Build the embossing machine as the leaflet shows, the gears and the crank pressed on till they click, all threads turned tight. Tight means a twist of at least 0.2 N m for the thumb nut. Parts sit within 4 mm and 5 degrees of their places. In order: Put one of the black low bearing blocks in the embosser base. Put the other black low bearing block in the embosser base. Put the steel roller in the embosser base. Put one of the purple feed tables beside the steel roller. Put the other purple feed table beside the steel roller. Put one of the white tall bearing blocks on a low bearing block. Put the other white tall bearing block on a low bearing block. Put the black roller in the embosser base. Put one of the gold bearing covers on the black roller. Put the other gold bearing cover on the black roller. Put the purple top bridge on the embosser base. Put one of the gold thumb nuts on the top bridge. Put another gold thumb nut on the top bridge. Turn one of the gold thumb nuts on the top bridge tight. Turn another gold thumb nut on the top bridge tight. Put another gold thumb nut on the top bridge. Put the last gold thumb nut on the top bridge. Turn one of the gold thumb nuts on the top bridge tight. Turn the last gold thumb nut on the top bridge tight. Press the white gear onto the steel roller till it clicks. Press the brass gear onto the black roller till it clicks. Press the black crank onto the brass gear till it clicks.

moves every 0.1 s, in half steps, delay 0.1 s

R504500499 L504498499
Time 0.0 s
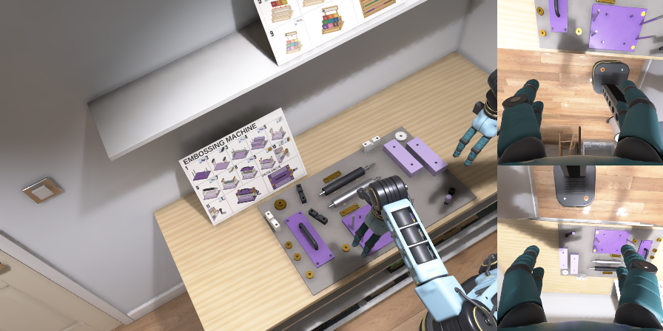C554 R618745417500600500414500449112t519434631i519566631m481566631r481434631e694705419 L546768368500600500586500551112t519566631i519434631m481434631r481566631e572726297

R504500499498498501500
R500502494495494504500
R493504486486484509500e501504510
R485508476476474515500e504506518
R477508465466464524500e508510529
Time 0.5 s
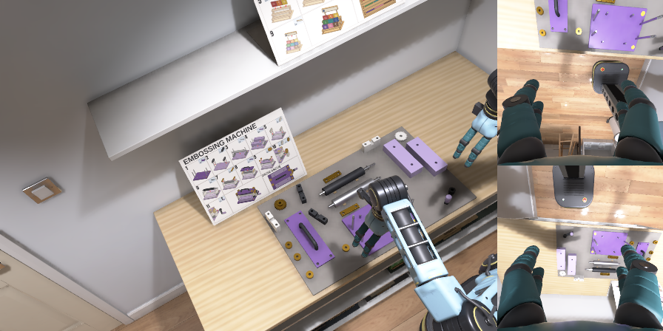C554 R618745416498600496416497445112t519434631i519566631m481566631r481434631e694705420 L546768368500600500586500552112t519566631i519434631m481434631r481566631e572726297

R470506457457454534500e514514540
R463496449451448547500e516518547
R458484445444446559500e521524554
R454466446441450573500e526530563
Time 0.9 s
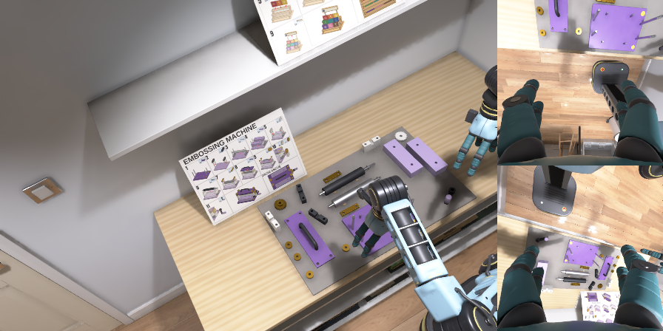C554 R612747408485594470437468430112t519434631i519566631m481566631r481434631e696707426 L546768368500600500586500552112t519566631i519434631m481434631r481566631e572726297

R451446458440456589500e532536567
R450428477442470601500e538544572
R448414508446490608500e542552572
R448410546453512607500e545560573
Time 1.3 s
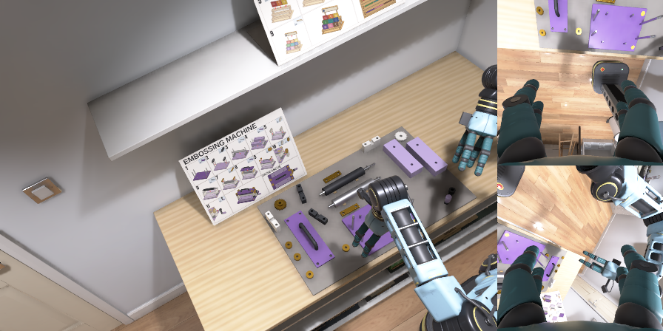C554 R602738399458562433485423438112t519434631i519566631m481566631r481434631e701713437 L546768368500600500586500552112t519566631i519434631m481434631r481566631e572726297

R452420588463536602500e550566572
R459444631474558589500e555572568
R469480667488578570500e560576562
R484528692500592542500e563580554
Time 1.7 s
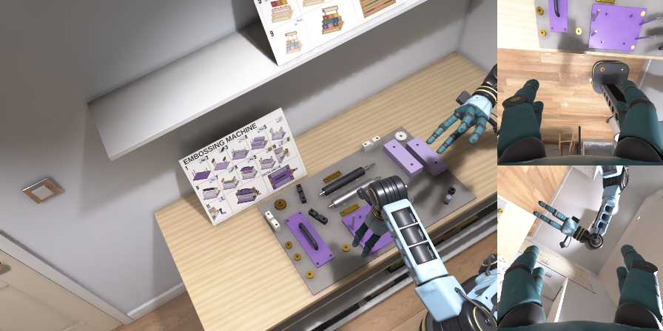C554 R591722412425507434531416456112t519434631i519566631m481566631r481434631e709724449 L546768368500600500586500552112t519566631i519434631m481434631r481566631e572726297

R503578698515598512500e564578544
R526626690526594478500e565578535
R553662670537582447500e562572525
R582676645541566424500e558556514
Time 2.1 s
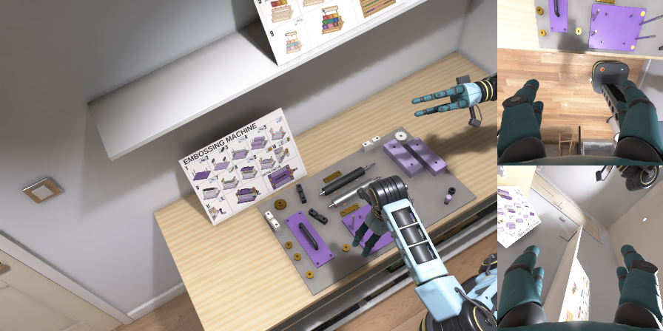C554 R589732447401497484513423437112t519434631i519566631m481566631r481434631e720737457 L546768368500600500586500552112t519566631i519434631m481434631r481566631e572726297

R611674618539548406500e554534503
R636660594532532396500e549518496
R660640576522520393500e547502488
R680616560509512393500e547492484
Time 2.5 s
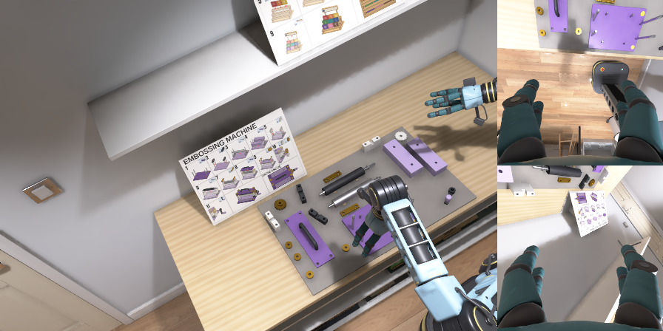C554 R607764472413544522456449426112t519434631i519566631m481566631r481434631e731745459 L546768368500600500586500552112t519566631i519434631m481434631r481566631e572726297

R695592543497508399500e546486480
R696570523487504407500e545484478
R687550503477500417500e541484477
R671532487471498428500e535486477
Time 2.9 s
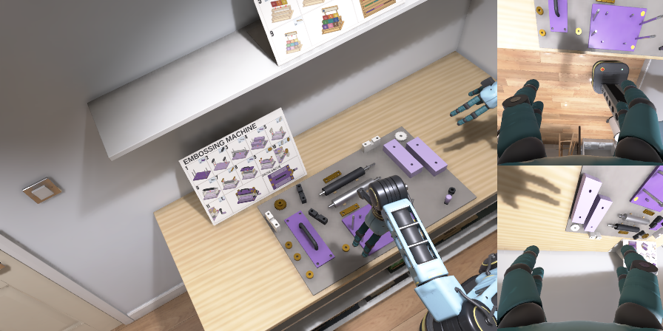C554 R640783481454585527432486428112t519434631i519566631m481566631r481434631e741745455 L546768368500600500586500552112t519566631i519434631m481434631r481566631e572726297

R648518476469496441500e529488479
R622506473469494454500e524492483
R596500473472494463500e517494488
R569498478480494473500e510496492
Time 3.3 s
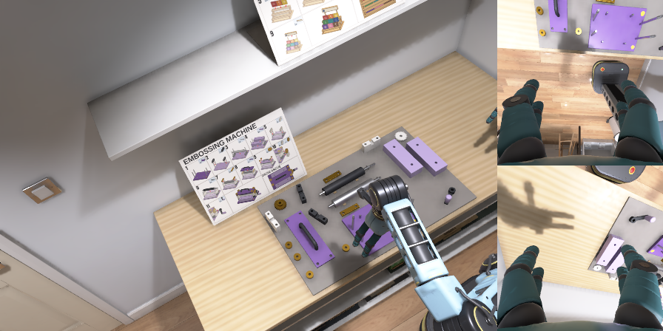C554 R668788478488599510431499427112t519434631i519566631m481566631r481434631e748743451 L547768368500600500586500552112t519566631i519434631m481434631r481566631e572726297

R542498486488496483500e503496497
R521498493
hold
hold
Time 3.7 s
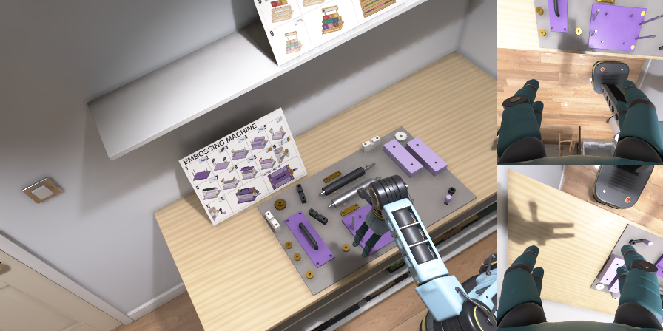C554 R678788475499600501434500425112t519434631i519566631m481566631r481434631e750743450 L547768368500600500586500552112t519566631i519434631m481434631r481566631e572726297

hold
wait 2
R503498497
hold
hold
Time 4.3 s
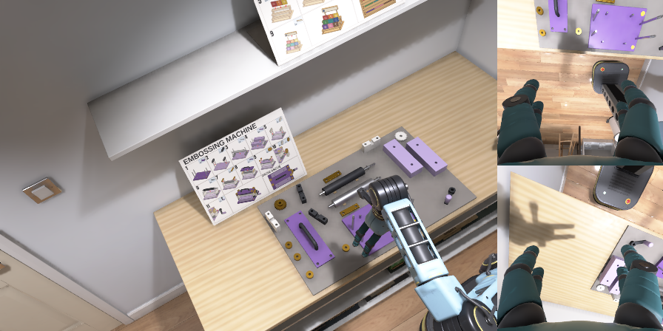C554 R678788475500600500433500425112t519434631i519566631m481566631r481434631e750743450 L547768368500600500586500552112t519566631i519434631m481434631r481566631e572726297

hold
hold
B501505500
B504513499
B507522497
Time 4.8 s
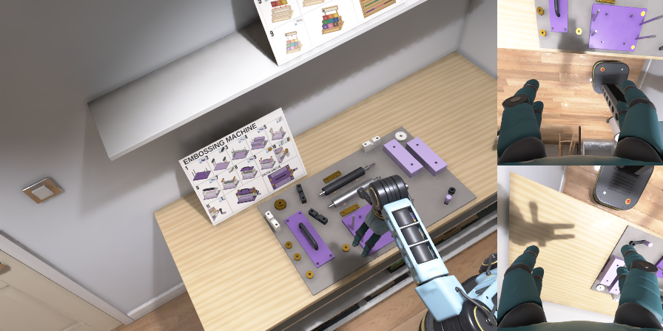C554 R678788474499600500433500425112t519434631i519566631m481566631r481434631e750743450 L546767368500600500586500552112t519566631i519434631m481434631r481566631e571726297

R492498494499500498500 B509531496
B511540496
B514547496
B516553495
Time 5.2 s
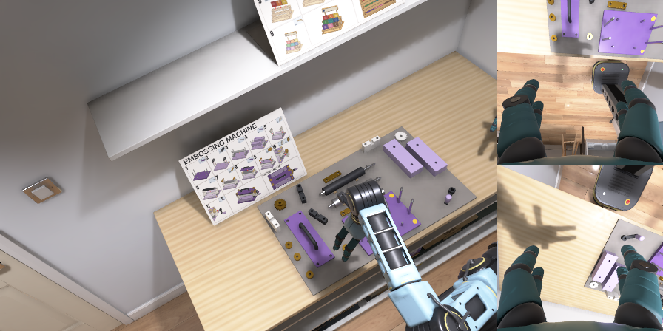C554 R664788470500600500433500426112t519434631i519566631m481566631r481434631e737743446 L531768366500600500586500551112t519566631i519434631m481434631r481566631e557726295

L499500498 B517558494
B518562494
B518564494
B518565493
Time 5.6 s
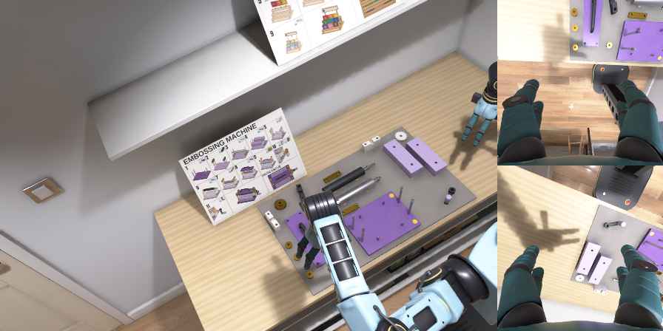C554 R640788464500600500431500427112t519434631i519566631m481566631r481434631e714743438 L505768362500600500587500549112t519566631i519434631m481434631r481566631e531726290

B519564493
B519563494
R503500501 B517560494
B516555494
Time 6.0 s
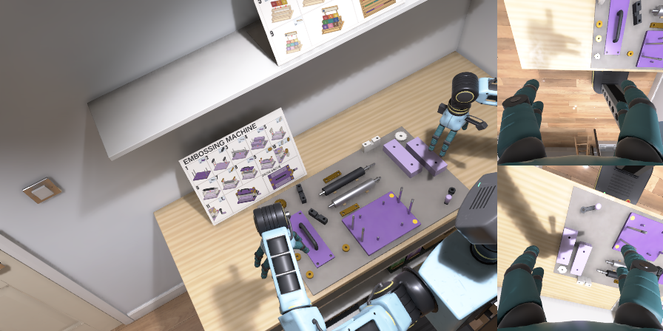C554 R613788457500600500430500429112t519434631i519566631m481566631r481434631e687743430 L477768357500600500588500547112t519566631i519434631m481434631r481566631e502726286

B514549495
B512542496
B510534497
B508526498
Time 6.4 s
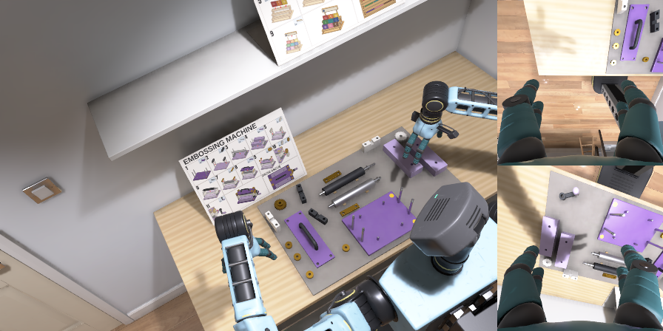C554 R594788452500600500429500430112t519434631i519566631m481566631r481434631e667743424 L456768355501600500589499546112t519566631i519434631m481434631r481566631e479726282

B505517498
B502508499
hold
hold
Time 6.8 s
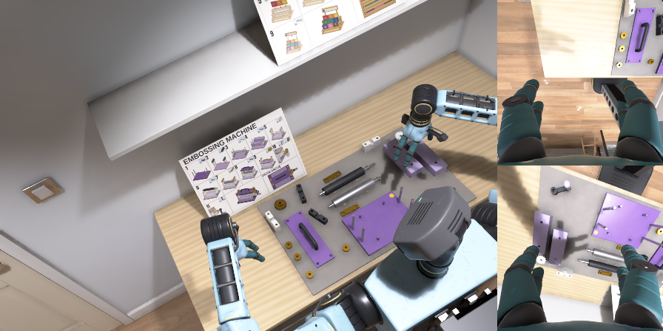C554 R588788451500600500429500430112t519434631i519566631m481566631r481434631e659743422 L450768354501600500589500546112t519566631i519434631m481434631r481566631e471726281

hold
hold
hold
hold
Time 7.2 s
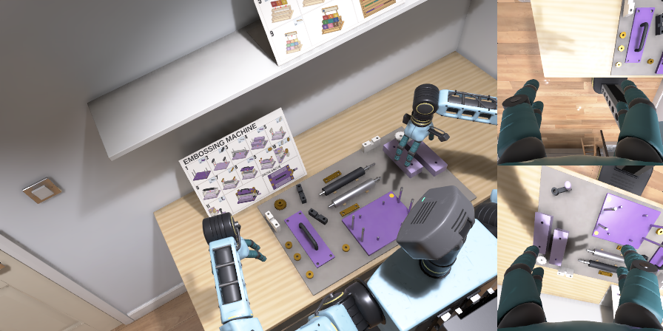C554 R589788451500600500429500430112t519434631i519566631m481566631r481434631e659743422 L450768354500600500589500546112t519566631i519434631m481434631r481566631e471726281

hold
hold
hold
hold
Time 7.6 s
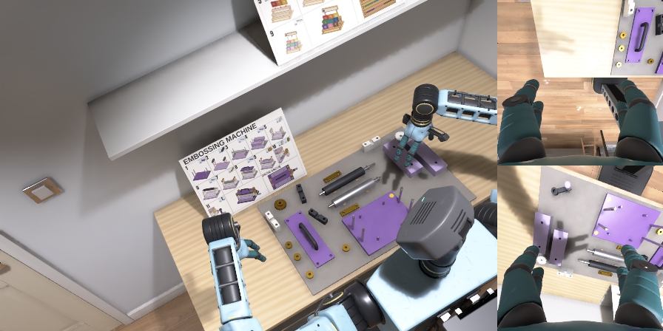C554 R589788451500600500429500430112t519434631i519566631m481566631r481434631e659743422 L450768354500600500589500546112t519566631i519434631m481434631r481566631e471726281

hold
R501506497e498508501 L501506497e500508500
R501522497e498522501 L501522497e500522500
R502540499e500540500 L501540497e498540501
R502554499e501550502 L502554499e498550501
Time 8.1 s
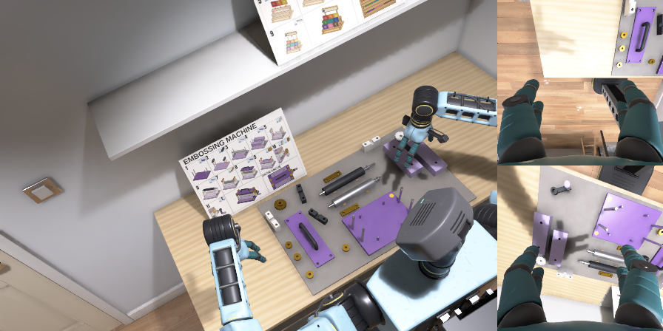C554 R589791451500600500429500430112t519434631i519566631m481566631r481434631e659746422 L450771354500600500589500546112t519566631i519434631m481434631r481566631e471730281

R502558499e501554502 L502558499e498554501
R501558497e500554500 L502556499e498552501
R501548497e500550500 L501548497e500550500
R501534497e497542499 L501532497e503542503
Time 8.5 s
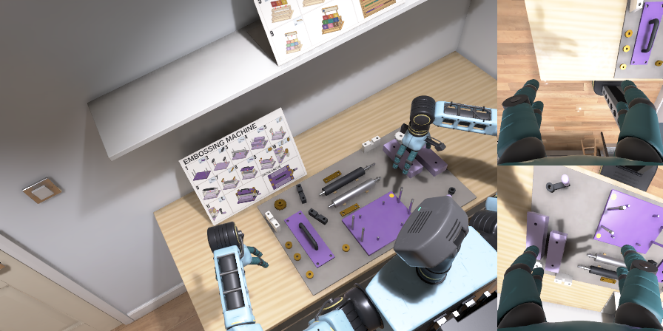C554 R589801451500600500429500430112t519434631i519566631m481566631r481434631e659754422 L450781354500600500589500546112t519566631i519434631m481434631r481566631e470737281

hold
hold
hold
hold
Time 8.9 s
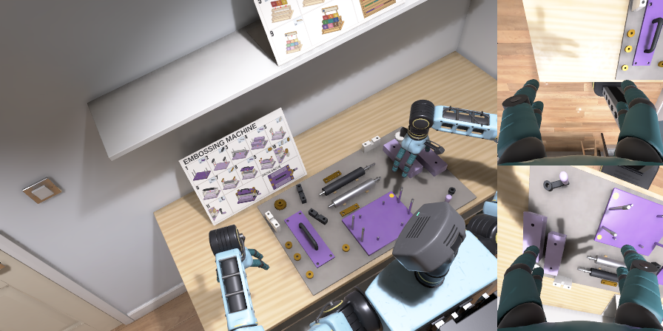C554 R589804451500600500429500430112t519434631i519566631m481566631r481434631e659759422 L450783354500600500589500546112t519566631i519434631m481434631r481566631e471742282

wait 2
L502502499502500499500
L498502501507498495500
L494502502512494492500e483528489
L490504508520492485500e472548486
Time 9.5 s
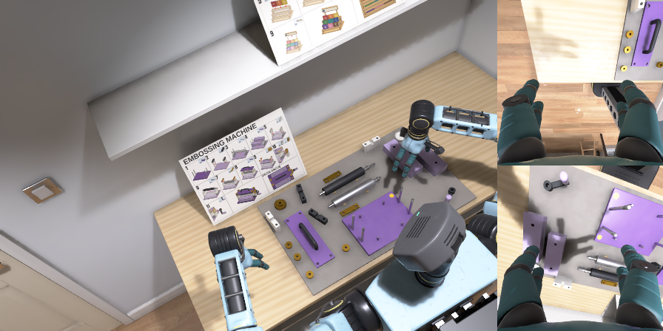C554 R589804451500600500429500430112t519434631i519566631m481566631r481434631e659759422 L450784354502600502589497546112t519566631i519434631m481434631r481566631e470743281

L488508515526492478500e462568488
L488512527533492474500e455586492
L493514541536492469500e448602503
L501512559538496463500e444610522
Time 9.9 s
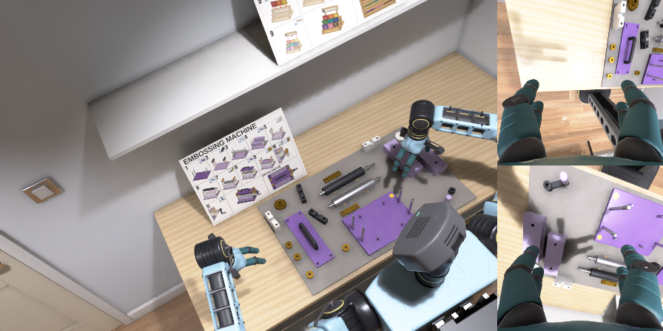C554 R589804451500600500429500430112t519434631i519566631m481566631r481434631e659759422 L448785358515597520584477549112t519566631i519434631m481434631r481566631e465754279

L515508580537502460500e440616546
L532500599536508458500e440612576
Re500500500 L552490620532516459500e444602606
L576476634527524463500e453584633
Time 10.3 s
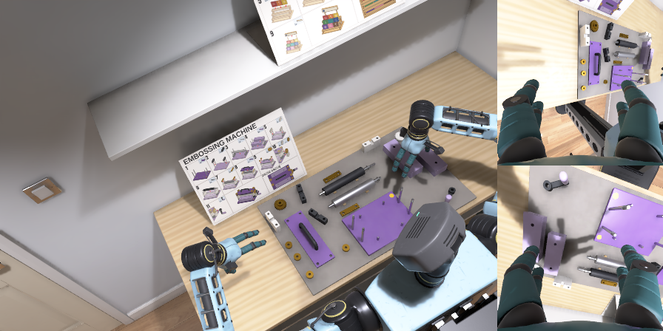C554 R589804451500600500429500430112t519434631i519566631m481566631r481434631e659759422 L452786374539583540575446539112t519566631i519434631m481434631r481566631e454774286

L596484649515528471500e465554656
L606524658496528482500e482528669
L610564659478526499500e501506673
L614588647470524517500e518484669
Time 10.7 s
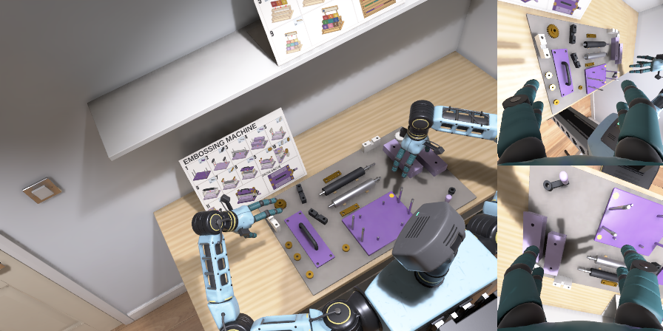C554 R589804451500600500429500430112t519434631i519566631m481566631r481434631e659759422 L468787401559573535570432523112t519566631i519434631m481434631r481566631e447786313

L612590626469520532500e532464654
Re498498501 L601584603471518544500e545446637
L579576583476514553500e555438621
L555564566482510559500e560434600
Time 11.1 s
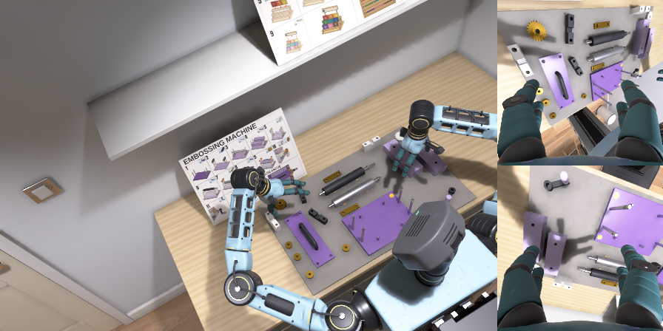C554 R589804451500600500429500430112t519434631i519566631m481566631r481434631e659759422 L487803423546588511584452525112t519566631i519434631m481434631r481566631e452781342

L533550552487506560500e560440581
L514536540491504554500e555446561
L502522529495502546500e547454545
L494514519498500537500e536466532
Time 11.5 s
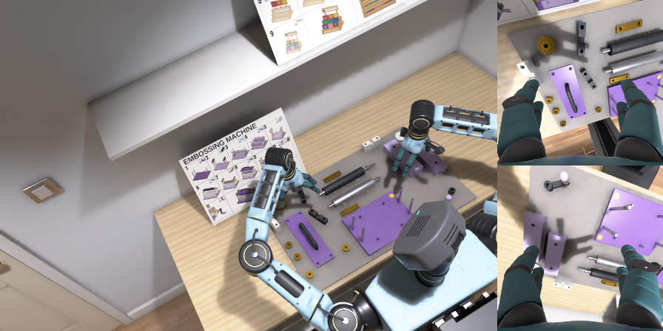C554 R589804451500600500429500430112t519434631i519566631m481566631r481434631e659759421 L493812432514599500596486523112t519566631i519434631m481434631r481566631e463770358

L491506511500500525500e523480517
Le512490511
hold
hold
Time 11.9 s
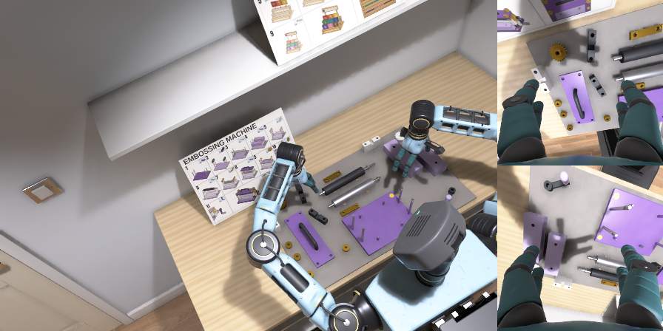C554 R589804451500600500429500430112t519434631i519566631m481566631r481434631e659758421 L491813435500600500597500523112t519566631i519434631m481434631r481566631e468765362

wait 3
L501500496
hold
hold
L499498496
hold
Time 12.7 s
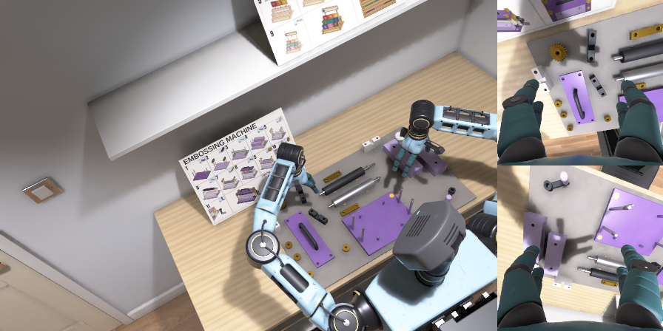C554 R589804451500600500429500430112t519434631i519566631m481566631r481434631e659759421 L491813435500600500597500523112t519566631i519434631m481434631r481566631e468765362

hold
L501516510t500497500i500504500m500504500r500496500
L505534526t500488500i500512500m500512500r500488500
L507554544t500488500i500512500m500512500r500488500
L508564554t500489500i500511500m500511500r500489500
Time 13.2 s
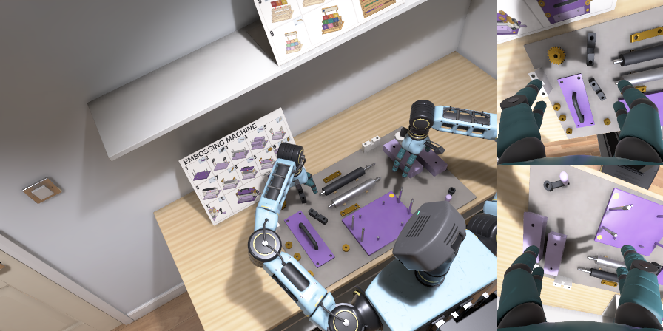C554 R589804451500600500429500430112t519434631i519566631m481566631r481434631e659759421 L492817438500600500597500523101t519558631i519441632m481441632r481559632e469766363

L510568558t500489500i500511500m500511500r500489500
L511564556t500489500i500511500m500511500r500489500
L508554546t500489500i500511500m500511500r500489500
L505542534t500489500i500511500m500511500r500489500
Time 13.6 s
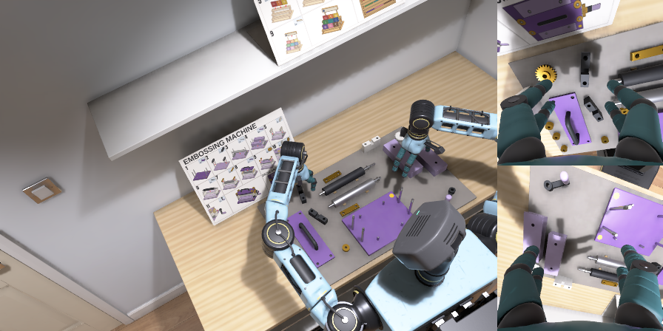C554 R589804451500600500429500430112t519434631i519566631m481566631r481434631e659758421 L493828448501600499597500523074t519544631i519454631m481454631r481546631e477773372

L503526520t500489500i500511500m500511500r500489500
Lt500488500i500511500m500511500r500489500
Lt500488500i500512500m500512500r500488500
Lt500488500i500512500m500512500r500488500
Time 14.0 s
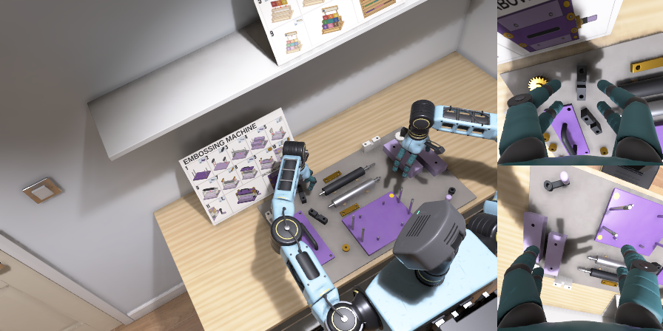C554 R589804451500600500429500430112t519434631i519566631m481566631r481434631e659759421 L494833452500600500597500523047t519530632i519467632m481467632r481533632e483776376

Lt500494499i500511499m500511499r500489499
Lt500496499i500506499m500506499r500494499
L501502497t500496499i500505499m500505499r500495499
L501522497t500499500
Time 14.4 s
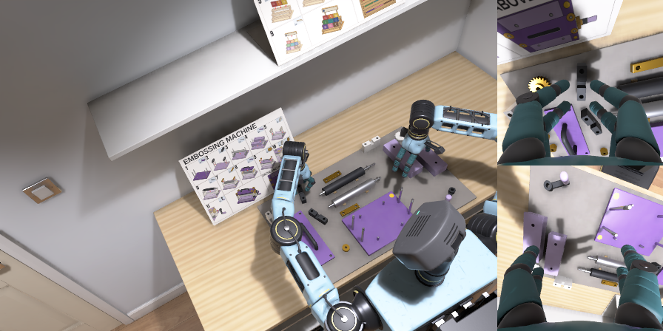C554 R589804451500600500429500430112t519434631i519566631m481566631r481434631e659759421 L494833452500600500597500523027t519521631i519478631m481478631r481522631e483776376

L501544497t500495498i500510497m500510497r500490497
L502556499t500501500i500500501m500500501r500500501
L502554499t500501501i500499501m500499501r500501501
L501536497
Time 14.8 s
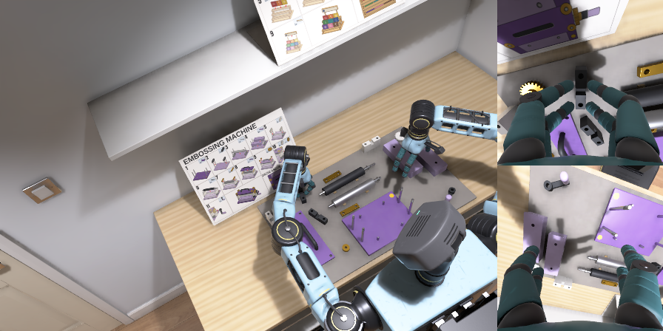C554 R589804451500600500429500430112t519434631i519566631m481566631r481434631e659759421 L494841452500600500597500523020t519518630i519483630m481483630r481518630e484779376

hold
Li500499500m500499500r500501500
hold
hold
Lt500495500i500505500m500505500r500495500
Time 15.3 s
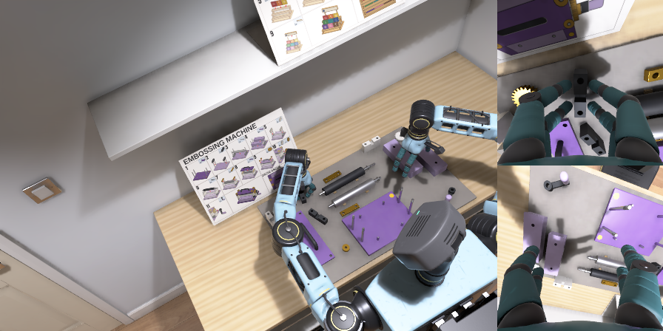C554 R589804451500600500429500430112t519434631i519566631m481566631r481434631e659759421 L494844452500600500597500523023t519520631i519480631m481480631r481520631e484781376

hold
Lt500495500i500505500m500505500r500495500
Lt500495500i500505500m500505500r500495500
Lt500497498i500505498m500505498r500495498
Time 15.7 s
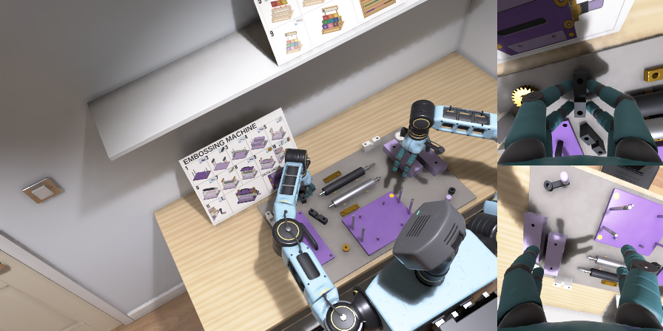C554 R589804451500600500429500430112t519434631i519566631m481566631r481434631e659759421 L494844452500600500597500523015t519515632i519484631m481484631r481516631e484781376

Lt500492496i500512495m500512495r500488495
Lt500488494i500519491m500519491r500482491
Lt500488495i500519491m500519491r500481491
L501486496r500482492
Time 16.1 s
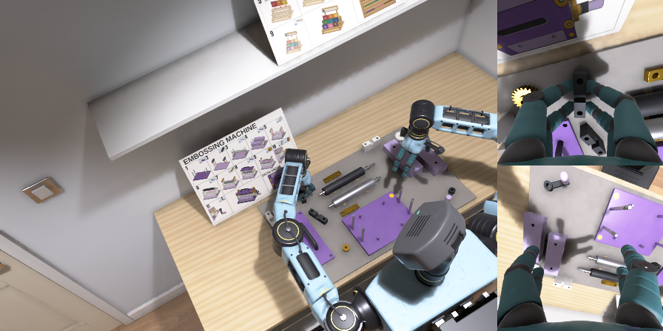C554 R589804451500600500429500430112t519434631i519566631m481566631r481434631e659759421 L494844452500600500597500523012t519514630i519485631m481485631r481514631e484781376

L504466492
L515444482
L530430464
L551424444500494500500
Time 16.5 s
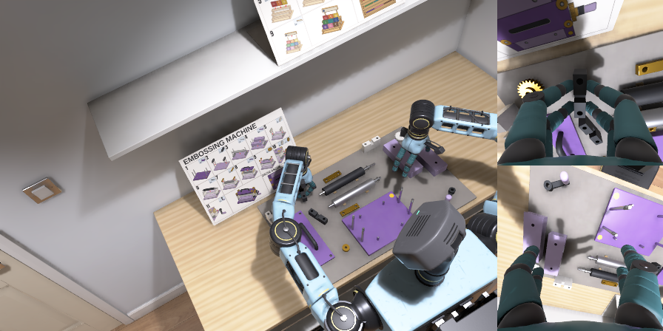C554 R589804451500600500429500430112t519434631i519566631m481566631r481434631e659759421 L496838451500600500597500523012t519514630i519485631m481486631r481514631e482779376

L569422425500488500500
L582426412499484498500
L586430407497484499500e475452471
L587434404497484499500
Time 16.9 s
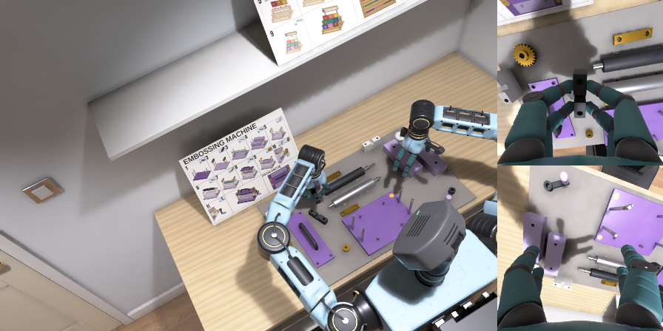C554 R589804451500600500429500430112t519434631i519566631m481566631r481434631e659759421 L510823436500600501595500531012t519514630i519485631m481486631r481514631e473768368

L589436403497484499500
L591438403497484499500
L591440401497480499500
L587450404496482499500
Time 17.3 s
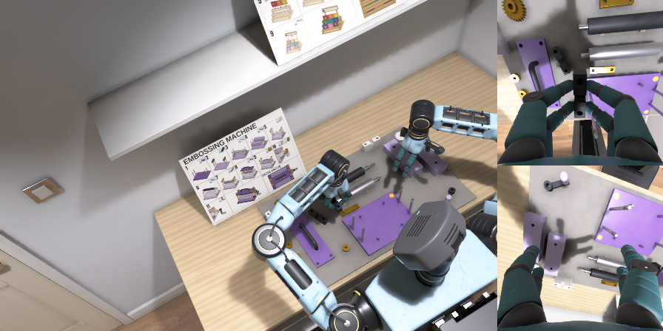C554 R589804451500600500429500430112t519434631i519566631m481566631r481434631e659758421 L525813422499600502592500539012t519514630i519485631m481486631r481514631e472762365

L583464410497488497500
L568490428497494497500
L542520451
L521532474e506504506
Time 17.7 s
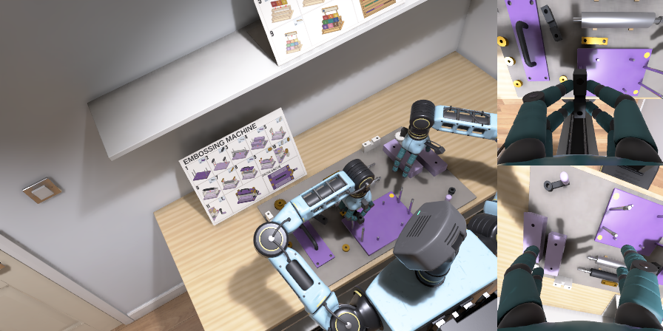C554 R589804451500600500429500430112t519434631i519566631m481566631r481434631e659758421 L538808407500600501589500546012t519514630i519485631m481486631r481514631e474757365

L507524489
hold
hold
hold
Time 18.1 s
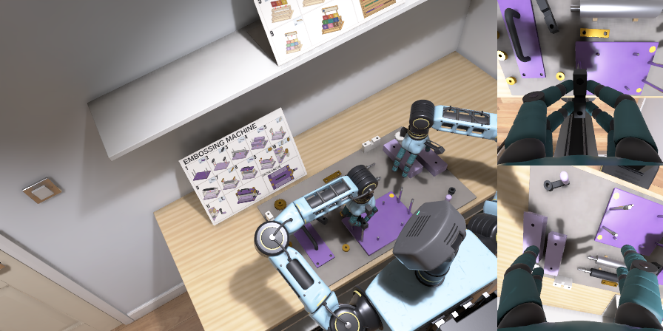C554 R589804451500600500429500430112t519434631i519566631m481566631r481434631e659758422 L540812405500600500589500546012t519514630i519485631m481486631r481514631e475758365

L499500498501500502500
L499500498499500503500
L499502496
L499506496499500503500
L499510496
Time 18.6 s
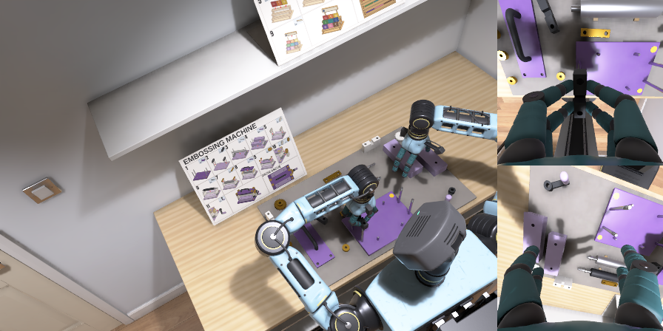C554 R589804451500600500429500430112t519434631i519566631m481566631r481434631e659759421 L540812405499600499589501546012t519514630i519485631m481486631r481514631e475757366

L499512498
L499512498
L499512496
L499512496
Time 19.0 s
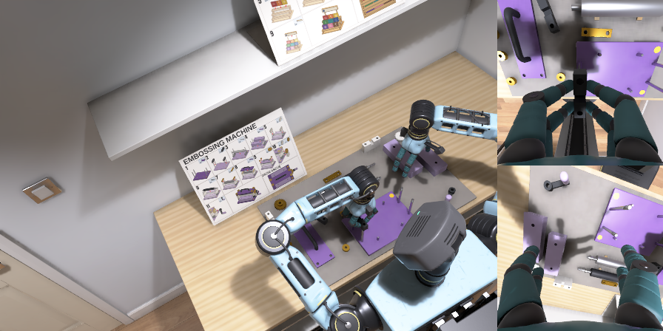C554 R589804451500600500429500430112t519434631i519566631m481566631r481434631e659758421 L540814405498600499589502546012t519514630i519485631m481486631r481514631e475758366

L499512498
L499512498
L499512498
L499512496
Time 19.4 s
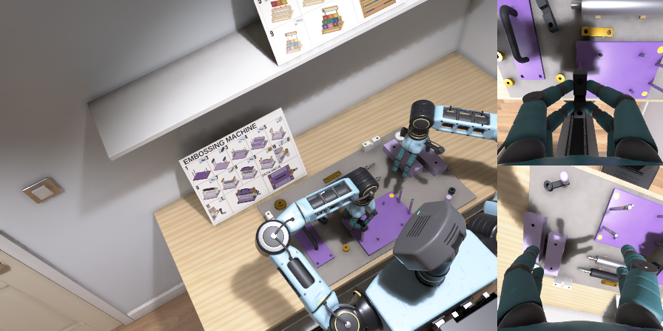C554 R589804451500600500429500430112t519434631i519566631m481566631r481434631e659759421 L540817405498600499589502546012t519514630i519485631m481486631r481514631e475759366

L499512496
L499510498
hold
hold
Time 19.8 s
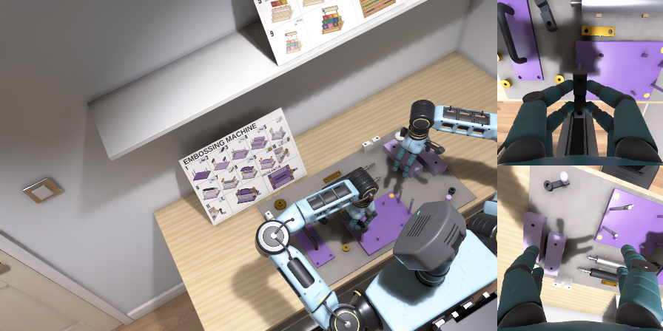C554 R589804451500600500429500430112t519434631i519566631m481566631r481434631e659759421 L540819405498600499589502546012t519514630i519485631m481486631r481514631e475760367

hold
L499528496
L499558496
R499498498 L499584496
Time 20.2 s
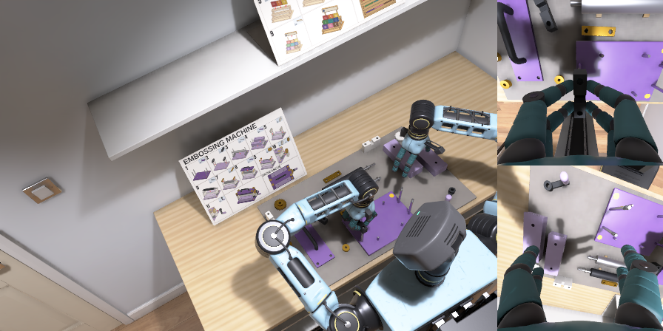C554 R589804451500600500429500430112t519434631i519566631m481566631r481434631e659758421 L540821405498600499589502546012t519514630i519485631m481486631r481514631e475761367

L499588498502498499500
L501578497
L501558497
L501532496
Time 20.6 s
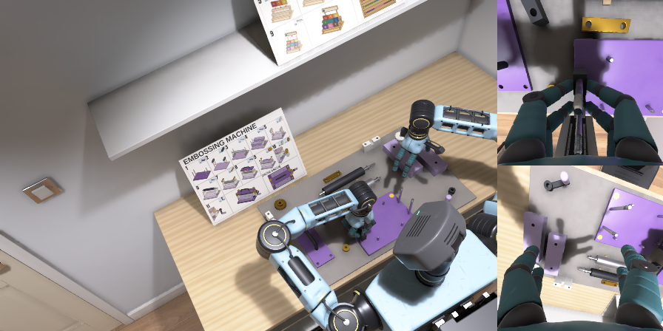C554 R589804451500600500429500430112t519434631i519566631m481566631r481434631e659758421 L540836405498600499589502546012t519514630i519485631m481486631r481514630e475767369

L499514498
L499502498
hold
Lt500490496i500519491m500519491
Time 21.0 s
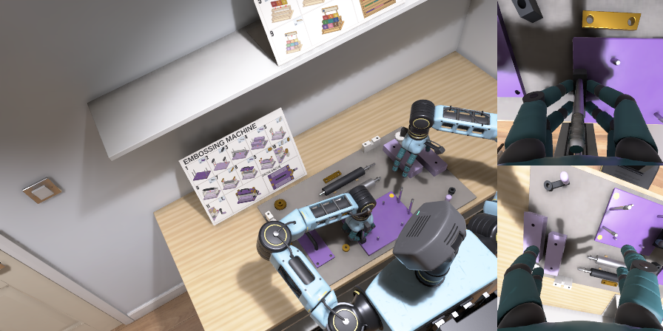C554 R589804451500600500429500430112t519434631i519566631m481566631r481434631e659758421 L540840405498600500589502546012t519514630i519485631m481485631r481514630e475769370

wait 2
Rt500512500i500488500m500488500r500512500 L499498498500502500500t500495498i500510496m500510496r500491496
Lt500499500i500499500m500499500r500499500
Rt500511500i500489500m500489500r500511500 Lt500502500i500498500m500498500r500502500
Rt500511499i500490499m500490499r500510499 L499494498t500504500i500496500m500496500r500504500
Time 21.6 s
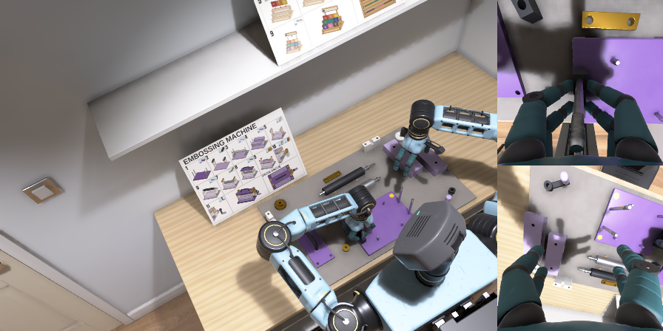C554 R589804451500600500429500430098t519444632i519558632m481558632r481442632e659758421 L540840405498600500589502546014t519515630i519485631m481485631r481515631e475769369

Rt500511500i500489500m500489500r500511500 L499470496t500511500i500490500m500490500r500511500
R494500496t500511500i500489500m500489500r500511500 L499438496t500511500i500489500m500489500r500511500
R473506488t500512500i500488500m500488500r500512500 L499402496i500492500m500492500
R445514481t500512500i500489500m500489500r500511500 L497378497t500503500
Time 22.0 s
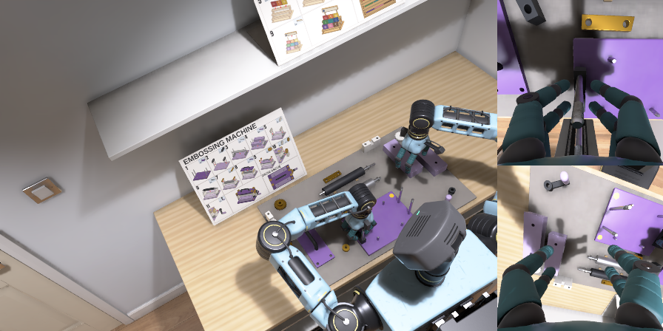C554 R589804451500600500429500430073t519457631i519545631m481545631r481455631e659758422 L540835405498600500589501546032t519524631i519476631m481476631r481524631e474767369

R412524471500498500500t500512500i500489500m500489500r500511500 L482362496i500499500e492442471
R388530465t500512500i500488500m500488500r500512500 L459362493500498500500e482444460
R372536460501496502500t500512500i500488500m500488500r500512500 L430388488500480500500e466456446
R364538456501496502500t500506500i500488500m500488500r500512500 L407420483500456500500
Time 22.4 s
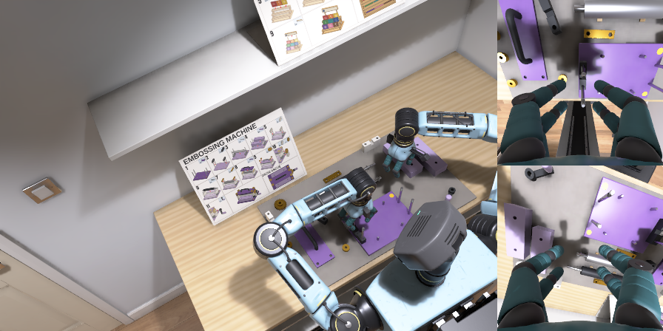C554 R576808447501600500429501430045t519472631i519532631m481532631r481468631e649755426 L537812405499600500589501546039t519527631i519472631m481472631r481527631e473758364

R360540456501496502500t500504500i500494500m500494500r500506500 L390456481497428499500
R360540456t500501500e369496518 L379482481497408499500
R360540456499496504500t500506499i500493498m500493498r500507498e365502509 L364498481498402501500
R360540456t500501500i500498500m500498500r500502500e364510498 L355506478500404500500
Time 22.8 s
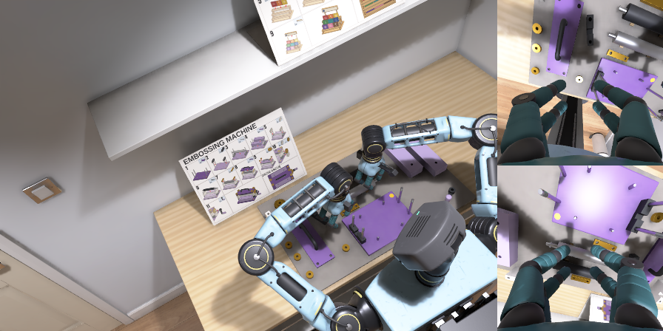C554 R551815440502600500431501428028t519479631i519523631m481523631r481477631e626752431 L519802402500600500566500575039t519527631i519472631m481472631r481527631e463755351

R360542456501496504500i500499500m500499500r500502500e363520488 L348510477501406502500
R362542457501496504500e364530480 L350510476501406502500
R371544458501496504500e374538472 L366510479499400503500
R386544463e389542467 L384508483499398503500
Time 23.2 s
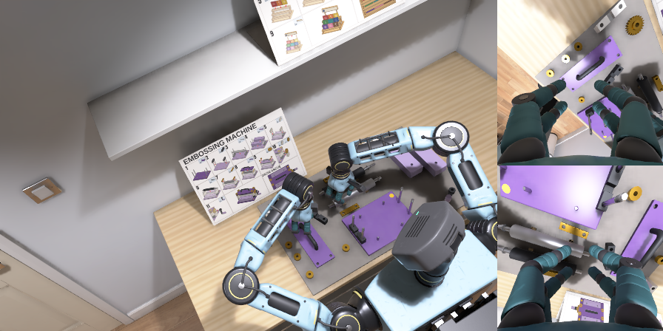C554 R526822432501600500432501426024t519480631i519520631m481520631r481480631e601755429 L492803399501600500513500599039t519527631i519472631m481472631r481527631e453759334

R416546472e416540470 L399508484499414503500
R445544483 L404506487499436503500
R474530492 L415506487501462502500
R490514497 L428506489
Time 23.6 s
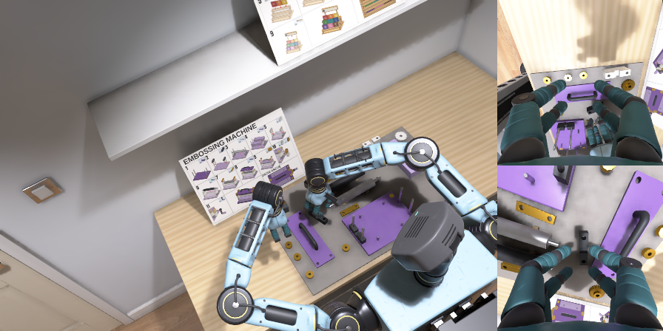C554 R509831427501600499433500426024t519480631i519520631m481520631r481480631e584762424 L472805396501600500460500592039t519527631i519472631m481472631r481527631e450762324

L455504492
hold
hold
L502498499
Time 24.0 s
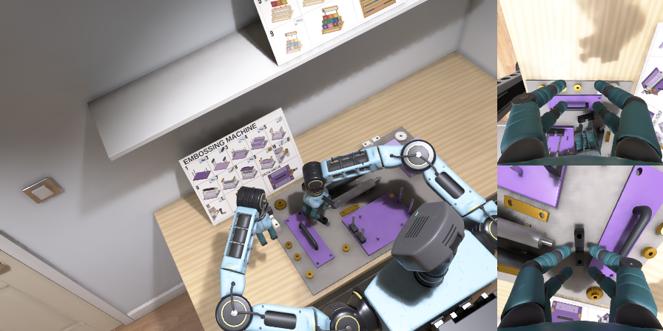C554 R507833427500600500433500426024t519480631i519520631m481520631r481480631e583763424 L463805395501600501453500588039t519527631i519472631m481472631r481527631e449764320

hold
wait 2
L504498501
hold
L506498500
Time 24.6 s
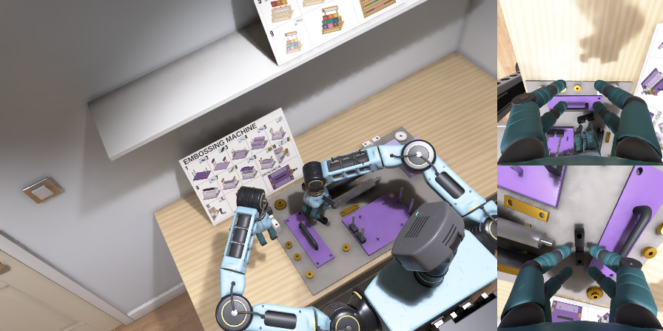C554 R507833427500600500433500426024t519480631i519520631m481520631r481480631e583763424 L462805395500600500453500588039t519527631i519472631m481472631r481527631e449764320

L504498501
hold
hold
hold
R504524499
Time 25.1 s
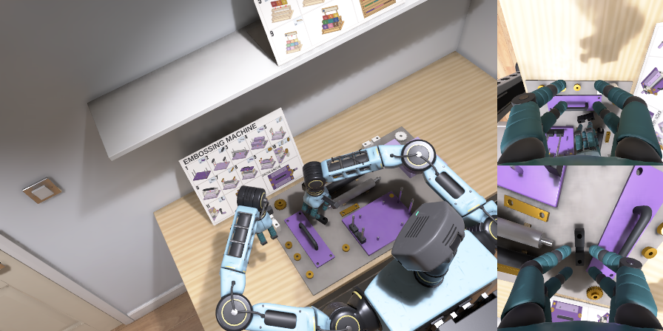C554 R507833427500600500433500426024t519480631i519520631m481520631r481480631e583763424 L463805395500600500453500588039t519527631i519472631m481472631r481527631e449764321

R504548499
R504560499
R502554499
R504536499
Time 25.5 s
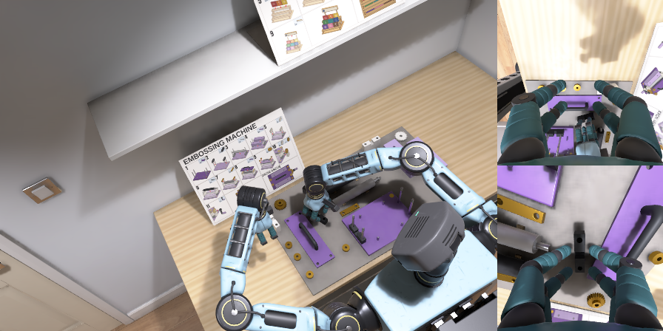C554 R508839427500600500433500426024t519480631i519520631m481520631r481480631e582766424 L463805395500600501453500588039t519527631i519472631m481472631r481527631e449764321

hold
hold
hold
R502498499
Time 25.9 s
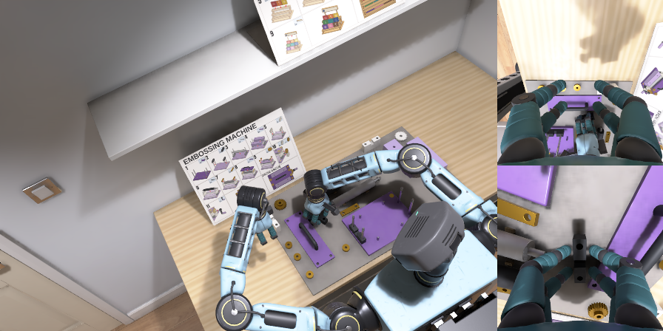C554 R508844427500600500433500426024t519480631i519520631m481520631r481480631e582769425 L463805395500600501453500588039t519527631i519472631m481472631r481527631e449764321

Rt500505500i500495500m500495500r500505500
hold
Rt500506500i500495500m500495500r500505500
Rt500506500i500495500m500495500r500505500
Rt500503499i500496499m500496499r500504499
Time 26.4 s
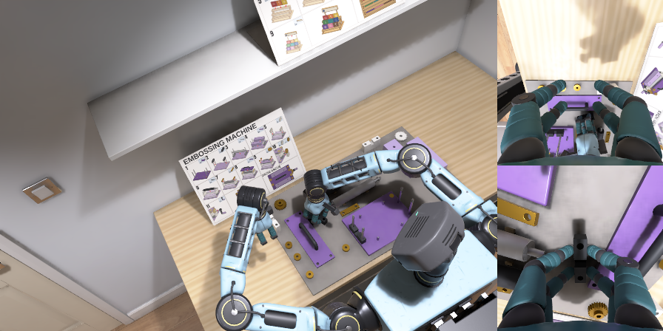C554 R508844427500600500433500426016t519484631i519517631m481516631r481484631e582769425 L463805395500600500453500588039t519527631i519472631m481472631r481527631e449764321

Rt500507496i500488495m500489495r500511495
Rt500511494i500481491m500482491r500518491
Rt500512495i500480491m500480491r500519491
R504496499t500512495
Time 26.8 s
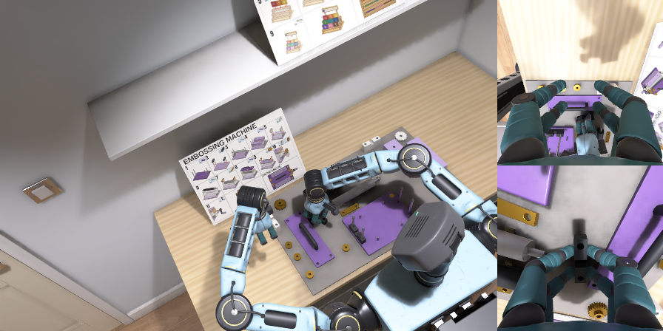C554 R508844427500600500433500426013t519486630i519515631m481515631r481486631e582769425 L463805395500600500453500588039t519527631i519472631m481472631r481527631e449764321

R510476499m500481492e506482500
R523454498e518466504
R552436499
R583430501500502500500
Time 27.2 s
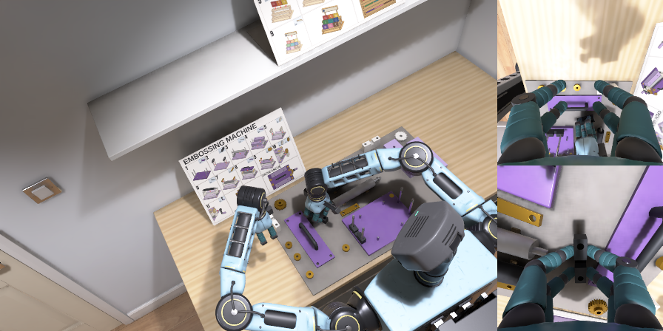C554 R509841426500600500433500426013t519486630i519515631m481515631r481486631e583766425 L463805395500600500453500588039t519527631i519472631m481472631r481527631e449764321

R613428503500512500500
R632428503499522498500e624442523
R640430502499526498500e634446513
R644432499497524497500e639456503
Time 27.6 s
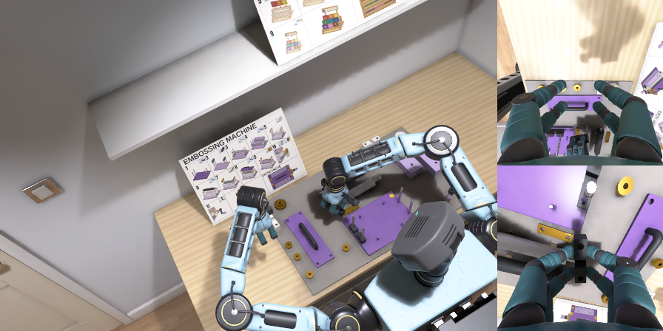C554 R529827427499600501427500432013t519486630i519515631m481515631r481486631e608753430 L463805395500600500453500588039t519527631i519472631m481472631r481527631e449764321

R644434499497522497500e642470493
R644436501497522497500e642482482
R644438501499524496500e643494474
R644440501499526496500e641508466
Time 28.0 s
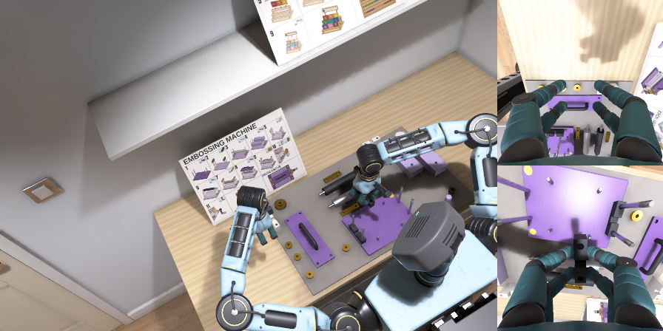C554 R551816427499600500419499441013t519486630i519515631m481515631r481486631e628749429 L463805395500600500453500588039t519527631i519472631m481472631r481527631e449764321

R640452500499522496500e632524460
R627472500499516496500e620540461
R593504500e584542473
R557530499e544532487
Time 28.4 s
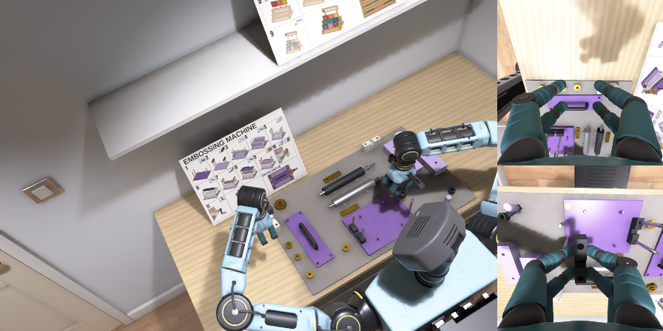C554 R576808428498600501412499452013t519486630i519515631m481515631r481486631e653752422 L463805395500600500453500588039t519527631i519472631m481472631r481527631e449764321

R525532500
R510518499 L499500498
hold
hold
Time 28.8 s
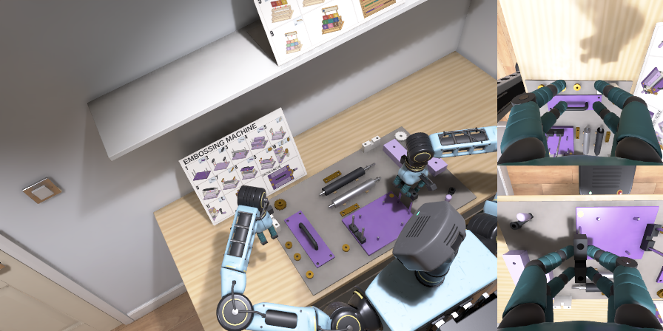C554 R583812428500600500411500454013t519486630i519515631m481515631r481486631e659757420 L463805395500600500453500588039t519527631i519472631m481472631r481527631e449764321

hold
hold
R500500500499500503500
R500502500499500504500
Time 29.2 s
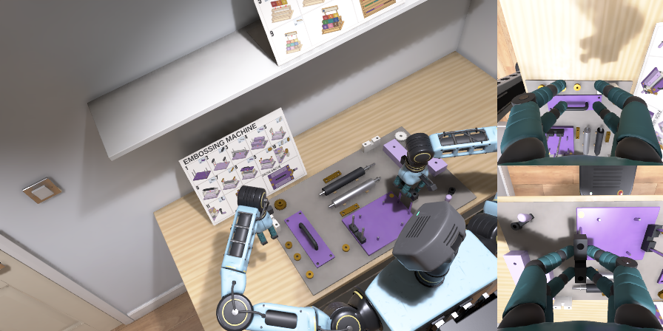C554 R583812428500600500411500454013t519486630i519515631m481515631r481486631e659757420 L463805395500600500453500588039t519527631i519472631m481472631r481527631e449764321

R502506499
R501510497
R501510497
R501512497
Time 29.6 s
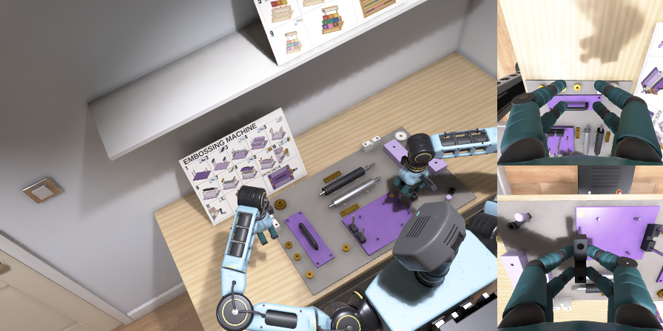C554 R583813428498600500411499454013t519486630i519515631m481515631r481486631e660758420 L463805395500600500453500588039t519527631i519472631m481472631r481527631e449764321

R502512499
R502512499
R501512497
R501512497
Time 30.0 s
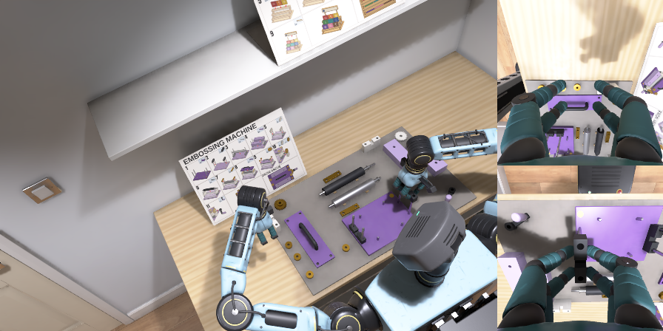C554 R583816428498600500411499454013t519486630i519515631m481515631r481486631e660759421 L463805395500600500453500588039t519527631i519472631m481472631r481527631e449764321

R501512497
R502510499
R502510499
R499510498t500511496i500481491
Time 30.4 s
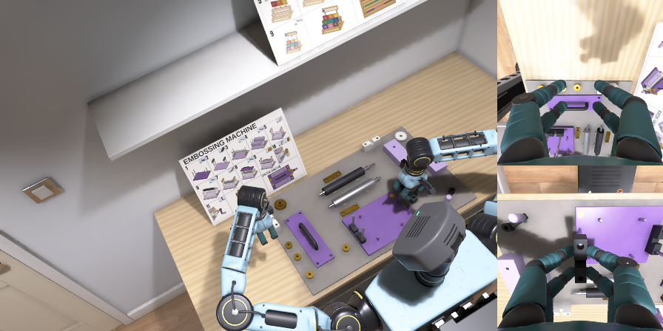C554 R583818428499600500411499454013t519486630i519515631m481515631r481486631e660760421 L463805395500600500453500588039t519527631i519472631m481472631r481527631e449764321

R499508498
R501504497
hold
hold
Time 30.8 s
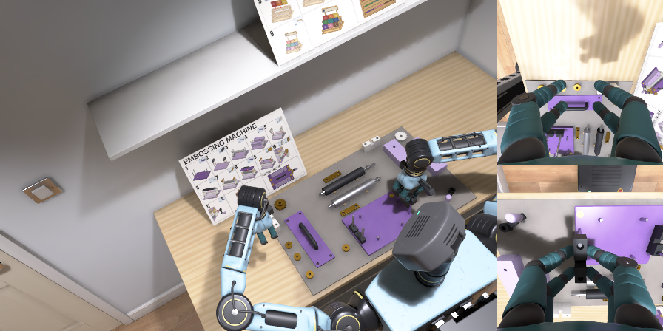C554 R583819428498600500411498454013t519486630i519515631m481515631r481486631e660760421 L463805395500600500453500588039t519527631i519472631m481472631r481527631e449764321

hold
R501528497
R501558497
R502584499
R502588499
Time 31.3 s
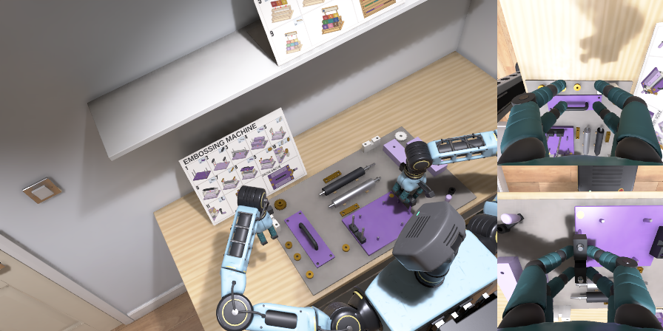C554 R583824428499600500411499454013t519486630i519515631m481515631r481486631e660762422 L463805395500600500453500588039t519527631i519472631m481472631r481527631e449764321

R501578497501498502500
R501558497
R501532497
hold
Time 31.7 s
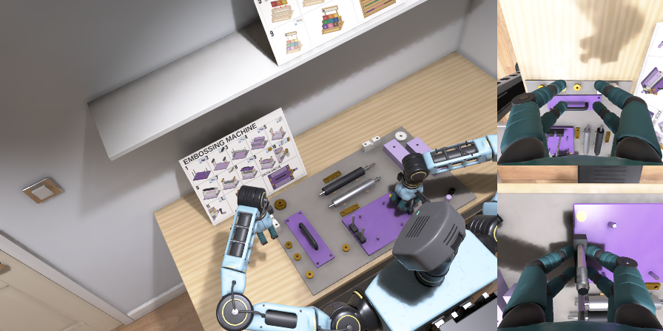C554 R583838428498600499412498453013t519486630i519515631m481515631r481486631e659766424 L463805395500600500453500588039t519527631i519472631m481472631r481527631e449764321

R501502497
hold
hold
R502500499500502500500t500506498i500490496m500490496r500509496 L524506513
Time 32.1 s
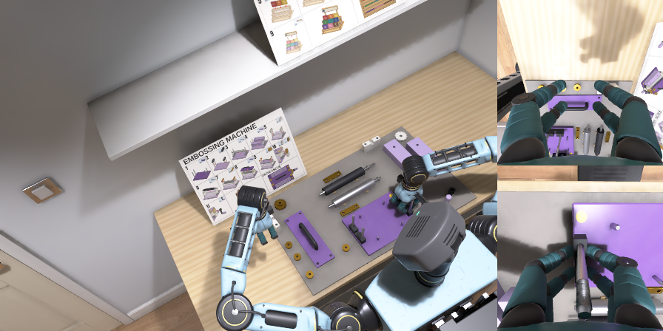C554 R583840428498600500412498453013t519486631i519515631m481515631r481486631e659767425 L463805395500600500453500588039t519527631i519472631m481472631r481527631e449764321

Rt500499500i500499500m500499500r500499500 L548514530
Rt500498500i500502500m500502500r500498500 L576522548
R502494499t500496500i500504500m500504500r500497500 L595526560e521482578
R502470499t500490500i500511500m500511500r500490500 L606530569e530482591
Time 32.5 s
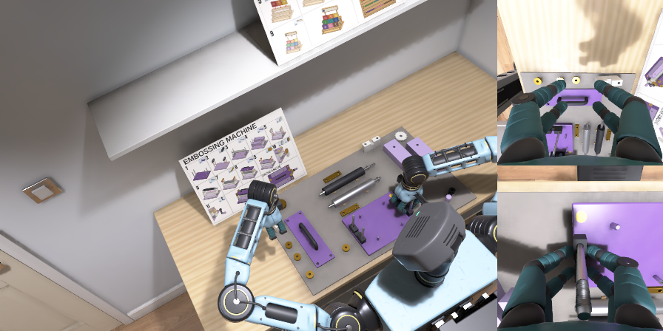C554 R583840428498600500411498454017t519484631i519517631m481517631r481484631e659767425 L472808401500600500453500588039t519527631i519472631m481472631r481527631e450763326

R500438500t500480500i500520500m500521500r500480500 L614532573e539484601
R501404502i500517500m500517500 L617534574e549490604
R501380510t500490500 L619534575
R508372535 L619534575
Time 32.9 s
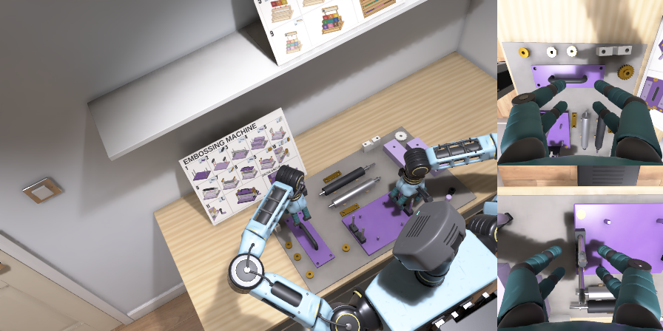C554 R583828428498600500411498454052t519465631i519534631m481534631r481467631e660764423 L492814415499600499453500589039t519527631i519472631m481472631r481527631e457760344

R512378566 L619534575
R518406600 L619536575
R522438624499500498500 L620536577
R527468639 L617536576
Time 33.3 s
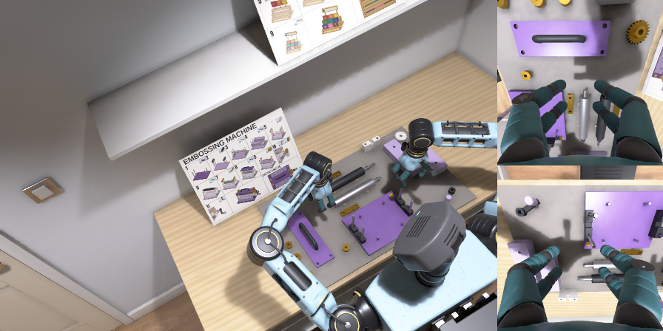C554 R586808441498600499411498454057t519464631i519536631m481536631r481464631e661761421 L513820428499600499453501589039t519527631i519472631m481472631r481528631e470761362

R527486645501500496500e463488521 L617536574502500499500
R527494639503500497500e455486524 L608538568
R524496629 L595540560
R520496605 L570542543
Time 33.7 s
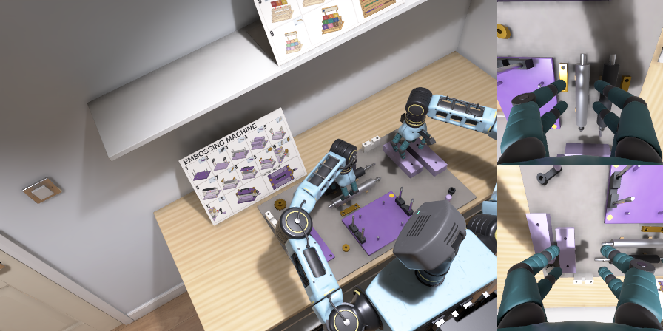C554 R590806467499600498412498453057t519464631i519536631m481536631r481464631e655759425 L533827442499600498454501589039t519527631i519472631m481472631r481528631e489766377

R515498580 L546540529
R508498546 L522528514
R503498520504500499500 L508514504
hold
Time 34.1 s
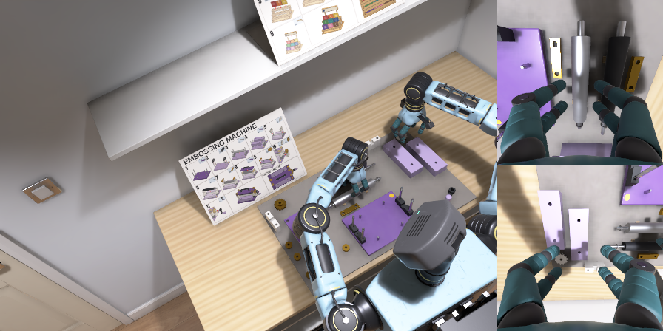C554 R593806481499600499412499453057t519464631i519536631m481536631r481464631e648759428 L542834447500600499454501589039t519527631i519472631m481472631r481528631e502771382

hold
hold
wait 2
L497498497
R497498497 L494498496
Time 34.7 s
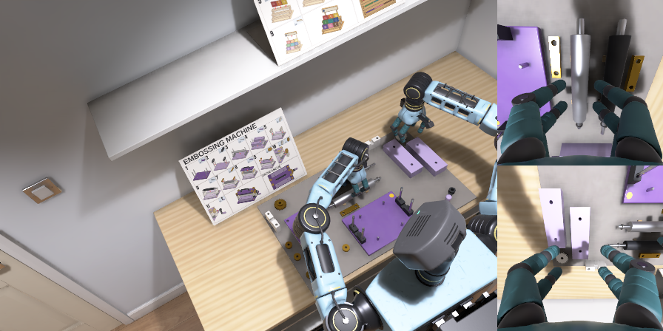C554 R593806481500600500412500453057t519464631i519536631m481536631r481464631e648759428 L542834447500600500454500589039t519527631i519472631m481472631r481528631e502772382

hold
hold
hold
hold
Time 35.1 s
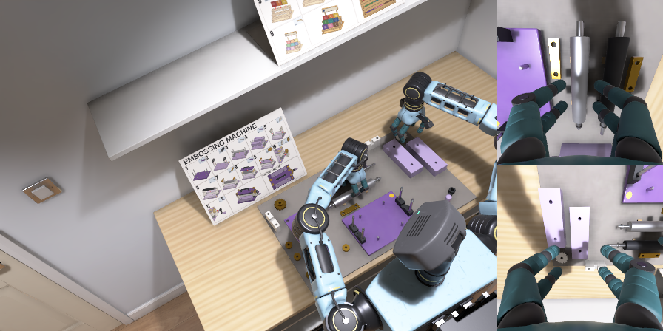C554 R593806481500600500412500453057t519464631i519536631m481536631r481464631e648759428 L541834447500600500453500589039t519527631i519472631m481472631r481528631e501772382

L501524496
L501546496
L499560496
L499554498
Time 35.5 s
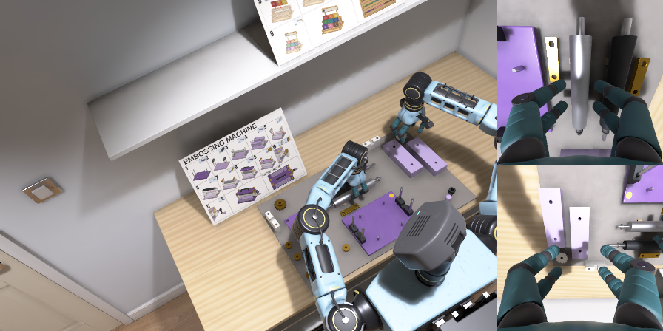C554 R593805481500600500412500453057t519464631i519536631m481536631r481464631e648759428 L541839447500600500453500589039t519527631i519472631m481472631r481528631e501773382

L499536496
L499516496
hold
hold
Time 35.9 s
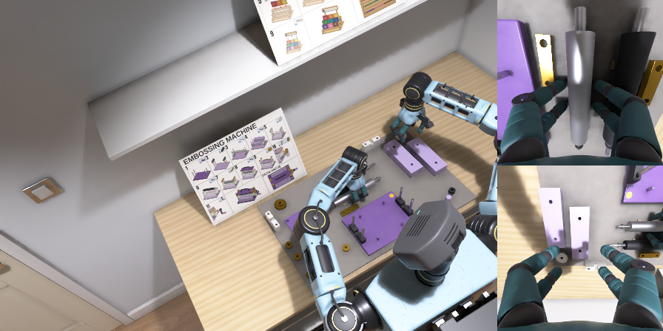C554 R593806481500600500412500453057t519464631i519536631m481536631r481464631e648759428 L541845447500600500454500589039t519527631i519472631m481472631r481528631e501777383

hold
Lt500496500i500505500m500505500r500495500
hold
Lt500496500i500505500m500505500
Lt500496500i500505500m500505500r500496500
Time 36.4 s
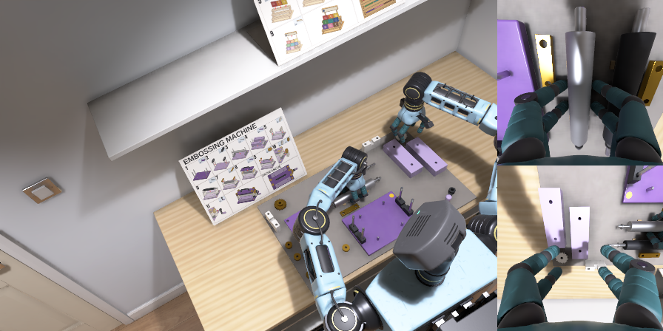C554 R593806481500600500412500453057t519464631i519536631m481536631r481464631e648759428 L541845447500600500454500589032t519524631i519476631m481476631r481524631e501777383

Lt500496500i500499500m500499500r500496500
Lt500499500i500504499m500504499r500497499
Lt500494498i500513496m500513496r500489497
Lt500488496i500523492m500523492r500481493
L501486496t500486495i500524491m500524491r500478492
L504466492
L511438482r500478491
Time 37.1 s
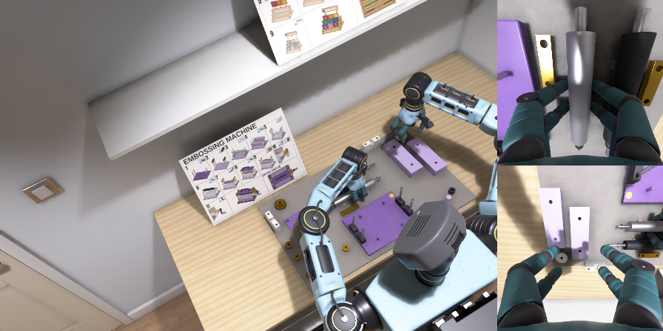C554 R593806481500600500412500453057t519464631i519536631m481536631r481464631e648759428 L541845447500600500454500589027t519521630i519478631m481478631r481521631e501777382

L519412464
L530390445
L538380432
L545378423
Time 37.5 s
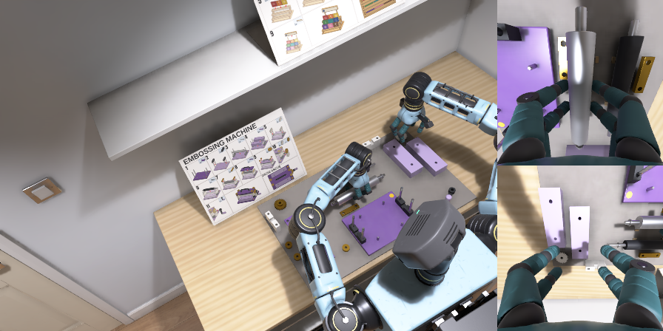C554 R593806481500600500412500453057t519464631i519536631m481536631r481464631e648759428 L544832442500600500453500588027t519521630i519478631m481478631r481521631e498769381

L548380418
L551390410e498436475
L555410403e500444477
L550466413e500470487
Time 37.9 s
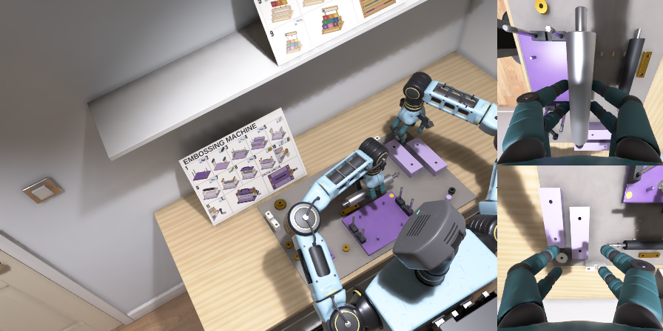C554 R593806481500600500412500453057t519464631i519536631m481536631r481464631e648759428 L553812428499600501453499589027t519521630i519478631m481478631r481521631e496757377

L537540436e499506503
R499498498 L519598464e496534514
L507618485e498546518
L502608493e500544517
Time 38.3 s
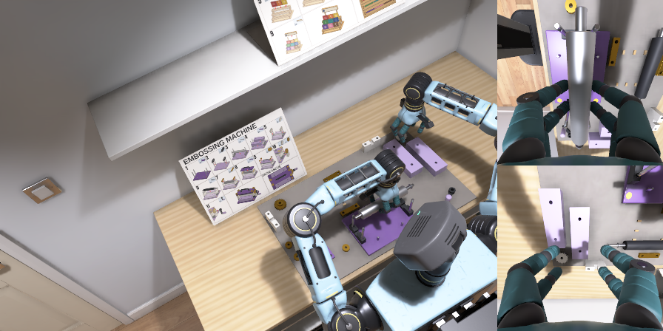C554 R593805481500600500412500453057t519464631i519536631m481536631r481464631e648759428 L560816416499600500453499589027t519521630i519478631m481478631r481521631e495756376

L500586494e500536513
L500556494
L501526496
hold
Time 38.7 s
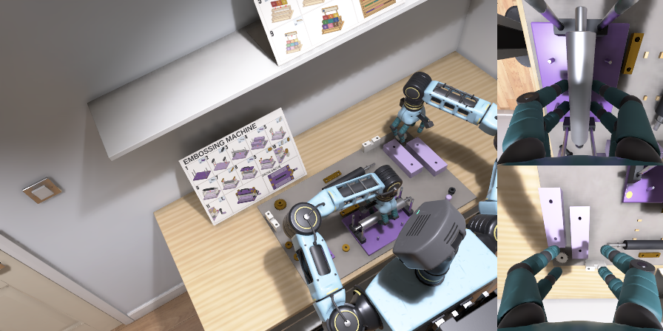C554 R593805481500600500412500453057t519464631i519536631m481536631r481464631e648759428 L560833416499600500453500589027t519521630i519478631m481478631r481521631e495762378

hold
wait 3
L499496496
L499500496501500497500
L499506496
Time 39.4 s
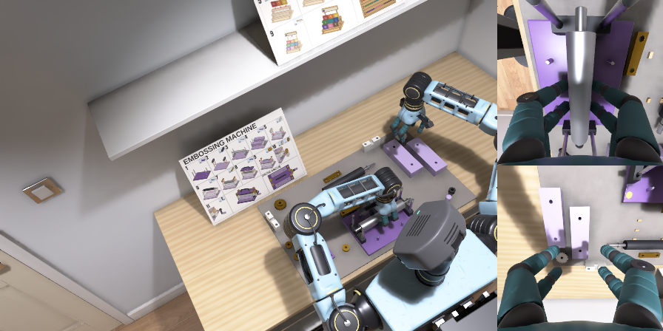C554 R593805481500600500412500453057t519464631i519536631m481536631r481464631e648759428 L560835416500600500453500589027t519521630i519478631m481478631r481521631e496763379

L499508496
L499508496
L499506496
L499506496
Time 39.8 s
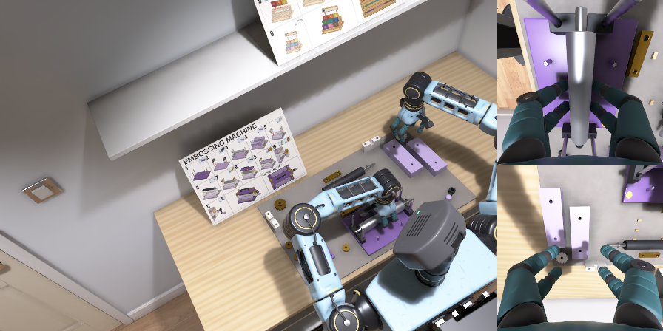C554 R593805481500600500412500453057t519464631i519536631m481536631r481464631e648759428 L560837416500600500453500589027t519521630i519478631m481478631r481521631e495764379

L499506496
L499506498
L499506498
L499504498
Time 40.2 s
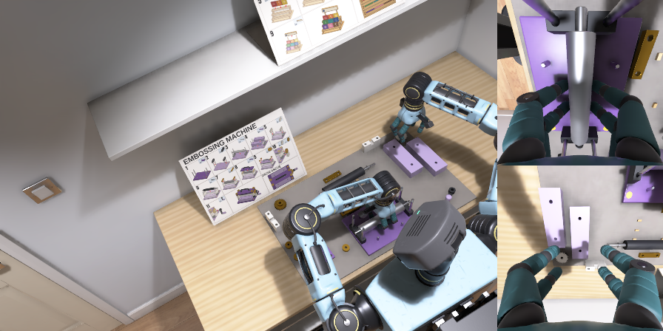C554 R593805481500600500412500453057t519464631i519536631m481536631r481464631e648759428 L560839416500600500454500589027t519521630i519478631m481478631r481521631e495765379

hold
hold
hold
R499528496 L499500496t500493498i500511496m500511496r500489496
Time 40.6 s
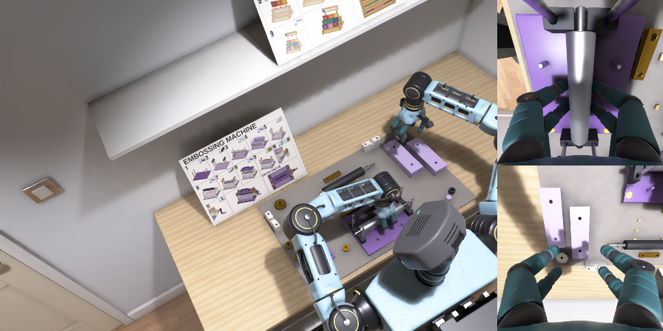C554 R593805481500600500412500453057t519464631i519536631m481536631r481464631e648759428 L560840416500600500454500589027t519521630i519478631m481478631r481521631e495766379

R499560496 L499500496502502499500t500499500i500499500m500499500r500499500
R501590496 Lt500502500i500498500m500498500r500502500
R501604496e506530506 L499494496500502500500t500504500i500496500m500496500r500504500
R501596496 L499472496t500507500i500493500m500493500r500507500
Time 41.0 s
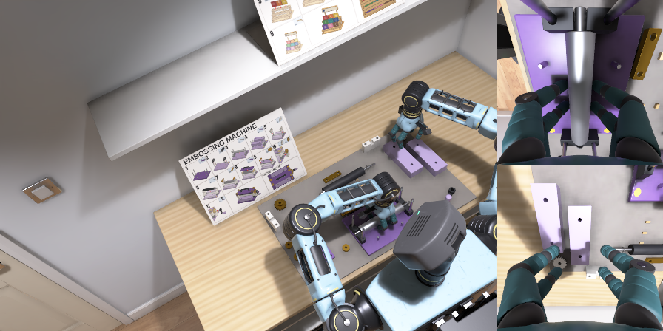C554 R593817481500600500412500453057t519464631i519536631m481536631r481464631e649762429 L560840416501600501454500589031t519523631i519476631m481476631r481524631e495766379

R499578496 L499444496t500507500r500507500
R499546496 L490412497t500504500i500496500m500496500r500504500
L477394500
L448390503
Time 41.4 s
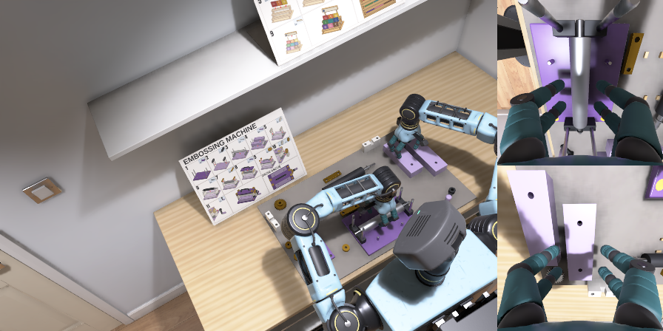C554 R593830481500600500412500453057t519464631i519536631m481536631r481464631e649766430 L559830416501600501454500589044t519530631i519470631m481470631r481530631e494762378

L421398504500506500500
L406424505500530500500
L400450505500558500500
L390474506499574503500
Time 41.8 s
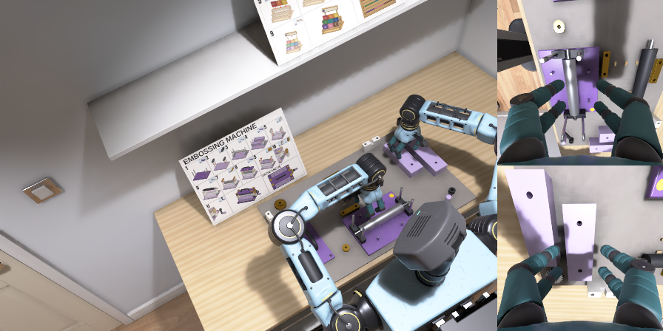C554 R593830481500600500412500453057t519464631i519536631m481536631r481464631e649766430 L546813417501600501464499593044t519530631i519470631m481470631r481530631e485756371

L378484508499578503500
L365488509499574503500
L359488509501570502500
L355490510501566502500
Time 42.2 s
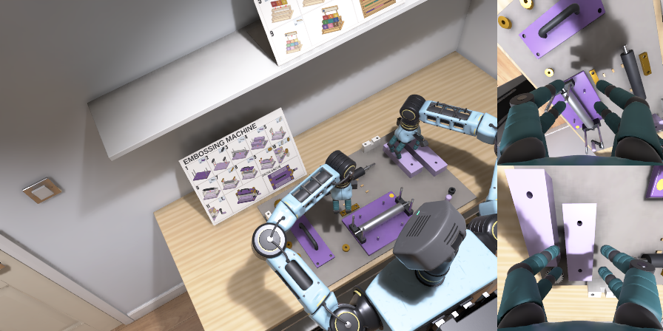C554 R593830481500600500412500453057t519464631i519536631m481536631r481464631e650766430 L524810419501600500510500600044t519530631i519470631m481470631r481530631e473759364

L355490510501566502500
L355490510501566502500
L357490509501568502500e468510462
L371490507501578504500
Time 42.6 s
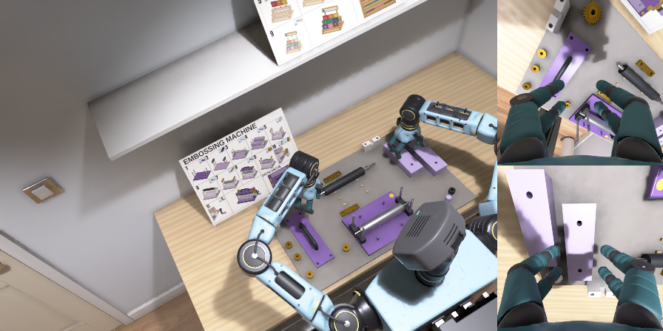C554 R593830481500600500412500453057t519464631i519536631m481536631r481464631e650766430 L499808421502600500549499587044t519530631i519470631m481470631r481530631e463763355

L386490506501584504500
L396492504501568504500
L400494505501544502500
L411494505
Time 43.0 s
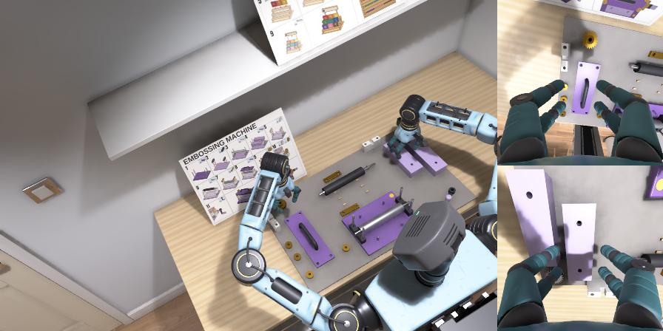C554 R593830481500600500412500453057t519464631i519536631m481536631r481464631e650766430 L476806423501600500583499555044t519530631i519470631m481470631r481530631e458765349

L427496504501508502500
L456498501
L478498499
hold
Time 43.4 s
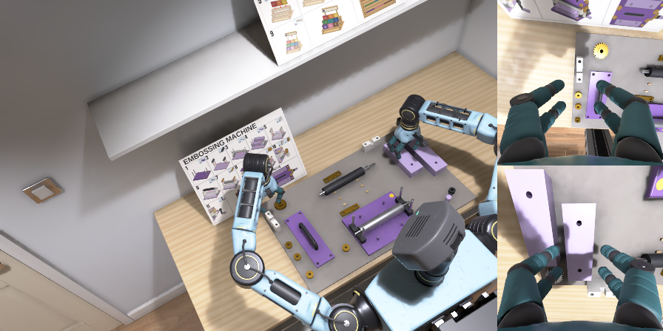C554 R592830481500600500412500453057t519464631i519536631m481536631r481464631e650766430 L467806423501600500585499552044t519530631i519470631m481470631r481530631e458765348

hold
L501500497
R501504497
R501524497
R501546497
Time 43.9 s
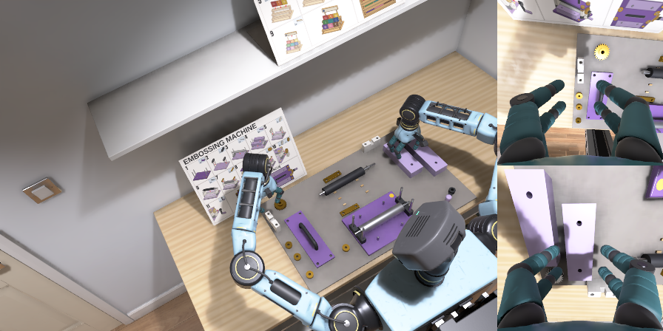C554 R592830481500600500412500453057t519464631i519536631m481536631r481464631e650766430 L466806424500600500585500552044t519530631i519470631m481470631r481530631e457765348

R501556497
R501554497
R501536497
hold
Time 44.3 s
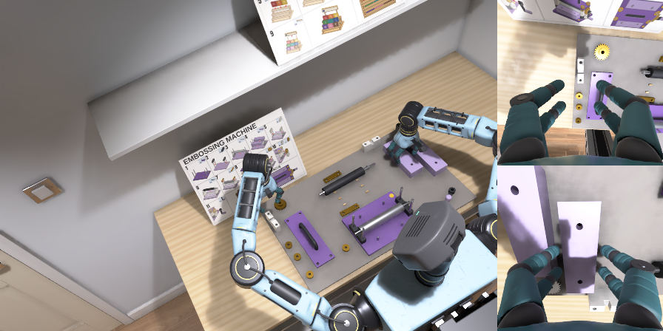C554 R593839481500600500412500453057t519464631i519536631m481536631r481464631e649770431 L466806424500600500585500552044t519530631i519470631m481470631r481530631e457765348

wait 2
R499498498
hold
Rt500505500i500495500m500495500r500505500
hold
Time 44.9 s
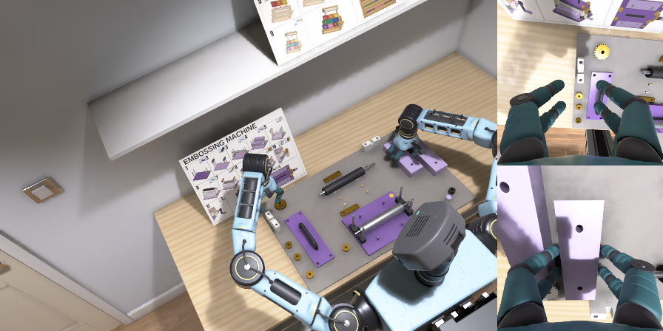C554 R593841481500600500412500453057t519464631i519536631m481536631r481464631e649770431 L466806424500600500585500552044t519530631i519470631m481470631r481530631e457765348

Rt500505500i500495500m500495500r500505500
Rt500502500
Rt500507498i500489498m500489498r500511498
Rt500512497i500481496m500481496r500518496
R498486494t500514497i500479495m500479495r500521495e496488499
R497464491i500479495m500479495
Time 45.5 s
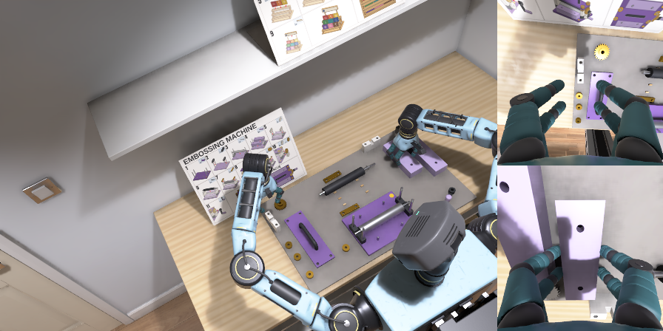C554 R593841481500600500412500453049t519468631i519533631m481533631r481468631e649770431 L466806424500600500585500552044t519530631i519470631m481470631r481530631e457765348

R485438476
R469418454
R458414440499480498500
R456422435499444498500
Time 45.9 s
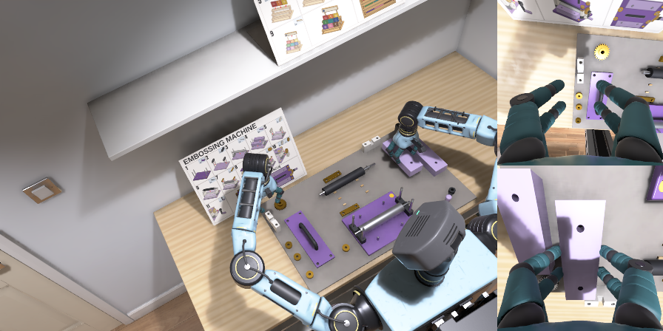C554 R590833477499600500412500453049t519468630i519533631m481533631r481468631e650767430 L466806424500600500585500552044t519530631i519470631m481470631r481530631e457765348

R453426432500416500500e490472497
R447422421498406501500e484468497
R439414411498406501500e476462498
R434408402497410499500
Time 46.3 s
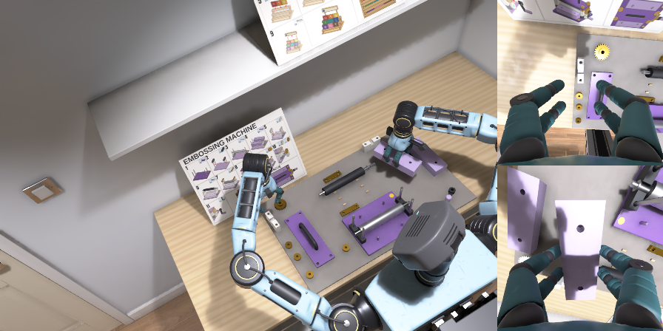C554 R582819465500600500438500422049t519468630i519533631m481533631r481468631e650762428 L466806424500600500585500552044t519530631i519470631m481470631r481530631e457765348

R430406397499412498500
R430404395500414500500
R433412398498410501500e447458499
R438424407498400501500e445462500
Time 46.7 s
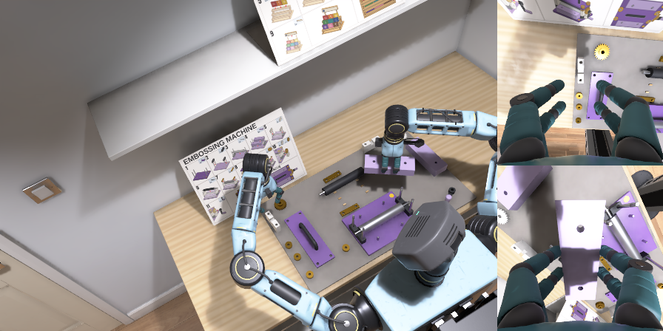C554 R570802448500600501488501401049t519468630i519533631m481533631r481468631e643755428 L466806424500600500585500552044t519530631i519470631m481470631r481530631e457765348

R443462414497408499500e446476504
R445512420498434501500e450492509
R456566435498464501500e463512515
R475610458498484501500e477530521
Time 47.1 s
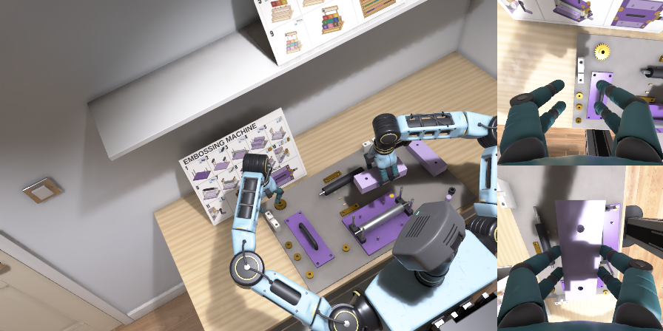C554 R559795432501600501540500408049t519468630i519533631m481533631r481468631e634749428 L466806423500600500585500552044t519530631i519470631m481470631r481530631e457765348

R491634480e489544523
R499638492e493548522
R503622497e494544519
R503598497e494536515
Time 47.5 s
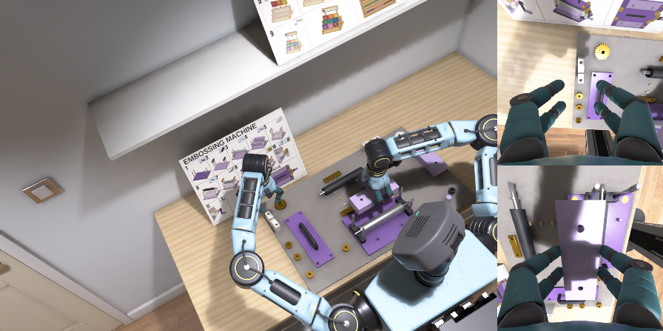C554 R555816427501600500546499411049t519468630i519533631m481533631r481468631e631756432 L466806424500600500585500552044t519530631i519470631m481470631r481530631e457765348

R501566497
R501534497
hold
hold
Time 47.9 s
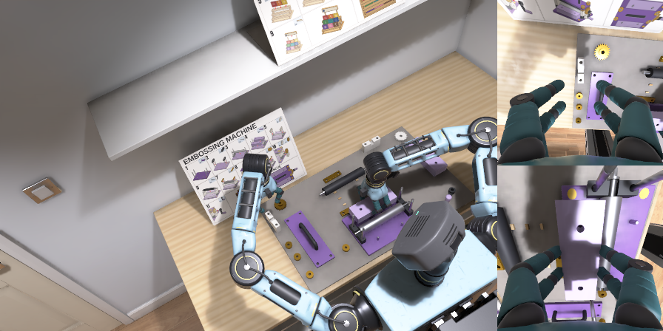C554 R555830427501600500546499411049t519468630i519533631m481533631r481468631e630760434 L466806423500600500585500552044t519530631i519470631m481470631r481530631e457765348

hold
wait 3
R504500499
hold
hold
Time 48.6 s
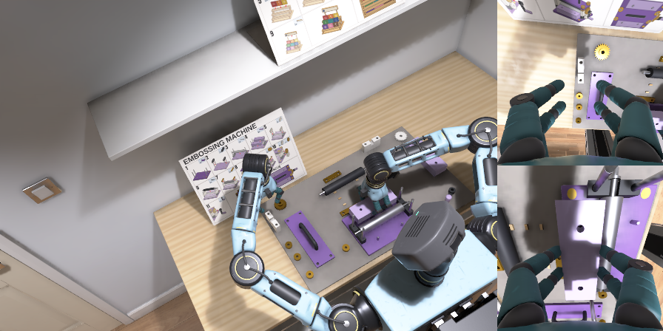C554 R556831427501600500546499411049t519468630i519533631m481533631r481468631e630761434 L466806423500600500585500552044t519530631i519470631m481470631r481530631e457765348

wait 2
R499500498
R498502501498498501500
R498506501
R500508500
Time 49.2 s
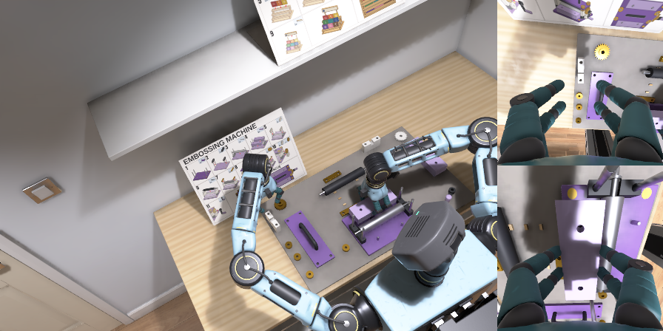C554 R555831428501600499547499412049t519468630i519533631m481533631r481468631e630761434 L466806423500600500585500552044t519530631i519470631m481470631r481530631e457765348

R501510497
R501510497
R501510497
R502510499
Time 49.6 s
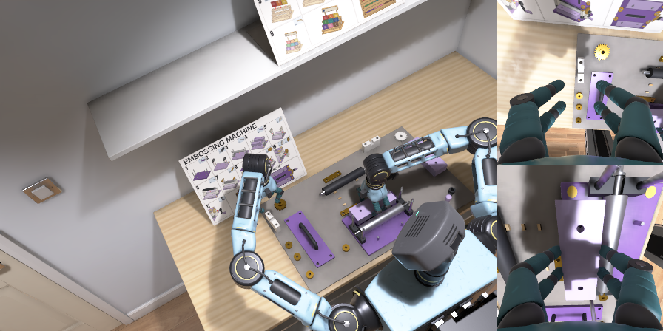C554 R555833427501600499547499412049t519468630i519533631m481533631r481468631e630762435 L466806423500600500585500552044t519530631i519470631m481470631r481530631e457765348

R502510499
R501512497
R501512497
R501510497
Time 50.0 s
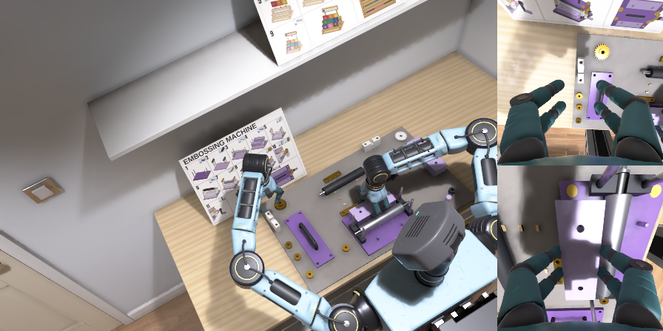C554 R555835428501600499547499412049t519468630i519533631m481533631r481468631e630763435 L466806423500600500585500552044t519530631i519470631m481470631r481530631e457765348

R502506499
hold
hold
hold
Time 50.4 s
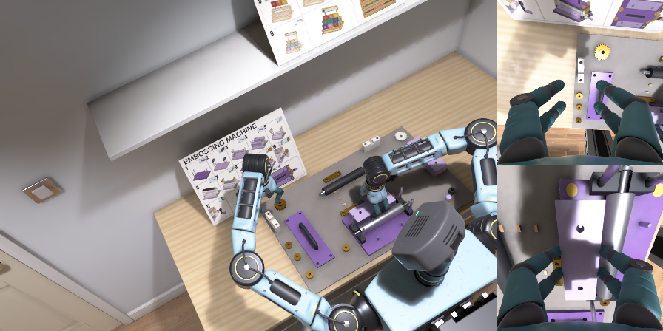C554 R555836428501600499547498412048t519468630i519533631m481532631r481468631e629764435 L466806423500600500585500552044t519530631i519470631m481470631r481530631e457765348

R501498497
hold
hold
hold
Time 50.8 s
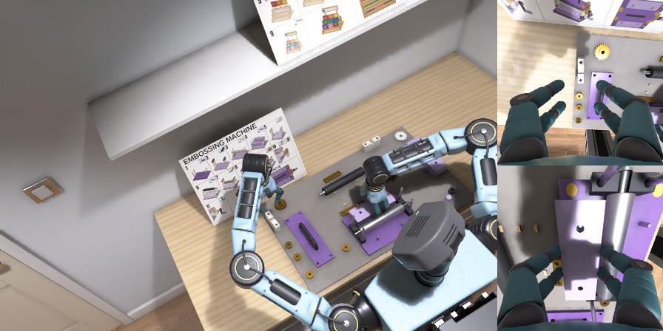C554 R555836428501600499547499412048t519468630i519533631m481532631r481468631e629764435 L466806424500600500585500552044t519530631i519470631m481470631r481530631e457765348

R502500499t500507499i500487498m500487498r500512498
R501502497500502500500t500501500i500498500m500498500r500502500
Rt500498500i500502500m500502500r500498500
R501496497t500497500i500504500m500504500r500497500
R501472497t500497500i500505500m500505500r500497500
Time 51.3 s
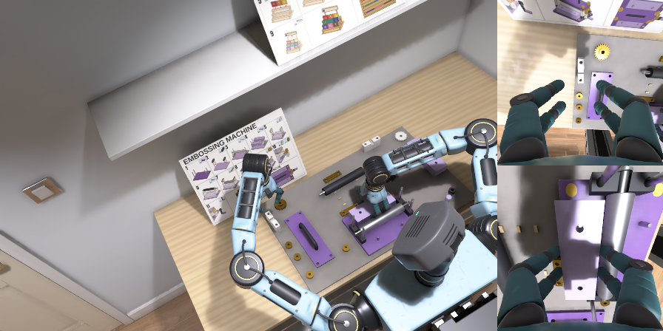C554 R555836428501600498547498411052t519466631i519533631m481533631r481465631e629764435 L466806423500600500585500552044t519530631i519470631m481470631r481530631e457765348

R501438497
R504402501t500498500r500498500
R511382509e519458483
R535382528
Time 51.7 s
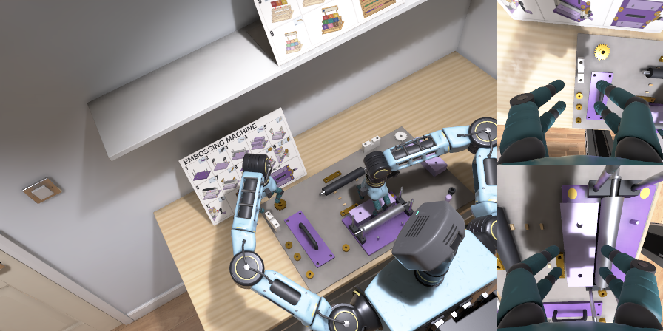C554 R556827428500600499546499411058t519463631i519537631m481537631r481463631e631761434 L466806423500600500585500552044t519530631i519470631m481470631r481530631e457765348

R559396549500508500500r500499500
R572434562500540500500
R578474566500574500500e563506480
R584508572499592498500e563516480
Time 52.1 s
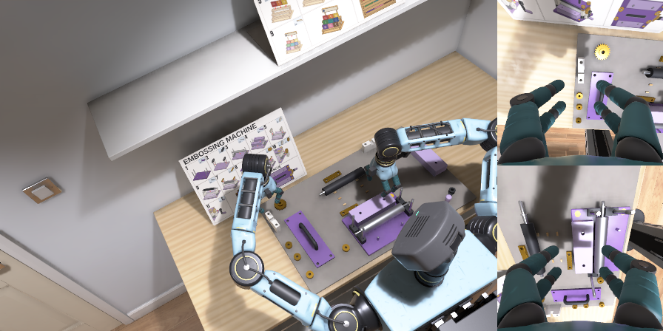C554 R564809435499600499540499408059t519463631i519538631m481538631r481462631e641757430 L466806423500600500585500552044t519530631i519470631m481470631r481530631e457765348

R594526582501596497500e567526479
R604536591501592497500e567536479
R611540595501590497500e564536476
R614542596501588497500
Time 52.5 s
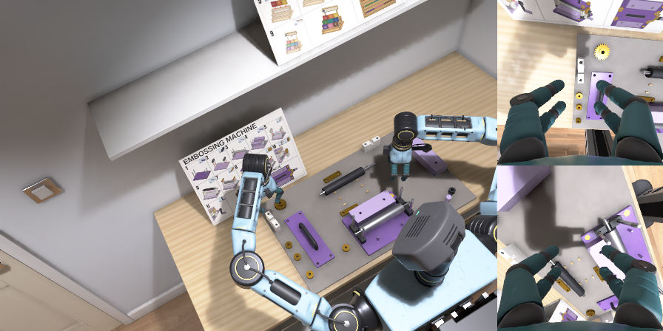C554 R582813451499600499477499403059t519463631i519538631m481538631r481462631e656763425 L466806423500600500585500552044t519530631i519470631m481470631r481530631e457765348

R611542593501590497500
R597536583501596497500
R581532569501598497500
R575536565503576497500
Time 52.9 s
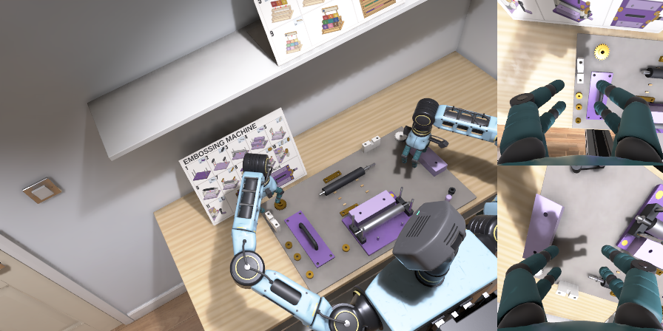C554 R598819466499600499434498425059t519463631i519538631m481538631r481462631e662767422 L466806424500600500585500552044t519530631i519470631m481470631r481530631e457765348

R575540563503548497500
R563546552501522497500e504510499
R545544537
R526532519
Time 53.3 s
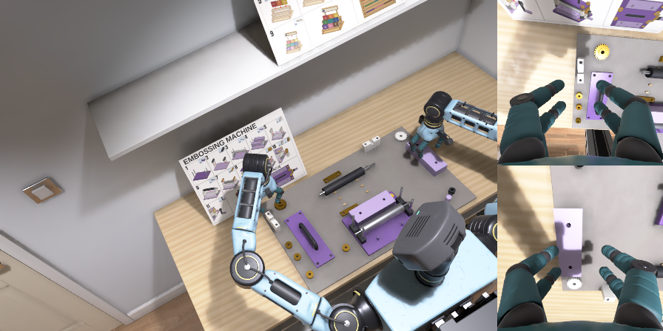C554 R611826477499600499412499453059t519463631i519538631m481538631r481462631e664771422 L466806424500600500585500552044t519530631i519470631m481470631r481530631e457765348

hold
hold
hold
hold
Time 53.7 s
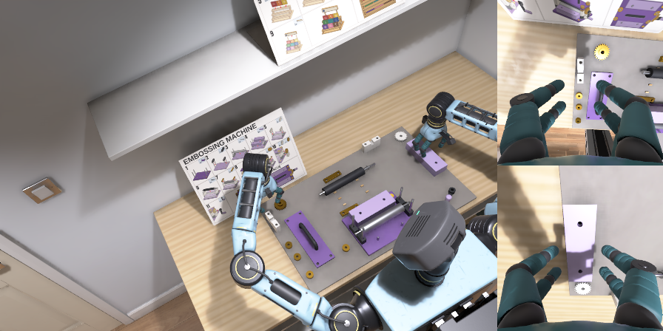C554 R614830480500600499411500454059t519463631i519538631m481538631r481462631e664771422 L466806424500600500585500552044t519530631i519470631m481470631r481530631e457765348

hold
hold
R499498498
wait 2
R499522498
R499546498
R499558498
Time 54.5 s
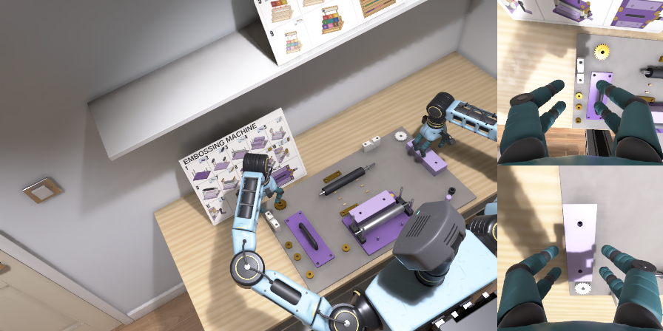C554 R614831480500600500411500454059t519463631i519538631m481538631r481462631e664771422 L466806424500600500585500552044t519530631i519470631m481470631r481530631e457765348

R499554498
R499536498
R501516496
hold
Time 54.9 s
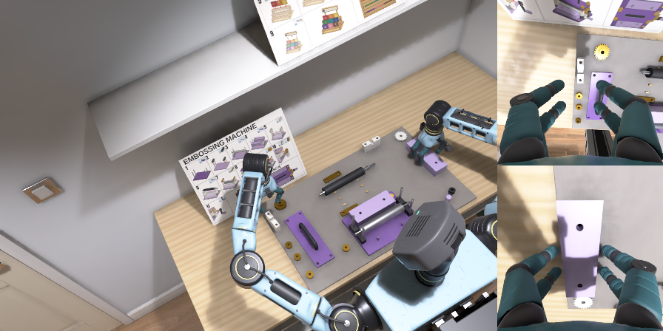C554 R614841480500600500411500454059t519463631i519538631m481538631r481462631e663774423 L466806424500600500585500552044t519530631i519470631m481470631r481530631e457765348

hold
R499498498
Rt500505500i500495500m500495500r500505500
hold
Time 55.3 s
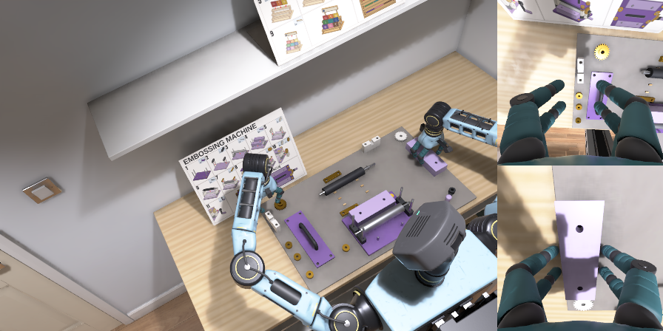C554 R614841480500600500411500454059t519463631i519538631m481538631r481462631e663774423 L466806424500600500585500552044t519530631i519470631m481470631r481530631e457765348

Rt500505500i500495500m500495500r500505500
Rt500500501i500495500m500495500r500505500
Rt500502500i500496500m500496500r500504500
Rt500508499i500489499m500489499r500511499
Rt500513497i500482496m500482496r500519496
Rt500514497i500480495m500480495r500521495
R499494498
R499476496
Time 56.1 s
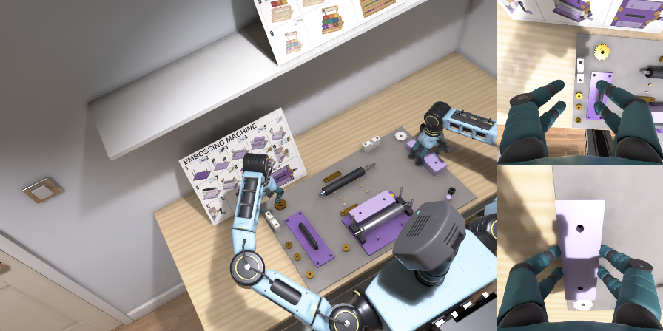C554 R614841480500600500411500454049t519468631i519533631m481532631r481468631e663774423 L466806424500600500585500552044t519530631i519470631m481470631r481530631e457765348

R497452492
R488426479
R478408461500502500500e507474489
R464406438500514500500e507474489
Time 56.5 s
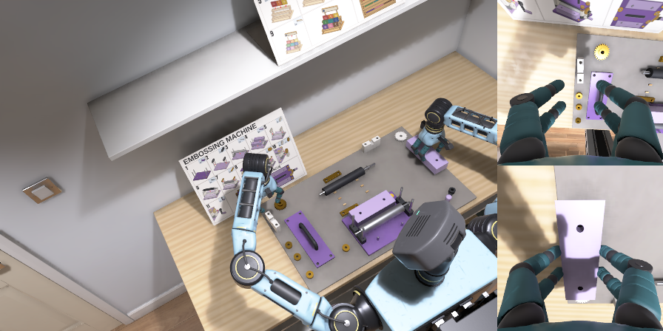C554 R613835479500600500411500454049t519468631i519533631m481532631r481468631e664773422 L466806424500600500585500552044t519530631i519470631m481470631r481530631e457765348

R452414423500530500500
R447428415500554500500
R446438411498574501500
R441440404498580501500
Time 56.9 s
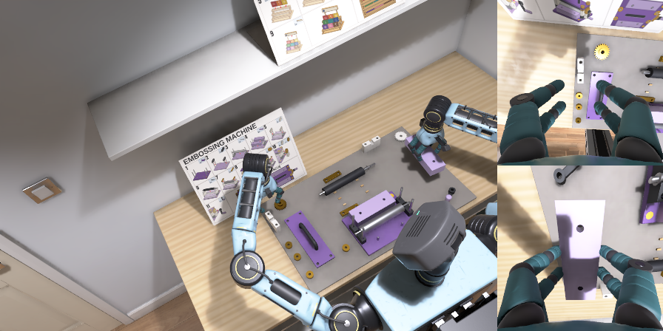C554 R606819467500600501405500469049t519468631i519533631m481532631r481468631e666769419 L466806423500600500585500552044t519530631i519470631m481470631r481530631e457765348

R434436394498576501500
R429434387498572501500e477456506
R428434383496568501500e468446507
R430434384496568501500
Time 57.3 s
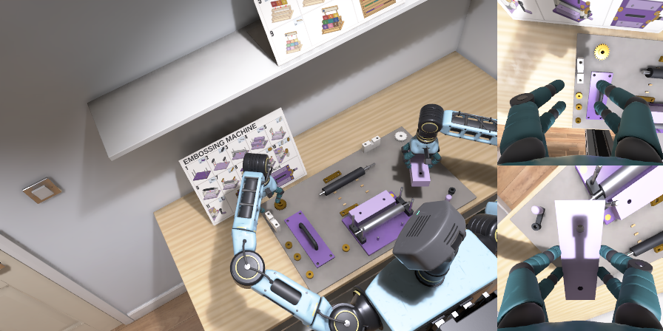C554 R595808449500600501401500516049t519468631i519533631m481532631r481468631e665765419 L466806424500600500585500552044t519530631i519470631m481470631r481530631e457765348

R430434384496568501500
R430434384498572501500
R430438384498574501500e442424497
R432454388496580501500e441424489
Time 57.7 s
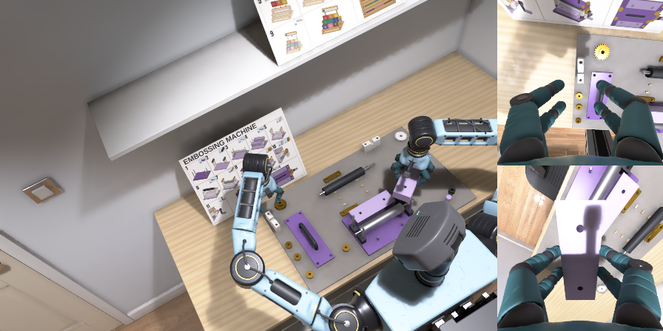C554 R582797429500600501417500555049t519468631i519533631m481532631r481468631e657753420 L466806424500600500585500552044t519530631i519470631m481470631r481530631e458765348

R436476395497580503500e442430484
R445526409499558503500e445452494
R455574427499530503500e449476507
R473614452e459502521
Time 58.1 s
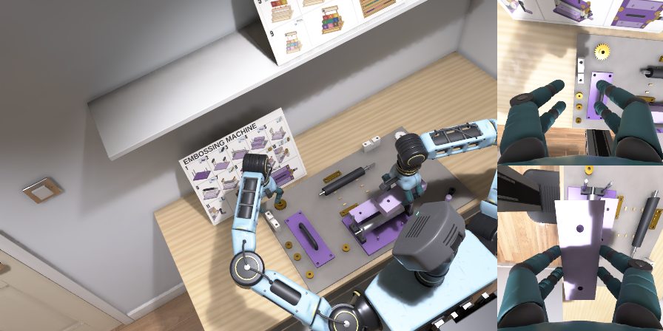C554 R569794409501600501452499588049t519468631i519533631m481532631r481468631e644740419 L466805423500600500585500552044t519530631i519470631m481470631r481530631e458765348

R488634477e466520529
R499634490e471528533
R502624495e471528531
R502600495e473524526
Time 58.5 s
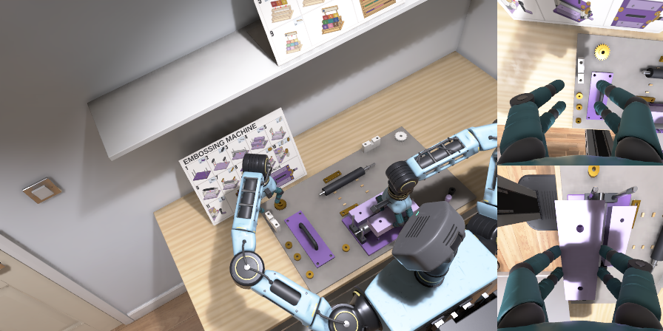C554 R567814405500600501454500589049t519468631i519533631m481532631r481468631e639742422 L466806424500600500585500552044t519530631i519470631m481470631r481530631e458765348

R502578495e475520519
R501546497
hold
hold
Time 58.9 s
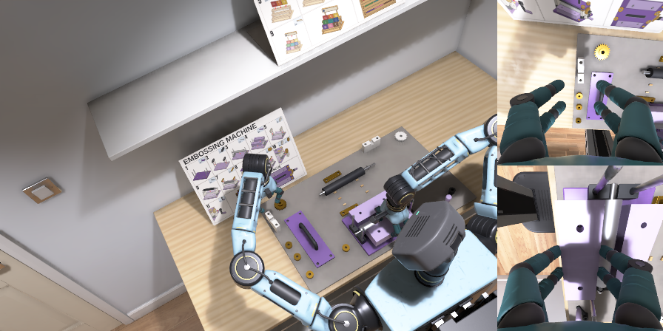C554 R567830405500600500453500589049t519468631i519533631m481532631r481468631e634746426 L466806423500600500585500552044t519530631i519470631m481470631r481530631e457765348

hold
hold
hold
hold
R502500499
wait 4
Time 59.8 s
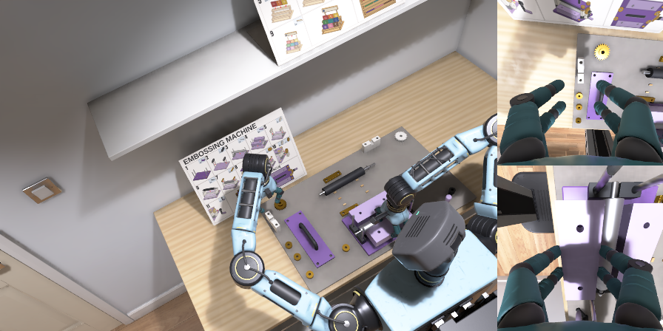C554 R567831405499600500453500589049t519468631i519533631m481532631r481468631e634746426 L466806423500600500585500552044t519530631i519470631m481470631r481530631e457765348

R504500499
R504500501500498500500
hold
R502504499
R501508497
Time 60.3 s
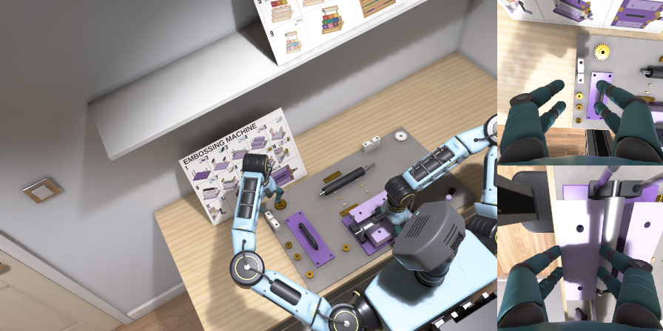C554 R567831405499600500453500588049t519468631i519533631m481532631r481468631e635746426 L466806423500600500585500552044t519530631i519470631m481470631r481530631e457765348

R501510497
R501510497
R502510499
R502510499
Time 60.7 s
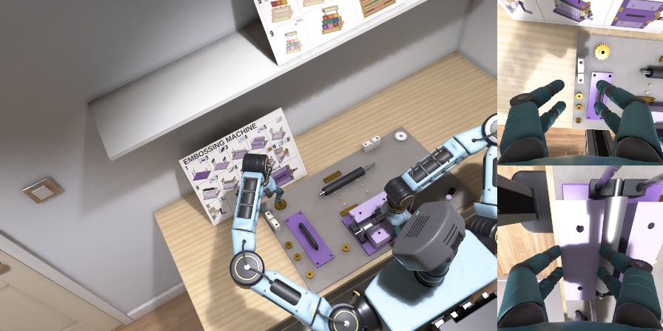C554 R567833405500600500453500588049t519468631i519533631m481532631r481468631e634747427 L466806423500600500585500552044t519530631i519470631m481470631r481530631e457765348

R501510497
R501510497
R501510497
R502510499
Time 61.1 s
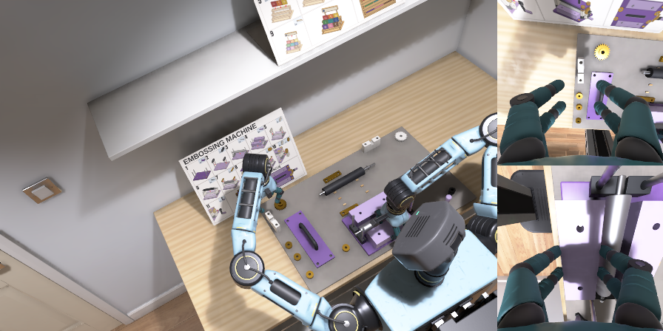C554 R567835405500600500453500588049t519468631i519533631m481532631r481468631e633747428 L466806423500600500585500552044t519530631i519470631m481470631r481530631e457765348

R501508497
hold
hold
R502500499
hold
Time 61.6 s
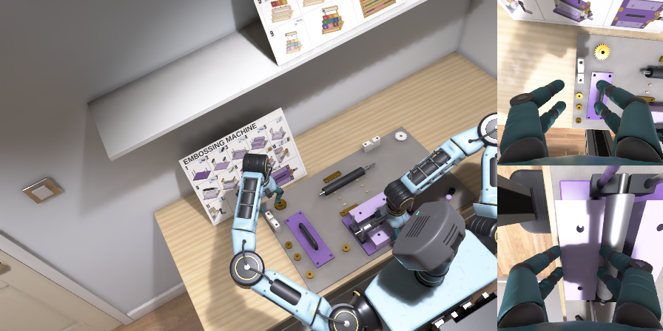C554 R567836405499600500453500588049t519468631i519533631m481532631r481468631e632748428 L466806423500600500585500552044t519530631i519470631m481470631r481530631e457765348

hold
Rt500506499i500490498m500490498r500510498 L502528499t500490500i500505500m500505500r500495500
R502500499500502500500t500501500i500501500m500501500r500501500 L502562499
Rt500498500i500502500m500502500r500498500 L502594499t500496500i500505500m500505500r500495500
R500496500t500496500i500504500m500504500r500496500 L502608499t500497500i500505500m500505500r500495500
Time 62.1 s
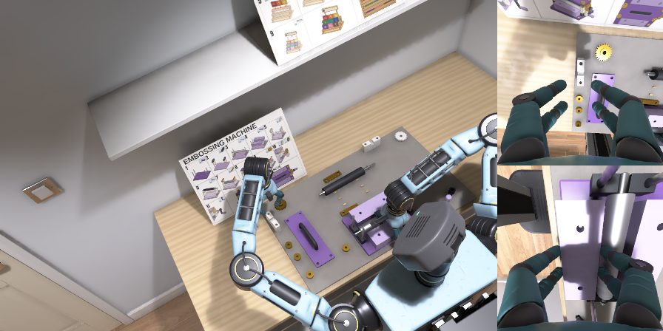C554 R567836405499600500453499588051t519467631i519534631m481533631r481467631e633748428 L466812424500600500585500552032t519522631i519474631m481474631r481526631e457767348

R500472500 L502602499500500500500i500505500m500505500r500495500
R501442502 L502582499t500499500i500501500m500501500r500499500
R500408513e539480478 L503548497t500496499i500507498m500507498r500492498
R502388529e544480474 Lt500501500i500501500m500501500r500499500
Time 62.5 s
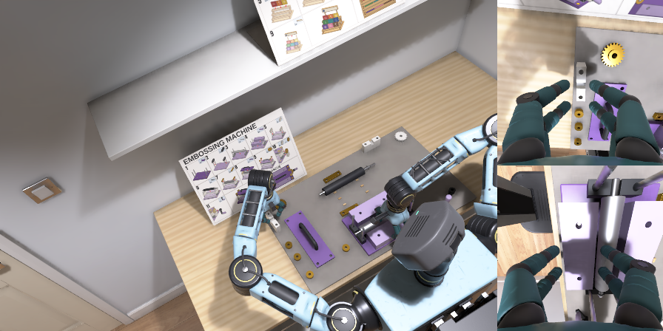C554 R567830406499600500454499589057t519464631i519537631m481536631r481464631e635747427 L466830424500600500585500552026t519520631i519478631m481478631r481522631e455774348

R501396565e542494481 Lt500496499i500508498m500508498r500492498
R501420601e532508493 Lt500501501i500499501m500499501r500501501
R501458631499502498500e515518506 L500500500t500497500i500505499m500505499r500495499
R500488646e499522515 Lt500502501i500497501m500497501r500503501
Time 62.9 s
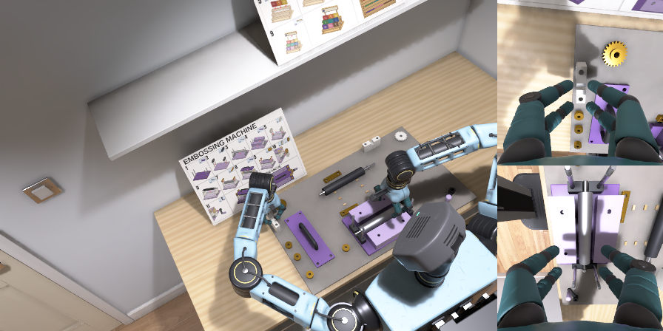C554 R567813419499600500454500589057t519464631i519537631m481537631r481463631e643745423 L466831423500600500585500552020t519519631i519482630m481482630r481517630e455776347

R501508650e486526522
R501516650502502499500e476524523
R501518650e468524524
R502518652e458524525
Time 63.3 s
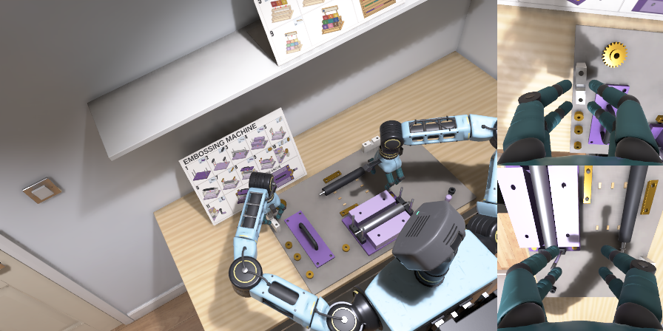C554 R567814446500600498455501589058t519464631i519537631m481537631r481463631e642750427 L466831424500600500585500552023t519520631i519480631m481480631r481519631e455776347

R502518652e446526527
R502520652504502499500e437530526
R501522650e423536527
R501526648e407546526
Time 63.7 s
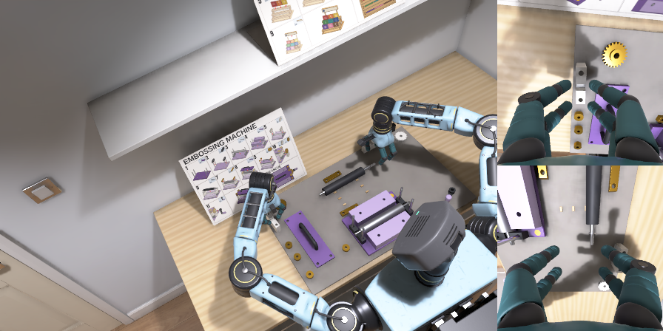C554 R567817473500600498455502590058t519464631i519537631m481537631r481463631e633754431 L466831424500600500585500552024t519520631i519480631m481480631r481520631e455776347

R500536635
R500548616
R500558580
R502560544
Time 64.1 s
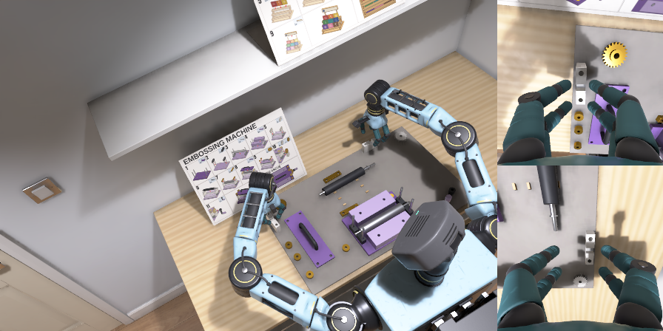C554 R567824496500600497456502590058t519464631i519537631m481537631r481463631e615764436 L466831424500600500585500552024t519520631i519480631m481480631r481520631e455776347

R501542516
hold
hold
hold
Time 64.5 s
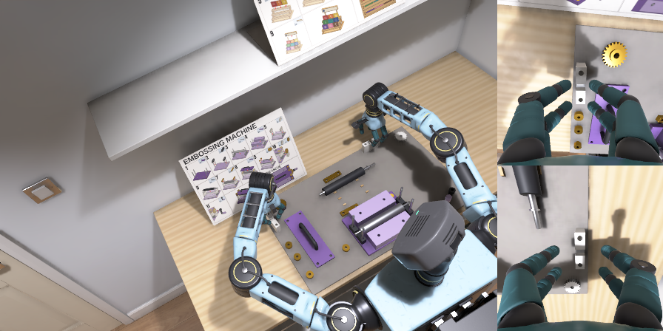C554 R567831500500600499456501590058t519464631i519537631m481537631r481463631e609771436 L466831424500600500585500552024t519520631i519480631m481480631r481520631e455776347

hold
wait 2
R502498495 L504498499
hold
hold
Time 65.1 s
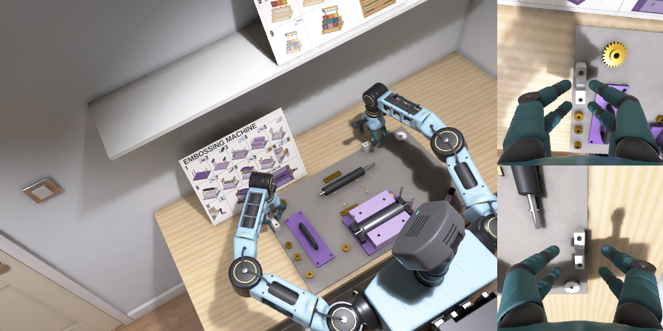C554 R567831500500600500456500590058t519464631i519537631m481537631r481463631e609771436 L467831424500600500585500552024t519520631i519480631m481480631r481520631e455776347

hold
hold
R502522495t500512500i500488500m500488500r500512500 L501522497
R502546495 L502546499
R503560497t500512500i500488500m500488500r500512500 L502560499
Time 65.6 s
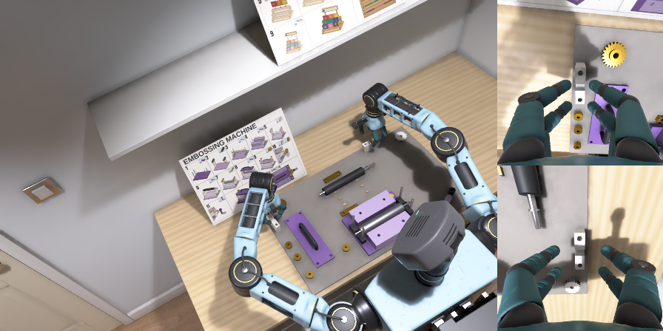C554 R567832500500600500456500590053t519466631i519535631m481535631r481465631e610771436 L467832424500600500585500552024t519520631i519480631m481480631r481520631e455776347

R501556497t500501500i500498500m500498500r500502500 L502556499
R501536497t500505499i500492498m500492498r500509498 L501536497
Rt500504500i500495500m500495500r500505500
hold
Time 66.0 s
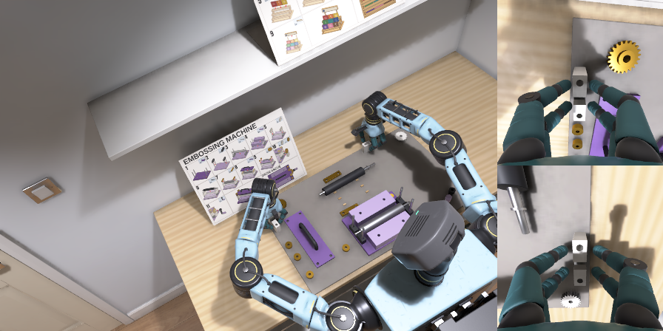C554 R567842500500600499456501590033t519476631i519525631m481525631r481476631e609776437 L467842424500600500585500552024t519520631i519480631m481480631r481520631e455780348

Rt500501500i500498500m500498500r500502500
Rt500506498i500490497m500490497r500510497
Rt500501500i500498500m500498500r500503500 Lt500495500i500504500m500504500r500495500
Rt500502501i500498501m500498501r500502501
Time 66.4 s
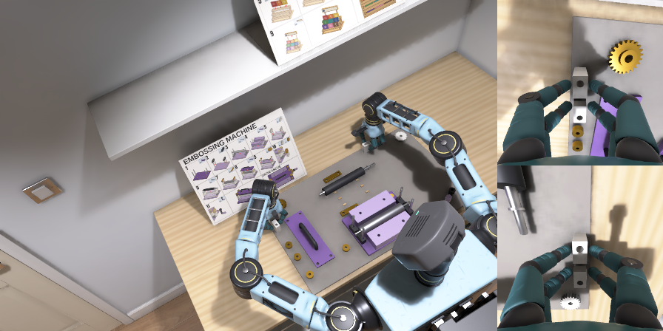C554 R567842500500600500456500590022t519481630i519519630m481518630r481482630e609776437 L467842424500600500585500552024t519520631i519480631m481480631r481520631e455780348

Rt500502502i500499502m500503502r500497502 Lt500495500i500504500m500505500r500495500
Rt500503501i500497501m500503501r500497501 Lt500494500i500504500m500505500r500495500
Rt500505500i500496500r500498500 Lt500498500i500501500m500501500r500499500
Rt500502499i500499499m500498499r500502499 Lt500495498i500509497m500508497r500492497
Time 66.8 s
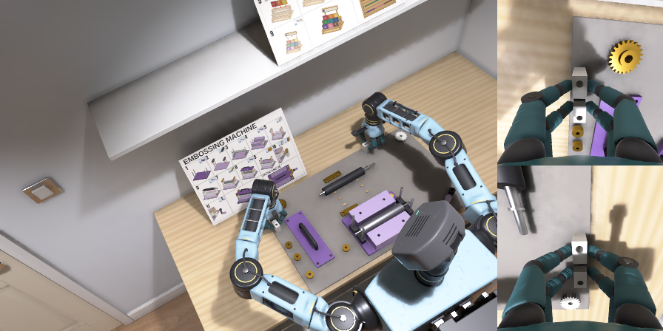C554 R567842500500600500456500590016t519484632i519516631m481518631r481482631e609776437 L467842424500600500585500552015t519515632i519483631m481484631r481515631e455780348

Rt500506498i500491497m500490497r500511497 Lt500490495i500517493m500516493r500484493
Rt500510496i500484493m500483494r500517494 Lt500488494i500520491m500519491r500481491
R502494495t500513494i500479491m500481492r500519492 L504494499
R504476488m500483493r500517493e509478497 L509476497
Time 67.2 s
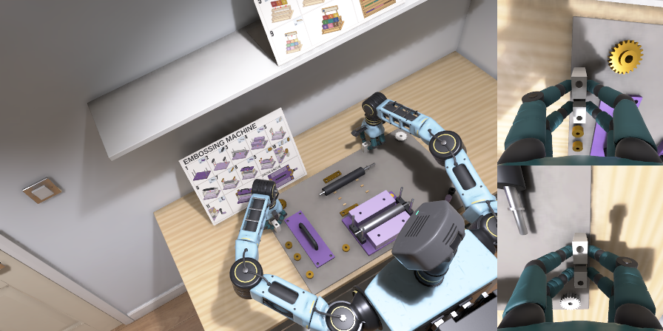C554 R567842500500600500456500590013t519486631i519515631m481515630r481486630e609776437 L467842424500600500585500552013t519513631i519484631m481485631r481514631e455780348

R507454477t500512495i500481491 L521454493
R512436449 L548436486
R519430421500494500500 L579428477
R524436409500462500500 L608426471500502500500e509462507
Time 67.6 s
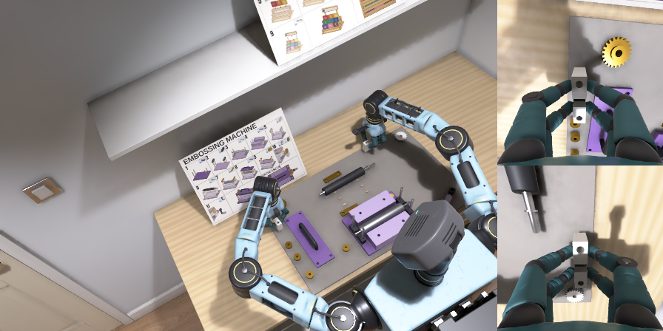C554 R567836497500600500456500590012t519486630i519515631m481515630r481486630e615769437 L470836423500600500585500552012t519513630i519485631m481485630r481514631e455777347

R524444409498426501500e579458483 L626428467498504501500
R523448403498406501500e578466479 L636432464497506499500
R525444388497402499500e580470474 L637434463
R530440373497406499500e582476469 L637436463499504498500
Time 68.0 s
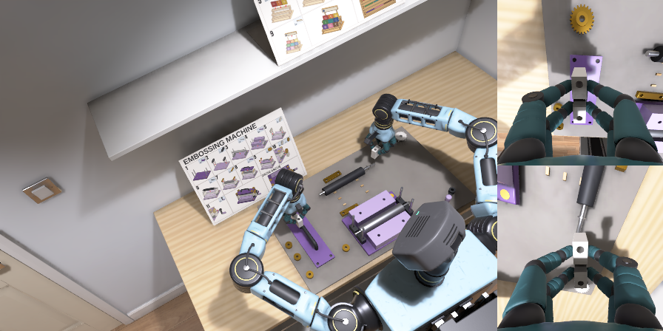C554 R571825481500600501427499569012t519486630i519515631m481515630r481486630e632760434 L491823418499600501586500551012t519513630i519485631m481485630r481514631e457770349

R531434364497408499500e579484466 L639434460499504498500
R532434362497410499500e571490467 L639436460499506498500
R530436367497408497500e561494468 L639440460
R527446383497402497500e546498474 L634452464499504498500
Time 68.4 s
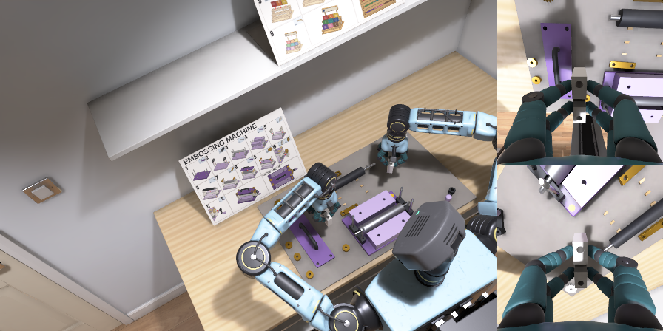C554 R577814458499600501402499518012t519486630i519515631m481515630r481486630e648757427 L516812411500600501588500548012t519513630i519485631m481485630r481514631e463763356

R523458401497400497500e535502479 L624470466
R522470404497422499500e532506483 L591504475499502498500
R521482402497454499500e528506484 L555530483
R515506421499480498500e519506489 L523532492
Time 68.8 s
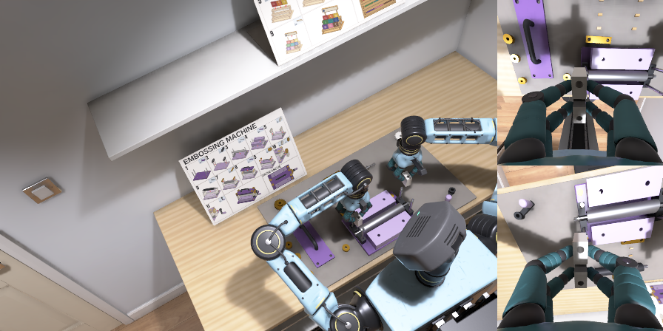C554 R581806438500600501407500462012t519486630i519515631m481515630r481486630e656757423 L537806406499600501588500547012t519513630i519485631m481485630r481514631e473758364

R508530449
R504530475497498499500 L501504496
hold
hold
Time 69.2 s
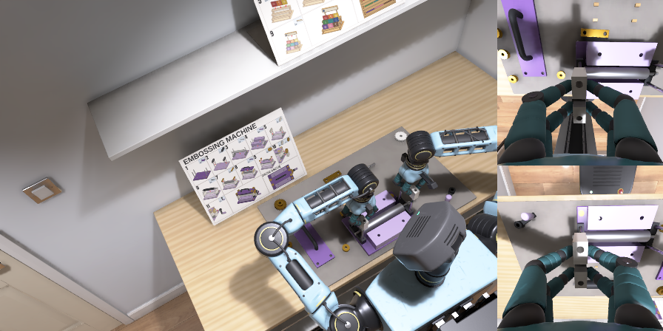C554 R583810428500600501411501454012t519486630i519515631m481515630r481486630e659758421 L540810405500600500589500547012t519513630i519485631m481485630r481514631e475759366

hold
R499498496
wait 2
R497498499 L497498499
hold
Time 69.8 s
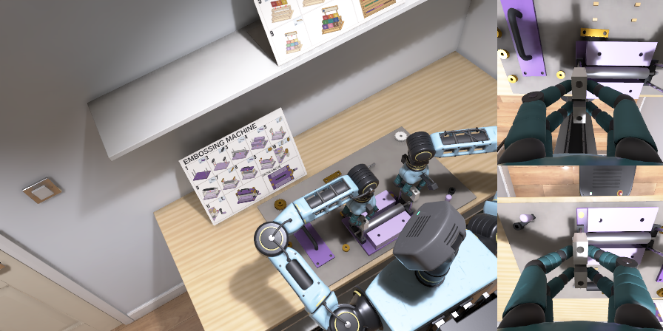C554 R584810428500600500411500454012t519486630i519515631m481515630r481486630e660759421 L540810405500600500589500546012t519513630i519485631m481485630r481514631e474759366

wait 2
R499500496 L499500496
R497500499501500502500 L499500496498502501500
R497502499501500504500 L497502499
R497504499t500511496m500483492 L497504499
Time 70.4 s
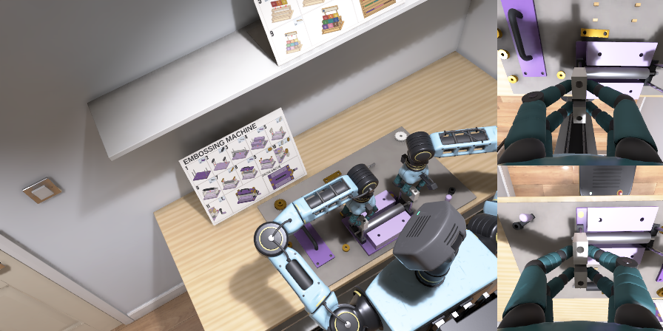C554 R583810428500600500411500454012t519486630i519515631m481515630r481486630e659759421 L540810405500600500589500546012t519513630i519485631m481485630r481514631e474759366

R499508498 L499508498
R499510498 L499510496
R499510496 L499510496
R499510496 L499510498
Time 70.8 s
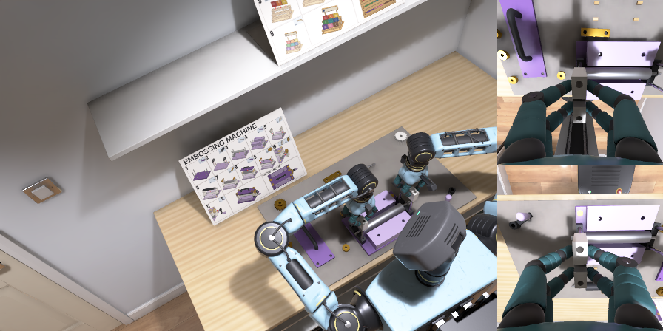C554 R583812428498600501411499454013t519486631i519515630m481515630r481486630e660760421 L540812405500600499589501546012t519513630i519485631m481485630r481514631e474760366

R499508496 L499510498
R499510498 L499510498
R499510498 L499510496500500500500
R499510496 L499510496
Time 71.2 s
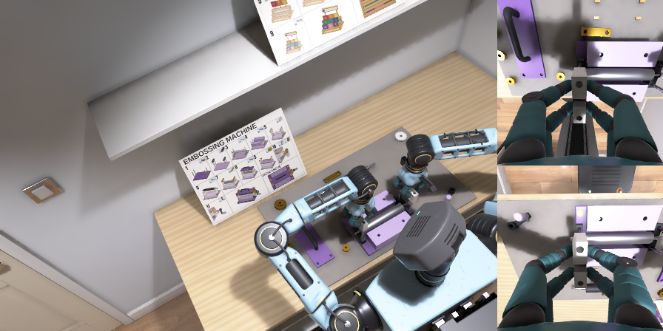C554 R583814428499600501411499454013t519486631i519514630m481515630r481486630e660760422 L540814405500600499589501546012t519513630i519485631m481485630r481514631e474761366

R499508496 L499510498
R499508498 L499510498
R499510498 L499510498
R499510498 L499510496
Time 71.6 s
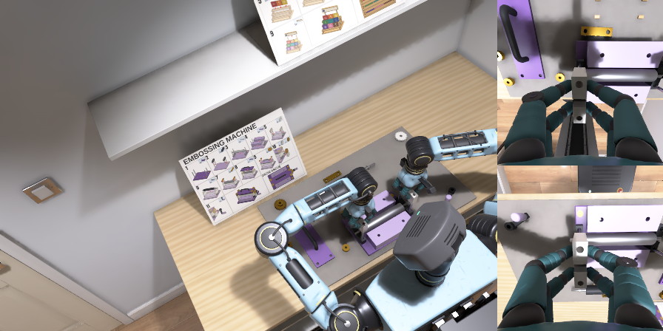C554 R583816428499600501411499454013t519486631i519514630m481515630r481486630e660761422 L540816405500600499589501546012t519513630i519485631m481485630r481514631e474762367

R499508496 L499508496
R499498498 L499498498
hold
Lt500490496i500519491
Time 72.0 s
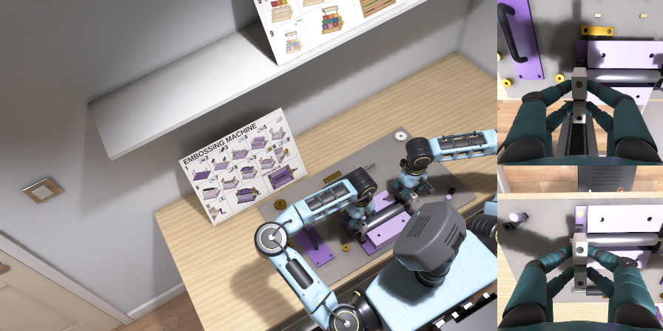C554 R583817428499600501411499454012t519486631i519514630m481515630r481486630e660761422 L540817405500600499589501546012t519513630i519485631m481485630r481514631e474763367

hold
hold
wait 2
R499498496502500499500
R501498496503500497500
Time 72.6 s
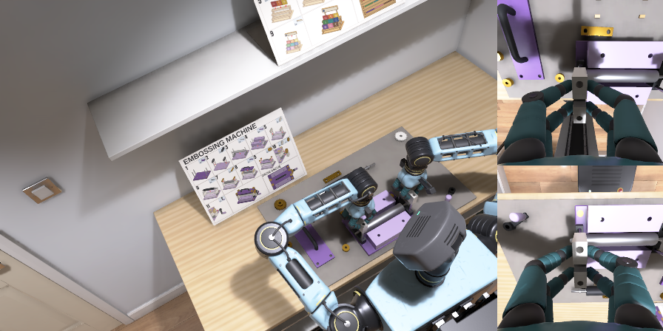C554 R583817428499600501411499454012t519486631i519514630m481515630r481486630e660761422 L540817405500600499589501546012t519514630i519485630m481485630r481514631e474762367

hold
hold
R499500498t500511496m500483493r500517492
R499502498 L499502498
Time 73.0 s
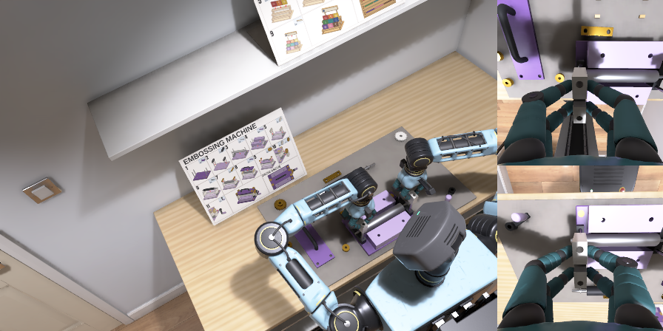C554 R583817428500600502411501454012t519486631i519514630m481515630r481486630e659761422 L540817405500600499589501546012t519514630i519485630m481485630r481514631e474762367

R499504498 L499504498
R499504496
L499504496
hold
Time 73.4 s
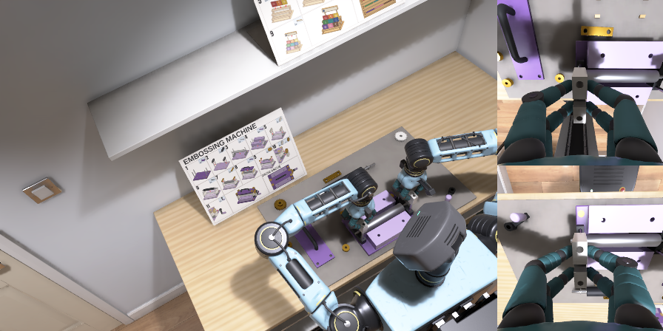C554 R583818428500600502411501454013t519486631i519514630m481515630r481486630e659761422 L540817405500600499589501546012t519514630i519485630m481485630r481514631e474762367

L499498498
R499498498
hold
hold
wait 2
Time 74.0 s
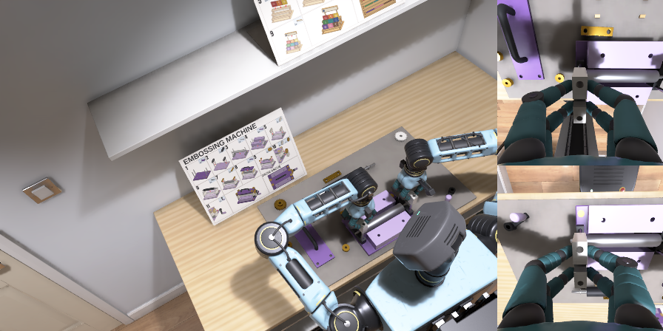C554 R583818428500600502411501454013t519486631i519514630m481515630r481486630e659761422 L540817405500600499589501546012t519514630i519485630m481485630r481514631e474762367

hold
L499500496
L498498494501498497500
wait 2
L501502496
hold
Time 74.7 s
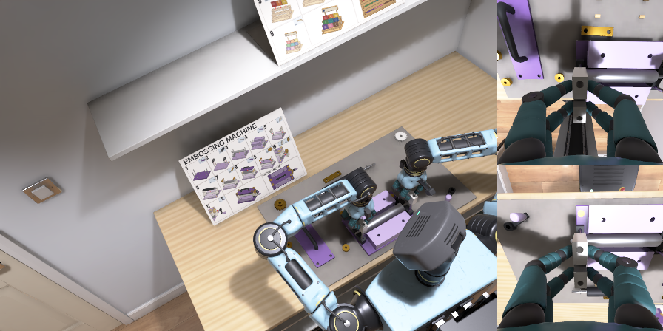C554 R583818428500600502411501454013t519486631i519514630m481515630r481486630e659761422 L540817405501600499589500546012t519514630i519485630m481485630r481514631e473763366

L499504498
L499504498
hold
hold
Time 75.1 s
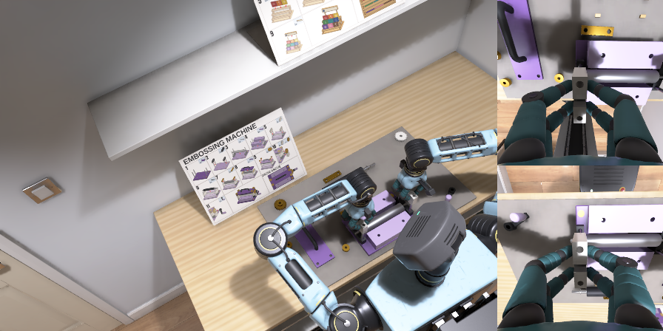C554 R583818428500600502411501454013t519486631i519514630m481515630r481486630e659761422 L540818405501600499589500546012t519514630i519485630m481485630r481514631e473763366

hold
R499520498 L499520496
R499540498 L499542496
R501558496 L499558496
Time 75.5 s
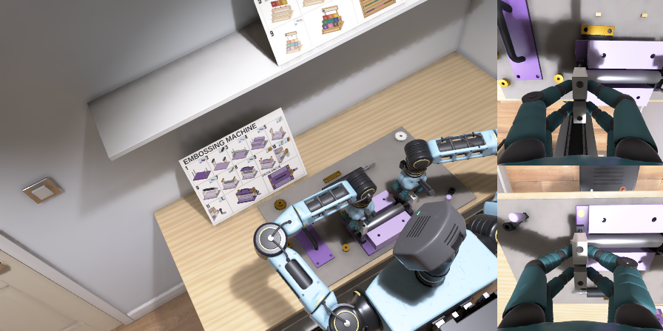C554 R583820428500600502411501454013t519486631i519514630m481515630r481486630e659762422 L540820405501600499589500546012t519514630i519485630m481485630r481514631e473763366

R501560496 L499560498
R499550496 L499552496
R501538496 L499538496
R501520496500500500500 L499520496
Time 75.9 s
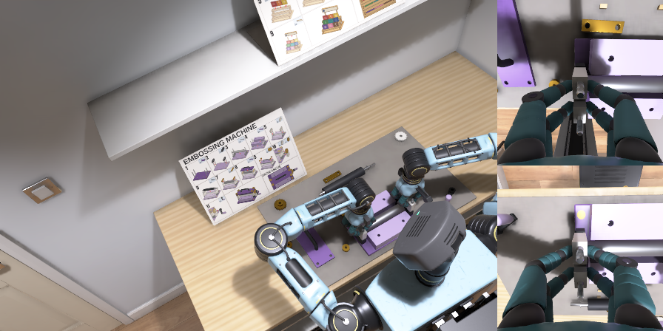C554 R583830428500600502411501454013t519486631i519514630m481515630r481486630e659765424 L540830405501600499589500546012t519514630i519485630m481485630r481514631e473768368

hold
R499500496
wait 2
Rt500505498i500491497m500491497r500509496 L499500498500502500500t500495498i500509496m500509496r500490496
R499500498500502500500t500501500i500501500m500501500r500501500 Lt500501500i500501500m500501500r500501500
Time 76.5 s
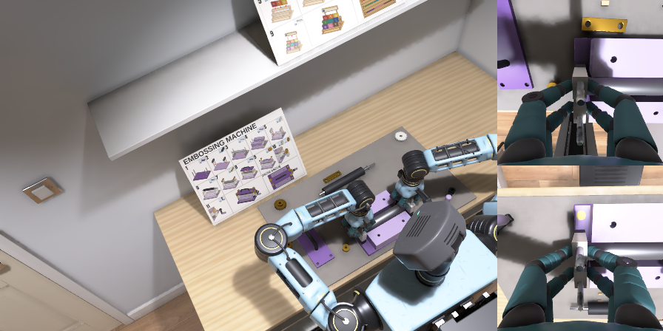C554 R583832428500600501411501454013t519486631i519514630m481515630r481486630e659766424 L540832405501600499589500546012t519514631i519485630m481485630r481514631e473769368

Rt500498500i500502500m500502500r500498500 Lt500502500i500498500m500498500r500502500
R499494498t500496500i500504500m500504500r500496500 L499496498t500504500i500496500m500496500r500504500
R499472498t500489500i500510500m500510500r500489500 L499472498t500508500i500492500m500492500r500508500
R497442499t500488500i500511500m500511500r500489500e499474492 L499442496t500508500i500492500m500492500r500508500
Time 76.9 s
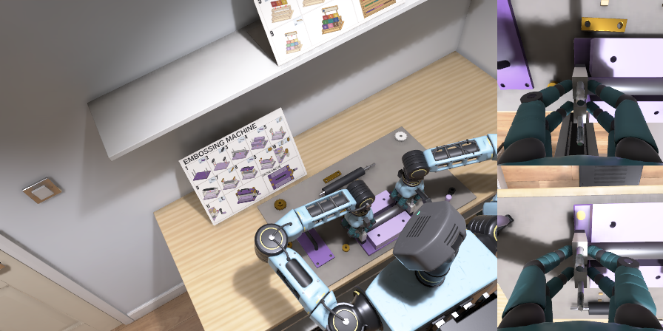C554 R583832428500600501411501455018t519483631i519517631m481518630r481484631e659766424 L540832405501600499589500546018t519517631i519483630m481483631r481517631e473769368

R487410505t500492500i500508500m500507500e490462495 L496408495t500505500i500495500m500495500
R473394514502504499500t500497500e473454501 L489386493
R451410530500518500500e450454513 L467378490r500501500
R432442543500538500500e429456522 L440384485500498500500
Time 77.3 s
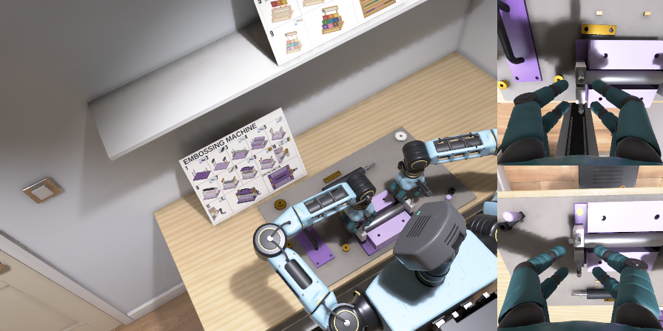C554 R581818429500600502411501455039t519472631i519527631m481527630r481473631e657760423 L539818404501600500589499546032t519524631i519476631m481476631r481524631e473763366

R425478547500566500500e422464525 L405412476498478501500
R425506545500588500500e421472523 L379446468498458501500
R418528552500602500500e411482524 L362478463498448501500
R406542560501606502500e397490525 L358496462499448503500
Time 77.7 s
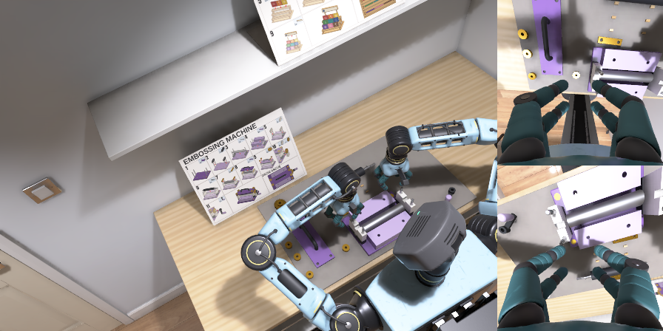C554 R567812438501600500400501496039t519472631i519527631m481527630r481473631e640752428 L522801401501600500581499559032t519524631i519476630m481476631r481524631e461759350

R400548564501606504500e390500523 L356508463499452503500
R403550563503606503500e392508518 L358512462499454503500
R417544554503606503500e405512512 L357512461499456503500
R430540548503602503500e415516506 L357512461499454503500
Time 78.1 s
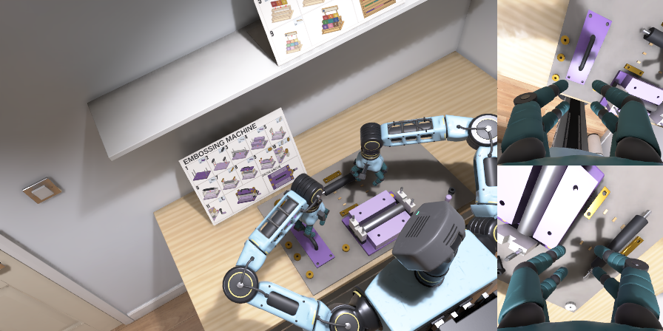C554 R552819448502600499414502551039t519472631i519527631m481527630r481473631e625752431 L499801395501600500563499578032t519524631i519476630m481476631r481524631e453763336

R433542544503578503500e419526505 L358512462499446503500
R433546544503550503500e417536504 L360512464499440503500
R444552539503524503500e429540503 L367512466499446503500
R461550528 L381512467499460503500
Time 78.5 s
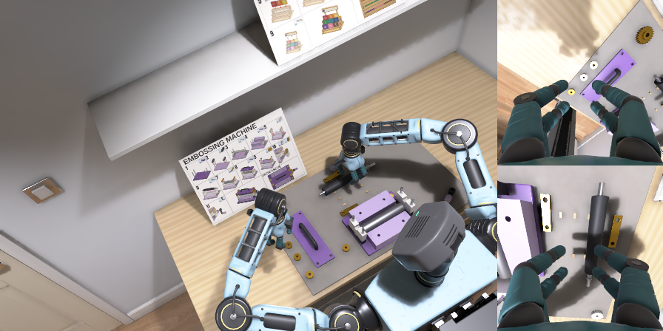C554 R539827456501600499450501587039t519472631i519527631m481527630r481473631e610756432 L474803389501600501535499594032t519524631i519476630m481476631r481524631e448768319

R482536515 L404510472499478503500
L427506479
L457502487
R502500499
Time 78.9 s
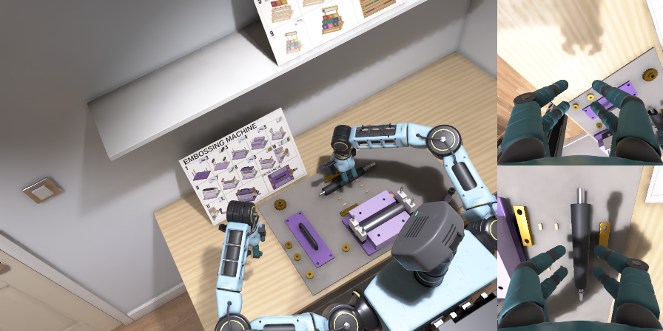C554 R534834460500600500454500589039t519472631i519527631m481527630r481473631e603761433 L455805384501600500518499598032t519524631i519476630m481476631r481524631e448772310

hold
hold
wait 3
R504498501 L504498501
R507498502
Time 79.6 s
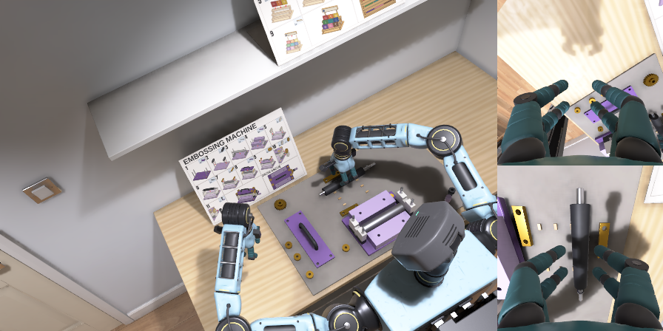C554 R533834460500600500453500589039t519472631i519527631m481527630r481473631e603761433 L452805383500600500518500598032t519524631i519476630m481476631r481524631e448772310

L506498500
hold
L504498499
L502498499
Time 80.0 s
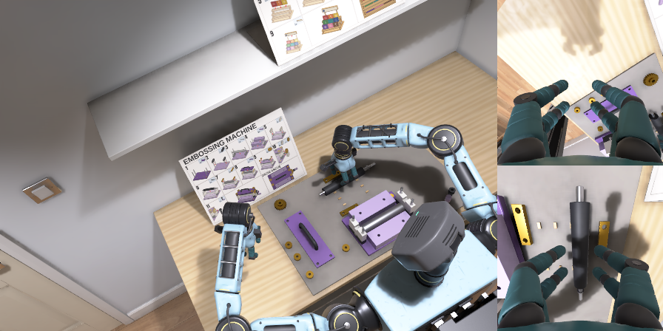C554 R534834461500600500453500589039t519472631i519527631m481527630r481473631e604761433 L453805383500600500518500598032t519524631i519476630m481476631r481524631e448772310

hold
R504510499
R504534499
R504552499
R502558499
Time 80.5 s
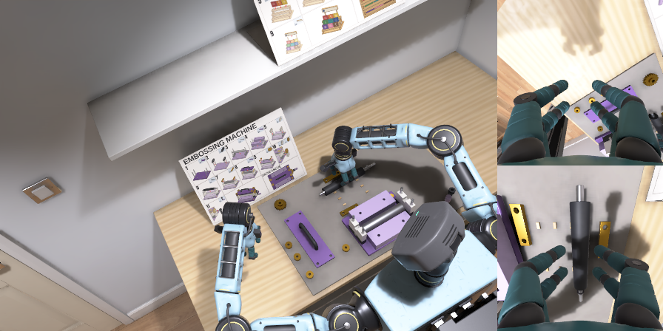C554 R534837461500600500453500589039t519472631i519527631m481527630r481473631e603764433 L453805383500600500518500598032t519524631i519476630m481476631r481524631e448772310

R503548501500500500500
R504528499
hold
hold
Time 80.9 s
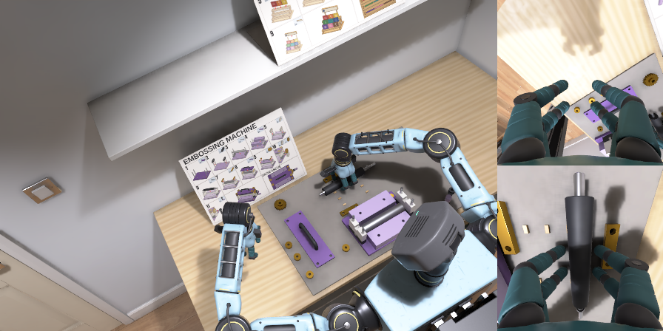C554 R534845461500600500454500589039t519472631i519527631m481527630r481473631e603767434 L453805384500600500518500598032t519524631i519476630m481476631r481524631e448772310

hold
hold
Rt500505500i500496500m500496500r500504500
hold
Rt500505500i500496500
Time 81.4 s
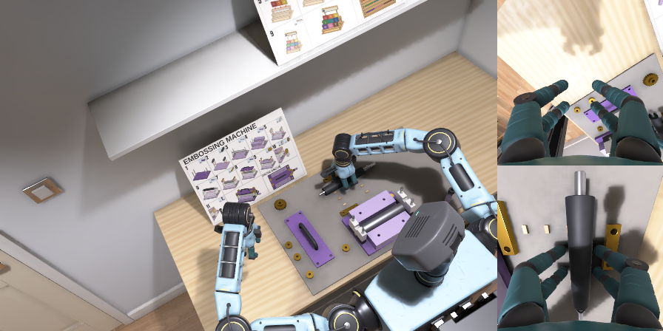C554 R534845461500600500453500589037t519473631i519527631m481526630r481473631e603767434 L453805383500600500518500598032t519524631i519476630m481476631r481524631e448772310

Rt500505500i500496500m500496500r500504500
R502500499t500501500i500496500m500501500
Ri500501500r500501501
Rt500506498i500492498m500492498r500507498
Rt500512496i500483495m500483495r500516495
Rt500516494i500476491m500477492r500522491
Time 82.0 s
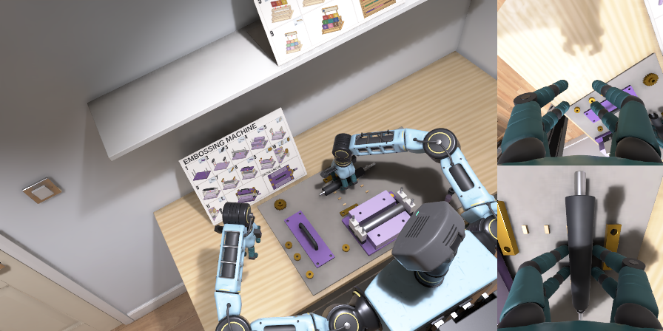C554 R534845461500600500453500589029t519478631i519523631m481523630r481478631e603767434 L453805383500600500518500598032t519524631i519476630m481476631r481524631e448772310

hold
R503488497
R506468494e502476495
R512444481e517462494
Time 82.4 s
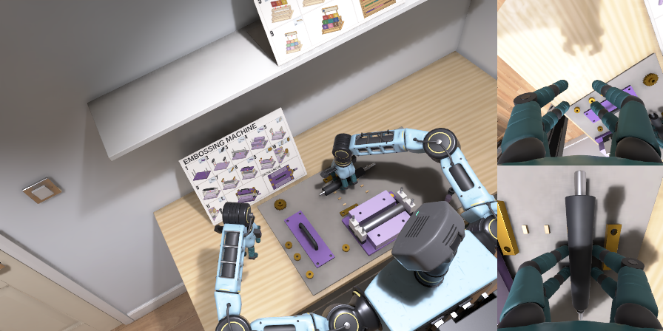C554 R534845461500600500453500589027t519479630i519522631m481522630r481479630e603767434 L453805384500600500518500598032t519524631i519476630m481476631r481524631e448772310

R524422460e535446492
R538408438
R549400422
R555400409
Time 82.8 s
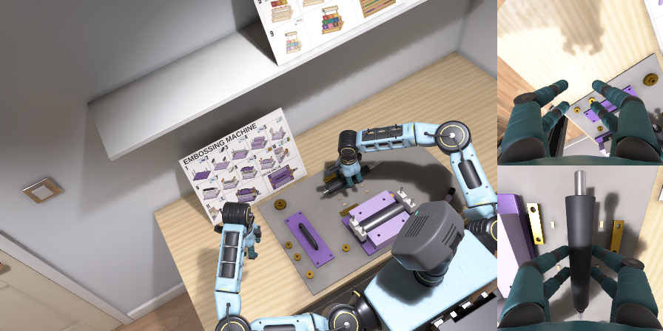C554 R538831453500600501453499589027t519479630i519522631m481522630r481479630e609758433 L453805383501600500518500598032t519524631i519476630m481476631r481524631e448772310

R560402403e572442475
R561404401e568446470
R563406400e565450467
R562422398e563462468
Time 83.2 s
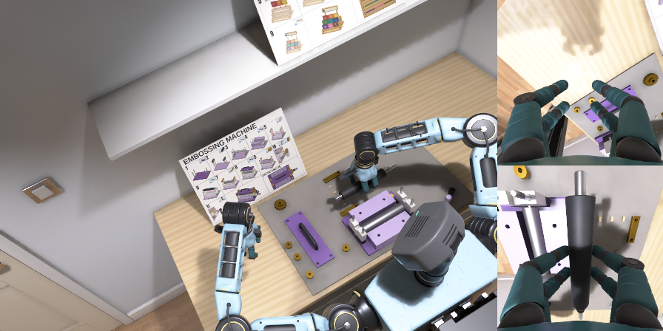C554 R549815436499600501454499589027t519479630i519522631m481522630r481479630e623747429 L453805384501600500518500598032t519524631i519476630m481476631r481524631e448772310

R564452393e559474473
R558500404e543490483
R541550435e519506500
R522580465e498516511
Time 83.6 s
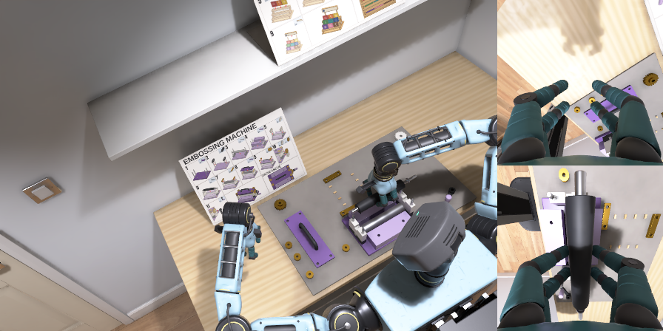C554 R559809419499600501453499588027t519479630i519522631m481522630r481479630e634741423 L453805383500600500518500598032t519524631i519476630m481476631r481524631e448772310

R510582486e485520518
R504560494e486516513
R505530496
hold
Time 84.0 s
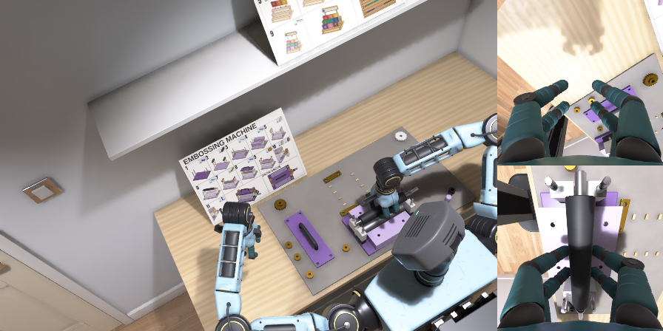C554 R560823416500600500454500589027t519479630i519522631m481522630r481479630e633744426 L453806384500600500518500598032t519524631i519476630m481476631r481524631e448772310

hold
hold
hold
hold
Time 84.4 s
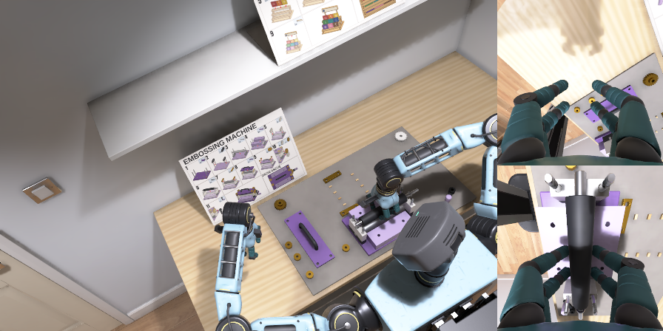C554 R561823416500600500454500589027t519479630i519522631m481522630r481479630e633745426 L453805384500600500518500598032t519524631i519476630m481476631r481524631e448772310

R501498497
R501500497
R501504497
R501506497
R502508499
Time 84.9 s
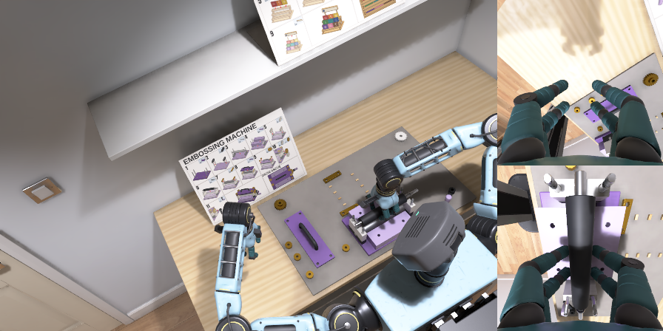C554 R561824416500600500454500589027t519479630i519522631m481522630r481479630e633745426 L453805384500600500518500598032t519524631i519476630m481476631r481524631e448772310

R502508499
R504508499
R503508497
R501508497
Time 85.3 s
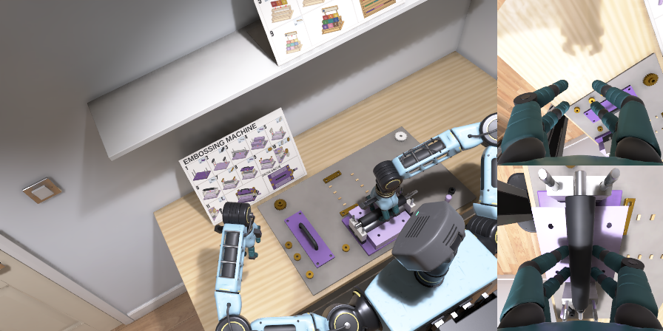C554 R561826416500600500453500589027t519479630i519522631m481522630r481479630e632746427 L453805384500600500518500598032t519524631i519476630m481476631r481524631e448772310

R501508497
R502508499
R502508499t500514496
hold
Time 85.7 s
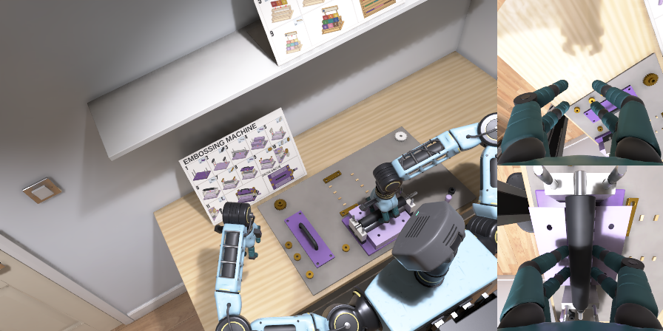C554 R560828416500600500453500589027t519479630i519522631m481522630r481479630e631746427 L453805384500600500518500598032t519524631i519476630m481476631r481524631e448772310

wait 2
Rt500511496i500482493m500483494r500517494
R502500499t500504499i500493498m500493498r500507498
R502500499500502500500t500499500i500501500m500501500r500499500
R502494499t500497500i500503500m500503500r500497500
R502468499t500495500i500505500m500505500r500495500
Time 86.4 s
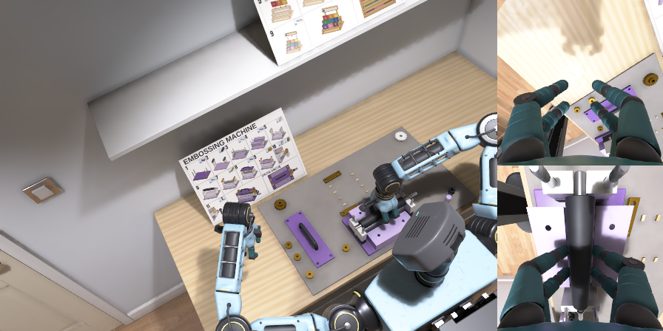C554 R560829416500600500454500589029t519478631i519523631m481523630r481478631e631747428 L453805383500600500518500598032t519524631i519476630m481476631r481524631e448772310

R499440504t500493500i500507500m500507500r500493500
R485418529i500505500m500505500e501478485
R465420557
R444452589
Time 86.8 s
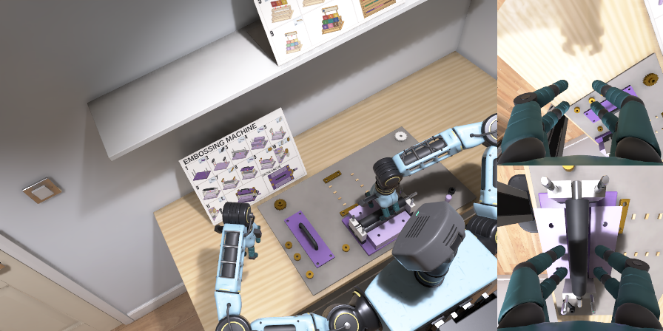C554 R560821418500600500454500589042t519471631i519529631m481529631r481471631e633745426 L453805383500600500518500598032t519524631i519476630m481476631r481524631e448772310

R431494613
R425528626502498499500e416534527
R423546626e407542524
R423554626503498501500e401552520
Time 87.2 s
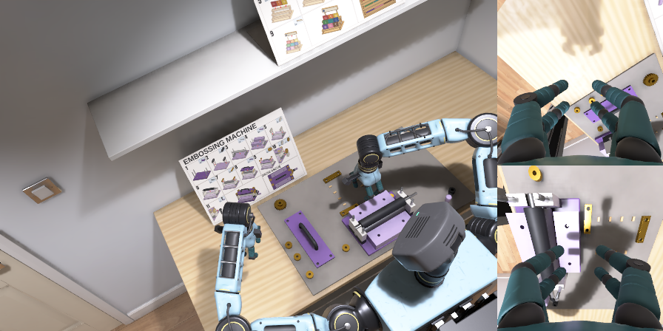C554 R548816436501600499454501589044t519470631i519530631m481530630r481470631e623747429 L453805384500600500518500598032t519524631i519476630m481476631r481524631e448772310

R424556624e397564515
R431556617503498503500e397572508
R437558604
R453558578
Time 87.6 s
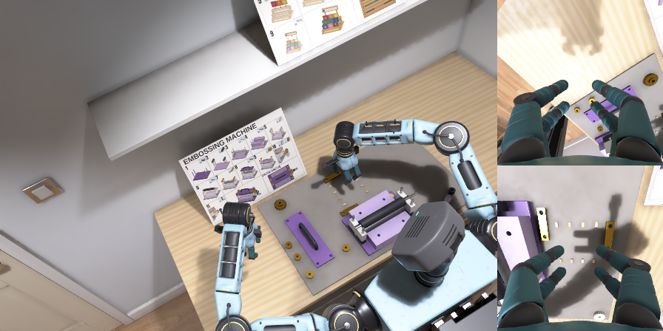C554 R534826458501600498453502588044t519470631i519530631m481530630r481470631e604757431 L453805383500600500518500598032t519524631i519476630m481476631r481524631e448772310

R469554551
R486536526
hold
R501506502
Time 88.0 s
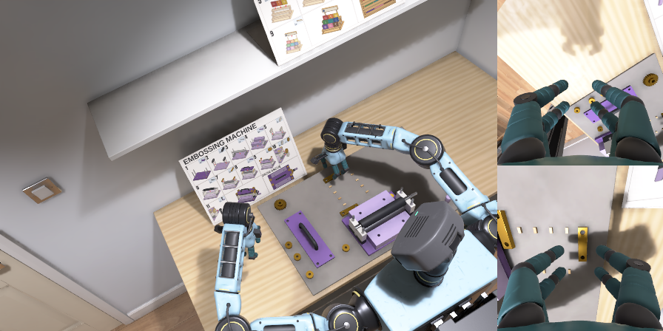C554 R527835469500600499453501588044t519470631i519530631m481530630r481470631e592768430 L453805384500600500518500598032t519524631i519476630m481476631r481524631e448772310

hold
hold
R504500499
hold
R504512499t500510500i500490500m500490500r500510500
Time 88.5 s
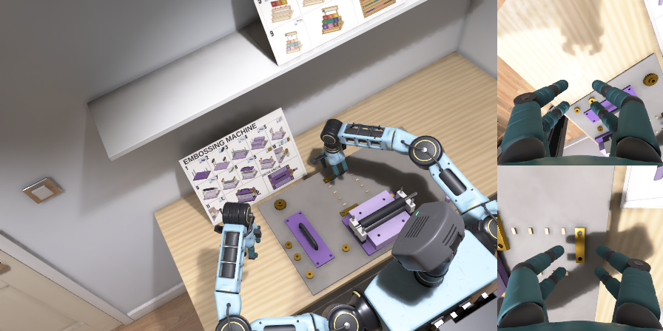C554 R527836470500600500453500588044t519470631i519530631m481530630r481470631e592769430 L453805383500600500518500598032t519524631i519476630m481476631r481524631e448772310

R504536499t500504499i500494499m500494499r500506499
R504554499t500503500i500497500m500497500r500503500
R504560501t500504500i500496500m500496500r500504500
R504546501t500504501m500497501r500503501
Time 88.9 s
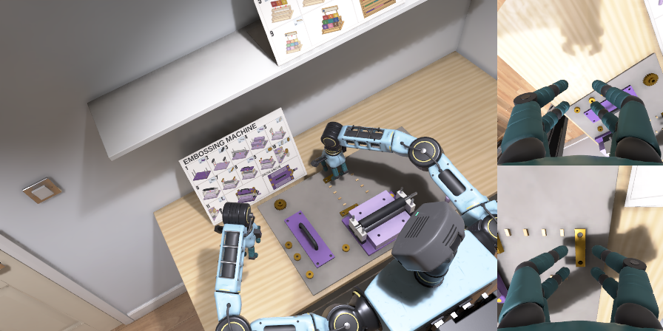C554 R527841470500600500453500588033t519475630i519524631m481524630r481476630e592772431 L453805383500600500518500598032t519524631i519476630m481476631r481524631e448772310

R504526499m500497501r500503501
Rt500503499i500494499m500495499r500505499
Rt500510497i500485496m500486496r500514496
Rt500510497i500485495m500485495r500515495
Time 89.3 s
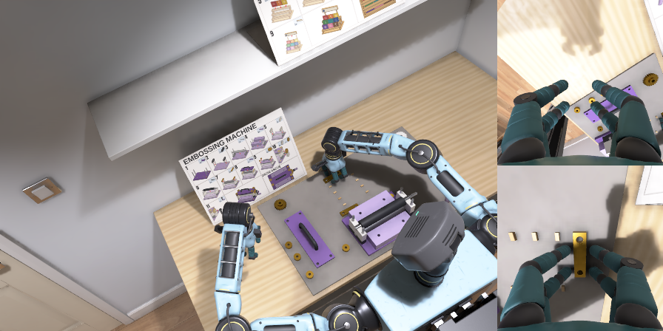C554 R527847470500600500453500588025t519480631i519520631m481521631r481479631e591775431 L453805383500600500518500598032t519524631i519476630m481476631r481524631e448772310

R502500499t500497501i500504501m500503501r500497501
Rt500495502i500507502m500506502r500494502
Rt500495502i500508502m500507502r500494502
Rt500502501i500498501m500498501r500501501
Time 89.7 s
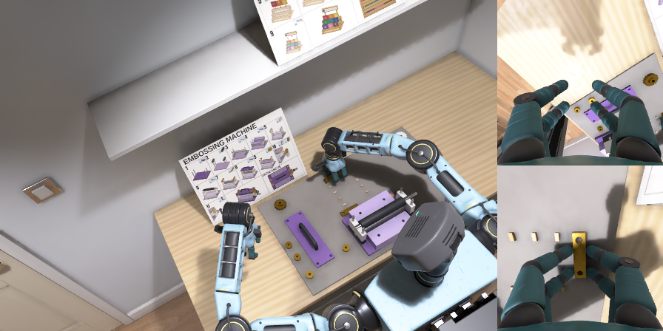C554 R527847470500600500453500588019t519482630i519518630m481518630r481482630e591775431 L453805383500600500518500598032t519524631i519476630m481476631r481524631e448772310

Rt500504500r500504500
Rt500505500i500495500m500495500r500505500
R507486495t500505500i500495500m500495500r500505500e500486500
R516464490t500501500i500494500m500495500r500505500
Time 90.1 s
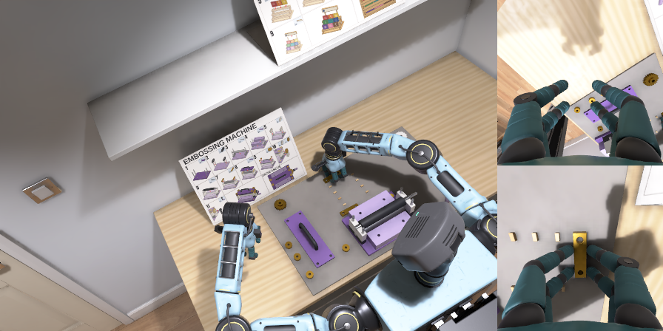C554 R527847470500600500453500588017t519484631i519517631m481517631r481484631e591775431 L453805383500600500518500598032t519524631i519476630m481476631r481524631e448772310

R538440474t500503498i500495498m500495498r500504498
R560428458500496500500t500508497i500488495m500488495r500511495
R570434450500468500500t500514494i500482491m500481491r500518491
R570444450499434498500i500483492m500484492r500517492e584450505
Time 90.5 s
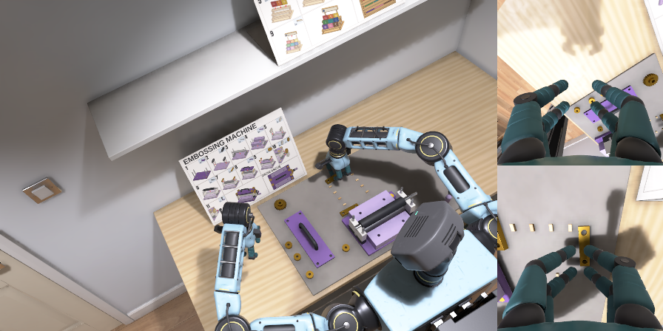C554 R532839466500600501452499588007t519488630i519511630m481511630r481489630e600766433 L453805383501600500518500598032t519524631i519476630m481476631r481524631e448772310

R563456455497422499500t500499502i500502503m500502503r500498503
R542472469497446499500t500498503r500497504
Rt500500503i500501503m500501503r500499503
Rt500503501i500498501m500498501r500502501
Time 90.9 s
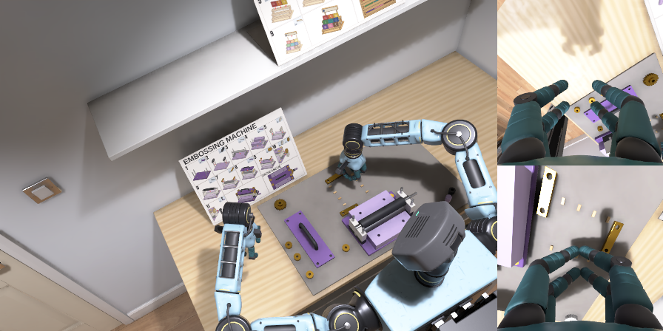C554 R543830459499600501423499564000t519492630i519507630m481508630r481492630e614758434 L453805383500600500518500598032t519524631i519476630m481476631r481524631e448772310

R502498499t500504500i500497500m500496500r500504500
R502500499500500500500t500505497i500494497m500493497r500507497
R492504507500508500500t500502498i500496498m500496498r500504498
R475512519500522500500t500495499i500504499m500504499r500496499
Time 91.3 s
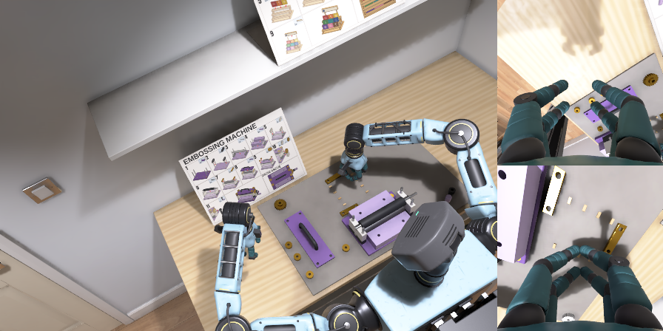C554 R543830458500600500422500562000t519494631i519507631m481507631r481493631e614758434 L453805384500600500518500598032t519524631i519476630m481476631r481524631e448772310

R454520533500534500500t500488500i500511500m500511500r500489500
R440526542500544500500t500488501i500513501m500513501r500487501
R440526542501544502500m500510501
R447522537501540502500r500495500
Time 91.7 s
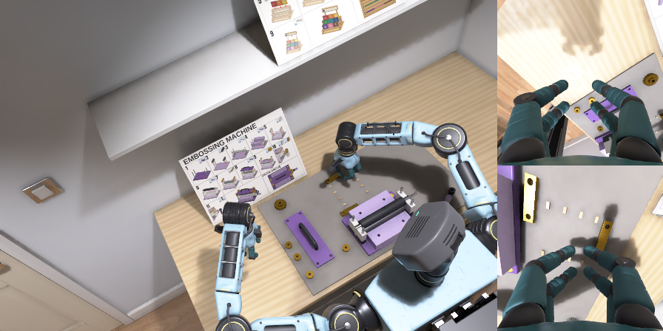C554 R536833463500600500434501575015t519484631i519515631m481515631r481485631e605763433 L453805384500600500518500598032t519524631i519476630m481476631r481524631e448772310

R466514524503528501500
R483506512t500499500
hold
hold
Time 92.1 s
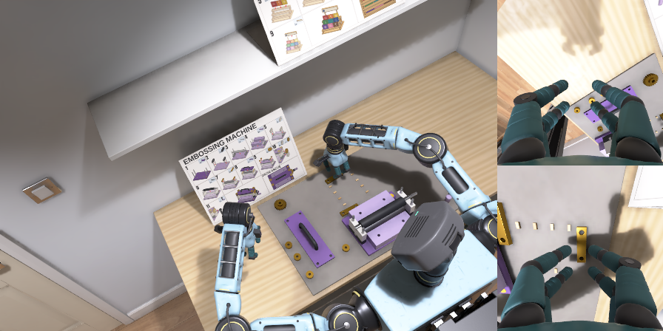C554 R528836469501600500449501586023t519480631i519519631m481520632r481481631e595768432 L453805383500600500518500598032t519524631i519476630m481476631r481524631e448772310

hold
R502524499
R502546499e489520499
R502560499
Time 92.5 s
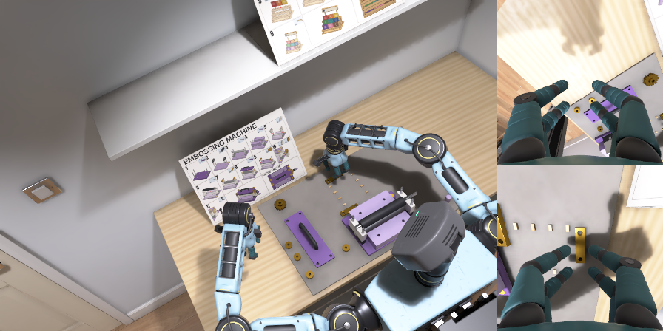C554 R528837469500600500449500586024t519480631i519520631m481520632r481480631e594769432 L453805383500600500518500598032t519524631i519476630m481476631r481524631e448772310

R504556499
R504536499
R504516499
hold
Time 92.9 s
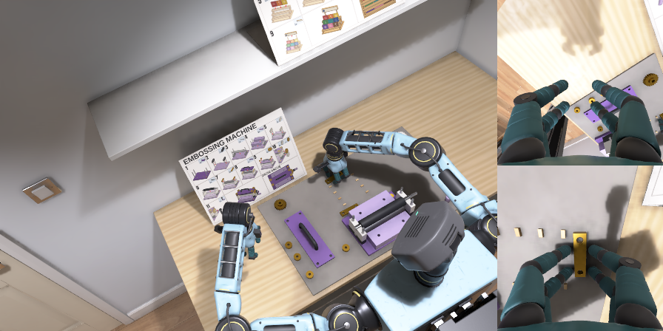C554 R528847469500600500449500586024t519480631i519519631m481520631r481480631e593773432 L453805383500600500518500598032t519524631i519476630m481476631r481524631e448772310

hold
hold
Rt500505500i500495500m500494500r500505500
hold
Rt500505500i500494500r500505500
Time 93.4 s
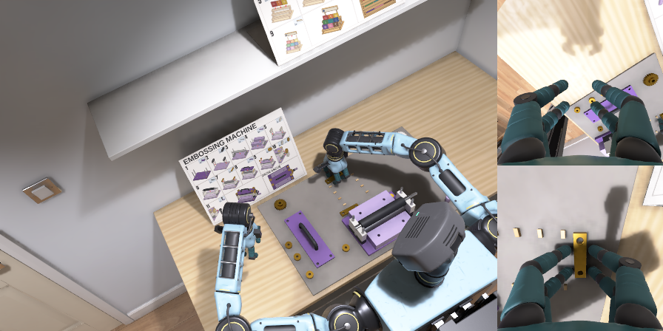C554 R528847469500600500449500586023t519480631i519519631m481520631r481481631e593773432 L453805383500600500518500598032t519524631i519476630m481476631r481524631e448772310

Rt500505500i500494500m500494500r500505500
Rt500501500i500499500m500494500r500501500
Rt500504499i500494498m500494498r500505498
Rt500508496i500486494m500487494r500513494
Rt500513494i500480491m500480491r500520491
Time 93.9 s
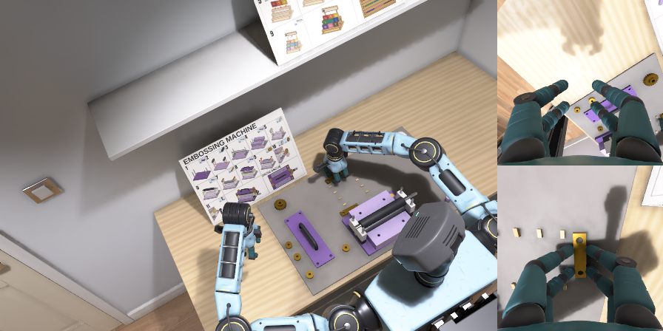C554 R528847469500600501449499586015t519485631i519515632m481516632r481485631e593773432 L453805383500600500518500598032t519524631i519476630m481476631r481524631e448772310

Ri500480491m500480491
hold
hold
R511484494
R519462487
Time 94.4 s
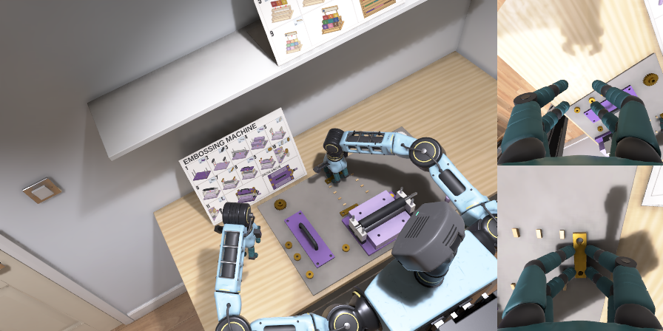C554 R528847469500600501449499586013t519486630i519514631m481515631r481486631e593773432 L453805383500600500518500598032t519524631i519476630m481476631r481524631e448772310

R538438474
R558428459498494501500e573434509
R568432451498466501500
R571440448498434501500
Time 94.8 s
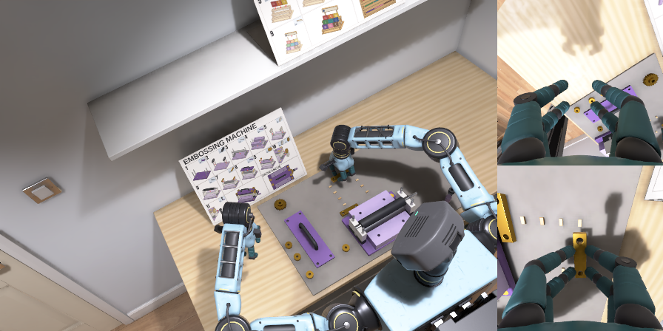C554 R535837464499600501447499585012t519486630i519514631m481515631r481486631e602765433 L453805383501600500518500598032t519524631i519476630m481476631r481524631e448772310

R576444444499412498500
R585442439499406498500e598468496
R595438431499406498500e608472488
R603434426497410499500e614476480
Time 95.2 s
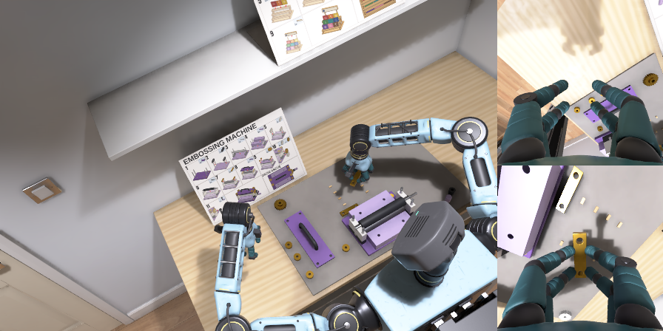C554 R548827454499600501412498548012t519486630i519514631m481515631r481486631e619757434 L453805384501600500518500598032t519524631i519476630m481476631r481524631e448772310

R605432423497410499500
R600436427497410497500
R588446436499404496500
R576458444499404496500e574512474
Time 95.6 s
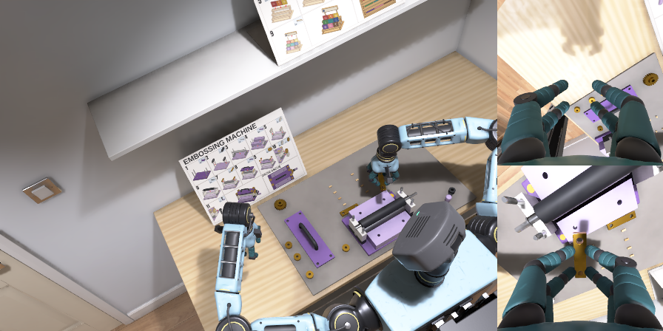C554 R566816441498600501400498494012t519486630i519514631m481515631r481486631e641754429 L453805383501600500518500598032t519524631i519476630m481476631r481524631e448772310

R574468445499426498500e570516471
R576480444499458498500e571520467
R561506456499482498500
R539528472
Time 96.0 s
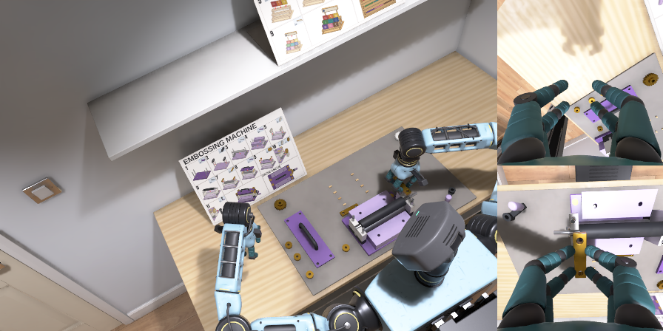C554 R579811431498600501411499455012t519486630i519514631m481515631r481486631e655757424 L453805384501600500518500598032t519524631i519476630m481476631r481524631e448772310

R518528485
R506516494
hold
hold
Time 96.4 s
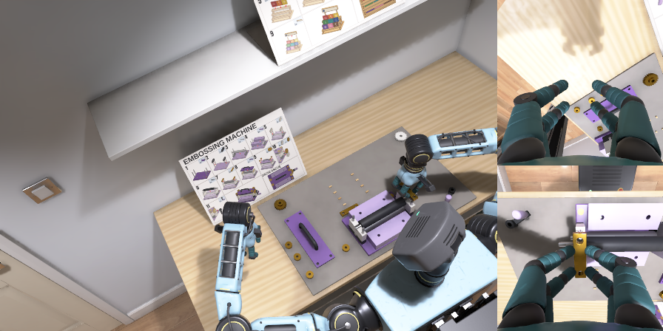C554 R583815429499600500411499454012t519486630i519514631m481515631r481486631e660761422 L453805384500600500518500598032t519524631i519476630m481476631r481524631e448772310

hold
R502500499498500501500
R500500500499502503500
R500504500
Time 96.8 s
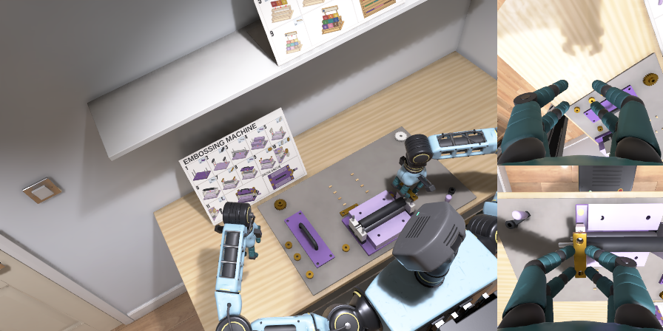C554 R583815429499600500411499454012t519486630i519514631m481515631r481486631e659761422 L453805384500600500518500598032t519524631i519476630m481476631r481524631e448772310

R502506499499502503500
R501510497
R501512497
R501512497
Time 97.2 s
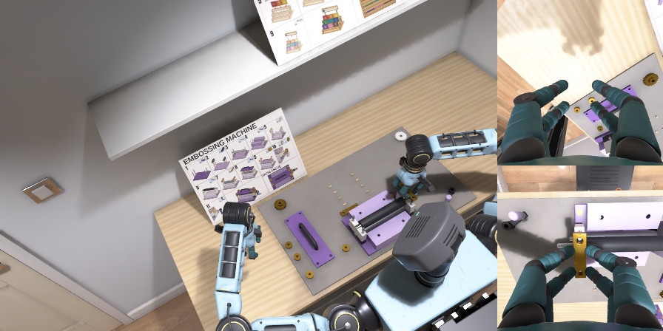C554 R583817429498600499411498455012t519486630i519514631m481515631r481486631e660762422 L453805384500600500518500598032t519524631i519476630m481476631r481524631e448772310

R502510499
R502510499
R501510497
R501512497
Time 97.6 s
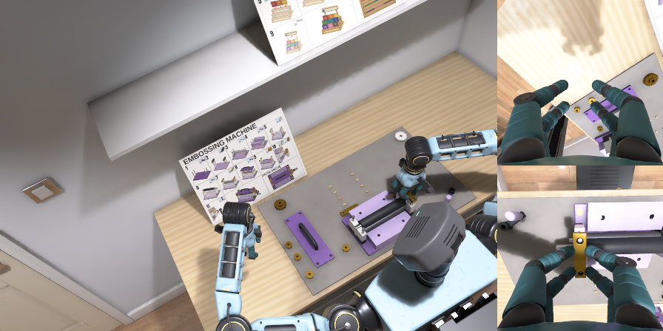C554 R583819429498600499411498455012t519486630i519514631m481515631r481486631e660763422 L453805384500600500518500598032t519524631i519476630m481476631r481524631e448772310

R501512497
R502512499
R502510499
R502510499
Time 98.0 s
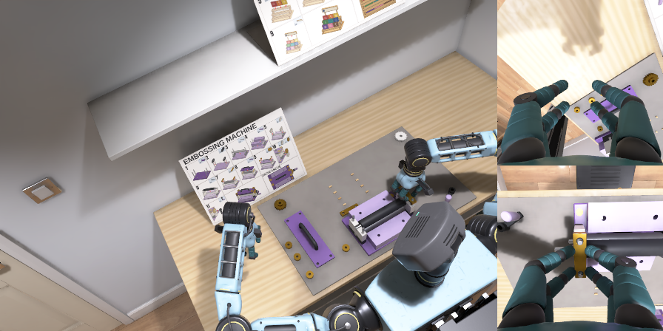C554 R583821429498600499411498455012t519486630i519514631m481515631r481486631e660763423 L453805384500600500518500598032t519524631i519476630m481476631r481524631e448772310

R501510497
R501510497
R501510497
R502508499
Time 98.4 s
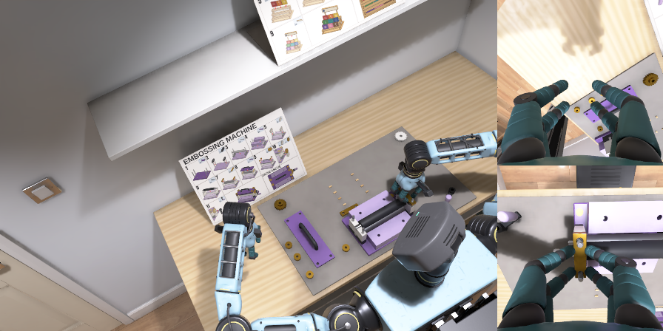C554 R583823429498600499411498455012t519486630i519514631m481515631r481486631e660764423 L453805384500600500518500598032t519524631i519476630m481476631r481524631e448772310

hold
R502504499
R502498499
hold
hold
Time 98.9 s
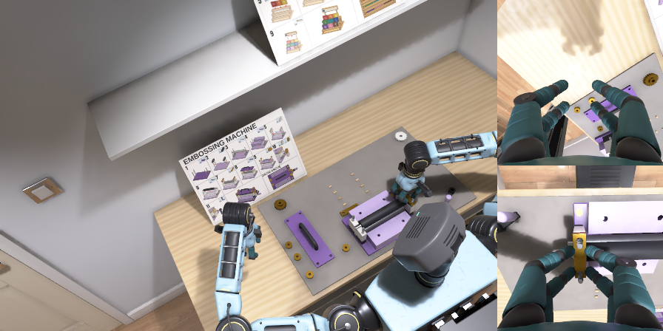C554 R582824429498600499411497455012t519486630i519514631m481515631r481486631e660764423 L453805384500600500518500598032t519524631i519476630m481476631r481524631e448772310

hold
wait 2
R502500499t500507498i500488495m500488495r500512495
Rt500501499i500498499m500498499r500502499
Rt500498500i500502500m500502500r500498500
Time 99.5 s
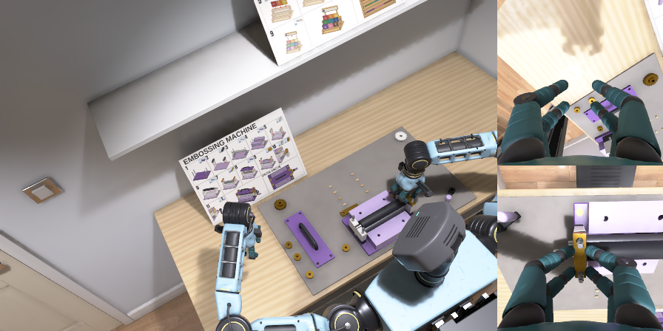C554 R583824429498600499411498455013t519485631i519514631m481515631r481486631e660764423 L453805384500600500518500598032t519524631i519476630m481476631r481524631e448772310

R499496498t500496500i500504500m500504500r500496500
R497474499500502500500t500492500i500508500m500508500r500492500
R492450501t500480500i500521500m500520500r500480500
R463436504t500471500i500530500m500529500r500471500
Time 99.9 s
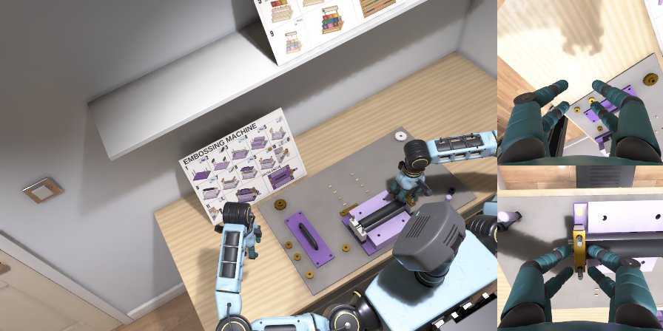C554 R582821429498600499411498455026t519478631i519521631m481521631r481479631e660764423 L453805384500600500518500598032t519524631i519476630m481476631r481524631e448772310

R429438508t500477500r500475500
R393458514502500499500e392444535
R372484517e370450534
R364506516502502499500
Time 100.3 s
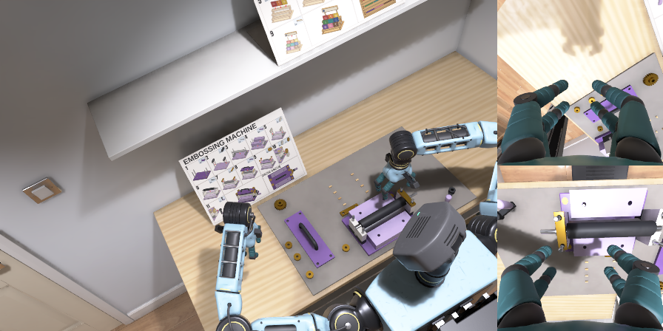C554 R569812431499600499410499455079t518452631i519547631m481547631r481453631e649756427 L453805384500600500518500598032t519524631i519476630m481476631r481524631e448772310

R365522515502502499500
R374544514
R386566514501500502500m500501500
R415586511e406532509
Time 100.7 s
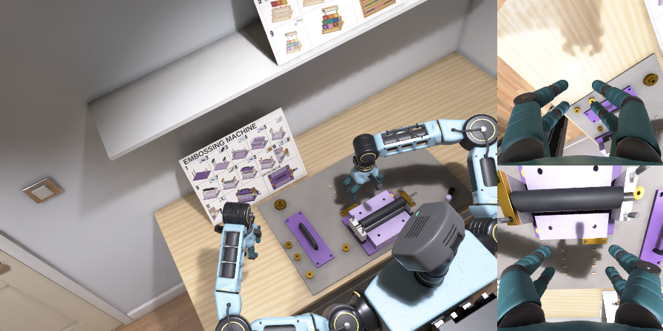C554 R545816434501600499410500456080t518452631i519548631m481548631r481452631e623753432 L453805383500600500518500598032t519524631i519476630m481476631r481524631e448772310

R446594508
R476588504
R492572501
R502544499
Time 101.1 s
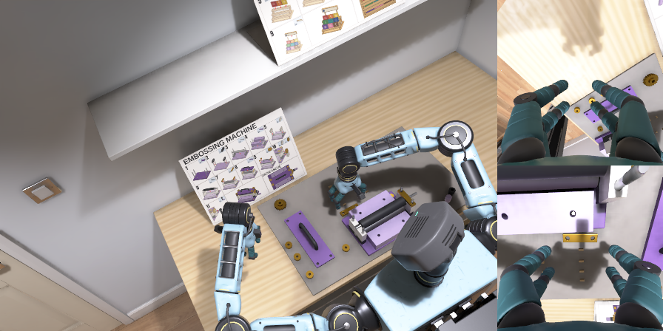C554 R535834436500600499410500456080t518452631i519548631m481548631r481452631e609760434 L453805383500600500518500598032t519524631i519476630m481476631r481524631e448772310

R504520499
hold
hold
hold
R502524499
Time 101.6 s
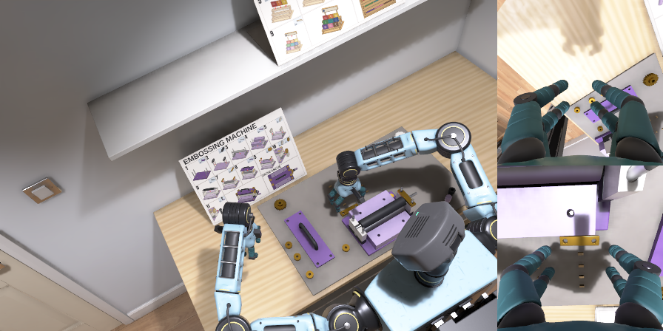C554 R535836436500600500410500456080t518452631i519548631m481548631r481452631e609761434 L453805383500600500518500598032t519524631i519476630m481476631r481524631e448772310

R502548499500502500500
R502560499e484524503
R502554499
R504536499
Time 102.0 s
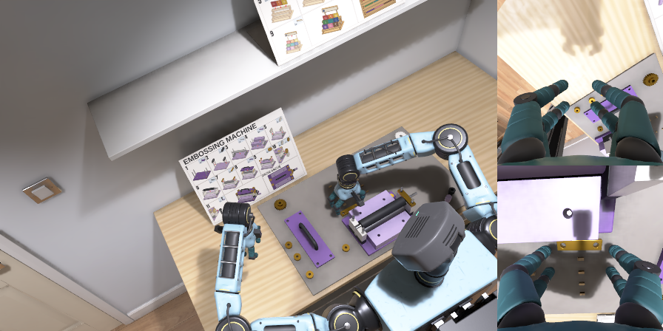C554 R535843436500600499410500457080t518452631i519548631m481548631r481452631e608764435 L453805383500600500518500598032t519524631i519476630m481476631r481524631e448772310

hold
hold
hold
hold
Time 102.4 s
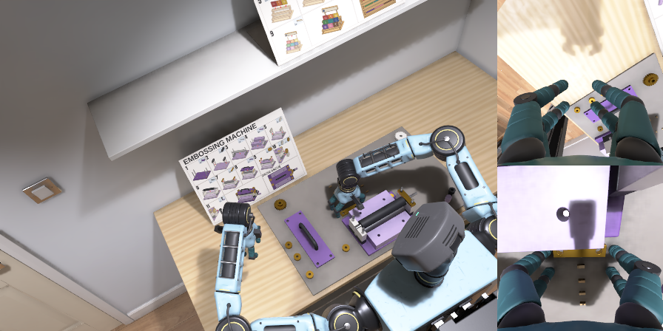C554 R535847436500600500410500457080t518452631i519548631m481549631r481452631e607766435 L453805383500600500518500598032t519524631i519476630m481476631r481524631e448772310

R502502499500500500500t500511500i500489500m500489500r500511500
Rt500506500i500492500m500493500r500508500
Rt500513500i500480499m500480499r500520499
Rt500518498i500471496m500472496r500528496
R504490501t500521498i500468495m500472496r500527496
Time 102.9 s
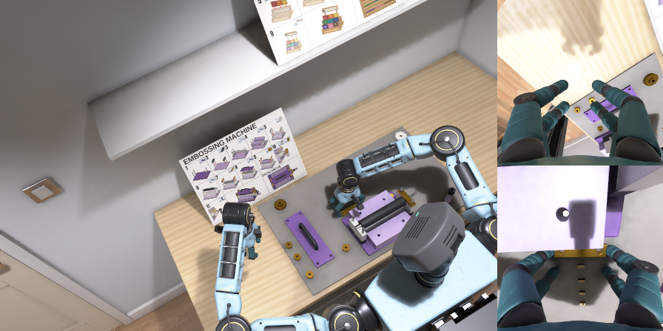C554 R535847436500600500410500457069t518457631i519543631m481538631r481463631e607766435 L453805383500600500518500598032t519524631i519476630m481476631r481524631e448772310

R504466501t500528495i500461491m500479496r500520496
R502432499t500522497i500469495m500492498r500508498
R502400495t500514499i500480498m500508502r500493502e513454489
R503380484t500506500i500491500m500521504r500480504
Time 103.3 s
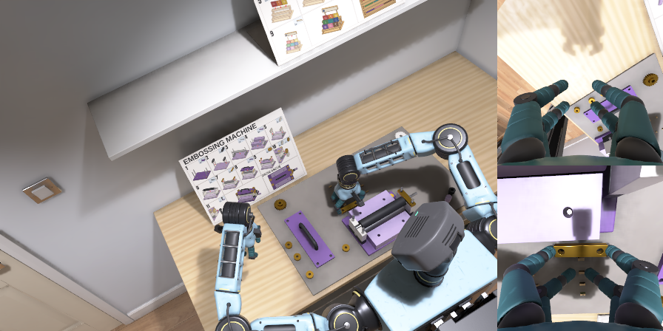C554 R535840436500600500410500457068t518459631i519543631m481515627r481486627e608764434 L453805384500600500518500598032t519524631i519476630m481476631r481524631e448772310

R503366467t500504501i500494500m500522504r500478504
R503380454500478500500
R504414450499442498500t500506500i500491500m500505500r500495500e504470488
R504448450499410498500t500511499i500484499m500494499r500506499e498488494
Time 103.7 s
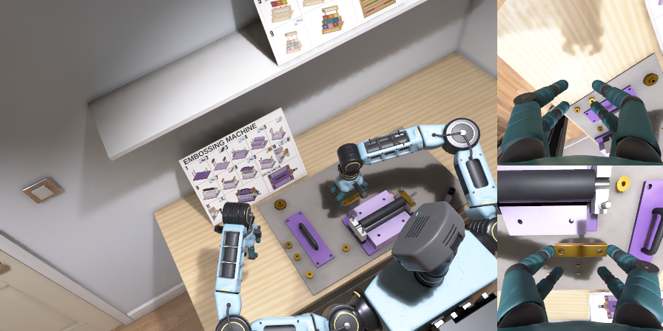C554 R535818430499600501413500450070t518458631i519544631m481536632r481465631e611754432 L453805383500600500518500598032t519524631i519476630m481476631r481524631e448772310

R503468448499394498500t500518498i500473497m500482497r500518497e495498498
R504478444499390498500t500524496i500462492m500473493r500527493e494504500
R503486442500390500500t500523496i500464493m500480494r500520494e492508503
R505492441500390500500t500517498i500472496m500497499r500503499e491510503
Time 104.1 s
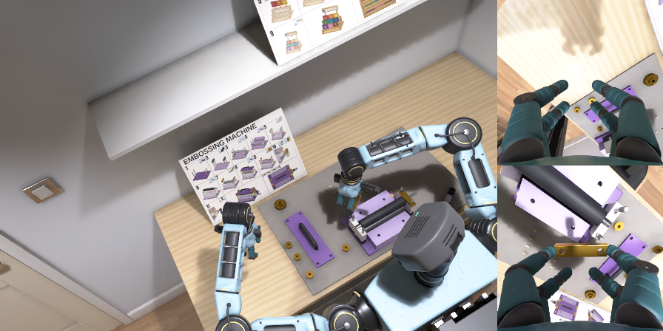C554 R535812421500600500460500408068t519460631i519544631m481516628r481484627e611753431 L453805384500600500518500598032t519524631i519476630m481476631r481524631e448772310

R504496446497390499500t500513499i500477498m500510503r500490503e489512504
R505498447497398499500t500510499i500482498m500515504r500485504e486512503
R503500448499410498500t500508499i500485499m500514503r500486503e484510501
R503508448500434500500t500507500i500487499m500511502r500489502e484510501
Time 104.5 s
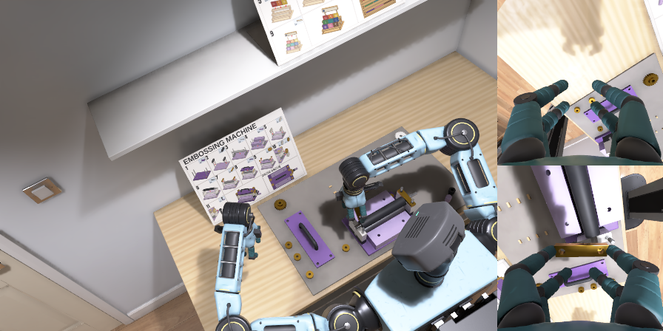C554 R535812411500600500525500403069t519459631i519544631m481523629r481477629e609754431 L453805383500600500518500598032t519524631i519476630m481476631r481524631e448772310

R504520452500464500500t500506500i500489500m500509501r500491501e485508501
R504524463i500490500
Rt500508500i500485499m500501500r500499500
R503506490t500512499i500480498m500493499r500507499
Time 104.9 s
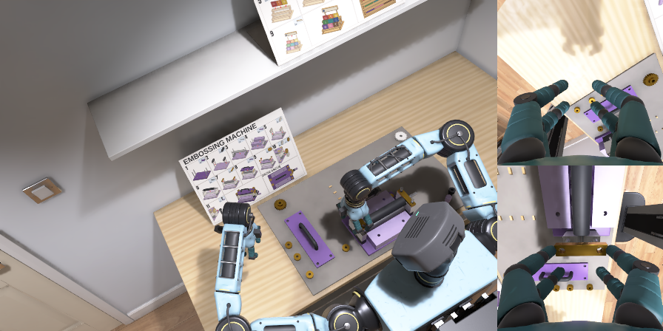C554 R536815403500600501547500411069t519459631i519544631m481533631r481468631e607756431 L453805383500600500518500598032t519524631i519476630m481476631r481524631e448772310

Rt500517498i500472496m500485497r500515497
Rt500519498i500471496m500485497r500515497
Rt500515498i500475497m500494499r500506499
R503500501498500505500t500511499i500484498m500502501r500498501
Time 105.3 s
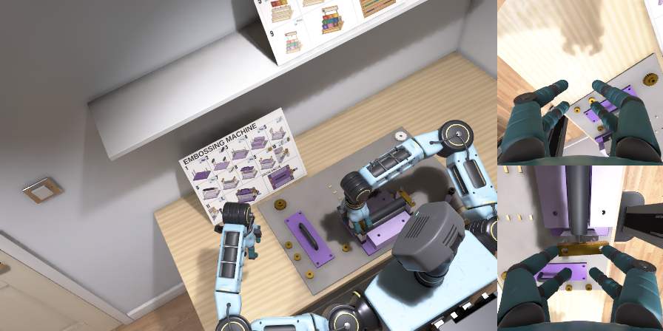C554 R536815403501600500546500411059t519463631i519538631m481520628r481481628e606756431 L453805383500600500518500598032t519524631i519476630m481476631r481524631e448772310

R503500503493500511500t500509500i500487499m500507502r500492502
R506500504494502513500t500507500i500489500m500509502r500491502
R505502502t500506500i500491499m500508501r500492501
R503506501t500505500i500491500m500506501r500494501
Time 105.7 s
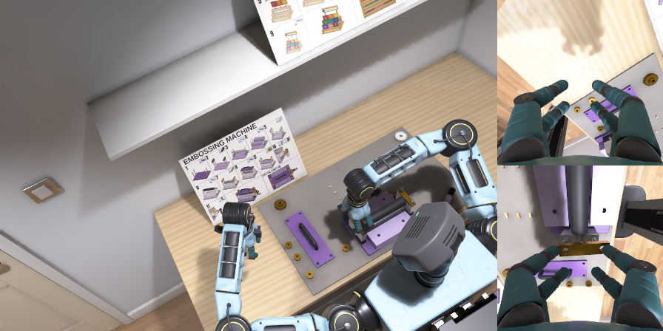C554 R536815403495600497546499411059t519464631i519539631m481527630r481474630e609757432 L453805383500600500518500598032t519524631i519476630m481476631r481524631e448772310

R503510501t500504500i500492500m500505501r500496501
R502498499500500500500i500493500r500497501
hold
hold
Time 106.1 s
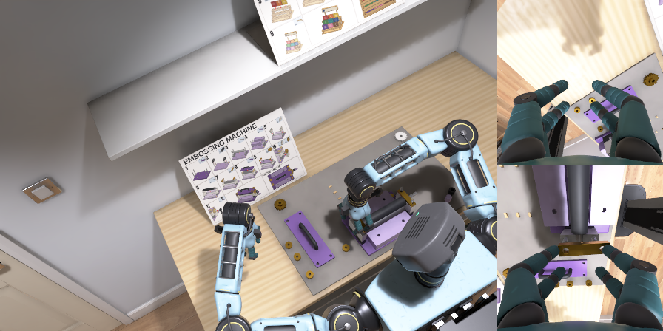C554 R536815403495600496546499411060t518464631i519539631m481532631r481469631e610757433 L453805383500600500518500598032t519524631i519476630m481476631r481524631e448772310

R504498499501500502500
hold
hold
R503500501m500501500r500499500
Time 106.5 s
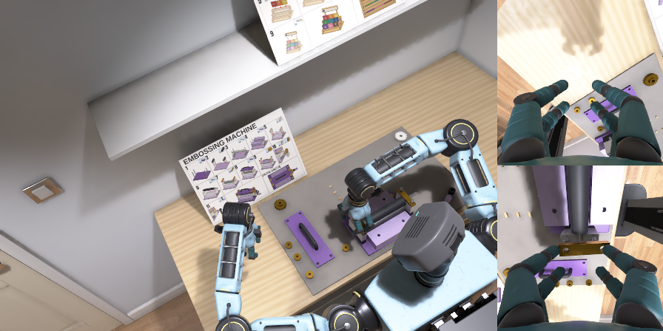C554 R536815403495600497546499411060t518464631i519540631m481532631r481469631e610757433 L453805383500600500518500598032t519524631i519476630m481476631r481524631e448772310

R501498504495502498500t500503500
R502498506489502493500i500493500r500498500
Rm500501500
R503500501
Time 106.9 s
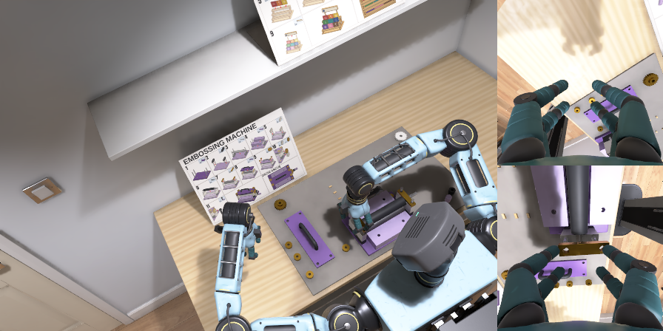C554 R536815404497600492545494411060t519463631i519540631m481533631r481467631e610759433 L453805384500600500518500598032t519524631i519476630m481476631r481524631e448772310

R502502499499500498500
R502506499m500501500
R502510499i500494500
R504512499
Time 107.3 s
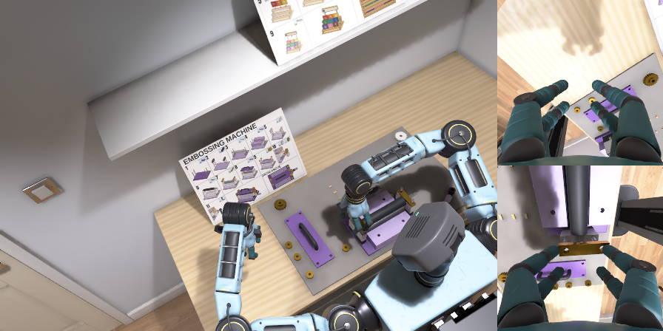C554 R536815404498600492545493411060t519463631i519540631m481533631r481467631e609759433 L453805383500600500518500598032t519524631i519476630m481476631r481524631e448772310

R502498499
hold
R502498499
hold
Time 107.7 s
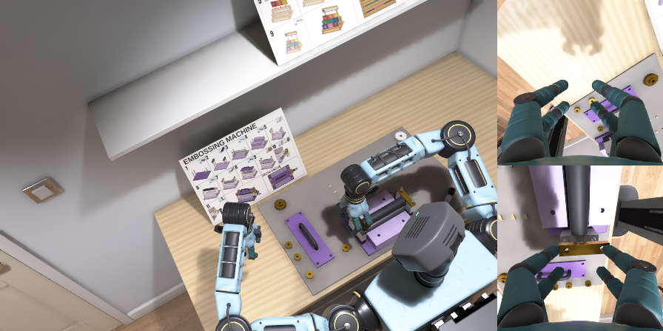C554 R535815404499600491545493411060t519464631i519540631m481534631r481467631e609759433 L453805384500600500518500598032t519524631i519476630m481476631r481524631e448772310

hold
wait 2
R503500503499500503500
R501498508497498503500
R501498508
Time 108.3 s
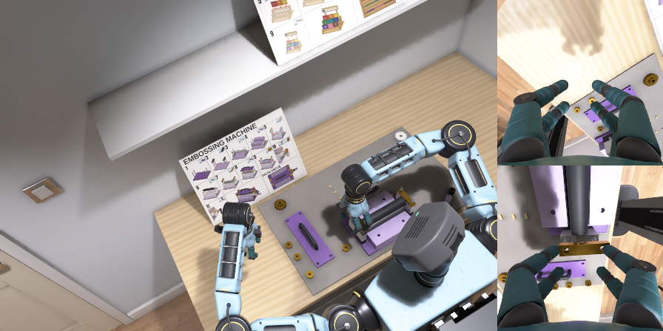C554 R536815404498600491545493411060t519464631i519540631m481534631r481467631e609759433 L453805383500600500518500598032t519524631i519476630m481476631r481524631e448772310

R499500504496498501500
R503502501498500501500
R502506499
R502510499
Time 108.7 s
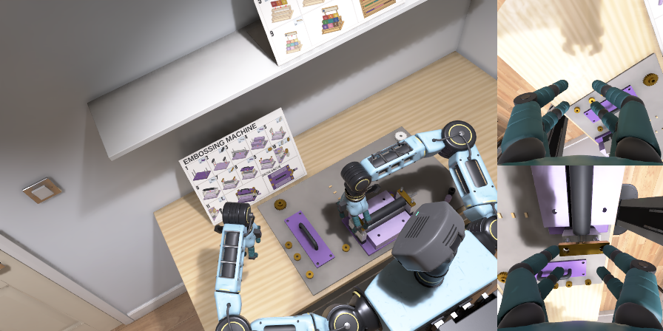C554 R535816405497599489546491411060t519464631i519540632m481534631r481467631e610760434 L453805383500600500518500598032t519524631i519476630m481476631r481524631e448772310

R502512499
R502512499
R504512499
R504512499
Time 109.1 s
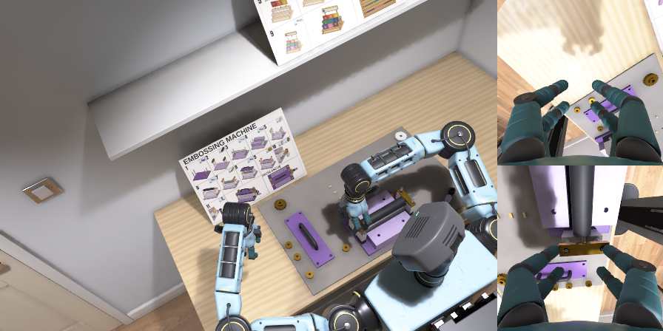C554 R535818405497599489546492411060t518464631i519540632m481534631r481467631e610762434 L453805383500600500518500598032t519524631i519476630m481476631r481524631e448772310

R504514501
R502498499
hold
hold
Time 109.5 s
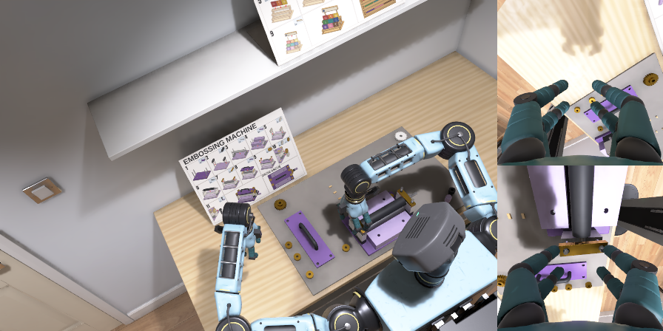C554 R535818405498599489546491411061t518464631i519541631m481534631r481467631e610762434 L453805383500600500518500598032t519524631i519476630m481476631r481524631e448772310

hold
hold
hold
R504500499504500501500t500495500i500501500m500506500r500493500
R502500495506500500500t500483500i500512500m500516500r500483500
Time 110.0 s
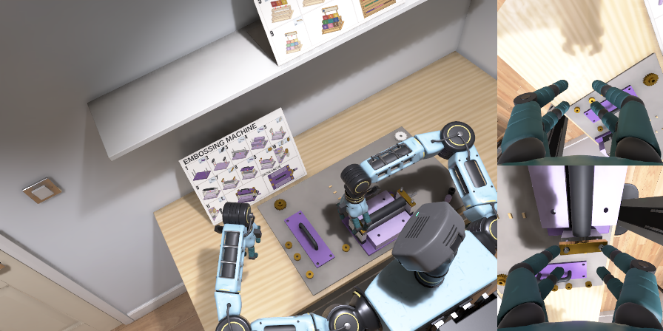C554 R535818405497599489546492411059t518464631i519539631m481534631r481467631e610762434 L453805383500600500518500598032t519524631i519476630m481476631r481524631e448772310

R504500492508500499500t500482499i500514499
R504500492508498499500t500491499
R504498492508498499500i500503499
R504498492508500497500t500502500i500499500
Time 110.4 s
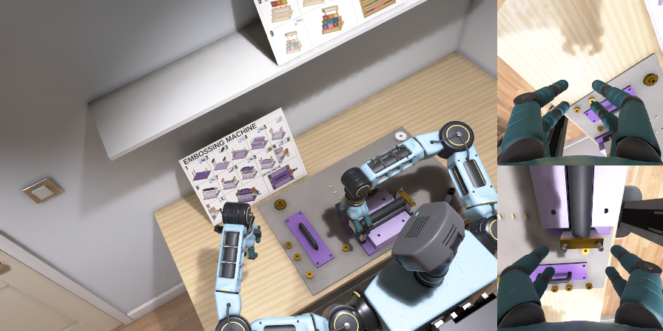C554 R535818404498600494546496411087t518448631i519552631m481548631r481451631e609761434 L453805383500600500518500598032t519524631i519476630m481476631r481524631e448772310

R503498490509500497500
R504500492508500497500
R502500495506498500500
R503500497
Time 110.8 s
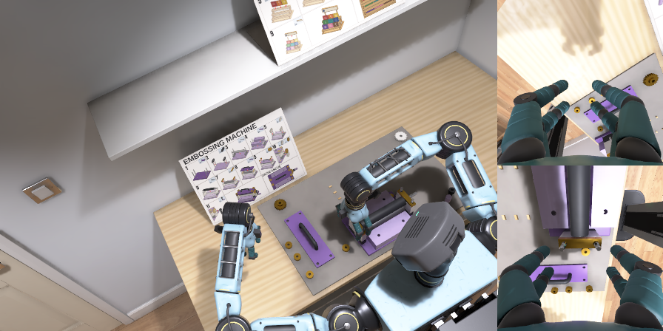C554 R535818403500600499546499411085t518450631i519551631m481549631r481450631e607759433 L453805383500600500518500598032t519524631i519476630m481476631r481524631e448772310

hold
R504498499500500500500
R502498499
R497496499t500507500i500494500m500495500r500505500
R479488501t500513500i500488500m500489500r500511500
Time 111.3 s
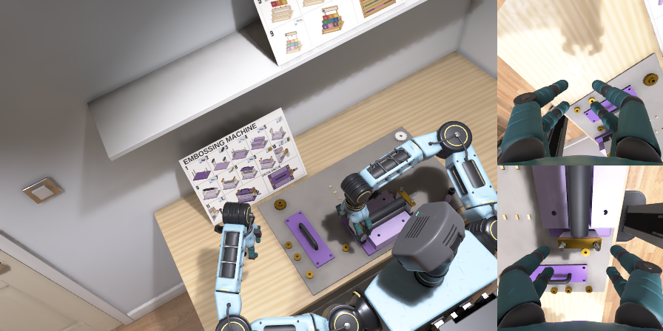C554 R536818403500600500547500411084t518450631i519550631m481549631r481450631e606759432 L453805383500600500518500598032t519524631i519476630m481476631r481524631e448772310

R459482504500506500500t500513500i500488500m500489500r500511500
R445486506500534500500t500512500i500488500m500489500r500511500
R443498505500566500500t500512500i500488500m500489500r500511500e450488479
R443506505501592502500t500512500i500488500m500488500r500512500e452486477
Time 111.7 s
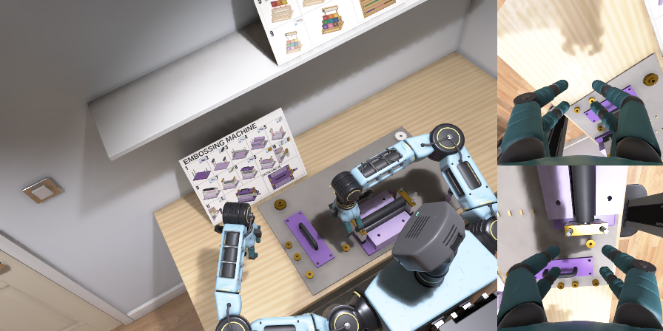C554 R526816404501600499530499405051t518468631i519535631m481535631r481464631e598758430 L453805383500600500518500598032t519524631i519476630m481476631r481524631e448772310

R443510505501606502500t500512500i500488500m500488500r500512500e450488473
R439514506501612502500t500507500i500488500m500487500r500513500e448494472
R437516507501614502500t500505500i500493500m500494500r500508500e443498469
R437518507501614502500t500503500i500495500m500494500r500506500e445502468
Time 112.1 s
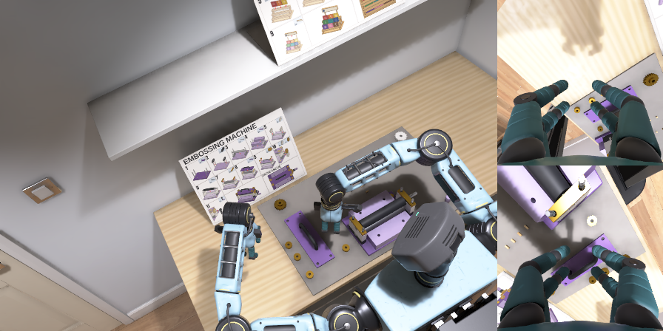C554 R515818405501600500464500407026t518479631i519522631m481522632r481478632e589756424 L453805383500600500518500598032t519524631i519476630m481476631r481524631e448772310

R441520506501610502500i500496499m500495499r500504499e446506468
R441522506501596502500t500508497i500487496m500486495r500513495e446512466
R439524506501576502500t500503499i500495499m500494498r500506498
R445534506501548502500t500499501i500501501m500502501r500499501
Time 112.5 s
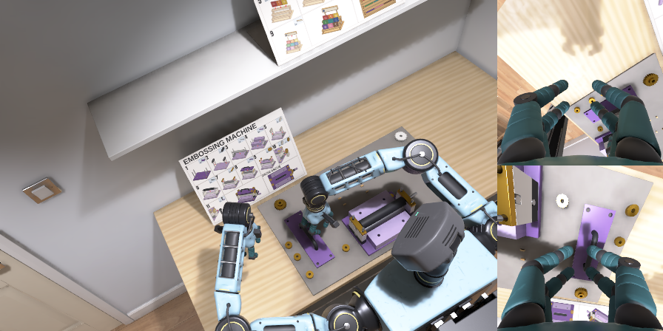C554 R505822406501600499420500439013t518485630i519514629m481514629r481486629e581757420 L453805383500600500518500598032t519524631i519476630m481476631r481524631e448772310

R457540504
R475532502
hold
R500504500
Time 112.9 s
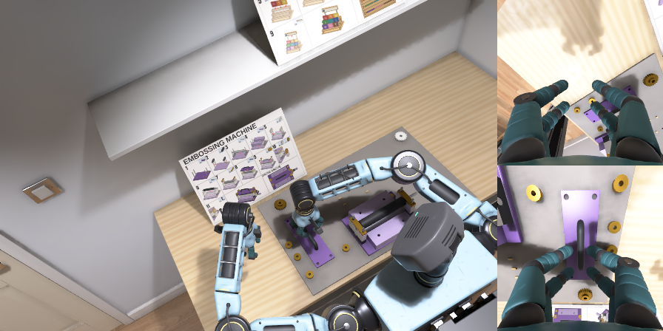C554 R498828407501600499412500452019t518482631i519517631m481518631r481483631e573762415 L453805383500600500518500598032t519524631i519476630m481476631r481524631e448772310

hold
hold
R502522499
R502546499
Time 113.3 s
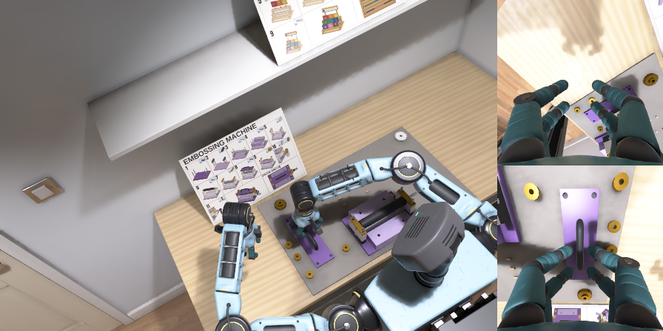C554 R497828407500600500412500452019t518482631i519517631m481518631r481482631e573762415 L453805383500600500518500598032t519524631i519476630m481476631r481524631e448772310

R502560499
R502556499e489524498
R502536499
R502516499
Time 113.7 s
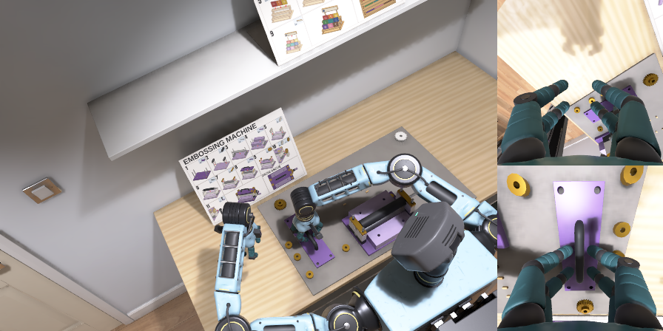C554 R497838407500600499412500452019t518482631i519517631m481518631r481482631e572767416 L453805384500600500518500598032t519524631i519476630m481476631r481524631e448772310

hold
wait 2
Rt500505500i500495500m500495500r500505500
hold
Rt500506500i500495500m500495500r500505500
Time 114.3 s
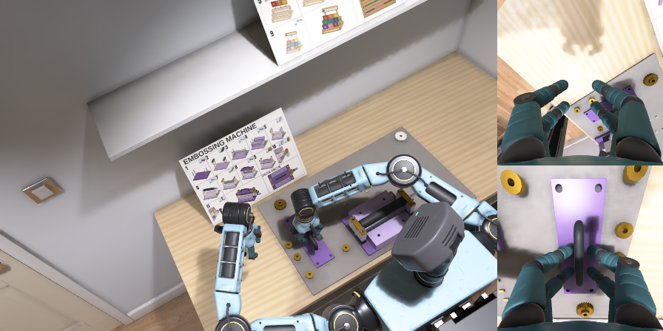C554 R497839407500600500412500452017t518483631i519517631m481517631r481483631e572767415 L453805383500600500518500598032t519524631i519476630m481476631r481524631e448772310

Rt500500499i500495500m500495500r500500499
Rt500502500i500499500m500499500r500502500
Rt500507497i500491496m500491496r500510496
Rt500514495i500484492m500484492r500519492
Rt500517492i500478488m500478488r500524488
R504486499i500479489m500479489
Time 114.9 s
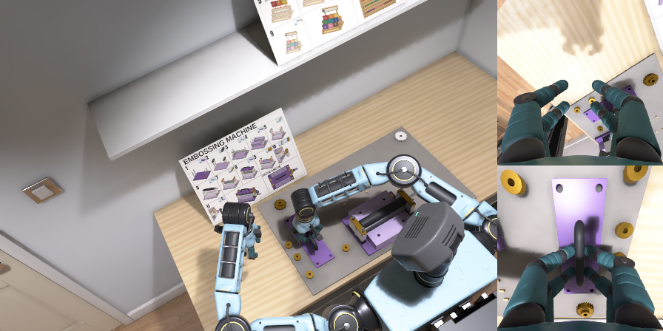C554 R497840407500600500412500452009t518487631i519512631m481512631r481487631e572767415 L453805383500600500518500598032t519524631i519476630m481476631r481524631e448772310

R504464499t500515493r500522489
R504434499
R504406499
R515384501e518450496
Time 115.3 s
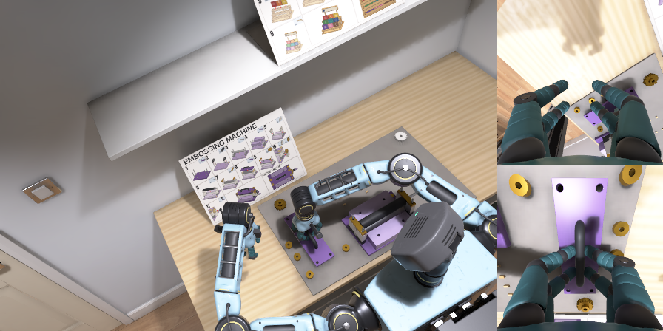C554 R497834407500600499412500452008t518488631i519512631m481512631r481487631e573765416 L453805384500600500518500598032t519524631i519476630m481476631r481524631e448772310

R535370505e535436503
R558380508500512500500e553432513
R577404509500532500500e569438521
R588434510500558500500e576448524
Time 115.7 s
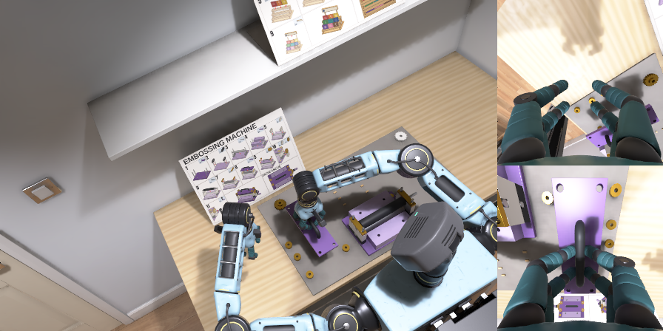C554 R502814408499600500411499453008t518488631i519512631m481512631r481487631e579754417 L453805383501600500518500598032t519524631i519476630m481476631r481524631e448772310

R591460513499582498500e580454523
R602476513499598498500e590456522
R620486516497604499500e608456520
R633490517497606499500e623460512
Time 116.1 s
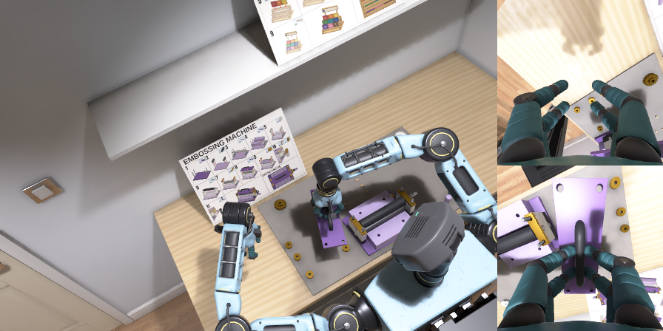C554 R518805410499600500400499496008t518488631i519512631m481512631r481487631e594745421 L453805384501600500518500598032t519524631i519476630m481476631r481524631e448772310

R635490517497606499500e624466504
R622492515497606499500e610472494
R599494512497606499500e593476487
R589498512499592498500
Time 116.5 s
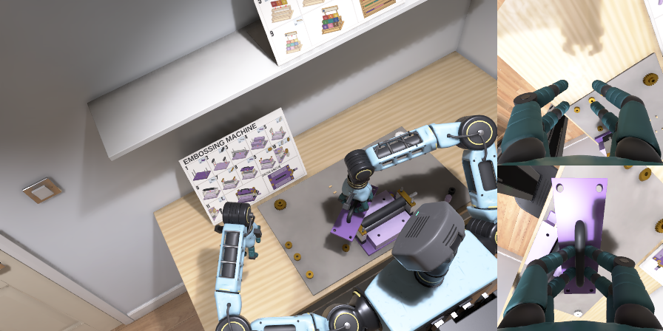C554 R540804413498600500418498557008t518488631i519512631m481512631r481487631e617738422 L453805384500600500518500598032t519524631i519476630m481476631r481524631e448772310

R589502512499566498500
R586510510499538498500
R571522509
R548524504499506498500
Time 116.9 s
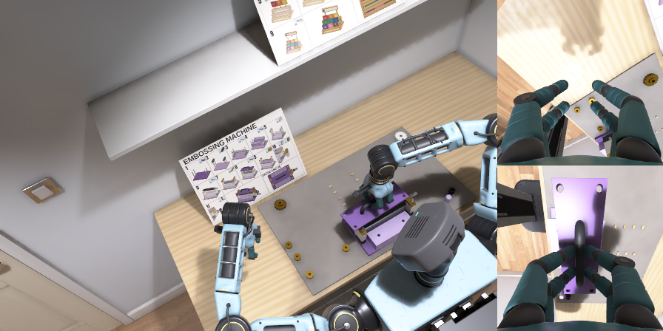C554 R556804415498600500451499587008t518488631i519512631m481512631r481487631e632737420 L453805383501600500518500598032t519524631i519476630m481476631r481524631e448772310

R524514502
hold
hold
hold
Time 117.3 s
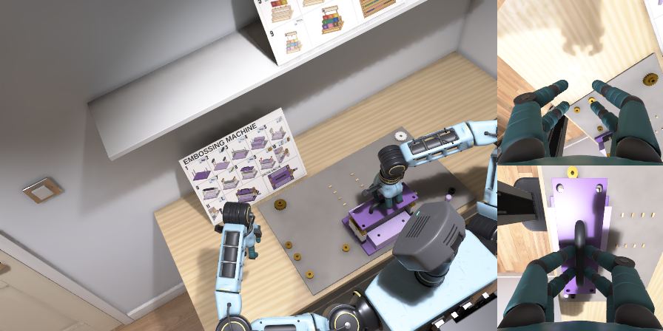C554 R561808416499600500454499589008t518488631i519512631m481512631r481487631e637739421 L453805384500600500518500598032t519524631i519476630m481476631r481524631e448772310

hold
hold
R501500497504500499500
R501504497
R501506497e495494498
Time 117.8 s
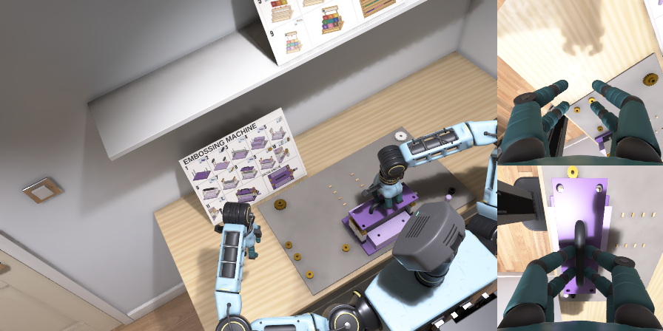C554 R561808416499600501453499589008t518488631i519512631m481512631r481487631e637739421 L453805384500600500518500598032t519524631i519476630m481476631r481524631e448772310

R502508499e497498499
R504508499e498500501
R504510499e499502503
R504510499e499502503
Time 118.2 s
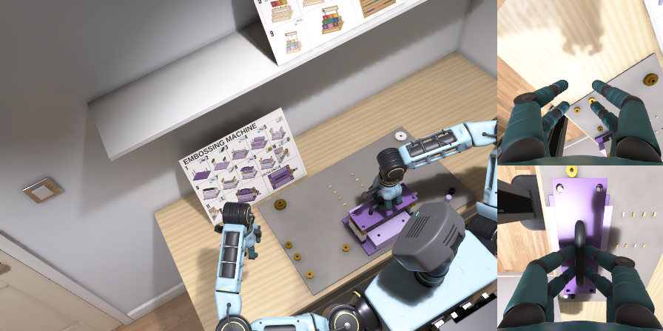C554 R561810416500600502453498588008t518488631i519512631m481512631r481487631e636739421 L453805383500600500518500598032t519524631i519476630m481476631r481524631e448772310

R502510499
R501508497
R501508497
R501510497t500514494i500478489m500479489
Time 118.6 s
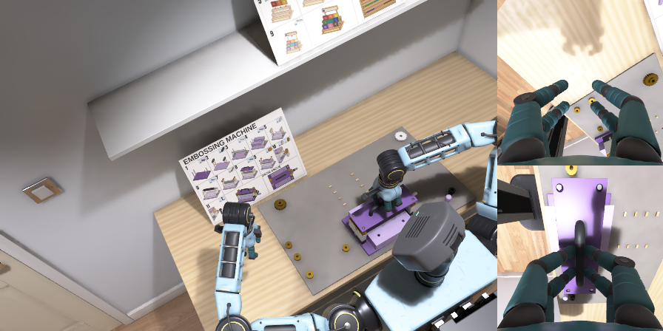C554 R561812416500600502454498589008t518488631i519512631m481512631r481487631e636739421 L453805384500600500518500598032t519524631i519476630m481476631r481524631e448772310

R502510499
R504510499
R504510499
R504510499
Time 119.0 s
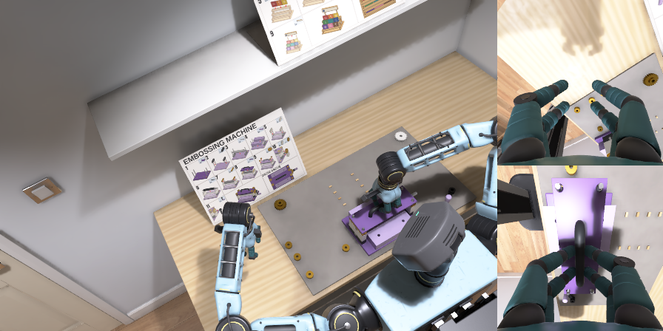C554 R561814416500600502453498589008t518488631i519512631m481512631r481487631e635740422 L453805384500600500518500598032t519524631i519476630m481476631r481524631e448772310

R502506499
hold
hold
R502502499t500507497i500488495m500489495r500511495 L526514502
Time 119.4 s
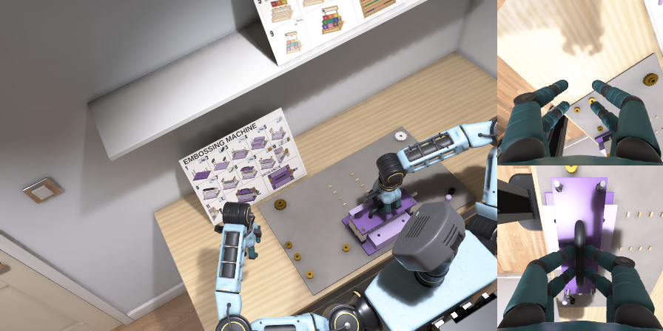C554 R561816416500600502453498588008t518488631i519512631m481512631r481488631e635740422 L453805383500600500518500598032t519524631i519476630m481476631r481524631e448772310

Rt500501500i500499500m500499500r500499500 L553532505
Rt500498500i500502500m500502500r500498500 L582550510
R502498499t500496500i500504500m500504500r500496500 L599562512
R503476503t500490500i500510500m500511500r500490500 L613572514
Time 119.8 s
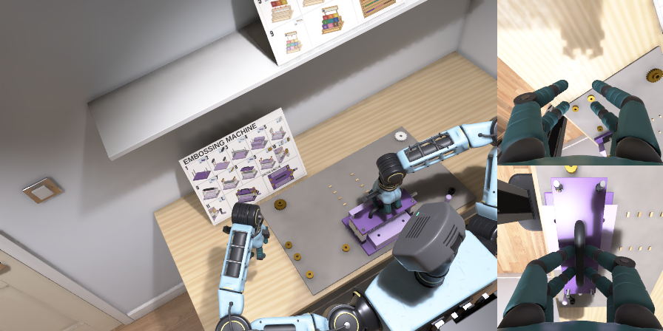C554 R561816416500600502453498588011t518486631i519514631m481513631r481486631e635740422 L460810384500600500518500598032t519524631i519476630m481476631r481524631e448773311

R503452508503500497500t500490500i500511500m500511500r500490500 L619578514
R501442515513498476500i500508500m500507500r500493500e459464480 L617578513
R498448520524494454500t500498500i500503500e407448471 L603576511
R495460521533492436500 L575570508
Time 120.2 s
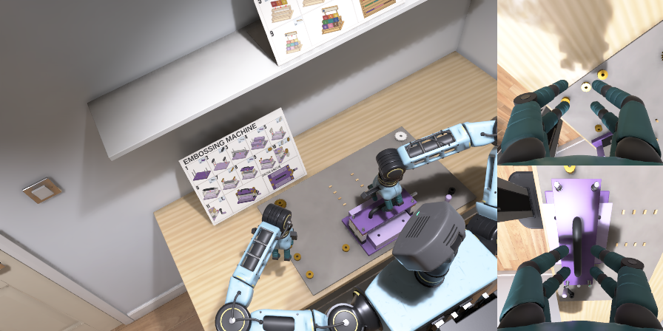C554 R562809418504600504453498588031t518476631i519523631m481523631r481476631e634738421 L480824387499600500518501598032t519524631i519476630m481476631r481524631e447775319

R495472521535492435500 L547560503e505508534
R498492518526494453500 L525538500
R501508516516498473500 L513516500
R506514511507498489500
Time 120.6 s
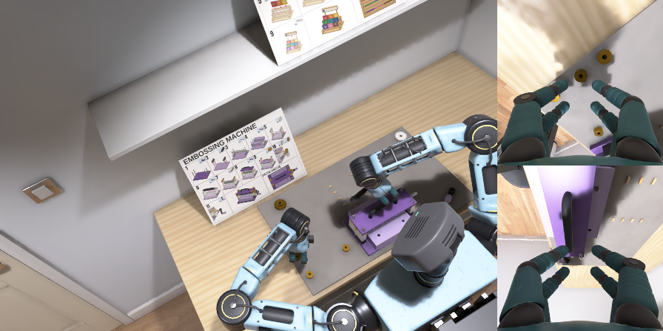C554 R561804423538590523449500586032t518476631i519524631m481524631r481475631e614731415 L490835388500600500518500598032t519524631i519476630m481476631r481524631e448776326

hold
hold
R502500499502500499500
hold
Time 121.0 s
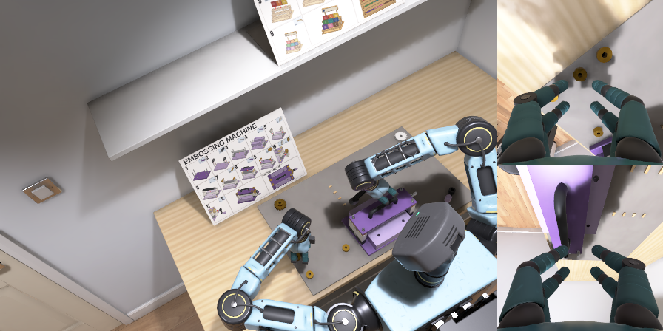C554 R562806424542587526448500585032t518476631i519524631m481524631r481475631e611732415 L491835389500600500518500598032t519524631i519476630m481476631r481524631e448776326

hold
L502522499
L502546499
L502560499
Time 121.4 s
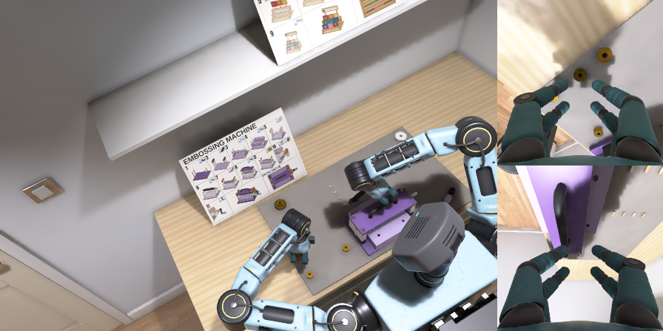C554 R562806424543586526448500586032t518476631i519524631m481524631r481475631e610732414 L491836389500600500518500598032t519524631i519476630m481476631r481524631e448777326

L502554499
L504536499
hold
hold
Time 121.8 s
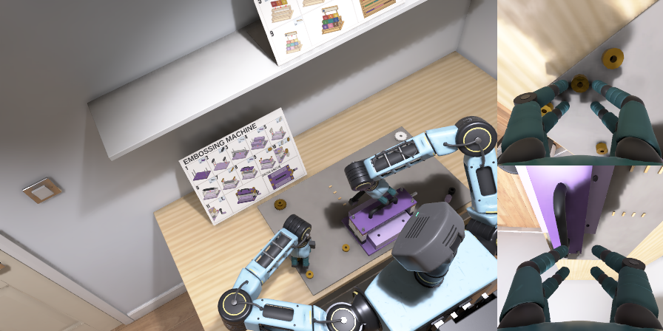C554 R562806424543587526448500586032t518476631i519524631m481524631r481475631e610732415 L491847389500600500518500598032t519524631i519476630m481476631r481524631e448780327

hold
hold
L500498500t500496500i500504500m500504500r500495500
L497498499
Lt500496500m500504500
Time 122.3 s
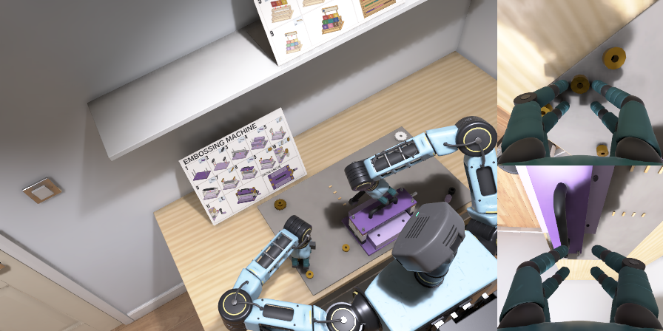C554 R562806424543587526448500586032t518476631i519524631m481524631r481475631e610732415 L491847389500600500518500598031t519523631i519476630m481476631r481523631e448780327

Lt500496500i500504500m500504500r500495500
Lt500496500m500504500
Lt500501500i500499500m500501500r500499500
Lt500497498i500506498m500505498r500495498
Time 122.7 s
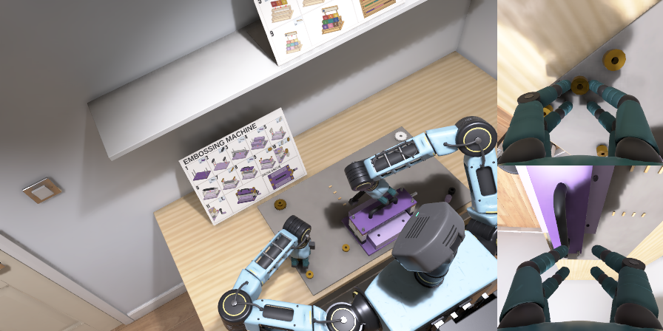C554 R562806424543587526448500586032t518476631i519524631m481524631r481475631e610732415 L491847389500600500518500598023t519519631i519480631m481481631r481518631e448780326

R499496496 L502496499t500492497i500513496m500511496r500488496
R485482482 L497476499t500489496i500517494m500515494r500484493
R467464465 L490450497r500488495
R445442445e451482468 L471420495500498500500t500489496i500517494m500508497r500493497
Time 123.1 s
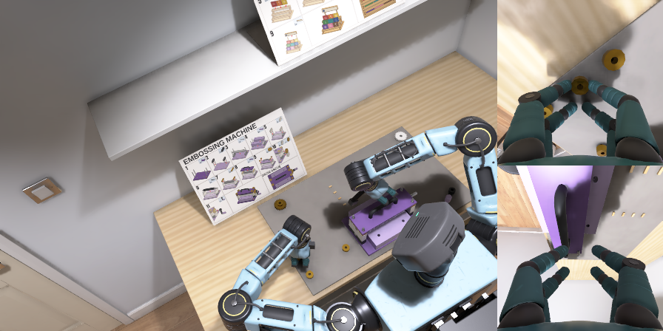C554 R561805423543587526448500586032t518476631i519524631m481524631r481475631e610731414 L490845389500600500518500598020t518518630i519482630m481491627r481508627e448780326

R428428432e438480456 L451402492t500489497
R417420421e427484447 L428386489500496500500m500505498
R412424416e421494443 L417382486
R410454413e413508443 L415384487498496501500
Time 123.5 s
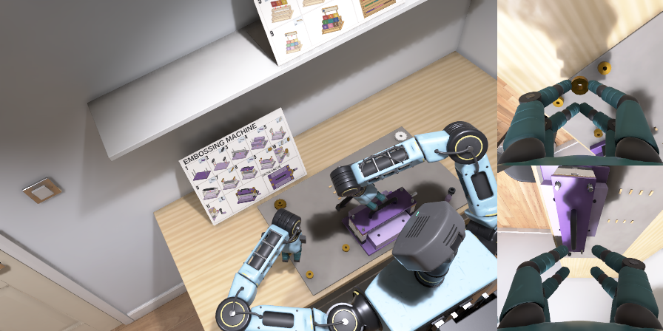C554 R547791411543586526448499586032t518476631i519524631m481524631r481475631e596728404 L480827387501600501516499599019t518517630i519482630m481493627r481506627e447774317

R414498416498500501500e408522447 L420392488
R439562439e422532470 L433410491
R464612464e440540493 L449430494
R489642487e453548518 L472460497
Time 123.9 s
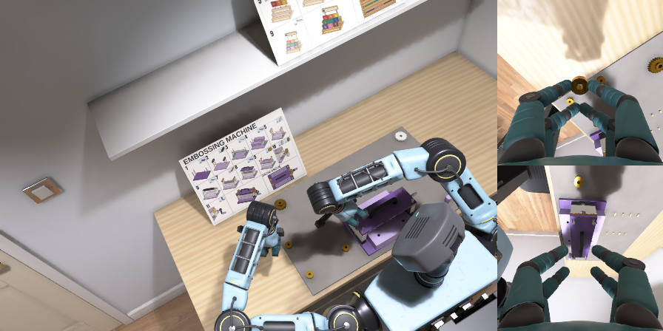C554 R533791398543586526448500586032t518476631i519524631m481524631r481475631e584731398 L468810385501600500515499599019t518517630i519482630m481493627r481506627e448772314

R499650496e459562533
R504644499e463572545 L499494498
R504634499e464576544
R504610499e471570538
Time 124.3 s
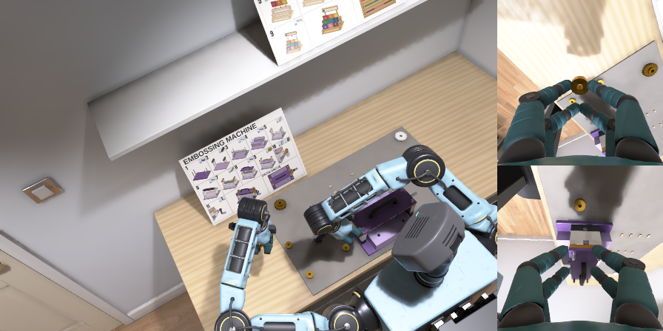C554 R531816396544586526449500586032t518476631i519524631m481524631r481475631e576741402 L464805385501600500515500599019t518517630i519482630m481493627r481506627e448771313

R503584497e481560530
R504550499e489540518
Re495520510
hold
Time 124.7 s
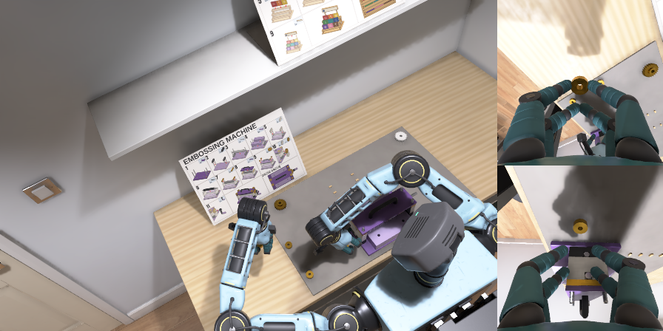C554 R531833396543586526448500586032t518476631i519524631m481524631r481475631e572752408 L464805385500600500515500599019t518517630i519482630m481493627r481506627e448771313

hold
hold
R502524499e494524508
R502546499e489546517
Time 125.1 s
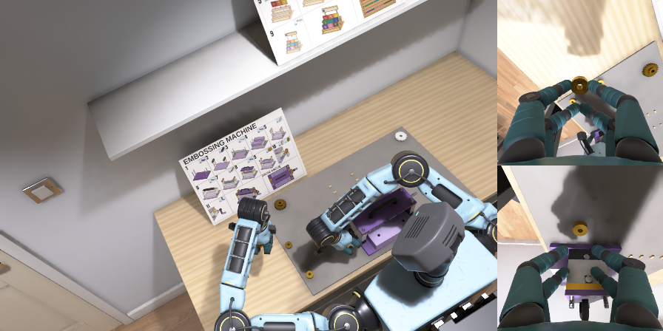C554 R532833396543587526448500586032t518476631i519524631m481524631r481475631e572752408 L464805385500600500515500599019t518517630i519482630m481493627r481506627e448771313

R502560499e488560521
R502554499e489556518
R504536499e494538513
hold
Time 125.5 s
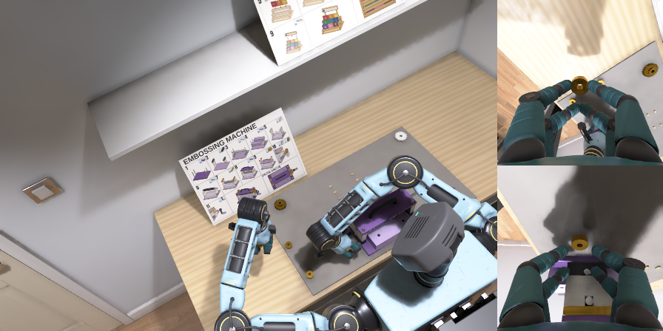C554 R531842397543587526448500586032t518476631i519524631m481524631r481475631e570761411 L464805385500600500515500599019t518517630i519482630m481493627r481506627e448771313

hold
hold
R502500499
Rt500505500i500495500m500495500r500505500
hold
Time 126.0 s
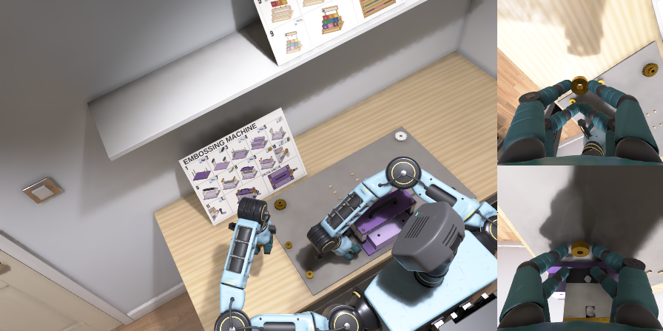C554 R532844396543587526448500586032t518476631i519524631m481524631r481475631e570763412 L464805385500600500515500599019t518517630i519482630m481493627r481506627e448771313

R502502499t500505500i500495500m500495500r500505500
R502502499t500504500i500495500m500495500r500505500
Rt500503499i500495499m500496499r500504499
Rt500508497i500488496m500489496r500511496
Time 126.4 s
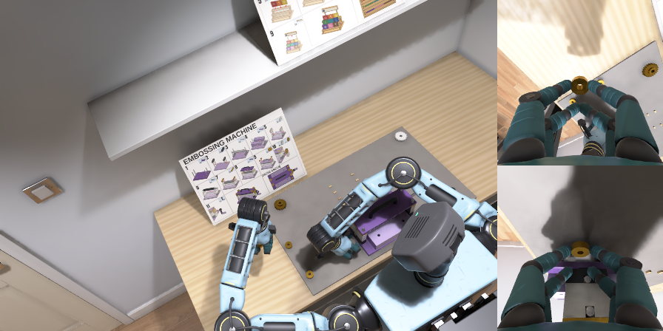C554 R531844396543587526448500586023t518481631i519521631m481518631r481481631e570763412 L464805385500600500515500599019t518517630i519482630m481493627r481506627e448771313

Rt500511496i500481493m500484494r500516494
Rt500511496i500481493m500486494r500514494
Rt500511496i500480493m500491496r500510496
Ri500481493r500506497
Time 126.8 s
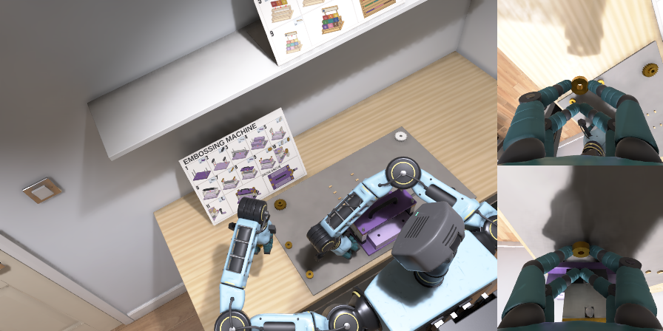C554 R531845397542587526448500586019t518484630i519519631m481506627r481494627e570763412 L464805385500600500515500599019t518517630i519482630m481493627r481506627e448771313

Rt500510497i500482494m500495498r500505498
Rm500496499r500504499
Rt500509497i500483494
Ri500484495m500497499r500503499
R504498499t500508497i500486495m500498499r500501499
R504476499t500507498i500487496m500500499r500500499
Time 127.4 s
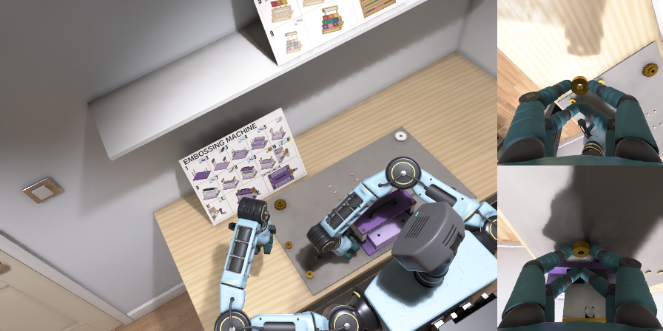C554 R531845396542587526448500586019t518484630i519519631m481506627r481493627e570763412 L464805385500600500515500599019t518517630i519482630m481493627r481506627e448771313

R504450499t500506498i500488496m500501500r500499500
R502414499t500504499i500492498m500504502r500497502
R504388501t500503499r500496502 L508498499
R513368506t500505499i500490497m500501501r500499501e535438498 L526500502
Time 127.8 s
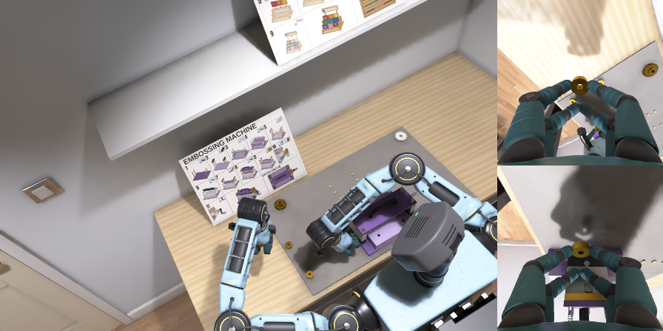C554 R531834396542587526448500585020t518483631i519519631m481508628r481491628e572759413 L464805385500600500515500599019t518517630i519482630m481493627r481506627e448771313

R527360516i500489497e547430501 L549502506
R552368535501506497500t500506498m500498499r500502499e568418502 L579504513
R578388553501514497500e589414505 L605506516
R601420571499522498500i500491497m500501500r500499500e608426513 L627508519
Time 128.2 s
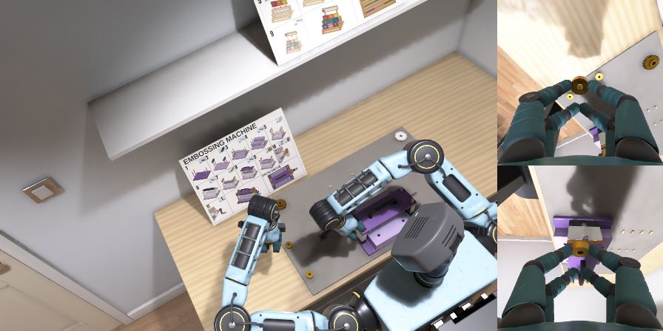C554 R537811400542587525449499586020t518483631i519519631m481508629r481491628e581747413 L473806387500600500515500599019t518517630i519482630m481493627r481506627e448770316

R615446583499526498500t500505499i500492498e619452526 L641508521500498500500
R624466588499528498500t500504499m500502501r500498501e624476535 L645510522
R627478591499528498500e627494536 L648510523
R627488591499532498500e625506531 L647510521
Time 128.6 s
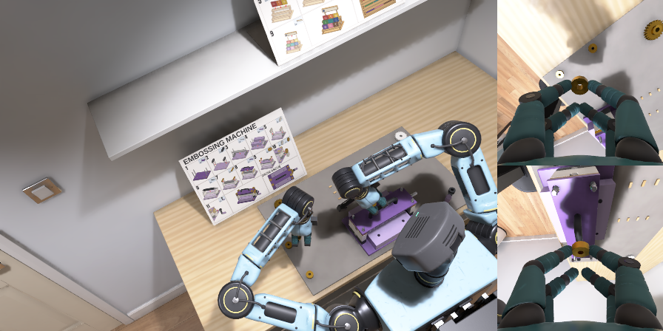C554 R557801415546587518463500593020t518483631i519519631m481510629r481490629e602736418 L497808391499600500514501599019t518517630i519482630m481493627r481506627e450765330

R624498590501534497500i500493497m500501500r500499500e619516525 L649510520
R614522579501526497500t500504499i500493498m500502500r500498500e603526522 L649510520
R594548565i500494498e581532521 L649512520
R561564540i500493498m500501500r500499500 L638514520
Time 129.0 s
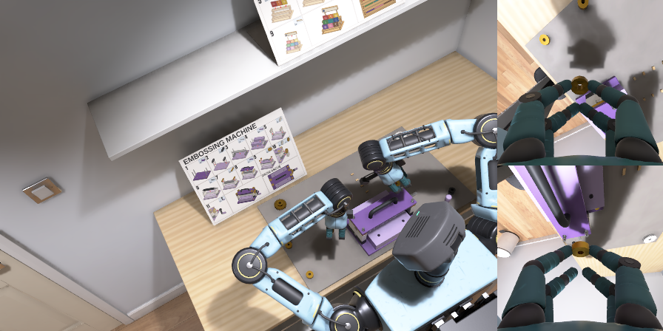C554 R578803431548587510480500598020t518483631i519519631m481511629r481488629e624739423 L523810395499600499514501599019t518517630i519482630m481493627r481506627e460760349

R530564519t500506498i500491497m500498499r500502499 L625516518
R510544505t500507498i500489497m500496499r500504499 L598520513
Ri500488496 L568522508
Rm500497499r500503499 L539516503
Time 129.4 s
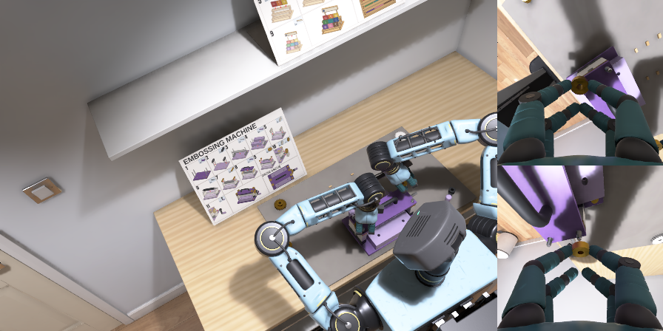C554 R584813435549587509481500598020t518483631i519519631m481509628r481490628e630744426 L544813398499600499514501599019t518517630i519482630m481493627r481506627e475757365

R499500496t500504499i500493498m500502501r500498501
Rt500503499i500494499m500504502r500496502
Ri500494498
Rm500503501
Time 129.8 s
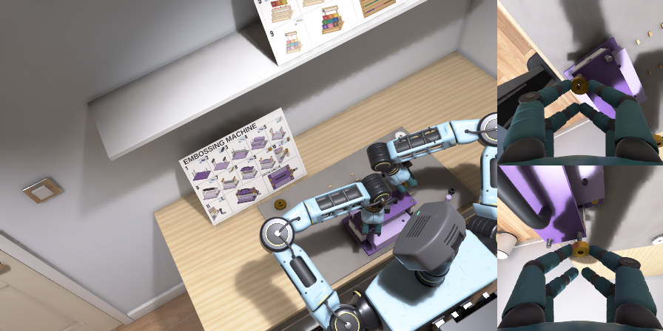C554 R584813435549587510481500598020t518483631i519519632m481510629r481489629e630744426 L548815399500600500514501599019t518517630i519482630m481493627r481506627e478758368

Rt500503499i500495498m500502500r500498500 L499500498502500499500
Rm500502500r500498500
R499498496m500501500r500499500
R497498497t500504499i500494499m500499500
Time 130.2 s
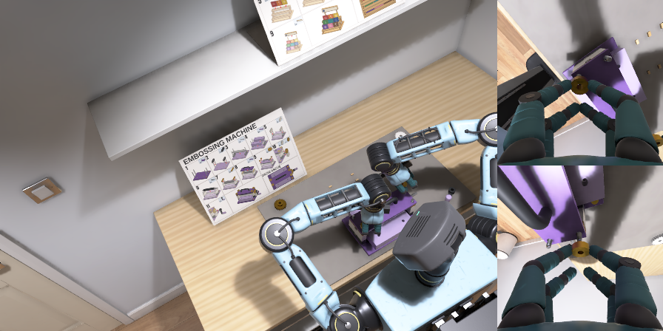C554 R584813435549587510481500598021t518483631i519519631m481513630r481487630e630744426 L548815399500600500514500599019t518517630i519482630m481493627r481506627e478758368

Rm500499500r500501500
hold
Ri500493498
hold
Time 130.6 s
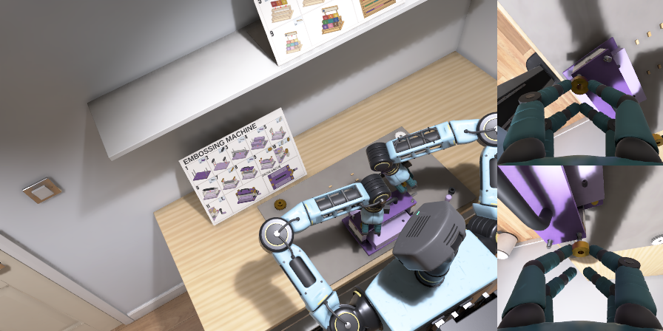C554 R583813435549587510481500598020t518483631i519519632m481512630r481487630e630744426 L548815399500600500514500599019t518517630i519482630m481493627r481506627e478758368

hold
R501498496
R502500495504500501500 L499498496
R504500494
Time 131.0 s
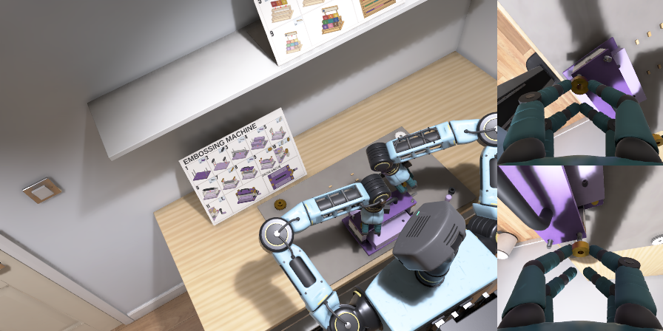C554 R583813434549587510481499598020t518483631i519519632m481512630r481487630e630744426 L548815399500600500514500599019t518517630i519482630m481493627r481506627e478758368

R502502495 L499500496
R501504496 L499504498i500518493
R499506498 L499508498
R499508498t500503499i500494498m500501500r500499500 L501510497
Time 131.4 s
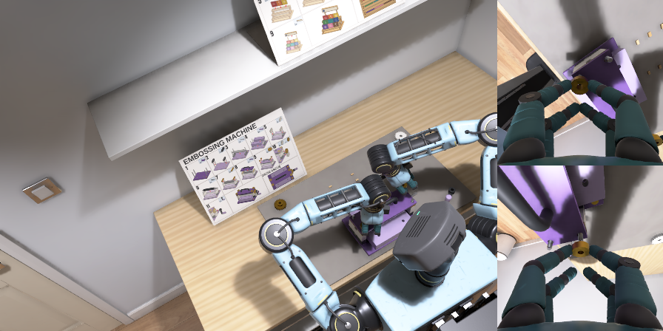C554 R584814434549587511481498598020t518483631i519519632m481512630r481487630e630744426 L548815399500600500514500599019t518517630i519482630m481493627r481506627e478758368

R501508497 L501510496
R501508497 L501510496
R501508497t500504499m500499500 L499510498
R499498498m500499500r500501500 L499498498
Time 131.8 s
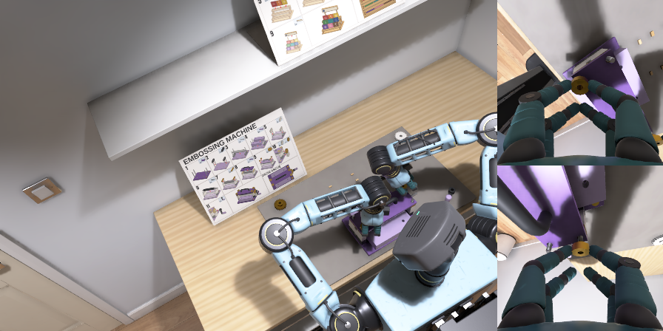C554 R584815434549587511481498598020t518483631i519519631m481513630r481487630e630744426 L548817398500600500514500599019t518517630i519482630m481493627r481506627e478759368

hold
Ri500493498
L499500498
hold
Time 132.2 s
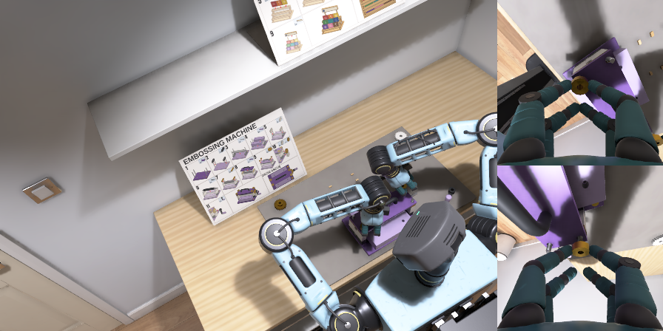C554 R584815434549587511481498598020t518483631i519519631m481512630r481487630e630744426 L548817399500600500514500599019t518517630i519482630m481493627r481506627e478759368

hold
hold
R499498496501500496500 L497498499498500494500
R497498497500500487500 L495496498496500489500
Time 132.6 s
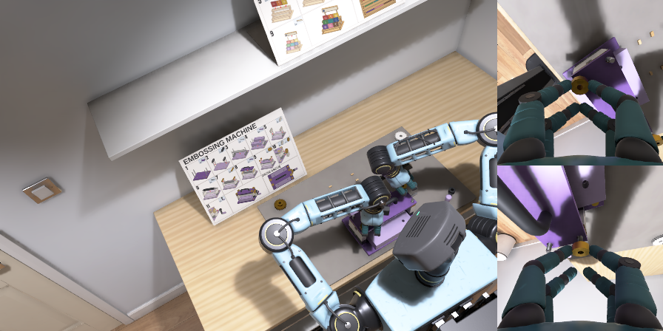C554 R584815434549587511481498598020t518483631i519519631m481512630r481487630e630744426 L548817399500600500514500599019t518517630i519482630m481493627r481506627e478759368

R497496497502500487500 L495496498497500486500
R497498499501500491500
R501500497 L499502498499500496500
R503506497t500503499i500494498m500501500r500499500 L501506497
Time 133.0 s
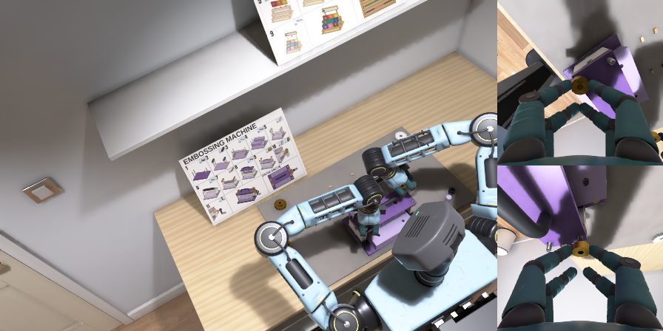C554 R583815434554583512481499598020t518483631i519519631m481512630r481487630e626744426 L547816398507600499514500599019t518517630i519482630m481493627r481506627e475761366

R503508497 L501510497
R499510498 L499512498
R499510498 L499512498
R501510497m500499500 L499512498
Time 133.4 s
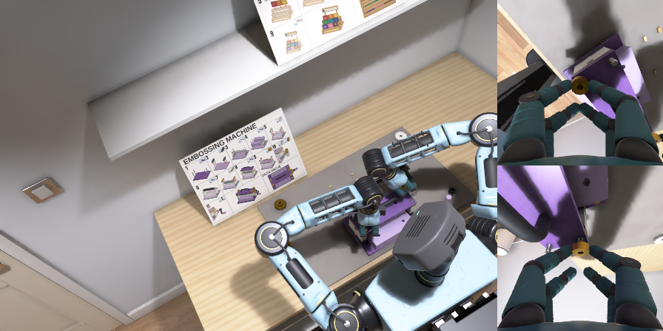C554 R583816434554583512481499598020t518483631i519519631m481513630r481487630e626744427 L547818399507600498514501599019t518517630i519482630m481493627r481506627e474761367

R501506497t500504499 L501510497
Rr500501500
L501498497
Ri500492498
hold
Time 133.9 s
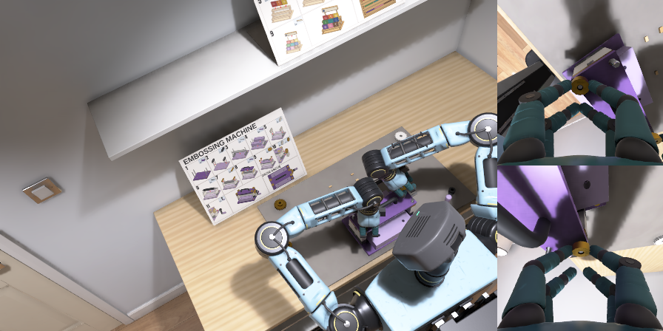C554 R583817434554583512481499598020t519483631i519520631m481512630r481487630e625745427 L547820399507600498514501599019t518517630i519482630m481493627r481506627e474762367

R501498497
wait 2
R501500497500510500500t500503499i500493498 L497500491500550500500
R501500497500520500500t500501500i500497500 L495500485500600500500t500491497i499515494m500503499r500496499
R501500497500518500500t500499500i500501500 L492500482500632500500t500492497i499514495m500502499r500498499
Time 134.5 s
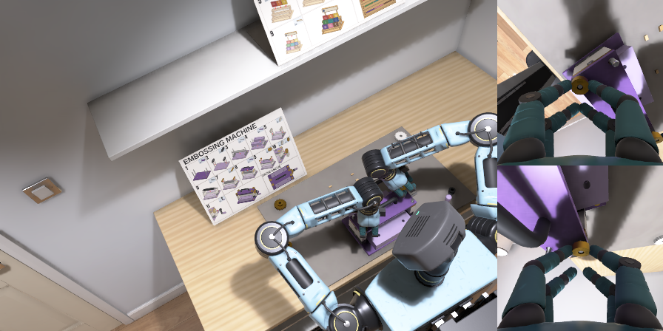C554 R583817434554583511482499598020t519483631i519519631m481512630r481487630e625745427 L547819398507600498521501598019t518517631i519482630m481493627r481506627e474762367

L488500483500640500500t500492498i499513496m500501500r500499500
R501500497 L484500484500642500500t500493498i499512496m500501500
Rt500501500i500499500 L481500488500642500500i499512496m500500501r500499500
L480500492500642500500t500494498i499511496m500499500r500501500
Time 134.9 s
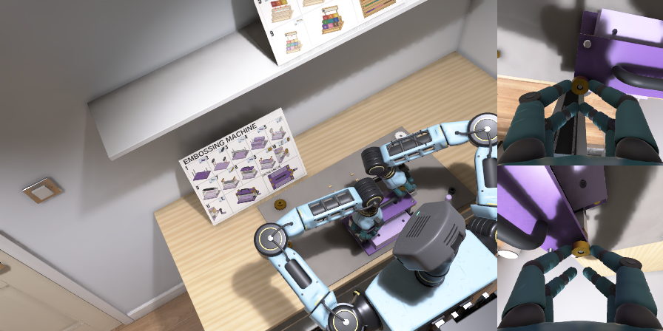C554 R583817434555583506490499599023t519482631i519521632m481512630r481488630e625745428 L545819395503600494587501549020t518518631i519482630m481492627r481506627e474767368

L480500496498642501500i499510497m500499500e499514503
L480500503500644500500t500495498i499509497m500498500r500502500e498512501
Ri500498499 L481500507500644500500i499509497
L484500510500642500500t500493498i499511497m500501500r500499500
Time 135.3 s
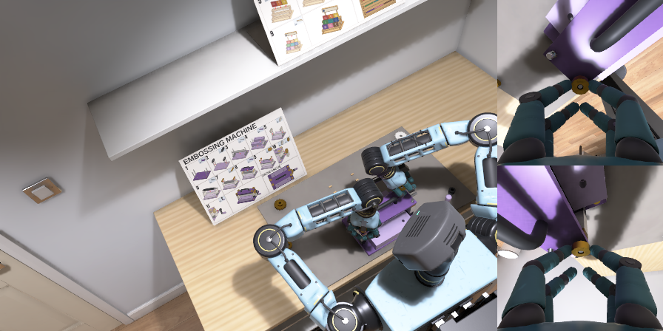C554 R583817434555583506490499599023t518482632i519521632m481512630r481488630e625745428 L541820395497600494593501463020t518518631i519482630m481491628r481507628e473770368

Rt500501499 L488500513501642502500t500491497i499514495m500505498r500495498
L491500516501642502500t500490497i499515494m500506498r500494498
L494500515500636500500t500489497i499516494m500506498r500495498
Rt500502500 L498500511500594500500t500490498i499515495m500504499
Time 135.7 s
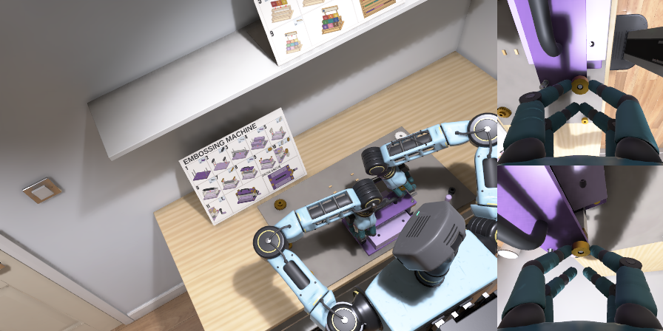C554 R583817434555583506490499599022t519482631i519520631m481512630r481488630e625746427 L539820398493600499530501405020t519518630i519482630m481493627r481506627e473773369

Ri500498500 Lt500492498i499514495m500502499r500498499
Lt500493498i499512496m500500499r500500501
Ri500497500 L499500498500502500500t500495498i499509497m500497501r500503501
Lt500496499i499507498m500496502r500504502
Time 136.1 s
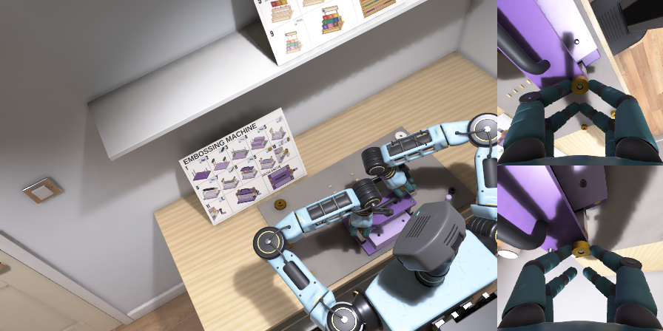C554 R583817434555583506490499599022t519483631i519521632m481512630r481488630e625746428 L538820399493600502489501401020t519517631i519482631m481492627r481506627e473774369

Ri500497499 Lt500497499i499505498m500495502r500505501
Rt500496499i500503499m500506500r500494500 L499502496500496500500t500498500i499504499m500497501r500503501
R501500497498500507500t500495499i500504499 L498502494501476497500t500499500i500502500m500501500r500499500
R501500497499500515500t500495500i500504499 L497504491500452494500t500501500i500499500m500502499r500498499
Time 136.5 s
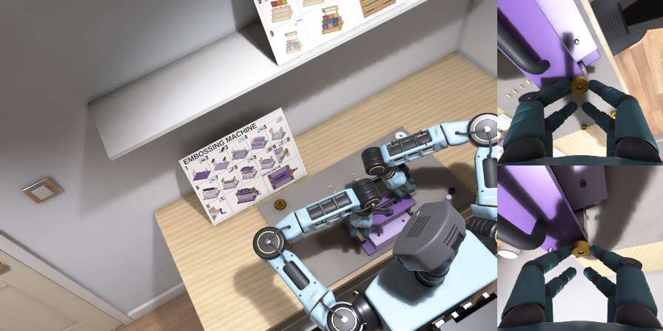C554 R583817434555583506490499599025t519481631i519521631m481514630r481485630e625746428 L538820399493600501491501400021t519518631i519481631m481488629r481511629e473774369

R504502499499500522500t500498500i500501500m500504500r500496500 L498504488501436489500t500503500i500497500m500499499r500501499
R504502499498500524500i500499500m500504501r500497501 L499504485501426489500t500504500i500496500m500497500r500503500
R506502498497500533500m500504501r500497501 L503502484501404491500m500497500r500503500e487494488
R506504500495500540500 L509500482501382496500t500501500i500501500m500494501r500508502e495484493
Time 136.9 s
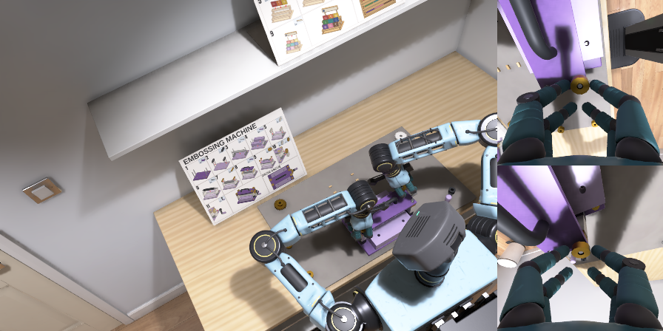C554 R584818434543590505490499599029t519478631i519523631m481519630r481480630e632747427 L538820397499600500531500405028t519522631i519478631m481487629r481511628e470775367

R508506499494500544500 L515498482500366500500i500501500m500493502r500508502
R508506499495500546500r500499500 L519498483500360500500m500493502r500508502
R506506500495500546500 L521498488500358500500
R504506501494492544500 L523500492500356500500m500497501r500503501
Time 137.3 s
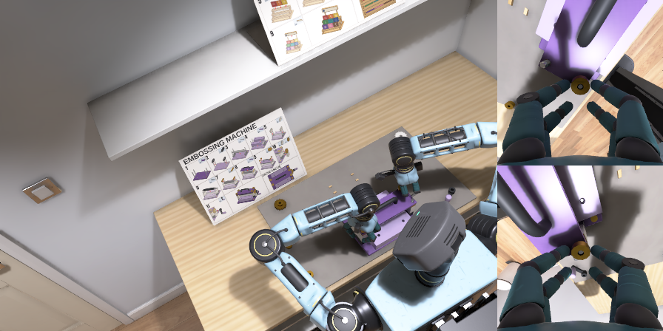C554 R584819434517599502490500599029t519478631i519523631m481521631r481479631e648752425 L541820395500600500591500458028t519522631i519478631m481481630r481519630e470772366

R503504508493454530500e557536480 L522500497500358500500
R498502513494412515500 L522500501500358500500
R493500515499382504500 L520498508500358500500m500499500r500501500
R486500515500370500500 L517498511500358500500
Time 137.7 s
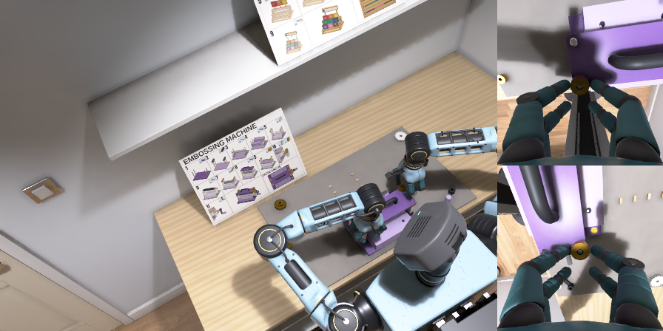C554 R584820436500600500457500590029t519478631i519523631m481521631r481478631e659760422 L545821395500600500590500544028t519522631i519478631m481479631r481521631e473769368

R483498512502368499500e481498513 L512498515502358499500
R482498508502366499500e479494512 L510500516502366499500
R478498503502366499500e479498514 L504498511502406499500
R478498499500366500500e479502514 L501500504500452500500
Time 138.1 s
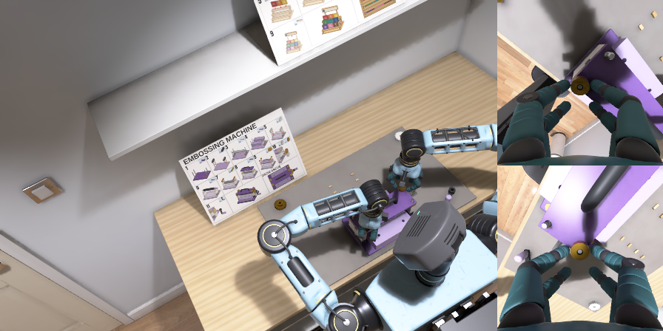C554 R581820438500600500405500530029t519478631i519523631m481521631r481478631e657760424 L547821398500600500526500597028t519522631i519478631m481478631r481522631e476765369

R477498495500368500500e479502514 L500498500
R478498493500368500500e481500511
R481500488502368499500e482500510
R483498482502368499500e486502509
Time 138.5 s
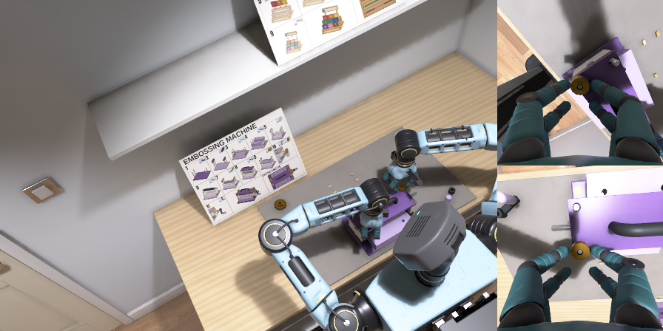C554 R578820438500600500413500450029t519478631i519523631m481521631r481478631e653760426 L547820399500600500514500599028t519522631i519478631m481478631r481522631e477764369

R486498479500368500500e490504508
R490498478500374500500e494506506
R495500485500412500500e497504503
hold
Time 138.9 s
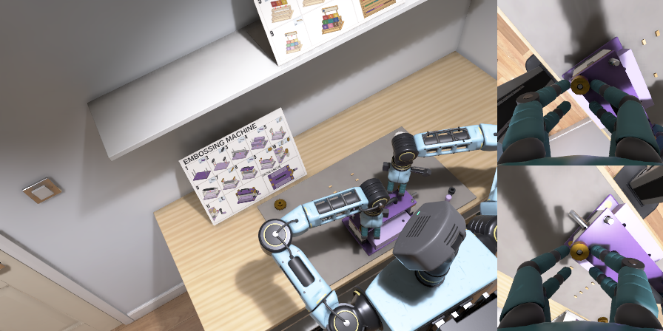C554 R575820435500600500475500403029t519478631i519523631m481521631r481478631e651761427 L547820398500600500514500599028t519522631i519478631m481478631r481522631e477764369

hold
hold
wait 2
L499500496
L496500495
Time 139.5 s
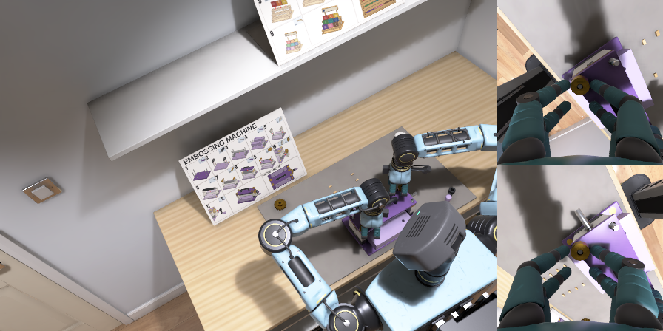C554 R575820434500600500485500401029t519478631i519523631m481521631r481478631e651761427 L547820398500600500514500599028t519522631i519478631m481478631r481522631e477764369

hold
L497500497
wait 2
Rt500504500i500496500m500496500r500504500 L501500497500502500500t500495500i500505500m500505500r500495500
R501498497500504500500 L501500497500504500500
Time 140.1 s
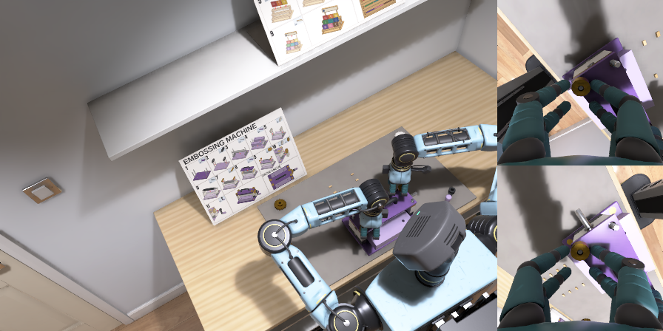C554 R575820434500600500485500401029t519478631i519523631m481521631r481478631e651761427 L547821398500600500514500599028t519522631i519478631m481478631r481522631e476764369

Rt500504500i500496500m500496500r500504500 L501500497500506500500t500499500i500501500m500501500r500499500
R501498497500514500500t500501500r500502500 L501500496500514500500t500496498i500505498m500504498r500496498
R502500506500552500500t500505498i500492497m500493497r500507497 L498500488500552500500t500492497i500512496m500510496r500490496
R505500513500598500500t500509497i500486495m500488495r500512495 L496498482500596500500t500489496i500516494m500514495r500486495e488510496
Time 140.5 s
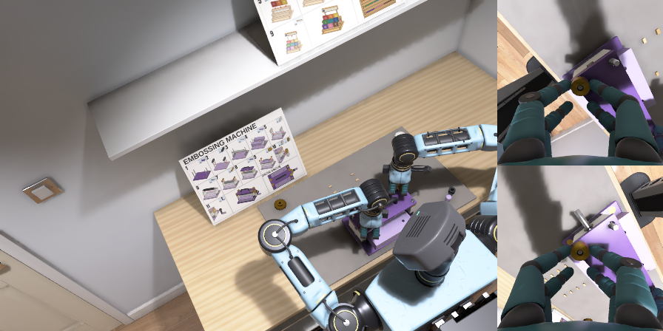C554 R575820435500600500482500402024t518480631i519520631m481517631r481482631e652761427 L547821398500600500518500598022t519519631i519481631m481482631r481518631e477765369

R510498516500628500500t500510496i500485494m500487495r500513495 L490498478500628500500e485512493
R513498514500638500500t500510497i500484495m500490497r500510497 L486498479500638500500t500489496i500516494m500508497r500492497
R518498511500640500500i500484494e513492489 L481498483500640500500m500504499r500496499
R521498505500640500500 L478498486500640500500m500503499r500497499
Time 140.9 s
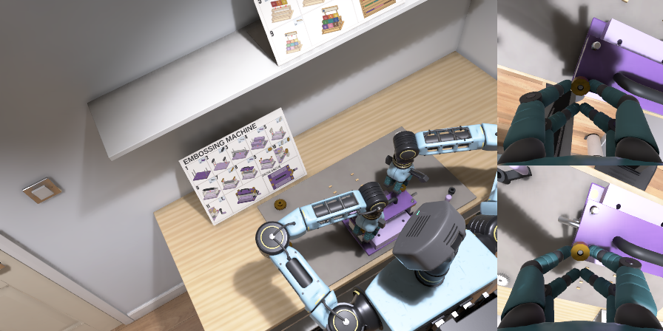C554 R577821437500600500424500435020t518483630i519518630m481506627r481493627e653761426 L546821395500600500576500565020t519518631i519482631m481493627r481507627e474767368

R522498501500640500500 L476498491500640500500t499490497i500515495m500502499r500498499
R522498497500640500500i500485495m500497499r500503499e517498488 L476498498500642500500i500514495m500502499
R523498492500642500500t500508498i500486496m500498499r500502499e517498488 L477498502500642500500t499491497i500513495m500501499r500499499
R521498486499642498500t500507498i500487496m500499499r500501499e515496488 L479498505500642500500m500501500
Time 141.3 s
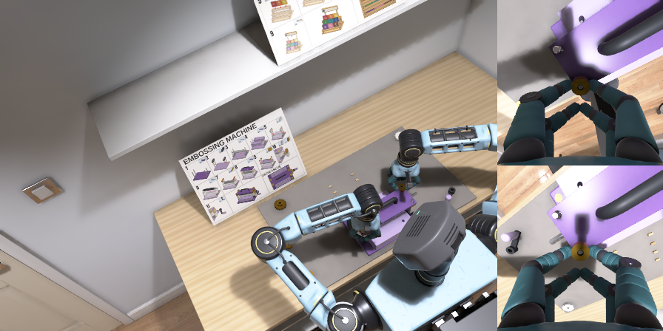C554 R581821438499600500401499517019t518483630i519518630m481506627r481493627e656760424 L542821395500600500599500483020t519518631i519482631m481493627r481507627e471771367

R518498483499642498500i500488496e513496489 L481498511500640500500i500512496m500500501r500500501
R514498480499640498500t500505498i500490496m500501500r500499500e511494490 L484498514500640500500
R509498476500640500500i500491497m500502501r500498501e507494491 L489498517500640500500m500501500r500499500
R504498475500632500500t500505499e505498496 L493498517500632500500t500493498i500512496m500500499r500500499
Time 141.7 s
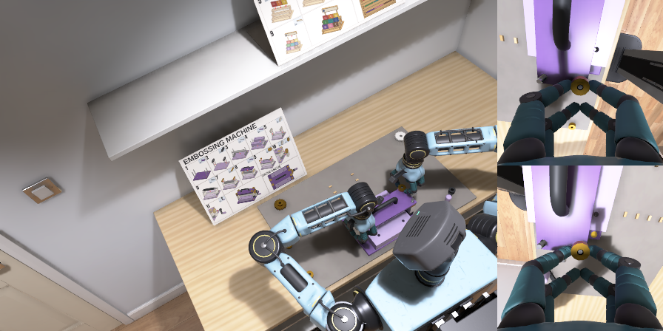C554 R584820436500600500451500587020t518483630i519518631m481507627r481493627e659760422 L539821397500600500550500413020t519518631i519482631m481492628r481507628e469775366

R500498481500592500500t500507498i500489496m500499500r500501500e502502499 L496498512500592500500t500494498i500511496m500499500r500501500
R499498490500546500500t500508498i500487496m500497499r500503499 L498498505502546499500t500495499i500509497m500497501r500503501
Ri500488496r500502499 Li500510497
Rt500506498i500490497m500499500r500501500 Lt500494498i500511496m500499500r500501500
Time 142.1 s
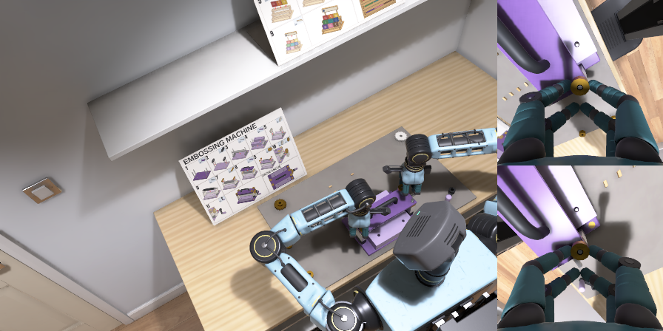C554 R585821433500600500510500600020t518482631i519518631m481507628r481492628e660760421 L538821399500600500490500400020t519518631i519481631m481492628r481508628e470777367

Rt500505498i500492497m500502500r500498500 L497498497500500500500
R499498498500500500500t500504499i500493498m500503501r500497501 Lt500494498i500510497
Ri500494498m500504501r500496501
R499498498500492500500t500503499i500495499m500502501r500498501 L499498496500492500500t500495498i500508497
R499498504500450500500t500501500i500498500m500499500r500501500 L499498490500450500500t500499499i500503499
R498498513500404500500t500499500i500501500m500499499r500501499 L500498481500404500500t500501500i500499500m500499500r500501500
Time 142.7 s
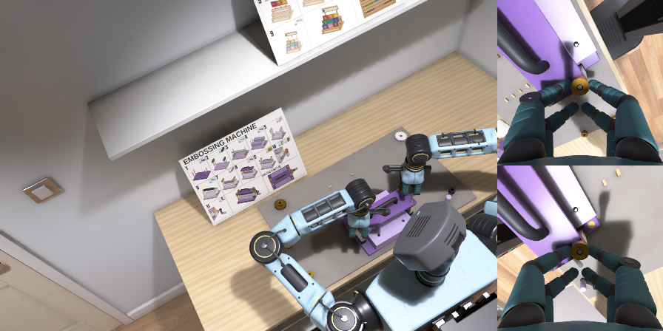C554 R585820433500600500510500600020t518482631i519518631m481510629r481489628e660760421 L538821399500600500490500401020t519518631i519481631m481491628r481509628e470777366

R495498517500372500500t500497500i500503500m500501500r500499500e493506509 L503498478500370500500t500503500i500497500m500496500r500504500
R491498518502362499500t500497500m500503500r500497500e486498509 L509500476500360500500t500504500i500496500
R486500515502358499500i500502499 L514500478500358500500
R481500513502358499500t500500499m500503500r500497500 L517498481500358500500t500501500i500499500m500497501r500503501
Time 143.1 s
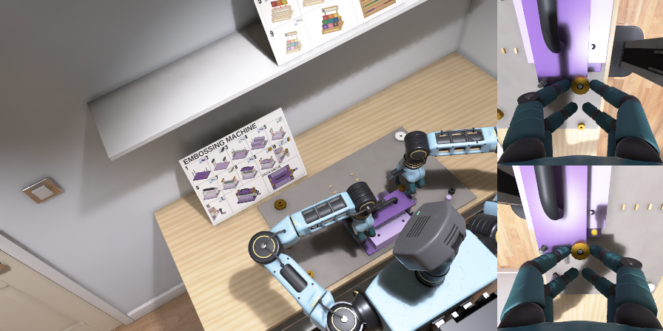C554 R584820436500600500445500583026t518479631i519521631m481510628r481489628e659761422 L539821396500600500555500417026t519521631i519479631m481488628r481512628e469775366

R477498508500356500500t500500499m500507502r500494502 L519498489500358500500i500501500m500494502r500506502e513474506
R476498504500358500500t501500500m500508502r500493502e477498514 L521500493500358500500i500501500m500493502r500507502
R476498498500358500500t500499501m500507502r500493502e479498514 L523500498500358500500m500494502r500506502
R478498493500358500500m500505501r500495501e479498512 L523498500500356500500m500496501r500504501
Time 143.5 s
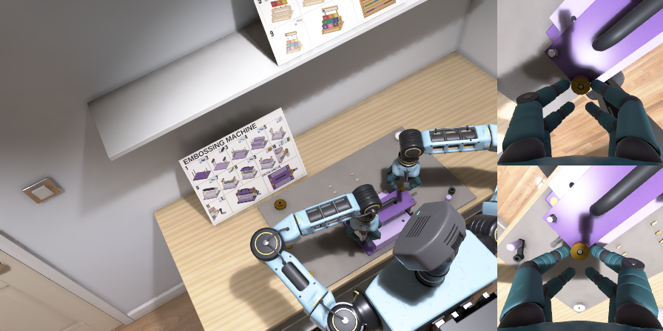C554 R580820438500600500400500510028t518479630i519522630m481517630r481484630e656761425 L542821394500600500599500490028t519522631i519478631m481483629r481517629e471771367

R478498486500356500500i500500501e481498511 L522498507502356499500m500497501r500503501
R481500483503358501500r500498501e486504509 L518498511502358499500
R486498479501358502500e492506507 L512498515502358499500
R490498478500366500500e494506506 L508498516500366500500
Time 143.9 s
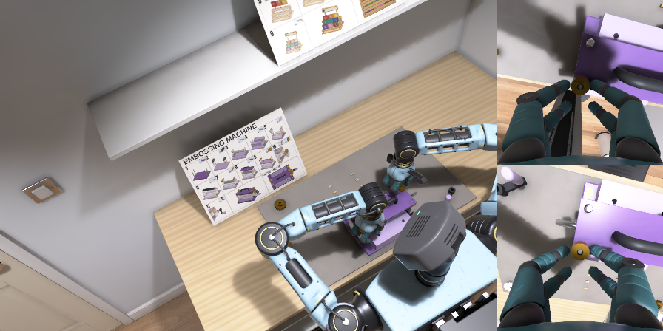C554 R577820437500600500430500429029t518478631i519522631m481521631r481479631e652761427 L546821396500600500570500571028t519522631i519478631m481479631r481521631e475766369

R494498483500406500500 L504498511500406500500
L502500506
hold
hold
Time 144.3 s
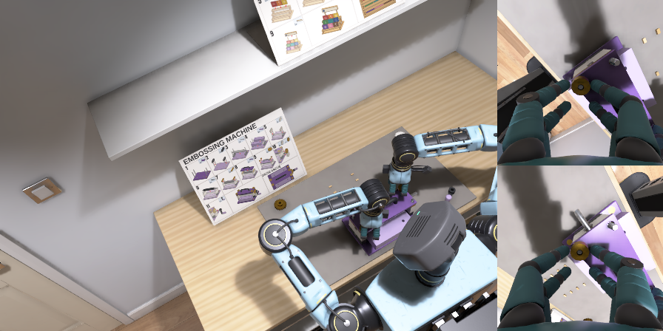C554 R575820434500600500485500401029t518478631i519522631m481521631r481478631e652762427 L547821398500600500515500599028t519522631i519478631m481478631r481522631e477764369

hold
Rt500506500i500495500m500496501r500505500 Lt500496500i500505500m500504500r500496500
R499500498502504499500 L499498496500504500500
Rt500501500i500498500m500499500r500502500 Lt500496500m500504500r500496500
R500500500500514500500t500503498i500494498m500495498r500506498 L500500494500514500500t500498499i500504498m500503499r500497499
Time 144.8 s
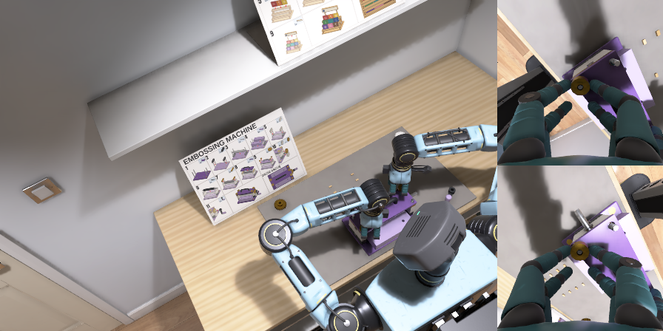C554 R575820434500600500485500401022t518481632i519519631m481519631r481481631e652762427 L547821398500600500515500599023t519520631i519480631m481481631r481519631e477764369

R502498506500552500500t500507497i500488496m500490496r500511496 L498500488500552500500t500494498i500510496m500508497r500492497
R505498513500598500500t500510496i500485494m500487495r500514494e501494497 L494500483500598500500t500490496i500516493m500514494r500487494
R510498516500628500500i500485494m500489496e506492494 L488498479500628500500i500515494r500489495
R513498514500638500500t500511497i500483494m500492497r500508497e510492492 L485498480500638500500t500489497i500516494m500509497r500492497
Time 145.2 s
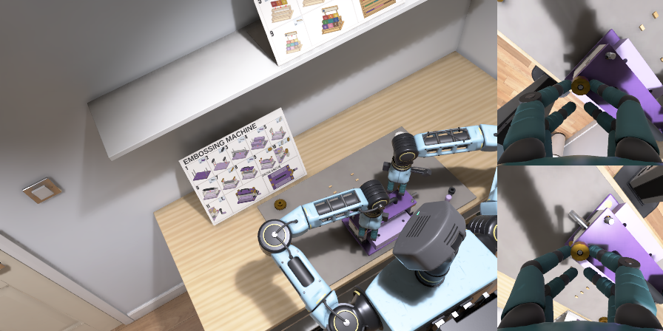C554 R576820436500600500457500410020t518482630i519518631m481511628r481491628e652762427 L547821397499600500543501590021t519519630i519482630m481489628r481511628e476765369

R518498511500640500500r500504499e514496491 L481498483500640500500m500504499
R522498507500640500500e516498490 L479498488500640500500
R522498501500640500500t500509497i500485494m500498499r500502499e518500490 L477498493500640500500
R522498497500642500500t500506498i500488496m500501501r500499501e517498488 L476498498500642500500
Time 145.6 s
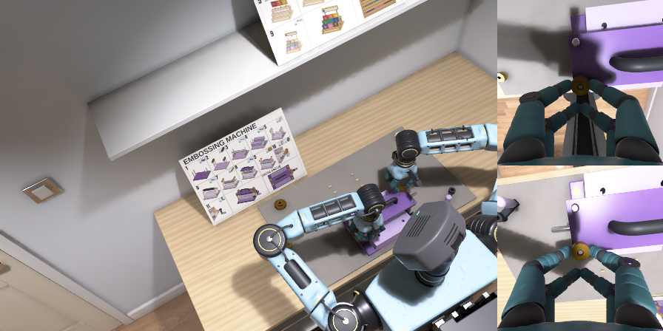C554 R579821438500600500401500484019t518483631i519518631m481507627r481494627e655761425 L543821394500600500599500516020t519518631i519482630m481494627r481507626e472770367

R521498493500642500500t501504499i500490497m500503502r500497502 L477498502500642500500
R519498489500640500500t501503499i500492498m500505502r500495502 L479498507500642500500t499491496i500515495m500502499r500498499
R518498483500640500500t500503499i500493498m500505501r500495501 L481498511500640500500
R514498478500640500500t500503499i500495498m500505501r500495501e513496489 L484498514500640500500t499491497i500515495r500498500
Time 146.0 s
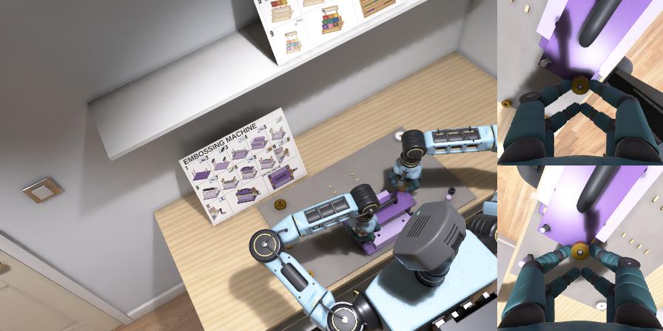C554 R583820438499600500418499558020t519482631i519518631m481510629r481492628e658761423 L540821395500600500582500442020t519518631i519482631m481494627r481507626e470773366

R509498476500642500500i500494498m500502501r500497501e507490491 L489498517500640500500i500516494r500497499
R504498475498634501500t500506498i500490496m500497499r500503499e504488492 L495498517500634500500t500490497m500503499
R502498482498592501500t500509497i500486495m500493497r500507497 L498498511500592500500
R501498489500546500500m500493497r500508497 L499498504502546499500
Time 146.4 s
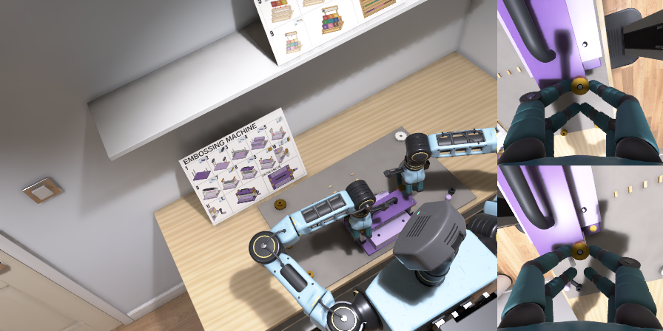C554 R585820434499600501491499600021t519482631i519518631m481513629r481488629e660760421 L538821399500600499509499400020t518518630i519482631m481494627r481507627e470776366

Rr500505498 Lt500491497
Rt500508498i500488496m500499500r500501500 Li500515494m500502499r500498499
Rt500507498r500499500 Lt500492497i500515495
R499498498500492500500t500505498i500492497m500501500 L499498496500492500500t500494498i500511496m500501499
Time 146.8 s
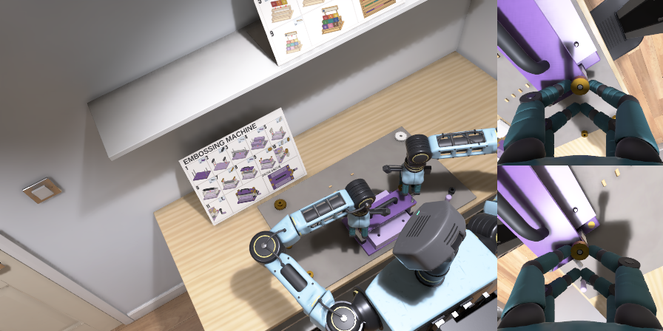C554 R585821433500600501511500599020t519482631i519518631m481508627r481494627e660760421 L538821400500600500489500401020t519518630i519482631m481494627r481507627e470777367

R499498504500450500500t500502499i500497499m500500499 L499498490500452500500t500498499i500504499m500501500r500499500
R498498513500404500500t500499500i500501500m500501500 L500498481500404500500t500501500i500499500m500499500r500501500
R496498518500372500500t500497500i500503500m500503500r500498500e492504507 L504498475500372500500t500503500i500497500m500497500r500503500
R489498518500360500500t500496500i500503500m500504500r500497500 L509498476500360500500t500503500i500497500m500497500r500503500
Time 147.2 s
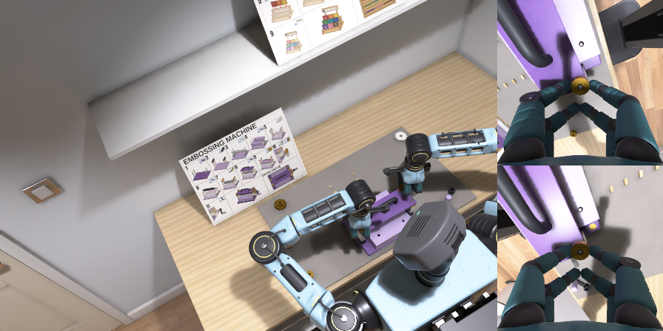C554 R585820434500600500485500599022t519482631i519519631m481508627r481493627e660761422 L538821398500600500515500401021t519519630i519481631m481493627r481507627e469776366

R486498515502358499500 L512500479500358500500e504480501
R481498513502358499500t500499500m500502500 L518500483500358500500t500499500i500499500e508476504
R479498507502358499500m500506502r500492502 L521498488500358500500t500499500m500493502r500507502e511478507
R478500503502356499500m500508503r500490503 L523498492500356500500t500500501m500491503r500509503e516478509
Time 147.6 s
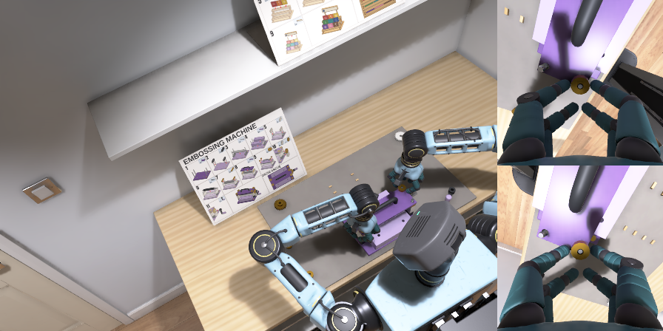C554 R583820438500600500414500552028t519478631i519522631m481512627r481490627e658761423 L540821395500600500586500448027t519521630i519478631m481490627r481510627e470773366

R476500498500356500500m500508503r500491503 L522498497500356500500m500491503r500509503e516480509
R477498493500358500500r500494502 L522498501500358500500t500501500m500494502r500506502e516480509
R479498488500358500500m500503501 L520500508502358499500m500496501r500504501e518478509
R481498483502358499500m500502501r500498501 L518500511502358499500m500497501
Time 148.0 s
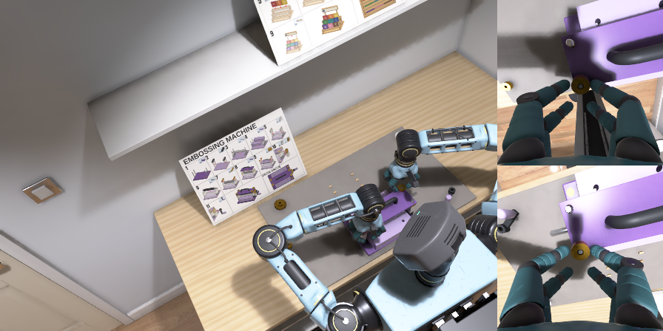C554 R578820438500600500406500466028t519478631i519522631m481520630r481481630e654761426 L544821394499600500594501534027t519521631i519478631m481481630r481519630e473769368

R486498479500358500500e488504508 L513500514502358499500
R490498478500366500500r500499500e493500505 L510498516500366500500
R494500483500406500500e497502503 L505498513500406500500
hold
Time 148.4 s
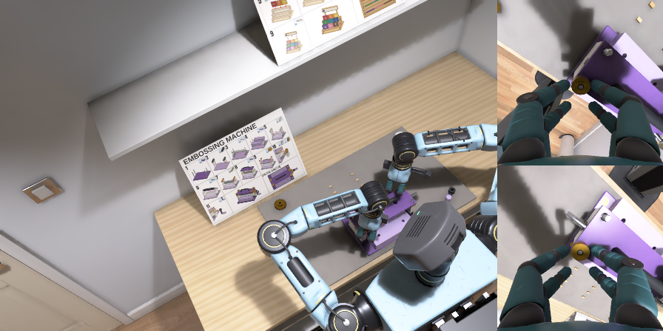C554 R576820435500600500466500406028t519478631i519522631m481522631r481479631e652762427 L547821397500600500534500594028t519522631i519478631m481479631r481521631e476765369

hold
hold
R499498496500500500500 L499498496502500499500
hold
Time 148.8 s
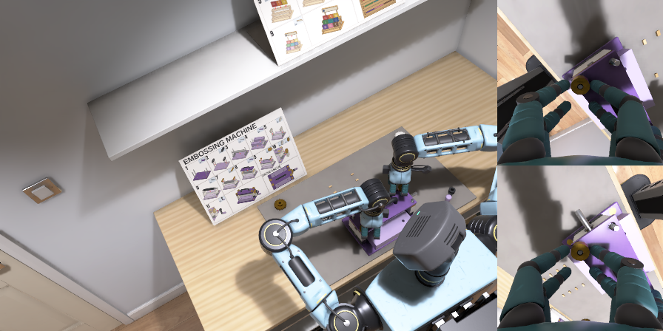C554 R575820434500600500486500401028t519478631i519522631m481522631r481478631e651762427 L547821398499600500514500599028t519522631i519478631m481479631r481521631e477764369

hold
R499498498500502500500t500504500i500495500m500495500r500504500 L499500498500502500500t500496500i500505500m500505500r500496500
R499500498500504500500 L499500498500504500500
R499500498500506500500t500504500r500504500 L499500496500506500500t500496500m500504500
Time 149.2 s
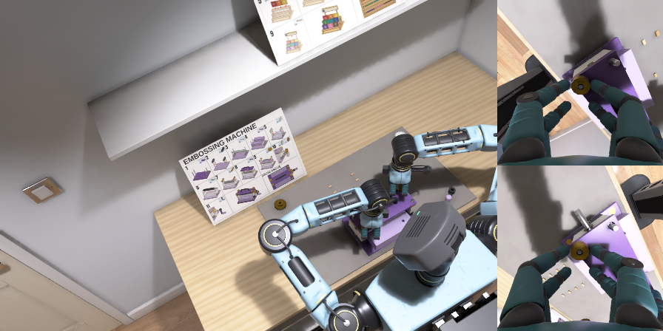C554 R575820434500600500485500401026t519479631i519521631m481521631r481479631e651762427 L547820398500600500515500599026t519521631i519479631m481479631r481521631e477764369

R500500500500514500500t500502499i500496498m500496498r500503499 L498500494500514500500t500498499i500505498m500504498r500497499
R502498506500552500500t500506498i500490496m500491496r500508497 L498500488500552500500t500494498i500511496m500509496r500492497
R505498513500596500500t500510496i500484493m500486494r500513494e503494497 L494500483500596500500t500490496i500516494m500514494r500487495
R510498516500628500500i500485494r500511495e506492494 L490500478500626500500
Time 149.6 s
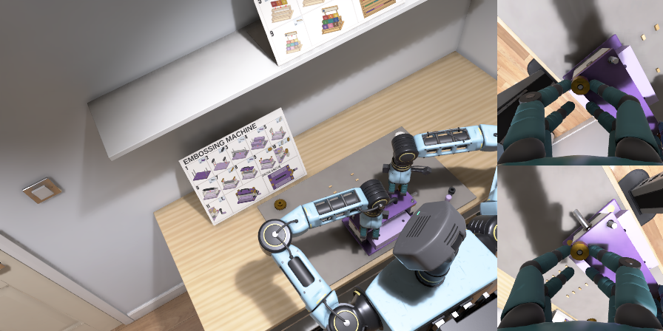C554 R576820435500600500473500404022t519481631i519519631m481514630r481484630e652762427 L547821398500600500527500596022t519519631i519481631m481486630r481515630e476765369

R513498514502638499500t500510497i500484494m500492497r500509497e510494492 L485498480500638500500t500489496i500516494m500508497r500492497
R518498511502640499500m500496499r500504499e514496491 L481498483500640500500m500504499
R522498507500640500500e516498490 L479500488500642500500
R522498503500642500500e519498489 L477500493500642500500
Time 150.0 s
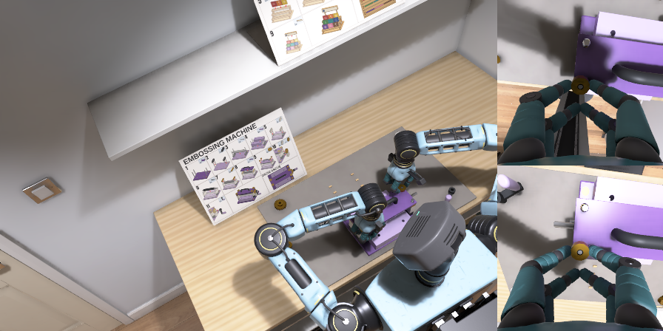C554 R578821438500600500412500453020t519482630i519518630m481506627r481493627e653761426 L545821395500600500588500547021t519519630i519482631m481494626r481507627e473769368

R522498497500642500500e519500489 L476498498500642500500
R523498492500640500500e519500487 L477498502500640500500
R521498486500640500500e517500488 L479498507500640500500
R518498483500640500500e515500488 L481500511501640502500
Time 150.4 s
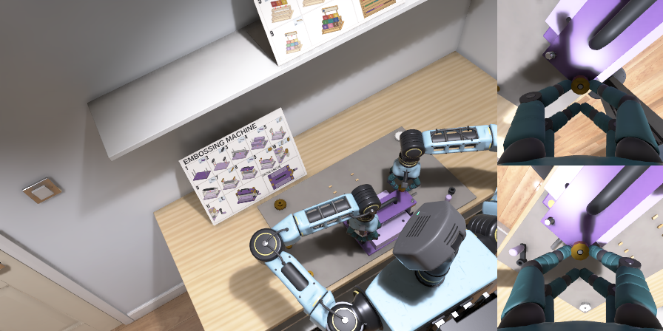C554 R582821438500600500408499538020t519482630i519518631m481506627r481493627e657761424 L541821395500600500592500462021t519519630i519482631m481494627r481507627e470772366

R514498480500642500500e511496490 L484500516501640502500
R509498478498640501500e507492491 L491498518500642500500
R504498475498632501500 L496498518500634500500
R502498482500592500500 L498500511500592500500
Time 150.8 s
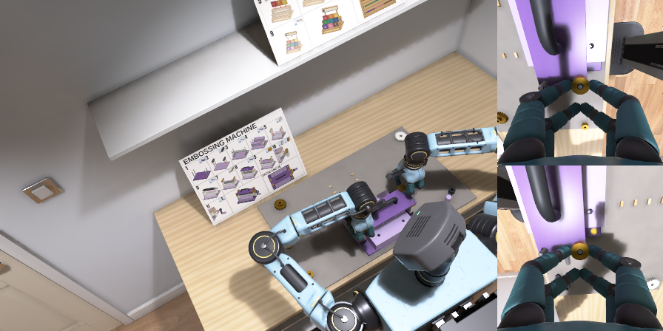C554 R584821435500600500470499596020t519482630i519518630m481506627r481493627e660760422 L538821398500600500530500405021t519518630i519482631m481494627r481507627e469776366

R501498489500546500500 L499500504500546500500
hold
hold
hold
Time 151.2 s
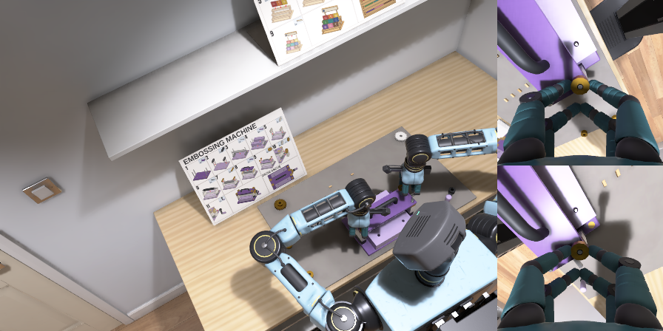C554 R585821433500600500511500599020t519482630i519518630m481506627r481493627e660760421 L538821400500600499489499401021t519518630i519482631m481494627r481507627e470777367

R499498504500452500500t500507498i500488496m500498499r500502499 L500498487502450499500t500492498i500513496m500503499r500497499
R498498513500402500500t500502500i500496499m500499500r500501500 L500498481502402499500t500497500i500504499m500501500r500499500
R496498518500368500500t500499500i500501500m500501500r500499500e492504507 L504498475500368500500t500501500i500499500m500499500r500501500
R491498518502360499500t500497500i500503500m500503500r500497500e486500509 L507498477500360500500t500504500i500497500m500497500r500503500
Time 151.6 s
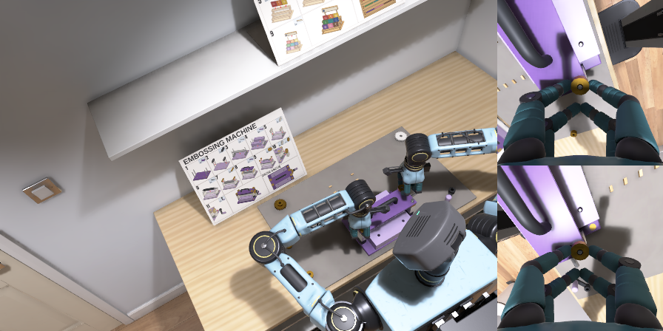C554 R585821434500600500485500599021t519482631i519518631m481506627r481492627e660761422 L538821398500600500515500401021t519518630i519481631m481494627r481508627e469776366

R486498515502358499500t500497500i500503500m500503500r500497500e483500512 L514500478500358500500
R481498513502356499500e479498514 L518498483500358500500
R477498508500356500500t500501500e477496514 L521498488500356500500t500499500m500494501r500505501
R476498504500358500500t500501500m500507502r500494502 L521498493500356500500t500499500m500490502r500508502e515472507
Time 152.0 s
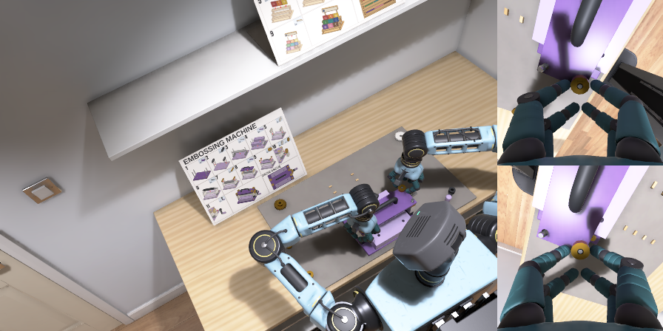C554 R583820438500600500414500552027t519479631i519521631m481509627r481490627e658761423 L540821395500600500586500448027t519522630i519479631m481492627r481510627e470774366

R476498498500358500500t499500500m500510503r500492503 L522500497500358500500m500490503r500509503
R477498493502358499500t500499500m500510503r500492503 L522500501500358500500t500501501m500492503r500507503
R478498486502358499500r500494502e483502512 L522500507500358500500
R481498483500358500500m500504501r500496501e484502510 L518498511502358499500m500497501r500503501
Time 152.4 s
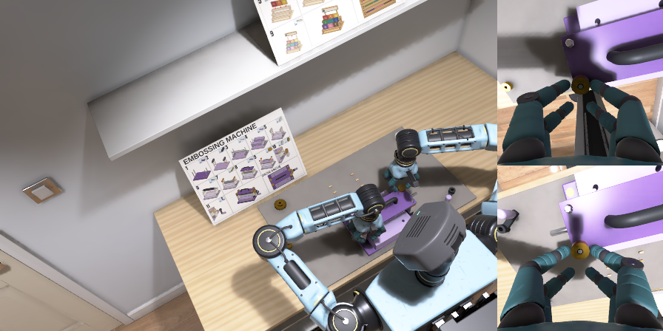C554 R578820438500600500406500466027t519479631i519522631m481517630r481483630e654761426 L544821394499600500594501534027t519521631i519478631m481482630r481519630e473769368

R486500479500358500500m500503501r500497501e487500506 L513498514502358499500
R490500478500364500500 L508498516502366499500
R494498483501406502500 L504498511500406500500m500499500
R499498490500454500500r500499500 L502498506500452500500
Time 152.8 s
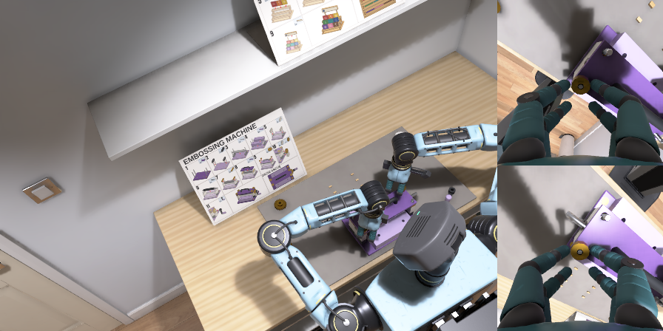C554 R576820435500600500474500403027t519479631i519522631m481521631r481479631e651762427 L547821398500600500526500597027t519522631i519478631m481479631r481521631e477764369

hold
R499500496500498500500 L499500498
hold
Rt500504500i500496500m500495500r500505500 Lt500495500i500505500m500504500r500495500
R499498498500502500500 L499500496500504500500
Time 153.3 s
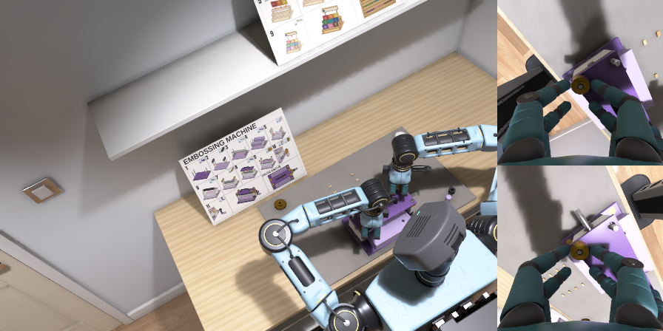C554 R575820434500600500486500401027t519479631i519522631m481522631r481478631e651762427 L547821398500600500514500599027t519522631i519478631m481479631r481521631e477764369

R499498498500504500500t500502500i500498500m500498500r500502500 Lt500498500i500502500m500501500r500499500
R499498498500506500500t500502499i500496498m500496498r500504498 L499500496500506500500t500495498i500506498m500506498r500495498
R500500500500514500500t500506497i500489496m500490496r500509496 L498500494502514499500t500491496i500513495m500511496r500489496
R502500506500552500500t500510496i500485494m500486494r500514494 L496498489500552500500t500489496i500516494m500514495r500486495
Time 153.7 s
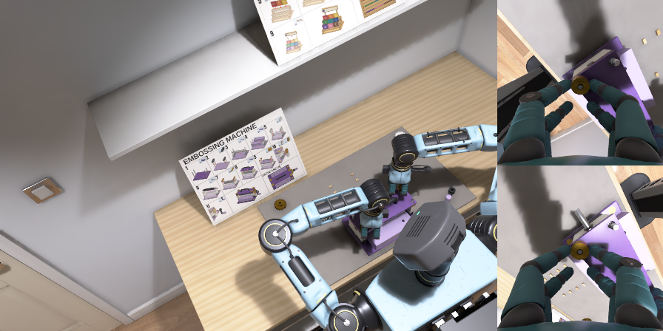C554 R575820434500600500484500401023t519480631i519519631m481517631r481482631e651762428 L547821398499600500516500599022t519519632i519481631m481482630r481517631e477764369

R505498513500596500500i500486495r500511496e503494497 L493498481500596500500r500490496
R510498516500628500500t500509498i500485495r500507498e504490494 L488498479500628500500t500489496i500516494m500507497r500493497
R513496514502638499500m500496499e508492493 L485498480500638500500m500503499r500497499
R518498511500640500500i500484495e512498492 L481498483500640500500t499490497i500514495
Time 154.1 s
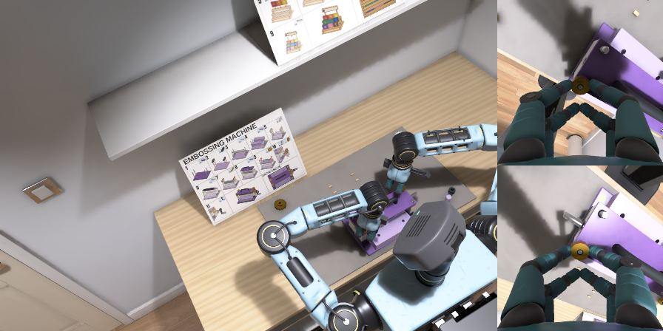C554 R576821437499600500439499420020t519482630i519518630m481506626r481493626e652761427 L546821396500600500561500580019t519518631i519483631m481493627r481507627e475767369

R521498505500640500500t500509497e518500490 L479498488500640500500i500513495m500501500r500498500
R522498501500642500500e517496488 L477498493500640500500t499491497i500513496r500499500
R522498497500642500500i500486495m500497499r500503499e517498488 L476498498500640500500i500512496m500501500
R521498493500642500500t500508497m500498499r500502499e518502490 L477498502500642500500t500492497i500511496m500499500r500501500
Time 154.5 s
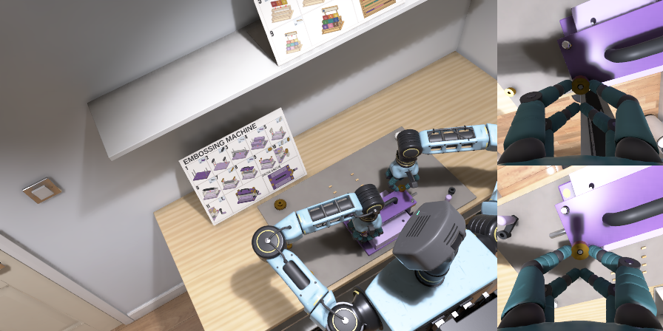C554 R580820438499600500400499495020t519482630i519518631m481506627r481493627e655761425 L543821394500600500600500505019t519518631i519482631m481493627r481507627e472771367

R519498487500640500500t500507498i500487496m500499500r500501500e518502490 L479498505500642500500t500493498i500510497m500498501r500502501
R518498483499640498500i500488496e516500490 L481498511500642500500i500509497r500502501
R514498480498640501500m500499500e511496490 L484498516500640500500i500510497
R509498476498640501500t500507498i500489496m500500499r500500499e507492491 L489500518500640500500
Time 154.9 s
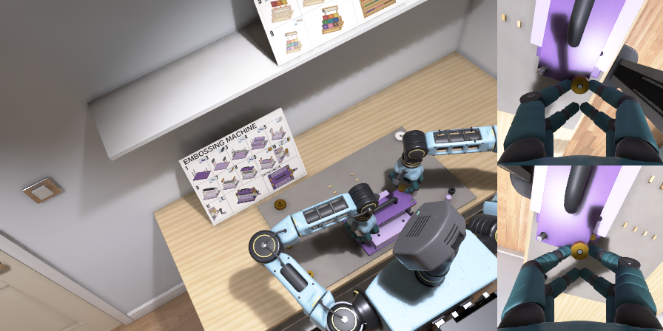C554 R583820437500600501433499574020t519482631i519518631m481507627r481493627e659761423 L539821396500600500567500426020t519518631i519482631m481491628r481508628e469774366

R504498475500634500500t500506498i500490496m500501500r500499500e504490492 L496500518500632500500t500494498i500509497m500499500r500501500
R500498483500592500500 L498500513502592499500m500498500r500502500
R499498490500546500500 L499498504502546499500t500495499i500508498m500498501
Rt500508497i500488495m500498499r500502499 Li500509497
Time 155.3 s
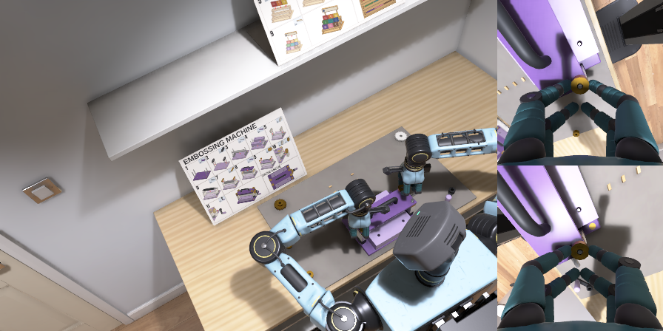C554 R585821433500600500505500600020t519482631i519518631m481508627r481492627e660760421 L538821399500600499496499400020t519518631i519482631m481490628r481509628e470777366

Ri500487495m500497499r500503499 Lt500494498i500511496m500501499r500499499
Rt500510497i500485495m500495499r500504499 Li500510496m500502499r500499500
R499498498500500500500i500484495m500495499r500505499 L499500498500500500500i500509497m500501500
Rr500504499 Li500510496
R501498502500474500500t500505499i500492498m500498499r500502499 L500498494500474500500t500497499i500505498
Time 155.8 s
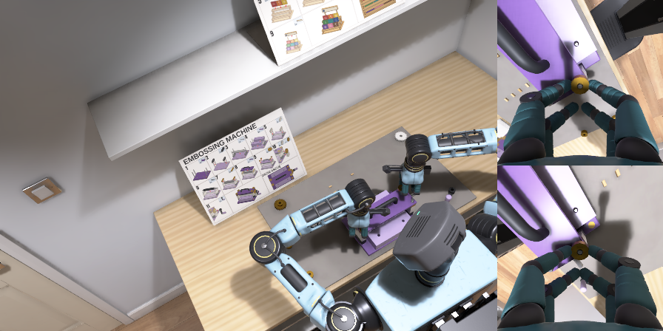C554 R585820433500600500511500599019t519482631i519518631m481506628r481493628e660760421 L538821400500600500489500401020t519518631i519482631m481490628r481510628e470777367

R499498509500426500500t500500499i500500499m500500499r500500499 L499498485500426500500t500500501i500500501
R497498516500386500500t500498500i500502500m500503500r500498500e494504506 L503498478500386500500t500502500i500498500m500498500r500503500
R493500517500364500500t500497500i500503500m500504500r500496500e489504510 L507500477500364500500t500503500i500496500m500496500r500505500
R489498517502358499500e485500512 L511500477500360500500r500504500
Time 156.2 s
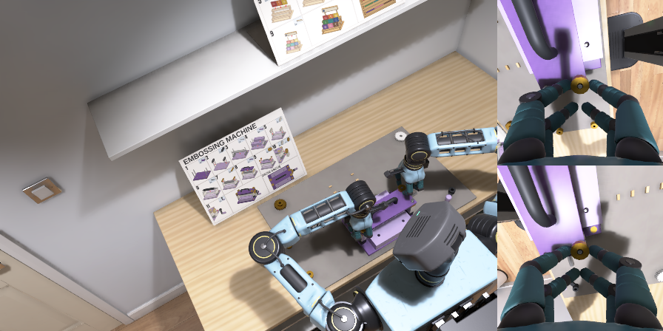C554 R584820435500600500465500594024t519480631i519520631m481508628r481492628e660761422 L538821397500600500536500407024t519520631i519479632m481489629r481511628e469776366

R484498514502358499500e481500513 L514500480500358500500i500499500
R481498511502358499500m500507502r500494502e479498514 L518498485500358500500m500497500r500503500
R477498506500358500500m500509502r500492502e477500514 L522498490500356500500m500495501r500505501
R477498500500358500500m500509503r500492503e477500514 L523498494500356500500m500494502r500506502
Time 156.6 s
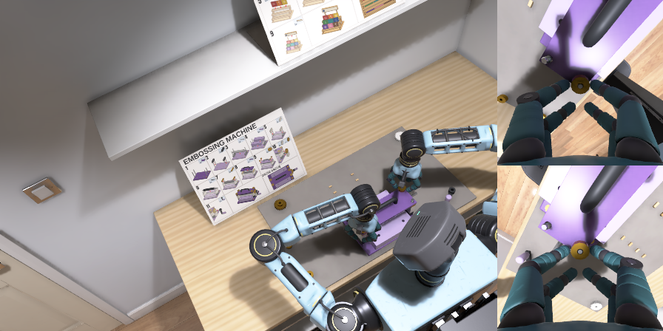C554 R582820438500600500405500532027t519478631i519521631m481513629r481487628e657761424 L541821394500600500595500468027t519521631i519478631m481485629r481515628e470773366

R475500496500358500500m500507502r500494502e477500514 L523500498500358500500m500495502r500505502
R478500491500358500500r500496501e481500513 L521498505500358500500m500496502r500504502
R480498486500356500500r500497501e481500511 L518498511500358500500m500497501
R483498481501356502500e488504508 L515498514502358499500
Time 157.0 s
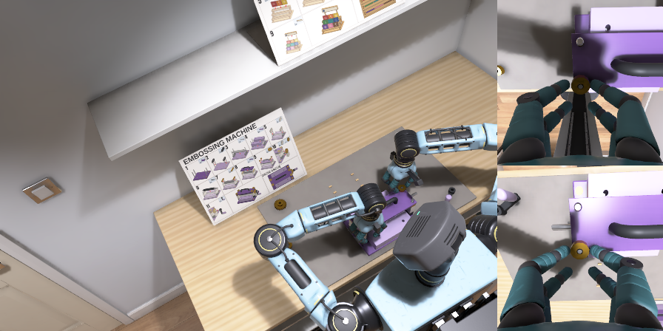C554 R577820438500600500416500446027t519478631i519521631m481521631r481480631e653761426 L545821395500600499584500554027t519522631i519478631m481480631r481520631e473769368

R488498477503358501500m500501500e491504505 L512498515502358499500r500501500
R493498479502384499500 L507500514500384500500
R497498486502432499500 L503498508500430500500
R498500494500472500500 L501500502
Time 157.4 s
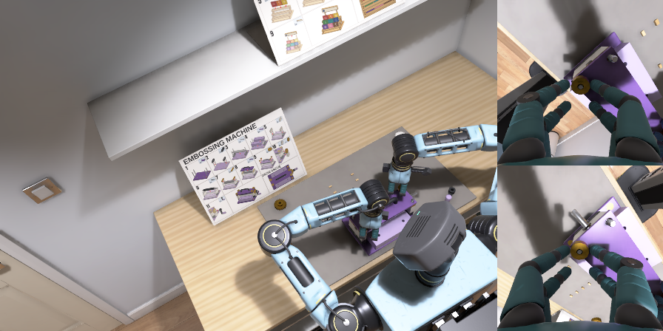C554 R575820435500600500480500402027t519478631i519521631m481522631r481478631e652761427 L547821398500600500520500598027t519522631i519478631m481478631r481521631e476766369

hold
hold
hold
R501498497500504500500t500504500i500495500m500495500r500505500 L499498496500502500500t500495500i500505500m500505500r500496500
R501498497500506500500 L499498496500504500500
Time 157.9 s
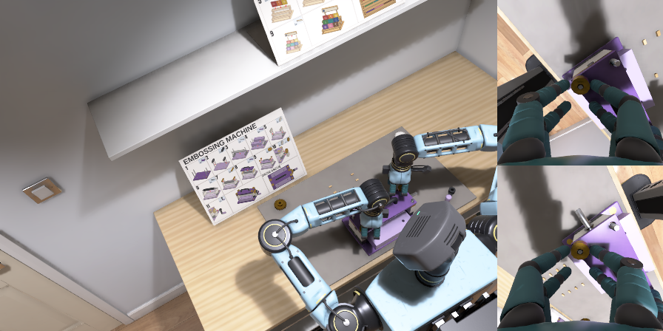C554 R575820434500600500486500401027t519478631i519521631m481522631r481478631e651762427 L547821398500600500514500599027t519522631i519478631m481478631r481522631e477765370

R501498497500506500500t500502500i500499500m500498500r500502500 L499500496500506500500t500499500i500502500m500501500r500499500
R499498498500512500500t500503499i500494498m500495499r500506498 L499500496500514500500t500497498i500505498m500505498r500496498
R502498506500552500500t500507497i500487495m500490496r500511495 L498500488500552500500t500492497i500512496m500510496r500490497e495502498
R505498513500596500500t500510496i500483493m500486494r500515494 L494498483502596499500t500490496i500516494m500514494r500486495
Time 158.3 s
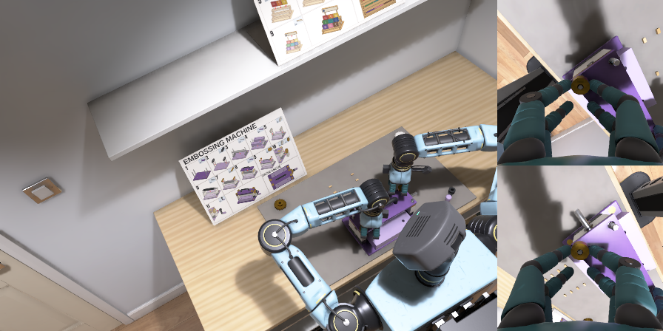C554 R575820435500600500482500402022t519481631i519519631m481518631r481483631e652762427 L547821398500600500518500598022t519519631i519481631m481482631r481518630e476766370

R510498516500628500500i500485494 L490498478502628499500
R513498514500638500500t500510497i500483494e508494493 L485498480500638500500t500489496i500516494m500508497r500492497
R518498511500640500500m500496499e511492490 L481498483500640500500m500504499
R522498507500642500500e513494489 L479498488500640500500
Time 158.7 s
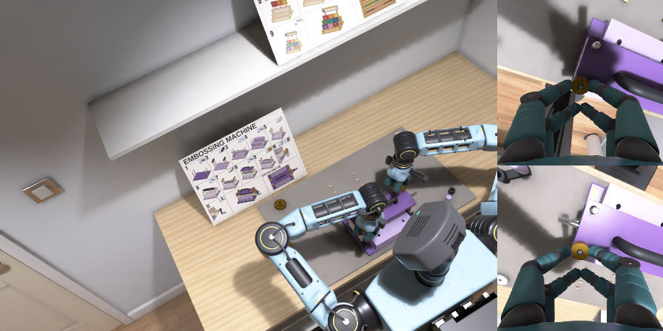C554 R577820437499600500424500435020t518482630i519518631m481507626r481494627e653762427 L546821395500600500576500565019t519518630i519483631m481494626r481507627e474768369

R522498501500642500500e518500490 L477498493500642500500r500497499
R522498497500642500500e518502490 L476498498500642500500
R523498492500640500500t500508497i500485494m500498499r500502499e517500488 L477498502500640500500t499490497i500514494m500502499r500498499
R521498486499640498500t500508498i500486495m500499500r500501500e515498488 L479498505500640500500i500514495
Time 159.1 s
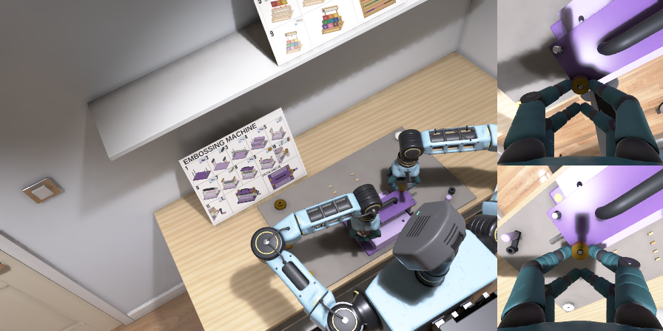C554 R581820438499600500402499518019t518483630i519518631m481507627r481494627e656761424 L542821395500600500598500483019t519518630i519483631m481494627r481507627e471772367

R518498483498640501500t500507498e513498489 L481498511500640500500t499491498i500513495m500501500r500499500
R514498480498640501500i500487495r500501500e511496490 L484498514501642502500
R509498476500640500500t500507498i500488496m500501500r500500501e508494493 L489498518502642499500t500492498i500512496m500500501r500499500
R504498475499634498500t500506498i500489496r500499500e501492496 L493500517502634499500t500493498i500510497m500498501r500501501
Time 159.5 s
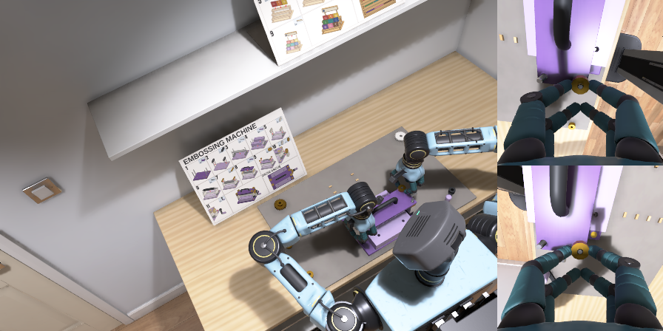C554 R584820436499600500450499587020t519482631i519518631m481508627r481493627e660761422 L539821397500600499550500413019t519518631i519482631m481494627r481508628e469775366

R502498482500592500500i500490497m500502501r500498501 L496500512500592500500t500495498i500508497m500496501r500504501
R501498489500546500500t500505499m500502501 Lt500497499i500506498m500495502r500505502
Li500505499m500495502r500506502
Rt500506498 Li500506498m500497501r500503501
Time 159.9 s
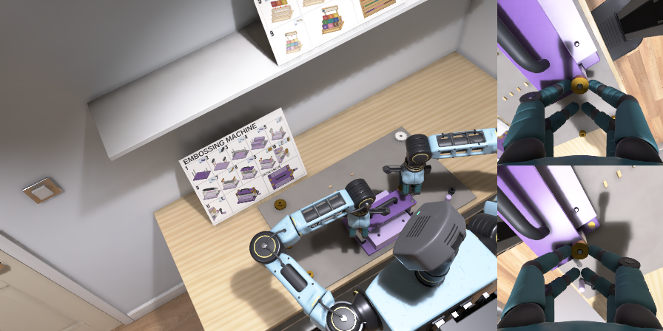C554 R585820433500600500510500600020t519482631i519518631m481509628r481492628e660760421 L538821399500600500490500400020t519518631i519481631m481490628r481510629e470777367

Rt500505498i500491497 L499498498502500499500t500496499i500508498m500500499r500500499
Ri500492497m500502500r500498500 Lt500495499i500509497m500502499r500498499
R499498498500492500500t500503499i500494498m500501500 L499498496500492500500t500496499i500507498
R499498504500450500500t500501500i500498500r500499500 L499498490500450500500t500499499i500502499m500500501r500500501
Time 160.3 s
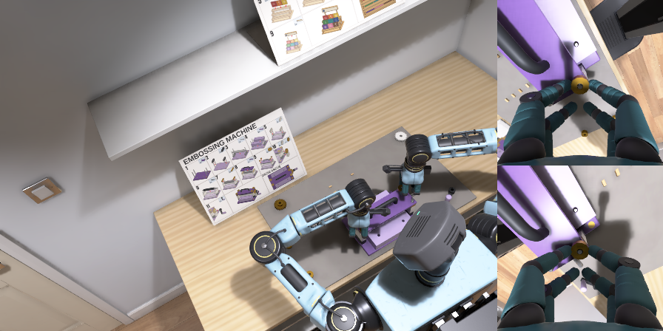C554 R585820433500600500511500599020t519482631i519518631m481510629r481491628e660760421 L538821400500600500489500401020t519518631i519481631m481489629r481512629e470777367

R500498513500404500500t500499500i500501500 L500498481500404500500t500501500i500499500m500497501r500503501
R496498518500372500500t500497500i500503500m500502500r500498500e492504507 L505498477500370500500t500503500i500496500m500495501r500505501
R489498518500360500500t500496500i500504500m500504500r500497500e486498509 L509500476500360500500t500503500i500496500m500495500r500505500
R484500516502358499500m500503500e483498512 L514500478500358500500
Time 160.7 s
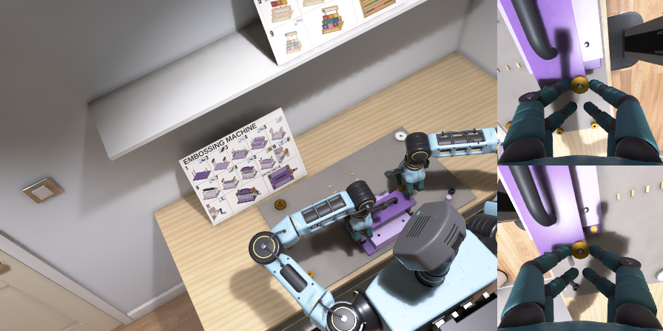C554 R585820435500600500465500594024t519480631i519520631m481511629r481490628e660761422 L538821397500600500536500407024t519520631i519479631m481487630r481514630e469776366

R481500513502356499500t500499500i500501500m500504501r500495501e479498514 L517500481500358500500i500499500m500496500r500504500
R479498507502356499500m500505502r500493502e476498515 L519498489500356500500m500495501r500504501
R478498503500358500500m500506502r500493502e477500514 L521498493500364500500i500501500r500504501
R476498498500358500500m500505501r500494501e477500514 L514498497500406500500m500496501
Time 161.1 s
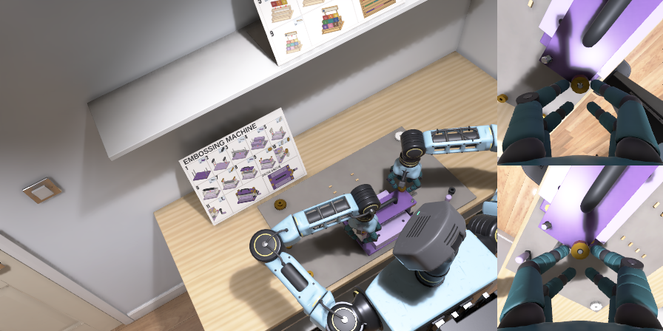C554 R582820438500600500405500531029t519478631i519523631m481516629r481485629e657761424 L541821394500600500595500469028t519522631i519477631m481482630r481519630e471773367

R477498493500358500500m500504501r500496501e479502514 L508500497500454500500
R478498486500358500500e481502513
R481498481502358499500e482502510
R486498479501358502500e489502506
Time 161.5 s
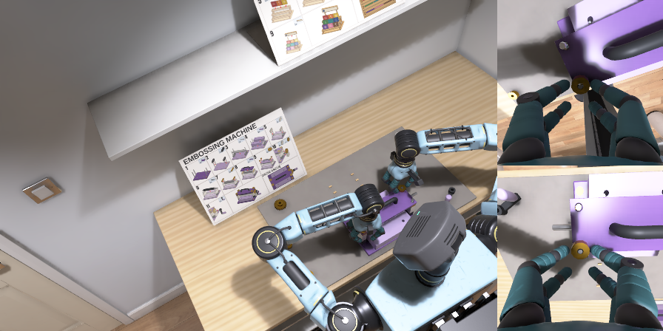C554 R578820438500600500416500446029t519478631i519523631m481521631r481479631e653761426 L543821394500600500600500510028t519522631i519478631m481479631r481521631e472771368

R490498478501366502500r500499500
R495498485500406500500
R497500491
hold
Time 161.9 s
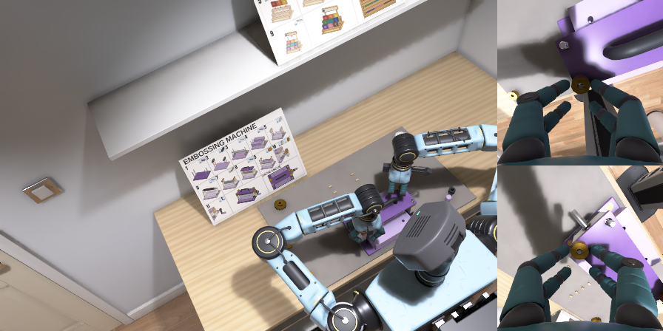C554 R576820435500600500479500402029t519478631i519523631m481521631r481478631e652762427 L543821394500600500600500510028t519522631i519478631m481478631r481521631e472771368

R499500496500498500500
R501498497
R501498497
Rt500505500i500494499m500495500r500505500 Lt499495500i500505500m500504500r500496500
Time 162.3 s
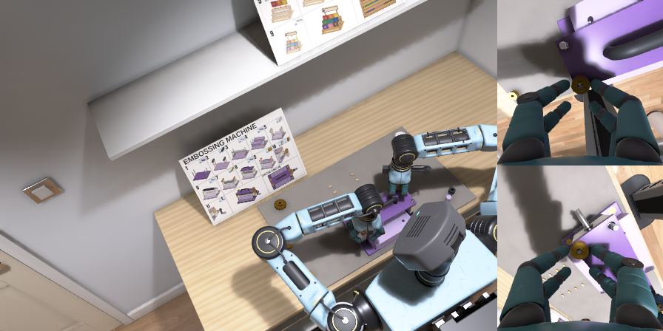C554 R575820434500600500486500401029t519478631i519523631m481521631r481478631e651762427 L543821394500600500600500510028t519522631i519478631m481478631r481521631e472771368

R499500498500502500500
R499500498500504500500t500504500i500495500m500496500 L499498498502502499500t500496500m500504500
R499500498500506500500t500502499i500496499m500497499r500503499 L499498498502504499500t500498499i500504499m500502499r500498499
R500498500502514499500t500506497i500490496m500491496r500508496 L497500497500514500500t500494497i500510496m500508497r500492497
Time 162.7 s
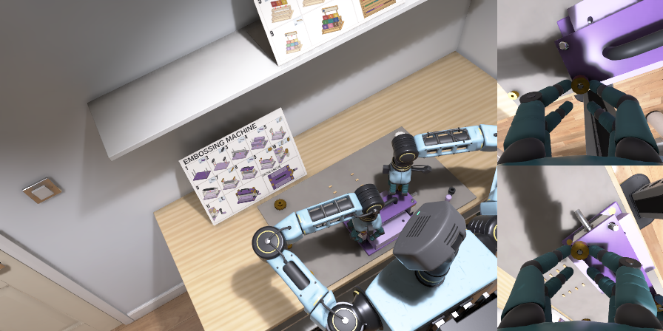C554 R576820434500600500485500401022t519481631i519519631m481517631r481482631e652762427 L543821394500600500600500509022t518519631i519481631m481482631r481518631e472771368

R502498506502552499500t500510496i500484493m500486494r500513494 L490500497500552500500t500490496i500516493m500513495r500487495
R505498513500596500500i500485494m500489495e503494497 L483498500500596500500
R510498516500628500500t500510497i500484494m500492497r500508497e507496495 L480498503500626500500t500489497i500516494m500508497r500492497
R514498516500638500500m500496499r500504499e510494492 L479498507500638500500
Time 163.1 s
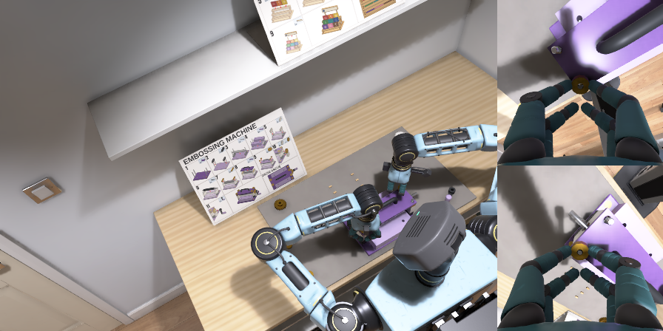C554 R576820436500600500448500414020t519482630i519518630m481506626r481493626e652761427 L541821395500600500596500471019t519518630i519483630m481493627r481507626e470774367

R519498512500640500500e514496491 L483498512500640500500e492512494
R522498507500640500500e518496490 L484498516500640500500t500490497i500515495m500502500r500498500e496510495
R522498503500640500500e519500489 L489498518500640500500t500492497i500514495m500501500r500499500
R523498498500640500500e519498487 L496498518500632500500t500493498i500512496m500499501r500501501
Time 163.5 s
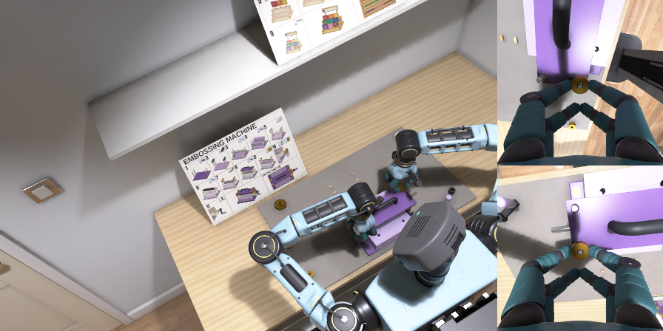C554 R579820438500600500403500474020t519482630i519518631m481506627r481493627e654761425 L539821397500600500550500413019t519517631i519482631m481493627r481507627e469775366

R523498492500642500500 L498498513500592500500t500494498i500510497m500497501r500503501
R521498488500642500500 L499498504502546499500t500495498i500509497m500496501r500504501
R518498483500642500500e515498488 Lt499496499i500507498m500496502r500504502
R514498480500640500500e513496489 Lm500497501
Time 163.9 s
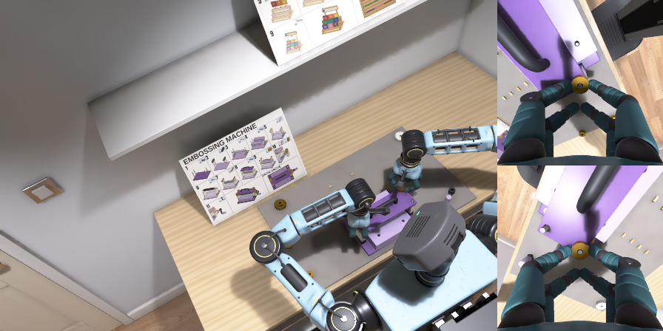C554 R583820437499600500418499558020t519482630i519518631m481506627r481493627e658761423 L538821400500600500491500400020t519518631i519482631m481491628r481509628e470777367

R509498478500640500500e507492491 Lt499494498i500510497m500501500r500499500
R505498477498632501500e504492494 Lm500501499r500499499
R502498482498592501500 Li501509497
R501498489498546501500 Lt500495498m500499500r500501500
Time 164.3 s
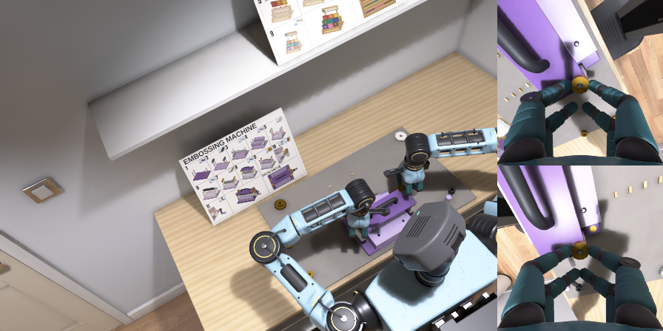C554 R585820434500600501491499600020t519482630i519518631m481506627r481493627e660760421 L538821399500600500490500401020t519518631i519482631m481489628r481510629e470777367

Rt500509497i500485494m500498499r500503499 L499500498500502500500m500499500r500501500
R501498497 Lt500494498i501511496m500501500r500499500
Rr500502499 Lt500492498i501513495m500504499r500496499
R501498497500492500500t500506498i500489496m500498499 L501498497500500500500t500490497i501516494m500507498r500493498
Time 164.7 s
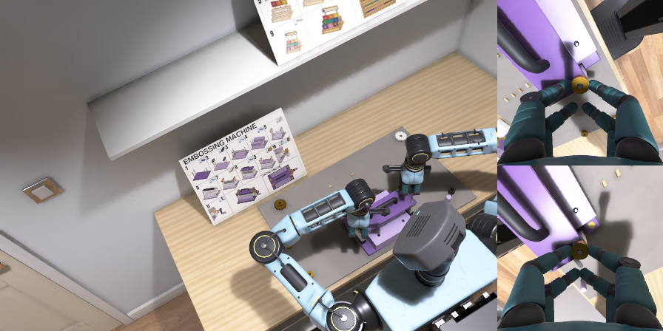C554 R585821433499600500511500599020t519482630i519518631m481506627r481493627e660760421 L538821400500600500489500401020t519518631i519482631m481489628r481511628e470777367

R501498504502452499500t500502500i500496499m500499500r500501500 Lm500505498r500495498
R500498513502406499500t500499500i500501500m500501500r500499500 Lt500492497i501513495m500501499r500499499
R498498518500374500500t500497500i500503500m500503500r500497500e492504507 Lt500494498i501510496m500498500r500502500
R491498518500362500500t500497500i500503500m500503500r500497500e486500509 Lt500495498i501509497m500496501r500504501
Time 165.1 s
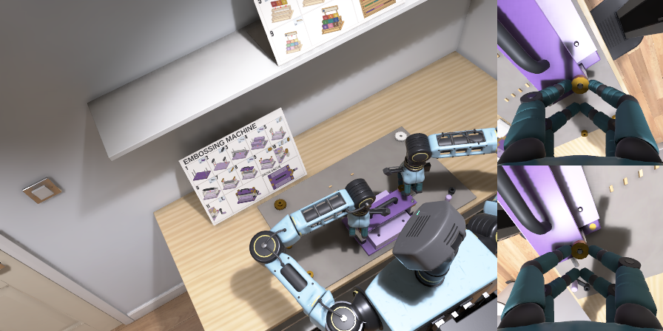C554 R585820434500600500485500599021t519481631i519519631m481507627r481492627e660761422 L538821400500600500489500401019t519518631i519482631m481493627r481507627e470777367

R486498515502360499500e481498511 Li501508498m500496502
R481498513502358499500t500500499e479498514 Lt499494498i501510497m500499501r500501501
R479498507502358499500t500501500m500507502r500495502e476498515 Lt499491497i501514495m500504499r500497499
R478498503500360500500t500500501m500509503r500492503e477498514 Li501515494m500506498r500495498
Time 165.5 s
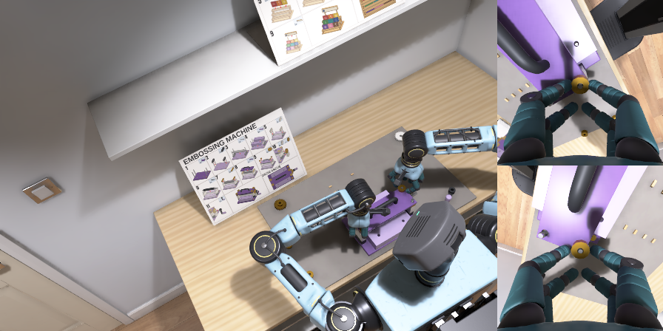C554 R583820438500600500415500553027t519479630i519522631m481509627r481489627e658761423 L538821400500600500489500401020t519518631i519482631m481489628r481510628e470777367

R478498497500360500500t500499501m500510503r500491503e479502514 Lt500491497i501515494m500504498
R478498493500368500500e481502513 Li501513495m500501499r500499499
R485500493500408500500m500505501r500495501 Lt500492498i501512496m500499500r500501500
R494500494500454500500 Lt500493498i501511496
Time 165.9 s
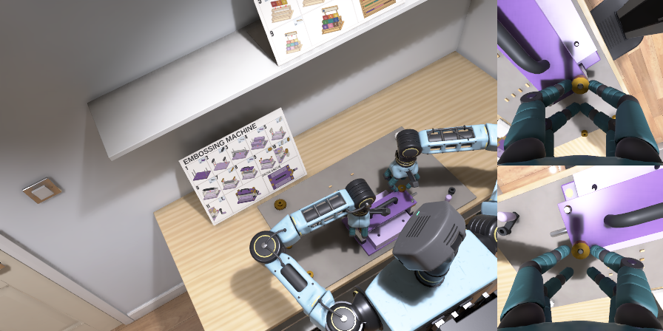C554 R579820438500600500405500470027t519478631i519522631m481519630r481481630e654761426 L538821400500600500489500401019t518518631i519483631m481493627r481507627e470777367

Li501512496
Li501511496
R499498498 Li501511496m500499501r500501501
Rt500505500i500495500m500496500r500504500 Li501511496
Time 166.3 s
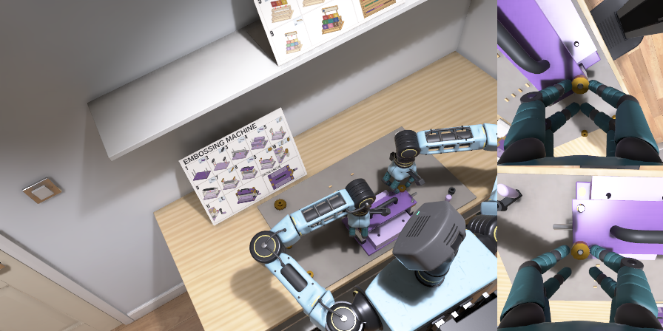C554 R578820438500600500413500451027t519478631i519522631m481521631r481479631e653761426 L538821400500600500489500401019t518518631i519482631m481492627r481508627e470777367

R499498498502502499500 Li501511496
R499500498502504499500
R501500497500506500500t500503498i500496498m500498499r500502499 Lt500494498i501510496m500499500
R501500497500514500500t500507497i500489496m500492497r500507497 Li501510496r500501500
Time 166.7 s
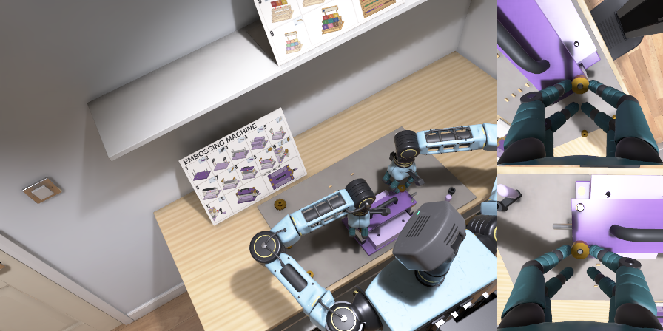C554 R578820438500600500412500453023t519481632i519520631m481518631r481482630e653761426 L538821400500600500489500401019t518518631i519482631m481491628r481509628e470777367

R509498501501552502500t500511496i500484494m500487495r500513495 Li501510496
R514498504501594502500i500484494e512498492 Li501510497
R520498502500624500500t500511496i500483494m500492497r500508497e516498490 Lt500493498i501511496m500501499r500499499
R522498497500636500500r500504499e515496488 Li501512496m500502499r500497499
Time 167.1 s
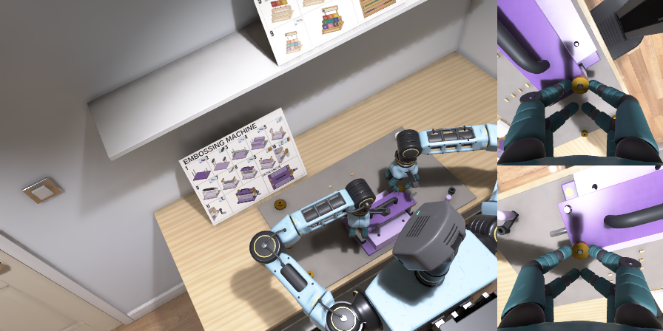C554 R580820438500600500400500499020t519482630i519518631m481507626r481493626e655761425 L538821400500600500489500401020t519518631i519482631m481491628r481510628e470777367

R521498493500638500500e517498488 Li501513495
R519498487500638500500e517498488 Li501513496
R518498483500638500500e515498488 Li501512496
R514498480500638500500e514500491 Li501512496r500501500
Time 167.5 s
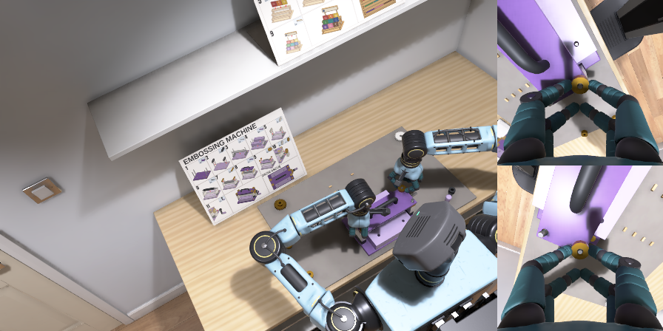C554 R583820437500600500426499567020t519482630i519518631m481507626r481493627e658761423 L538821400500600500489500401019t519518631i519482631m481492627r481507627e470777367

R509498478498638501500e507492491
R505498477498632501500e502492495 Li501511496m500499501r500501501
R500498483500592500500 Lt500494498i501511496r500501501
R499498490500546500500t500510497i500485494m500498499r500502499 Li501511496
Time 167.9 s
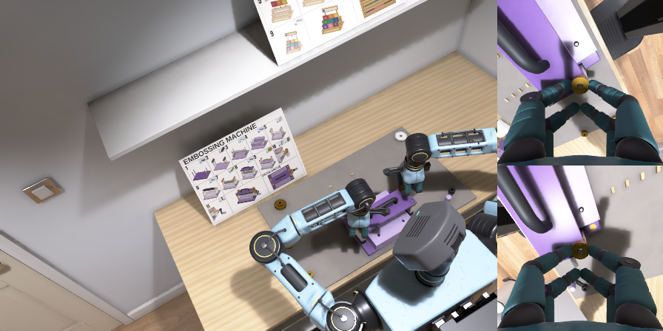C554 R585821434500600500499500600019t519482630i519518631m481507626r481493627e660760421 L538821400500600500489500401019t519518631i519482631m481491628r481508628e470777367

Li501511496
Li501510496m500499500r500501500
Rt500509497i500485495m500499500r500501500 Li501510496
R500498500500492500500t500507498i500489497 L499498496500492500500t500496499i501507498
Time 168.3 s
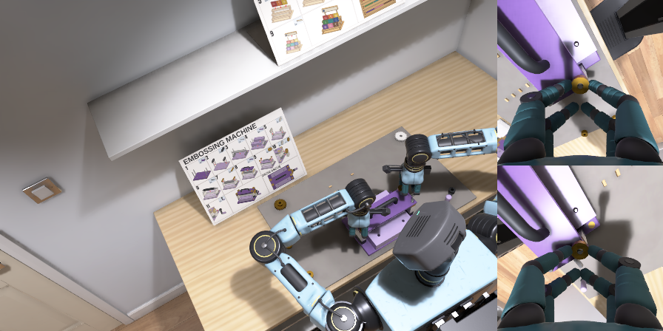C554 R585821433500600500511500599019t519482631i519518631m481507627r481493627e660760421 L538821400500600500489500401019t519518631i519482631m481491628r481509628e470777367

R500498506500454500500t500502499i500496499r500501500 L499498490500454500500t500499500i500502500
R500498513500410500500t500499500i500501500m500501500r500499500 L500498483500410500500t500501500i500499500
R497498516500378500500t500497500i500503500m500503500r500497500e494506506 L503498478500382500500t500503500i500497500m500497500r500503500
R491498518500368500500i500503500m500503500r500497500e488500508 L507500478500370500500t500504499i500497499m500496500r500504500
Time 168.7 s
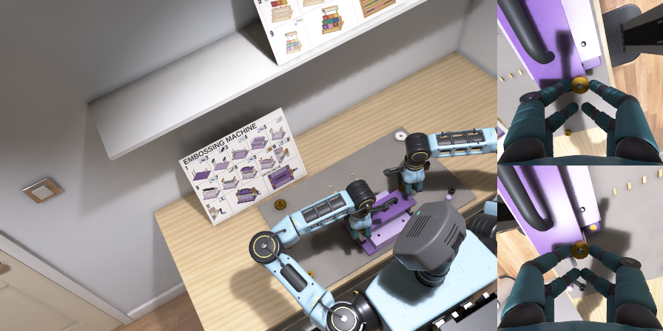C554 R585820435500600500477500597024t519480631i519520631m481508627r481492627e660761422 L538821398500600500523500403023t519519631i519480631m481490628r481510628e470776366

R486498515502366499500e484498510 L510500480500368500500
R483498512502366499500i500500499m500506502r500493502e481500513 L515500482500368500500t500501500i500499500m500495501r500505501
R481498507502364499500i500500499m500509503r500491503e479500514 L519498487500368500500m500494502r500507502
R480500503500372500500i500501500m500509503r500491503e479498514 L518498492500374500500m500493502r500507502
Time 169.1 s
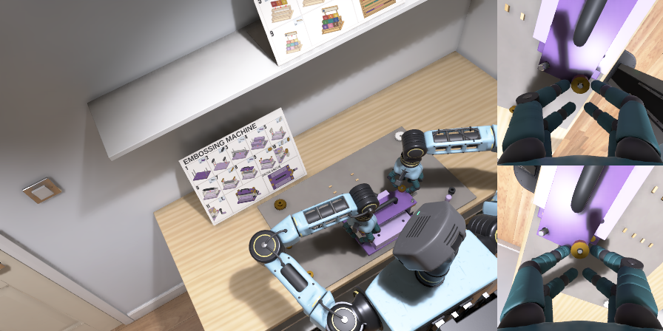C554 R582820438500600500408500538027t518479631i519521631m481514629r481486629e657761424 L541821395500600500592500460028t519522631i519478631m481484629r481516629e470773366

R485500501500412500500i500501500m500507502r500493502 L513498495500412500500r500505502
R491498499500456500500t500499500 Lm500496501r500503501
Rm500503501r500497501 Lr500502501
hold
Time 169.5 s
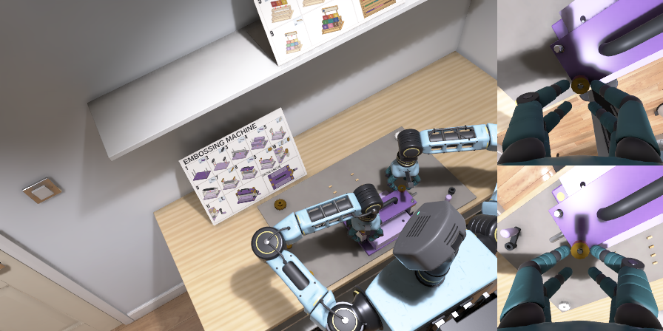C554 R580820438500600500400500500028t518478631i519522631m481520630r481480631e655761425 L543821394500600500600500497028t519522631i519478631m481479630r481520631e472772367

hold
R501500496t500505500i500495500m500496500r500505500 Lt500495500i500506500m500505500r500496500
R501500496500502500500t500510500i500490500 L499500498t500490500i500510500m500509500r500495500
Rt500505500m500495500r500505500 L499500498500502500500t500496500i500505500m500504500
R501498497500506500500t500499500i500502500m500495500r500505500 L499500496500506500500t500501500i500499500m500504500r500495500
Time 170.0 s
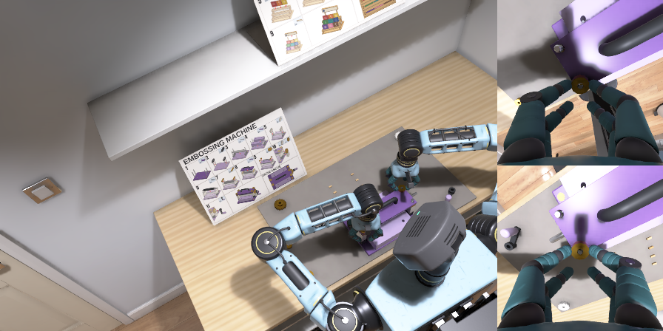C554 R580820438500600500400500500021t518482632i519519631m481518631r481483631e655761425 L543820394500600500600500497020t519518632i519482632m481484631r481518631e472772367

R501500497500522500500m500496500r500505500 L495500498500520500500i500500499m500504500r500495500
R506500498500538500500t500502499i500497499m500499500r500501500 L493500498500536500500t500493498i500511497m500507498r500493498
R507500495500548500500t500515495i500477492m500483492r500517492 L491500499502548499500t500480492i500530486m500524487r500476487
R509498495502552499500t500527487i500461478m500467479r500533478 L491500499502552499500t500469483i500543471m500536473r500463473
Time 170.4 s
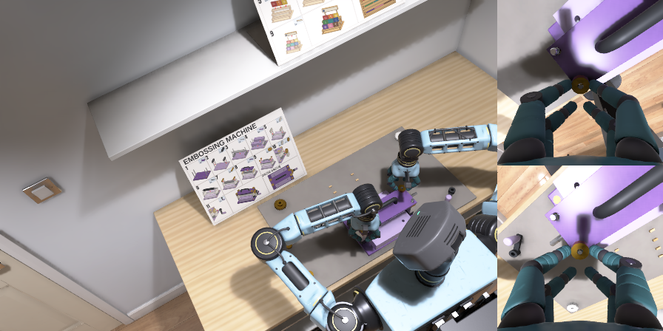C554 R581820438500600500401500516021t518482631i519519631m481514631r481487631e656761425 L542821395500600500598500482020t519518631i519482631m481490630r481511630e471772367

R507498495502552499500t500533480i500454465m500461468r500539467 L492500501500554500500t500467480i500546465m500534472r500466472
R506498494500552500500t500532481i500455466m500468474r500532473 L492498501500554500500t500468481i500545466m500531474r500468474
R506498494500554500500r500531474e506494494 L492498503500554500500i500545465
R506498494500550500500i500454466m500468474r500532474 L492498503500550500500t499469482
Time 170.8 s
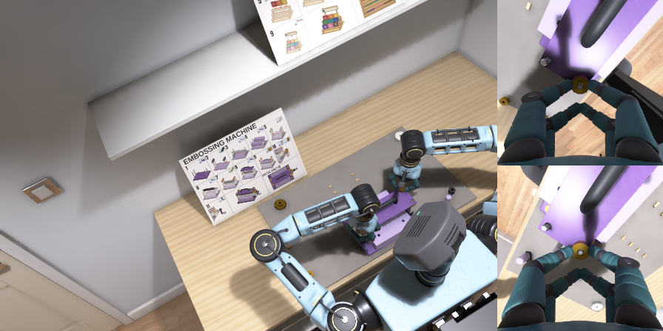C554 R582821438500600500411500546017t518484630i519517631m481505627r481496627e657762424 L541821395500600500587500451017t519516630i519483631m481496626r481505627e470774366

R504498494500536500500 L494498502500534500500m500531474
hold
hold
hold
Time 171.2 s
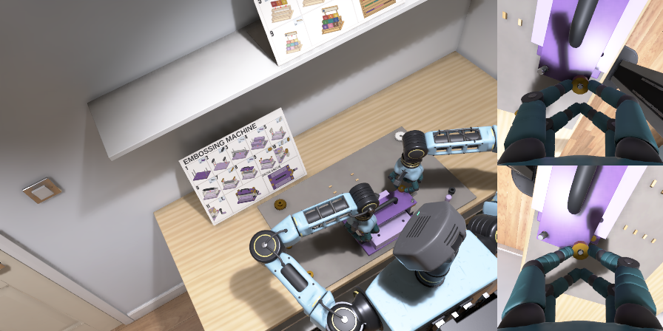C554 R583821437500600500422500563017t518484630i519517631m481505627r481496627e658761423 L540821396500600500576500436017t519517630i519483631m481496626r481505627e470775366

hold
R501496496500518500500 L497498499502518499500
R504496494500538500500 L494498502502536499500
R506498492500552500500 L492498503500548500500
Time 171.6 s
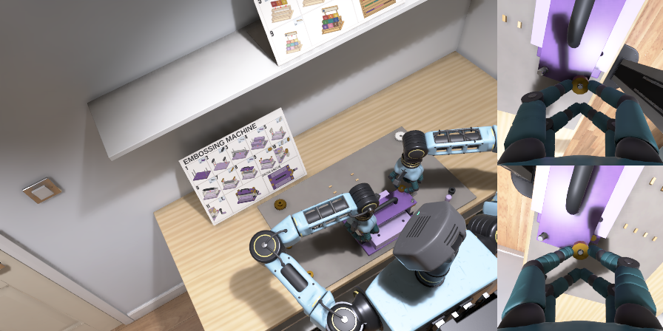C554 R583821437500600500426500568017t518484630i519517631m481505627r481496627e658761423 L540821396500600500573500431017t518517630i519483631m481496626r481505627e470775366

R505498490500556500500 L493498505500552500500
R505498490500558500500 L495498504500552500500
R505498490500554500500e501492496 L495498504500548500500
R504498492500538500500 L497498503500534500500
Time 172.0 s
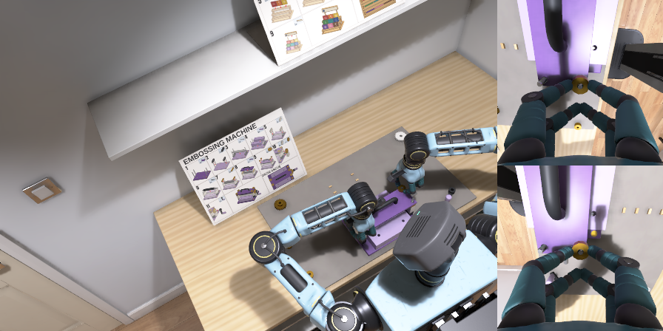C554 R584821436500600500453499589017t518484630i519517631m481505627r481496627e659762422 L539821397500600500548500412017t519517630i519483631m481496626r481505627e470776366

hold
hold
hold
hold
R501496496500516500500 L498498501499514498500
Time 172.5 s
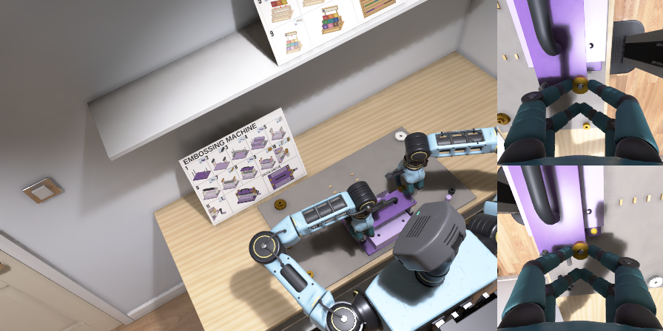C554 R584821435499600501465499594017t517484630i519517631m481505627r481496627e660761422 L538821397499600500538500408017t519517630i519483631m481496626r481505627e470776366

R502496493500534500500t501530482i499454465 L498498501499526498500
R501498491498546501500 L498498501500524500500
R501498491498548501500
R502498493500534500500
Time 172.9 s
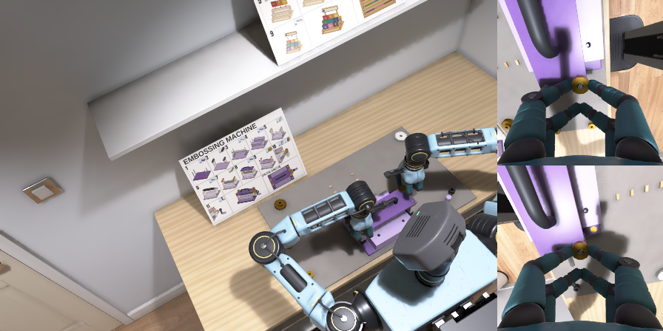C554 R584821434500600500480499598017t517484630i519517631m481505627r481496627e660761422 L538821398500600500528500404017t519517630i519483631m481496626r481505627e470777366

Rt502531482i499454465 L499498498
Ri499454465
Rt501531482i499454465
Ri499454465
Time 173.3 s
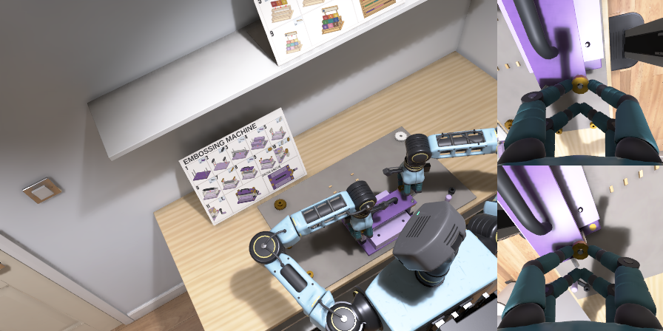C554 R585821434500600501494499600017t518484630i519517631m481505627r481496627e660761421 L538821398499600500527500404017t519517630i519483631m481496626r481505627e470777366

R501496497500504500500i499454465 Li501546464
R501496496500518500500i499454465
R500498494500530500500i499454465
R500498494500526500500i499454465
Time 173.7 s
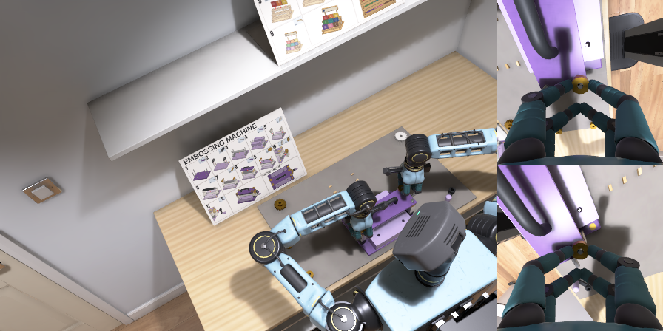C554 R585821434500600501500499600017t518484630i519517631m481505627r481496627e660761421 L538821398499600500527500404017t519517630i519483631m481496626r481505627e470777366

Ri498454465
Ri498454465
Ri498454465
Ri498454465
Rt501524488i498462476m500474482r500525482
Rt500509497i499486495m500491495r500509495 Li501546464
Rt500499500i500501500m500501500r500499500 Li501546464
Rt500497500i500503500m500503500r500497500 Li501546464
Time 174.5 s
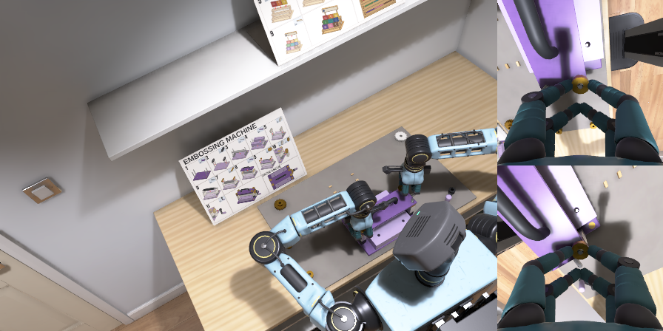C554 R585821433500600501508499600019t517483630i519518631m481506627r481495627e660761421 L538821398499600500527500404017t519517630i519483631m481496626r481505627e470777366

Rt500496500i500504500m500504500r500496500 Li501546464
Li502546464
Rm500504501r500497501 Li502546464
Rt501500500m500508502r500491502 Li502546464
R499498498500496500500t501500500m500509503r500490503 Li502546463
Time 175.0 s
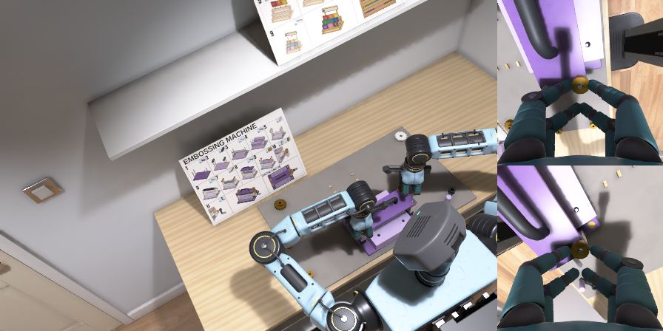C554 R585820433500600501509500600027t517479631i519522631m481510627r481491627e660761421 L538821398499600500527500404017t519517630i519483631m481496626r481505627e470777366

R501498502500466500500m500508503r500491503 Li502546463
R501498508500434500500t500499501m500506502r500494502e498500501 Li502546463
R498498513500412500500r500496501e495500504 Li502546463
R494498515500404500500e491498505 Li502546463
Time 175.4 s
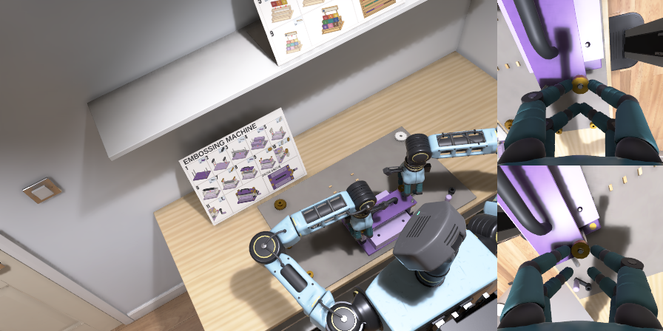C554 R585820434500600500491500600028t518479631i519522631m481519630r481481630e660761421 L538821398499600500527500404017t519517630i519483631m481496626r481505627e470777366

R491498511500402500500e488500508 Li502546463
R490500508500408500500e488500508 Li502546463
R493500505502436499500 Li502546463
Li502546463
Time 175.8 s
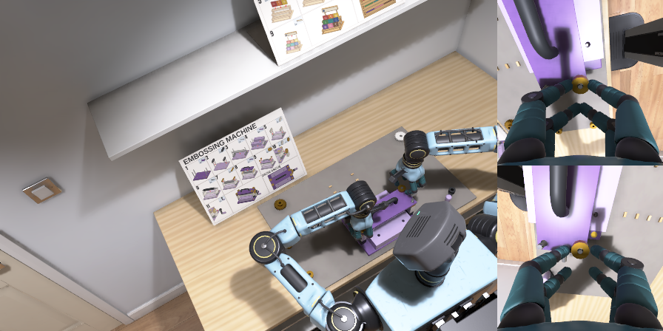C554 R584820437500600500436500577028t518478632i519522631m481521631r481479631e659761423 L538821398499600500527500404017t519517630i519483631m481496626r481505627e470777366

R497498499 Li502546463
R499498498500498500500 Li502546463
Li502546463
Li502546463
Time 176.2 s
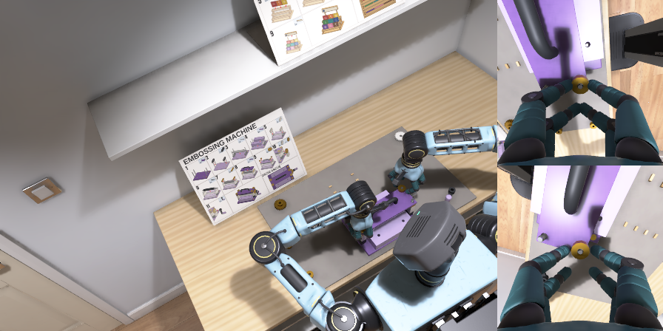C554 R583820437500600500426500567028t518478632i519522631m481521631r481479631e658761423 L538821398499600500527500404017t519517630i519483631m481496626r481505627e470777366

Rt500506500i500495500m500496501r500504501 Li502546463
R499498496500502500500 Li502546463
Rt500506500i500495500m500495500r500505500 Li502546463
R497498497500502500500t500501500i500499500m500494500r500506500 Lt499469483i502546463
R499500496500504500500t500508497i500490497m500491497r500509497 Li503546463
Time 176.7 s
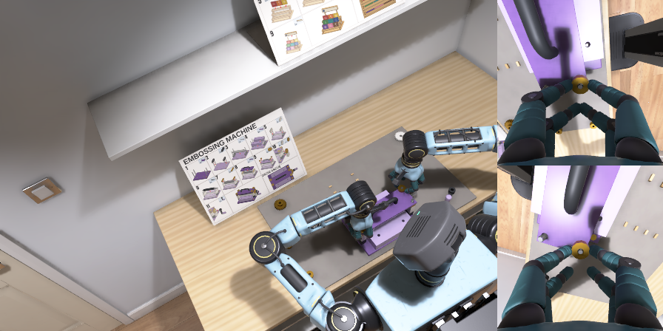C554 R583820437500600500427500568021t518482632i519520632m481517631r481483631e658761423 L538821398499600500527500404017t519517630i519483631m481496626r481505627e470777366

R501500496500514500500t500520491i500472487m500474487r500526487 Li503546463
R502498495500526500500t500530483i500459473m500464474r500537474 Li503546463
R502498495500534500500t501530483i500458472m500470477r500530477 Li503546463
R502498495500534500500t501529484i500459473m500473480r500528480 Li503546463
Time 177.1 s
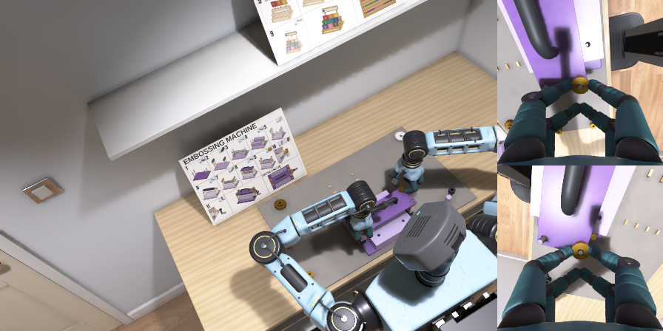C554 R583821437500600500432500573018t518484631i519518631m481505627r481495627e659761423 L538821398499600500527500404017t519517630i519483631m481496626r481505627e470777366

R501498496500524500500r500527480 Li503546463
Li503546463
Rt501528485i500459474 Li503546463
Li503546463
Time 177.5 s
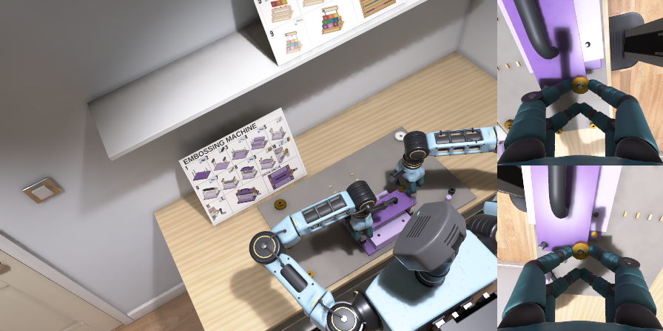C554 R584821436500600500444500583017t517484631i519518631m481505627r481495627e659761423 L538821398499600500527500404017t519517630i519483631m481496626r481505627e470777366

Li503546463
R499498498500506500500 Li503546463
R501498496500516500500 Li503546463
R501498496500526500500 Li503546463
R501498496500524500500 Li503546463
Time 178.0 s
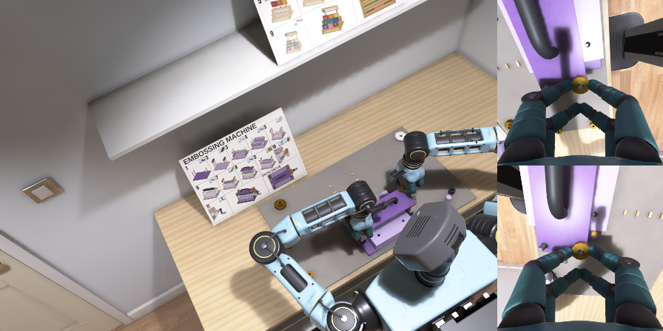C554 R584821436500600500448500585017t517484631i519518631m481505627r481495627e659761422 L538821398499600500527500404017t519517630i519483631m481496626r481505627e470777366

Li503546463
Lt498469483i503546463
Li503546463
Li503546463
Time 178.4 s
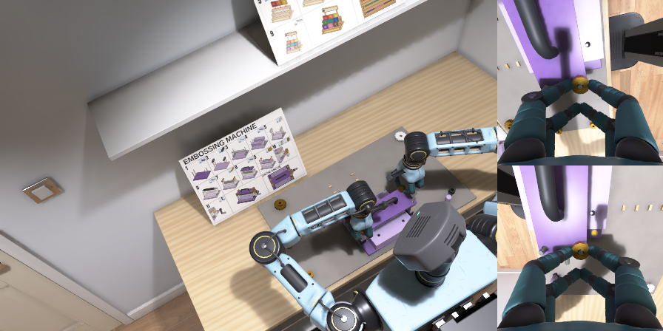C554 R584821436500600500454500589017t517484631i519518631m481505627r481495627e659761422 L538821398499600500527500404017t519517630i519483631m481496626r481505627e470777366

Rt501522490i499467483m500479487r500521487 Lt499476488i502538475m500525482r500474482
Rt501508497i500488496m500492496r500508496 Lt500491497i501515494m500509495r500490495
R499498498500504500500t500499500i500501500m500501500r500499500 L499498498499504498500t500501500i500499500m500499500r500501500
Rt500497500i500503500m500503500r500497500 Lt500503500i500497500m500497500r500503500
R499498498500504500500t500496500i500505500m500504500r500495500 L499500498500504500500t500504500i500495500m500496500r500505500
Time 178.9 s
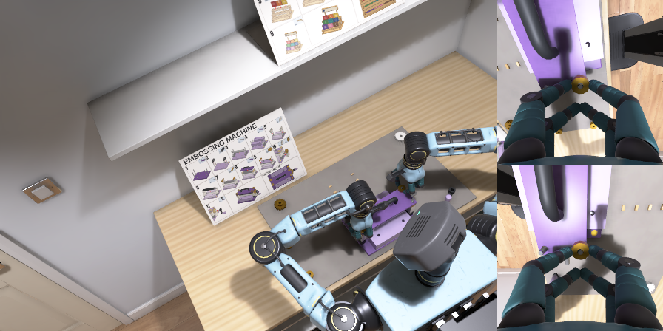C554 R584820436500600500455500589023t517481631i519520631m481507628r481493628e659761422 L538821398500600500526500404023t519520631i519481631m481493627r481507628e470777366

Rt501494500i500507500m500511502r500489502 Lt500506500i500495500m500489502r500511502
R499494498502504499500t502494500i500504500m500513503r500488503 L499496496m500487503r500512503
R499476496t501498500i500501500m500511503r500489503 L499476496500502500500t500501500i500498500m500488503r500511503
R501456496t501500500i500499500m500508502r500493502 L499456496m500492502r500507502
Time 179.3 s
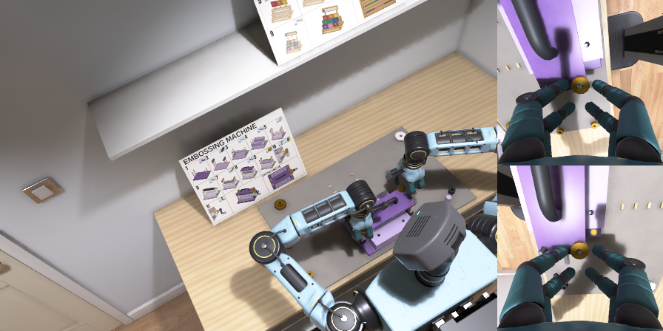C554 R584820436500600500457500590034t518476631i519525631m481517630r481483630e659761422 L538820398500600500525500403032t519525631i519476631m481483629r481517630e470777366

R501436496r500495501e497476492 L499448498r500504501e504470499
R501426497e495472491 L501450497
R499430498 L501466497
R499442498 Lr500501500
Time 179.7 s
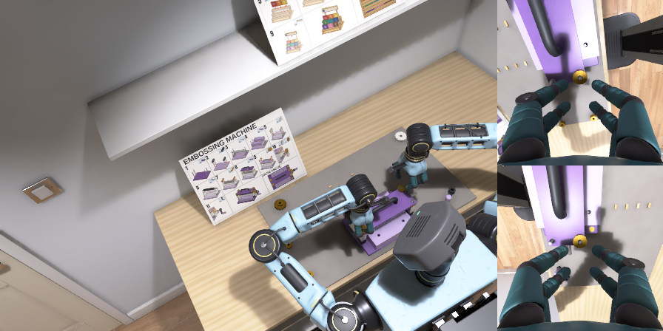C554 R584809436499600501457499590032t519476631i519524631m481523631r481477631e659758421 L538812398500600500525500403031t519524631i519476631m481478630r481522631e470772366

R499464498 Lr500501500
hold
hold
hold
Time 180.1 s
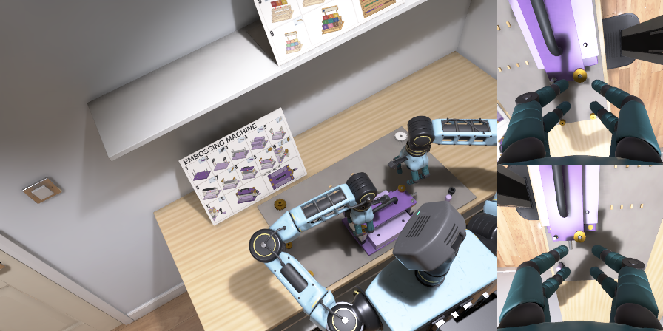C554 R584803436500600500457499590032t519476631i519524631m481523631r481477631e659756420 L538811398500600500525500403031t519524631i519476631m481477630r481523631e471771366

B500501500
B500508500
B500521500
B499536500
R489496491 B499547501
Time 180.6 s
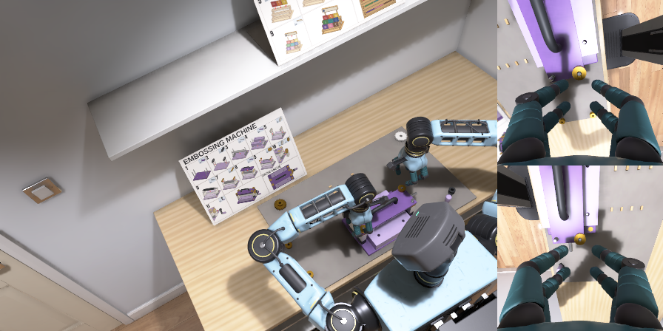C554 R582803435499600500457500590032t519476631i519524631m481523631r481477631e655756418 L536811397499600499525500403031t519524631i519476631m481477630r481523631e467771364

B499555501
B498558500
B498557500
B499551501
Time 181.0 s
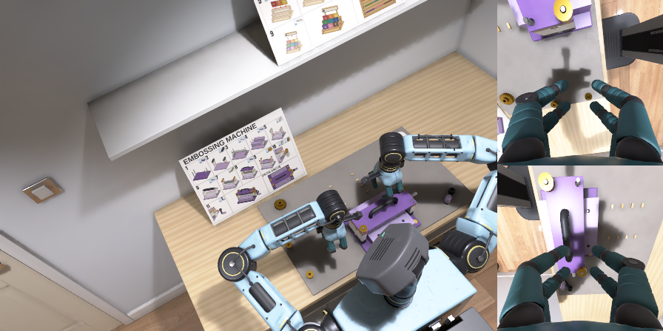C554 R560803423500600501457500590032t519476631i519524631m481523631r481477631e635755408 L514811385500600500525500403031t519524631i519476631m481477630r481523631e447771353

B499541501
B499528500
B500513500
hold
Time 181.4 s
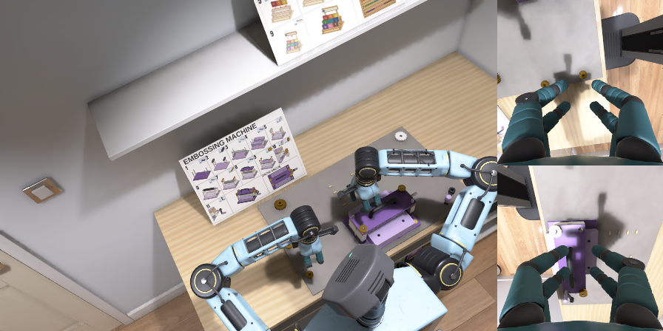C554 R543803413500600501457500590032t519476631i519524631m481523631r481477631e619756399 L497811376500600500525500403031t519524631i519476631m481477630r481523631e431771344

hold
hold
hold
hold
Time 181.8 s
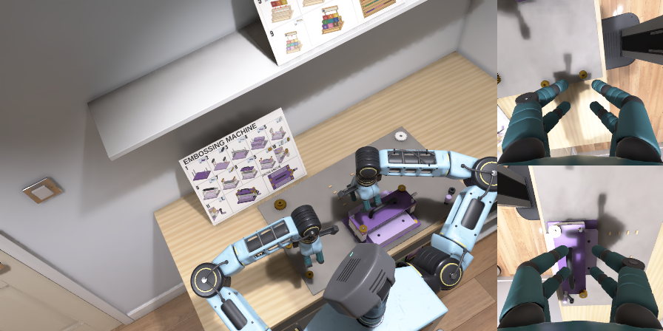C554 R544803414500600500457500590032t519476631i519524631m481523631r481477631e618756399 L499811376499600499525500403031t519524631i519476631m481477630r481523631e430771344

hold
hold
L494528494500498500500t500501500m500498500r500501500
L485560486500496500500
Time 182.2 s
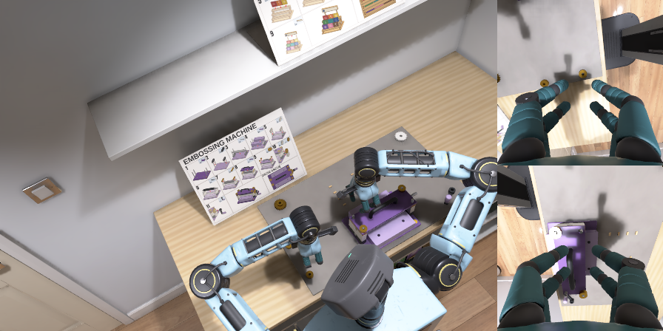C554 R544803414500600500457499590032t519476631i519524631m481523631r481477631e618756399 L498811376500600500525500403031t519524631i519476631m481477630r481523631e430771344

L474592479500494500500
L469606479502492499500
L474600479
L479580482502496499500
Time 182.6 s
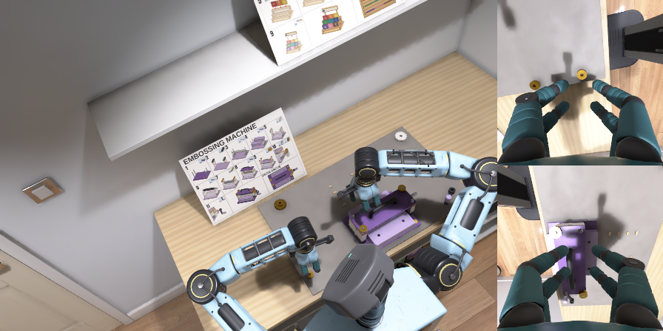C554 R544803414500600500457500590032t519476631i519524631m481523631r481477631e618756399 L494825374500600500528500404032t519525631i519476631m481476631r481524631e426778341

L487546488500498500500
L494520494500498500500
hold
hold
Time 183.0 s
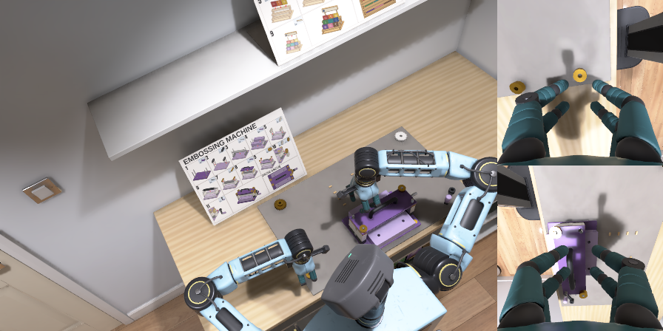C554 R544803414500600500457499590032t519476631i519524631m481523631r481477631e618756399 L491835371500600500530500405032t519525631i519476631m481476631r481524631e423784338

hold
hold
L499522498
L499546498
L499558498
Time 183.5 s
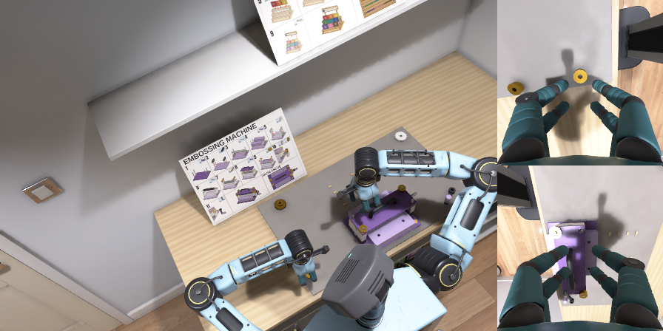C554 R544803414500600500457499590032t519476631i519524631m481523631r481477631e618756399 L491838372500600500530500405032t519525631i519476631m481476631r481524631e423784338

L499554498
L499536498
hold
hold
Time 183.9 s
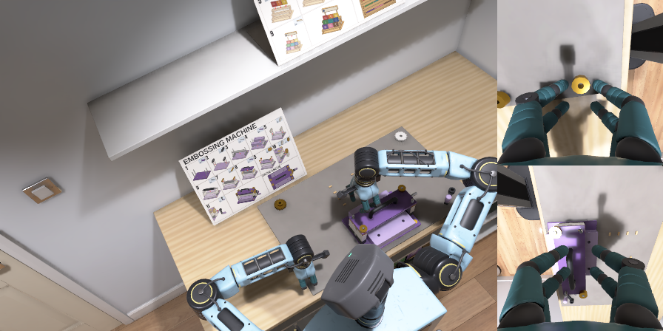C554 R544803414500600500457500590032t519476631i519524631m481523631r481477631e618756399 L491846372500600500530500405032t519525631i519476631m481476631r481524631e423789338

hold
Rm500501500r500499500 Lt500496500i500506499m500504500r500495500
L501498497
Rm500501500 L501498497500498500500t500496500i500505500r500495500
Lt500496500i500504500m500504500r500495500
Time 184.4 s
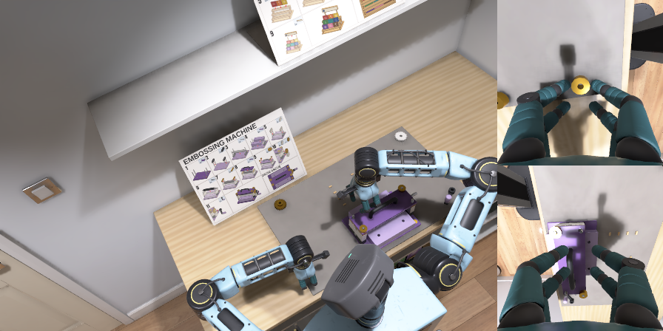C554 R544803414500600500457500590032t519476631i519524631m481523631r481476631e618756399 L491847372500600500530500405026t519522631i519480631m481478630r481521631e423789337

Lt500496500
Lt500501500i500499500m500504501
Lt499498499i500504499m500501500r500497499
Lt499494498i500511496m500508497r500491497
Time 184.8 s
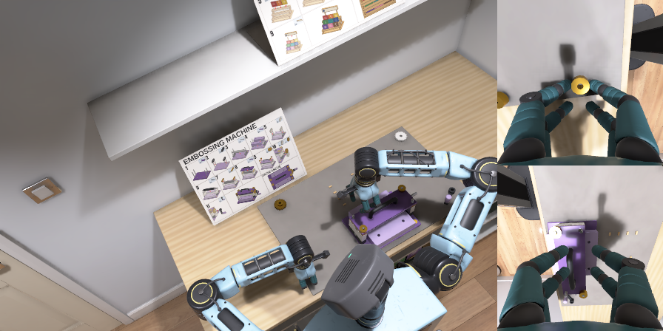C554 R544803414500600500457499590032t519476631i519524631m481524631r481476631e618756399 L491846372500600500531500405023t519520631i519481631m481482631r481516631e423789338

Lt500489496i500518493m500514494r500485494
Lt500488496i500518493m500514494r500486494
Lt500488496i500518493
hold
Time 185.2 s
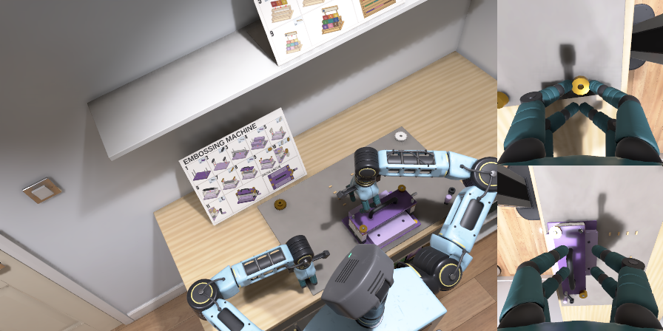C554 R544803414500600500457500590032t519476631i519524631m481524631r481476631e618756399 L491847372500600500531500405019t519519630i519483631m481492627r481505627e423789338

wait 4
R497500497 L499496496
R477510493 L494480496
R452520489 L486458496
R424534482500504500500 L464440493
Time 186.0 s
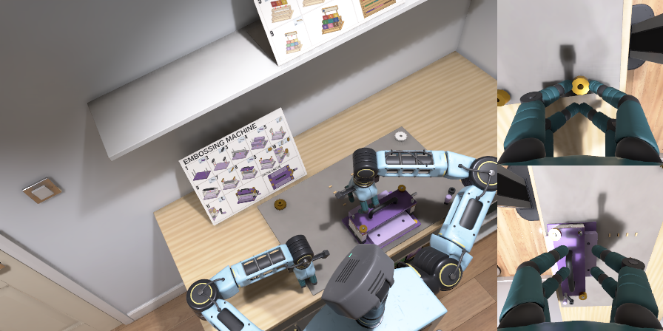C554 R541804413500600500457500590032t519476631i519524631m481524631r481476631e617755399 L491845371500600500531500405019t518518630i519483631m481492627r481505627e423788337

R404542478500506500500 L438428492500496500500
R388550475501510502500e393472533 L413422486500474500500
R379552474501510502500e379478529 L395420484500450500500
R376556473501510502500e373488525 L386422482500440500500
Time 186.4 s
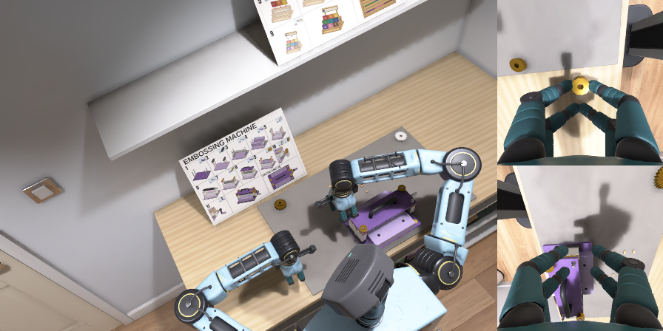C554 R521813410501600500461500592032t519476631i519524631m481524631r481476631e597749406 L477830370500600500544500410019t518518630i519483631m481492627r481505627e415781325

R376556473501510502500e369500518 L382422482498444501500
R376558473501512504500e370510511 L382424482498444501500
R379558474499514504500e374520503 L383424481498442501500
R388558477e385528498 L390428483499446503500
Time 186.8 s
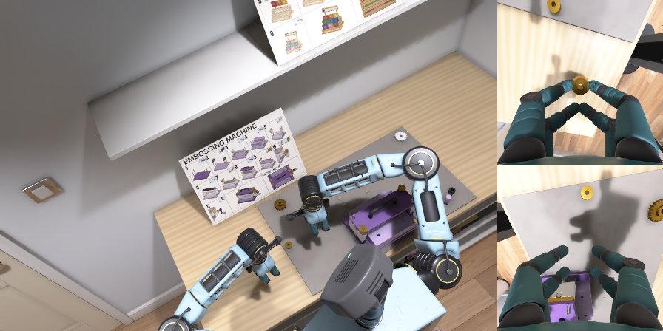C554 R502822406502600500467501594032t519476631i519524631m481524631r481476631e579749408 L458818367501600501569500428019t518518630i519483631m481492627r481505627e409778312

R404556480501506504500 L402434485499458503500
R429554484 L421448487499474503500i499518493m500505498
R456548490 L440460491i499518493
R479530495 L466476495i499518493
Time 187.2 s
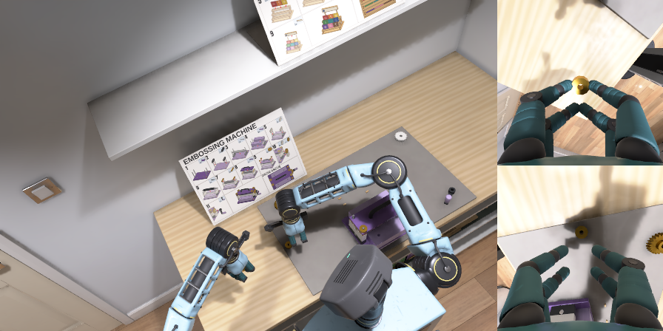C554 R486832403501600500471501596032t519476631i519524631m481524631r481476631e560755407 L441807365501600500584500446019t518518630i519483631m481492627r481505627e407775300

L486486496i499518493
L499494498i498518493
Li498518493
R502500499 Li498518493
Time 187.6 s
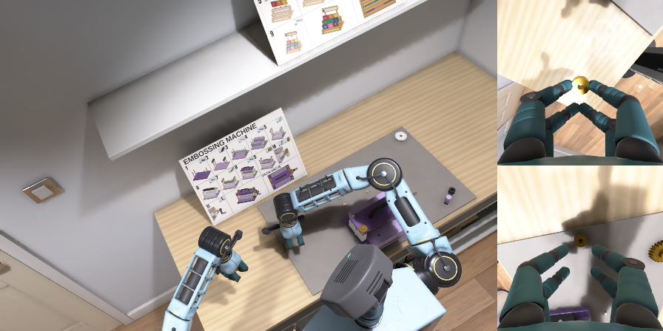C554 R484835402500600500471500596032t519476631i519524631m481524631r481476631e557757407 L438805364500600500584500447019t518518630i519483631m481492627r481505627e407774299

Li498518493
Li498518493
R504500501 L504498501i498518493
L505498502i498518493
Li498518493
Li498518493
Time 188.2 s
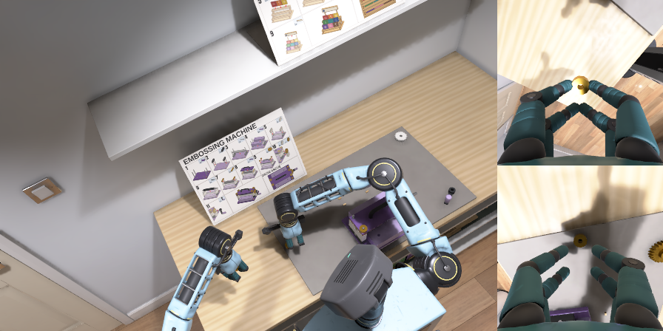C554 R484835402500600500471500596032t519476631i519524631m481524631r481476631e557757407 L438805364500600500584500446019t518518630i519483631m481492627r481505627e407774299

Li498518493
Li498518493
L504498499i498518493
R504512499 Li498518493
R504536499 Li498518493
R503554501 Li498518493
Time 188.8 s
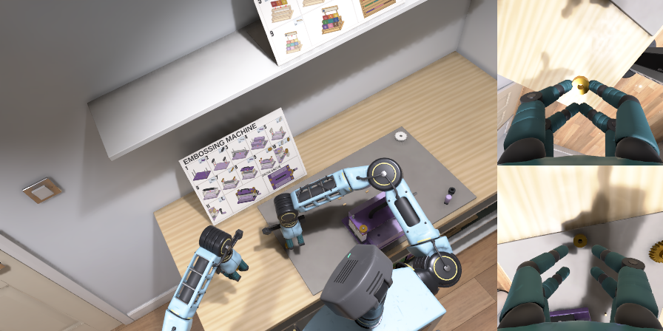C554 R484838402500600500471500596032t519476631i519524631m481524631r481476631e557758408 L438805365500600500584500446019t518518630i519483631m481492627r481505627e407774299

R503558501e484526503 Li498518493
R502546499e488520502 Li498518493
Re494510500 Li497518493
R504508499 Li497518493
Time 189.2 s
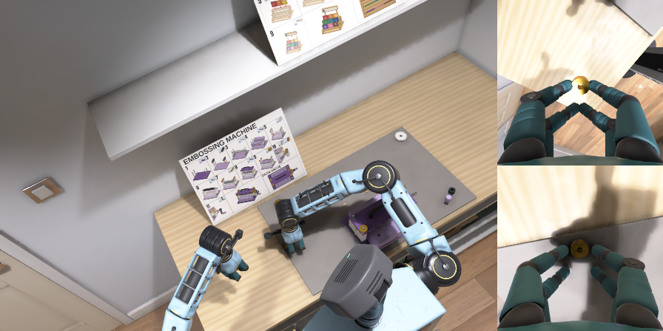C554 R484846403500600500471500596032t519476631i519524631m481524631r481476631e555761408 L438805365500600500584500446019t518518630i519483631m481492627r481505627e407774299

Li497518493
Li497518493
Li497518493
Rt500505500i500494500m500495500r500505500 Li497518493
R499498498 Li497518493
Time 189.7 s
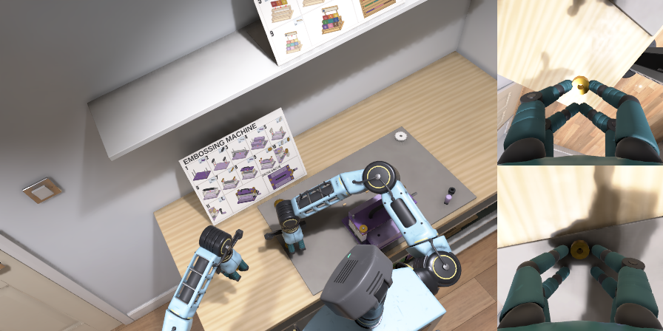C554 R484847403500600500471500596031t519476631i519524631m481524631r481476631e555762408 L438805365500600500584500446019t518518630i519483631m481492627r481505627e407774299

Rt500505500i500494500m500495500r500505500 Li497518493
Rt500504500i500496500m500495500r500505500 Li497518493
R502498499t500503499i500494498m500496499r500504499 Li497518493
Rt500507497i500487495m500491496r500509496 Li497518493
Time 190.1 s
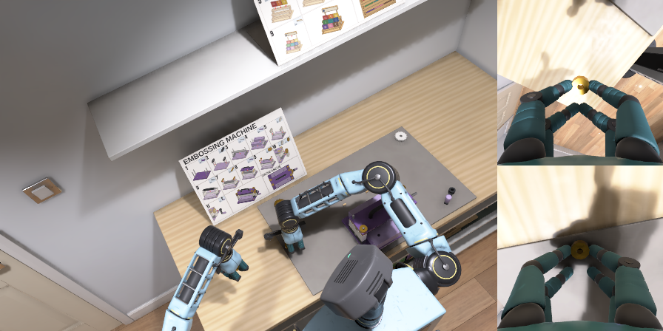C554 R484847403500600500471500596022t519481631i519519632m481518631r481482631e554762408 L438805365500600500584500446019t518518630i519483631m481492627r481505627e407774299

Rt500511496i500481492m500485494r500515494 Li497518493
Rt500511496 Li497519493
R502488499t500512496i500481493m500491497r500509497 Li497519493
R502468499 Li497518493
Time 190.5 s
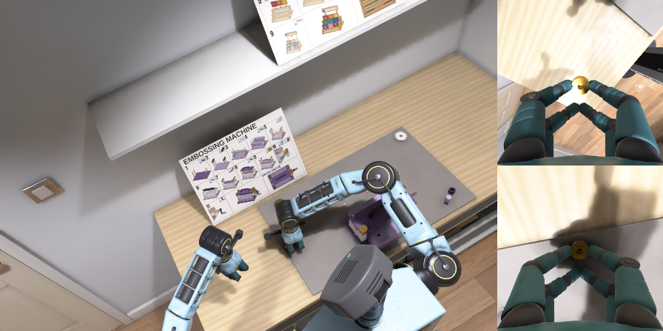C554 R484847403500600500471500596019t519482631i519517631m481506627r481493627e554762408 L438805365500600500584500446019t518518630i519483631m481492627r481505627e407774299

R502442499 Li497518493
R502416499 Li496519493
R504400499e516458490 Li496519493
R502392499t500511496i500483493m500497498r500503498e514454487 Li496519492
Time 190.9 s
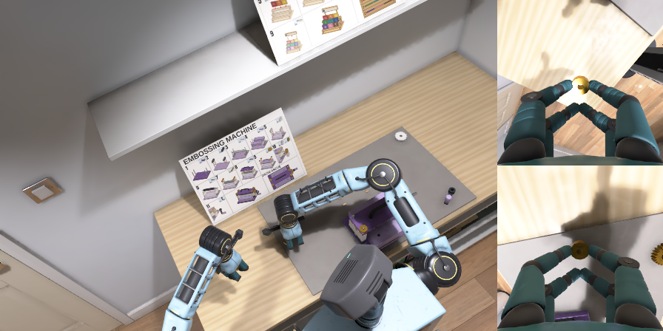C554 R484836403500600500471500596019t519482631i519517631m481506627r481494627e556758408 L438805365500600500584500446019t518518630i519483631m481492627r481505627e407774299

R502400499i500483494m500497499r500503499e512460485 Lt501489497i496519492
R502418499t500510497i500484494m500498499r500502499e509472489 Li496519492
R504442499m500497499r500503499e506482492 Li496519492
Li496518492
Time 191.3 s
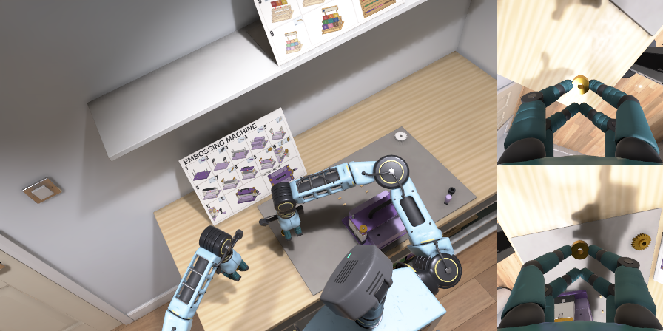C554 R484819403500600500471500596019t519482631i519518631m481506627r481493627e559751405 L438805365500600500584500446019t519518631i519483631m481492627r481505627e407774299

Li496518492
R502498499 Li496518492
Rt500509497i500485494m500499499r500501499 Li496518493
Li496518493r500495498
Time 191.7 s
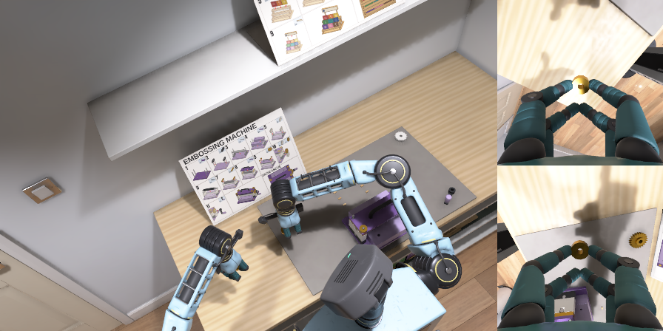C554 R484817403500600500471500596019t519482631i519518631m481506627r481493627e560750405 L438805365500600500584500446019t520518631i519483631m481492627r481505627e407774299

Ri500486495m500499500r500501500 Li496518493 B500497500
Ri500485494m500498499r500502499 Li496518493 B500488500
Rt500510497i500483494m500497499r500503499 Li496517493 B500474500
L510496503500500500500i497517493 B499461501
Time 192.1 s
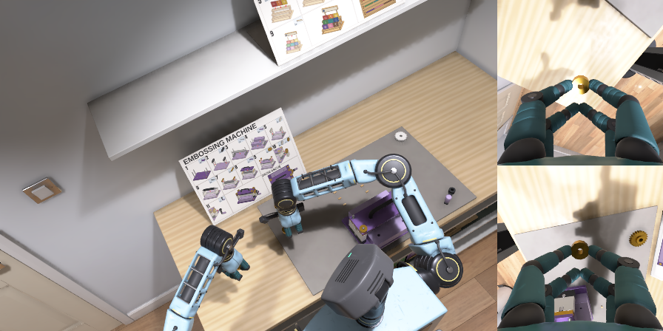C554 R486817404501600500471500596019t519482631i519518631m481507627r481493627e561750406 L440805366500600500584500447019t520518631i519483631m481492627r481505627e409774300

Li497517493m500504498 B499451501
Ri500485494m500498499r500502499 Li497517493r500496498 B499443501
L501500497t499489496i497517493 B499439500
Rt500509497i500486495m500499500r500501500 Li497517493 B499438501
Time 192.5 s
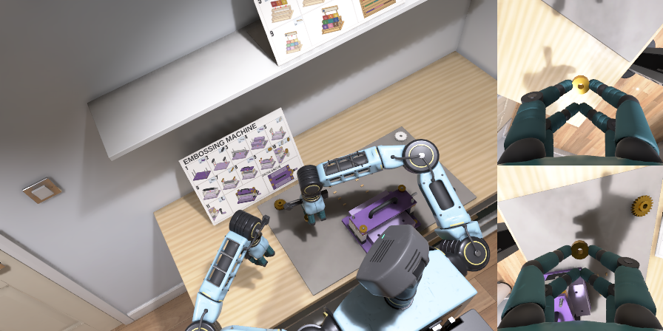C554 R507817414500600500470500596019t519482631i519518631m481507627r481493627e580749415 L462805376500600500585500447019t520518631i519483631m481492627r481505627e427774309

Li497517493 B499441501
R501498497t500508497 Li497517493 B499446501
Ri500487495m500500499r500500499 Li497518493m500505498r500495498 B499454500
Li497518492 B499464500
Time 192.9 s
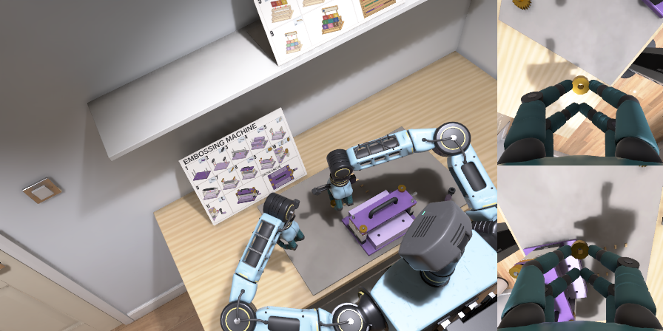C554 R529817425500600500470500595020t519482631i519518631m481507628r481493628e602750426 L484805387500600500585500447019t519518631i519483631m481492627r481505627e450774320

Li497518492 B500477500
Rt500510497i500483494m500496499r500504499 Li497518492
Rt500512496i500481492m500494498r500506498 Li497517493
Li497517493
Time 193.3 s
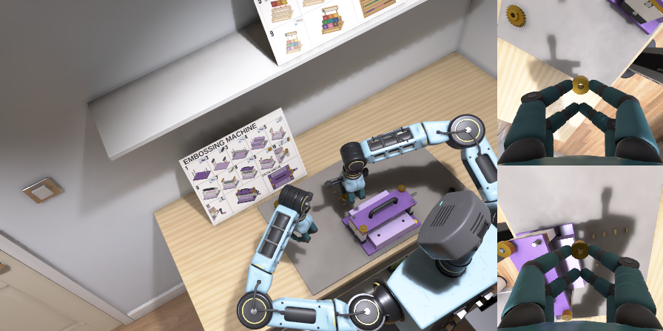C554 R537817429500600500470500595019t519482631i519518631m481507627r481493627e612750431 L491805391500600500585500447019t519518631i519483631m481492627r481505627e460774325

Li497517493
Rt500511496i500482493m500497498r500503498 Li497517493m500504498r500496498
Li496517493
Rt500510497i500484494m500498499r500502499 Li496517493
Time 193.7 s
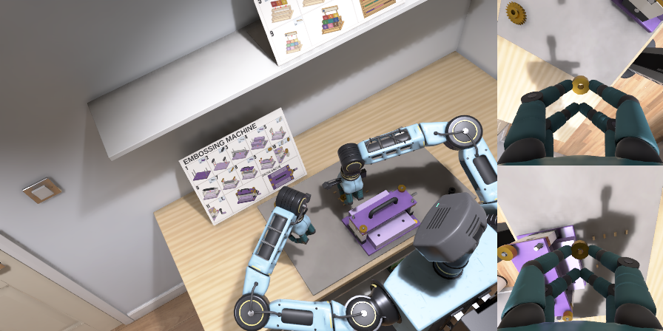C554 R536816429500600500470500595019t519482631i519518631m481506627r481493627e611749431 L491805390500600500585500447019t519518631i519483631m481492627r481505627e460774325

Li496517493
Ri500482493m500497499r500503499 Li496517493
Li496517493
Li496517493
Ri501484494 Li496517493
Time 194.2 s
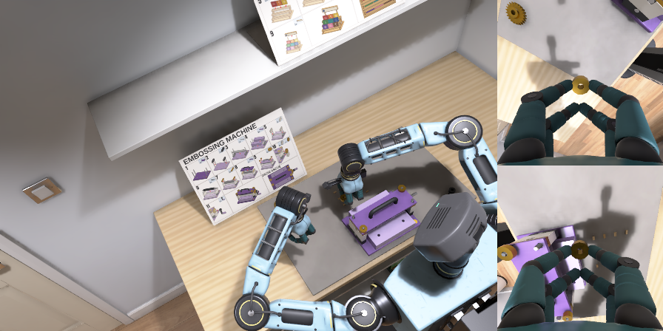C554 R536817429500600500470500595019t519482631i519517631m481506627r481493627e611749431 L490805390500600500585500447019t519518631i519483631m481492627r481505627e460774325

R506496498 L506498500i496517493
R516482499 L523502507i496517493
R537466498500498500500t500509497i501485494m500498499r500502499 L548506517i496517493
R571456497500484500500 L580510529i496517493
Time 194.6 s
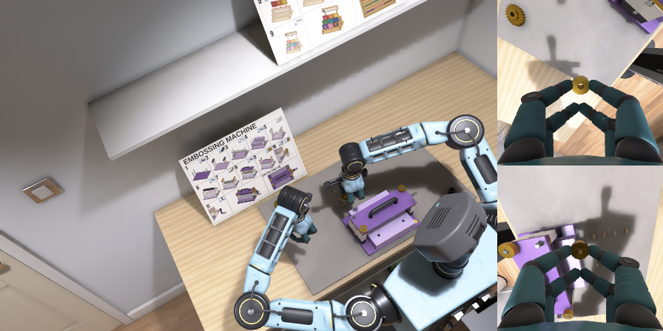C554 R537815428500600500470500595019t519482631i519518631m481506627r481493627e612749431 L492806391500600500585500447019t519518631i519483631m481492627r481505627e460774325

R604456494500468500500 L604512538i496517493
R631458493500448500500e626492509 L626516545i496517493
R647462491499432498500e641504504 L635520548i496517493
R655468491499420498500e649520497 L633522549i496517493
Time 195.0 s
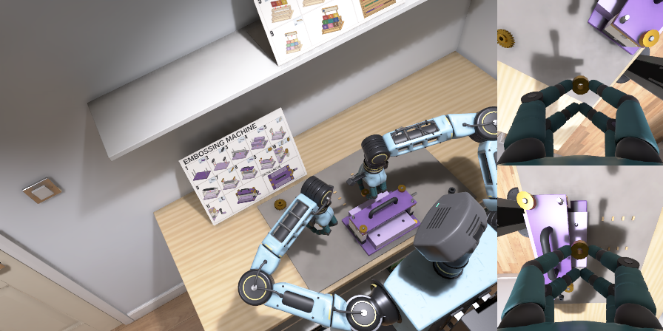C554 R555807428499600501450499587019t519482631i519518631m481507627r481493627e629746433 L511808398500600500585500447019t519518631i519483631m481492627r481505627e463773340

R654478491499416498500e647536489 L621522545i496517493
R641504491499436496500e634546483 L597526534i496517493
R619532490499464496500 L569528523i496517493
R578556492499486496500 L538520512i496517493
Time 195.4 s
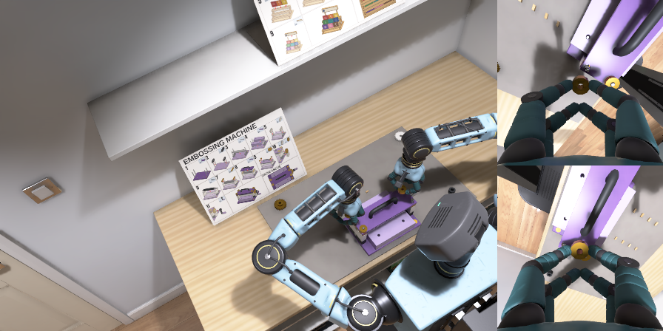C554 R582805427498600501418498557019t519482631i519518631m481507627r481493627e656752431 L531813406499600499585500447019t519518631i519483631m481492627r481505627e472772358

R539562495 Li496517493
R511544496 L502502499i496517493
Li496517493
R501504496499500498500 Li496517493
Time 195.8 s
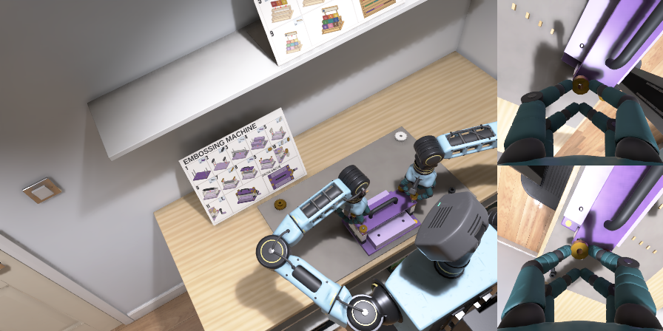C554 R589815426499600500416499554019t519482631i519518631m481507627r481493627e666759430 L534815407500600500585500447019t519518631i519483631m481492627r481505627e475773362

Li496517493
Li496517493
Li496517493
Ri501485494 Li496517493
R499498498i501485494 L497498497i496517493
R497498497i501485494 Li495517493
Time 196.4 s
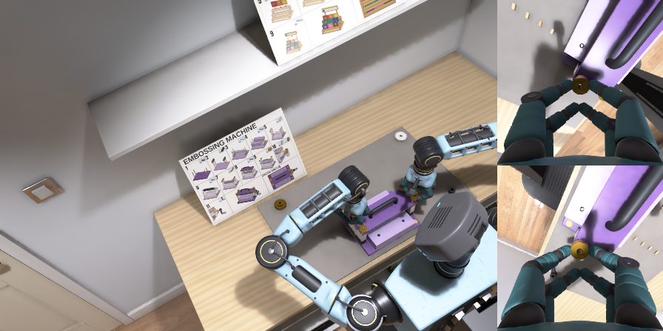C554 R589815426500600500416500554019t519482631i519518631m481507627r481493627e665759430 L534815407500600500585500447019t519518631i519483631m481492627r481505627e474773362

Ri501485494 L497498497i495517493
Ri501485494 Li495517493
Ri501485494 L499500498i495517493
Ri501485494 Li495517493
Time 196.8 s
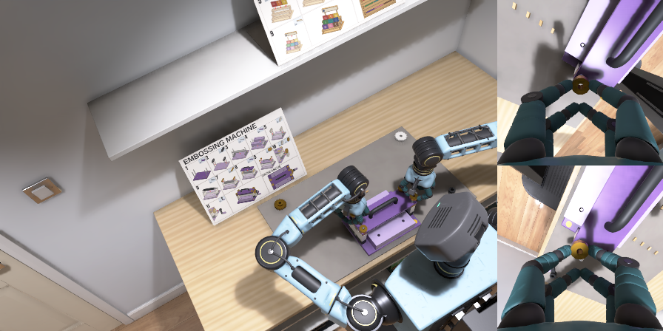C554 R589815426500600500416500554019t519482631i519518631m481507627r481493627e665759430 L534815407500600500585500447019t519518631i519483631m481492627r481505627e474773361

Ri502485494 Li495517493
R501500497i502485494 L499500498i495517493
R501504497i502485494 L499504498i495517493
R501508497i502485494 L499508498i495517493
R501510497i502485494 L501510497i495517493
R499512498i502485494 L501512497i495517493
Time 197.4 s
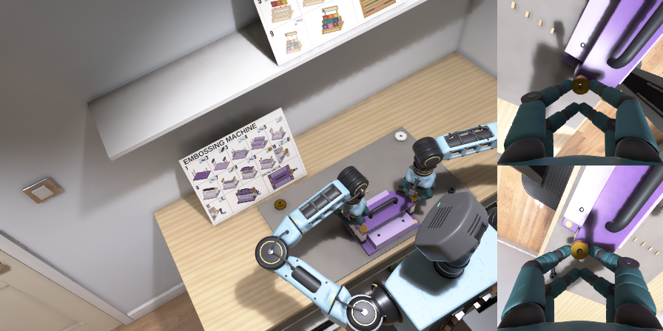C554 R589816426500600500416500554019t519482631i519518631m481507627r481493627e665759430 L534816407500600500585500447019t519518631i519483631m481492627r481505627e474774361

R499512498i502485494 L501512497i495517493
R499510498i502485494 L499512498i495517493
R501510497i502485494 L499512496i495517493
R501510497t499510497i502484494 L499510496i495517493
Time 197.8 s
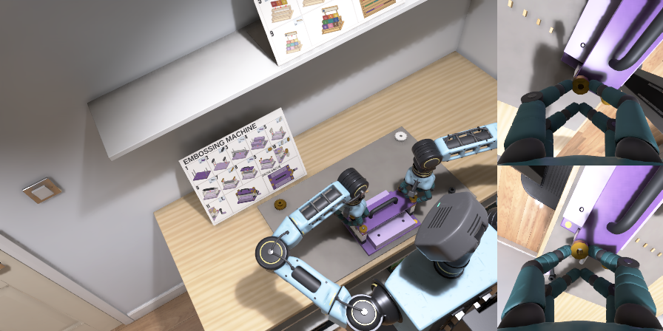C554 R589818426500600500416500554019t519482631i519518631m481507627r481493627e665760431 L534818407500600500585500447019t519518631i519483631m481492627r481505627e474775361

R501510497i502484494 L501510497i495517493
R499508498i502484494 L501508497i495517493
Rt500509497i502484494 Li495517493
R501498497i502485494m500499499r500501499 L501498497i495517493
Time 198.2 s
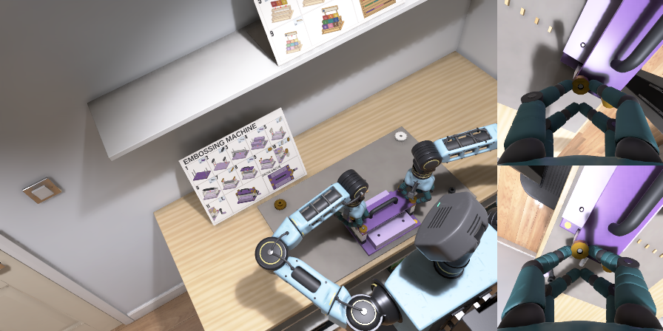C554 R589820426500600500416500554019t518482631i519518631m481507627r481493627e665761431 L534820407500600500585500447019t519518631i519483631m481492627r481505627e474775361

R501498497i502485494m500499500r500501500 L499498498i495518493r500495498
Rt500508497i502485494 Li495518493
Ri502485494 Li495518493
Ri502485494 Li495518492m500505498
Ri502485494 Li495518492
Ri502486495 Li495518492
R504498494500528500500t500504499i501493498m500499500r500501500 L496500501500530500500t501491497i495515494m500503499r500498499
R509500489500572500500t500501500i500499500 L491500505500574500500t501492498i494513495m500501500r500499500
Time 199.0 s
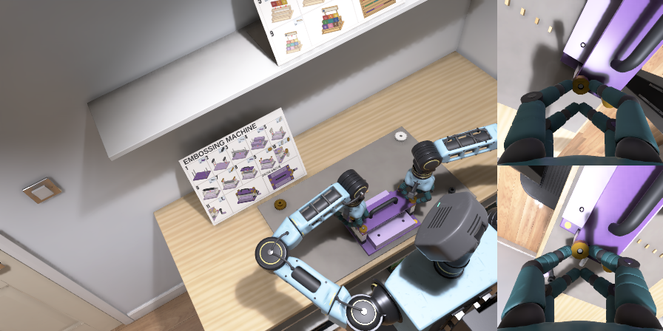C554 R589820426500600500416500554020t518482631i519518631m481507627r481493627e665761431 L534820407500600500584500446019t519518631i519483631m481492627r481505627e474775361

R513500483500610500500t500501500i500499500 L489500510500610500500i494512496r500500499
R512500479500626500500e509490490 L491500516500626500500t500493498i494512496m500500501r500501500
R507500478500632500500e506486492 L493500517500630500500i495511496m500499500
R504500475500632500500e500482494 L496500518501630502500t499494498i495510496m500499500r500501500
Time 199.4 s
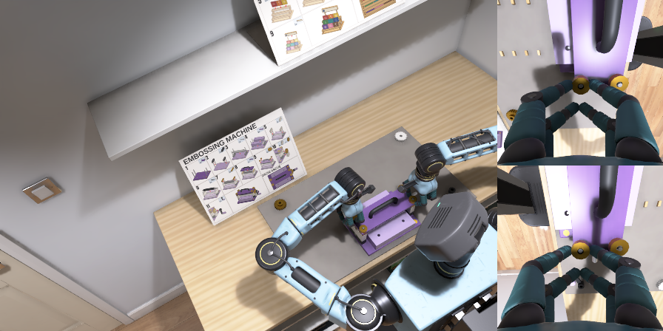C554 R591820423500600500466500594022t518482631i519520632m481507628r481493628e667761430 L532820410500600500534500406019t520519631i519483631m481491628r481506627e474777362

R500500477500632500500e494482496 L500500519503630501500i495509497r500501501
R494498477500632500500i500497499e489478498 L507500519502630499500i495510497
R488500479500634500500i500496499e483478500 L507500514500604500500t500493498i495511496
R485498482500632500500t500502499e479476501 L503500508500560500500t500492498i496512496m500502500r500498499
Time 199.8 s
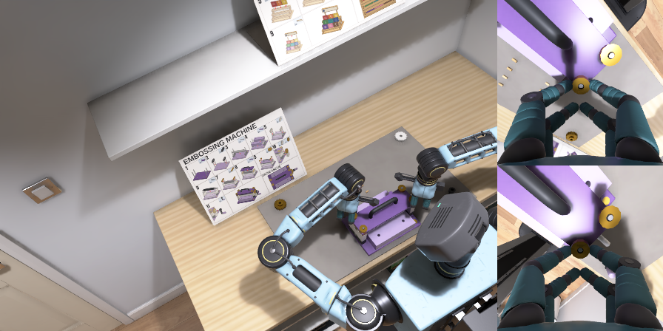C554 R591820419500600500546500589022t518482631i519520632m481507628r481493628e666757429 L533820413500600500456500410020t519519631i519483631m481490628r481507628e475778364

R487500488500604500500i500496499e484480501 Li496512496
R493498492500560500500i500495499 Li496511496m500501500
Rt501504499 Lt499493498i496511496r500500499
Lt499494498i496510496m500498500r500501500
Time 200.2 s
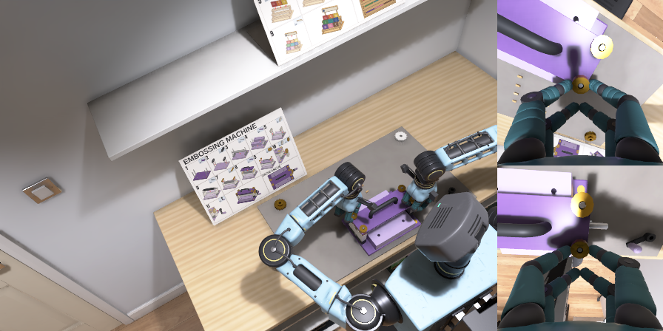C554 R589820417500600500587500550022t518481631i519519632m481507628r481493628e663753429 L533820414500600500441500419019t520519631i519483631m481491628r481506628e476779365

Lt500495499i496508497m500497501r500502501
Rt500505499i500496499 Li496508497
R500500500500496500500t500501499i500499498m500503500r500497500 L499500498500498500500i497508497m500499500
R504500505500460500500t500499499i500502498m500505500r500495500 L497502492500464500500t500498499i499503499m500501500r500499500
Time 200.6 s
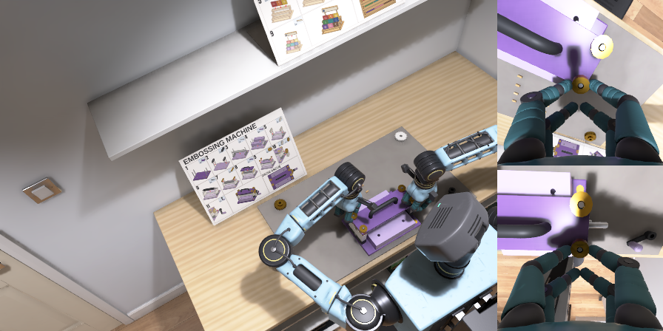C554 R589820417500600500587500549021t518481631i519519632m481507628r481493628e663753429 L533820414500600500441500419020t520519631i519483631m481489629r481508628e476779364

R510502509500412500500t500498499m500504500r500496500 L493504486500420500500t500501500i500499500m500501500r500500499
R512502515500376500500t500498499i500502499e516526503 L493504481500386500500t500503500i500497500m500498500r500502500
R512502517500362500500t500499500e517524500 L497502478500372500500t500504500i500497500m500496500r500504500
R507500519500358500500i500501501m500506501r500495501e513518502 L502500476500370500500
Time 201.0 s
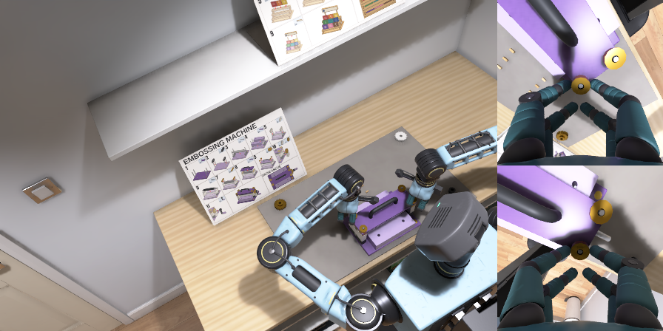C554 R590820419500600500549500587026t518479630i519521630m481511628r481488628e665757429 L532820412500600500487500401025t520521631i519480631m481489629r481508628e475779363

R503498520500358500500t500499501i500501501m500508502r500492502e508516504 L506498475500368500500t499500500m500495501r500507501
R496498520500358500500m500508503r500492503e498514507 L509498478500368500500i500499500m500494502r500508502
R492498520500360500500m500506502r500494502e493512509 L513500483500372500500m500494502r500508502
R492500513500396500500e494508508 L511500488500406500500m500495501r500507502
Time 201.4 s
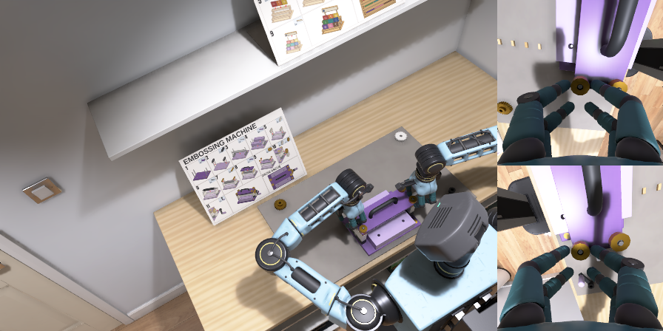C554 R591820423500600500464500593028t518478631i519522631m481519630r481481630e667760430 L533820408500600500563500423027t519522631i519479631m481483630r481516629e474777361

R496500506500444500500 L506498494500450500500
Rr500498500 Lm500498501
Rm500501500
hold
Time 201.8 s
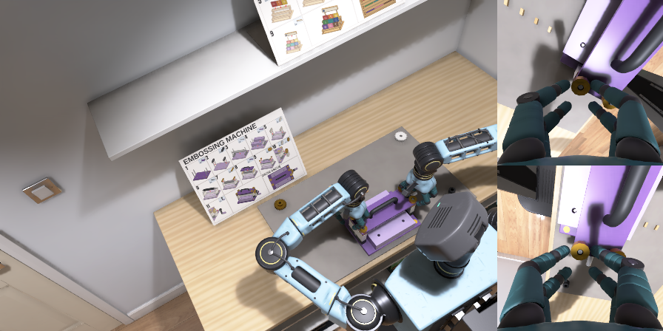C554 R590820425500600499434501575028t518478631i519522631m481521631r481478631e666761430 L534820407500600500584500446028t519522631i519478631m481479631r481521631e474777362

Rt500503500i500497500m500497500r500503500 Lt500496500i500503500m500503500r500497500
R499498498503502501500t500504500i500496500m500496500 L499500498500502500500t500495500i500505500m500505500r500496500
R499498496503504501500t500504500i500496500r500504500 L499500496500504500500t500498499i500504499m500504499
R499500496500506500500t500501500i500498500m500499500r500501500 L499500496500504500500t500495498i500508497m500509497r500492497
R501500496500508500500t500504498i500492497m500494498r500506498 L499500498500508500500t500491497i500514495m500513495r500487495
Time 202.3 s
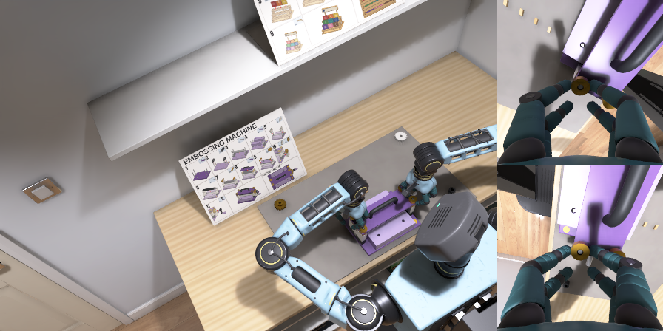C554 R590820425500600500434500575023t518481631i519520631m481518631r481481631e666761430 L534820407500600500584500445022t519519631i519481631m481482631r481518631e474777362

R504500492500542500500t500508497i500486495m500488496r500512496 L494500502500540500500t500490497i500515495m500513495r500487495
R507498485500588500500t500510496i500484494m500486495r500513495 L489498506500582500500t500490496i500516494m500510496r500490496
R507498478500624500500t500510497i500484494m500489496r500511496e504488492 L489498510500612500500t500490497r500495498
R504498475500636500500t500511497e500482494 L490498514500624500500e501502502
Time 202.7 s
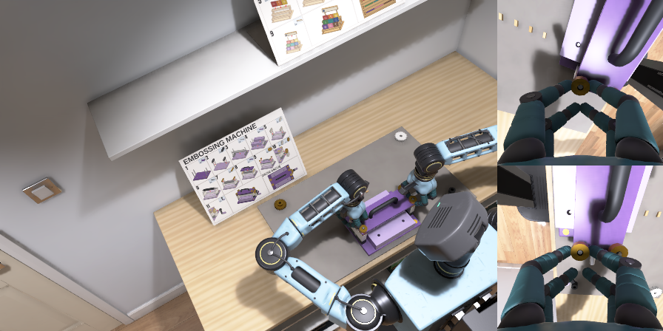C554 R590820424500600500455500589020t518482630i519518630m481509628r481491627e666761430 L533820408500600500569500428019t519518630i519483630m481494627r481507627e474777361

R500498475500640500500i500484494r500504499e494480496 L493498517500626500500
R495498474500640500500t500510497e489478498 L496500518502628499500
R490498478500640500500e485476499 L502500518502628499500t500491497i500515495m500503499r500497499
R485498482500638500500t500509497i500485495m500498499r500502499e481474500 L506498517502626499500i500514495
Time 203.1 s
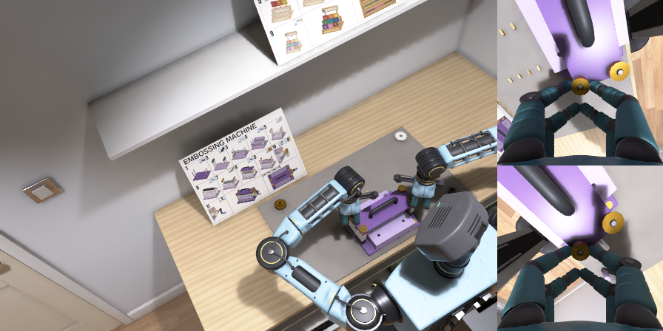C554 R590820420500600500538500593020t518483630i519519631m481506627r481493627e666757429 L532820411500600500499500400019t519518631i519483630m481494627r481507627e474778362

R487498488498602501500t500508497i500486495e483480500 L506498511500592500500i500513496m500502500r500498500
R493498492500554500500m500499500r500501500 L504500505500550500500t500492498i500512496m500501500r500499500
Rt500507498i500487496 Lt500493498
Rm500499500 Lt500494498i500511496m500499500r500501500
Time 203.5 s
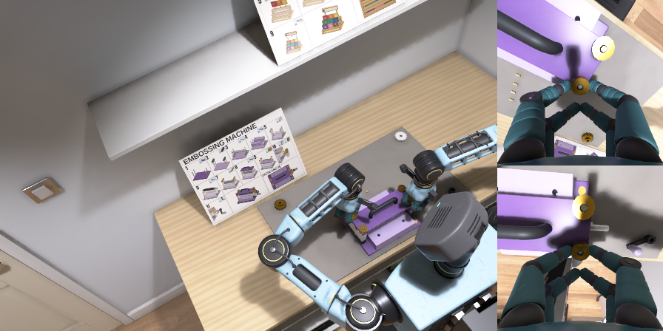C554 R588820418500600500586500551020t518483630i519519631m481506627r481493627e663753429 L533821414500600500443500418019t519518631i519482631m481493627r481507627e476779364

Rm500499500r500501500 Li500509497
R501498497500496500500t500506499i500489497r500500499 L499498498501496502500t500496499i500507498m500498501r500502501
R505498502500460500500t500503499i500495499m500499500r500500499 L497498492501464502500t500498499i500503499m500500501r500500501
R511498507500412500500t500499500i500501500m500501500r500499500 L493498486500420500500t500501500i500499500m500501500r500499500
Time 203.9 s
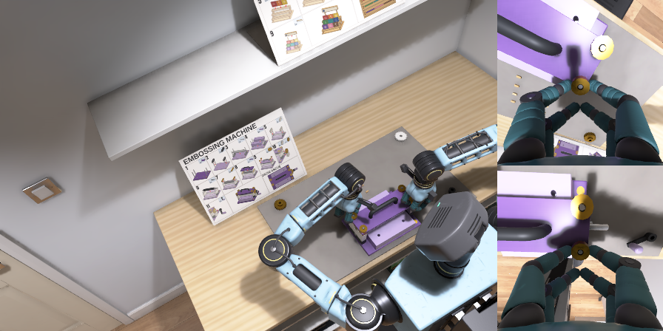C554 R588820418500600500586500551021t518482631i519519631m481507628r481492627e663753429 L533820414500600500443500418020t519518631i519482631m481492628r481509628e476779364

R515498512500376500500t500497500i500503500m500503500r500498501 L493500481502386499500t500502500i500497500m500498500r500502500
R512500517500362500500t500496500i500504500m500504500r500497501e520526502 L497500478502372499500t500504500i500496500m500496500r500504500
R507500519500358500500e511520502 L500500477500370500500
R503500522500358500500t500500499m500504500r500496500e505516502 L505498477499370498500i500499500
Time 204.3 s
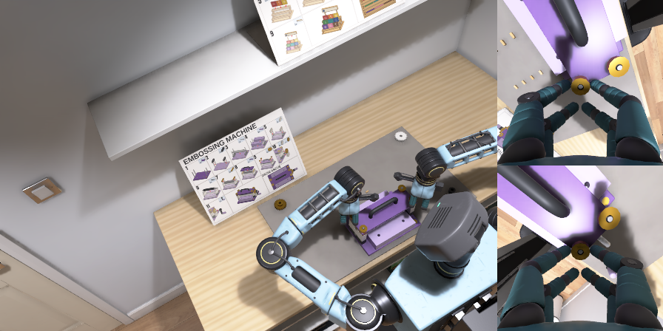C554 R591820421500600500518500598028t518478631i519523631m481510628r481490628e666759429 L532821410500600501517501402028t519522631i519478631m481489628r481511628e474778362

R496498520500356500500t500501500i500499500m500508502r500492502e500512506 L510498480499368498500t500499500m500493501r500506501
R492498520500360500500t500500501m500509503r500491503e494510508 L512498481500372500500t500499500m500492502r500508502
R491498511500396500500t500499501i500499500m500508503 L511500488500406500500m500492502r500508502
Rt500499500r500495501 L506500492500450500500m500494502
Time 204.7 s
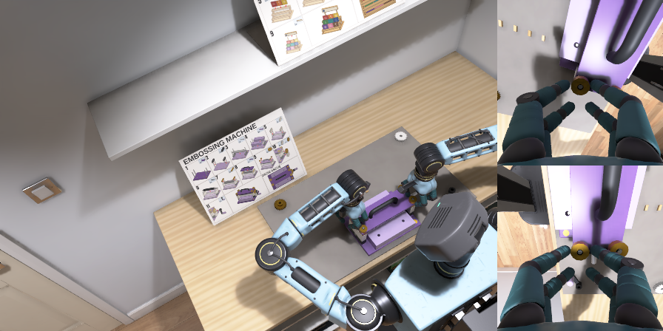C554 R590820424500600500445500584027t518479631i519522631m481517630r481482630e666760430 L534820408500600500576500435027t519522631i519478631m481483630r481517629e474777361

R498500501503482501500m500503501 Lr500503501
R499500498r500498500 Lr500502501
R501500497500500500500
Rm500501500 Lm500499500
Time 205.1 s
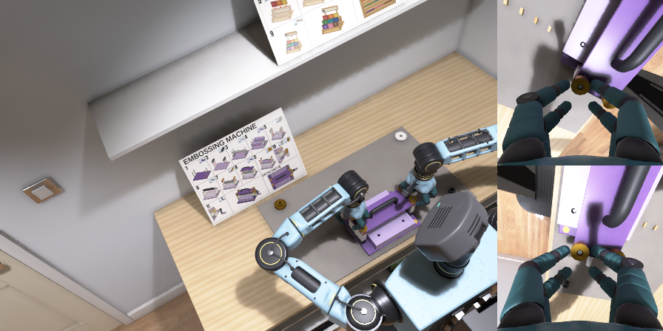C554 R590820425500600500434500575028t518478631i519522631m481521631r481479631e666761431 L534820407500600500584500446027t519522631i519478631m481479631r481521631e474777361

R499498498
Rt500503500i500496500m500496500r500503500 Lt500497500i500503500m500504500r500497500
Rt500505500i500495500r500504500 Lt500496500i500505500m500505500r500495500
R501500497500504500500m500496500 L500500500500504500500t500496500
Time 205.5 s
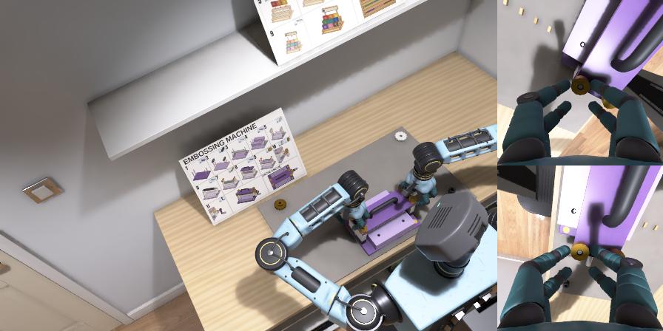C554 R590820425500600500434500575025t518480631i519520631m481520631r481480631e666761431 L534820407500600500584500446025t519520631i519479631m481480631r481520631e474777361

Rt500502499i500495498m500496498r500504499 Li500504499m500504499r500496499
R501500497500508500500t500506498i500489496m500490497r500509497 L500500500500508500500t500494498i500509497m500509497r500491497
R504500492500544500500t500509496i500483493m500485494r500514494 L494498502500540500500t500490496i500515494m500514494r500486494
R507498485500588500500i500484494m500488495r500512495 L489498506500582500500
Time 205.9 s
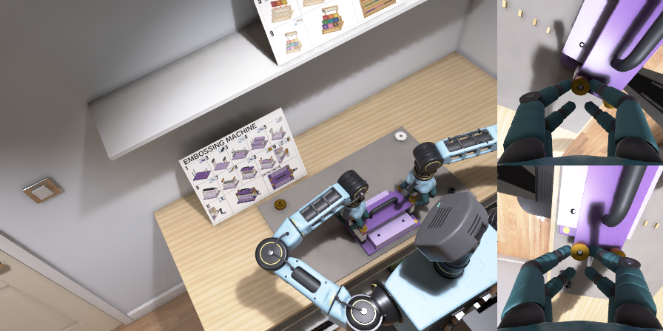C554 R590820425500600500437500578020t518482631i519518631m481512629r481487629e666761431 L534821407500600500582500443020t519518631i519482631m481487629r481513629e474777361

R508498480500622500500t500511497i500483494m500492497r500508497e506488492 L489498512500612500500t500489496i500516494m500509496r500491496
R505498477500636500500t500510497e501482491 L491498516500624500500m500505498r500495498
R500498475500640500500e494478494 L493498517500628500500e505500507
R495498474500640500500t500509497i500485494m500497499r500503499e489478498 L496498518502628499500t499490497m500504499r500496499
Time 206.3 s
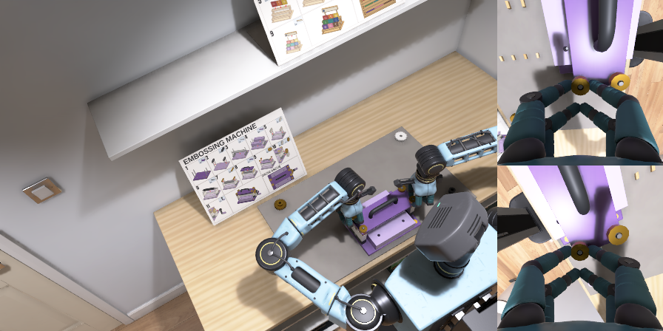C554 R591820421500600500506500600019t518482630i519517631m481506627r481493627e667759429 L532821410500600500528500404019t519518630i519483630m481494627r481506627e474778362

R490498478500640500500t500508497i500486495m500498499r500501500e483476500 L502498518502628499500
R485498480500638500500t500507498i500487496m500499500r500500501e479474501 L506498517502624499500i500514495m500503499r500497499
R487498486500602500500i500488496m500501500r500499500e481480500 L506498511500592500500t500491497i500512496m500502499r500498499
R493498492500554500500t500506498i500489496r500499500 L504498505500550500500t500492498i500511497m500501500r500499500
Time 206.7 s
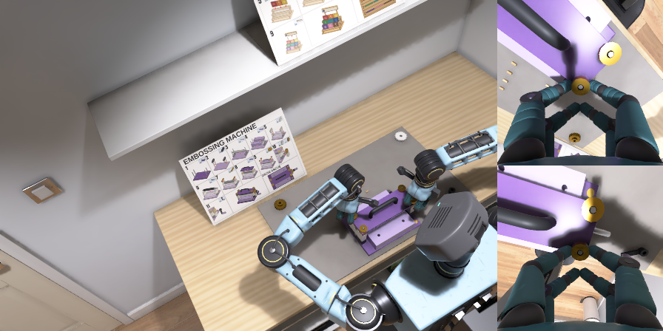C554 R589820418500600500579500561019t518483630i519518631m481506627r481492628e664755429 L533821413500600500453500412019t518518631i519483630m481494627r481507627e475778363

R499498496500518500500t500505499i500490497m500502501r500498501 Lt500493498i500510497m500499500r500501500
hold
Lt500494499i500508498m500498501r500502501
R499500498500496500500t500504498i500492497 L499498498500496500500t500495499i500507498
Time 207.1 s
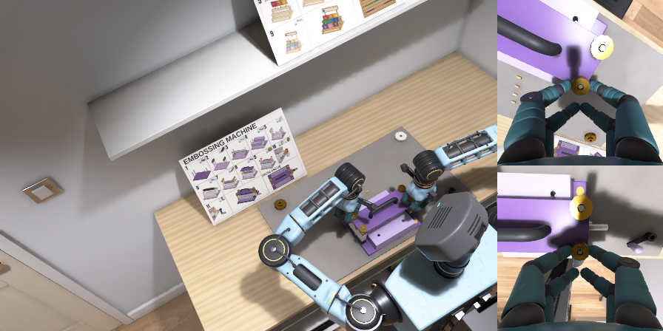C554 R588820418500600500587500549020t518482631i519518631m481508628r481490628e663754429 L533821414500600500441500419020t519518631i519482631m481492628r481508628e476779364

R504500501500460500500t500502499i500497499 L497498492500462500500t500498499i500503499m500499500r500501500
R510498505500412500500t500499500i500501500 L494500487500420500500t500501500i500499500
R515498512500376500500t500497500i500503500m500503500r500498500e520526502 L493500481500386500500t500503500i500497500m500498500r500502500
R512500517500362500500t500495500i500503500m500504500r500496500e517522500 L497498478500374500500t500504500i500496500m500497500r500503500
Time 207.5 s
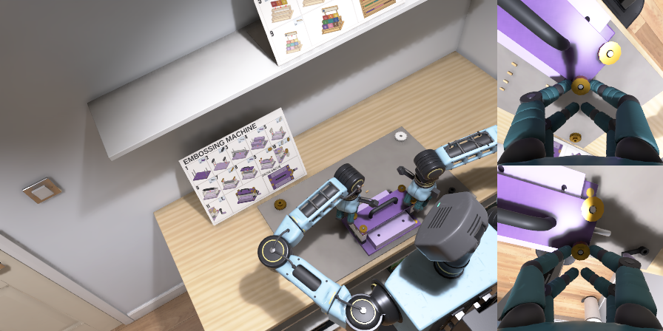C554 R590820419500600500567500575023t518481631i519520631m481508628r481490629e664755429 L532821413500600500468500405022t519520631i519481631m481491628r481509628e476778364

R507500521500358500500e511518502 L500498477500370500500m500497500r500503500
R503498520500356500500t500499500m500505500r500495500e506518504 L504498475500370500500m500496500r500504500
R496498520500356500500m500507501r500494501e498514507 L509500478500368500500t500499500m500493502r500507502
R491498518502360499500m500508502r500493502e493510509 L513500483500372500500m500492502r500508502
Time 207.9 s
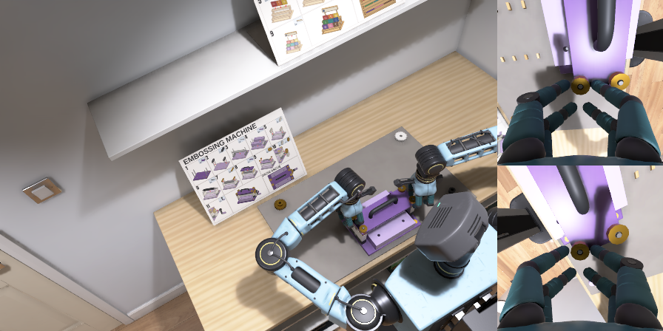C554 R591820422500600499485500599029t518477631i519522631m481513628r481485629e667759429 L532820409500600500546500411029t519523631i519478631m481487628r481513628e474777361

R492500513502398499500m500507502e493506509 L511500488500406500500m500493502r500507502
R496500506500444500500r500496502 L506498494500450500500m500495502r500505502
L502498495
L501498497500496500500
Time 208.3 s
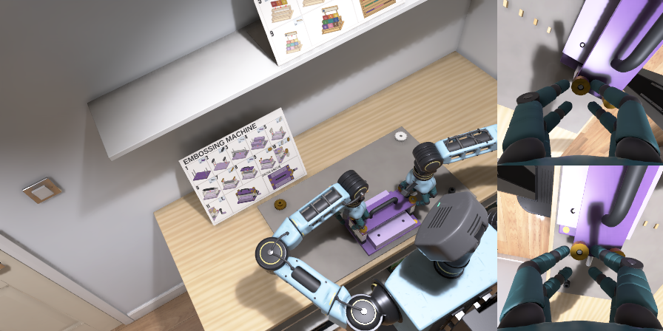C554 R590820425500600500434500575028t518478631i519522631m481521630r481479631e665761431 L534820407500600500584500446028t519522631i519478631m481480631r481520631e474776361

Rr500499500 Lm500499500r500501500
hold
Rt500502501i500496500m500498501r500504500 Lt500496500i500504500m500504500r500496500
R499500498500502500500t500504501i500495500m500496501r500505500 L499500498500502500500t500497499i500504499m500504499r500496499
R501500496500504500500t500505500i500495500 L499500496500504500500t500498500i500502500m500502500r500498500
R501500496500506500500t500503499i500495499m500495499r500505499 L499500496500506500500t500497499i500504499m500503499r500497499
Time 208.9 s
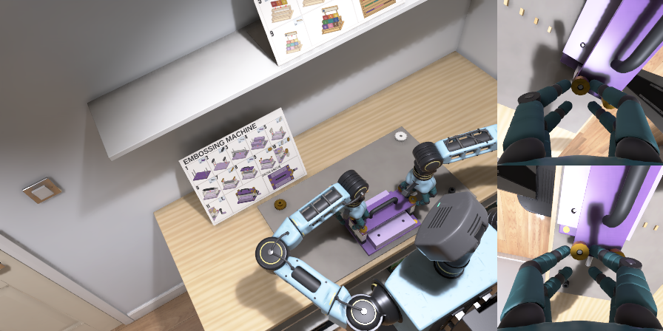C554 R590820425500600500434500575024t518480631i519520631m481520631r481481631e666761431 L534820407500600500584500446023t519520631i519480631m481481631r481519631e474776361

R501498496500510500500t500506497i500489496m500491496r500510496 L499500498500508500500t500493498i500510497m500509497r500491497
R504498492502544499500t500509497i500484494m500487495r500513495 L494500502500540500500t500490496i500516494m500515494r500485494
R507498485502588499500t500508497i500486494m500490496r500510496 L489498506500580500500t500490496
R507498478500622500500i500486494e506488492 L487498511500612500500t500489497i500516494m500509497r500491497
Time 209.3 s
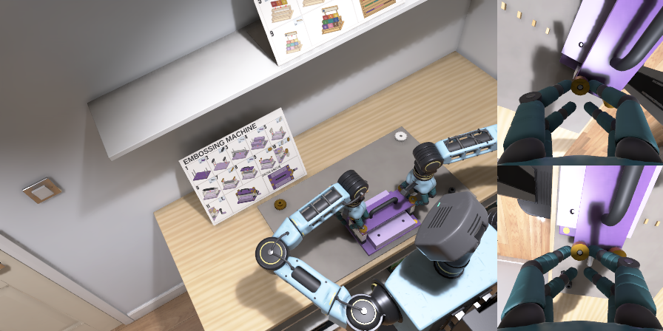C554 R590820424500600500447500585019t518482631i519517631m481509628r481492628e666761430 L534821408500600500575500434019t519518630i519482630m481492627r481509627e474777361

R504498475501636502500i500487495m500499499r500501499e503482490 L488498515500624500500m500504499r500496499
R500498475500640500500t500506498i500488496m500501500r500501500e494478494 L493498517500628500500t500490497
R495498474500640500500i500489496r500499500e490480497 L496498518502628499500i500514495m500503499r500497499
R490498478500640500500i500488496r500500501e485478499 L502500518502628499500t500492497i500513496m500501500r500499500
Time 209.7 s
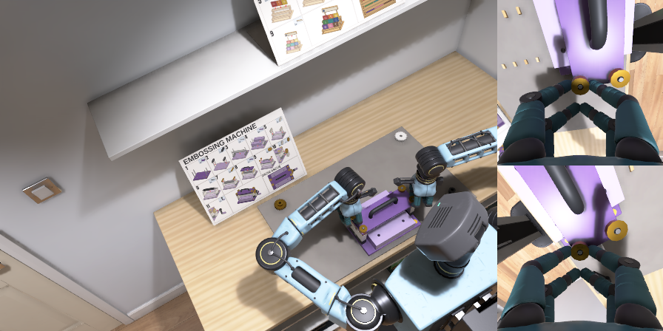C554 R591821421500600500517500599019t518482630i519518631m481508627r481493627e666758429 L532820410500600499518500402019t519518631i519482630m481494627r481507627e474778362

R485498482500636500500m500499500e481476500 L506498517502626499500i500511496m500500501r500500501
R487498486500600500500e484480501 L506498513500592500500t500493498i500510497m500499501r500501501
R493498492500554500500e492488501 L504498505500550500500t500494498m500499500r500501500
Ri500488496r500500499 Li500508497m500498500r500502500
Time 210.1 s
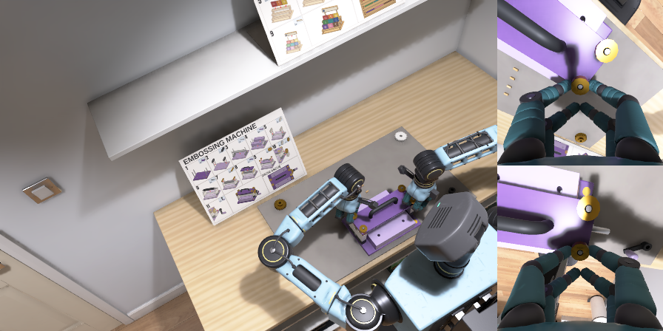C554 R589821418500600500583500556020t518482630i519518631m481508627r481493628e663754429 L533821414500600500447500415019t519518631i519482631m481493628r481508628e476779364

Rt501505498i500489496m500501500 Lt499495499i500507498m500497501r500503501
Rt501505499r500499500 Li500508498m500498501r500502501
R499498498501496502500t500504499i500491497 L499500498500496500500t500495498m500501500r500500501
R504498501501460502500t500502500i500496499 L497500492500462500500t500498499i500503499m500501499r500499499
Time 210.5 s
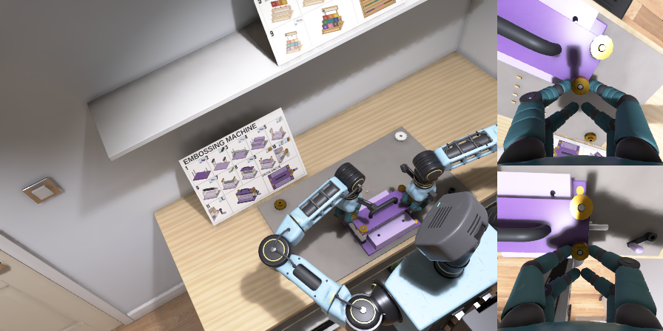C554 R588821418500600500587500549020t519482630i519518631m481509628r481493628e663754429 L533820414500600500441500419020t519518631i519482631m481490629r481510628e476779364

R511498507500412500500t499500500i500501500 L493500486500418500500t500501500i500499500m500500499r500500499
R513498512500376500500t500497500i500503500m500502500r500497500 L493498481500386500500t500503500i500497500m500497500r500502500
R512498517500362500500t500496499i500503499m500503500r500496500e515522501 L495498479500374500500t500503500i500496500m500496500r500504500
R507498519500358500500r500497500e509516501 L500498477500370500500
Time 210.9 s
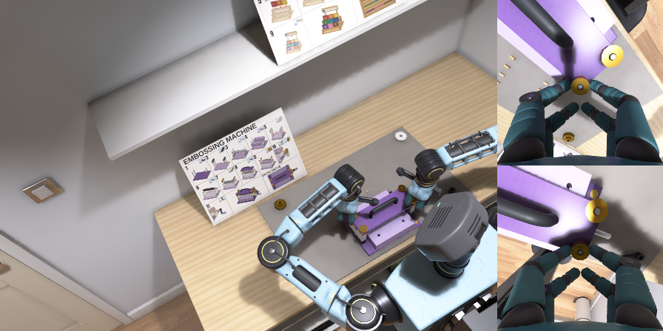C554 R590820419500600500558500581024t518481631i519520631m481509628r481492628e665757429 L532820412500600500477500403023t518520631i519480631m481490628r481510628e475779363

R503498520502356499500t499500500i500501500m500504501r500497501e503514503 L504500475500370500500i500499500m500498500
R496500520502356499500t500501501m500507502r500493502e498514507 L509500478500368500500m500495501r500505501
R492500520502360499500t500500501m500508503r500491503e493510509 L513498483500372500500m500493502r500507502
R492500513500398500500m500507502r500492502 L512498487500406500500m500493502r500507502
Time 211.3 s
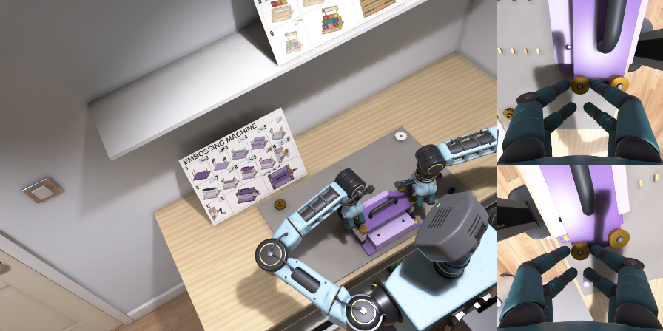C554 R591820423500600500474500596027t518479631i519522631m481514628r481487629e666760430 L533821408500600500555500416028t519522631i519478631m481487628r481514628e474778361

R496498506500446500500 L508498493500450500500m500494502r500505502
Rm500503501r500497501 Lr500503501
Lr500502501
L499500498
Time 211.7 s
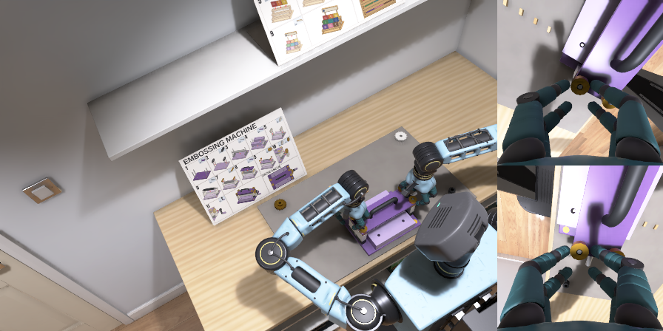C554 R590820425500600500434500575028t518478631i519522631m481520630r481480631e666761431 L534820407500600500584500446028t519522631i519478631m481479630r481520630e474777362

R499500496500500500500t500503500i500496500m500497500r500504500 Lt500497500i500504500m500502500r500498500
Rt500505500i500495500m500496500 L499500498500502500500t500495500i500505500m500504500r500496500
R501500496500502500500t500501500i500498500m500499500r500502500 L499500498500504500500
R501500497500506500500t500504499i500494498m500494498r500506498 L497500499500504500500t500499499i500504499r500497499
R501500497500510500500t500507497i500488496m500489496r500512496 L497500499500508500500t500495498i500510496m500507497r500492497
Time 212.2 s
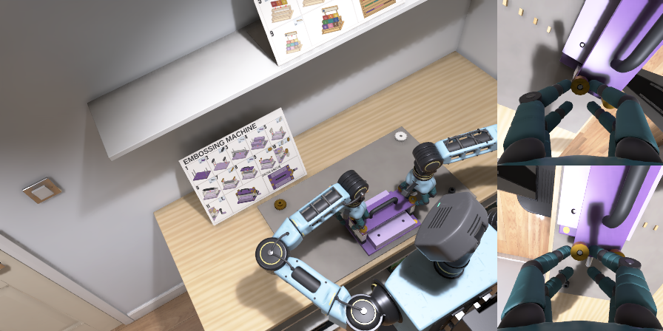C554 R590820425500600500434500575022t518481631i519519631m481519631r481482631e665761431 L534820407500600500584500445022t519519631i519481631m481482631r481518631e474777362

R504498492500544500500t500510496i500484494m500485494r500515494 L494500502500540500500t500491497i500516494m500513495r500487495
R507498485500588500500 L489498506500582500500t500490496m500512495r500487495e497502497
R507498478500622500500t500511497i500484494m500492498r500508497 L487498511500612500500t500489497i500516495m500509497e497500497
R504498475500636500500m500496499r500505498 L488498515500624500500i500516494
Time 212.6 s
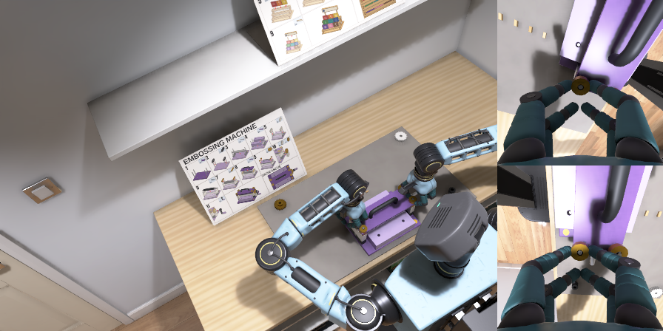C554 R590820424500600500455500589019t518482630i519518631m481507626r481494627e666761430 L533821408500600500569500428019t519518630i519483631m481492627r481507627e474777361

R500498475500640500500t501510497i500485495r500504499e496480495 L493498517502626499500
R496498476500640500500t501507498i500487496m500499500r500501500e490476495 L498498518502628499500i500515494m500503499r500497499
R490498478500640500500t500505498i500490497m500502501r500499501e484472497 L501498516502628499500t500491497i500514495m500502500r500498500
R485498482500638500500t500504499i500492498m500504502r500497501e478474499 L506498517501626502500t500492497i500512495m500501500r500499500
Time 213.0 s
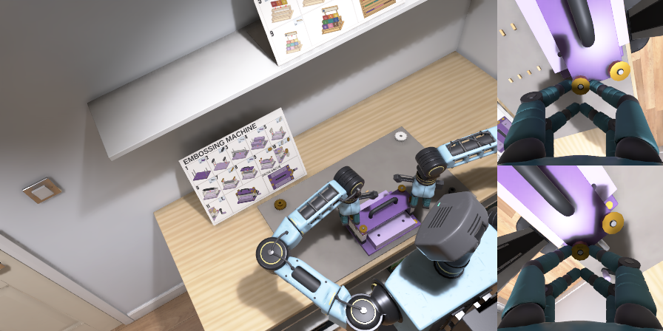C554 R590820419500600500547500588019t519483631i519518631m481507627r481493628e665756429 L532821412500600500489500401019t519518631i519483631m481493627r481506627e475778363

R487498486500602500500t500503499i500494498m500505501r500495501e481480500 L506498511501592502500i500511496m500499500r500501500
R493498492500554500500t500502499i500495498m500505501r500495501e490490501 L504498505500550500500t500494498i500510497m500498501r500502501
Rr500496501
Rt500504499i500492497m500499500r500501500 Lt500493498i500511496r500500501
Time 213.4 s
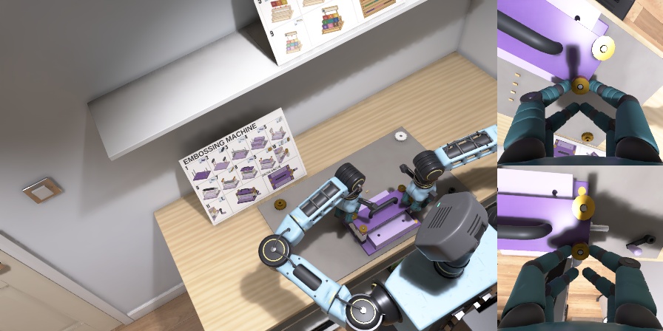C554 R588820418500600500586500550021t519482631i519519631m481512629r481489629e663754429 L533821414500600500443500418020t519518631i519482631m481492627r481508627e476779364

Rt500508498i500487496m500493498r500507498
R501498497500496500500i500486495m500492497r500508497 L499498496502496499500t500494498i500509497
R504498501500460500500t500503499i500494498m500498499r500502499 L495498493502464499500t500498499i500504499
R510498505500412500500t500499500i500501500m500506501r500494501 L493498486500420500500t500501500i500499500r500501500
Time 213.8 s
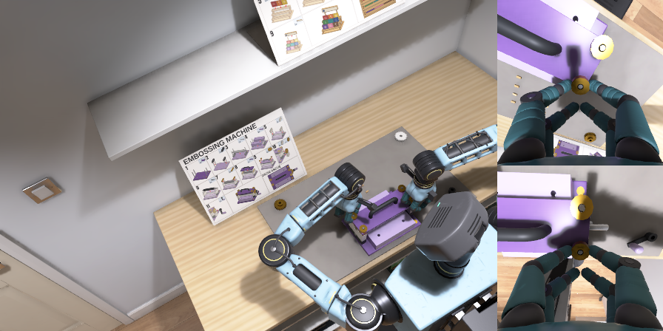C554 R588820418500600500587500550019t518483631i519518631m481508628r481493628e663754429 L533821414500600500442500419020t519518631i519482631m481491628r481508628e476779364

R513498512500376500500t500496500i500503500m500508502r500492502e517524500 L493498479500386500500t500503500i500497500m500497500r500504500
R512498517500362500500i500503500r500493502e517522500 L496500476500372500500t500503500i500496500m500496500r500505500
R507498519500358500500m500504501r500496501e510520503 L500500477500370500500
R503500520500356500500m500504500r500496500e506518504 L505500477500370500500
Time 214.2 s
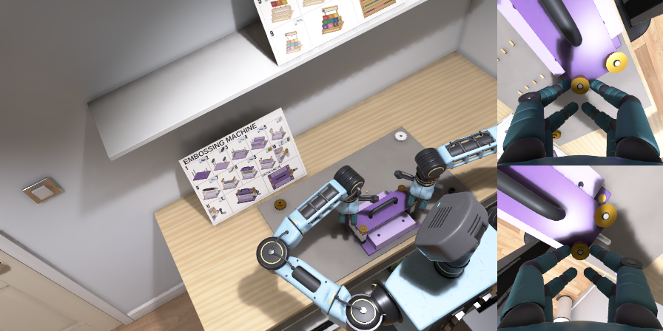C554 R590820420500600500539500592026t519479631i519521631m481514629r481487629e666758429 L532820411500600500497500400026t519521631i519479631m481489628r481511628e474778362

R496500520502356499500m500505501r500494501e498514507 L510498480500370500500m500494502r500506502
R492500520503360501500m500505501r500494501e494508506 L513498483500372500500m500492502r500508502
R492498513500398500500e493508509 L511498488499404498500
R496500506500446500500m500503501r500497501e496504506 Lm500495501r500505501
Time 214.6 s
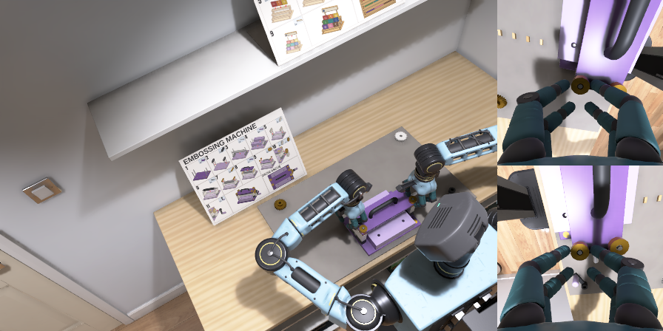C554 R590820424500600500453500589028t519479631i519522631m481519630r481481630e666760430 L533820408499600500570501429028t519522631i519478631m481484630r481516630e474777361

L502500495m500497501r500503501
Rt500499500 L501500497500496500500
hold
R501498496500500500500 Lr500501500
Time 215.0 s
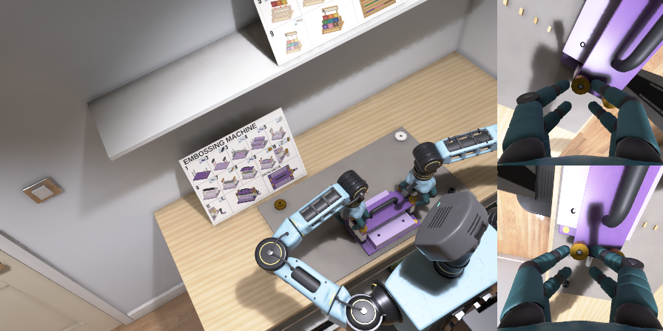C554 R589820425500600500434500575028t519478631i519522631m481521631r481479631e666761431 L534820407500600500585500447028t519522631i519478631m481479631r481521631e474776361

Rt500503500i500497500m500497500r500503500 Lt500497500i500504500m500503500r500497500
Rt500504500i500495500m500496500r500504500 L499500498500502500500t500496500i500505500m500504500r500496500
R501500497500504500500t500504500i500495500m500496500r500504500 L499500498500504500500t500496500m500504500r500496500
R501500497500506500500i500496499m500497499r500503499 L499500498500506500500t500499500i500503499m500503499r500498499
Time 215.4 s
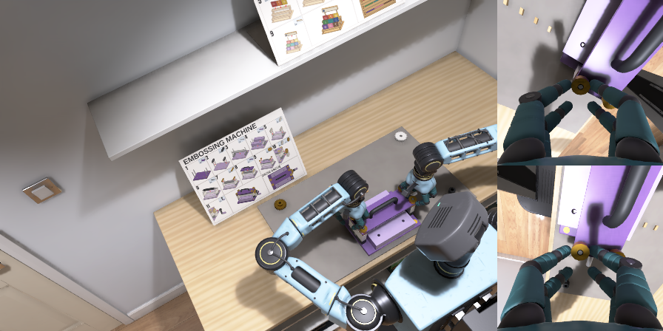C554 R590820425500600500434500575023t519481631i519520631m481519631r481481631e666761431 L534820407500600500584500446022t519520631i519481631m481481631r481519631e474776361

R501500497500510500500t500505498i500491497m500492497r500508497 L499498498500510500500t500495498i500508497m500507497r500493497
R504498492500542500500t500509497i500485494m500487495r500513495 L494498502500540500500t500491497i500514494m500513495r500487495
R508498487500588500500t500509496i500484494m500487495r500513495 L489498506500580500500t499491496i500515494m500513495r500487495
R508498480500622500500t500510496i500484494r500510496e506488492 L489498510500612500500t499490497i500516494m500510497r500490497
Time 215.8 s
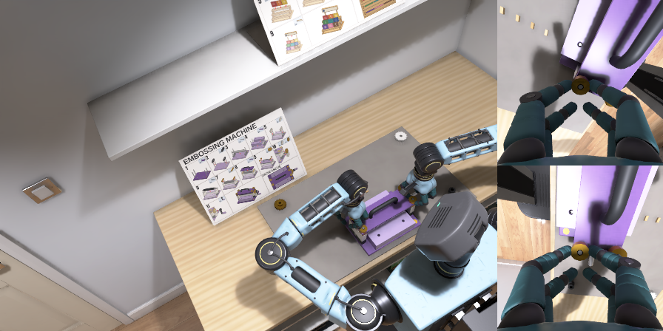C554 R590820424500600500447500585019t518482630i519518631m481509627r481491628e666761431 L533821408500600500575500434020t519518630i519483630m481491628r481510628e474777361

R504498475500636500500i500484494m500495498r500506498e499482492 L490498514500624500500
R500498475500640500500t500510497e494480494 L493498517502628499500t500490497i500516494
R495498474500640500500e489480498 L496498518502628499500
R490498476500640500500e483476500 L502498518502628499500t500491497i500514495m500502499r500497499
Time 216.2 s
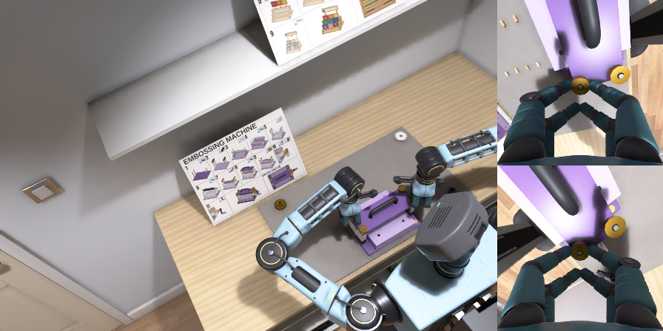C554 R591821420500600500527500596019t518483630i519518631m481507627r481494627e666758429 L532821411500600500508500400019t519518630i519483630m481494627r481506627e474778362

R486498479500638500500e479474501 L506498517501626502500t500492497m500501499r500499499
R488498485500602500500t500509497i500485495m500497499r500503499e483480500 L506498511501592502500t500493498i500512496
R493498492500554500500t500508498i500486495m500498500r500502500 L503498503500550500500m500501500r500500499
Rt500507498i500487496r500501500 Lt500492498i500513496r500499500
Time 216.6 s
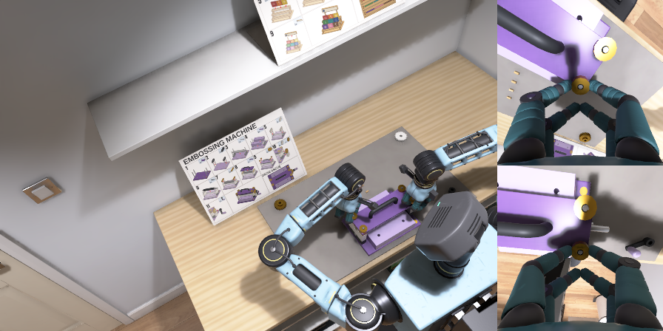C554 R589821418500600500585500552019t519483630i519518631m481507627r481494627e663754429 L533821414500600500444499417019t519518630i519483631m481493627r481507627e476779364

Ri500488496m500499500r500501500 L499498498m500502499r500498499
Rt500506498i500490496m500501500r500499500
R501498497500496500500t500504499i500492498m500501501r500498501 L499498498502496499500t500494498i500511497m500501500r500499500
R506498500500460500500t500502499i500497499m500501500r500499500 L497498492502462499500t500497499i500504499
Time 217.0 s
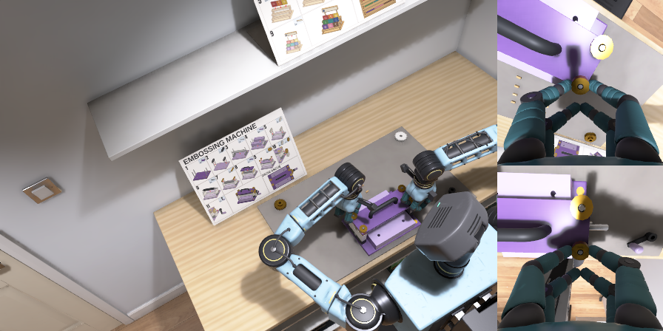C554 R588820418500600500587500549020t519483631i519518631m481508628r481493628e663754429 L533821414500600500441500419019t519518631i519482631m481493627r481507627e476779364

R512498504500412500500t500499500i500501500 L493498486500420500500t500501500i500499500m500499500r500501500
R515498512500376500500t500497500i500503500m500502500r500498500e517524500 L493498479500386500500t500503500i500497500m500497500r500503500
R512500517500362500500t500496500i500503500m500504500r500496500e515522501 L497500478500372500500t500504500i500496500m500496500r500504500
R507500521500358500500m500503500r500497500e510520503 L500500477500370500500
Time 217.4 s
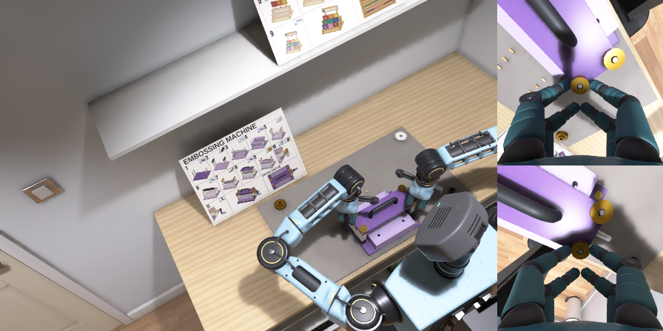C554 R590820419500600500549500587025t519480631i519521631m481509628r481491628e665757429 L532820412500600500487500401024t519520631i519480631m481491628r481509627e475779363

R501498521500356500500t500499500m500505501r500495501e504518505 L505500477500370500500t500501500
R496498520500356500500i500499500m500507502r500492502e498514507 L510498480500370500500t500499500m500492502r500507502e496486495
R492498520502360499500i500500499m500508502r500491502e493510509 L513498483500372500500t500499500m500491503r500508503
R492500513502398499500i500499500m500507502r500493502e493506509 L511498488500406500500m500491503r500508503
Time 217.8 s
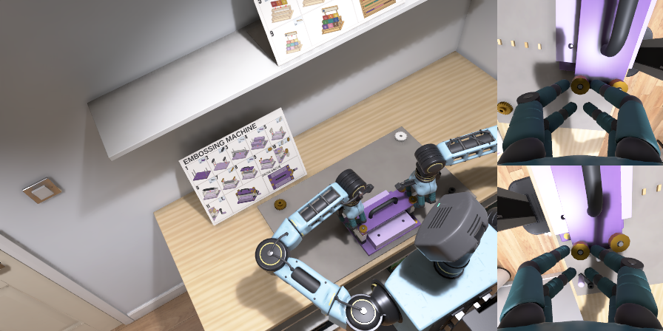C554 R590820423500600499463500593028t519478631i519522631m481515629r481485629e666760430 L533820408500600500563500422028t519522631i519478631m481486629r481514629e474778361

R495500504500446500500r500495501 L506500492499450498500r500506502
R497500499500482500500m500503501r500497501
L501500496500496500500m500498500
Ri500501500 L501498497
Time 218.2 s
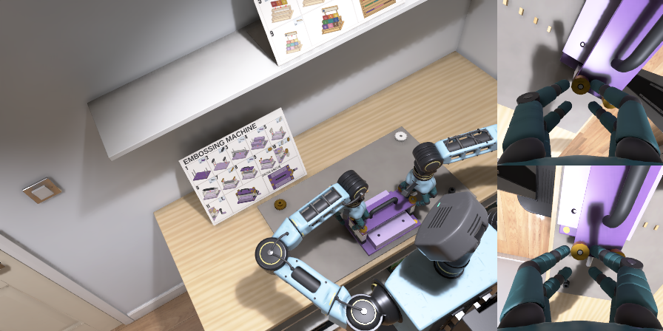C554 R589820425500600500434500575027t519478631i519521631m481521631r481479631e665761431 L534820407500600500584500446028t519522631i519478631m481479631r481521631e474776361

Lr500501500
Rt500503500i500496500m500497500r500503500 Lt500497500i500504500m500503500r500497500
Rt500504500i500495500m500496500r500505500 L499500498500502500500t500496500i500506500m500504500r500496500
R502498499500504500500t500504500m500496500r500504500 L499500498500504500500t500496500m500504500r500496500
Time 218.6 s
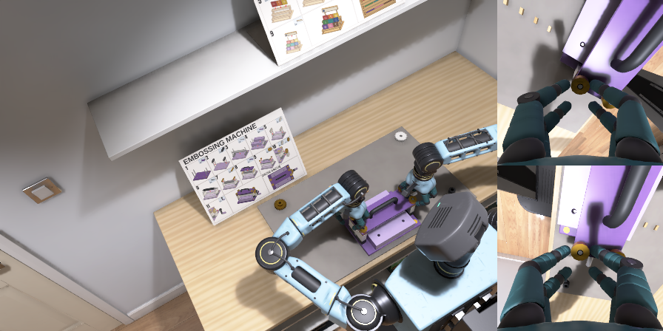C554 R590820425500600500434500575024t519480631i519520631m481520631r481480631e665761431 L534820407500600500584500446024t519520631i519479631m481480631r481520631e474776361

Rt500502500i500495499m500496499r500504499 L499500498500506500500t500498499i500505498m500504499r500496499
R501498497500508500500t500505498i500489496m500491497r500509497 L499500498500508500500t500494498i500511496m500509497r500491497
R504500492500544500500t500509496i500484493m500486494r500514494 L494500502500540500500t500490496i500516493m500514494r500486494
R507500485500588500500 L490498508500580500500
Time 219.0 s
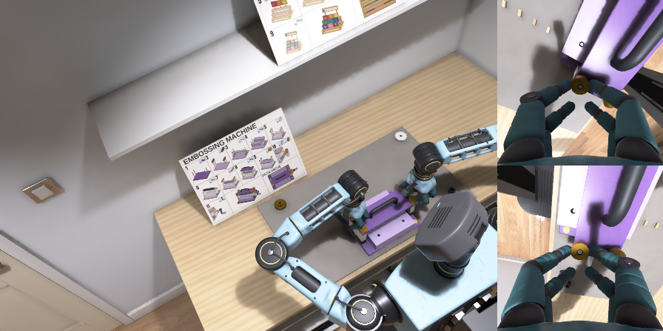C554 R590820425500600500437500578020t519482631i519518631m481513629r481487629e666761431 L534821407500600500582500442020t519518631i519482631m481487629r481513629e474776361

R508498480500622500500t500511497i500484494m500491497r500509497e506488492 L489498512500612500500t500489497i500516494m500508497r500491497
R507498477500636500500m500496499r500505499e503482490 L491498516500624500500r500496499
R500498475500640500500m500496499 L493498517502628499500r500496499
R496498476500640500500t500509497i500485495m500497499r500503499 L496498518502628499500t500490497i500515495m500503499r500497499
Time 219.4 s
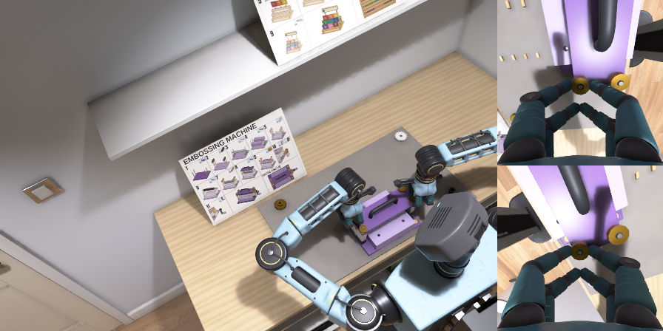C554 R591820421500600500506500600019t519483631i519518631m481507627r481494627e667759429 L532820410500600500528500404019t519518631i519482631m481493627r481506627e474778362

R490498478500640500500t500507498i500487496m500499500r500500499 L502498518500628500500t499492497i500513496m500501500r500499500
R487498481500638500500t500505499i500490497m500502501r500498501e478472499 L506498517500626500500t499493498i500511497m500499501r500501501
R489498487500602500500t500504498i500492497m500503501r500496501 L506500513500592500500t500494498i500510497m500498501r500502501
R493498492500554500500t500503499i500493498m500505502r500496502 L504500505502550499500t500495498i500508497m500497501r500503501
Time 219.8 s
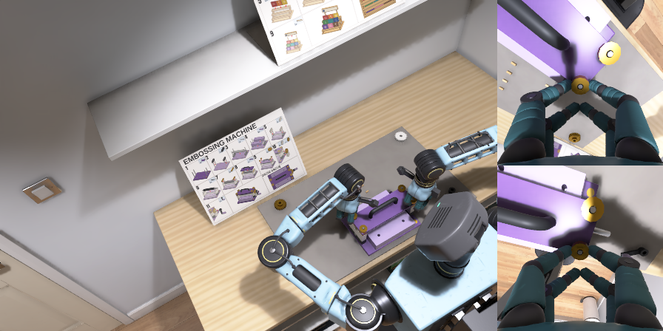C554 R589820418500600500579500561020t518482631i519518631m481508628r481492628e664756429 L532820413500600499452500412020t518518631i519482631m481492628r481507628e476779364

Ri500494498r500495501 Lt500496499i500507498m500496501r500504501
Rt500505498i500492497m500501500r500499500 Li500506498m500496501r500504501
Rt500507498i500489497m500496499r500504499 Lt500494498i500509497m500499500r500501500
R501498497500498500500m500496498 L499498498500496500500m500502499r500498499
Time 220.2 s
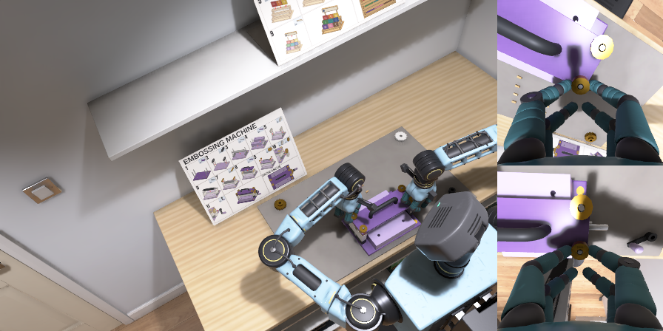C554 R588820418500600500587500549020t518482630i519518631m481511629r481489629e663754429 L533821414500600500441500419020t519519631i519482631m481489629r481511629e476779364

R504498501500460500500t500502500i500496499m500499500r500501500 L497498492500462500500t500497500i500504499m500502500r500498500
R511498507500412500500t500499500i500501500m500503501r500496501 L493498486500418500500t500501500i500499500m500499500r500501500
R515498512501376502500t500497500i500503500m500506502r500493501e521526499 L493498481500386500500t500503500i500497500m500496501r500504501
R514500516500362500500t500496500i500503500m500506501r500494501e517524500 L497500478500374500500t500504500i500496500m500495501r500505501
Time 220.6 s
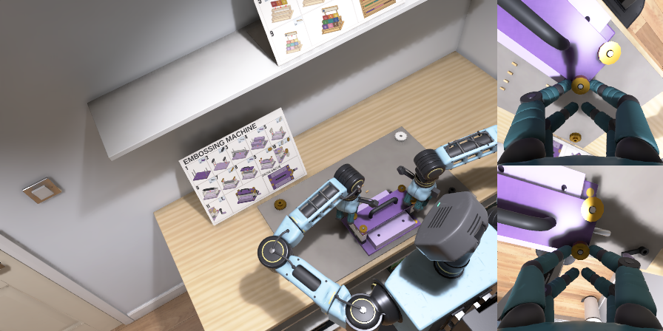C554 R590820419500600499567500575023t519481631i519520632m481510629r481490629e664756429 L532820413500600500468500405022t519520631i519481631m481489628r481510629e475779364

R508500518502358499500r500496500e511520502 L500500477500370500500
R503500520502356499500t500499500m500504500r500496500e504516505 L505500477500370500500t500501500m500497500r500503500e495488491
R495498521500356500500m500506501r500495501e498512507 L510498480500368500500t500499500m500495501r500506501e496486495
R492498520500360500500m500506501r500495501e493510509 L512498481500372500500t500499500m500494501r500506501e501486497
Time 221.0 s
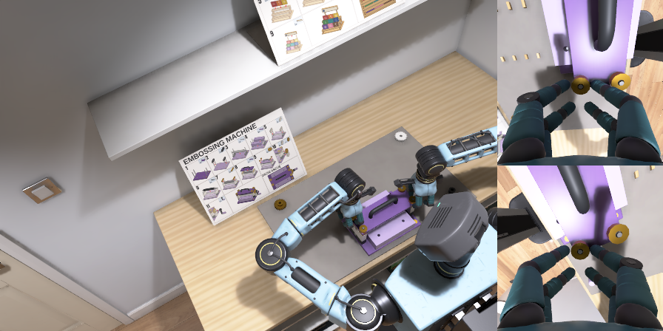C554 R591820422500600500485500599028t519478631i519522632m481516629r481484629e667759429 L532821409500600500546500411028t519523631i519478631m481485629r481515629e474778361

R492498513500398500500m500505501r500495501 L511498488500406500500m500495502r500506502
R496500506500446500500m500503501r500497501 L506498494500450500500m500496501r500504501
Rr500498501
R499500498502496499500
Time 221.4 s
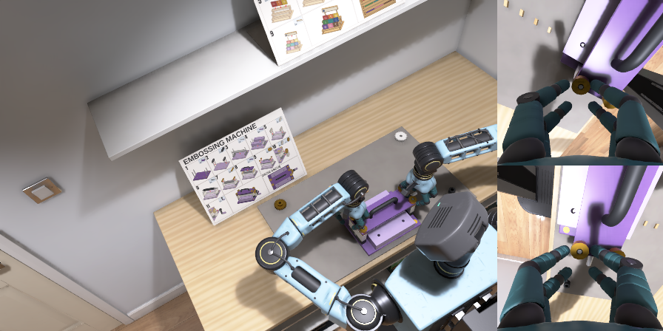C554 R590820425500600499434501575028t519478631i519522632m481521631r481479630e666761431 L534820407499600500584501446028t519522631i519478631m481479631r481521631e474776361

L501500496
hold
Rt500503500i500495499m500497500r500503500 Lt500496500i500504500m500503500r500497500
R501498496500502500500t500505500m500495500r500505500 Lt500495500i500505500m500504500r500495500
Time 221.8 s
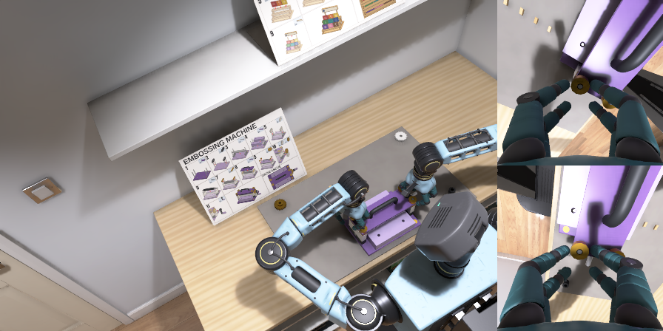C554 R590820425500600500434500575028t519478631i519522632m481521631r481478631e665761431 L534820407500600500584501446027t519522631i519478631m481478631r481522631e474776361

R501500496500504500500 L499500498500504500500
Ri500494499m500495499r500504499 Lt500498499i500504498r500498499
R501500497500508500500t500506498i500488496m500491497r500509497 L497500499500508500500t500494497i500510496m500507497r500493497
R504498492500544500500t500509496i500483493m500486494r500514494 L494500502500540500500t500491496i500515494m500513495r500488495
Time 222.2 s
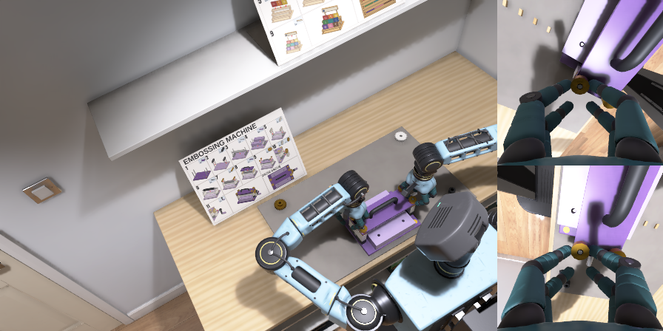C554 R590820425500600500435500576021t519482631i519519631m481516631r481484630e665761431 L534820407500600500583500445021t519519631i519481631m481482631r481517630e474776361

R507498485500590500500i500484494m500489495r500511495 L490498508500582500500t500490496i500515494m500512495r500488495
R507498478501622502500t500510496i500484494m500493497r500507497e506490492 L489498512500612500500t500489497i500516495m500509497r500491497
R504498475501636502500t500510497e503484490 L490498514500624500500m500504499
R500498475500640500500i500483494m500496499r500504499e494478494 L493498517500628500500i500516494r500497499
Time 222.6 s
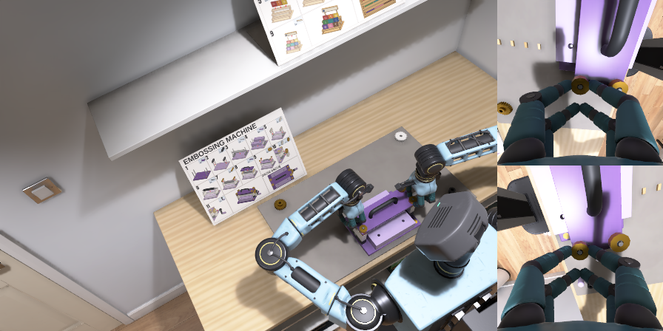C554 R591820422500600500484500599019t518483630i519517631m481506627r481493627e666760430 L532821409500600500547500411019t519518630i519482631m481493626r481506626e474777361

R495498474498640501500e488478496 L496498518500628500500i500515494m500502499r500498499
R490498478500640500500t500509497i500484494m500497499r500503499 L502498518500628500500t500492497i500513495m500500501r500500501
R485498482500636500500t500507498i500485495m500499500r500501500 L506498517502626499500t500493498i500511496m500498501r500502501
R487498488500600500500t500506498i500487496m500501500r500500501 L506498513502592499500t500494498i500510497m500497501r500503501
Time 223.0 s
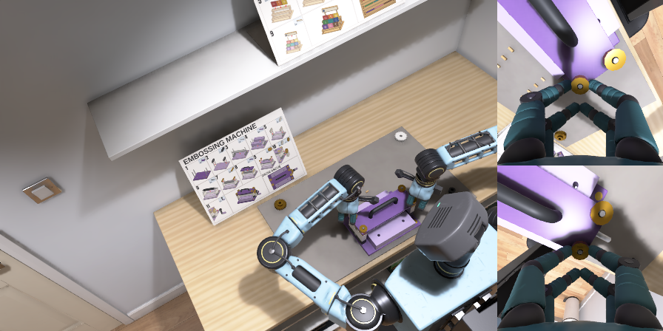C554 R590820419500600500565500576019t518483630i519518631m481506627r481493627e665756429 L532821413500600500469500405019t519518631i519482631m481492627r481507627e475779363

R493498492500554500500t500505499i500489497m500502501r500498501 L504498505500550500500i500508497m500497501r500503501
Rt500504499i500490497m500503501r500497501 Lt499495498i500507498m500497501r500503501
Ri500491497m500503501r500496501 Lt499494498i500508497
Rt500503499i500493498m500504501r500496501 Lt500493498i500510497m500501500r500499500
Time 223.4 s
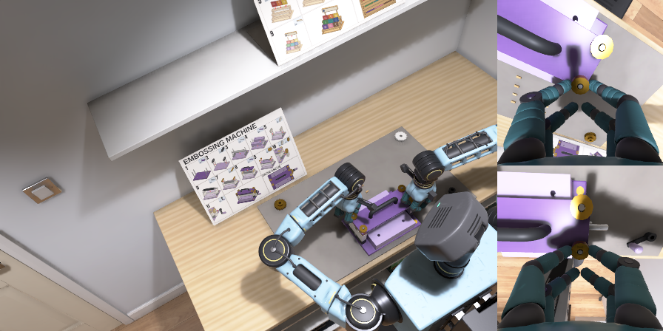C554 R588820418500600500587500549020t518482631i519518631m481509628r481491628e663754429 L533821414500600500441500419020t519518631i519482631m481489628r481510628e476779364

R501498497501496502500i500494498m500503501 L501498496502496499500m500502499r500498499
R504498501500460500500t500501500i500497499m500500501r500501500 L497498492502462499500t500497499i500504499m500501500r500499500
R510498505500412500500t500499500i500501500m500499500e515514499 L493498486500420500500t500501500i500499500m500499500r500501500
R515498512500376500500t500497500i500503500m500501500r500499500e516520499 L493498481500386500500t500503500i500497500m500496501r500504501
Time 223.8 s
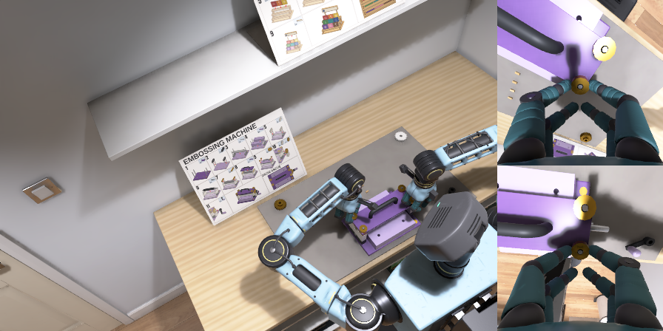C554 R589820418500600500579500561021t518482631i519519631m481511629r481489629e663755429 L532821413500600500452500412021t519518631i519482631m481490628r481509628e476779364

R512500517500362500500t500496500i500503500m500503499r500497500e517522500 L497498478500372500500t500504500i500496500m500495501r500505501
R507500521500358500500e510522503 L500500477500370500500m500496500r500504500
R503500520500358500500t500499500m500505500r500495500e504518505 L505500477500370500500t500501500i500499500m500496500r500504500
R496498520500356500500m500506502r500494501e498514507 L510500480499370498500m500495501r500506501
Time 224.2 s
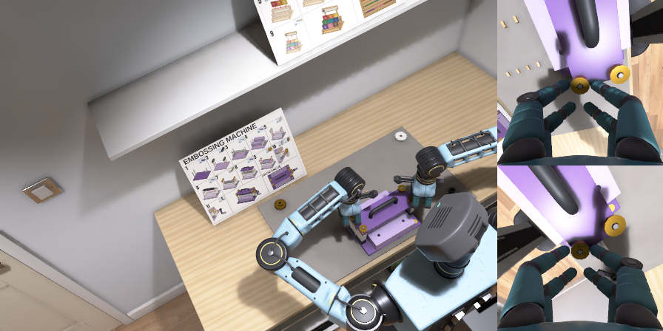C554 R591820421500600500507500600028t518478631i519522632m481513628r481487629e666759429 L532820410500600500527500404028t519522631i519478631m481486629r481514629e474779362

R491498518500360500500m500506502r500493502e493510509 L512498481499372498500m500494502r500506502
R492500513502396499500m500505502 L510498486500404500500m500495502r500505502
Rm500504501r500496501 L506498492m500496501r500504501
R498498501500482500500 L503500497500484500500
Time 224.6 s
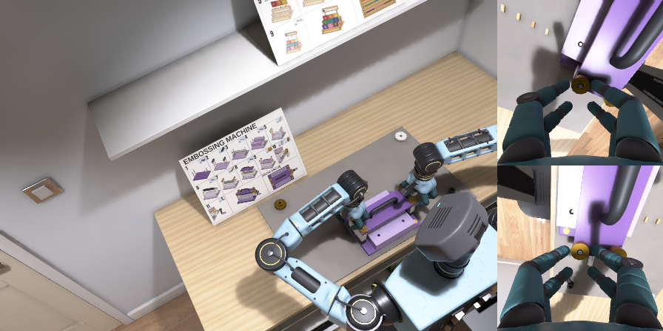C554 R590820425500600500435500576028t518478631i519522632m481520631r481480631e666761431 L534820407500600500584500445028t519522631i519478631m481480631r481520631e474777361

R499498498500496500500
hold
Rt500504500i500495499m500497500r500503500 Lt500497500i500504500m500503500r500497500
R501500497500502500500t500505500m500496500r500504500 Lt500495500i500505500m500504500r500496500
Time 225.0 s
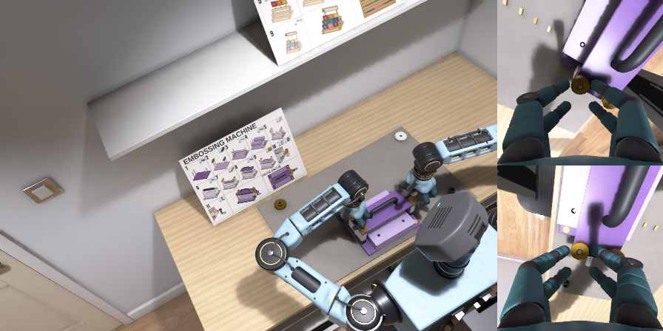C554 R589820425500600500434500575028t518478631i519522632m481521631r481479631e665761431 L534821407500600500584500446028t519522631i519478631m481478631r481521631e474777362

R501500497500504500500 L499498498500504500500m500504500
R501500497500506500500t500502499i500496499m500497499r500502499 Lt500498500i500504499
R501500496500508500500t500505497i500490496m500492497r500508497 L499500498500508500500t500495498i500510497m500508498r500493498
R504498492500544500500t500509496i500484494m500487495r500513495 L494500502500540500500t500491496i500516494m500513495r500487495e499494498
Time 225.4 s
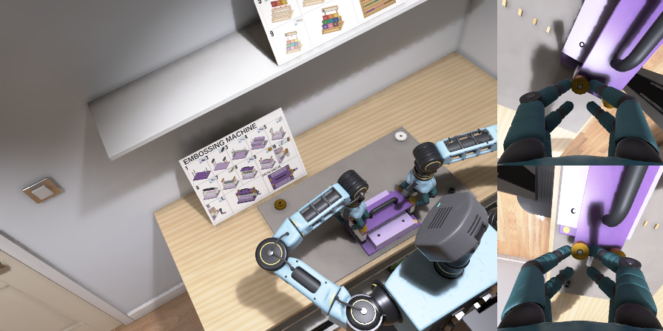C554 R590820425500600500435500576021t518481631i519519631m481517630r481483630e666761431 L534820407500600500583500445022t519519631i519481631m481483631r481518631e474777362

R507498485500588500500m500488495 L489498506500582500500t500490496i500516494m500513495r500487495
R507498478500622500500t500510497i500484495r500508497e506488494 L487498511500612500500t500489496i500517493m500510496r500490496
R504498475500636500500m500496499e504484494 L490498514502624499500m500505498
R500498475500640500500e496480495 L493498517502628499500i500517494r500496499
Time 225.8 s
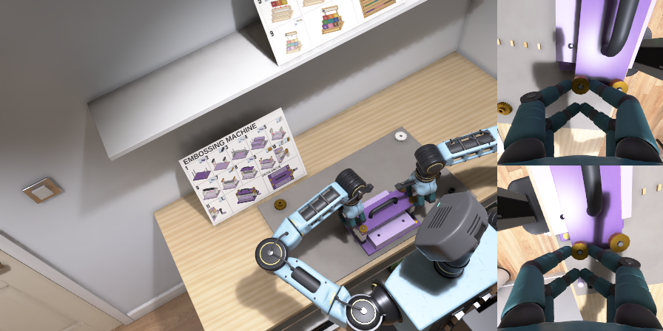C554 R591821422500600500495500600019t518482630i519517631m481506626r481493626e667759430 L532821409500600500538500407019t519518630i519483631m481494627r481507627e474777361

R495498474500640500500i500484494e490480497 L498498518502628499500i500516494m500503499r500497499
R490498476500640500500e483476500 L502498518500628500500
R486498479500638500500e479474501 L506498517500626500500t500490497i500515494m500502499r500498499
R487498486500602500500 L506498511500592500500t500491498i500514495
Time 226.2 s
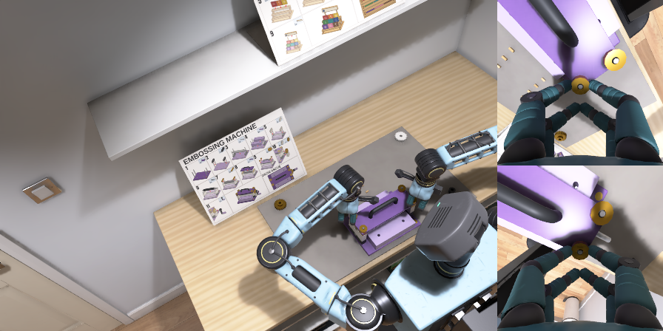C554 R590820419500600500565500576019t518483630i519518631m481506627r481493627e665757429 L532821413500600500469500405019t519518630i519483631m481493627r481507627e475778363

R493498492500554500500t500508497i500485494m500498499r500502499 L504498505502550499500m500501500r500499500
Rt500508498m500499500r500501500 Lt500492497i500513495
Lt500493498i500511497m500499501r500501501
Ri500486495 Lt500494498i500509497m500497501r500503501
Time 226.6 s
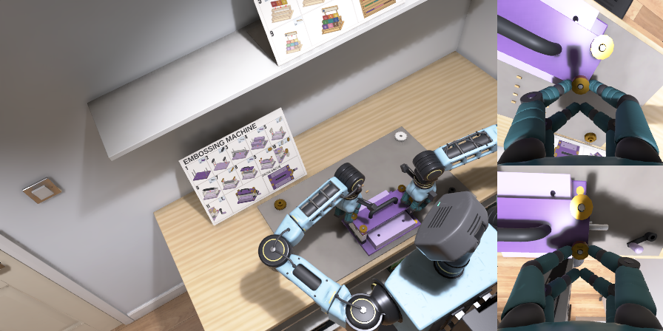C554 R588820418500600500587500549019t518483630i519518631m481507627r481493627e663754429 L533821414500600500441500419020t519518631i519482631m481493628r481507627e476779364

R499498498500496500500t500507498i500488496m500499500r500501500 L499498496501496502500t500495499i500507498
R504498501500460500500t500503499i500495499 L497498492500462500500t500498499i500503499m500499500r500501500
R510498505500412500500t500499500i500501500m500501500r500499500 L493498486500420500500t500501500i500499500m500501500r500499500
R515498512500376500500t500497500i500502500m500503500r500497500e519524500 L493498481500386500500t500503500i500497500m500499500r500501500
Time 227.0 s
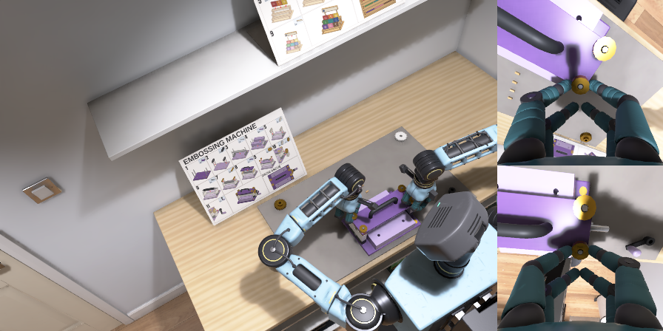C554 R589820418500600500580500560020t518482631i519519631m481507627r481492627e663754429 L533821413500600500452500412021t519519631i519482631m481491628r481509628e476779364

R512500517500360500500t500496500i500503499m500504500r500496500e519522500 L496498476500372500500t500504500i500496500m500497500r500503500
R509500520500358500500e513520500 L500500477500370500500
R503500520500356500500t500499500e506518504 L505500477500370500500t500501500i500499500m500495501r500505501
R496498520500356500500m500507502r500494502e498514507 L510500480500370500500t500499500m500493502r500507502
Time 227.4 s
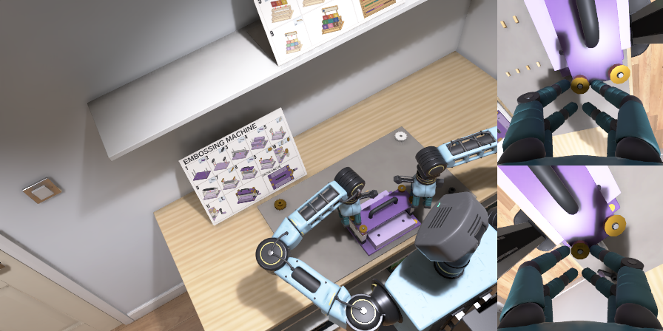C554 R591820421500600500507500600027t518478631i519522631m481510628r481489627e666759429 L532820410500600500527500404029t519523631i519478631m481488628r481512628e474778362

R491498518500360500500m500509502r500492502e493510509 L513498483500372500500m500492502r500508502
R492498513500398500500m500509503r500492503 L511498488500406500500m500493502r500507502
R496500506501444502500m500506502r500494502 L506498492499448498500m500495501
R498500501m500504501 L502500495r500503501
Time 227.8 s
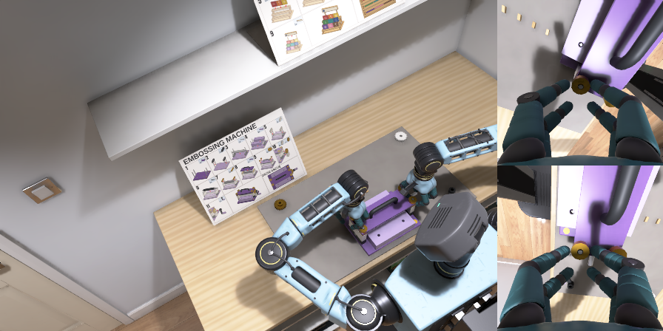C554 R590820425500600499437501577028t518478631i519522630m481519630r481481630e666761430 L534820407499600500582500443027t519522631i519478631m481481631r481520630e474777361

Ri500500501
hold
Rt500503500i500498500m500497500r500502500 Lt500497500i500504500m500503500r500497500
R499498498502502499500t500504500i500495500r500504500 L499500498501502502500t500495500i500505500m500504500r500496500
R499498498502504499500t500504501i500495500m500496501 L499500498501504502500t500499500i500502500m500501500r500499500
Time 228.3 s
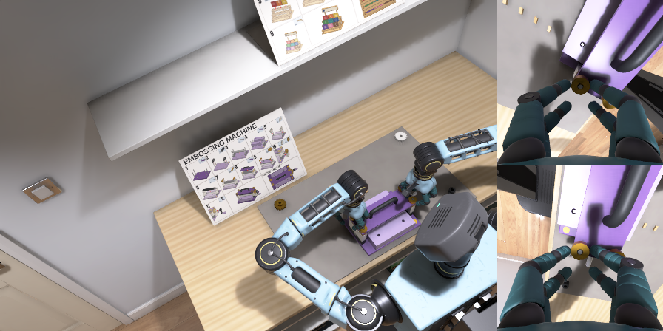C554 R590820425499600500433500575025t518480631i519521631m481520631r481480631e666761431 L534820407500600500585500447024t519520631i519480631m481480631r481520631e474777361

R501498497500506500500t500501500i500497499m500498500 L499498498500506500500t500497499i500506498m500505499r500494498
R501500497500510500500t500505498i500492497m500493498r500507498 L499498498500510500500t500493497i500512495m500510496r500489496
R504500492500544500500t500509496i500486494m500488495r500512495 L494500502500540500500t500490496i500516493m500515494r500485494
R507500485500588500500t500510496i500485495m500487495r500512495 L489498506500580500500m500511496
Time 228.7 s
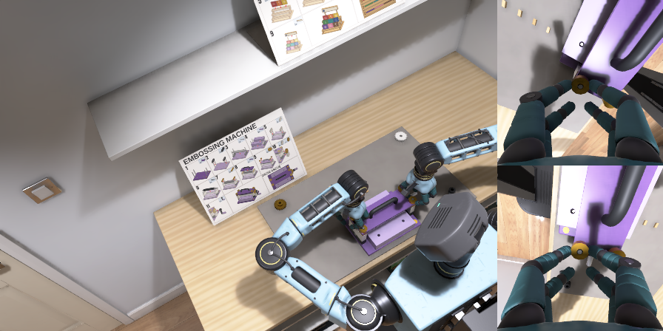C554 R590820424500600500441500581020t518482631i519518630m481513629r481488629e666761430 L534821407500600500579500439020t519518630i519482631m481490628r481510628e474777361

R507498478500622500500t501511496i500484495m500489496r500510496e504488494 L489498512500612500500t500490496i500516494m500507497r500493497
R504498475500636500500m500494498e500482494 L491498516500624500500t500490497m500504499r500496499
R500498475500640500500i500484494r500504499e494478496 L493498517502628499500
R495498474500640500500t500510497i500485494m500497499r500503499e489478498 L496498518502628499500
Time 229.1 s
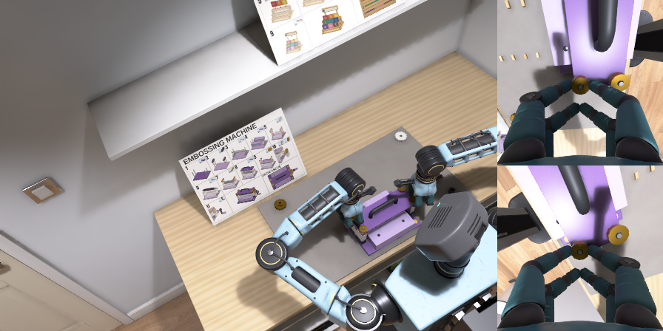C554 R591820421500600500506500600019t519483630i519518631m481506627r481494627e667760430 L532821410500600500528500404019t519518630i519483630m481493627r481506627e474778362

R488498479498640501500t500509498i500486495m500498500r500502500e483476500 L502498518500628500500
R485498482498638501500t500508498i500487496m500499500r500501500e477476500 L506498517500626500500
R487498488500602500500t500507498i500489496m500501500r500499500 L506498511500592500500
R493498492500554500500t500505498i500492497m500503501r500497501 L504498505502550499500t499491497i500515495m500502499r500497499
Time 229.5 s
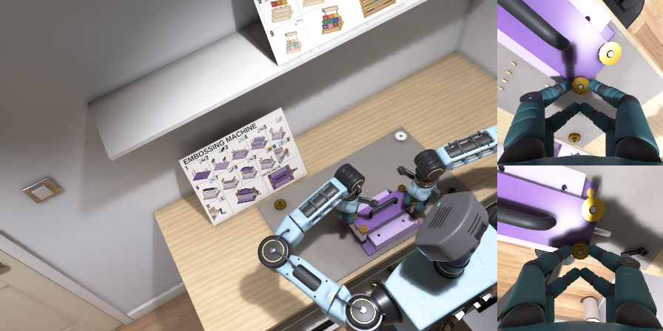C554 R589820418500600500579500561019t519483631i519518631m481507628r481493627e664755429 L532821413500600500452500412019t519518630i519483630m481493627r481506627e476779364

Rt500503499i500494498m500505502r500495502
Ri500495498m500505502r500495502 Li500514495r500498499
Ri500494498 Lm500501499r500499499
R499500498500496500500m500501500r500499500 L499498498500496500500t500493498i500511496m500501500
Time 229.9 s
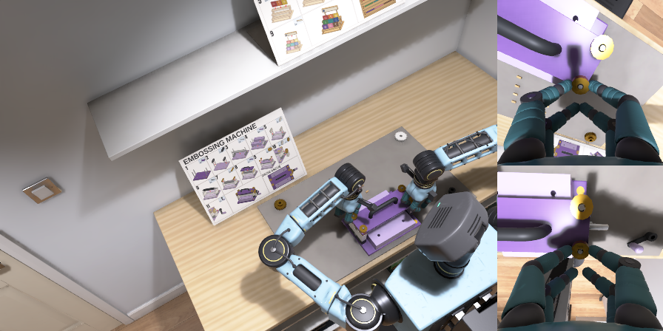C554 R588820418500600500587500549020t519482631i519519631m481512629r481488629e663754429 L533821414500600500441500419019t518518630i519483631m481493627r481506627e476779364

R505500502500460500500t500501500i500497500m500499500r500501500 L497498492500462500500t500497499i500505499r500499500
R511498507500412500500t500499500i500501500 L493498486500420500500t500501500i500499500m500499500r500501500
R515498512500376500500t500497500i500503500m500502500r500498500e519524500 L493498481500386500500t500503500i500497500m500497500r500503500
R512500517500362500500t500496500i500504500m500504500r500496500e517522500 L497498478500372500500t500503500i500497500m500497500r500503500
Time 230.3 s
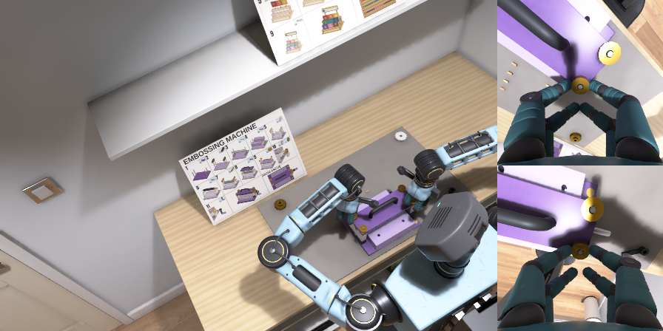C554 R590820419500600500567500575023t519481631i519520631m481511630r481489629e664756429 L532820413500600500468500405022t518519631i519481631m481492627r481507627e475779364

R508500518500358500500e511516501 L500498477500370500500
R503500520500358500500t500499500i500500499m500505500r500495500 L504500475500370500500
R496498520502356499500i500499500m500506501r500495501 L509500478499370498500t500499500m500494502r500507502
R492498520502360499500r500495501 L513500483499372498500i500499500m500492503r500509503e499490498
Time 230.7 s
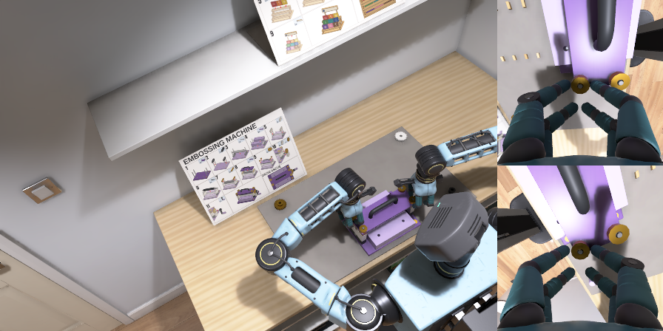C554 R591820422500600499485501599028t519478631i519522631m481516630r481484629e667759429 L532820409500600500546500411027t518522631i519479631m481489627r481510627e474778362

R492498513500396500500m500504501r500496501 L511498488500406500500t500500501m500491503r500509503e503486501
R496500506500444500500m500503501r500497501 L506498494500450500500t500501500m500493502r500507502
hold
L501500497500496500500
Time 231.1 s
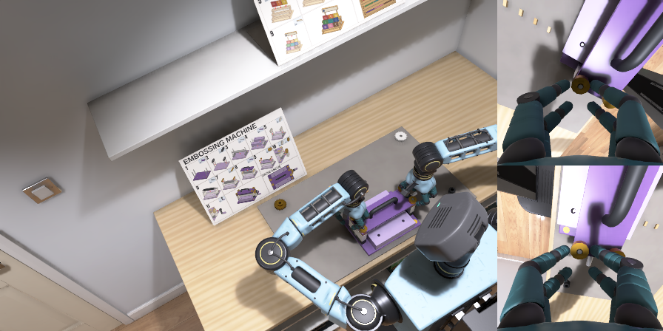C554 R590820425500600500434500575028t519478631i519522631m481521631r481479630e666761431 L534820407500600500584500446027t518522631i519478631m481480631r481520630e474776361

hold
Lm500499500
Rt500504500i500496500m500497500r500503500 Lt500497500i500504500m500503500r500497500
R499498498501502502500t500505500i500495500m500495500r500504500 L499498498500502500500t500496500i500505500m500504500r500496500
R499498496501504502500t500501499i500497499m500497499r500502499 L499498498500504500500
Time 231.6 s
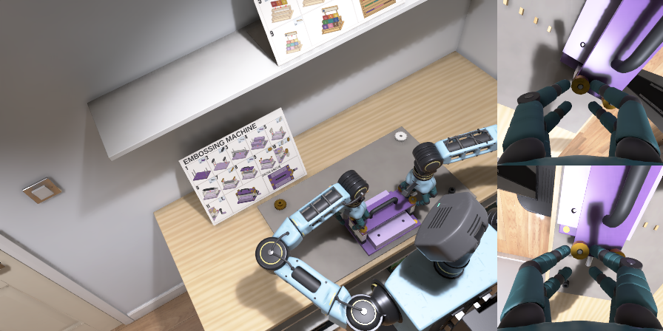C554 R590820425500600500434500575024t519480631i519520631m481520631r481480631e665761431 L534821407500600500584500446025t518520631i519480631m481480631r481520631e474776361

R499498496500506500500t500504498i500492497m500492498r500507498 L499498498500506500500t500499500i500503499
R501500496500510500500t500509497i500486495m500488496r500512496 L499500498500508500500t500495498i500509496m500507497r500493497
R504500492500544500500t500510497i500484494m500486495r500514495 L494500502500540500500t500491497i500515494m500513495r500488495
R507498485500588500500e506490494 L489498506500580500500t500491497i500516494m500513495r500487495
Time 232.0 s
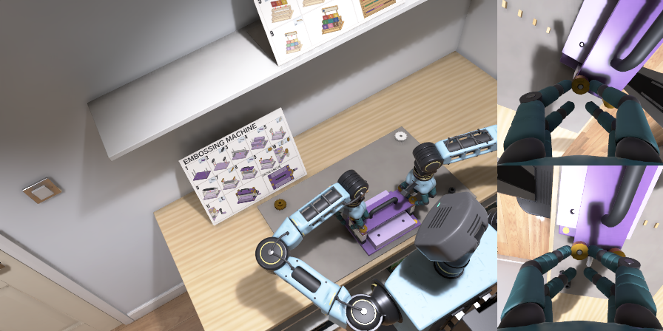C554 R590820425500600500438500578019t519482630i519517631m481511629r481489628e666761431 L534821407500600500582500442021t518519631i519482631m481486629r481514629e474776362

R508498480500622500500t500511497i500484494m500494497r500506498e504484492 L489498510500612500500t500490496i500516494m500510496
R504498475500636500500m500496498e502482493 L490498514502624499500t500489496i500517494m500505498r500494498
R500498475500640500500t500510497e494482496 L493498517502628499500r500496499
R495498474500640500500t500509497i500485495m500497499r500502499e489480498 L496498518500628500500t500490497
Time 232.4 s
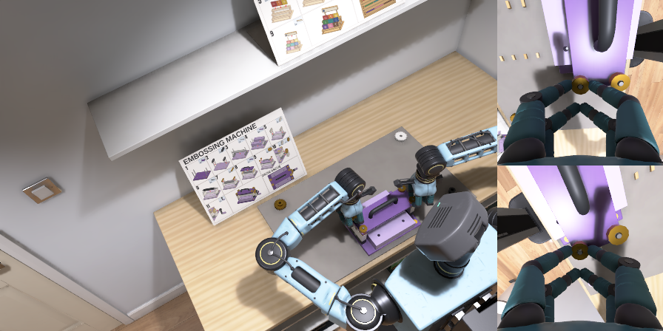C554 R591820421500600500506500600019t518483630i519517631m481506627r481493627e667759430 L532821410500600500528500404019t518518630i519482631m481494627r481506627e474778362

R490498478500640500500t500508498i500487496m500499500r500501500e483476500 L502498518500628500500
R487498481500636500500t500506498i500488496m500501501r500499501e479476501 L506498517500626500500
R487498486500600500500i500489497m500502501r500498501e484480501 L506498511500592500500
R493500492500554500500t500505499i500491497m500503501r500497501 L503498503502550499500
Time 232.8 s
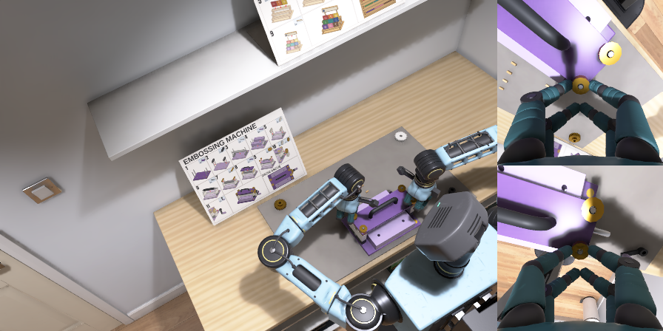C554 R589820418500600500579500562019t518483631i519518631m481507628r481492628e664755429 L533821413500600500452500412019t518518630i519483631m481494627r481506627e476779364

Rt500503499i500492497m500503501r500496501 Lt500490497i500515494m500503499r500497499
Rm500504501 Lt500491497
Ri500493498 L499498498r500498499
R501498496500498500500m500501500 L499498498500496500500t500493498i500513496m500502499
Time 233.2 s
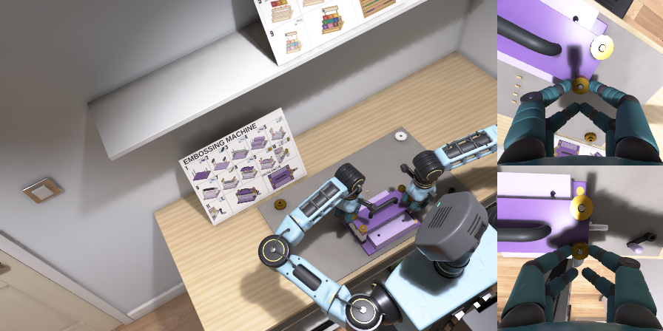C554 R588820418500600500587500549020t518482631i519518631m481511629r481489628e663754429 L533821414500600500441500419019t518518630i519482631m481493627r481506627e476779364

R504498501500460500500t500502500i500497499m500499500r500501500 L497498492500462500500t500497500i500505499m500501500r500499500
R510498505500412500500t500499500i500501500m500499500r500500499 L493498486500420500500t500501500i500499500m500499500r500501500
R515498512500376500500t500497500i500502500m500502500r500498500e519524500 L493498479500386500500t500502500i500497500m500497500r500503500
R512500517500362500500t500496500i500503500m500503500r500496500e517522500 L496498476500374500500t500503500i500497500m500497500r500503500
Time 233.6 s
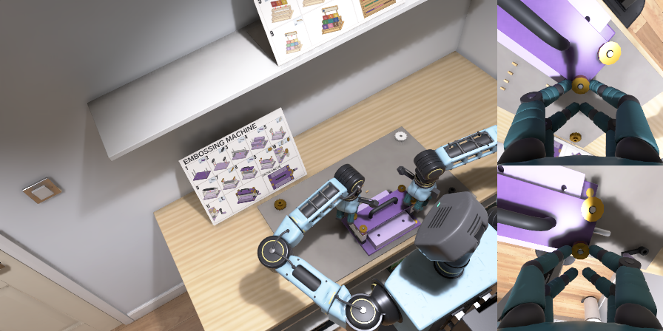C554 R590820419500600500567500575023t518481631i519520631m481511629r481489628e664756429 L532820413500600500468500405022t518519631i519481631m481492627r481507627e475779364

R507500521500358500500m500503500e511520502 L500500477500370500500
R503500520500356500500t500499500m500505501r500496501e506518504 L505500477500370500500
R496498520500356500500m500506501r500495502e498514507 L510500480499368498500t500499499m500497500r500503500
R491498518500360500500m500506502r500494502e493510509 L513498483499372498500t500499500i500499500m500492502r500508502
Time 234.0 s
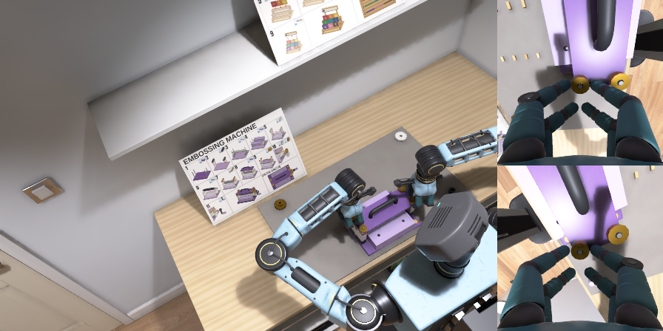C554 R591820422500600500485500599028t518478631i519522631m481515629r481485629e667760430 L532820409500600500546501411027t518522631i519479631m481490627r481510628e474778361

R492498513500398500500m500505501 L511498488500406500500t500500501m500491503r500509503
R496500506502444499500m500504501r500496501 L506498494500450500500t500501501m500492503r500508503
R498500501 L502500495r500505502
Lm500497501r500504501
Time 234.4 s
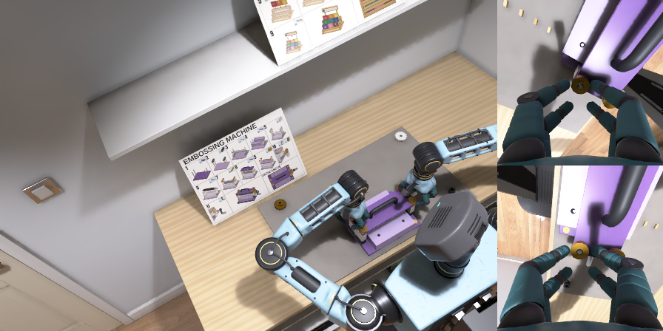C554 R590820425500600500434500575028t518478631i519522631m481521631r481479631e666761431 L534820407500600500584500446027t518522631i519478631m481481630r481519630e474777361

hold
Rt500503500i500496499m500497500r500503500 Lt500496500i500504500m500503501r500497501
R501498497500502500500t500505500i500494499m500496500r500504500 L499498498500502500500t500496499i500505499m500504499r500496499
R501500497500504500500i500495500m500496500r500504500 L500498500500504500500t500497500i500503500m500502500r500498500
R501500496500506500500t500502499i500496499m500496499r500504499 L500500500500504500500t500497499i500505499m500504499r500496499
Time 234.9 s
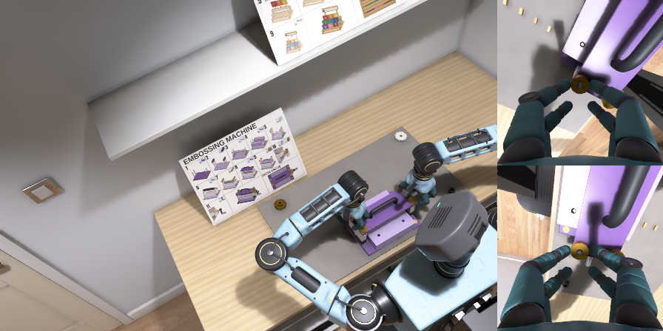C554 R589820425500600500434500575023t518480631i519520631m481520631r481481631e665761431 L534820407500600500584500446023t518520631i519480631m481481631r481519631e474777361

R501500496500510500500t500505498i500490497m500492497r500509497 L500500500500508500500t500493497i500511496m500509497r500491497
R504500492500544500500t500509497i500484494m500487495r500514495 L494500502500540500500t500489496i500516494m500515495r500485495
R508498487500588500500t500509497 L489498506500582500500i500516494m500512495r500487495
R508498480500622500500t500511497i500484494m500491497r500509497e506488492 L487498511500612500500t500489497i500517494m500509497
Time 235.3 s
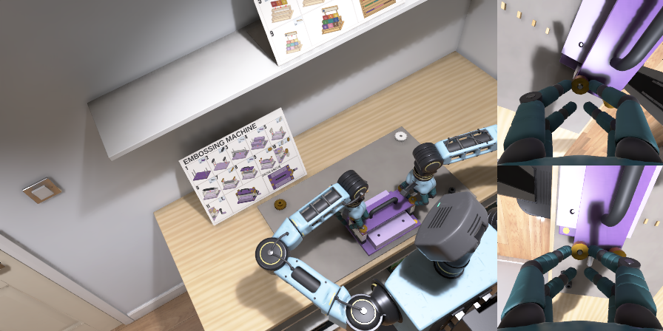C554 R590820424500600500442500581020t518482631i519518631m481511628r481489628e666761431 L534821407500600500579500439020t518518631i519482631m481490628r481511629e474777361

R504498475500636500500r500504498e504484492 L488498515500624500500t500490497i500515495m500503499r500497499
R500498475500640500500t500510497i500485495m500497499r500502499e496480495 L493498517500626500500t500491497i500513495m500502499r500498499
R495498474500640500500t500508498i500487496m500499500r500501500e490480497 L498498518502628499500t500492497i500511496m500499500r500501500
R490498478500640500500t500506498i500490497m500502501r500498501e485476499 L502498518502628499500t500494498i500509497m500498501r500502501
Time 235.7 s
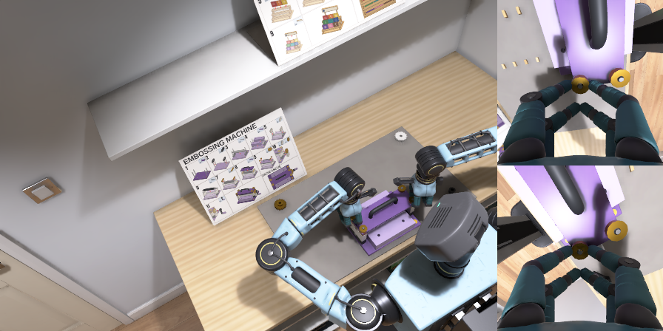C554 R591820420500600500528500596019t518483631i519518631m481507627r481494627e666758429 L532821411500600499509499400020t519518631i519482631m481493627r481507627e474779362

R487498481500636500500t500504499i500491498m500504502r500496502e481476500 L506498517502626499500i500508497m500497501r500503501
R489498487500600500500t500503499i500493498m500505502r500495502e483480500 L506498513501592502500i500509497m500498501r500502501
R493500492500554500500t500502499i500494498m500505502r500495502 L504498505501550502500m500499500r500501500
Ri500495498m500505501r500495501 Lt500493498i500511497m500501500r500499500
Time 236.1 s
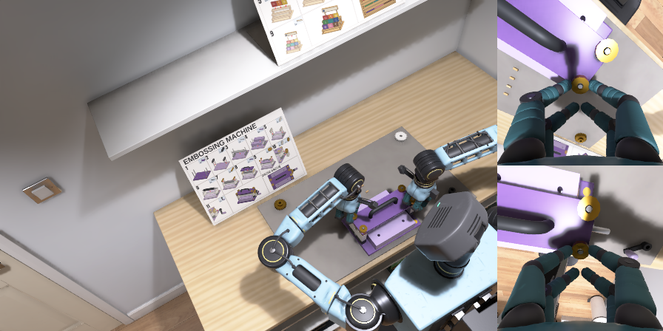C554 R589820418500600500585500553020t518482631i519518631m481511629r481490629e663754429 L533821414500600500444500417020t519518631i519482631m481491628r481509628e476780364

Lt500492498i500511496m500502499r500498499
Rt500504499i500492497m500499499r500501499 Li500512496
Rt500507498i500487496m500493498r500507498 Li500511497
Rt500510497i500482494m500489496r500511496 Lt500493498i500510497m500499501r500501501
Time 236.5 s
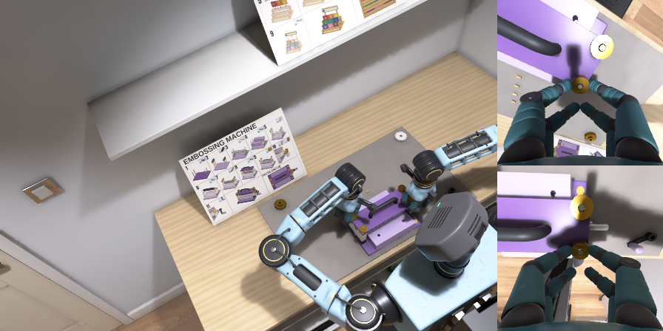C554 R588820418500600500587500549020t518482631i519519631m481514629r481486630e663754429 L533821414499600500441500419020t519518631i519482631m481492628r481508628e476780365

Ri500483493 Lt500494498i500508497m500498501r500502501
Ri500484494r500505498 Lt500495498m500497501
Rt500507498i500487495m500500501r500500501 Lt500495499i500507498m500497501r500503501
Rt500505499i500490497m500503501r500497501 Lt500496499i500506498m500497501r500503501
Rt500504500i500492498m500504502r500496502 Lt500494498i500508497m500499500r500501500
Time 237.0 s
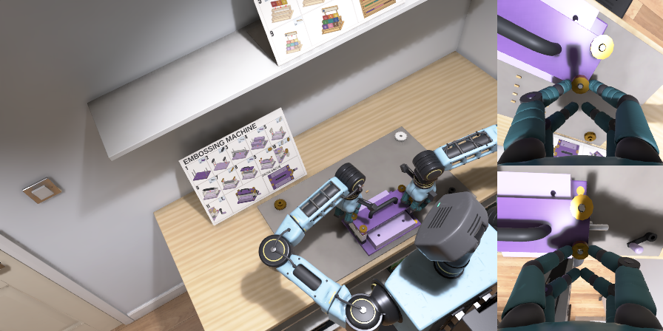C554 R588820418500600500587500550019t518483631i519518631m481507628r481493628e663754429 L533821414499600500441500419021t519519631i519482631m481490629r481510629e476779365

Rt500503499i500494498m500505501r500495501 Lm500501499
R504498499500476500500t500501499i500497499m500501500r500499500 L498498494500476500500t500497499i500504499m500501500
R510498503500436500500t500500499i500500499m500498499r500502499 L494498489499440498500t500501500i500499500m500500501
R513498508500402500500t500498500i500502500m500499499r500501499 L493498486500410500500t500503500i500497500m500497500r500503500
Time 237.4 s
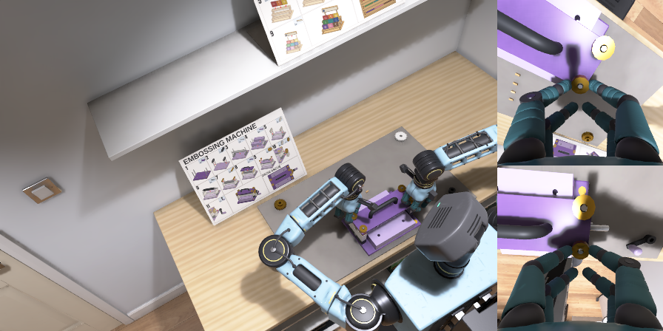C554 R589820418500600500582500557021t518482631i519519631m481511629r481489629e663754429 L532821414499600500448500414021t519519631i519481631m481490629r481511629e476779364

R513500512500386500500t500496500i500503500m500502500r500498500e515522501 L495498480500396500500t500504500i500496500m500495500r500505500
R509500514500382500500i500503500m500503500r500497500e513518502 L499500479500394500500
R506500517500382500500e509514501 L502500480502392499500t500501500i500499500m500494501r500506501
R501498516500382500500i500500499m500507501r500493501e501512504 L503500484500416500500m500494502r500506502
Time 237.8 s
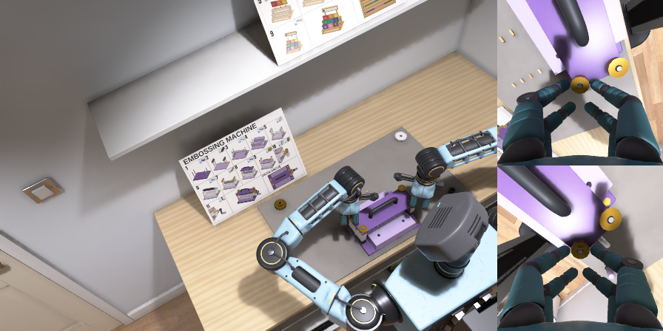C554 R591820420500600500527500596028t518478631i519522631m481512628r481488628e666758429 L532820411500600500509500400028t519522631i519478631m481485629r481515629e474779362

R498498518503382501500i500499500m500508502r500492502e499512504 L503498490500452500500m500494502r500505502
R495498517502382499500m500508502r500492502e496510508 Lr500504501
R493500515500382500500e492506507
R491500510500408500500m500503501r500497501e490506508 L499500498r500502501
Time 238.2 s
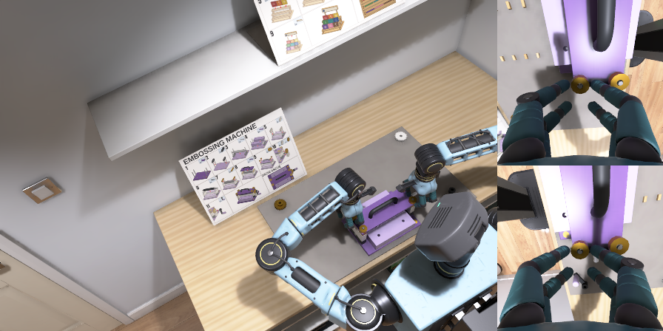C554 R590820424500600500456500590028t518478631i519522631m481519630r481481630e666760430 L532820409500600500537500407028t519522631i519478631m481479631r481521630e474779362

R493500505500448500500 Lm500499500
R497498499500480500500
R499498498r500499500
hold
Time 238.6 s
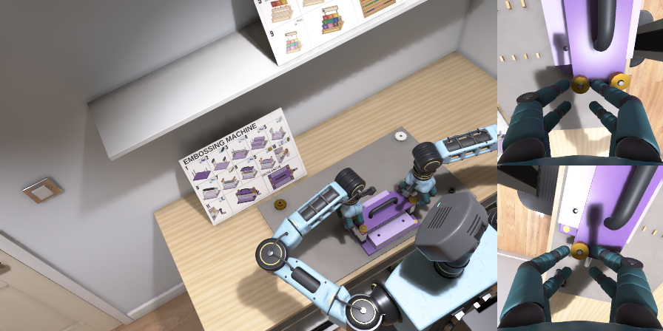C554 R589820425500600500429500571028t518478631i519522631m481521631r481479631e665761431 L532820409500600500537500407028t519522631i519478631m481478631r481522631e474779362

Rt500501500i500498500r500501500 Lt500499500i500501500m500501500r500498500
Rt500510500i500495500m500491500r500507500 Lt500490500i500505500m500505500r500494500
R501500497500502500500i500495500r500509500 Li500505500
Rt500499500i500495500m500496500r500504500 L502498499500502500500t500498500i500505500m500505500r500494500
R500500500502504499500i500499499m500496500r500504500 L500500500t500502499i500501500m500505500r500494500
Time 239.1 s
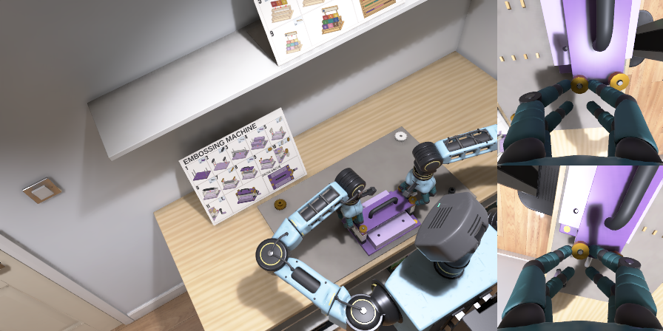C554 R589820425500600499429500571022t518483632i519520632m481515631r481485631e665761431 L532820409500600500537500407021t519517632i519480632m481482631r481517631e474779362

R502500499502514499500t500510496i500486495m500489496r500510496 L499500503500514500500m500505500
R504500494500532500500t500525490i500470485m500472485r500528485 L499500503500530500500t500490497i500512496m500509497r500490496
R506498492501544502500t500534481i500458471m500462471r500538471 L499498504500544500500t500477491i500530485m500526486r500473485e500494500
R506498492500552500500t500534480i500455467m500467472r500534472 L500498506500552500500t500468482i500543469m500537471r500462470
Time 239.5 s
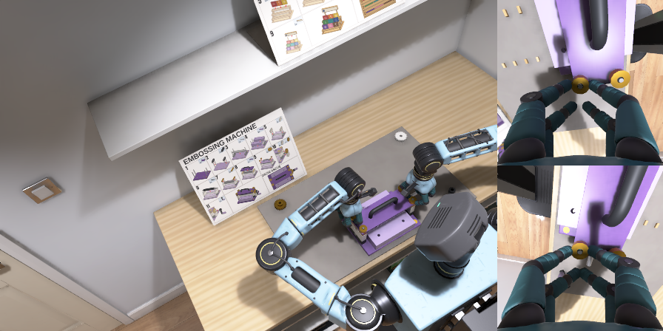C554 R590820424500600500439500579018t518484631i519517631m481505627r481494627e666761431 L532820410500600500526500403019t519517631i519482631m481490629r481509629e474779362

R504498492500554500500t501532481i500456468m500469474r500532474 L499498509502554499500t500468481i500545466m500533473r500467472
R504498492500554500500t501531482i500457469m500470475r500531475e501488496 L501498508502552499500t500470483i500544469m500531476r500470476
R503498490500554500500t501530483i500457470m500470476r500530476 L501498508500552500500i500543470m500530477
R501498491500554500500t500530483 L501498508500552500500
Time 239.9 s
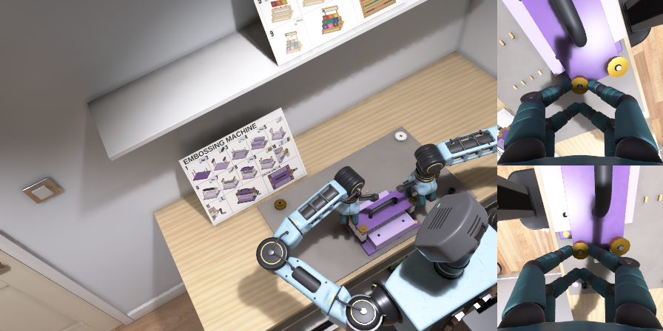C554 R591820423500600500467500594017t519484630i519517631m481504627r481495627e666761430 L532821411500600500493500400017t519516630i519483631m481494627r481504627e474778362

R502498493500542500500 L502498506500542500500t499471484r500471477
R501498496 Li500542471m500529478
hold
Ri500458471m500471477r500529477
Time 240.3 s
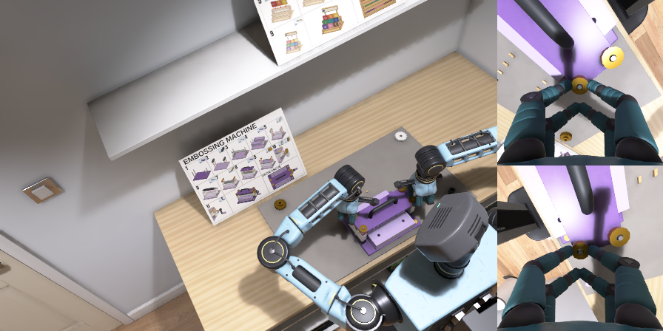C554 R591820422500600500489500599017t518484630i519517631m481504627r481495627e666760430 L532821412500600500471500404017t518516630i519483631m481494627r481504627e475779363

hold
Rt500530484 L500498500
R499498498500514500500 L501498502500514500500
R500498494500536500500 L502498506500534500500
R499498492501552502500 L505498507500550500500
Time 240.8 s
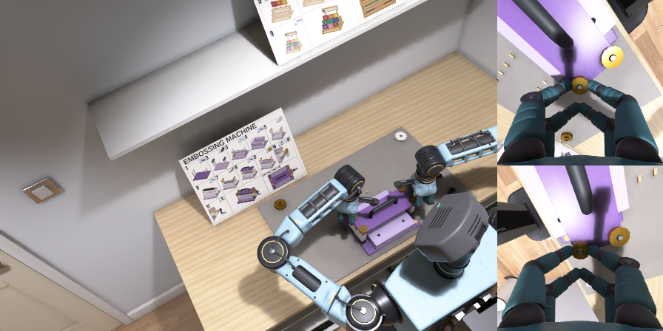C554 R591820422500600500491500600017t518484630i519517631m481504627r481495627e666760430 L532821412500600500469500405017t518516630i519483631m481494627r481504627e475779363

R499498490501560502500 L505498509500558500500
R499498490498562501500 L505498507500548500500
R499498490498562501500
R499498492500550500500e495488498
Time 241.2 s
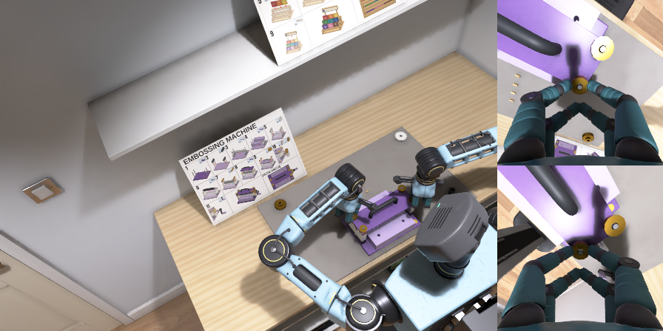C554 R591820420500600500525500597017t518484630i519517631m481504627r481495627e666759430 L533821414500600500441500419017t518516630i519483631m481494627r481504627e476779364

R500498494
R499498496500512500500
L502498499500500500500
Rt501528484m500471478r500529478
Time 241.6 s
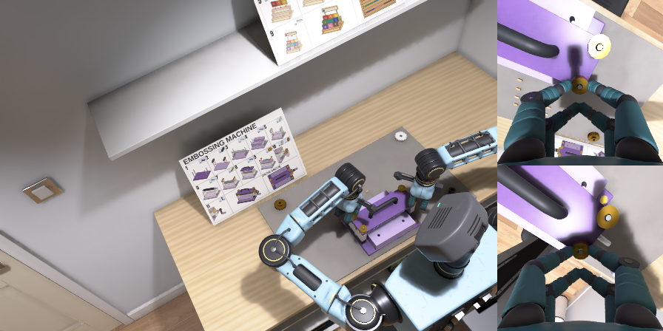C554 R590820419500600500545500590017t517485630i519518631m481504627r481495627e665757429 L533821414500600500437500422017t518516630i519483631m481494627r481504627e476779365

R502498499 L501500497
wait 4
Lt500483492i500526487m500517489r500483489
Lt500498499i500503499m500502499r500498499
Lt500502500i500498500m500497500r500503500
Lt500504500i500496500m500496500r500505500
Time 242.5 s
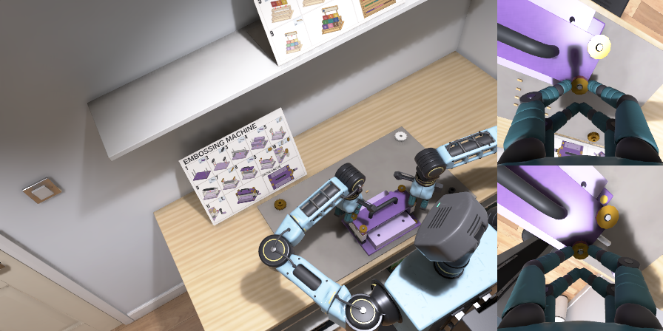C554 R590820420500600500545500589017t517484630i519517631m481504627r481495627e665757429 L533821414500600500437500422020t518517630i519481631m481493628r481505627e476779365

Lt500504500i500496500m500495500r500505500
hold
Lt500501500i500499500m500493502r500509502
L499498498m500492503r500510503
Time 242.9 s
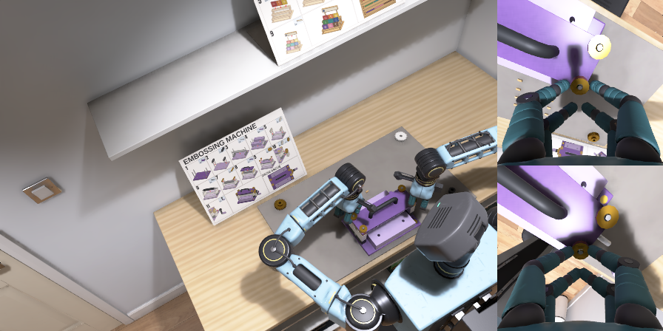C554 R590820420500600500545500589017t517484630i519517631m481504627r481495627e665757429 L533821414500600500437500422028t518521631i519477631m481487628r481512628e476779365

L499498496500480500500i500501500m500492503r500509503
L495498491500438500500t500500501r500506502
L493498486502400499500m500496501
L493498481502378499500t500501500
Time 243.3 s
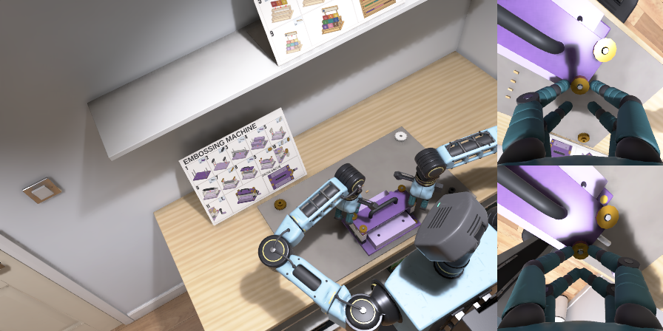C554 R590820420500600500545500589017t517484630i519517631m481504627r481495627e665757429 L532821413500600500456500410027t518521631i519478631m481480631r481520631e476779364

Ri499458471 L498498477500372500500r500502500
Rt502529485i499458471 L503498478500372500500
Ri499458471 L507498478500372500500r500501500
Ri499458471 L511498482500372500500
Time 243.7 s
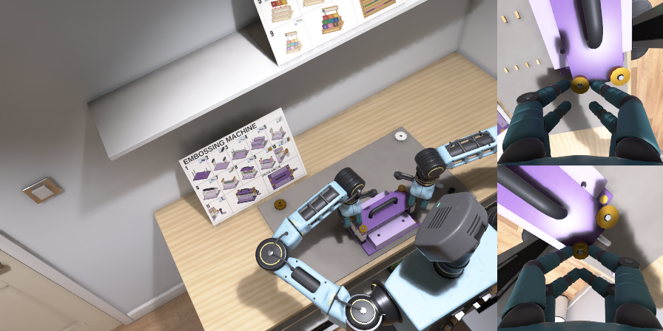C554 R590820420500600500545500589017t518484630i519517631m481504627r481495627e665758429 L532820409500600500542501409028t518522631i519478631m481478631r481522631e474778362

Ri498458471 L512498485499392498500e499488498
Rt501528485i498459471m500472478 L509500490500434500500
Ri498459472r500528479 L504500494500472500500
Ri498459472m500472479
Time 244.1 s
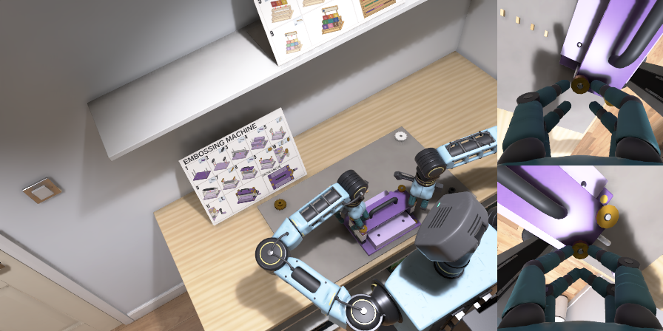C554 R590820420500600500545500589017t518484630i519517631m481504627r481495627e665757429 L534820407500600500579500439028t518522631i519478631m481478631r481522631e474777361

Ri498459472
Ri498459472
R499498498501508502500i498459471 Lt500490500i500505500m500505500r500490500
R499498496501522502500i498459471
R498498494500536500500i499459471 L497498499500502500500t500495500i500505500m500505500r500495500
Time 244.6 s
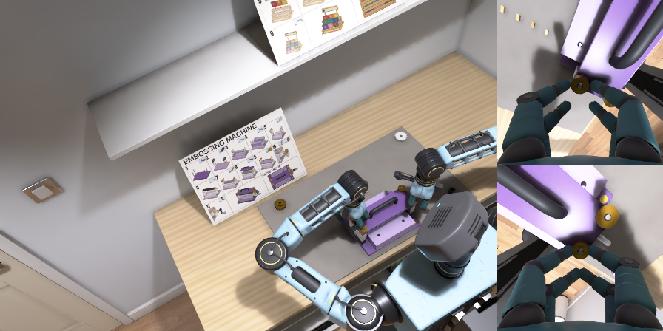C554 R590820419500600500546500589017t518484630i519517631m481504627r481495627e666757429 L534820407500600500580500440025t518520631i519479631m481479631r481520631e474777361

R495498493500544500500i499459471m500472478 Lt500502500i500500499m500505500r500496500
R495498493500538500500i499459471 L496500501500510500500i500500499m500505500
R496498495500524500500i499459471 L496500501500528500500t500492497i500509497m500507497r500493497
Ri499459471 L495500504500542500500t500478491i500528487m500524487r500476486
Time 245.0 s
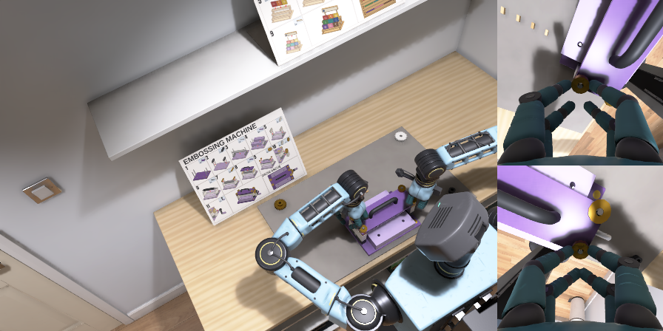C554 R590820419500600500564500577017t518484630i519517631m481504627r481495627e665757430 L534820408500600500578500438023t518520632i519480631m481485631r481513631e474777361

R499498498i499459471 L495500504500550500500t500469483i500541474m500536474r500463473
Ri498459471 L493498505500552500500t500466480i500545467m500534472r500466471
Ri498458471 L494498506500554500500t500468481i500544468m500532474r500468474
Ri498459471 L494498506500554500500
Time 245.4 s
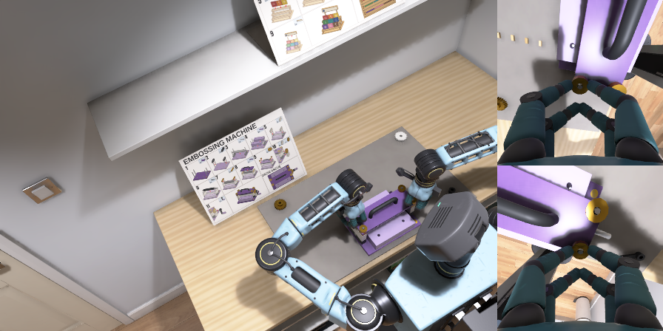C554 R590820419500600500567500575017t518484630i519517631m481504627r481495627e664756430 L533821408500600500558500418017t518516630i519483630m481494627r481504627e474778361

Ri498459471 L496498506502552499500i500543469m500532475
Ri498459471 L496498506502544499500r500469475
Ri498459471
Ri498458471 L498498501500512500500
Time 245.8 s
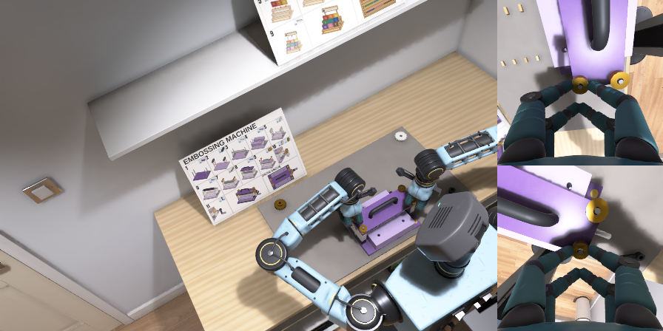C554 R590820419500600500567500575017t518484630i519517631m481504627r481495627e664756430 L532821410500600500529500404017t518516630i519483630m481494627r481503627e474778362

Ri498458471
Ri498458471 L499498498500500500500
Ri498459471
Ri498458471
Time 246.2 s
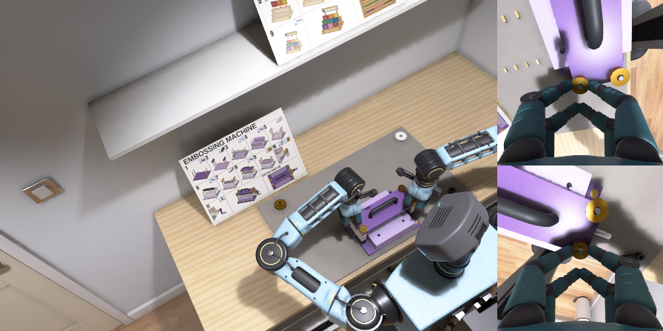C554 R590820419500600500567500575017t518484630i519517631m481504627r481495627e664756430 L532821410500600500524500403017t518516630i519483630m481494627r481503627e474778362

Ri498458471 L498498501500508500500
Ri498458471 L499498503500524500500
Ri498458471 L498498505500538500500
Ri498458471 L498498507500546500500
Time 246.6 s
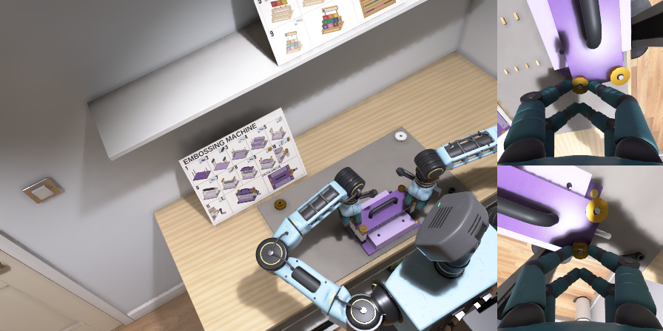C554 R590820419500600500567500575017t518484630i519517631m481504627r481495627e664756430 L532821410500600500519500402017t518516630i519483630m481494627r481503627e474778362

Ri498458471 L498498507500550500500
Ri498458471 L500498506500550500500
Ri498458470 L500498506500544500500
Ri498458470
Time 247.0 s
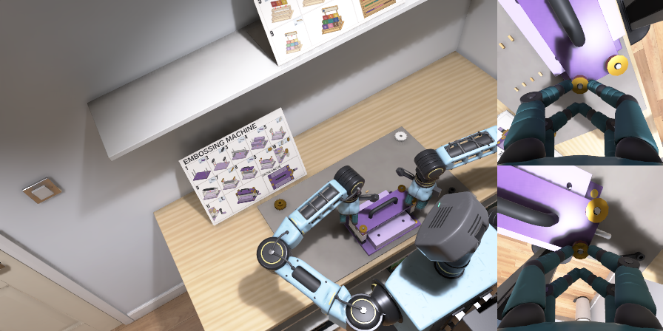C554 R590820419500600500567500575017t518484630i519517631m481504627r481495627e664756430 L532821412500600500490500401017t519516630i519483630m481494627r481503627e475779363

Ri498458470 L501498502502512499500
Ri498458470 L500498500
Ri498458470
Ri498458470
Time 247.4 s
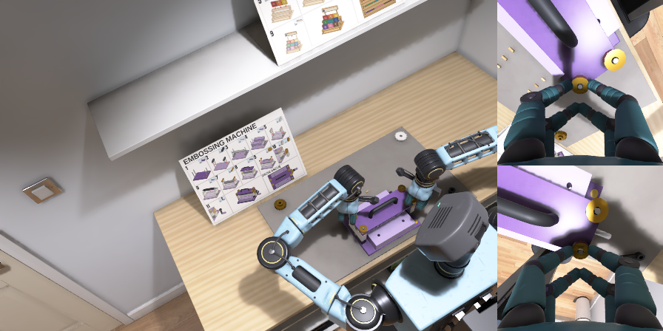C554 R590820419500600500567500575017t518484630i519517631m481504627r481495627e664756430 L532821412500600500479500402017t519516630i519483630m481494627r481503627e475779363

Rt501516493i499474487m500483489r500517489 Lt499481492i500527486m500519488r500481488
R499498498500504500500t500502499i500497499m500498499r500502499 L500498500500502500500t500498499i500503499m500502499r500498499
Rt500498500i500502500m500502500r500498500 Lt500502500i500498500m500498500r500502500
Rt500496500i500504500m500504500r500496500 Lt500503500i500496500m500496500r500504500
Rt500491500i500508500m500513501r500488501 L499500498500502500500t499505500i500494500m500491501r500511501
R501500497500502500500t501482500i500517500m500523503r500478503 Lt499506500i500494500m500489502r500513503
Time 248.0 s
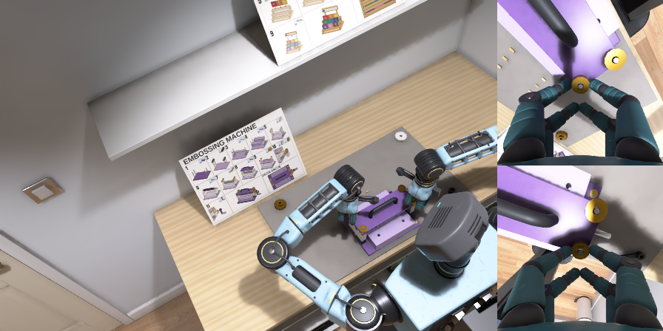C554 R589820419500600500568500574023t518481631i519520631m481507628r481492628e664756430 L532820412500600500478500402023t520520631i519481631m481491628r481506627e475779363

R502486499t501487500i500512500m500521503r500479503 L501486496500502500500t499504500i500498500m500489503r500513503
R501460502t500494500i500507500m500515502r500485502 L501458491t500501500m500492502r500509502e502474499
R503442522m500508501r500492501 L499438485499492492500t500499500e493458486
R508440559 L496438476496472472500m500497501r500503501e474470460
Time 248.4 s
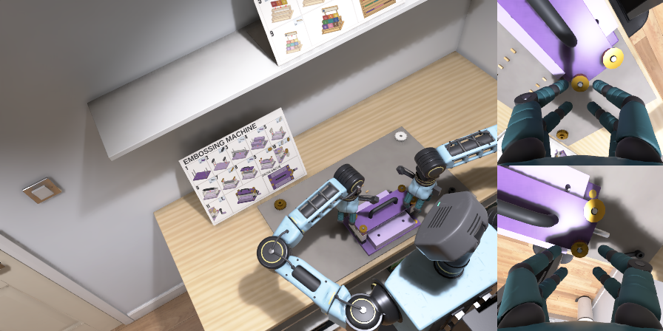C554 R590818419500600499568500573051t519466631i519533631m481529631r481471631e665756429 L532818412500600500477500403033t519525631i519476631m481480630r481520630e475778363

R509456588495490493500m500503500 L494452470496450451500t500499500r500502501e454502434
R507480599486464479500r500498500 L491470467498434433500e439540405
R506504604479440465500 L488482466504428427500
R505522613479430459500r500499500e408494540 L488488466511428428500
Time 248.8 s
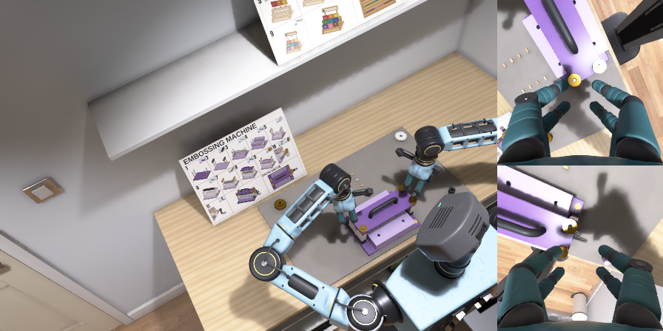C554 R591809432504600496563501578051t518467631i519534631m481533631r481467631e665756429 L532809408524597502502502400031t519524631i519477631m481477631r481523631e468776353

R507530625483432457500e401498539 L490490465514438438500
R512534633488436460500e399504533 L496488465512454456500
R514536639494438460500e400512528 L498490471509472471500
R515538641499440460500e400518522 L500494483504486486500
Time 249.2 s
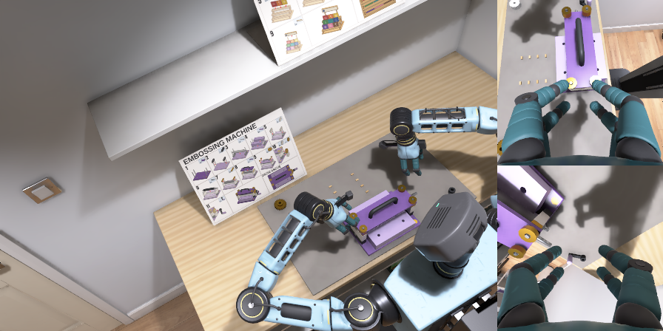C554 R593814454532594491526501597051t518467631i519534631m481534631r481467631e649756436 L531806402554581525541501409031t519524631i519477631m481477631r481523631e460783328

R514538639503440459500e402524517
R514538637506438458500e407528511
R512536627512432456500
R512532608519422451500
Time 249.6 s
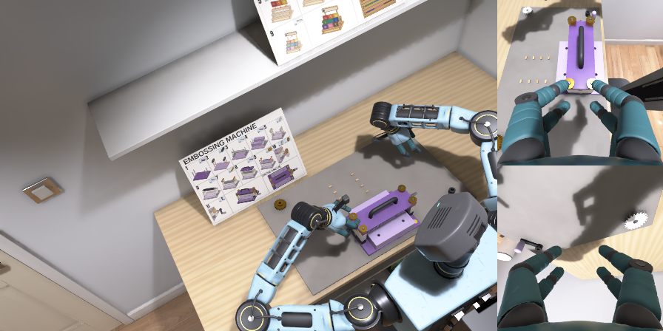C554 R596820479554584504490501600051t518467631i519534631m481534631r481467631e631760439 L531805401557577530546500411031t519524631i519477631m481477631r481523631e459784323

R512530595520426455500
R510532596515450469500 L503498497
R509538592e468558507
R508544573e473564507
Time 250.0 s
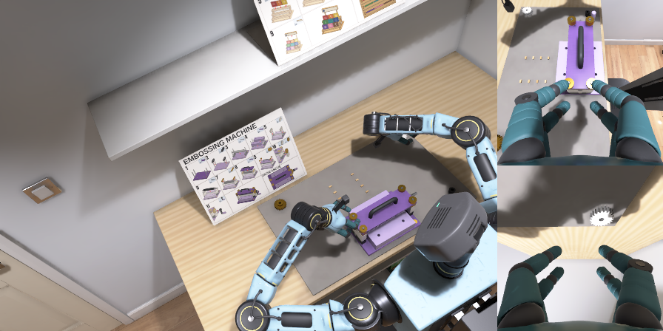C554 R598826499566566536452501588051t518467631i519534631m481534631r481467631e623764440 L531805400557577530546500411031t519524631i519477631m481477631r481523631e459784322

R508540546e485556505
R505524520
R502510506
hold
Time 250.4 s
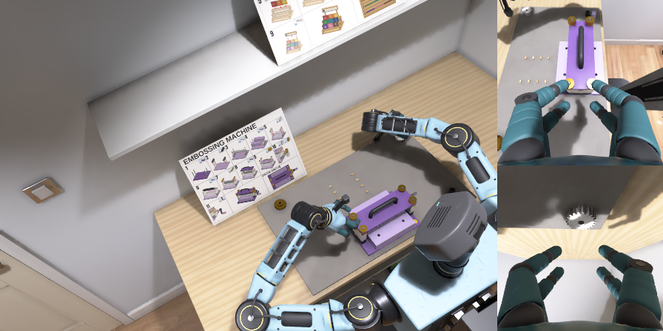C554 R599832509566565538450501586051t518467631i519534631m481534631r481467631e619774441 L531805401557577530546500411031t519524631i519477631m481477631r481523631e459784323

hold
hold
R501500497500498500500
hold
L504500499
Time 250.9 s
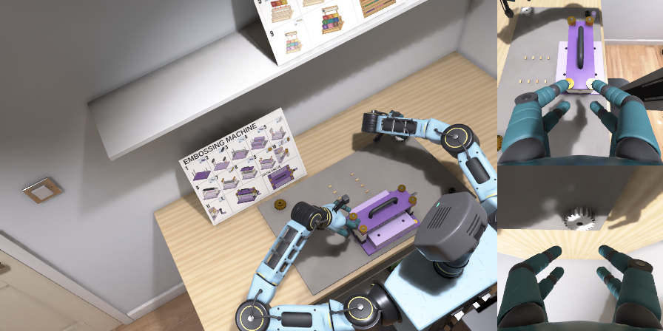C554 R599833510566564539449500586051t518467631i519534631m481534631r481467631e619774441 L531805401557577530546500411031t519524631i519477631m481477631r481523631e459784323

hold
hold
hold
R501522497
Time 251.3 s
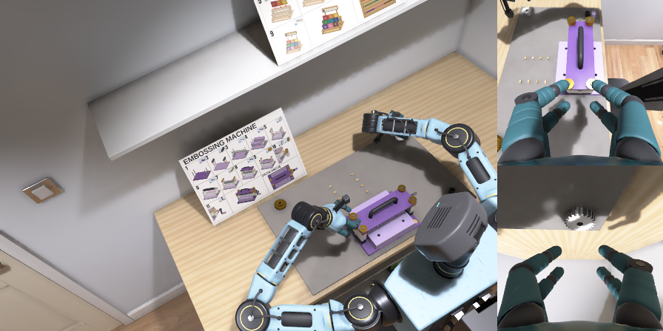C554 R599833510566564539448500586051t518467631i519534631m481534631r481467631e619774441 L531806401557577530546500411031t519524631i519477631m481477631r481523631e459784323

R501546497
R502560499
R502556499
R503536497
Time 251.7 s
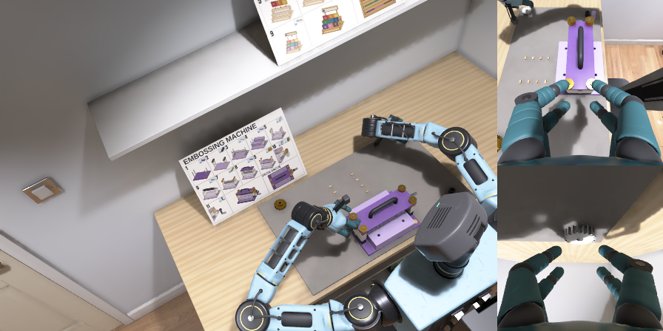C554 R599841510566564539449500586051t518467631i519534631m481534631r481467631e618778441 L531806401557577530546500411031t519524631i519477631m481477631r481523631e459784323

R501516497
hold
R501500497
hold
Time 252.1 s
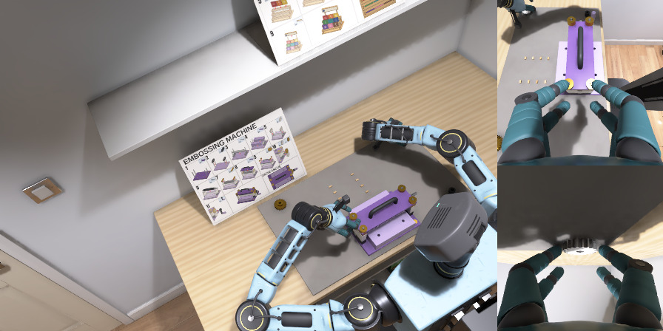C554 R599844510566564540448500586051t518467631i519534631m481534631r481467631e617781441 L531805401557577530546500411031t519524631i519477631m481477631r481523631e459784323

Rt500506500i500494500m500494500r500506500
R502502499t500502500i500497500m500497500r500503500
Rt500508499i500486498m500487498r500513498
Rt500515497i500475494m500477494r500523494
Rt500520494i500468489m500470490r500530489
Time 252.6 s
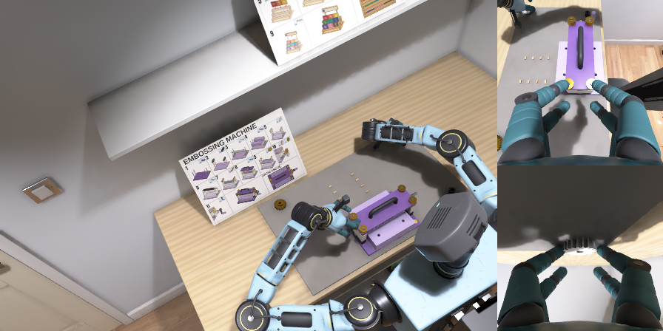C554 R599844510566564540448500586040t518473630i519528631m481526630r481475630e617781441 L531805401557577530546500411031t519524631i519477631m481477631r481523631e459784323

Rt500518494i500471489r500522491
Rt500521494i500467488m500485494r500514494
Rt500520494m500492497r500508497
R503498497i500468488 L499502498
R504480492t500518495i500469489m500494498r500506498 L492524494
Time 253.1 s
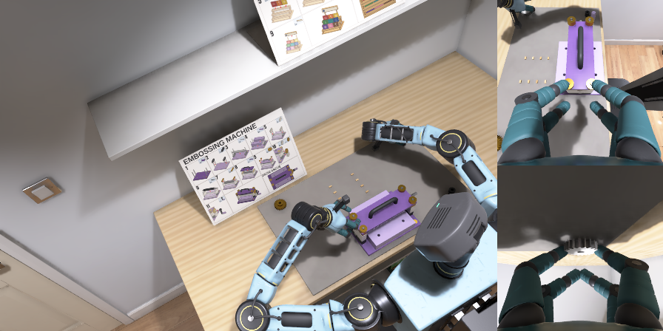C554 R599844510565564540448500586036t518476630i519527631m481506625r481494625e617781441 L531805401557577530546500411031t519524631i519477631m481477631r481523631e459784323

R504462482t500516495i500471490m500496498r500504498 L483554489
R506454449t500513497i500476493m500500501r500500501 L478588486
R509462416496502508500t501510498i500481495m500504502r500496502e559450505 L480610486
R512478407480502534500t501511497i500480494m500502501r500498501e596452503 L490622491
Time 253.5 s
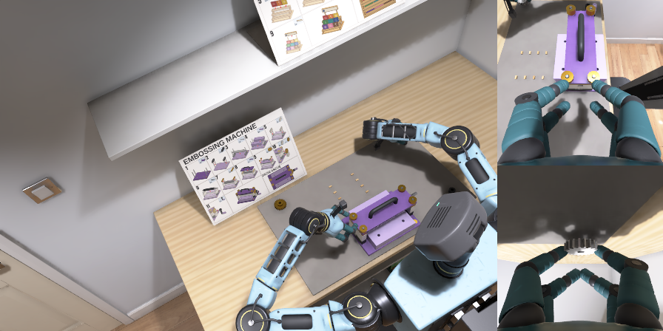C554 R599839507565564540448500585036t518475630i519527631m481507626r481494625e621776442 L528814400557577529546500411031t519524631i519477631m481477631r481523631e459786318

R513492411462504562500t500512497i500479494e630468495 L503618497
R516502406450506581500r500501500e654490485 L519592506
R518508392447506586500e665510468 L532560512
R518510375448506588500i500480494r500500499e665528451 L527530512
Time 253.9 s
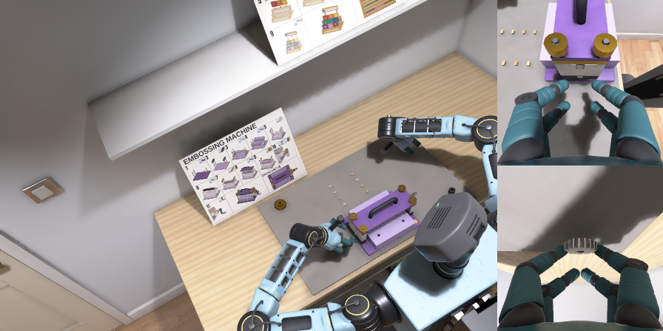C554 R600837490543587526449499586036t518475631i519527631m481509627r481492627e643770441 L528835399558576529546500411031t519524631i519477631m481477631r481523631e460792315

R517514365449504585500e662538431
R515514366450504587500t500511497i500481495m500501500r500499500
R514516375450504587500
R511516390449504590500t500512497i500479494m500500499
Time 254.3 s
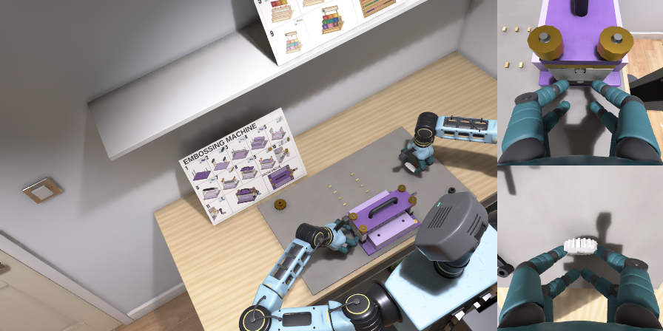C554 R602840466492600497451499587036t518475631i519527631m481509627r481492626e672775430 L531838401557577529546500411031t519524631i519477631m481477631r481523631e460794319

R507514404451504585500
R497512406468504560500t500513497i500478494m500498500r500501500
R485510402483504531500
R469508411
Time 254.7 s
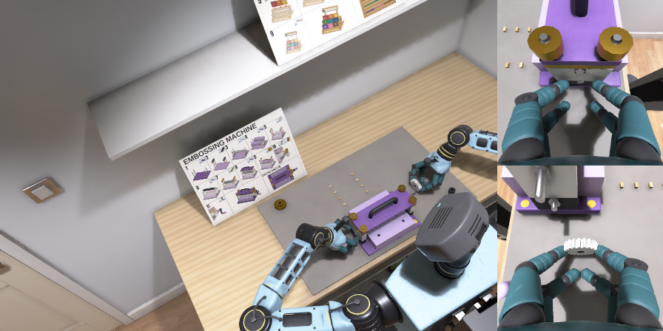C554 R602843447447580472453499588036t518475631i519527631m481508626r481492626e688783414 L531838401557577530546500411031t519524631i519477631m481477631r481523631e460794319

R462504433
R472502461t500512497i500480494m500501500r500499500
Rt500511498i500481495m500503501r500498501
Rt500507499i500487497m500508502r500493503
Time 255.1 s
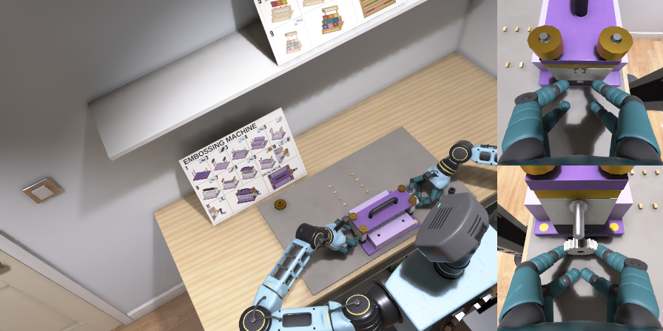C554 R596844435443577471454500589036t518475631i519527631m481508627r481492626e691784411 L531838401557577530546500411031t519524631i519477631m481477631r481523631e460794319

Rt500505499i500491498m500511503r500490503
hold
Ri500490498m500504501r500496501
Rt500508498i500487497m500498500r500501500
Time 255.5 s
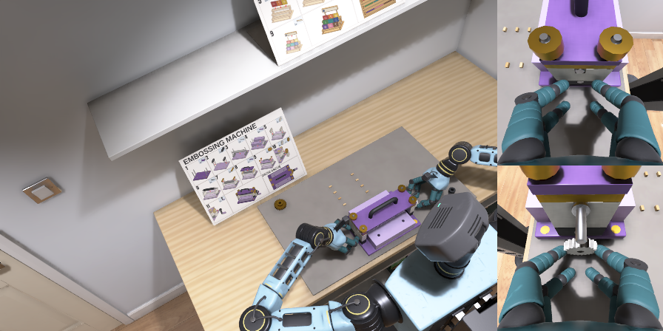C554 R596844434443577470454500589037t518474631i519528631m481517629r481484629e691784411 L531838401557577530546500411031t519524631i519477631m481477631r481523631e460794319

Rt500510497i500484496m500495498r500505498 L499500498
R499498498m500494498r500505498
Rt500509498m500497499
Rr500501500
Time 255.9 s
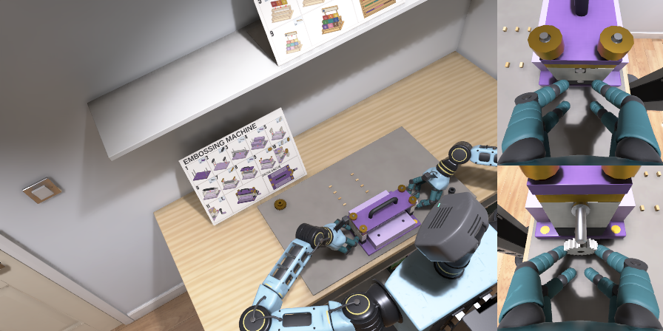C554 R596844434443577470454500589037t518475631i519527631m481513628r481487628e691784411 L531838401557577530546500411031t519524631i519477631m481477631r481523631e460794319

hold
L499498498
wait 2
R501498497t500508498i500485496m500501500r500499500
R499498496499502503500
R496498495 L502500499
R494498494
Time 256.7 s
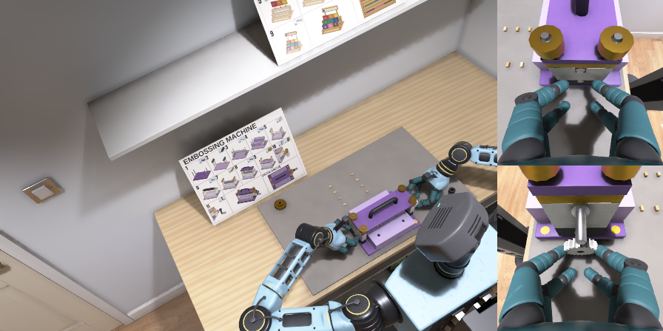C554 R596844434443576470454500589037t518475631i519527631m481513628r481487628e691784411 L531838401557577530546500411031t519524631i519477631m481477631r481523631e460794319

R491498493 L502500499
R489498493
R489500493
R491500493 L502498499
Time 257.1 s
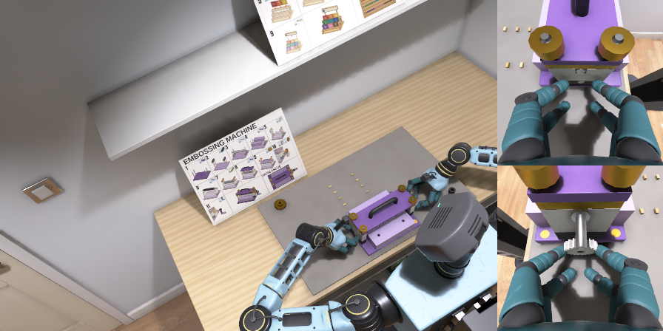C554 R594844433442576470455500589037t518475631i519527631m481514628r481486628e690784411 L531838401557577530546500411031t519524631i519477631m481477631r481523631e460794319

R491498493
R492498494
hold
L501500497
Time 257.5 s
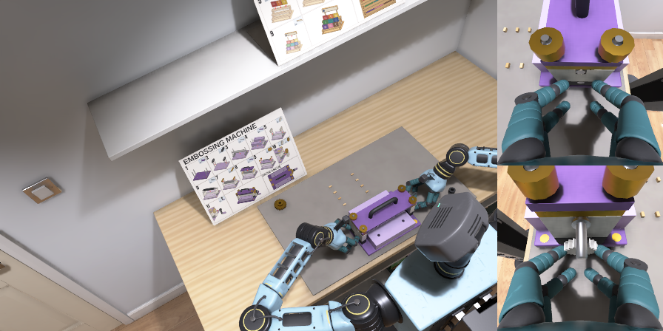C554 R593844432442576470455500589037t518475631i519527631m481514628r481486628e690784412 L531838401557577529546500411031t519524631i519477631m481477631r481523631e460794319

hold
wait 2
Rt500507499i500488497r500501500
Rt500502499i500496499r500501500
R506500500t500499500i500501500m500501500r500499500
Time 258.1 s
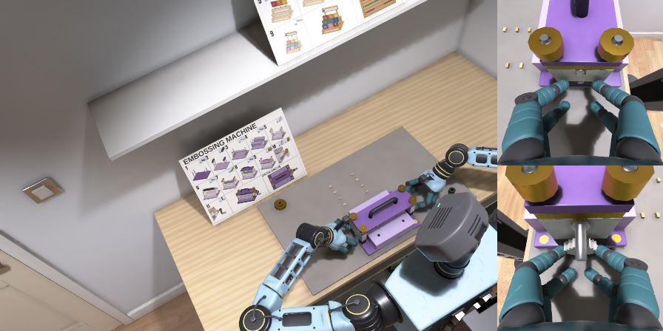C554 R592844432442576470455500589037t518474631i519527631m481514628r481487628e689784413 L531838401557577530546500411031t519523631i519477631m481477631r481523631e460794319

R512500504t500497500i500503500m500503500r500496500
R515498507t500495500i500505500m500506500r500494500
R515498507t500491500i500508500m500515502r500485502
Rt500496500i500504500m500515503r500485503
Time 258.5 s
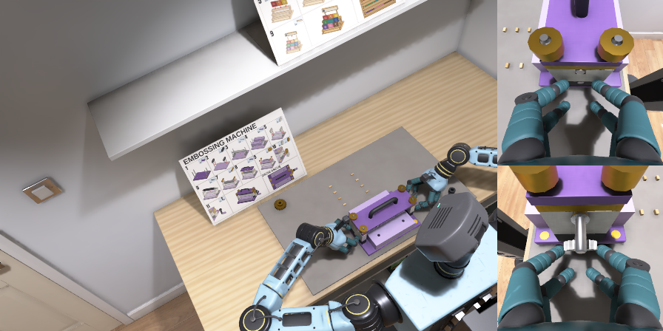C554 R595844434442576470455500589048t518468631i519533631m481520629r481480628e690784411 L531838401557577530546500411031t519523631i519477631m481477631r481523631e460794319

Ri500501500m500512502r500488502
Rr500493501
hold
Rm500502500
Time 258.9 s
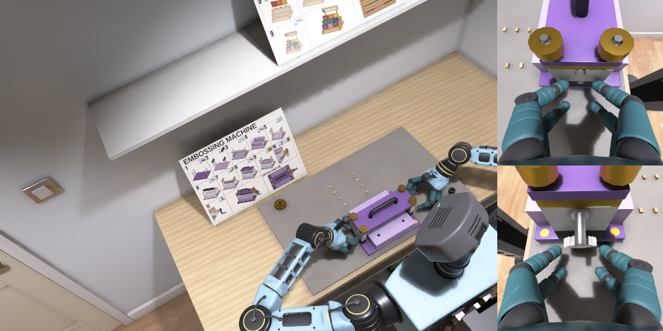C554 R595844434442576470455500589051t518467631i519534631m481531631r481468631e691784411 L531838401557577530546500411031t519523631i519477631m481477631r481523631e460794319

Rt500506500i500494499m500495500r500506500
Rt500512500i500488499m500488500r500512500 L502500499
Rt500512500i500488500 Lt500500501
Rt500502500i500495500m500497500r500503500 L503500501
Rt500506498i500489497m500490497r500510497
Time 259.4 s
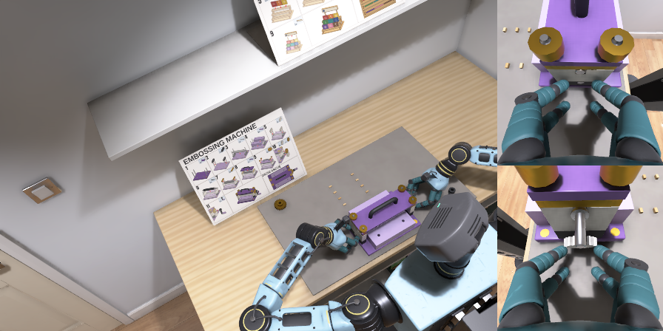C554 R595844434442576470455500589033t518476631i519525631m481523631r481477631e691784411 L532838401557577529546500411031t519523631i519477631m481477631r481523631e460794319

R497500497t500517494i500476491m500476491r500524491 L504498501
R494500496t500504501i500497501m500497501r500502501
R494500494t501500500i500494499m500499500r500502500 L506500500
R495498491t500505497i500481491m500490495r500510495 L506500500t501500500
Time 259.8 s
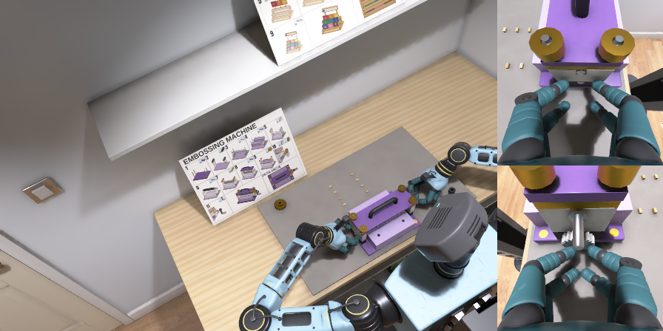C554 R594844434442576471455500589013t518488628i519517630m481508627r481492627e690784411 L531838401557577529546500411031t518524632i519477631m481477631r481523631e460794320

R495498491i500481491 L509500501i500499501
R492498490t500503499i500485494m500493497r500507497 L510500503t501500499
R494498487500498500500t500496502i500492497m500502501r500498501 L511500502
R494500487t500489505i500504502m500512505r500487505 L513500502
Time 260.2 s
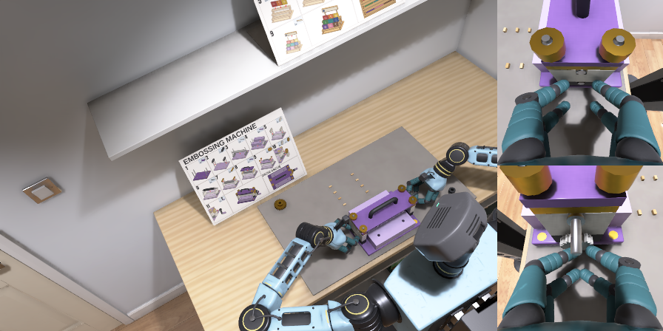C554 R593844434442576471455500590008t518492626i519515629m481506626r481494626e690784412 L531838401557577529546500411031t518524631i519477631m481477631r481523631e460794320

R494500487t501487506i500504503m500512505r500488505
Rt501484507i500505503
Rt501482507 Lt501498500i500498501
R501498497500500500500t501480506i500506502 L501498497500500500500
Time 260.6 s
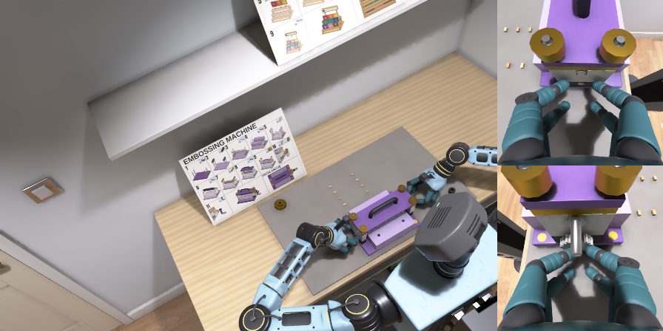C554 R593843434442576471456500590008t518492627i519515630m481518631r481482631e690784412 L532838401556577530547500411031t518524631i519477631m481477631r481523631e460794320

Rt502478506i500507502
Rt502477506i500507502 Lt502498500i500498501
Rt502478505i500501500 Li500498501
Ri500498499 Li500498501
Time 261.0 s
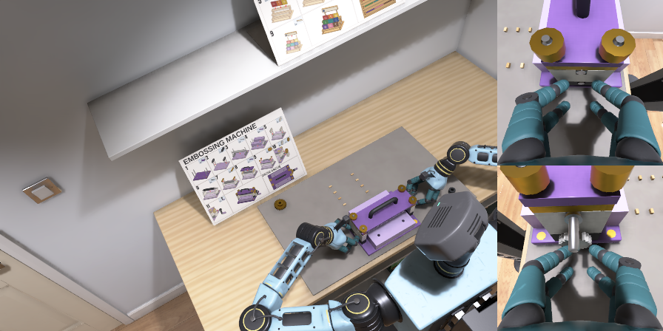C554 R594843434441576471456500590032t519474633i519522632m481518631r481482631e690784412 L531838401556577530546500411030t519523631i519476631m481477631r481523631e460794319

Rt501497500i500496499 L503500501i500499500
Rt499510498i500496499 Lt500500501i500501500
R495502493500498500500t499514497i500496499 L510500503t500500501i500501499
R492504488502496499500t499513497i500496499 L515500507
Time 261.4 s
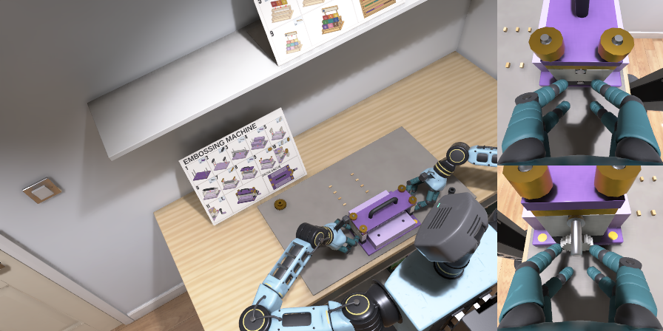C554 R593843434442576471456500590036t520469634i519521632m481518631r481482631e690784412 L531838401557577530546500411031t519523631i519475632m481477631r481523631e460794319

R490504489t499513497i500494499 L515502507t500501500
Rt500513497i500492498 Li500501500
Rt500513497i500490498
Rt500514497i500488498 L515502506502500499500t501501501
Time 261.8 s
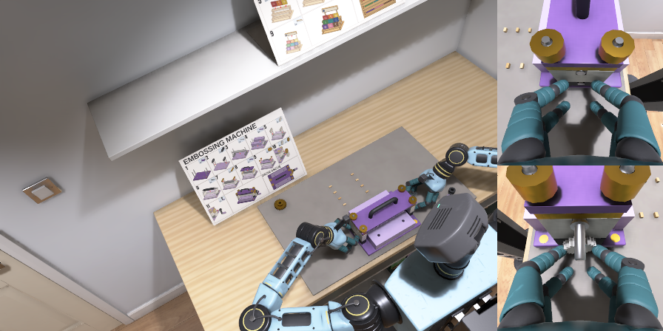C554 R593843433442576471455499589034t518474632i519525632m481518631r481482631e690784412 L532838401557577530546500411030t518523631i519477630m481477631r481523631e460794320

Rt500515496i500487497
Rt501516496i500486497 Li500500501
Rt501517495i500484497 Lt502501501
Rt501518495i500483497
R492504494t501519495i500482496
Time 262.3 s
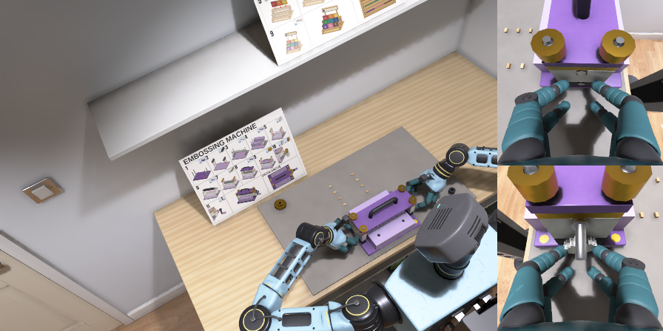C554 R593843433442576471455500589034t518475632i519525632m481518631r481482631e690784412 L532838401557577530546500411030t518523631i519477631m481477631r481523631e460794320

R490504495t501520494i500480496 Li500499501
Rt501521494i500479495
R489502493t501522494i500478495 Lt502501501
Rt501523493i500477494 Li500499502
Rt501523493i500475494
R488504496t500524492i500474493
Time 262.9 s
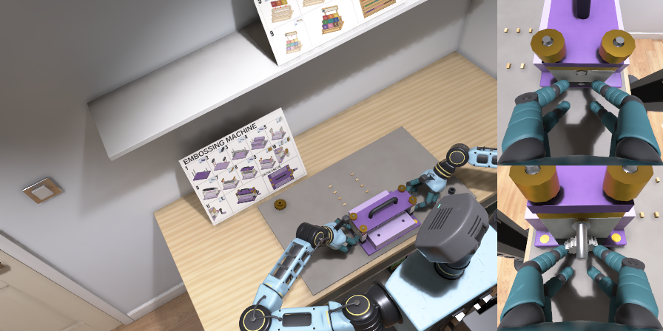C554 R593843432442576471455499589033t519477632i519526632m481518631r481482631e690784412 L531838401557577530546500411030t518523631i519477631m481477631r481523631e460794320

Ri500472492 Lt503501501
Rt500525491i500471491 L517502505i500498501
R485504494t501526491i500470491
Rt501527490i500469490 Li500498501
R485504493 Lt503502500i500498501
R483504493t501528489i500468489
Rt500529489i500467488
Rt500529488i500466487 Li500497501
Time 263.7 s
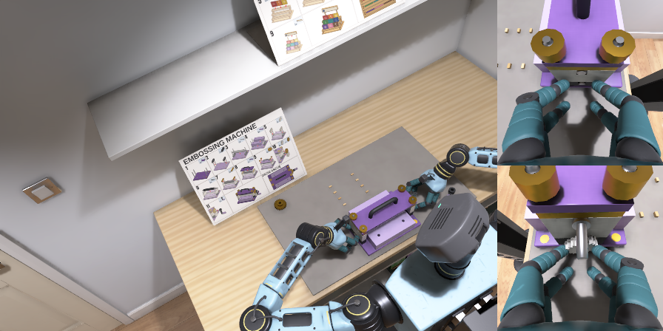C554 R593843432442576471455499589031t519477632i519524632m481518631r481482631e690784412 L531838401556577530546501411030t518524631i519477631m481477631r481523631e460794320

Rt500530488i500466487
Ri500468487
Li500497501
Rt501530487i500467486
R482502491 L519502506i500496502
R480502492t501531487i500466486
R480502490t500531486 L520502508
R478502491i500465485
Lt504502501
hold
Ri500464484
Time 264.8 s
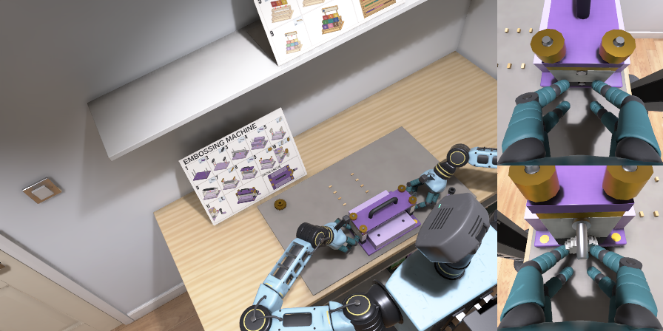C554 R593843432442576472456500590028t518478632i519521632m481518631r481482631e690784412 L531838401556577530546501411030t518524631i519477631m481477631r481523631e460794320

Li500495502
Rt501531485
Rt501527487i500468486m500506500r500494500
R482502491t501526487i500469486 L517502505
R487502494 L512500504
R492502494i500470486m500502500 L510500503i500494502
R494502496t500526489i500471487 L504500501t504502501
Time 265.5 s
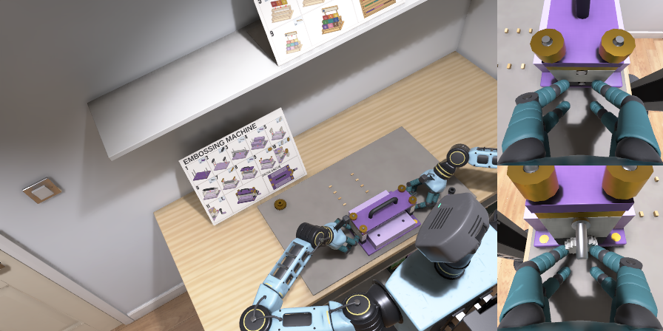C554 R593844432442576472456499590028t519477631i519521631m481524631r481477631e690784412 L531838401557577530546501411030t519524631i519477631m481477631r481523631e460794320

R499500498t500525489i500471487 L502500499
R502500499i500471487 L499498498t503502501
R504500501t500524490i500472487 L499498498i500501499
R506500504 Lt501501501i500504499
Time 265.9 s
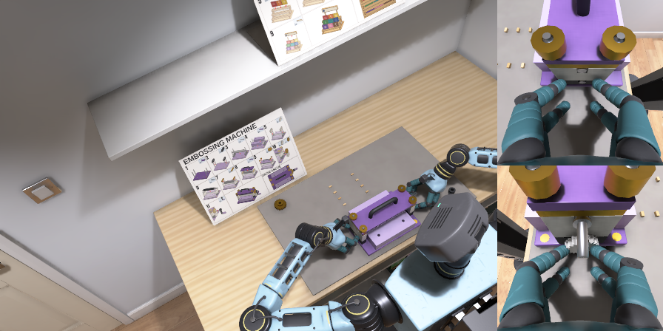C554 R593844432442576471455499589028t519478630i519522631m481524631r481476631e690784412 L531838401557577530546501411036t521524632i519472633m481477631r481523631e460794319

R509500507t499523491 Li500504499
R510500509t499522491i500472487 Lt499500500i500503499
Rt499522492
Rt499521492i500472487 Lt499500499
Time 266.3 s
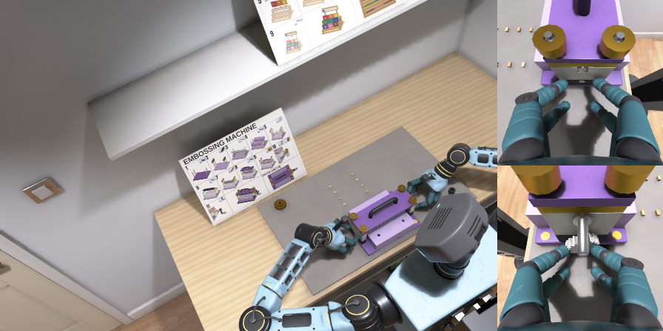C554 R594844433442576471454500589027t519479630i519523631m481524631r481476631e690784411 L531838401557576530546500411033t521524632i519476632m481477631r481523631e460794319

Rt499520493 Lt499500499
Ri500472487
Rt500519494
Rt500518494i500473488 Lt499499500
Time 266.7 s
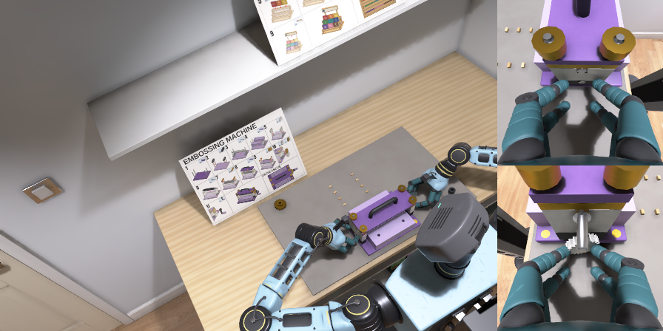C554 R595844433442576470454500589027t518480630i519523631m481524631r481476631e690784411 L531838401557577530546500411032t520524631i519477631m481477631r481523631e460794319

R501502497499508498500
R502502493500516500500t500517495
R501502491500522500500t500516495
R501502489500522500500
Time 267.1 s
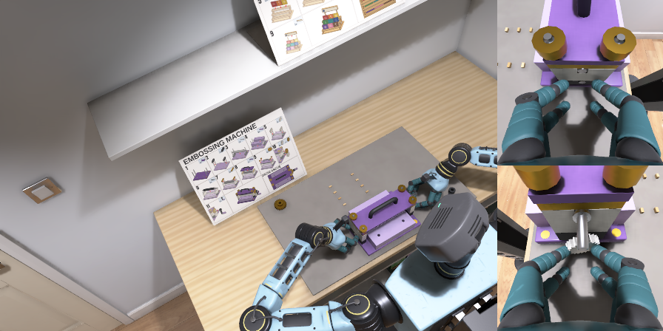C554 R595844433441576472457500590028t518480630i519523631m481524631r481476631e691784410 L531838401557577530546500411031t519523631i519477631m481477631r481523631e460794319

R499500490500522500500t501515496i500473488
R497500491500520500500t501514496i500474487
R495500493
R495500493t500513496
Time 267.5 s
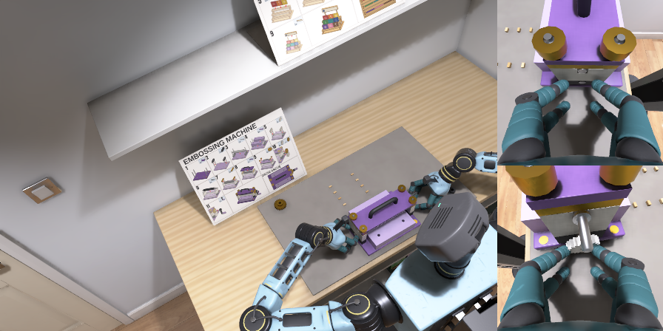C554 R595844432438576480470500595028t519480631i519523631m481524631r481476631e694784406 L531838401557577530546500411031t519523631i519477631m481477631r481523631e460794319

Rt500512496i500474488
hold
Rt500511497
Ri500474489
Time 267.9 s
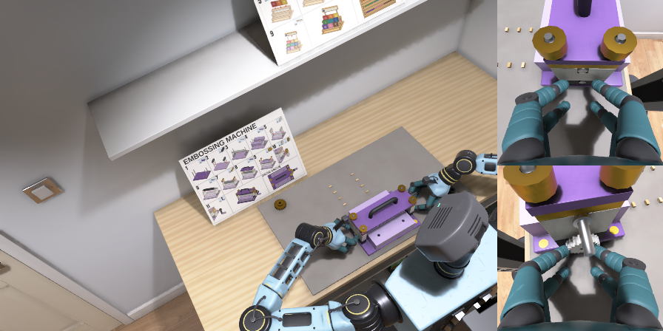C554 R594844431438576482472500596028t519479631i519523630m481524631r481476631e694784405 L531838401557577530546500411031t519523631i519477631m481477631r481523631e460794319

Rt499510497
Rt499506498i500478491m500504500r500496500
R499500498500502500500t499500499i500482492m500508500r500493500
Rt500499499i500484493m500507500
R501500497499502498500t500499499i500487494
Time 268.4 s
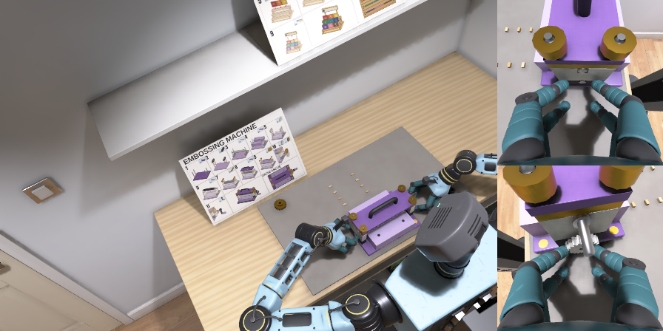C554 R594844431437576482472500596029t518477631i519522630m481527631r481473631e694784405 L531838401557577530546500411031t519523631i519477631m481477631r481523631e460794319

Rt500498499i500489495
Rt500498500i500491497
Rt500497500i500493498r500499500
R502500499500492500500t500497501i500496499
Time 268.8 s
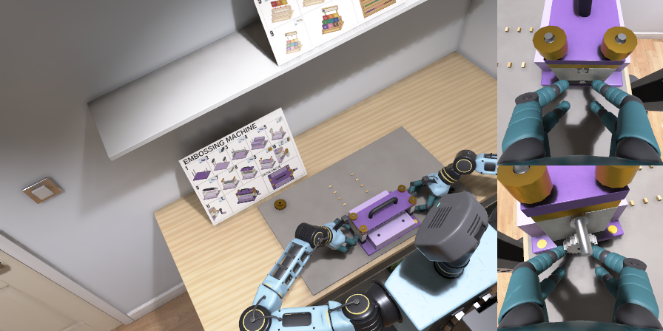C554 R594844431438576483473500596032t518473630i519521629m481531631r481469631e694784405 L531838401557577530546500411031t519523631i519477631m481477631r481523631e460794319

R503498503501484502500t500496501i500497499
R505498507501480502500i500499500
R503498509500478500500i500501500
R504498511500478500500i500503501
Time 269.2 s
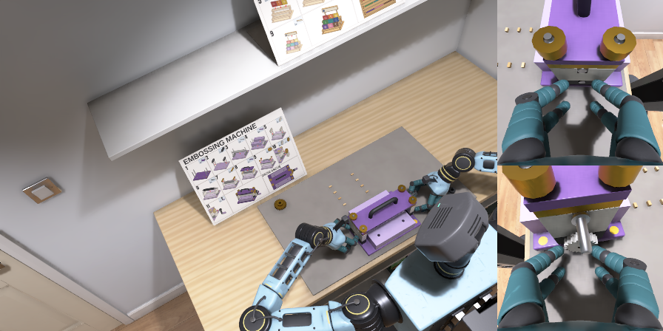C554 R594844432439576478466500594036t518469631i519521629m481531631r481469631e693784407 L531838401557577530546500411031t519523631i519477631m481477631r481523631e460794319

R504498511500480500500i500508502
R503498508502486499500i500509502
hold
Ri500504501
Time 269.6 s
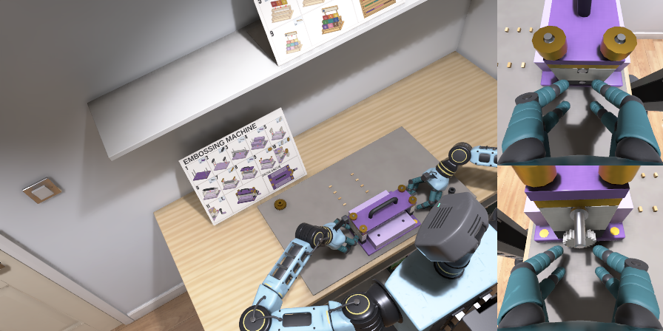C554 R595844434442576471455500589042t518469631i519527630m481531631r481469631e690784411 L531838401557577530546500411031t519523631i519477631m481477631r481523631e460794319

R501500497500500500500
hold
Ri500501500
Rt500505500i500495500m500495500r500505500
Rt500512500i500488500m500488500r500512500
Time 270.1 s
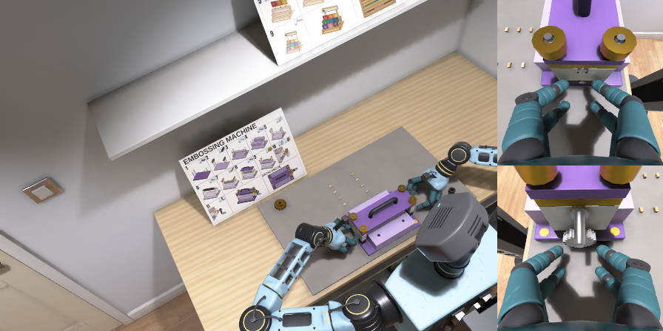C554 R595844434442576471454500589046t518469631i519531631m481531631r481469631e690784411 L531838401557577530546500411031t519523631i519477631m481477631r481523631e460794319

Rt500512500i500487500m500488500r500512500
Rt500511500i500488500m500488500r500512500
Rt500507498i500488497m500489497r500511497
Rt500503500i500496500m500496500r500503500
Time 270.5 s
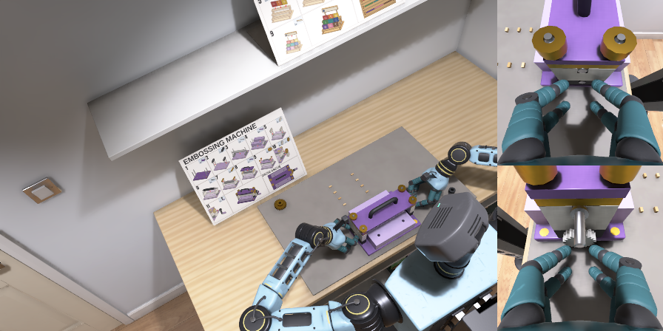C554 R595844434442576471454500589021t518482631i519519631m481520631r481481631e690784411 L531838401557577530546500411031t519523631i519477631m481477631r481523631e460794319

Rt500508498i500488496m500488496r500511496
R499498498t500500501i500502501m500501501r500499501 L504500499
R499498496i500503501 L508500499
R496498495r500496502 L510500499
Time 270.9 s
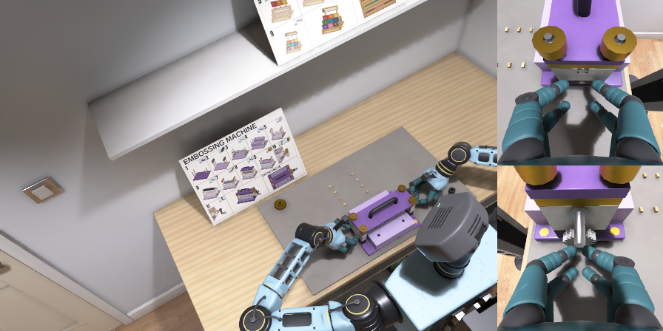C554 R595844434442576471454500589005t518488630i519510629m481510629r481489629e690784411 L531838401557577530546500411031t519523631i519477631m481477631r481523631e460794319

R494498496
R494498496 L509500501t500501500
R494498496 Lt500502500
R491500493 L510500503
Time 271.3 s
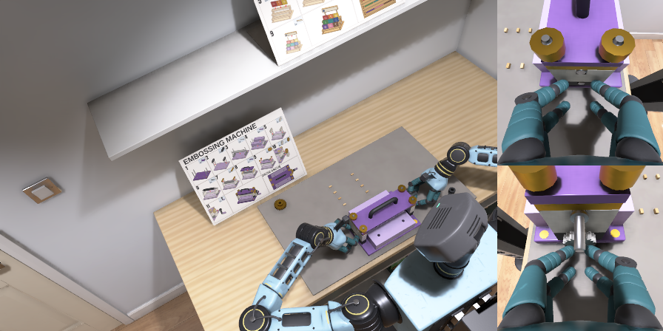C554 R594844434443576471454500589013t518485631i519514631m481515631r481485631e690784412 L531838401557577530546500411030t518522631i519476631m481477631r481523631e460794319

R489500491i500502500 L511500502500500500500t500502501
R486500490t501499500i500502501 L512500504
R486500490t502499500i500502501 L514500504
R486500490 Lt501502501
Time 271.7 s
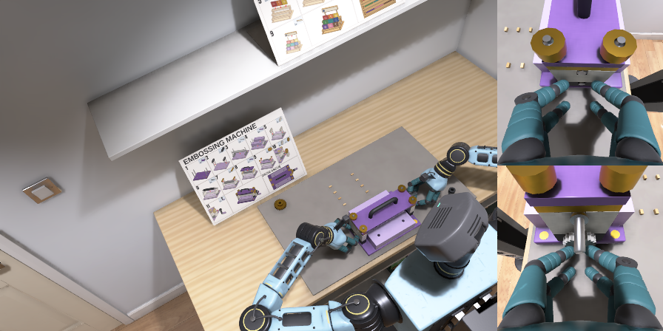C554 R594844433443576471455500589013t517485631i519514630m481515631r481485631e690784412 L532838401557577530547500412030t518523631i519477630m481477631r481523631e460794320

Ri500503502 Li500499501
Lt502502501
Rt503499501
Ri500504502 Li500499502
R488500489t503494501i500510502m500506500r500494500 Lt502497501i500503501m500505500r500495500
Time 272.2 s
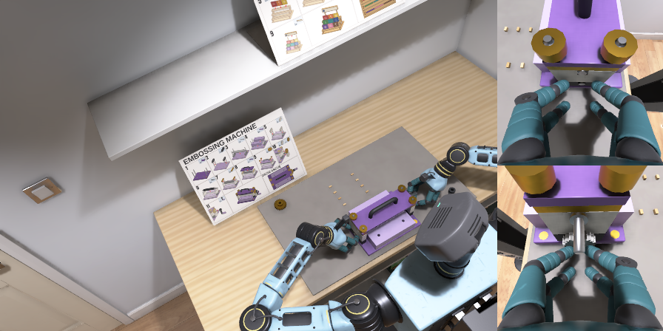C554 R594844434442576471455500589013t518485631i519514630m481515631r481485631e690784412 L532838401557577530547500412030t518523631i519477630m481477631r481523631e460794320

R495500493t503479501i500525501m500518500r500482500 L511500501t501496501
R504498501t503475500i500530501m500517500r500482500 L506500498t501495500i500504500m500505500r500495500
R515496518t503473500i500531500 L501500497t501494500i500505500m500504500r500496500
R523492541502498499500t501484500i500509500 L496500495i500506500
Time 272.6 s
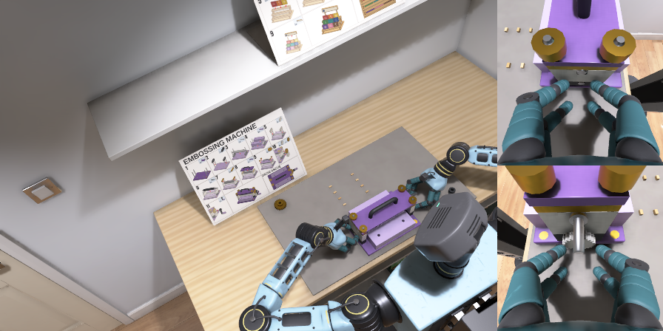C554 R594844434442576470454500589052t520467631i519535632m481530631r481470631e690784412 L531838401557576530547500412026t518520632i519478631m481482631r481518631e460794319

R509486569507480489500t498501500i500496500 L480490490t500495498i500506498m500506498r500494498
R483478586514458478500t498507500i500492500m500501500 L457476485t500499500i500503500m500501500r500499500
R447470597520444472500t498507500 L434452481i500501500
R420464598524442471500 L421430481m500498501
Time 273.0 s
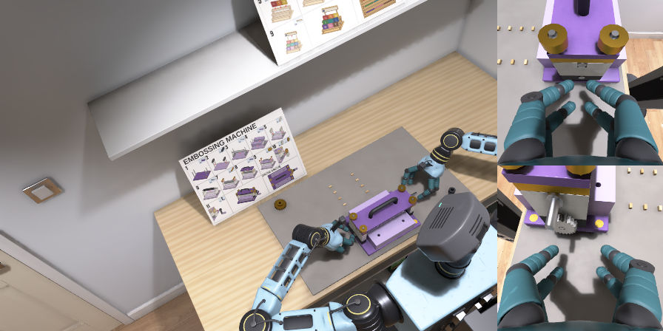C554 R595841446453582466441500581056t519464631i519536631m481533631r481466631e685783419 L527836400557577530547500412016t518516631i519484631m481485630r481515631e460793316

R395466577527444474500e341458602 L417410480
R380470550530444477500t500501500i500499500e336452578 L416396483r500501500
R381478522537436479500e341456555 L420398483
R387482503546426480500e355466533 L427406485
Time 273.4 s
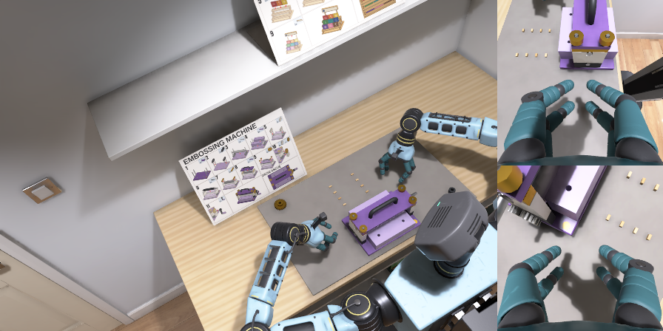C554 R577836459479592467416501555052t518466631i519534631m481533631r481466631e658777438 L512820397557577530547500412017t518517631i519484631m481484631r481516631e460786307

R383486487550422485500e362464516 L441420489
R374488478551422489500 L454438490
R364488473549426496500 L473460495
R359488471547428501500
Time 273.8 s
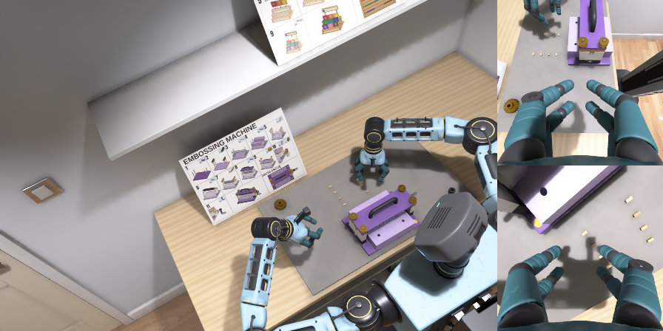C554 R556834458499600490400500510052t518466631i519534631m481533631r481466631e633771442 L501807395557577530547500412017t518517632i519484631m481484631r481516631e461783304

R357488471544430506500e383484473
R359488471544430510500e391488468
R359488471543430515500e407492464
R360490470541430520500e422500466
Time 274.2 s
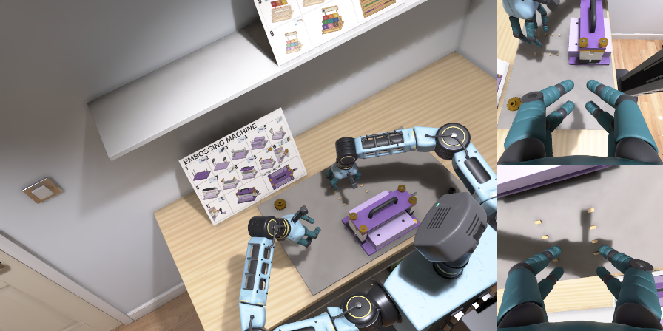C554 R530832454495599516406501467052t518466631i519534631m481533631r481466631e611768438 L500805395557577530546500411017t518517632i519484631m481484631r481516631e461783304

R361490472538430525500e434508468
R364490473536430530500e443512471
R369490476533428535500
R380492478531424540500
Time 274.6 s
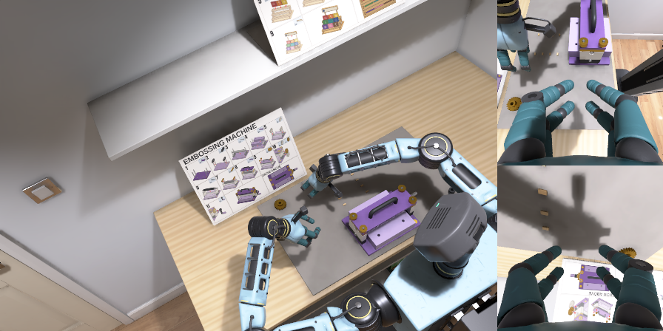C554 R505831450472591530428500431052t518466631i519534631m481533631r481466631e597769432 L500805395557577530547500411017t518517632i519484631m481484631r481516631e461783305

R401494483528420545500
R421496487523420547500
R421498487515440537500
R410502485
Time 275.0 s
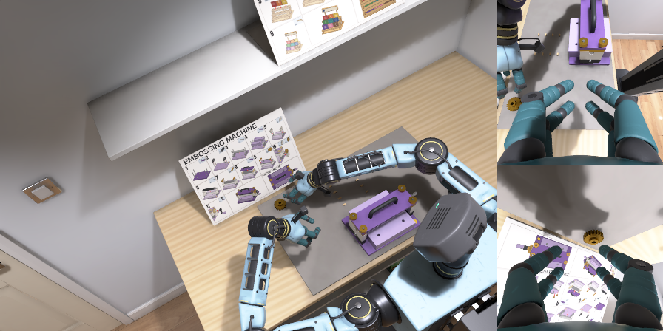C554 R486830446438576521468500405052t518466631i519534631m481533631r481466631e596775432 L500805395557577530547500411017t518517632i519484631m481484631r481516631e461783305

R416512483
R436522486502498506500
R468520492
hold
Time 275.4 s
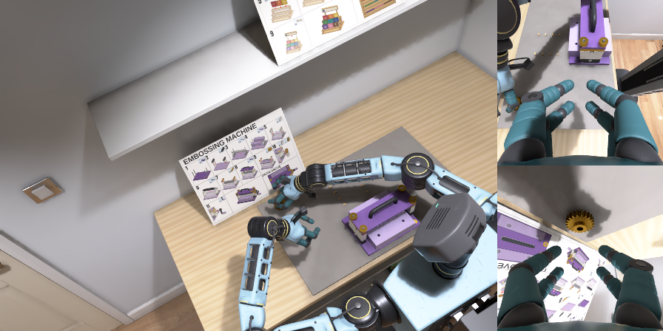C554 R472833444432572516476500403052t518466631i519534631m481533631r481466631e586783424 L500806394557576530547500411017t518517632i519484631m481484631r481516631e461783304

hold
hold
hold
hold
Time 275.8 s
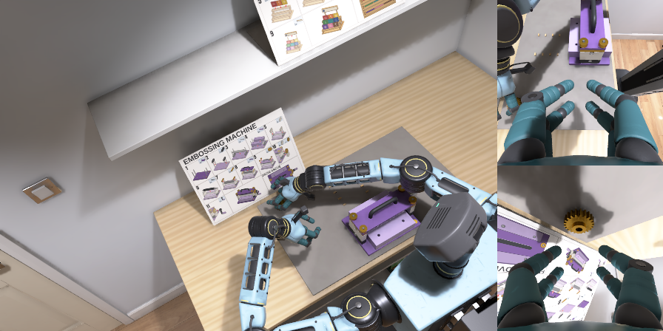C554 R471833444431571517476500403052t518466631i519534631m481533631r481466631e584785423 L501805395557577530546500411017t518517632i519484631m481484631r481516631e461783305

hold
hold
R504498501 L506498500
hold
hold
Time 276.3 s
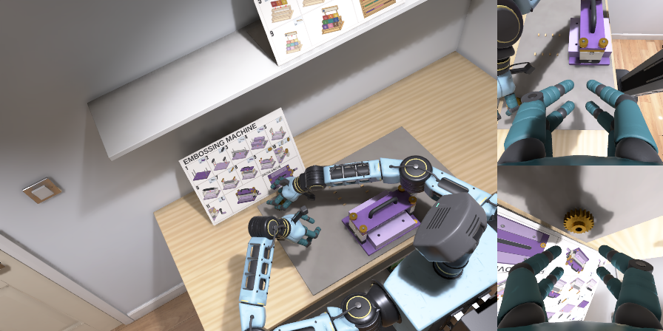C554 R471833444431571517476500403052t518466631i519534631m481533631r481466631e584785423 L501805395557577530547500411017t518517631i519484631m481484631r481516631e461783305

hold
R506522498
R506544498e491516493
R504558499e494526487
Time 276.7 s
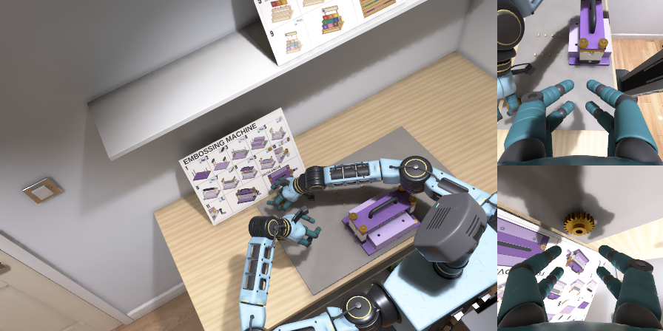C554 R471837444431571517476500403052t518466631i519534631m481533631r481466631e584786423 L501805395557577530547500411017t518517632i519484631m481484631r481516631e461783305

R504552499
R506536498
hold
hold
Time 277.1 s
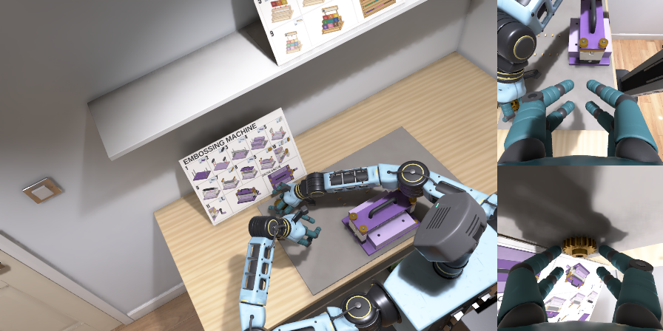C554 R471844444431571517476500403052t518466631i519534631m481533631r481466631e583789421 L501805395557577530547500411017t518517632i519484631m481484631r481516631e461783305

R504502499
hold
Rt500506500i500494500m500494500r500506500
Rt500503500i500495500m500495500r500505500
R504504499t500511498i500483497m500483497r500517497
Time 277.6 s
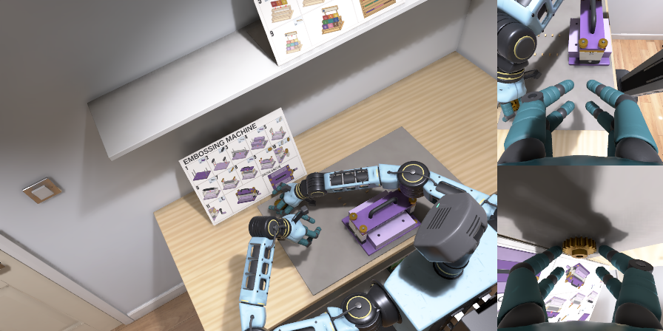C554 R471844444431571517476500403049t518468631i519533631m481531631r481468631e583790421 L501805395557577530547500411017t518517632i519484631m481484631r481516631e461783305

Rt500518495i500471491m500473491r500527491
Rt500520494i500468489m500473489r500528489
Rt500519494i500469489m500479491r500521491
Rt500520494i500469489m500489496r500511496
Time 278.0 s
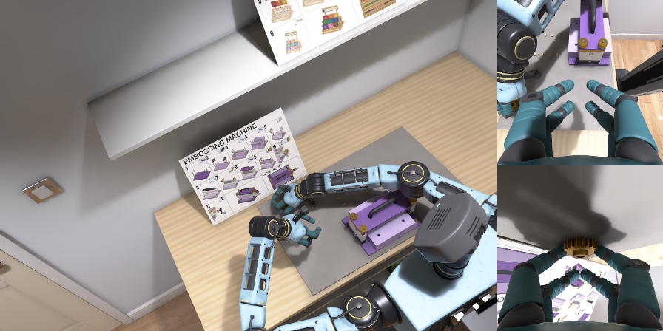C554 R471844444431571517476499403037t518474630i519527630m481506624r481494624e583790421 L501805395557577530547500411017t518517632i519484631m481484631r481516631e461783305

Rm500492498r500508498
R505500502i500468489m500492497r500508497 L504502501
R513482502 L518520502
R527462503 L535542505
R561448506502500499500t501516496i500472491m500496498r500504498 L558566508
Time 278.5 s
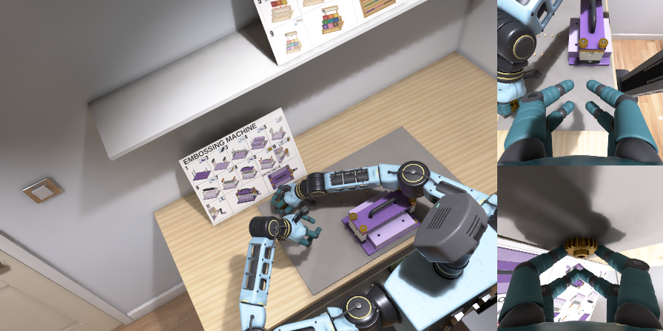C554 R472844444431571517476499403036t518475630i519527631m481506625r481494625e584789422 L501807395557576530547500412017t518517632i519484631m481484631r481516631e461783305

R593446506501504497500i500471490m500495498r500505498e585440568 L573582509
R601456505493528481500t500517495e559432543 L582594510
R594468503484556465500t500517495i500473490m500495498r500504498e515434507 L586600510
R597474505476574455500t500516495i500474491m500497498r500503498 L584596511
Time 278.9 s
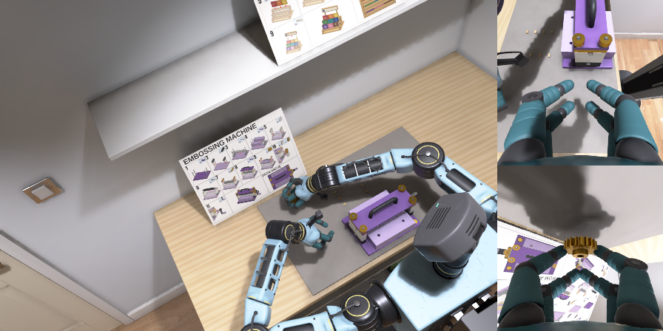C554 R485836446434573520471500404036t519475630i519526631m481506625r481494626e596779432 L513820397557577530546500411017t518517632i519484631m481484631r481516631e460786307

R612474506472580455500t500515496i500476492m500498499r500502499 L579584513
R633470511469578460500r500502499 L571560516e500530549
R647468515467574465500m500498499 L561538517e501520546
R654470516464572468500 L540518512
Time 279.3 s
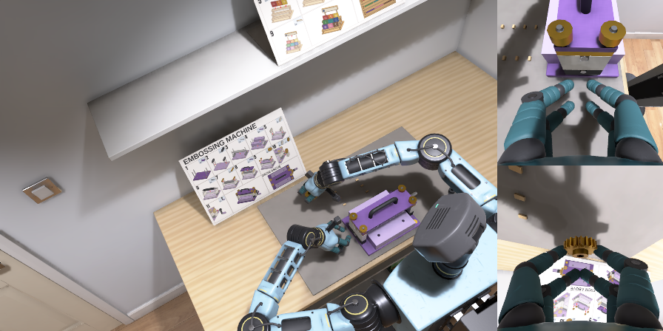C554 R504832447467590530431499428036t519475630i519527631m481506626r481493626e598770433 L526836399557576530546499411017t518517632i519484631m481484631r481516631e460793315

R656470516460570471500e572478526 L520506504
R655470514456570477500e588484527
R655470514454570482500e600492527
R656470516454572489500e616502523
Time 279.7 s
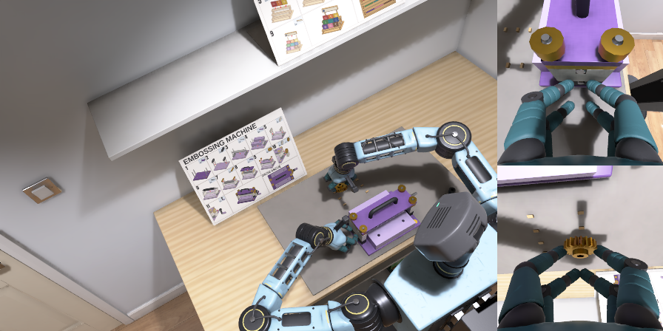C554 R532827450493598516407499464036t519474630i519527631m481506626r481493626e612765438 L531838401557576530546500411017t518516631i519484631m481484631r481516631e460794319

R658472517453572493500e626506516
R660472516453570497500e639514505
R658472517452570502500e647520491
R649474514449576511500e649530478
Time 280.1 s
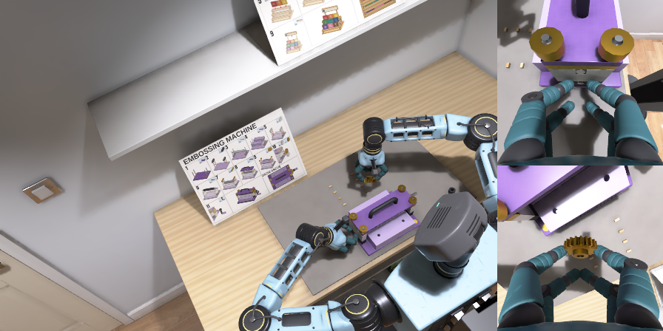C554 R560822452498599489400499507036t519474630i519527631m481506626r481493626e636766441 L531838401557576530547500411017t518516631i519484631m481484631r481516631e460794319

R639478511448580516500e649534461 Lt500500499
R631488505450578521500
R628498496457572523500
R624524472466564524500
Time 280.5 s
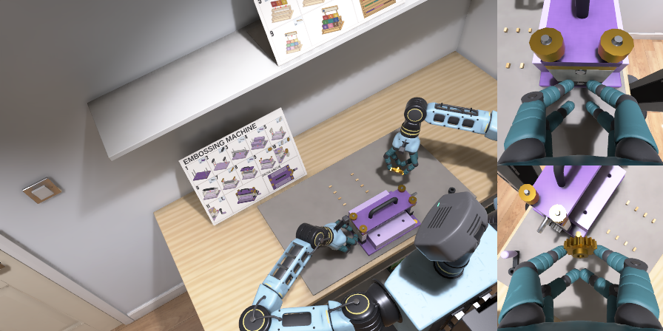C554 R584819454477591466415499553036t519474630i519527631m481506626r481493626e663772435 L532838401557576530547500411016t518516631i519484631m481484631r481516631e460794319

R613548448472558524500
R581568428476554527500
R543570422478550529500 Lt500500501
R501552430486534520500
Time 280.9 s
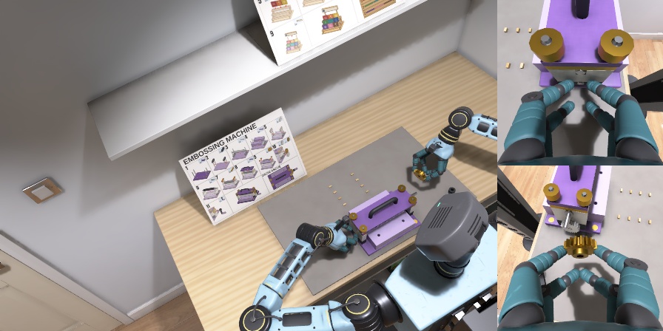C554 R603826447450578464441499581036t519474630i519527631m481506626r481493626e688781415 L532838401557577530547500412016t518516630i519484631m481484631r481516631e460794319

R474530443
R471512466t500514496i501477492m500498499
R484502484498502501500i501477492
Ri501476492
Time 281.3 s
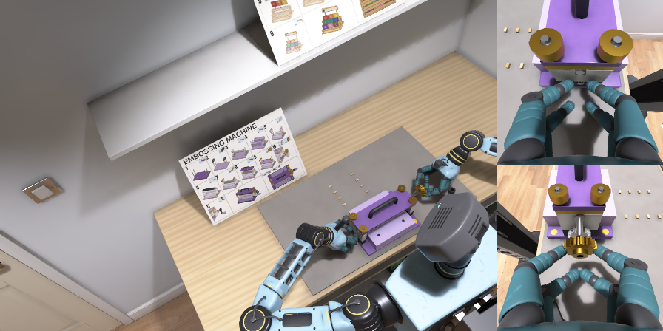C554 R601833437438572468454500589036t519474630i519527631m481506626r481493626e693783406 L531838401557577530546500411016t518516631i519484631m481484631r481516631e460794319

Rt500515496i501476492
hold
Lt501501500
hold
R499500498
hold
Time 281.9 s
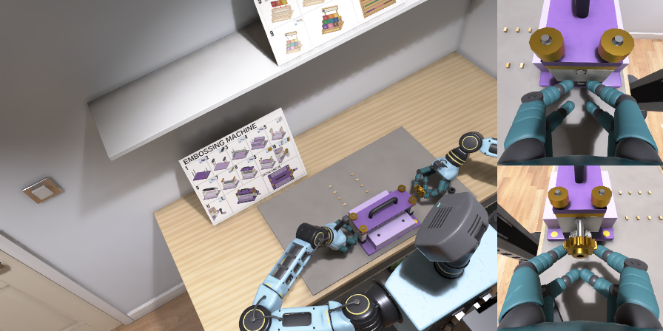C554 R600833437438571468454500589036t518474630i519527631m481506626r481493626e693783406 L531838401557577530546500411016t519516631i519484631m481484631r481516631e460794319

R499500498i501476492
Ri501476492
Ri501476492
Ri501476492
Ri501476492 Lt500501500
R501498497497500503500i501476492
R501500497491500505500i501476492 L502500499
R501500497489500506500i501476492
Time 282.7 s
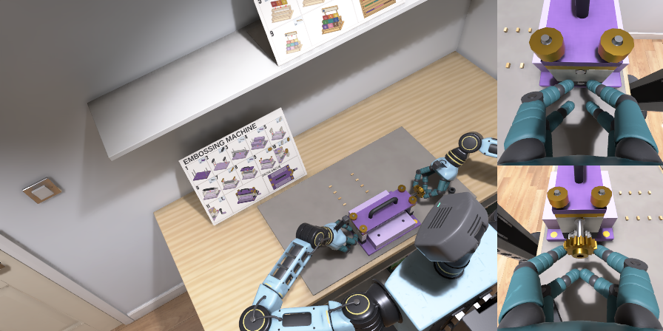C554 R600833437437571467454500589036t518474630i519527631m481506626r481493626e693783406 L531838401557577530546500411017t519516631i519484631m481484631r481516631e460794319

R499498498493500505500i502476492
R496498495i502476492
R494498494i502476492
R491498493i502476492
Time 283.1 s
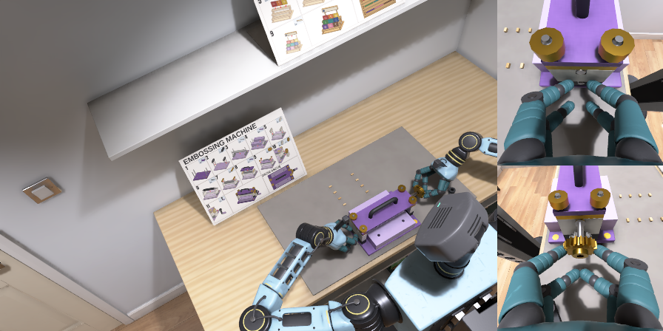C554 R600833436436568464454503589036t518474630i519527631m481506626r481493626e693783407 L531838401557577530546500411017t519516631i519484631m481484631r481516631e460794319

R491498493i502476492 L502500499
R491498493i502476492
R491498493i502476492
R489498493i502476492
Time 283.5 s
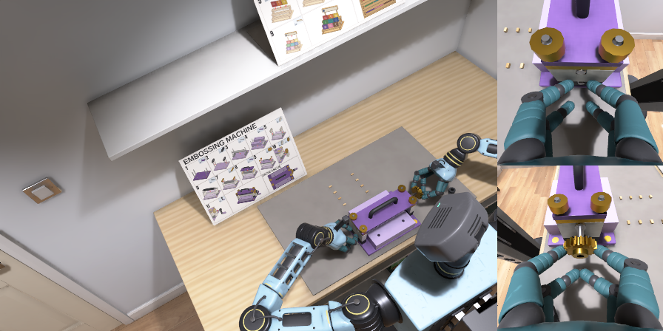C554 R598833435436568464454503589036t518475630i519527631m481506626r481493626e693783408 L531838401557577530546500411017t519517631i519484631m481484631r481516631e460794319

R489498493i502476492
R491498493i502476492 L504500499
R491500493i502476492
R491500493i502476492
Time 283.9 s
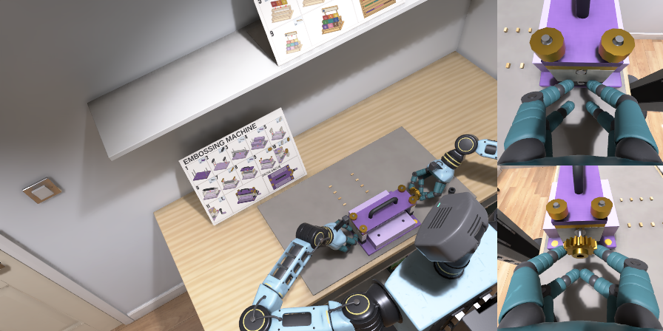C554 R596833434436568464454503589036t518474630i519527631m481506626r481493626e692783408 L531838401557577530546500411017t519517631i519484631m481484631r481516631e460794319

R491498493i502476492
R491498493i502476492 L504500501t501500501
R491498493i502476492
R491498493i502476492
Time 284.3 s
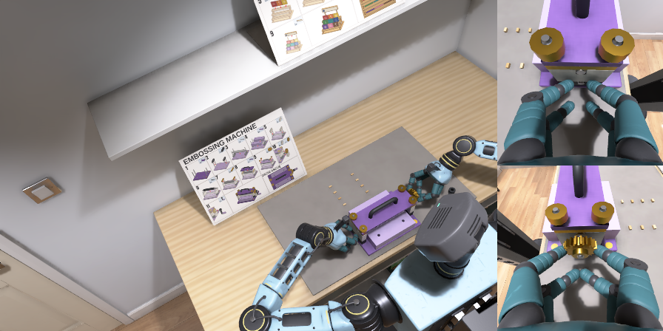C554 R594833433436568464454503589036t518475630i519527631m481506626r481493626e692783409 L532838401557577530546500411017t518516631i519484631m481484631r481516631e460794319

R491498493i502476492
R494500494i502476492
R504500501i502476492 L502500499
Ri502476492
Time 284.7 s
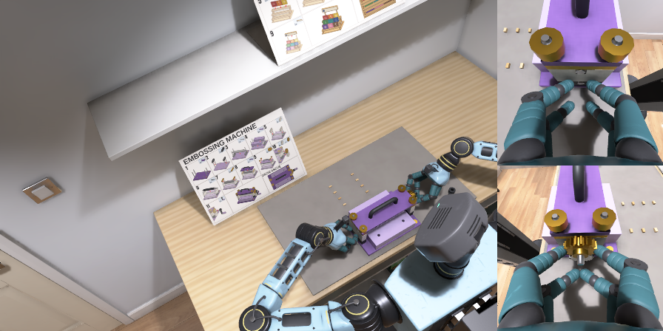C554 R592833432436568464454503589036t518475630i519527631m481506626r481493626e691783410 L531838401557576530546500411016t519516631i519484631m481484631r481516631e460794319

Ri502476492
Ri502476492
Ri502476492 Lt500501500
Rt500514497i502476492
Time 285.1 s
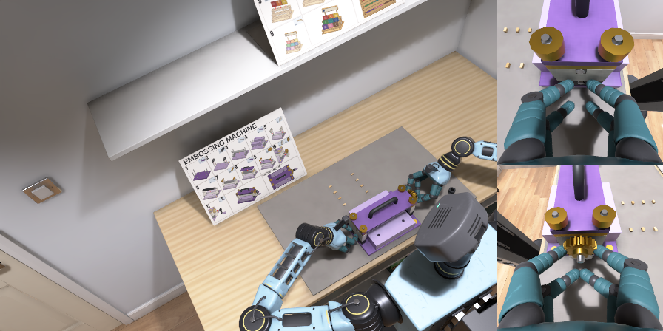C554 R593833433436568464454503589036t518474630i519527631m481506626r481493626e691783410 L531838401557577530546500411016t519516632i519484631m481484631r481516631e460794319

R502498499i502476492
R503498501i502476492r500502499
Ri502477493m500499500r500501500
Rt500513496i502479493m500501500r500500501
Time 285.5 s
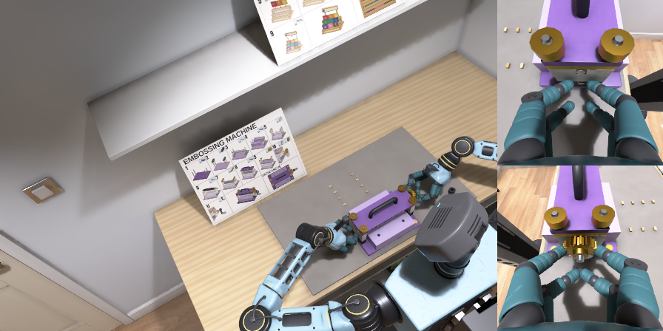C554 R593833433436568464454503589036t518474631i519526631m481507626r481493626e691783410 L531838401557577530546500411017t519516631i519484631m481484631r481516631e460794319

Rt500513497i502479494r500499501 L504500501
R499498498t500512497i502480494m500501500r500499500 Lt500500499
R497498497i502481494
R494498496i502481494m500501501r500499500
Ri502480494m500500501r500500499
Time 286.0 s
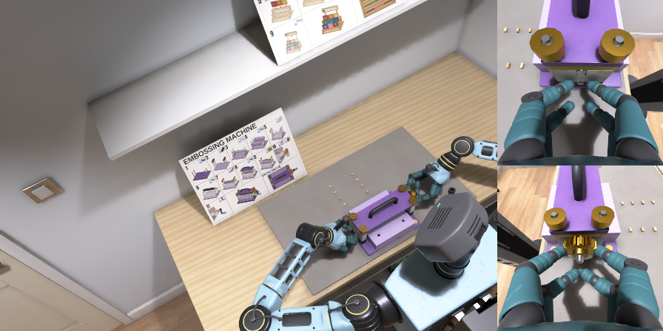C554 R593833433436568464454503589036t518474631i519526631m481508626r481492626e691783410 L532838401557577530546500411016t518517630i519484631m481484631r481516631e460794319

Rt500513497i502479494m500499500r500501500 Lt500500501
Ri502479493
Ri502480494 Li500500501
Rt500512497i502480494m500501500r500499500
Ri502481494 Lt501500500
Rt500508498i502487497
Rt500502500i500497500m500499500r500501500 Lt501500500
Rt500498500i500502500m500501500r500499500 Li500499500
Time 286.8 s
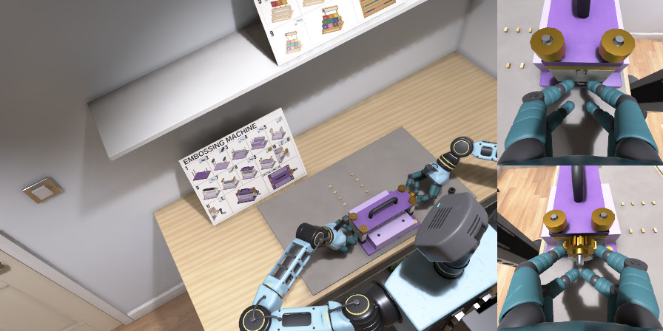C554 R592833432436568464454503589037t518474631i519527631m481508626r481491626e691783410 L531838401557577530547500412016t518516631i519484631m481484631r481516631e460794319

R507500502t500497500i500503500m500503501r500497501
R514500504t500494500i500506500m500510502r500490502
R517500507t500491500i500508500m500519504r500481504
R517500507t500495500i500504500m500519503r500481503
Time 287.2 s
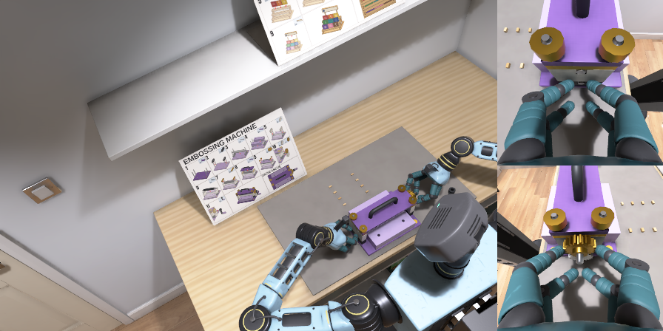C554 R593833433435568464454503589044t518470631i519530631m481511627r481488627e691783410 L531838401557577530546500411016t519516631i519484631m481484631r481516631e460794319

Rt501500500i500501500m500515502r500486502
Ri500499500r500492501
Rt500502500m500505501r500495501
hold
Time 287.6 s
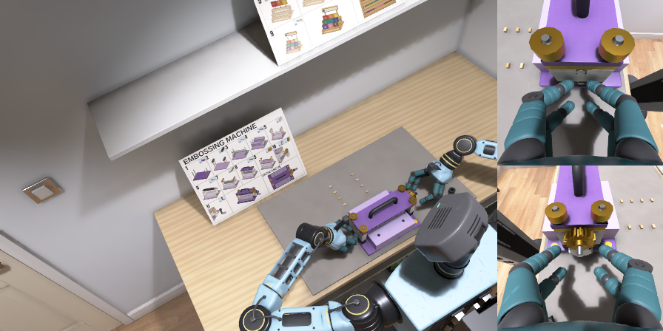C554 R595833434435567464454503589052t519466631i519534631m481530630r481470630e692783409 L531838401557577530546500411016t519516631i519484631m481484631r481516631e460794319

hold
Rt500508500i500491500m500492500r500508500
Rt500512500i500488500m500488500r500512500
Rt500512500i500487500m500488500r500512500
Rt500506498i500491498m500492498r500508498 Lt500501501
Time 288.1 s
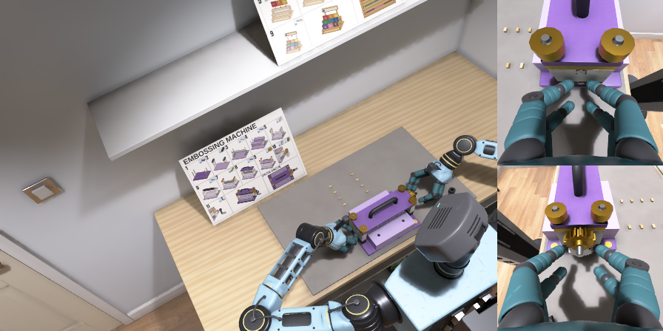C554 R595833434436568464454503589038t518474631i519528632m481527631r481473631e692783409 L531838401557577530546500411016t519516631i519484631m481484631r481516631e460794319

Rt500502500i500498500m500498500r500501500
Rt500506498i500491497m500491497r500509497
Rt500515495i500478491m500478491r500522491
Rt500501500i500498500m500499500r500501500 Lt501501500
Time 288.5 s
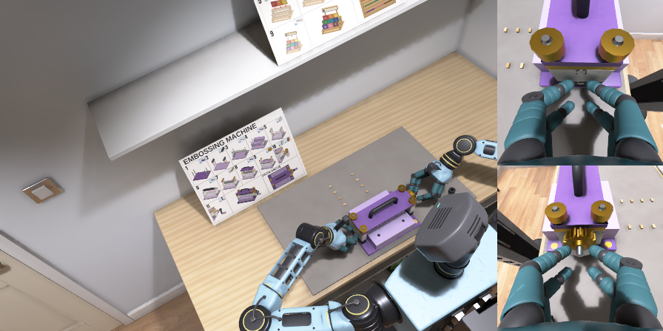C554 R595833434436568464454503589022t518481630i519519631m481519630r481481630e692783409 L531838401557577530546500411016t518516631i519484631m481484631r481516631e460794319

Rt500501500i500497500m500498500r500501500 L504500501
Ri500500501m500504503r500496503
R499500496t500499501i500501501m500502502r500498502 L507500502
R496500495t500500501i500501501m500501501
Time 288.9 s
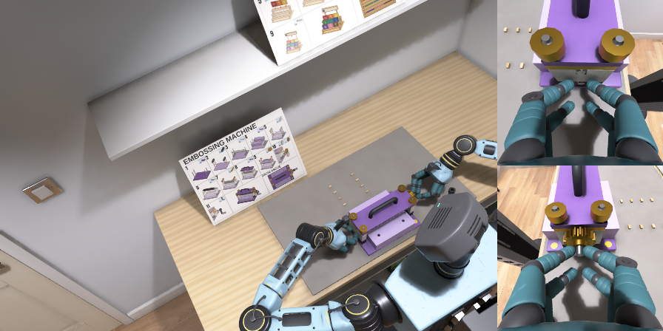C554 R595833434435567464454503589009t518486629i519512629m481511629r481488628e692783409 L531838401557577530546500411016t518516631i519484631m481484631r481516631e460794319

R494500496 Li500499501
R494500496t500498501i500503501m500502501r500498501 L509500501
R492500494m500503501 L511500502
R491500493i500504501r500498500 L512500504
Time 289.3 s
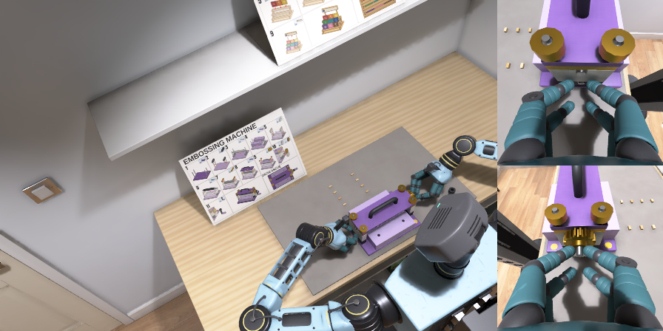C554 R595833434435567464454503589011t518486630i519512629m481513630r481486630e692783409 L531838401557577530546500411016t518516631i519484631m481484631r481516631e460794320

R489500491t500500501i500501501m500501500r500499500 L514500504i500498501
R489502491 L515500506
R486502490t501501500i500500501 Lt501501501
L517500505
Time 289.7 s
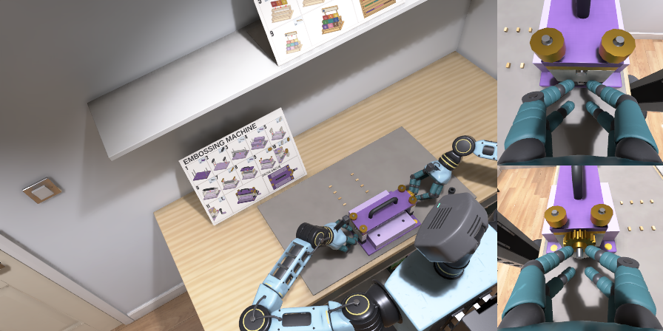C554 R594833433435567464454503589015t518484631i519515630m481515630r481485630e691783410 L532838401557577530547500412016t518516631i519484631m481484631r481516631e460794320

hold
R489502491500500500500
Lt502501501
hold
R491502493t501501500 L515500506t502503501i500496501m500498500r500502500
R499502496t500501500i500500501 L510500503t502504501i500495501
R513500502t500498500i500502500m500502500r500498500 L504500501
R538500512t500496500i500504500m500504500r500496500 L501500497t502504501
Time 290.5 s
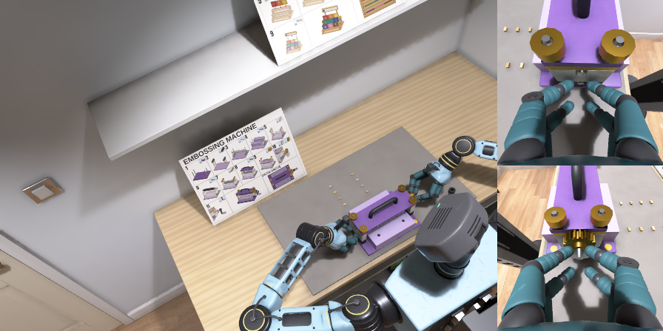C554 R594833433435567464454503589015t518483630i519514630m481514630r481485630e691783409 L532838401557577530547500412016t518516631i519484631m481483631r481518631e460794320

R560496520502506495500t500496500i500504500m500504500r500496500 L501498496t502504501i500495501
R565492516507524483500i500504500m500505500r500495500 L501498496t501504501i500500499
R556490508510544469500t501498501i500504501m500505501 Li500502500
R540490501513564453500r500497501 Li500503499
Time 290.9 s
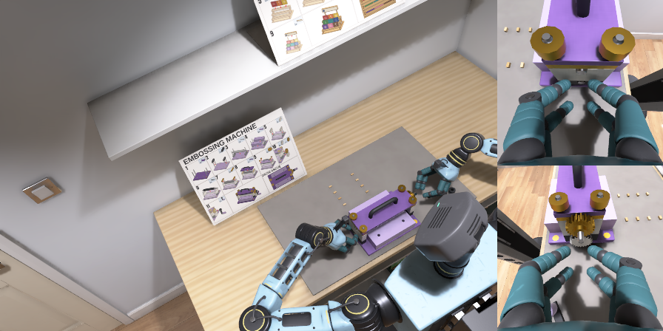C554 R602833436436570468459503591023t518479630i519519630m481519630r481481630e695783404 L531838401557577530546500411023t520518631i519479632m481482631r481518631e460794319

R527492499509578442500 Li500502500
R521492499504586437500i500502501 L502500499t500502500
R520492502497588436500
R520492502489588438500 Lt499500500
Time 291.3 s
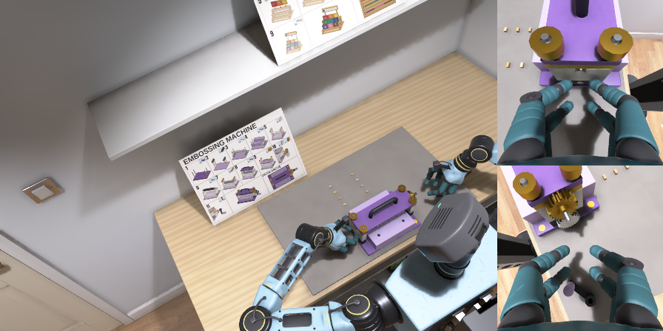C554 R608832437455589498503504600028t518478631i519521631m481522631r481478631e697782397 L531838401557577530546500411022t520520632i519482631m481482631r481518631e460794319

R520492504481588439500
R521492505471586442500 Lt499499500
R521492505462586445500
R523494505454586452500e440496576 Le500502500
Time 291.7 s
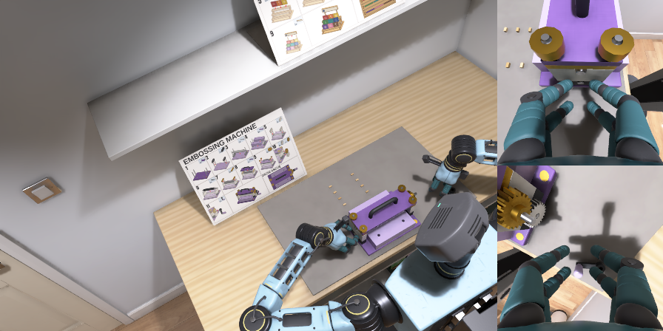C554 R613831438492600502556503583028t519478631i519522631m481522631r481478631e690781412 L531838401557577530546500411022t519520632i519482631m481482631r481518631e460794319

R523494505450586458500 Lt500499500
R523496505443586465500
R523498505440586472500
R525500504437586482500
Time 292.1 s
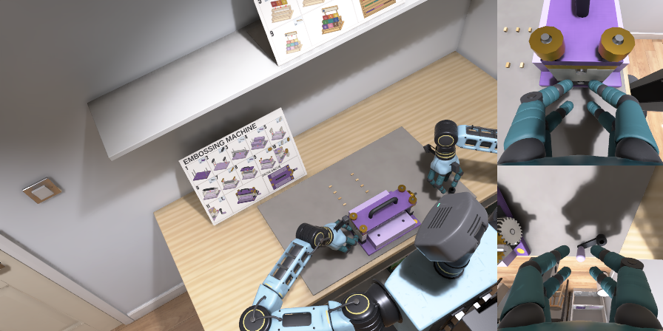C554 R618830439511595470591503541029t519478631i519522631m481522631r481478631e681781423 L531838401557577530547500411021t518519631i519482631m481482631r481518631e460794319

R527500505440582491500
R529500505444576498500
R533504503454562503500
R537516504473538503500
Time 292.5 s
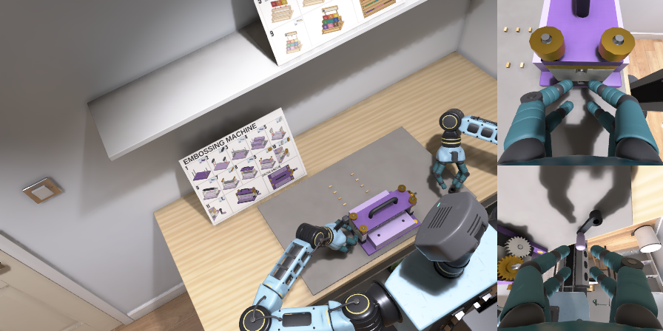C554 R622829439492575435599501489029t519478631i519522631m481522631r481478631e682783422 L531838401557577530547500412020t518519631i519482631m481482631r481518631e460794319

R535522503
R523518500
R510508499500500500500 Lt500499499
hold
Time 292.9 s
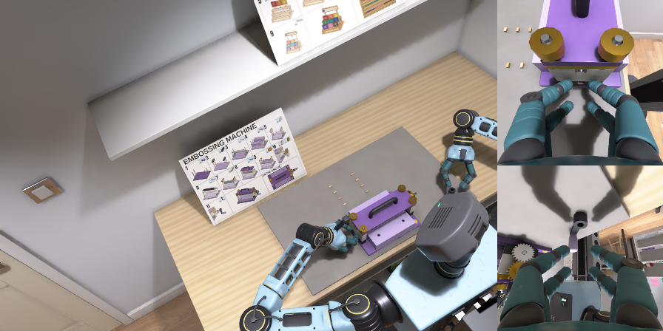C554 R627832440480567429596500473029t519478631i519522631m481522631r481478631e685784419 L531838401557577530547500411020t518519631i519482631m481482631r481518631e460794319

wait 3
Lt500501501
L499500496
L497500497
hold
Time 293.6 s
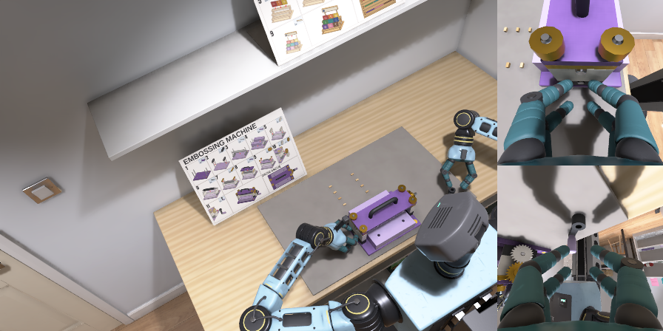C554 R628833440480567428596500473029t519478631i519522631m481522631r481478631e685784419 L531838401557577530547500411020t518518631i519482631m481482631r481518631e460794319

hold
hold
R499522498
R499546498
R499560498
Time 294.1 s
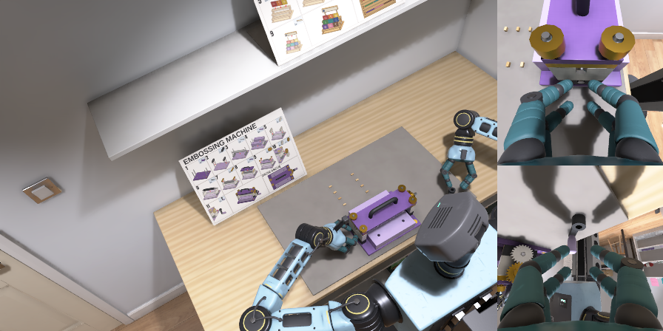C554 R628833440480567428596500473029t519478631i519522631m481522631r481478631e685784419 L531838401557577530547500411020t518519631i519482631m481482631r481518631e460794319

R501556497
R501536497
hold
hold
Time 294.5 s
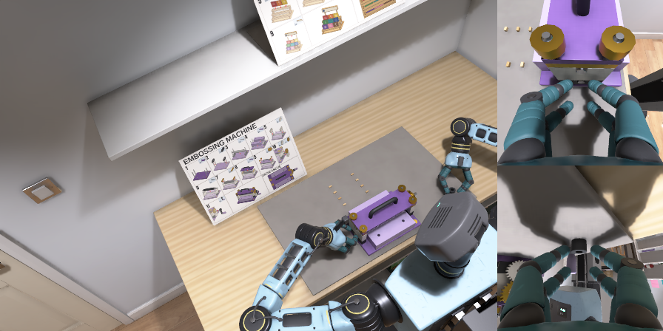C554 R628843440480566428596500473029t519478631i519522631m481522631r481478631e683786420 L531838401557577530547500411020t518519631i519482631m481482631r481518631e460794319

hold
Rt500506500i500494500m500495500r500506500
R497500499
Rt500506500m500495500r500506500
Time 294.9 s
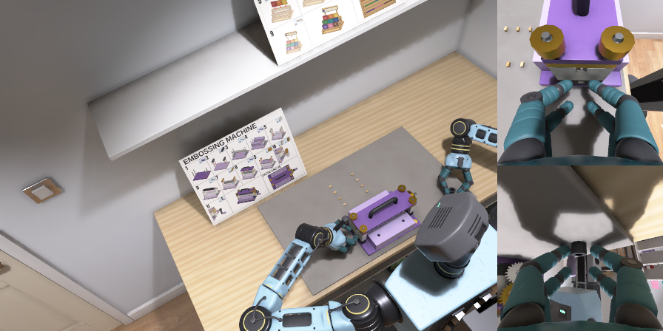C554 R628844440480567428596500473024t518481631i519520631m481520631r481480631e683786420 L531838401557577530547500411020t518519631i519482631m481482631r481518631e460794319

Rt500502499i500498499m500498499r500502499
Rt500507497i500489496m500490496r500510496
Rt500513495i500480492m500482492r500518492
Rt500513495i500478491m500481492r500519492
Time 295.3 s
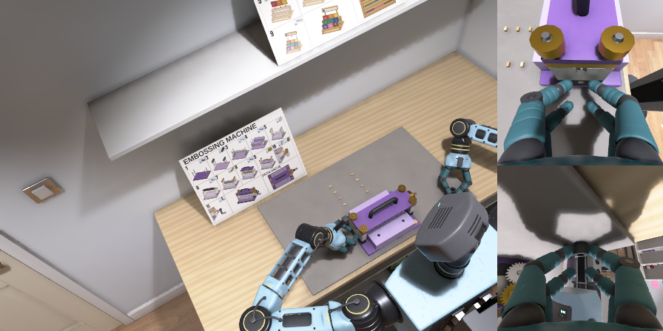C554 R627844440480567428596500473016t518485630i519517631m481513629r481488629e683786421 L531838401557577530547500411020t518519631i519482631m481482631r481518631e460794319

R499494498t500507497i500486495m500495498r500505498
R497476497t500505498i500489496m500500501r500499500
R490458497502498499500m500501501
R478450497508486497500
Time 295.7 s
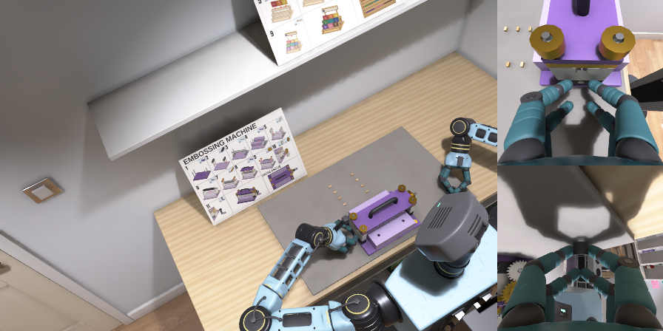C554 R627840440480567429596500473016t518485630i519517631m481507628r481493627e683785420 L531838401557577530547500411020t518519631i519482631m481482631r481518631e460794319

R465454495517470494500t500507498i500488496m500498499r500502499
R462466494531446491500t500509497i500485495m500495498r500505499e468486535
R468480494544428491500t500507498i500488496m500498499r500502500e463482538
R475488494551416495500t500506498i500489496m500499500r500501500
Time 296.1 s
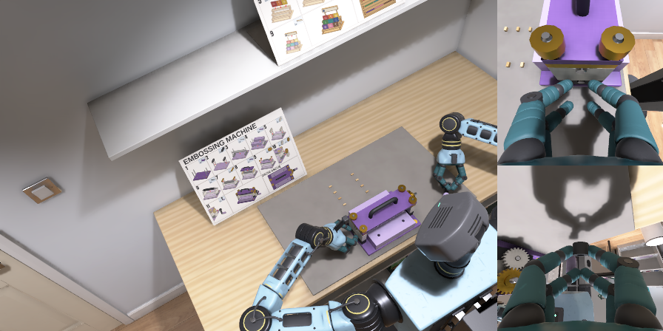C554 R622835439498576436600498495015t518485630i519517631m481507628r481494627e681784423 L531838401557577530547500411020t518519631i519482631m481482631r481518631e460794319

R478492493553412501500
R480492492555412506500i500490496m500500499r500500499
R480492492553412513500t500507498i500488496m500498499r500502499 L501498497
R478494497551412520500t500508497i500486495m500496498r500504498
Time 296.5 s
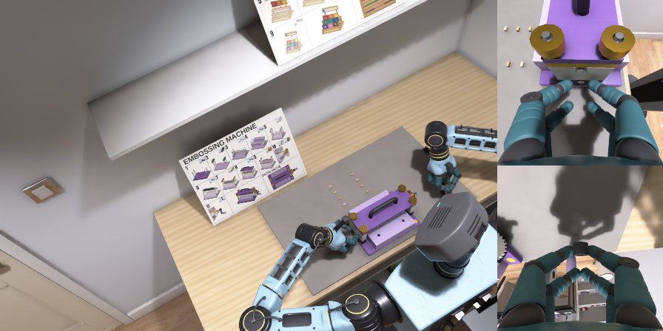C554 R618834439524593472588492546016t518485630i519517631m481508628r481493627e677781427 L531838401557577530546500411020t518519631i519482631m481482631r481518631e460794319

R476496504548412528500t500510496i500483493m500493497r500506497
R477496512543412534500t500512495i500481492m500492496r500508496
R477498519539412539500t500513495i500480491m500490495r500509496
R480498528534412543500i500479490m500490495r500510495
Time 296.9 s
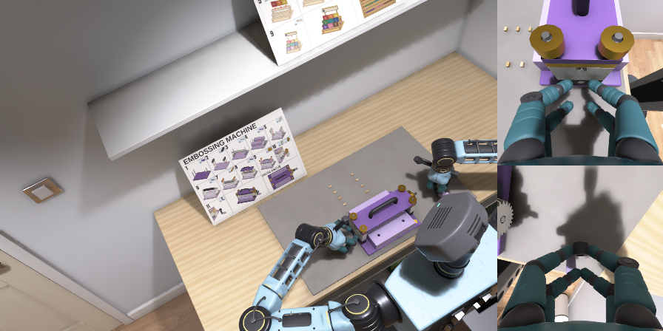C554 R614833442511599511553485583015t518485630i519516631m481506627r481494627e682781422 L531838401557577530546500411020t518519631i519482631m481482631r481518631e460794319

R483500531531410546500
R493502517524410551500e573506375
R501504496517410555500e563510364 Le501502502
R504502480510412558500
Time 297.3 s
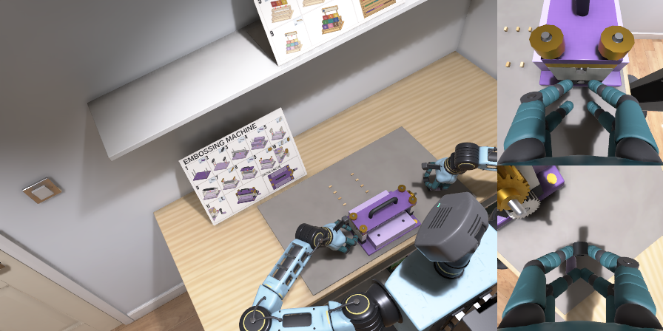C554 R610834446472593523506478597015t518485630i519516631m481506627r481495627e694782405 L531838401557577530546500411020t518519631i519482631m481482631r481518631e460794319

R497500473503414558500
R488498472497424554500
R476496474495434546500
R463494479494458532500
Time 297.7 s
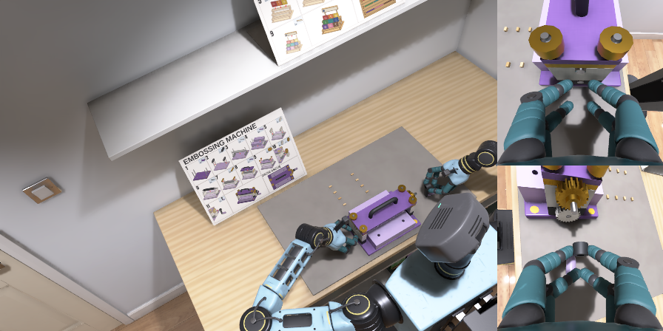C554 R608834440437578500465471589015t518485630i519516631m481506627r481495627e699783390 L531838401557577530547500411020t518519631i519482631m481482631r481518631e460795319

R454496482
R464498487t500511496i500482493m500493497r500506497
R480498492t500506498i500488496m500499500r500501500
Rt500505499i500491497m500501501r500498501
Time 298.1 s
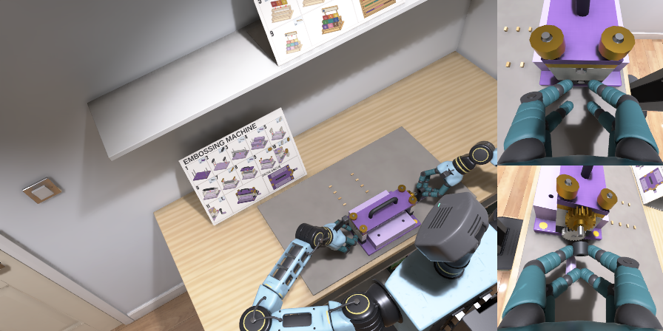C554 R601833438430571490456469584015t518485630i519516631m481506627r481494627e698784395 L531838401557577530547500411020t518519631i519482631m481482631r481518631e460795319

hold
Rm500501500
R502498499502500499500i500491497
R502498499508502497500t500505498i500492497m500501500r500499500
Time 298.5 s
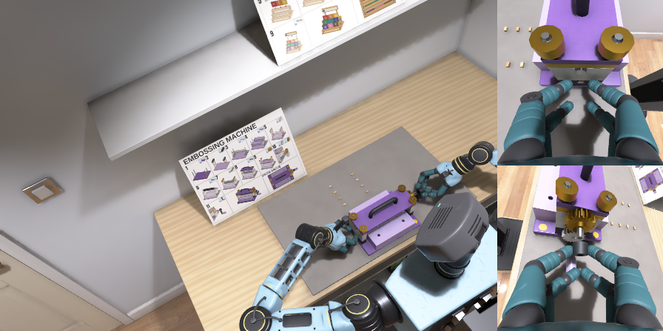C554 R601833437430571490456469585016t518484631i519517631m481508628r481492628e698784395 L531838401557577530547500411020t518519631i519482631m481482631r481518631e460795319

R502498499513504495500m500501500
R499498498513504494500
R499498496
R494500496t500506498i500490497m500499500r500501500 L502500499
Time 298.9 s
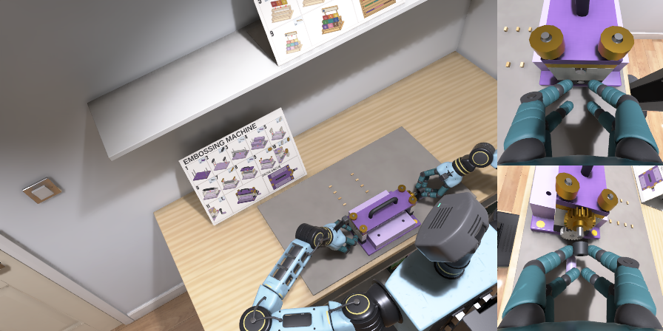C554 R601833438432573496457465583016t518485631i519517631m481509628r481492628e698784394 L531838401557577530547500411020t518519631i519482631m481482631r481518631e460795319

R492500494i500489496m500498499r500502499
R491500493
R491498493r500501500 L501498497
R491498493 L501498497
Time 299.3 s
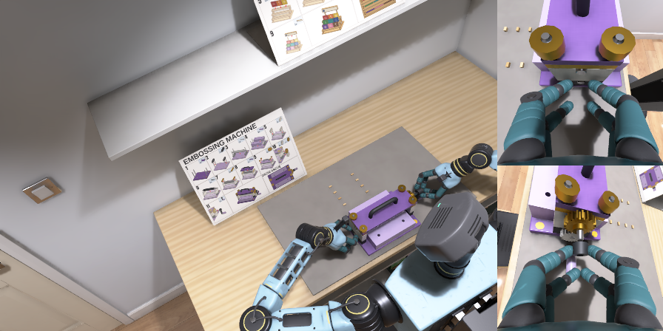C554 R599833437432574496457465583016t518485631i519517631m481508628r481493627e698783394 L531839401557577530547500411020t518519631i519482631m481482631r481518631e460795319

R489498493 L502498499
R489498493
R491498493
R491500493 L502500499
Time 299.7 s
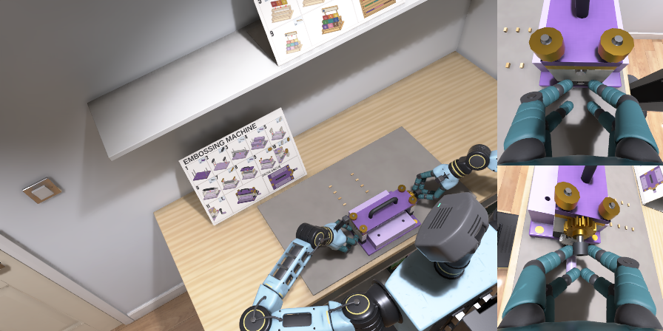C554 R597833436432574496457465583016t518485631i519516631m481508628r481493628e698783396 L531838401557577530546500411020t518519632i519482631m481482631r481518631e460795319

R491500493 Lt500499499
Ri500490497
hold
hold
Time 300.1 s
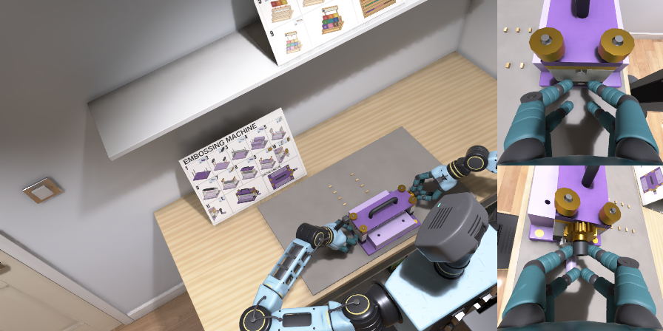C554 R596833435432574496457465583016t518485631i519517631m481508628r481493628e697783397 L532838401557577530547500412019t518518631i519482631m481482631r481518631e460795319

Rt500504499i500493498m500500501
Rt500501500i500497499m500500501
R507498502t500499500i500501500m500501500r500499500
R517496507t500497500i500503500m500503500r500496501e504510486
R522496509t500495500i500505500m500505500r500494501e507510483
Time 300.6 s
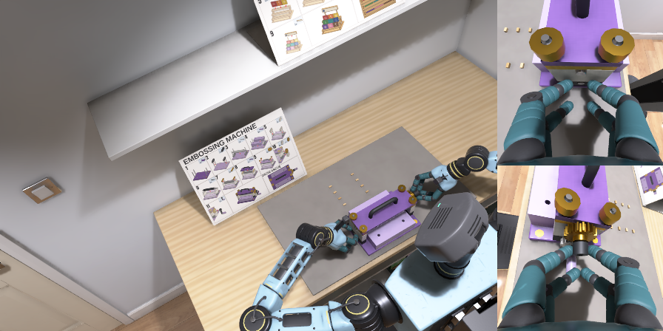C554 R596833435432574496457465583018t518484631i519518631m481508628r481493628e698783396 L532838401557577530547500412019t518517631i519482631m481482631r481518631e460795319

R524496509r500495500
R517498505i500502500m500506501r500493501
Rm500507502r500493502
Rm500507502r500493502
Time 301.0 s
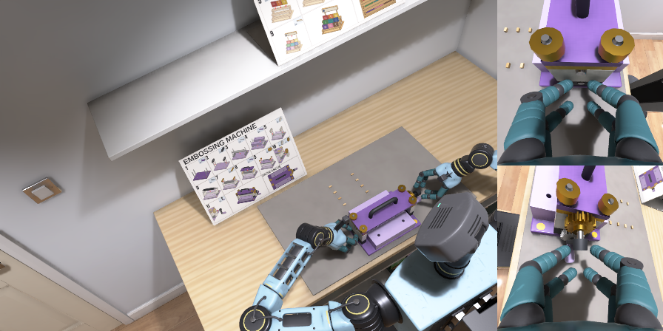C554 R600832437432573496457465583027t518479631i519522631m481513629r481486629e698784393 L532838401557577530547500412019t518517631i519482631m481482631r481518631e460795319

hold
Rm500504501r500497501
Rt500505500i500495500m500497501r500503501
hold
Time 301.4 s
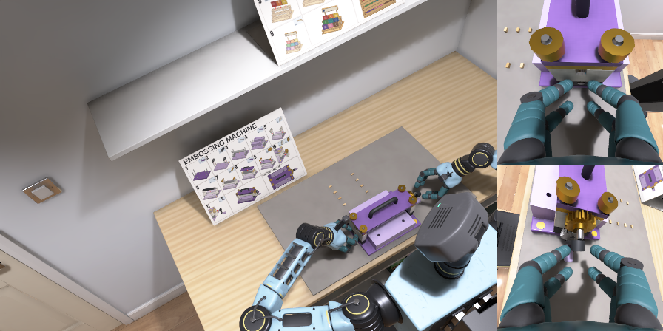C554 R600832437432574496457465583027t518479631i519522631m481520631r481480631e698784393 L532838401557577530547500412019t518517631i519482631m481482631r481518631e460795319

Rt500505500i500495500m500496500r500505500
Rt500505500i500495500m500495500r500506500
Rt500505500i500495500m500495500r500506500
Rt500505500i500495500m500495500r500505500
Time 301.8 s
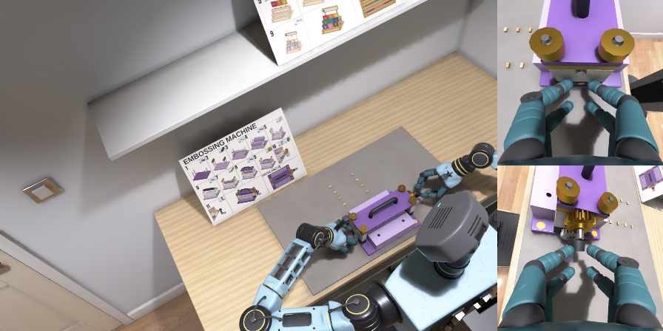C554 R600832437432574496457465583015t518485631i519516631m481516631r481485631e698784393 L532838401557577530547500412019t518517631i519482631m481482631r481518631e460795319

Rt500505500i500495500m500495500r500505500 Li500499500
Rt500505500i500495500m500495500r500505500
Rt500505500i500495500m500495500r500505500
Rt500505500i500495500m500495500r500505500
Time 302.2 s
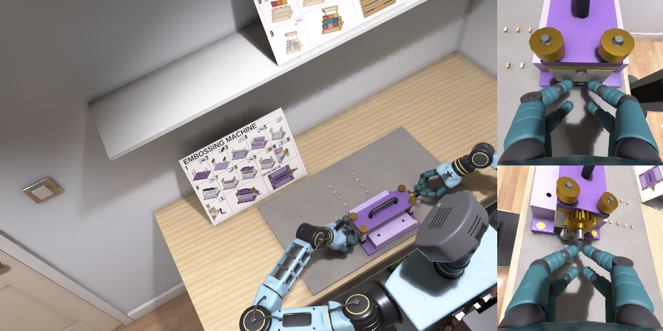C554 R600832437432574496457465583003t518491631i519510631m481510631r481491631e698784393 L532838401557577530547500412019t518517631i519482631m481482631r481518631e460795319

Rt500501499i500498499m500498499r500502499 Li500499500
Rt500509496i500486494m500487494r500514494 L504498499
R499500498t500520489i500471482m500471482r500529481
R497500497t500524484i500464474m500465474r500535473 L504498501t500501501
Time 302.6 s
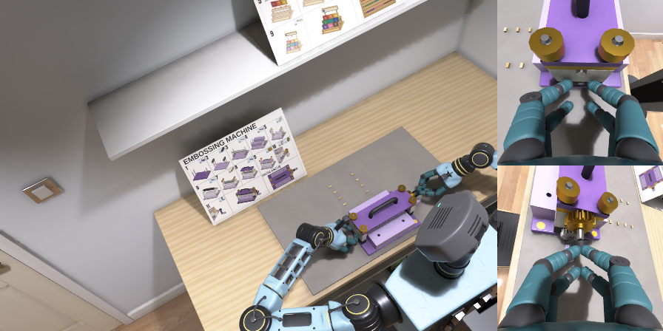C554 R600832437432574496457465583000t518495631i519507631m481507631r481494631e698784393 L532838401557577530547500412019t518517631i519482631m481482631r481518631e460795319

R494500496t500519488i500469479m500470479r500530479
R492500494t500515492i500474485m500476485r500525485 L506500500
R492500494t500510495i500480489m500481490r500519489 L507500502
R491502493t500506498i500486494m500487494r500513494 L509500501
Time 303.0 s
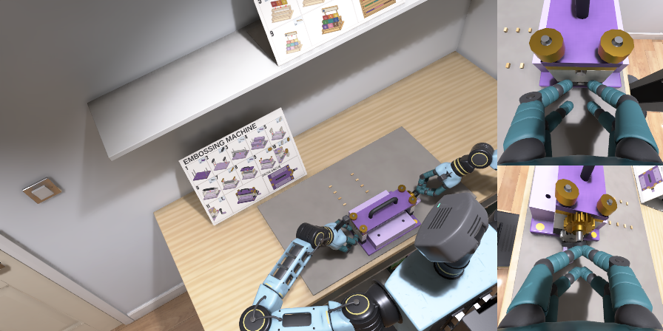C554 R599832437432574496457465583000t518497629i519507631m481505631r481496631e698784394 L532838401557577530547500412020t518518631i519482631m481482631r481518631e460795319

R491502493t500503499i500491496m500492496r500508496 L510500503t501501500
R491502493t501504498i500489495m500490495r500510495 L512500504i500500501
Rt501506498i500487494m500489495r500511495
R494504494t501504499i500490496m500491496r500509496 Lt501501501
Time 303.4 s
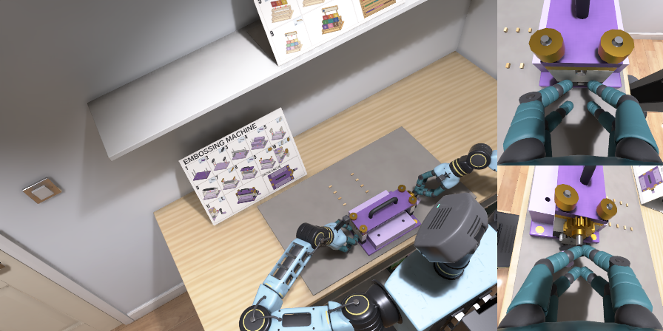C554 R598832436432574496457465583000t518497630i519508632m481506631r481495631e698784395 L532838401557577530547500412020t518518631i519482631m481482631r481518631e460795320

Ri500489495
Rt501504498i500488494m500490495r500511495
Rt501505498i500487494m500489495 L514500504t502501501
Rt501503499i500489495m500491496r500509496
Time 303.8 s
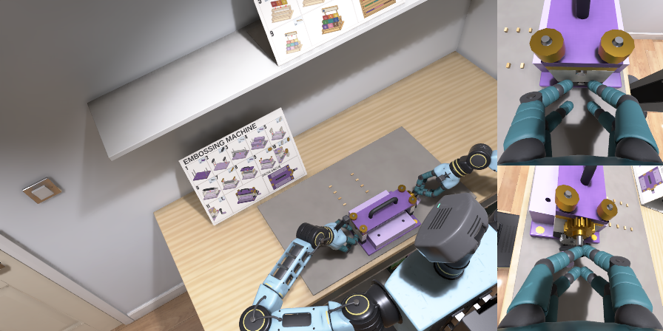C554 R598832436432574496457465583000t517497630i519509632m481506631r481495631e698784395 L532838401557577530547500412020t518518631i519482631m481482631r481518631e460795320

hold
R492502494
hold
R491504493t502504499i500488495m500490496r500511495
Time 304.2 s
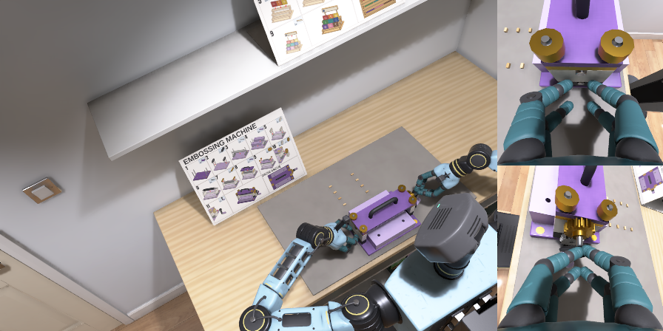C554 R598832436432574496457465583000t517497629i519509631m481506631r481495631e698784395 L532838401557577530547500412020t518518631i519482631m481482631r481518631e460795320

Rt502505498i500486494m500488494r500512494
Rt502506498i500485494m500487494r500513494
Rt502503499i500489496m500491496r500509496
hold
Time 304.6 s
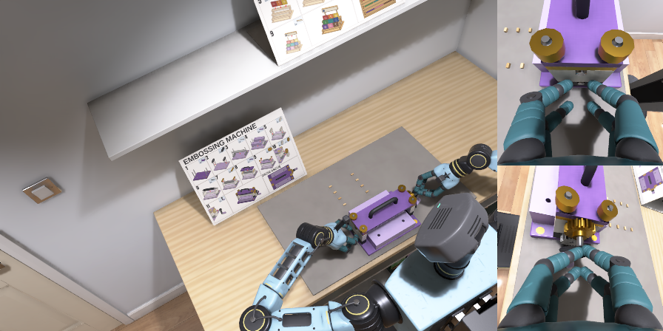C554 R598832436432573496457465583000t516498629i519509632m481506631r481495631e698784395 L532838401557577530547500412020t518518631i519482631m481482631r481518631e460795320

Ri500488495 Lt503502500
Rt502504499i500487494m500489495r500511495
Rt502505498i500485493m500488494r500512494
R489504493t502506498i500484493m500487494r500514493
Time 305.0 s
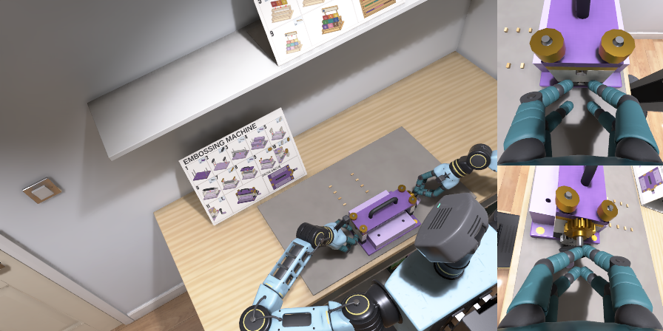C554 R598832436432573496457465583000t516498629i519509632m481506631r481495631e698784395 L532838401557577530547500412020t518518631i519482631m481482631r481518631e460795320

Rt502507497i500483492m500485493r500515492
R487504492i500482491m500484492r500516492
Rt502508496i500481490m500483491r500517491
Rt502509496i500479489m500482490r500518490 Lt503501501
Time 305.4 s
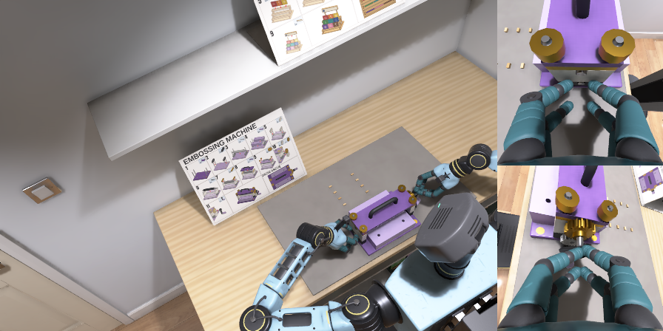C554 R598832436432573496457465583000t516498629i519509632m481506631r481495631e698784395 L532838401556577530547500412020t518518631i519482631m481482631r481518631e460795320

Ri500478489m500481490r500519489
Rt503510495i500477488m500480489r500521488 Li500498501
Rt503511495i500476487m500479488r500522487
Rt503512494i500475486m500478487
Rt503513494i500474485m500477486r500524486
R487504492t503513493i500473484m500475485r500525484
Rt503514493i500472483m500474484r500526484 L517500505
R484504491t503515492i500471482m500473483r500526483
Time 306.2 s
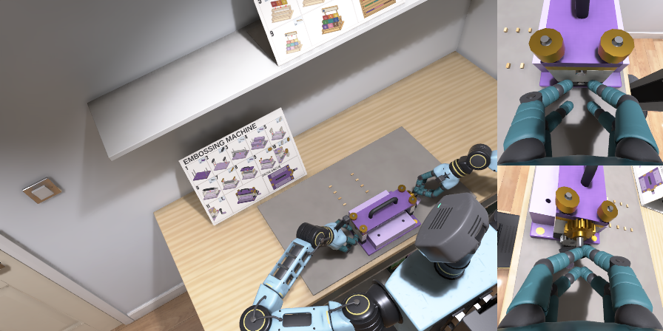C554 R598832436432573496457465583000t516498629i519508632m481506631r481496631e698784395 L532838401557577530546500411020t518518631i519482631m481482631r481518631e460795320

Ri500470481m500473482r500527482
Rt503516491i500469480m500472481r500529480 Li500499502
R484504491t503517491i500468479m500471480
Rt503517490i500467478m500470479r500530478
Rt503518490i500466477m500469478r500531477
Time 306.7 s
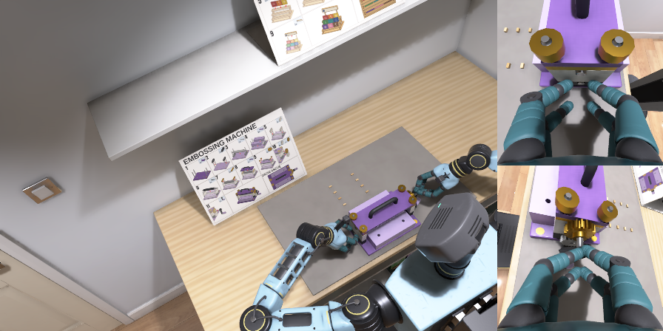C554 R598832436432574496457465583000t516498628i519508631m481505631r481496631e698784395 L532838401556577530547500411020t518518631i519482631m481482631r481518631e460795320

Rt503517491i500467479m500470480r500530479
Ri500467478m500470479 Lt504501501i500498501
R484504491t504517490r500531478
R482504489i500466476m500469477r500531477 L519500506
Rt504518489i500465475m500468476r500532476 Li500498501
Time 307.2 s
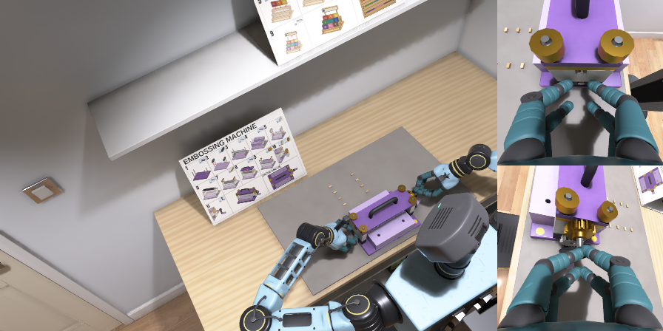C554 R598832436432574496457465583000t515499628i519508631m481505631r481496631e698784395 L532838401556577530546500411019t518518631i519482631m481482631r481518631e460795320

Rt504519489i500464475m500467476r500533475
R481504488t504520488i500463473m500466475r500534474
Ri500462472m500465473r500535472
Rt504520487i500461471m500465472
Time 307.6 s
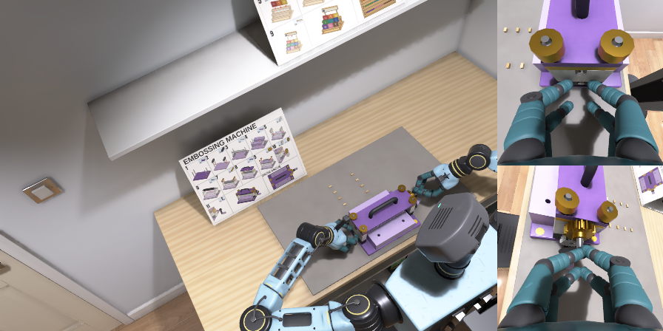C554 R597832436432574497457464583000t515499628i519508631m481505631r481496631e698784395 L532838401556577530546500411019t518518631i519482631m481482631r481518631e460795320

Rt504521486i500461469m500464471r500536470 Lt504502500
Rt504522486i500460468m500463470r500537469
Rt504522486i500459467m500462469r500538468
R481504488t504522485i500459466m500462468r500538467
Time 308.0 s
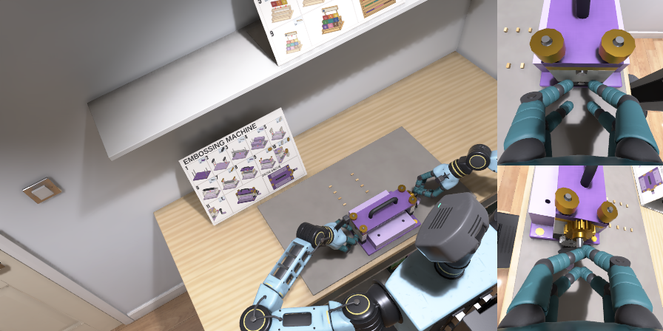C554 R597832436432574497457465583000t515500627i519508631m481505631r481496631e698784395 L532838401556577530546500411020t518519631i519483631m481482631r481518631e460795320

R479504488t504523485i500458465m500461467r500539466 L521500505
R478504486m500461466 Lt504501501i500497502
hold
Rt504522486m500461467
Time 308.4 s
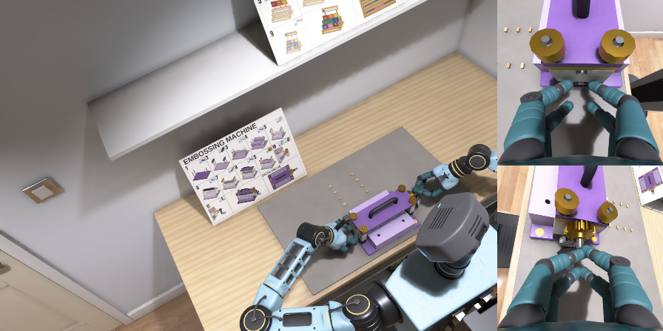C554 R597832436432574497457465583000t515501627i519508631m481505630r481496631e698784395 L532838401556577530546501411020t518518631i519483631m481482631r481518631e460795320

R479504488t504518489i500462472m500465473r500535472 Li500497502
Rt504515492i500466477m500469478r500531478
Rt504512495i500471483m500474484r500526483 Li500496502
Rt504508497i500476487m500479488r500521488
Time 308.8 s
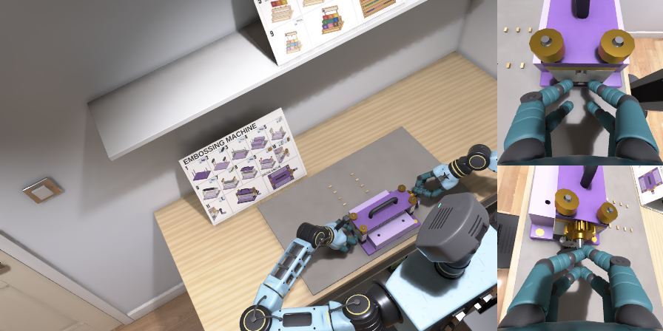C554 R597832436432573497457465583000t514501627i519508631m481505631r481496631e698784395 L532838401556577530547500411020t518518631i519482631m481482631r481518631e460795320

Rt504506498i500480489m500483490r500518490
R484504491t504499500i500488493m500491494r500509494 L517500505
R489504493t504485503i500506498m500509499r500491499 L512500504
R494502494t504475504i500517499m500520500r500478500 L509500501
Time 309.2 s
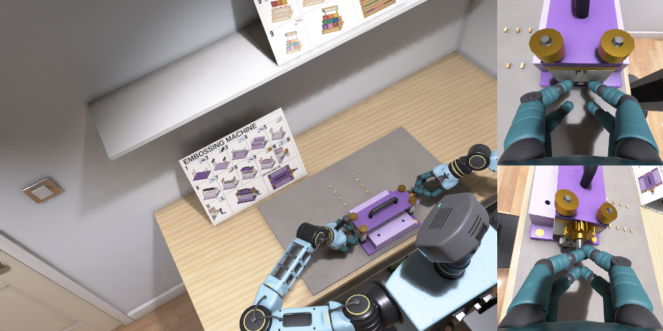C554 R597832436432573497457465583000t514500627i519509631m481506630r481495631e698784395 L532838401556577530546500411020t518518631i519482631m481482631r481518631e460795320

R501502496t503471505i500518500m500521501r500478501 L504500499t504501501
R506500494t503468505 L501498496
R513498502500500500500t503483502 L496498495i500499500
R527494512497500497500t501498500 L496498495t503501500i500502499
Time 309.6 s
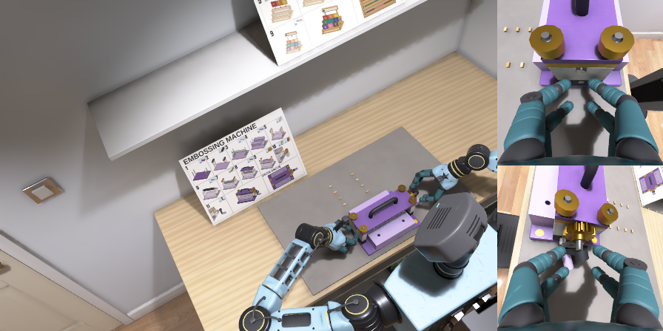C554 R597832435432574496457465583041t518469631i519526631m481526631r481474631e698784395 L531838401557577530546500411023t521518632i519479633m481482631r481518631e460795319

R536490517490500491500t500504500 L496500495t501501500
R533482516479502476500 Li500502499
R525476512468502462500t500502500 Lt499500500
R518474511467502459500 Lt497499499
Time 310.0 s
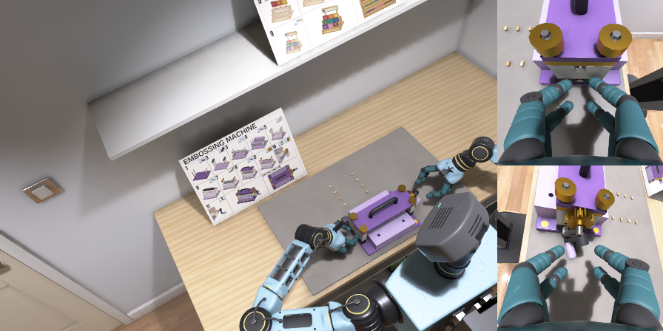C554 R603830438439578490455476586041t518471631i519528631m481528631r481472631e698784396 L531838400557577530546500411022t523519632i519481632m481482631r481518631e460794318

R513476508470502464500t500501500 Lt497499499
R508484504481502477500 Lt497499500
Lt498500500
hold
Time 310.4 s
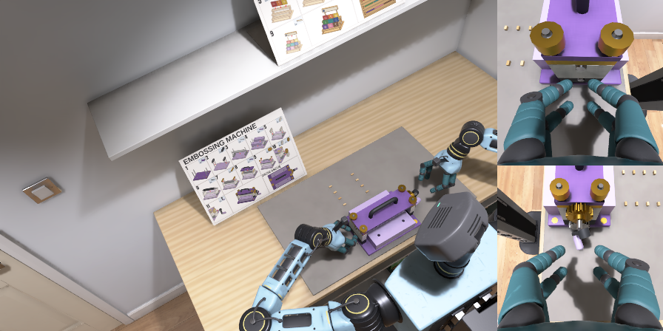C554 R606827439455586477453499588040t518472631i519528631m481528631r481472631e693782407 L530838400557577530547500411020t519518631i519481631m481482631r481518631e460794318

hold
hold
R494508502487492506500t500505500i500496500m500495500r500505500
R489516506473482514500t500508499i500489498m500489498r500512498
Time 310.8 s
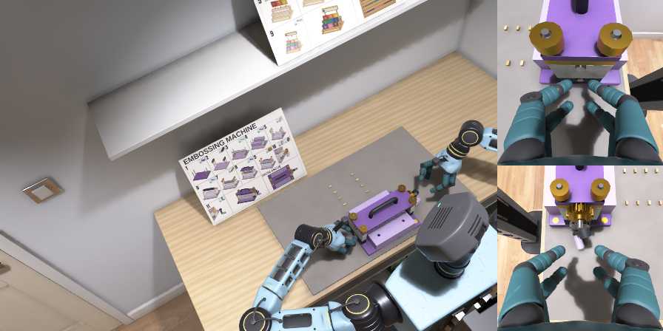C554 R606827439455586476453500588040t518472631i519528631m481528631r481472631e693782408 L530838400557577530547500411020t518518631i519481631m481482631r481518631e460794318

R482524510460474520500t500504500i500496500m500496500r500504500
R481528511455470522500t500510497i500486496m500486496r500515495
R480526509452470525500t500499501i500502501m500502501r500497501
R480524505452470525500t500497501
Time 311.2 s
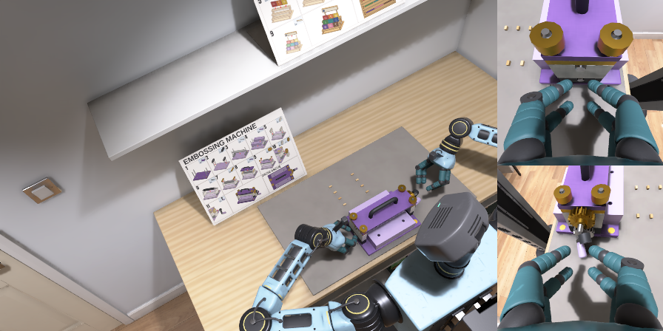C554 R603831441452571449439514578020t518482630i519517629m481517629r481483629e687782416 L530838400557577530547500412020t518518631i519481631m481482631r481518631e460794318

R477526500459474521500
R473530490469480515500e445514549
R473530482484488508500
R479524476
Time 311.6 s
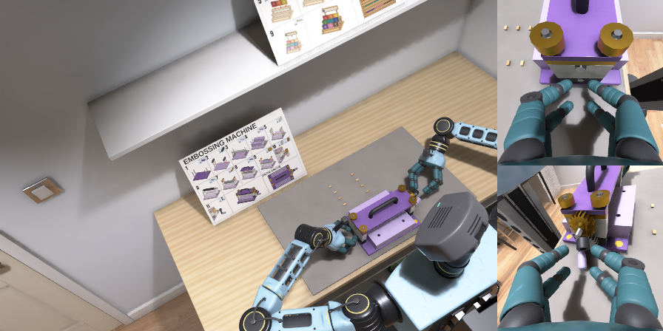C554 R598835440454550426426524562030t518477631i519523631m481523631r481477631e676786427 L530838400557577530547500411020t518518631i519481631m481482631r481518631e460794318

R487514481
hold
R499500496
hold
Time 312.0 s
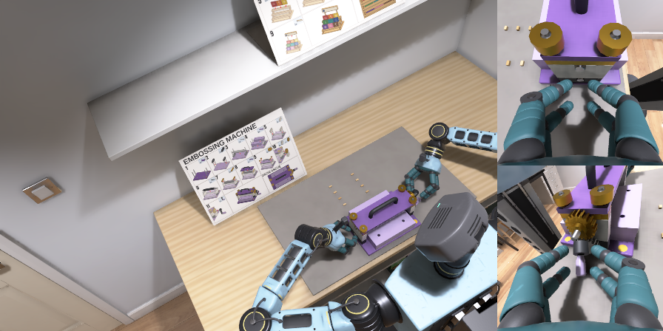C554 R596838437455549425425524561030t518477631i519523631m481523631r481477631e674786429 L530838400557577530547500411020t518518631i519481631m481482631r481518631e460794318

hold
R499498498t500505500i500496500m500495500r500506500
R497500499
Rt500505500i500496500m500495500r500506500
Rt500505500i500496500m500495500r500506500
Rt500504500i500496500m500495500
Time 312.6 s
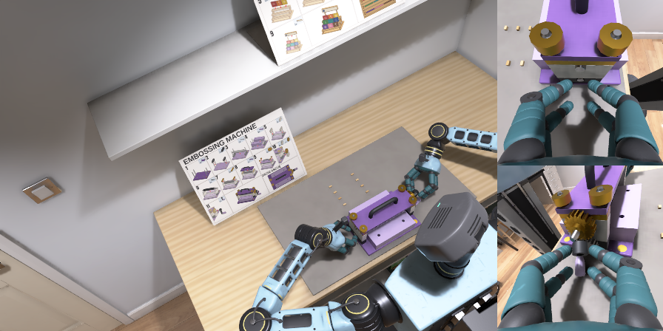C554 R596838437455549425425524561022t518481631i519520631m481519631r481482631e674786429 L530838400557577530547500411020t518518631i519481631m481482631r481518631e460794318

Rt500501500i500499500m500499500r500502500
Rt500506497i500490496m500492496r500509496
R502498499t500512495i500481493m500484493r500517492
R511492501t500514494i500478490m500481491r500519490
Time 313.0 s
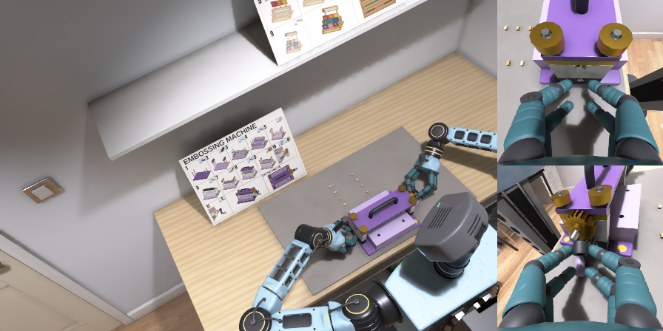C554 R596838438455549425425524561019t518484631i519518631m481514630r481487631e674786429 L530838400557577530547500411020t518518631i519481631m481482631r481518631e460794318

R518486504503504501500t500514494i500477490m500485493r500514492
R520484502512512498500t500515494i500476489m500487493r500513493 L502498499
R516486499523522494500
R513488494531528491500t500510496i500483493m500493497r500507497
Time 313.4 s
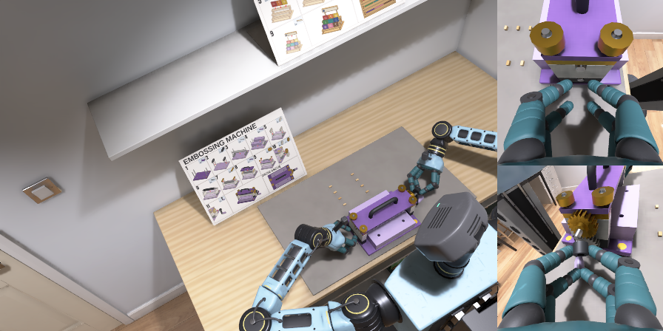C554 R598836438453551428426522564015t518486630i519517630m481506627r481495627e676785427 L530838400557577530547500411020t518518631i519481631m481482631r481518631e460794318

R509488490533532493500t500505498i500489496m500499500r500501500 L502500499
R509488490533532493500t500505499 L502500499
R507488491532532493500t500507498i500488496m500497499r500503499 L502500499
R507488491530528494500t500507498i500489496m500498499r500502499
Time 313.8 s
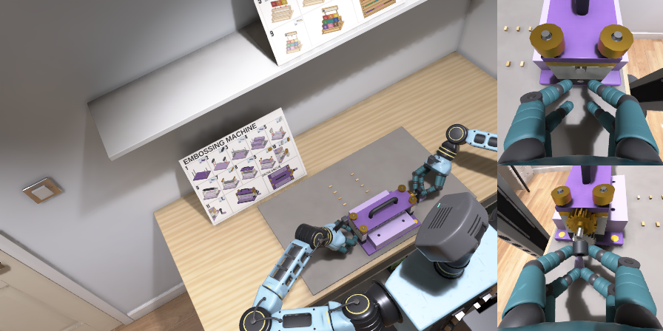C554 R600835438444566449441512580017t518484630i519517631m481507628r481494628e687783416 L531838401557577530547500411020t518518631i519481631m481482631r481518631e460795318

R506488492526522495500t500505498i500494498 L502498499
R504492494516514497500t500504499i500495499m500499500r500501500
Ri500496499 L502500499
Rt500503499m500500501r500500501
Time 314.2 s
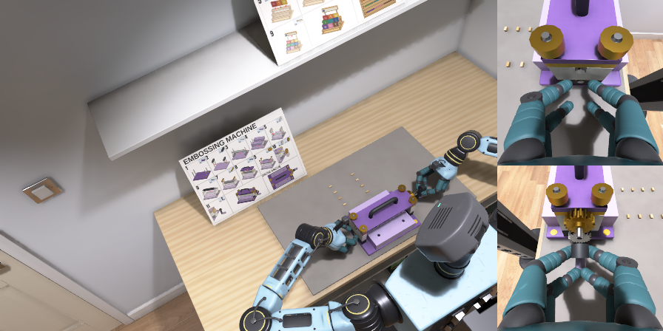C554 R601833437441574469454500589010t518487630i519513630m481507628r481494628e693783407 L531838401557577530547500411020t518518631i519481631m481482631r481518631e460795319

Rt500502500i500496499m500501501r500499501
Ri500497500m500502501r500498501
Ri500498499
Rt500503499i500496499m500501500r500500501
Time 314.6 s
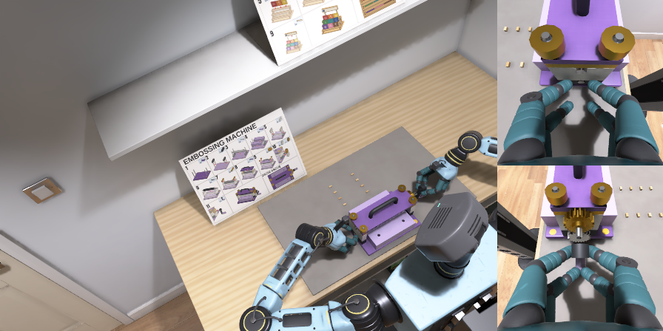C554 R601833437441575470454499589011t518487631i519514630m481509629r481493629e693783406 L531838401557577530547500411020t518518631i519481631m481482631r481518631e460795319

R499502496502500495500m500499500r500501500
R496506495506500487500t500502499i500497499m500501500r500499500
R494510494510500480500t500501500i500498500
R493510492511500477500m500502501r500498501
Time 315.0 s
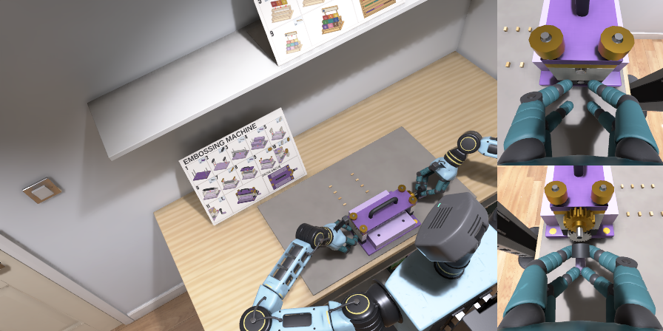C554 R601834437443577471454500589011t518487631i519514630m481509629r481492630e693783407 L531838401557577530547500411020t518518631i519481631m481482631r481518631e460795319

R495508491508500480500i500499500m500502501
Rt500501500r500498501
R499500498502500495500
hold
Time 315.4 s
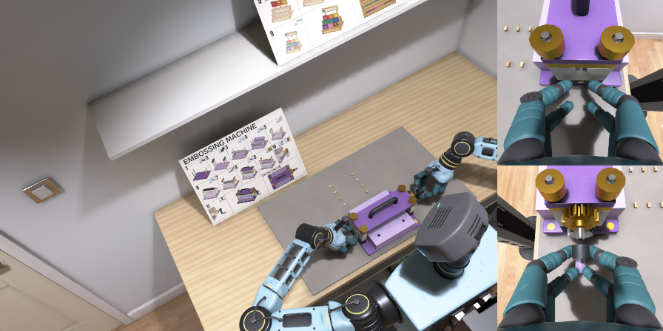C554 R600836436452584475454501589012t518487631i519515631m481511630r481490630e691783410 L531838401557577530547500411020t518518631i519481631m481482631r481518631e460795319

Rm500501500
hold
Rt500503499i500495498m500497499r500503499
R499498496504500499500t500504499i500494498m500496499r500504499
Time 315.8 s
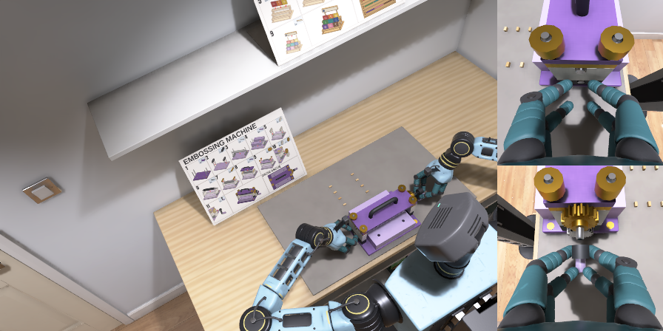C554 R600836436453585475454500589012t518487631i519515631m481512630r481490631e691783410 L531838401557577530547500411020t518518631i519481631m481482631r481518631e460795319

R499498496505498496500i500494498m500496499
R499498496504498494500t500504499i500494498m500497499r500503499
hold
R499498498501500497500
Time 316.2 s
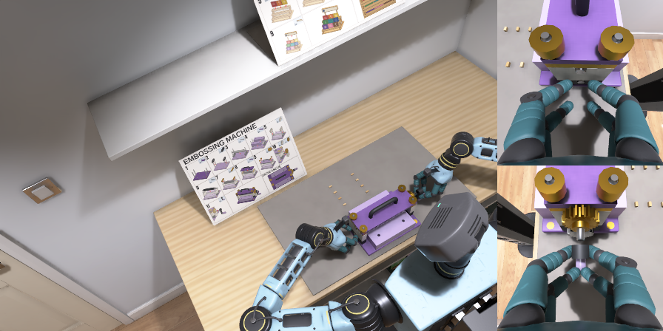C554 R600836436455586477453499588011t518488631i519514631m481508629r481493630e691783411 L531838401557577530547500411020t518518631i519481631m481482631r481518631e460795319

hold
hold
hold
R501498497501502497500
R501494497502502493500
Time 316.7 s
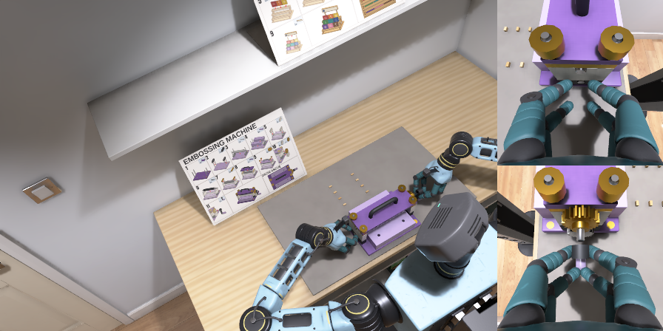C554 R600836436456587477453499588010t518488631i519514631m481508629r481493630e690782411 L531838401557577530547500411020t518518631i519481631m481482631r481518631e460795319

R501494497503502490500 L501498497
R499496496
R496498495 L502498499
R494498494
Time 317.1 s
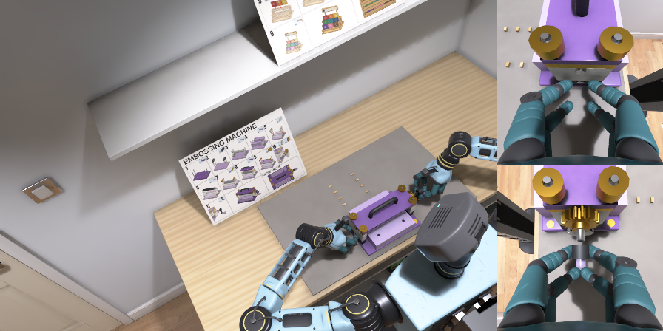C554 R600835436459589479454500589010t518488631i519514631m481508629r481493630e690782412 L531838401557577530547500411020t518518631i519481631m481482631r481518631e460795319

R492498494 L502500499
R492498494
R491500493
R491500493
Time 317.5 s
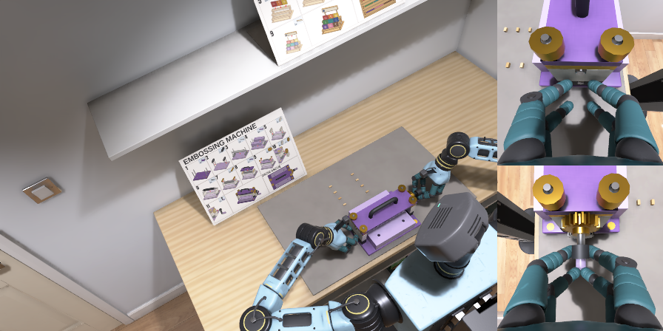C554 R598835435460589479454500589010t518488631i519514631m481508629r481493630e689782413 L531838401557577530547500411020t518518631i519481631m481482631r481518631e460795319

R491498493 L502498499
R491498493
R492498494
hold
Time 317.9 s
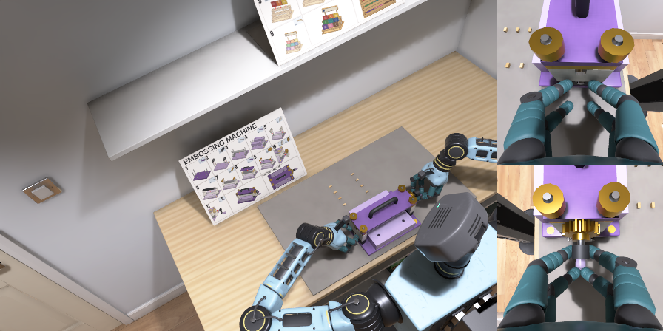C554 R597835434460589479455500589010t518488631i519514631m481508629r481493630e688782414 L532838401557577530547500411020t518518631i519482631m481482631r481518631e460795319

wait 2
Rt500503499i500495499
Rt500501500i500498500m500499500r500501500 Li500501499
R501500497500502500500t500499500i500501500m500501500r500499500
Rt500497500i500503500m500504500r500496500
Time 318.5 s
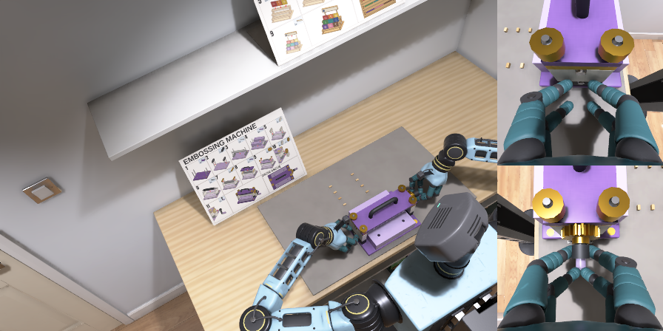C554 R596835434460589479454500589011t518487631i519515631m481508629r481493630e688782414 L532838401557577530547500412020t518518631i519482631m481482631r481518631e460795319

Rt500495500i500505500m500506500r500494500
Rt500490500i500510500m500511501r500487501 Li500499501
R500498500497502499500t500493500i500506500m500510501r500488501
R502498499498502501500i500503500m500508501 Lt501500500
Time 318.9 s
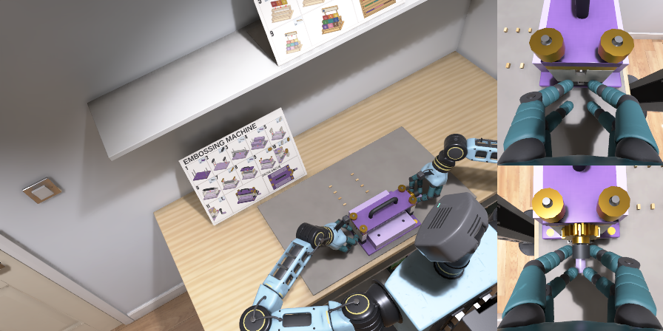C554 R596835434459589479455500589022t518482632i519520631m481514630r481487630e688782414 L532838401557577530546500411019t518518631i519483631m481482631r481518631e460795319

R507496502497500510500
R515496506494496519500
R518494509491496524500
R520494510490498525500
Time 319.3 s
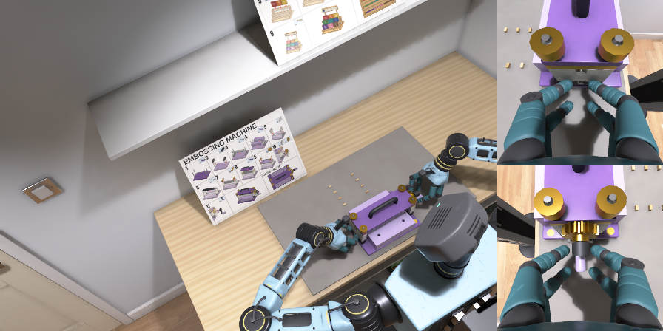C554 R597834434455586477455500589029t518478631i519523631m481521631r481479631e690782412 L531838401557577530546500411020t519518631i519482631m481482631r481518631e460795319

R520492510488500525500
R518492509489500523500
R513494506493500515500
R507498502496500508500
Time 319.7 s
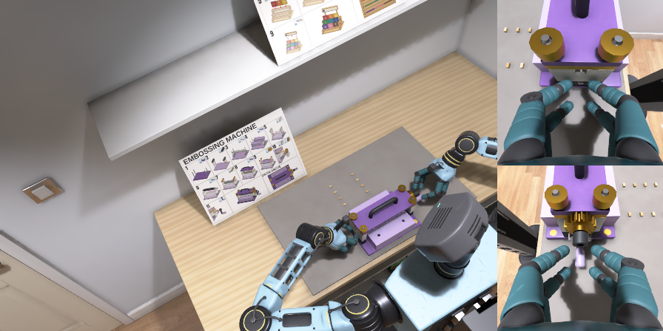C554 R600833436443577471454500589029t518478631i519523631m481522631r481478631e693783407 L532838401557577530546500411020t519518631i519482631m481482631r481518631e460795319

R502500499 Lt500500501
hold
hold
Rt500506500i500495500m500496501r500504501 L504500501
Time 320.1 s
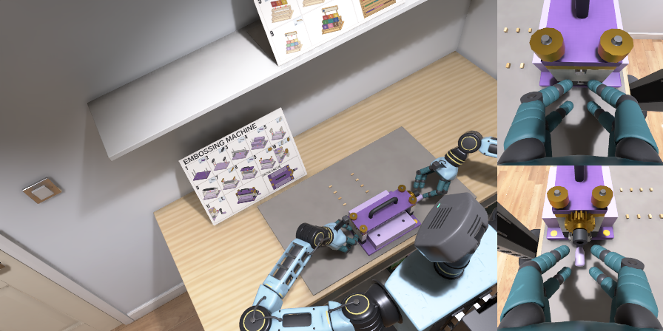C554 R600833437440574470454500589029t518478631i519523631m481522631r481478631e693783406 L531838401557577530546500411020t519518632i519482631m481482631r481518631e460795319

hold
R502500499497500499500t500506500i500495500m500496500r500505500 Lt500501500
Rt500506500i500495500m500494500r500506500
Rt500506500i500495500m500494500r500506500
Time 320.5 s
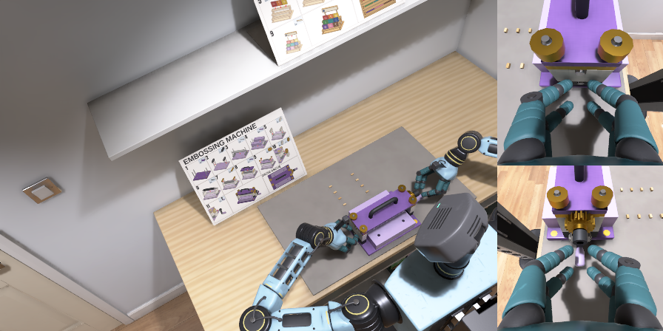C554 R600833437441574469454501589018t518484631i519518631m481518631r481483631e693783407 L532838401557576530546500411020t518518631i519482631m481482631r481518631e460795319

R501500497500502500500t500506500i500495500m500495500r500506500 Lt500501500
Rt500506500i500495500m500494500r500506500
Rt500506500i500495500m500494500r500506500
R499500498t500505500i500495500m500495500r500506500
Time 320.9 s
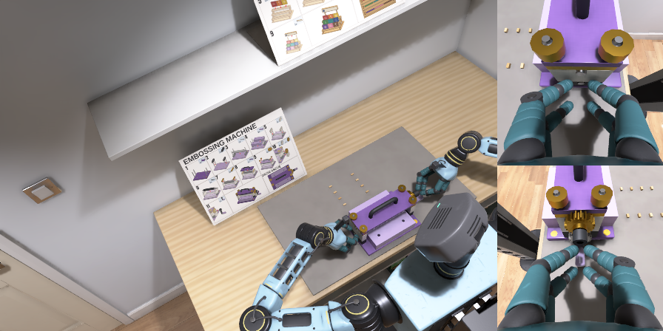C554 R600833436441574469455501589004t518492632i519512631m481511631r481490631e693783407 L532838401557576530547500411020t518518631i519482631m481482631r481518631e460795319

R497500497503498501500i500495500m500494500r500505500
R497500497i500494500 Lt500500499i500500499
R496500495t500505498i500494497m500494497r500507497 L506500500
R494500496500498500500t500505497i500493496m500493496r500508496
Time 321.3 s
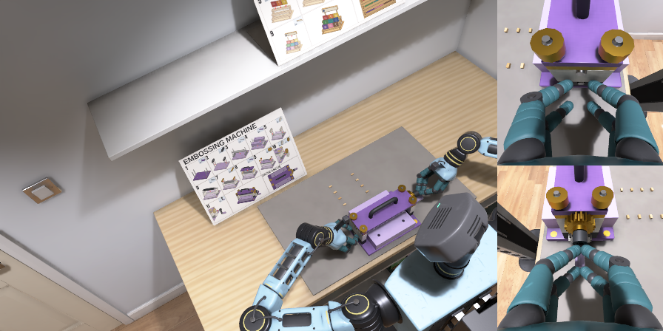C554 R600833436441574470454500589000t518495632i519508632m481507632r481493632e693783407 L532838401557577530547500412020t518518631i519482631m481482631r481518631e460795319

R492500494t500510494i500485492m500485492r500516492 L507500502
R491498493t500519489i500473484m500474484r500527483 L509500501t500499500i500503500m500505499r500496499
R490498491i500474485r500526484 Lt501495499i500509498m500511497r500489497
R488498489i500473484m500474484r500526483 L511500502t501491497i500515495m500516494r500484494
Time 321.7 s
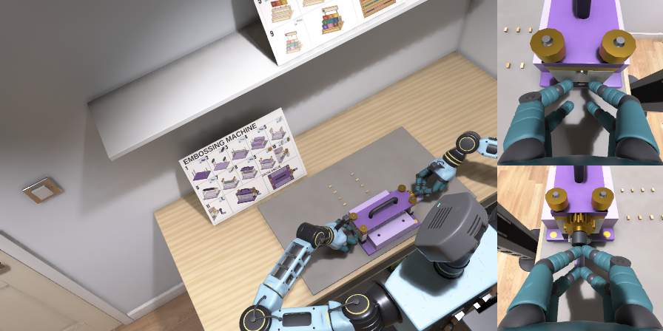C554 R599833436441575469454500589000t518498630i519508631m481506631r481495631e693783407 L532838401557577530547500412019t518518630i519483630m481484631r481517631e460795320

Rt501518490i500472483m500473482r500527482 L513498502t501491497i500515495
R490500489i500471482m500472482r500528481 Lt500495499i500509497m500504498r500496498
Rt501519489i500470481m500471480r500529480 Lt501499501i500499501m500497501r500502501
Rt500520488i500469480m500470479r500530479 Lt501502502i500494503m500495502r500504502
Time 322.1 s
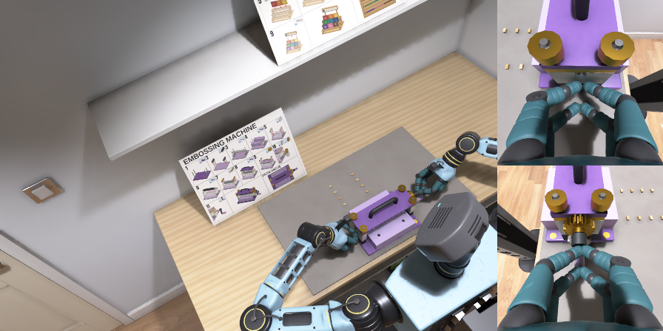C554 R599833436441574470454500589000t518498630i519508631m481505631r481496631e693783408 L532838401557577530546500411001t517511628i519495626m481493628r481507627e461795320

Ri500468479m500469479r500531478 Lt501503502i500493503m500495502r500505502
Rt500521487i500467478m500468478r500532477 Lt501504502i500492504m500495502r500505502
Ri500466477m500468477r500533476 Lt501505502i500491504m500495501r500505501
R488500489t501522486i500466476m500467476r500534475 L510500503i500490504m500496501r500504501
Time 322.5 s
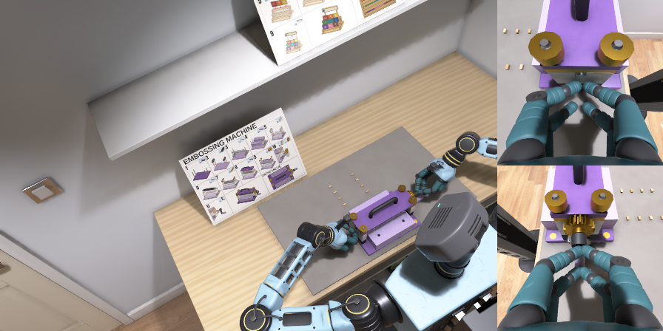C554 R599833436441574470454500589000t518498630i519508631m481505631r481496631e693783408 L532838401557577530546500411001t517512629i519494626m481488630r481512630e461795320

Rt501523485i500465474m500466474r500534473 L512500504r500503501
R488500489i500464473m500465473r500535472 Lm500498501r500502501
R487500488t500524484i500463473m500464472r500536471 Lt502505502i500489504
Rt500525483i500463472m500464471r500537470
Ri500462471m500463470r500537469 Lm500499500r500501500
Rt501526482i500461470m500462469r500538468 Lt502504502i500491504m500503500r500498500
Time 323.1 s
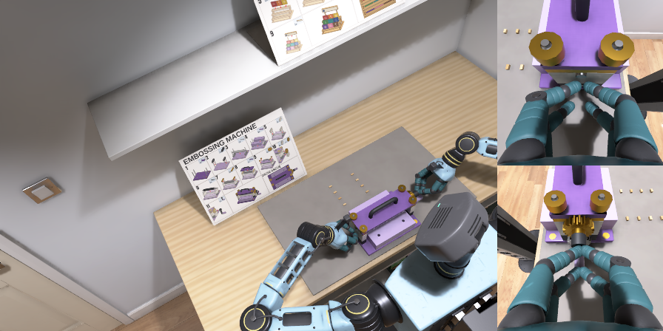C554 R598833436440574470455500589000t518498630i519507630m481505631r481496631e693783408 L532838401557577530546500411002t517512629i519494626m481484631r481516631e461795320

Rt501526481i500460468m500461467r500539466
Rt500527480i500460467m500461466r500539465
R490500489t500527481i500460468m500461467r500539466 L511500502t501504502m500501500
R499500492t500516489i500471480m500472479r500528479 L504500499t501507502i500488504m500496500r500503500
R513498500t500493499i500497496m500499496r500500496 L499500496t501512503i500482505m500490501r500510501
R534490512t501477501i500518500m500520500r500479500 L494500496500500500500t501516502i500479504m500486500r500513500
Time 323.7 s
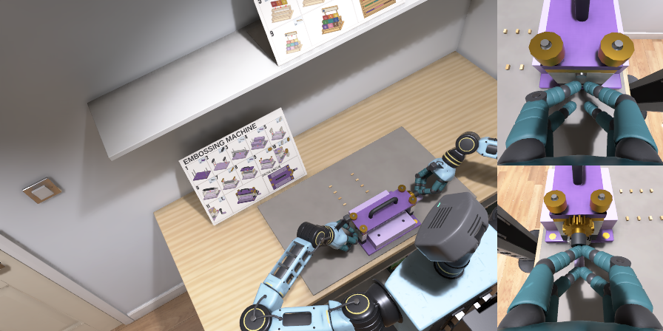C554 R599833436440574469455500589000t518498630i519508630m481505631r481496631e693783407 L532838401557577530546500411002t517512629i519494626m481486631r481514631e460795320

R555478523t500475502i500520501m500522501r500477501 L491500493t501513501i500482503r500511500
R566454532t500482502 L473490484i500489501
R567434534 L455476473t501502500i500496501
R556428527 L437452465
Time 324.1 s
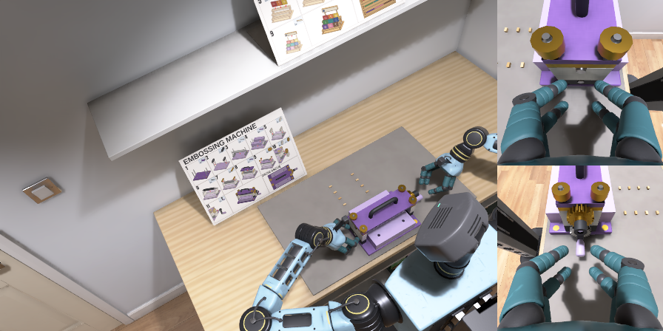C554 R606829440440574469454500589034t518474631i519524631m481524631r481476631e694782404 L530838400557577530546500411040t518528631i519472631m481473631r481527631e460794318

R543438519m500502500 L433434464
R527460510 L442432467
L455442475
L473462484
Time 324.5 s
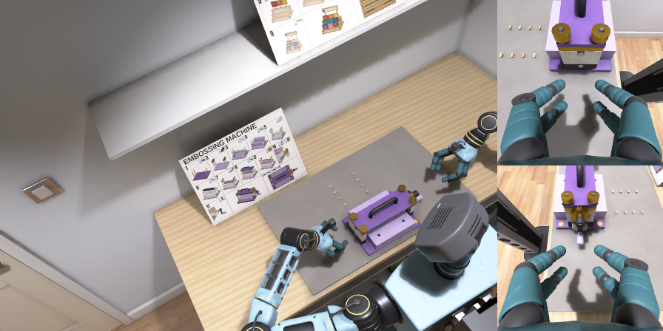C554 R615819444441574469454500589039t518472631i519528631m481528631r481472631e696782401 L519828394557577530546500411041t519528631i519471631m481472631r481528631e461788306

hold
hold
hold
hold
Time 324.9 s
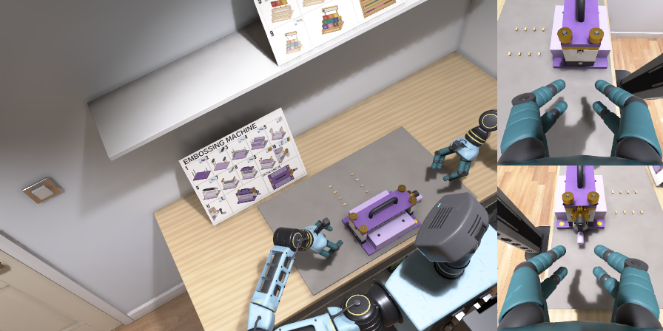C554 R615818444441574469454500589039t518472631i519528631m481528631r481472631e696782401 L516823393557577530546500411041t519528631i519471631m481472631r481528631e461786303

hold
hold
hold
hold
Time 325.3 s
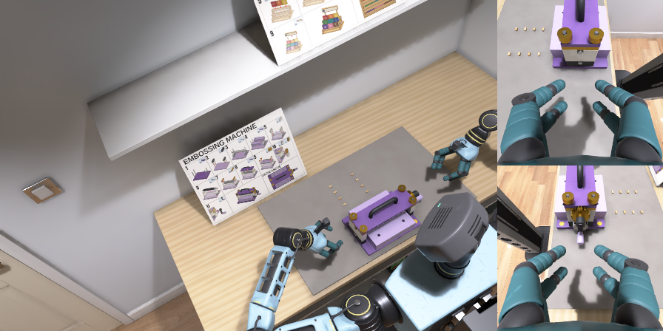C554 R615818444441574469454500589039t518472631i519528631m481528631r481472631e696782401 L516823393557577530546500411041t519528631i519471631m481472631r481528631e461786303

hold
hold
hold
hold
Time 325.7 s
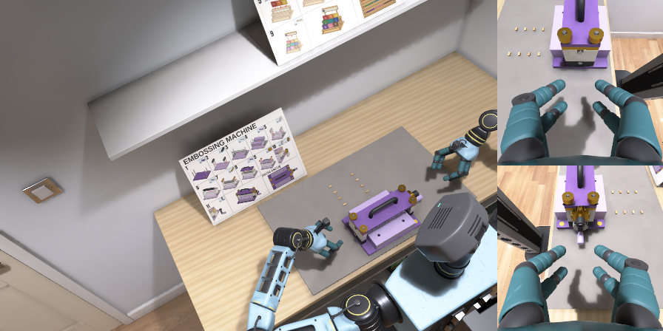C554 R615818444441574469454500589039t518472631i519528631m481528631r481472631e696782401 L516823393557577530546500411041t519528631i519471631m481472631r481528631e461786303

done
